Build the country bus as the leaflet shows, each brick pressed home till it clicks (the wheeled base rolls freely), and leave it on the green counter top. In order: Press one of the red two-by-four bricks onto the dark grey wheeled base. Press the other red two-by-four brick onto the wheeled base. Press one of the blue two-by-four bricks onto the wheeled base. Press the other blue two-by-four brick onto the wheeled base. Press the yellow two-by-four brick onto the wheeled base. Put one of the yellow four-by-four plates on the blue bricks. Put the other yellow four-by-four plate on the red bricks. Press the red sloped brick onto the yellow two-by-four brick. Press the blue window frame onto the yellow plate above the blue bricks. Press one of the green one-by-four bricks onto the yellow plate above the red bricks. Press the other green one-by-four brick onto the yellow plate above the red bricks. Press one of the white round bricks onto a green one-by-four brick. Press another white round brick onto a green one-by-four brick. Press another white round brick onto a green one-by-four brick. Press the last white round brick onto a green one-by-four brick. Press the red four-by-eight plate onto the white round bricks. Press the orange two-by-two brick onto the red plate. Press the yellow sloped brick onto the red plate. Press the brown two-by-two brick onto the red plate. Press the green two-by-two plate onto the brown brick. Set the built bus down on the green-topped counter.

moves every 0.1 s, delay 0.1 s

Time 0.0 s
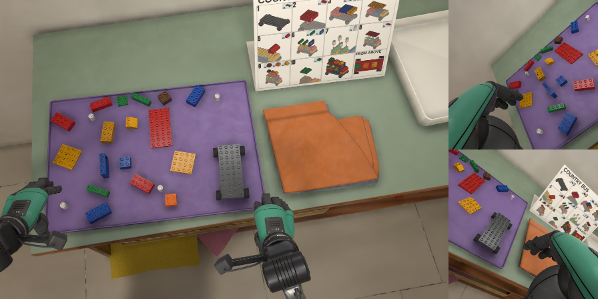C568 R522721296500600501495499600096t515488623i521606624m504606625r487607622l472604602e548729213 L409715303500600500505500400096t515512623i521394624m504394625r487393622l472396602e339708257

hold
R500496499 L500496498e501501504
R500489497501500500500e501490497 L500488497501500500500e504500509
R500480496e501481494 L500480496e506495509
R500475496501500500500e500473493 L500475496501500500500e507490507
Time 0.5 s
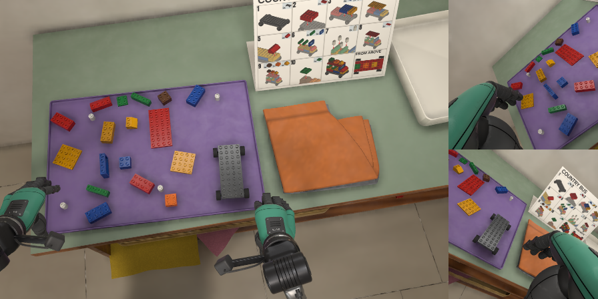C568 R522717295500600502495498600096t515488623i521606624m504606625r487607622l472604602e548727213 L409711302500600501505501400096t515512623i521394624m504394625r487393622l472396602e340708259

R500471497e498467492 L500471497e509487506
R500474499e498468492 L500474500e508486503
R500479501e499472493 L500480501e506486501
R500482501e500475493 L500483501e504487500
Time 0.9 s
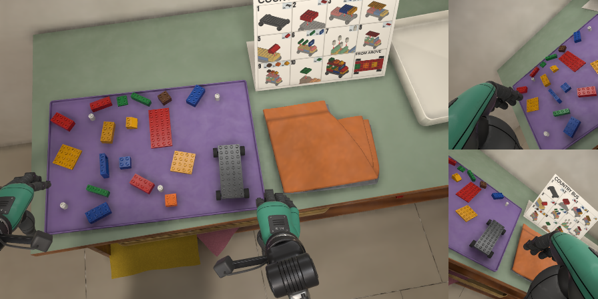C568 R522705294500600502495498600096t515488623i521606624m504606625r487607622l472604602e547713209 L409699301500600501505501400096t515512623i521394624m504394625r487393622l472396602e343702261

R500483501e501475493 L500482501e503486499
R499481501e500473494 L500481501e503484498
R500481501e500473494 L500481501e503484497
R500483502500500500500e500474495 L500484502499500500500e502485497
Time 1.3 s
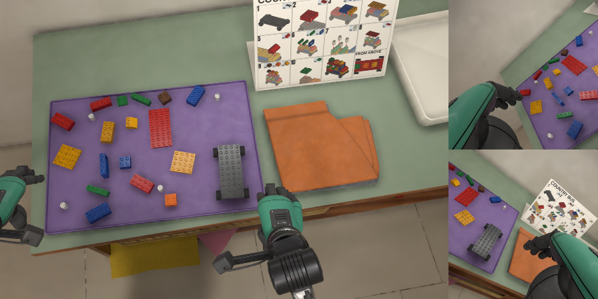C568 R522696295500600502495498600096t515488623i521606624m504606625r487607622l472604602e547698206 L409690302500600501505501400096t515512623i521394624m504394625r487393622l472396602e345694260

R500488502499500500500e501477496 L500488503e500486497
R500494503e502485498 L500495503e499492498
R500500502 L499500503
hold
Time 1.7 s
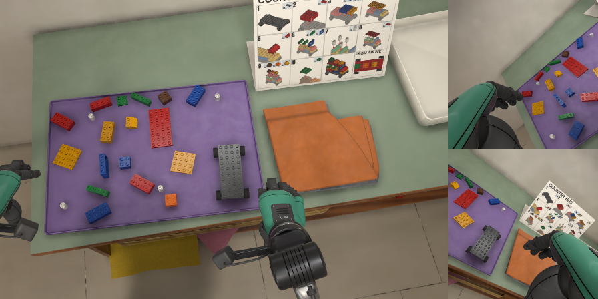C568 R522693295500600501495499600096t515488623i521606624m504606625r487607622l472604602e547691205 L409687303500600500505500400096t515512623i521394624m504394625r487393622l472396602e345690259

hold
hold
L500498498500500500500
B501499500
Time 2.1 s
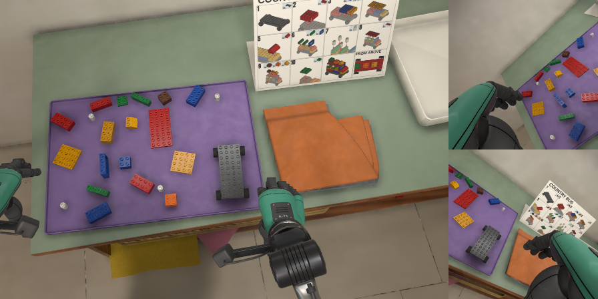C568 R522693296500600501495499600096t515488623i521606624m504606625r487607622l472604602e548692205 L409688303500600500505500400096t515512623i521394624m504394625r487393622l472396602e345691259

B505496500
B512491500
B518486500
B523482500
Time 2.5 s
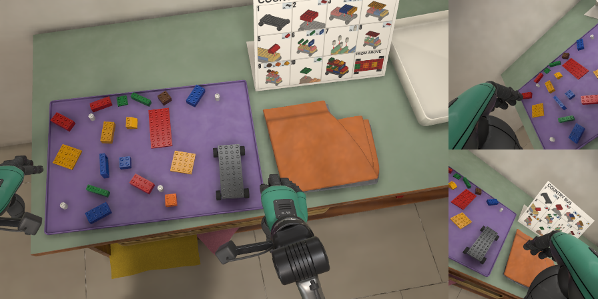C568 R524693299501600502495499600096t515488623i521606624m504606625r487607622l472604602e549692207 L411687306500600500505500400096t515512623i521394624m504394625r487393622l472396602e347691262

B528479500
B532476500
B535474499
R500500501 B537473499
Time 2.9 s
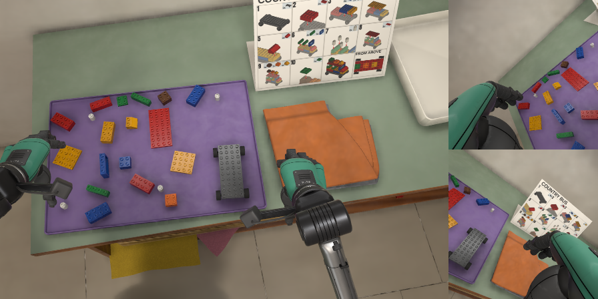C568 R534693312500600501495499600096t515488623i521606624m504606625r487607622l472604602e558692220 L420688320500600500505500400096t515512623i521394624m504394625r487393622l472396602e355691274

B537472500
B537472500
B536473500
B534474500
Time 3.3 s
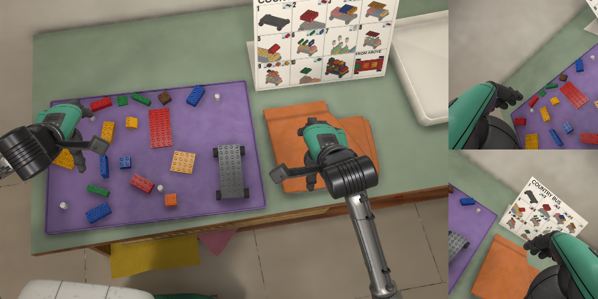C568 R546693329500600501495499600096t515488623i521606624m504606625r487607622l472604602e569692236 L432688337500600500505500400096t515512623i521394624m504394625r487393622l472396602e367691291

B530477500
B526481500
B521484499
B515488499
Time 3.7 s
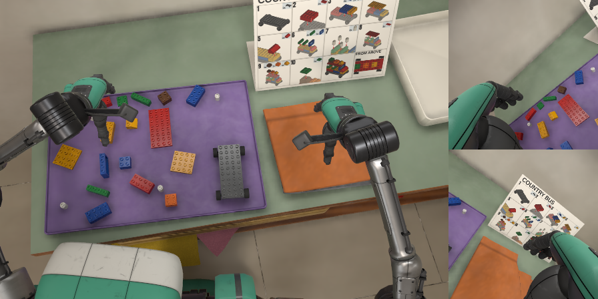C568 R555693343500600501495499600096t515488623i521606624m504606625r487607622l472604602e579692250 L441688350500600500505500400096t515512623i521394624m504394625r487393622l472396602e376691305

B509493500
hold
hold
hold
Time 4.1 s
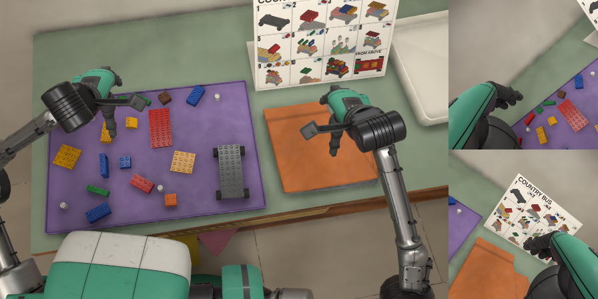C568 R557693346500600501495499600096t515488623i521606624m504606625r487607622l472604602e582692254 L444688353500600500505500400096t515512623i521394624m504394625r487393622l472396602e380691310

R501500499
R505503501500500501500
R510505502500501502500e503507498
R515508502501501503500e504509497
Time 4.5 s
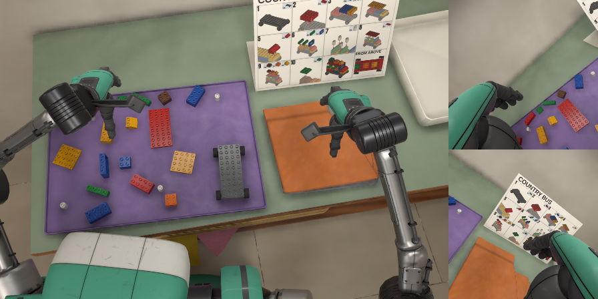C568 R558694346499600501495499600096t515488623i521606624m504606625r487607622l472604602e582693254 L443688353500600500505500400096t515512623i521394624m504394625r487393622l472396602e380691310

R519511502501501504500e505514497
R522516504501501504500e506518499
R522522507501501505500e507522500
R521526509501500506500e507524503
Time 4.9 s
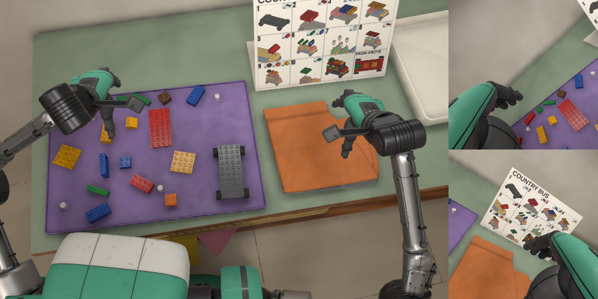C568 R567700347493600503497497600096t515488623i521606624m504606625r487607622l472604602e584699254 L443688353500600500505500400096t515512623i521394624m504394625r487393622l472396602e380691310

R517530512500498505500e506526506
R511533516500497505500e505527511
R505535520500495504500e504527515
R497534524501493503500e503525519
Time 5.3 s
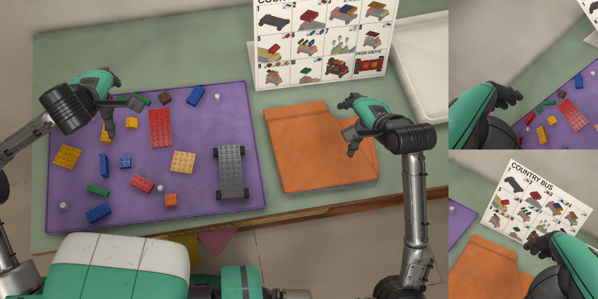C568 R573716355484599502493497600096t515488623i521606624m504606625r487607622l472604602e588713258 L443687353500600500505500400096t515512623i521394624m504394625r487393622l472396602e380690309

R488533526500492502500e500524523
R481531528500491500500e498521527
R476526529501490498500e496513527
R472522528501489497500e494508527
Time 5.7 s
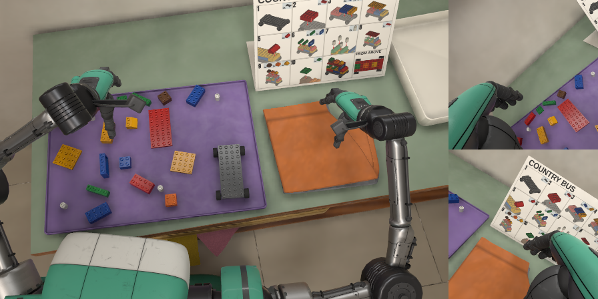C568 R565730367483599500479496598096t515488623i521606624m504606625r487607622l472604602e586722269 L443688353500600500505500400096t515512623i521394624m504394625r487393622l472396602e380690309

R470518527501489495500e493503526
R470514524502490494500e492501525
R472510521502490494500e492499522
R474507517502491494500e492496520
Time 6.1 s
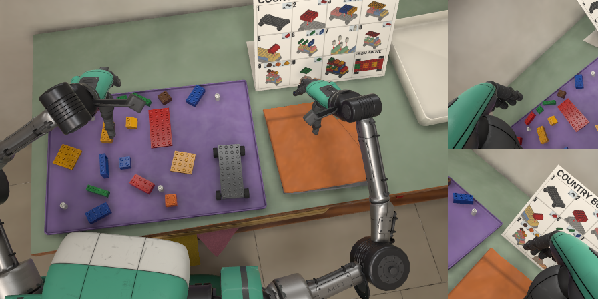C568 R553737378491600499463497593096t515488623i521606624m504606625r487607622l472604602e582723281 L443687353500600500505500400096t515512623i521394624m504394625r487393622l472396602e380690309

R479504514502493494500e493495516
R483502511502495494500e494496513
R488502507501496496500e496498508
R493501504501497498500e498498504
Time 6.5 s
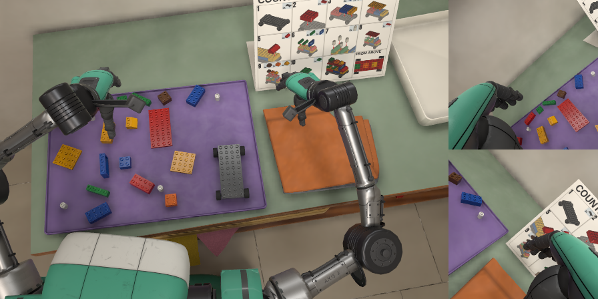C568 R545738383499600501455499589096t515488623i521606624m504606625r487607622l472604602e580721287 L443688353500600500505500400096t515512623i521394624m504394625r487393622l472396602e380691310

hold
hold
hold
hold
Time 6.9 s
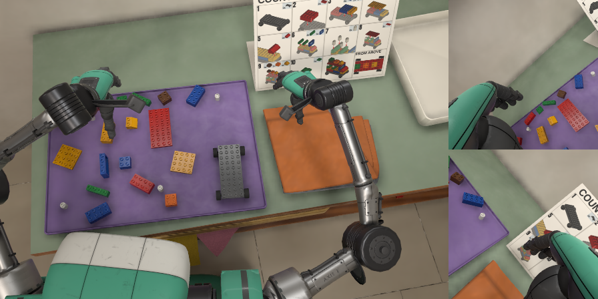C568 R545738383500600502454498589096t515488623i521606624m504606625r487607622l472604602e579721287 L443687353500600500505500400096t515512623i521394624m504394625r487393622l472396602e380691310

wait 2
Li501500500m501500500r500516501l500505502
Li502500500r500543492l502529507
Lm502500500r502563465l506558492
Li502500500r503549448l507559464
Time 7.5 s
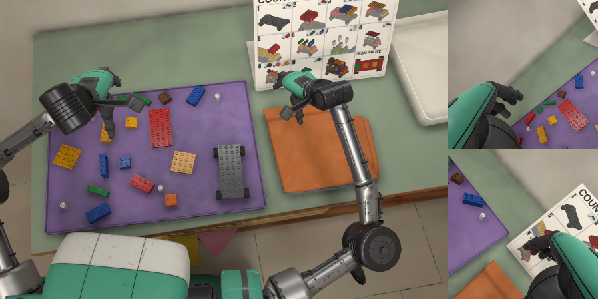C568 R545738383500600502454498589096t515488623i521606624m504606625r487607622l472604602e580721287 L443688353500600500505500400096t515512623i523395624m505394625r488437613l474426609e380691310

Lr502523457l505534455
Lr501504479l501508465
Ll500500488
L500500500t500499500i500504501m500502500r500500496l500500495
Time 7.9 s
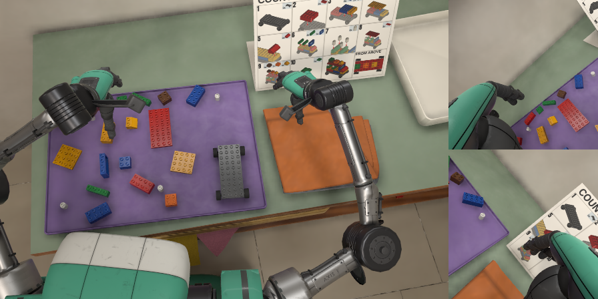C568 R545738383500600502454498589096t515488623i521606624m504606625r487607622l472604602e580721287 L443688353500600500505500400096t515512623i524395624m506394625r490461570l478461562e380691310

L500509499500502500500t500493501i500510501m500507500r500499496e492503498
L499521497500505500500t500489501i500514501m500512500e482508496
L497533493500510500500t500486501i500512500m500512500e471510491
L496543489500515500500t500487500i500511500m500512500e464511486
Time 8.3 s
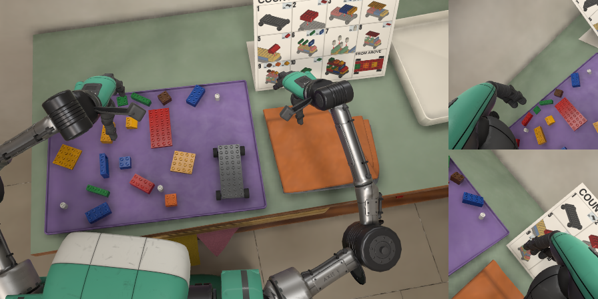C568 R545738383500600502454498589096t515488623i521606624m504606625r487607622l472604602e579721287 L443694352500600500499500400084t515504624i524407626m506403625r490460566l478461560e376692309

L495548486499516500500t500488500i500511500m500512500e465518487
L495548486499515499500t500486500i500511500m500512500e468525490
L496549488499513499500t500488500i500505500m500512500e473530491
L497549490500512500500t500496500i500505500m500505500e477529491
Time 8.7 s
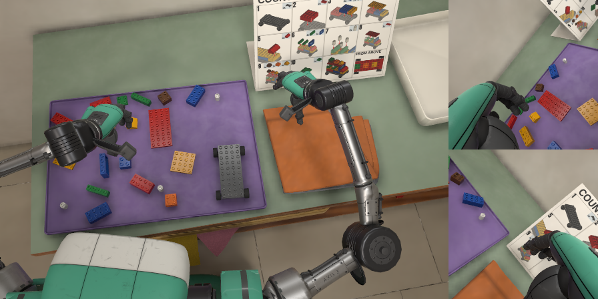C568 R545738383500600502454498589096t515488623i521606624m504606625r487607622l472604602e579721287 L441718346500600500474500403051t515486624i524421626m506419625r490460566l478461560e359703302

L497549491500510500500t500497500m500505500e481531492
L497549492499509500500m500501500l501500499
L498549494499507499500t501485498i499507499m500508498r500500498l501500498
L499550495500506499500t500499500i500501500m500501500r500501500l501500500
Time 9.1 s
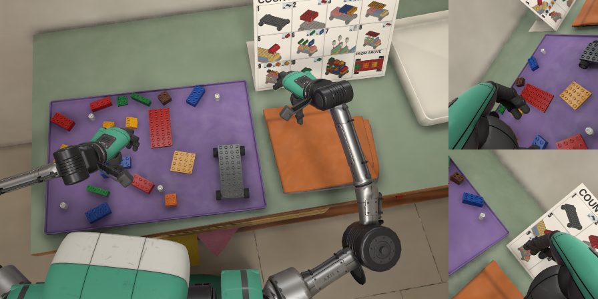C568 R545738383500600502454498589096t515488623i521606624m504606625r487607622l472604602e579721287 L440739342500600499461499408042t515481624i524425625m506424625r490460566l479461559e352716298

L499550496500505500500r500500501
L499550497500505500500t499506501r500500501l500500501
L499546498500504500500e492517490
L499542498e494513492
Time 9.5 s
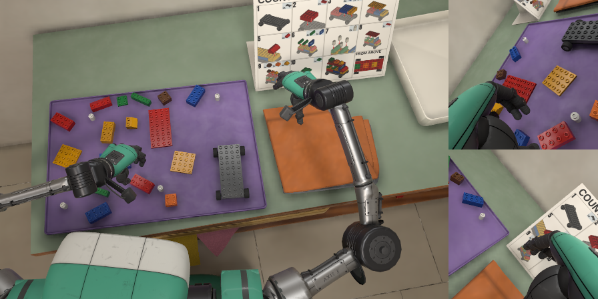C568 R545738383500600502454498589096t515488623i521606624m504606625r487607622l472604602e580721287 L440761341500600499454499411043t515482625i524425626m506424625r490460566l479461560e348725294

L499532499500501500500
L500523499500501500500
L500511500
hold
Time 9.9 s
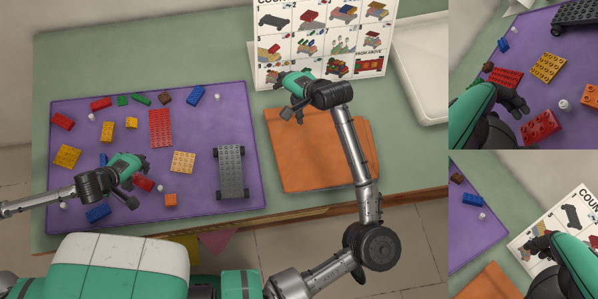C568 R545738383500600502454498589096t515488623i521606624m504606625r487607622l472604602e579721287 L440772340500600499453499412043t515482625i524425626m506424625r490460566l479461560e347729293

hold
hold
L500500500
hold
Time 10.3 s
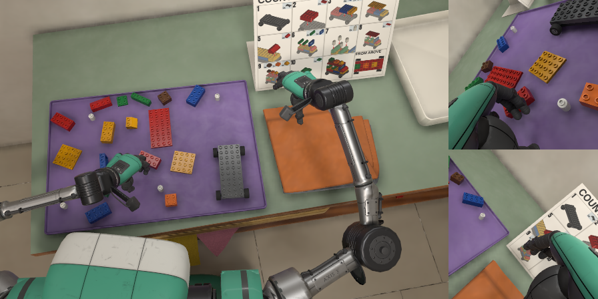C568 R545738383500600502454498589096t515488623i521606624m504606625r487607622l472604602e579721287 L440772340500600499453499412043t515482625i524425626m506424625r490460566l479461560e347729293

L501499504
L504495513500499500500
L507494522500498500500
L509497530500497500500
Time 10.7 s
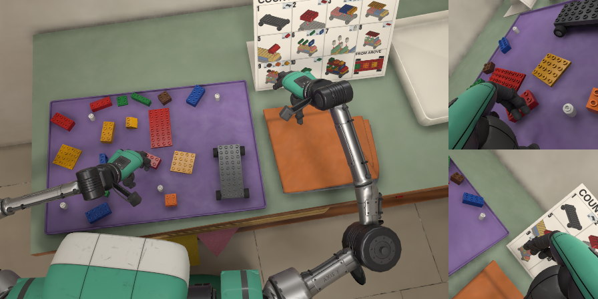C568 R545738383500600502454498589096t515488623i521606624m504606625r487607622l472604602e579721287 L441771346500600499455499411043t515482625i524425626m506424625r490460566l479461560e350729296

L509502531501497500500
L507505523501498500500
L504506513
L502503506
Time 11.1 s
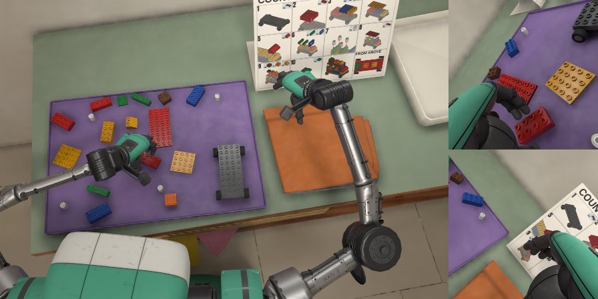C568 R545738383500600502454498589096t515488623i521606624m504606625r487607622l472604602e579721287 L444772356500600499457499410043t515482625i524425626m506424625r490460566l479461560e355731301

hold
hold
L500501502500498500500
L501504505500497500500
L502508505
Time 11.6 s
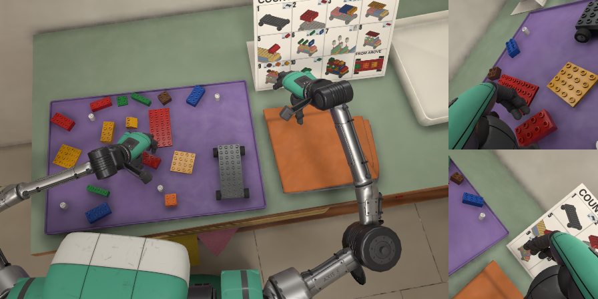C568 R545738383500600502454498589096t515488623i521606624m504606625r487607622l472604602e579721287 L444773357500600499458499409043t515482625i524425626m506424625r490460566l479461560e355731302

L501511503501499500500
L500511501e500501500
L500509500
L499505500
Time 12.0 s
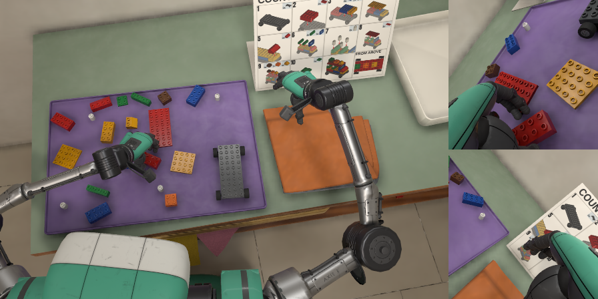C568 R545738383500600502454498589096t515488623i521606624m504606625r487607622l472604602e579721287 L445777359500600500460500408043t515482625i524425626m506424625r490460566l479461560e356732302

L500503499
hold
L500501500
hold
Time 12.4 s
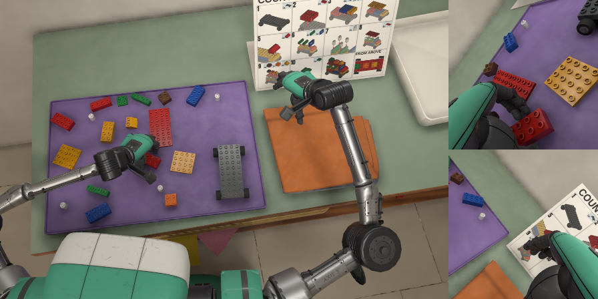C568 R545738383500600502454498589096t515488623i521606624m504606625r487607622l472604602e579721287 L445779358500600500460500408042t515482625i524425626m506425625r490460566l479461560e356733302

hold
Lt500493500i500506500m500505501
Lt500487500i500512500m500511500
Lt500487500i500513500m500512500
Lt500495499i500503499m500502499
Lt502483495i499506498m500506497r500500498l500499498
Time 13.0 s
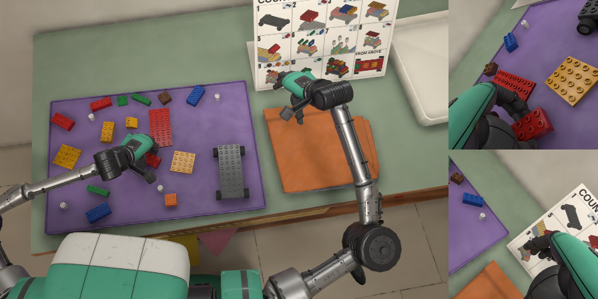C568 R545738383500600502454498589096t515488623i521606624m504606625r487607622l472604602e579721287 L445779359500600500460500408028t515476625i524433626m506433626r490460566l479461560e356732302

Lt503470489i498512495m500512494r500500497l501500497
Lt504465486i498516494m499516493l501500497
Li498517494r500500497l501500497
L500496500t504466486i497519494m499518493r500500497
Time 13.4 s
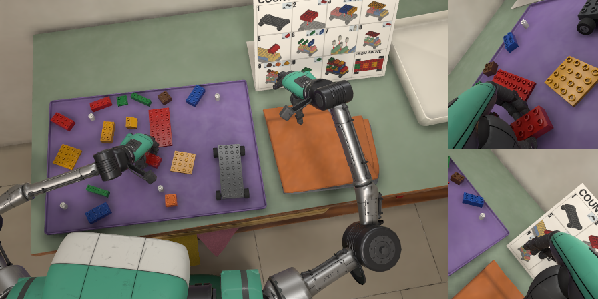C568 R545738383500600502454498589096t515488623i521606624m504606625r487607622l472604602e579721287 L445779359500600500460500408026t515473624i524433625m506432625r490460563l479461557e356733302

L500490500l500500498
L500485500r500500497l500500498
L500483499
L500486499t503467486r500499497l500499498
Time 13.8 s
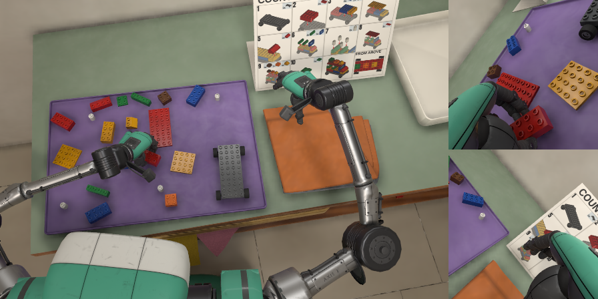C568 R545738383500600502454498589096t515488623i521606624m504606625r487607622l472604602e579721287 L445774359500600500460500408026t515473624i523432625m506433625r490460559l479461554e356731302

hold
hold
Lr500499498l500499498
hold
L504496498500504500500
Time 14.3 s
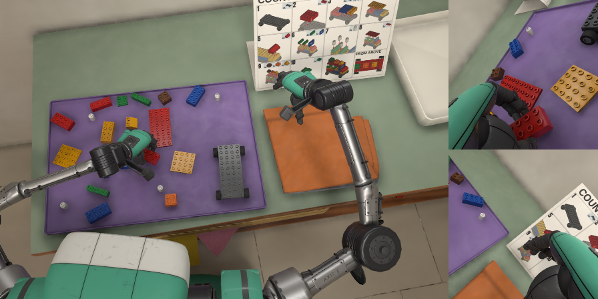C568 R545738383500600502454498589096t515488623i521606624m504606625r487607622l472604602e579721287 L445772358500600500460500408026t515473624i523433625m506433625r490459557l479460552e356730303

L512489495500511500500r499498499l500499499
L527485489500519500500
L544486482500526500500
L556489477499529499500e530496521
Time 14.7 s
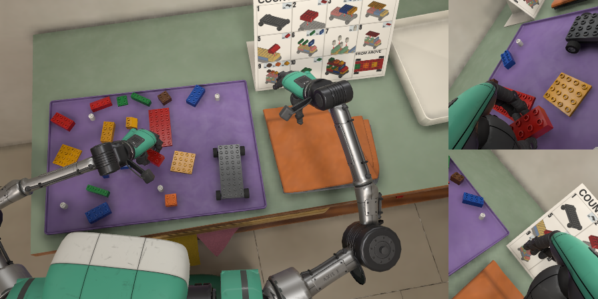C568 R544738383500600502454498589096t515488623i521606624m504606625r487607622l472604602e579721287 L453768355500600500442500419026t515473624i523433625m506433625r490457556l478458551e361729307

L560492476499529499500e536497522
L560496475500529499500e540500521
L560498475500529499500e544503519
L557501477500529498500e545505515
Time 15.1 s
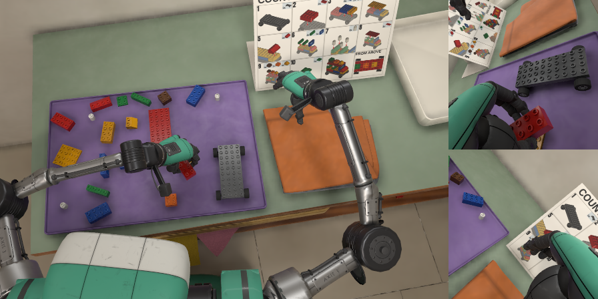C568 R545738383500600502454498589096t515488623i521606624m504606625r487607622l472604602e579721287 L476765346500600499415500447026t515473624i523433625m506433625r490457556l478458550e374728314

L551503479500527498500
L538504484500522499500
L522505491500516499500
L509504496500510499500
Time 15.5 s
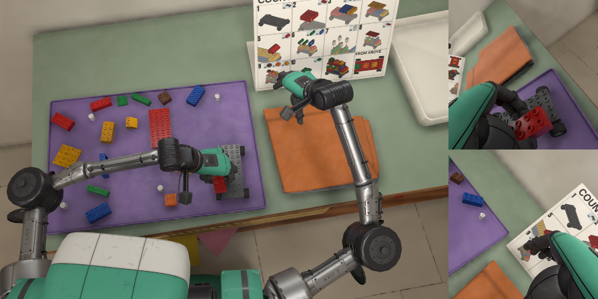C568 R545738383500600502454498589096t515488623i521606624m504606625r487607622l472604602e579721287 L498766338501600499401501484026t515473624i523433625m506433625r490457556l478458550e392730320

R499499500 L502502498500504499500
hold
L500500500
hold
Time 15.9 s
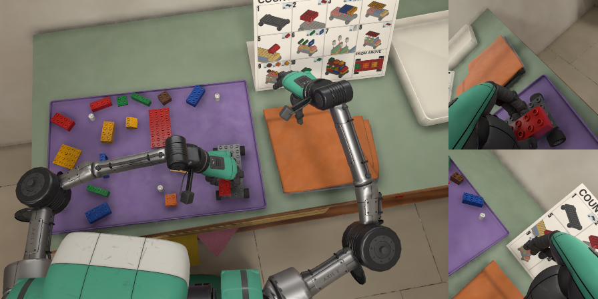C568 R545738383500600502454498589096t515488623i521606624m504606625r487607622l472604602e579721287 L501767337502600499400502493026t515473624i523433625m506433625r490457556l478458550e395732320

L501501500
L503504498
L503506498t502467487i499518494
L502505499
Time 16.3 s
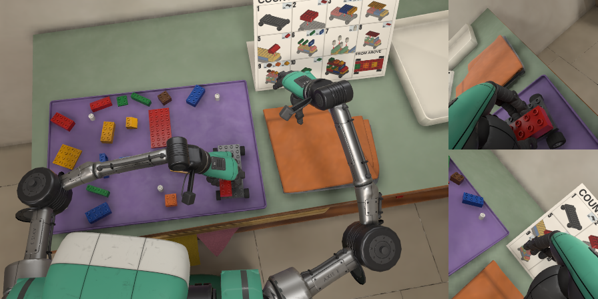C568 R545738383500600502454498589096t515488623i521606624m504606625r487607622l472604602e579721287 L502769337502600499400502493026t515473624i523433625m506433625r490457556l478458550e396732320

L501503499
L500503499
L499503499
hold
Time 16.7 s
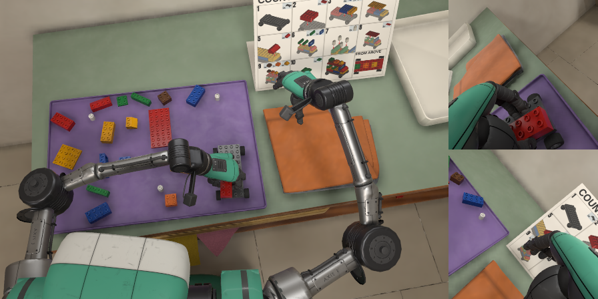C568 R545738383500600502454498589096t515488623i521606624m504606625r487607622l472604602e579721287 L502770336502600499400502493025t514473624i525433625m506432625r490457556l478458550e396733320

hold
hold
hold
L499504501
L499507501t505467486
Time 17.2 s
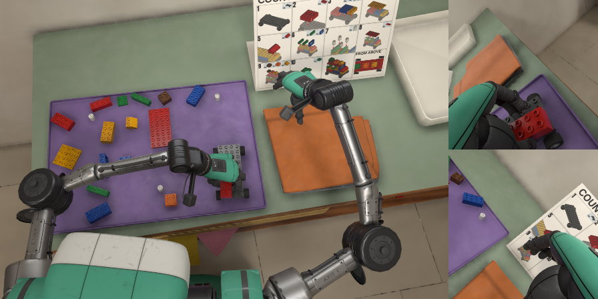C568 R545738383500600502454498589096t515488623i521606624m504606625r487607622l472604602e579721287 L502770336502600499400502493025t514473624i525433625m506432625r490457556l478458550e396733320

L499509501499500501500
L498511501
hold
hold
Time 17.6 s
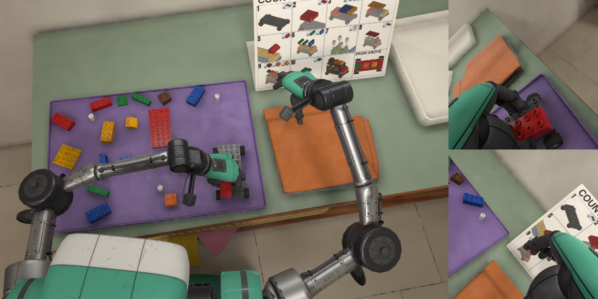C568 R545738383500600502454498589096t515488623i521606624m504606625r487607622l472604602e579721287 L502770336502600499400502493025t514473624i525434625m506433625r490457556l478458550e396734319

L498514501499499502500
L497516501
L497517501499500503500
L497516501
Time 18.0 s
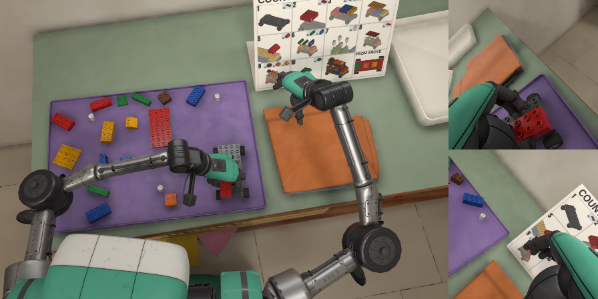C568 R544738383500600502454498589096t515488623i521606624m504606625r487607622l472604602e579721287 L502771336502600498400502493025t514473623i525434625m506433624r490457556l478458550e396734319

L498513501500500502500
L498509501500500501500
L499505500
L499503500500500501500
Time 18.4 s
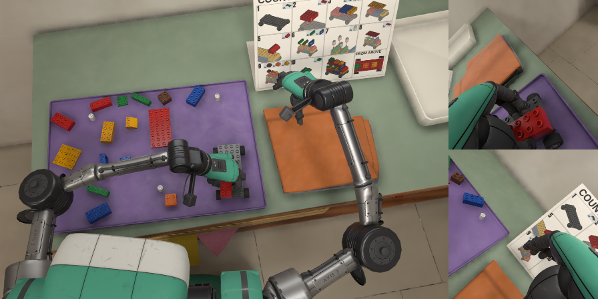C568 R545738383500600502454498589096t515488623i521606624m504606625r487607622l472604602e579721287 L502770336502600499400502493025t514473624i525434625m506433625r490457556l478458550e396734320

L499502500
L499503500500500500500
hold
hold
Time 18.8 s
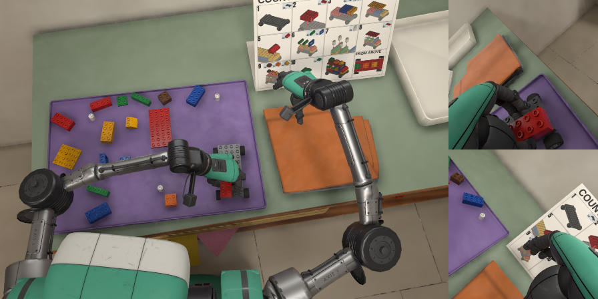C568 R545738383500600502454498589096t515488623i521606624m504606625r487607622l472604602e579721287 L502770336502600499400502493025t514473624i525434625m506433625r490457556l478458550e396734320

hold
L500502500t504473491i497513496m499513495
Lt501491498i499504499m500505499
L499501500t500501500i500499500m500499500
Lt500501500i501499500
L500500500t500501500i501498500m500498500
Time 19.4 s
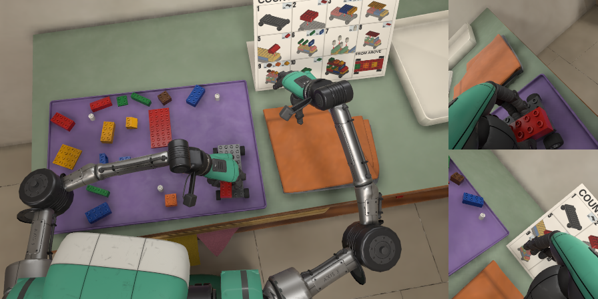C568 R545738383500600502454498589096t515488623i521606624m504606625r487607622l472604602e579721287 L502770336502600499400502493029t513475624i525433625m507431625r490457556l478458550e396734320

L500498500t500501500i500497500m500498500
L500494500t501504500i500495500m500495500r500501501l500501501
L500489500i499496500r500501502l501503503e500491501
L500485500t501503500i499498500m500498500r500502506l500501504
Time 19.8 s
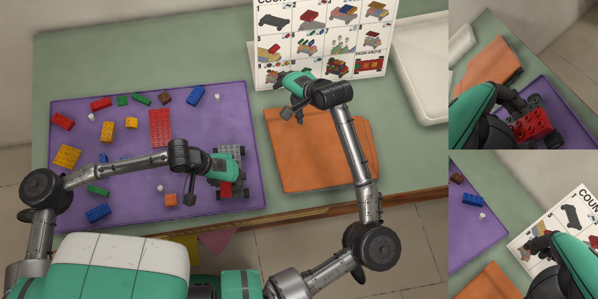C568 R545738383500600502454498589096t515488623i521606624m504606625r487607622l472604602e579721287 L502769336502600499400502493033t514477624i525430625m507429625r490457556l478458551e396733320

L499485500t501501500r500501504l501502504
L500490499m500501500r500503504l501501505
Lr500502504l501501504
Ll500500503
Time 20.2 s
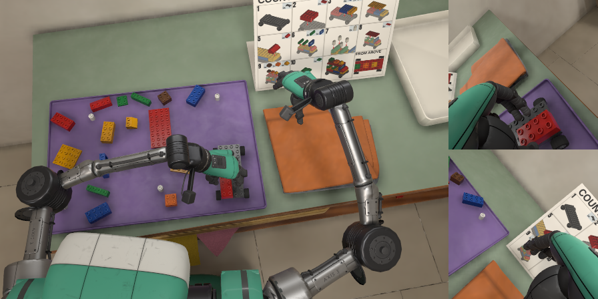C568 R545738383500600502454498589096t515488623i521606624m504606625r487607622l472604602e579720287 L502764336502600499400502493038t515480624i524427625m507427625r490459561l478461556e396730320

L500500500l500500502
L499500501r500499501
L494502503r500499501
L489503506500500501500r500499501
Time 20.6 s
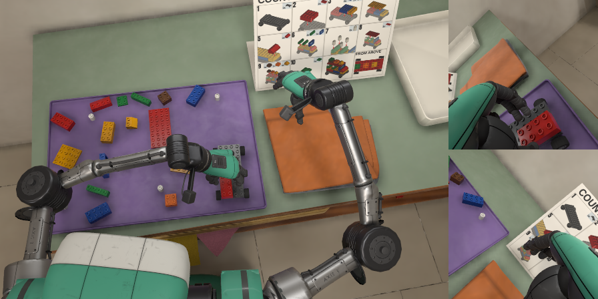C568 R545738383500600502454498589096t515488623i521606624m504606625r487607622l472604602e579720287 L502763336502600499400502493038t515480624i524427625m507427625r490461564l478461559e396730320

L487503508501499502500r500499501
L488504507
L493506504r500500501
L497509502
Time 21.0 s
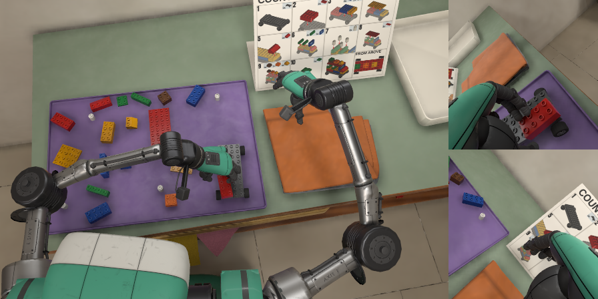C568 R545738383500600502454498589096t515488623i521606624m504606625r487607622l472604602e579720287 L497765340501600500400501492038t515480624i524427625m507427625r490460566l478461559e392730319

L498515501499500503500t500499501i500501501
L497521501499500505500
L495527501498500506500m500500501
L494533502498500507500
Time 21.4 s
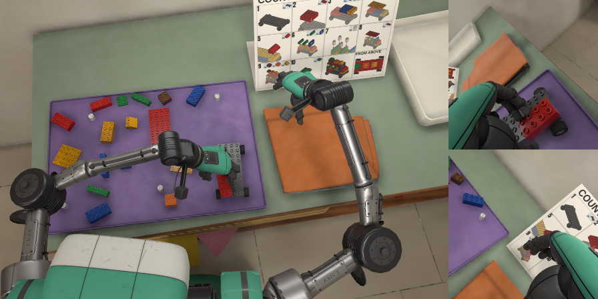C568 R545738383500600502454498589096t515488623i521606624m504606625r487607622l472604602e579720287 L497765340501600500400501492037t515479625i524428624m506428624r490460566l478461559e393731319

Li500499502m500499502
L500502503499500500500
R501502504
Li500498502
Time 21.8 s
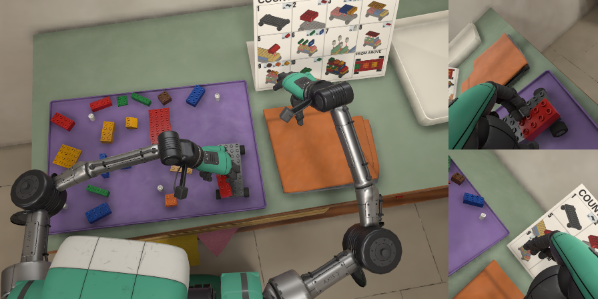C568 R545738383500600502454498589096t515488623i521606624m504606625r487607622l472604602e579721287 L497765340503600498400503492037t515479625i524428625m506427626r490460566l478461559e392732319

L500502499
L500502498501500502500
Li500501499
Li500502499
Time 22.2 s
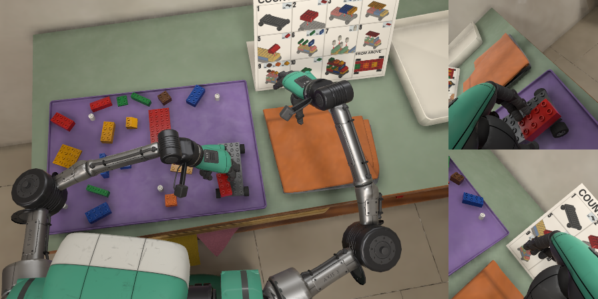C568 R545738383500600502454498589096t515488623i521606624m504606625r487607622l472604602e579721287 L497765340503600499400503492038t515479625i524425627m506427626r490460566l478461559e392732319

Lm500499500
L498502498501500503500i499502499
L496501496501500505500i499502499
L498493496
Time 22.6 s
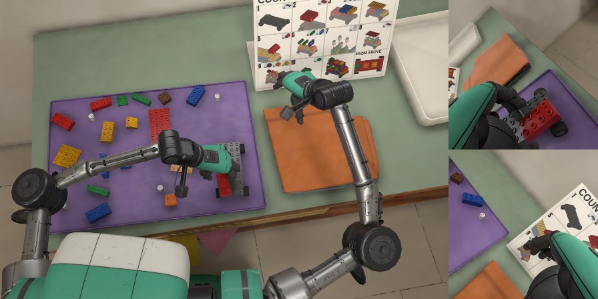C568 R545738383500600502454498589096t515488623i521606624m504606625r487607622l472604602e579721287 L497766340500600500400500492037t515479625i523427626m506427626r490460566l478461559e393731319

L500486498
L500489500
Lm500501500
hold
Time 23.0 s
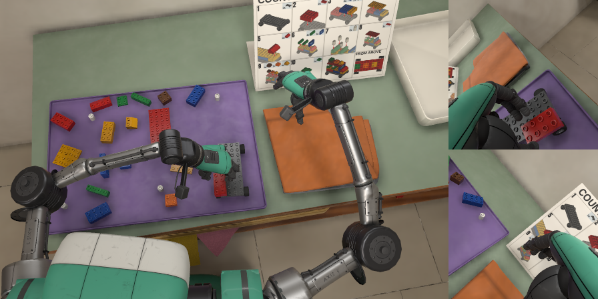C568 R545738383500600502454498589096t515488623i521606624m504606625r487607622l472604602e579721287 L496762339498600500400498492037t515479625i523428625m506427626r490460566l478461559e393729320

hold
L499500493502500493500t500503500i501497501m500497500
L497501488503500487500e476512493
L497504491502500488500i500497500
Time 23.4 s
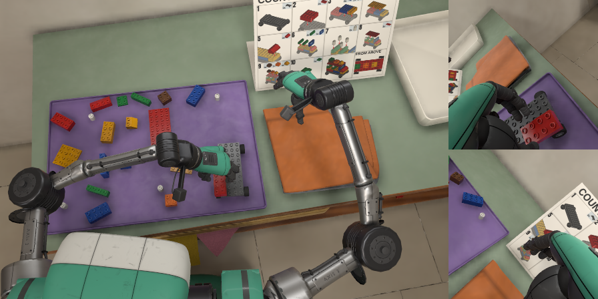C568 R545738383500600502454498589096t515488623i521606624m504606625r487607622l472604602e579720287 L496762337508600503401508492041t515481625i524426626m506425626r490460566l478461559e388732318

L499508496501500492500
R500501500 L501512500
L503513501500501499500
L502511501
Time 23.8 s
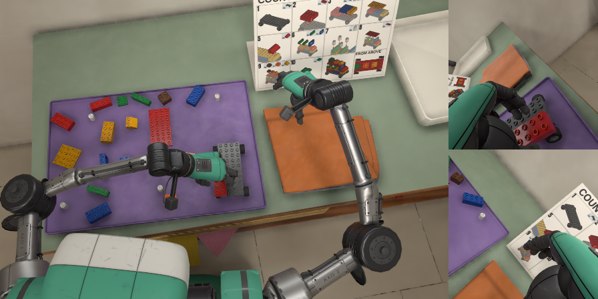C568 R545738383500600502454498589096t515488623i521606624m504606625r487607622l472604602e579720287 L497767336515599503401515492043t515482625i523424625m506424626r490460566l478461559e385736317

L501506500
L500503499
L500501499
hold
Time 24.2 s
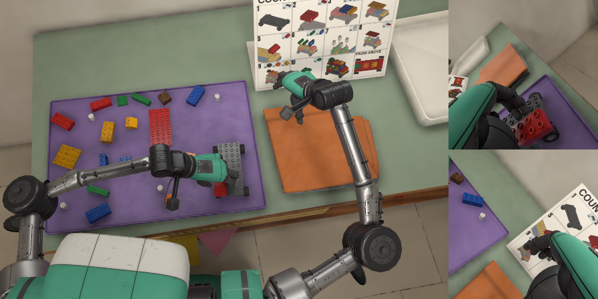C568 R545738383500600502454498589096t515488623i521606624m504606625r487607622l472604602e579720287 L497768336515599503401515493043t515482625i523424625m506424626r490460566l478461559e385737316

hold
Lt500492500i500505500m500506500
Lt500487500i500511500m500512500
Lt500487500i500512500m500513500
Lt500494499i500510500m500506499
Lt501486496i500504499m499505497r500500499
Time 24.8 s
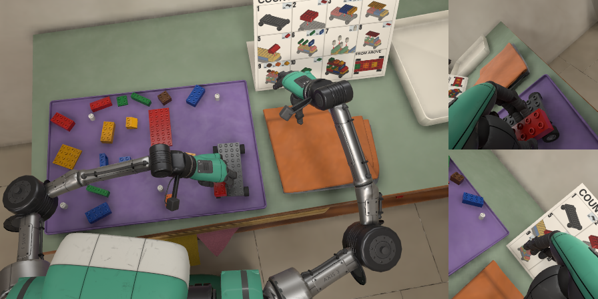C568 R545738383500600502454498589096t515488623i521606624m504606625r487607622l472604602e579720287 L497768336515599504401515493028t515475626i524432626m507432626r490460566l478461559e385737316

Lt503472489i499509496m499511494r500500497l501499498
Lt504462483i498514494m499516492
Lt504465485i498516494r500500497l501499497
L500498500i498519494m499519492r500500497
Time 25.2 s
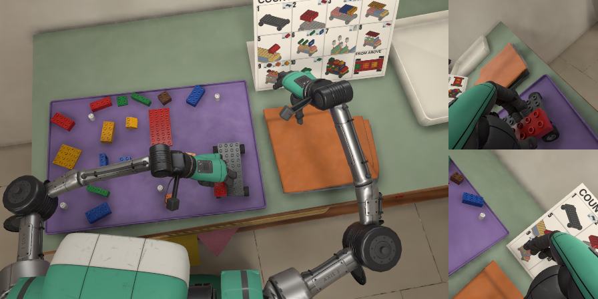C568 R545738383500600502454498589096t515488623i521606624m504606625r487607622l472604602e579720287 L497768336515599503401515493026t515472624i524431625m506431625r490460564l479461558e385737316

L500495500l500500498
L500492499r500500497l500500498
L500492499
L500494500r500499497l500499498
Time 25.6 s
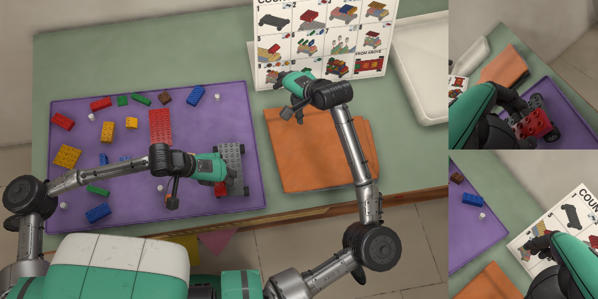C568 R545738383500600502454498589096t515488623i521606624m504606625r487607622l472604602e579720287 L497767336515599503401515492026t515472624i524431625m506431625r490460561l479460555e385737317

hold
L500499500r500499497l500499498
hold
hold
L507499500500500505500r500499499l500499499
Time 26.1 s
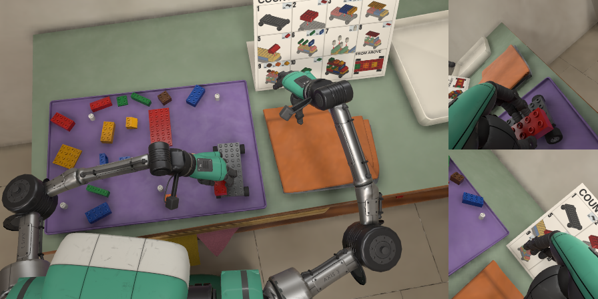C568 R545738383500600502454498589096t515488623i521606624m504606625r487607622l472604602e579720287 L497765336515599503401515493026t515472624i524431625m506431625r490459557l478459552e386736317

L513499501499500511500
L514501501499500511500
L510503500499501508500r499498499
hold
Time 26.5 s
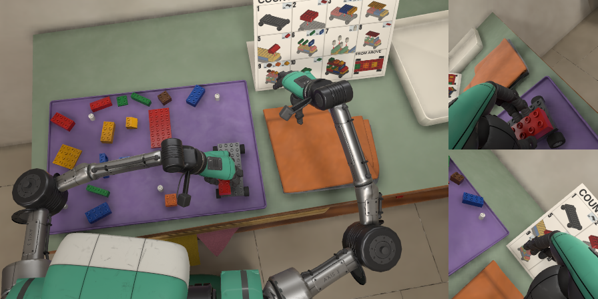C568 R545738383500600502454498589096t515488623i521606624m504606625r487607622l472604602e579720287 L501765337503600502400503493026t515472624i524431625m506431625r490458556l478458551e394732319

L500500500500500501500
hold
hold
hold
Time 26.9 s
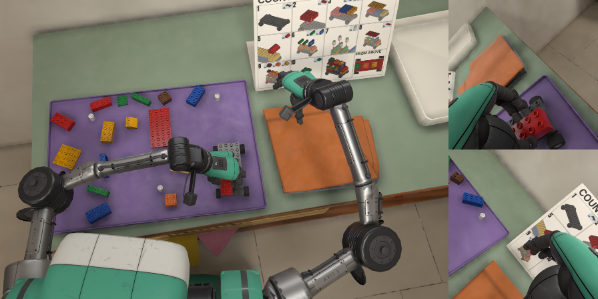C568 R545738383500600502454498589096t515488623i521606624m504606625r487607622l472604602e579720287 L502766337500600501400500493026t515472624i524431625m506431625r490457556l478458551e397731320

hold
L500502500501500501500
L500505500
L501505500500499501500
L500505500
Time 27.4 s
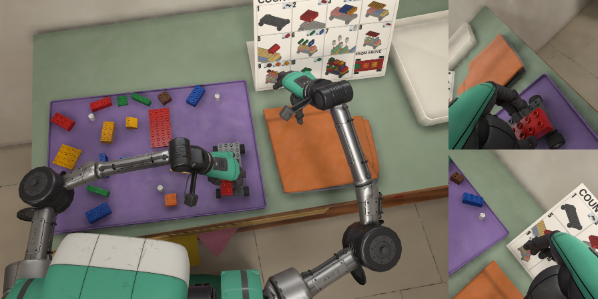C568 R545738383500600502454498589096t515488623i521606624m504606625r487607622l472604602e579720287 L502767337498600502400499493026t515472624i524431625m506431625r490457556l478458551e397731320

hold
hold
hold
hold
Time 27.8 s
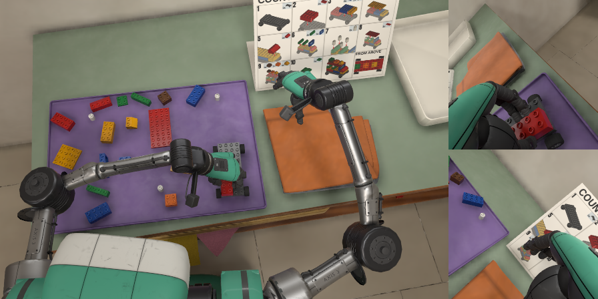C568 R545738383500600502454498589096t515488623i521606624m504606625r487607622l472604602e579720287 L502768337498600502400498492026t515472624i524431625m506431625r490457556l478458551e397731320

L499506500500500501500
L498512500
L498515501499500501500
L497517501499500502500t504466486i497517495m500518493
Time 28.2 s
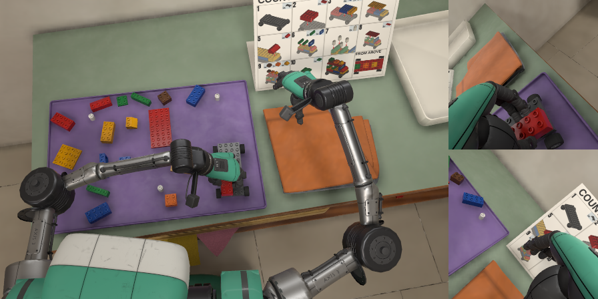C568 R545738383500600502454498589096t515488623i521606624m504606625r487607622l472604602e579720287 L502769337498600502400499492025t515472624i524431625m506432625r490457556l478458551e397732320

hold
L497514501499500502500
L498510501
L498506501500500501500e499498501
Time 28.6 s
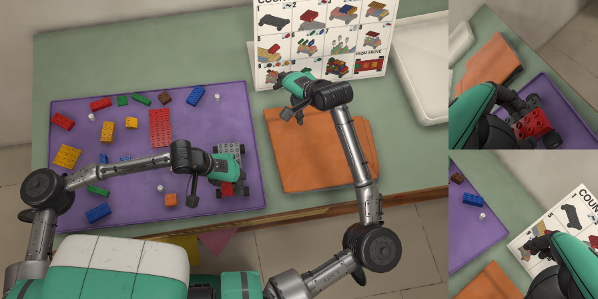C568 R545738383500600502454498589096t515488623i521606624m504606625r487607622l472604602e579720287 L502769337498600502400498493025t515472624i523431625m506432625r490457556l478458551e397732320

L499503501
L499501500
L500500499500500500500
hold
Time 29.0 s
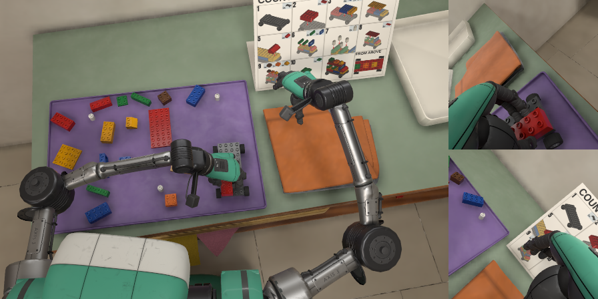C568 R545738383500600502454498589096t515488623i521606624m504606625r487607622l472604602e579720287 L502769337498600502400498493026t515472624i523431625m507432625r490457556l478458551e397731320

hold
hold
Lt503473490i499513496m499514495
L499500500t501491498i500505499m500505499
L499499500t500501500i500499500m500499500
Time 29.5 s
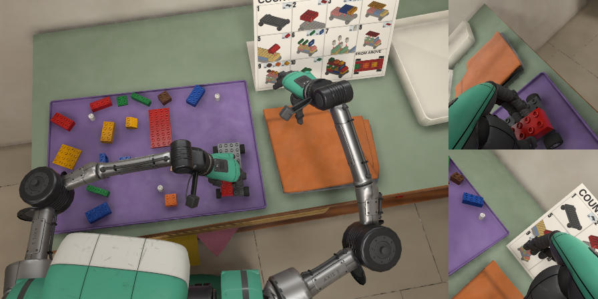C568 R545738383500600502454498589096t515488623i521606624m504606625r487607622l472604602e579720287 L502769337498600502400498493026t515472624i523431625m506432625r490457556l478458551e397731320

Lt500501500m500499500
L500498500t500501500i499498500m500498500
L500497500t500502500i500498500m500498500
L500492500t500505500i500495500m500496500r500501501l500501501
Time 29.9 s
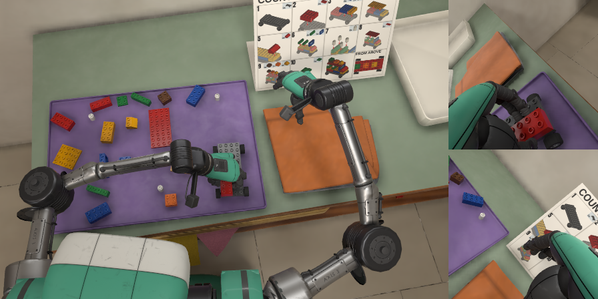C568 R545738383500600502454498589096t515488623i521606624m504606625r487607622l472604602e579720287 L502769337498600502400498493030t515474624i523429625m506429625r490457556l478458551e397731320

L500488500t500506500i500496500r500501502
L500486499t500504500i500499500m500499500r500502506l500501503
L500485499t500501500i500502500m500501500r500501504l501502506
L500490500r500501507
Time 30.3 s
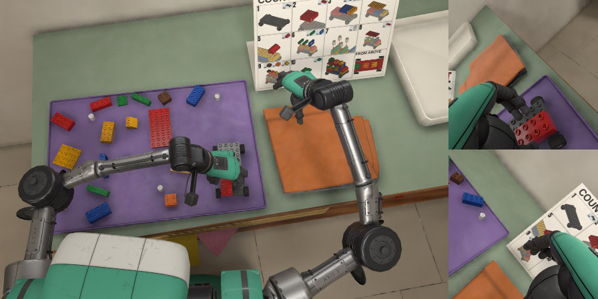C568 R545738383500600502454498589096t515488623i521606624m504606625r487607622l472604602e579720287 L502764337498600502400498493039t515480624i523425625m507426625r490458558l478459553e397729320

Lr500501505l500500503
L500500500l500500502
hold
Lr500500501
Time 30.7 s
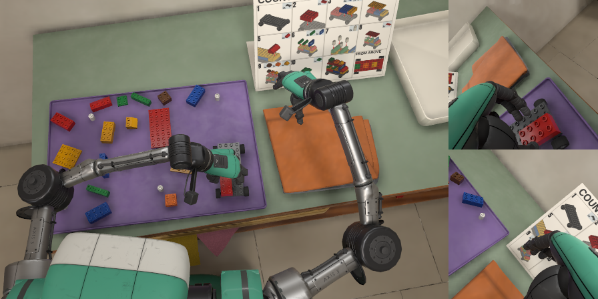C568 R545738383500600502454498589096t515488623i521606624m504606625r487607622l472604602e579720287 L502762337498600502400498493037t515479624i523427625m506427625r490460565l478460558e398728320

Lt500503501i500495501m499504498
Lt500513502i498484502m499517487
Lt500524500i496474500m499525471
Lt500528498i495473498m500524456l501500501
Lt501521497i494482497
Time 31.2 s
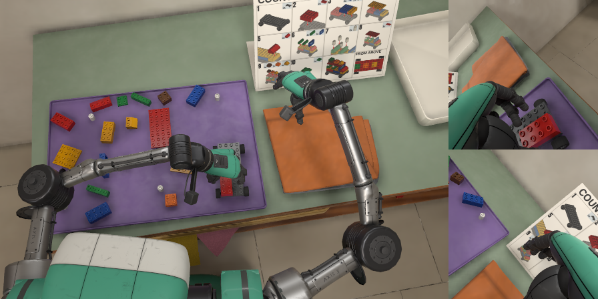C568 R545738383500600502454498589096t515488623i521606624m504606625r487607622l472604602e579720287 L502762337498600502400498493048t515491626i522412627m505444612r490460566l478461559e398728320

Lt500511498i495492498m501502482
Lt500504499m501501494
Lm500500496
L498499500500499500500t500498501i500502501
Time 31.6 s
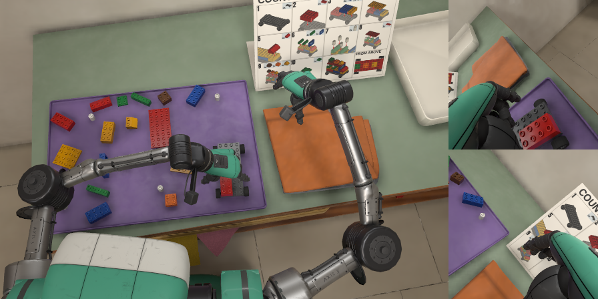C568 R545738383500600502454498589096t515488623i521606624m504606625r487607622l472604602e579720287 L502762337498600502400498493072t515512623i515395624m506456577r490460566l479461560e398728320

L490498504500495500500t500492502i500508502m500500498
L479497509500491500500t500488501i500511501
L465497515500489500500t500487501i500512501
L455497519500488500500i500507499e460498492
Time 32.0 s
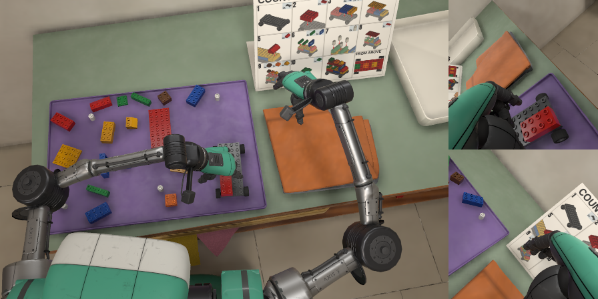C568 R545738383500600502454498589096t515488623i521606624m504606625r487607622l472604602e579720287 L497761339498600502401498485062t515506624i515403626m506457575r490460566l479461560e393728320

L451498520499489500500i500508491e458498489
L450499521499489500500i500510485e460500486
L450500521500490500500t500500497i501511483e463501484
L451500521500490500500t500496494i501510490e465500482
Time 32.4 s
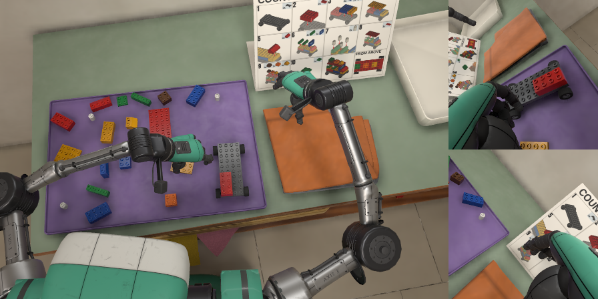C568 R545738383500600502454498589096t515488623i521606624m504606625r487607622l472604602e579720287 L474761349498600501406499466044t515496625i515419615m506457575r490460566l479461560e371728313

L451501521499490500500t500491487i501510496
L451501521499490501500t501489483i501510499
L451502521500491501500t501490487i501506500
L451502521500491500500t501490493i501505500
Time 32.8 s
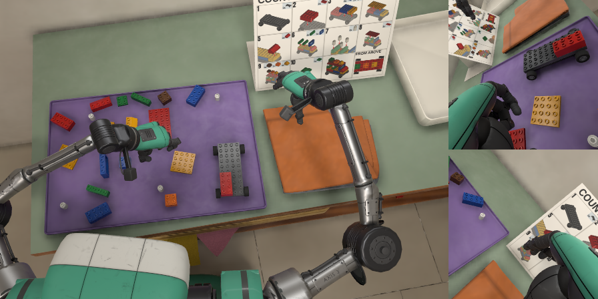C568 R545738383500600502454498589096t515488623i521606624m504606625r487607622l472604602e579720287 L452761357498600500412499453027t516485611i517431608m506457575r490460566l479461560e358728304

L451502521500490500500t501490498
L450502521500490500500i500501499e480497481
L451502521500491500500t500497498i501506497m500500498r500500499l500500499e482496482
L451503521500491500500t500501500i500501500m500500499r501500500l500501500
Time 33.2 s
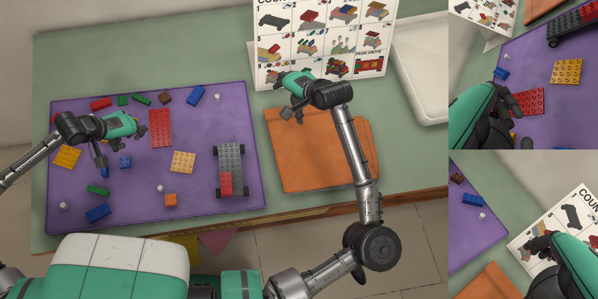C568 R545738383500600502454498589096t515488623i521606624m504606625r487607622l472604602e579720287 L430762366499600500420499440015t517475607i518434608m506457575r490460566l479461560e349728296

L451504521500490500500t500498500r501500500
L451504521500490500500m500500501r500500501l500500501
L451505521500490500500i500501500r499500500
L451505521500490500500t501492497i502509496m500500498r499500498l500499498
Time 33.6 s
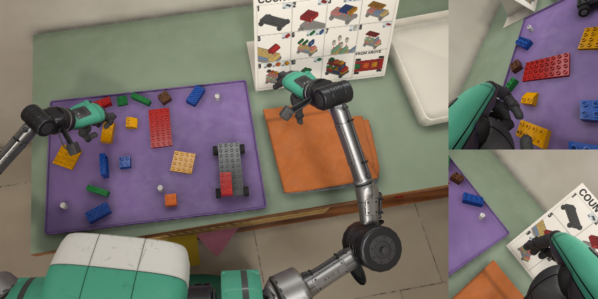C568 R545738383500600502454498589096t515488623i521606624m504606625r487607622l472604602e579720287 L411764374499600500428499431013t517473606i518435608m506457574r491460566l479461560e346728291

L451507520500489500500t501499500i500499500m500500501r500500499l501500500e495498494
L453509520500489500500i499497501m500500501r500500501e496498495
L456510519501489500500r500500501
L462512516500489501500
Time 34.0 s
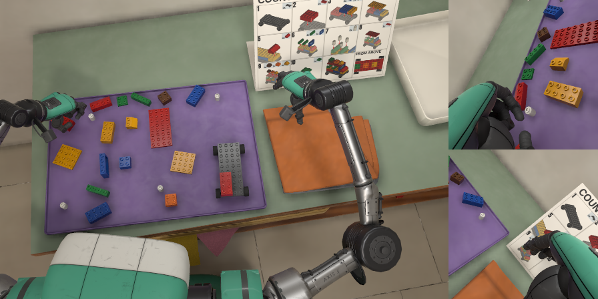C568 R545738383500600502454498589096t515488623i521606624m504606625r487607622l472604602e579720287 L387768384500600499442499419010t518471606i518435608m506457574r490460566l479461560e343729287

L474513511500491501500
L486512506501493500500
L494507503
hold
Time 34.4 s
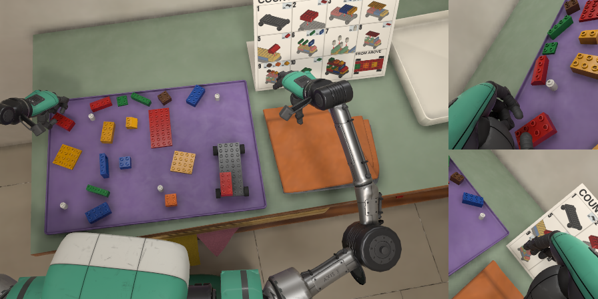C568 R545738383500600502454498589096t515488623i521606624m504606625r487607622l472604602e579720287 L376773388500600500452499412011t518471606i517435608m506457575r490460566l479461560e343730287

hold
hold
L500500499
L500501499
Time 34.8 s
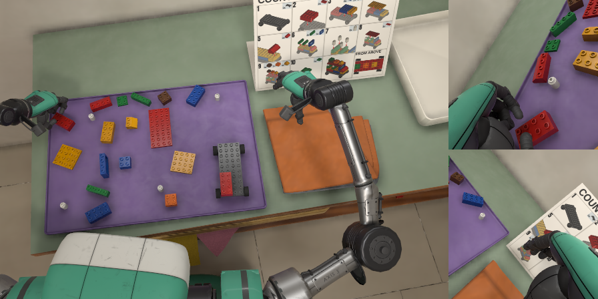C568 R545738383500600502454498589096t515488623i521606624m504606625r487607622l472604602e579720287 L376773388499600500452500412011t518471606i517435608m506457575r490460566l479461560e343730287

L500508500500499500500
L500516501499499501500
L500516500
L501510500
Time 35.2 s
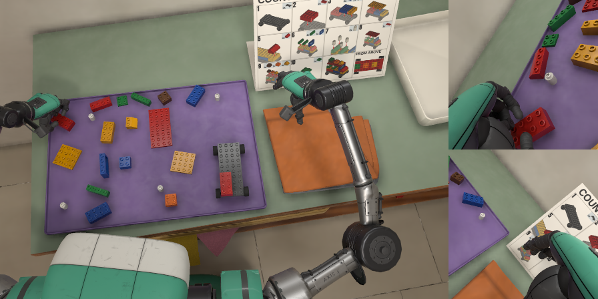C568 R545738383500600502454498589096t515488623i521606624m504606625r487607622l472604602e579720287 L376779388499600499453498412011t518471606i517435608m506457575r490460566l479461560e344731287

L500504500
hold
Li500500501
hold
L500502499t499497500i500502501
Lt499495500i500504501
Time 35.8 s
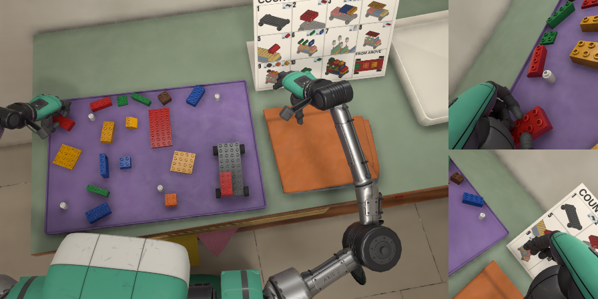C568 R545738383500600502454498589096t515488623i521606624m504606625r487607622l472604602e579720287 L376779388499600499453499412011t518471606i518435607m506457575r490460566l479461560e344732287

L499502499500500500500t500495500
L499502499t500501500i500504501
Lt501499499i500502499m500500499
Lt501497498i501504498m500500497r500500498l500500498
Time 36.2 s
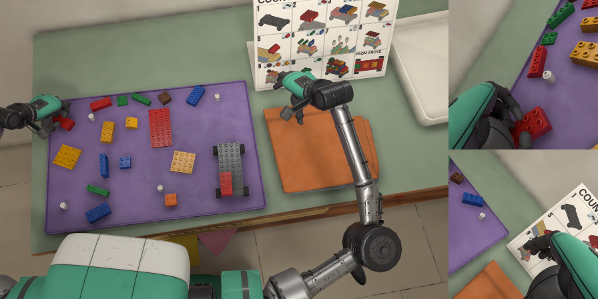C568 R545738383500600502454498589096t515488623i521606624m504606625r487607622l472604602e579720287 L377779388499600500453499412008t517469607i518437608m506457575r490460566l479461560e343732287

L499502499t501493497i501504498r500500497
L499499499i501505498m500500497l501500497
L500495500t501493497i501506498m500500497r500500497
L500489500m500500497r500500497l501499497
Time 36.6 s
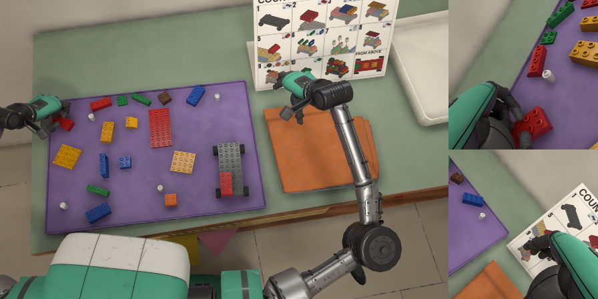C568 R545738383500600502454498589096t515488623i521606624m504606625r487607622l472604602e579720287 L376779388499600499453499412007t517469606i518438608m506457571r490460563l479461557e343732287

L500485500t501496498i501505498m500500497
L500486499t500497499i500503499m500500497r500500497l500500498
L500490499m500500497r500499498l500500498
L500494500m500499498l500499499
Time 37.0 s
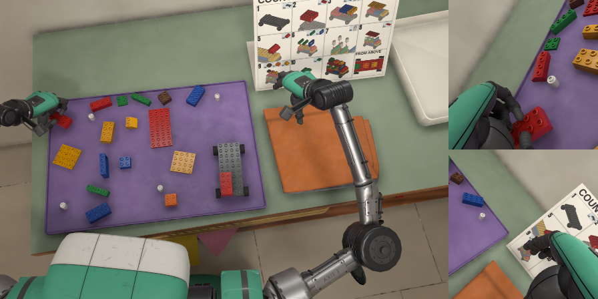C568 R545738383500600502454498589096t515488623i521606624m504606625r487607622l472604602e579720287 L376773388499600499453499412007t517469607i518438608m507457567r490460560l479460554e343730287

hold
hold
hold
L509490496500502500500
L521482491500504500500e499492500
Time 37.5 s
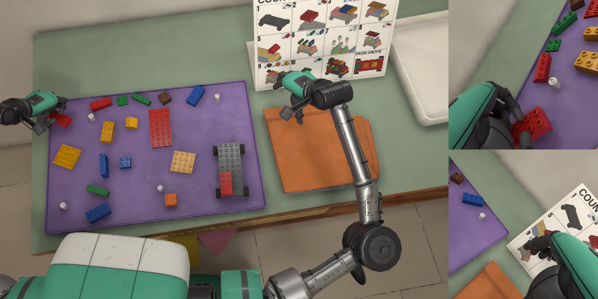C568 R545738383500600502454498589096t515488623i521606624m504606625r487607622l472604602e579720287 L377772388499600499453499412008t517469607i518438608m506456566r490459559l479459554e343730287

L537481485500508500500e500492501
L552486479500512500500e502496504
L559490477500513500500
L559492477500513499500i501504498m500500501r500499500
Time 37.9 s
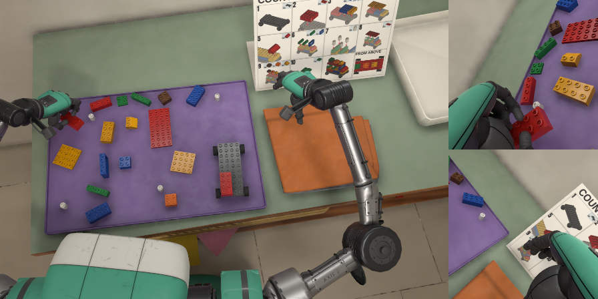C568 R545738383500600502454498589096t515488623i521606624m504606625r487607622l472604602e579721287 L395765381499600500441499419008t517469607i518438608m506456566r490459559l479459554e344728289

L559493477500513499500t501496498m500501500r500499499l500500499
L559494476499513499500t501495498i501505498m500500499r500499498
L559494476499513499500t501496498i501504498m500499498l500499498e515499518
L560495477500513500500t500497499i500503499m500499499l500500499e518498520
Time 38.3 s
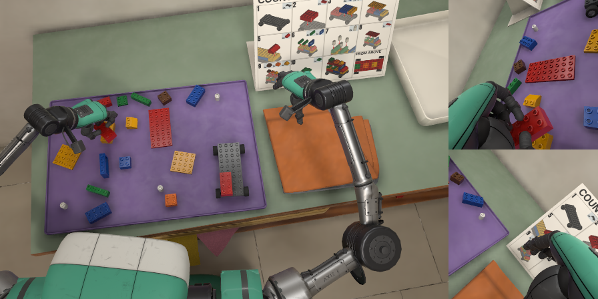C568 R545738383500600502454498589096t515488623i521606624m504606625r487607622l472604602e579720287 L418763373499600500428500430008t517469607i518438608m507456566r490458559l479459553e348728293

L560496477500513500500m500500501r500500501l500500501e522499522
L559496476500514499500e526501523
L559496476500514499500i501503498e528501523
L559496477500513499500e532500523
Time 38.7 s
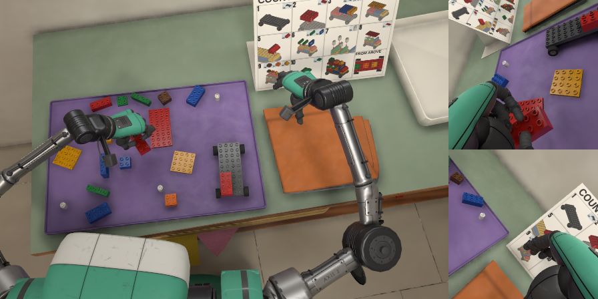C568 R545738383500600502454498589096t515488623i521606624m504606625r487607622l472604602e579720287 L448760362500600500414500449008t517469607i518438608m506456566r490458559l478459553e360728306

L559497477500513499500e536500523
L560498477500513499500e539499521
L560499477500513499500t501496498i501504498
L559498477500513499500t501495498i501505498m500500499r499500499l500500499
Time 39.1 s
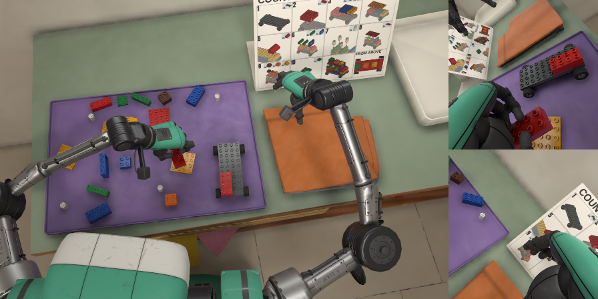C568 R545738383500600502454498589096t515488623i521606624m504606625r487607622l472604602e579720287 L475759352500600500406500467008t517469607i518438608m506456566r490458559l478459553e378728315

L559501476500513499500m500500498r499499498l500500498
L558503477500513499500t501494497i501506497l500499498
L553507479501512499500m500499498r500499498e545500506
L545511482501510499500e539501503
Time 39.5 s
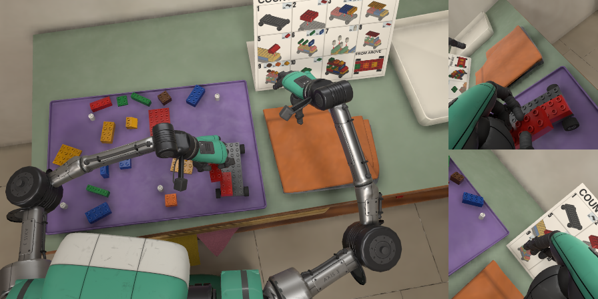C568 R545738383500600502454498589096t515488623i521606624m504606625r487607622l472604602e579720287 L500760342501600499401501486008t518469607i518438608m506456564r490457557l478458552e399728320

L529515489500506499500
L512517495
L503511499
Lt500496498i500504498
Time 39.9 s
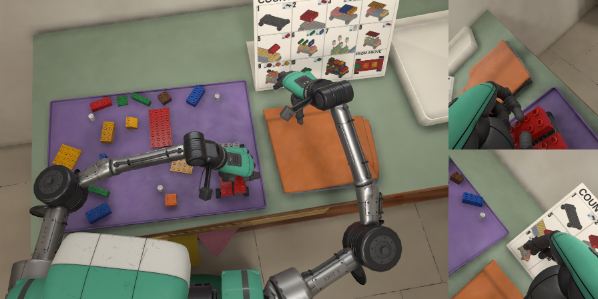C568 R545738383500600502454498589096t515488623i521606624m504606625r487607622l472604602e579720287 L511767338501600499400501494008t518469607i519438608m506455563r490457556l478458551e406731320

Lt500497499i500503499m500501501
Lm500501502r500501501l501501501
L499500500r500501502l501501502
L498502500501500501500m500500502
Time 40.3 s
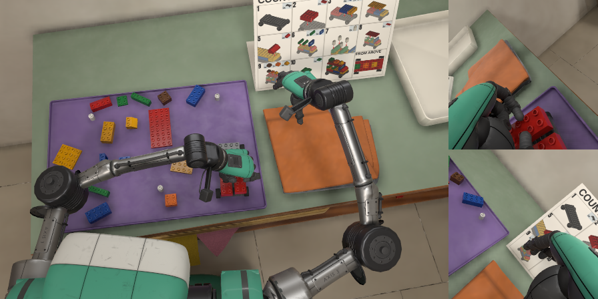C568 R545738383500600502454498589096t515488623i521606624m504606625r487607622l472604602e579720287 L511767338501600499400501494008t517469607i518438608m506455564r490457556l478458551e406731320

L497503500501500502500
L497503499
L498503499
L498502500
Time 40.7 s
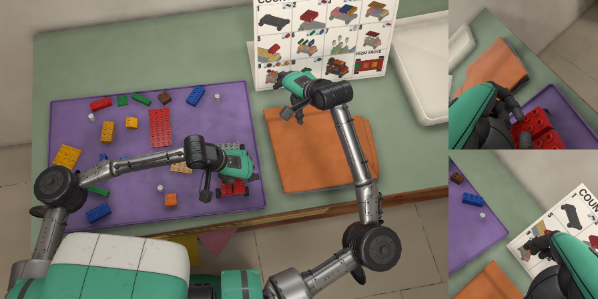C568 R545738383500600502454498589096t515488623i521606624m504606625r487607622l472604602e579720287 L510769338500600500400500494008t517469607i518438608m506455566r490458558l478459553e405731320

L498501500
L499501500
L499502500
hold
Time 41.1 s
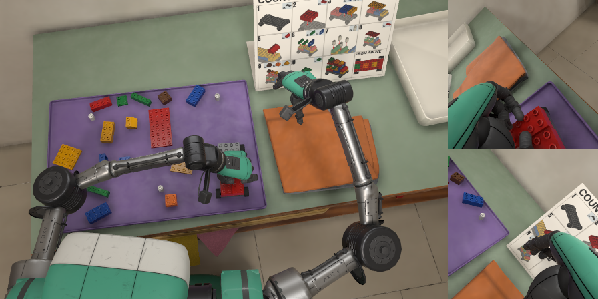C568 R545738383500600502454498589096t515488623i521606624m504606625r487607622l472604602e579720287 L510769338500600500400500494008t517469607i518438608m506455566r490458558l478459553e405731320

hold
Li501504498r500500501
Lt501496498i501505498r500500499
L500499500t501495498i501506497m500500498l500500499
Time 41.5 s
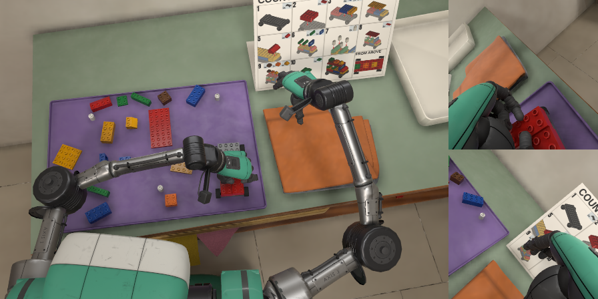C568 R545738383500600502454498589096t515488623i521606624m504606625r487607622l472604602e579720287 L510770338500600500400500494008t517469607i518438608m506455566r490458559l478459553e405731320

L500498500r500499498
L500496499m500500498r500499498l500499498
L500496499t500497498i500503498
Lm500500501r500500501l501500501
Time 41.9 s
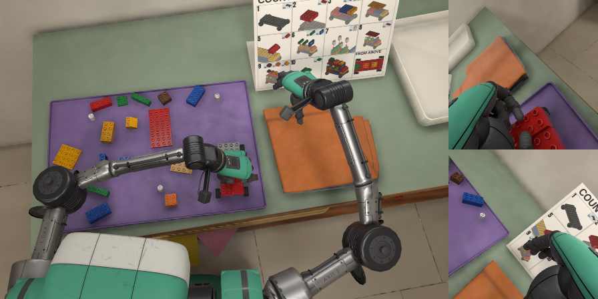C568 R545738383500600502454498589096t515488623i521606624m504606625r487607622l472604602e579720287 L510769338500600500400500494008t517469607i518438608m506455564r490457557l478459552e405731320

Lm500500502r500501502
Lt500498499
Ll500501501
hold
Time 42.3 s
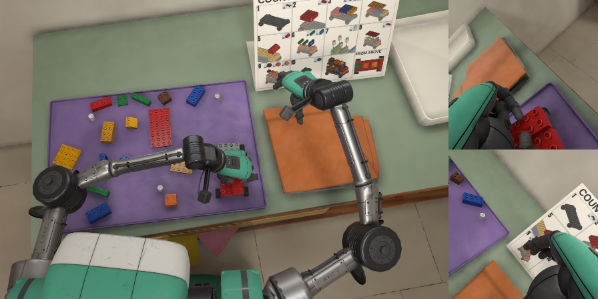C568 R545738383500600502454498589096t515488623i521606624m504606625r487607622l472604602e579720287 L510768338500600500400500494008t517469607i518438607m506455566r490458558l479459553e405731320

L499500499500501501500
L499502499
L499503500
L500504500
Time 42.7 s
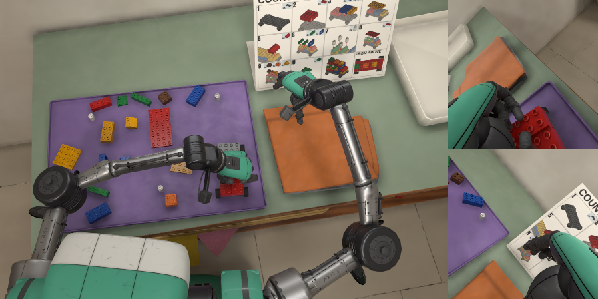C568 R545738383500600502454498589096t515488623i521606624m504606625r487607622l472604602e579720287 L510769338499600500400499495008t517469607i518438607m506455566r490458559l478460553e405731320

L500503500
hold
Lm500501501r500500501
hold
Li500502499m500500501
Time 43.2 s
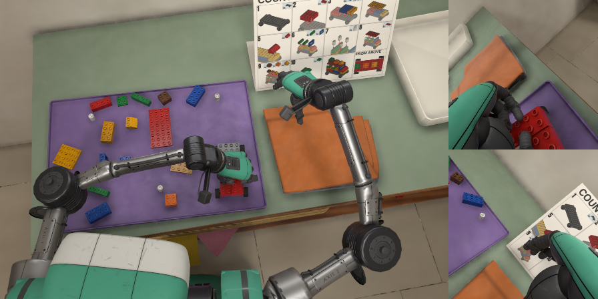C568 R545738383500600502454498589096t515488623i521606624m504606625r487607622l472604602e579720287 L510770338499600500400499495008t517469607i518438607m506456566r490458559l478460553e405731320

Lt500499500i500501500m500499500r500500499
L500499500t500501500i500499500m500499499r500500499
Lt500502500
L500498500t500503500i500498500
L500497500t500502500i500498500m500501502r500500502l500500501
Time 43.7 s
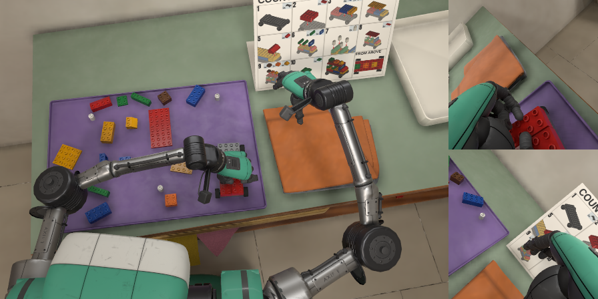C568 R545738383500600502454498589096t515488623i521606624m504606625r487607622l472604602e579720287 L510770338499600500400499495010t517471607i518437607m506455566r490458559l478460553e405731320

L500496499m500501505r500500503l500501504
L500493499m500500506r500500504
L500490500m500500505l501501504
L500489500m500500504r500500502
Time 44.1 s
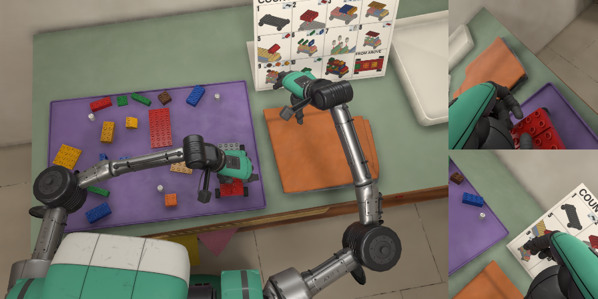C568 R545738383500600502454498589096t515488623i521606624m504606625r487607622l472604602e579720287 L510768338499600500400499495012t517472607i518435607m506456571r490458562l478461557e405731320

L499491500r500500502
Ll500500501
Ll500500501
Lr500501501
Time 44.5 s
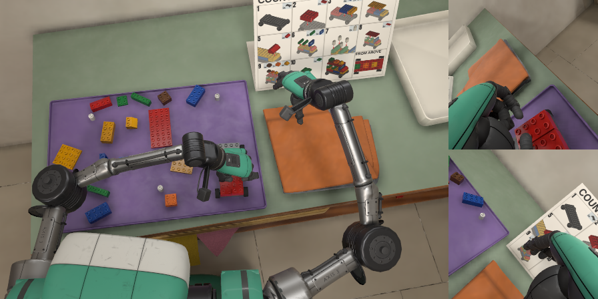C568 R545738383500600502454498589096t515488623i521606624m504606625r487607622l472604602e579720287 L509765338499600500400499495012t517472607i518435607m506456574r490458564l479461559e405729321

hold
L500499499500499500500t500503500i499497500r500501501
L500499499500493500500t500507500i499493500
L500500500500486500500t499506500e496492501
L500500500500479500500
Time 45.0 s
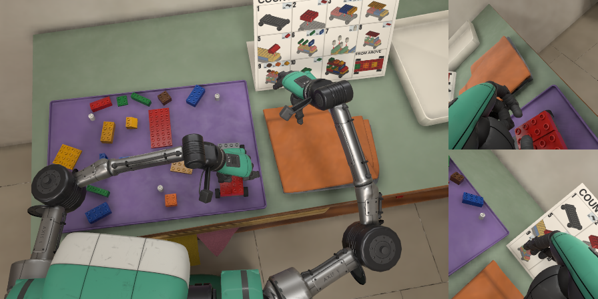C568 R545738383500600502454498589096t515488623i521606624m504606625r487607622l472604602e579720287 L509765338499600500401499484020t517478607i517429607m506456574r490460565l479461559e404728321

L500500499500474500500
L500500499501472500500
L500501499501471500500
L499501499500470500500
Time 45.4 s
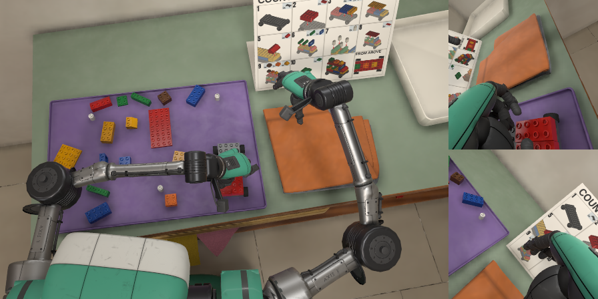C568 R545738383500600502454498589096t515488623i521606624m504606625r487607622l472604602e579720287 L509765338499600500413499451021t516478607i517428607m506456574r490460566l479461559e404725321

L499500499500471500500
L500501499500471500500
L500501499500471500500e519492498
L500501499501473500500
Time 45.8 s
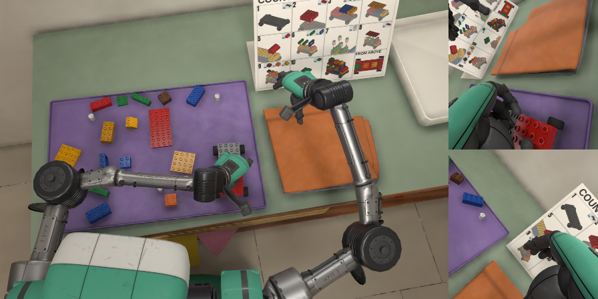C568 R545738383500600502454498589096t515488623i521606624m504606625r487607622l472604602e579720287 L509765338499600499443499418021t516478607i517428607m506456574r490460566l479461559e409722321

L500501499501477501500
L500502499500482501500
L500501500500488500500
L500500500500494500500
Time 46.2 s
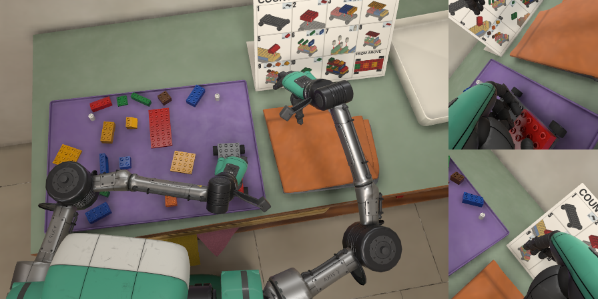C568 R545739383500600502454498589096t515488623i521606624m504606625r487607622l472604602e579720287 L509766338499600500473500404021t516478607i517428607m506456574r490460566l479461559e417721320

hold
hold
L500500500
L500501500
L500503500
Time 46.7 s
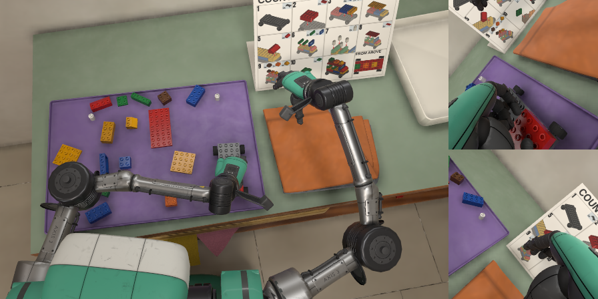C568 R545738383500600502454498589096t515488623i521606624m504606625r487607622l472604602e579720287 L509766338499600500474499403021t516478607i517428607m506456574r490460566l479461559e417721320

L500506499
L500508499
L500508499
L499510500499500500500
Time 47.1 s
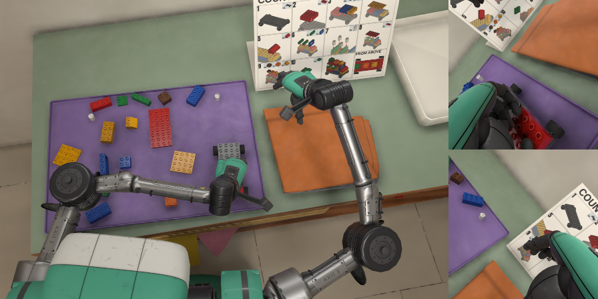C568 R545738383500600502454498589096t515488623i521606624m504606625r487607622l472604602e579720287 L509769337499600500474500403021t516478606i517428607m506456574r490460566l479461559e417722320

L498514500
L498519500498500501500
L498522500498500502500t501501501i500500502
L498521500t501499501i500501502e501504500
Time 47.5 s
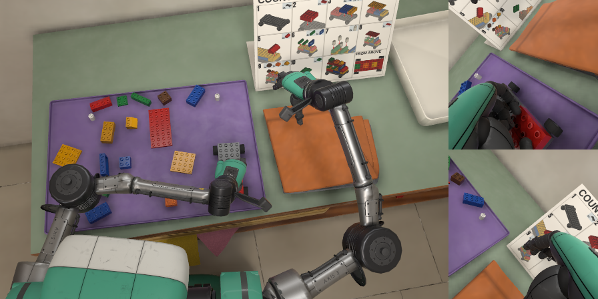C568 R544738383500600502454498589096t515488623i521606624m504606625r487607622l472604602e579720287 L509770337500600499474499403021t516477604i517427605m506456574r490460566l479461559e417724320

L498520500t501495501i500505501m500500498r500500498l500499498
L499515500t501491500i501509500m500500497r500500497l501500497
L499509501499500501500t501489499i501511499m500500497
L500504501500500501500i501508500m500500497r500500497l501499498
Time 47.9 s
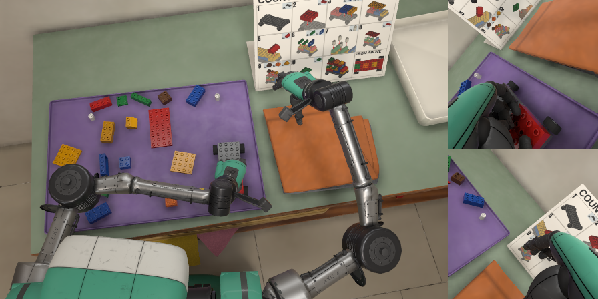C568 R544738383500600502454498589096t515488623i521606624m504606625r487607622l472604602e579720287 L509771337500600498474498403011t516471603i518434603m507456571r490460563l479461557e417723320

L501500500501500500500t501498502i500502502m500500497r500500497l501500498
L500497499t500504502i499497503m500500497l500500498
L500495499t500507502i499495503m500500497r500500497l500500498
L500494500t500506501i499495502m500500497l500500498
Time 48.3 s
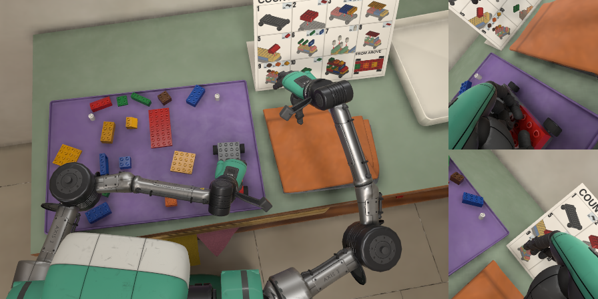C568 R545738383500600502454498589096t515488623i521606624m504606625r487607622l472604602e579720287 L509770337500600499475499403011t517471605i518434606m507456568r490460560l479461554e417722320

L500493500t500507502i499494502m500500506r500500505l500500504
L500488500t500506501i499495501m500500506
L500485499m500500506
L500489499m500500503l500500502
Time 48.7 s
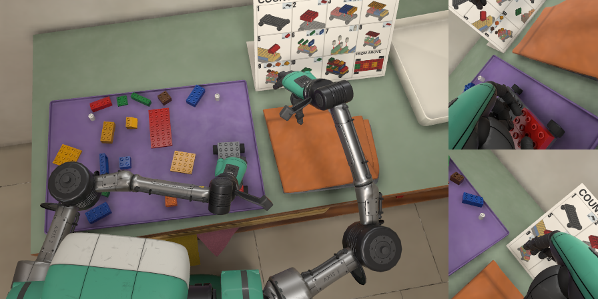C568 R545738383500600502454498589096t515488623i521606624m504606625r487607622l472604602e579720287 L509765337500600499474499403021t517478606i517428608m507456573r490460565l479461558e417720320

Lr500500502
Ll500500501
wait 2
Rr500499500
Ri501500500m501500500r500480501l501492504
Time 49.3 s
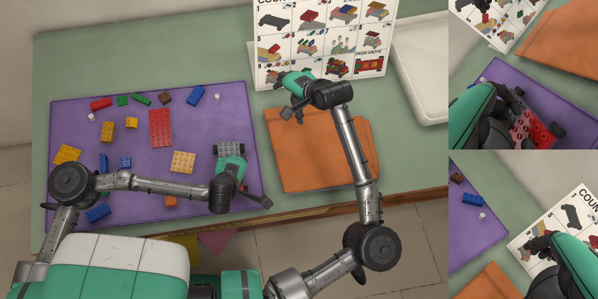C568 R545738383500600502454498589096t515488623i521606624m504606625r487607622l472604602e579720287 L509764337500600499474499403022t517479606i517428608m507457574r490460566l479461559e417720320

Ri502500500m502500500r501448487l503463506
Rr502437457l507439486
Ri502500500r502457447l507445457
Rr502485460l505472453
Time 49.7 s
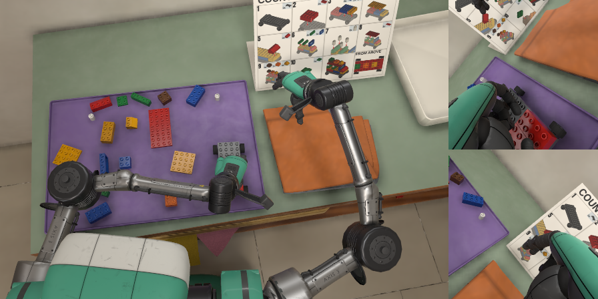C568 R545738383500600502454498589096t515488623i523605624m506606625r489545595l475553601e579720287 L509764337500600499474499403022t517479606i517428608m507457574r490460566l479461559e417720320

Rr501498486l501496471
Rr500500498l500501493
R498500500500499500500t500502501i500494501m500497500r500500497l500501497 L499498500e500495500
R490502504500496500500t500508501i500489501m500492500 L492489502e492482501
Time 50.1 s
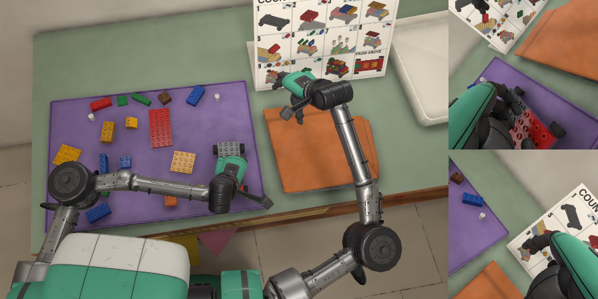C568 R544738383500600502454498589096t515488623i524604625m506606625r490540569l479539562e579720287 L509764337500600499474499403022t517479606i517428608m507457574r490460566l479461559e417719320

R480503508500493500500t500511501i500486501m500488500 L483478505e483480502
R468505514500490500500t500512501i500488500m500488500 L467474510500501500500e468490503
R459506518500489499500t500512500i500489500m500488500 L453475513
R454507519500489499500t500512500i500489500m500488500 L445480515
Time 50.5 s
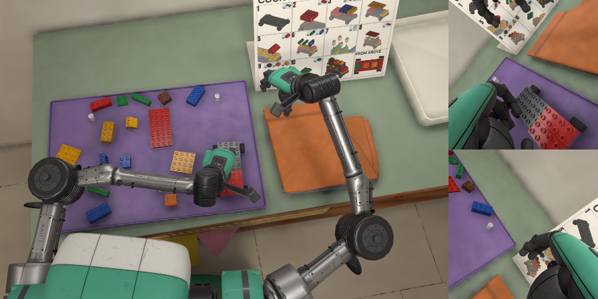C568 R534740388499600501444498583076t515500624i524589626m506593625r490540567l479539560e576721293 L499755340500600500474500404022t517479606i517428608m507457574r490460566l479461559e409714320

R454507519500490500500t500512500i500489500m501488500 L442484516
R455508519500491500500t500512500i500496500m501488500 L442487516500501501500e445499490
R456510519501491500500t500504500i500495500m500495500 L442489516e447500486
R457511519501491500500t500503500m500496500 L442489516e448502482
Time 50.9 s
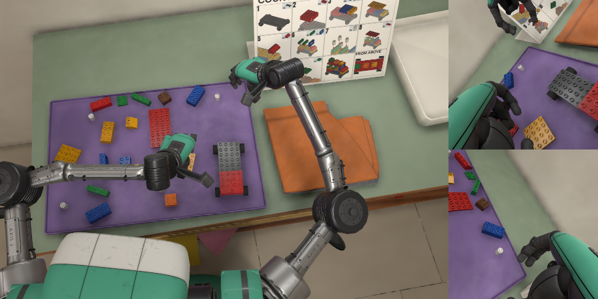C568 R514744396500600501432500573049t515514625i524579626m507578625r490540567l479539560e565722306 L474748347500600500473500404022t517479606i517428608m507457574r490460566l479461559e386714318

R457514518501491500500t500498500i500499500m500499500 L442492516e450503478
R457515518501490500500t500510499i499495499m500494499r500500498l500500499 L442492516
R459519518500491500500t500502500i500499500m500499500r500500499l500499500 L442493516
R461523517501491500500t500507499i500496499m500497499 L442493516500501500500
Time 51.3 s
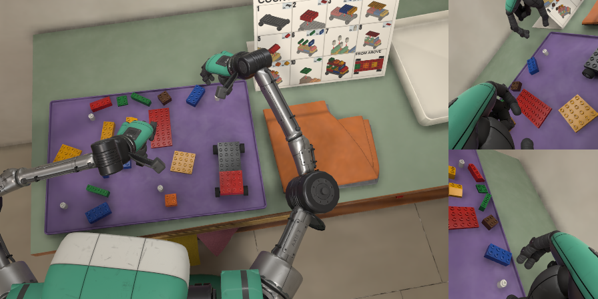C568 R493752405500600500421500561039t515520624i523574625m506574625r490540565l479539559e546724319 L445744354500600500473500404022t517479606i517428608m507457574r490460566l479461559e359716305

R464526516501491500500t500498500i500502500m500502500r500500501 L442494516
R471530512501492500500i500502500 L442495516e471501469
R479531509501493500500l500501500 L443495516499501501500
R490526505501496500500 L443495516
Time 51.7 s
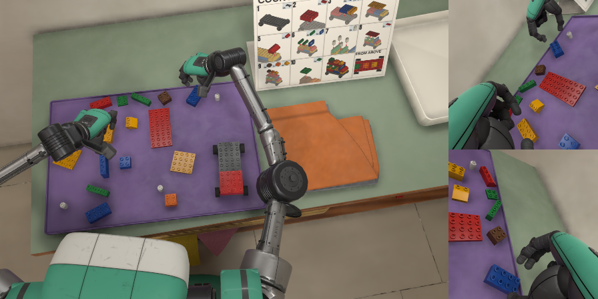C568 R481763410500600501414500552042t515519624i523575625m506575625r490540566l478538560e535726323 L422742360500600500471500404022t517479606i517428608m507457574r490460566l479461559e348717294

R496518502500498500500 L442496516
R499509501 L442496516
R499502500 L442496516501500500500
L442497516
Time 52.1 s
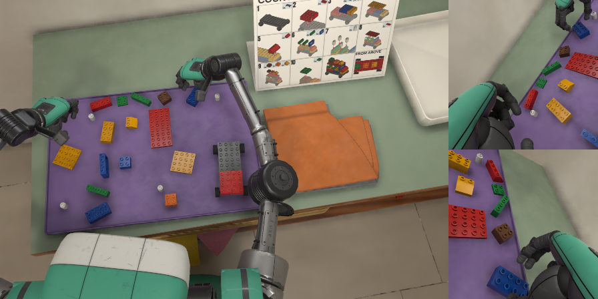C568 R478770411500600501413500549043t515518624i524576625m506576625r490540566l478539560e530729324 L394740368499600499471499404022t517479606i517428608m507457574r490460566l479461559e339719281

L443497516500501500500e494498488
L447498515e496497492
Re502497500 L453498514
L465499510501500501500
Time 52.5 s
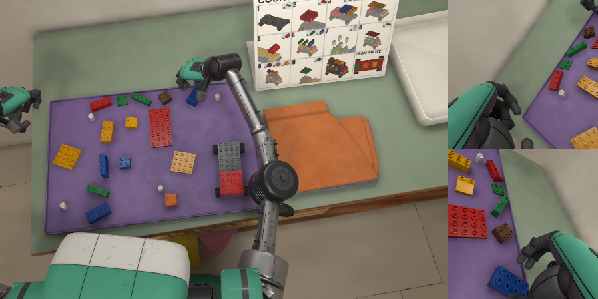C568 R479770411500600501413500549043t515518624i524576625m506576625r490540566l478539560e530729324 L370740374500600499470499405022t517479606i517428608m507457574r490460566l479461559e337719277

L477498506
L488499503
hold
hold
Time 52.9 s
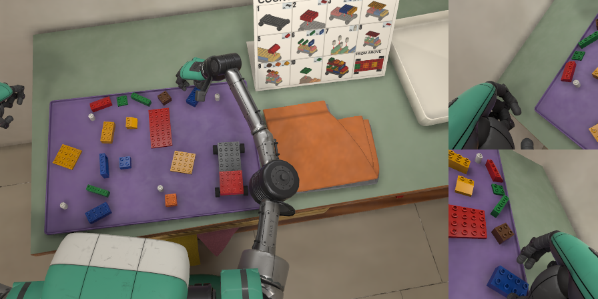C568 R479770411500600501413500549043t515518624i524576625m506576625r490540566l478539560e530729324 L363739376499600500470499405022t517479606i517428608m507457574r490460566l479461559e337719277

hold
hold
hold
R502502500501500501500
R503505501
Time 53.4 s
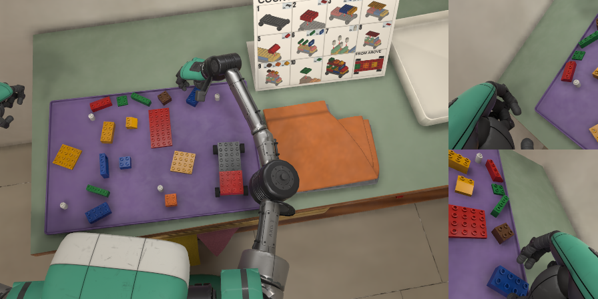C568 R479770411500600501413500549043t515518624i524576625m506576625r490540566l478539560e530729324 L364739376499600500470499405022t517479606i517428608m507457574r490460566l479461559e337719277

R503509501
R502512501
R501513500
R500511500
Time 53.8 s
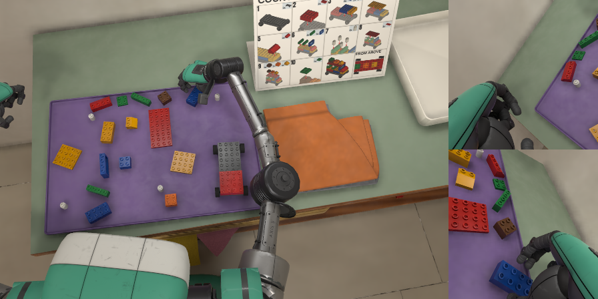C568 R480775412499600502413499549043t515518624i524576625m506576625r490540566l478539560e531731323 L364739376499600500470499405022t517479606i517428608m507457574r490460566l479461559e337719277

R500507500
R500503500
R500501500
hold
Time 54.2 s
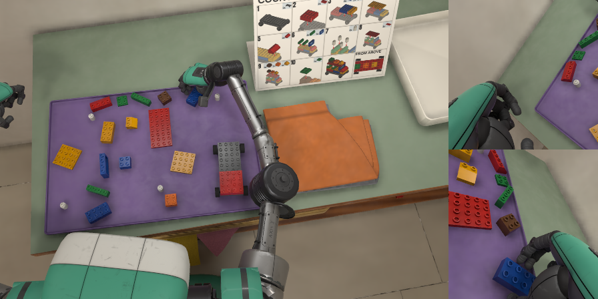C568 R480778412500600502413499549043t515518624i524576625m506576625r490540566l478539560e531732323 L364739376499600500470499405022t517479606i517428608m507457574r490460566l479461559e337719277

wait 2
Rt500506500i500495500m500495500
Rt500511500i500489500m500490500
Rt500512500i500488500m500489500
Rt500507500i500492500
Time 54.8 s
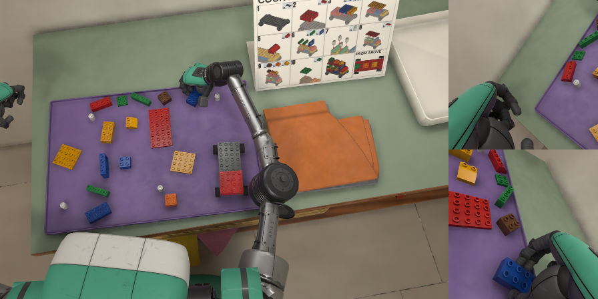C568 R480778412500600502413499549029t515525625i524568626m506568625r490540566l478539560e530732323 L364739376499600500470499405022t517479606i517428608m507457574r490460566l479461559e337719277

Rt501508498i499498499m500498499r500500499l501500499
Rt502522493i499492497m499493496r500500497l501500497
Rt504534486i498486494m499487493
Rt503532487i498484495m499485494r500500497
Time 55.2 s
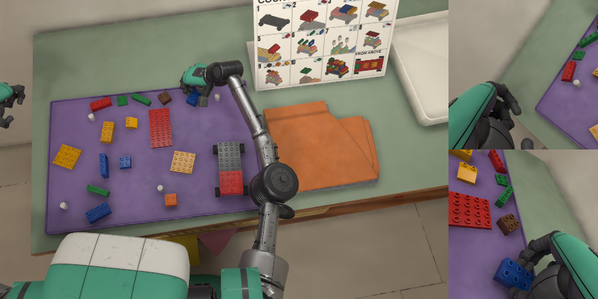C568 R480778412500600502413499549027t515527624i524568625m506568625r490540564l479539558e530732323 L364739376499600500470499405022t517479606i517428608m507457574r490460566l479461559e337719277

R500496499t503532487i498481494m499483493r500500497l501500498
R500489499l501500498
R500484500r500500497l500500498
R500483500t503532487r500500497l500500498
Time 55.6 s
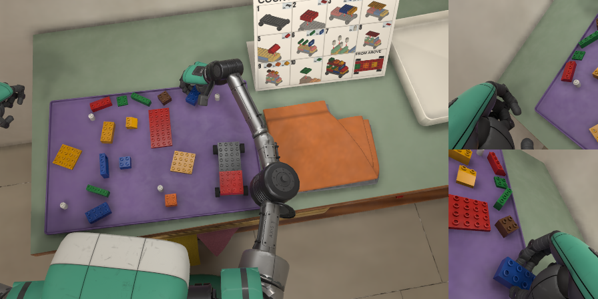C568 R480775412499600502413499549026t515528624i524568625m506568625r490540561l479540555e531732323 L364739376499600500470499405022t517479606i517428608m507457574r490460566l479461559e337719277

R500487499
Rm500483494r500501497l500501498
hold
hold
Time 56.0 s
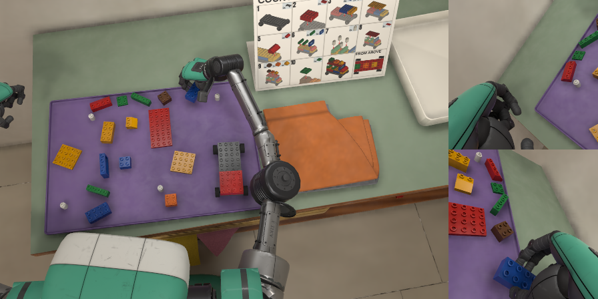C568 R480771412499600502413499549025t515527624i524568625m506568625r490540558l479540553e531730324 L364739376499600500470499405022t517479606i517428608m507457574r490460566l479461559e337719277

R504492489500495500500m499483493r499501499l500501498
R509485477500490500500
R516485462499488500500e540502485
R521489449499486500500r500502499e549504478
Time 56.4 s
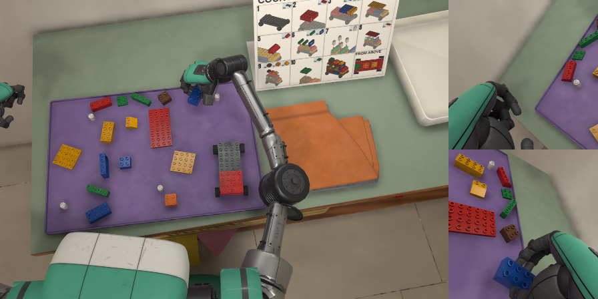C568 R483766403499600502408499539025t515527624i524568625m506568625r490541557l478541551e541730320 L364740376499600500470499405022t517479606i517428608m507457574r490460566l479461559e337719277

R524493443499485500500e550506473
R523495442499485500500e545506471
R523498442498485500500e540505469
R523499443498486500500e535502468
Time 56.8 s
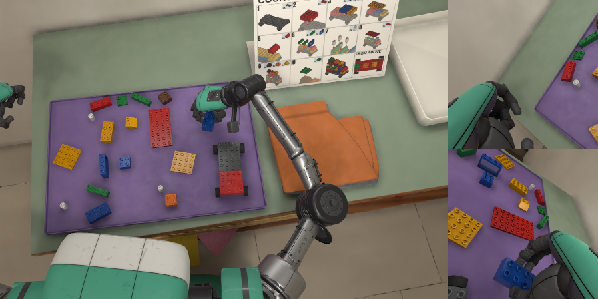C568 R492764381500600503402499520025t515527624i524568625m506568625r490543556l478541551e558732311 L364740376499600500470499405022t517479606i517428608m507457574r490460566l479461559e337719277

R521501447498486500500e530501469
R518503453498487500500e524500472
R513506465498489499500
R508506478498491500500
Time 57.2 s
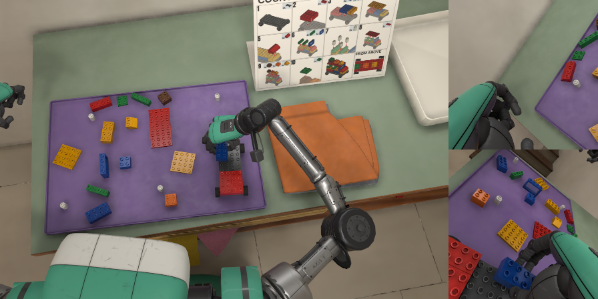C568 R501765359500600502400500500025t515527624i524568625m506568625r490543556l478541551e573733295 L364739376499600500470500405022t517479606i517428608m507457574r490460566l479461559e337718277

R504504489498494500500
R502501497
hold
hold
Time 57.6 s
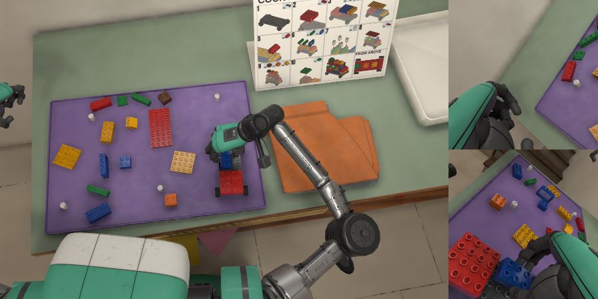C568 R503766356500600501400500494025t515527624i524568625m506568625r490543556l478541551e574733294 L364740376499600500470499405022t517479606i517428608m507457574r490460566l479461559e337718277

R499502498501501501500
R498504496501501502500
R498504496
R498503497501500501500
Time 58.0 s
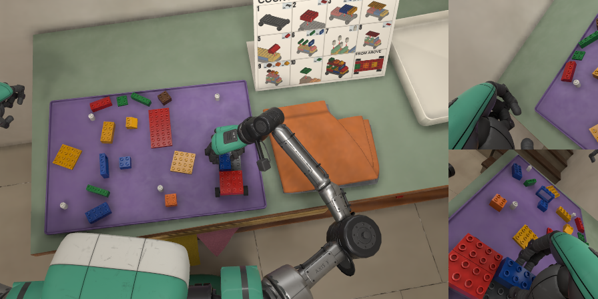C568 R502767355498600501400498495025t515527624i524568625m506568625r490543556l478541551e575733293 L364739376499600500470499405022t517479606i517428608m507457574r490460566l479461559e337718277

hold
R500501499
R500502499
R500503499
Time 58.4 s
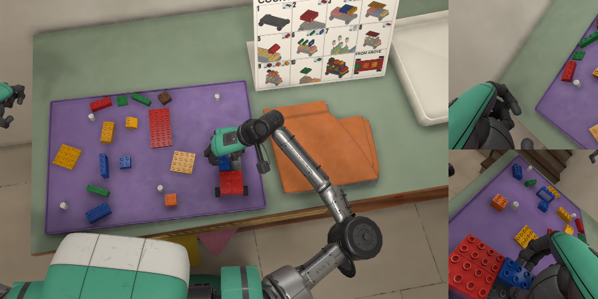C568 R501768355498600502400498495025t515527624i524568625m506568625r490543556l478541551e575733292 L364739376499600500470499405022t517479606i517428608m507457574r490460566l479461559e337718277

Rt504533486
hold
hold
hold
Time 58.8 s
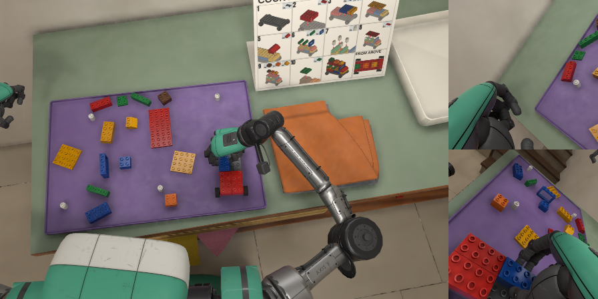C568 R501768354498600502400498495025t515527624i524568625m506568625r490543556l478541551e575734292 L364739376499600500470499405022t517479606i517428608m507457574r490460566l479461559e337718277

R500507500
R501512500499500499500
R501515500
R502517500498500499500
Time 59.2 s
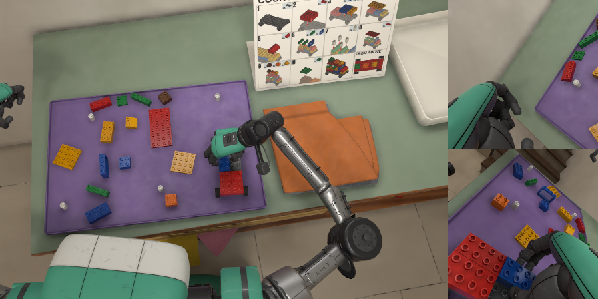C568 R501770354498600502400498495025t515527624i524567625m506567624r490543556l478541551e575734292 L363739375499600500470500405022t517479606i517428608m507457574r490460566l479461559e337718277

R502515501
hold
R501511500
R501507500
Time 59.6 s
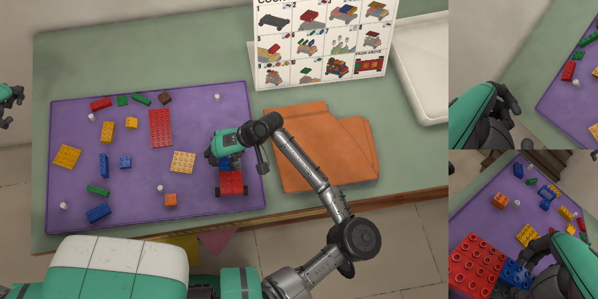C568 R501770354498600502400498496025t515527624i524567625m506567624r490543556l478541551e575734292 L363739375499600500470500405022t517479606i517428608m507457574r490460566l479461559e337719277

R501503500500500500500
R501501500
R500501500
R500501500
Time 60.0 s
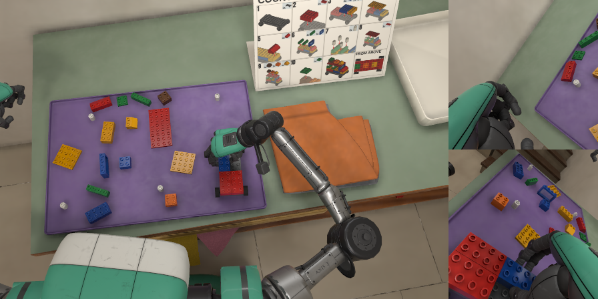C568 R501769354498600502400498496025t515527624i524567625m506568625r490543556l478541551e575734292 L364739376499600500470499405022t517479606i517428608m507457574r490460566l479461559e337719277

hold
hold
Rt503526491i498487496m499488495
R501500500t501509498i499496499m500496499
Rt500499500i500501500m500501500
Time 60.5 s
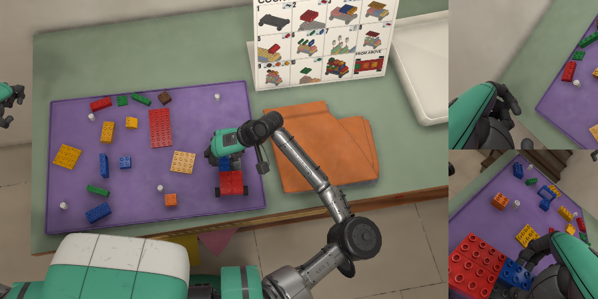C568 R501769354498600502400498496026t515527624i524567625m506568625r490543556l478541551e575734292 L364739376499600500470500405022t517479606i517428608m507457574r490460566l479461559e337718277

R500499500t500499500i500501500
R500498500t500498500i500501500m500501500
R500497500t500498500i500502500m500502500
R500493499t500497500i500504500m500504500
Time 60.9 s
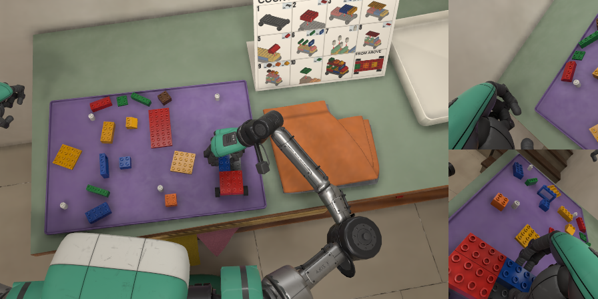C568 R501769355498600501400498496031t515524624i524570625m506570625r490543556l478541551e575734292 L364739376499600500470499405022t517479606i517428608m507457574r490460566l479461559e337718277

R500489499
R500485500t500497500i500501500m500501500r500499504l500500502
R500485500l500499503
R500490500r500498507l501498506
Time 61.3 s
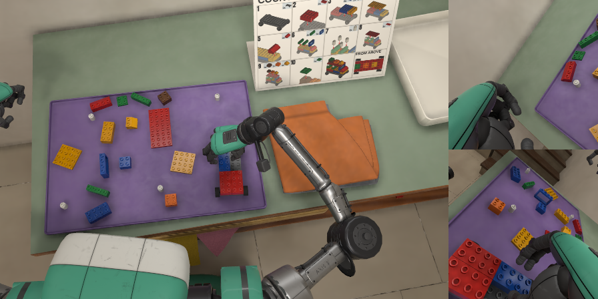C568 R501764354498600502400498496037t515521624i524573625m506573625r490542558l478541552e575733293 L364739376499600500470499405022t517479606i517428608m507457574r490460566l479461559e337718277

Rl500499504
Rr500500503
Rr500500502l500500502
Ri499501500r500500502
Rt500497501i499505501m500496498
Rt500487502i497516502m499483488
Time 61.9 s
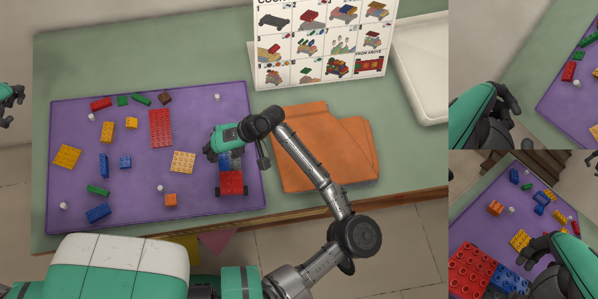C568 R501762354498600501400498496037t515520624i524573625m506572625r490541565l478540558e575732293 L364739376499600500470499405022t517479606i517428608m507457574r490460566l479461559e337718277

Rt500476501i495526501m499472468l501500501
Rt500472499i493526498m500477458r500499501
Rt501479497i494517496m501489464
Rm501497484l500500501
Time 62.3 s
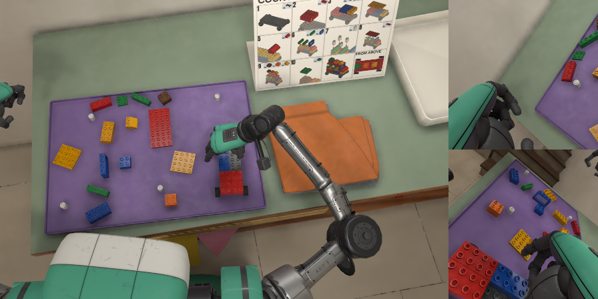C568 R501762354498600501400498496063t515495625i518601626m505544587r490540566l479539559e575733293 L364739376499600500470499405022t517479606i517428608m507457574r490460566l479461559e337718277

Rm500499494
Rm500500497
hold
hold
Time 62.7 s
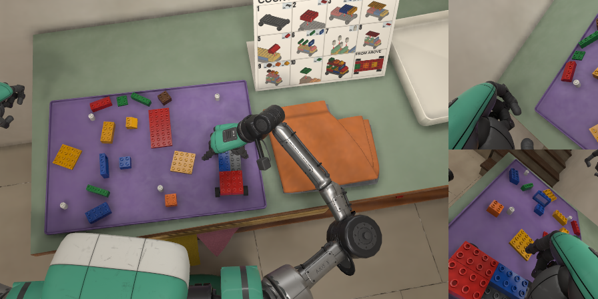C568 R501762354498600501400498496070t515488623i515602625m506543576r490540566l479539559e575733293 L364739376499600500470499405022t517479606i517428608m507457574r490460566l479461559e337718277

hold
hold
R494498497501504500500t500508502i500497501
R486497494500509500500t500514501i500491500
R476497489500513500500t500515499i500489500e503496497
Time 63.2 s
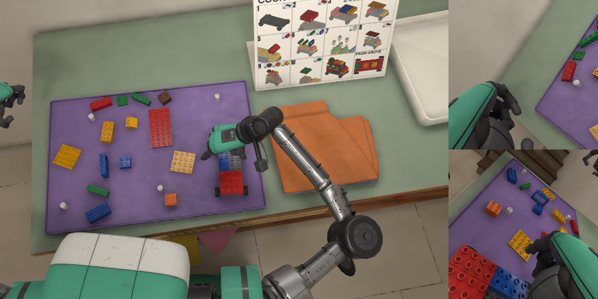C568 R500762354498600502400498500066t516491624i515600625m506543575r490540566l479539559e575732293 L364739376499600500470499405022t517479606i517428608m507457574r490460566l479461559e337718277

R466498485500515500500t500512496i500491497e501496500
R462499484500514500500t500510490i500490489e497498505
R461499484500513500500t500512484i500488482
R462500484500513500500t500510486i501489485
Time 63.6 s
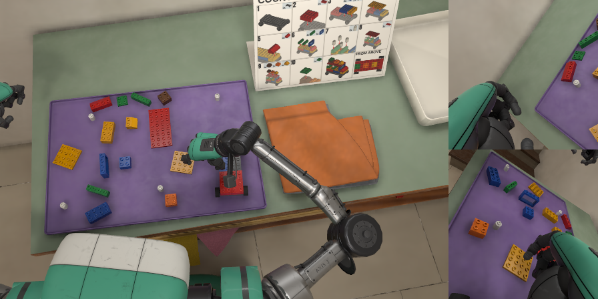C568 R483761347499600502403499523036t516511615i515581615m506543575r490540566l479539559e573731295 L364739376499600500470499405022t517479606i517428608m507457574r490460566l479461559e337718277

R462501484500513501500t500511491i501490492
R462501484500512501500t501510497i502490499
R462501484501512500500t501511499i501489500
R462502485501512500500t501504499i501496499m500500499r500500499l500500499
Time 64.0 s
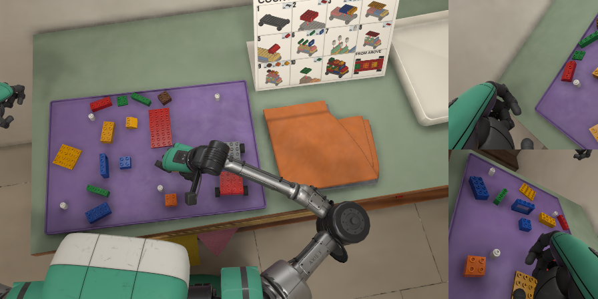C568 R468761340499600502408498538020t517522606i517570608m506543575r490540566l479539559e569732301 L364739376499600500470499405022t517479606i517428608m507457574r490460566l479461559e337718277

R462502485500512500500t500496500i500499500r500501500l500499500
R462503484500512500500t500499500i500498500e470500525
R462503484500512501500l500500501e466499525
R462504484500512501500t500504500
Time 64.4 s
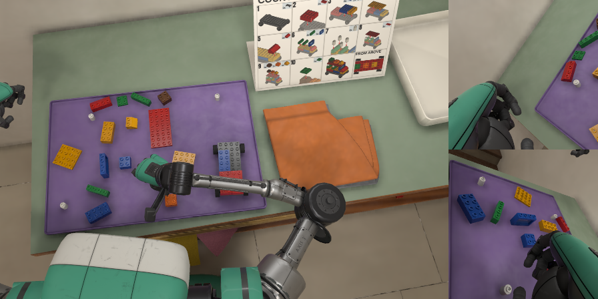C568 R451763333499600502416498554017t517523606i517567608m506543574r490541566l478539559e557733311 L364739376499600500470499405022t517479606i517428608m507457574r490460566l479461559e337718277

R462504485500512500500t500504500m500500501
R462504485501512500500t500507498i501493497m500500499r500500499l501500499
R462506484501512500500t500501500i500499500m500500501r500499500l501500500
R463508484500513500500t501502499i501497499m500501500l500500499
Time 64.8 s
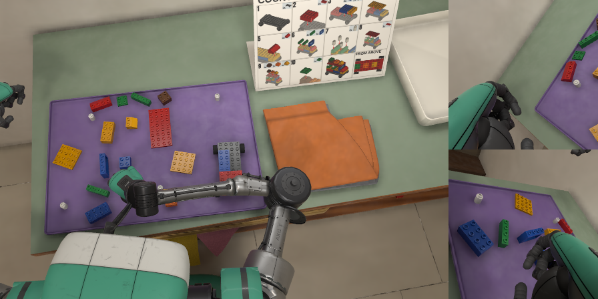C568 R432765326500600502429499570008t517530605i518562606m506543573r490541566l479539559e533734322 L364739376499600500470499405022t517479606i517428608m507457574r490460566l479461559e337719277

R464509485500514500500t500499501i499503501m500500501l500500501
R467511487501513501500t500500501
R472513489501512501500e461502501
R482513492500510500500
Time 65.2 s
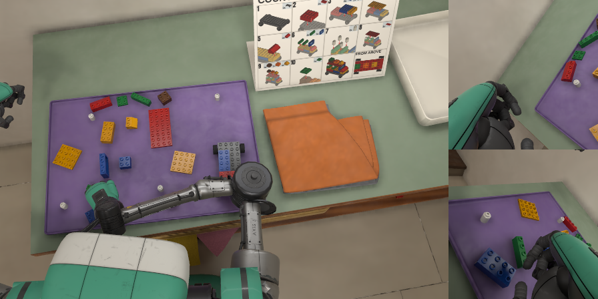C568 R419769320499600501442498582010t517529606i518564607m506543574r490540566l479539560e517736324 L364739376499600500470499405022t517479606i517428608m507457574r490460566l479461559e337719277

R491511496500507500500
R497506498l500500499
R500502499500501500500
hold
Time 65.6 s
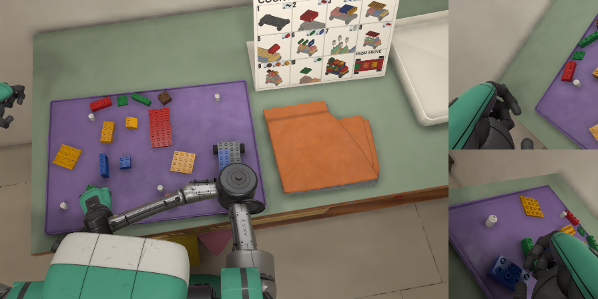C568 R415773318500600501450499586010t517529607i518565607m506543574r490540566l479539560e509737324 L364739376499600500470499405022t517479606i517428608m507457574r490460566l479461559e337719277

hold
R500492499t500497500i500503501
R501484498t499492500i499509500
R504477493t498487501i498513500
R507474489t498489502i498512502e499488502
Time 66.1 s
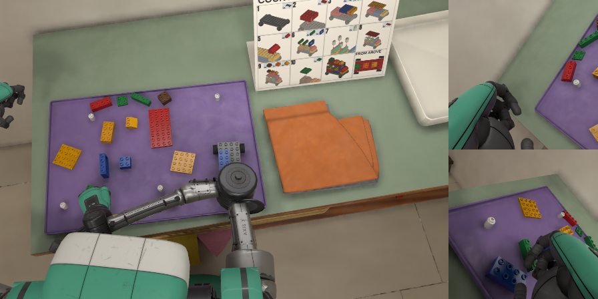C568 R416769318500600501450499587018t517524607i517570608m506543574r490540566l478539559e508735324 L364739376499600500470499405022t517479606i517428608m507457574r490460566l479461559e337719277

R509477486t499491503e501482503
R510483484e502478503
R508488486t500498501i500501501e502481502
R505492491e501486501
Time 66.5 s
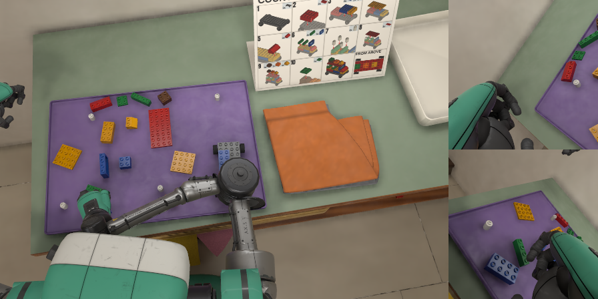C568 R419760312499600501450498587033t515514609i515580610m506543574r490540566l478539559e509729325 L364739376499600500470499405022t517479606i517428608m507457574r490460566l479461559e337719277

R503496496e501492500
hold
hold
hold
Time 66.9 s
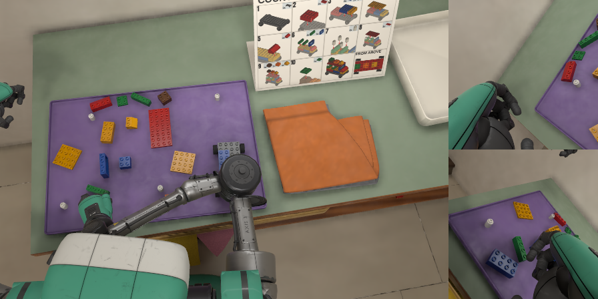C568 R421758310499600501450499586033t515514610i515580610m506543574r490540566l478539559e509725325 L364739376499600500470499405022t517479606i517428608m507457574r490460566l479461559e337718277

R496503505t501505497i501495497e499493500
R491508511t502511497i502489497e500488501
R487514516t501511497i501489498e497494500
R486518518t501509499
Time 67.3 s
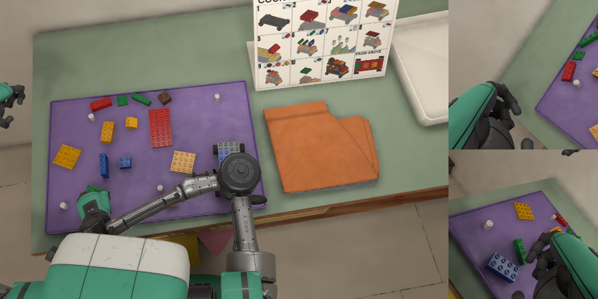C568 R418761313500600501450499586023t517520607i517573608m506543574r490540566l478539559e509722326 L364740376499600500470499405022t517479606i517428608m507457574r490460566l479461559e337719277

R489521514t500507500i500495500
R493523509t500497500i501498499
R497519505t500503498i502491496m500500498r500501498l501500498
R499513502t500499500i500498500m500501500r500501500l501500500
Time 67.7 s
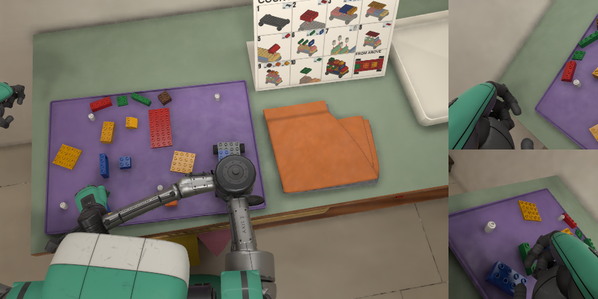C568 R414771319500600501450499586014t517525606i518565607m506543574r490540566l479539559e507726325 L364739376499600500470499405022t517479606i517428608m507457574r490460566l479461559e337719277

R500507500t500502500l500500501
Rt501502500i500499501m500500501r500500501l500500501
Rt501510496i502490496m500500498r500500498l500500498
Rt501501500i500501500m500499500r500499500l501500500
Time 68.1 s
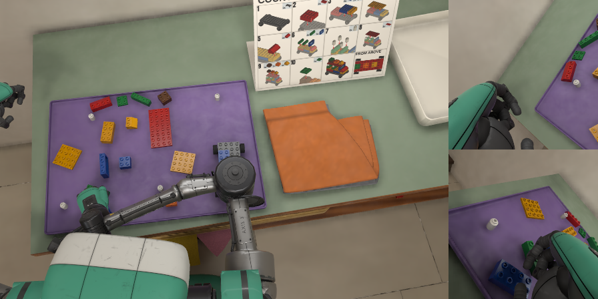C568 R413773319500600501450499586007t518530605i518561606m506544574r490540566l479539559e507727325 L364739376499600500470499405022t517479606i517428608m507457574r490460566l479461559e337719277

Rt500499501m500500501l500500501
Rr500500501
R500496500t499494501i499506501
R500491499t499490500i499510500
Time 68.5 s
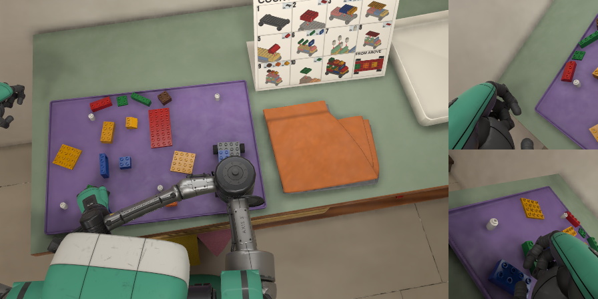C568 R413773319500600501450499586010t518529606i518565607m506544574r490540566l479539560e508727325 L364739376499600500470499405022t517479606i517428608m507457574r490460566l479461559e337719277

R501486497t498488502i498514502
R503481495t498488503i498512503
R505479493e499488500
R506481489i499502501
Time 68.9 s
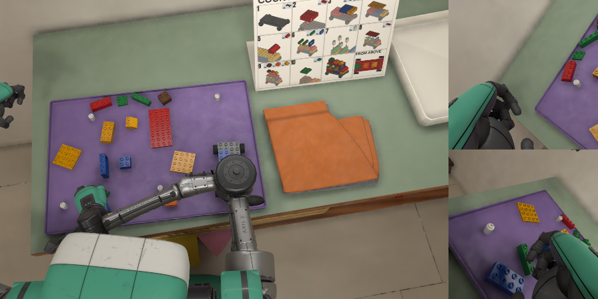C568 R415765317500600501450499586032t515515609i515580610m506544574r490540566l479539560e508723325 L364739376499600500470499405022t517479606i517428608m507457574r490460566l479461559e337719277

R507484487
R508487487
R507490488
R505493491
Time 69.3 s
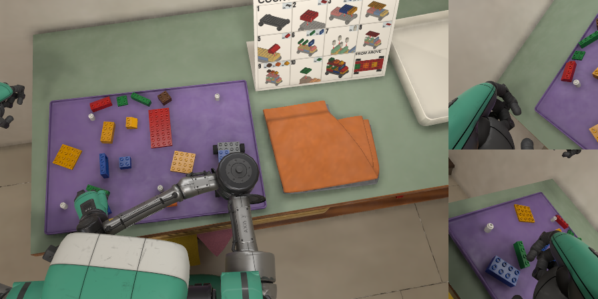C568 R417760312499600501450498586033t515514609i515580610m506544574r490540566l479539560e508721325 L364739376499600500470499405022t517479606i517428608m507457574r490460566l479461559e337719277

R503495495
hold
hold
hold
R508490504500501500500e509490500 L502501497500508500500t500495500i500505500
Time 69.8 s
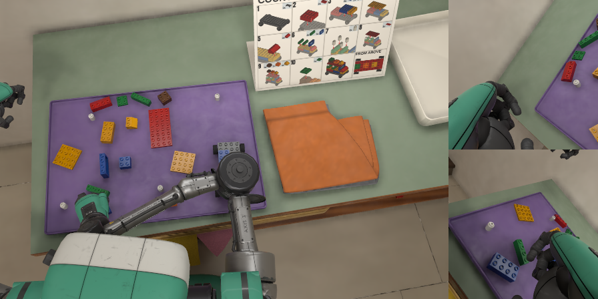C568 R419758310499600501450499586033t515514609i515580610m506544574r490540566l479539560e508721325 L364739376499600500470499405022t517479606i517428608m507457574r490460566l479461559e337719277

R519479510500502500500e522477500 L506502493500516500500
R534476519500502500500e541481499 L512502486500523500500
R547479526e555493495 L518504479500528500500i500504500
R553483530500502500500e561500490 L522504474500531500500t500499500
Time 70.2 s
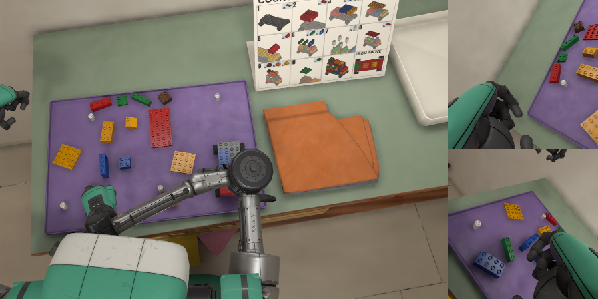C568 R427751315499600501452499587033t515514609i515580610m506544574r490540566l479539560e518715325 L366741373499600500450499413015t517474606i517432608m507457574r490460566l479461559e337719276

R554487530e561503484 L524505471499532500500t500498500i500502500
R554490530499501499500 L525505469499532499500t500501500i500502500
R554491531499502499500 L526506468500532499500t501495498i501507497m500500498r500500498l500500499
R554492531 L527507467500532500500t501500500i500501500m499500500r499500500l501500500
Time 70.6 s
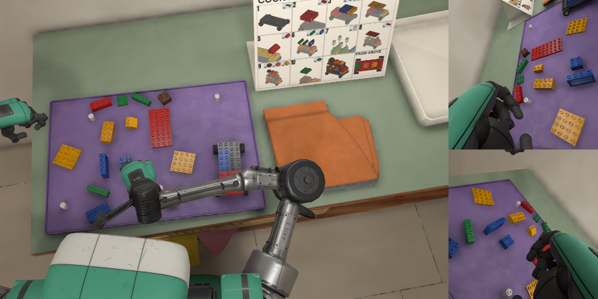C568 R450745329499600501453499588033t515514609i515580610m506544574r490540566l479539560e545716319 L377743361499600500416499445012t517473606i517435608m507457574r490460566l479461559e336720274

R555492531500501500500 L528509467499531500500t501494498i501504498m500500498r500500498l500500499
R555494531500501500500 L528509467499531500500t500501501i499496501m500500501r500500501l500500501
R555495531500502500500 L528511467499532500500
R554495531500502500500 L528513467499532500500
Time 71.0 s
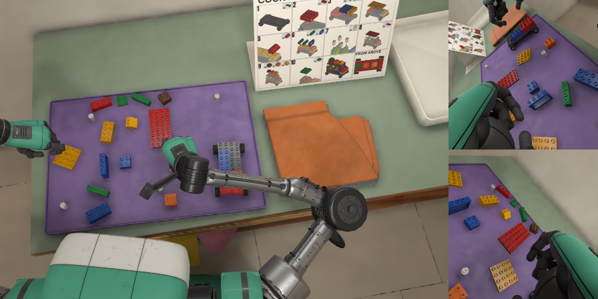C568 R474742343499600501455499589033t515514609i515580610m506544574r490540566l479539560e566720305 L389746347499600501401499489007t518469605i518439606m506457573r490460565l479461559e336722274

R554496531 L527514467499532500500
R554496532500502500500 L527516467499532500500e505504511
R555496532 L526518469499531500500
R555497531500501500500 L525522471499531500500
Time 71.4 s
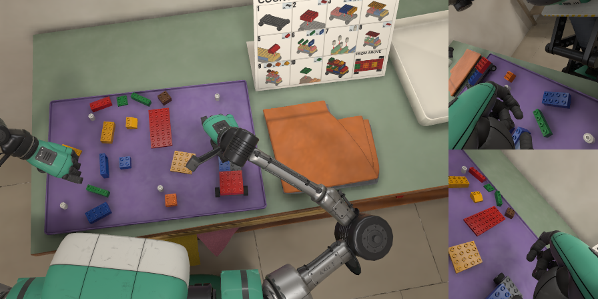C568 R498740357499600501458499591033t515514609i515580610m506544574r490540566l479539560e577721291 L401753333500600501407499537011t517471606i518435607m506457574r490460566l478461560e337724277

R554497531500502500500 L523526472499531500500
R554497532 L519529477499529500500
R554498531 L514531483499525500500
R550499529501502500500e500498500 L509528489499519500500
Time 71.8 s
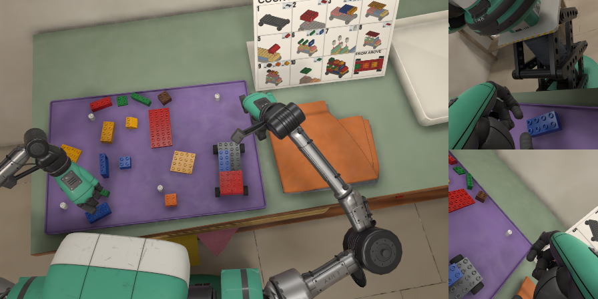C568 R526739373499600500460499592033t515514609i515580610m506544574r490540566l479539560e580722286 L412765320500600500437500578011t517471606i518435607m506457574r490460566l478461560e342731285

R544499526e499497502 L504522495500512500500
R533499519501502499500 L501512498500506500500
R522501512
R511500506
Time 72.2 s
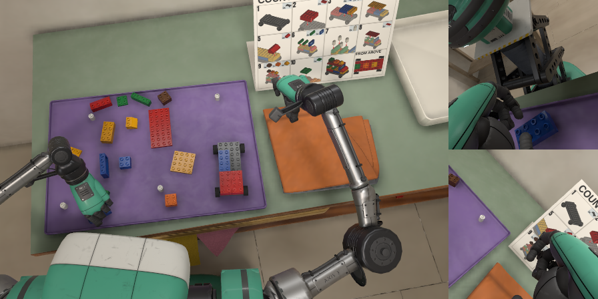C568 R543739383499600501462499593033t515514609i515580610m506544574r490540566l479539560e580721287 L413773318500600500450500587011t517471606i518435607m506457574r490460566l478461560e344733287

R503500502500501500500
hold
hold
L501508500
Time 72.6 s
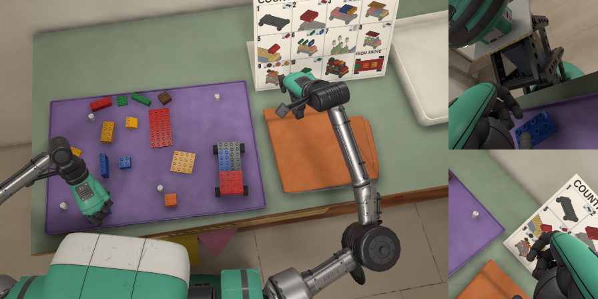C568 R545740384499600501463499593033t515514609i515580610m506544574r490540566l479539560e579721287 L413773318500600500450500587011t517471606i518435607m506457574r490460566l478461560e344733287

L501515501501499500500
L501514500e499501498
L500510500
hold
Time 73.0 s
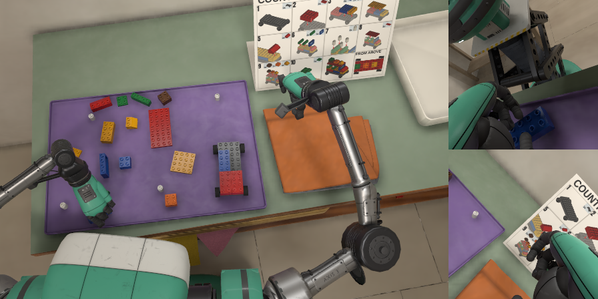C568 R545740384499600501463499593033t515514609i515580610m506544574r490540566l479539560e579721287 L414778319500600500449500586011t517471606i518435607m506457574r490460566l478461560e344734287

Li500500501
L500501500
hold
R500499500 Lt500498500i500501501
Lt500495500i500504501
hold
Lt500499499i500500501
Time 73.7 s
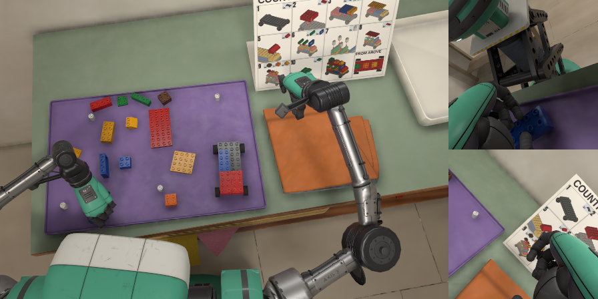C568 R545739384499600501463499593033t515514609i515580610m506544574r490540566l479539560e579721287 L414779318500600501449500586009t518470607i518436608m506457574r490460566l478461560e344734287

Lt500497498i501502499m500500498r500500498l500500498
Lt500495497i501504498m500500497r500500497l501500497
Li501505498m500500497
L500498500t500494498m500500497r500500497l501499497
L500494500i500505499m500500497r500500497
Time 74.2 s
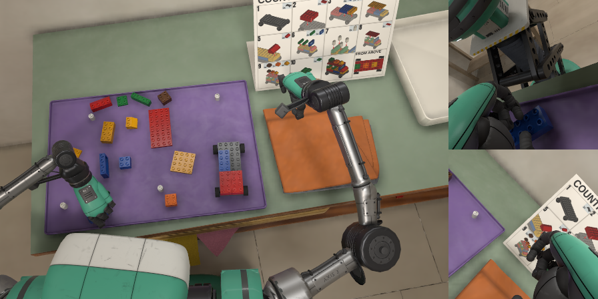C568 R545739384499600501463499593033t515514609i515580610m506544574r490540566l479539560e579721287 L414779319500600501449500586008t518469606i518437607m506457571r490460564l479461557e344734287

L500489500m500500497l500500498
L500486499t500497499i500503499m500500497r500500497l500500498
L500487499t500498499i500502499m500500497l500500498
L500490500m500499498r500499498
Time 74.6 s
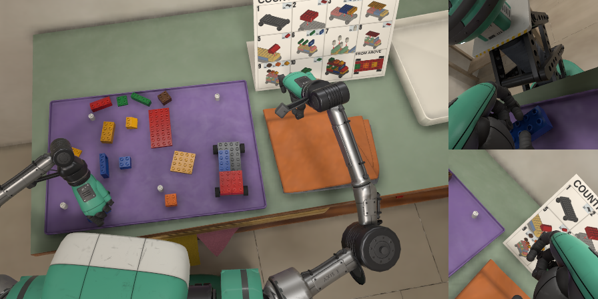C568 R545739384499600501463499593033t515514609i515580610m506544574r490540566l479539560e579721287 L414775319500600501449500586007t517469606i518437607m507456568r490460561l479460555e344733287

L500494500
Lr499498500
hold
hold
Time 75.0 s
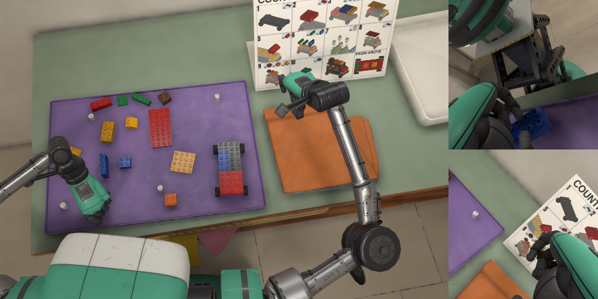C568 R545739384499600501463499593033t515514609i515580610m506544574r490540566l479539560e579721287 L414772319500600501449499586008t517469606i518437607m506456566r490459559l479460553e344732287

L509490503499497500500
L521481508499493500500
L538481514500488500500e518496524
L552485520500483500500e526496531
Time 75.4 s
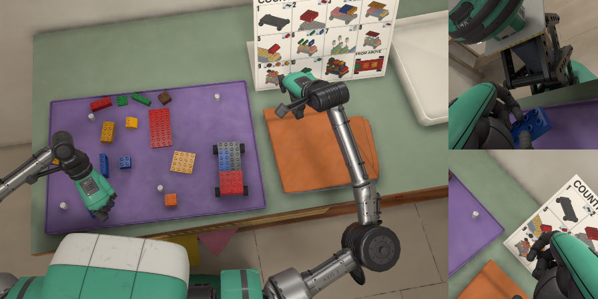C568 R545739384499600501463499593033t515514609i515580610m506544574r490540566l479539560e579721287 L423766322500600500441500580008t517469606i518437607m506456566r490458559l479460553e348732294

L560488522500481499500m500500501l500500501e531498532
L561490523501480499500t500497499i500503499l500499500e534498530
L561492523501480499500i501504498m500500499r500500499l500499499e536497528
L561493522501480499500t501496498m500500498r500499498e538495526
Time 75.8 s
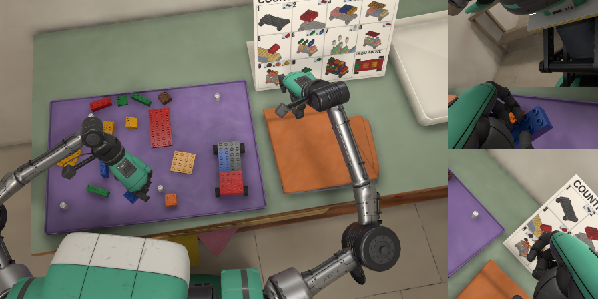C568 R545739384499600501463499593033t515514609i515580610m506544574r490540566l479539560e579721287 L445762331500600500422500563008t517469606i518437607m506456567r490458559l478459554e359731304

L562494522501480499500t501495498i501505498m500500497r500499497l500499498e539494523
L562494523501480499500e541493520
L562496523501480499500e543492517
L561498523501480499500t500493497i501506497m500499499e544491514
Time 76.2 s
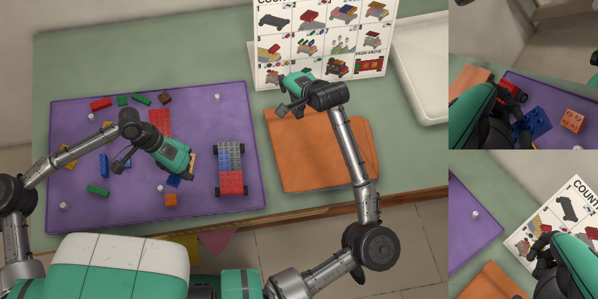C568 R545739384499600501463499593033t515514609i515580610m506544574r490540566l479539560e579721287 L476760343499600499406500534008t518469606i518437607m506456564r490457557l478458551e382727317

L562499523501480498500e546491511
L561501523501480498500e548492507
L555506521502482499500e546494504
L547511517502485499500e540498500
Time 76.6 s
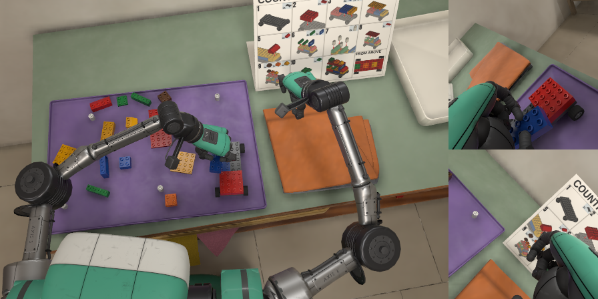C568 R545739384499600501463499593033t515514609i515580610m506544574r490540566l479539560e579721287 L498760352500600499400501509008t517469606i518437607m506455563r490457556l478458551e398724321

L529517511501490499500e525504499
L513518506501495499500
L503513503
Lt500495498r500500499
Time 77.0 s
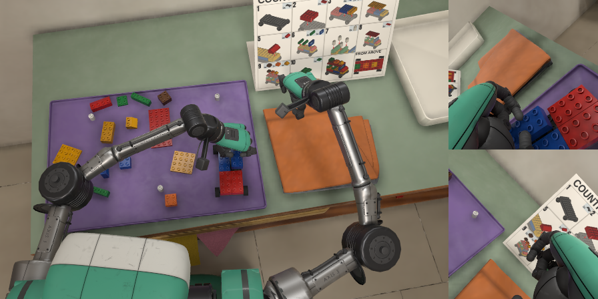C568 R545739384499600501463499593033t515514609i515580610m506544574r490540566l479539560e579722287 L509767356501600500400501497008t517469606i518437607m506455563r490457556l478458551e411725320

Lt500497499i501504499
L500500499501500500500i501503499m500501501r500500501l501501501
Lm500501502r500501502l501501502
Lm500501503
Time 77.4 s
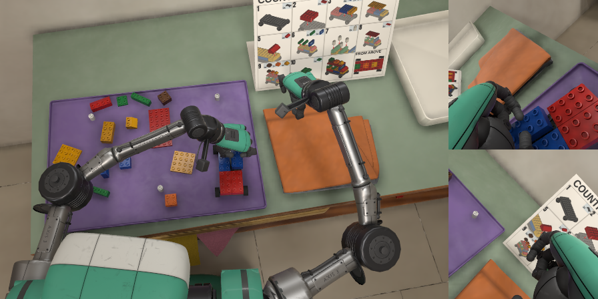C568 R545739384499600501463499593033t515514609i515580610m506544574r490540566l479539560e579721287 L509767356501600501400501497008t517469607i518437608m506455563r490457557l478459552e410725321

L499500500r500501502
L499502498500499500500
L498504497499498500500
L498504497499498500500
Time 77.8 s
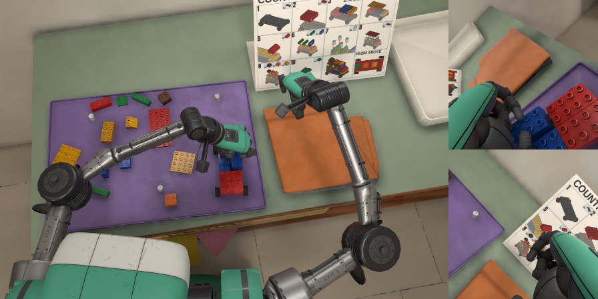C568 R545739384499600501463499593033t515514609i515580610m506544574r490540566l479539560e579721287 L509768356501600501400501496008t517469607i518437608m506456566r490458559l478459553e410725321

L499503498
L499502498
L498501499
L499502499
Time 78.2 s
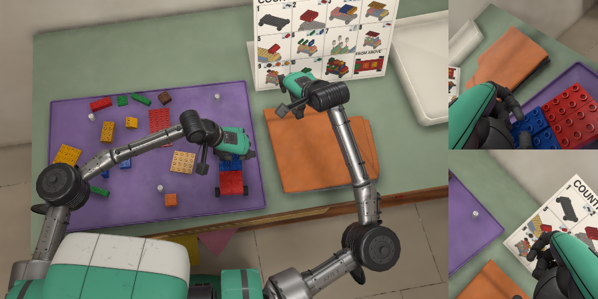C568 R545739384499600501463499593033t515514609i515580610m506544574r490540566l479539560e579721287 L508770355501600500400501494008t517469607i518437608m506456566r490458559l478459553e408726321

L500502499
hold
L500501500m500500501l500500501
Li500504498
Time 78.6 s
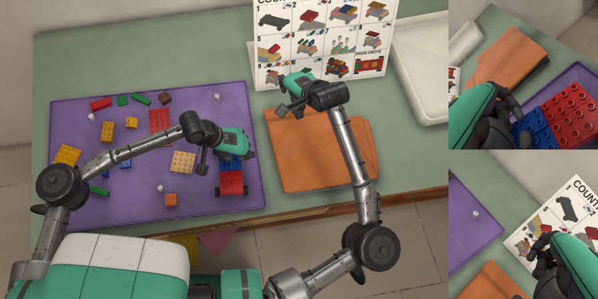C568 R545739384499600501463499593033t515514609i515580610m506544574r490540566l479539560e579721287 L508770355501600500400501494008t517469606i518437608m506456566r490458559l478459553e408726321

Lt500496499m500500499r500500499l501500500
Lt501495498i501505497m500500498r500499498l500500498
Li501506497m500500497l500499498
Lt500497499i500503499m500500499r500500499l500500499
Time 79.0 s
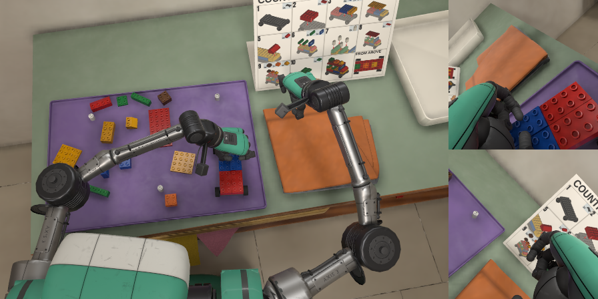C568 R545739384499600501463499593033t515514609i515580610m506544574r490540566l479539560e579721287 L508770355501600500400501495008t517469606i518437607m506456565r490458558l478459552e408727321

Lt499500500i499500500m500500502r500501501l500500501
L500499500t500501500i500499500
Lt500502500i500498500
L500498500t500502500i500498500r500500501l500500501
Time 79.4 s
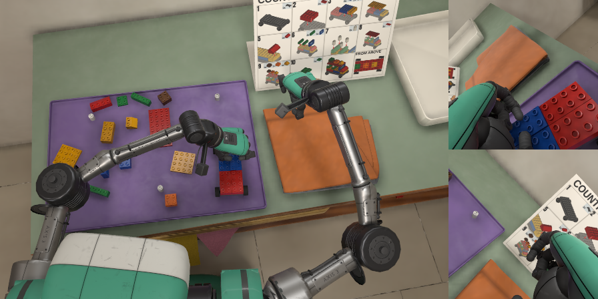C568 R545739384499600501463499593033t515514609i515580610m506544574r490540566l479539560e579722287 L508770355501600500400501495009t517470606i518436607m506456567r490459559l478459553e408726321

Lt500502500m500500502r500500502l501501502
L500495499m500501504l501502503
L500490499i500499500m500501505r500500502l501501504
L499488500m500500505r500500502l500501504
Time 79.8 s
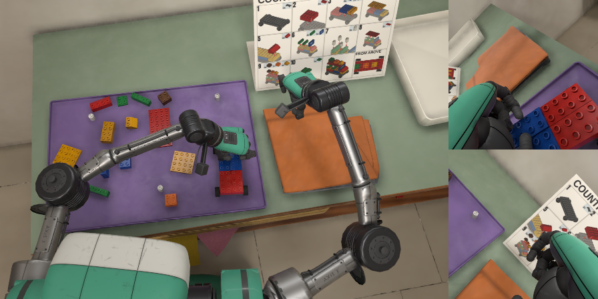C568 R545739384499600501463499593033t515514609i515580610m506544574r490540566l479539560e579721287 L508768355501600500400501494011t517472606i518435607m506457570r490459561l479461556e408726321

L499490500r500500502l500500503
L500494500m500500502r500500502
Lr500500502
L500499499r500500502
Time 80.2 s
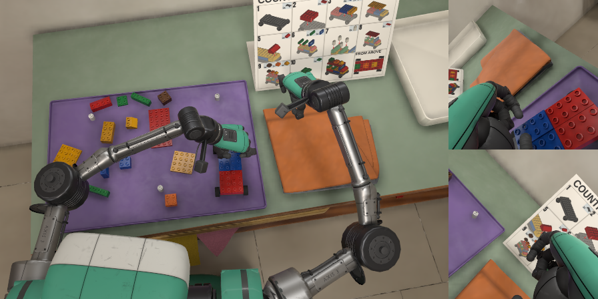C568 R545739384499600501463499593033t515514609i515580610m506544574r490540566l479539560e579721287 L508765355501600500400501495012t517472606i518434607m506457574r490459564l478461559e408724321

hold
L500499500r500500502
L500499500500496500500t500506501i499494500r500501501
L500500500500490500500t500507501r500501501
L500500500500483501500e492488500
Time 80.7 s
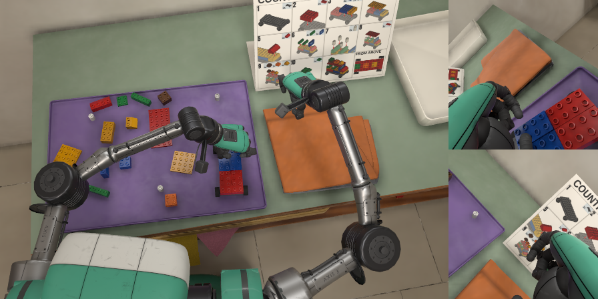C568 R545739384499600501463499593033t515514609i515580610m506544574r490540566l479539560e579721287 L508765355501600500400501492013t517473607i518433607m506457574r490459566l478461559e408724321

L500500499500476501500t500502499
L499500499500472500500i500499500
L499501499500471500500
L499501500500471501500
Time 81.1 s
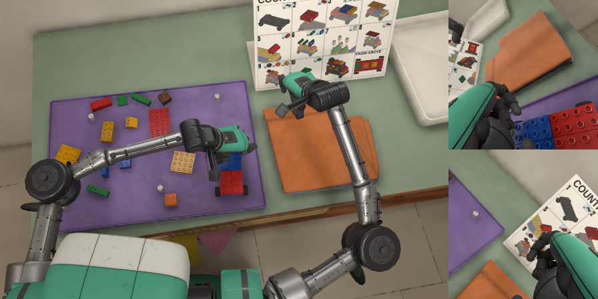C568 R545739384499600501463499593033t515514609i515580610m506544574r490540566l479539560e579721287 L508765355500600500411500455021t517478606i517428608m506457574r490460566l478461559e405717321

L500500500500471501500
L500500499500471500500
L500501499500471500500
L500501500500472500500e518500499
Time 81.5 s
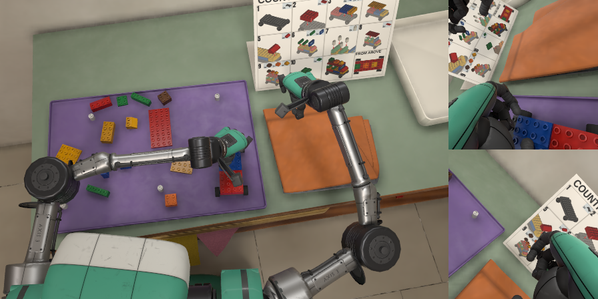C568 R545739384499600501463499593033t515514609i515580610m506544574r490540566l479539560e579721287 L508765355500600500434500425021t517478606i517428608m506457574r490460566l478461559e408713320

L500501499500474501500
L500501499500479501500
L500501500500485500500
L500501500500491500500
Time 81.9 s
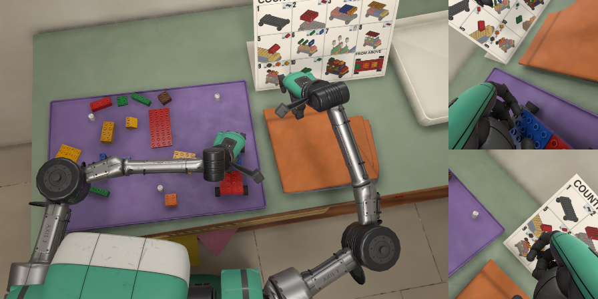C568 R545739384499600501463499593033t515514609i515580610m506544574r490540566l479539560e579722287 L508766355500600500469500405021t517478606i517428608m506457574r490460566l478461559e416713320

hold
hold
L500503499e500505500
L500506499e500510501
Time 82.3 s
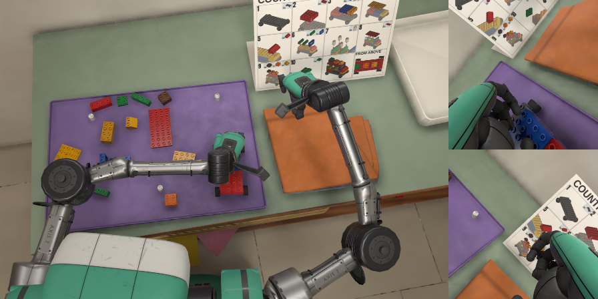C568 R545739384499600501463499593033t515514609i515580610m506544574r490540566l479539560e579722287 L508766355499600500474499403021t517478606i517428608m506457574r490460566l478461559e417713319

L500507499e500512501
L499508500e500512501
L499510500
L498515499499499501500
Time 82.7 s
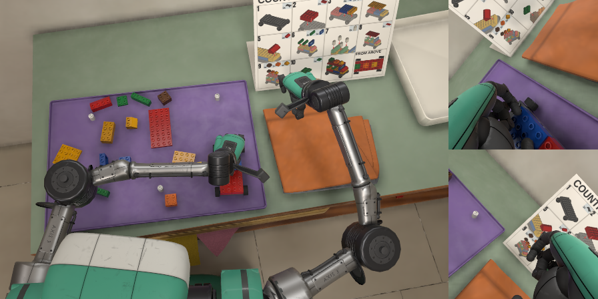C568 R545739384499600501463499593033t515514609i515580610m506544574r490540566l479539560e579721287 L508769355500600500474500403021t517478606i517428607m506457574r490460566l478461559e416718320

L498521499498500502500
L498523500497500502500e501516500
L498523500t500497501i500503501m500500499r500500499
L498522500t500494501i500506501m500500497r500500497l501500497
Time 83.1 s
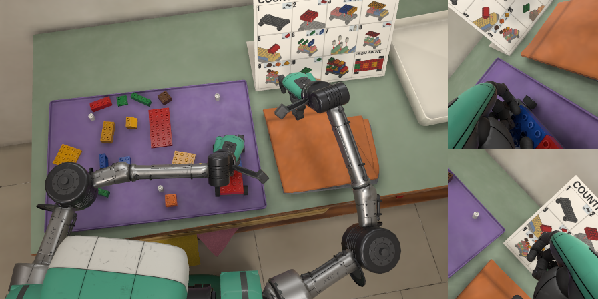C568 R545739383499600501463498593033t515514609i515580610m506544574r490540566l479539560e579721287 L508770354500600499475499403020t517477604i517427604m506457574r490460566l478461559e417720320

L499516501499500502500t501490499i501510499
L499509501500500501500i501510500m500500497r500500497
L500504500t501494501m500500497r500500497l501499498
L500500500501501500500t501500503i500501503m500500497l501499498
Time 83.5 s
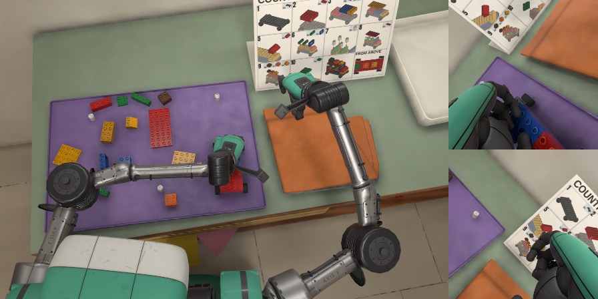C568 R545740384499600501463499593033t515514609i515580610m506544574r490540566l479539560e579721287 L508771355499600499475499403008t517469602i518436603m506457570r490460562l479461556e416721320

L500497499t500504502i499497503m500500497r500500497l500500498
L500496500t500506502i499495503m500500497r500500497l500500498
L500494500t499506501i499495502m500500497l500500498
L500492500t500506502i499494502m500500506r500500505l500501505
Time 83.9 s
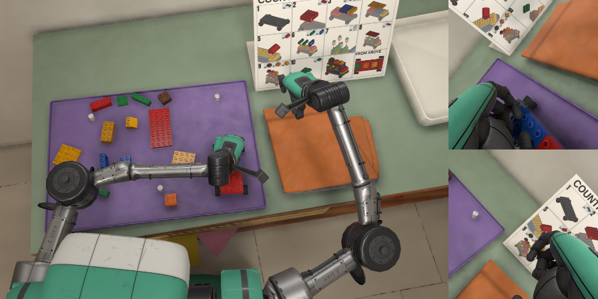C568 R545739384499600501463499593033t515514609i515580610m506544574r490540566l479539560e579721287 L508770355499600500474499403013t517472605i517433606m507457566r490460559l479460553e416720320

L500488500t499505501i499495501m500501507
L500485499t500504501m500500506
L500490499t500502500m500499503r500500503
Ll500500501
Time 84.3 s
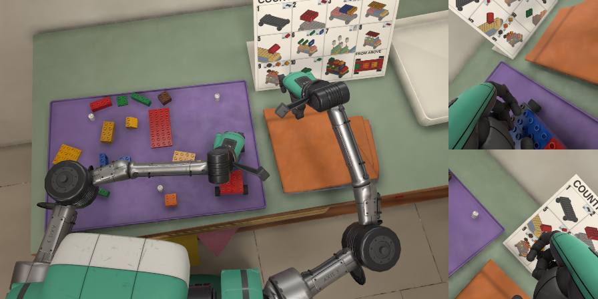C568 R545739384499600501463499593033t515514609i515580610m506544574r490540566l479539560e579721287 L508765355499600500474500403020t517478607i517428608m507457572r490460564l479461558e416718320

L500499500
hold
hold
hold
L500497500
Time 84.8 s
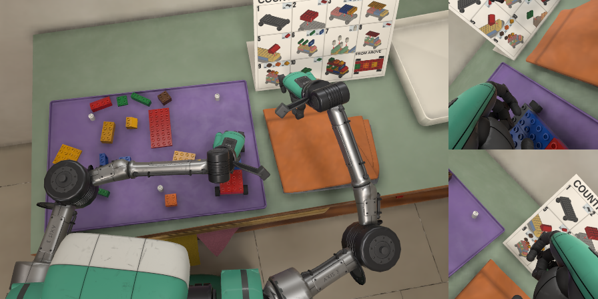C568 R545739384499600501463499593033t515514609i515580610m506544574r490540566l479539560e579721287 L508764354499600500474499403022t517478606i517428608m507456574r490460566l479461559e416718320

L500495500
L500494500
L500495500
L500497500
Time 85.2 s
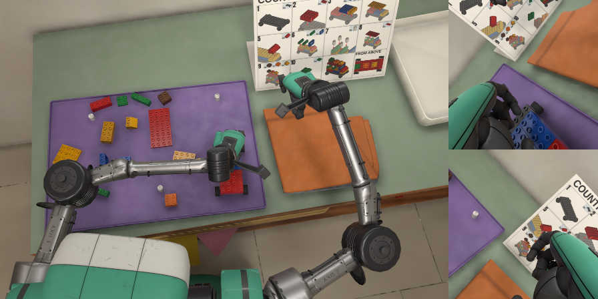C568 R545739384499600501463499593033t515514609i515580610m506544574r490540566l479539560e579721287 L508762355499600500474499403022t517478606i517428608m507456574r490460566l479461559e417717320

hold
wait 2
Lt500502504i500497506m499500505
Lt501510513i501486515m499495523
Lt501522517i503475516m498472544
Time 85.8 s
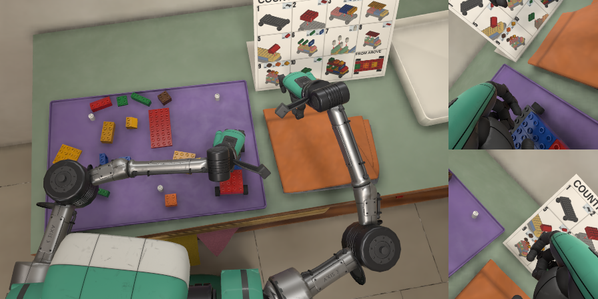C568 R545739384499600501463499593033t515514609i515580610m506544574r490540566l479539560e579721287 L508762355499600500474499403024t517480609i516426611m506456577r490460566l479461559e417717320

Lt501529512i504472509m499449544
Lt500524504i505484503m498447527
Lt498513499i505495500m503465507
Lt497505499i504498500m502482500
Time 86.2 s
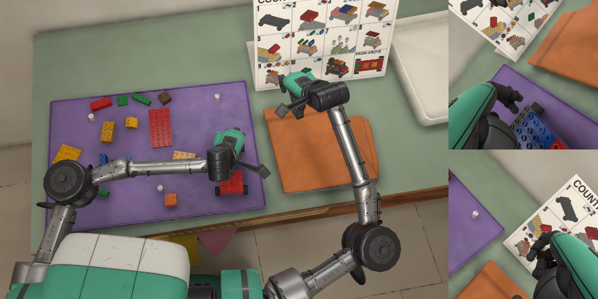C568 R545739384499600501463499593033t515514609i515580610m506544574r490540566l479539560e579721287 L508762355499600500474499403094t518509624i521396625m504406625r490460566l479461559e417717320

Lm502492500
hold
hold
L497499500500499500500t500497501m500501500
L486497503500498500500t500490501i500506501m500507500
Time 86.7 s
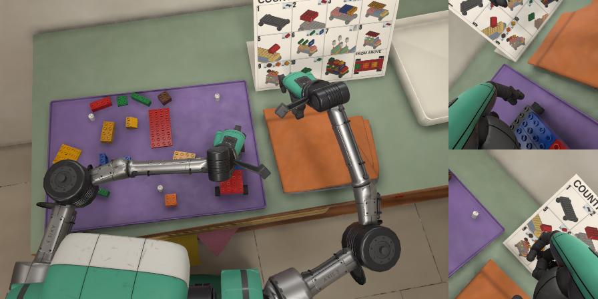C568 R545739384499600501463499593033t515514609i515580610m506544574r490540566l479539560e579721287 L508762355499600500474499403096t515512623i524394624m506394625r490460566l479461559e416717320

L473495507500498500500i500511501m500512500e475496503
L458496512500497500500i500512501m500512500e463496503
L447498515500496500500t500494500i500505500m500505500e453499501
L443499515500497500500t500497500i500499500e450501498
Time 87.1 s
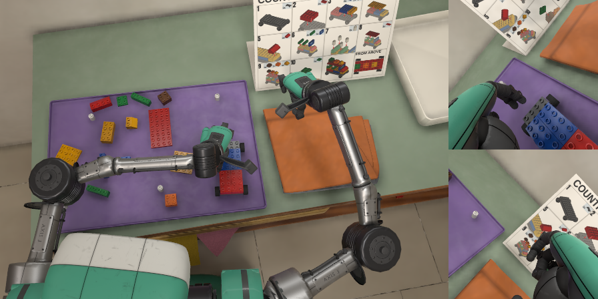C568 R545739384499600501463499593033t515514609i515580610m506544574r490540566l479539560e579721287 L494760358499600500478500402082t515502624i524406626m506406625r490460566l479461559e401716321

L443500515499497500500t500488501i499504500m500504500r500499499l500500499e450502494
L443501516499497501500t500498500i500502500m500502500r499500500l501500500e452503491
L442501516500497501500t500493500m500503500e454503487
L442502516500497501500t500504500m501500500r500500501l500500501e456504484
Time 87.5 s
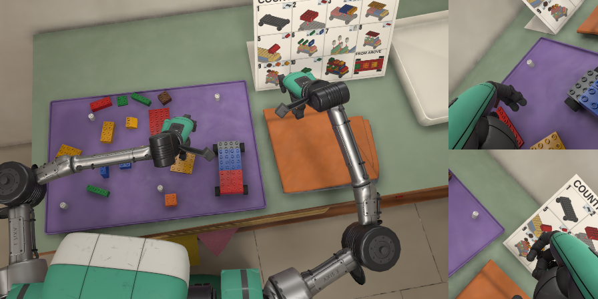C568 R545740384499600501463499593033t515514609i515580610m506544574r490540566l479539560e579722287 L468761365499600500483500401072t515495625i524408626m506408625r490460566l479461559e379717316

L443503516500497500500e459503482
L443505515499497500500e461504480
L443505516500497500500e464504478
L443506516500497500500m499500500
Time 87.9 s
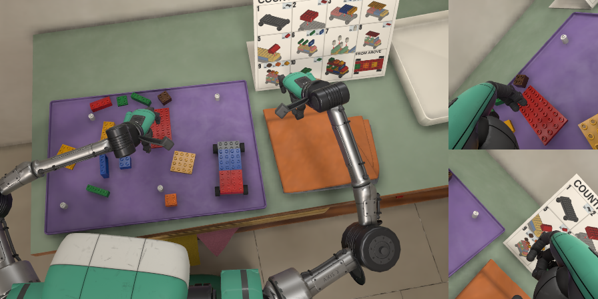C568 R545740384499600501463499593033t515514609i515580610m506544574r490540566l479539560e579722287 L446762371500600499487499401075t515498625i524408626m507409625r490460566l478461560e365719310

L444509515500496501500
L449511514500496501500
L456512513500497500500
L470514509500498500500
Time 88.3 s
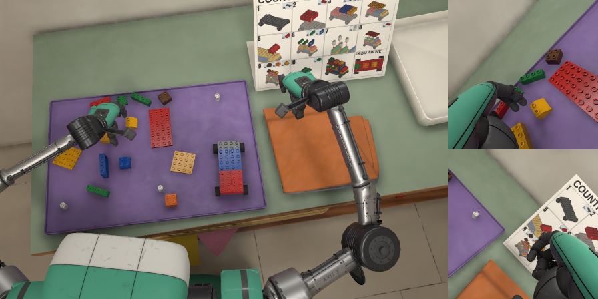C568 R545739384499600501463499593033t515514609i515580610m506544574r490540566l479539560e579721287 L422766377499600500492499400075t515498625i524408626m506409625r490460566l478461560e353721300

L482513505500498500500e494501494
L492508502
hold
hold
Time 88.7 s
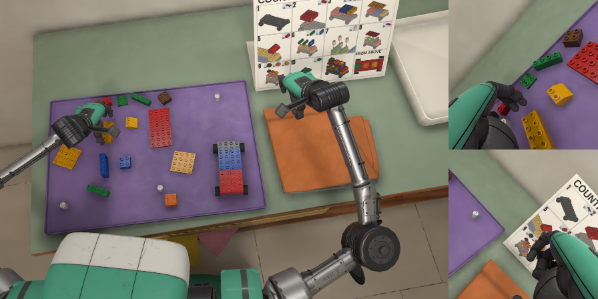C568 R545740384499600501463499593033t515514609i515580610m506544574r490540566l479539560e579722287 L412771379499600499495499400075t515498625i524408626m506409625r490460566l478461560e349723296

hold
hold
hold
L500508500
L501516499
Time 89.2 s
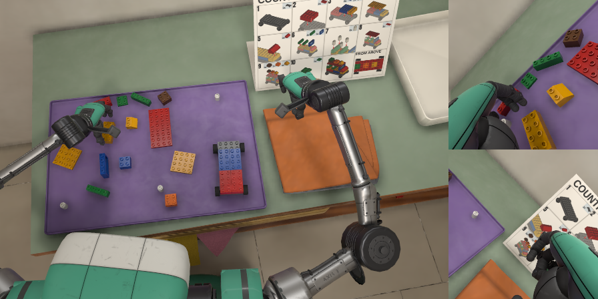C568 R545739384499600501463499593033t515514609i515580610m506544574r490540566l479539560e579722287 L412772380499600499495499400075t515498625i524408626m506409625r490460566l478461560e349723296

L501516499
L500511500
hold
L500501499
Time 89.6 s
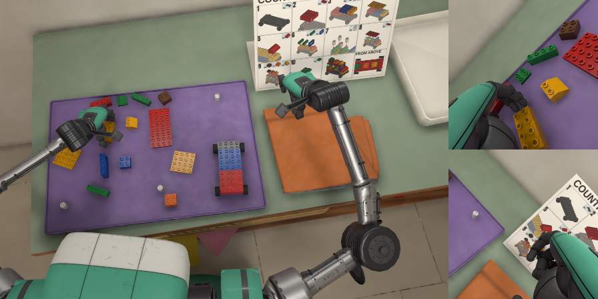C568 R545739384499600501463499593033t515514609i515580610m506544574r490540566l479539560e579722287 L413778379499600499495499400075t515498625i524408626m506409625r490460566l478461560e349725296

hold
hold
Lt500498500i500502500m500503500
Lt500493500i500507500m500508500
Lt500489500i500511500m500512500
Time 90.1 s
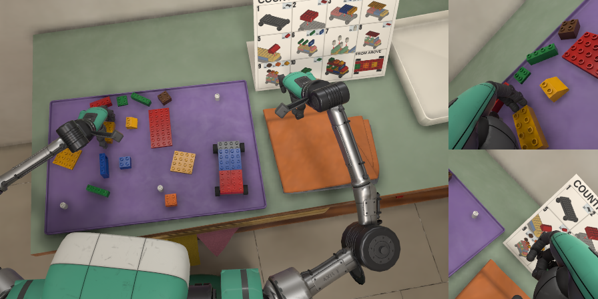C568 R545739384499600501463499593033t515514609i515580610m506544574r490540566l479539560e579722287 L413777379499600499495499400071t515496625i524410626m506412625r490460566l478461560e349725296

Lt500489500i500511500m500511500
Lt500496500i500505500m500501500
Lt501488500i499503500m500505499r500500499l501500499
Lt502474496i499509499m500511497r500500497l501500497
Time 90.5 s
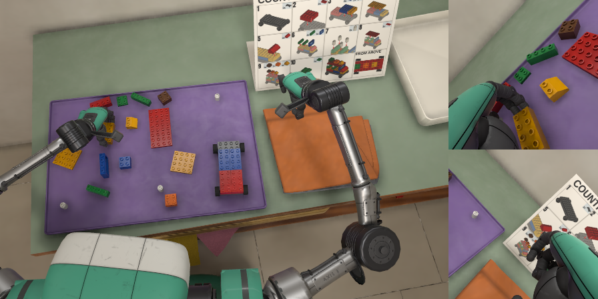C568 R545739384499600501463499593033t515514609i515580610m506544574r490540566l479539560e579722287 L413777379499600499495499400060t515492625i524417626m506417625r490460566l479461560e349725296

Lt503463493i498515498m500517496
L500499500t502465493i499516498r500500497l501500497
L500493500t502464492i499520497m500521495r500500497l501500497
L500486500
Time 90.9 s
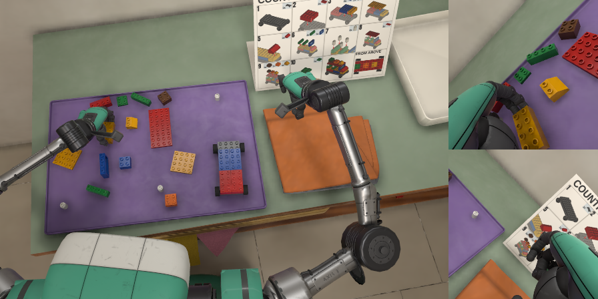C568 R545739384499600501463499593033t515514609i515580610m506544574r490540566l479539560e579722287 L413776379499600499495499400058t516490625i524417625m506417625r490460562l479461556e349725296

L500484499r500500497l500500498
L500485499t502463491r500500497l500500498
L500490500
L500496500r499499497l500499498
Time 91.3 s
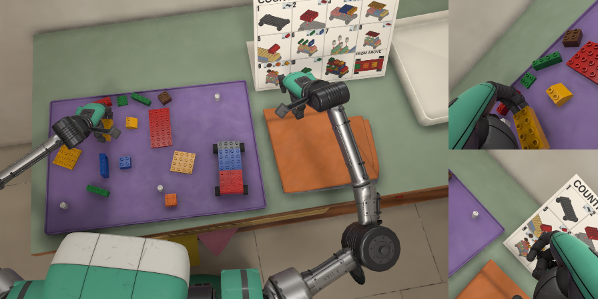C568 R545739384499600501463499593033t515514609i515580610m506544574r490540566l479539560e579722287 L413771379499600499495499400058t515490625i524418625m507418625r491460559l479461553e349723296

hold
hold
L509492498500505500500
L521485497500510500500r500499499l500499499
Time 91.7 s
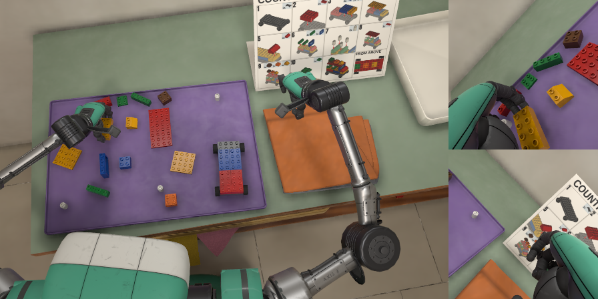C568 R545739384499600501463499593033t515514609i515580610m506544574r490540566l479539560e579722287 L414769379499600499492499400058t515490624i524418625m507418625r490459557l479460552e350723297

L536485495500517501500e512493512
L549488493500523501500e517494516
L556491492501526500500e521497519
L557493492500526499500r500498499l500499500e524500520
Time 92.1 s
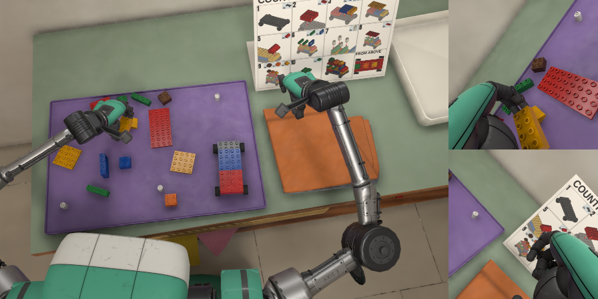C568 R545739384499600501463499593033t515514609i515580610m506544574r490540566l479539560e579722287 L434764377498600500461499408058t515490624i524418625m507418625r490459556l478459551e357720303

L556495492500526499500e527501520
L556494492500526500500e531500520
L556496491500526500500e535502520
L557496491500526499500e537503518
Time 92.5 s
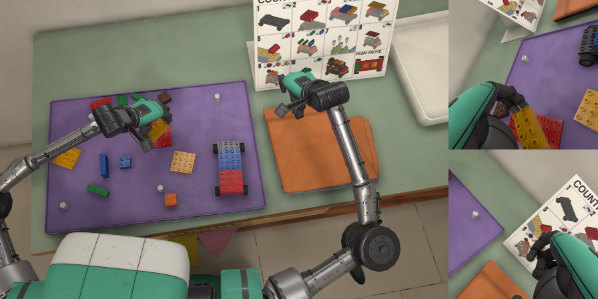C568 R545739384499600501463499593033t515514609i515580610m506544574r490540566l479539560e579721287 L459762374498600500428498430058t515490624i524418625m507418625r490457556l478458551e370721313

L557497492501526499500e541504517
L556498492501527499500e545505515
L556499492500527499500e549505512
L556500492500526499500
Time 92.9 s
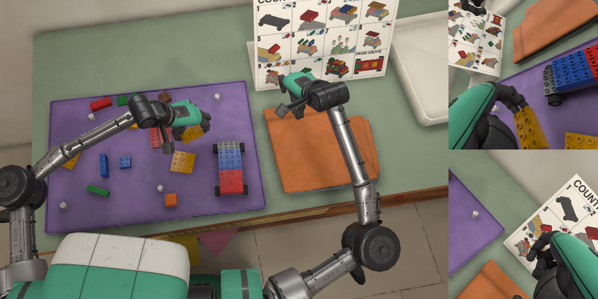C568 R545739384499600501463499593033t515514609i515580610m506544574r490540566l479539560e579721287 L480761371499600501409499460058t515490624i524418625m507418625r490457556l478458551e385722318

L551504492501523500500
L544507493501520500500
L528511496501514499500e533501499
L514513498501507499500e515498499
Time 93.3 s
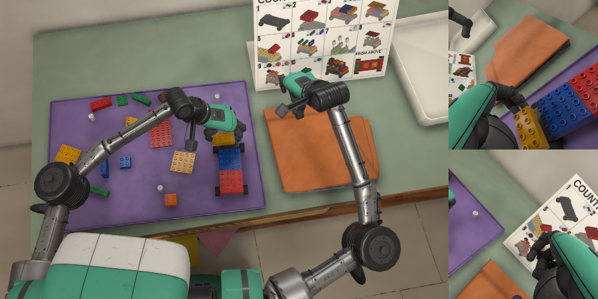C568 R545740384499600501463499593033t515514609i515580610m506544574r490540566l479539560e579721287 L503764368499600501400499494058t515490624i524418625m507418625r490457556l478458551e411724320

L504508500e504499500
L500502500500500500500
L499500500
hold
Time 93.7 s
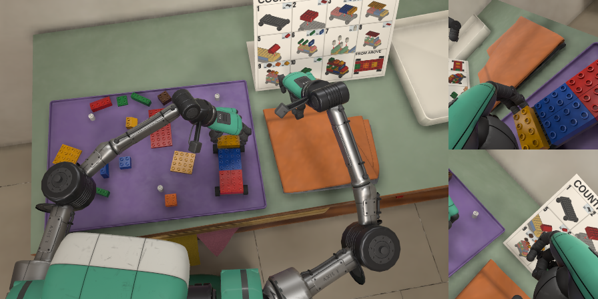C568 R545739384499600501463499593033t515514609i515580610m506544574r490540566l479539560e579722287 L504767368499600501400499495058t515490624i524418625m507418625r490457556l478458551e413724320

hold
L500502498
L500503497500499500500e497496500
L500503497e497494501
L500502498e498495501
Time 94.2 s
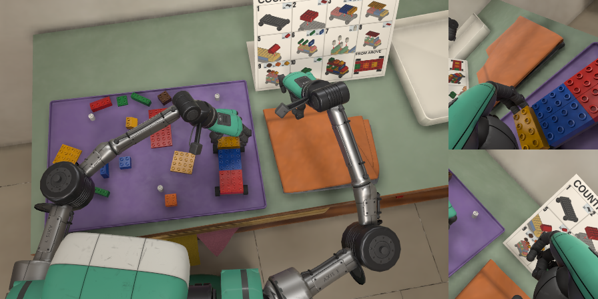C568 R545739384499600501463499593033t515514609i515580610m506544574r490540566l479539560e579721287 L504767367499600501400499495058t515490624i524418625m507418625r490457556l478458551e412722320

L500503498
hold
L499501499
L500502499
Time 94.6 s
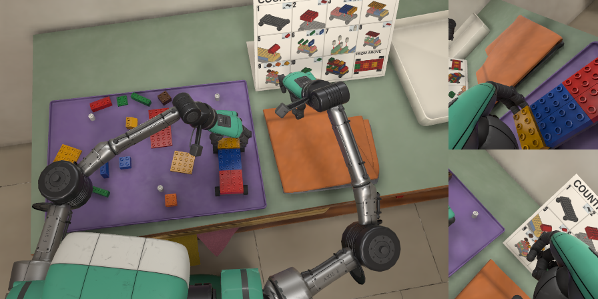C568 R545739384499600501463499593033t515514609i515580610m506544574r490540566l479539560e579722287 L504768367499600501400499495058t515490624i524418625m507418625r490457556l478458551e411722321

L500502499
Lt504463492i498518498m499520495
hold
hold
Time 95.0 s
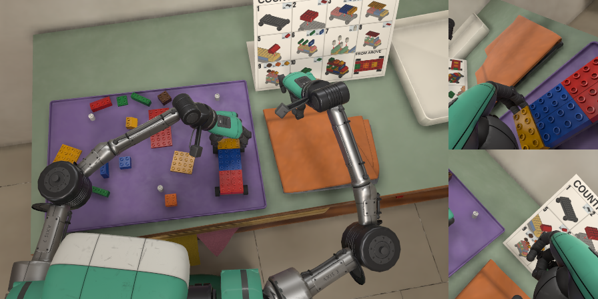C568 R545739384499600501463499593033t515514609i515580610m506544574r490540566l479539560e579722287 L504769367499600501400499495058t515490624i524418625m506418625r490457556l478458551e411722321

L499507501500500501500
L499513501
L498516501499500502500
L497518501
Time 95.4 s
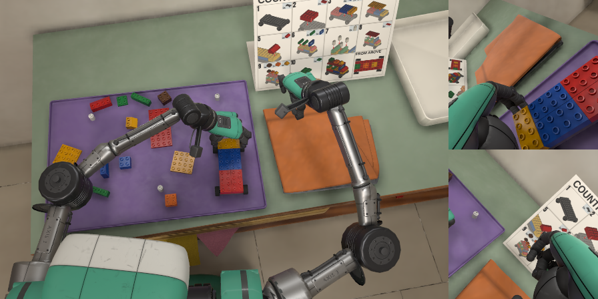C568 R545739384499600501463499593033t515514609i515580610m506544574r490540566l479539560e579722287 L504770367499600502400499495058t515490624i524418625m506418625r490457556l478458551e411723321

L497517501t502462491
L497516501
L498511501
L499507501500500501500
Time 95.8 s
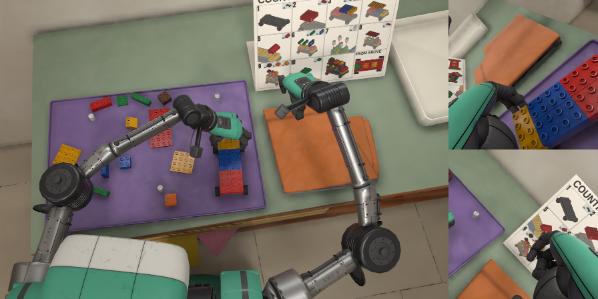C568 R545739383499600501463499593033t515514609i515580610m506544574r490540566l479539560e579722287 L504770367499600501400499495057t515490624i524418625m506418625r490457556l478458551e412724321

L499503501
L500500500500500500500
hold
hold
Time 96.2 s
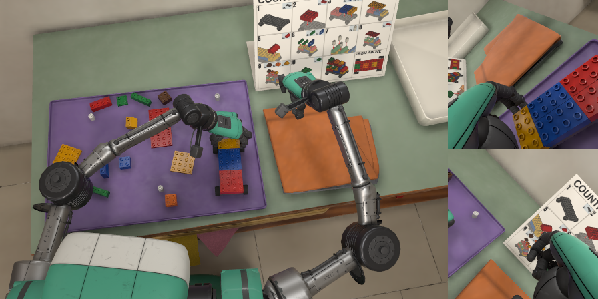C568 R545740384499600501463499593033t515514609i515580610m506544574r490540566l479539560e579722287 L504770367499600501400499495058t515490624i524418625m506418625r490457556l478458551e411723321

hold
hold
hold
hold
L500500500t501480498i499509499m500510498
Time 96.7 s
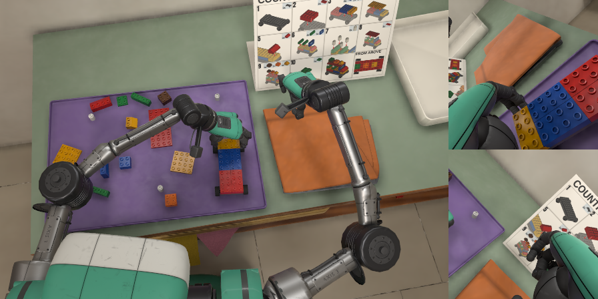C568 R545739384499600501463499593033t515514609i515580610m506544574r490540566l479539560e579722287 L504770367499600501400499495058t515490624i524418626m506418625r490457556l478458551e411723321

Lt500501500i500501500m500501500
L500499500i500499500m500499500
Lt500501500i500498500m500498500
L499498500t500501500i500498500m500498500
L499496500t500502500i500497500m500497500
L500492499t500505500i500494500m500494500r500502504l501502502
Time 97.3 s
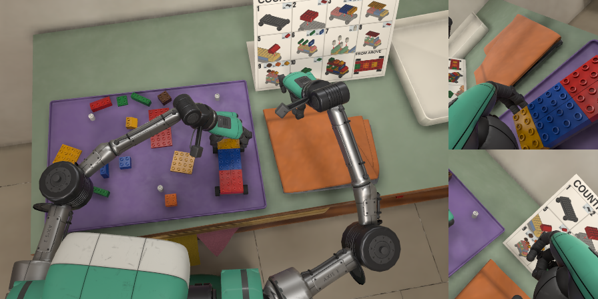C568 R545739384499600501463499593033t515514609i515580610m506544574r490540566l479539560e579722287 L504769367499600501400499495064t515493624i524415626m506415625r490457556l478458551e411723321

L500489499t500503500i500495500l500501503
L500486500t500501500i500498500m500498500r500502507l501502506
L500485500l500500504
L500490500t500499500l500500502
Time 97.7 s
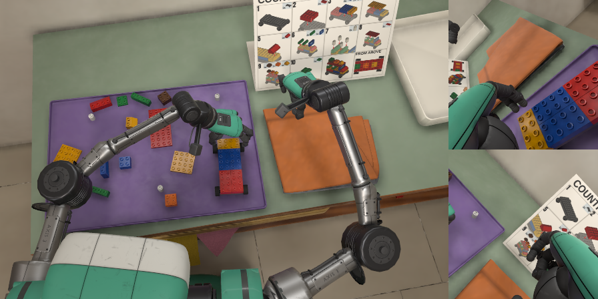C568 R545739384499600501463499593033t515514609i515580610m506544574r490540566l479539560e579722287 L504765367499600502400499495072t515497624i524410626m506410625r490459560l478460554e411721321

L500496500t500499500r500500502l500500502
Lr500500502
Lr500500502
R498500499 L499498499500499500500r500500502l500500501e498495500
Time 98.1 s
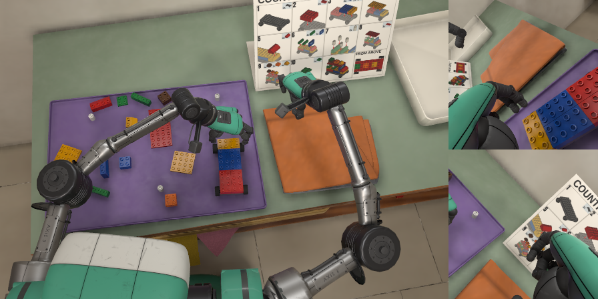C568 R545739384499600501463499593033t515514609i515580610m506544574r490540566l479539560e579722287 L504763367499600501400499495070t515496624i524411626m506411625r490459565l478460558e412720321

R487503495500504500500 L492488500500495500500
R473506490500508500500 L481478501500491500500
R457508484500511500500 L464475502500488500500l501501501
R446509480500512500500 L449476504500486500500e449484496
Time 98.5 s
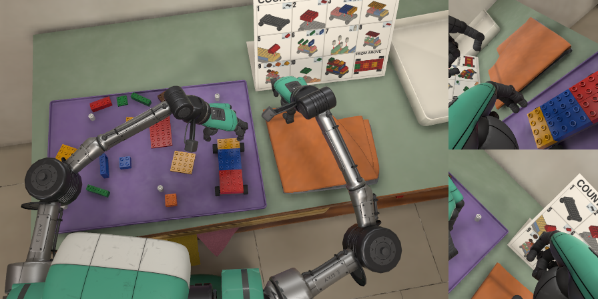C568 R534742380499600501473499596033t515514609i515580610m506544574r490540566l479539560e580722287 L496755367499600502402499483070t515496624i524411626m506411625r490459566l478460559e401715321

R442510479500511500500 L441480505500485500500e445486492
R442511479500510500500 L439484505499485500500e447490488
R443514479500510500500 L439487505499486500500e449495484
R444515480500511500500 L439488505499487500500e453495481
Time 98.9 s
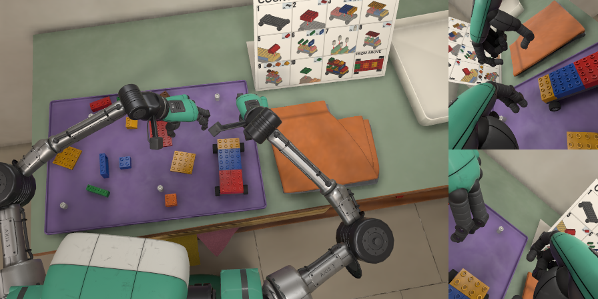C568 R509747371499600502488498599033t515514609i515580610m506544574r490540566l479539560e575724294 L469747369499600501408500461070t515496624i524411626m506411625r490459566l479461560e378710315

R444518480500511500500 L438491505499487501500e456496478
R445521480500510500500e471505533 L438492505499487501500e459498476
R448527481499510500500e467507532 L438493505500488500500e462500474
R452532483499510500500e464512530 L438493505500488500500e465501473
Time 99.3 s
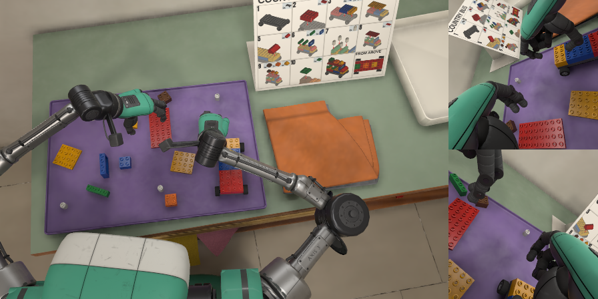C568 R485757362500600501504499600033t515514609i515580610m506544574r490540566l479539560e563726308 L442744371499600501417500444070t515496624i524411626m506411625r490459566l479461560e359710304

R461537486500508500500e468516523 L438494505499487501500e470502473
R472538490500507500500e475517515 L438495505499487501500e473503473
R484532494500505500500 L439495505500487500500e475503472
R493523497500503500500 L439495505500487500500e479503474
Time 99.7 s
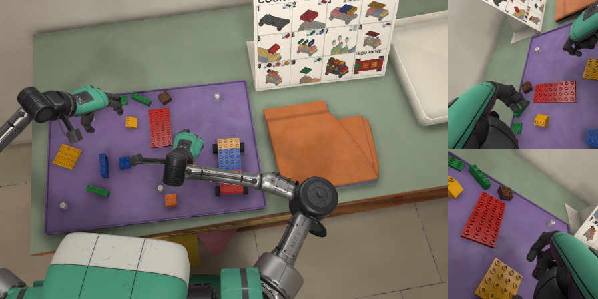C568 R471772357500600501515499599033t515514609i515580610m506544574r490540566l479539560e552733315 L415742373499600501430500429070t515496624i524411626m506411625r490459566l479461560e347711292

R498512499 L439496505500487501500e482502475
L438496505500487501500
L438497505499486500500
L439497505499486500500
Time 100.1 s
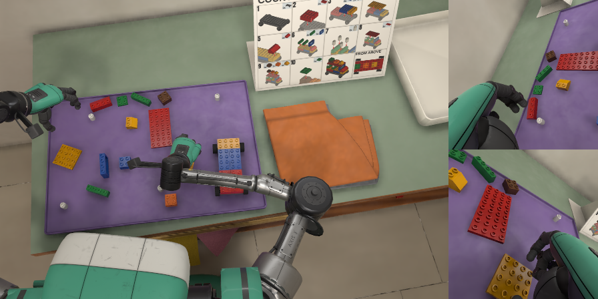C568 R471775357500600501516499599033t515514609i515580610m506544574r490540566l479539560e551734315 L387740374499600500446500416070t515496624i524411626m506411625r490459566l479461560e340713281

L444498505500486500500
R501500499 L451499504500486500500
L464499503500487501500
R500500500 L479499502500490501500
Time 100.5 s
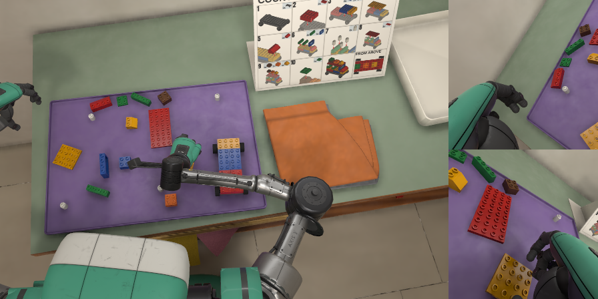C568 R471775357500600501516499599033t515514609i515580610m506544574r490540566l479539560e551734315 L367740376500600499463499407070t515496624i524411626m506411625r490459566l479461560e337714277

L491499501500494501500
hold
hold
hold
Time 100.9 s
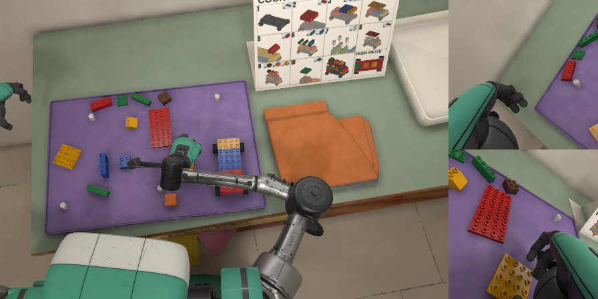C568 R471775357500600501516499599033t515514609i515580610m506544574r490540566l479539560e551734315 L364740376499600499470499405070t515496624i524411626m506411625r490459566l479461560e337714275

hold
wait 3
R500508500
R500515500
R501514500
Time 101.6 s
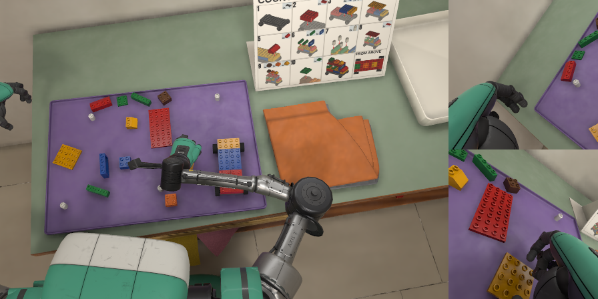C568 R471778357500600501516499599033t515514609i515580610m506544574r490540566l479539560e551735315 L364740376499600499470499405070t515496624i524411626m506411625r490459566l479461560e337714276

R501509500
R500505499
hold
hold
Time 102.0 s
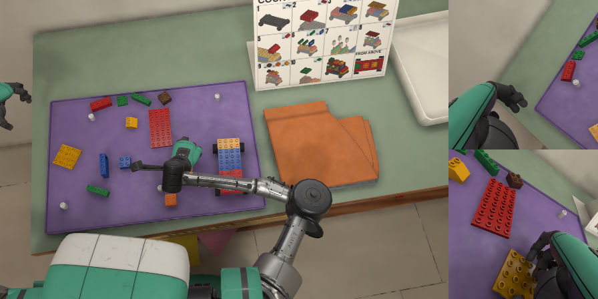C568 R471781357500600501516499599033t515514609i515581610m506544574r490540566l479539560e551737314 L364740376499600499470499405070t515496624i524411626m506411625r490459566l479461560e337714276

Rt501503498
Rt501505498
hold
Rt500501501i500496500
Rt500503500i501493499m500500498r500500498l500500498
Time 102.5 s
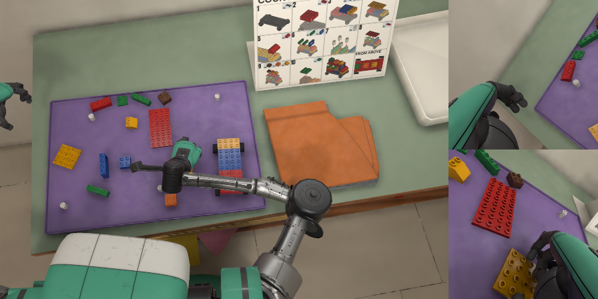C568 R471781357500600501516499599032t516516608i515582610m506544574r490540566l479539560e551737314 L364740376499600499470499405070t515496624i524411626m506411625r490459566l479461560e337714276

Rm500500497r500500497
R500501500m500500497l501500497
R500498500m500500497r500500497
R500494500m500500497l501501498
R500490499
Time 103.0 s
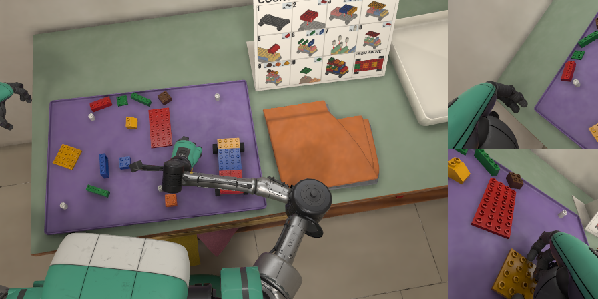C568 R471781357500600501516499599031t516516608i515579610m506544571r490540563l479539557e551737314 L364740376499600499470499405070t515496624i524411626m506411625r490459566l479461560e337714276

R500486499t500504499i500496499m500500497r500501498l500501498
R500487500t500505499m500500497l500500498
R500490500i501495499m500500497r500501498l500500498
R500494500t501506499i501494499m500500497r499501498l500500498
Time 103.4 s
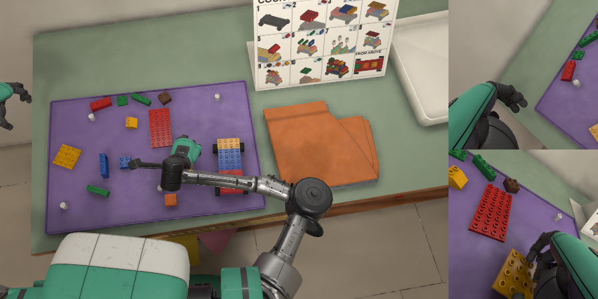C568 R471775357500600501516499599029t516517608i516578610m506544567r491541560l479540554e551735315 L364740376499600499470499405070t515496624i524411626m506411625r490459566l479461560e337714276

Ri501493498m500501498r499501497l500501498
Rm500501498
hold
R501498500m500500498r500501498l500501499
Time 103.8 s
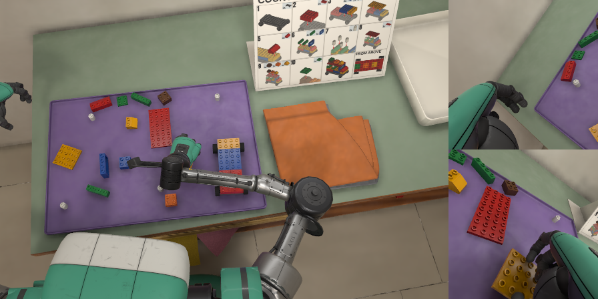C568 R471774357500600501516499599030t516517608i516578610m506545564r490542558l478541552e551735315 L364740376499600499470499405070t515496624i524411626m506411625r490459566l479461560e337714276

R506490499500498500500
R513482499500496500500e514488493
R526480498500494500500e527486484
R538481497500492500500e538488472 Le500497499
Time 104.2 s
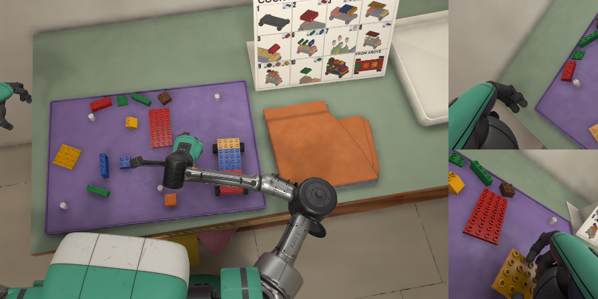C568 R474770357500600501513499599030t516517608i516578610m506545563r490543556l478542551e554732313 L364740376499600499470499405070t515496624i524411626m506411625r490459566l479461560e337714276

R545486497500491500500e542491463
R546491497500491501500e540492458
R543497497499492501500e536493457
R538500498499492500500 L500499500
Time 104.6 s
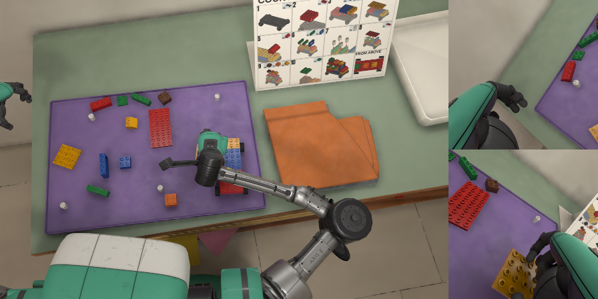C568 R494764356499600501499499600030t516517608i516578610m506545563r490543556l478542551e575727294 L364740376499600499470499405070t515496624i524411626m506411625r490459566l479461560e337714275

R528502499500493500500
R518504499500495500500
R509503499
hold
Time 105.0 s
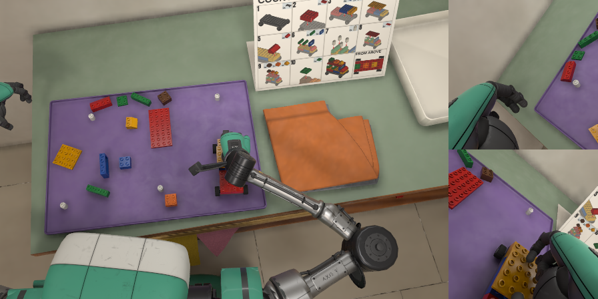C568 R505765355499600501490499599030t516517608i516578610m506545563r490543556l478542551e581726284 L364739376499600499470499405070t515496624i524411626m506411625r490459566l479461560e337713275

R500500500
hold
R500500500
R500502500
R500505500501499500500
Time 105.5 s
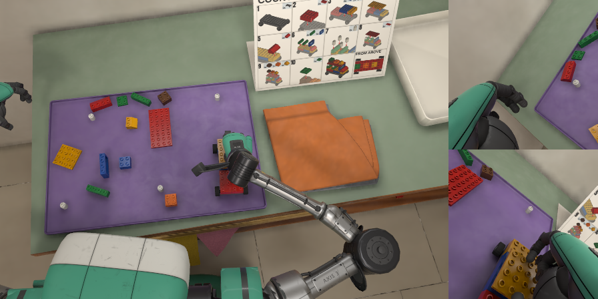C568 R506766355499600501490499600030t516517608i516578610m506545563r490543556l478542551e581726284 L364739376499600499470499405070t515496624i524411626m506411625r490459566l479461560e337713275

R500506500
R500505499500500500500
hold
hold
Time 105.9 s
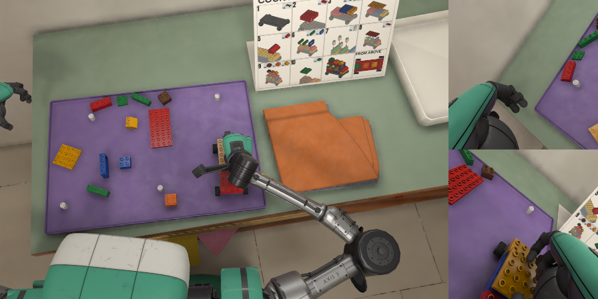C568 R506767355499600502489498599030t516516607i516578609m506545563r490543556l478542551e581726284 L364739376499600499470499405070t515496624i524411626m506411625r490459566l479461560e337713275

R500504500
hold
Rt499507499
hold
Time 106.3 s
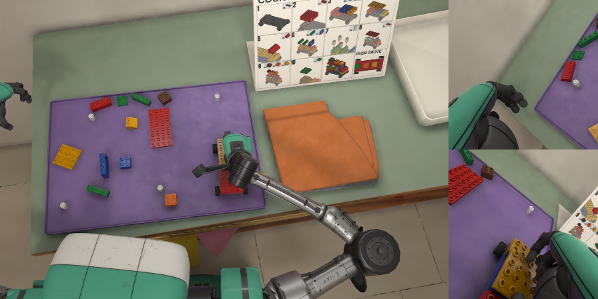C568 R506767355499600502489498599030t516516607i516578609m506545563r490543556l478542551e581726284 L364740376499600499470499405070t515496624i524411626m506411625r490459566l479461560e337713275

R500502499
R500499499
R500498499
R499497498
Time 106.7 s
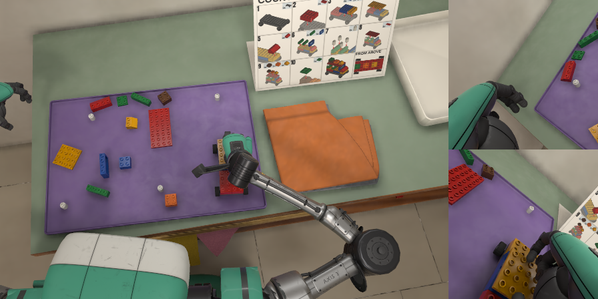C568 R506767355499600502490498599030t516516608i516578609m506545563r490543556l478542551e581726284 L364740376499600499470499405070t515496624i524411626m506411625r490459566l479461560e337713275

R499497498
hold
hold
hold
R500500500500501501500
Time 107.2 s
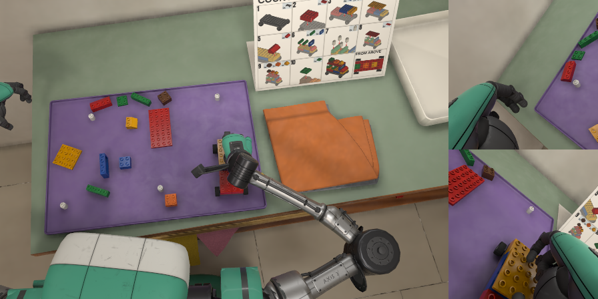C568 R505766355499600502489498599030t515517608i516578609m506545563r490543556l478542551e581726284 L364739376499600499470499405070t515496624i524411626m506411625r490459566l479461560e337713275

R500501499500502501500
R500503499
R500504500
R500503500
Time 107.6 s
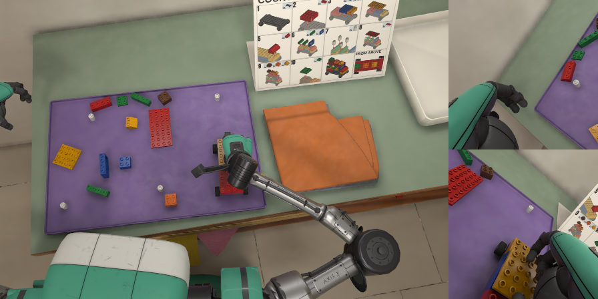C568 R505767355499600502491498600030t515517608i516578609m506545563r490543556l478542551e581726284 L364739376499600499470499405070t515496624i524411626m506411625r490459566l479461560e337713275

hold
hold
hold
Rt500505499i500495499
R500500500t500502500i500498500
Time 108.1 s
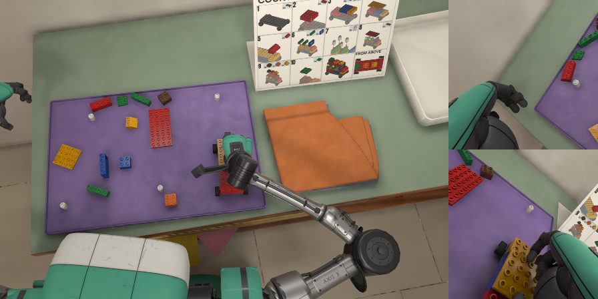C568 R505767355499600502491498600030t515517608i516578609m506545563r490543556l478542551e581726284 L364739376499600499470499405070t515496624i524411626m506411625r490459566l479461560e337713275

Rt500499501i500500501
R500499500t500498502i500501502
R500497499
R500495499
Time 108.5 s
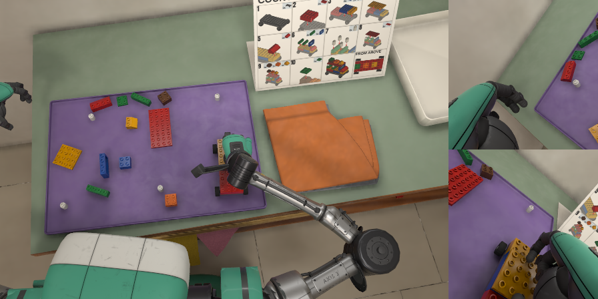C568 R505767355499600502491498600031t515515609i516578611m506545563r490543556l478542551e581726284 L364740376499600499470499405070t515496624i524411626m506411625r490459566l479461560e337713275

R500492500i500501501m500499504r500498502l500499501
R500490500t500499500i500501500m500499506r500498506l501497503
R500491500m500500506r500500505l500499503
R500493500t500499501i500501500m500500506r500499503l501499505
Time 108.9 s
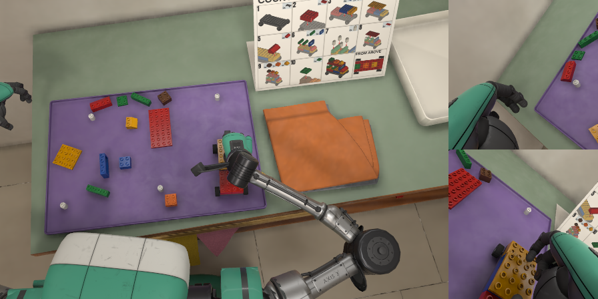C568 R505763355499600502491498600032t515514610i516580611m506543567r490541560l478540553e581726284 L364739376499600499470499405070t515496624i524411626m506411625r490459566l479461560e337713275

R500496500m500500506r500500502l500499504
Rr500500502l501499504
Rr500500502
Rm500500501r500500502
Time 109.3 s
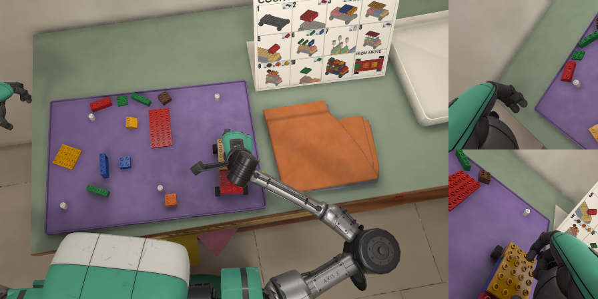C568 R505762355499600502491498600034t515513611i516580612m506544574r490541563l479539559e581725284 L364740376499600499470499405070t515496624i524411626m506411625r490459566l479461560e337713275

R500500500500499500500t500502496i500498496r500499503l500500501
R501502500500495500500t501504496i501496496
R501504500500490500500i501496497
R501505500500487499500t501505498i501496499
R501505500500487499500t500503500i500499500
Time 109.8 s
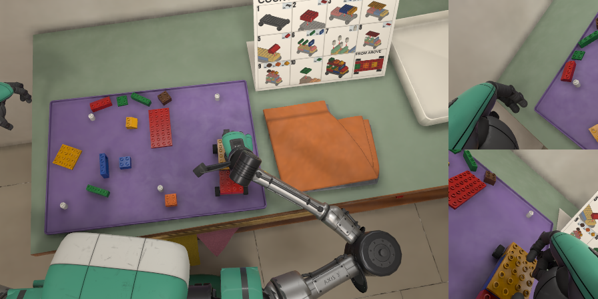C568 R505763355499600501483498599029t516517607i516577608m506543574r490540566l479539559e581725283 L364740376499600499470499405070t515496624i524411626m506411625r490459566l479461560e337713275

R501506500500487500500t500506499i500494498m500500499r500500499l500500499
R501506501500488500500t500501500i500498500m500500501r500501500l501500500
R501506500500492500500t500504499i500495499m500500499
R500507500t501512497i502488496m500500497r500501498l500501498
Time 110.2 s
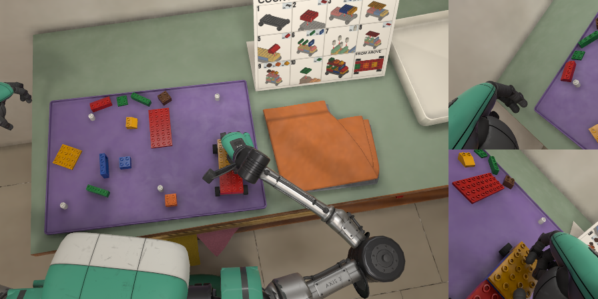C568 R506765355500600501465499594021t516522606i517572607m506543574r490540565l479539559e583725280 L364740376499600499470499405070t515496624i524411626m506411625r490459566l479461560e337713275

R500508500500500500500t500499500i500499500m500501500r500500501l500500501
R500509499499501499500t500497501i499504501m500500501l500500501
R500513498498500499500t501492503i499508503r500499501
R501519498497500499500t501492503i499507504
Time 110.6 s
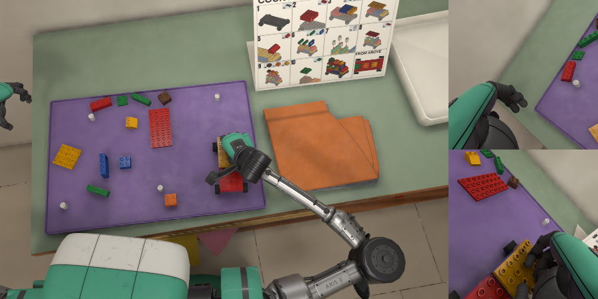C568 R506767355500600502462498593014t516526604i518567605m506544573r490540566l479539559e583726280 L364739376499600499470499405070t515496624i524411626m506411625r490459566l479461560e337713275

R502525498496500499500i498508504
R502529498496501499500t501492504i498509506
R502530498t501491504i498510507
R501502504499500500500t502490504i498511507
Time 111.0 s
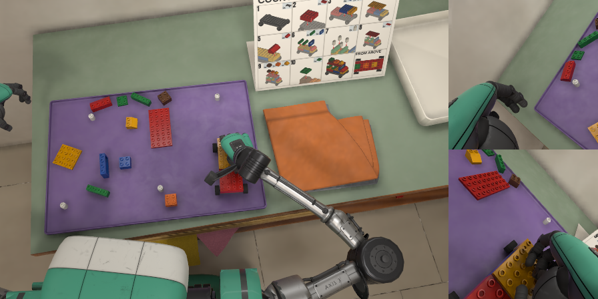C568 R506768355501600501463499593015t516526604i518568603m506544574r490540566l479539560e582726281 L364739375499600500470499405070t515496624i524411626m506411625r490459566l479461560e337713275

Rt502489504i497512508
R501505503t501496502i498511507
Rt499503499
Rt499506499i499506505 L500499499
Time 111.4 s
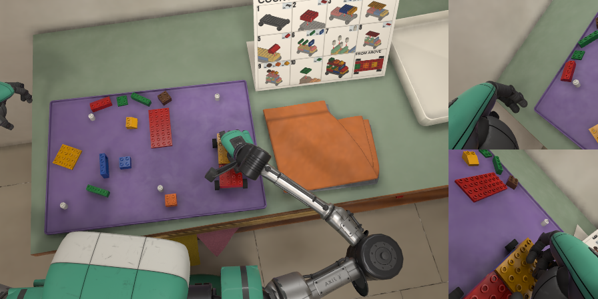C568 R506767357500600502462499593028t518516608i516575608m506544574r490540566l479539560e582726281 L364740376499600499470499405070t515496624i524411626m506411625r490459566l479461560e337714276

Ri499504504
R500507500t500503499i499502503
R501506500i499501503
R501505499i500501502
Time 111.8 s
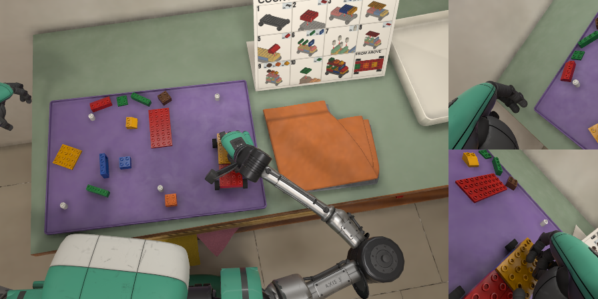C568 R506766356500600502462498593024t517521607i516576609m506544574r490540566l479539560e582726280 L364740376499600500470499405070t515496624i524411626m506411625r490459566l479461560e337713275

R501504499i500500502
hold
R500502500i500500501
Ri500500501
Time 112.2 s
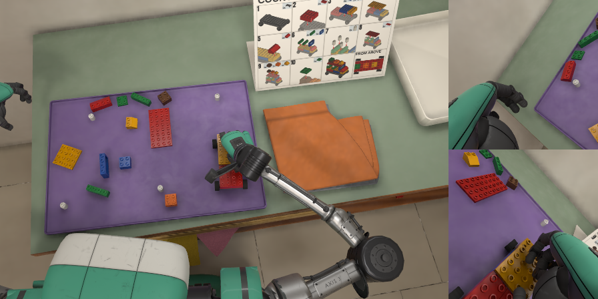C568 R506766356500600501462499593022t517522606i516574609m506544574r490540566l479539560e582726281 L364740376499600499470499405070t515496624i524411626m506411625r490459566l479461560e337713275

R500501499
Ri500499500
R501501498
R501499496500500500500
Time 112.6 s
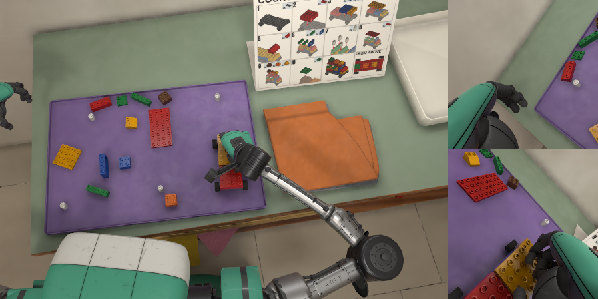C568 R506766356501600501462500593021t517522606i516574609m506544574r490540566l479539560e582726281 L364740376499600499470499405070t515496624i524411626m506411625r490459566l479461560e337713275

R501493496i500499499
R500487498
R499488500
Ri500500499
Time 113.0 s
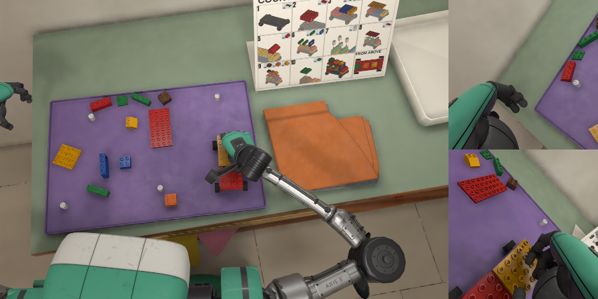C568 R506763355500600501462499593021t517522606i516572608m506544574r490540566l479539560e583725280 L364740376499600499470499405070t515496624i524411626m506411625r490459566l479461560e337713275

R500499500
hold
hold
R500499501500496500500
R500499502500490500500
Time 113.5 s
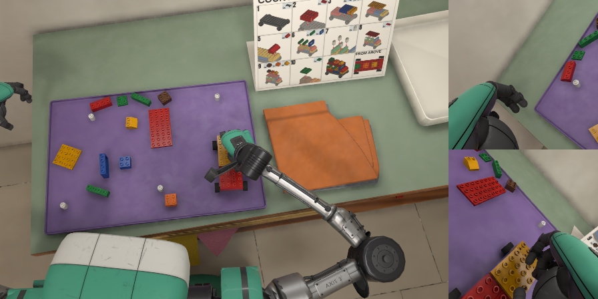C568 R506762355500600501462500592021t517522606i517572608m506544574r490540566l479539560e583725280 L364740376499600499470499405070t515496624i524411626m506411625r490459566l479461560e337713275

R500499504500483500500
R499500506500478500500
R499500507500475501500
R499500508500474501500
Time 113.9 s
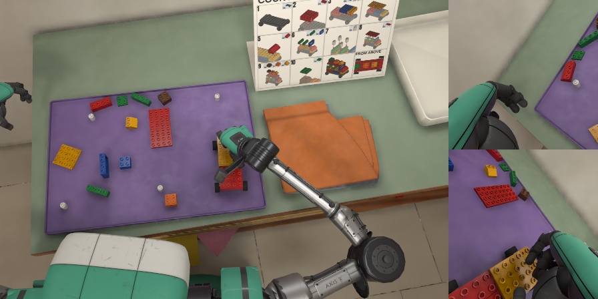C568 R506762357501600501438500578021t517522606i517572608m506544574r490540566l479539560e582726281 L364740376499600499470499405070t515496624i524411626m506411625r490459566l479461560e337713275

R500501509500474500500
R500502508500474500500e493502514
R499503507501475500500
R500503506501478500500
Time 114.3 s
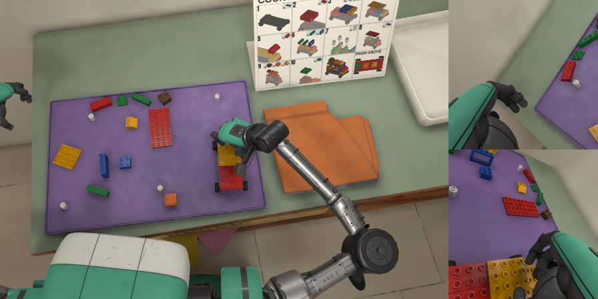C568 R506762360500600501415500553021t517522606i517572608m506544574r490540566l479539560e580727285 L364740376499600499470499405070t515496624i524411626m506411625r490459566l479461560e337713275

R500504505500483501500
R500503503500488501500
R500502501500493500500
hold
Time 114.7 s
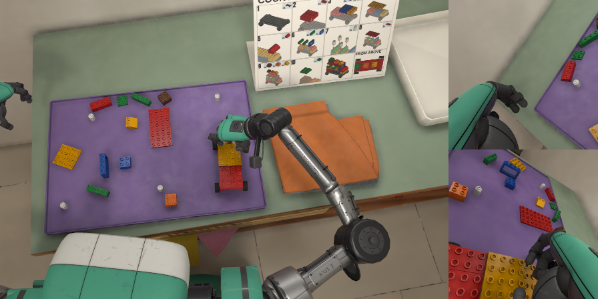C568 R505764363499600501404499527021t517522606i517572608m506544574r490540566l479539560e577729291 L364740376499600499470499405070t515496624i524411626m506411625r490459566l479461560e337713275

hold
R500504499
R500507500501500499500
R500508500
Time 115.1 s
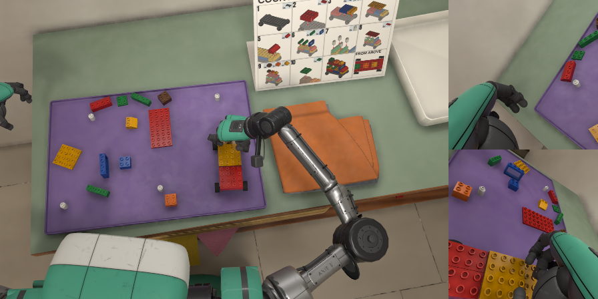C568 R505765362499600501404499526021t517522606i517572608m506544574r490540566l479539560e577729291 L364740376499600499470499405070t515496624i524411626m506411625r490459566l479461560e337713275

R500508499
R500509499499500500500
R501511500i500500501
R502516500498500499500
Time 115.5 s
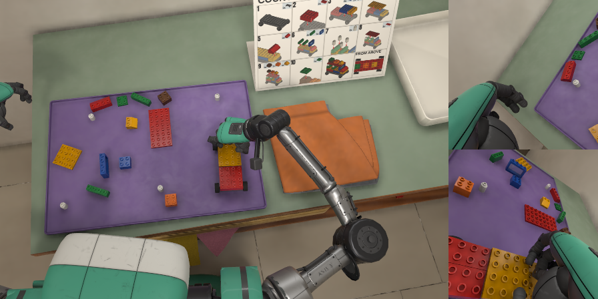C568 R505767363500600502404499526021t517522606i517572606m506544574r490540566l479539560e577730291 L364740376499600499470499405070t515496624i524411626m506411625r490459566l479461560e337713275

R502523500t500499501
R503528500497499498500t500500501i500501502
R503534499496499497500t500503501i500498501m500500499r500501499l500500499
R503535499t501506501i501494501m500500497r500500497l500500497
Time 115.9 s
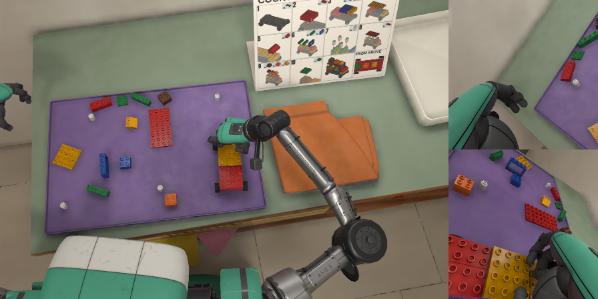C568 R506768363501600502404500526020t516524604i517573604m506544574r490540566l479539560e576731291 L364739375499600500470499405070t515496624i524411626m506411625r490459566l479461560e337713275

R501503504499500500500t501509500i501490500l501500497
Ri501491501m500500497r500500497
Ri501494500m500500497r500500497l501501497
Rt501504500i500496501m500500497 L500497499
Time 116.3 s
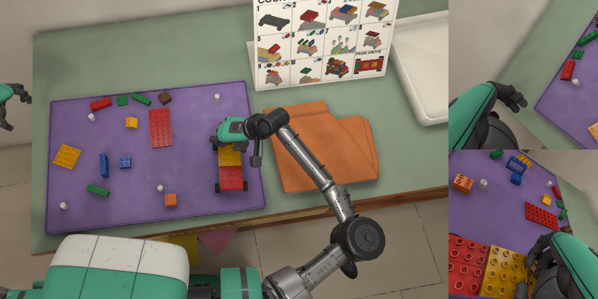C568 R506769364501600501404501527008t517531604i518565603m506544571r490540563l479539557e576731292 L364740376499600499470499405070t515496624i524411626m506411625r490459566l479461560e337714275

Rt500498501i499500502m500500497r500500497 L500498498
Rt500498501m500500497r500500497l500500498
R501502501500500500500t499495501i499503502m500500497l500500498
R501500499t500495502i499505503m500500497r500501498l500500498
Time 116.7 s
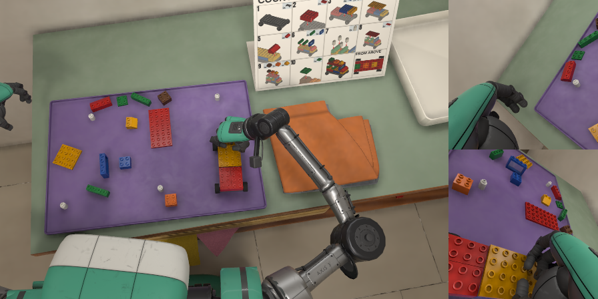C568 R506769364501600501404500526006t517532604i518563604m506544567r490540559l479540554e576731292 L364740376499600500470499405070t515496624i524411626m506411625r490459566l479461560e337713275

R501496495501500501500t500494502i499506503m500501498l500501498
R500490494r499502500l500501499
R500484497501499500500t500497501m500500510r500500508l500499507
R500485499t499496501i499504501
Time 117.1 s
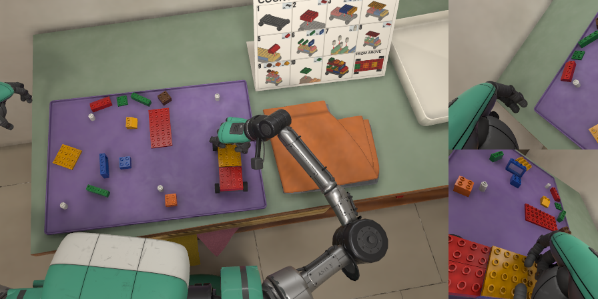C568 R506766362500600502404499526016t517526606i517568607m506544564r490541558l479541552e577730290 L364740376499600499470499405070t515496624i524411626m506411625r490459566l479461560e337713275

R500493500500500500500m500499508r500499507
R500498500
Ri500501500m500500501
Rt500499500
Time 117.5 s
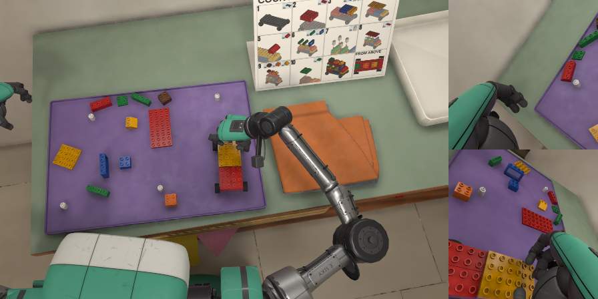C568 R506763362500600502403499526021t516522607i517572608m506543574r490540566l479539559e577729290 L364740376499600499470499405070t515496624i524411626m506411625r490459566l479461560e337713275

hold
Lt500503500i498496500m499512497
Lt500509500i495490500m499533482
Lt500514499i493486499m499541464
Lt500513499i493488498m500530458
Lt500508499m501514472
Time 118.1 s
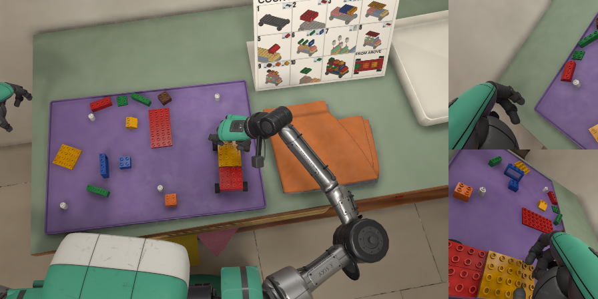C568 R506763362500600502403499526021t516522607i517572608m506543575r490540566l479539559e577729290 L364740376499600499470499405068t515504624i519400626m505443607r490459566l479461560e337713275

Lm501504488
Lm501502493
Lm500500495
R501494500500502500500 L502502498t500496501i500505501m500500496
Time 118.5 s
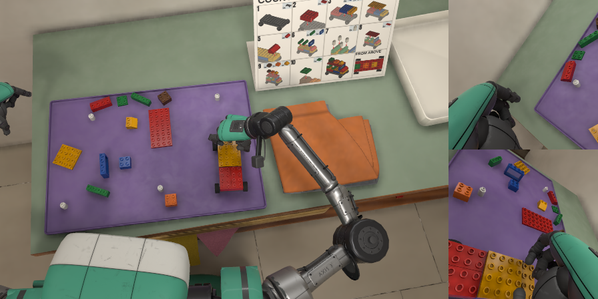C568 R506763362500600502403499526021t516522607i517572608m506543575r490540566l479539559e577729290 L364740376499600499470499405071t515512623i515394624m506457577r490459566l479461560e337713275

R503482502500505500500 L506506495t500490501i500510501
R512470506500511500500 L511511490t500486501i500511501
R525464513500519500500e504485495 L517514485500501500500t500488498i500512497
R535465519500524500500 L521516483t500489493i500514489
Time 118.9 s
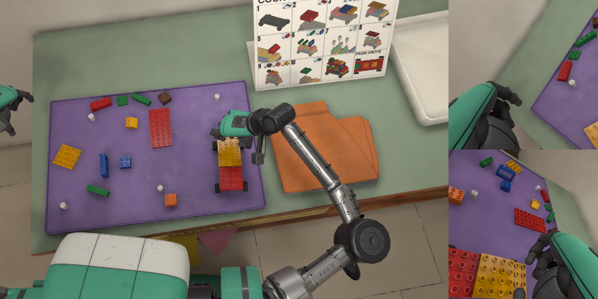C568 R510754364500600502407499538021t516522607i517572608m506543575r490540566l479539559e578726289 L367743373499600499470499405054t515500624i515405625m506457575r490459566l479461560e336715272

R542471523500526500500 L521517483t500489485i500512487
R546479525499527500500 L520520484t500492488i500504492
R547483526500527500500 L518522486500501500500t500497493i500502494
R545488525500527500500 L516524488t500497497i500501499
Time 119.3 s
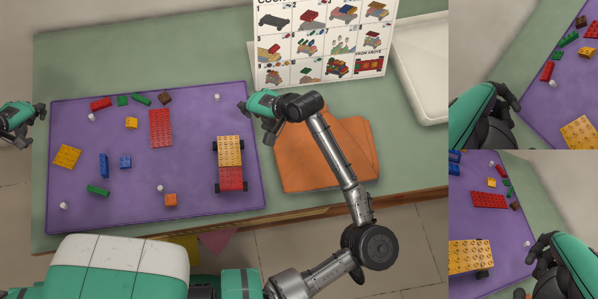C568 R526743373500600501426499567021t516522607i517572608m506543575r490540566l479539559e579723287 L376750367498600500469499405035t515488612i515419613m506457574r490459566l479461560e334716269

R540493521500525500500 L514526489t500495498i500505499m500500498r500500498l500500499
R529496516501521500500 L512528490t500500498i500500499m500500499r500501500l500499500
R517498510501515499500 L509530492m500500501l500499500
R508499505500509499500 L506529494m500500501r500500501l500500501
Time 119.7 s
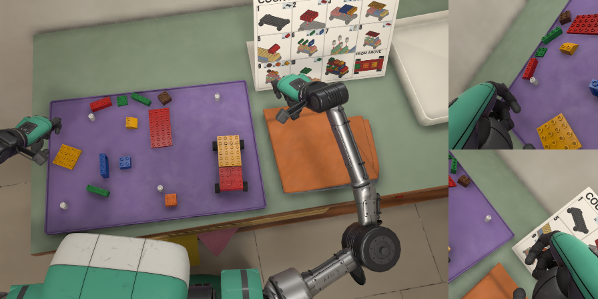C568 R543739382499600501455499589021t516522607i517572608m506543575r490540566l479539559e579721287 L382762362498600500468499405030t515484609i515422611m506457573r490460565l479461559e333719266

L504527497
L503523498500501500500
L502516499
L500510500
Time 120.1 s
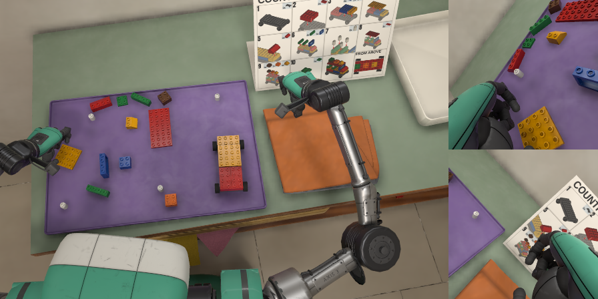C568 R545739384500600501462499593021t516522607i517572608m506543575r490540566l479539559e579721287 L384774360498600500467499406034t515487609i515420610m506457574r490460566l479461560e333721265

L500504500
hold
hold
hold
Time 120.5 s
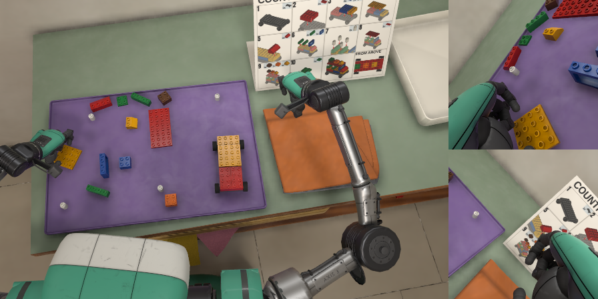C568 R545739384500600501462499593021t516522607i517572608m506543575r490540566l479539559e579721287 L384776360498600500467499406034t515487609i515420610m506457574r490460566l479461560e333721265

hold
hold
L499500500
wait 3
L499507499499500499500
L499515499
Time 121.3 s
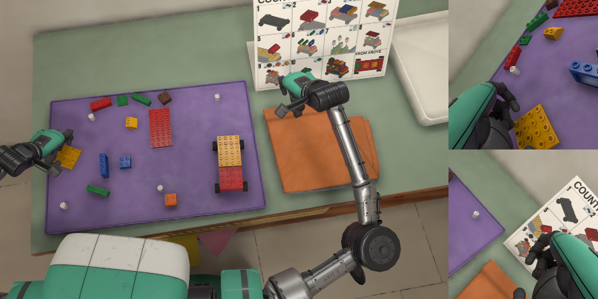C568 R545739384500600501462499593021t516522607i517572608m506543575r490540566l479539559e579721287 L384776360498600500467499406034t515487609i515420610m506457574r490460566l479461560e333722265

L499514499500500499500
L500509500
hold
hold
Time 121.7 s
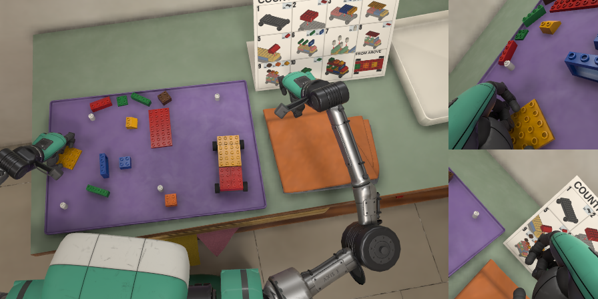C568 R545739384500600501462499593021t516522607i517572608m506543575r490540566l479539559e579721287 L384781360500600499467499406033t515487609i515420609m506457574r490460566l479461560e333723265

hold
Lt501496498i501503498
Lt501494498i501505498
hold
Lt500499500i500501500
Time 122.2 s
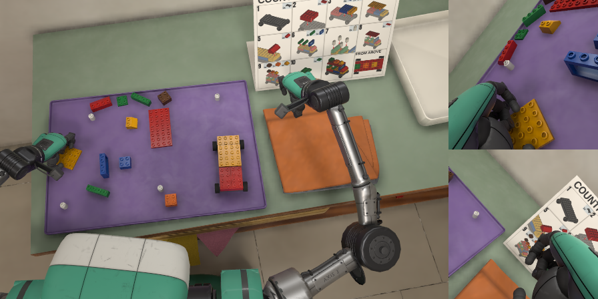C568 R545739384500600501462499593021t516522607i517572608m506543575r490540566l479539559e579721287 L384782360500600499467499406030t516484607i516422608m506457574r490460566l479461560e333723265

Lt500497500i500503500m500500498r500500498l500500498
Lt500494500i501506499m500500497r500500497l501500497
Lt500493499i501507498m500500497
L500497500m500500497r500500497l501499497
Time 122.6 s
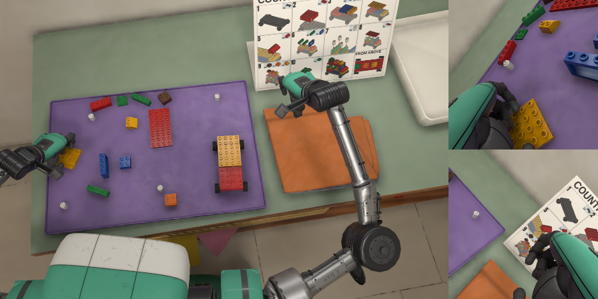C568 R545739384500600501462499593021t516522607i517572608m506543575r490540566l479539559e579721287 L384782360500600499467499406030t516484608i516422608m506456572r490460564l479461558e333723265

L500493500m500500497r500500497
L500489500m500500497l500500498
L500487499m500500497r500500497l500500498
L500487499
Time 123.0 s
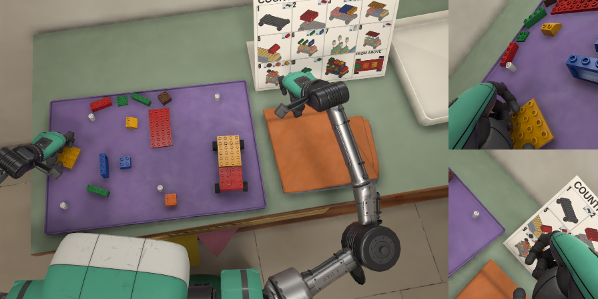C568 R545739384500600501462499593021t516522607i517572608m506543575r490540566l479539559e579721287 L384778360500600499467499406030t516484608i516422608m506456568r490460561l479460555e333722265

L500489500m500500497r500500497l500499498
hold
L500498500m500500497r500499498l500499498
hold
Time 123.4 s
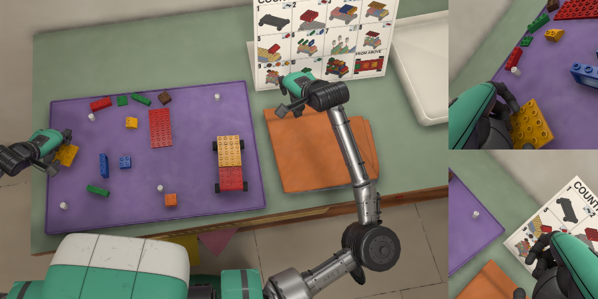C568 R545739384500600501462499593021t516522607i517572608m506543575r490540566l479539559e579721287 L384775360500600499467499406030t516484608i516422608m506456565r491460558l479459553e333722265

hold
L510492498500506500500m500499499r499499499l500499499e501495504
L522484496500511500500
L538482493500515500500
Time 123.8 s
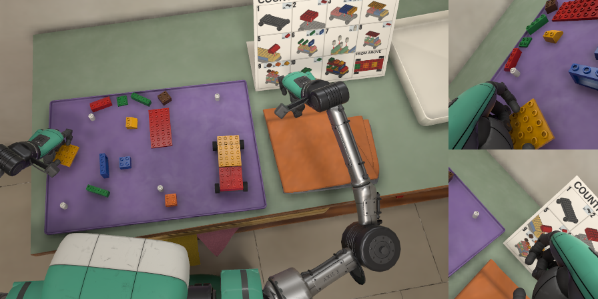C568 R545739384500600501462499593021t516522607i517572608m506543575r490540566l479539559e579721287 L387772360500600499462499408030t516484608i516422608m506456563r490459557l478458551e333720266

L550485490499517500500r500498499
L557487489500516500500
L558490489500515500500e512494529
L558492489500515500500e515494532
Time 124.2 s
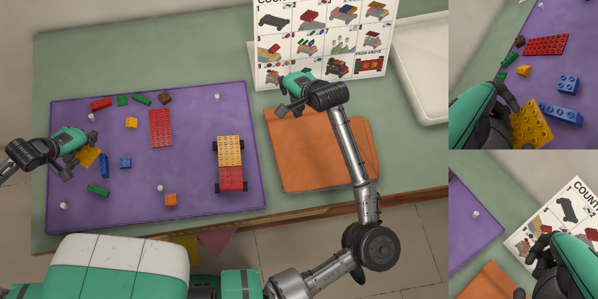C568 R545739384500600501462499593021t516522607i517572608m506543575r490540566l479539559e579721287 L409766356499600499441499419030t516484608i516422608m506455563r490457556l478458551e338718278

Re501497498 L558492489500514500500e518494533
L558494489500514500500e523495535
L558494489500514499500e525495534
R500501499 L558496488500514499500e530497535
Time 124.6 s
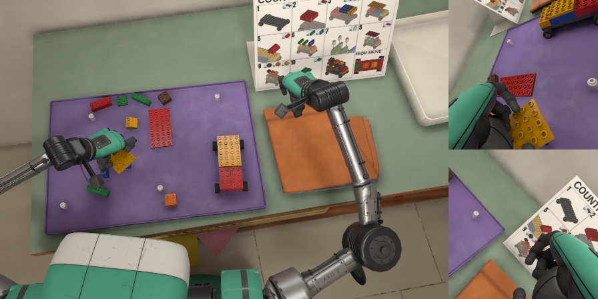C568 R545739384500600501462499593021t516522607i517572608m506543575r490540566l479539559e579720287 L431763352498600499427498432030t516484608i516422608m506455563r490457556l478458551e344716289

L558496489500514499500e533497534
L558497490500514499500e538497533
L558498489500514500500e541498531
L558498488501514500500e543499528
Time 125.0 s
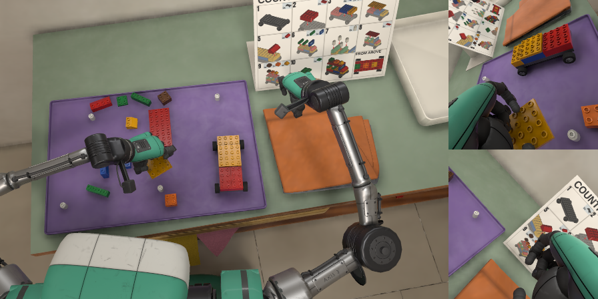C568 R545739384500600501462499593021t516522607i517572608m506543575r490540566l479539559e580720287 L457762348499600499414498450030t516484608i516422608m506455563r490457556l478458551e359715305

L559499488501515499500e547500525
L559500489500515499500e548501521
L557501490500515499500
L553504490500515499500
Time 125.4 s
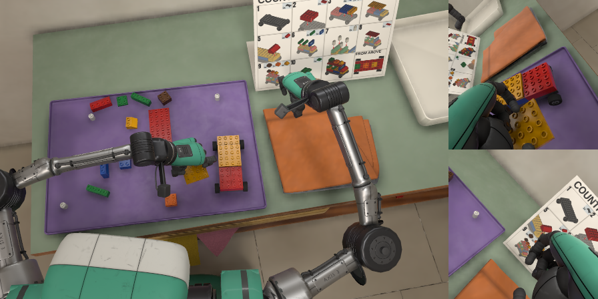C568 R545739384500600501462499593021t516522607i517572608m506543575r490540566l479539559e580720287 L483762343498600499405498470030t516484608i516422608m506455563r490457556l478458551e379714316

L546506491501515499500
L532508495501513499500
L518508497500510499500
L506505499
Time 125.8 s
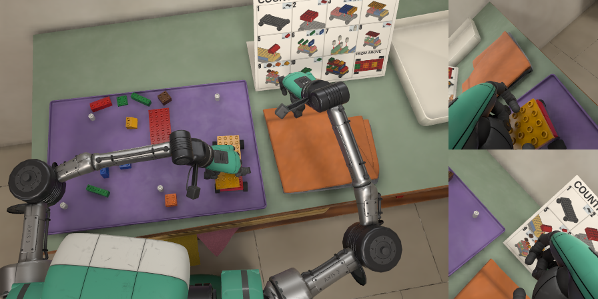C568 R545739384500600501462499593021t516522607i517572608m506543575r490540566l479539559e580720287 L503764340498600500400498492030t516484608i516422608m506455563r490457556l478458551e398718320

L501501500501501500500
L499500501501500500500
hold
hold
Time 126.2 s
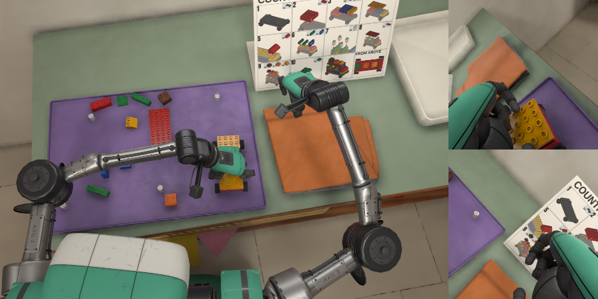C568 R545739384500600501462499593021t516522607i517572608m506543575r490540566l479539559e580720287 L505766340499600500400499496030t516484608i516422608m506455563r490457556l478458551e400720321

L500501501499500499500
L500503503
L500504503499500500500
L500503501
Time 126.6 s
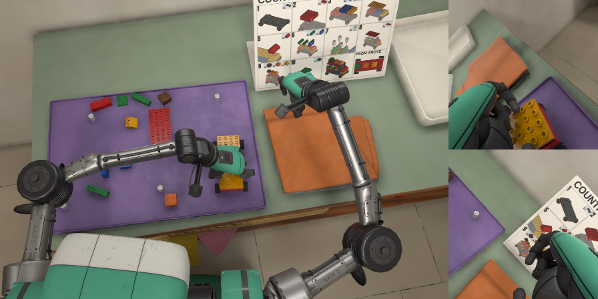C568 R545739384500600501462499593021t516522607i517572608m506543575r490540566l479539559e580720287 L505766341499600500400499496030t516484608i516422608m506455563r490457556l478458551e400721321

L500502501
L500501501
L500501501
L500502500
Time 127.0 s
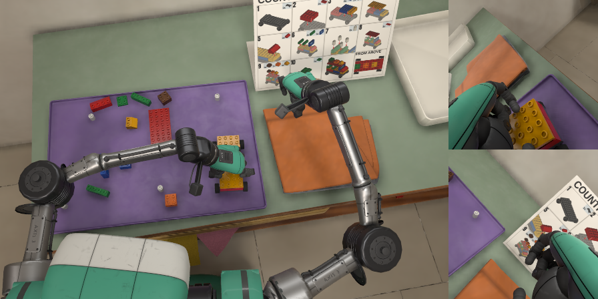C568 R545739384500600501462499593021t516522607i517572608m506543575r490540566l479539559e580720287 L505768341499600499400499496030t516484608i516422608m506455563r490457556l478458551e401722321

L500502500
hold
hold
hold
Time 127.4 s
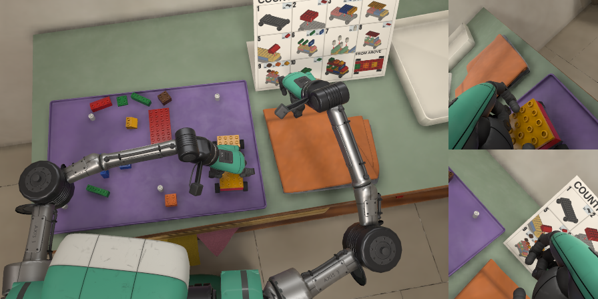C568 R545739384500600501462499593021t516522607i517572608m506543575r490540566l479539559e580720287 L505768341499600499400499496030t516484608i516422608m506455563r490457556l478458551e401722321

Lt500495499i500505499
L500500499t500498500i500502500
Lt500501501i500499500
L500498500t500502502i500498501e499496500
L500497500t499502503i499497502
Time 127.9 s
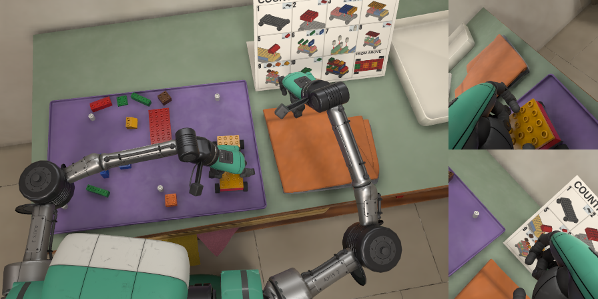C568 R545739384500600501462499593021t516522607i517572608m506543575r490540566l479539559e580720287 L505768341499600499400499496031t516484608i516422608m506455563r490457556l478458551e401721321

L500495500i499497503m500500501r500501501l500500501
L500492499t500501501m500501505r500502504l501502503
L499490499i500500501m500500506r500501503l500501503
L499491500m500500506r500501506l501502505
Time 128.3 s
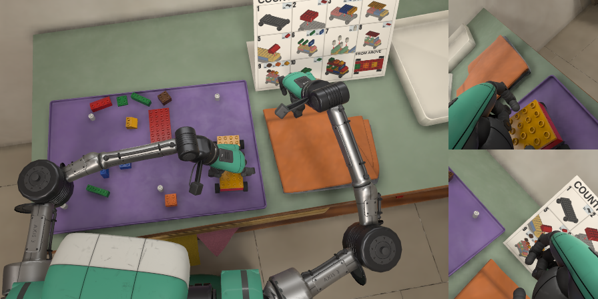C568 R545739384500600501462499593021t516522607i517572608m506543575r490540566l479539559e580721287 L505766341499600499400499496034t515486611i515419611m506456565r490458557l478459552e401720321

L500493500m500500506r500501505l500501503
Lm500501505r500500504
L500498500r500500502l500500502
L500499500r500500502
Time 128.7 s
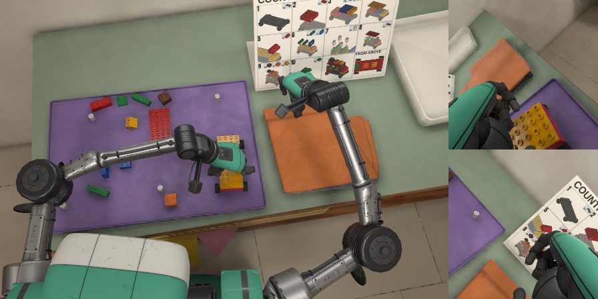C568 R545739384500600501462499593021t516522607i517572608m506543575r490540566l479539559e580720287 L505763341499600499400499496034t516487610i515419611m506456573r490459563l478460556e401719321

hold
Lt500498497i501503497r500501502l501500502
L500502500500505500500t500496496i501505497
L501504501500510499500
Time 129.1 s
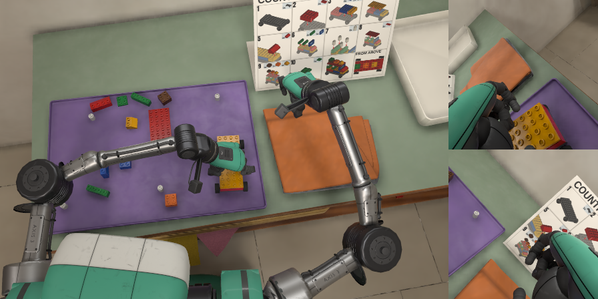C568 R545739384500600501462499593021t516522607i517572608m506543575r490540566l479539559e580720287 L505763341499600499400499497032t516486609i516421609m506457574r490460566l479461559e401719321

L501505501500512499500t500496498i500504499
L501505501500512499500t500496499i500502499
L500504502500512500500t501494499i501507498m500500499r500500499l500500499
L501504501500512500500t500499500i500502500m500500501r500499500l500501500
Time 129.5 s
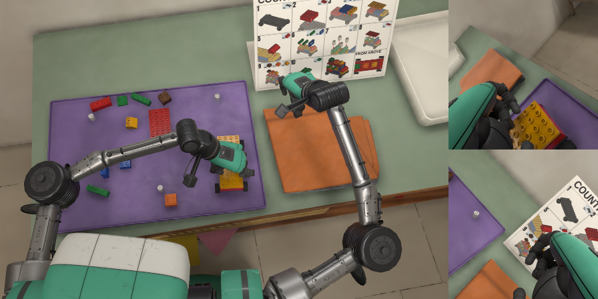C568 R545739384500600501462499593021t516522607i517572608m506543575r490540566l479539559e580721287 L505765342500600499402500517023t516480606i516426607m506457574r490460566l479461559e404724321

L501506500500508500500t501497499i501505499m500499500r500500499
L500508500t501489497i502511496m500500498r500500498l500500498
L499508500t500501500i500501500m500499500r499500500l500499500e499500500
L499508501t500503502i499496502m500500501r500500501l500500501
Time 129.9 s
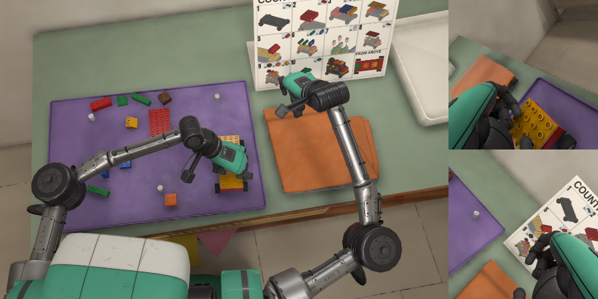C568 R545739384500600501462499593021t516522607i517572608m506543575r490540566l479539559e580720287 L506768342500600499403500525013t517473604i518435605m506456573r490460565l479461558e406726321

L498511501500500501500t500508503i499491503
L498517501t500508503i498490503
L497523502499500502500t500510504i498489504
L497527503t500511504i498489505
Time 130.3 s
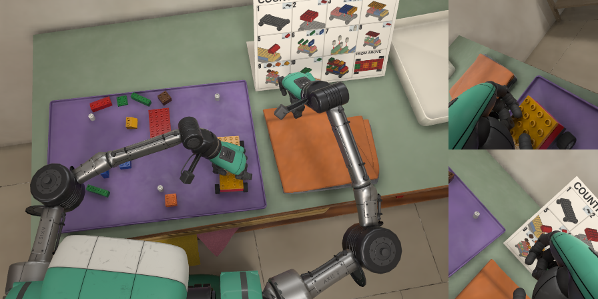C568 R544738383500600501462499593021t516522607i517572608m506543575r490540566l479539559e580720287 L505769342500600499403500525013t517472604i518434604m506456574r490460566l479461560e406726320

L497528503499500503500t500512504i498488505
Lt500514505i497487506
Lt500516505i497486506
R502503504 L502502503499500500500i497486507
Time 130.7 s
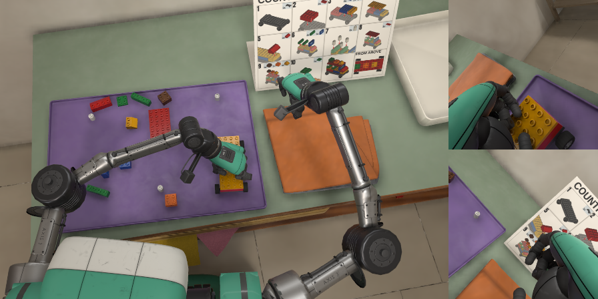C568 R544739383500600501462499593021t516522607i517572608m506543575r490540566l479539559e580720287 L505769342499600499403499525012t517472604i518433605m506456574r490460566l479461560e407726320

Lt500518505i497485507
Lt500513502i497487504
L499505500t500496499i498493502
Lt500490498i498494502
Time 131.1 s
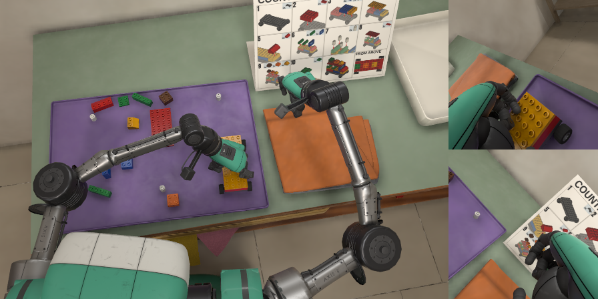C568 R545739384500600501462499593021t516522607i517572608m506543575r490540566l479539559e580721287 L505768343500600498403500525034t517489609i516424609m506456574r490460566l479461560e407726321

L500504500i499496502
L500503501t500494499i499498502
L500502501i499499501
L500501500i499500501
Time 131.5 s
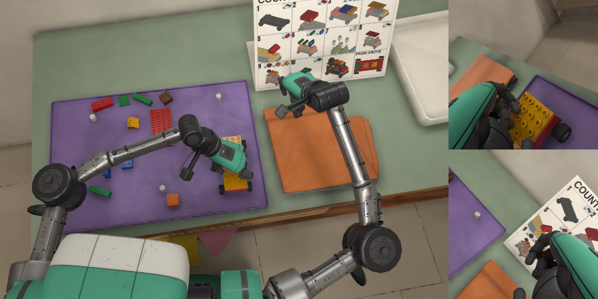C568 R545739384500600501462499593021t516522607i517572608m506543575r490540566l479539559e580721287 L505768343500600498403501525024t517478607i516423610m506456574r490460566l479461560e406726321

L499501499i500501500
Li500502500
L500501500i500503499
L501497499501499501500i500503499
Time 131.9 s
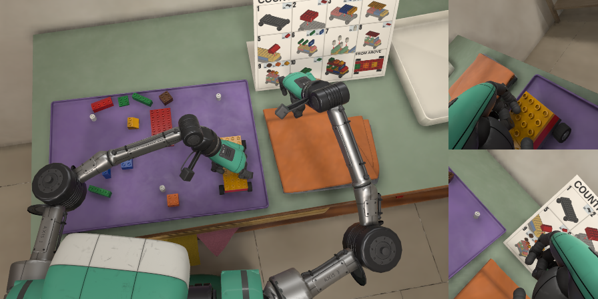C568 R545739384500600501462499593021t516522607i517572608m506543575r490540566l479539559e580721287 L505768343499600498403500525022t517477607i516424610m506456574r490460566l479461560e406726321

L501492497i500503499
L501487497500499500500i500502499
L500484499i500502499
L500489500
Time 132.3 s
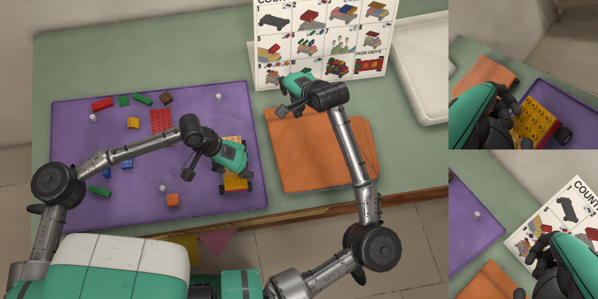C568 R545739384500600501462499593021t516522607i517572608m506543575r490540566l479539559e580721287 L505764342499600498403499524021t517477607i516428608m506456574r490460566l479461560e406724321

L500496500
hold
hold
L488498507501496500500t500499500i500503500e487495500
L474496516501492500500t501493500i501508500e474494500
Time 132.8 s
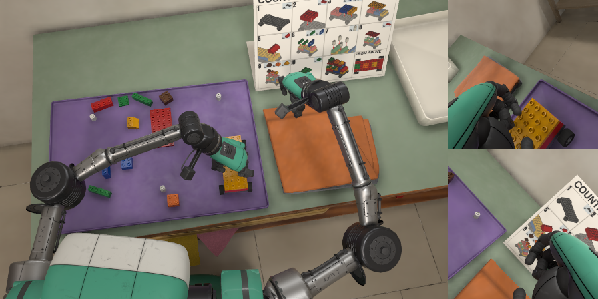C568 R545739384500600501462499593021t516522607i517572608m506543575r490540566l479539559e580721287 L505763342499600498403499524020t517477607i517428608m506456574r490460566l479461560e407723321

L461496524500491499500t501489500i502512500e466498498
L451498530500490499500t501490500i501505500e463501497
L447498533500490500500i500505500e461501494
L447501533500491501500t500501498i501505497m500500499r500500499l500500499e466502493
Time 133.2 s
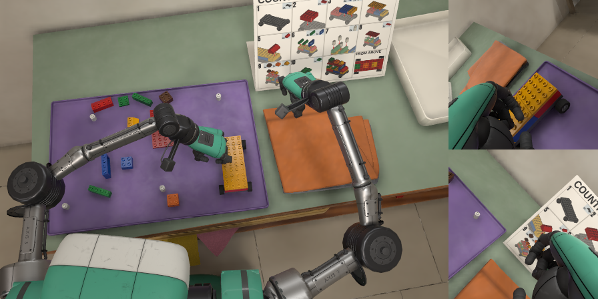C568 R545739384500600501462499593021t516522607i517572608m506543575r490540566l479539559e580720287 L487761354500600499400500508005t518467607i518438608m506456574r490460566l479461560e388722319

L447501533500492500500t500506500i500503500m500501500r499500500e469502492
L447501533500492500500t500501500m500500501e472502491
L447502533500492501500t500498500m500500501e477502491
L448502533500492501500t500496500l501500501e480501491
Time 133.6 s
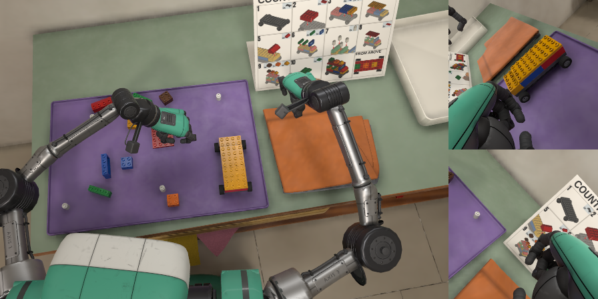C568 R545739384500600501462499593021t516522607i517572608m506543575r490540566l479539559e580721287 L466762366500600499400500497006t518470606i518441608m506457574r490460566l478461559e378723316

L448503533500491500500t500495497i501506497m500500499r500500499l501500500e483501492
L447504533500491500500t501489494i502512493m500500497r501500497l501499498e486502493
L447504533501492500500t500499500i500499500m500499500r501500500l500499500e490501495
L448506533501492501500m500500501r500500501l500500501
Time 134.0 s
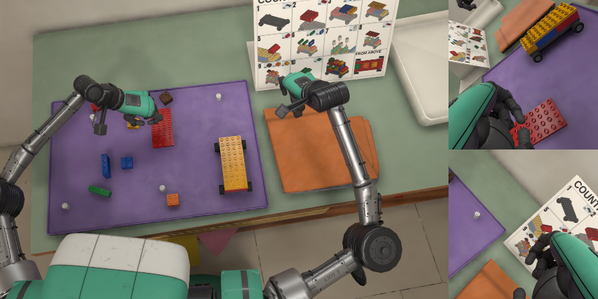C568 R545739384500600501462499593021t516522607i517572608m506543575r490540566l479539559e580720287 L442763380500600499401500484000t518463604i519446605m506457573r490460565l479461559e371724312

L448507532500491501500
L449509532500491500500
L453511530501491500500t500501501
L460512526501491501500
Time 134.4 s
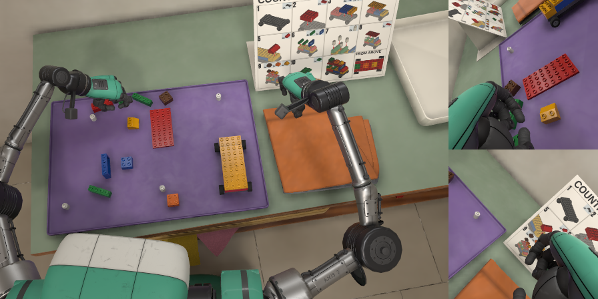C568 R545739384500600501462499593021t516522607i517572608m506543575r490540566l479539559e580720287 L416767396500600499405500470001t518465606i518441608m506457574r490460566l479461560e371725313

L472514518501493501500
L484513510501495501500
L493508505501497501500
hold
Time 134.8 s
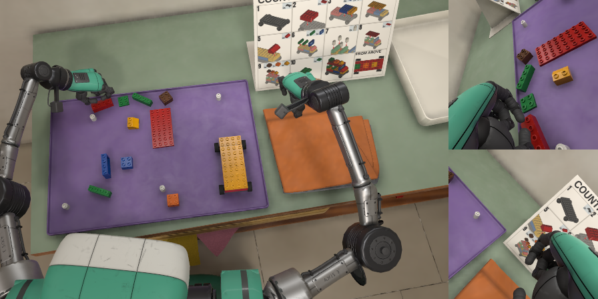C568 R545739384500600501462499593021t516522607i517572608m506543575r490540566l479539559e580720287 L406772402500600500408500461002t518465607i518441608m506457574r490460566l479461560e374726314

L501500500
hold
L500501500
L500506500500499500500
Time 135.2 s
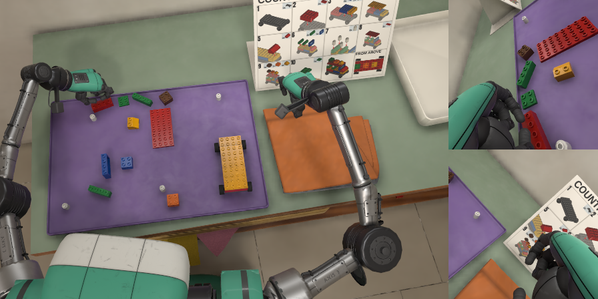C568 R545739384500600501462499593021t516522607i517572608m506543575r490540566l479539559e580720287 L405773403499600500408499460002t518465607i518441608m506457574r490460566l479461560e374726314

L501511500
L501512500
L500509500
L500507500
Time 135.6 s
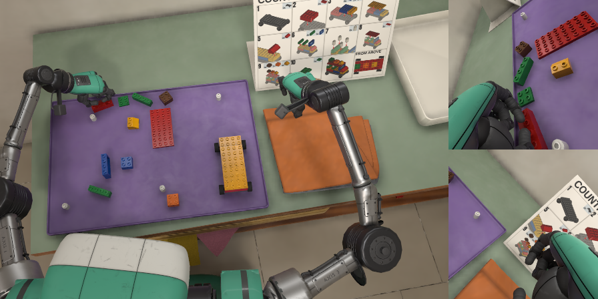C568 R545739384500600501462499593021t516522607i517572608m506543575r490540566l479539559e580720287 L405778403499600500409499460002t518465607i518441608m506457574r490460566l479461560e374729314

L499506499
L496505497e496499499
L492505496e492498497
L487505494
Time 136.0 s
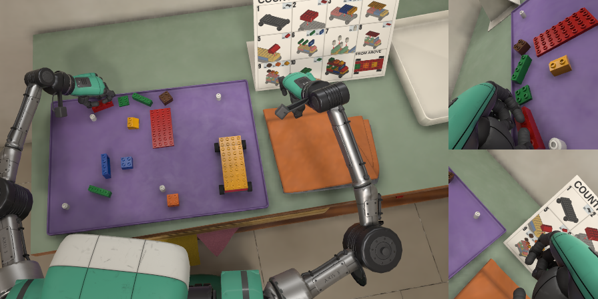C568 R545739384500600501462499593021t516522607i517572608m506543575r490540566l479539559e580720287 L405778402500600501409500460001t517464606i519441607m506457574r490460566l479461560e372728313

L483505493i499500502
L484504494t500502501
L488504495
L493503497t500503501
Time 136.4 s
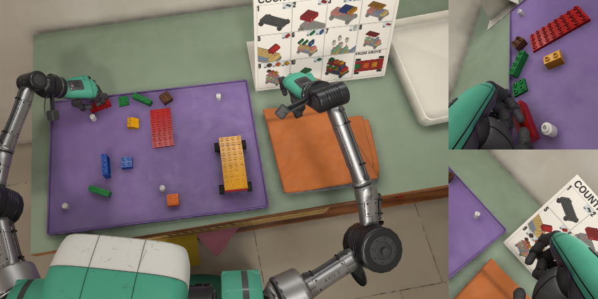C568 R545739384500600501462499593021t516522607i517572608m506543575r490540566l479539559e580720287 L400778400500600501409500459000t518464606i518441607m506457574r490460566l479461560e368728311

L496502499499500501500t500502501
L498500499
L498498499i500499502
L498494500t500499500
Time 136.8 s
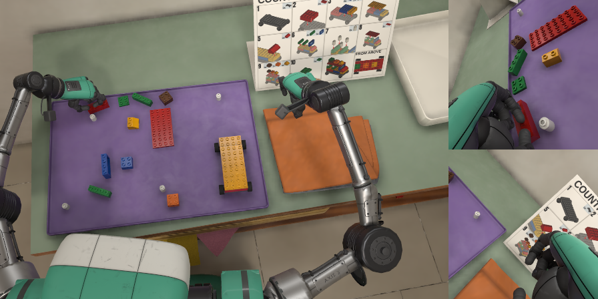C568 R545739384500600501462499593021t516522607i517572608m506543575r490540566l479539559e580720287 L398778399499600500409499459003t518466607i518441608m506457574r490460566l479461560e367728310

L499489500
L501485499i500500499
L500485499i500501498
L500490500
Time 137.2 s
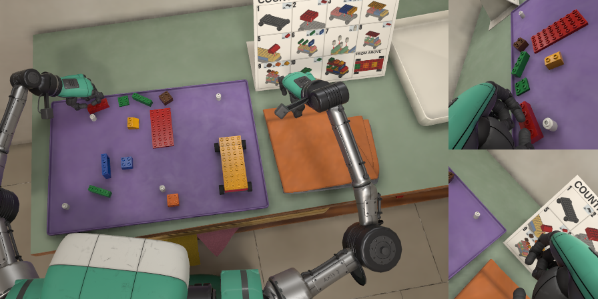C568 R545739384500600501462499593021t516522607i517572608m506543575r490540566l479539559e580720287 L398773399499600500409499459002t518466607i518440609m506457574r490460566l479461560e367726310

hold
hold
hold
Lt500501501i500498503m500500501
Lt500507508i498489512m499499512
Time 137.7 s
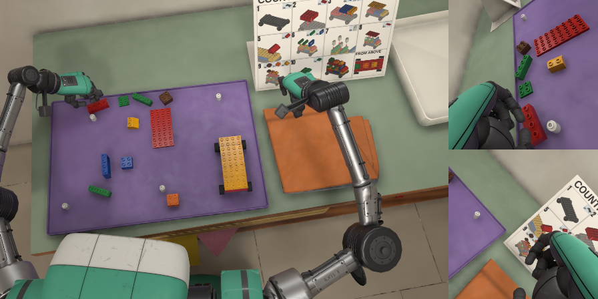C568 R545739384500600501462499593021t516522607i517572608m506543575r490540566l479539559e580720287 L398772399499600500409499459002t518466607i518440608m506457574r490460566l479461560e367726310

Lt500522517i500473518m498487534
Lt501535516i504461513m498459546
Lt500536509i504468504m500445538
Lt498526501i506484500m502452518
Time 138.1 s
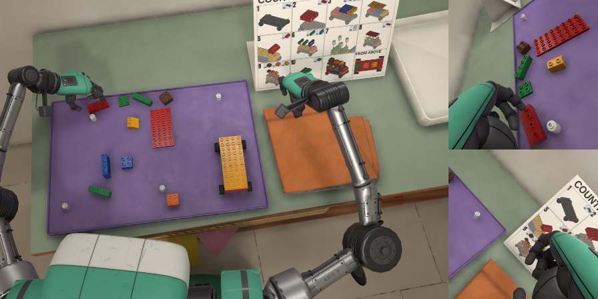C568 R545739384500600501462499593021t516522607i517572608m506543575r490540566l479539559e580720287 L398772399499600500409499459072t518499625i520402626m504423622r490460566l479461560e367726310

Lt497514498i503492498m502472503
Lm501488499
hold
hold
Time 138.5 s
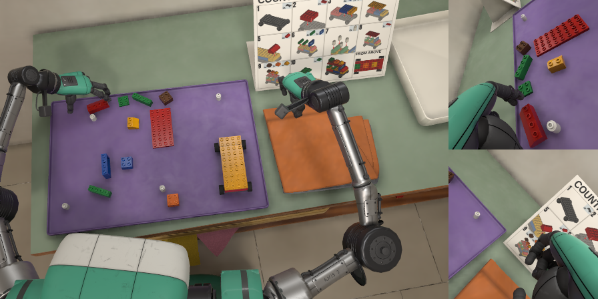C568 R545739384500600501462499593021t516522607i517572608m506543575r490540566l479539559e580720287 L398772399499600500409499459096t515512623i523394624m506394625r490460566l479461560e367726310

L505498503t500495501i500510501m500506500
L509497506t500489501i500514501m500512500
L509498507t500491501i500508501m500512500
L507500505t500494500i501505500m500505500
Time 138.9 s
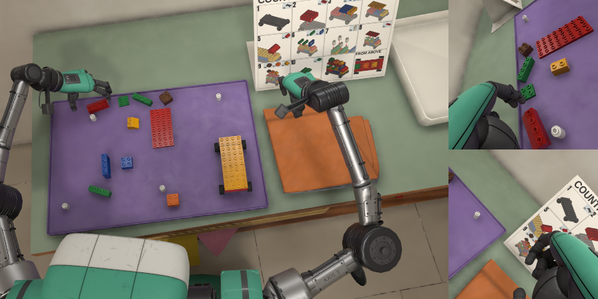C568 R545739384500600501462499593021t516522607i517572608m506543575r490540566l479539559e580720287 L400771401499600500409499459086t515505624i523406625m506403625r490460566l479461560e369725312

hold
Lt500488501i500508500m500504500r500500499l500500499
L500500500t500497500i500501500m500502500r500499500l501500500
Lt500489501i499504501m500505500r500500499l500500499
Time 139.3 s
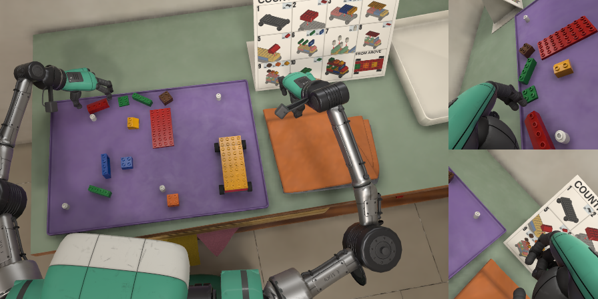C568 R545739384500600501462499593021t516522607i517572608m506543575r490540566l479539559e580720287 L402771402499600500409499459073t515497625i524411625m506407625r490460566l478461559e372725313

Lt500503500i500497500m501500500r500500501l501500500
L500501500
L500506500500500499500m500499500
L500511500
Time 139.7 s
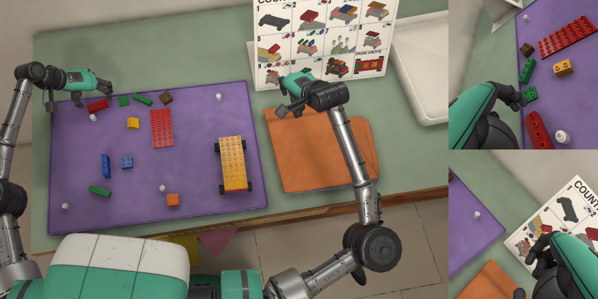C568 R545739384500600501462499593021t516522607i517572608m506543575r490540566l479539559e580720287 L402772402499600500409499459074t515497625i524409626m507409625r490460566l479461559e372725313

L500514500
L500513500
L500509499
L500505500
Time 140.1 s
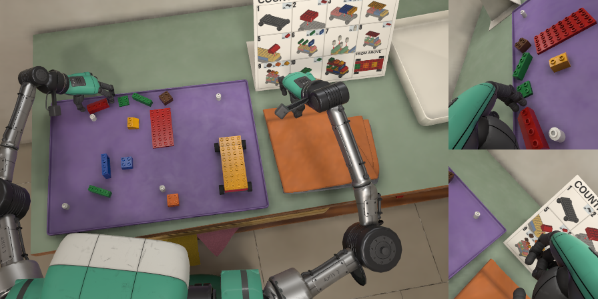C568 R545739384500600501462499593021t516522607i517572608m506543575r490540566l479539559e580720287 L402778402500600500409500459075t515498625i524408625m506408625r490460566l479461559e373728313

hold
L500500500
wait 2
Lt500496500i500505500m500506500
Lt500491500i500511500m500511500
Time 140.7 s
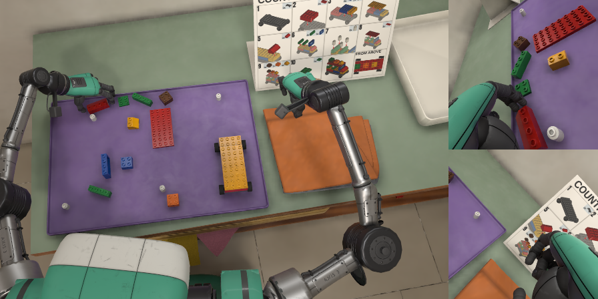C568 R545739384500600501462499593021t516522607i517572608m506543575r490540566l479539559e580720287 L402778402500600500409500459074t515498625i524409625m506409625r490460566l479461559e373729313

Lt500490500i500512500m500512500
Lt500491500i500510500m500505500
Lt500497500i500501500r500500499
Lt501484499i499506500m500507499r500500498l500500498
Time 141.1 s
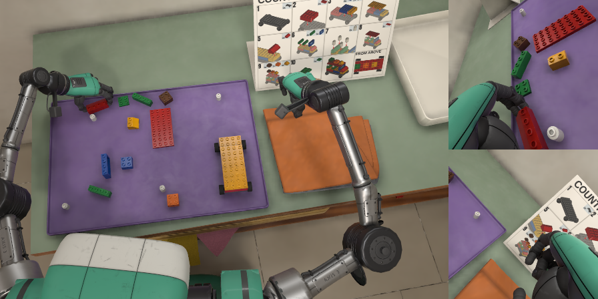C568 R545739384500600501462499593021t516522607i517572608m506543575r490540566l479539559e580720287 L402778402500600500409500459060t515493625i524418626m506417626r490460566l479461559e373729313

Lt502472496i499512499m500513497r500500497
Lt502468495i499515498m500515496r500500497l500500497
L500496499t501468494i499518498m499518496r500500497
L500489499t501468494r500500497l501499497
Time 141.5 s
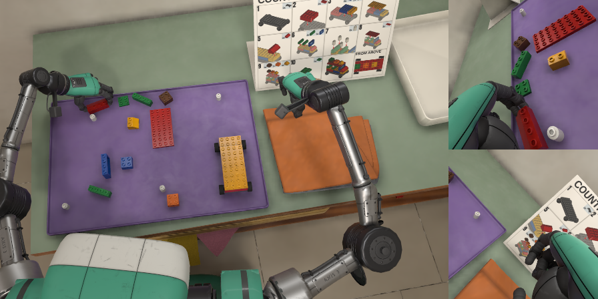C568 R545739384500600501462499593021t516522607i517572608m506543575r490540566l479539559e580720287 L402778402500600500409500459058t516491625i524418626m506418625r490460563l479461556e373728313

L500484500r500500497
L500484500t502467494m500517496r500500497l501499498
L500488499r500499497l500500498
hold
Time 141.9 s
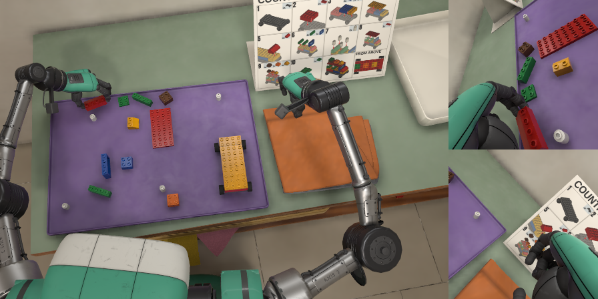C568 R545739384500600501462499593021t516522607i517572608m506543575r490540566l479539559e580720287 L402772402500600500409500459058t515491625i524418626m506418625r490460559l479460554e372726313

L500498500r500499498l500500498
hold
hold
L511492495500502500500i498517497r500499499l500499499
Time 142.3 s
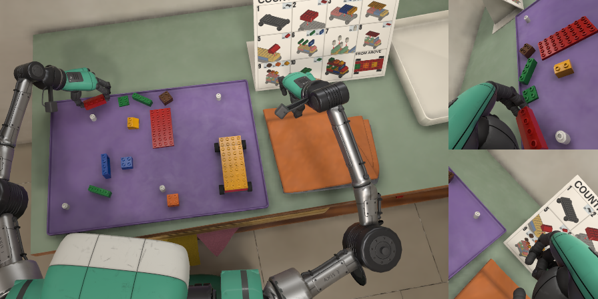C568 R545739384500600501462499593021t516522607i517572608m506543575r490540566l479539559e580720287 L402771402500600500409500459058t515491625i524418626m506418625r490459558l479460552e372726313

L525484491500504500500e496492499
L541482486500505500500e497492499
L554486481500505500500r499499499l500499499e499496500
L561490479499505500500e505497502
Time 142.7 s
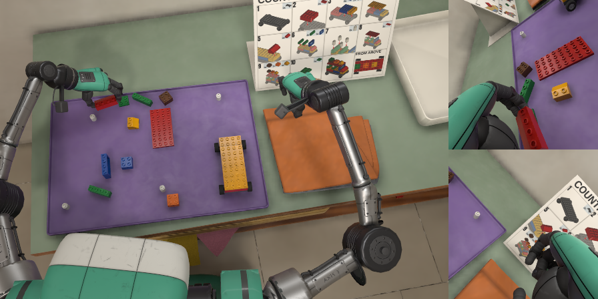C568 R545739384500600501462499593021t516522607i517572608m506543575r490540566l479539559e580720287 L415765398500600500406500465058t515491625i523419625m506419625r490458557l478459551e371724313

L561492479499505500500
L561493479500504499500
L562494479500504499500
L562496479499505499500e523496508
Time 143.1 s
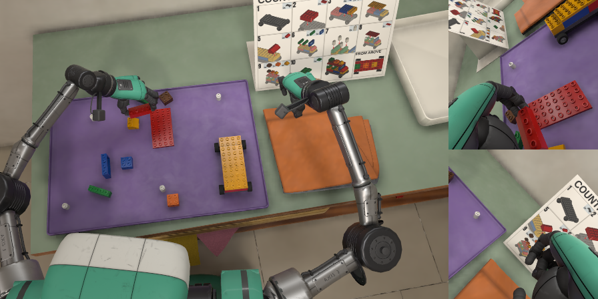C568 R545739384500600501462499593021t516522607i517572608m506543575r490540566l479539559e580720287 L443762390500600500404500471058t515491625i523419625m506419625r490458556l478458551e375723315

L562496479500505499500
L561498479500504500500
L561499479500504500500
L562499479500505500500e538496506
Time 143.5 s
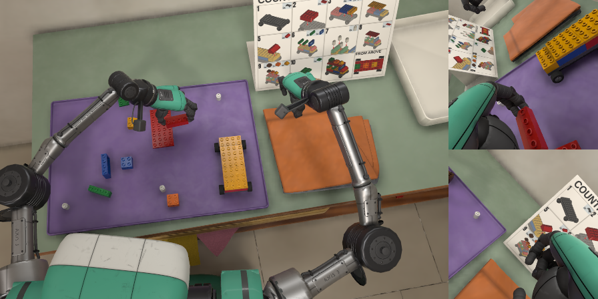C568 R545739384500600501462499593021t516522607i517572608m506543575r490540566l479539559e580720287 L470761381500600499402500478058t515491625i523419625m506419625r490458556l478458551e387721319

L561499479500505499500e541495505
L556500481500504499500e540497502
L549502483500504500500e538499499
L537503487500504500500e531497498
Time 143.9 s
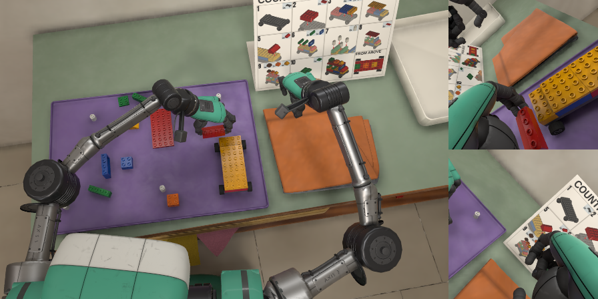C568 R545739384500600501462499593021t516522607i517572608m506543575r490540566l479539559e580720287 L496761373500600498401500485058t515491625i523419625m506419625r490458556l478458551e404720321

L524504491500503499500e520495498
L512502496
hold
hold
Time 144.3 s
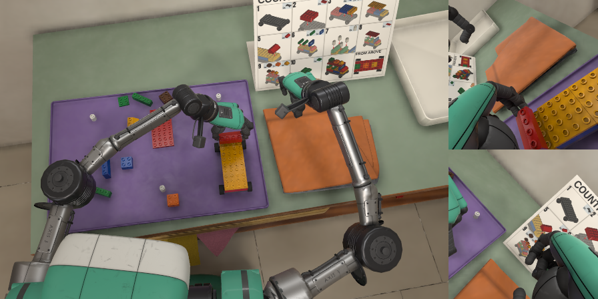C568 R545739384500600501462499593021t516522607i517572608m506543575r490540566l479539559e580720287 L505763370500600498401500488058t515491625i523419625m506419625r490458556l478458551e414718320

hold
L500500498
L500502497501501500500
L499503497
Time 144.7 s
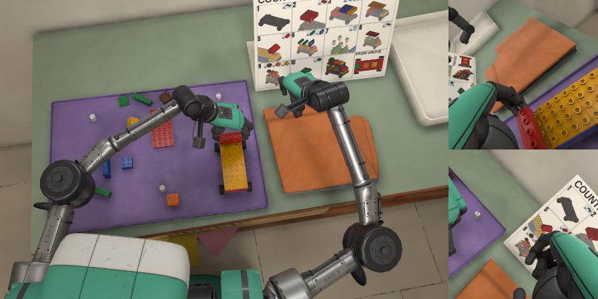C568 R545739384500600501462499593021t516522607i517572608m506543575r490540566l479539559e580720287 L505763369500600499401500489058t515491625i523419625m506419625r490458556l478458551e414719320

L499502498
L500501498
hold
L500502499
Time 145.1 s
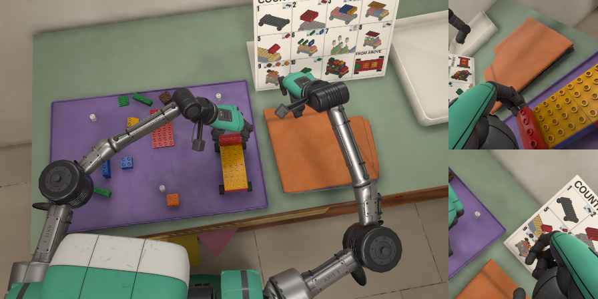C568 R545739384500600501462499593021t516522607i517572608m506543575r490540566l479539559e580720287 L505764368500600499401500489058t515491625i523419625m506419625r490458556l478458551e413719320

L500503499
hold
hold
hold
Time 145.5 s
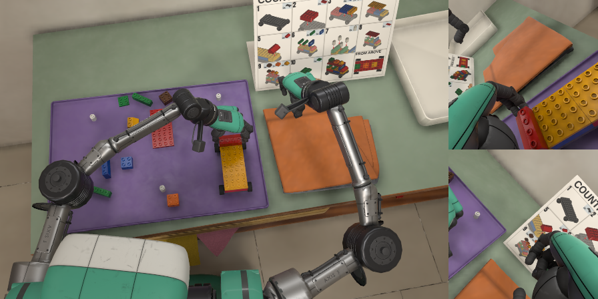C568 R545739384500600501462499593021t516522607i517572608m506543575r490540566l479539559e580720287 L505764368500600499401500489058t515491625i523419625m506419625r490458556l478458551e413719320

L500499500
L500497500
L500496500499500499500
L500496499
hold
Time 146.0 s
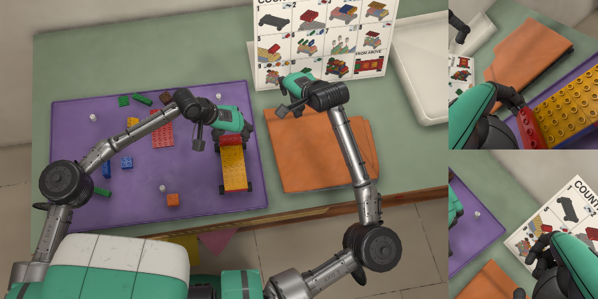C568 R545739384500600501462499593021t516522607i517572608m506543575r490540566l479539559e580720287 L505764368501600498401501489058t515491625i523419625m506419625r490458556l478458551e413719320

hold
hold
L500501500500499501500
L500502500
L500503499
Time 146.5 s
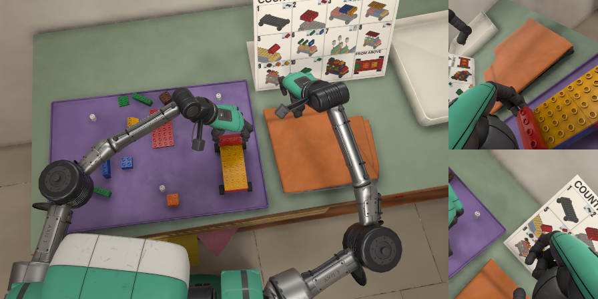C568 R545739384500600501462499593021t516522607i517572608m506543575r490540566l479539559e580720287 L505764368500600498401500489058t515491625i523419625m506419625r490458556l478458551e413719320

L500504499
hold
hold
L499506501498500501500
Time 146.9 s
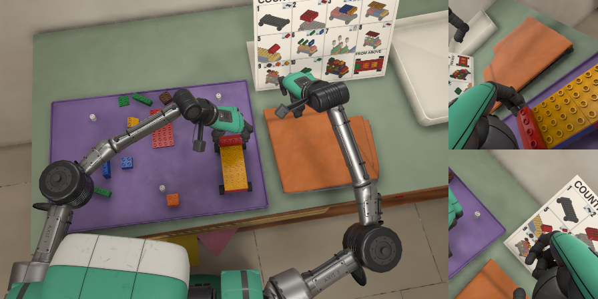C568 R545739384500600501462499593021t516522607i517572608m506543575r490540566l479539559e580720287 L505765368500600498401500488058t515491625i523419625m506419625r490458556l478458551e413720320

L499510501496500501500
L498513501495500501500
L498516502494500501500
L498516503495500501500
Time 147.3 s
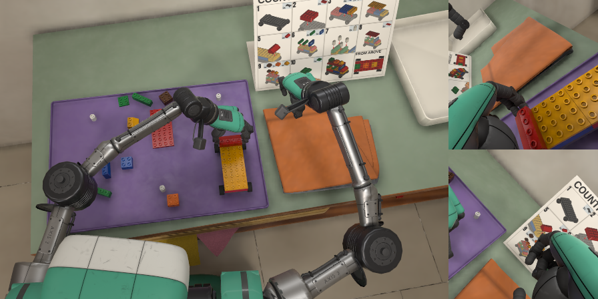C568 R545739383500600501462499593021t516522607i517572608m506543575r490540566l479539559e580720287 L505766368500600493401499489058t515491625i523419625m506419625r490458556l478458551e417721320

L497513503496500500500
hold
L498506500500500501500
L499503499503500502500
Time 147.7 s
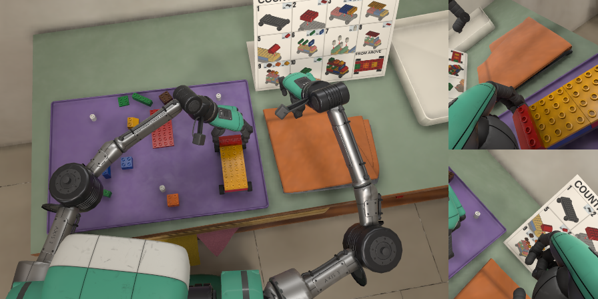C568 R545739384500600501462499593021t516522607i517572608m506543575r490540566l479539559e580720287 L505768368501599488401500489058t516491625i523419625m507419625r490458556l478458551e417722319

L499500499506500501500
L499497499507500500500
L500494499506500500500e491491502
hold
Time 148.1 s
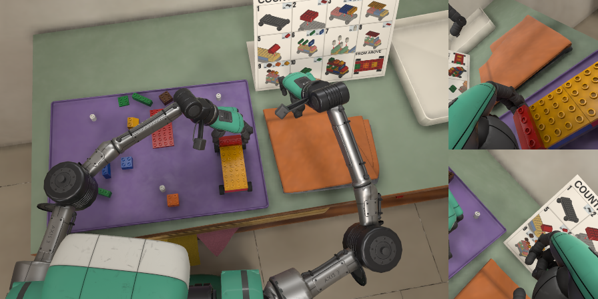C568 R545739384500600501462499593021t516522607i517572608m506543575r490540566l479539559e580720287 L505767368500600497401500489058t516491625i523419625m506419625r490458556l478458551e413720320

L500497499
hold
hold
hold
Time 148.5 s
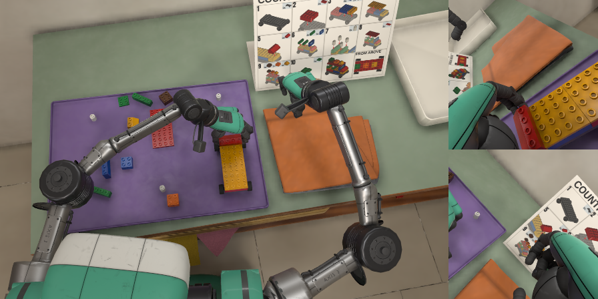C568 R545739384500600501462499593021t516522607i517572608m506543575r490540566l479539559e580721287 L505766368500600498401500489058t516491625i523419625m506419625r490458556l478458551e413720320

hold
L499506500498500501500
L499513501496500501500
L498514502495500501500
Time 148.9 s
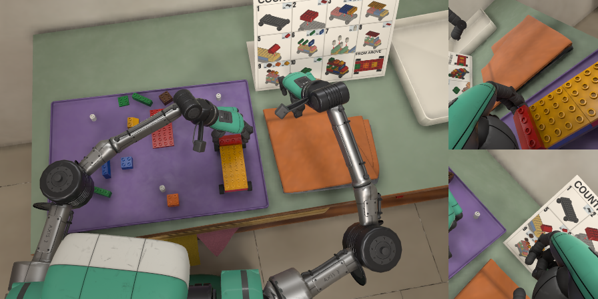C568 R545739384500600501462499593021t516522607i517572608m506543575r490540566l479539559e580721287 L505767368500600497401500489058t516491625i523419625m506419625r490458556l478458551e414720320

L498516501495500501500
L498516502495500501500
L498514502496500501500
hold
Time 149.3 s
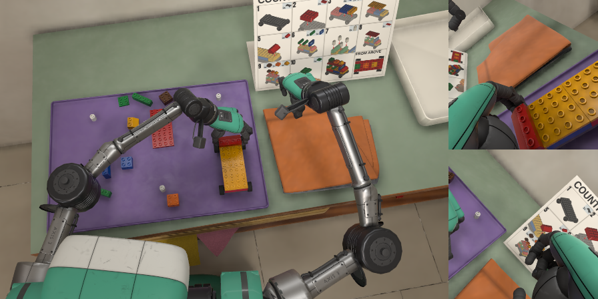C568 R545739383500600501462499593021t516522607i517572608m506543575r490540566l479539559e580720287 L505769368500600490401499488057t516491625i523419625m507420625r490458556l478458551e417723320

L498507500
L499502499503500501500
L499497498506500501500
L500493498507500500500
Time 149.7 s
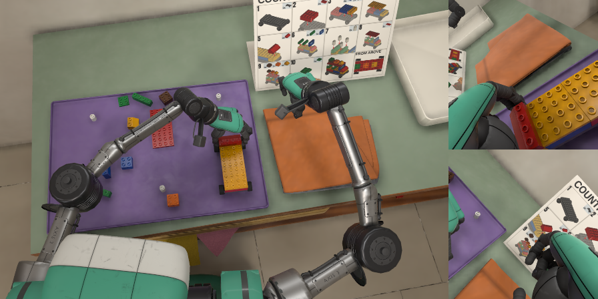C568 R545739384500600501462499593021t516522607i517572608m506543575r490540566l479539559e580721287 L505770368500600490401499488058t516492625i523419625m507419625r490458556l478458551e417723320

L501490498506500500500
hold
L500497499501500500500
hold
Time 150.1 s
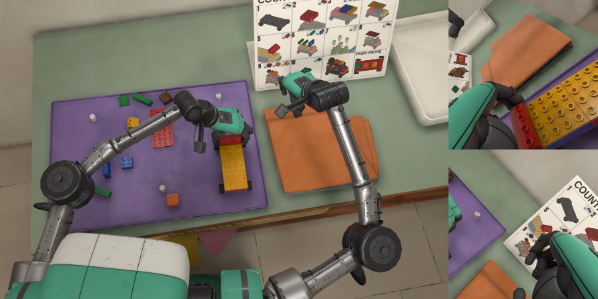C568 R545739384500600501462499593021t516522607i517572608m506543575r490540566l479539559e580721287 L505767368500600498401499488058t516492625i523419625m507419625r490458556l478458551e413721320

hold
hold
hold
hold
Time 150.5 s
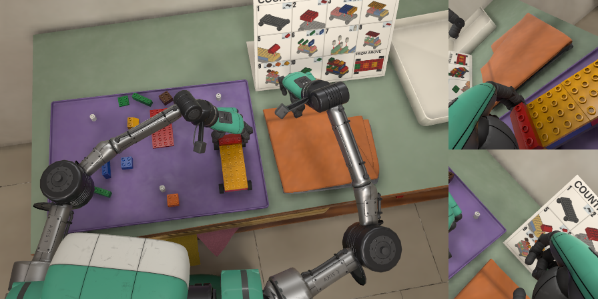C568 R545739384500600501462499593021t516522607i517572608m506543575r490540566l479539559e580721287 L505767368500600498401500488058t516492625i523419625m507419625r490458556l478458551e413720320

hold
L500499499
L500497499
L500496500497500501500
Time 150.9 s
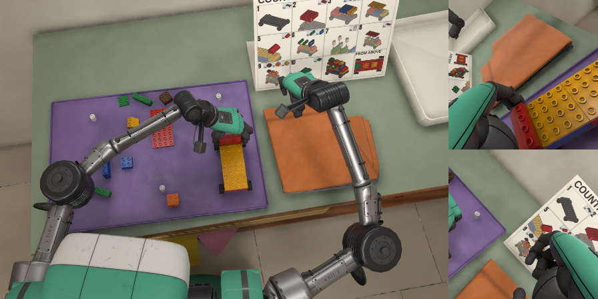C568 R545739384500600501462499593021t516522607i517572608m506543575r490540566l479539559e580721287 L505767368500600498401500488058t516492625i523419625m507419625r490458556l478458551e413720320

L500497499494500502500
hold
hold
hold
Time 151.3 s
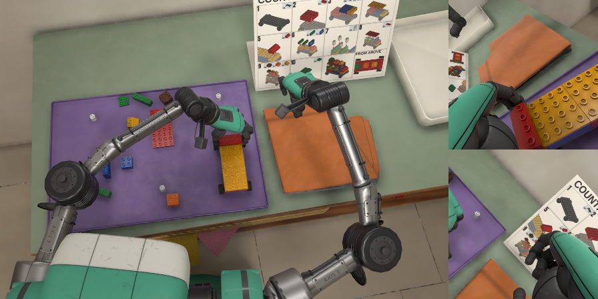C568 R545739384500600501462499593021t516522607i517572608m506543575r490540566l479539559e580721287 L505766368498600493401497488058t516492625i523419625m506419625r490458556l478458551e416720320

hold
hold
hold
L500498501493501501500
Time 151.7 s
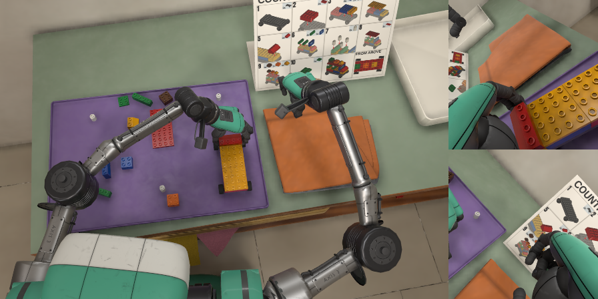C568 R545739384500600501462499593021t516522607i517572608m506543575r490540566l479539559e580721287 L505766368498600493401497488058t516492625i523419625m506419625r490458556l478458551e416720320

L500497501487502501500
L501500499489501500500
L500503499495500500500
L499504500
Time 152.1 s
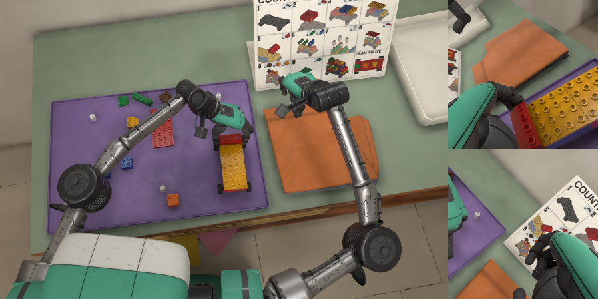C568 R545739384500600501462499593021t516522607i517572608m506543575r490540566l479539559e580721287 L505766367498598480401495490058t516492625i523419625m506419625r490458556l478458551e424721318

L499503500
hold
L500500499499500500500
hold
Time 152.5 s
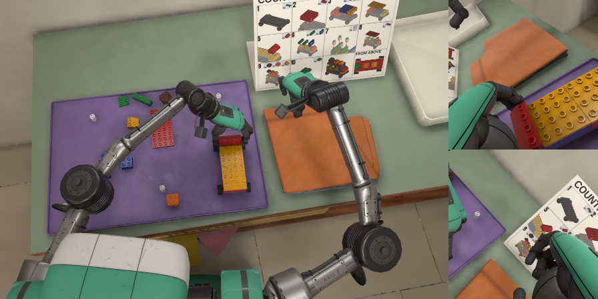C568 R545739384500600501462499593021t516522607i517572608m506543575r490540566l479539559e580721287 L505767368497598480401495490058t516492625i523419625m506419625r490458556l478458551e424722318

hold
hold
hold
L499502500500500498500
L498504500500500497500
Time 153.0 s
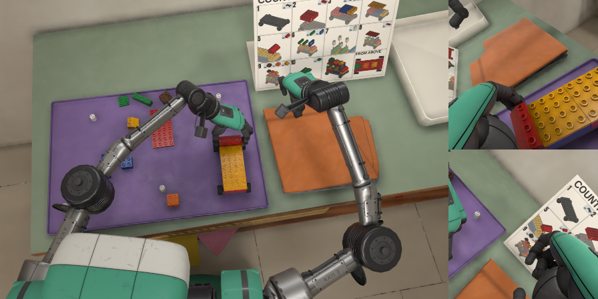C568 R545739384500600501462499593021t516522607i517572608m506543575r490540566l479539559e580721287 L505767367498598479401496490058t516492625i523419625m506419625r490458556l478458551e424722318

L497504500499500497500
L498503500
L500501500
hold
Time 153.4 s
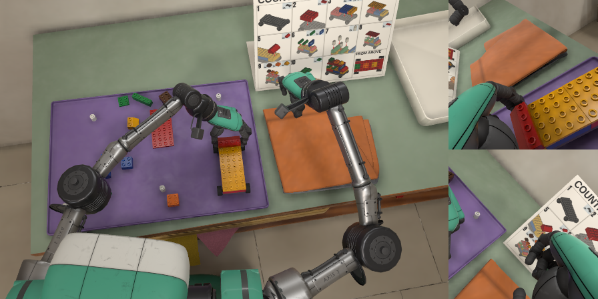C568 R545739384500600501462499593021t516522607i517572608m506543575r490540566l479539559e580721287 L504770368501598479400499490058t516492625i523419625m506419625r490458556l478458551e422724319

hold
hold
Lt501474497i500513499m500513498r500499500
Lt500491500i500504500m500504500
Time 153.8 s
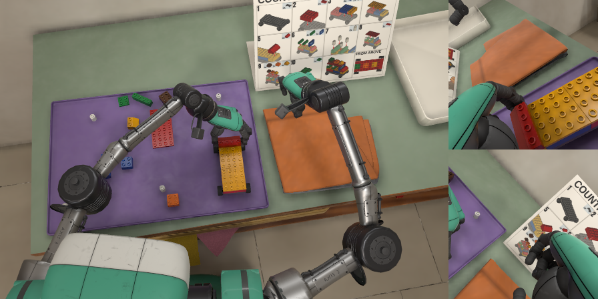C568 R545739384500600501462499593021t516522607i517572608m506543575r490540566l479539559e580721287 L505770368501598479400499490058t516492625i523419625m506419625r490458556l478458551e422724319

Lt500501500i500499500m500499500r500501500
Lt500501500r500501500
Lt500501500i500498500m500498500
Lt500501500i500498500m500498500
Lt500504500i500493500m500493500r500500501l500501501
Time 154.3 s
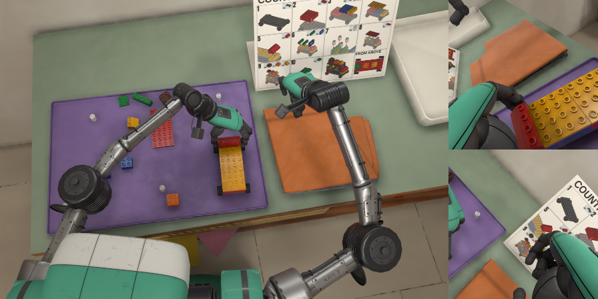C568 R545739384500600501462499593021t516522607i517572608m506543575r490540566l479539559e580721287 L505769368501598479400499490063t515495625i523416625m507417625r490458556l478458550e422724319

Lt500504500i500493500m500493500r500501504l500501503
Lt500502500l501503504
Lr500501507l501502505
Ll500501503
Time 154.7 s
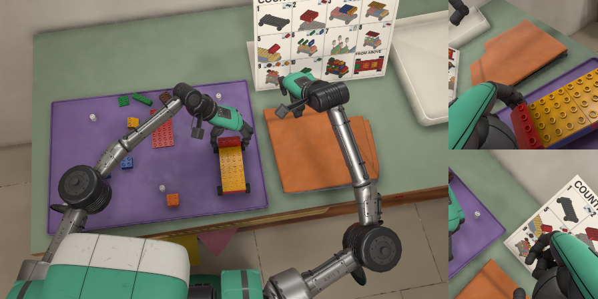C568 R545739384500600501462499593021t516522607i517572608m506543575r490540566l479539559e580721287 L505769368501598478400499490073t515498625i523410625m507410625r490459561l479461555e422724319

Lt500499500r500500504l500500502
Lr500500502l500500502
L500498500r500500502
L500496499501500500500l501500502
L500491499504500500500l501500502e491491502
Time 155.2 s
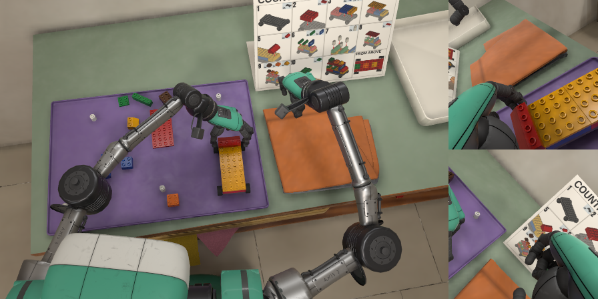C568 R545739384500600501462499593021t516522607i517572608m506543575r490540566l479539559e580721287 L505769368501598478400499490073t515497625i523410625m507410625r490460565l478461558e422724319

L499485499508500500500
L499481498511500501500
L499481497512500501500
L500483497510500500500
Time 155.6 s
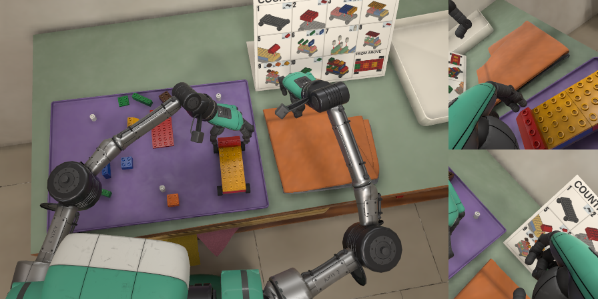C568 R545739384500600501462499593021t516522607i517572608m506543575r490540566l479539559e580720287 L504763367500600492400499490072t515497625i523410625m507410625r490460566l479461559e414718320

L500487498507500499500
L500493499
L500497500501500500500
hold
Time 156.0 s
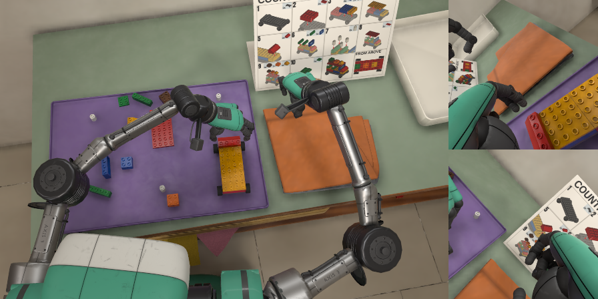C568 R545739384500600501462499593021t516522607i517572608m506543575r490540566l479539559e580720287 L504758367500600500400501490072t515497625i523410625m507410625r490460566l479461559e411716320

hold
L490500499t500499500i500503500m500503500
L481501499499500500500t500497500i500505500m500505500
L477501499
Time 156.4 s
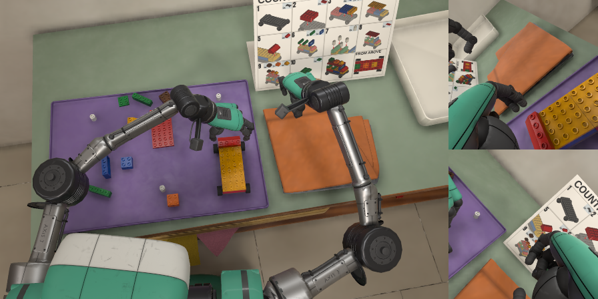C568 R545739384500600501462499593021t516522607i517572608m506543575r490540566l479539559e580720287 L502758367500600501400500490071t515497625i523411625m507411625r490460566l479461559e407716321

L479501499t500497500i500505500m500505500
L487503499t500497500
L496506499499500501500t500497500
L499511500499500502500t500497500e502499500
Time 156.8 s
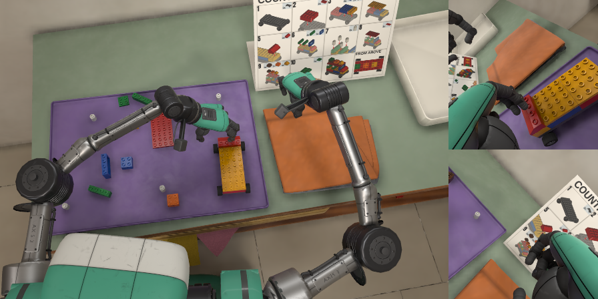C568 R545739384500600501462499593021t516522607i517572608m506543575r490540566l479539559e580720287 L495759367500600500400500490062t516493625i523417625m507417625r490460566l479461559e402718321

L499514501500500503500i500502500m500502500e504500500
L498515501500500504500t500490499i500506500m500506499r500500498l500500499
L497519500499500505500t500494500i500504501m500504500r500500497l500500498
L497520501t499500500i501499501m500498500r500500501l500500501
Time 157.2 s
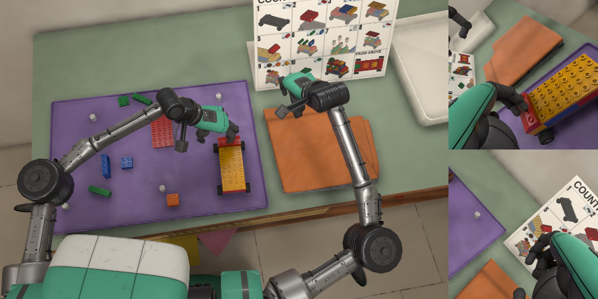C568 R545739383500600501462499593021t516522607i517572608m506543575r490540566l479539559e580720287 L495762367499600500401499490056t516489625i523418625m507419625r490460566l479461559e403717321

L497519502r500500502l500500501
L497513502500500504500r500500502
L498507501500500503500
L499502500500500502500i500499501
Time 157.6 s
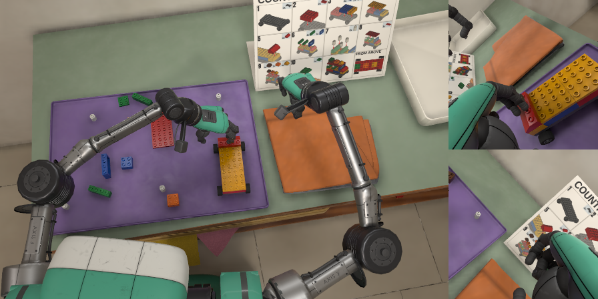C568 R545739383500600501462499593021t516522607i517572608m506543575r490540566l479539559e580720287 L495762367500600499401500490057t515489625i524417625m507417625r490460566l478461559e402718321

L500499499500500501500
L500497499501500501500
L501495499
L501494500500500500500i500501500
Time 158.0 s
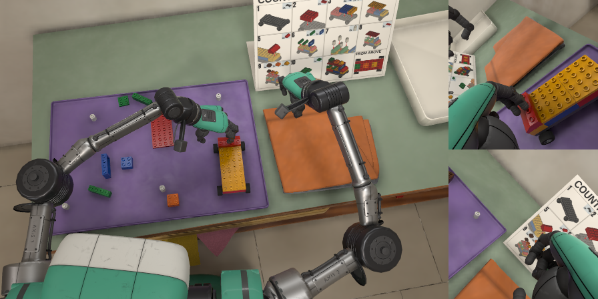C568 R545739384500600501462499593021t516522607i517572608m506543575r490540566l479539559e580720287 L495761367500600499401500490058t515489625i524416626m507417625r490460566l478461559e401718321

L500492500
L500488500
L500484499
L500489499
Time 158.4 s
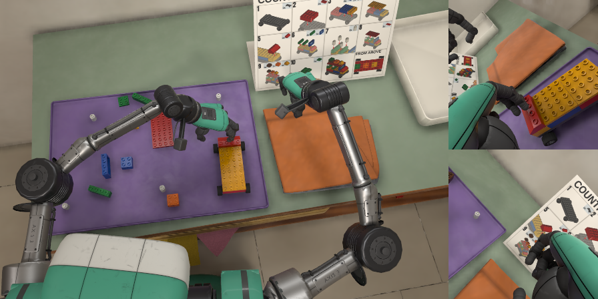C568 R545739384500600501462499593021t516522607i517572608m506543575r490540566l479539559e580720287 L495756367500600499401500490058t515489625i524417626m507417625r490460566l478461559e402715320

hold
hold
L487498498t500498500i500502500m500503501e486496499
L472496495t500492500i500508500m500508501e470495498
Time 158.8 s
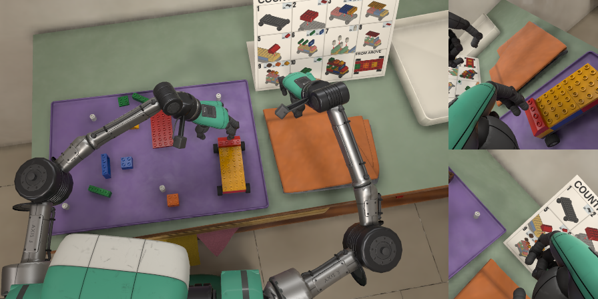C568 R545739384500600501462499593021t516522607i517572608m506543575r490540566l479539559e580720287 L495755367500600499401500490058t515489625i524417626m507417625r490460566l478461559e402715320

L457497493501499500500t500489500i500512500m500512500e455498494
L447499491500498500500t500489500i500512500m500512500e449502490
L442499490t500491500i500506500m500506500e447503485
L442501490499499501500t500497500i500504500m500504500e450504482
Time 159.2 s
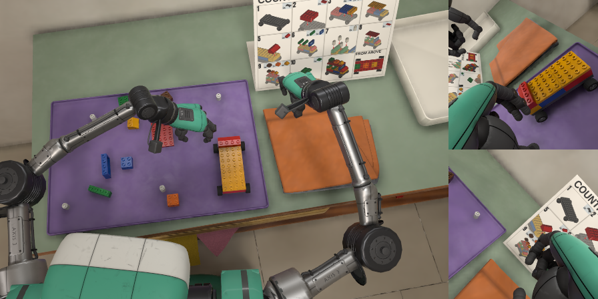C568 R545739384500600501462499593021t516522607i517572608m506543575r490540566l479539559e580720287 L478753364500600501401500488037t515480625i524428626m507428626r490460566l478461559e384714318

L443503490500499501500t500500499e452505478
L443504491500499500500t501494499i499505499m500505499r500500499l500500499e455506475
L443505490t500498500i500501500m500501500r500500499l501500500e458506472
L443507490499499501500m500499500r500500501e462507470
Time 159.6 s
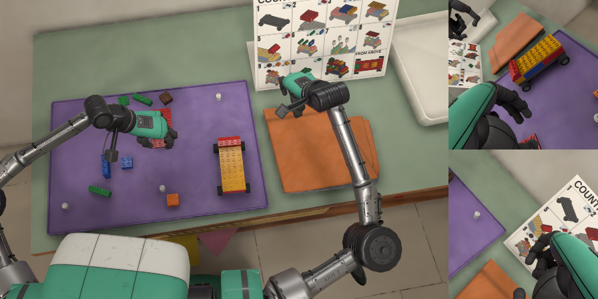C568 R545739384500600501462499593021t516522607i517572608m506543575r490540566l479539559e580721287 L450755359500600501401501486026t515474624i524433625m507434625r490460566l478461559e358717304

L443509491r500500501e465507468
L444511491499499500500e468507466
L450514491499499500500
L457515493500499501500
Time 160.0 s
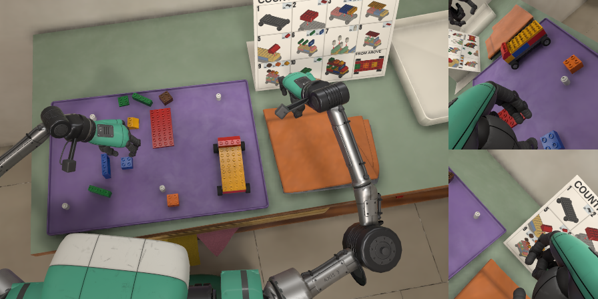C568 R545739384500600501462499593021t516522607i517572608m506543575r490540566l479539559e580721287 L429758354500600501401500484027t515474625i524432626m507432626r490460566l479461559e347719293

L471517495
L484515497
R500500500 L494509499
L499503500500499500500
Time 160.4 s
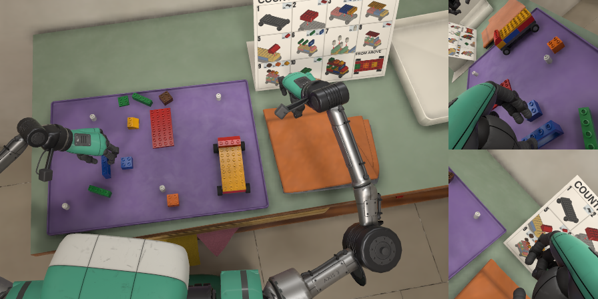C568 R545739384500600501462499593021t516522607i517572608m506543575r490540566l479539559e580720287 L415766352500600501401500483027t515474625i524432626m507432626r490460566l479461559e341722284

hold
hold
L500508500499500500500
L499515500
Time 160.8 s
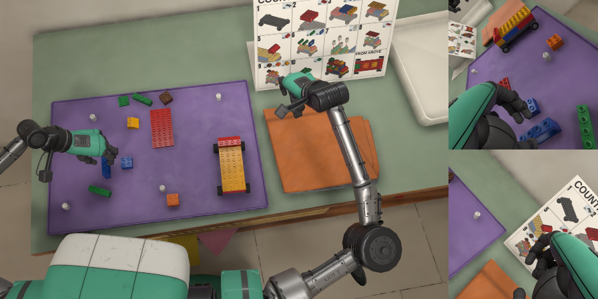C568 R545739384500600501462499593021t516522607i517572608m506543575r490540566l479539559e580720287 L415766352500600501402500483027t515474625i524432626m507432626r490460566l479461559e341723284

L500514500499500501500
L500509500
L500505500
hold
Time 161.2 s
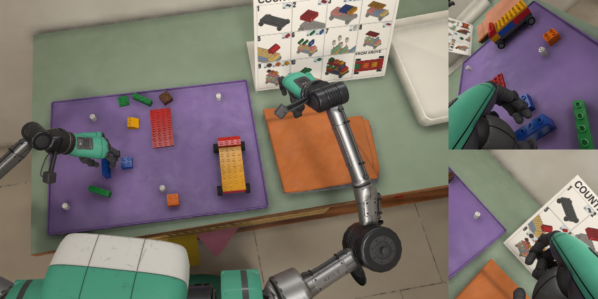C568 R545739384500600501462499593021t516522607i517572608m506543575r490540566l479539559e580720287 L415772352499600499402499483027t515474625i524432626m507432626r490460566l479461559e341724285

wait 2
Lt500494500i500506500m500506500
hold
Lt500494500i500507500m500506500
Lt500495500i500507500m500506500
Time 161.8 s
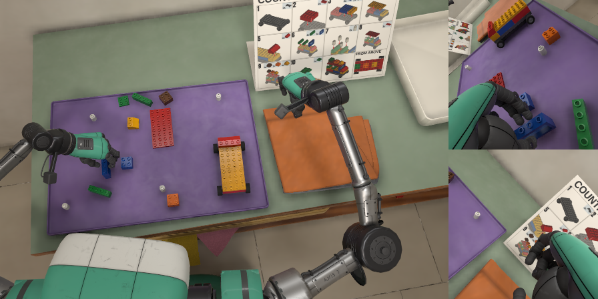C568 R545739384500600501462499593021t516522607i517572608m506543575r490540566l479539559e580720287 L415772352499600499402499483017t515469625i524437626m507437626r490460566l479461559e341724284

Lt500495500i500506500m500506500
Lt500500499i500502500m500506500
Lt501489496i499506497m499504497r500500499l500500499
Lt502478492i498510496m499508495r500500497l500500498
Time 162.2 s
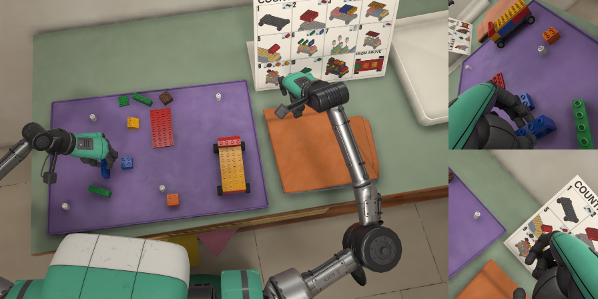C568 R545739384500600501462499593021t516522607i517572608m506543575r490540566l479539559e580720287 L415772352499600500402499483013t515469625i524441626m507441626r490460566l479461559e341724284

Lt504469487i497514494m499511493l500500497
Lt504471488r500500497
L500496499m499513494r500500497l501499497
L500489499r500500497
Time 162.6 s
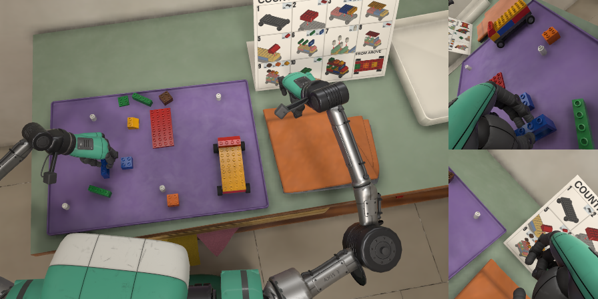C568 R545739384500600501462499593021t516522607i517572608m506543575r490540566l479539559e580720287 L415772352499600499402499483010t515466624i524442626m507441625r490460563l479461557e341724284

L500484500i497515494r500500497l501499498
L500484500r500500497l500500498
L500488500e499493499
L500494500r500499497l500500498
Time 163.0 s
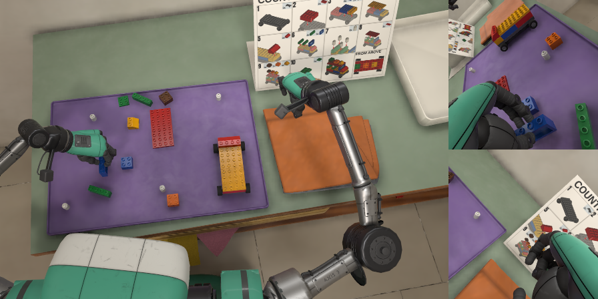C568 R545739384500600501462499593021t516522607i517572608m506543575r490540566l479539559e580720287 L415766352499600500402499483010t515466624i525442626m506441625r490460559l479460554e341722285

L500498500
hold
Lr499499499l500499499
L504495500500496500500
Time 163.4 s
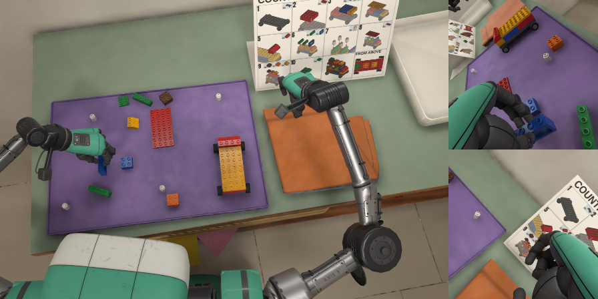C568 R545739384500600501462499593021t516522607i517572608m506543575r490540566l479539559e580720287 L415765352499600499402499483010t515466624i525442626m506441625r490459557l479460552e341721285

L510486500500490499500
L523480501500483499500r500499499l500499499
L539478503500477500500
R501500500500501500500 L552480503500474500500
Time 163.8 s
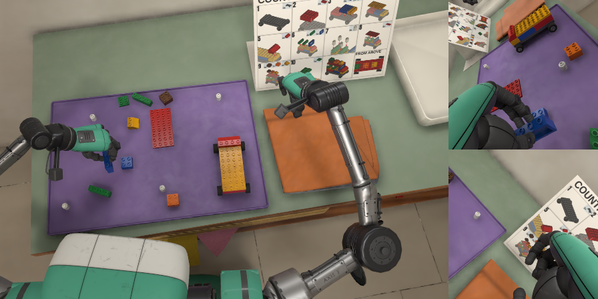C568 R545739384500600501462499593021t516522607i517572608m506543575r490540566l479539559e580720287 L422759353500600499407499464010t515466624i525442625m506441625r490458556l478459551e342720285

L557483503501473500500e524481529
L558486504501474499500e532479533
L558489504501475499500e539481535
L559491504501475499500e546481535
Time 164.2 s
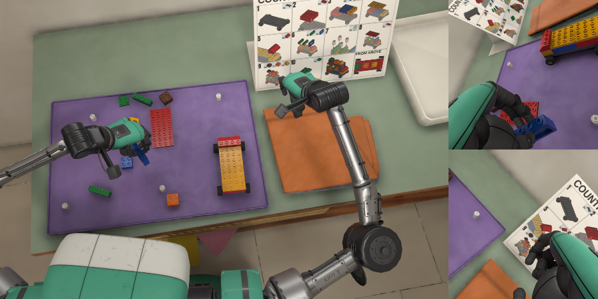C568 R545739384500600501463499593021t516522607i517572608m506543575r490540566l479539559e580720287 L447752355500600499427500431010t515466624i525442625m506441625r490458556l478458551e352712298

L560493504501475499500e553481533
L560495504501475500500e562482530
L560496504501475500500e568485525
L560499504501474500500e573487518
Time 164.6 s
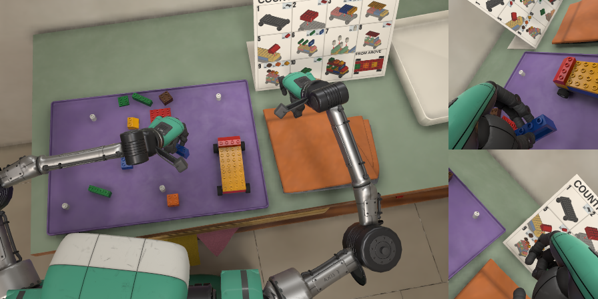C568 R545739384500600501463499593021t516522607i517572608m506543575r490540566l479539559e580720287 L476749358501600500462500408010t515466624i525442625m506441625r490458556l478458551e382703315

L559502504501473500500e579491511
L555505503502474500500e576496503
L547510503502475500500
L534511502501479500500e554512495
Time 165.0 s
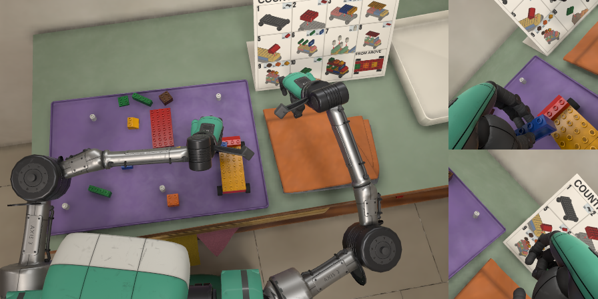C568 R545739384500600501463499593021t516522607i517572608m506543575r490540566l479539559e580720287 L499751360501600502500502400010t515466624i525442626m506441625r490458556l478458551e414701317

L519512500501485500500e533518497
L508509500501491500500e517511498
hold
hold
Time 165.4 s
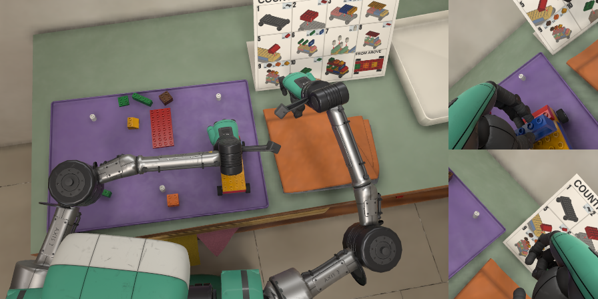C568 R545740384500600501463499593021t516522607i517572608m506543575r490540566l479539559e580721287 L505755360500600502515502401010t515466624i525442625m506441625r490458556l478458551e424706317

hold
hold
L500502502498500499500
L499503505497500498500
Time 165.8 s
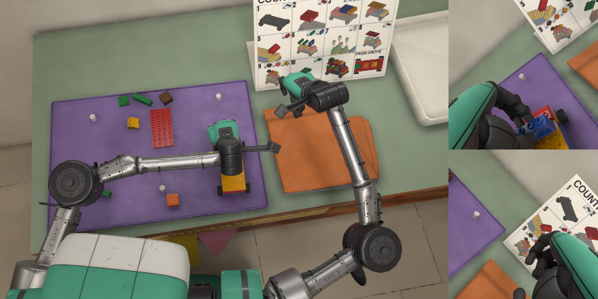C568 R545739384500600501463499593021t516522607i517572608m506543575r490540566l479539559e580721287 L505755360501600502515501401010t515466624i525442625m506441625r490458556l478458551e424706317

L499503504497500499500
L500503502
L500501501
L500500501
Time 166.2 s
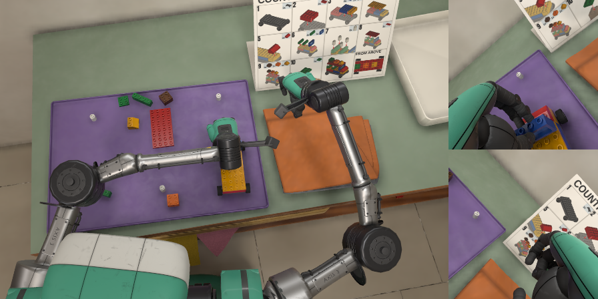C568 R545739384500600501463499593021t516522607i517572608m506543575r490540566l479539559e580721287 L504756362502600499515499401010t515466624i525442625m506441625r490458556l478458551e424707317

L500501501
L500503500
hold
hold
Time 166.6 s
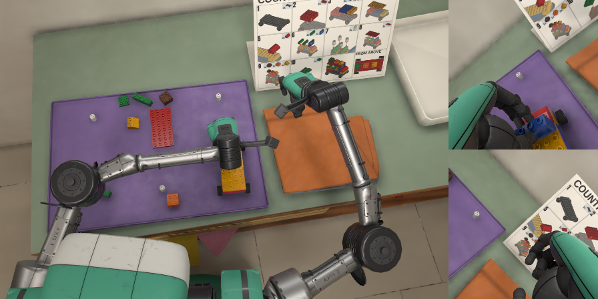C568 R545739384500600501463499593021t516522607i517572608m506543575r490540566l479539559e580721287 L504757362502600499515499401010t515466624i525442625m506441625r490458556l478458551e424707317

hold
L500501500
hold
L500503500
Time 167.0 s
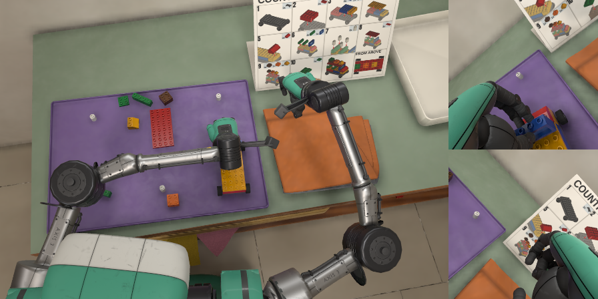C568 R545739384500600501463499593021t516522607i517572608m506543575r490540566l479539559e580721287 L504757362502600499515499401010t515466624i525442625m506441625r490458556l478458551e424707317

L500507500499500500500
L500510499
L500511499
L500510500
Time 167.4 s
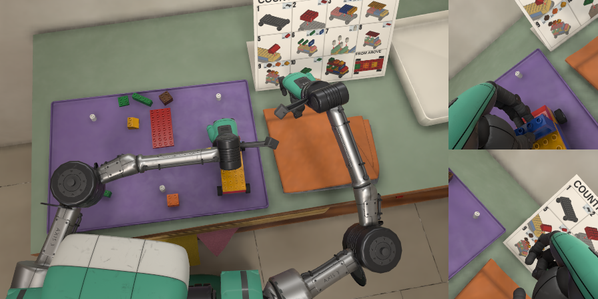C568 R545739383500600501463499593021t516522607i517572608m506543575r490540566l479539559e580721287 L504758362502600499515499401010t515466624i525442625m506441625r490458556l478458551e424708317

hold
L500508500
L500505500
L500502500
L500500500
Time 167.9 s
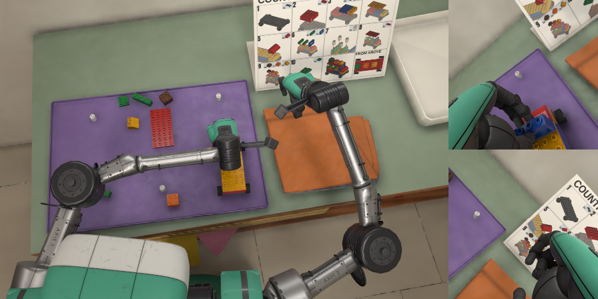C568 R545739384500600501463499593021t516522607i517572608m506543575r490540566l479539559e580721287 L504758362502600499515499401010t515466624i525442625m506441625r490458556l478458551e424708317

L500500499500500500500
L500500499t505472489i496515494r500499500
hold
hold
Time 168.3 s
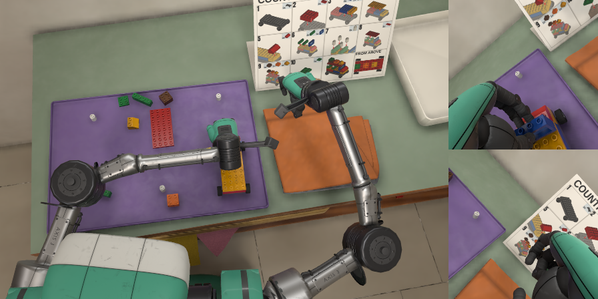C568 R545739384500600501463499593021t516522607i517572608m506543575r490540566l479539559e580721287 L504758362502600499515499401010t515466624i523442625m506441625r490457556l478458551e424708317

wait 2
Lt502485495i499508497m500506497
L500499500t500500499i500501500m500501500
Lt500501500i500499500m500499500
L500499500t500501500i500498500m500498500
L500498500t500501500i500497500m500497500
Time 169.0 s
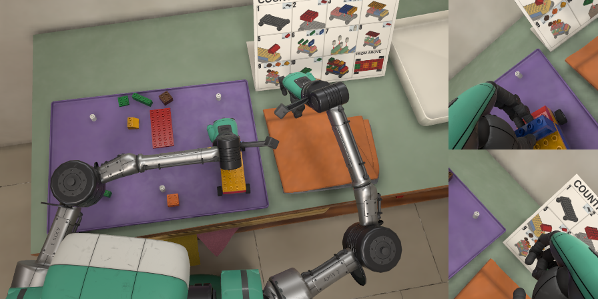C568 R545739384500600501463499593021t516522607i517572608m506543575r490540566l479539559e580721287 L504758362502600499515498401014t514469624i523441626m506440625r490457556l478458551e424708317

L500496500t500502500i500497500m500497500
L500493499t501503500i500496500m500496500r500502503l500501503
L500489499t501502500r500503504
L499485500r500501505l501502506
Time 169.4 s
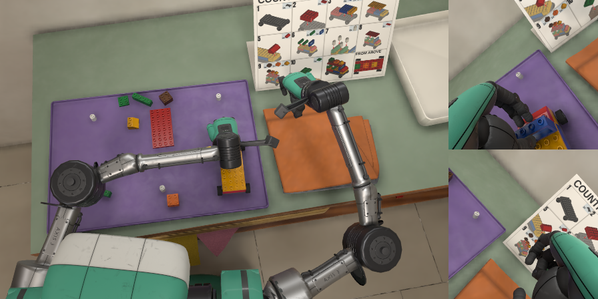C568 R545739384500600501463499593021t516522607i517572608m506543575r490540566l479539559e580721287 L505756362502600499515498401019t514471624i523438626m506437625r490458557l478458551e424708317

L500484500i500499500r500501503l500501504
L500490500r500500502l500500503
Lr500500502l500500502
Lr500500502
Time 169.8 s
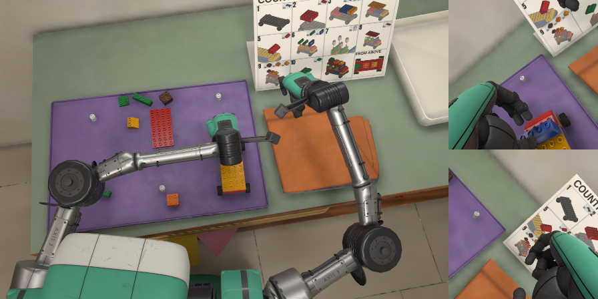C568 R545739384500600501463499593021t516522607i517572608m506543575r490540566l479539559e580721287 L504750362502600499515498401022t515472624i524436626m506435625r490459562l478460557e424705316

Lr500500502
L500500499t500499500r500500502l501500501
L500501495500501500500r500500502e499497500
L501502490500503501500r500500502l500500501e499497500
L501502488500503501500l500501501e498498500
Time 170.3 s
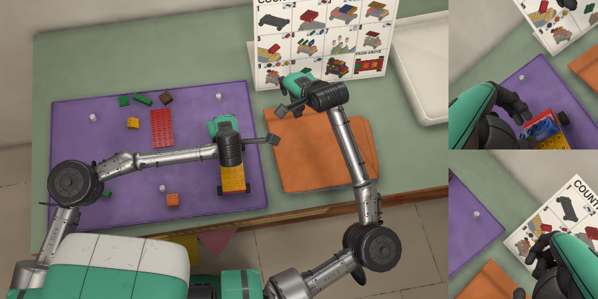C568 R545739384500600501463499593021t516522607i517572608m506543575r490540566l479539559e580721287 L505751361502600499514498401021t515471624i524436626m506435625r490460565l479460559e424705316

L501503489500503501500
L500505494
L500508498
L500509500
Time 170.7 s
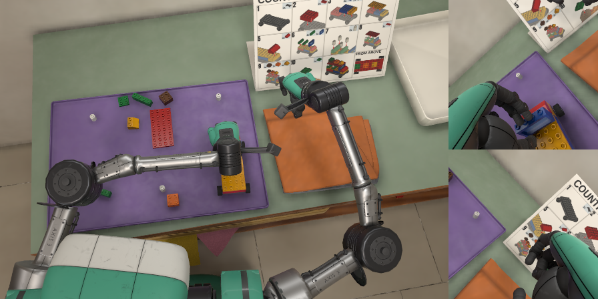C568 R545739384500600501463499593021t516522607i517572608m506543575r490540566l479539559e580720287 L505753357500600499511499401021t515471624i524436626m506435625r490460566l479461560e423705317

L500509500499500500500
L500511499498500501500
L500513500497501501500i501496501m500499501
L499513500
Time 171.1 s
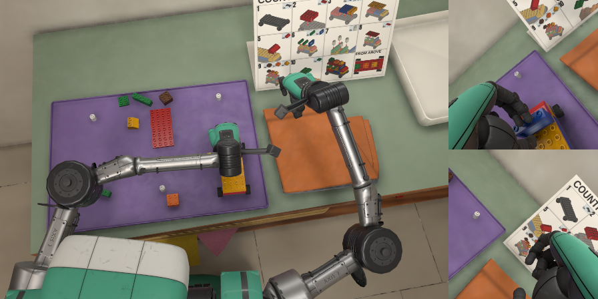C568 R545739383500600501463499593021t516522607i517572608m506543575r490540566l479539559e580720287 L505754357500600499510499401017t515471624i523440624m506438624r490460566l479461560e423706317

L499512500498500501500i501492503m500496503
L499509500i501490503m500494503
L499505501499500501500i502488504
L499503501500500500500i502488503m500494503
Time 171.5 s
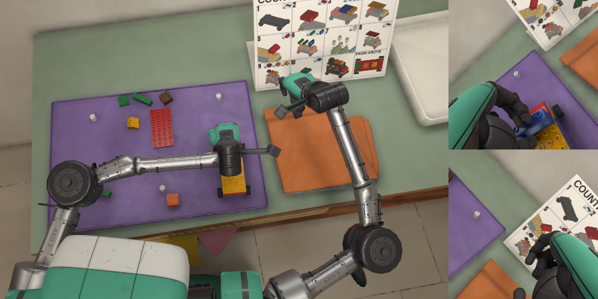C568 R545739383500600501463499593021t516522607i517572608m506543575r490540566l479539559e580720287 L505754357500600498510498401019t515471624i523439624m506436624r490460566l479461560e423706317

L500502500i502489503m500495503
L500501500500500500500
L500500500
L500498500i500498500m500500501
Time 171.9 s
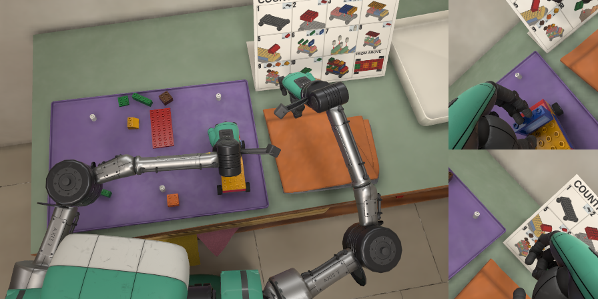C568 R545739384500600501463499593021t516522607i517572608m506543575r490540566l479539559e580720287 L505753357500600500510499401026t515471624i525428627m506432627r490460566l479461560e423706317

L500494500i499504499
L500488500i499506498m500502499
L500485499i499506499m500503498
L500489499
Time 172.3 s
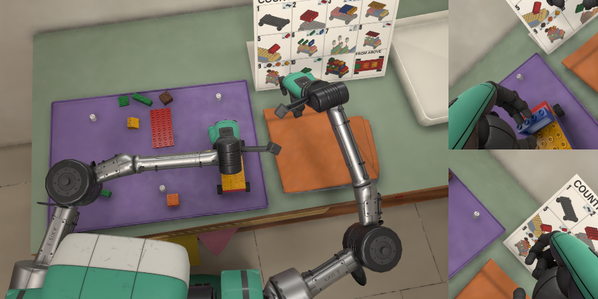C568 R545739384500600501463499593021t516522607i517572608m506543575r490540566l479539559e580720287 L505750357500600499510499401023t515471624i524433626m506433627r490460566l479461560e423705317

hold
hold
hold
L489500508500504500500e487497503
R500499499 L476500518500508500500
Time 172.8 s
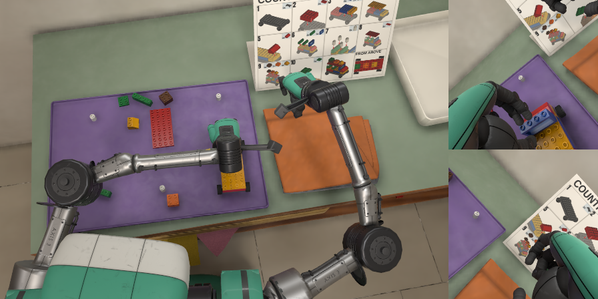C568 R545739384500600501463499593021t516522607i517572608m506543575r490540566l479539559e580720287 L505748357500600499509499400021t515471624i524435626m506435625r490460566l479461560e421703317

L462502528500510500500
R499499500501499500500 L453503535500511500500
L449504538500511500500e450507503
R500499500500500500500 L450505538500510500500e456507500
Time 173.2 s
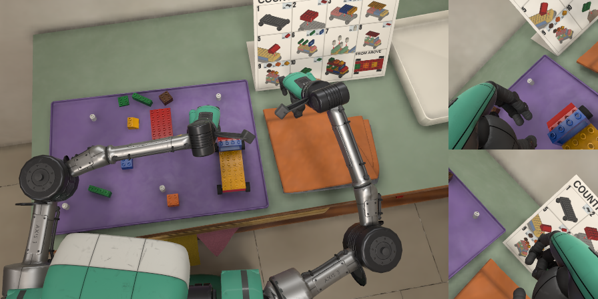C568 R545739384500600502462498593021t516522607i517572608m506543575r490540566l479539559e580721286 L490749368500600499496499400021t515471624i524435626m506435625r490460566l479461560e407705319

L451507537500509500500e461509498
R500500500 L450509537501509500500e464513497
L450511538501510500500e467513495
L451512538500510500500
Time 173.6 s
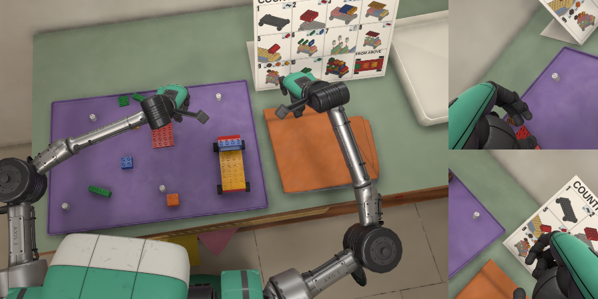C568 R545739384500600502462498593021t516522607i517572608m506543575r490540566l479539559e580720286 L465753386499600499479499402021t515471624i524435626m506435625r490460566l479461560e386710318

L452515536500509500500
L453519535501509500500
L459524531501510500500
L467527525501509500500
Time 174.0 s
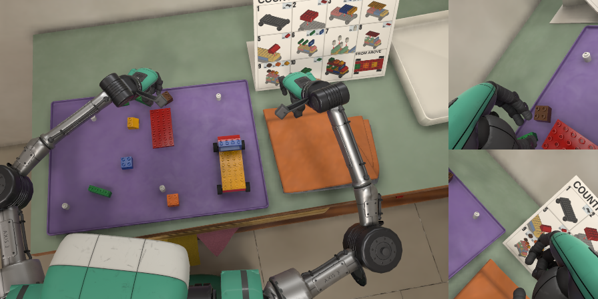C568 R545739384500600502462498593021t516522607i517572608m506543575r490540566l479539559e580720286 L444761402499600499465499406021t515471624i524435626m506435625r490460566l479461560e379718316

L479525516501506500500
L490520508501504500500e499508500
L497511502
L499503500
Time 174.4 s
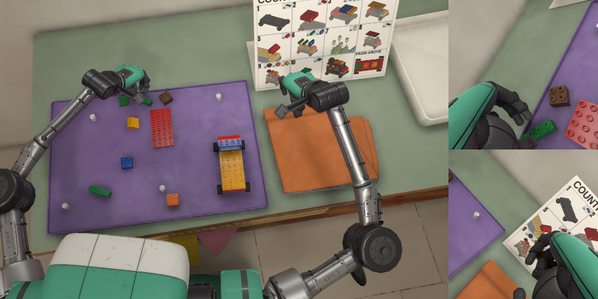C568 R545739384500600502462498593021t516522607i517572608m506543575r490540566l479539559e580720286 L436770408499600500457500410021t515471624i524435626m506435625r490460566l479461560e378722316

hold
hold
L500508499
L500516499499500500500
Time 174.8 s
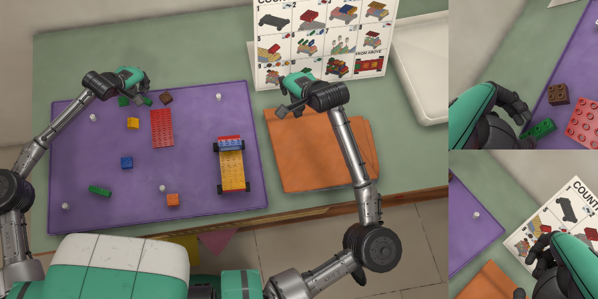C568 R545739384500600502462498593021t516522607i517572608m506543575r490540566l479539559e580721287 L436771408499600500457500410021t515471624i524435626m506435625r490460566l479461560e378722316

L500516500
L500510500
L500504500
L500501499
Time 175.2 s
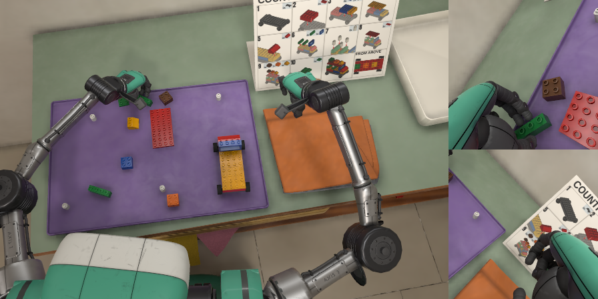C568 R545739384500600502462498593021t516522607i517572608m506543575r490540566l479539559e580721287 L436777408499600499457499410021t515471624i524435626m506435625r490460566l479461560e379725316

hold
hold
L500500500t500498500i500504500m500503500
Lt500496500i500506500m500505500
Lt500496500i500506500m500505500
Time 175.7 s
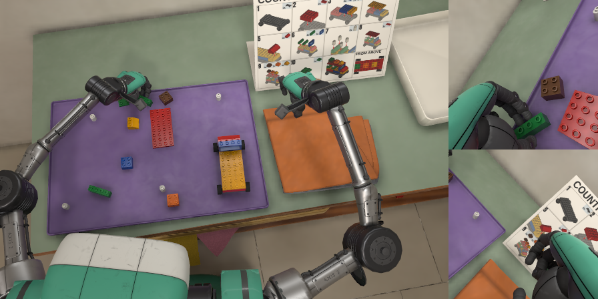C568 R545739384500600502462498593021t516522607i517572608m506543575r490540566l479539559e580721287 L436777408499600499457499410019t515470624i524437626m506436625r490460566l479461560e379725316

Lt500496500i500506500m500505500
Lt500501500i500502500m500506500
Lt500495499i499504499m500502499
Lt501486496i499506497m500504497r500500498l500499498
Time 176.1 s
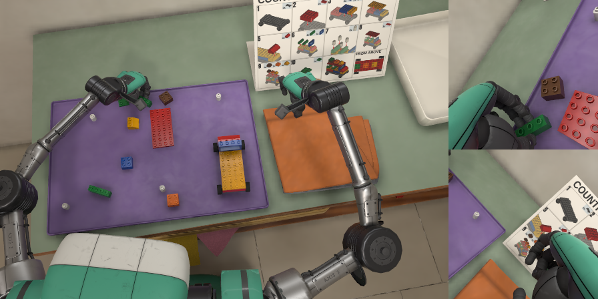C568 R545739384500600502462498593021t516522607i517572608m506543575r490540566l479539559e580721287 L436777408499600500457499410013t515469625i524441626m506441626r490460566l479461560e379725316

Lt502478492i498509496m500506495r500500497l501500497
L500499500t502479492m499508496l501499497
L500493500t502480493i498511496m499510496r500500497l501499497
L500486500r500500497
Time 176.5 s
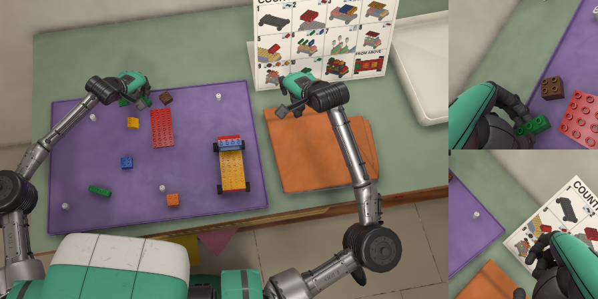C568 R545739384500600502462498593021t516522607i517572608m506543575r490540566l479539559e580721287 L436777408499600499457499410011t515466624i523441626m506440625r490460563l479460557e379725316

L500483499l500500498
L500484499r500500497l500500498
L499490500
Lr500499497l500499498
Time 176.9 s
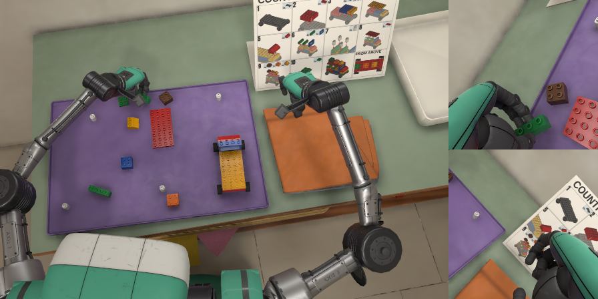C568 R545739384500600502462498593021t516522607i517572608m506543575r490540566l479539559e580721287 L436771407499600500457499410010t515466624i524442625m506441625r490460560l479460554e378723316

hold
hold
L506487494500498500500t503480493r499499498l500499498
L513475488500495500500
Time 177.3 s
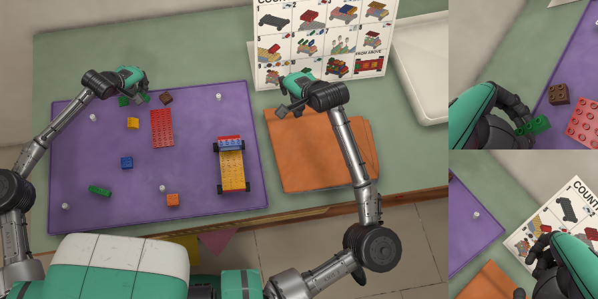C568 R545739384500600502462498593021t516522607i517572608m506543575r490540566l479539559e580721287 L436770408499600499457499410010t515466624i524442625m506441625r490459557l479459552e378722316

L524470477500492500500e499479499
L535471467500490500500
L542474462500490500500
L544480461500490500500
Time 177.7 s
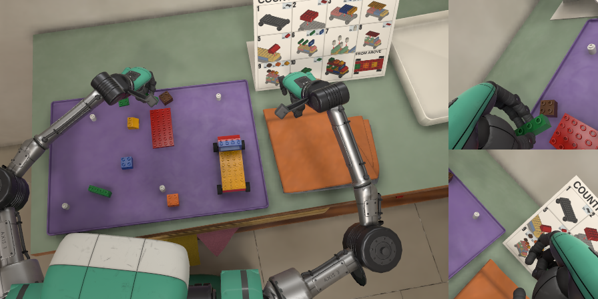C568 R545739384500600502462498593021t516522607i517572608m506543575r490540566l479539559e580720286 L448757397500600500469500405010t515466624i524442625m506441625r490458556l478458551e379713316

L544484460500490500500
L545486460500491500500e525484505
L546488459499491500500e531484505
L546491458499491500500e534486504
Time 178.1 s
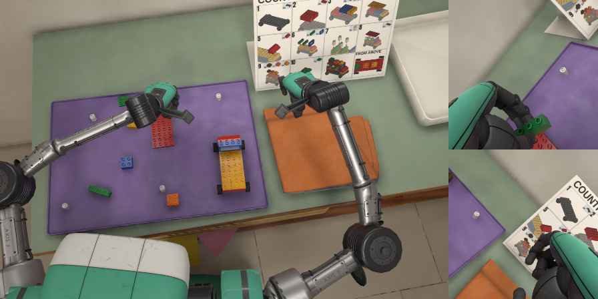C568 R545739384500600502462499593021t516522607i517572608m506543575r490540566l479539559e580720287 L468750380500600501483501401010t515466624i524442625m506441625r490458556l478458551e389707318

L546494458500491500500
L545497459500490500500
L546502459500490500500
L545507460500490500500
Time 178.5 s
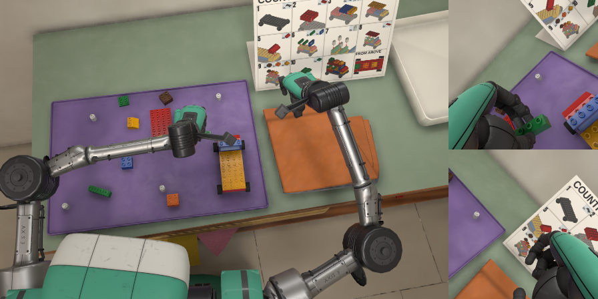C568 R545739384500600502462498593021t516522607i517572608m506543575r490540566l479539559e580720286 L489748362500600501498501400010t515466624i524442625m506441625r490458556l478458551e407703319

L539515465500490500500e545502495
L532521471500491500500e537505494
L520522482500494500500e524508496
L509519492500496500500e513508498
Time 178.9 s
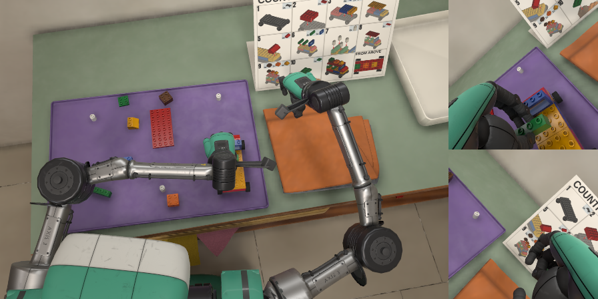C568 R545739384500600502462498593021t516522607i517572608m506543575r490540566l479539559e580721287 L505756348500600501512501401010t515466624i524442625m506441625r490458556l478458551e423706317

L502511497e505503499
Le500501500
hold
hold
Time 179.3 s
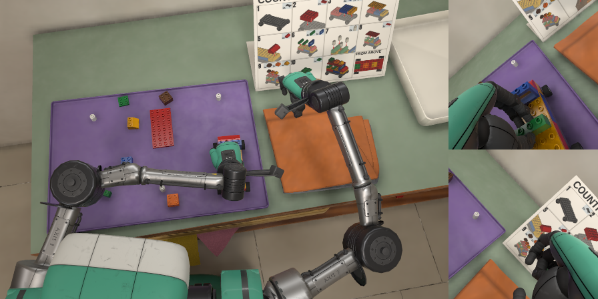C568 R545739384500600502462498593021t516522607i517572608m506543575r490540566l479539559e580721287 L506760346500600501515501401010t515466624i524442625m506441625r490458556l478458551e424707317

L500502501499500499500
L500505500498501498500
L500505500
L499504500
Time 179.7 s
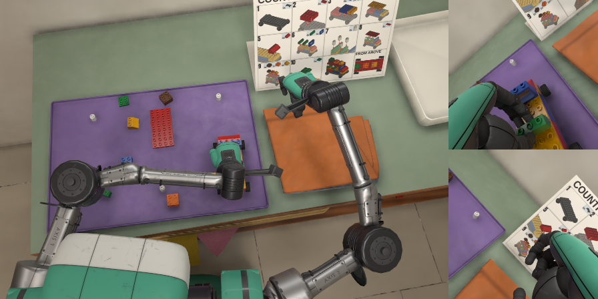C568 R545739384500600502462498593021t516522607i517572608m506543575r490540566l479539559e580720287 L506761347502600499514499401010t515466624i524442625m506441625r490458556l478458551e423708317

hold
hold
hold
hold
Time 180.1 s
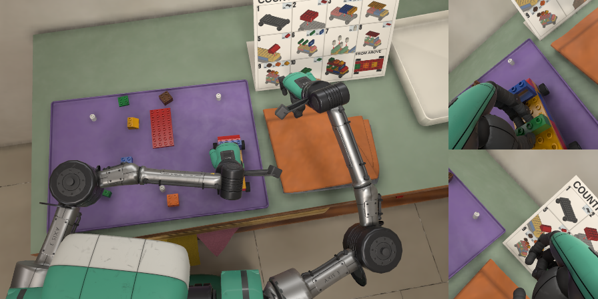C568 R545739384500600502462498593021t516522607i517572608m506543575r490540566l479539559e580720286 L506762347502600500514499401010t515466624i524442625m506441625r490458556l478458551e423708317

hold
hold
L500500500
L500498500
L500497499500499500500
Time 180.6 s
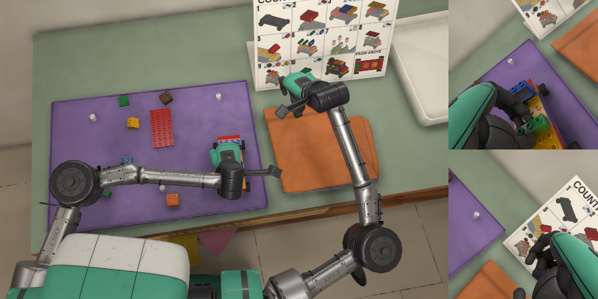C568 R545739384500600502462498593021t516522607i517572608m506543575r490540566l479539559e580721287 L506761347502600499514499401010t515467624i524442625m506441625r490458556l478458551e423708317

L500496499
L500497499500499500500
hold
hold
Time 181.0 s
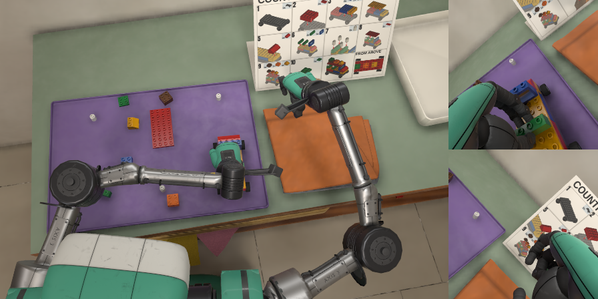C568 R545739384500600502462498593021t516522607i517572608m506543575r490540566l479539559e580720287 L506760346502600499515499401010t515467624i524442625m506441625r490458556l478458551e424708317

hold
L499501500501500501500
L499503500501501501500
L500504500
L500504500
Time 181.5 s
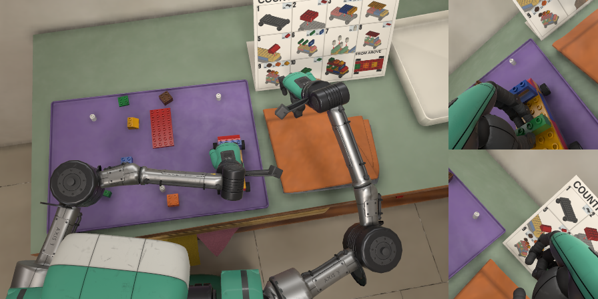C568 R545739384500600502462498593021t516522607i517572608m506543575r490540566l479539559e580720287 L506762347501600500514500401010t515467624i524442625m506441625r490458556l478458551e424708317

hold
hold
hold
hold
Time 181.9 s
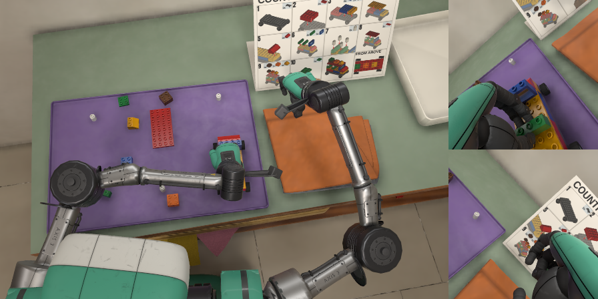C568 R545739384500600502462498593021t516522607i517572608m506543575r490540566l479539559e580720287 L506762347501600500514500401010t515466624i524442625m506441625r490458556l478458551e424708317

L500500500
L500498500
L500497499501498500500
L500496499501497500500
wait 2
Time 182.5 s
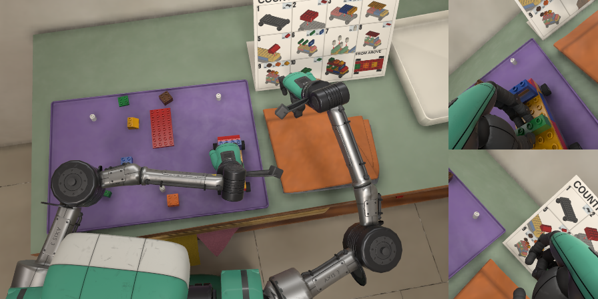C568 R545739384500600502462498593021t516522607i517572608m506543575r490540566l479539559e580721287 L506761346501600501516501401010t515466624i524442625m506441625r490458556l478458551e424708317

hold
L500500501501500501500
hold
L500501500501499501500
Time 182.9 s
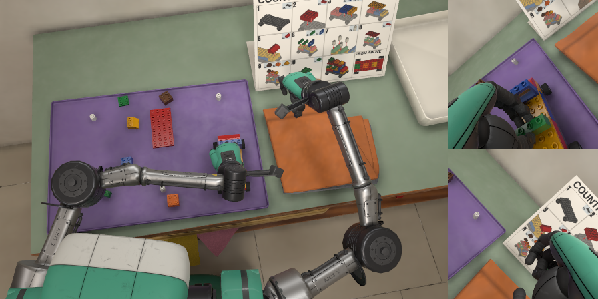C568 R545739384500600502462498593021t516522607i517572608m506543575r490540566l479539559e580720287 L506761347500600501517501401010t515466624i524442625m506441625r490458556l478458551e425708317

L499502500
L499503500
L500503500
L500503500
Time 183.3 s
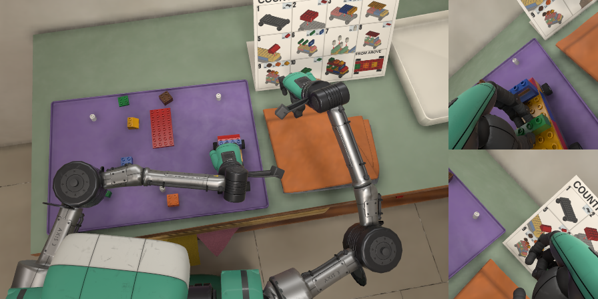C568 R545739384500600502462498593021t516522607i517572608m506543575r490540566l479539559e580720287 L506762347500600502518502402010t515466624i524442625m506441625r490458556l478458551e425708317

hold
hold
L500505500
L499508500
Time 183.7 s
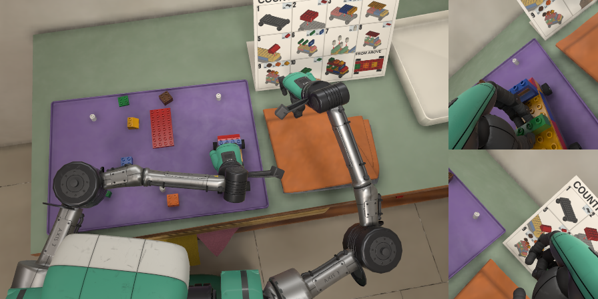C568 R545739384500600502462498593021t516522607i517572608m506543575r490540566l479539559e580720286 L506762347500600503518503402010t515467624i524442625m506441625r490458556l478458551e425708317

R500500500 L499510499e499512502
L499512499498501501500e499514502
Le499511502
hold
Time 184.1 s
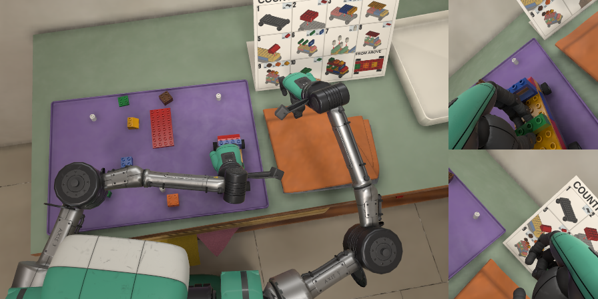C568 R545739383500600502462498593021t516522607i517572608m506543575r490540566l479539559e580720286 L506763347500600503517503401010t516467624i524442625m506442624r490458556l478458551e425711317

L499507500
L500503501500499500500
L500502500
L500500500500500500500
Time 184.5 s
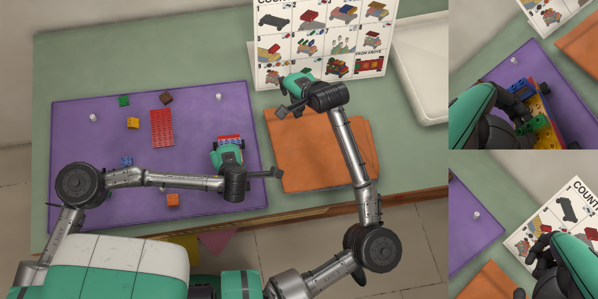C568 R545739384500600502462498593021t516522607i517572608m506543575r490540566l479539559e580721286 L506763347500600502517502402010t516467624i524442625m506442624r490458556l478458551e425711317

hold
hold
hold
L499499499
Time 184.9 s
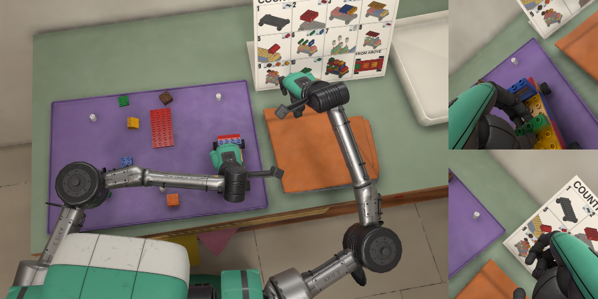C568 R545739384500600502462498593021t516522607i517572608m506543575r490540566l479539559e580721287 L506763347500600502517502402011t516467624i524442625m506442625r490458556l478458551e425711317

L500497500
L500495500
L500495500
hold
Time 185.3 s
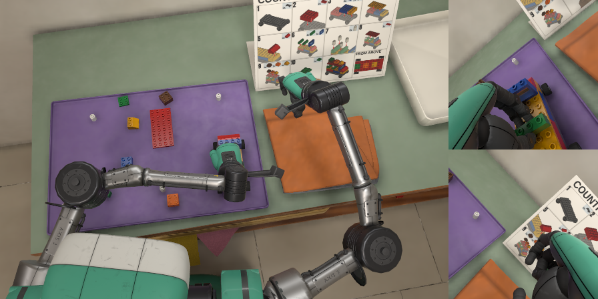C568 R545739384500600502462498593021t516522607i517572608m506543575r490540566l479539559e580721286 L506762347500600502517502402011t516467624i524442625m506441625r490458556l478458551e425711317

hold
L500499499
hold
hold
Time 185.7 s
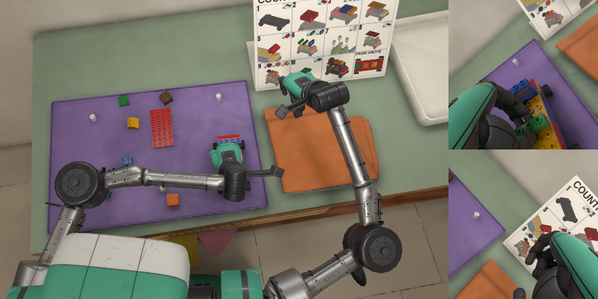C568 R545739384500600502462498593021t516522607i517572608m506543575r490540566l479539559e580721286 L506761347500600502517502402011t516467624i524442625m506441625r490458556l478458551e425711317

hold
hold
L500501500499501500500
L500503500498502499500
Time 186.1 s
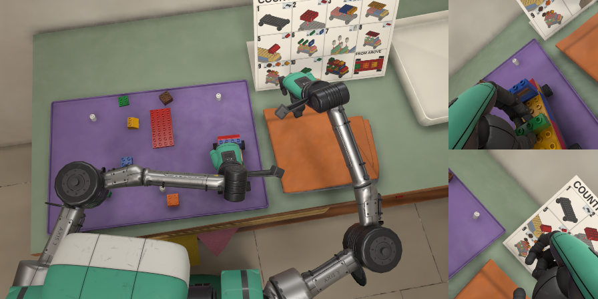C568 R545739384500600502462498593021t516522607i517572608m506543575r490540566l479539559e580721286 L506761347500600502517502401011t516467624i524442625m506441625r490458556l478458551e425711317

L499503500497503499500
L499501499497504499500
L500500499498503499500
L500500499498502499500
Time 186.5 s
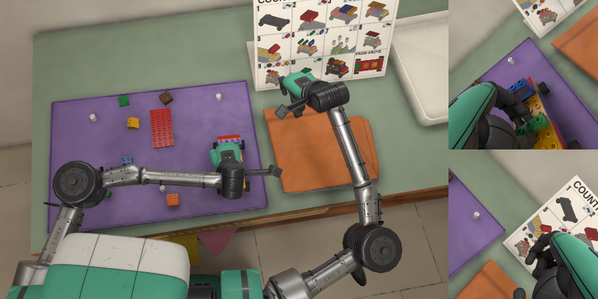C568 R545739384500600502462498593021t516522607i517572608m506543575r490540566l479539559e580721286 L506762347501600498512498401011t516467624i524441626m506442625r490458556l478458551e423712318

L500500500499501500500
L500499500
hold
hold
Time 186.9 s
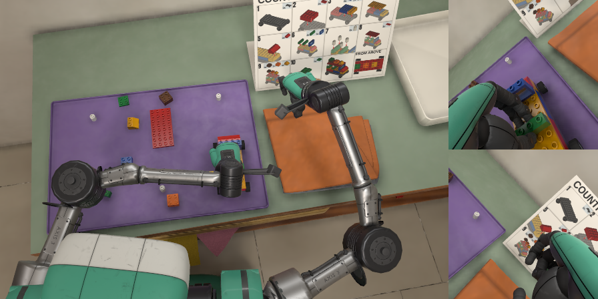C568 R545739384500600502462498593021t516522607i517572608m506543575r490540566l479539559e580721286 L506762347501600497511497401011t517467624i524441626m506442625r490458556l478458551e423712318

hold
L500499500499502500500
L500499501498503500500
L499500501498503499500
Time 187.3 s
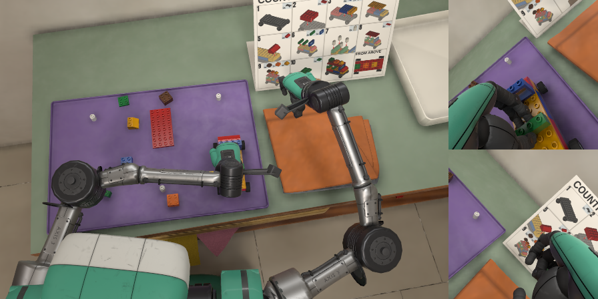C568 R545739384500600502462498593021t516522607i517572608m506543575r490540566l479539559e580721286 L506762346501600496510496401011t517467624i524441626m506442625r490458556l478458551e423712318

Lt500480493m500509496r500499500
L500500500500501498500
L499500500500500497500
hold
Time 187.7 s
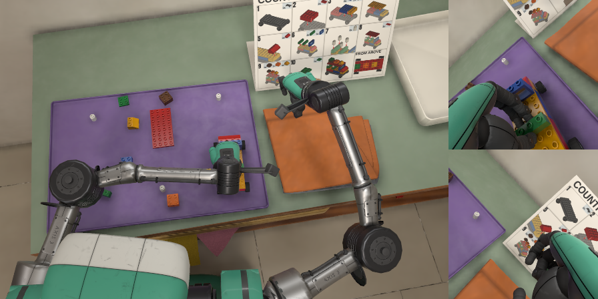C568 R545739384500600502462498593021t516522607i517572608m506543575r490540566l479539559e580721286 L506762347503600495507494400010t517467624i524441626m507442625r490458556l478458551e420713319

L500500500500500499500
hold
hold
Lt500485495i499509497m499506497
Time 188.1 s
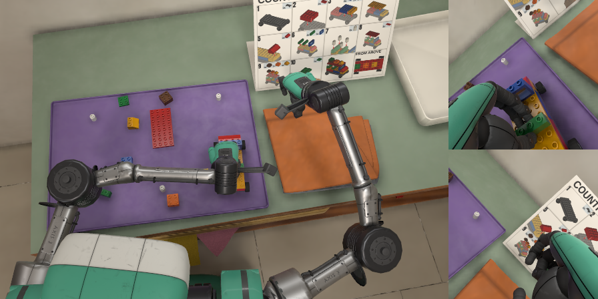C568 R545739384500600502462498593021t516522607i517572608m506543575r490540566l479539559e580721286 L506762347504600495508494400010t517467624i524441626m507442625r490458556l478458551e420713319

Lt500495499i500503499m500502499
L500499500t500501500i500499500m500499500
Lt500501500i499498500
L500498500t500501500i499498500m500498500
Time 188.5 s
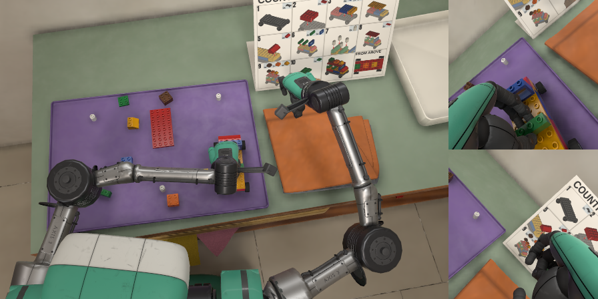C568 R545739384500600502462498593021t516522607i517572608m506543575r490540566l479539559e580721286 L506762347504600494508494400013t517469625i524441626m507442625r490458556l478458551e420713319

L500497499t500502500i500498500m500498500
L500493499t500503500i500497500m500496500
L500488500i500497500
L500485500t499501500i500497500m500497501r500500503l500502504e500489498
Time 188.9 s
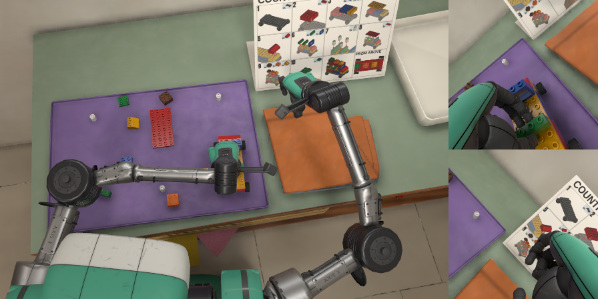C568 R545739384500600502462498593021t516522607i517572608m506543575r490540566l479539559e580721286 L506760347505600495507494400019t517472625i524437626m507438625r490458556l478458551e420712319

L500485499t499499500r500501504l500501503e500489498
L500490499r500502507l501502506e500495499
Lt499499500m500499500r500501504l500501503
Lr500500504l500500503
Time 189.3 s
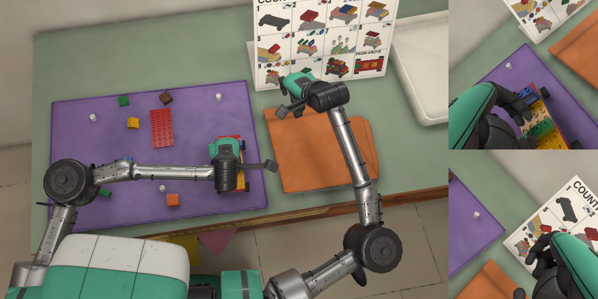C568 R545739384500600502462498593021t516522607i517572608m506543575r490540566l479539559e580720286 L506755347505600495508494400021t516471625i524435626m507436626r490459561l478460555e420709318

Lr500500502l500500502
L500500499r500500502
L503501495502500501500r500500502
L506502491503500502500r500500502l501500501
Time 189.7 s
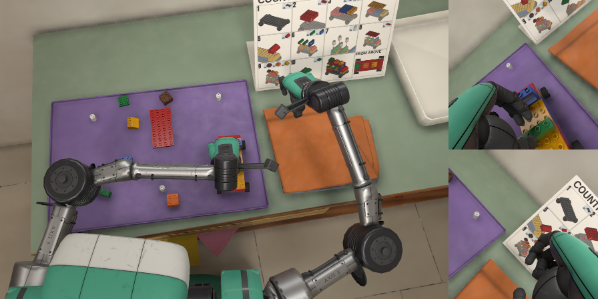C568 R545739384500600502462498593021t516522607i517572608m506543575r490540566l479539559e580720286 L506755347504600495508494400021t515471625i524435626m507435625r490459564l478460558e421709318

L507502489503500503500
L507503489502500503500r500501501
L504505493l500500501
L501507497
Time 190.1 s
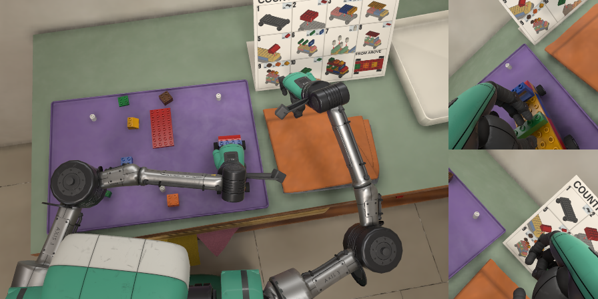C568 R545739384500600502462498593021t516522607i517572608m506543575r490540566l479539559e580720286 L509757342501600499508499400021t515471625i524435626m507435625r490460566l479460559e425709317

L499508500
L499509500m499499500
L499512500498500501500i500499500
L499514500
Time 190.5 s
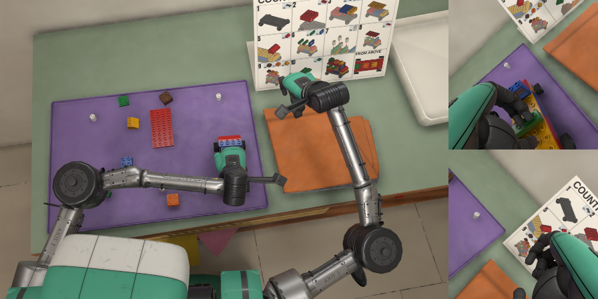C568 R545739383500600502462498593021t516522607i517572608m506543575r490540566l479539559e580720286 L509758342501600500508499400019t515471625i524437625m507437624r490460566l479460560e425710317

Lm500496502
Li500495502m500494503
L499509500i500493503m500492504
L499506500499500501500i500492503m501491504
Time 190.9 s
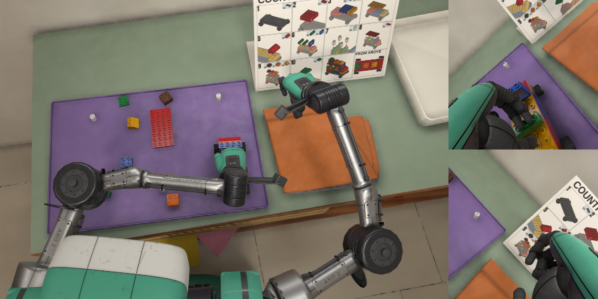C568 R545739383500600502462498593021t516522607i517572608m506543575r490540566l479539559e580720286 L509759342501600499507499400017t515471625i523440623m506440623r490460566l479460560e425710317

L499504500m501491504
L499503500499500501500i501494502m501492504
L499502500
L499501500
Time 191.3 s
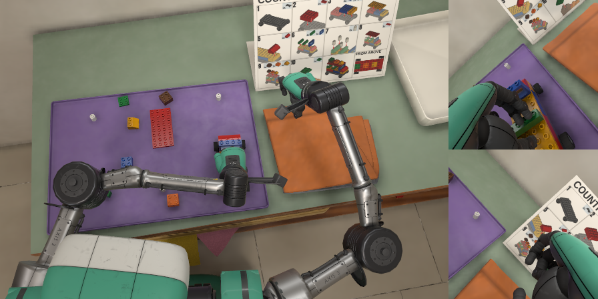C568 R545739384500600502462498593021t516522607i517572608m506543575r490540566l479539559e580720286 L509758342501600500507500400023t515471625i524433626m506434626r490460566l479460560e425710317

L500499500m500497501
L500496500i499502500
L500489500i499504499m500501500e499492499
L499484500m500504498e499486498
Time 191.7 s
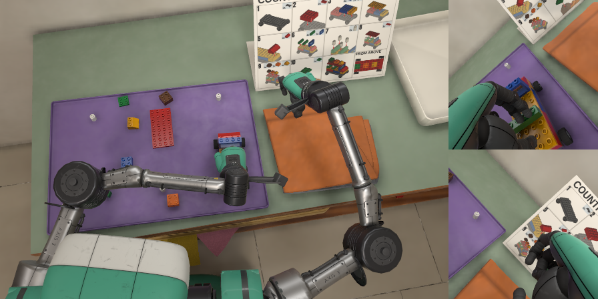C568 R545739384500600502462498593021t516522607i517572608m506543575r490540566l479539559e580720286 L509757342500600499507499400026t515471625i524431627m507430628r490460566l479460560e425710317

L499489500m500505498e499489498
Li500501499e501493498
hold
hold
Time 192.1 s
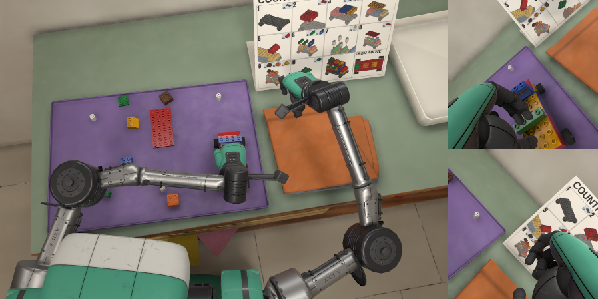C568 R545739384500600502462498593021t516522607i517572608m506543575r490540566l479539559e580720286 L509753342500600499508499400022t515471625i523435625m507435626r490460566l479460560e425705316

L500500500
hold
L498500506500499501500t500502500i500498501m500498500
L494500517499496504500
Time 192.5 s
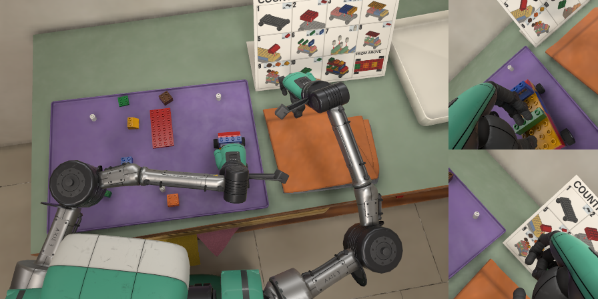C568 R545739384500600502462498593021t516522607i517572608m506543575r490540566l479539559e580720286 L509753342500600499508499400021t515471625i523435625m507435626r490460566l479460560e425705316

L493504520499495505500i500499500
L495511513499497503500
L498516505
L499516501500499501500
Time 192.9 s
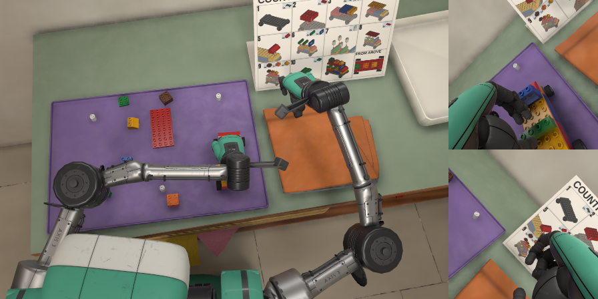C568 R545739384500600502462498593021t516522607i517572608m506543575r490540566l479539559e580720286 L506755349495600497513497401025t515473625i523434625m507433626r490460566l479460560e427706316

L500513500
L500509499
L500505500
hold
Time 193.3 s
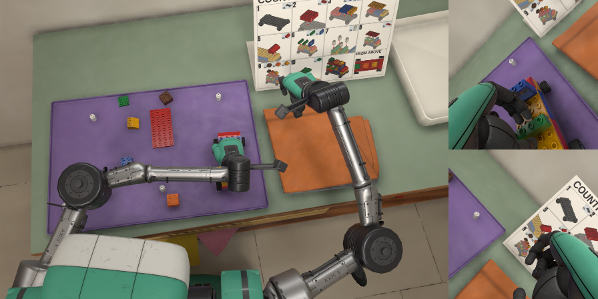C568 R545739384500600502462498593021t516522607i517572608m506543575r490540566l479539559e580720286 L506761349494600497514497401025t515473625i523434625m507433626r490460566l479460560e427709316

hold
hold
Lt500493500i500505500m500506500
hold
Li500505500m500506500
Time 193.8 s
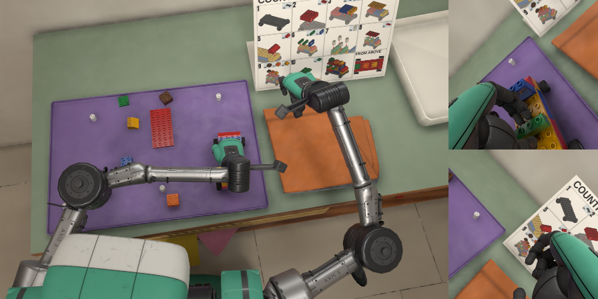C568 R545739384500600502462498593021t516522607i517572608m506543575r490540566l479539559e580720286 L506762349494600497514498401020t515470625i523436625m507436626r490460566l479460560e427709316

Lt500494500i500505500m500506500
Lt500499500i500505500m500501500
Lt500493498i500502499m500503498
Lt502481493i499507497m499508496r500500498l500500498
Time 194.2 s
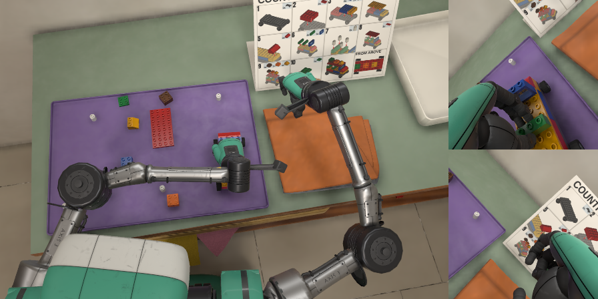C568 R545739384500600502462498593021t516522607i517572608m506543575r490540566l479539559e580720286 L506761349494600497514498401013t515468625i524440626m507440626r490460566l479460560e427709316

Lt503470487i498512495m499513493r500500497
L500501499t504469485i497515494m499515492l501500497
L500502499t503470486m499516492r500500497
L500503500500502501500i497516494r500500497l501499498
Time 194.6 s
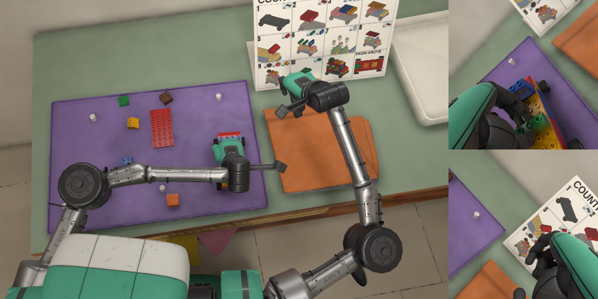C568 R545739384500600502462498593021t516522607i517572608m506543575r490540566l479539559e580720286 L506762349494600497514498401010t515465624i523440625m507440625r490460563l479460557e427709316

L500503501500504501500i498515494l501500498
L500503501499505500500m498515493r500500497l500500498
L500503501499506500500
L500503500500505500500r500499497l500500498
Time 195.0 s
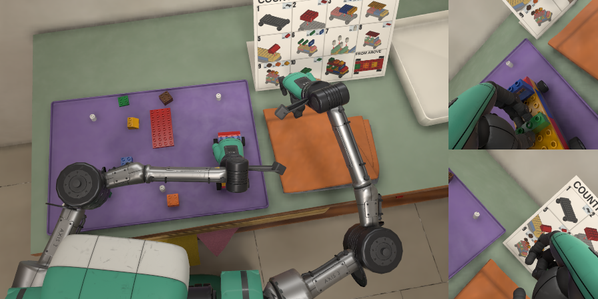C568 R545739384500600502462498593021t516522607i517572608m506543575r490540566l479539559e580720286 L506762349494600497507497400010t516465624i524440625m506441625r490460560l479460554e426709317

L499503500500504500500
L499503500499502499500r500499498l500499498
L500502500499500499500
L500502500500499499500i497516494m500514494r500499498l500499498
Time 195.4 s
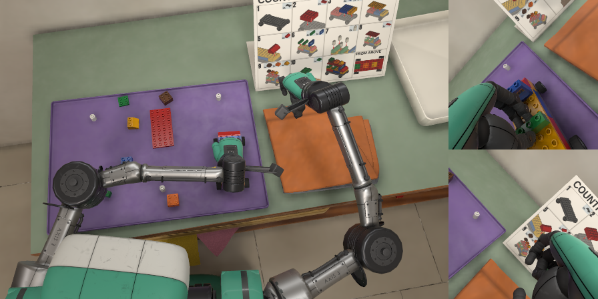C568 R545739384500600502462498593021t516522607i517572608m506543575r490540566l479539559e580720286 L506762349495600497504497400010t516465624i524440625m506441625r490459558l479460553e424710317

hold
hold
L500502499r499498499l500499500
hold
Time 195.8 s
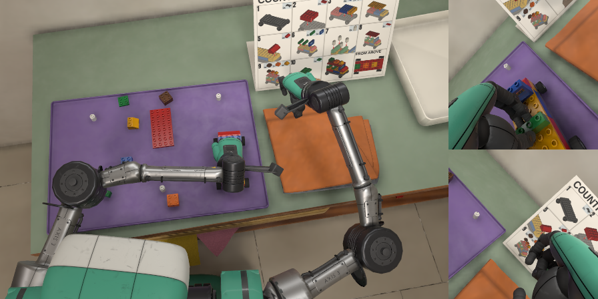C568 R545739384500600502462498593021t516522607i517572608m506543575r490540566l479539559e580720286 L506762350495600498505498400010t516465624i523440625m507441625r490459556l478459551e424710317

hold
hold
L500504500499502500500
L499506500499503499500
L498508500499502497500t501470487
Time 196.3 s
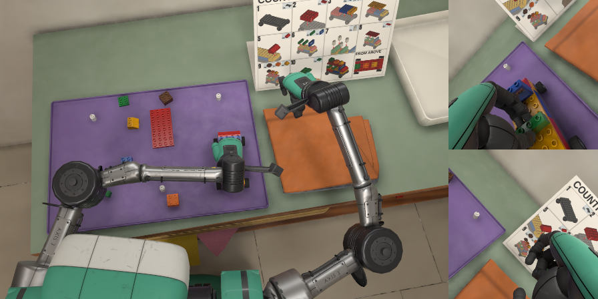C568 R545739384500600502462498593021t516522607i517572608m506543575r490540566l479539559e580720286 L506762350495600497504498400010t516465624i523440625m507441625r490457556l478458551e424710317

L498511500499501495500
L497512500499500495500
L497512499499499496500t502470486m498514493e491504503
L498510500499498499500e498501501
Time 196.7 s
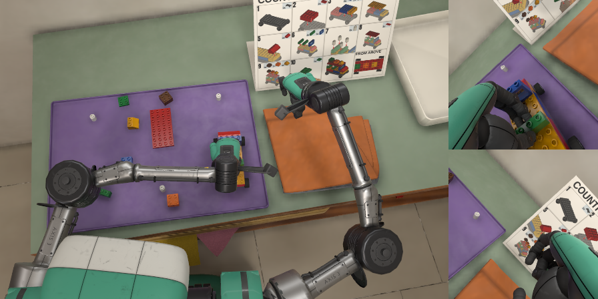C568 R545739383500600502462498593021t516522607i517572608m506543575r490540566l479539559e580720286 L506762349503600498502498400009t517465624i523440625m507442624r490457556l478458551e419711318

L499506500499498501500
L499504500499497502500
L499502499500497503500
L499501499
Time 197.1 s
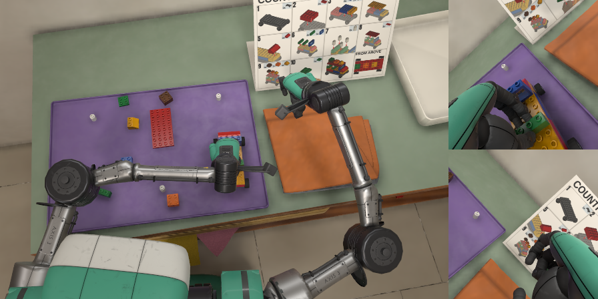C568 R545739384500600502462498593021t516522607i517572608m506543575r490540566l479539559e580720286 L506762349503600497505497400010t516465624i522440625m505442624r490457556l478458551e420710318

hold
hold
L499503500501502501500
L499504500503505502500
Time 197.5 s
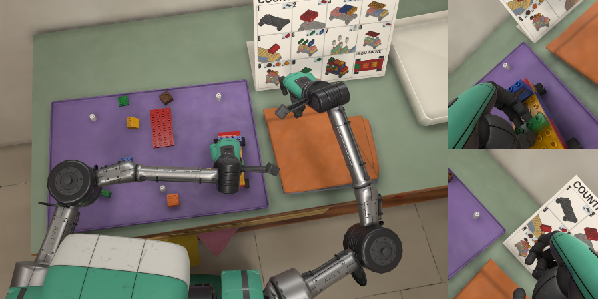C568 R545739384500600502462498593021t516522607i517572608m506543575r490540566l479539559e580720286 L506762349501600498505498400010t516465624i522440625m505441624r490457556l478458551e421710318

L499504500504506501500
L498505500503506500500e493507503
L498506501501505499500e492513504
L498508501499504498500e492512503
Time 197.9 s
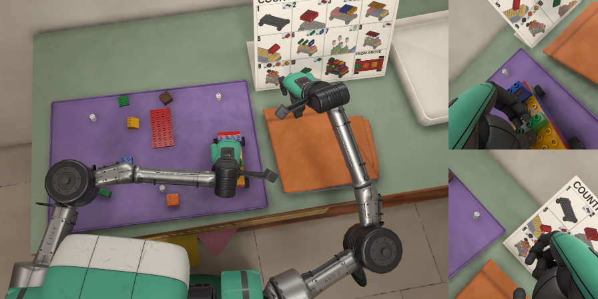C568 R545739383500600502462498593021t516522607i517572608m506543575r490540566l479539559e580720286 L506762349500600503498503400009t517465624i522439625m505442624r490457556l478458551e420710318

L498510501498501498500e493510502
L498513500497499498500
L498513500497497499500
L498513500497496500500
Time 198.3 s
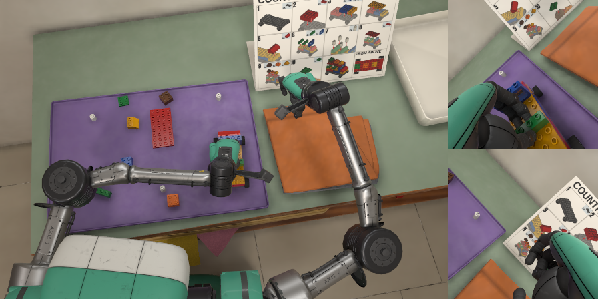C568 R545739383500600502462498593021t516522607i517572608m506543575r490540566l479539559e580720286 L506762350504600502496502400009t517464624i522439625m505442624r490457556l478458551e417714319

L499510500498495501500
L499506499499495503500
L500503499499496503500
L500501500500496503500
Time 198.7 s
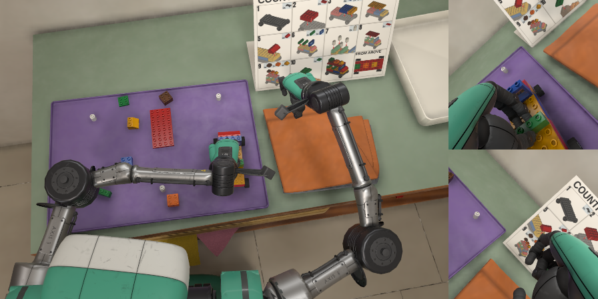C568 R545739384500600502462498593021t516522607i517572608m506543575r490540566l479539559e580720286 L506762349503600500503500400009t516465624i522439625m505441624r490457556l478458551e420714319

hold
L499501500
hold
hold
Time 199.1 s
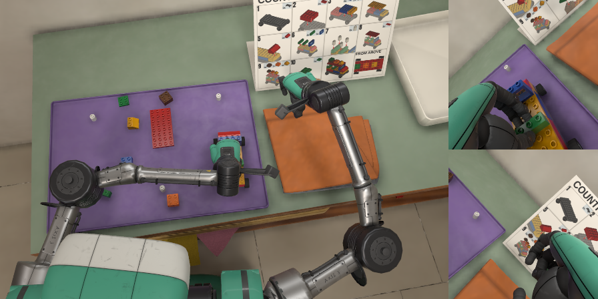C568 R545739384500600502462498593021t516522607i517572608m506543575r490540566l479539559e580720286 L506762349501600501505501400010t516465624i522440625m505441625r490457556l478458551e421713318

hold
L499500500t501484495i500508498m501508497
L499499500t501500500i500501500m500501500
L499499500t500501500i500499500m500499500
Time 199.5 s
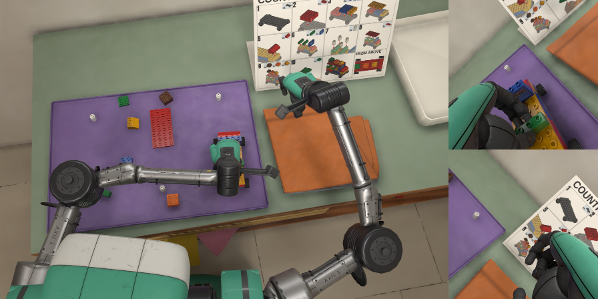C568 R545739384500600502462498593021t516522607i517572608m506543575r490540566l479539559e580720286 L506762349501600501505501400011t516465624i523439626m505441625r490457556l478458551e421713318

L499499500t500501500i499498500m499498500
L499498500t499501499i499498499m499498499
L500496500t499502500i500497500m499497500
L500491499t499503500i500497500m500497500
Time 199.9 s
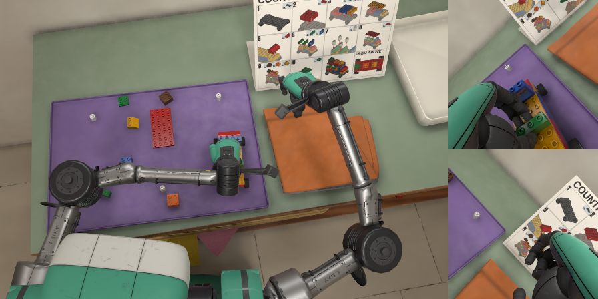C568 R545739384500600502462498593021t516522607i517572608m506543575r490540566l479539559e580720286 L506761349501600501506501400016t516468624i522437625m504438625r490457556l478458551e421713318

L500486499499499500500t500503500i500498500r500501501l500501501
L497486496499499501500t500502500i501500500m501499500r500501502l500500503
L495490491499499501500m501499500r500502506l500501504
L494494489r500501504l501502506e497491500
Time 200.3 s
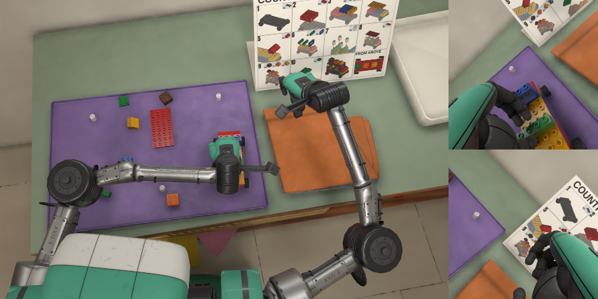C568 R545739384500600502462498593021t516522607i517572608m506543575r490540566l479539559e580720286 L505756348500600500507500400021t516471624i523435625m505436625r490458557l478458553e421711318

L495498491500499501500t499500500m501499500r500501507e496490499
L497500494l501500502e498494499
Lr500501503l500500502
L499501499499500500500r500500502
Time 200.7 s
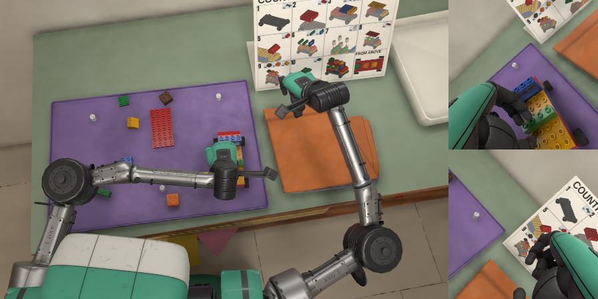C568 R545739384500600502462498593021t516522607i517572608m506543575r490540566l479539559e580720286 L503755345500600500508500400021t515471624i523435625m506435625r490459565l478460558e420708318

L500500500
L501499501t500502500i500498500m500498500l501501501
L505495507500497502500
L509493513500494504500
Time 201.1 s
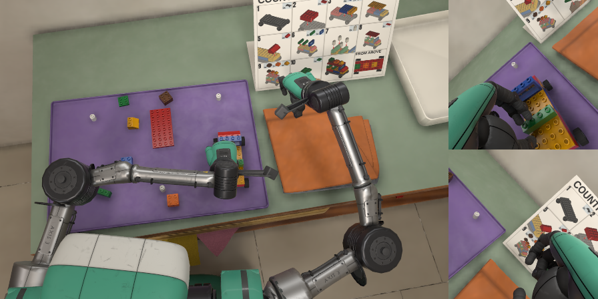C568 R545739384500600502462498593021t516522607i517572608m506543575r490540566l479539559e580720286 L504755345499600499508499400023t515472624i523435625m506434625r490460566l478461559e420708318

L508501510501496504500
L504511505501498502500
L501516502
L500515501
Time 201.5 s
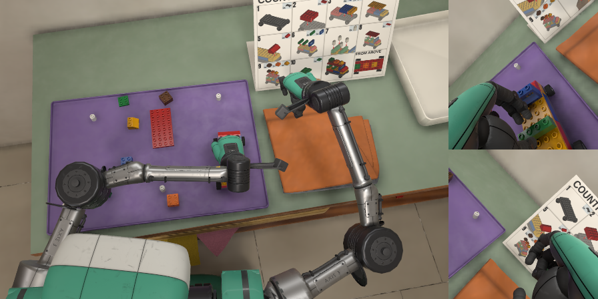C568 R545739384500600502462498593021t516522607i517572608m506543575r490540566l479539559e580720286 L506758349495600499514500401025t515473624i523433625m506433625r490460566l479461560e427709316

L500511500
L500507499
L500503499
L499501500
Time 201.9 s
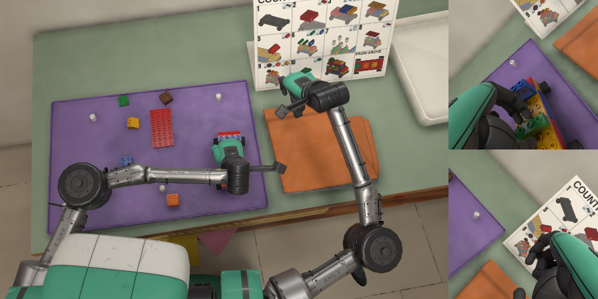C568 R545739384500600502462498593021t516522607i517572608m506543575r490540566l479539559e580720286 L506761349495600499514500401025t515473624i523433625m506433625r490460566l479461560e427711316

hold
hold
Lt500497500i500503500m500502500
Lt500494500i500505500m500504500
Lm500504500
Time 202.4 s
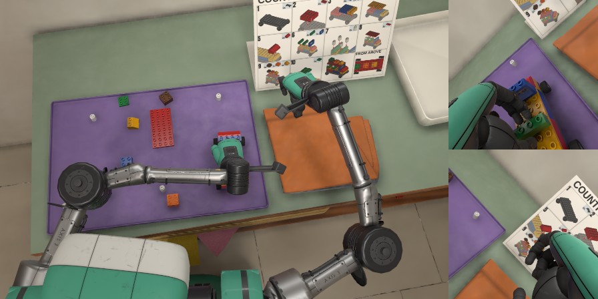C568 R545739384500600502462498593021t516522607i517572608m506543575r490540566l479539559e580720286 L506762349495600499514500401024t515473624i523434625m506433625r490460566l479461560e427711317

Lt500495500i500505500m500504500
Lt500496500i500505500m500504500
Lt500498500i500501500m500504500
Lt500501500m500505500
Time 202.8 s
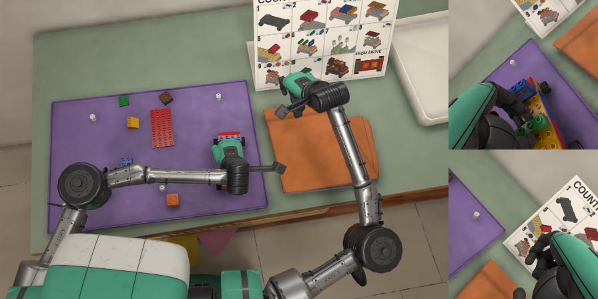C568 R545739384500600502462498593021t516522607i517572608m506543575r490540566l479539559e580720286 L506762349495600499514500401014t515467625i524439626m506438625r490460566l479461560e427711317

Lt501493498i500505499m500502499
Lt502481494i499511497m500507497r500500498l500499498
Lt504470488i498515495m499511494r500500497l501500497
L500500499501500500500t504468485i497516493m499513493
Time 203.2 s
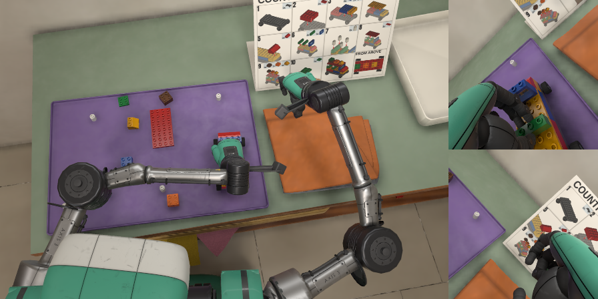C568 R545739384500600502462498593021t516522607i517572608m506543575r490540566l479539559e580720286 L506762349495600499514500401012t515467625i524441626m506440625r490460566l479461559e427711317

L500500498505500501500t504468486i496517493m499514493r500500497l501500497
L501501496511501502500r500500497
L501501494515501502500l500500498
L500500493517501501500r500500497l500500498e504505500
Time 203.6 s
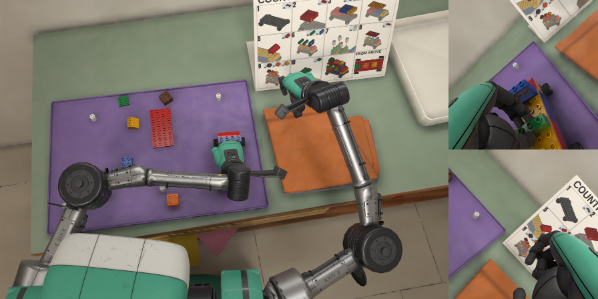C568 R545739384500600502462498593021t516522607i517572608m506543575r490540566l479539559e580720286 L506762349494600508513508401010t514465624i523441626m506440625r490460562l479461556e427710316

L500501494518501502500e505510500
L501501495517501502500t504470486r500499497l500499498e506510499
L501500496511500501500e506505498
Le502503499
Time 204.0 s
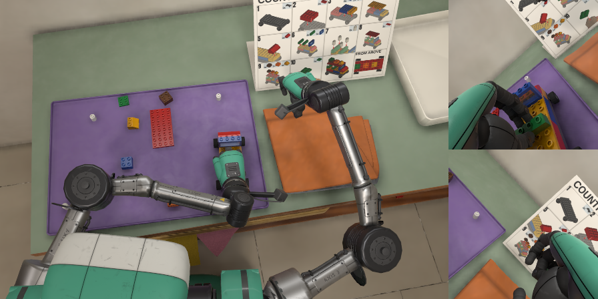C568 R545739384500600502462498593021t516522607i517572608m506543575r490540566l479539559e580721286 L506762347491594533511534407010t514465624i523441626m506440625r490460559l479460553e429713316

Lr500499498l500499498
hold
hold
Li498518493r500499499l500499499
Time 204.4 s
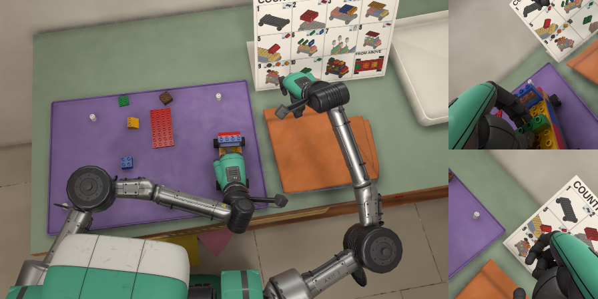C568 R545739384500600502462498593021t516522607i517572608m506543575r490540566l479539559e580720286 L507762347491593536511537408010t514465624i523440626m506440625r490458557l478459551e430713316

hold
L500498500
L500495500e499502501
L499493502497501500500e496504502
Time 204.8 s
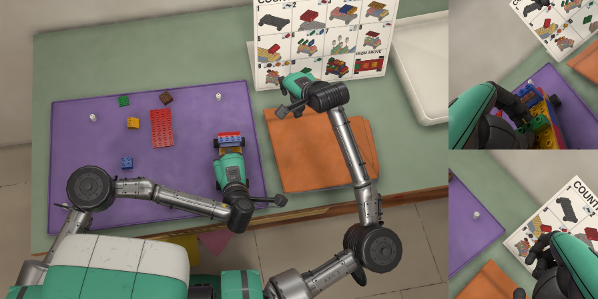C568 R545739384500600502462498593021t516522607i517572608m506543575r490540566l479539559e580720286 L507761347491593536512537408010t514465624i524441626m506440625r490458556l478458550e430713316

L499493504490502498500e490503504
L498495505485502496500
L498499506482503496500
L499500506483503496500e488500503
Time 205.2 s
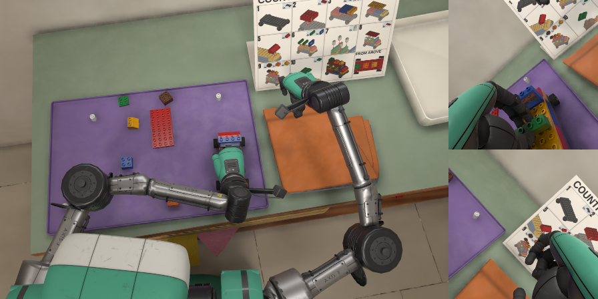C568 R545739384500600502462498593021t516522607i517572608m506543575r490540566l479539559e580721286 L506759348494597524511524404010t514465624i524441626m506440625r490458556l478458550e426715317

L499500505486503496500e490494502
L499499502491502497500e493496502
L499500501
L500500501499500499500
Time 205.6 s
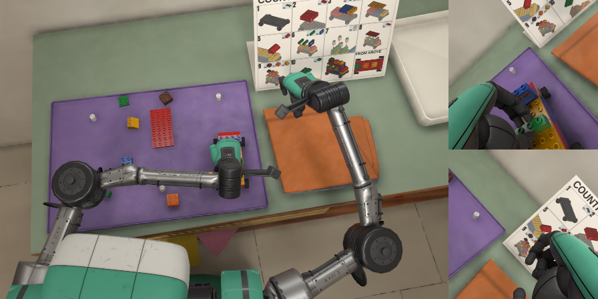C568 R545739384500600502462498593021t516522607i517572608m506543575r490540566l479539559e580721286 L506760349501600503507503400010t514465624i524441626m506440625r490458556l478458550e422715318

L500499500
hold
L500501499500499500500
L500504500499497500500
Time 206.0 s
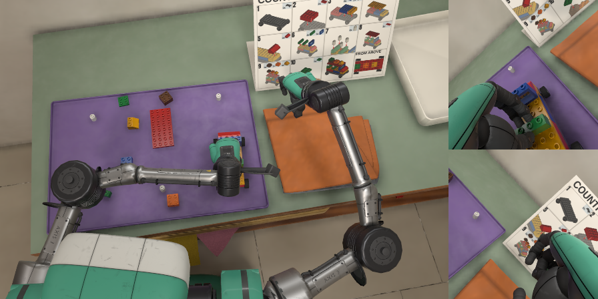C568 R545739384500600502462498593021t516522607i517572608m506543575r490540566l479539559e580721286 L506759349501600502507502400010t514465624i524441626m506440625r490458556l478458550e422715318

L500506500499497499500
L500505500
L499503500
hold
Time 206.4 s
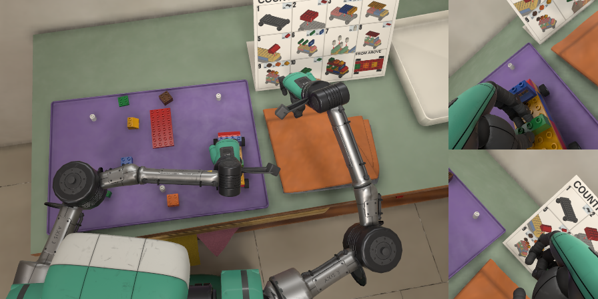C568 R545739384500600502462498593021t516522607i517572608m506543575r490540566l479539559e580721286 L506761349502600501511501401010t514465624i524441626m506440625r490458556l478458550e422716319

hold
hold
Lt505470487r499499500
hold
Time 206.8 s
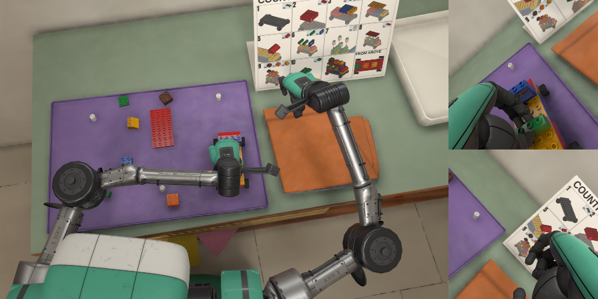C568 R545739384500600502462498593021t516522607i517572608m506543575r490540566l479539559e580721286 L506762349502600501511501401010t514465624i524441626m506440625r490458556l478458550e422716319

L500505499500499501500
L500509499
L500511500499499501500
L499510501
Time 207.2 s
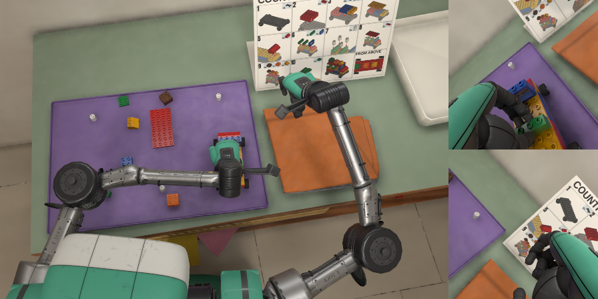C568 R545739384500600502462498593021t516522607i517572608m506543575r490540566l479539559e580721286 L506762349502600502511501401010t514465624i524441626m506440625r490457556l478458550e422716318

L499510500
hold
L500508500
L500505501
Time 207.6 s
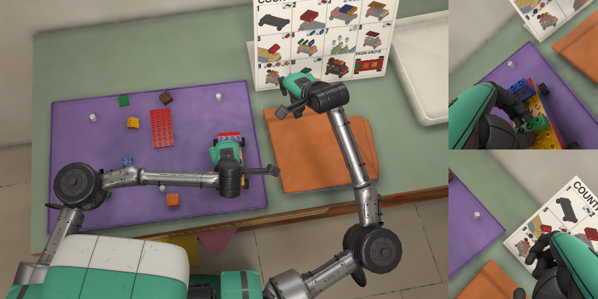C568 R545739383500600502462498593021t516522607i517572608m506543575r490540566l479539559e580721286 L506763349502600501512501401009t514465624i524441626m506440625r490457556l478458550e422717318

L500503501500500500500
L500501500
hold
L500501500
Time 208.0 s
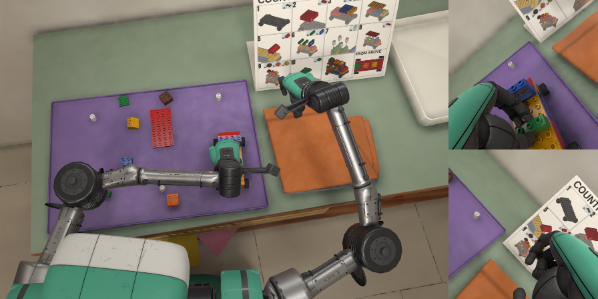C568 R545739384500600502462498593021t516522607i517572608m506543575r490540566l479539559e580721287 L506762349502600501512501401010t514465624i524441626m506440625r490457556l478458550e422717318

hold
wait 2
Lt502482494i498509497m500508497
L500500500t500498500i500501500m500501500
Lt500501500i500499500m500499500
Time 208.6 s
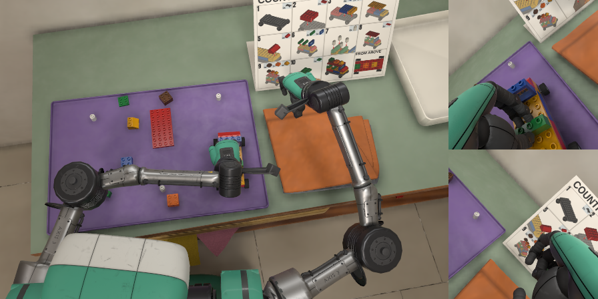C568 R545739384500600502462498593021t516522607i517572608m506543575r490540566l479539559e580721286 L506762349502600501512501401010t514465624i524441626m506440625r490457556l478458550e422717318

L500499500t500501500i500498500m500498500
Lt500501499m500498499
L500497500t500502500i500498500m500498500e500494499
L500493500t501505500i500496500m500496500r500501502l500501501e500490499
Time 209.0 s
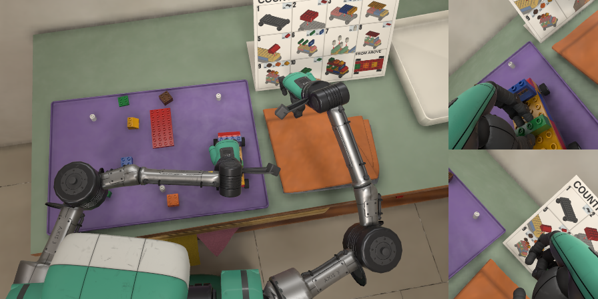C568 R545739384500600502462498593021t516522607i517572608m506543575r490540566l479539559e580720286 L506762349502600501512501401015t514468624i524439626m506438625r490457556l478458550e422716318

L500489499t501504500m500497500r500500504l501502505e500487499
L500486499t501502500m500499500r500501504l501502504e500484498
L500484500r500502506l501502506
L500490500i500500499r500501504
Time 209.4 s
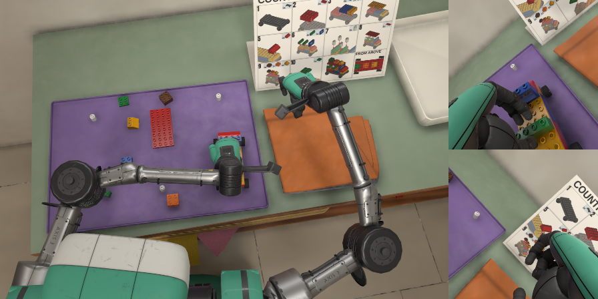C568 R545739384500600502462498593021t516522607i517572608m506543575r490540566l479539559e580720286 L506757349502600501512501401022t515472625i524435626m506435625r490458560l478460554e422709318

L499497499r500500503l500500504
Lr500500502l500500502
Lr500501503
L498500500500501500500t500503500i500497500m500497500r500500501l501500501
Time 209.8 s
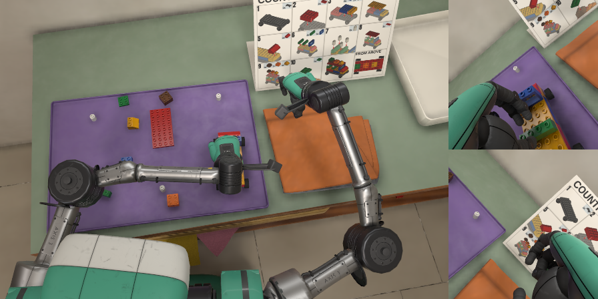C568 R545739384500600502462498593021t516522607i517572608m506543575r490540566l479539559e580720286 L506755349502600501512501401022t515472625i524435625m506435625r490459564l478461559e422709318

L487499498500503499500r500501501
L473498496500505498500t500502500
L457498494500506498500e449500507
L445499492500507498500e438500503
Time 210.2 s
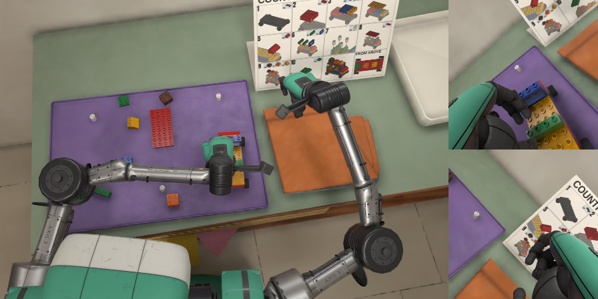C568 R545739384500600502462498593021t516522607i517572608m506543575r490540566l479539559e580720286 L500755348503600501508501400027t515474625i524432625m506433625r490460566l479461559e415710319

L440500491499507499500e433502497
L441501491499507499500e433504490
L441504491499506499500e434507484
L441505491499506499500e435510477
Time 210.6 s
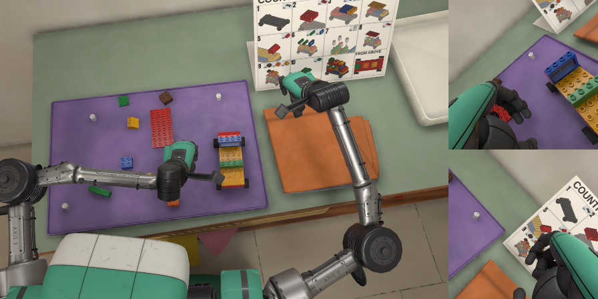C568 R545739384500600502462498593021t516522607i517572608m506543575r490540566l479539559e580720286 L476755344506600501497501400027t515474625i524432625m506432625r490460566l479461559e386711318

L441505492499506499500e435510469
L441505492499506499500e437509460
L441507491499506499500e440510451
L442508491499507499500e445510443
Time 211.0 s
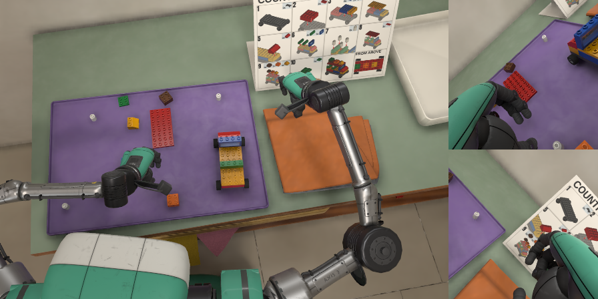C568 R545739384500600502462498593021t516522607i517572608m506543575r490540566l479539559e580720286 L447758340509600500487501401027t515474625i524432625m506432625r490460566l479461559e352716298

L443511492499507499500e451509436
L444514493499506499500
L449516495499506498500
L457519496499506498500
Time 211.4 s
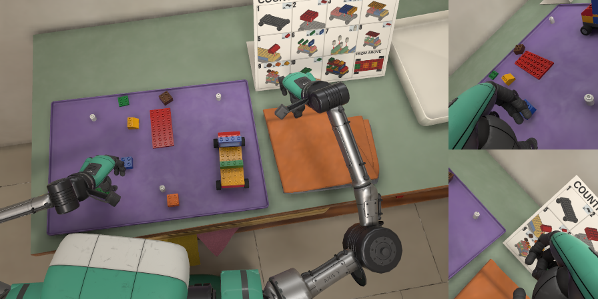C568 R545739384500600502462498593021t516522607i517572608m506543575r490540566l479539559e580720286 L422763336511599498477501403027t515474625i524432625m506432625r490460566l479461559e334720269

L472519496499504499500
L486516496499503500500
L495509497
L498503499
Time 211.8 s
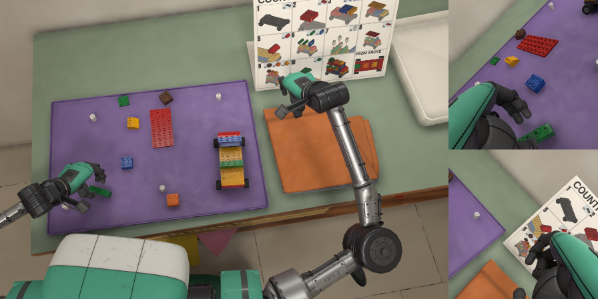C568 R545739384500600502462498593021t516522607i517572608m506543575r490540566l479539559e580720286 L412770334513599496471500404027t515474625i524432625m506432625r490460566l479461559e332721259

hold
hold
L500508500
L500515500
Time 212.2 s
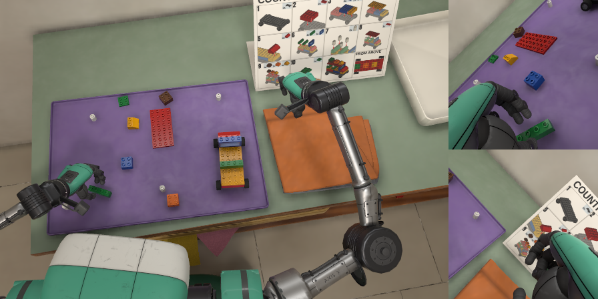C568 R545739384500600502462498593021t516522607i517572608m506543575r490540566l479539559e580720286 L412772334512599496471500404027t515474625i524432625m506432625r490460566l479461559e332721259

L500515500499500499500
L500510500
L500504500500500500500
L500501500
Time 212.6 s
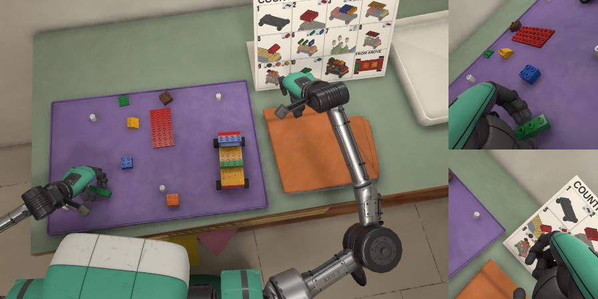C568 R545739384500600502462498593021t516522607i517572608m506543575r490540566l479539559e580720286 L412777334513599495471499404027t515474625i524432625m506432625r490460566l479461559e332722259

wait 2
Lt500496500i500502500m500503500
Lt500494500i500504500m500505500
Lt500494500m500505500
Lt500495500i500504500m500505500
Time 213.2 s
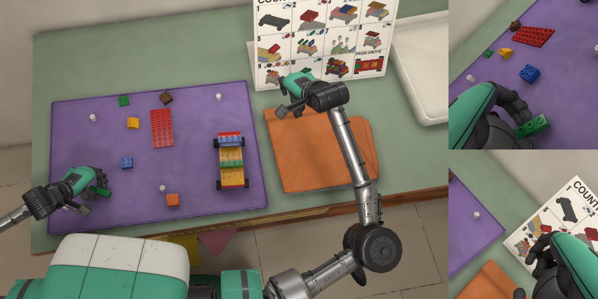C568 R545739384500600502462498593021t516522607i517572608m506543575r490540566l479539559e580720286 L412777334513599495471499404022t515471625i524434625m506435625r490460566l479461559e332722259

Lt500495500i500504500m500505500
Lt500495500i500504500m500505500
Lt500500499i500504501m500500499
Lt500495499i500501500m500503499
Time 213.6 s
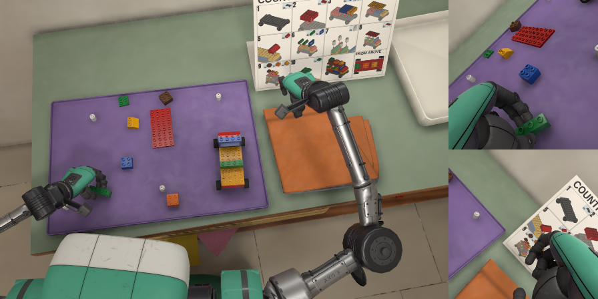C568 R545739384500600502462498593021t516522607i517572608m506543575r490540566l479539559e580720286 L412777334513599495471499404013t515467625i524438625m506439626r490460566l479461559e332722259

Lt501486495i499505498m500507497r500499498l500500498
Lt502477492i498508496m499511496r500500497
L500498499t503476491i498510496m499512495l501500497
L500493499r500500497
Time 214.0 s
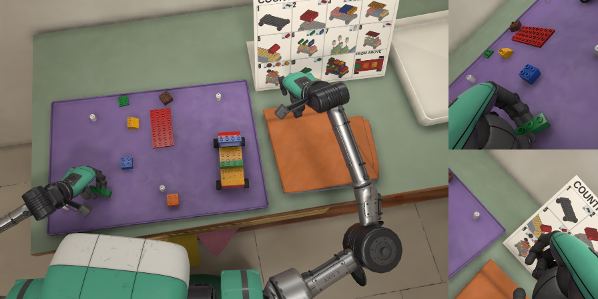C568 R545739384500600502462498593021t516522607i517572608m506543575r490540566l479539559e580720286 L412777334513599495471499404011t515465624i524439625m506440625r490460564l479461558e332722259

L500487500r500500497l501499497
L500484500t502478491
L500485500r500500497l500500498
L500490500l500500498
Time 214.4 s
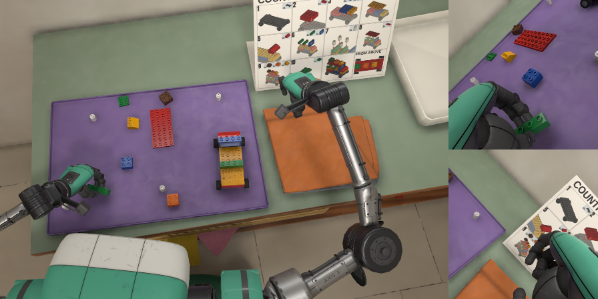C568 R545739384500600502462498593021t516522607i517572608m506543575r490540566l479539559e580720286 L412772333513599495471499404010t515465624i524439625m506440626r490460561l479460555e332722259

hold
Lr500499498l500499498
hold
L501498500
L509491502500499500500r500499498l500499499
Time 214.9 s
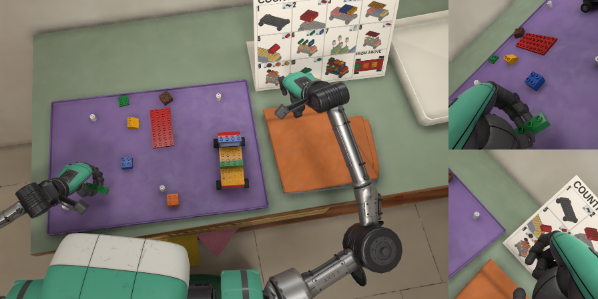C568 R545739384500600502462498593021t516522607i517572608m506543575r490540566l479539559e580720286 L412770334513599495471499404010t515465624i524439625m506440626r490459558l478459552e332721259

L519483505501497500500
L535480504501495501500e512495543
L550482501500495501500r500498499e521492559
L557485498500495500500
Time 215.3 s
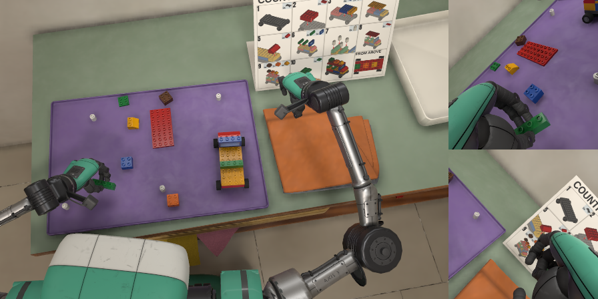C568 R545739384500600502462498593021t516522607i517572608m506543575r490540566l479539559e580720286 L423763335513599497476500403010t515465624i524439625m506440626r490458556l478458551e337719276

L557488497500495500500
L557489498501495500500
L558491499501495500500e553489554
L559493500501495500500e558488547
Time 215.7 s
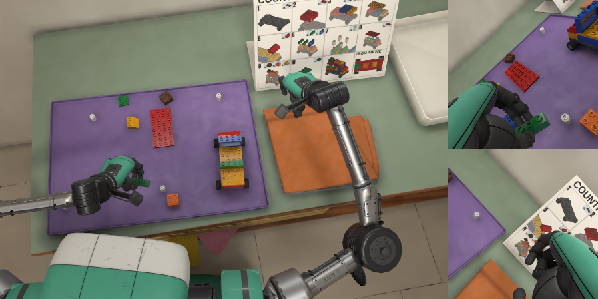C568 R545739384500600502462498593021t516522607i517572608m506543575r490540566l479539559e580720286 L448758335513599498484500401010t515465624i524439625m506440626r490457556l478458551e356716303

L560495501501495500500e562490540
L559497500500496500500e564491531
L559497500500496500500
L559497500501495500500
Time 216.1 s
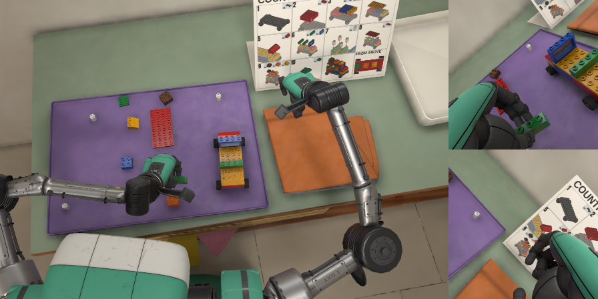C568 R545739384500600502462499593021t516522607i517572608m506543575r490540566l479539559e580721286 L471756336512599499490500400010t515465624i524439625m506440626r490457556l478458551e377712315

L558501500501495500500
L554503500501495500500
L547505500501495500500t501479492i498511496m499512494e551498499
L533508500501496500500
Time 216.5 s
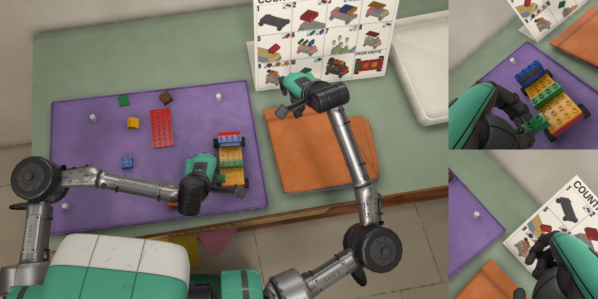C568 R545739384500600502462498593021t516522607i517572608m506543575r490540566l479539559e580720286 L496756337511599500498501400010t515465624i524439625m506440626r490457556l478458551e405711320

L520509500501497499500
L509506500
hold
hold
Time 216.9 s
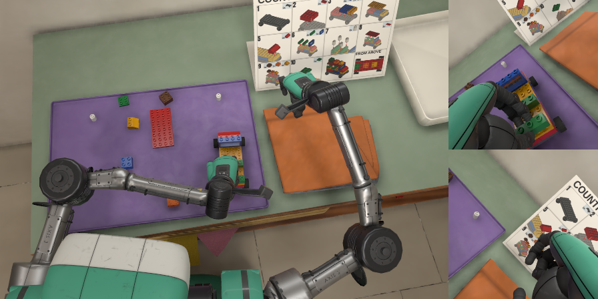C568 R545739384500600502462498593021t516522607i517572608m506543575r490540566l479539559e580720286 L507760337511599502503502400010t515465624i523439625m505440625r490457556l478458551e417712319

hold
L500502500
L500505500
L500505500
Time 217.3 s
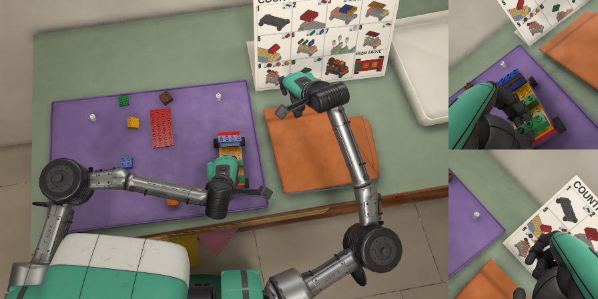C568 R545739384500600502462498593021t516522607i517572608m506543575r490540566l479539559e580720286 L507760337512599502503502400010t515465624i523439625m505440625r490457556l478458551e416713319

L500504500
hold
L500501499
hold
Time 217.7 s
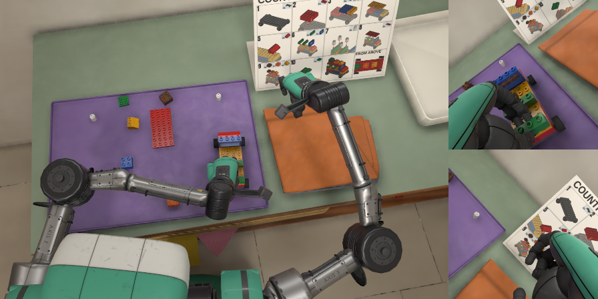C568 R545739384500600502462498593021t516522607i517572608m506543575r490540566l479539559e580720286 L507762337512599502503502400010t514465624i523439625m505440625r490457556l478458551e416713319

hold
hold
L499505500
L499508500499500500500
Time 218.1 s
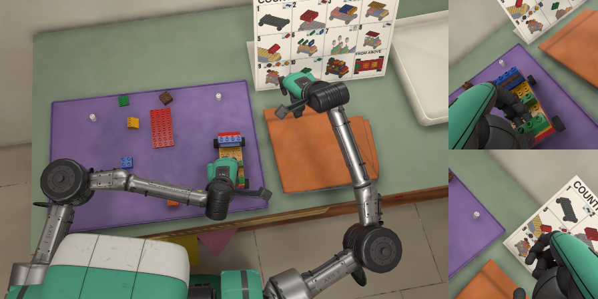C568 R545739384500600502462498593021t516522607i517572608m506543575r490540566l479539559e580720286 L507762337512599502503502400010t514465624i523439625m505440625r490457556l478458551e416713319

L499510500
L499510500499500501500
L499509500
hold
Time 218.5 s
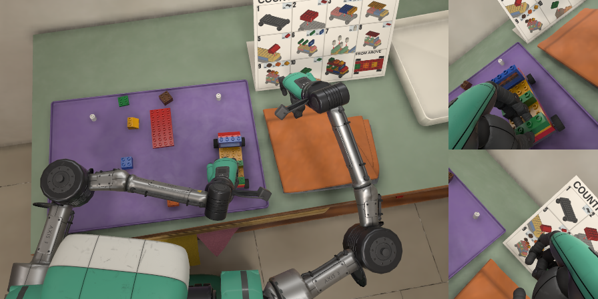C568 R545739383500600502462498593021t516522607i517572608m506543575r490540566l479539559e580720286 L507763337512599502503501400010t515465624i523440625m505441625r490457556l478458551e416714319

L500507500
L500504500
L500502500500500500500t500478492i499510497m500511496
L500501500
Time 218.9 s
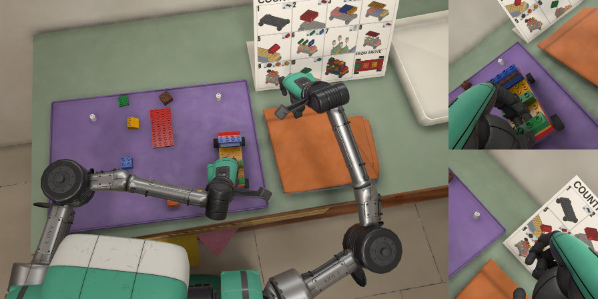C568 R545739384500600502462498593021t516522607i517572608m506543575r490540566l479539559e580721286 L507763337512599501503501400010t515465624i523440625m505441625r490457556l478458551e416714319

L500501500
L500501500
hold
hold
L500501500t500489496i499505498m500506497
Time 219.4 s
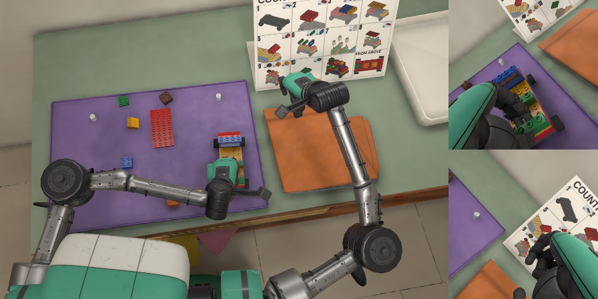C568 R545739384500600502462498593021t516522607i517572608m506543575r490540566l479539559e580720286 L507763337512599502503501400010t514465624i523439625m506440625r490457556l478458551e416714319

L500500500t500499500i500501500m500501500
Lt500501500i500499500m500499500
L500499500t500501500i500498500m500498500
L500498500t500501500i500497500m500498500
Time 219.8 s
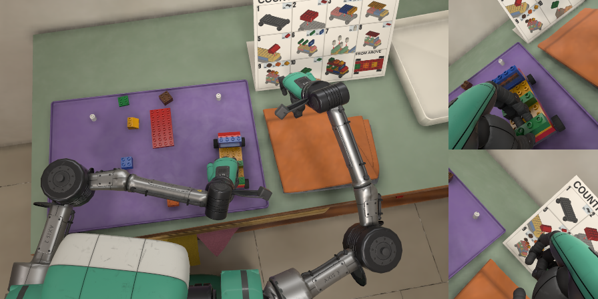C568 R545739384500600502462498593021t516522607i517572608m506543575r490540566l479539559e580720286 L507762337512599501503501400014t514467625i523438625m506439626r490457556l478458551e416714319

L500497500t500502500i500497500m500497500
L500493500t500503500i500497500m500497500
L500489499t500503500i500499500r500501502l500501501
L500486499r500502504e500490499
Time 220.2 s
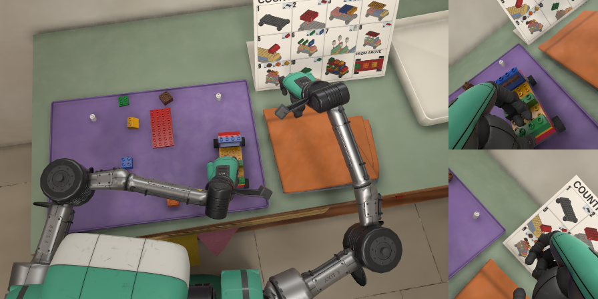C568 R545739384500600502462498593021t516522607i517572608m506543575r490540566l479539559e580720286 L507760337512599502503501400019t514470625i523435625m506436626r490457556l478458551e416713319

L500485500t501501500i500501500r500503505l501502505
L500490500r500501506l501501503
hold
Lr500500502l500500502
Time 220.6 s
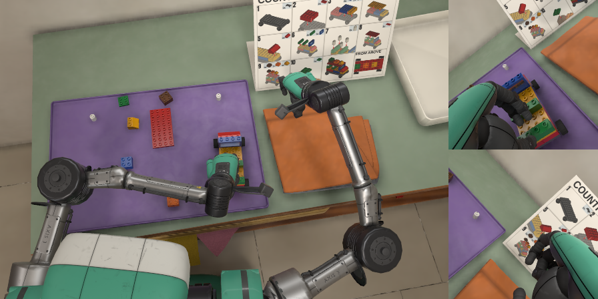C568 R545739384500600502462498593021t516522607i517572608m506543575r490540566l479539559e580721287 L507755337512599502503501400021t515471625i523435625m506435626r490459562l479460555e416710319

Lr500500502
L498499500t500502500i500498500m500498500
L487498500500500501500r500500502l500500502e490487499
L474498500500500503500t500502500e478484500
L461499499500500503500r500500502l500500502e467490501
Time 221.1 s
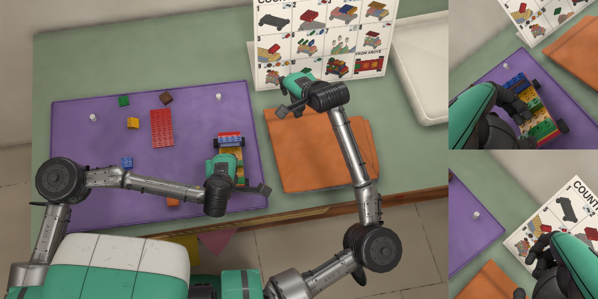C568 R545739384500600502462498593021t516522607i517572608m506543575r490540566l479539559e580720286 L504755337511599502503501400023t515472625i523434625m506434626r490459565l478461557e414708319

L451503499499499503500e458497501
L447504500499499504500
L446508500499500504500
L447511499499500504500
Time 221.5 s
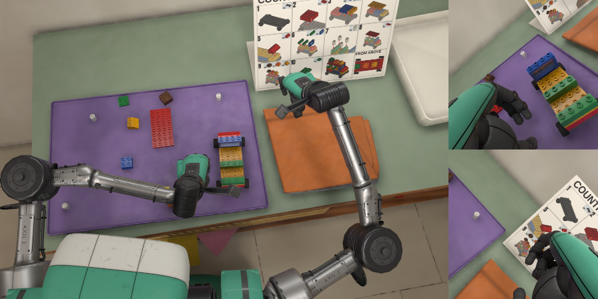C568 R545739384500600502462498593021t516522607i517572608m506543575r490540566l479539559e580720286 L485756337507600501504501400025t515473625i523434625m506433626r490459566l478461559e397706319

L450515499499499504500e455505490
L456520499499499504500e462505489
L465523500499500503500
L478522500499500502500
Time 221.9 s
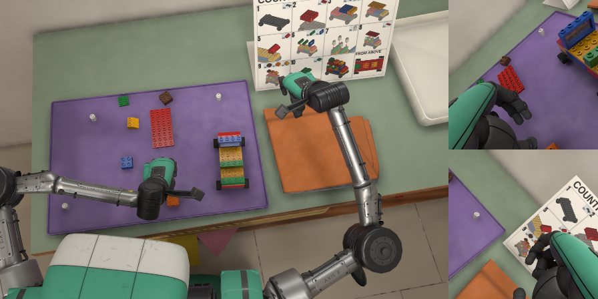C568 R545739384500600502462498593021t516522607i517572608m506543575r490540566l479539559e580720286 L463763336502600500504500400025t515473625i523434625m506433626r490459566l478461559e378708315

L490518500
L497511500
L500503500500500501500
L500499500
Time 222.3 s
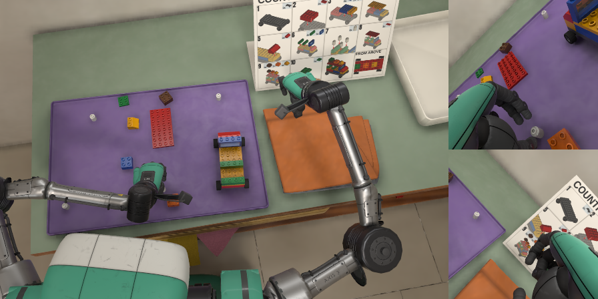C568 R545739384500600502462498593021t516522607i517572608m506543575r490540566l479539559e580720286 L457771336500600499504499400025t515473625i523434625m506433626r490459566l478461559e372712313

hold
L500501500
L500508500
L500515499
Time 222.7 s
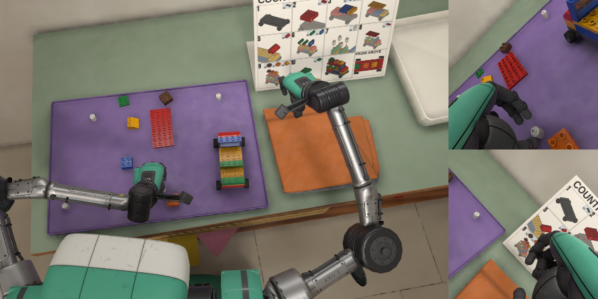C568 R545739384500600502462498593021t516522607i517572608m506543575r490540566l479539559e580720286 L457771336500600499504499400025t515473625i523434625m506433626r490459566l478461559e373712313

L500515499
L501510499
hold
L500501500
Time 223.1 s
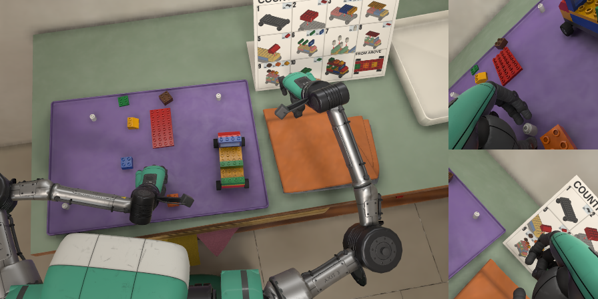C568 R545739384500600502462498593021t516522607i517572608m506543575r490540566l479539559e580720286 L457777335499600499504499400025t515473625i523434625m506433626r490459566l478461559e373715314

hold
hold
Lt500496500i500502500m500504500
Lt500494500i500504500m500506500
Li500504500
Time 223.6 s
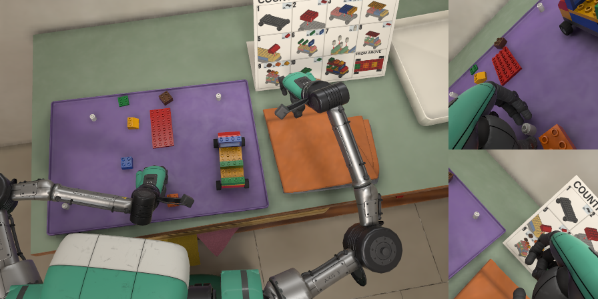C568 R545739384500600502462498593021t516522607i517572608m506543575r490540566l479539559e580720286 L457777336499600499504499400019t515470625i523435625m506436626r490459566l478461559e373715314

Lt500495500i500504500m500506500
Lt500495500i500504500m500506500
Lt500495500i500504500m500506500
Lt500500499i500505500m500501499
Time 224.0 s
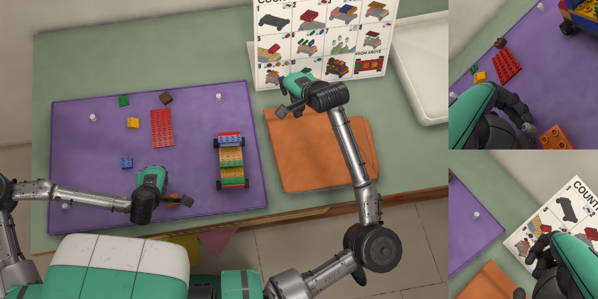C568 R545739384500600502462498593021t516522607i517572608m506543575r490540566l479539559e580720286 L457777336499600499504499400010t515466625i523440625m506442627r490459566l478461559e373715314

Lt500500499i500505500
Lt500493498i500501499m500504498r500500499
Lt501488497i499501499m500506498r500500497l501500498
L500499500
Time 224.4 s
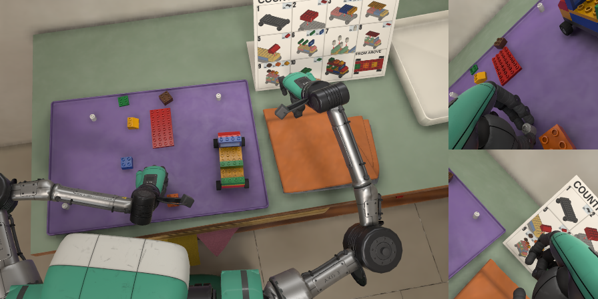C568 R545739384500600502462498593021t516522607i517572608m506543575r490540566l479539559e580720286 L457777336499600499504499400009t515465624i524441625m506442626r491459565l478461559e373715314

L500493500i499503499r499500497l501500497e500493500
L500486500t500492498r499500497
L500484499l500500498
L500484499r500500497l500500498
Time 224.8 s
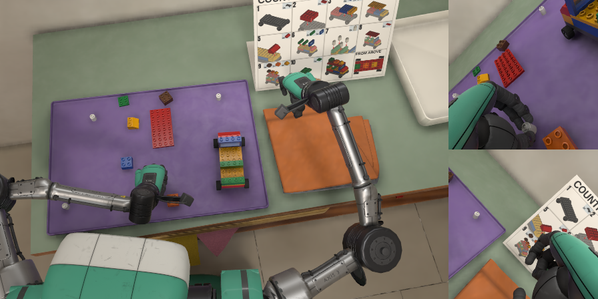C568 R545739384500600502462498593021t516522607i517572608m506543575r490540566l479539559e580721287 L457773336500600499504499400008t515465625i523441625m506442626r490459562l479460556e373713313

L500490499
Lr500499497l501499498
hold
hold
L506487500i500504499r500499498l500499499
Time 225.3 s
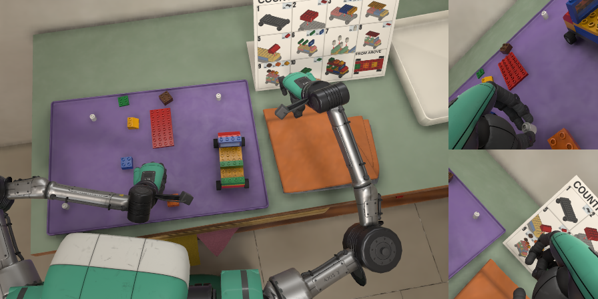C568 R545739384500600502462498593021t516522607i517572608m506543575r490540566l479539559e580721287 L457770335500600499504499400008t515465625i523441625m506442626r490459559l479460553e373711313

L515475500
L531471500e531485509
L547473500e547484512
L557479500e557487511
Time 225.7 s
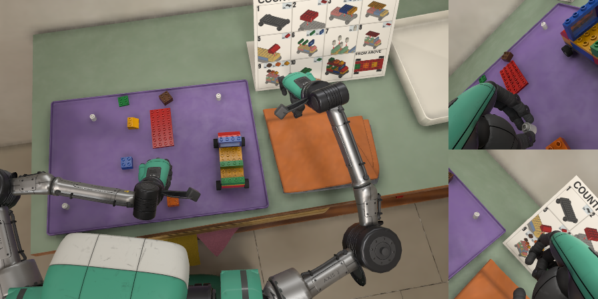C568 R545739384500600502462498593021t516522607i517572608m506543575r490540566l479539559e580721286 L467760336500600499504499400008t515465625i524441625m506442626r490458557l479459552e386706317

L559486500t500490497r500499499l500500499e559492507
L555492500t500489497i499505499m500506498e556495502
L549495500t501488496i499505498m500507497
L537499500
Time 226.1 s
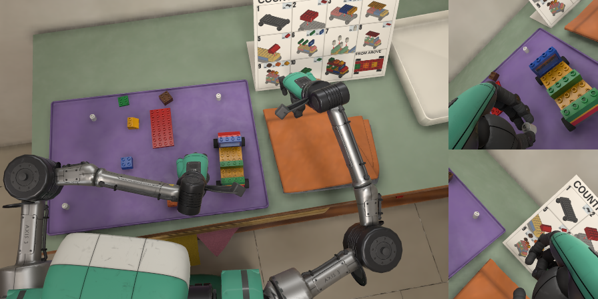C568 R545739384500600502462498593021t516522607i517572608m506543575r490540566l479539559e580720286 L489755336499600499504499400008t515464625i524441626m506442626r490457557l478459552e405703319

L524502500
L512502500
Lt500490497m500506497
Lt500492498i499504499m500505498
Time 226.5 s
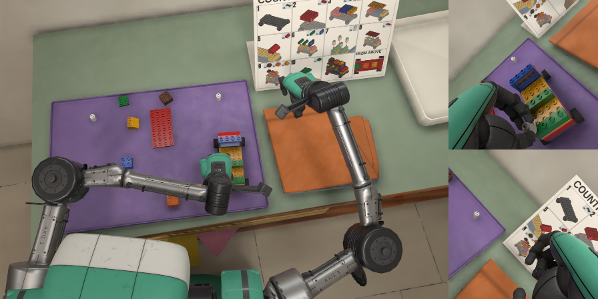C568 R545739384500600502462498593021t516522607i517572608m506543575r490540566l479539559e580720286 L501755336499600499504499400008t516464624i524441625m506442626r490457556l478459551e417704318

hold
hold
L500502500501500500500
L500504500
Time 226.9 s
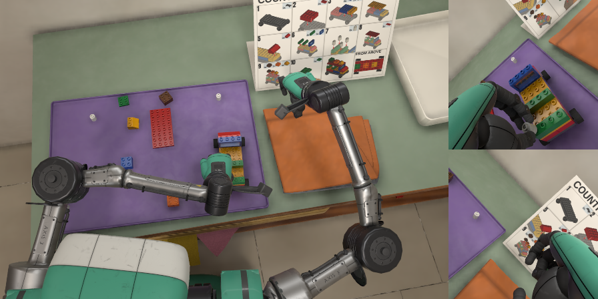C568 R545739384500600502462498593021t516522607i517572608m506543575r490540566l479539559e580720286 L500755336500600500504500400008t516465625i524441625m507442626r490457556l478459551e416704318

L500505500501500500500
L499504500
L499503500
hold
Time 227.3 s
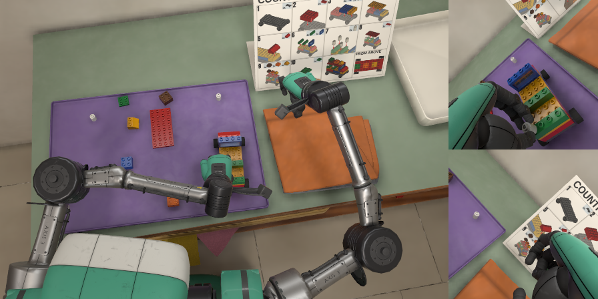C568 R545739384500600502462498593021t516522607i517572608m506543575r490540566l479539559e580720286 L500757337499600501504501400008t516465625i524441625m507442626r490457556l478459551e416705318

Lt501490497m499506498
Lt501489496i499505498
Lt501488496
L500504499m500506497
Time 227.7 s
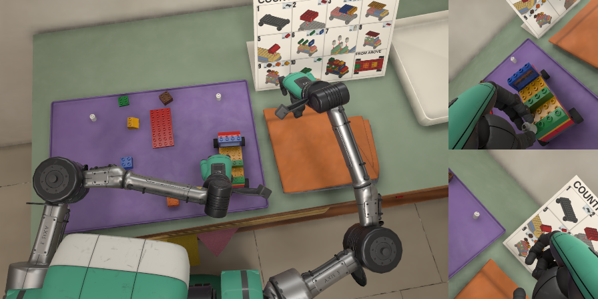C568 R545739384500600502462498593021t516522607i517572608m506543575r490540566l479539559e580720286 L500757337500600501504501400008t516464624i524441625m506442626r490457556l478459551e416705318

L500506499
L500506499
L500505500499500501500
hold
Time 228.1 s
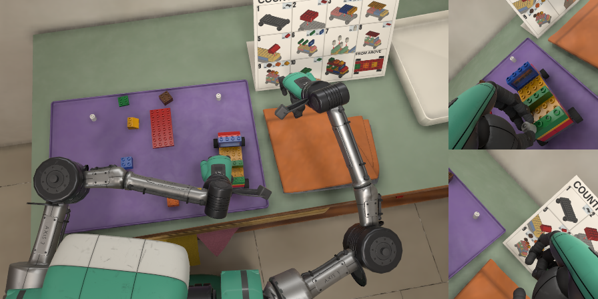C568 R545739384500600502462498593021t516522607i517572608m506543575r490540566l479539559e580720286 L500758336500600501504501400007t516464624i524441625m506443626r490457556l478459551e416705318

hold
L500502500
L500500500500500500500
hold
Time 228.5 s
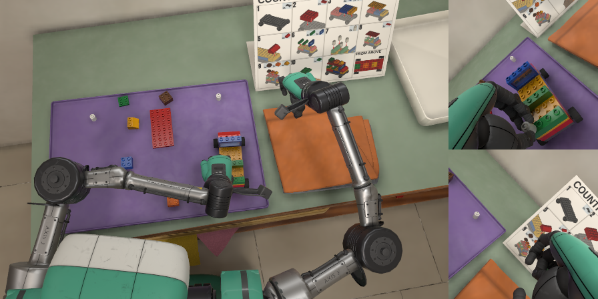C568 R545739384500600502462498593021t516522607i517572608m506543575r490540566l479539559e580720286 L500758337499600501504501400007t516464624i524441625m506443625r490457556l478459551e417705318

hold
hold
L500500499t500491498i499504499m500504499
Lt500497499i500501499m500502499
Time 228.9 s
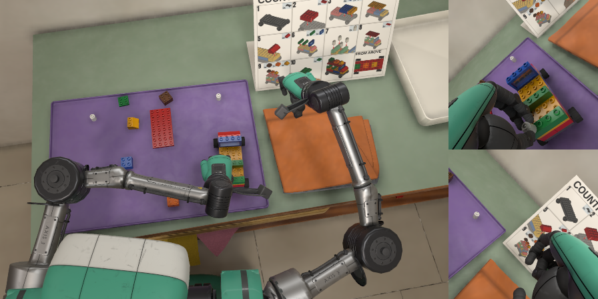C568 R545739384500600502462498593021t516522607i517572608m506543575r490540566l479539559e580720286 L500758337499600501504501400007t516464624i524441625m506443626r490457556l478459551e417705318

L500499500t500501500i500499500m500499500
L500499500t500501500i500499500
L500498500t500502500i500498500m500498500
L500497500t500502500i500498500m500497500
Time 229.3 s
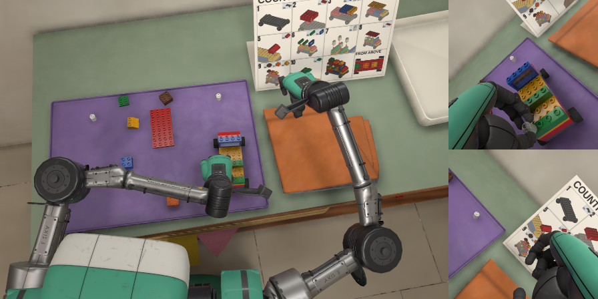C568 R545739384500600502462498593021t516522607i517572608m506543575r490540566l479539559e580720286 L500758337499600501504501400010t516466625i525440625m506441626r490457556l478459551e417705318

L500493500t500505500i500495500m500493500r500501501l500501501
L499488499m500494499r500502504l500501504
L499485499i499498500m500497499r500501504l500501503e498490498
L500485500t499501500r500501503l501501506e499484496
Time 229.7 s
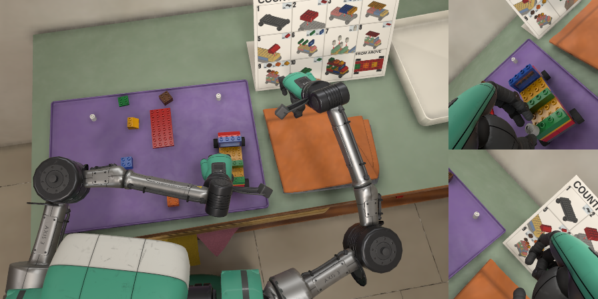C568 R545739384500600502462498593021t516522607i517572608m506543575r490540566l479539559e580720286 L500754336499600501504501400021t516471625i524435625m506435625r490459559l478460554e416703318

L500490500r500501505
Lr500501505l501501504
hold
hold
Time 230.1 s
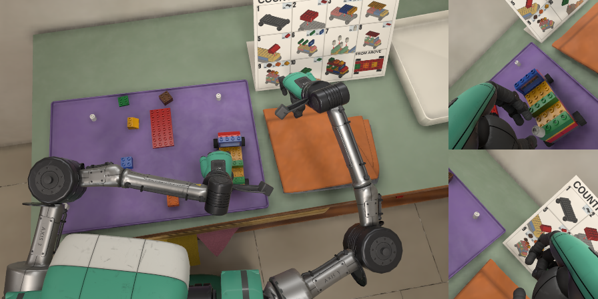C568 R545739384500600502462498593021t516522607i517572608m506543575r490540566l479539559e580720286 L500750336499600501504501400021t515471625i524436625m506435625r490460564l479461558e416700317

L487499507t500502499i500498500m500498500r500500501
L473499515
L459500523
L450501529t500501500e449502501
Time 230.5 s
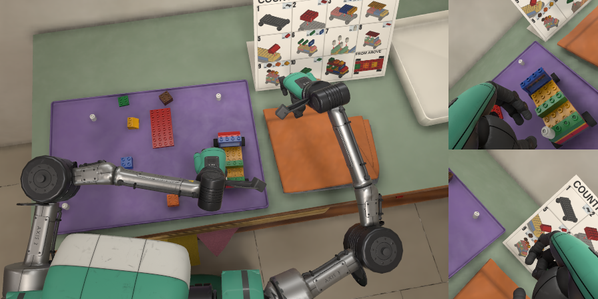C568 R545739384500600502462498593021t516522607i517572608m506543575r490540566l479539559e580720286 L493750341499600501504501400024t515473624i524434625m506433625r490460566l479461559e405701318

L446502531e446502497
L446502530e446504493
L446503530e449507490
L446503531e453508487
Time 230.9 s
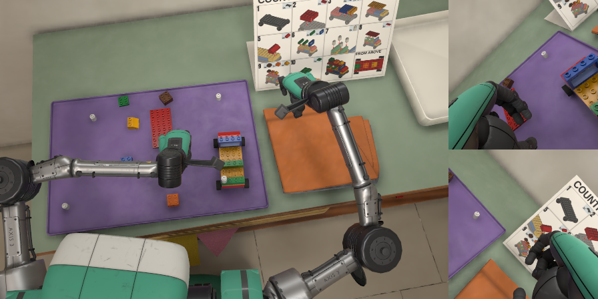C568 R545739384500600502462498593021t516522607i517572608m506543575r490540566l479539559e580720286 L469751354499600501504501400025t515473624i524434625m506433625r490460566l479461559e382703315

L446505531e457509485
L446505531e460509483
L446507530499500500500e464509482
L446507531
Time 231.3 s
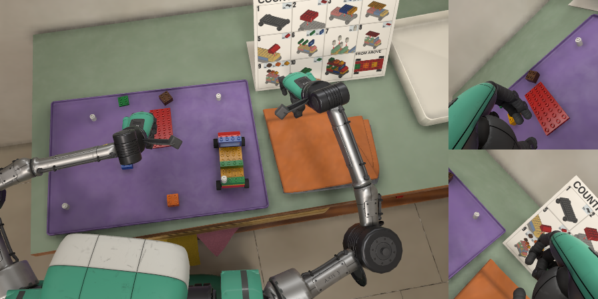C568 R545739384500600502462498593021t516522607i517572608m506543575r490540566l479539559e580720286 L445754367499600500504500400025t515473624i524434625m506433625r490460566l479461559e365707308

L446508531
L447510530
L447512530e481508485
L448515529
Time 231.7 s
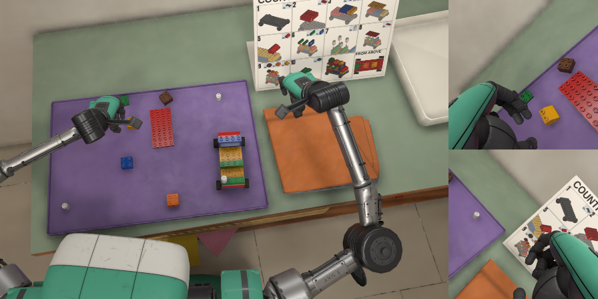C568 R545739384500600502462498593021t516522607i517572608m506543575r490540566l479539559e580720286 L421758380499600499504499400025t515473624i524434625m506433625r490460566l479461559e355711301

L454519526
L462522522
L475521515
L487518507
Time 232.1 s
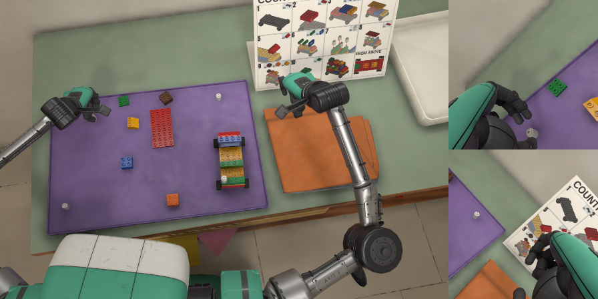C568 R545739384500600502462498593021t516522607i517572608m506543575r490540566l479539559e580720286 L402767391499600499504499400025t515473624i524434625m506433625r490460566l479461559e352716298

L495511502
hold
hold
hold
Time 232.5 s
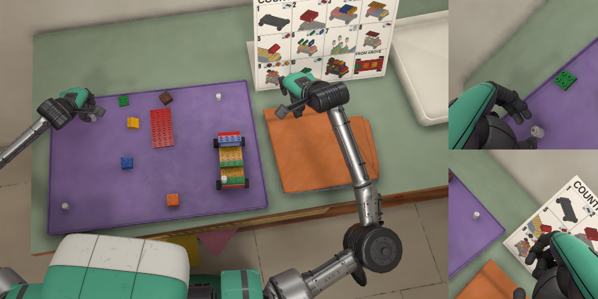C568 R545739384500600502462498593021t516522607i517572608m506543575r490540566l479539559e580720286 L399771392499600500504500400025t515473624i524434625m506433625r490460566l479461559e351717298

L501509500
L501516500500500499500
L500516500e500503501
L499510500
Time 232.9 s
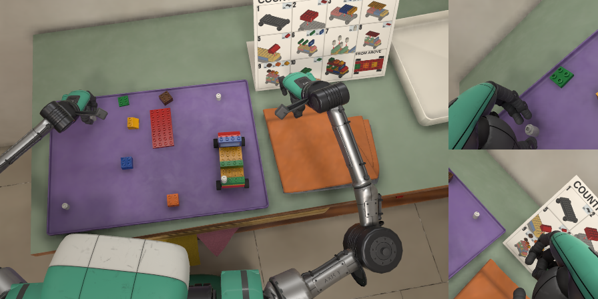C568 R545739384500600502462498593021t516522607i517572608m506543575r490540566l479539559e580720286 L400776392500600499504499400025t515473624i524434625m506433625r490460566l479461559e351719298

L500504500
hold
hold
hold
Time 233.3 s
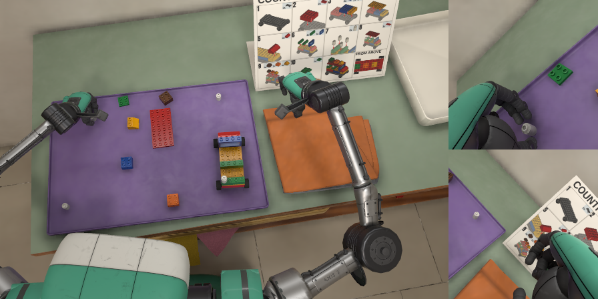C568 R545739384500600502462498593021t516522607i517572608m506543575r490540566l479539559e580721286 L400777392500600500504500400025t515473624i524434625m506433625r490460566l479461559e351719298

Lt500498500i500502500m500502500
Lt500496500i500504500m500504500
Lm500504500
Lt500496500i500504500m500504500
Lt500497500i500504500m500504500
Lt500497500i500504500m500504500
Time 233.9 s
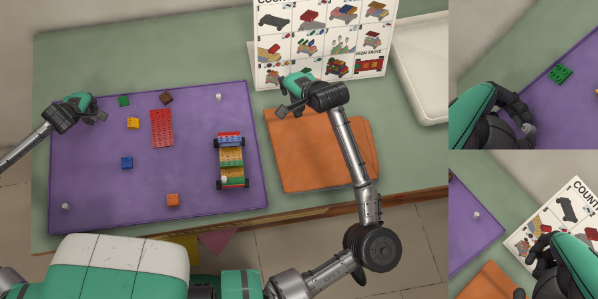C568 R545739384500600502462498593021t516522607i517572608m506543575r490540566l479539559e580721286 L400777392500600500504500400016t515469624i524438625m506438625r490460566l479461559e351719298

Lt500497500i500504500m500505500
Lt500497500i500504500m500505500
Lt500501500i500505500m500502500
Lt500497499i500501499
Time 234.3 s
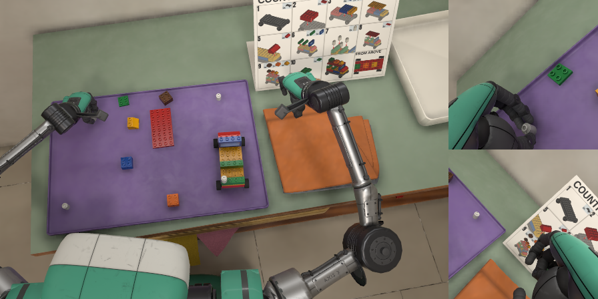C568 R545739384500600502462498593021t516522607i517572608m506543575r490540566l479539559e580721286 L400777392500600500504500400011t515467624i524442625m507442626r490460566l479461559e351719298

Lt501492498i499501499m500502499r500500498l500500499
Lt501489497i499501499m500503498r500500497l500500497
L500499500t501492498l501500497
L500493500i499504499m499504498r500500497
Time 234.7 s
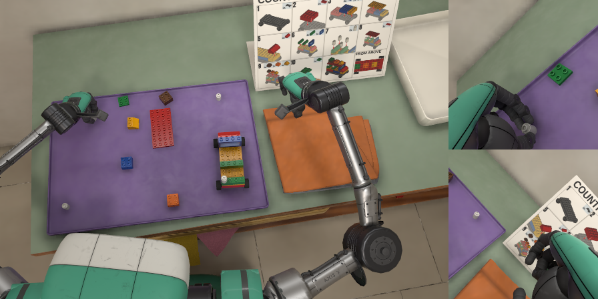C568 R545739384500600502462498593021t516522607i517572608m506543575r490540566l479539559e580721286 L400777392500600500504500400009t515466624i524442625m507442625r490460564l479461557e351719298

L500487500r500500497l501499498
L500484499l500500498
L500485499t500493498r500500497l500500498
L500490500l500500498
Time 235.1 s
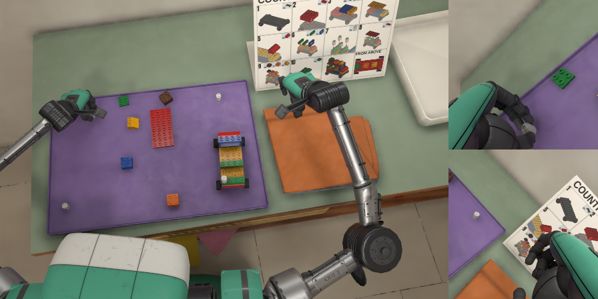C568 R545739384500600502462498593021t516522607i517572608m506543575r490540566l479539559e580721286 L400773392500600500504500400009t515466624i523442625m506442625r491460561l479460555e351718298

L500496500
Lr499499498l500499498
hold
L501498499
L508490496r500498499l500499499
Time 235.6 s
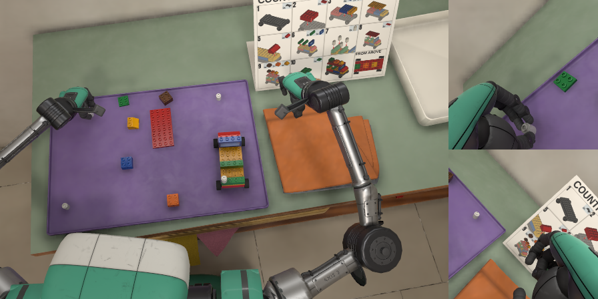C568 R545739384500600502462498593021t516522607i517572608m506543575r490540566l479539559e580721286 L400771392500600500504500400009t515466624i523442625m506442625r490460558l479460552e351717298

L517481492
L532478485
L545480479e512487510
L552484476e516487513
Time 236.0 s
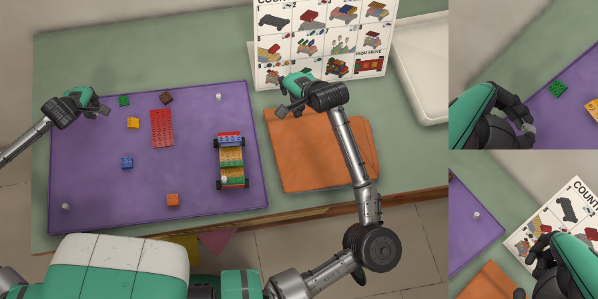C568 R545739384500600502462498593021t516522607i517572608m506543575r490540566l479539559e580721286 L408764388500600500504500400009t515466624i523442625m506442625r490458557l478459551e352715299

L553488476t500492498i500505498e521490516
L553491476t500491497m500505498r500499499e522492516
L553492476i499505498l500499500e526491517
L553494476e530493518
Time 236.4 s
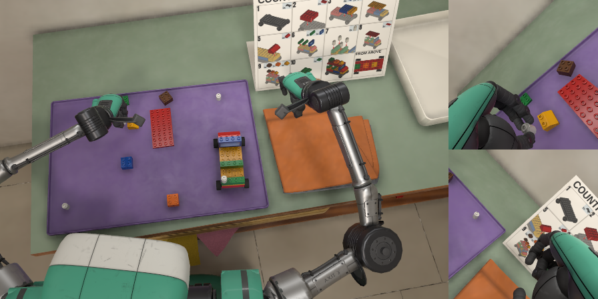C568 R545739384500600502462498593021t516522607i517572608m506543575r490540566l479539559e580720286 L431758378500600500504500400008t515466624i524443625m506442625r490458557l478459551e361710305

L554494476e534493518
L554495475e537493517
L553495475e539493515
L553496476e542494513
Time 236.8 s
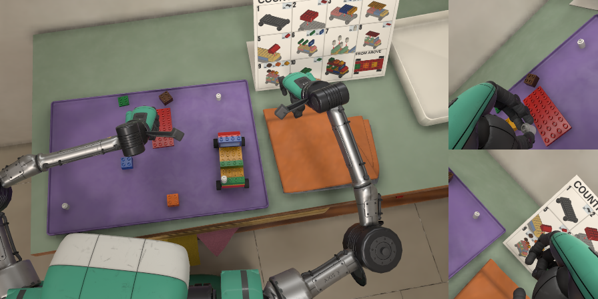C568 R545739384500600502462499593021t516522607i517572608m506543575r490540566l479539559e580720286 L457756367500600500504500400008t514465624i523443625m506442625r490457556l478458551e379706315

L554497476e545495511
L554498475500500499500e547495508
L553499476
L549499478
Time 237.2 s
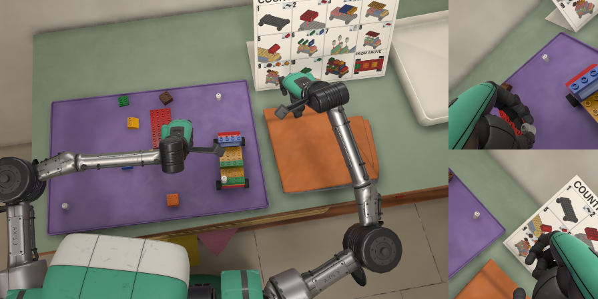C568 R545739384500600502462499593021t516522607i517572608m506543575r490540566l479539559e580721286 L478755358500600500504500400008t514465624i523443625m506442625r490457556l478458551e395704318

L543500480
L532500485
L521501490
L510501495
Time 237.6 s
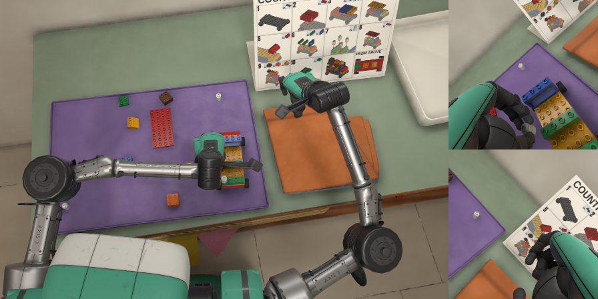C568 R545739384500600502462498593021t516522607i517572608m506543575r490540566l479539559e580720286 L497754350500600500504500400008t514465624i523443625m506442625r490457556l478458551e412705319

hold
hold
L500503500
L500505500
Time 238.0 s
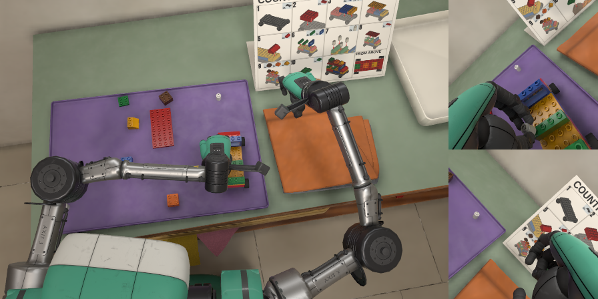C568 R545739384500600502462498593021t516522607i517572608m506543575r490540566l479539559e580720286 L500755349501600500504500400008t514465624i523443625m506442625r490457556l478458551e415705318

L500505500
L500504500
L500503499
hold
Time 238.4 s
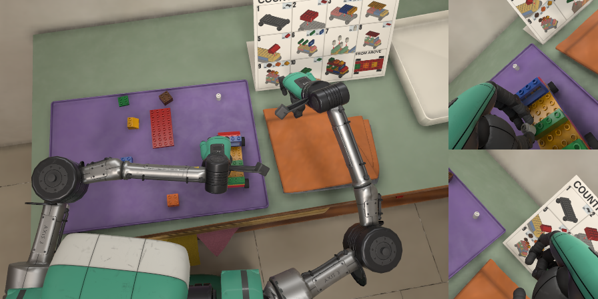C568 R545739384500600502462498593021t516522607i517572608m506543575r490540566l479539559e580720286 L500757349501600500504500400008t514465624i523443625m506442625r490457556l478458551e415706319

hold
L500500500
hold
hold
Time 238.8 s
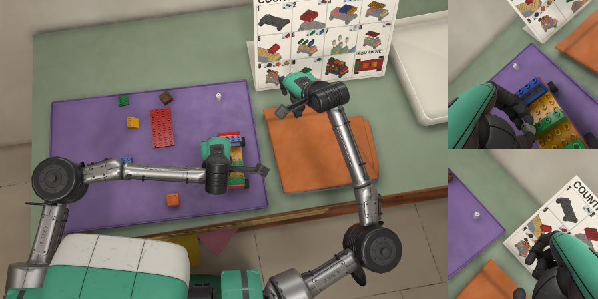C568 R545739384500600502462498593021t516522607i517572608m506543575r490540566l479539559e580720286 L500757349501600500504500400008t514465624i523443625m506442625r490457556l478458551e415706319

L500503500499500500500
L500507500
L500507500e501500500
L500505499
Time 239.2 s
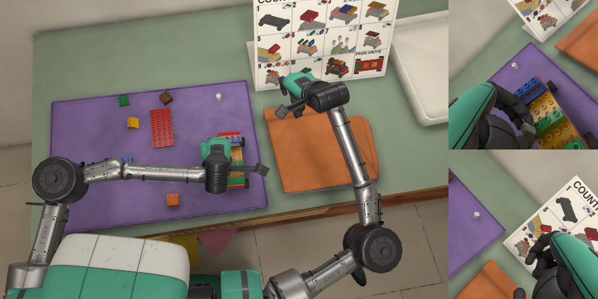C568 R545739384500600502462498593021t516522607i517572608m506543575r490540566l479539559e580720286 L500758349501600499504499400008t514466624i523443625m506443625r490457556l478458551e415706319

hold
L500504500
L500502500
L500500500
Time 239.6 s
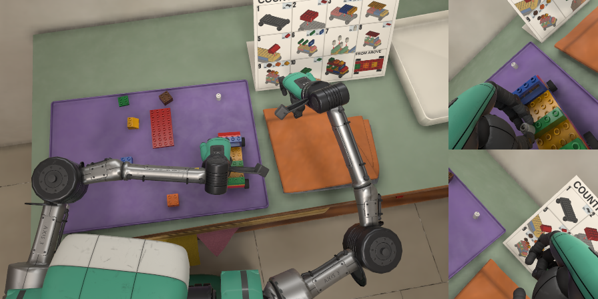C568 R545739384500600502462498593021t516522607i517572608m506543575r490540566l479539559e580720286 L500758349501600499504499400008t514466624i523443625m506443625r490457556l478458551e415706319

L500500500
hold
hold
hold
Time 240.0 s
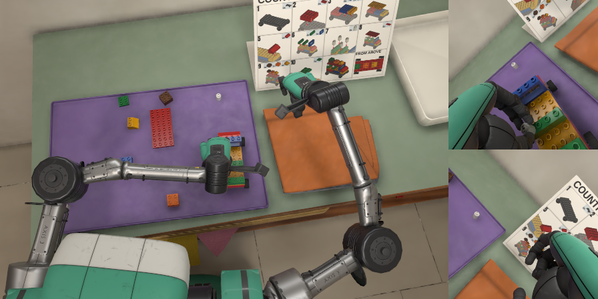C568 R545739384500600502462498593021t516522607i517572608m506543575r490540566l479539559e580721286 L500758349501600499504499400008t514466624i523443625m506443625r490457556l478458551e415706319

L500500500t501495499i500502499m500503499
L500499500t500501500i500501500m500501500
Li500499500m500499500
L500498500t500501500i500498500m500498500
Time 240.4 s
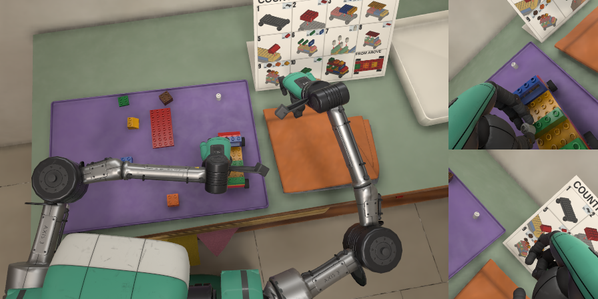C568 R545739384500600502462498593021t516522607i517572608m506543575r490540566l479539559e580721286 L500758349501600499504499400010t514467624i524443625m506442625r490457556l478458551e415706318

Lt500501500i500497500m500497500
L500497500t500502500i500497500m500497500
L500493499t500503500i500497500m500497500
L500488499i500497500m500496500r500501502l500501501
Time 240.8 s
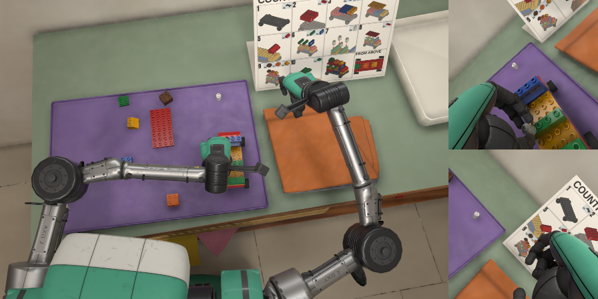C568 R545739384500600502462498593021t516522607i517572608m506543575r490540566l479539559e580721286 L500757349501600499504499400015t514469624i524440625m506439625r490457556l478458551e415705318

L500485500t501501500i500497500r500500504l501502505
L500485500t501501500r500501504l500501503
L500490500r500502506l501502505
Li500499500r500502505l500501504
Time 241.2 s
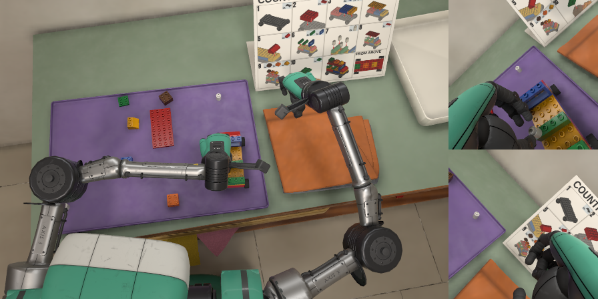C568 R545739384500600502462498593021t516522607i517572608m506543575r490540566l479539559e580720286 L500751349501600499504499400020t515471624i524436625m506436625r490458560l478460555e415703318

Lr500501504
Ll500500502
L499500499500501500500t500502500i500497500m500498500r500500502
L495499498501507500500l501500501
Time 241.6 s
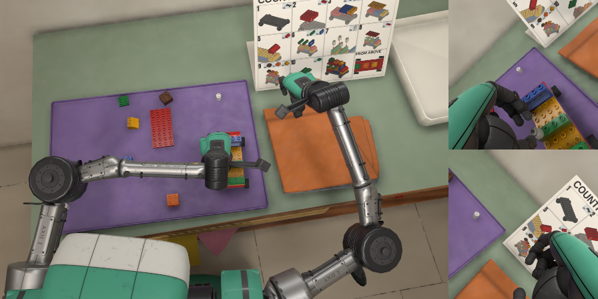C568 R545739384500600502462498593021t516522607i517572608m506543575r490540566l479539559e580721286 L500751349501600499504499400020t515471624i524436625m506436625r490459565l478461559e415703318

L487499497501514500500
L472499494500521500500e454501503
L458500491500527500500e435503499
L447501489500529500500e425508492
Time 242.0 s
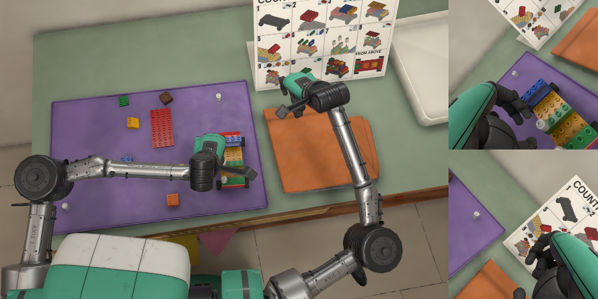C568 R545739384500600502462498593021t516522607i517572608m506543575r490540566l479539559e580721286 L494751347500600500485500401025t515473624i524433625m506434625r490460566l479461559e404703319

L442501487499529500500e422512483
L441502486499529500500e423516474
L441503487500529500500e429519466
L440504487499528500500e434519458
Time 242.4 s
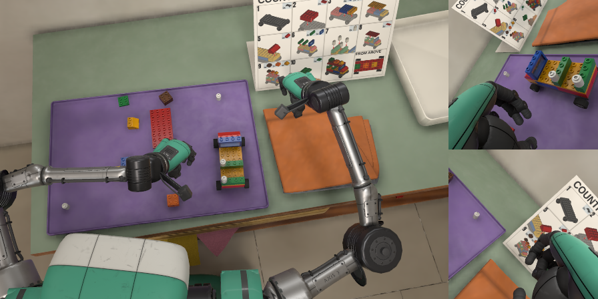C568 R545739384500600502462498593021t516522607i517572608m506543575r490540566l479539559e580720286 L467752341501600500440501420025t515473624i524433625m506434625r490460566l479461560e363710307

L440504487499527500500e444516453
L440505487499527500500
L441506487499528500500
L441507487500528501500
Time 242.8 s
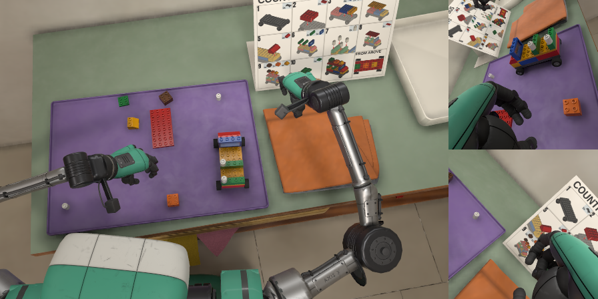C568 R545739384500600502462498593021t516522607i517572608m506543575r490540566l479539559e580720286 L441754335501600500413501451025t515473624i524433625m506434625r490460566l479461560e342718286

L441508487500527501500
L441509488499528500500
L441511488498529500500
L442514488499529501500
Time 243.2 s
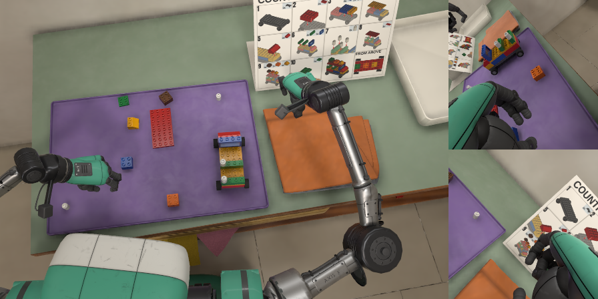C568 R545739384500600502462498593021t516522607i517572608m506543575r490540566l479539559e580720286 L416758329501600501400501491025t515473624i524433625m506434625r490460566l479461560e334721268

L445517488499529501500
L454519490499527500500
L464520493499524500500
L477519496499519501500
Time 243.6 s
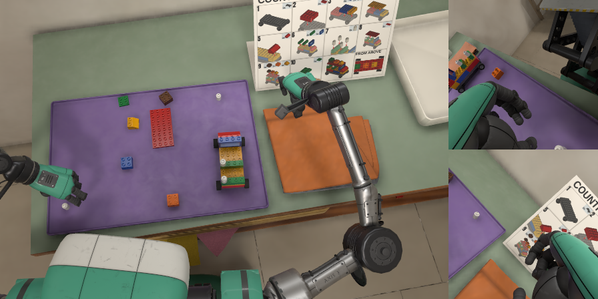C568 R545739384500600502462498593021t516522607i517572608m506543575r490540566l479539559e580720286 L396764324501600501404501527025t515473624i524433625m506434625r490460566l479461560e332722262

L489516498499513501500
L496509499499507501500
hold
hold
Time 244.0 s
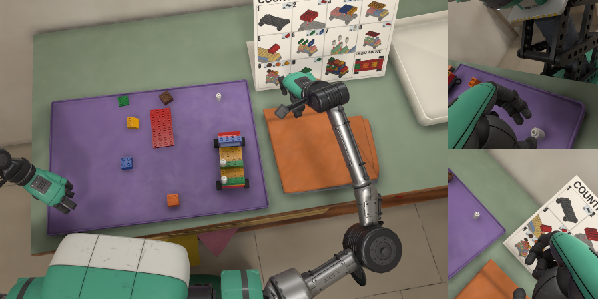C568 R545739384500600502462498593021t516522607i517572608m506543575r490540566l479539559e580720286 L389771322501600500411501546025t515473624i524433625m506434625r490460566l479461560e333723264

hold
L500508501
L500516502e500499501
L500516501
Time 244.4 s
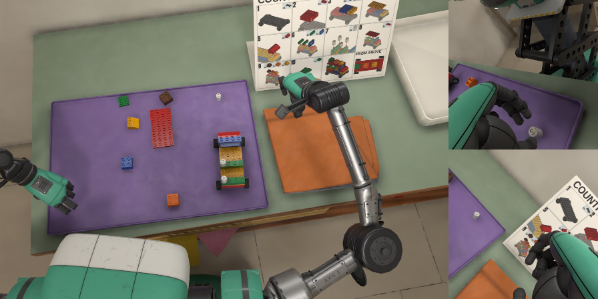C568 R545739384500600502462498593021t516522607i517572608m506543575r490540566l479539559e580720286 L389775323500600499411500546025t515473624i524433625m506434625r490460566l479461560e333723264

L500510501501499501500
L500505500
hold
hold
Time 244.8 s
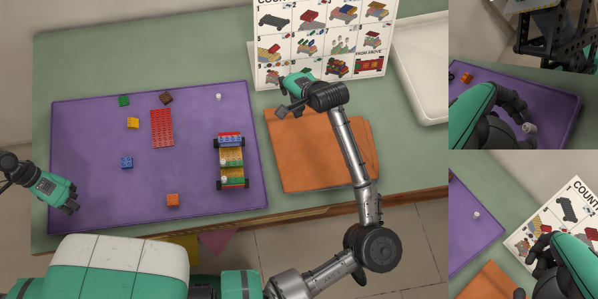C568 R545739384500600502462498593021t516522607i517572608m506543575r490540566l479539559e580720286 L389777323499600500411499546025t515473624i524433625m506434625r490460566l479461560e333723264

Lt500496500i500503500m500505500
hold
Lt500496500
Lt500497500i500503500m500505500
Lt500497500i500503500m500505500
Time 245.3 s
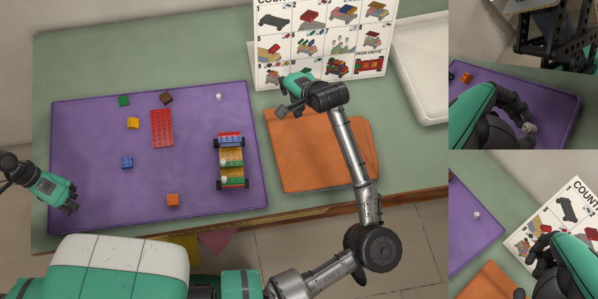C568 R545739384500600502462498593021t516522607i517572608m506543575r490540566l479539559e580720286 L389777323499600500411499546016t515469624i524436625m506439625r490460566l479461560e333723264

Lt500497500m500505500
Lt500497501i500503501m500505500
Lt500497501i500503501m500505500
Lt500501500i500504500m501500500
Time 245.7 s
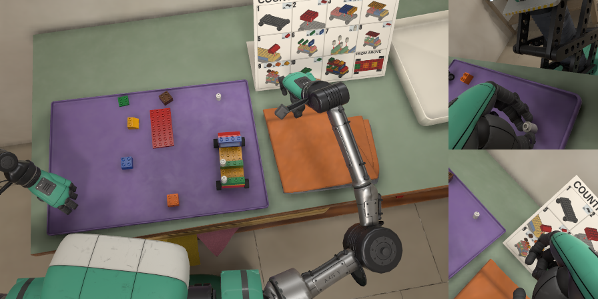C568 R545739384500600502462498593021t516522607i517572608m506543575r490540566l479539559e580720286 L389777323499600500411499546010t515466625i524439626m506445626r490460566l479461560e333723264

Lt500497499i500502499m500501499
Lt501492497i499503498m500503498r500500499l500500499
Lt501487497i499504499m500505498r500500497l500500497
L500496499t501491497i499504499m500504498
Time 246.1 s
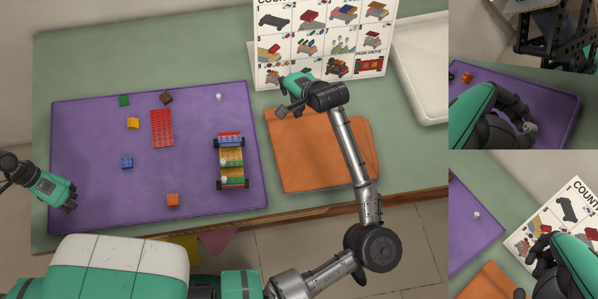C568 R545739384500600502462498593021t516522607i517572608m506543575r490540566l479539559e580720286 L389777323499600500411499546007t515465624i524440625m506446625r490459565l479461558e333723264

L500490499t501492498m500503499r500500497
L500485500t500493498i499506498r500500497l501499498
L500484500l501499498
L500488499r500500497l500499498
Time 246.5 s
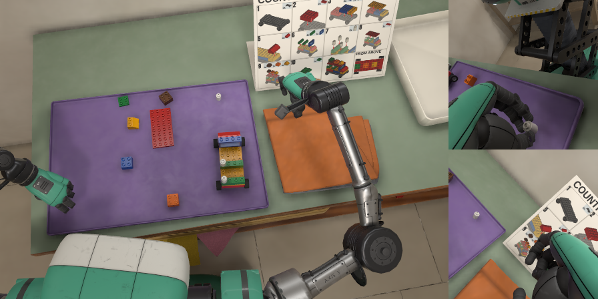C568 R545739384500600502462498593021t516522607i517572608m506543575r490540566l479539559e580720286 L389773323499600500411499545007t515465624i524440626m506446625r490460562l479460556e333723264

L500494500
L500498500r500500497l500500498
hold
hold
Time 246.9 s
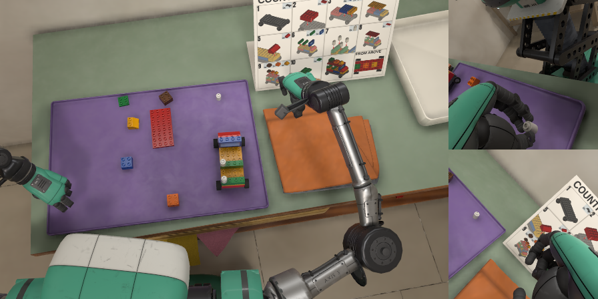C568 R545739384500600502462498593021t516522607i517572608m506543575r490540566l479539559e580720286 L389770323499600500411499546007t515465624i524440626m506446625r490460559l479460553e333722264

L508488500t501492498r499499499l500499499
L518476501500498500500
L534472504499497500500
L548473506499497500500r500499499l500500499
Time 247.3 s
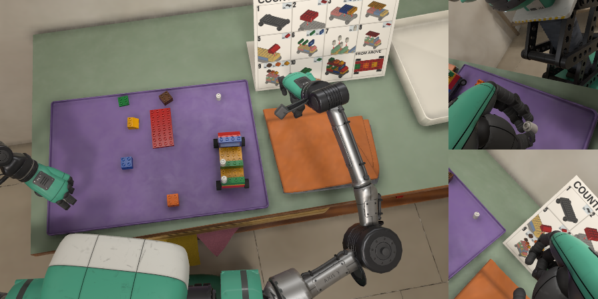C568 R545739384500600502462498593021t516522607i517572608m506543575r490540566l479539559e580720286 L397762324499600500410500543007t515465624i524440626m506446625r490459558l478459552e334722269

L556476506500497500500e514495536
L559481506500496499500t501491497r500499499e518493538
L560484506500496499500t501490497i499506498m500503498r500499499e522494540
L561487506500497499500t501489497i499507498m499504498l500499499e527496542
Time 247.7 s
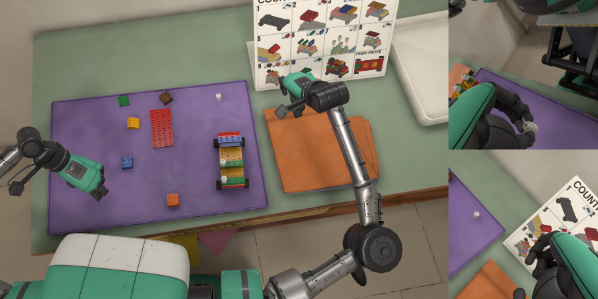C568 R545739384500600502462498593021t516522607i517572608m506543575r490540566l479539559e580720286 L419754327499600499408500539007t515464624i524440626m506446625r490458557l478459552e339720281

L561489507500497499500r500499499e532493541
L562490507500496499500
L562491507500496499500m500501500
L562493506500497499500e543492534
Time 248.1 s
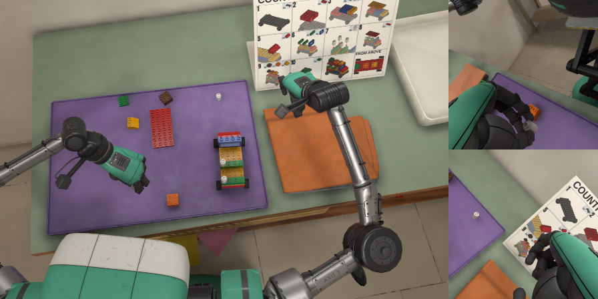C568 R545739384500600502462498593021t516522607i517572608m506543575r490540566l479539559e580720286 L450749331499600498406500534004t515463624i525439626m505448624r490457556l478458551e357717304

L562495507501497499500i498509497e546490530
L562496508501496499500e548491526
L562497508501496499500e551492522
L562500507500497499500e553493518
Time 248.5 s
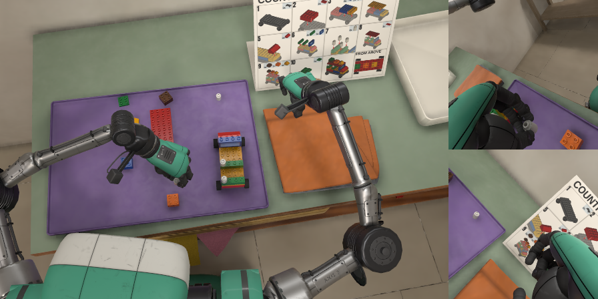C568 R545739384500600502462498593021t516522607i517572608m506543575r490540566l479539559e580720286 L473747334499600498405500530005t515463624i525439626m506448624r490457556l478458551e373713313

L562502507500496499500e554494513
L561505507501496499500e555498509
L556510507501496499500e550499504
L548515506500496499500
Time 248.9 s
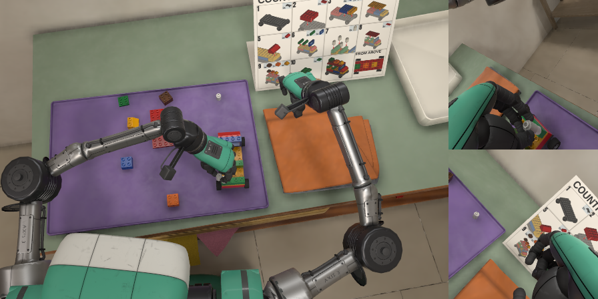C568 R545739384500600502462498593021t516522607i517572608m506543575r490540566l479539559e580720286 L500748337499600497403500526005t515463624i525439626m506448624r490457556l478458551e397711320

L532516505501497499500
L517517503501498499500
L506510502
Lt502493497m501499500
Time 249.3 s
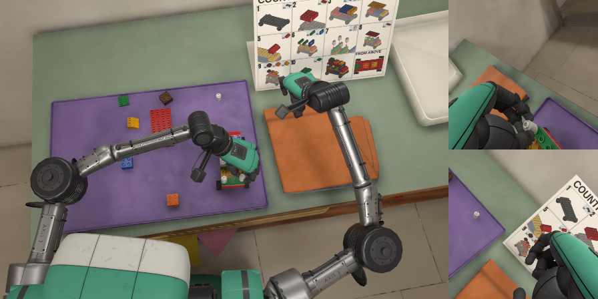C568 R545739384500600502462498593021t516522607i517572608m506543575r490540566l479539559e580720286 L513755338500600497402501522005t515463624i525439626m506448624r490457556l478458551e412713320

Lt502494498i498508497m501498501
Lr500500501l501501501
hold
L499501501501500499500
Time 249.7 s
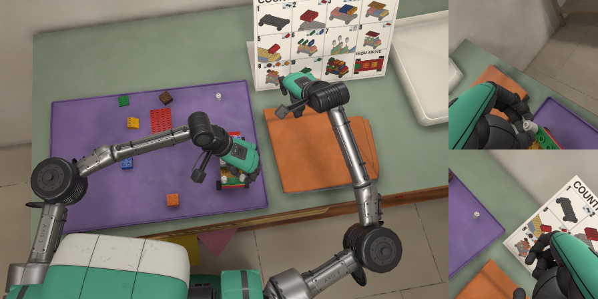C568 R545739384500600502462498593021t516522607i517572608m506543575r490540566l479539559e580720286 L513755339500600497402501522005t515464624i525439626m506447625r490457556l478458551e411713320

L498503501501500498500
L498503501500500498500
L499503500
L500503500
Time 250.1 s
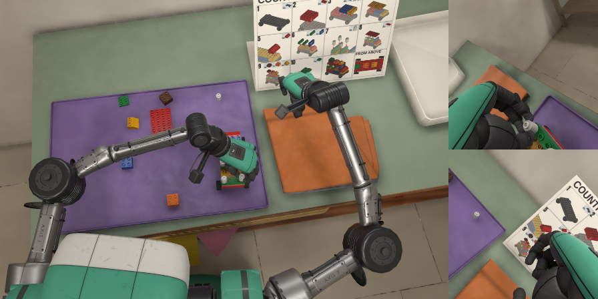C568 R545739384500600502462498593021t516522607i517572608m506543575r490540566l479539559e580720286 L512757339503600498402503522005t515464624i525439626m506447625r490457557l478459552e410715320

L500503500
hold
hold
L500504500t502491497i498508497m500499500
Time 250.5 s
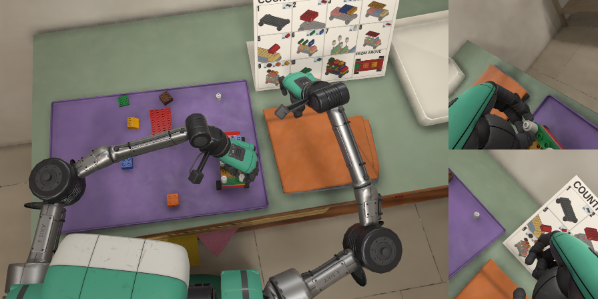C568 R545739384500600502462498593021t516522607i517572608m506543575r490540566l479539559e580720286 L512757339503600498402503522005t515464624i525440625m506448625r490457557l478459552e410715320

L499507500t502490497i498509497r500500499
L499507500l500499499
L500507501i498507498
Lm500501501
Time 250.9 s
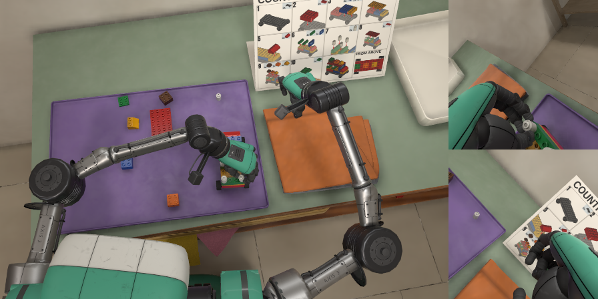C568 R545739384500600502462498593021t516522607i517572608m506543575r490540566l479539559e580720286 L512759339503600498402503522005t515463624i524439625m506447625r490457556l478458551e409716320

hold
L499501499
L500499499
L500499500
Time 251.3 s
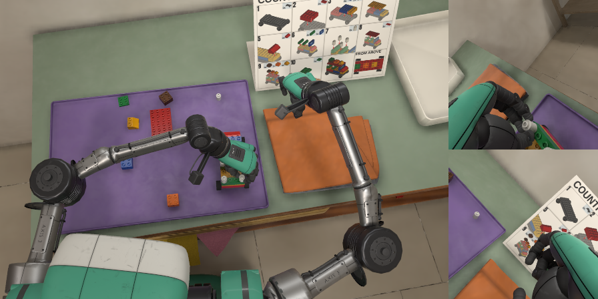C568 R545739384500600502462498593021t516522607i517572608m506543575r490540566l479539559e580720286 L512758339503600498402503522005t515463624i524439626m506447626r490457556l478458551e409716320

Lt503493498i498509497
Lt503494498i498508497m500500499
Ll500501501
Lt502495499i499506499l500500501
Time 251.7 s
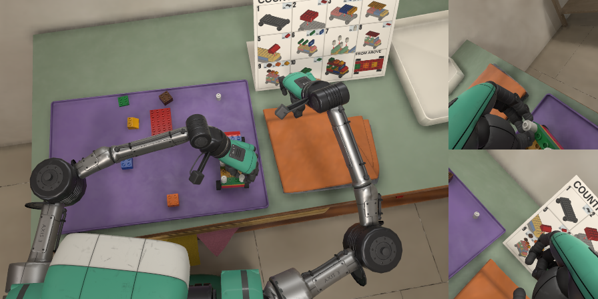C568 R545739384500600502462498593021t516522607i517572608m506543575r490540566l479539559e580720286 L512758339503600498402503522006t515464624i524439625m506447625r490457556l478458551e410716320

L499499500t501498500i500502500m500500501l501500500
L499498500t500501500i500499500m500500501l500499499
L500498500i500499500m500499501
L500498500t500502500i500498500m500498500
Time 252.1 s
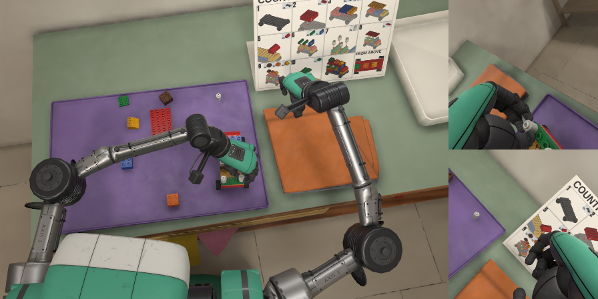C568 R545739384500600502462498593021t516522607i517572608m506543575r490540566l479539559e580720286 L512758339503600498402503522008t515465624i524437626m506446626r490457556l478458550e410716320

L500497499t500502500i500498500m500497500
L500497499t500505500i500495500m500492500r500501502l500501501
L500493500m500490500l501503503
L500489500t500504500i500499499m500492499r500502506l501503506
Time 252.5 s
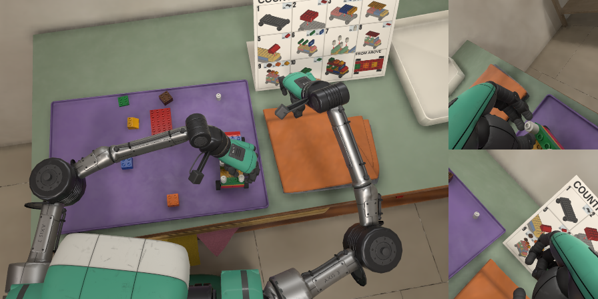C568 R545739384500600502462498593021t516522607i517572608m506543575r490540566l479539559e580720286 L512757339503600498402503522016t515468624i524434626m506441626r490458557l478458551e410716320

L500485499i500502499r500501504l501501503
L500485499l501502503e501490499
L500490500r500500502l501500504
hold
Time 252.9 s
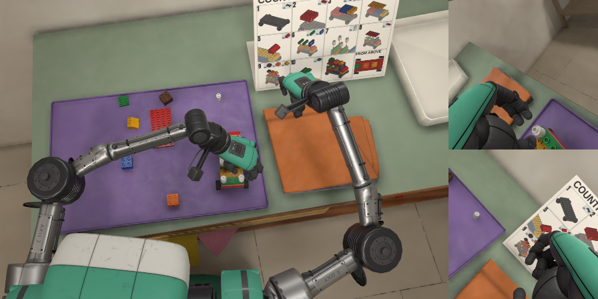C568 R545739384500600502462498593021t516522607i517572608m506543575r490540566l479539559e580720286 L512751339503600498402503522021t515471624i524435625m506435625r490459562l479461556e410712320

Lr500500502
Lr500500502
Lr500500502l500500501
Rt501498504i500504506m500500504 Lr500500502
Rt501490513i501514515m499505522
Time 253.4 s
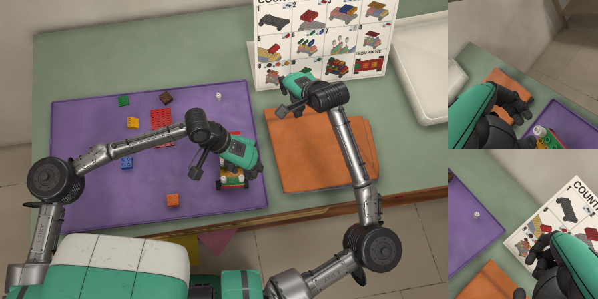C568 R545739384500600502462498593022t516521607i517573609m506543575r490540566l479539559e580720286 L512751339503600498402503522021t515471624i524435625m506435625r490459565l479461560e410712320

Rt502478517i503525517m498522542
Rt498470512i503525510m498554544
Rt499477504i506517502m500552528
Rt498488499i505508498m502539509
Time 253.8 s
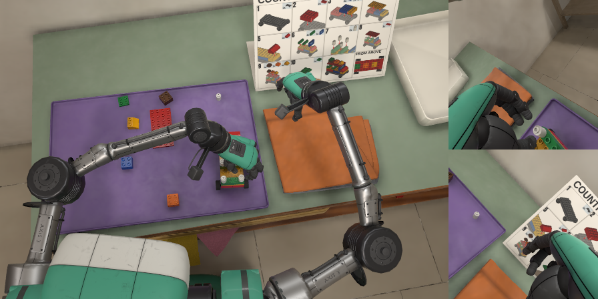C568 R545739384500600502462498593078t517496624i519600625m504577623r490540566l479539559e580720286 L512751339503600498402503522021t515471624i524435625m506435625r490459565l479461560e410712320

Rt499495499m502519500
hold
hold
hold
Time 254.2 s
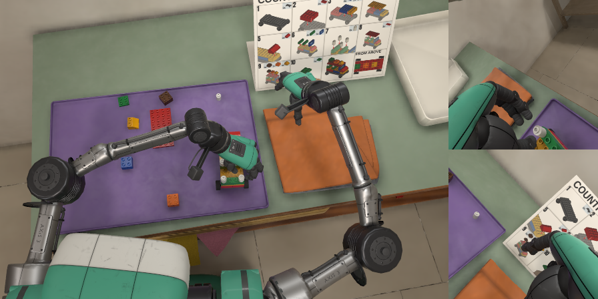C568 R545739384500600502462498593096t515488623i523602626m506606625r490540566l479539559e580720286 L512751339503600498402503522021t515471624i524435625m506435625r490459565l479461560e410712320

R494501503500502500500t500503501i501500500m500497500 L489492502500494500500
R487503507500504500500t500508501i500494499m500491500 L477484505500487500500
R479504511500505500500t500511501i500491499m500488500 L460483510500484500500
R474504514500506500500t500512500i500492499m500488500 L448486513500483500500e448485493
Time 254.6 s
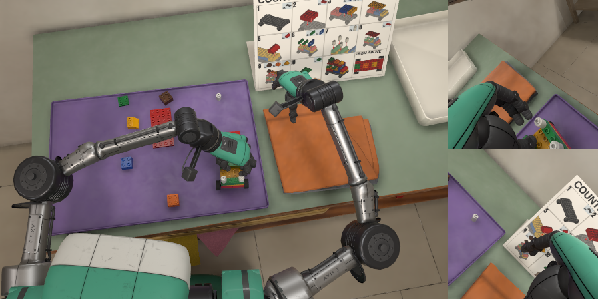C568 R541740386500600502466498594091t515493624i524597626m506601625r490540566l479539559e579721288 L505747341503600498400503509021t515471624i524435625m506435625r490459565l479461560e404710320

R472505516500506500500t500512500i500491500m500488500 L442489515500483501500
R472506516500505500500t500513500i500488500m500488500 L442490515500484501500
R473507515500505500500t500514500i500488500m500488500 L442493515500484501500e451495482
R473508515500505499500t500512500i500489500m500488500 L441494516500485501500e454496479
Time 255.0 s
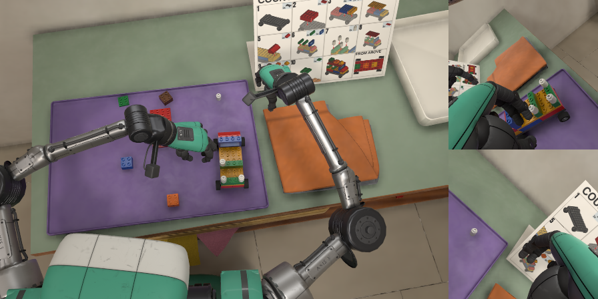C568 R529743393500600501474499596061t515508624i523584625m506585625r490540566l479539559e573721296 L480742347503600500401503484021t515471624i524435625m506435625r490459565l479461560e381705315

R473508515501505499500t500511500i500488500m500488500 L441495516499486501500e458498477
R473508515501505500500t500509500i500488500m500488500 L441496515499486501500
R475510515501504500500t500509500i500495500m500495500 L441496515500486501500
R475512514500504500500t500502500i500496500m500495500 L441496516500486501500
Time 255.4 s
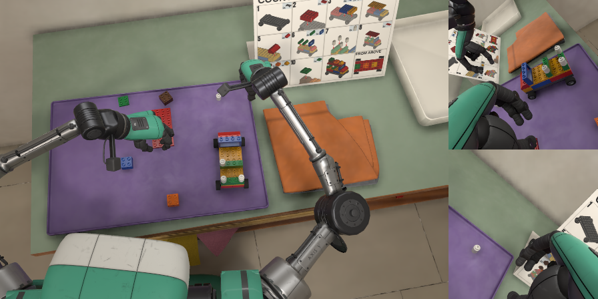C568 R517747399500600501481499598034t515521624i523569625m506571625r490540566l479539559e566722305 L454740353503600500407502462021t515471624i524435625m506435625r490459565l479461560e361704305

R475513514500505500500t500503500m500497500 L442497516500486501500e471504473
R475515514501505500500m500498500 L442497516500486501500e475501473
R477517513501504500500t501516496i499492498m500493497r500500498l500500499 L442497515500486501500
R479519512500504500500t500501500i500499500m500499500r499500500l500500501 L442498515500486501500
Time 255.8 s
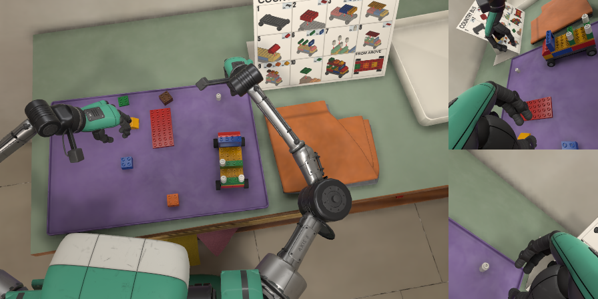C568 R505754406500600501488499599024t515528624i523566625m506567625r490540566l479539559e556724313 L425739361502600501419502441021t515471624i524435625m506435625r490459565l479461560e346707289

R481523511500504500500t501511497i500494498m500494498r500500499l500500499 L442498516500486501500
R484525510501504500500t499494502i501504501m500503502r500500501l501500501e487505508 L441498516499485501500
R488525507501503500500 L441499515499485501500
R492523504500502500500 L442499515500485501500e491501484
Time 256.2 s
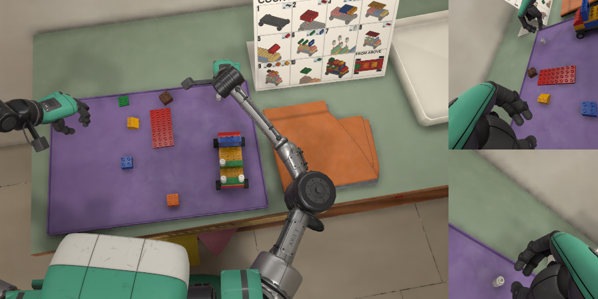C568 R498764410500600501493499600018t516532623i524564625m506564625r490540566l479539559e550726316 L402738367501600500432501426021t515471624i524435625m506435625r490459565l479461560e341710282

R496518502500502500500 L442499516500485501500e493500485
R499512500 L443500515500484501500e495501490
R500506500 L447502514500483501500
L454501512500484501500
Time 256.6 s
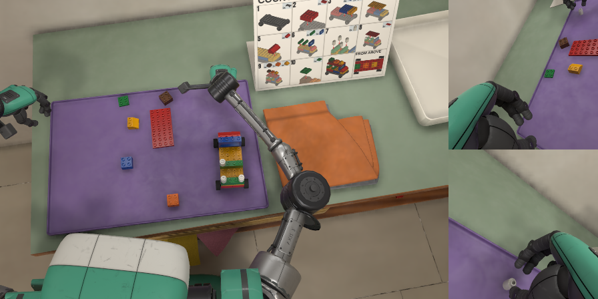C568 R497771411500600501496499600025t515527625i524567625m506567626r490540566l479539560e548729317 L376739373501600500452500413021t515471624i524435625m506435625r490459565l479461560e338710276

L467502509500486501500
L481502505500489501500
L492501502500494501500
hold
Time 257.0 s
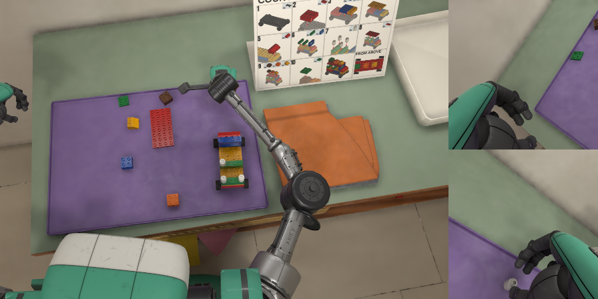C568 R497771411500600501495499600025t515527625i524567625m506567626r490540566l479539560e548729317 L364740376500600499469499405021t515471624i524435625m506435625r490459565l479461560e337711274

L501499500
hold
hold
hold
R502508498
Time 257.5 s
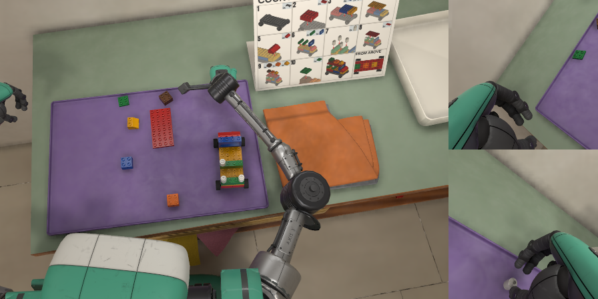C568 R497771411500600501495499600025t515527625i524567625m506567626r490540566l479539560e548729317 L364740376499600499469499405021t515471624i524435625m506435625r490459565l479461560e337711275

R503516498501501500500
R502515499
R501509499
R500505499
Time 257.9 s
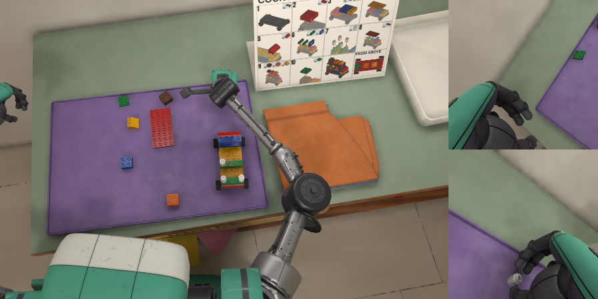C568 R498776410500600502496498600025t515527625i524567625m506567626r490540566l479539560e549732316 L364740376499600499469499405021t515471624i524435625m506435625r490459565l479461560e337711275

hold
hold
R500499500
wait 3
R500499500
hold
hold
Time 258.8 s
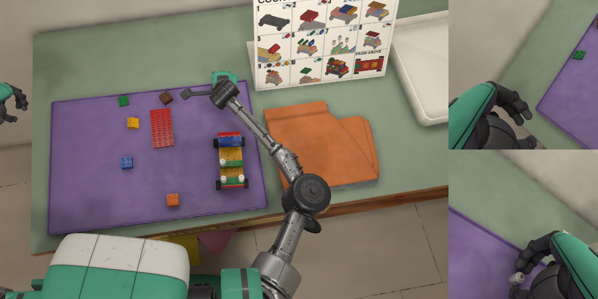C568 R498777410500600502496498600025t515527625i524567625m506567626r490540566l479539560e549732316 L364740376499600499469499405021t515471624i524435625m506435625r490459565l479461560e337711275

R500499499t500504500i500497500m500497500
Rt500507500i500495500m500494500
Ri500495500
Rt500505500i500494500m500494500
Rt500505500i500495500m500494500
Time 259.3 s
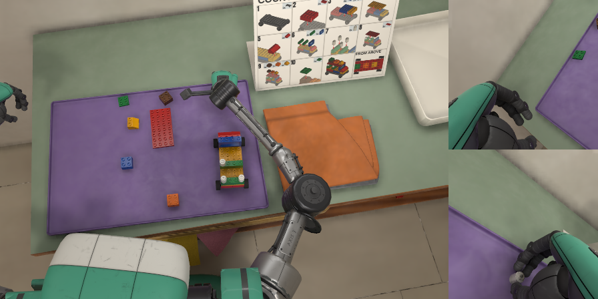C568 R498777410500600502496498600014t515533625i524562626m506561626r490540566l479539560e549732316 L364740376499600499469499405021t515471624i524435625m506435625r490459565l479461560e337711275

Rt500505500i500494500m500494500
Rt500500499i500499500m500494500
Rt501505499i499497499m500498499
Rt501510497i499496498m500497498r500500498l500500498
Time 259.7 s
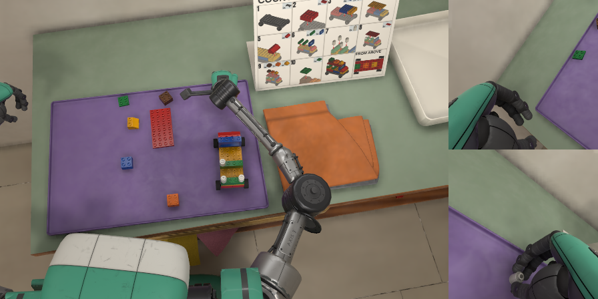C568 R498777410500600502496498600009t515533625i524559626m506556627r490540566l479539560e549732316 L364740376499600500469499405021t515471624i524435625m506435625r490459565l479461560e337711275

R500500500t501511497m500499498r500500497
R500499500m500498498l500500497
R500493500t501508497i499495498m500497498r500500497
R500486500m500496498r500500497l501500498
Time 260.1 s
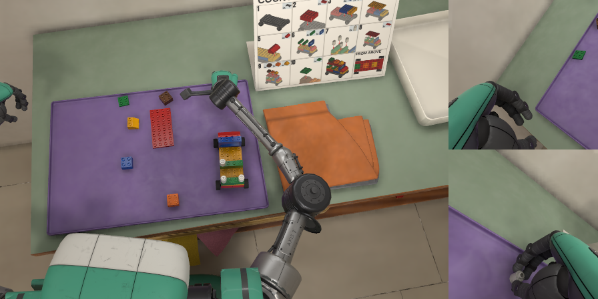C568 R498777410500600501496499600008t515536624i525560626m506558625r490540563l479539557e549732316 L364740376499600499469499405021t515471624i524435625m506435625r490459565l479461560e337711275

R500483500l501501498
R500485499t501508498r500500497l501501498
R500490499l500500498
Rt501509498r500501497l500500498
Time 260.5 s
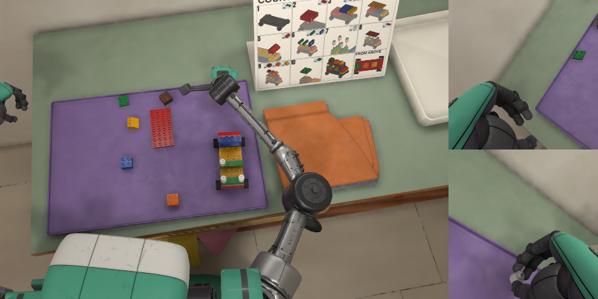C568 R497770410500600502496498600008t515535624i524559625m506557625r490540560l479540554e549730316 L364740376499600500469499405021t515471624i524435625m506435625r490459565l479461560e337711275

Rt501509497l500500498
Rr500501498l500501498
R500498499t501510497i498494498r500501498
R501487495m500496498l500501499
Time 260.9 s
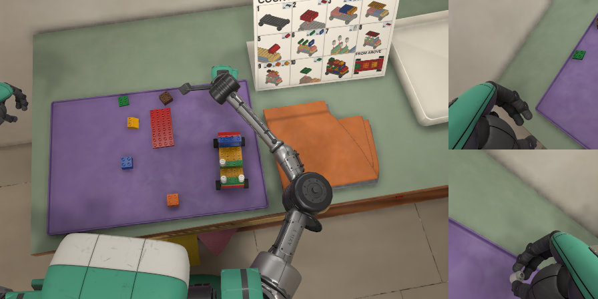C568 R498770410500600502496498600007t515536624i524559625m506557625r490541557l479541552e549729316 L364740376499600499469499405021t515471624i524435625m506435625r490459565l479461560e337711275

R503474489r499501499l500501499
R506466474r499501499e520486489
R510464460t501511497i499493498
R513468450r500501499
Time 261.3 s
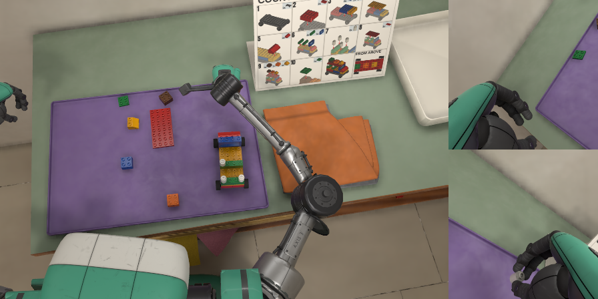C568 R499758402500600502496498600007t515536624i524559625m506557625r490542556l478542551e554726314 L364740376500600499469499405021t515471624i524435625m506435625r490459565l479461560e337711275

R514475446
R514482444498499500500
R514487442e531493466
R514492441e530494462
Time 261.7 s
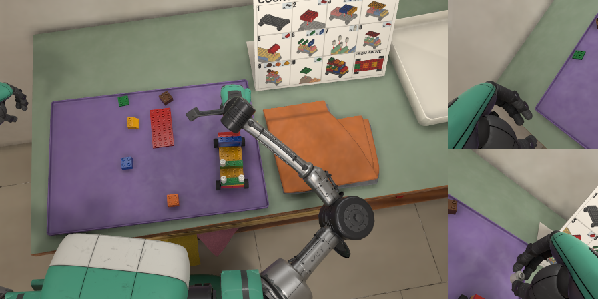C568 R505748379500600502496498600007t515536624i524559625m506557625r490543556l478542551e568723302 L364740376500600499469499405021t515471624i524435625m506435625r490459565l479461560e337711275

R514498442e527496460
R513507447e523496459
R511515456
R507518471
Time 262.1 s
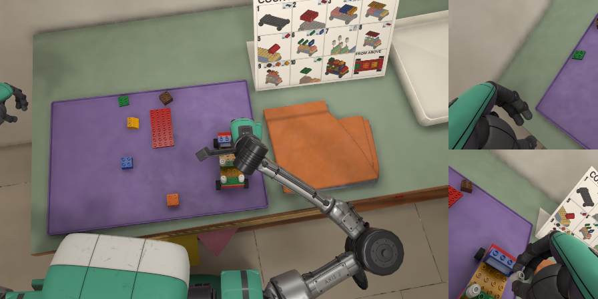C568 R512750353500600502496498600007t515536624i524559625m506557625r490543556l478542551e582721281 L364739376500600500469499405021t515471624i524435625m506435625r490459565l479461560e337711275

R503518486
R500511495
hold
R500500500
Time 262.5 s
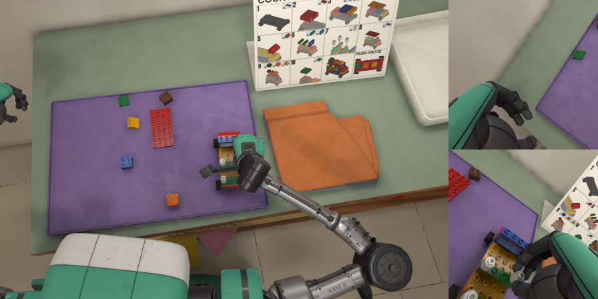C568 R513755350500600501496499600007t515536624i524559625m506557625r490543556l478542551e584721277 L364740376499600499469499405021t515471624i524435625m506435625r490459565l479461560e337711275

hold
hold
R501502500500500502500
R501504499
R501505499
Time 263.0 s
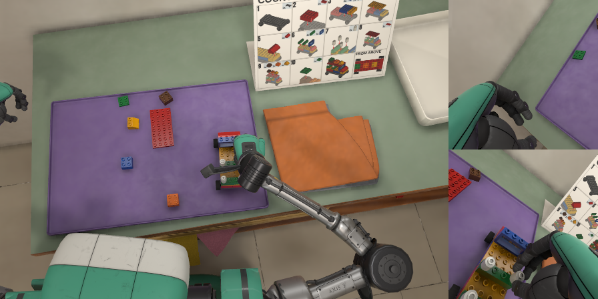C568 R513755349498600501496499600007t515536624i524559625m506557625r490543556l478542551e584721276 L364740376499600499469499405021t515471624i524435625m506435625r490459565l479461560e337711275

R500504500500500501500
R500502500
Rt502511496
hold
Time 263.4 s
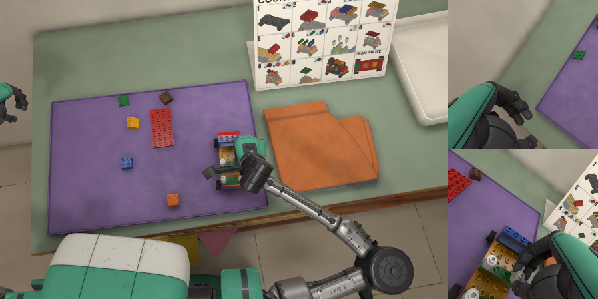C568 R513756349497600501495499600007t515536624i524559625m506557625r490543556l478542551e585721275 L364740376499600500469499405021t515471624i524435625m506435625r490459565l479461560e337711275

hold
hold
hold
R500501500
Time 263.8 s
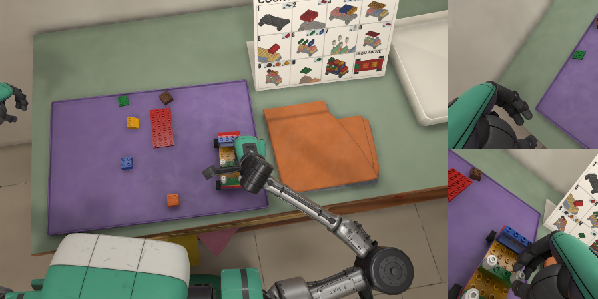C568 R513757349497600501495499600007t515536624i524559625m506557625r490543556l478542551e585721275 L364740376499600500469499405021t515471624i524435625m506435625r490459565l479461560e337711275

hold
hold
R500505500
R500508500
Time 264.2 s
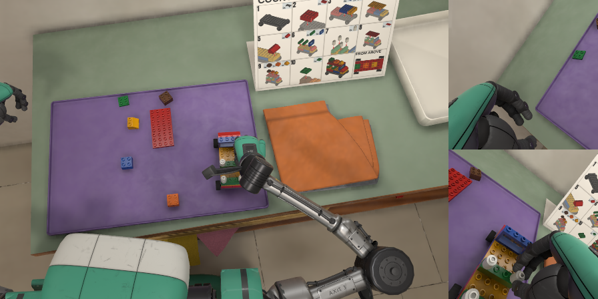C568 R513757350497600501496498600007t515536624i524559625m506557625r490543556l478542551e585721275 L364740376499600500469499405021t515471624i524435625m506435625r490459565l479461560e337711275

R500507499
hold
hold
hold
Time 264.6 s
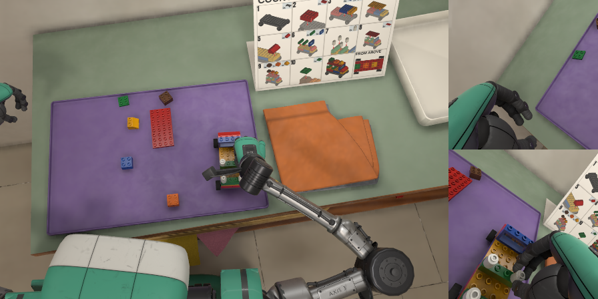C568 R513758349497600502496498600007t515536624i524559625m506557625r490543556l478542551e585722275 L364740376499600500469499405021t515471624i524435625m506435625r490459565l479461560e337711275

R500503500
R500501500
R500501500500500500500
hold
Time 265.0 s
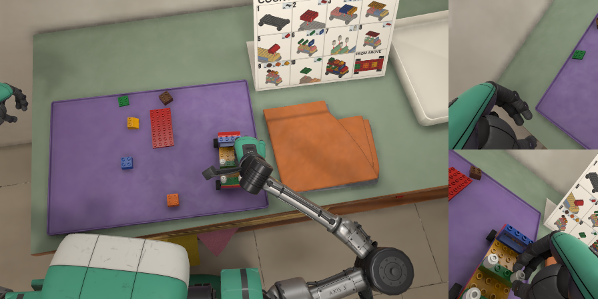C568 R513758350497600502496498600007t515536624i524559625m506557625r490543556l478542551e585722275 L364740376499600499469499405021t515471624i524435625m506435625r490459565l479461560e337712275

R500501499
hold
hold
Rt503510497m500496499
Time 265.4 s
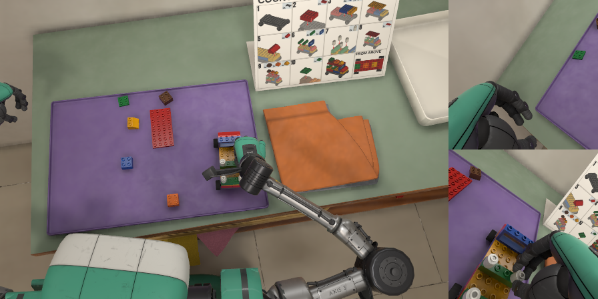C568 R513758349497600502496498600007t515536624i524559626m506557625r490543556l478542551e585722275 L364740376499600500469499405021t515471624i524435625m506435625r490459565l479461560e337711275

Rt501505499i499497499m500498500
R500500500t499500500i500501500m500501500
Rt500499500
R500499500t500499500i500502500m500502500
Rt500498500i500502500m500502500
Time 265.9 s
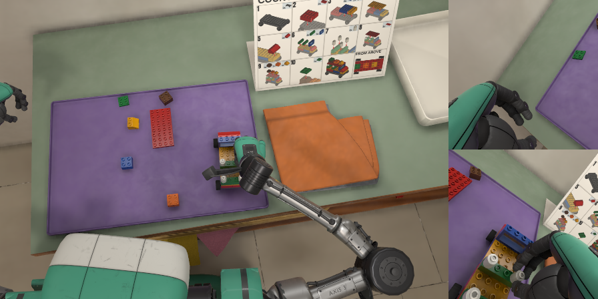C568 R513757350497600502496498600009t515535624i525561626m506558625r490543556l478542551e585722275 L364740376499600500469499405021t515471624i524435625m506435625r490459565l479461560e337711275

R500497500t500497500i500503500m500504500
R500493499t500495500i500504500m500506500r500498503l500499501
R500489499i499502500r500498506l501498505
R500485500r500499504l500498504
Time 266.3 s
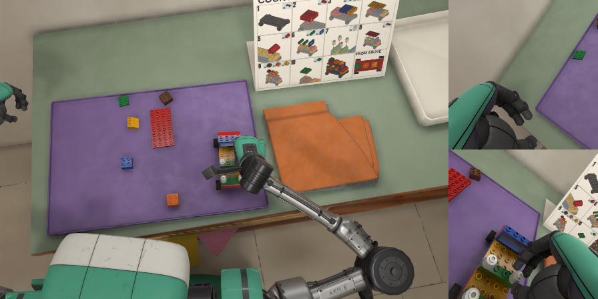C568 R513756349497600502496498600018t515531624i525565626m506563625r490541557l478541552e585721275 L364740376499600500469499405021t515471624i524435625m506435625r490459565l479461560e337711275

R500484500r500501505l501498504
R500490500r500500505l500499504
Rr500499505
hold
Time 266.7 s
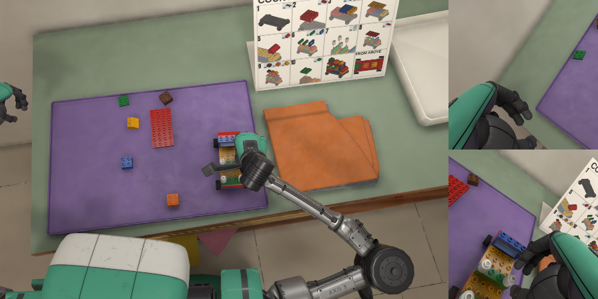C568 R513750349497600502496498600021t515529624i524565626m506565625r490541564l478539557e584721276 L364740376499600500469499405021t515471624i524435625m506435625r490459565l479461560e337711275

Rl501500502
hold
Rt500495501i500506501m500496498
Rt500483502i498519502m499485486
Rt500469501i496532500m499478466
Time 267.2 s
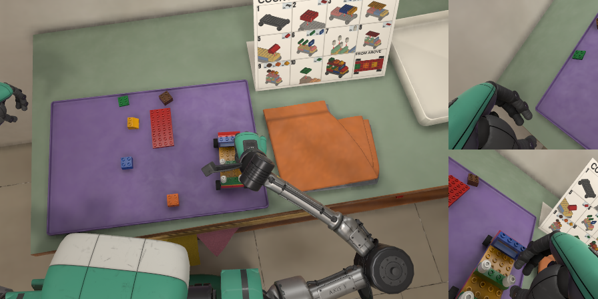C568 R513750349497600502496498600027t515524625i524572627m506559621r490540566l479539560e584721276 L364740376499600500469499405021t515471624i524435625m506435625r490459565l479461560e337711275

Rt501465498i493532497m499482459
Rt500474497i494523496m501493468
Ri495511497
Rm501500494
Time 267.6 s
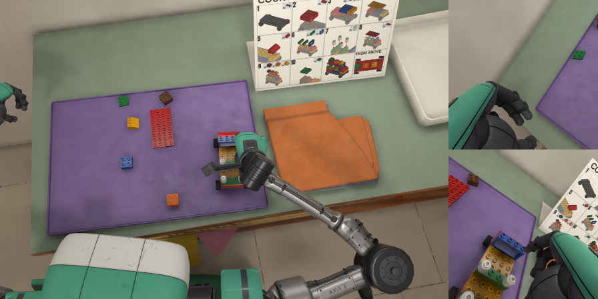C568 R513750349497600502496498600070t515489623i516605624m506542579r490540566l479539560e584721276 L364740376499600500469499405021t515471624i524435625m506435625r490459565l479461560e337711275

Rm500501496
Rm500501496
hold
hold
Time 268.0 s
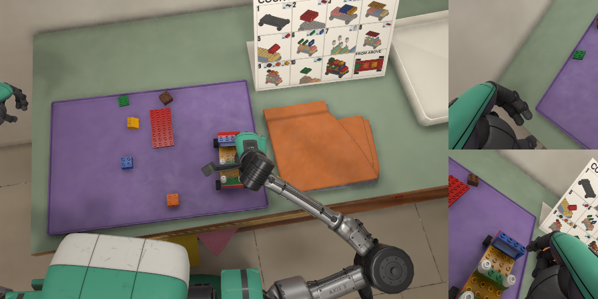C568 R513750349497600502496498600071t514488623i515606624m506543574r490540566l479539560e584721276 L364740376499600500469499405021t515471624i524435625m506435625r490459565l479461560e337711275

hold
R496498502500493500500t501508502i500490502
R491496506500485499500t501514501i500485502
R480496512500478499500t500515500i500484497
R471496518499474500500t500511496i500488492
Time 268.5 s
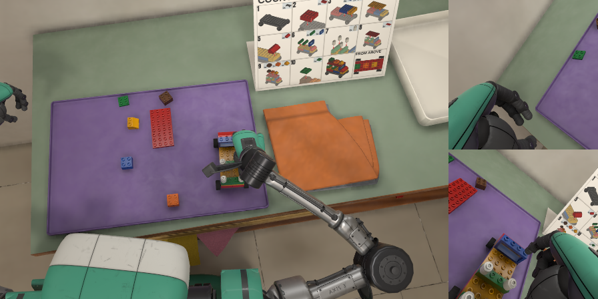C568 R511750351498600502485498599060t515495625i515597625m506543574r490540566l479539560e584721277 L364740376499600500469499405021t515471624i524435625m506435625r490459565l479461560e337711275

R464497522499471500500t499509491i500489485
R461499524500470500500t500509485i500496492e479503538
R459501525501471500500t500504493i500497493
R458502525501471500500t500503493
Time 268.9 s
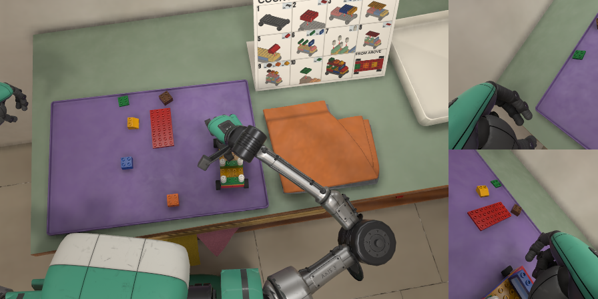C568 R496749360499600499445500584037t515510616i515581613m506543574r490540566l479539560e577723292 L364740376499600499469499405021t515471624i524435625m506435625r490459565l479461560e337711275

R457506525500471500500t500503500i501495497l500500499
R457508526501471500500t500502497i500500499l500501500
R458512525501471500500
R459516525501471500500
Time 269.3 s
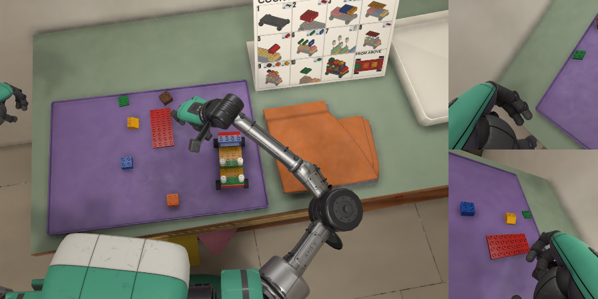C568 R475752372500600500412500547032t515514610i516579610m506543574r490540566l479539559e556727313 L364740376499600500469499405021t515471624i524435625m506435625r490459565l479461560e337711275

R460522524501470500500
R463527522501471500500e447506523
R471535518501474500500e452507516
R479538513502479501500
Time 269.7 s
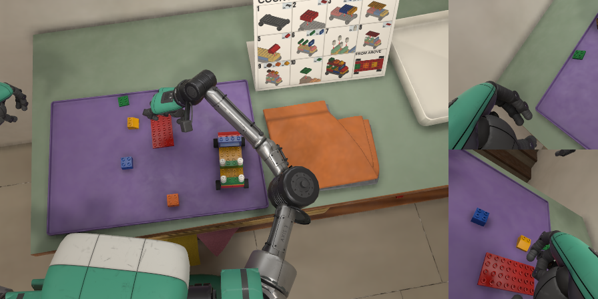C568 R458762382500600500400500505033t515514609i515580610m506543574r490540566l479540560e533730323 L364740376499600500469499405021t515471624i524435625m506435625r490459565l479461560e337711275

R489533507501485501500
R496523503501491500500
R499512501
hold
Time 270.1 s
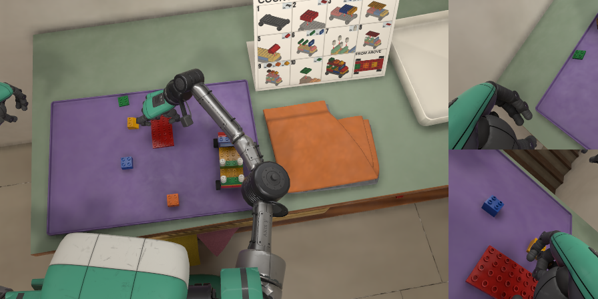C568 R454775385500600501401500486033t515514609i515580610m506543574r490540566l479540560e525733324 L364740376499600499469499405021t515471624i524435625m506435625r490459565l479461560e337711275

hold
hold
R501508500500500501500
R501515501500501501500
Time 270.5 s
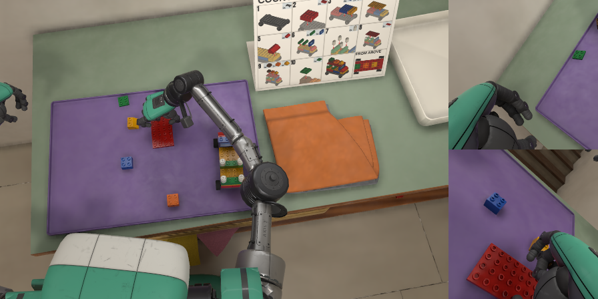C568 R454777385499600501401500486033t515514609i515580610m506543574r490540566l479540560e525734324 L364740376499600500469499405021t515471624i524435625m506435625r490459565l479461560e337711275

R501514501
R500509501
R500505500
hold
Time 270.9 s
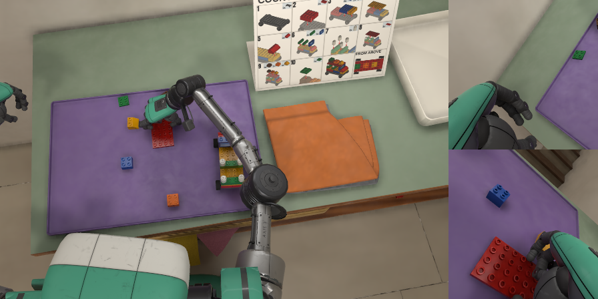C568 R454781385499600501401499487033t515514609i515580610m506543574r490540566l479540560e525736323 L364740376499600500469499405021t515471624i524435625m506435625r490459565l479461560e337711275

hold
hold
Rt501505498i501495498
hold
Ri500500499
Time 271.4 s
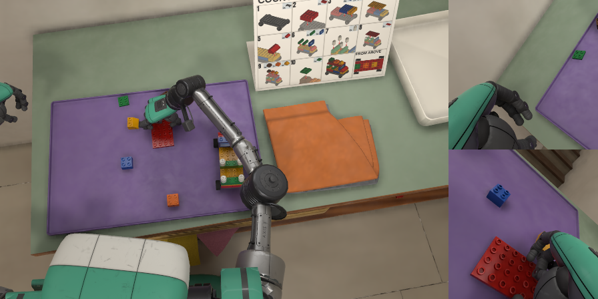C568 R454782385499600501401499487030t515516608i516578608m506543574r490540566l479540560e525737323 L364740376499600499469499405021t515471624i524435625m506435625r490459565l479461560e337712275

Rt501501500i500499500
Rt500504500i500496500m500500498r500500498l500500498
Ri501494499m500500497r500500497
R500499500t501505499m500500497l501500497
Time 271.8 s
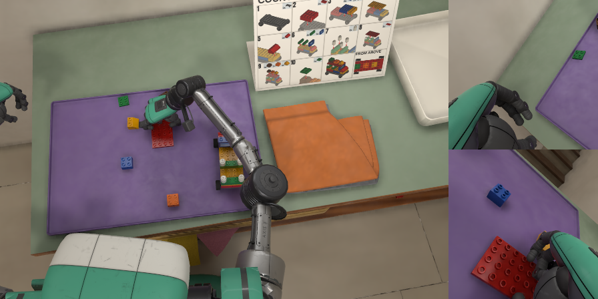C568 R454782385499600501401499487030t515516608i516578608m506543572r490540564l479540558e525737323 L364740376499600500469499405021t515471624i524435625m506435625r490459565l479461560e337711275

R500496500t501506499i501493498m500500497r500500497
R500491500t501507499m500500497r500500497l501500498
R500486499i501492498m500500497l500500498
R500485499t500508499m500500497r500500497l500500498
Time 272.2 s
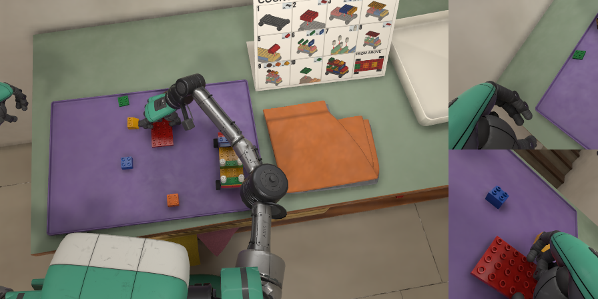C568 R454779385499600501401499487030t516516608i516578608m506544569r490540561l479540556e525736323 L364740376499600499469499405021t515471624i524435625m506435625r490459565l479461560e337711275

R500488500
R500492500t500508498m500500497r500501497l500501498
hold
Rm500500497r500501498l500501498
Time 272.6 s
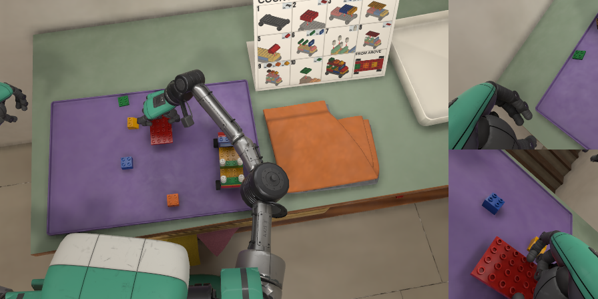C568 R454775385499600501401499487029t515516608i516578608m506544565r490540558l478541553e525734324 L364740376499600500469499405021t515471624i524435625m506435625r490459565l479461560e337711275

hold
hold
R503486497m500501499r499501499l500501499
R508473494e513488499
R520465487500501500500e527486496
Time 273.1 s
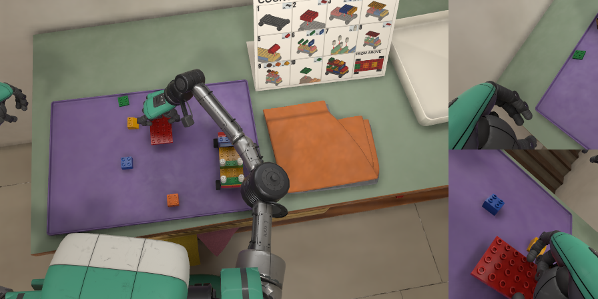C568 R455771384499600501401499487030t515516608i516578608m506544563r490541557l478541552e528732324 L364740376499600499469499405021t515471624i524435625m506435625r490459565l479461560e337711275

R532463479r500502499l500500499
R541467474500501500500
R545475471500501499500
R547481469499501499500
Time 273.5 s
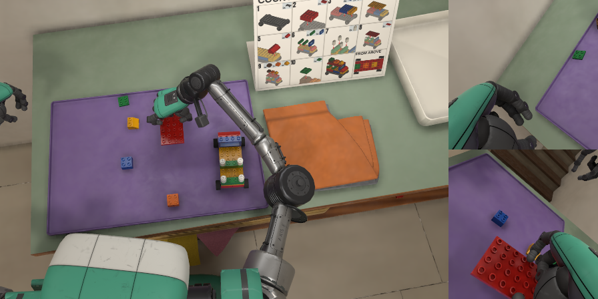C568 R469756376499600502401499488030t515516608i516578608m506545563r490543556l478542551e547729318 L364740376500600499469499405021t515471624i524435625m506435625r490459565l479461560e337711275

R548485469e545497472
R549490468499501500500e544497468
R549494468499502500500e541498464
R546499470
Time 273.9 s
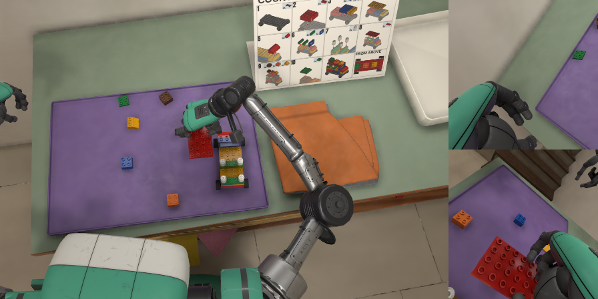C568 R488751364500600503401500490030t515516608i516578608m506545563r490543556l478542551e562728308 L364740376500600499469499405021t515471624i524435625m506435625r490459565l479461560e337711275

R540503474
R528508481499501499500
R516510489
R507508495
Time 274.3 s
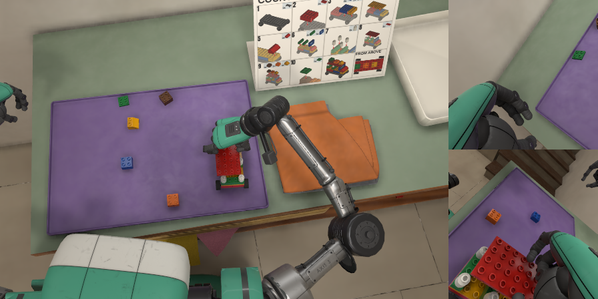C568 R505752353500600503400500492030t515516608i516578608m506545563r490543556l478542551e575728293 L364740376499600500469499405021t515471624i524435625m506435625r490459565l479461560e337711275

hold
R501500500
hold
R500500500499500500500
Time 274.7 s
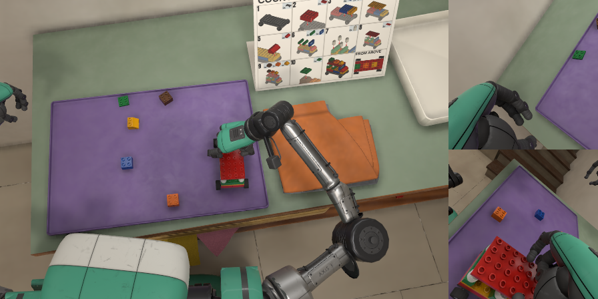C568 R507754352500600502400501492030t515516608i516578608m506545563r490543556l478542551e576728291 L364740376499600499469499405021t515471624i524435625m506435625r490459565l479461560e337711275

R499503500
R499506501498500500500
R500506501
R500505500
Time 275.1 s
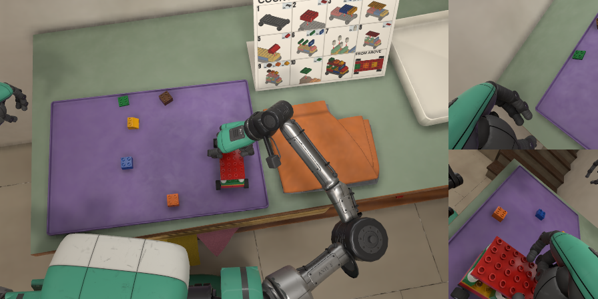C568 R506756352500600500400500492030t515516608i516578608m506545563r490543556l478542551e576729292 L364740376499600500469499405021t515471624i524435625m506435625r490459565l479461560e337711275

hold
hold
hold
hold
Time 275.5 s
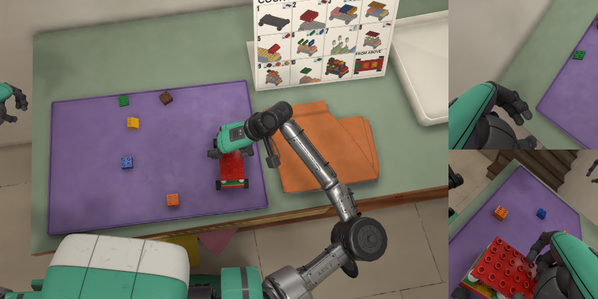C568 R506756352500600500400500492030t515516608i516578608m506545563r490543556l478542551e576729292 L364740376499600500469499405021t515471624i524435625m506435625r490459565l479461560e337711275

hold
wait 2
Rt500504499i501496499
R501500500t500501500i500499500
R501499500t500499502i500501502
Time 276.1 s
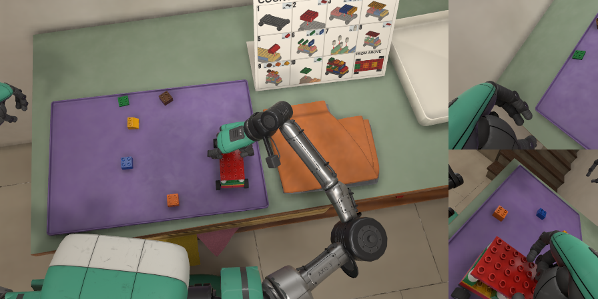C568 R506756352500600500400500492030t515516608i516578608m506545563r490543556l478542551e576729292 L364740376499600500469499405021t515471624i524435625m506435625r490459565l479461560e337711275

R500498500t499498503i499502503
R500497500
R500496500
R500493500
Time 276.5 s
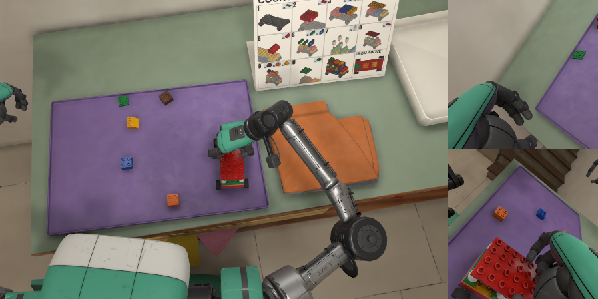C568 R506755352501600500400500492033t515514610i515580611m506545563r490543556l478542551e576729292 L364740376499600500469499405021t515471624i524435625m506435625r490459565l479461560e337711275

R500490500m500499505r500499502l500499501
R500490500t500499500m500500506r500498506l501498505
R500492500i500501500m500500506r500498504l501499504
Rm500500506r500499507l501498504
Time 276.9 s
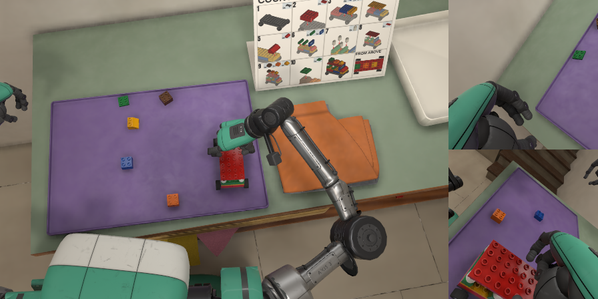C568 R506752352500600500400500492033t515514611i515580611m506544567r490542558l478541552e575728293 L364740376499600500469499405021t515471624i524435625m506435625r490459565l479461560e337711275

Rm500499505r500499505l501499505
Rr500499505
Rm500500502r500500502
R500500498t501502496i501497496r500500501
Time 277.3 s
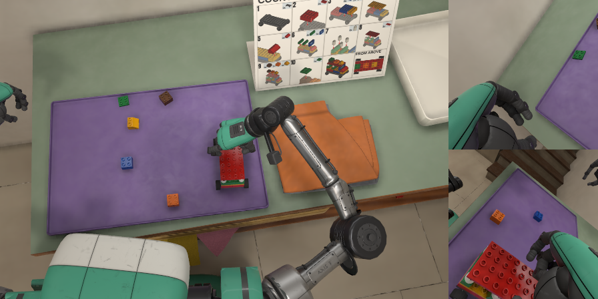C568 R506751352500600500400500492034t515513611i515581611m506543573r490540565l479539559e575728293 L364740376499600500469499405021t515471624i524435625m506435625r490459565l479461560e337711275

R500503494501501501500t502508496i501495497
R500505490501502501500t502509496i501495497
R501506487501502500500t501504499i501496500
R501507488501502500500t501503500i501495500
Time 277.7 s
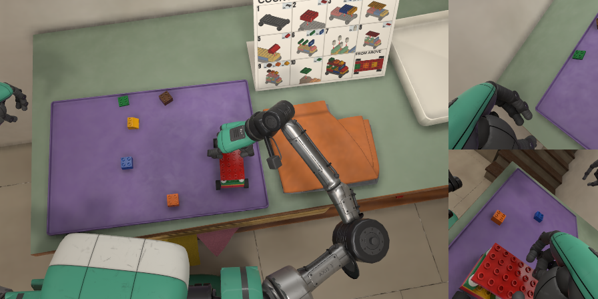C568 R506752350500600501400500494026t516519607i516576608m506544574r490540566l479539559e577728290 L364740376499600499469499405021t515471624i524435625m506435625r490459565l479461560e337711275

R500507493
R500508498t499500500i500497499
R500509500t500508497i501491496m500500498r500500498l500501498
R501509500t500501500i500499500m500500501r500499500l500500501
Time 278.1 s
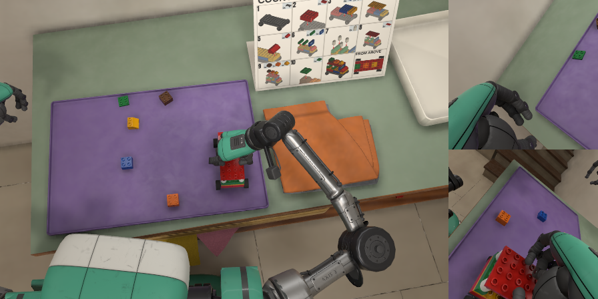C568 R506755347500600502400500495021t517522607i517571607m506544574r490540566l479539559e579728287 L364740376499600500469499405021t515471624i524435625m506435625r490459565l479461560e337711275

R501511500499500499500t501504499i501495499m500500499r500500499l500500499
R501514500t501508499i501493499m500500497r500500497l500500498
R501519501498499499500t501506500i501495500r500500497l501500497
R502523501t501503501i500498501m500500497r500500497l501501497
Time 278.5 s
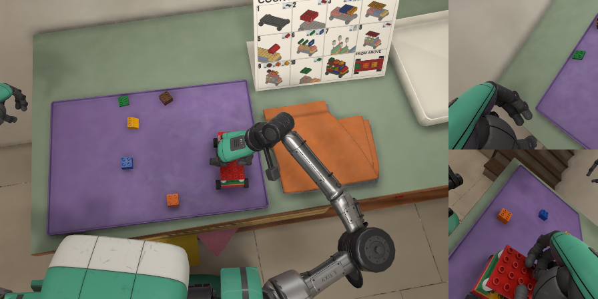C568 R507757347500600502400500496014t516526603i518566604m506544572r490540564l479539558e579728286 L364739376499600500469500405021t515471624i524435625m506435625r490459565l479461560e337711274

R503521501t501498504i499504504m500500497r500500497l501501498
R503521501t500497504i498505504m500500497l500500498
Rt500495505i498506505m500500497r500500497l500500498
Ri498506505m500501498r500501498l500501498
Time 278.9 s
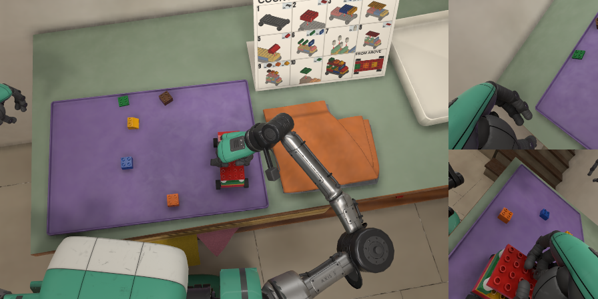C568 R507758347500600502400500495007t516531601i519562602m506544568r490540560l479540555e579729287 L363740375500600500469500405021t515471624i524435625m506435625r490459565l479461560e337711275

Rt500494505i498507505m500501500r500502500l500501500
Rm500500502r500501502l500500501
R502516500t500493505m500499503l500499503
R501508500m500499503r500499503e502498498
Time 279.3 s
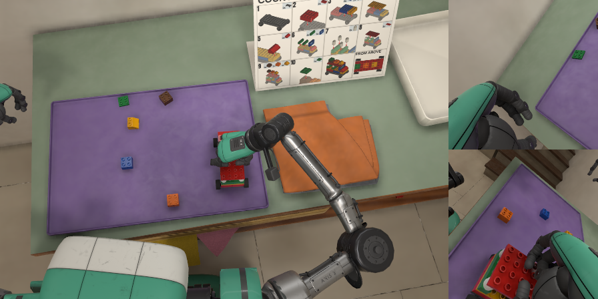C568 R507758347501600502400501495008t516531601i519563602m506544568r490541560l478540554e579729287 L363740375500600500469500405021t515471624i524435625m506435625r490459565l479461560e337711275

R501500500500500501500i498507505m500500503l501499502
R500492500r500500502l501500502
R500485500i499506503m500500502
R499481499t500498501m500500504r500500502l500500502
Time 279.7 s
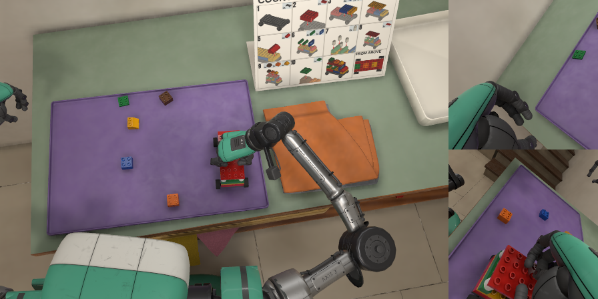C568 R507756347500600501400500495016t516525605i517568606m506544571r490540563l479539557e579728287 L364740376499600499469499405021t515471624i524435625m506435625r490459565l479461560e337712275

R499485499m500500503
R500492500r500500502l500500502
Rl500500501
hold
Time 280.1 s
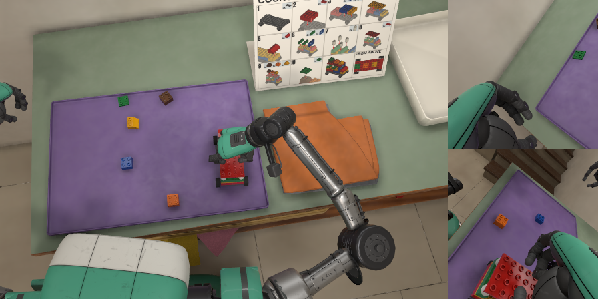C568 R507750347500600502400500495019t516523606i517570607m506543574r490540565l479539559e579727288 L364739376499600500469499405021t515471624i524435625m506435625r490459565l479461560e337711275

hold
R499498511
R499496524
R499499534
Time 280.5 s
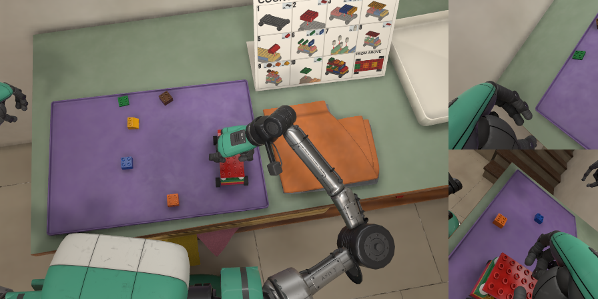C568 R506750348500600502400500495019t516523606i517570607m506544574r490541566l479539559e578727289 L364739376499600500469499405021t515471624i524435625m506435625r490459565l479461560e337711275

R498504537500499500500
R498508528
R499510517501500500500
R500507507e498499502
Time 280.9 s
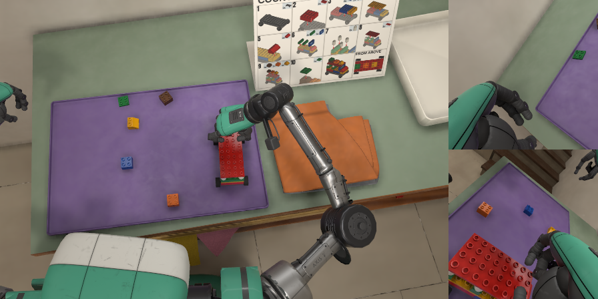C568 R506752363500600501400500494019t516523606i517570607m506544574r490541566l479539559e570729300 L364740376499600499469499405021t515471624i524435625m506435625r490459565l479461560e337711275

hold
hold
hold
R500504500500500501500
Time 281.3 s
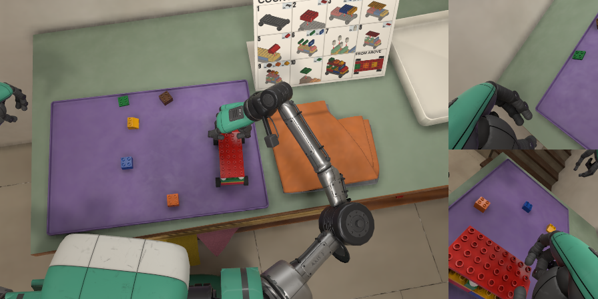C568 R506753364499600501400500494019t516523606i517570607m506544574r490541566l479539559e570728300 L364740376499600500469499405021t515471624i524435625m506435625r490459565l479461560e337711275

R500507500
R500508500
R500508500
R500509500
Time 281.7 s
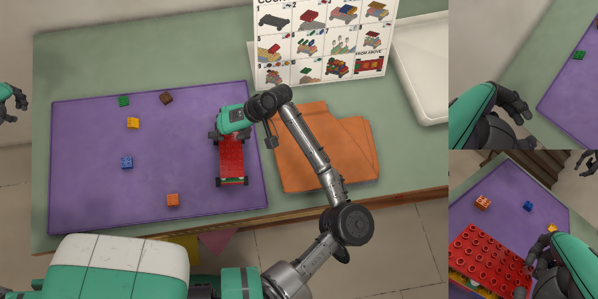C568 R506755364499600501400499494019t516523606i517570607m506544574r490541566l479539559e570729300 L364740376499600499469499405021t515471624i524435625m506435625r490459565l479461560e337711275

R501509500
R501513500499500499500
R501517501i500501501
R502523502498500498500t501499502i500500502
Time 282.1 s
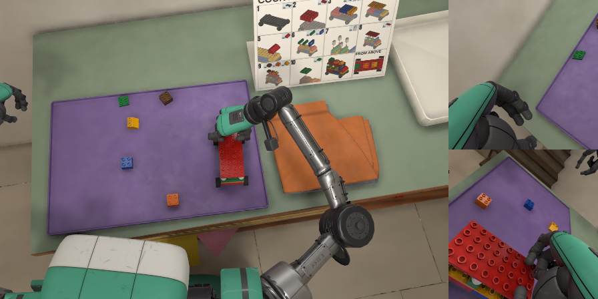C568 R506757364499600502400499494018t516524605i517571606m506544574r490541566l479539559e570730299 L364739375499600500469500405021t515471624i524435625m506435625r490459565l479461560e337711274

R503528502497500498500t501498503i499501503
R503528502t501497504i499501505
R501502504499500500500t501496505
Ri499502506
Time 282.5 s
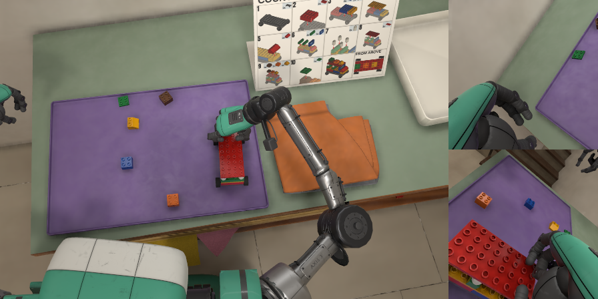C568 R505758365499600502400499495017t516525603i517570604m506544574r490541566l479539559e569730300 L363739375500600500469500405021t515471624i524435625m506435625r490459565l479461560e337711274

R502505503t501496504i499503505
hold
Rt501497502
R501506500
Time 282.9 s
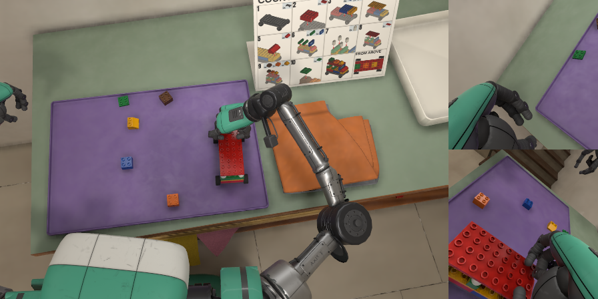C568 R505756365499600502400499495019t517523608i517570609m506544574r490541566l479539559e569730300 L363739376500600500469500405021t515471624i524435625m506435625r490459565l479461560e337711275

R501505501
Ri499504502
R501503500t500498500
Ri499504501
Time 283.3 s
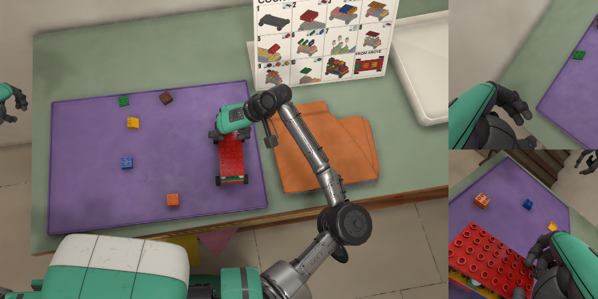C568 R505756365499600501400499495019t517522608i517570609m506544574r490541566l479539559e569730300 L364740376499600500469499405021t515471624i524435625m506435625r490459565l479461560e337711275

R500502500
R500501500t500500499
R500498499501500500500
R499494498t500501499i500503500
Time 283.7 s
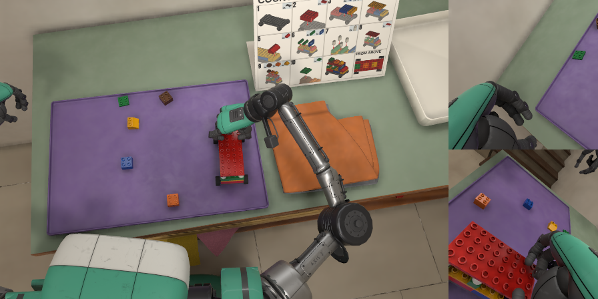C568 R506756365499600501400499495022t517521607i516572609m506544574r490541566l479539559e570730300 L364740376499600500469499405021t515471624i524435625m506435625r490459565l479461560e337711275

R499488498t499502499i500500499
R500485499i500498498
R500491500
Ri500498499
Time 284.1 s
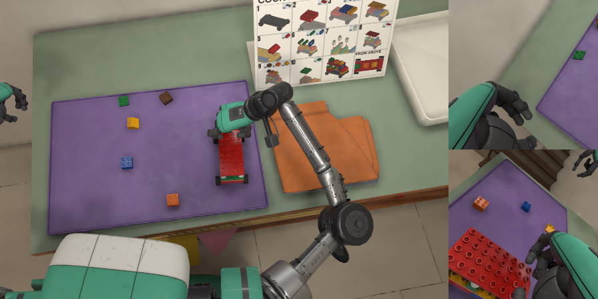C568 R506752365499600502400499495021t517522606i516573608m506544574r490541566l479539559e569729300 L364739376499600500469499405021t515471624i524435625m506435625r490459565l479461560e337711275

hold
Ri500499500
Rt501500501i500500501
Rt501497506i500505508m500500507
Rt502486515i501517516m499505526
Rt500474517i503528515m499530545
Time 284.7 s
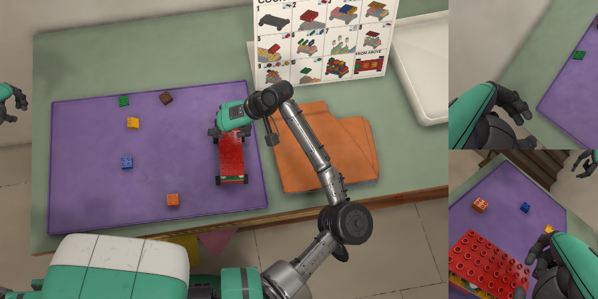C568 R506751365499600502400499495020t517523608i517572610m506543575r490541566l479539559e569729301 L364740376499600500469499405021t515471624i524435625m506435625r490459565l479461560e337711275

Rt499469511i506527508m498552542
Ri506516501m500551524
Rt498489499i504506499m503534506
Rm502518500
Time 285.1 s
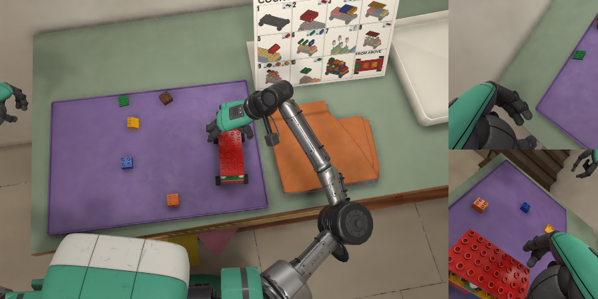C568 R506751365499600502400499495094t517490624i522604625m505594625r490541566l479539559e569729301 L364740376499600500469499405021t515471624i524435625m506435625r490459565l479461560e337711275

hold
Ri501504499
R498498497t500503501i501499500m500494500
R492494492t500509501i501492500m500488500
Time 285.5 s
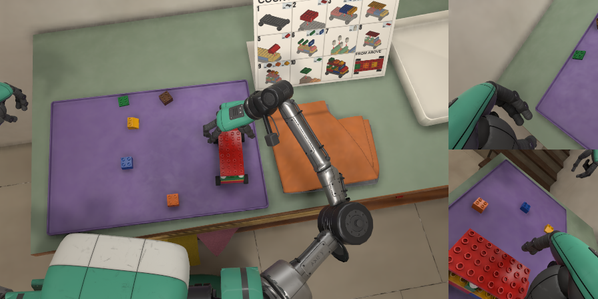C568 R506751365499600502400499495096t515488623i523602625m506606625r490541566l479539559e569729301 L364740376499600500469499405021t515471624i524435625m506435625r490459565l479461560e337711275

R484491485500499500500t500514501i500488500m500488500
R475492477t500513500i500489499m500488500e502496498
R469494471500499500500t500511500i500489500m500488500e502496498
R467496469500499500500t500512500i500487500m500488500
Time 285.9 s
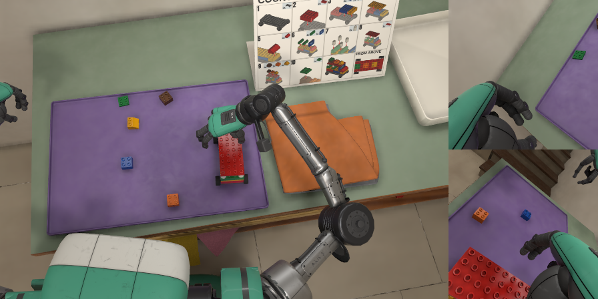C568 R499748359499600502400499494076t515501625i524591625m506593625r490541566l479539559e570728300 L364740376499600499469499405021t515471624i524435625m506435625r490459565l479461560e337711275

R466500469499499500500t500514500i500487500m500488500
R467504469499498500500t500508500i500498500m500498500
R467507469t500499500i500499500m500499500 L500500500
R468511470500499501500t500501500i500498500m500497500
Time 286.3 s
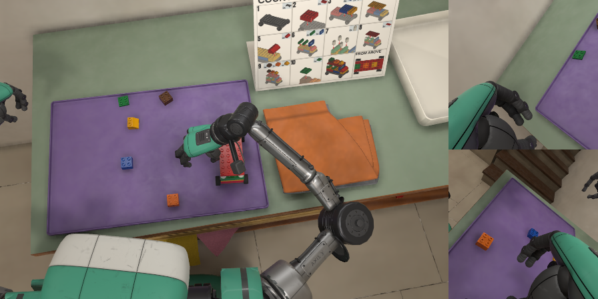C568 R484748345500600502400500492048t515515624i524578625m506579625r490541566l479539559e569728301 L364740376499600499469499405021t515471624i524435625m506435625r490459565l479461560e337711275

R470517472500499501500t500508499i500494500m500495499
R472524475t499500500i500499500m500499500e495507504
R476530478500499500500t500501500i500499500m500499500e495508503
R484532485500499500500t500499500m500499501
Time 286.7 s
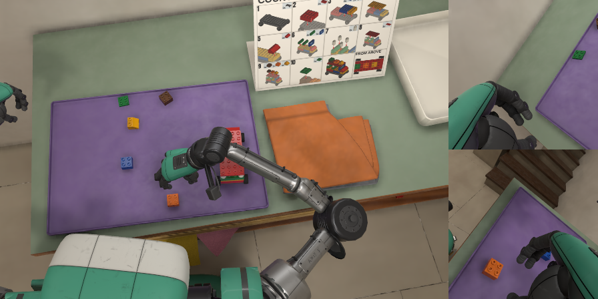C568 R469757332499600502400499490044t515518624i524576625m506577625r490541566l479539559e566732303 L364740376499600499469499405021t515471624i524435625m506435625r490459565l479461560e337711275

R490531491
R495525495500499501500m500499500
R499516498
R500507500
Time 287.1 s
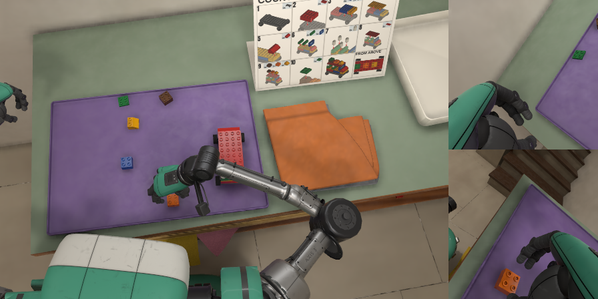C568 R465769328499600501401499489043t515518624i524576625m506576626r490541566l479539559e566736302 L364740376499600499469499405021t515471624i524435625m506435625r490459565l479461560e337711274

hold
hold
hold
hold
R500508500
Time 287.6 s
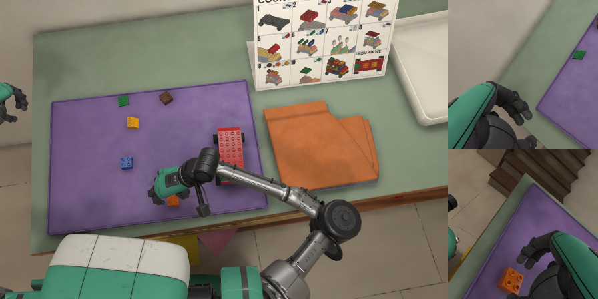C568 R465770328499600502401499489043t515518624i524576625m506576625r490541566l479539559e566737302 L364740376499600500469499405021t515471624i524435625m506435625r490459565l479461560e337711274

R499515501
R499514501
R500509500
hold
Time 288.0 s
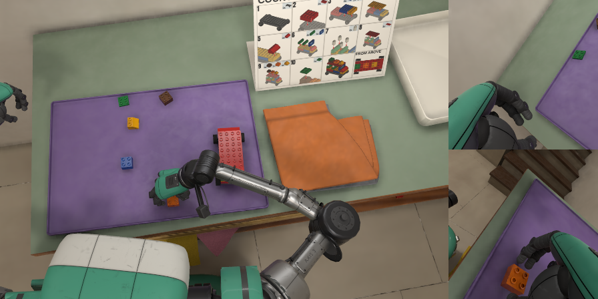C568 R465776328499600501401499489043t515518624i524576625m506576625r490541566l479539559e566739301 L364740376499600499469499405021t515471624i524435625m506435625r490459565l479461560e337711274

R500501499
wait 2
Rt500502500i500497500m500497500
Rt500508500i500492500m500492500
Rt500511500i500488500m500488500
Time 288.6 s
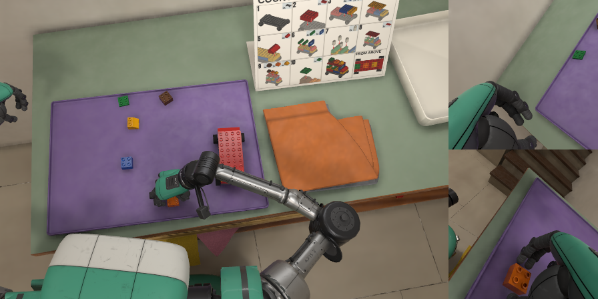C568 R465776328499600502401499489041t515519624i524574625m506574625r490541566l479539559e566739301 L364740376499600499469499405021t515471624i524435625m506435625r490459565l479461560e337711274

Rt500511500i500488500m500488500
Rt500503500i500498500m500498500
Rt501508498i499497499m500498498l500500499
Rt502518494i499494497m500494496r500500497l500500497
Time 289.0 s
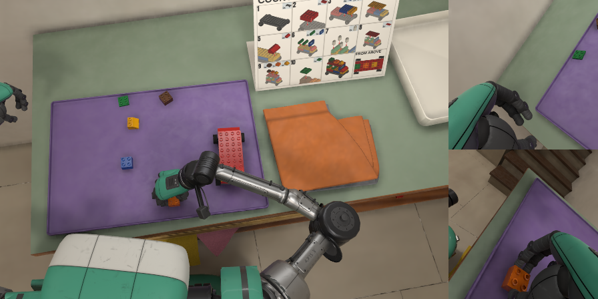C568 R465776328499600502401499489028t515523625i524566626m506566626r490541566l479539559e566739301 L364740376499600500469499405021t515471624i524435625m506435625r490459565l479461560e337711274

Rt502524492i498489496m500489495l501500497
R500498500
R500493500t502523493i498487497m499488496r499500497l501501498
R500487500l500500498
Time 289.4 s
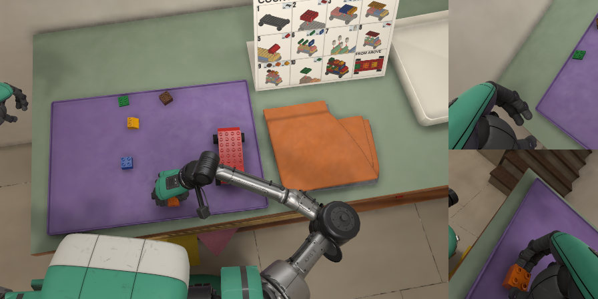C568 R465776328499600502401499489026t515526624i523567625m507567625r491541563l479539556e566739301 L364740376499600499469499405021t515471624i524435625m506435625r490459565l479461560e337711274

R500484500r500500497l500500498
R500485500r500501497l500500498
R500490500
R500496500499500499500r500501497l500501498
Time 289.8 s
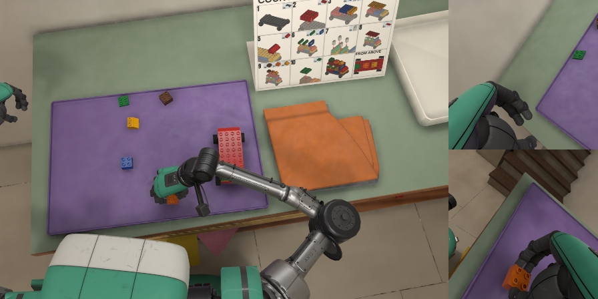C568 R465770328499600502401499489026t515526624i523567626m506567625r490541560l479540554e565737302 L364740376499600500469499405021t515471624i524435625m506435625r490459565l479461560e337711274

hold
R500500500500500500500
R501498500r500501499l500501499
R503487501
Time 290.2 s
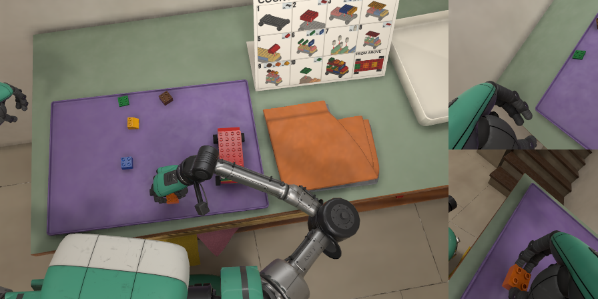C568 R465769328499600501401499489026t515526624i523567626m506567625r490542557l478541552e565737303 L364740376499600499469499405021t515471624i524435625m506435625r490459565l479461560e337711274

R507473504e503487501
R518463511500501500500e506482498
R529460518e509483494
R537464524499501500500e511486491
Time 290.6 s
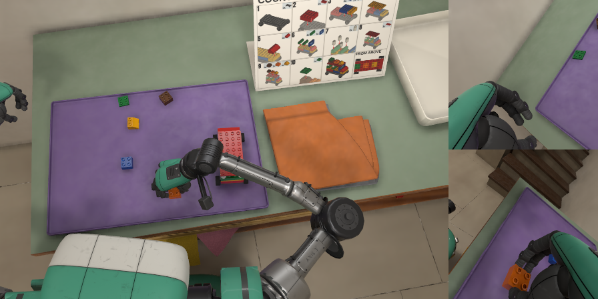C568 R469759331499600501401499489026t515526624i523567626m506567625r490542557l478542551e567732302 L364740376499600500469499405021t515471624i524435625m506435625r490459565l479461560e337711274

R543471528
R547479530499501500500
R547486531
R545494529500502499500
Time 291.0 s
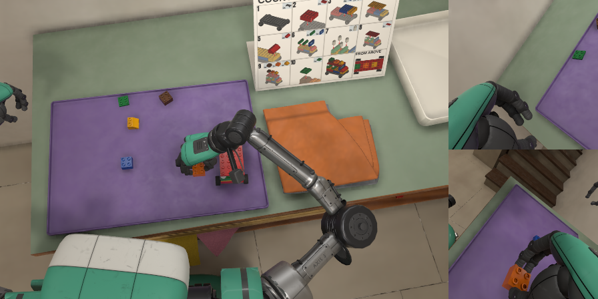C568 R487746343498600501400498491026t515526624i523567626m506567625r490542557l478542551e571727298 L364740376499600500469499405021t515471624i524435625m506435625r490459565l479461560e337711274

R540501526500502499500
R528508518
R516511511t501523493r499501499l500500499
R507507505
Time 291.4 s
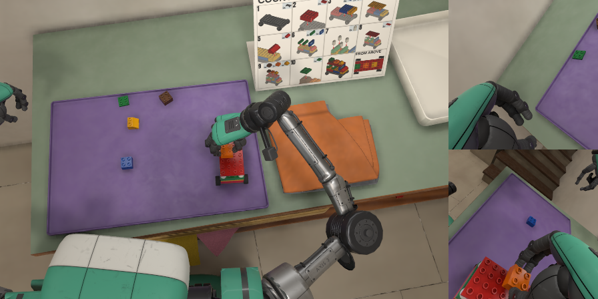C568 R505747354499600500400499493026t515526624i523567626m506567625r490542557l478542551e573728295 L364740376499600500469499405021t515471624i524435625m506435625r490459565l479461560e337711274

R502502501
hold
hold
R500503500
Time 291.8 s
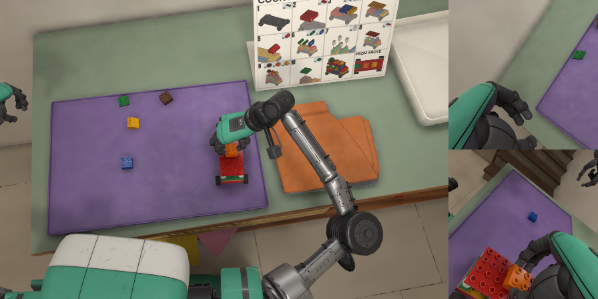C568 R506748355499600500400499493026t515526624i523567626m506567625r490543556l478542551e574728295 L364740376499600500469499405021t515471624i524435625m506435625r490459565l479461560e337711274

R499506500499501500500
R499506500
R500505500
hold
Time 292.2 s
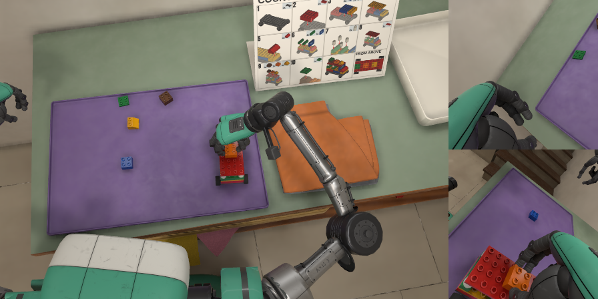C568 R506750355499600499400499494026t515526624i523567626m506567625r490543556l478542551e574729295 L364740376499600499469499405021t515471624i524435625m506435625r490459565l479461560e337711274

R500501499
hold
hold
R500505500
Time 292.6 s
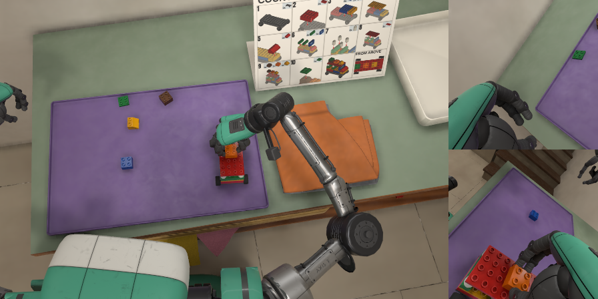C568 R506750355499600500400499494026t515526624i523567626m506567625r490543556l478542551e574729295 L364740376499600500469499405021t515471624i524435625m506435625r490459565l479461560e337711274

R500510500499500500500
R501512501497500499500
R501511502495499499500e497499505
R501511502493499499500e496500506
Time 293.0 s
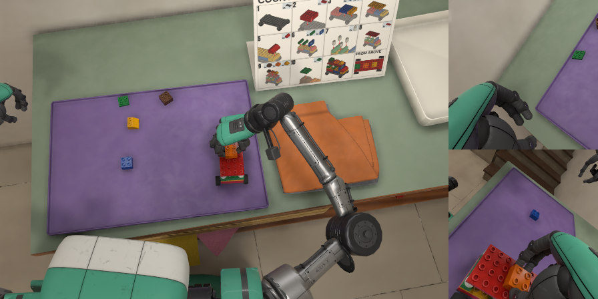C568 R506752355499600497400499493026t515525624i523566625m506566624r490543556l478542551e573728296 L364740376499600500469500405021t515471624i524435625m506435625r490459565l479461560e337711274

R501511501493500499500
R501510500501500499500
R501510498510500500500
R501510497512500500500
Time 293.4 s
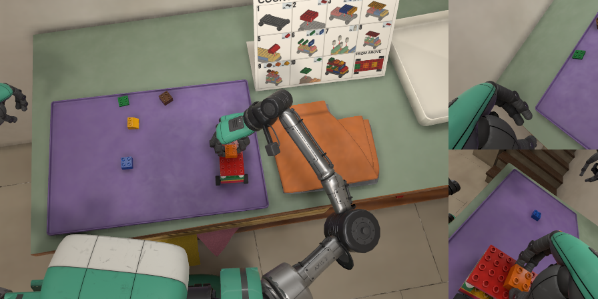C568 R506752355500600497400499493026t515525624i523566625m506566624r490543556l478542551e573728297 L364740376500600500469499405021t515471624i524435625m506435625r490459565l479461560e337711274

R501509498508500500500
R501507501501500500500
R501504502495500500500
R500502502494500499500
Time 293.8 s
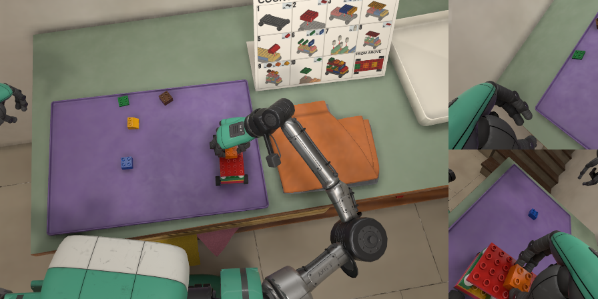C568 R506752355499600504400499494026t514525624i523566625m506566625r490543556l478542551e575728293 L364740376499600500469499405021t515471624i524435625m506435625r490459565l479461560e337711274

R500500500496500499500
R500499499498500500500
hold
R500500500
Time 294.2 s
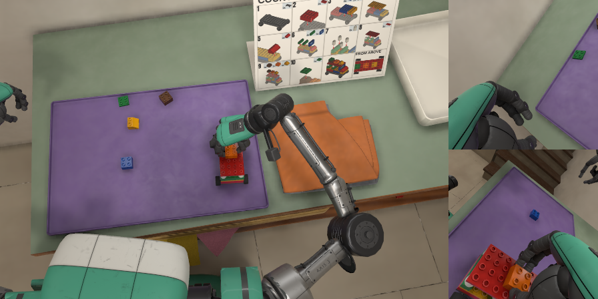C568 R506751355499600500400499494026t515525624i523566626m506566625r490543556l478542551e574728294 L364740376499600500469499405021t515471624i524435625m506435625r490459565l479461560e337711274

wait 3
Rt501513497i499493498m500494498
R500499500t500501500i500499500m500499500
R500498500t500499500i500501500m500501500
Rt500499500i500502500m500502500
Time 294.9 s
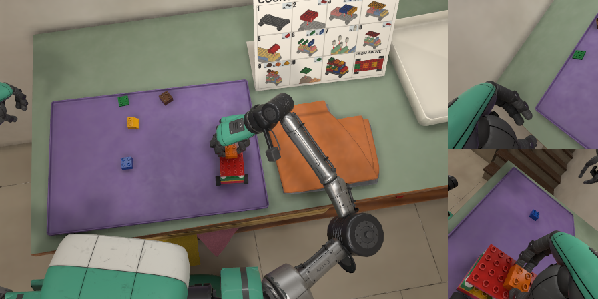C568 R506751355499600500400499494027t515525624i523567626m506567625r490543556l478542551e574728294 L364740376499600500469499405021t515471624i524435625m506435625r490459565l479461560e337711274

R500498500t500499500i500502500m500502500
R500497500t500498500i500503500m500502500
R500493499t500496500i500503500m500503500
R500489499t500497500
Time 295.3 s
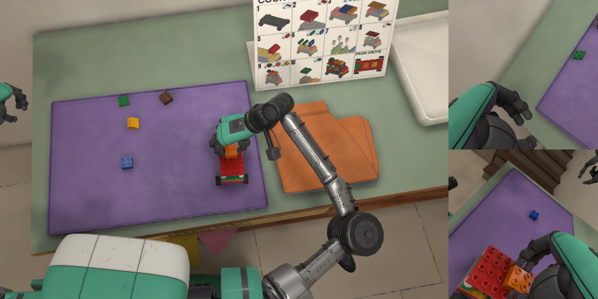C568 R506751355499600500400499494032t514522624i523570626m506569625r490543556l478542551e574728295 L364740376499600500469499405021t515471624i524435625m506435625r490459565l479461560e337711274

R500486500t500499500i500502500m500502500r500498504l501499504
R500485500r500499503l500499503
R500490500m500501500r500498507l501498506
Rr500499504l500499503
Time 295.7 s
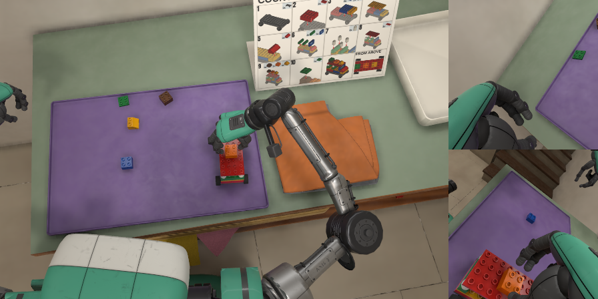C568 R506744355499600500400499494037t514520624i523573626m506572625r490542559l478540553e573727296 L364740376499600500469499405021t515471624i524435625m506435625r490459565l479461560e337711274

Rr500500504
Rr500500502l500500502
R501500500r500500502
R507501500r500500502
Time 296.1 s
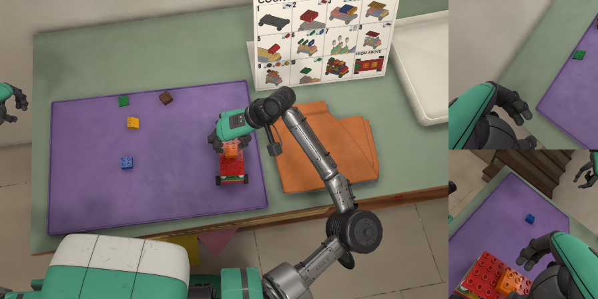C568 R506744355499600500400499494037t514520624i523573626m506573625r490541564l478539557e573727296 L364740376499600500469499405021t515471624i524435625m506435625r490459565l479461560e337711274

R513502501501500500500r500500502l501500502
R516502501t501500500
R515503501501500500500r500499501
R509505500
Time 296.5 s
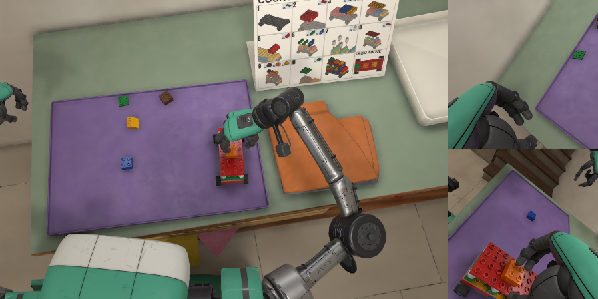C568 R512745355499600501400499494037t515520624i523573626m506573625r490541566l479539559e575727293 L364740376499600500469499405021t515471624i524435625m506435625r490459565l479461560e337711274

R503507500
R500508500
R500509500500500499500
R501510500499500498500
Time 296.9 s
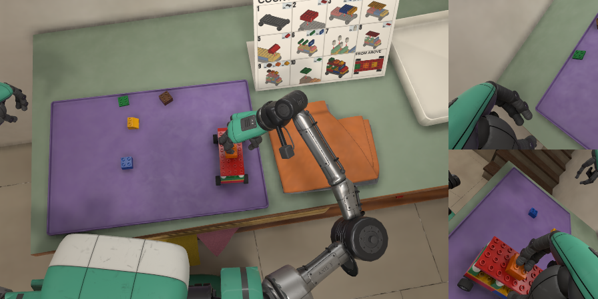C568 R512748355499600501400499494037t515520624i523572626m506572625r490540566l479539559e576727292 L364740376499600500469499405021t515471624i524435625m506435625r490459565l479461560e337711274

R502513501498500497500i501501500
hold
Ri501503500m500502502
R502508501500500499500
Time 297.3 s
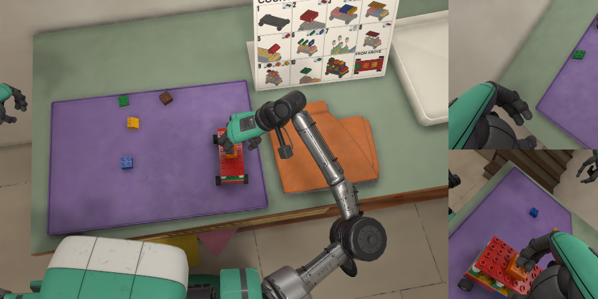C568 R512748355500600501400500494036t515520624i523571625m506571624r490540566l479539559e575728293 L363740375500600500469500405021t515471624i524435625m506435625r490459565l479461560e337711274

R502504500m500503503e502497498
R502502500500500499500i501504501
R501500500500500500500
R500499499
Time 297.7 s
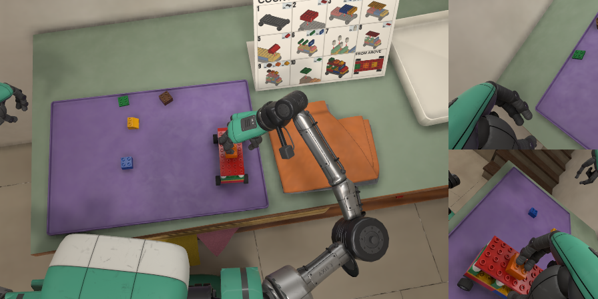C568 R513748356499600502400499494038t515520624i524573625m506573625r490540566l479539559e576727292 L364740376499600499469499405021t515471624i524435625m506435625r490459565l479461560e337711275

R500497499
R500495499
R500492500i499499500
R500488500i499498500m500499499
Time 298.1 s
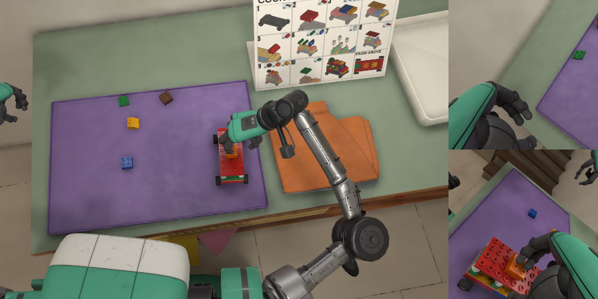C568 R513746355499600501400499494039t515520624i524575626m506574626r490540566l479539559e576726292 L364740376499600500469499405021t515471624i524435625m506435625r490459565l479461560e337711275

R500485500
R500490500
R500496500
hold
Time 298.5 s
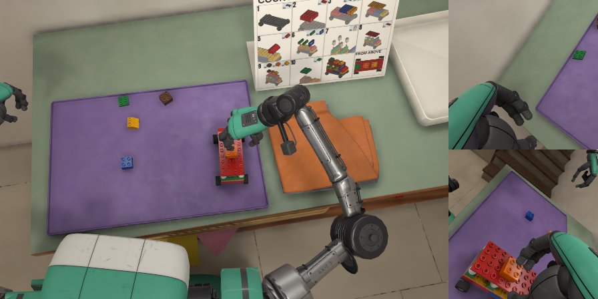C568 R513742355499600501400499494038t515520624i524573626m506573625r490540566l479539559e575725294 L364740376499600500469499405021t515471624i524435625m506435625r490459565l479461560e337711274

hold
R494501502500507500500t500497500i500503500m500503500
R485502505500515500500
R470503511500522500500
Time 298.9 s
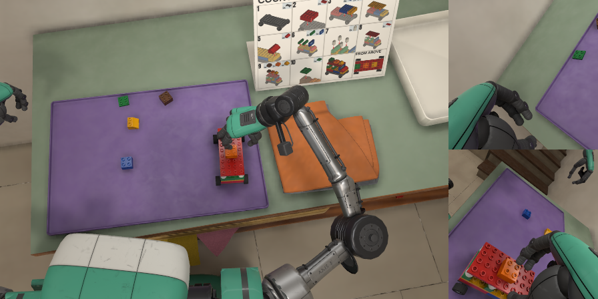C568 R511742356499600501400499501040t515519624i524574626m506574626r490540566l479539559e575725294 L364740376499600500469499405021t515471624i524435625m506435625r490459565l479461560e337711274

R456505517500526500500t500499500
R448506521501528500500e485498520
R445507522501528500500
R444507522501528500500
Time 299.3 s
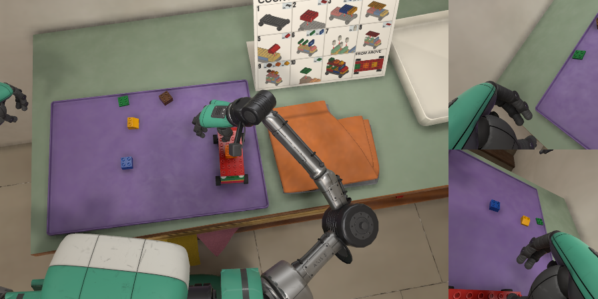C568 R492744364500600501408499539043t515518624i524576626m506576626r490540566l479539559e571725299 L364740376499600499469499405021t515471624i524435625m506435625r490459565l479461560e337711274

R444508522501527501500
R444509523502527501500
R445511523502527500500
R445513522501526500500e451494528
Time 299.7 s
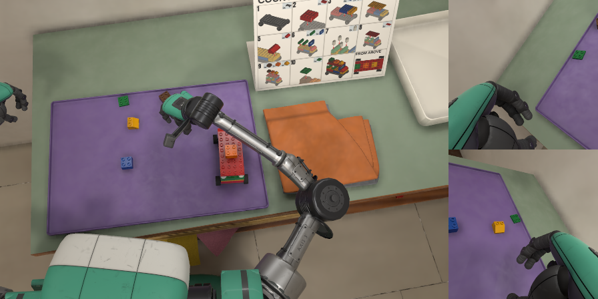C568 R464749375500600501434499575043t515518624i524576626m506576626r490540566l479539559e551724316 L364740376499600500469499405021t515471624i524435625m506435625r490459565l479461560e337711275

R445516522501526500500e446494525
R447520522502527500500
R450525521502528500500
R457529517502526500500
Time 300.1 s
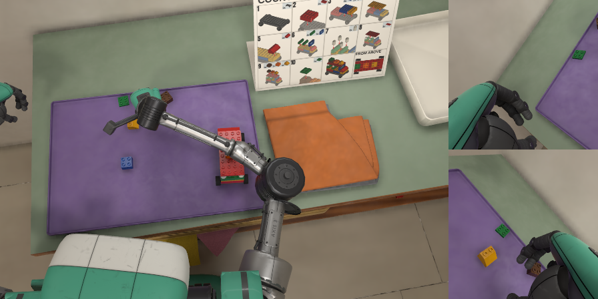C568 R441758384500600500469500595043t515518624i524576626m506576626r490540566l479539559e526723325 L364740376499600499469499405021t515471624i524435625m506435625r490459565l479461560e337711274

R466531513501522500500
R480528508501516500500
R492522504501511500500
R498512501
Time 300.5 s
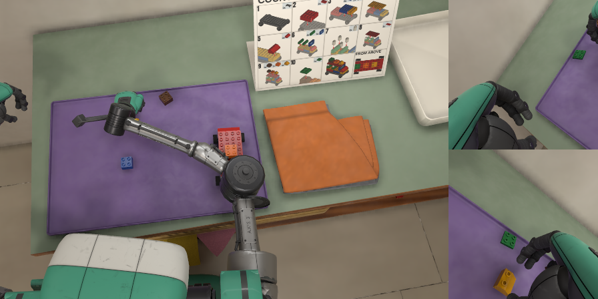C568 R431769388500600501494499600043t515518624i524576626m506576626r490540566l479539559e510727325 L364740376499600500469499405021t515471624i524435625m506435625r490459565l479461560e337711274

R500504500
hold
hold
R501509500e501501500
R501517501
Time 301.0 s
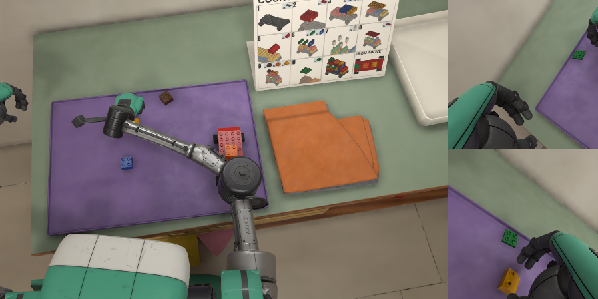C568 R431771388500600501495499600043t515518624i524576626m506576626r490540566l479539559e510728325 L364740376499600500469499405021t515471624i524435625m506435625r490459565l479461560e337711274

R501516501
R501511500
hold
R500501500
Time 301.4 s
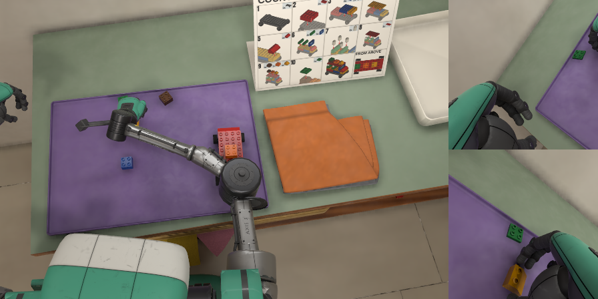C568 R432777388500600501495499600043t515518624i524576626m506576626r490540566l479539559e510730325 L364740376499600499469499405021t515471624i524435625m506435625r490459565l479461560e337711274

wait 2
Rt500503500i500497500m500497500
Rt500508500i500491500m500491500
Rt500512500i500488500m500488500
Rt500511500i500488500m500488500
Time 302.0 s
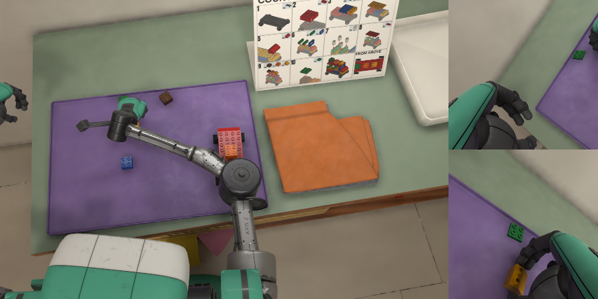C568 R432777388500600501495499600038t515520624i524573626m506573626r490540566l479539559e510730325 L364740376499600499469499405021t515471624i524435625m506435625r490459565l479461560e337711274

Rt500501500i500499500m500499500
Rt501508497i499496498m500497497r500500499l500500499
Rt502519495i499493497m500493496r500500497l500500497
Rt502525492i498488496m499489495l501500497
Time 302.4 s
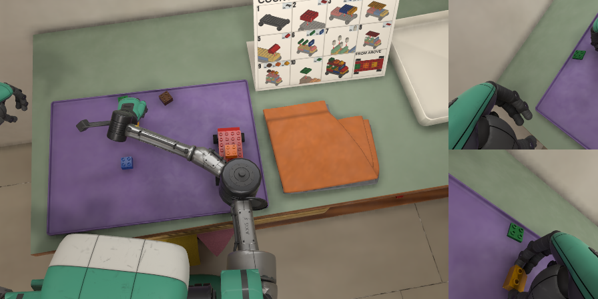C568 R432777388500600501495499600028t515524624i524567626m506567625r490540566l478539559e510730325 L364740376499600500469499405021t515471624i524435625m506435625r490459565l479461560e337711274

R500498499r500500497
R500492499i498487497m499488496r500500497l501501498
R500486500t502523493i499487496l501501498
R500484500r500500497l500500498
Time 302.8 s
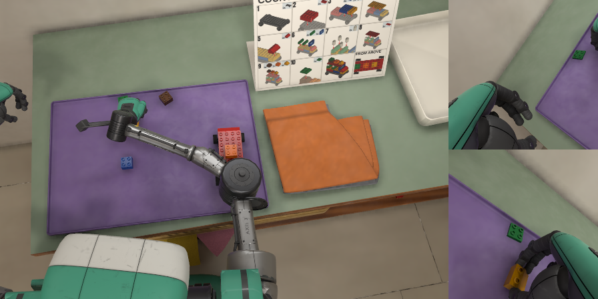C568 R432775388500600501495499600026t515526624i523567626m506567625r490540562l479540556e510729325 L364740376499600499469499405021t515471624i524435625m506435625r490459565l479461560e337711274

R500485499r500501497l500500498
R500491499
Rr500501497l500501498
hold
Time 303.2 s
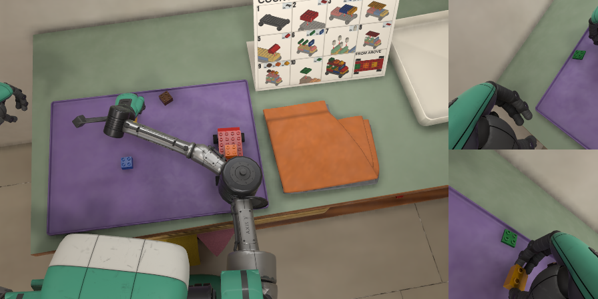C568 R432770388500600501495499600026t515526624i524566625m506567625r490541558l478541553e510727325 L364740376499600500469499405021t515471624i524435625m506435625r490459565l479461560e337711274

hold
R505485498500494500500r500501499l500501499
R512471496500487500500e524487501
R528464492500478500500
R542464487499471500500r500501499l500500499
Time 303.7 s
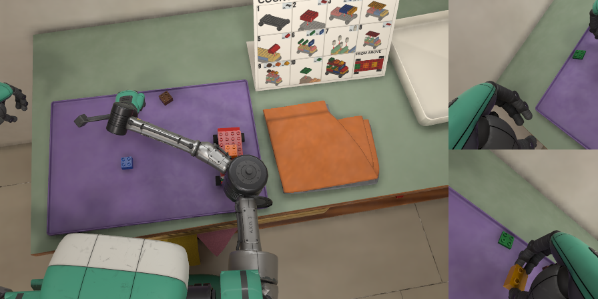C568 R435762387500600502481499598026t515526624i524566625m506567625r490542557l478542551e521723325 L363740376500600499469499405021t515471624i524435625m506435625r490459565l479461560e337711274

R553469484499469501500
R557476482499468501500
R559482481499468500500e558502476
R560485481498468500500e551502473
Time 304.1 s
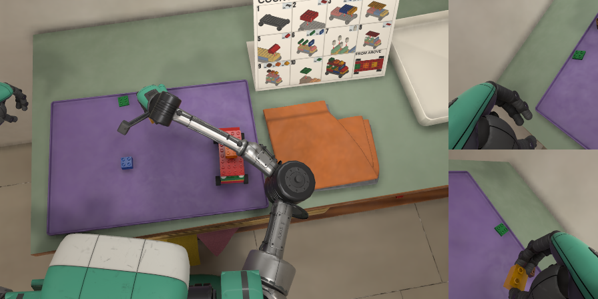C568 R458750380499600502439498579026t515526624i524566625m506567625r490543556l478542551e548724318 L364740376499600499469499405021t515471624i524435625m506435625r490459565l479461560e337711274

R561488481498468500500e542504473
R561492482498468500500e535505474
R559496482499468500500
R555499483499468500500
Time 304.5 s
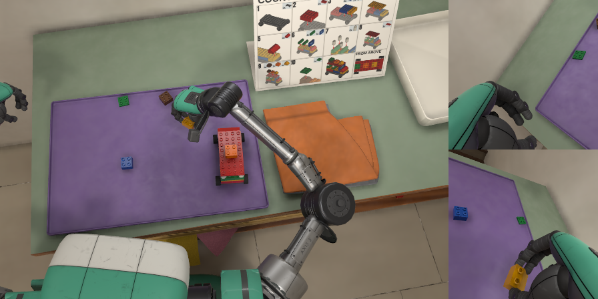C568 R481746373499600501412499548026t515526624i524566625m506567625r490543556l478542551e561725309 L364740376500600500469499405021t515471624i524435625m506435625r490459565l479461560e337711274

R547502486498471500500
R538506489498474500500
R524508493499480500500
R512508496499486500500
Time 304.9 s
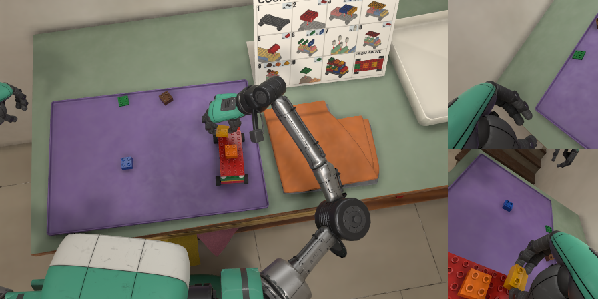C568 R503747367498600501400498503026t515526624i524566625m506567625r490543556l478542551e568728302 L364740376499600500469499405021t515471624i524435625m506435625r490459565l479461560e337711275

R505506498
hold
hold
hold
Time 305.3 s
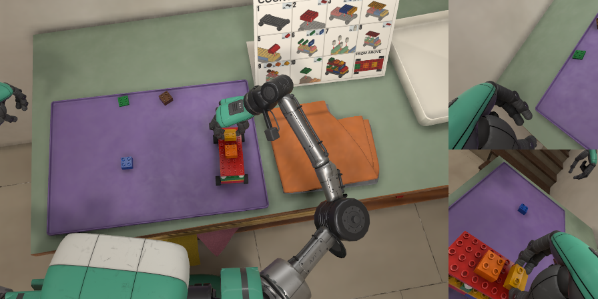C568 R505749366499600500400499495026t515526624i524566625m506567625r490543556l478542551e567728303 L364740376499600500469499405021t515471624i524435625m506435625r490459565l479461560e337711275

R499501501499499500500
R499503501
R499504501
R500503500500499499500
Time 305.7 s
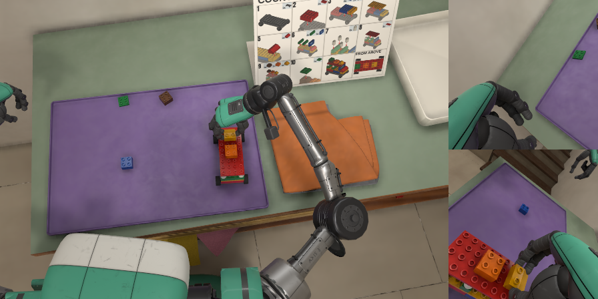C568 R505750366499600499400498494026t515526624i524566625m506567625r490543556l478542551e567729303 L364740376499600499469499405021t515471624i524435625m506435625r490459565l479461560e337711275

R500503500
R500503500500500500500
hold
R500501499
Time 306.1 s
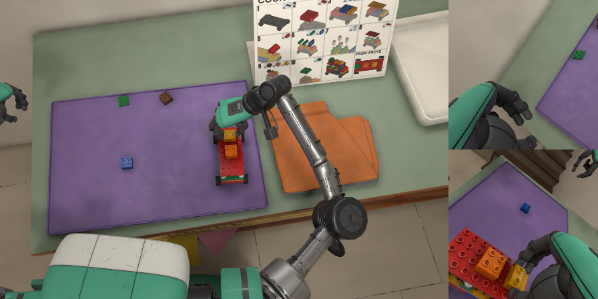C568 R505751367499600499400499493026t515525624i524566625m506566625r490543556l478542551e567729303 L364740376499600500469499405021t515471624i524435625m506435625r490459565l479461560e337711275

hold
R500501500
hold
hold
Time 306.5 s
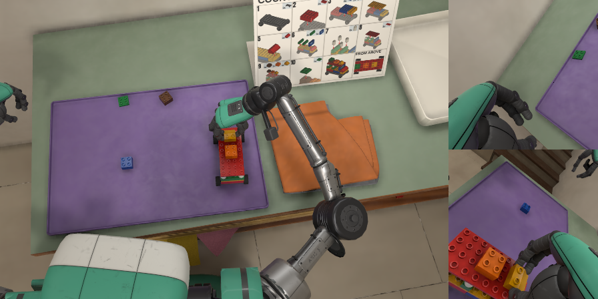C568 R505751367499600499400499493026t515525624i524566625m506566625r490543556l478542551e567729303 L364740376499600500469499405021t515471624i524435625m506435625r490459565l479461560e337711275

hold
R500505500498500500500
R500509501495500499500
R501511502494500499500
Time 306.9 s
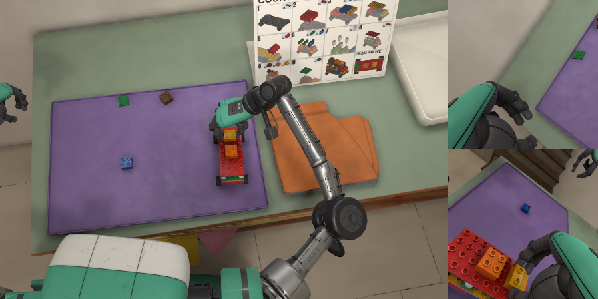C568 R505752366499600497400499493026t515525624i524566625m506566625r490543556l478542551e566729303 L364740376499600500469499405021t515471624i524435625m506435625r490459565l479461560e337711275

R501512502494500499500
R501512501495500499500
R501512501496500499500
hold
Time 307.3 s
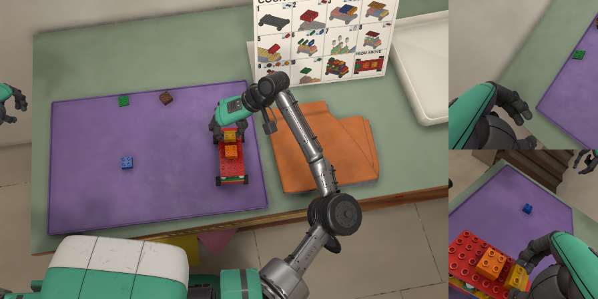C568 R505752366500600490400500493026t515525624i524566625m506566625r490543556l478542551e564729306 L364740375499600500469500405021t515471624i524435625m506435625r490459565l479461560e337711275

hold
R501509500502500501500e505500495
R501506499505500501500
R501503499506500501500
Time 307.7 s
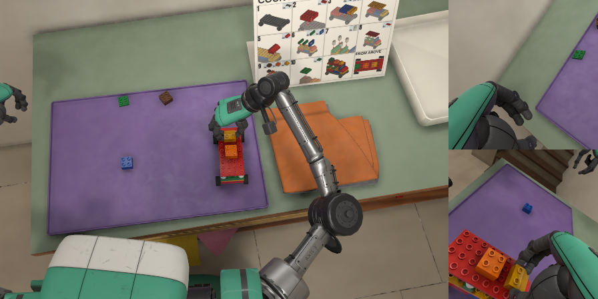C568 R505752367500600493400500493026t515525624i524566625m506566625r490543556l478542551e564729306 L364740376500600500469500405021t515471624i524435625m506435625r490459565l479461560e337711274

R501501499505500501500
hold
R500501500
hold
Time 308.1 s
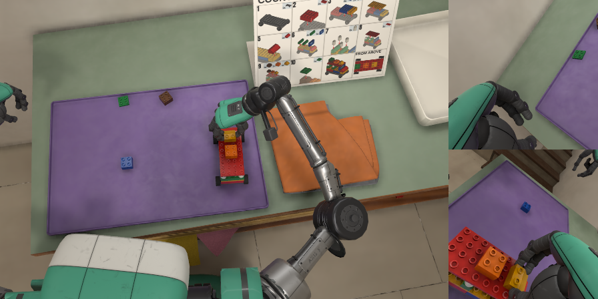C568 R505752367499600499400499493026t515525624i524566625m506566625r490543556l478542551e567729303 L364740376499600500469499405021t515471624i524435625m506435625r490459565l479461560e337711274

hold
hold
Rt501518495i499491498m500491497
R500500500t500506499i500497499m500497499
Rt500499500i500501500m500501500
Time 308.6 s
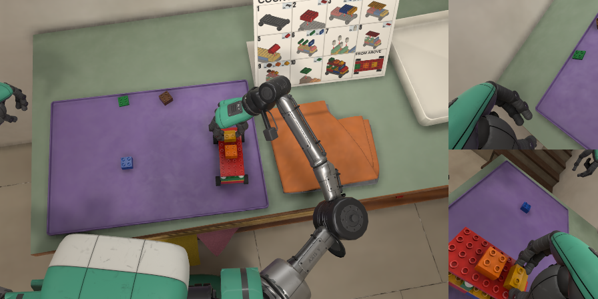C568 R505752367499600499400499493026t515525624i524566625m506566625r490543556l478542551e567729303 L364740376499600500469499405021t515471624i524435625m506435625r490459565l479461560e337711274

R500499500t500499500i500501500m500501500
R501498500t500498500i500502500m500502500
R501497500t500498500i500502500m500502500
R500493499t500497500i500503500m500503500
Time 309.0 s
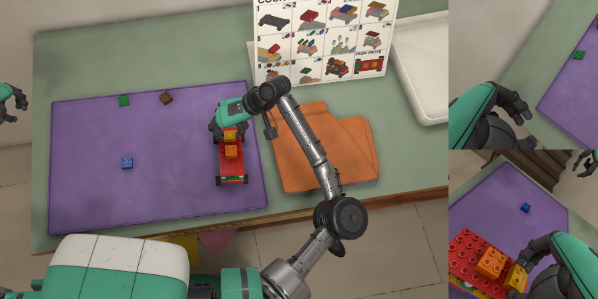C568 R505751367499600499400499493031t515523624i524569625m506569625r490543556l478542551e567729303 L364740376499600499469499405021t515471624i524435625m506435625r490459565l479461560e337711274

R500489499t500498500
R500485500i500502500m500503500r500499502l501499502
R500485500i500502500r500499504l500499503
R500490500r500497505l501498506
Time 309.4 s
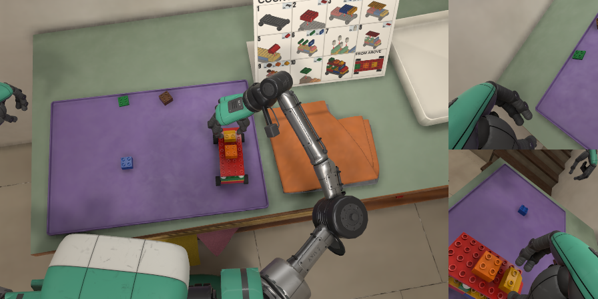C568 R505746367499600499400499493037t515520624i524572625m506572625r490542558l478541552e566727304 L364740376499600500469499405021t515471624i524435625m506435625r490459565l479461560e337711274

R500496500r500499506l500499504
hold
Rr500501503l500500502
R501500500r500500502
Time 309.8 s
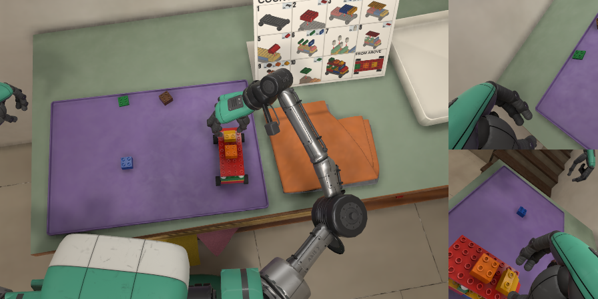C568 R505745367499600499400499493037t515520624i524573625m506573625r490541564l478540557e566726304 L364740376499600500469499405021t515471624i524435625m506435625r490459565l479461560e337711274

R507501500501500500500r500500502
R513501500l501500502
R516501500502500501500r500500501
R515502501
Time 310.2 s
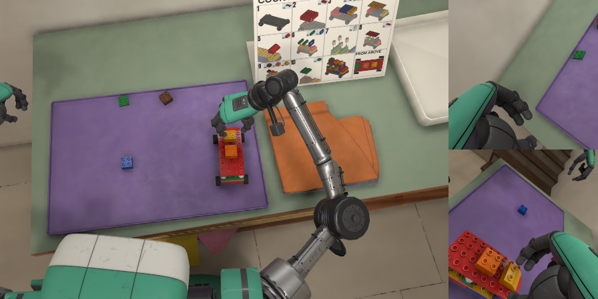C568 R510745367499600501400499493037t515520624i524573625m506573625r490541566l479539559e568727302 L364740376499600500469499405021t515471624i524435625m506435625r490459565l479461560e337711274

R509505501
R502507500
R500509500500501499500
R501510500500501498500
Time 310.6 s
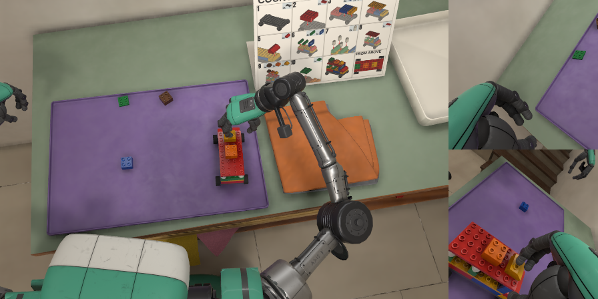C568 R512748367499600501400499494037t515520624i524572625m506573625r490540566l479539559e569728301 L364740376499600499469499405021t515471624i524435625m506435625r490459565l479461560e337711274

R501511500500500497500
R501514501
hold
Ri500503502
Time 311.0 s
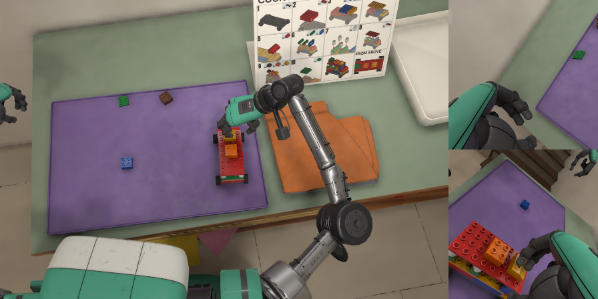C568 R512748367499600502400500494036t515520624i523571624m506573625r490540566l479539559e569728301 L363739375500600500469500405021t515471624i524435625m506435625r490459565l479461560e337711274

R503509501499500498500
R502505501499500499500i500504502
R501502501e502497498
R501500500500500499500i501504501
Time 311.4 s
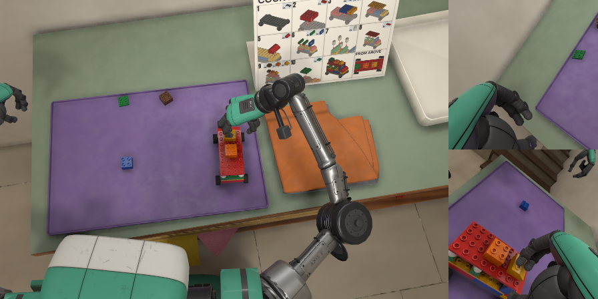C568 R512748367498600501400498494037t515520624i523571625m506573625r490540566l479539559e569728301 L364740376499600500469499405021t515471624i524435625m506435625r490459565l479461560e337711274

R500498499
R500497499501500500500
R500495500
R500492500i500501500
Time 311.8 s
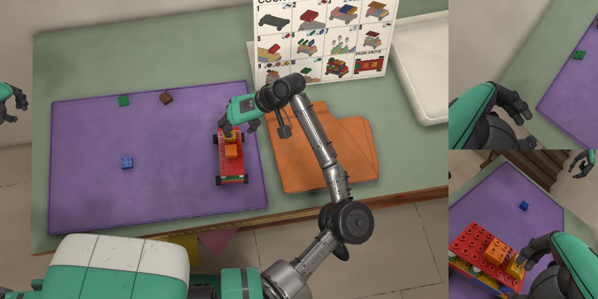C568 R512747367499600501400499494039t515520624i524575626m506573625r490540566l479539559e569727301 L364740376499600500469499405021t515471624i524435625m506435625r490459565l479461560e337711275

R499487500i500498499
R500485500
R500490499
R500497499
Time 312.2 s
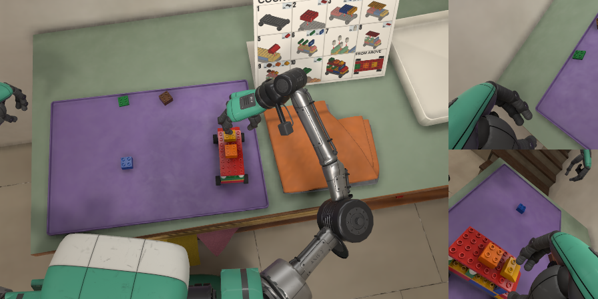C568 R512742367498600502400499494038t515520624i524573625m506573625r490540566l479539559e568725302 L364740376499600500469499405021t515471624i524435625m506435625r490459565l479461560e337711274

hold
hold
R500508504
R500515508
R500515506499500500500
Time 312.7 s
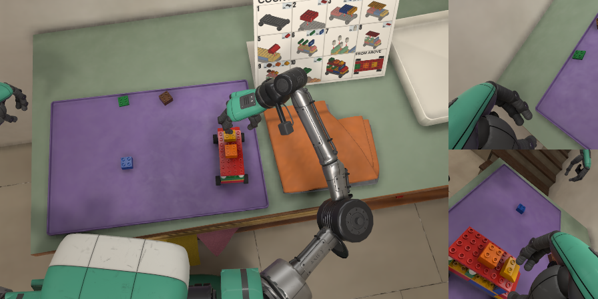C568 R512744368499600501400499494038t515520624i524573625m506573625r490540566l479539559e568726303 L364740376499600500469499405021t515471624i524435625m506435625r490459565l479461560e337711274

R500510502
R500510500500500499500
R501512500500500498500
R501514501499500497500
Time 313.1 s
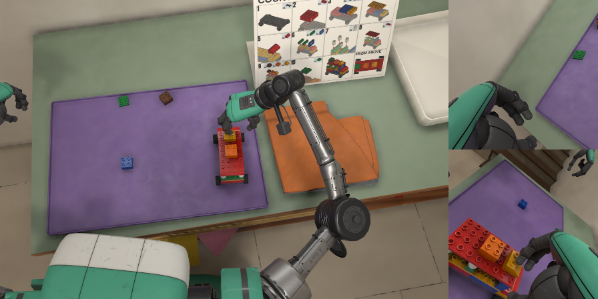C568 R512748369499600501400499494037t515520624i524573625m506573625r490540566l479539559e567727303 L364740376499600500469499405021t515471624i524435625m506435625r490459565l479461560e337711274

R502518502499500496500
R503519502i500501502
R504517502i500502502
R504513501499500498500i500503503
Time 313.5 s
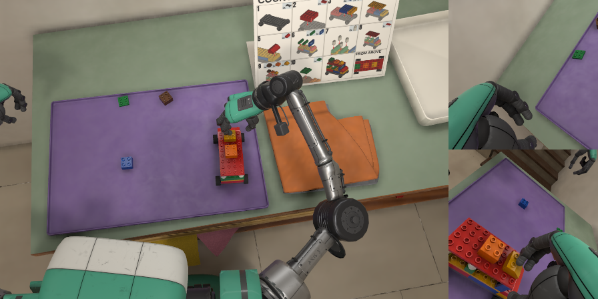C568 R511749369500600501400500494036t515520624i524570624m506573625r490540566l479539559e567728303 L363740375500600500469500405021t515471624i524435625m506435625r490459565l479461560e337711274

R504508501500500499500i500504503
R503504500
R502502500501500499500i500504501
R501500500
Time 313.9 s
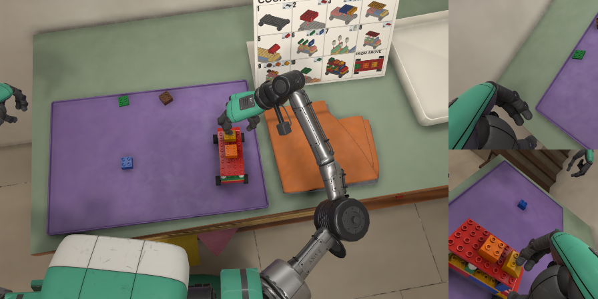C568 R512748369498600500400498494037t515520624i524572626m506573625r490540566l479539559e567728303 L364740376499600500469499405021t515471624i524435625m506435625r490459565l479461560e337711275

R500498500
R499495500
R500492499i500499500
R500488499i500498499e500491501
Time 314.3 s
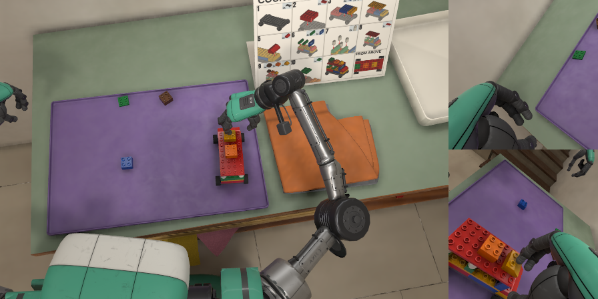C568 R512747369499600501400499494039t515520624i524575626m506573625r490540566l479539559e567727303 L364740376499600500469499405021t515471624i524435625m506435625r490459565l479461560e337711274

R500485500e499491502
R500489500
hold
hold
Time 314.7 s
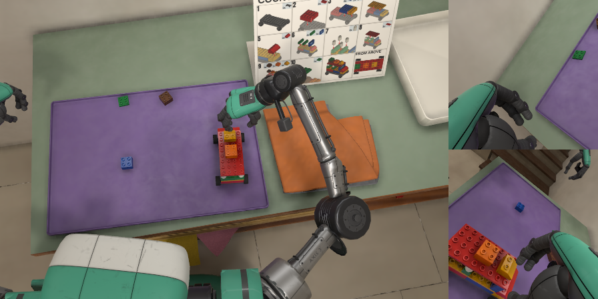C568 R512742369499600501400499494038t515520624i524573625m506573625r490540566l479539559e567725304 L364740376499600500469499405021t515471624i524435625m506435625r490459565l479461560e337711274

hold
R504495501500506500500 L513502504500504500500t500506500i500494500m500494500
R508490503500514500500 L529504510500508500500t500511500i500489500m500489500
R517489507500522500500 L544505515500510500500
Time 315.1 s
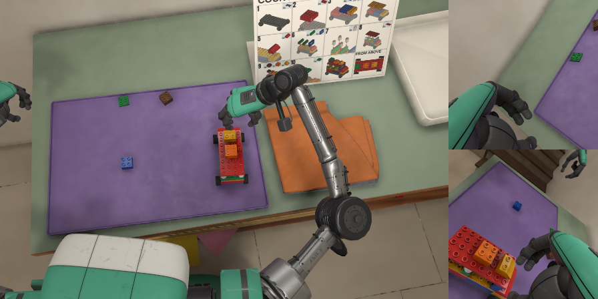C568 R513741370499600501400499500038t515520624i524573625m506573625r490540566l479539559e567724303 L367740377499600500465499406027t515474624i524432625m506432625r490459565l479461560e337711276

R524491510500527500500 L555506519500511500500
R528492512500528500500 L559506520500511500500e522495534
R530494512500528500500 L559507520500510500500e525494533
R531497513500529500500 L558508520501509500500e528495533
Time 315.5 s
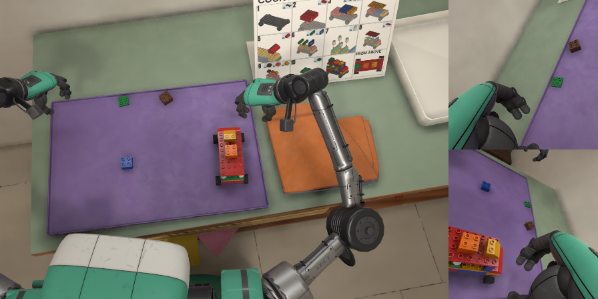C568 R523737374500600501408499539038t515520624i524573625m506573625r490540566l479539559e573723297 L391743386499600499451499413043t515482624i524424625m506424625r490459565l479461560e345710289

R531499513501529500500 L559510520501509500500e532499534
R531500513501529500500 L559511520501509499500e534503532
R530501512501528500500 L558513520500509499500e538502530
R525503510501526500500 L558515520500510500500
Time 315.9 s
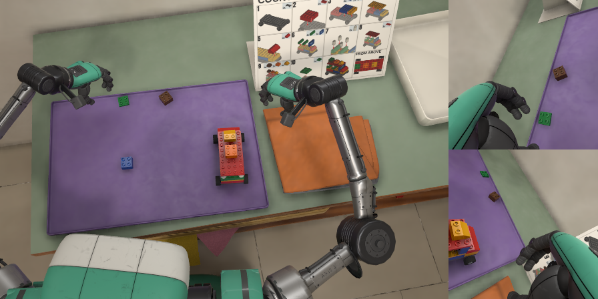C568 R539737381500600501438499578038t515520624i524573625m506573625r490540566l479539559e578721289 L420748397499600499438499422043t515482624i524424625m506424625r490459565l479461560e363709307

R520505508500523500500 L557517520501510500500
R512506505500518499500 L555521519501509499500
R506505503501512499500 L552526518501509499500
R502502501501506500500 L544531516501509500500
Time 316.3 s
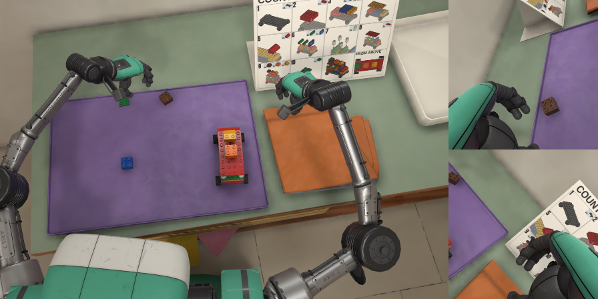C568 R545739384500600502461498592038t515520624i524573625m506573625r490540566l479539559e579721287 L444757405500600499427499432043t515482624i524424625m506424625r490459565l479461560e385714318

L534533513501508500500
L521530508501505500500
L509523504501503500500
L501512501
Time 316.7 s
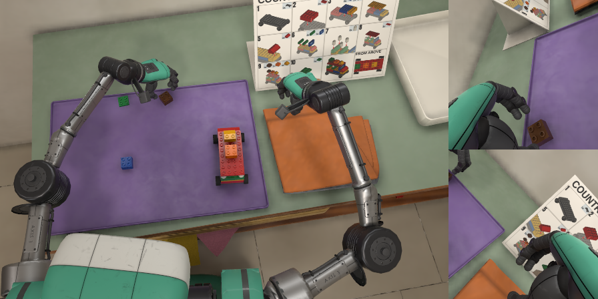C568 R545739384500600502463498593038t515520624i524573625m506573625r490540566l479539559e580721286 L454770409499600499421499439043t515482624i524424625m506424625r490459565l479461560e400721320

L499504500
hold
hold
L500508500
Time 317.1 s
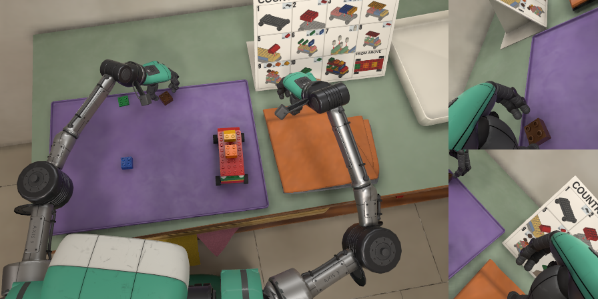C568 R545739384500600502463498593038t515520624i524573625m506573625r490540566l479539559e580721286 L454771409499600500421499439043t515482624i524424625m506424625r490459565l479461560e400722320

L500516500
L500515500e500504499
L499509500
L499504500
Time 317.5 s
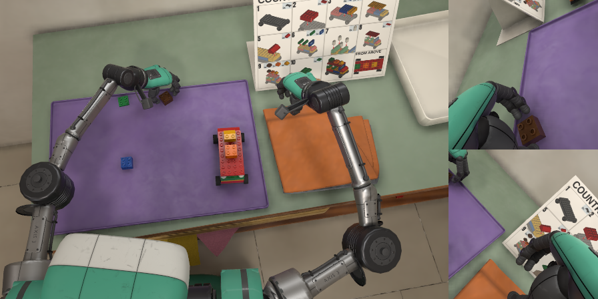C568 R545739384500600502463498593038t515520624i524573625m506573625r490540566l479539559e580721286 L454777409499600500421499439043t515482624i524424625m506424625r490459565l479461560e400724320

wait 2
Lt500497500i499502500m500503500
Lt500491500i499508500m500508500
Lt500488500i500511500m500512500
Lt500489500i500511500m500512500
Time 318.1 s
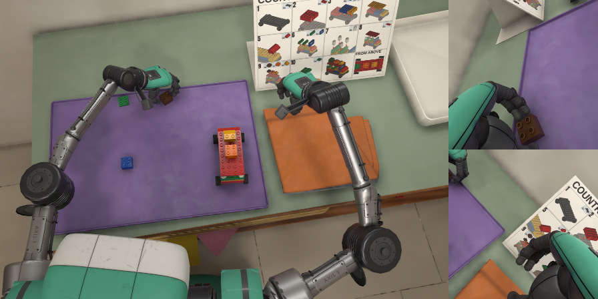C568 R545739384500600502463498593038t515520624i524573625m506573625r490540566l479539559e580721286 L454777409499600500421499439033t515477624i523429625m506429625r490459565l479461560e400724320

Lt501498499i500499500m500501499
Lt502488496i499502498m500503497r500500498l500500498
Lt503478493i499506498m499507496r500500497
Lt502477493i499510497m499510496l501500497
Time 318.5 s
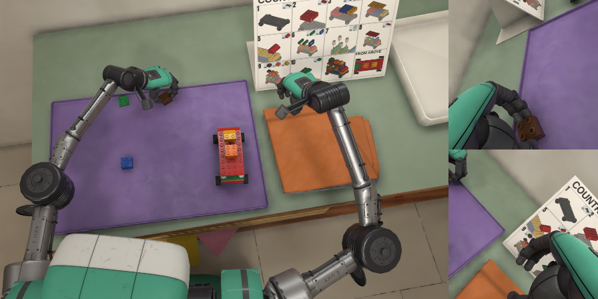C568 R545739384500600502463498593038t515520624i524573625m506573625r490540566l479539559e580721286 L454777409499600500421499439028t515474624i524431625m506431625r490459564l479461559e400724320

L500498500i499512497m499512496r500500497
L500493499r500500497l501499497
L500487499m500512496
L500483500r500500497l500500498
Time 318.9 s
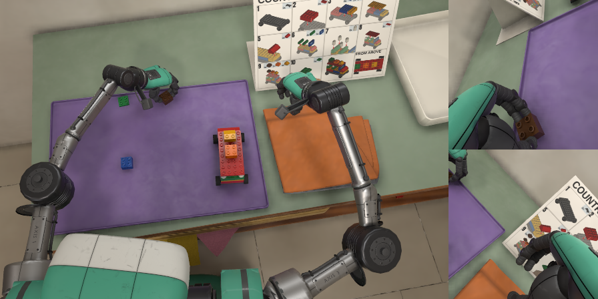C568 R545739384500600502463498593038t515520624i524573625m506573625r490540566l479539559e580721286 L454776409499600500421499439026t516473624i524431625m506432625r490459561l479460556e400724320

L500484500t501478493l500500498
L500491499r499499497l500500498
hold
L500499500l500499498
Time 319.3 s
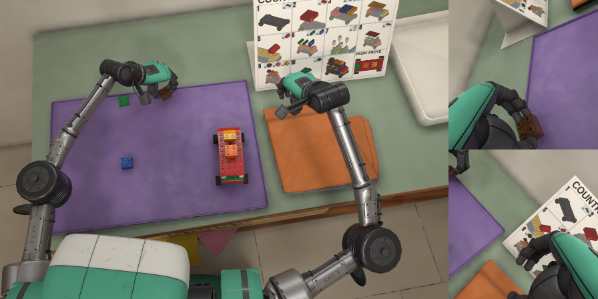C568 R545739384500600502463498593038t515520624i524573625m506573625r490540566l479539559e580721286 L454771409499600500421499439026t515473624i524431625m506432625r490459558l479460553e399721320

hold
L501497499500501500500r500499499
L502486497500502500500
L505472493500504500500
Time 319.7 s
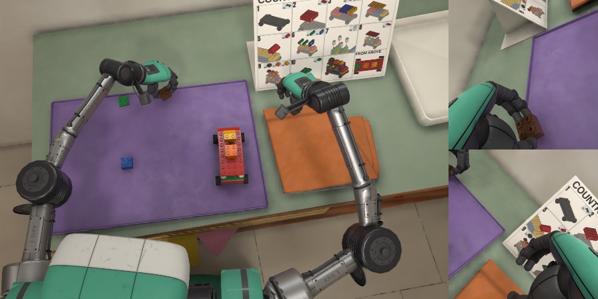C568 R545739384500600502463498593038t515520624i524573625m506573625r490540566l479539559e580721286 L455768409499600500420499440026t515473624i524431625m506432625r490458557l478459552e400720320

L513462482500507500500
L521458471500509499500e485479497
L526461463500509499500
L529467459499510500500
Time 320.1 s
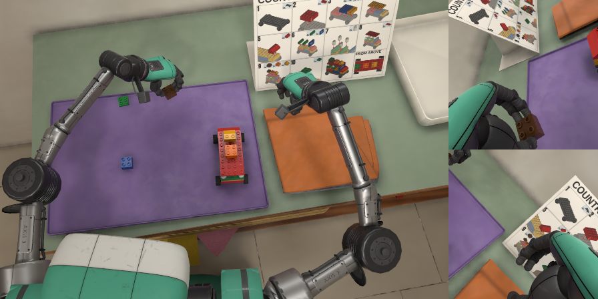C568 R545739384500600502463498593038t515520624i524573625m506573625r490540566l479539559e580721286 L463751398500600500413500450026t515473624i524431625m506432625r490458556l478459551e394712319

L532473456499510500500
L534477455499510500500
L534482453499510500500e500488498
L535485452499511499500e502489498
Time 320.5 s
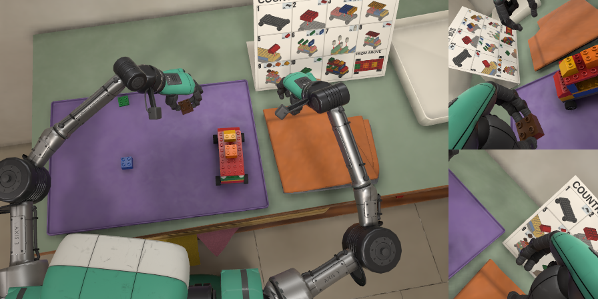C568 R545739384500600502463498593038t515520624i524573625m506573625r490540566l479539559e580721286 L476742381500600500407500462026t515473624i524431625m506432625r490458556l478459551e392708319

L536489452499511499500e508492500
L536493452499511500500e512496501
L536499452499511500500e513498501
L535505453498511499500e516500502
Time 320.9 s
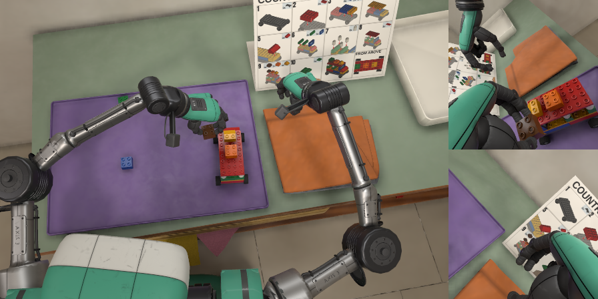C568 R545739384500600502463498593038t515520624i524573625m506573625r490540566l479539559e580721286 L494738358500600499402500480026t515473624i524431625m506432625r490458556l478459551e397704318

L531514459498510499500e514505502
L525521466499510499500e511509502
R500500500 L515523479500507500500
L506519491500504500500
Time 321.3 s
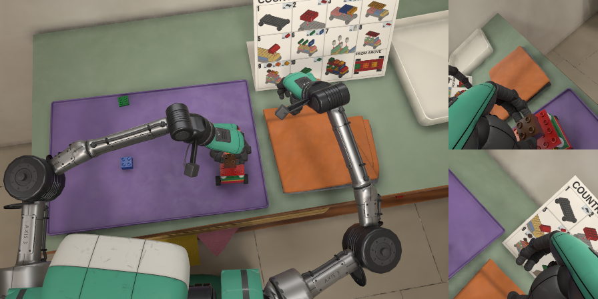C568 R545739384500600502463498593038t515520624i524573625m506573625r490540566l479539559e580721286 L505744344501600498400501493026t515473624i524431625m506432625r490458556l478459551e401706319

L501511497
L500503500499501499500
L500500500
L500500500500500500500
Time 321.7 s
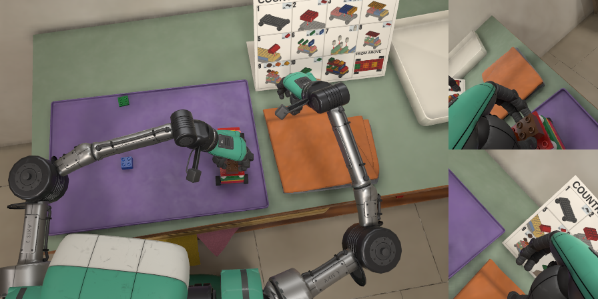C568 R545739384500600502463498593038t515520624i524573625m506573625r490540566l479539559e580721286 L506749343501600497400501496026t515473624i524431625m506432625r490458556l478459551e402709320

hold
L500502500501499501500
L500505500
L500505500501499500500
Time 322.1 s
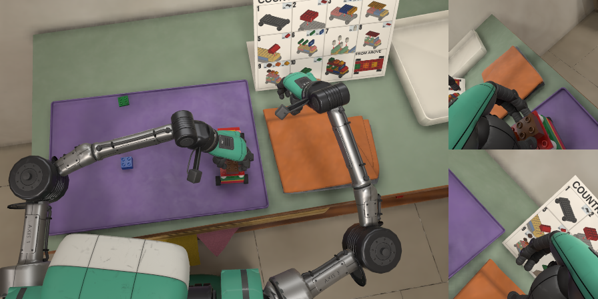C568 R545739384500600502463498593038t515520624i524573625m506573625r490540566l479539559e580721286 L506750343500600498400500495026t515473624i524431625m506432625r490458556l478459551e402709320

L500504500
L500502500
L500501500
hold
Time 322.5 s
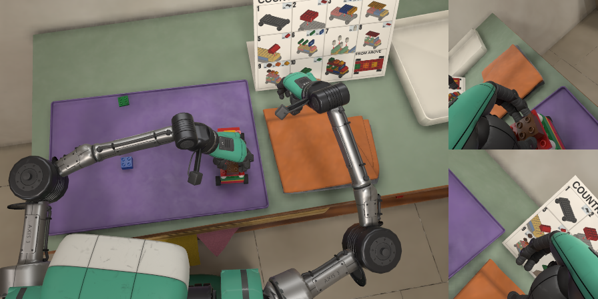C568 R545739384500600502463498593038t515520624i524573625m506573625r490540566l479539559e580721286 L506751343501600498400500494026t515473624i524432625m506432625r490458556l478459551e402709320

hold
hold
L499505500500500501500
L499510500
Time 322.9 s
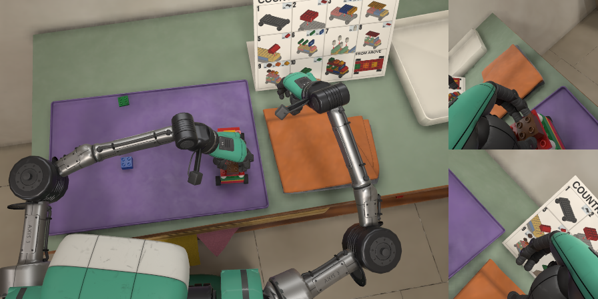C568 R545739384500600502463498593038t515520624i524573625m506573625r490540566l479539559e580721286 L506751343500600499400500494026t515473624i524432625m506432625r490458556l478459551e402709320

L499512500501500501500
L498511500503500501500
L498511500505500502500
L499511500505500502500
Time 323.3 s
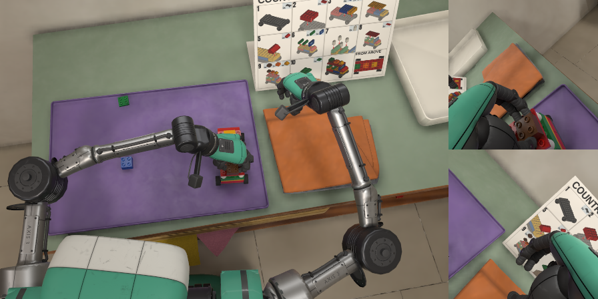C568 R545739383500600502463498593038t515520624i524573625m506573625r490540566l479539559e580721286 L506752343500600502400500494026t515472624i524432625m506432624r490458556l478459551e402710320

L499510501497501501500
L498510502488501501500
L498510503487500501500
L498509502491500501500
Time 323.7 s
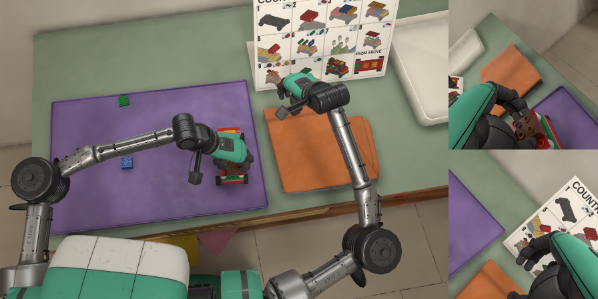C568 R545739383500600502463498593038t515520624i524573625m506573625r490540566l479539559e580721286 L506752343500600493400500494026t515473624i524432625m506432624r490458556l478459551e403712320

L499506500498500501500
L499504499505500501500e496493499
L499501499506500500500
L500499499504500500500
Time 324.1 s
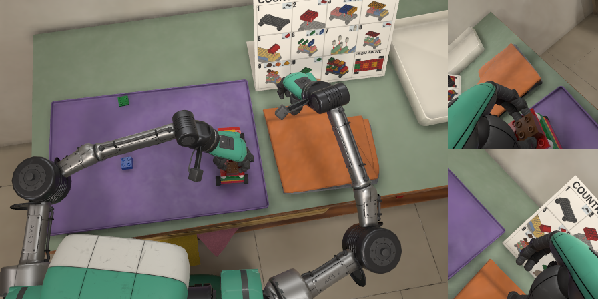C568 R545739383500600502463498593038t515520624i524573625m506573625r490540566l479539559e580721286 L506752343500600496400500494026t515472624i524431625m506432625r490458556l478459551e403711320

L500499499502500500500
hold
hold
Lt502483495i499508498m500509497r500499499
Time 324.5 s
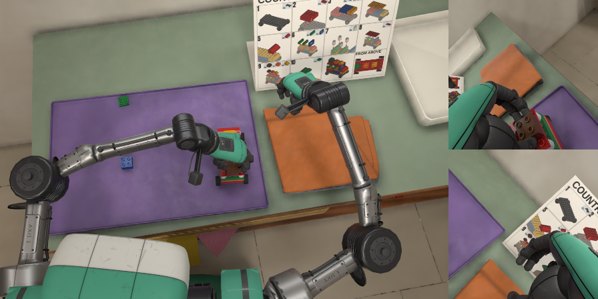C568 R545739384500600502463498593038t515520624i524573625m506573625r490540566l479539559e580721286 L506752343500600498400500494026t515473624i524431625m506432625r490458556l478459551e402710320

L500499500t501494499i500503500m500503500r500499500
L500498500t500501500i500499500m500499500r500501500
L500498500t500501500i500499500m500499500r500501500
L500498500t500501500i500498500m500498500
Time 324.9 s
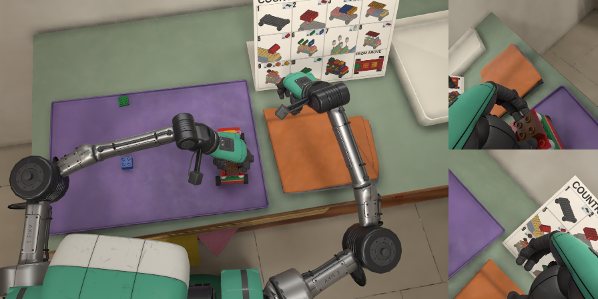C568 R545739384500600502463498593038t515520624i524573625m506573625r490540566l479539559e580721286 L506752343500600498400500494029t515475624i524430625m506430625r490458556l478459551e402710320

L500497500t500502500i500498500m500498500
L500493499i500498500
L500489499i500499500
L500485500t500502500i500501500r500501502l500501502
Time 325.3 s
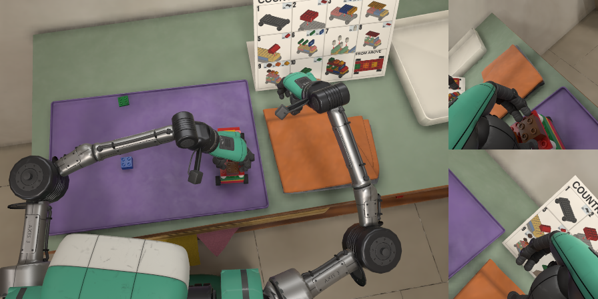C568 R545739384500600502463498593038t515520624i524573625m506573625r490540566l479539559e580721286 L506749343500600498400500494033t515476624i524428625m506428625r490458556l478459551e402709320

L500485500t500502500i499500500m500499500r500501506l500501503
L499490499t500502500
Li500499500l501501505
Lr500500502
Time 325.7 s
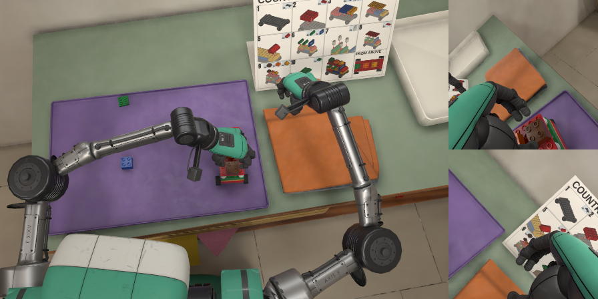C568 R545739384500600502463498593038t515520624i524573625m506573625r490540566l479539559e580721286 L506744343500600498400500494036t515478624i523428625m506427625r490459562l478460555e403707319

Lr500500502l500501504
Lt500501500l500500501
Lt500504501i499495502m499504498r500501502
Lt500514502i497484502m499517487
Lt500525501i495476501m499527469
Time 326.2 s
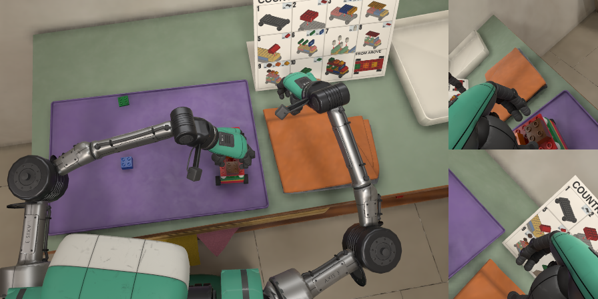C568 R545739384500600502463498593038t515520624i524573625m506573625r490540566l479539559e580721286 L506745343500600498400500494037t515480624i524426626m506428625r490460564l479461558e403707319

Lt501528498i495473497m500524460r500500501l500500501
Lt501520497i494482496m501512466
hold
Lt500504499m501502493
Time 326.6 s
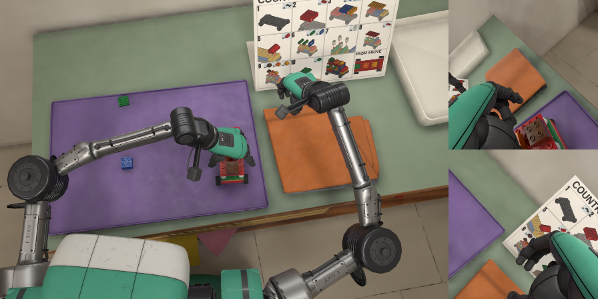C568 R545739384500600502463498593038t515520624i524573625m506573625r490540566l479539559e580721286 L506745343500600498400500494066t515508624i518397625m506457584r490460565l478461559e403707319

Lm500500495
hold
hold
hold
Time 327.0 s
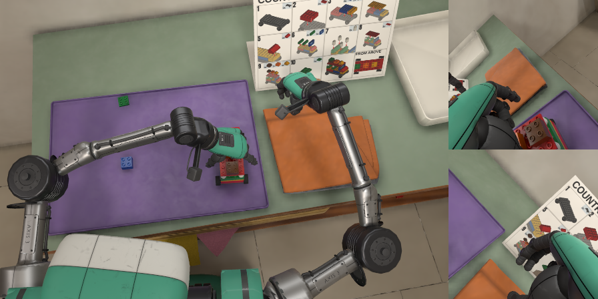C568 R545739384500600502463498593038t515520624i524573625m506573625r490540566l479539559e580721286 L506745343500600498400500494072t515512623i515394623m506457574r490460566l478461559e403707319

hold
L491497507502499500500t500496501i500511502
L481495515503498500500t500491501i500516500
L470495523503497500500t500489501i500517496e478497498
L463497529502497500500t500488500i500513489e474499497
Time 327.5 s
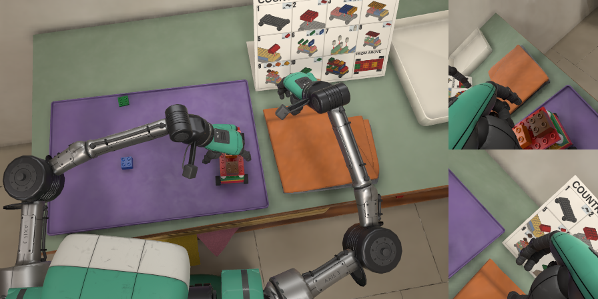C568 R545739384500600502463498593038t515520624i524573625m506573625r490540566l479539559e580721286 L500743347500600501400500492059t515506624i515408625m506457574r490460566l478461559e397706319

L459497532502497500500t500489495i501512484
L459499532503498501500t500488488i501511487
L460500531503498501500t500488483i501510493
L460502531502498501500t500491486i501510498
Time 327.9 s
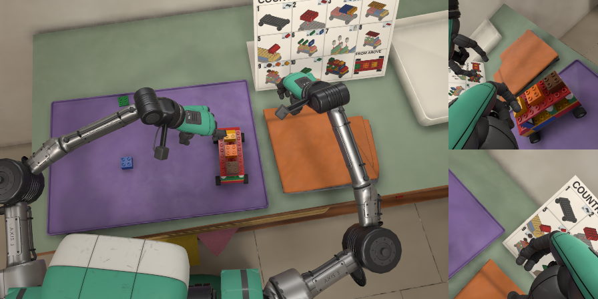C568 R545739384500600502463498593038t515520624i524573625m506573625r490540566l479539559e580721286 L482743361499600505401500488035t516490617i516424608m506457574r490460566l478461559e386708317

L460503532502498501500t501489492i501505500e482504495
L460504532503498500500t501489497i500505500e483503495
L460505531503497500500t501489499i500504500
L460506531502497501500t500498499i501505498m500500499
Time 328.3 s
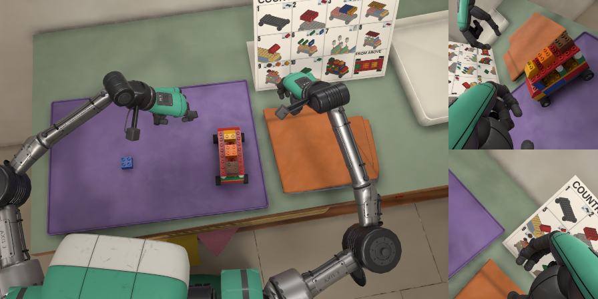C568 R545739384500600502463498593038t515520624i524573625m506573625r490540566l479539559e580721286 L466744373499600508401500486020t516479606i517431607m506457574r490460566l478461559e380710316

L461508531502498501500t500504500i500501500m500500501
L461509531503498501500t500500501i500501501m500500501
L461512531503498501500
L462515531503498501500e498505499
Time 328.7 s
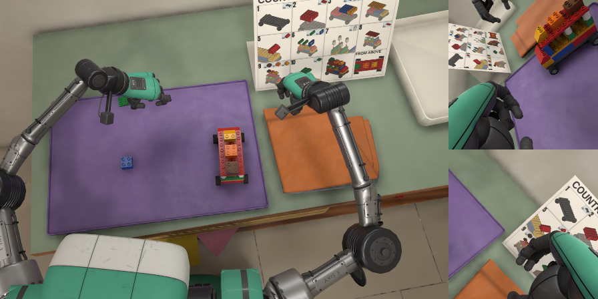C568 R545739384500600502463498593038t515520624i524573625m506573625r490540566l479539559e580721286 L446748389497599512402500481015t517476607i517434608m506457574r490460566l478461559e376715315

L463518529503497501500t500498499i500503499
L464521528503497500500t501490496i502510495m500500498r500499498l501500499
L467528527503498500500t501498500i500500499m500499500r500500501l501500501
L471532524503498501500i500497501r500500501
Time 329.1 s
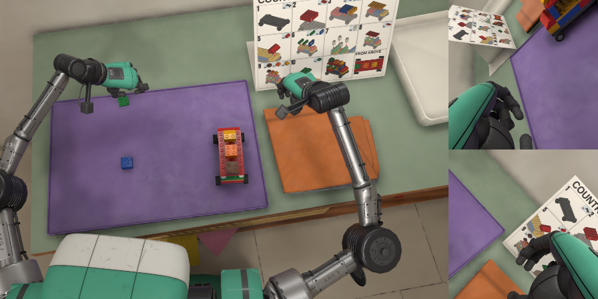C568 R545739384500600502463498593038t515520624i524573625m506573625r490540566l479539559e580721286 L430757401497599515402500478006t517469605i519440606m506457573r490460565l479461559e377719315

L478535518502498501500m500500501l500500501
L485535512502498501500
L493529506
L497520502
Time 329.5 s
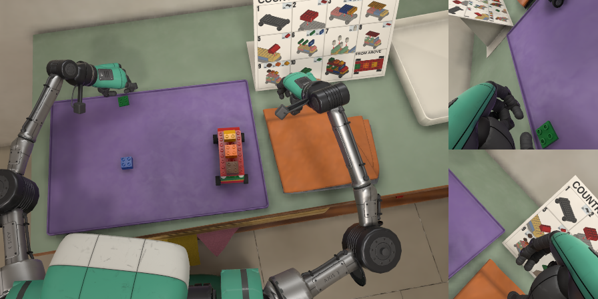C568 R545739384500600502463498593038t515520624i524573625m506573625r490540566l479539559e580721286 L421773408495598518403499475011t518471607i518435608m506457574r490460566l479461560e380726316

L499510500
hold
hold
L500507500501499500500
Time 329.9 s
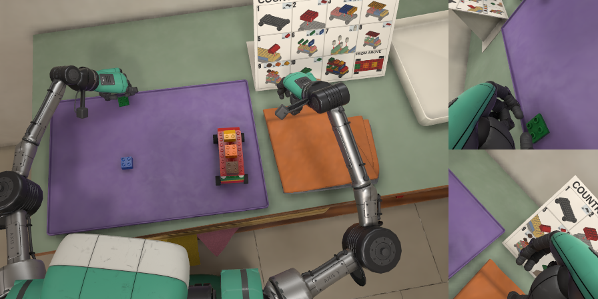C568 R545739384500600502463498593038t515520624i524573625m506573625r490540566l479539559e580721286 L421777408495598518403499475011t518471607i518435608m506457574r490460566l479461560e380727316

L499515500e498504499
L499515500
L500509500
L501505499
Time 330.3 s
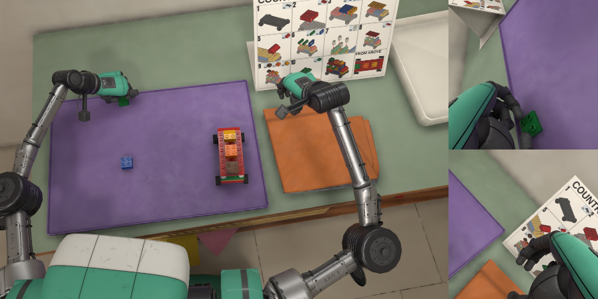C568 R545739384500600502463498593038t515520624i524573625m506573625r490540566l479539559e580721286 L420781409494598519403499474011t518471607i518435608m506457574r490460566l479461560e380728316

hold
Li499500501
hold
Li500502501
Li501504501
Li501505501
L499502500i499500500
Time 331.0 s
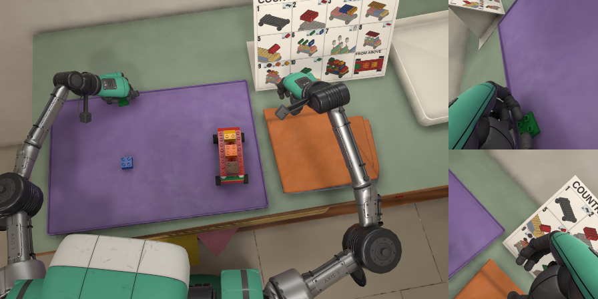C568 R545739383500600502463498593038t515520624i524573625m506573625r490540566l479539559e580721286 L421782408495598519403500475010t518472607i518437608m506457574r490460566l479461560e380729316

Lt500496498i500501499r500500499l500500499
Lt500494497i500503498m500500497r500500497l500500498
L499501501t500493497i501505498l501500497
L499498501m500500497r500500497
L499494500t500494498i501506498m500500497r500500497l501499497
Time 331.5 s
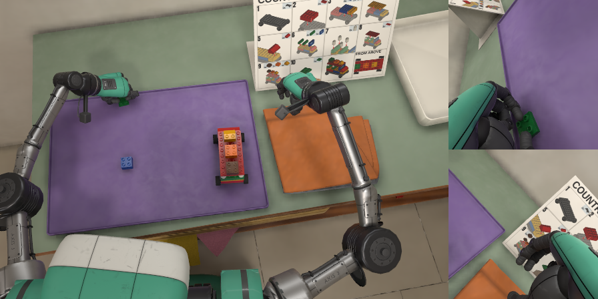C568 R545739383500600502463498593038t515520624i524573625m506573625r490540566l479539559e580721286 L421782408495598519403500475008t518470606i518438607m506457571r490460564l479461557e380729316

L500489500t500495498i501505498m500500497r500500497
L500485499t500497499i500503499m500500497r500500497l500500498
L500487499t500498499m500500497l500500498
L500490500r499499498l500499498
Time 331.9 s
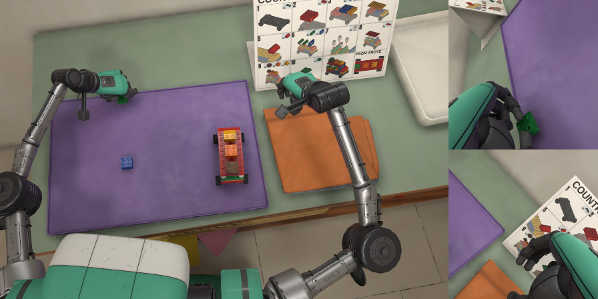C568 R545739384500600502463498593038t515520624i524573625m506573625r490540566l479539559e580721286 L420777408495598519403500475007t518469606i518438608m506457568r491460560l479460555e379727316

L500494500m500499499l500499499
Lr499498500
hold
hold
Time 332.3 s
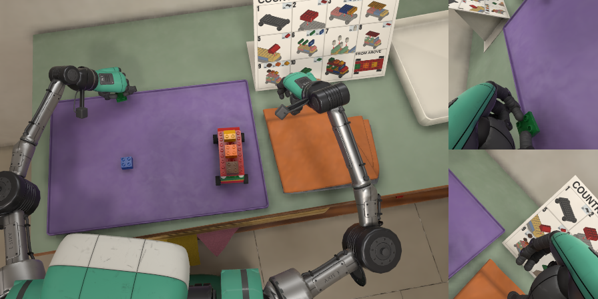C568 R545739384500600502463498593038t515520624i524573625m506573625r490540566l479539559e580721286 L420776409495598519403500475008t518469607i518438608m506456566r490459559l479459553e379726316

L504486497500501500500
L509472493500502500500
L520463483500502500500e488482496
L532461474500503500500
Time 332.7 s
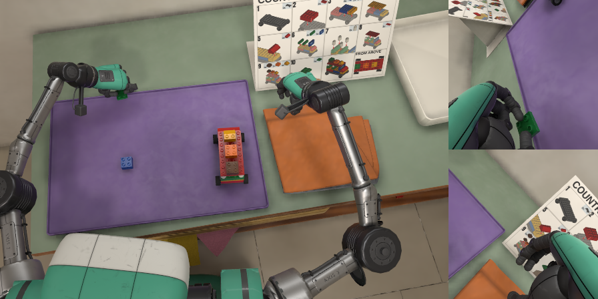C568 R545739384500600502463498593038t515520624i524573625m506573625r490540566l479539559e580721286 L423768407495598519403500476008t518469607i518438608m506456567r490458559l479459553e378724316

L540466468500503500500
L543473465499503500500t500497499r500500499
L545479463499503500500t500496498i501504498m500500499l500500499e497486498
L546482463499503499500i501505498m500500498r500499498
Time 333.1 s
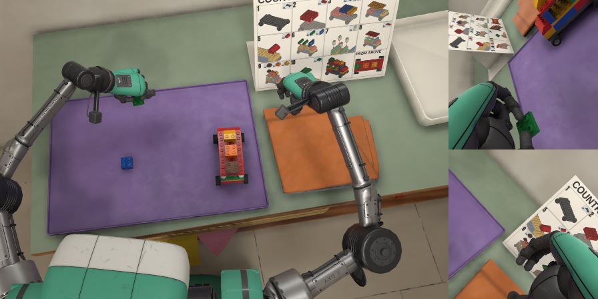C568 R545739384500600502463498593038t515520624i524573625m506573625r490540566l479539559e580721286 L444753391496598520402499481008t518469607i518438608m506456566r490459559l478459553e373715313

L548485462499503499500t500495498m500500497r500499498l500499498
L548487462500503500500t500496498r500499498
L548489462500503500500t500498499i501503499
L548491462500503500500m500500501r500500501l501500501e517488505
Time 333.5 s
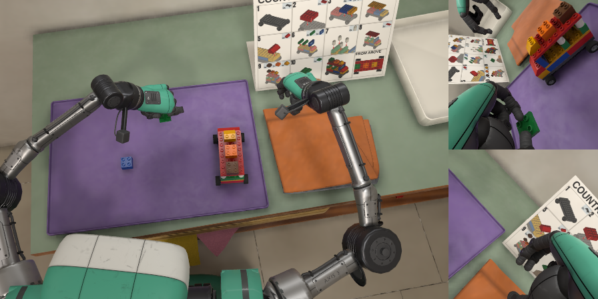C568 R545739384500600502463498593038t515520624i524573625m506573625r490540566l479539559e580721286 L463748377496598520401500485008t518469607i518438608m506456564r490458557l478458551e375712314

L548493462500503499500i500503499m500500502l501501502e519487505
L548495461499503499500m500500503r500501502e524488506
L549497461499503500500
L548498463500503500500
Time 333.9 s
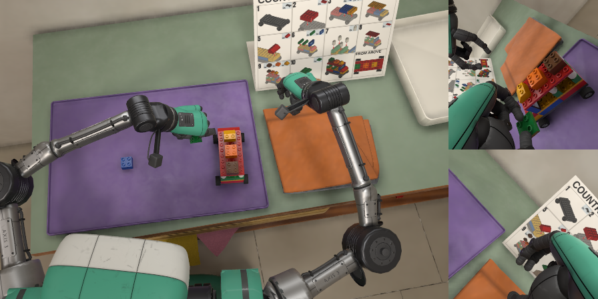C568 R545739384500600502463498593038t515520624i524573625m506573625r490540566l479539559e580721286 L484745360498598519401500489008t518469607i518438608m506456566r490458559l479459553e384707316

L544501465500504499500
L538504469500504499500
L528508477e520496501
L517509487500502500500
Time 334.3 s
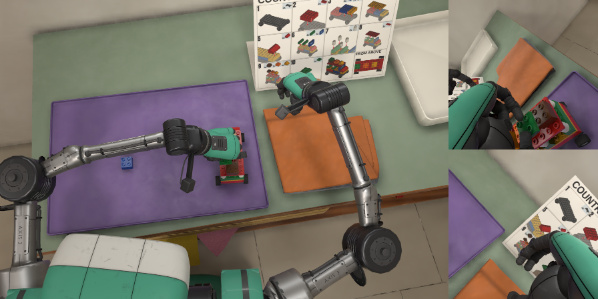C568 R545739384500600502463498593038t515520624i524573625m506573625r490540566l479539559e580721286 L503746346499598519400500494008t518469607i518438608m506456567r490458559l479459553e397705319

L508505494
hold
hold
hold
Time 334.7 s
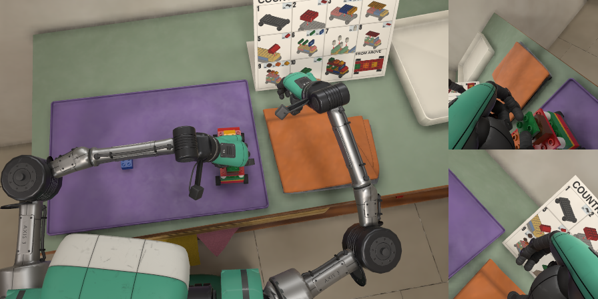C568 R545739384500600502463498593038t515520624i524573625m506573625r490540566l479539559e580721286 L506748344499598519400500496008t518469607i518438608m506456567r490458559l479459553e400704319

L499502499501500499500
L499505499502501499500
L499506500
L500505500
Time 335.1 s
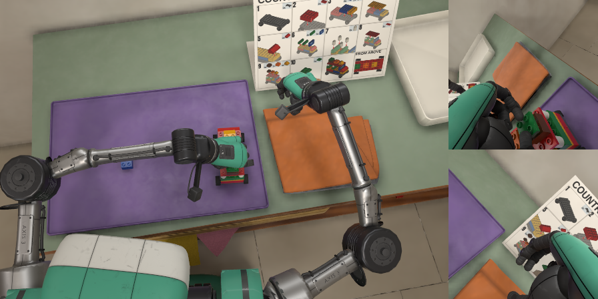C568 R545739384500600502463498593038t515520624i524573625m506573625r490540566l479539559e580721286 L506750344500598521400501497008t518469607i518438608m506456567r490458559l479459553e399705319

hold
Lt500497499i501504498l500500501
Lt500496499
Li501505498m500500499r500499499l500500499
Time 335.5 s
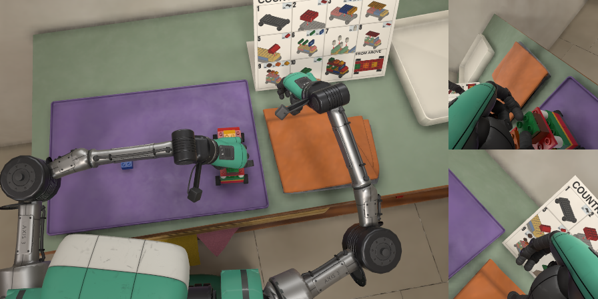C568 R545739384500600502463498593038t515520624i524573625m506573625r490540566l479539559e580721286 L506750344500598521400501497008t518469607i518438608m506456567r490459559l478459554e399705319

L500502500t500495498i501506497m500500498r500499498l500499498
L500506500500500501500t500494498i501507497m500500497
L499511500499500501500r500499498
L499513500m500499498l500500499
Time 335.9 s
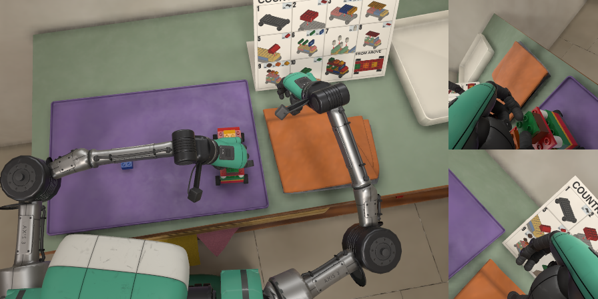C568 R545739383500600502463498593038t515520624i524573625m506573625r490540566l479539559e580721286 L506751344500598521400501497008t518469606i518438607m506456564r490458557l478458552e400705319

L499513501
L499513501499500502500
hold
L499510501
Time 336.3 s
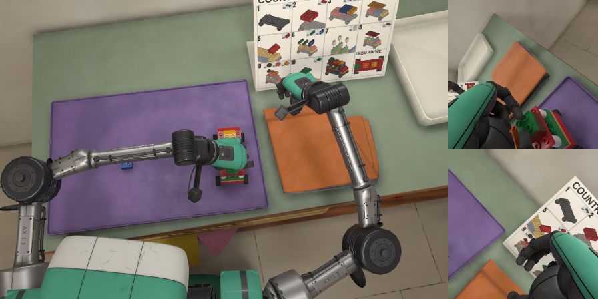C568 R545739383500600502463498593038t515520624i524573625m506573625r490540566l479539559e580721286 L506752344500598520400501496008t518469606i518437606m506455563r490457556l478459551e400706319

L500506501500500501500
L500503501501500500500
L500500500
L500500500t500493497
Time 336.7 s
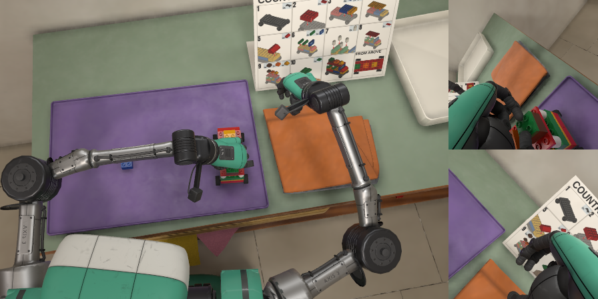C568 R545739384500600502463498593038t515520624i524573625m506573625r490540566l479539559e580721286 L506751344500598520400501496008t518469606i518438607m506455563r490457556l478459551e399706319

hold
hold
L500501499t500495498i501505498
L500502499t500498499i500502499
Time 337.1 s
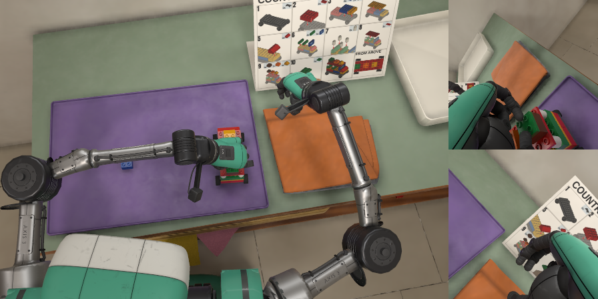C568 R545739384500600502463498593038t515520624i524573625m506573625r490540566l479539559e580721286 L506751344500598521400501496008t518469607i518438607m506455563r490457556l478459551e400706319

L500502500t500501500i500499500
Lt500502500
Lt500503500i500498500
L500500500t500504501i500497501
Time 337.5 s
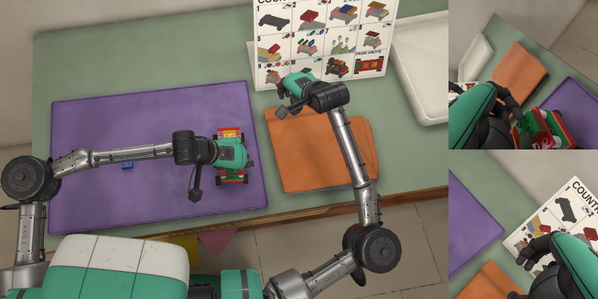C568 R545739384500600502463498593038t515520624i524573625m506573625r490540566l479539559e580721286 L506751344500598521400501496009t518470606i518438607m506455563r490457556l478459551e400706319

L500499500t499504501i499495501
L500496500t499504501i499495501
L500491500i499496500
L500487499t500500499i500499500m500501504r500501502l501501502
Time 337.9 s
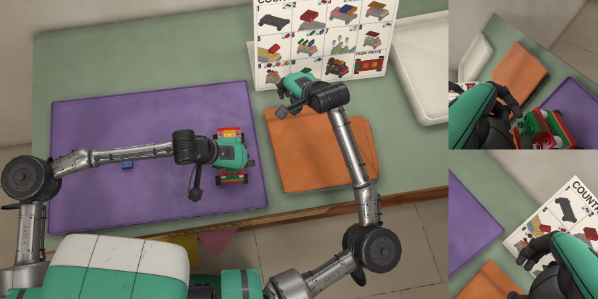C568 R545739384500600502463498593038t515520624i524573625m506573625r490540566l479539559e580721286 L506750344500598520400501496016t517475607i517433608m506455563r490457556l478459551e400706319

L500485499m500501506r500500504l500501503e500491498
L500484500r500501505l501503504
L500490500m500500506r500501503l501501505
Lm500500505r500503504l500500503
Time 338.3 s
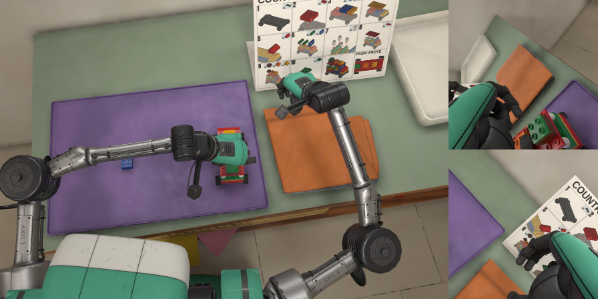C568 R545739384500600502463498593038t515520624i524573625m506573625r490540566l479539559e580721286 L506744344500598521400501496015t517474606i517432608m506456568r490458560l478461555e400703318

Lm500501505r500502504l500500503
hold
hold
Lt500502504i499496506m500500504l500500501
Lt501512514i500485515m499495522
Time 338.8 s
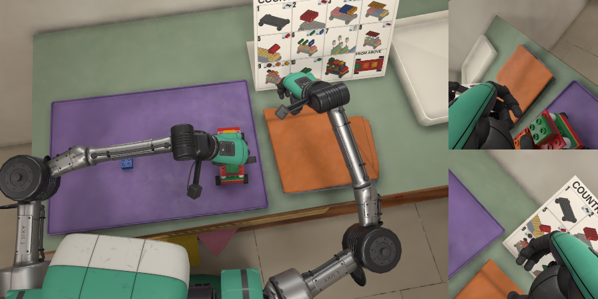C568 R545739384500600502463498593038t515520624i524573625m506573625r490540566l479539559e580721286 L506744344500598521400501496015t517474606i517432608m506457574r490460565l478461558e400703318

Lt500525518i502471517m498472544
Lt499531513i504470510m499448545r500500501
Lt499526504i506479502m501447528l501500501
Lt498514499i505490498m502461508
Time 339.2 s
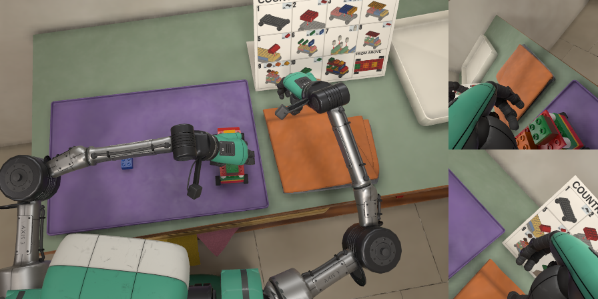C568 R545739384500600502463498593038t515520624i524573625m506573625r490540566l479539559e580721286 L506744344500598521400501496076t517502625i519400626m504422623r490460565l478461559e400703318

Lt498507498m502482500
hold
hold
Lt500501500m500499500
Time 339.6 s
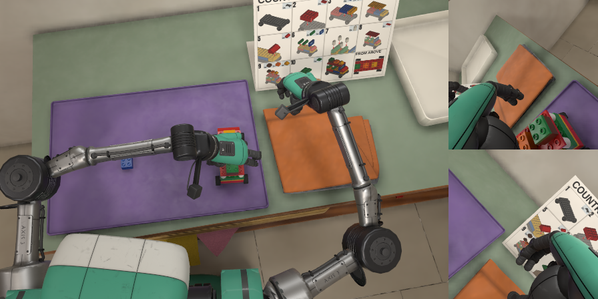C568 R545739384500600502463498593038t515520624i524573625m506573625r490540566l479539559e580721286 L506744344500598521400501496096t515512623i523394624m507395625r490460566l479461560e400703318

hold
hold
L499496509496500500500t500489502i500510502m500506500
L498493519492499500500t500490502m500512500
L498496526490498500500t500491501i500509501m500512500
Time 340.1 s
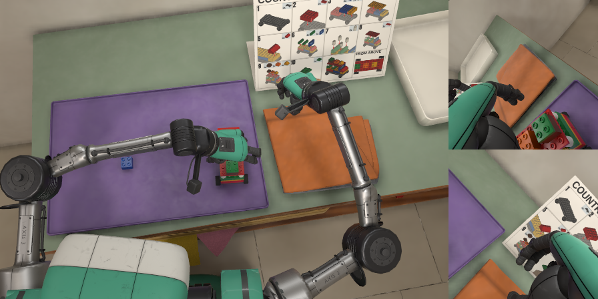C568 R545739383500600502463498593038t515520624i524573625m506573625r490540566l479539559e580721286 L506743346500599517400501496095t515507624i523399625m507397625r490460566l479461560e401703319

L499499529490498500500t500495500i500505500m500505500
L499502525491498500500t500501500i501500500
L499504516493499500500t500489501i500505501m500506500r500499499l500500499
L499503507t500498500i500501500m500502500r500499500l500500499
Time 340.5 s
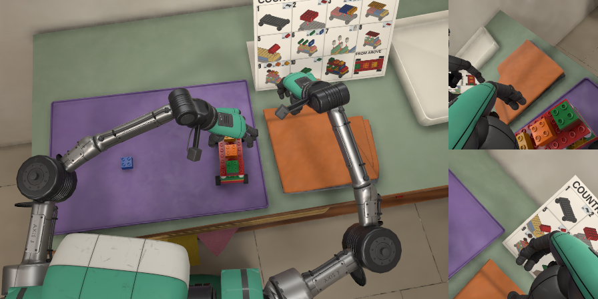C568 R545739384500600502463498593038t515520624i524573625m506573625r490540566l479539559e580721286 L505743357500600502400500493082t515502625i524405626m507405625r490460566l479461560e407708320

Lt500488501i500506501m500505500r500500499
Lt500504499i500499499m500498500r500500501l500500501
hold
L500502500
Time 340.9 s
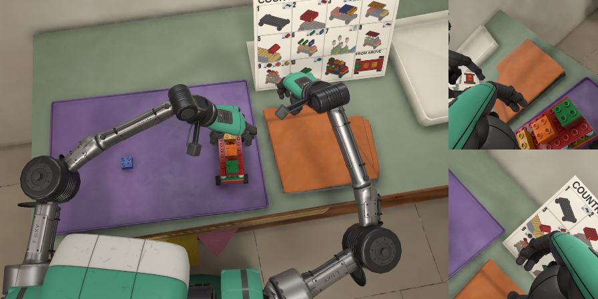C568 R545739384500600502463498593038t515520624i524573625m506573625r490540566l479539559e580721286 L505744358500600501400500493072t515495625i524409626m507409625r490460566l479461559e408709320

L500511500e497501500
L499520500
L499523500
L500523500500499500500
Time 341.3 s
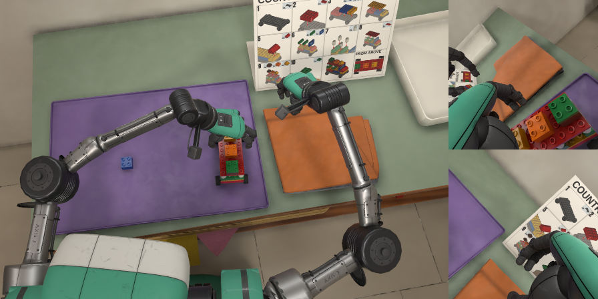C568 R545739384500600502463498593038t515520624i524573625m506573625r490540566l479539559e580721286 L505750358500600501400500493078t515500624i524407625m507407625r490460566l479461560e407710320

L500517500
L500509500
hold
hold
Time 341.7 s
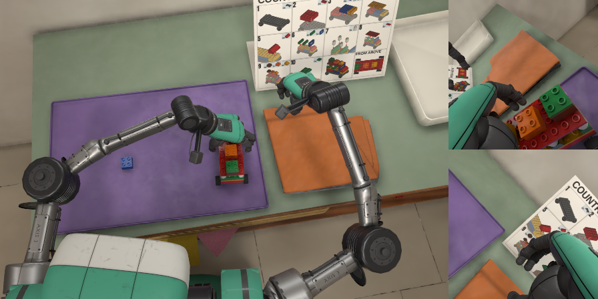C568 R545739384500600502463498593038t515520624i524573625m506573625r490540566l479539559e580721286 L505756358500600501400500492078t515500624i524407625m507407625r490460566l479461560e407714320

hold
Lt500494500i500506500m500505500
hold
Li500506500m500505500
L500500499t500495500i500506500m500505500
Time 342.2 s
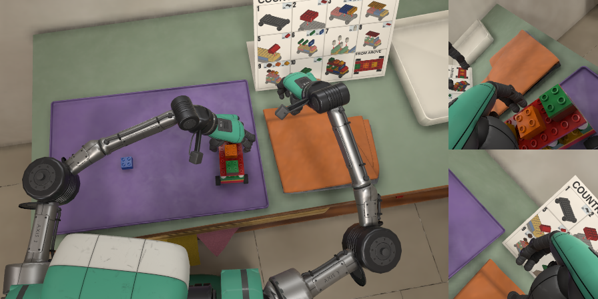C568 R545739384500600502463498593038t515520624i524573625m506573625r490540566l479539559e580721286 L505756358500600501400500492068t515495624i524413625m507412625r490460566l479461560e407714320

Lt500495500i500506500m500505500
Lt500495500i500506500m500505500
Lt500495500i500500501m500501500
Lt500492500i500504500m500504499r500500499l500500499
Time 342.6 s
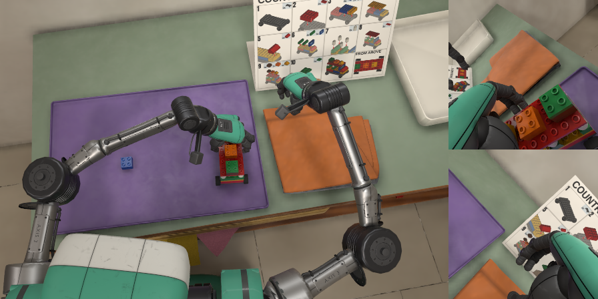C568 R545739384500600502463498593038t515520624i524573625m506573625r490540566l479539559e580721286 L505756358500600501400500492061t515492624i524416625m507415625r490460566l479461560e407714320

Lt501482499i499509500m500508499r500500497l501500497
Lt502475497i499514499m499513498
Lr500500497
Lt502475496i499515498m499513497r500500497l501500497
hold
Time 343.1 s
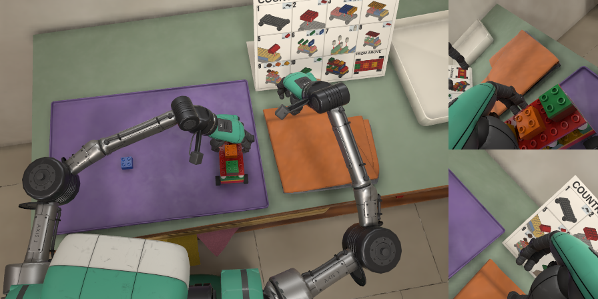C568 R545739384500600502463498593038t515520624i524573625m506573625r490540566l479539559e580721286 L505756358500600501400500492058t515489625i524416626m506416625r490460563l479461557e406714320

Lr500500497
Li499514499m500512498r500500497l500500498
L499498500
L499496500r499499497l500500498
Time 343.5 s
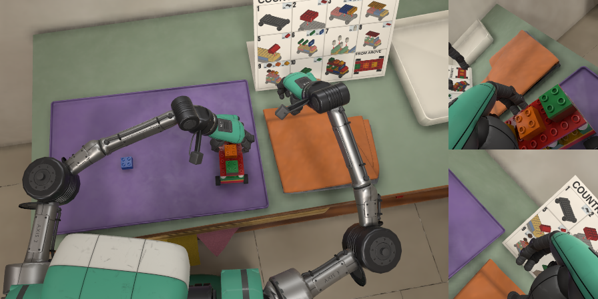C568 R545739384500600502463498593038t515520624i524573625m506573625r490540566l479539559e580721286 L505756358500600501400500492058t515490624i524417625m506416625r491460559l479461554e407714320

L500492500
L500488499
L500486499t501475496r500499499l500499499
L500485499
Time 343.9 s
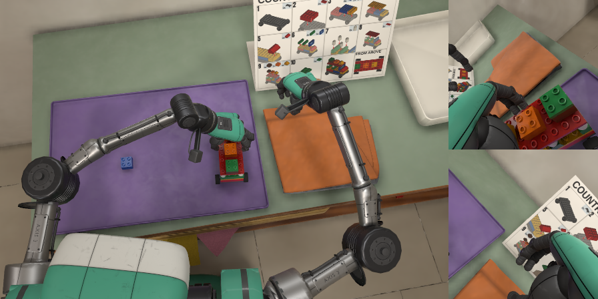C568 R545739384500600502463498593038t515520624i524573625m506573625r490540566l479539559e580721286 L505752358500600501400500492058t515490625i524417625m506416625r490459557l479461552e407712320

L500488499
L500493500r500499499l500499499
hold
hold
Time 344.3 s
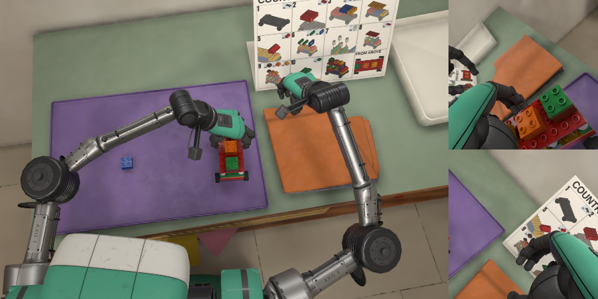C568 R545739384500600502463498593038t515520624i524573625m506573625r490540566l479539559e580721286 L505749358500600501400500492058t515490624i524417625m506416625r490458556l478459551e407711320

hold
hold
hold
hold
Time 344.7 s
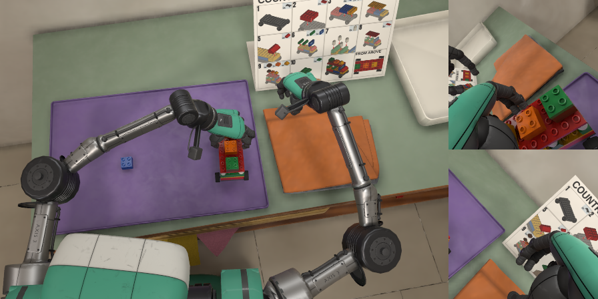C568 R545739384500600502463498593038t515520624i524573625m506573625r490540566l479539559e580721286 L505749358500600501400500492058t515490624i524417625m506416625r490458556l478459551e407711320

L496498502500496500500
L489496506499490500500e490492500
L477495514499485500500e480489499
L466495521500482500500
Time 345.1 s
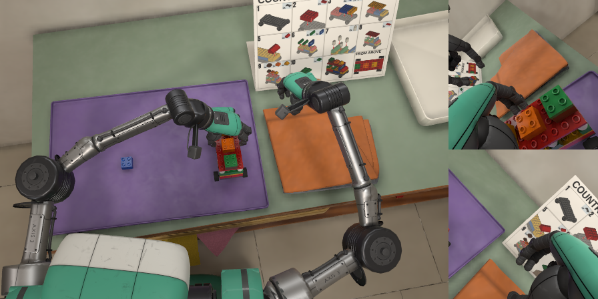C568 R545739384500600502463498593038t515520624i524573625m506573625r490540566l479539559e580721286 L500748361499600500402499479058t515490624i524417625m506416625r490458556l478459551e402709320

L458495525500481500500
L454495528500481500500
L453495529500481500500e471493494
L454496529500482501500e475492493
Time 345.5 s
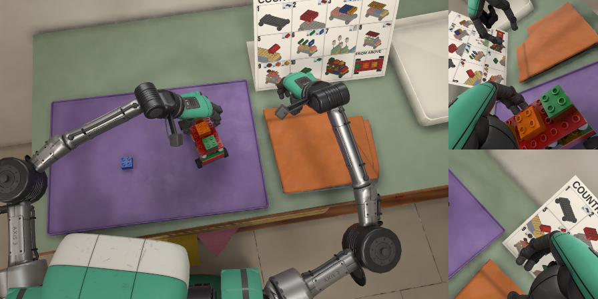C568 R545739384500600502463498593038t515520624i524573625m506573625r490540566l479539559e580721286 L480746373500600500412500452058t515490624i524417625m506416625r490458556l478459551e388706317

L454497529500483501500e476495492
L453497529500483500500e478498493
L453497529500483500500e481498493
L453498529500483500500e484499494
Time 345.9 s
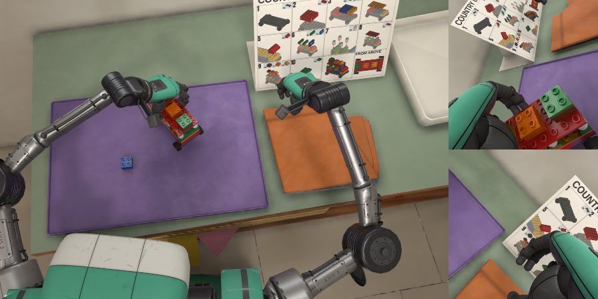C568 R545739384500600502463498593038t515520624i524573625m506573625r490540566l479539559e580721286 L459746386500600499428500431058t515490624i524417626m506416625r490458556l478459551e378705314

L454498529500483500500e487500495
L454499529500483501500e490498495
L453498529500484501500
L453499528500484500500
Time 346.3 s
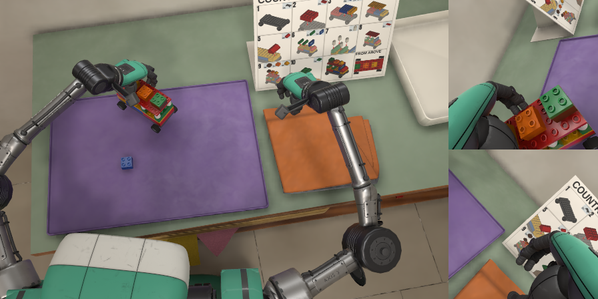C568 R545739384500600502463498593038t515520624i524573625m506573625r490540566l479539559e580721286 L438746398500600499448499415058t515490624i524417626m506416625r490458556l478459551e374705312

L454501528500483500500
L454501529500482500500
L454502529500482500500e504500502
L454503529501482500500e508499505
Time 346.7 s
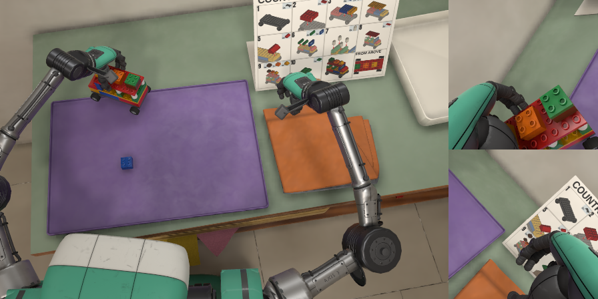C568 R545739384500600502463498593038t515520624i524573625m506573625r490540566l479539559e580721286 L418747411501600498472498404058t515490624i524417626m506416625r490458556l478459551e374706312

L455504529501482501500
L457507527500481500500
L464510523500482500500
L472510518501484501500
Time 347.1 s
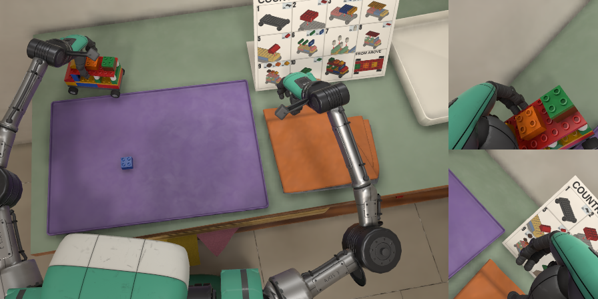C568 R545739384500600502463498593038t515520624i524573625m506573625r490540566l479539559e580721286 L400750421502600498497498400058t515490624i524417626m506416625r490458556l478459551e378707315

L484510511501487501500
L493508505501491501500
L498504502
hold
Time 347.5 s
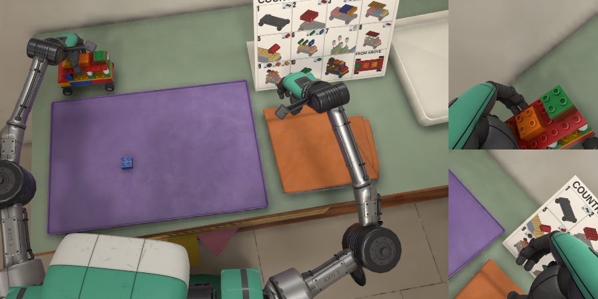C568 R545739384500600502463498593038t515520624i524573625m506573625r490540566l479539559e580721286 L394754425501600499514499401058t515490624i524417626m506416625r490458556l478459551e385710317

hold
hold
hold
hold
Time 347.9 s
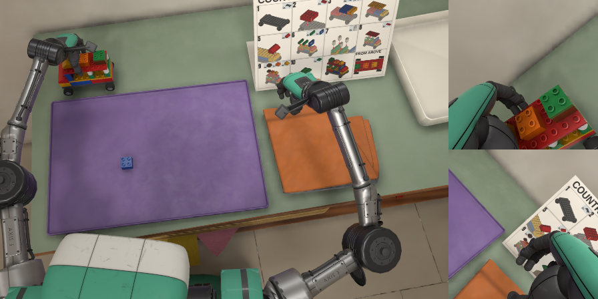C568 R545739384500600502463498593038t515520624i524573625m506573625r490540566l479539559e580721286 L394754425501600499513499401058t515490624i524417626m506416625r490458556l478459551e385711317

hold
hold
hold
hold
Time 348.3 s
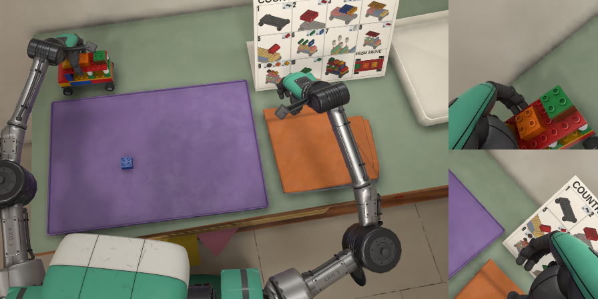C568 R545739384500600502463498593038t515520624i524573625m506573625r490540566l479539559e580721286 L394754425501600499513499401058t515490624i524417626m506416625r490458556l478459551e385711317

hold
L500503499
L500507499
L500507500
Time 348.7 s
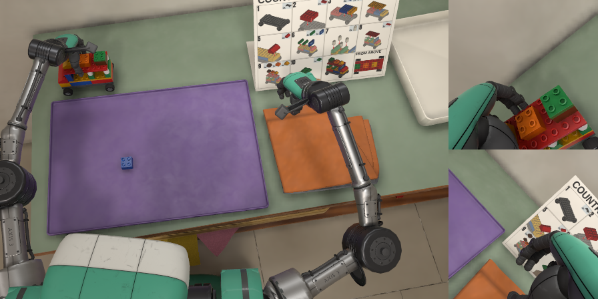C568 R545739384500600502463498593038t515520624i524573625m506573625r490540566l479539559e580721286 L394756425501600499513499401058t515490624i524417626m506416625r490458556l478459551e384711317

L500504500
hold
L500500499
hold
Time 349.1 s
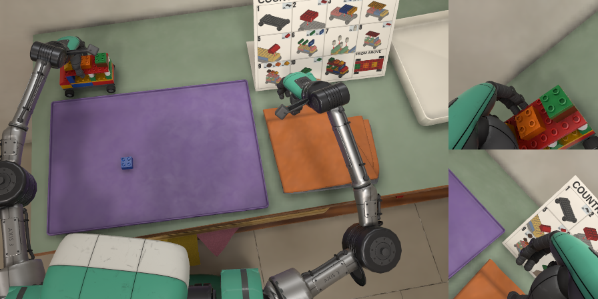C568 R545739384500600502463498593038t515520624i524573625m506573625r490540566l479539559e580721286 L394757425501600499513499401058t515489624i524417626m506416625r490458556l478459551e384712317

hold
Lt501481498i499511499m500509499r500499500l500499500
Lt500494500i500504500m500503500l500499500
L500501499t500501500i500499500m500499500r500501500l500501500
Lt500501500i500499500m500499500r500501500l500501500
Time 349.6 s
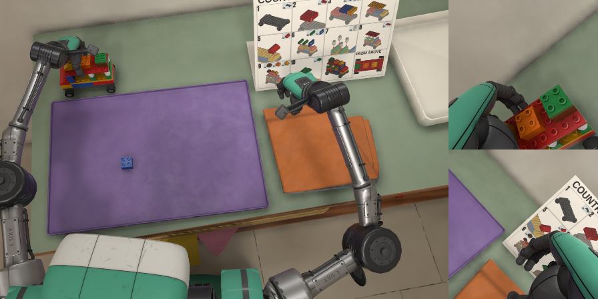C568 R545739384500600502463498593038t515520624i524573625m506573625r490540566l479539559e580721286 L394757425501600499513499401060t515490625i524416626m506416625r490457556l478458551e384712317

Lt500502500i500498500m500498500
Lt500502500i500498500m500498500
Lt500506500i500495500m500495500r500500501l501500501
Lt500507500i500493500m500493500r500502503
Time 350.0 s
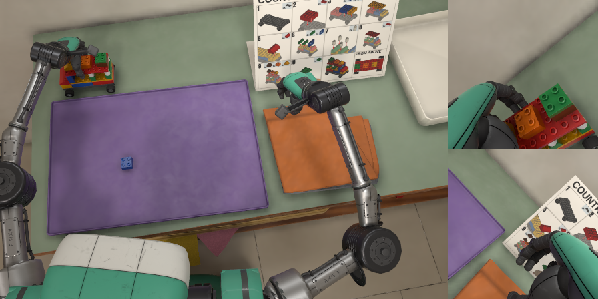C568 R545739384500600502463498593038t515520624i524573625m506573625r490540566l479539559e580721286 L394758425501600499513499401065t515492625i524413625m506413625r490458556l478459551e384712317

Li500495500m500495500r500501506l501501505
Li500498500m500498500r500501504l500501504
L500499500r500500503
Lr500500502l501501503
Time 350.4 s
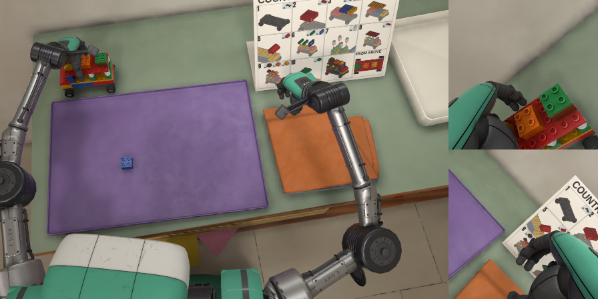C568 R545739384500600502463498593038t515520624i524573625m506573625r490540566l479539559e580721286 L394758425501600499513499401076t515498625i524407626m507407625r490460561l479460555e384712317

Ll501501503
L500499500r500500502
Lr500500502l500500502
L500497500
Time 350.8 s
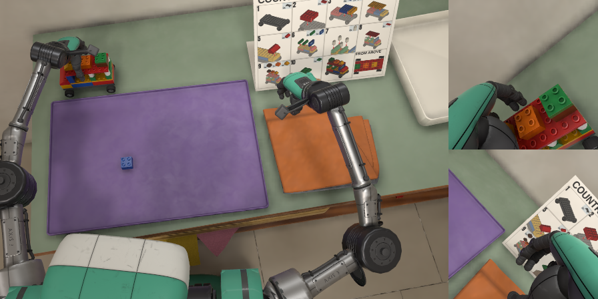C568 R545739384500600502463498593038t515520624i524573625m506573625r490540566l479539559e580721286 L394758425501600499513499401077t515499625i524407626m507407625r491460564l479461559e384712317

L500494499r500500502
L500486498
L500478497
L501472493
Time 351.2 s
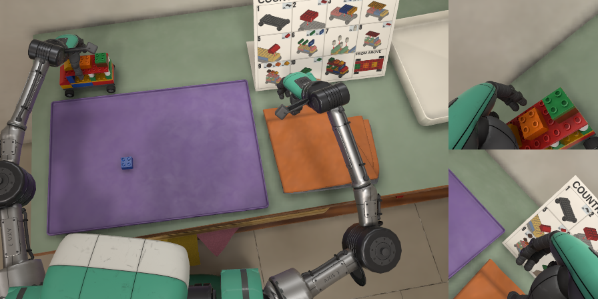C568 R545739384500600502463498593038t515520624i524573625m506573625r490540566l479539559e580721286 L394752425501600499513499401077t515499625i524407626m507407625r491460566l479461559e384710317

L501471488e486482493
L502473476e469478484
L504479463
L505485453
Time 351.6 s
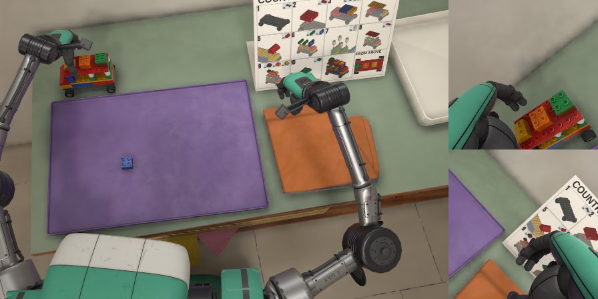C568 R545739384500600502463498593038t515520624i524573625m506573625r490540566l479539559e580721286 L395741415501600500513500401077t515499625i524407626m507407625r491460566l479461559e371701310

L506490449
L505495451
L505497455e473496476
L504498466e482495481
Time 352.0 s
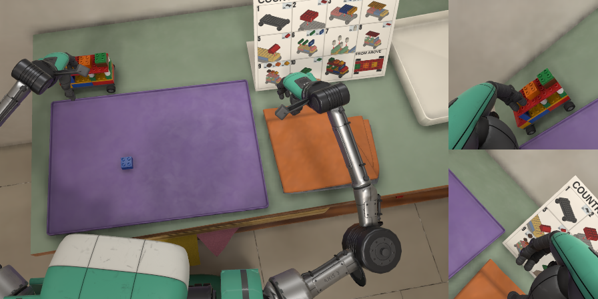C568 R545739384500600502463498593038t515520624i524573625m506573625r490540566l479539559e580721286 L398738396501600500514500401077t515499625i524407626m507407625r491460566l479461559e358699300

L503499477
L502501489
L501500497
hold
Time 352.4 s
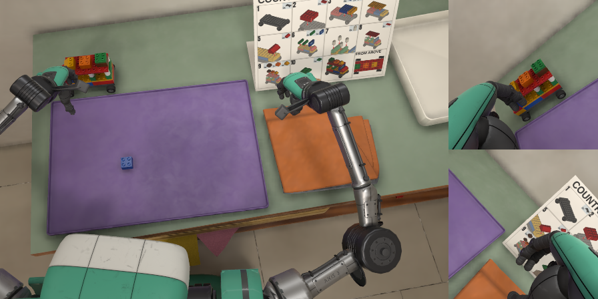C568 R545739384500600502463498593038t515520624i524573625m506573625r490540566l479539559e580721286 L399738388501600500513499401077t515499625i524407626m507407625r491460566l479461559e352698294

hold
hold
hold
hold
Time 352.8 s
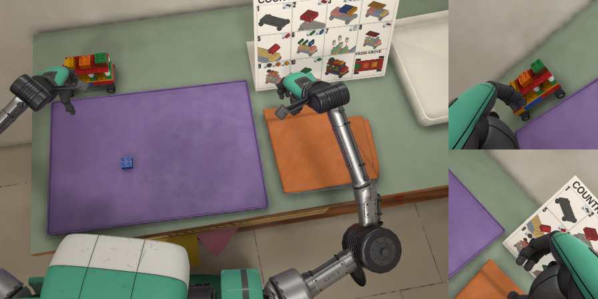C568 R545739384500600502463498593038t515520624i524573625m506573625r490540566l479539559e580721286 L399738388501600499513499401077t515499625i524407626m507407625r491460566l479461559e352698294

hold
hold
hold
hold
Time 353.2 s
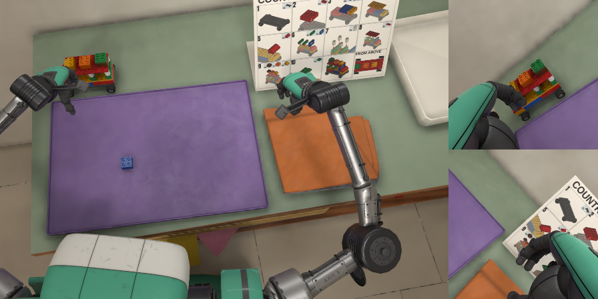C568 R545739384500600502463498593038t515520624i524573625m506573625r490540566l479539559e580721286 L399738388501600499513499401077t515499625i524407626m507407625r491460566l479461559e353698294

done
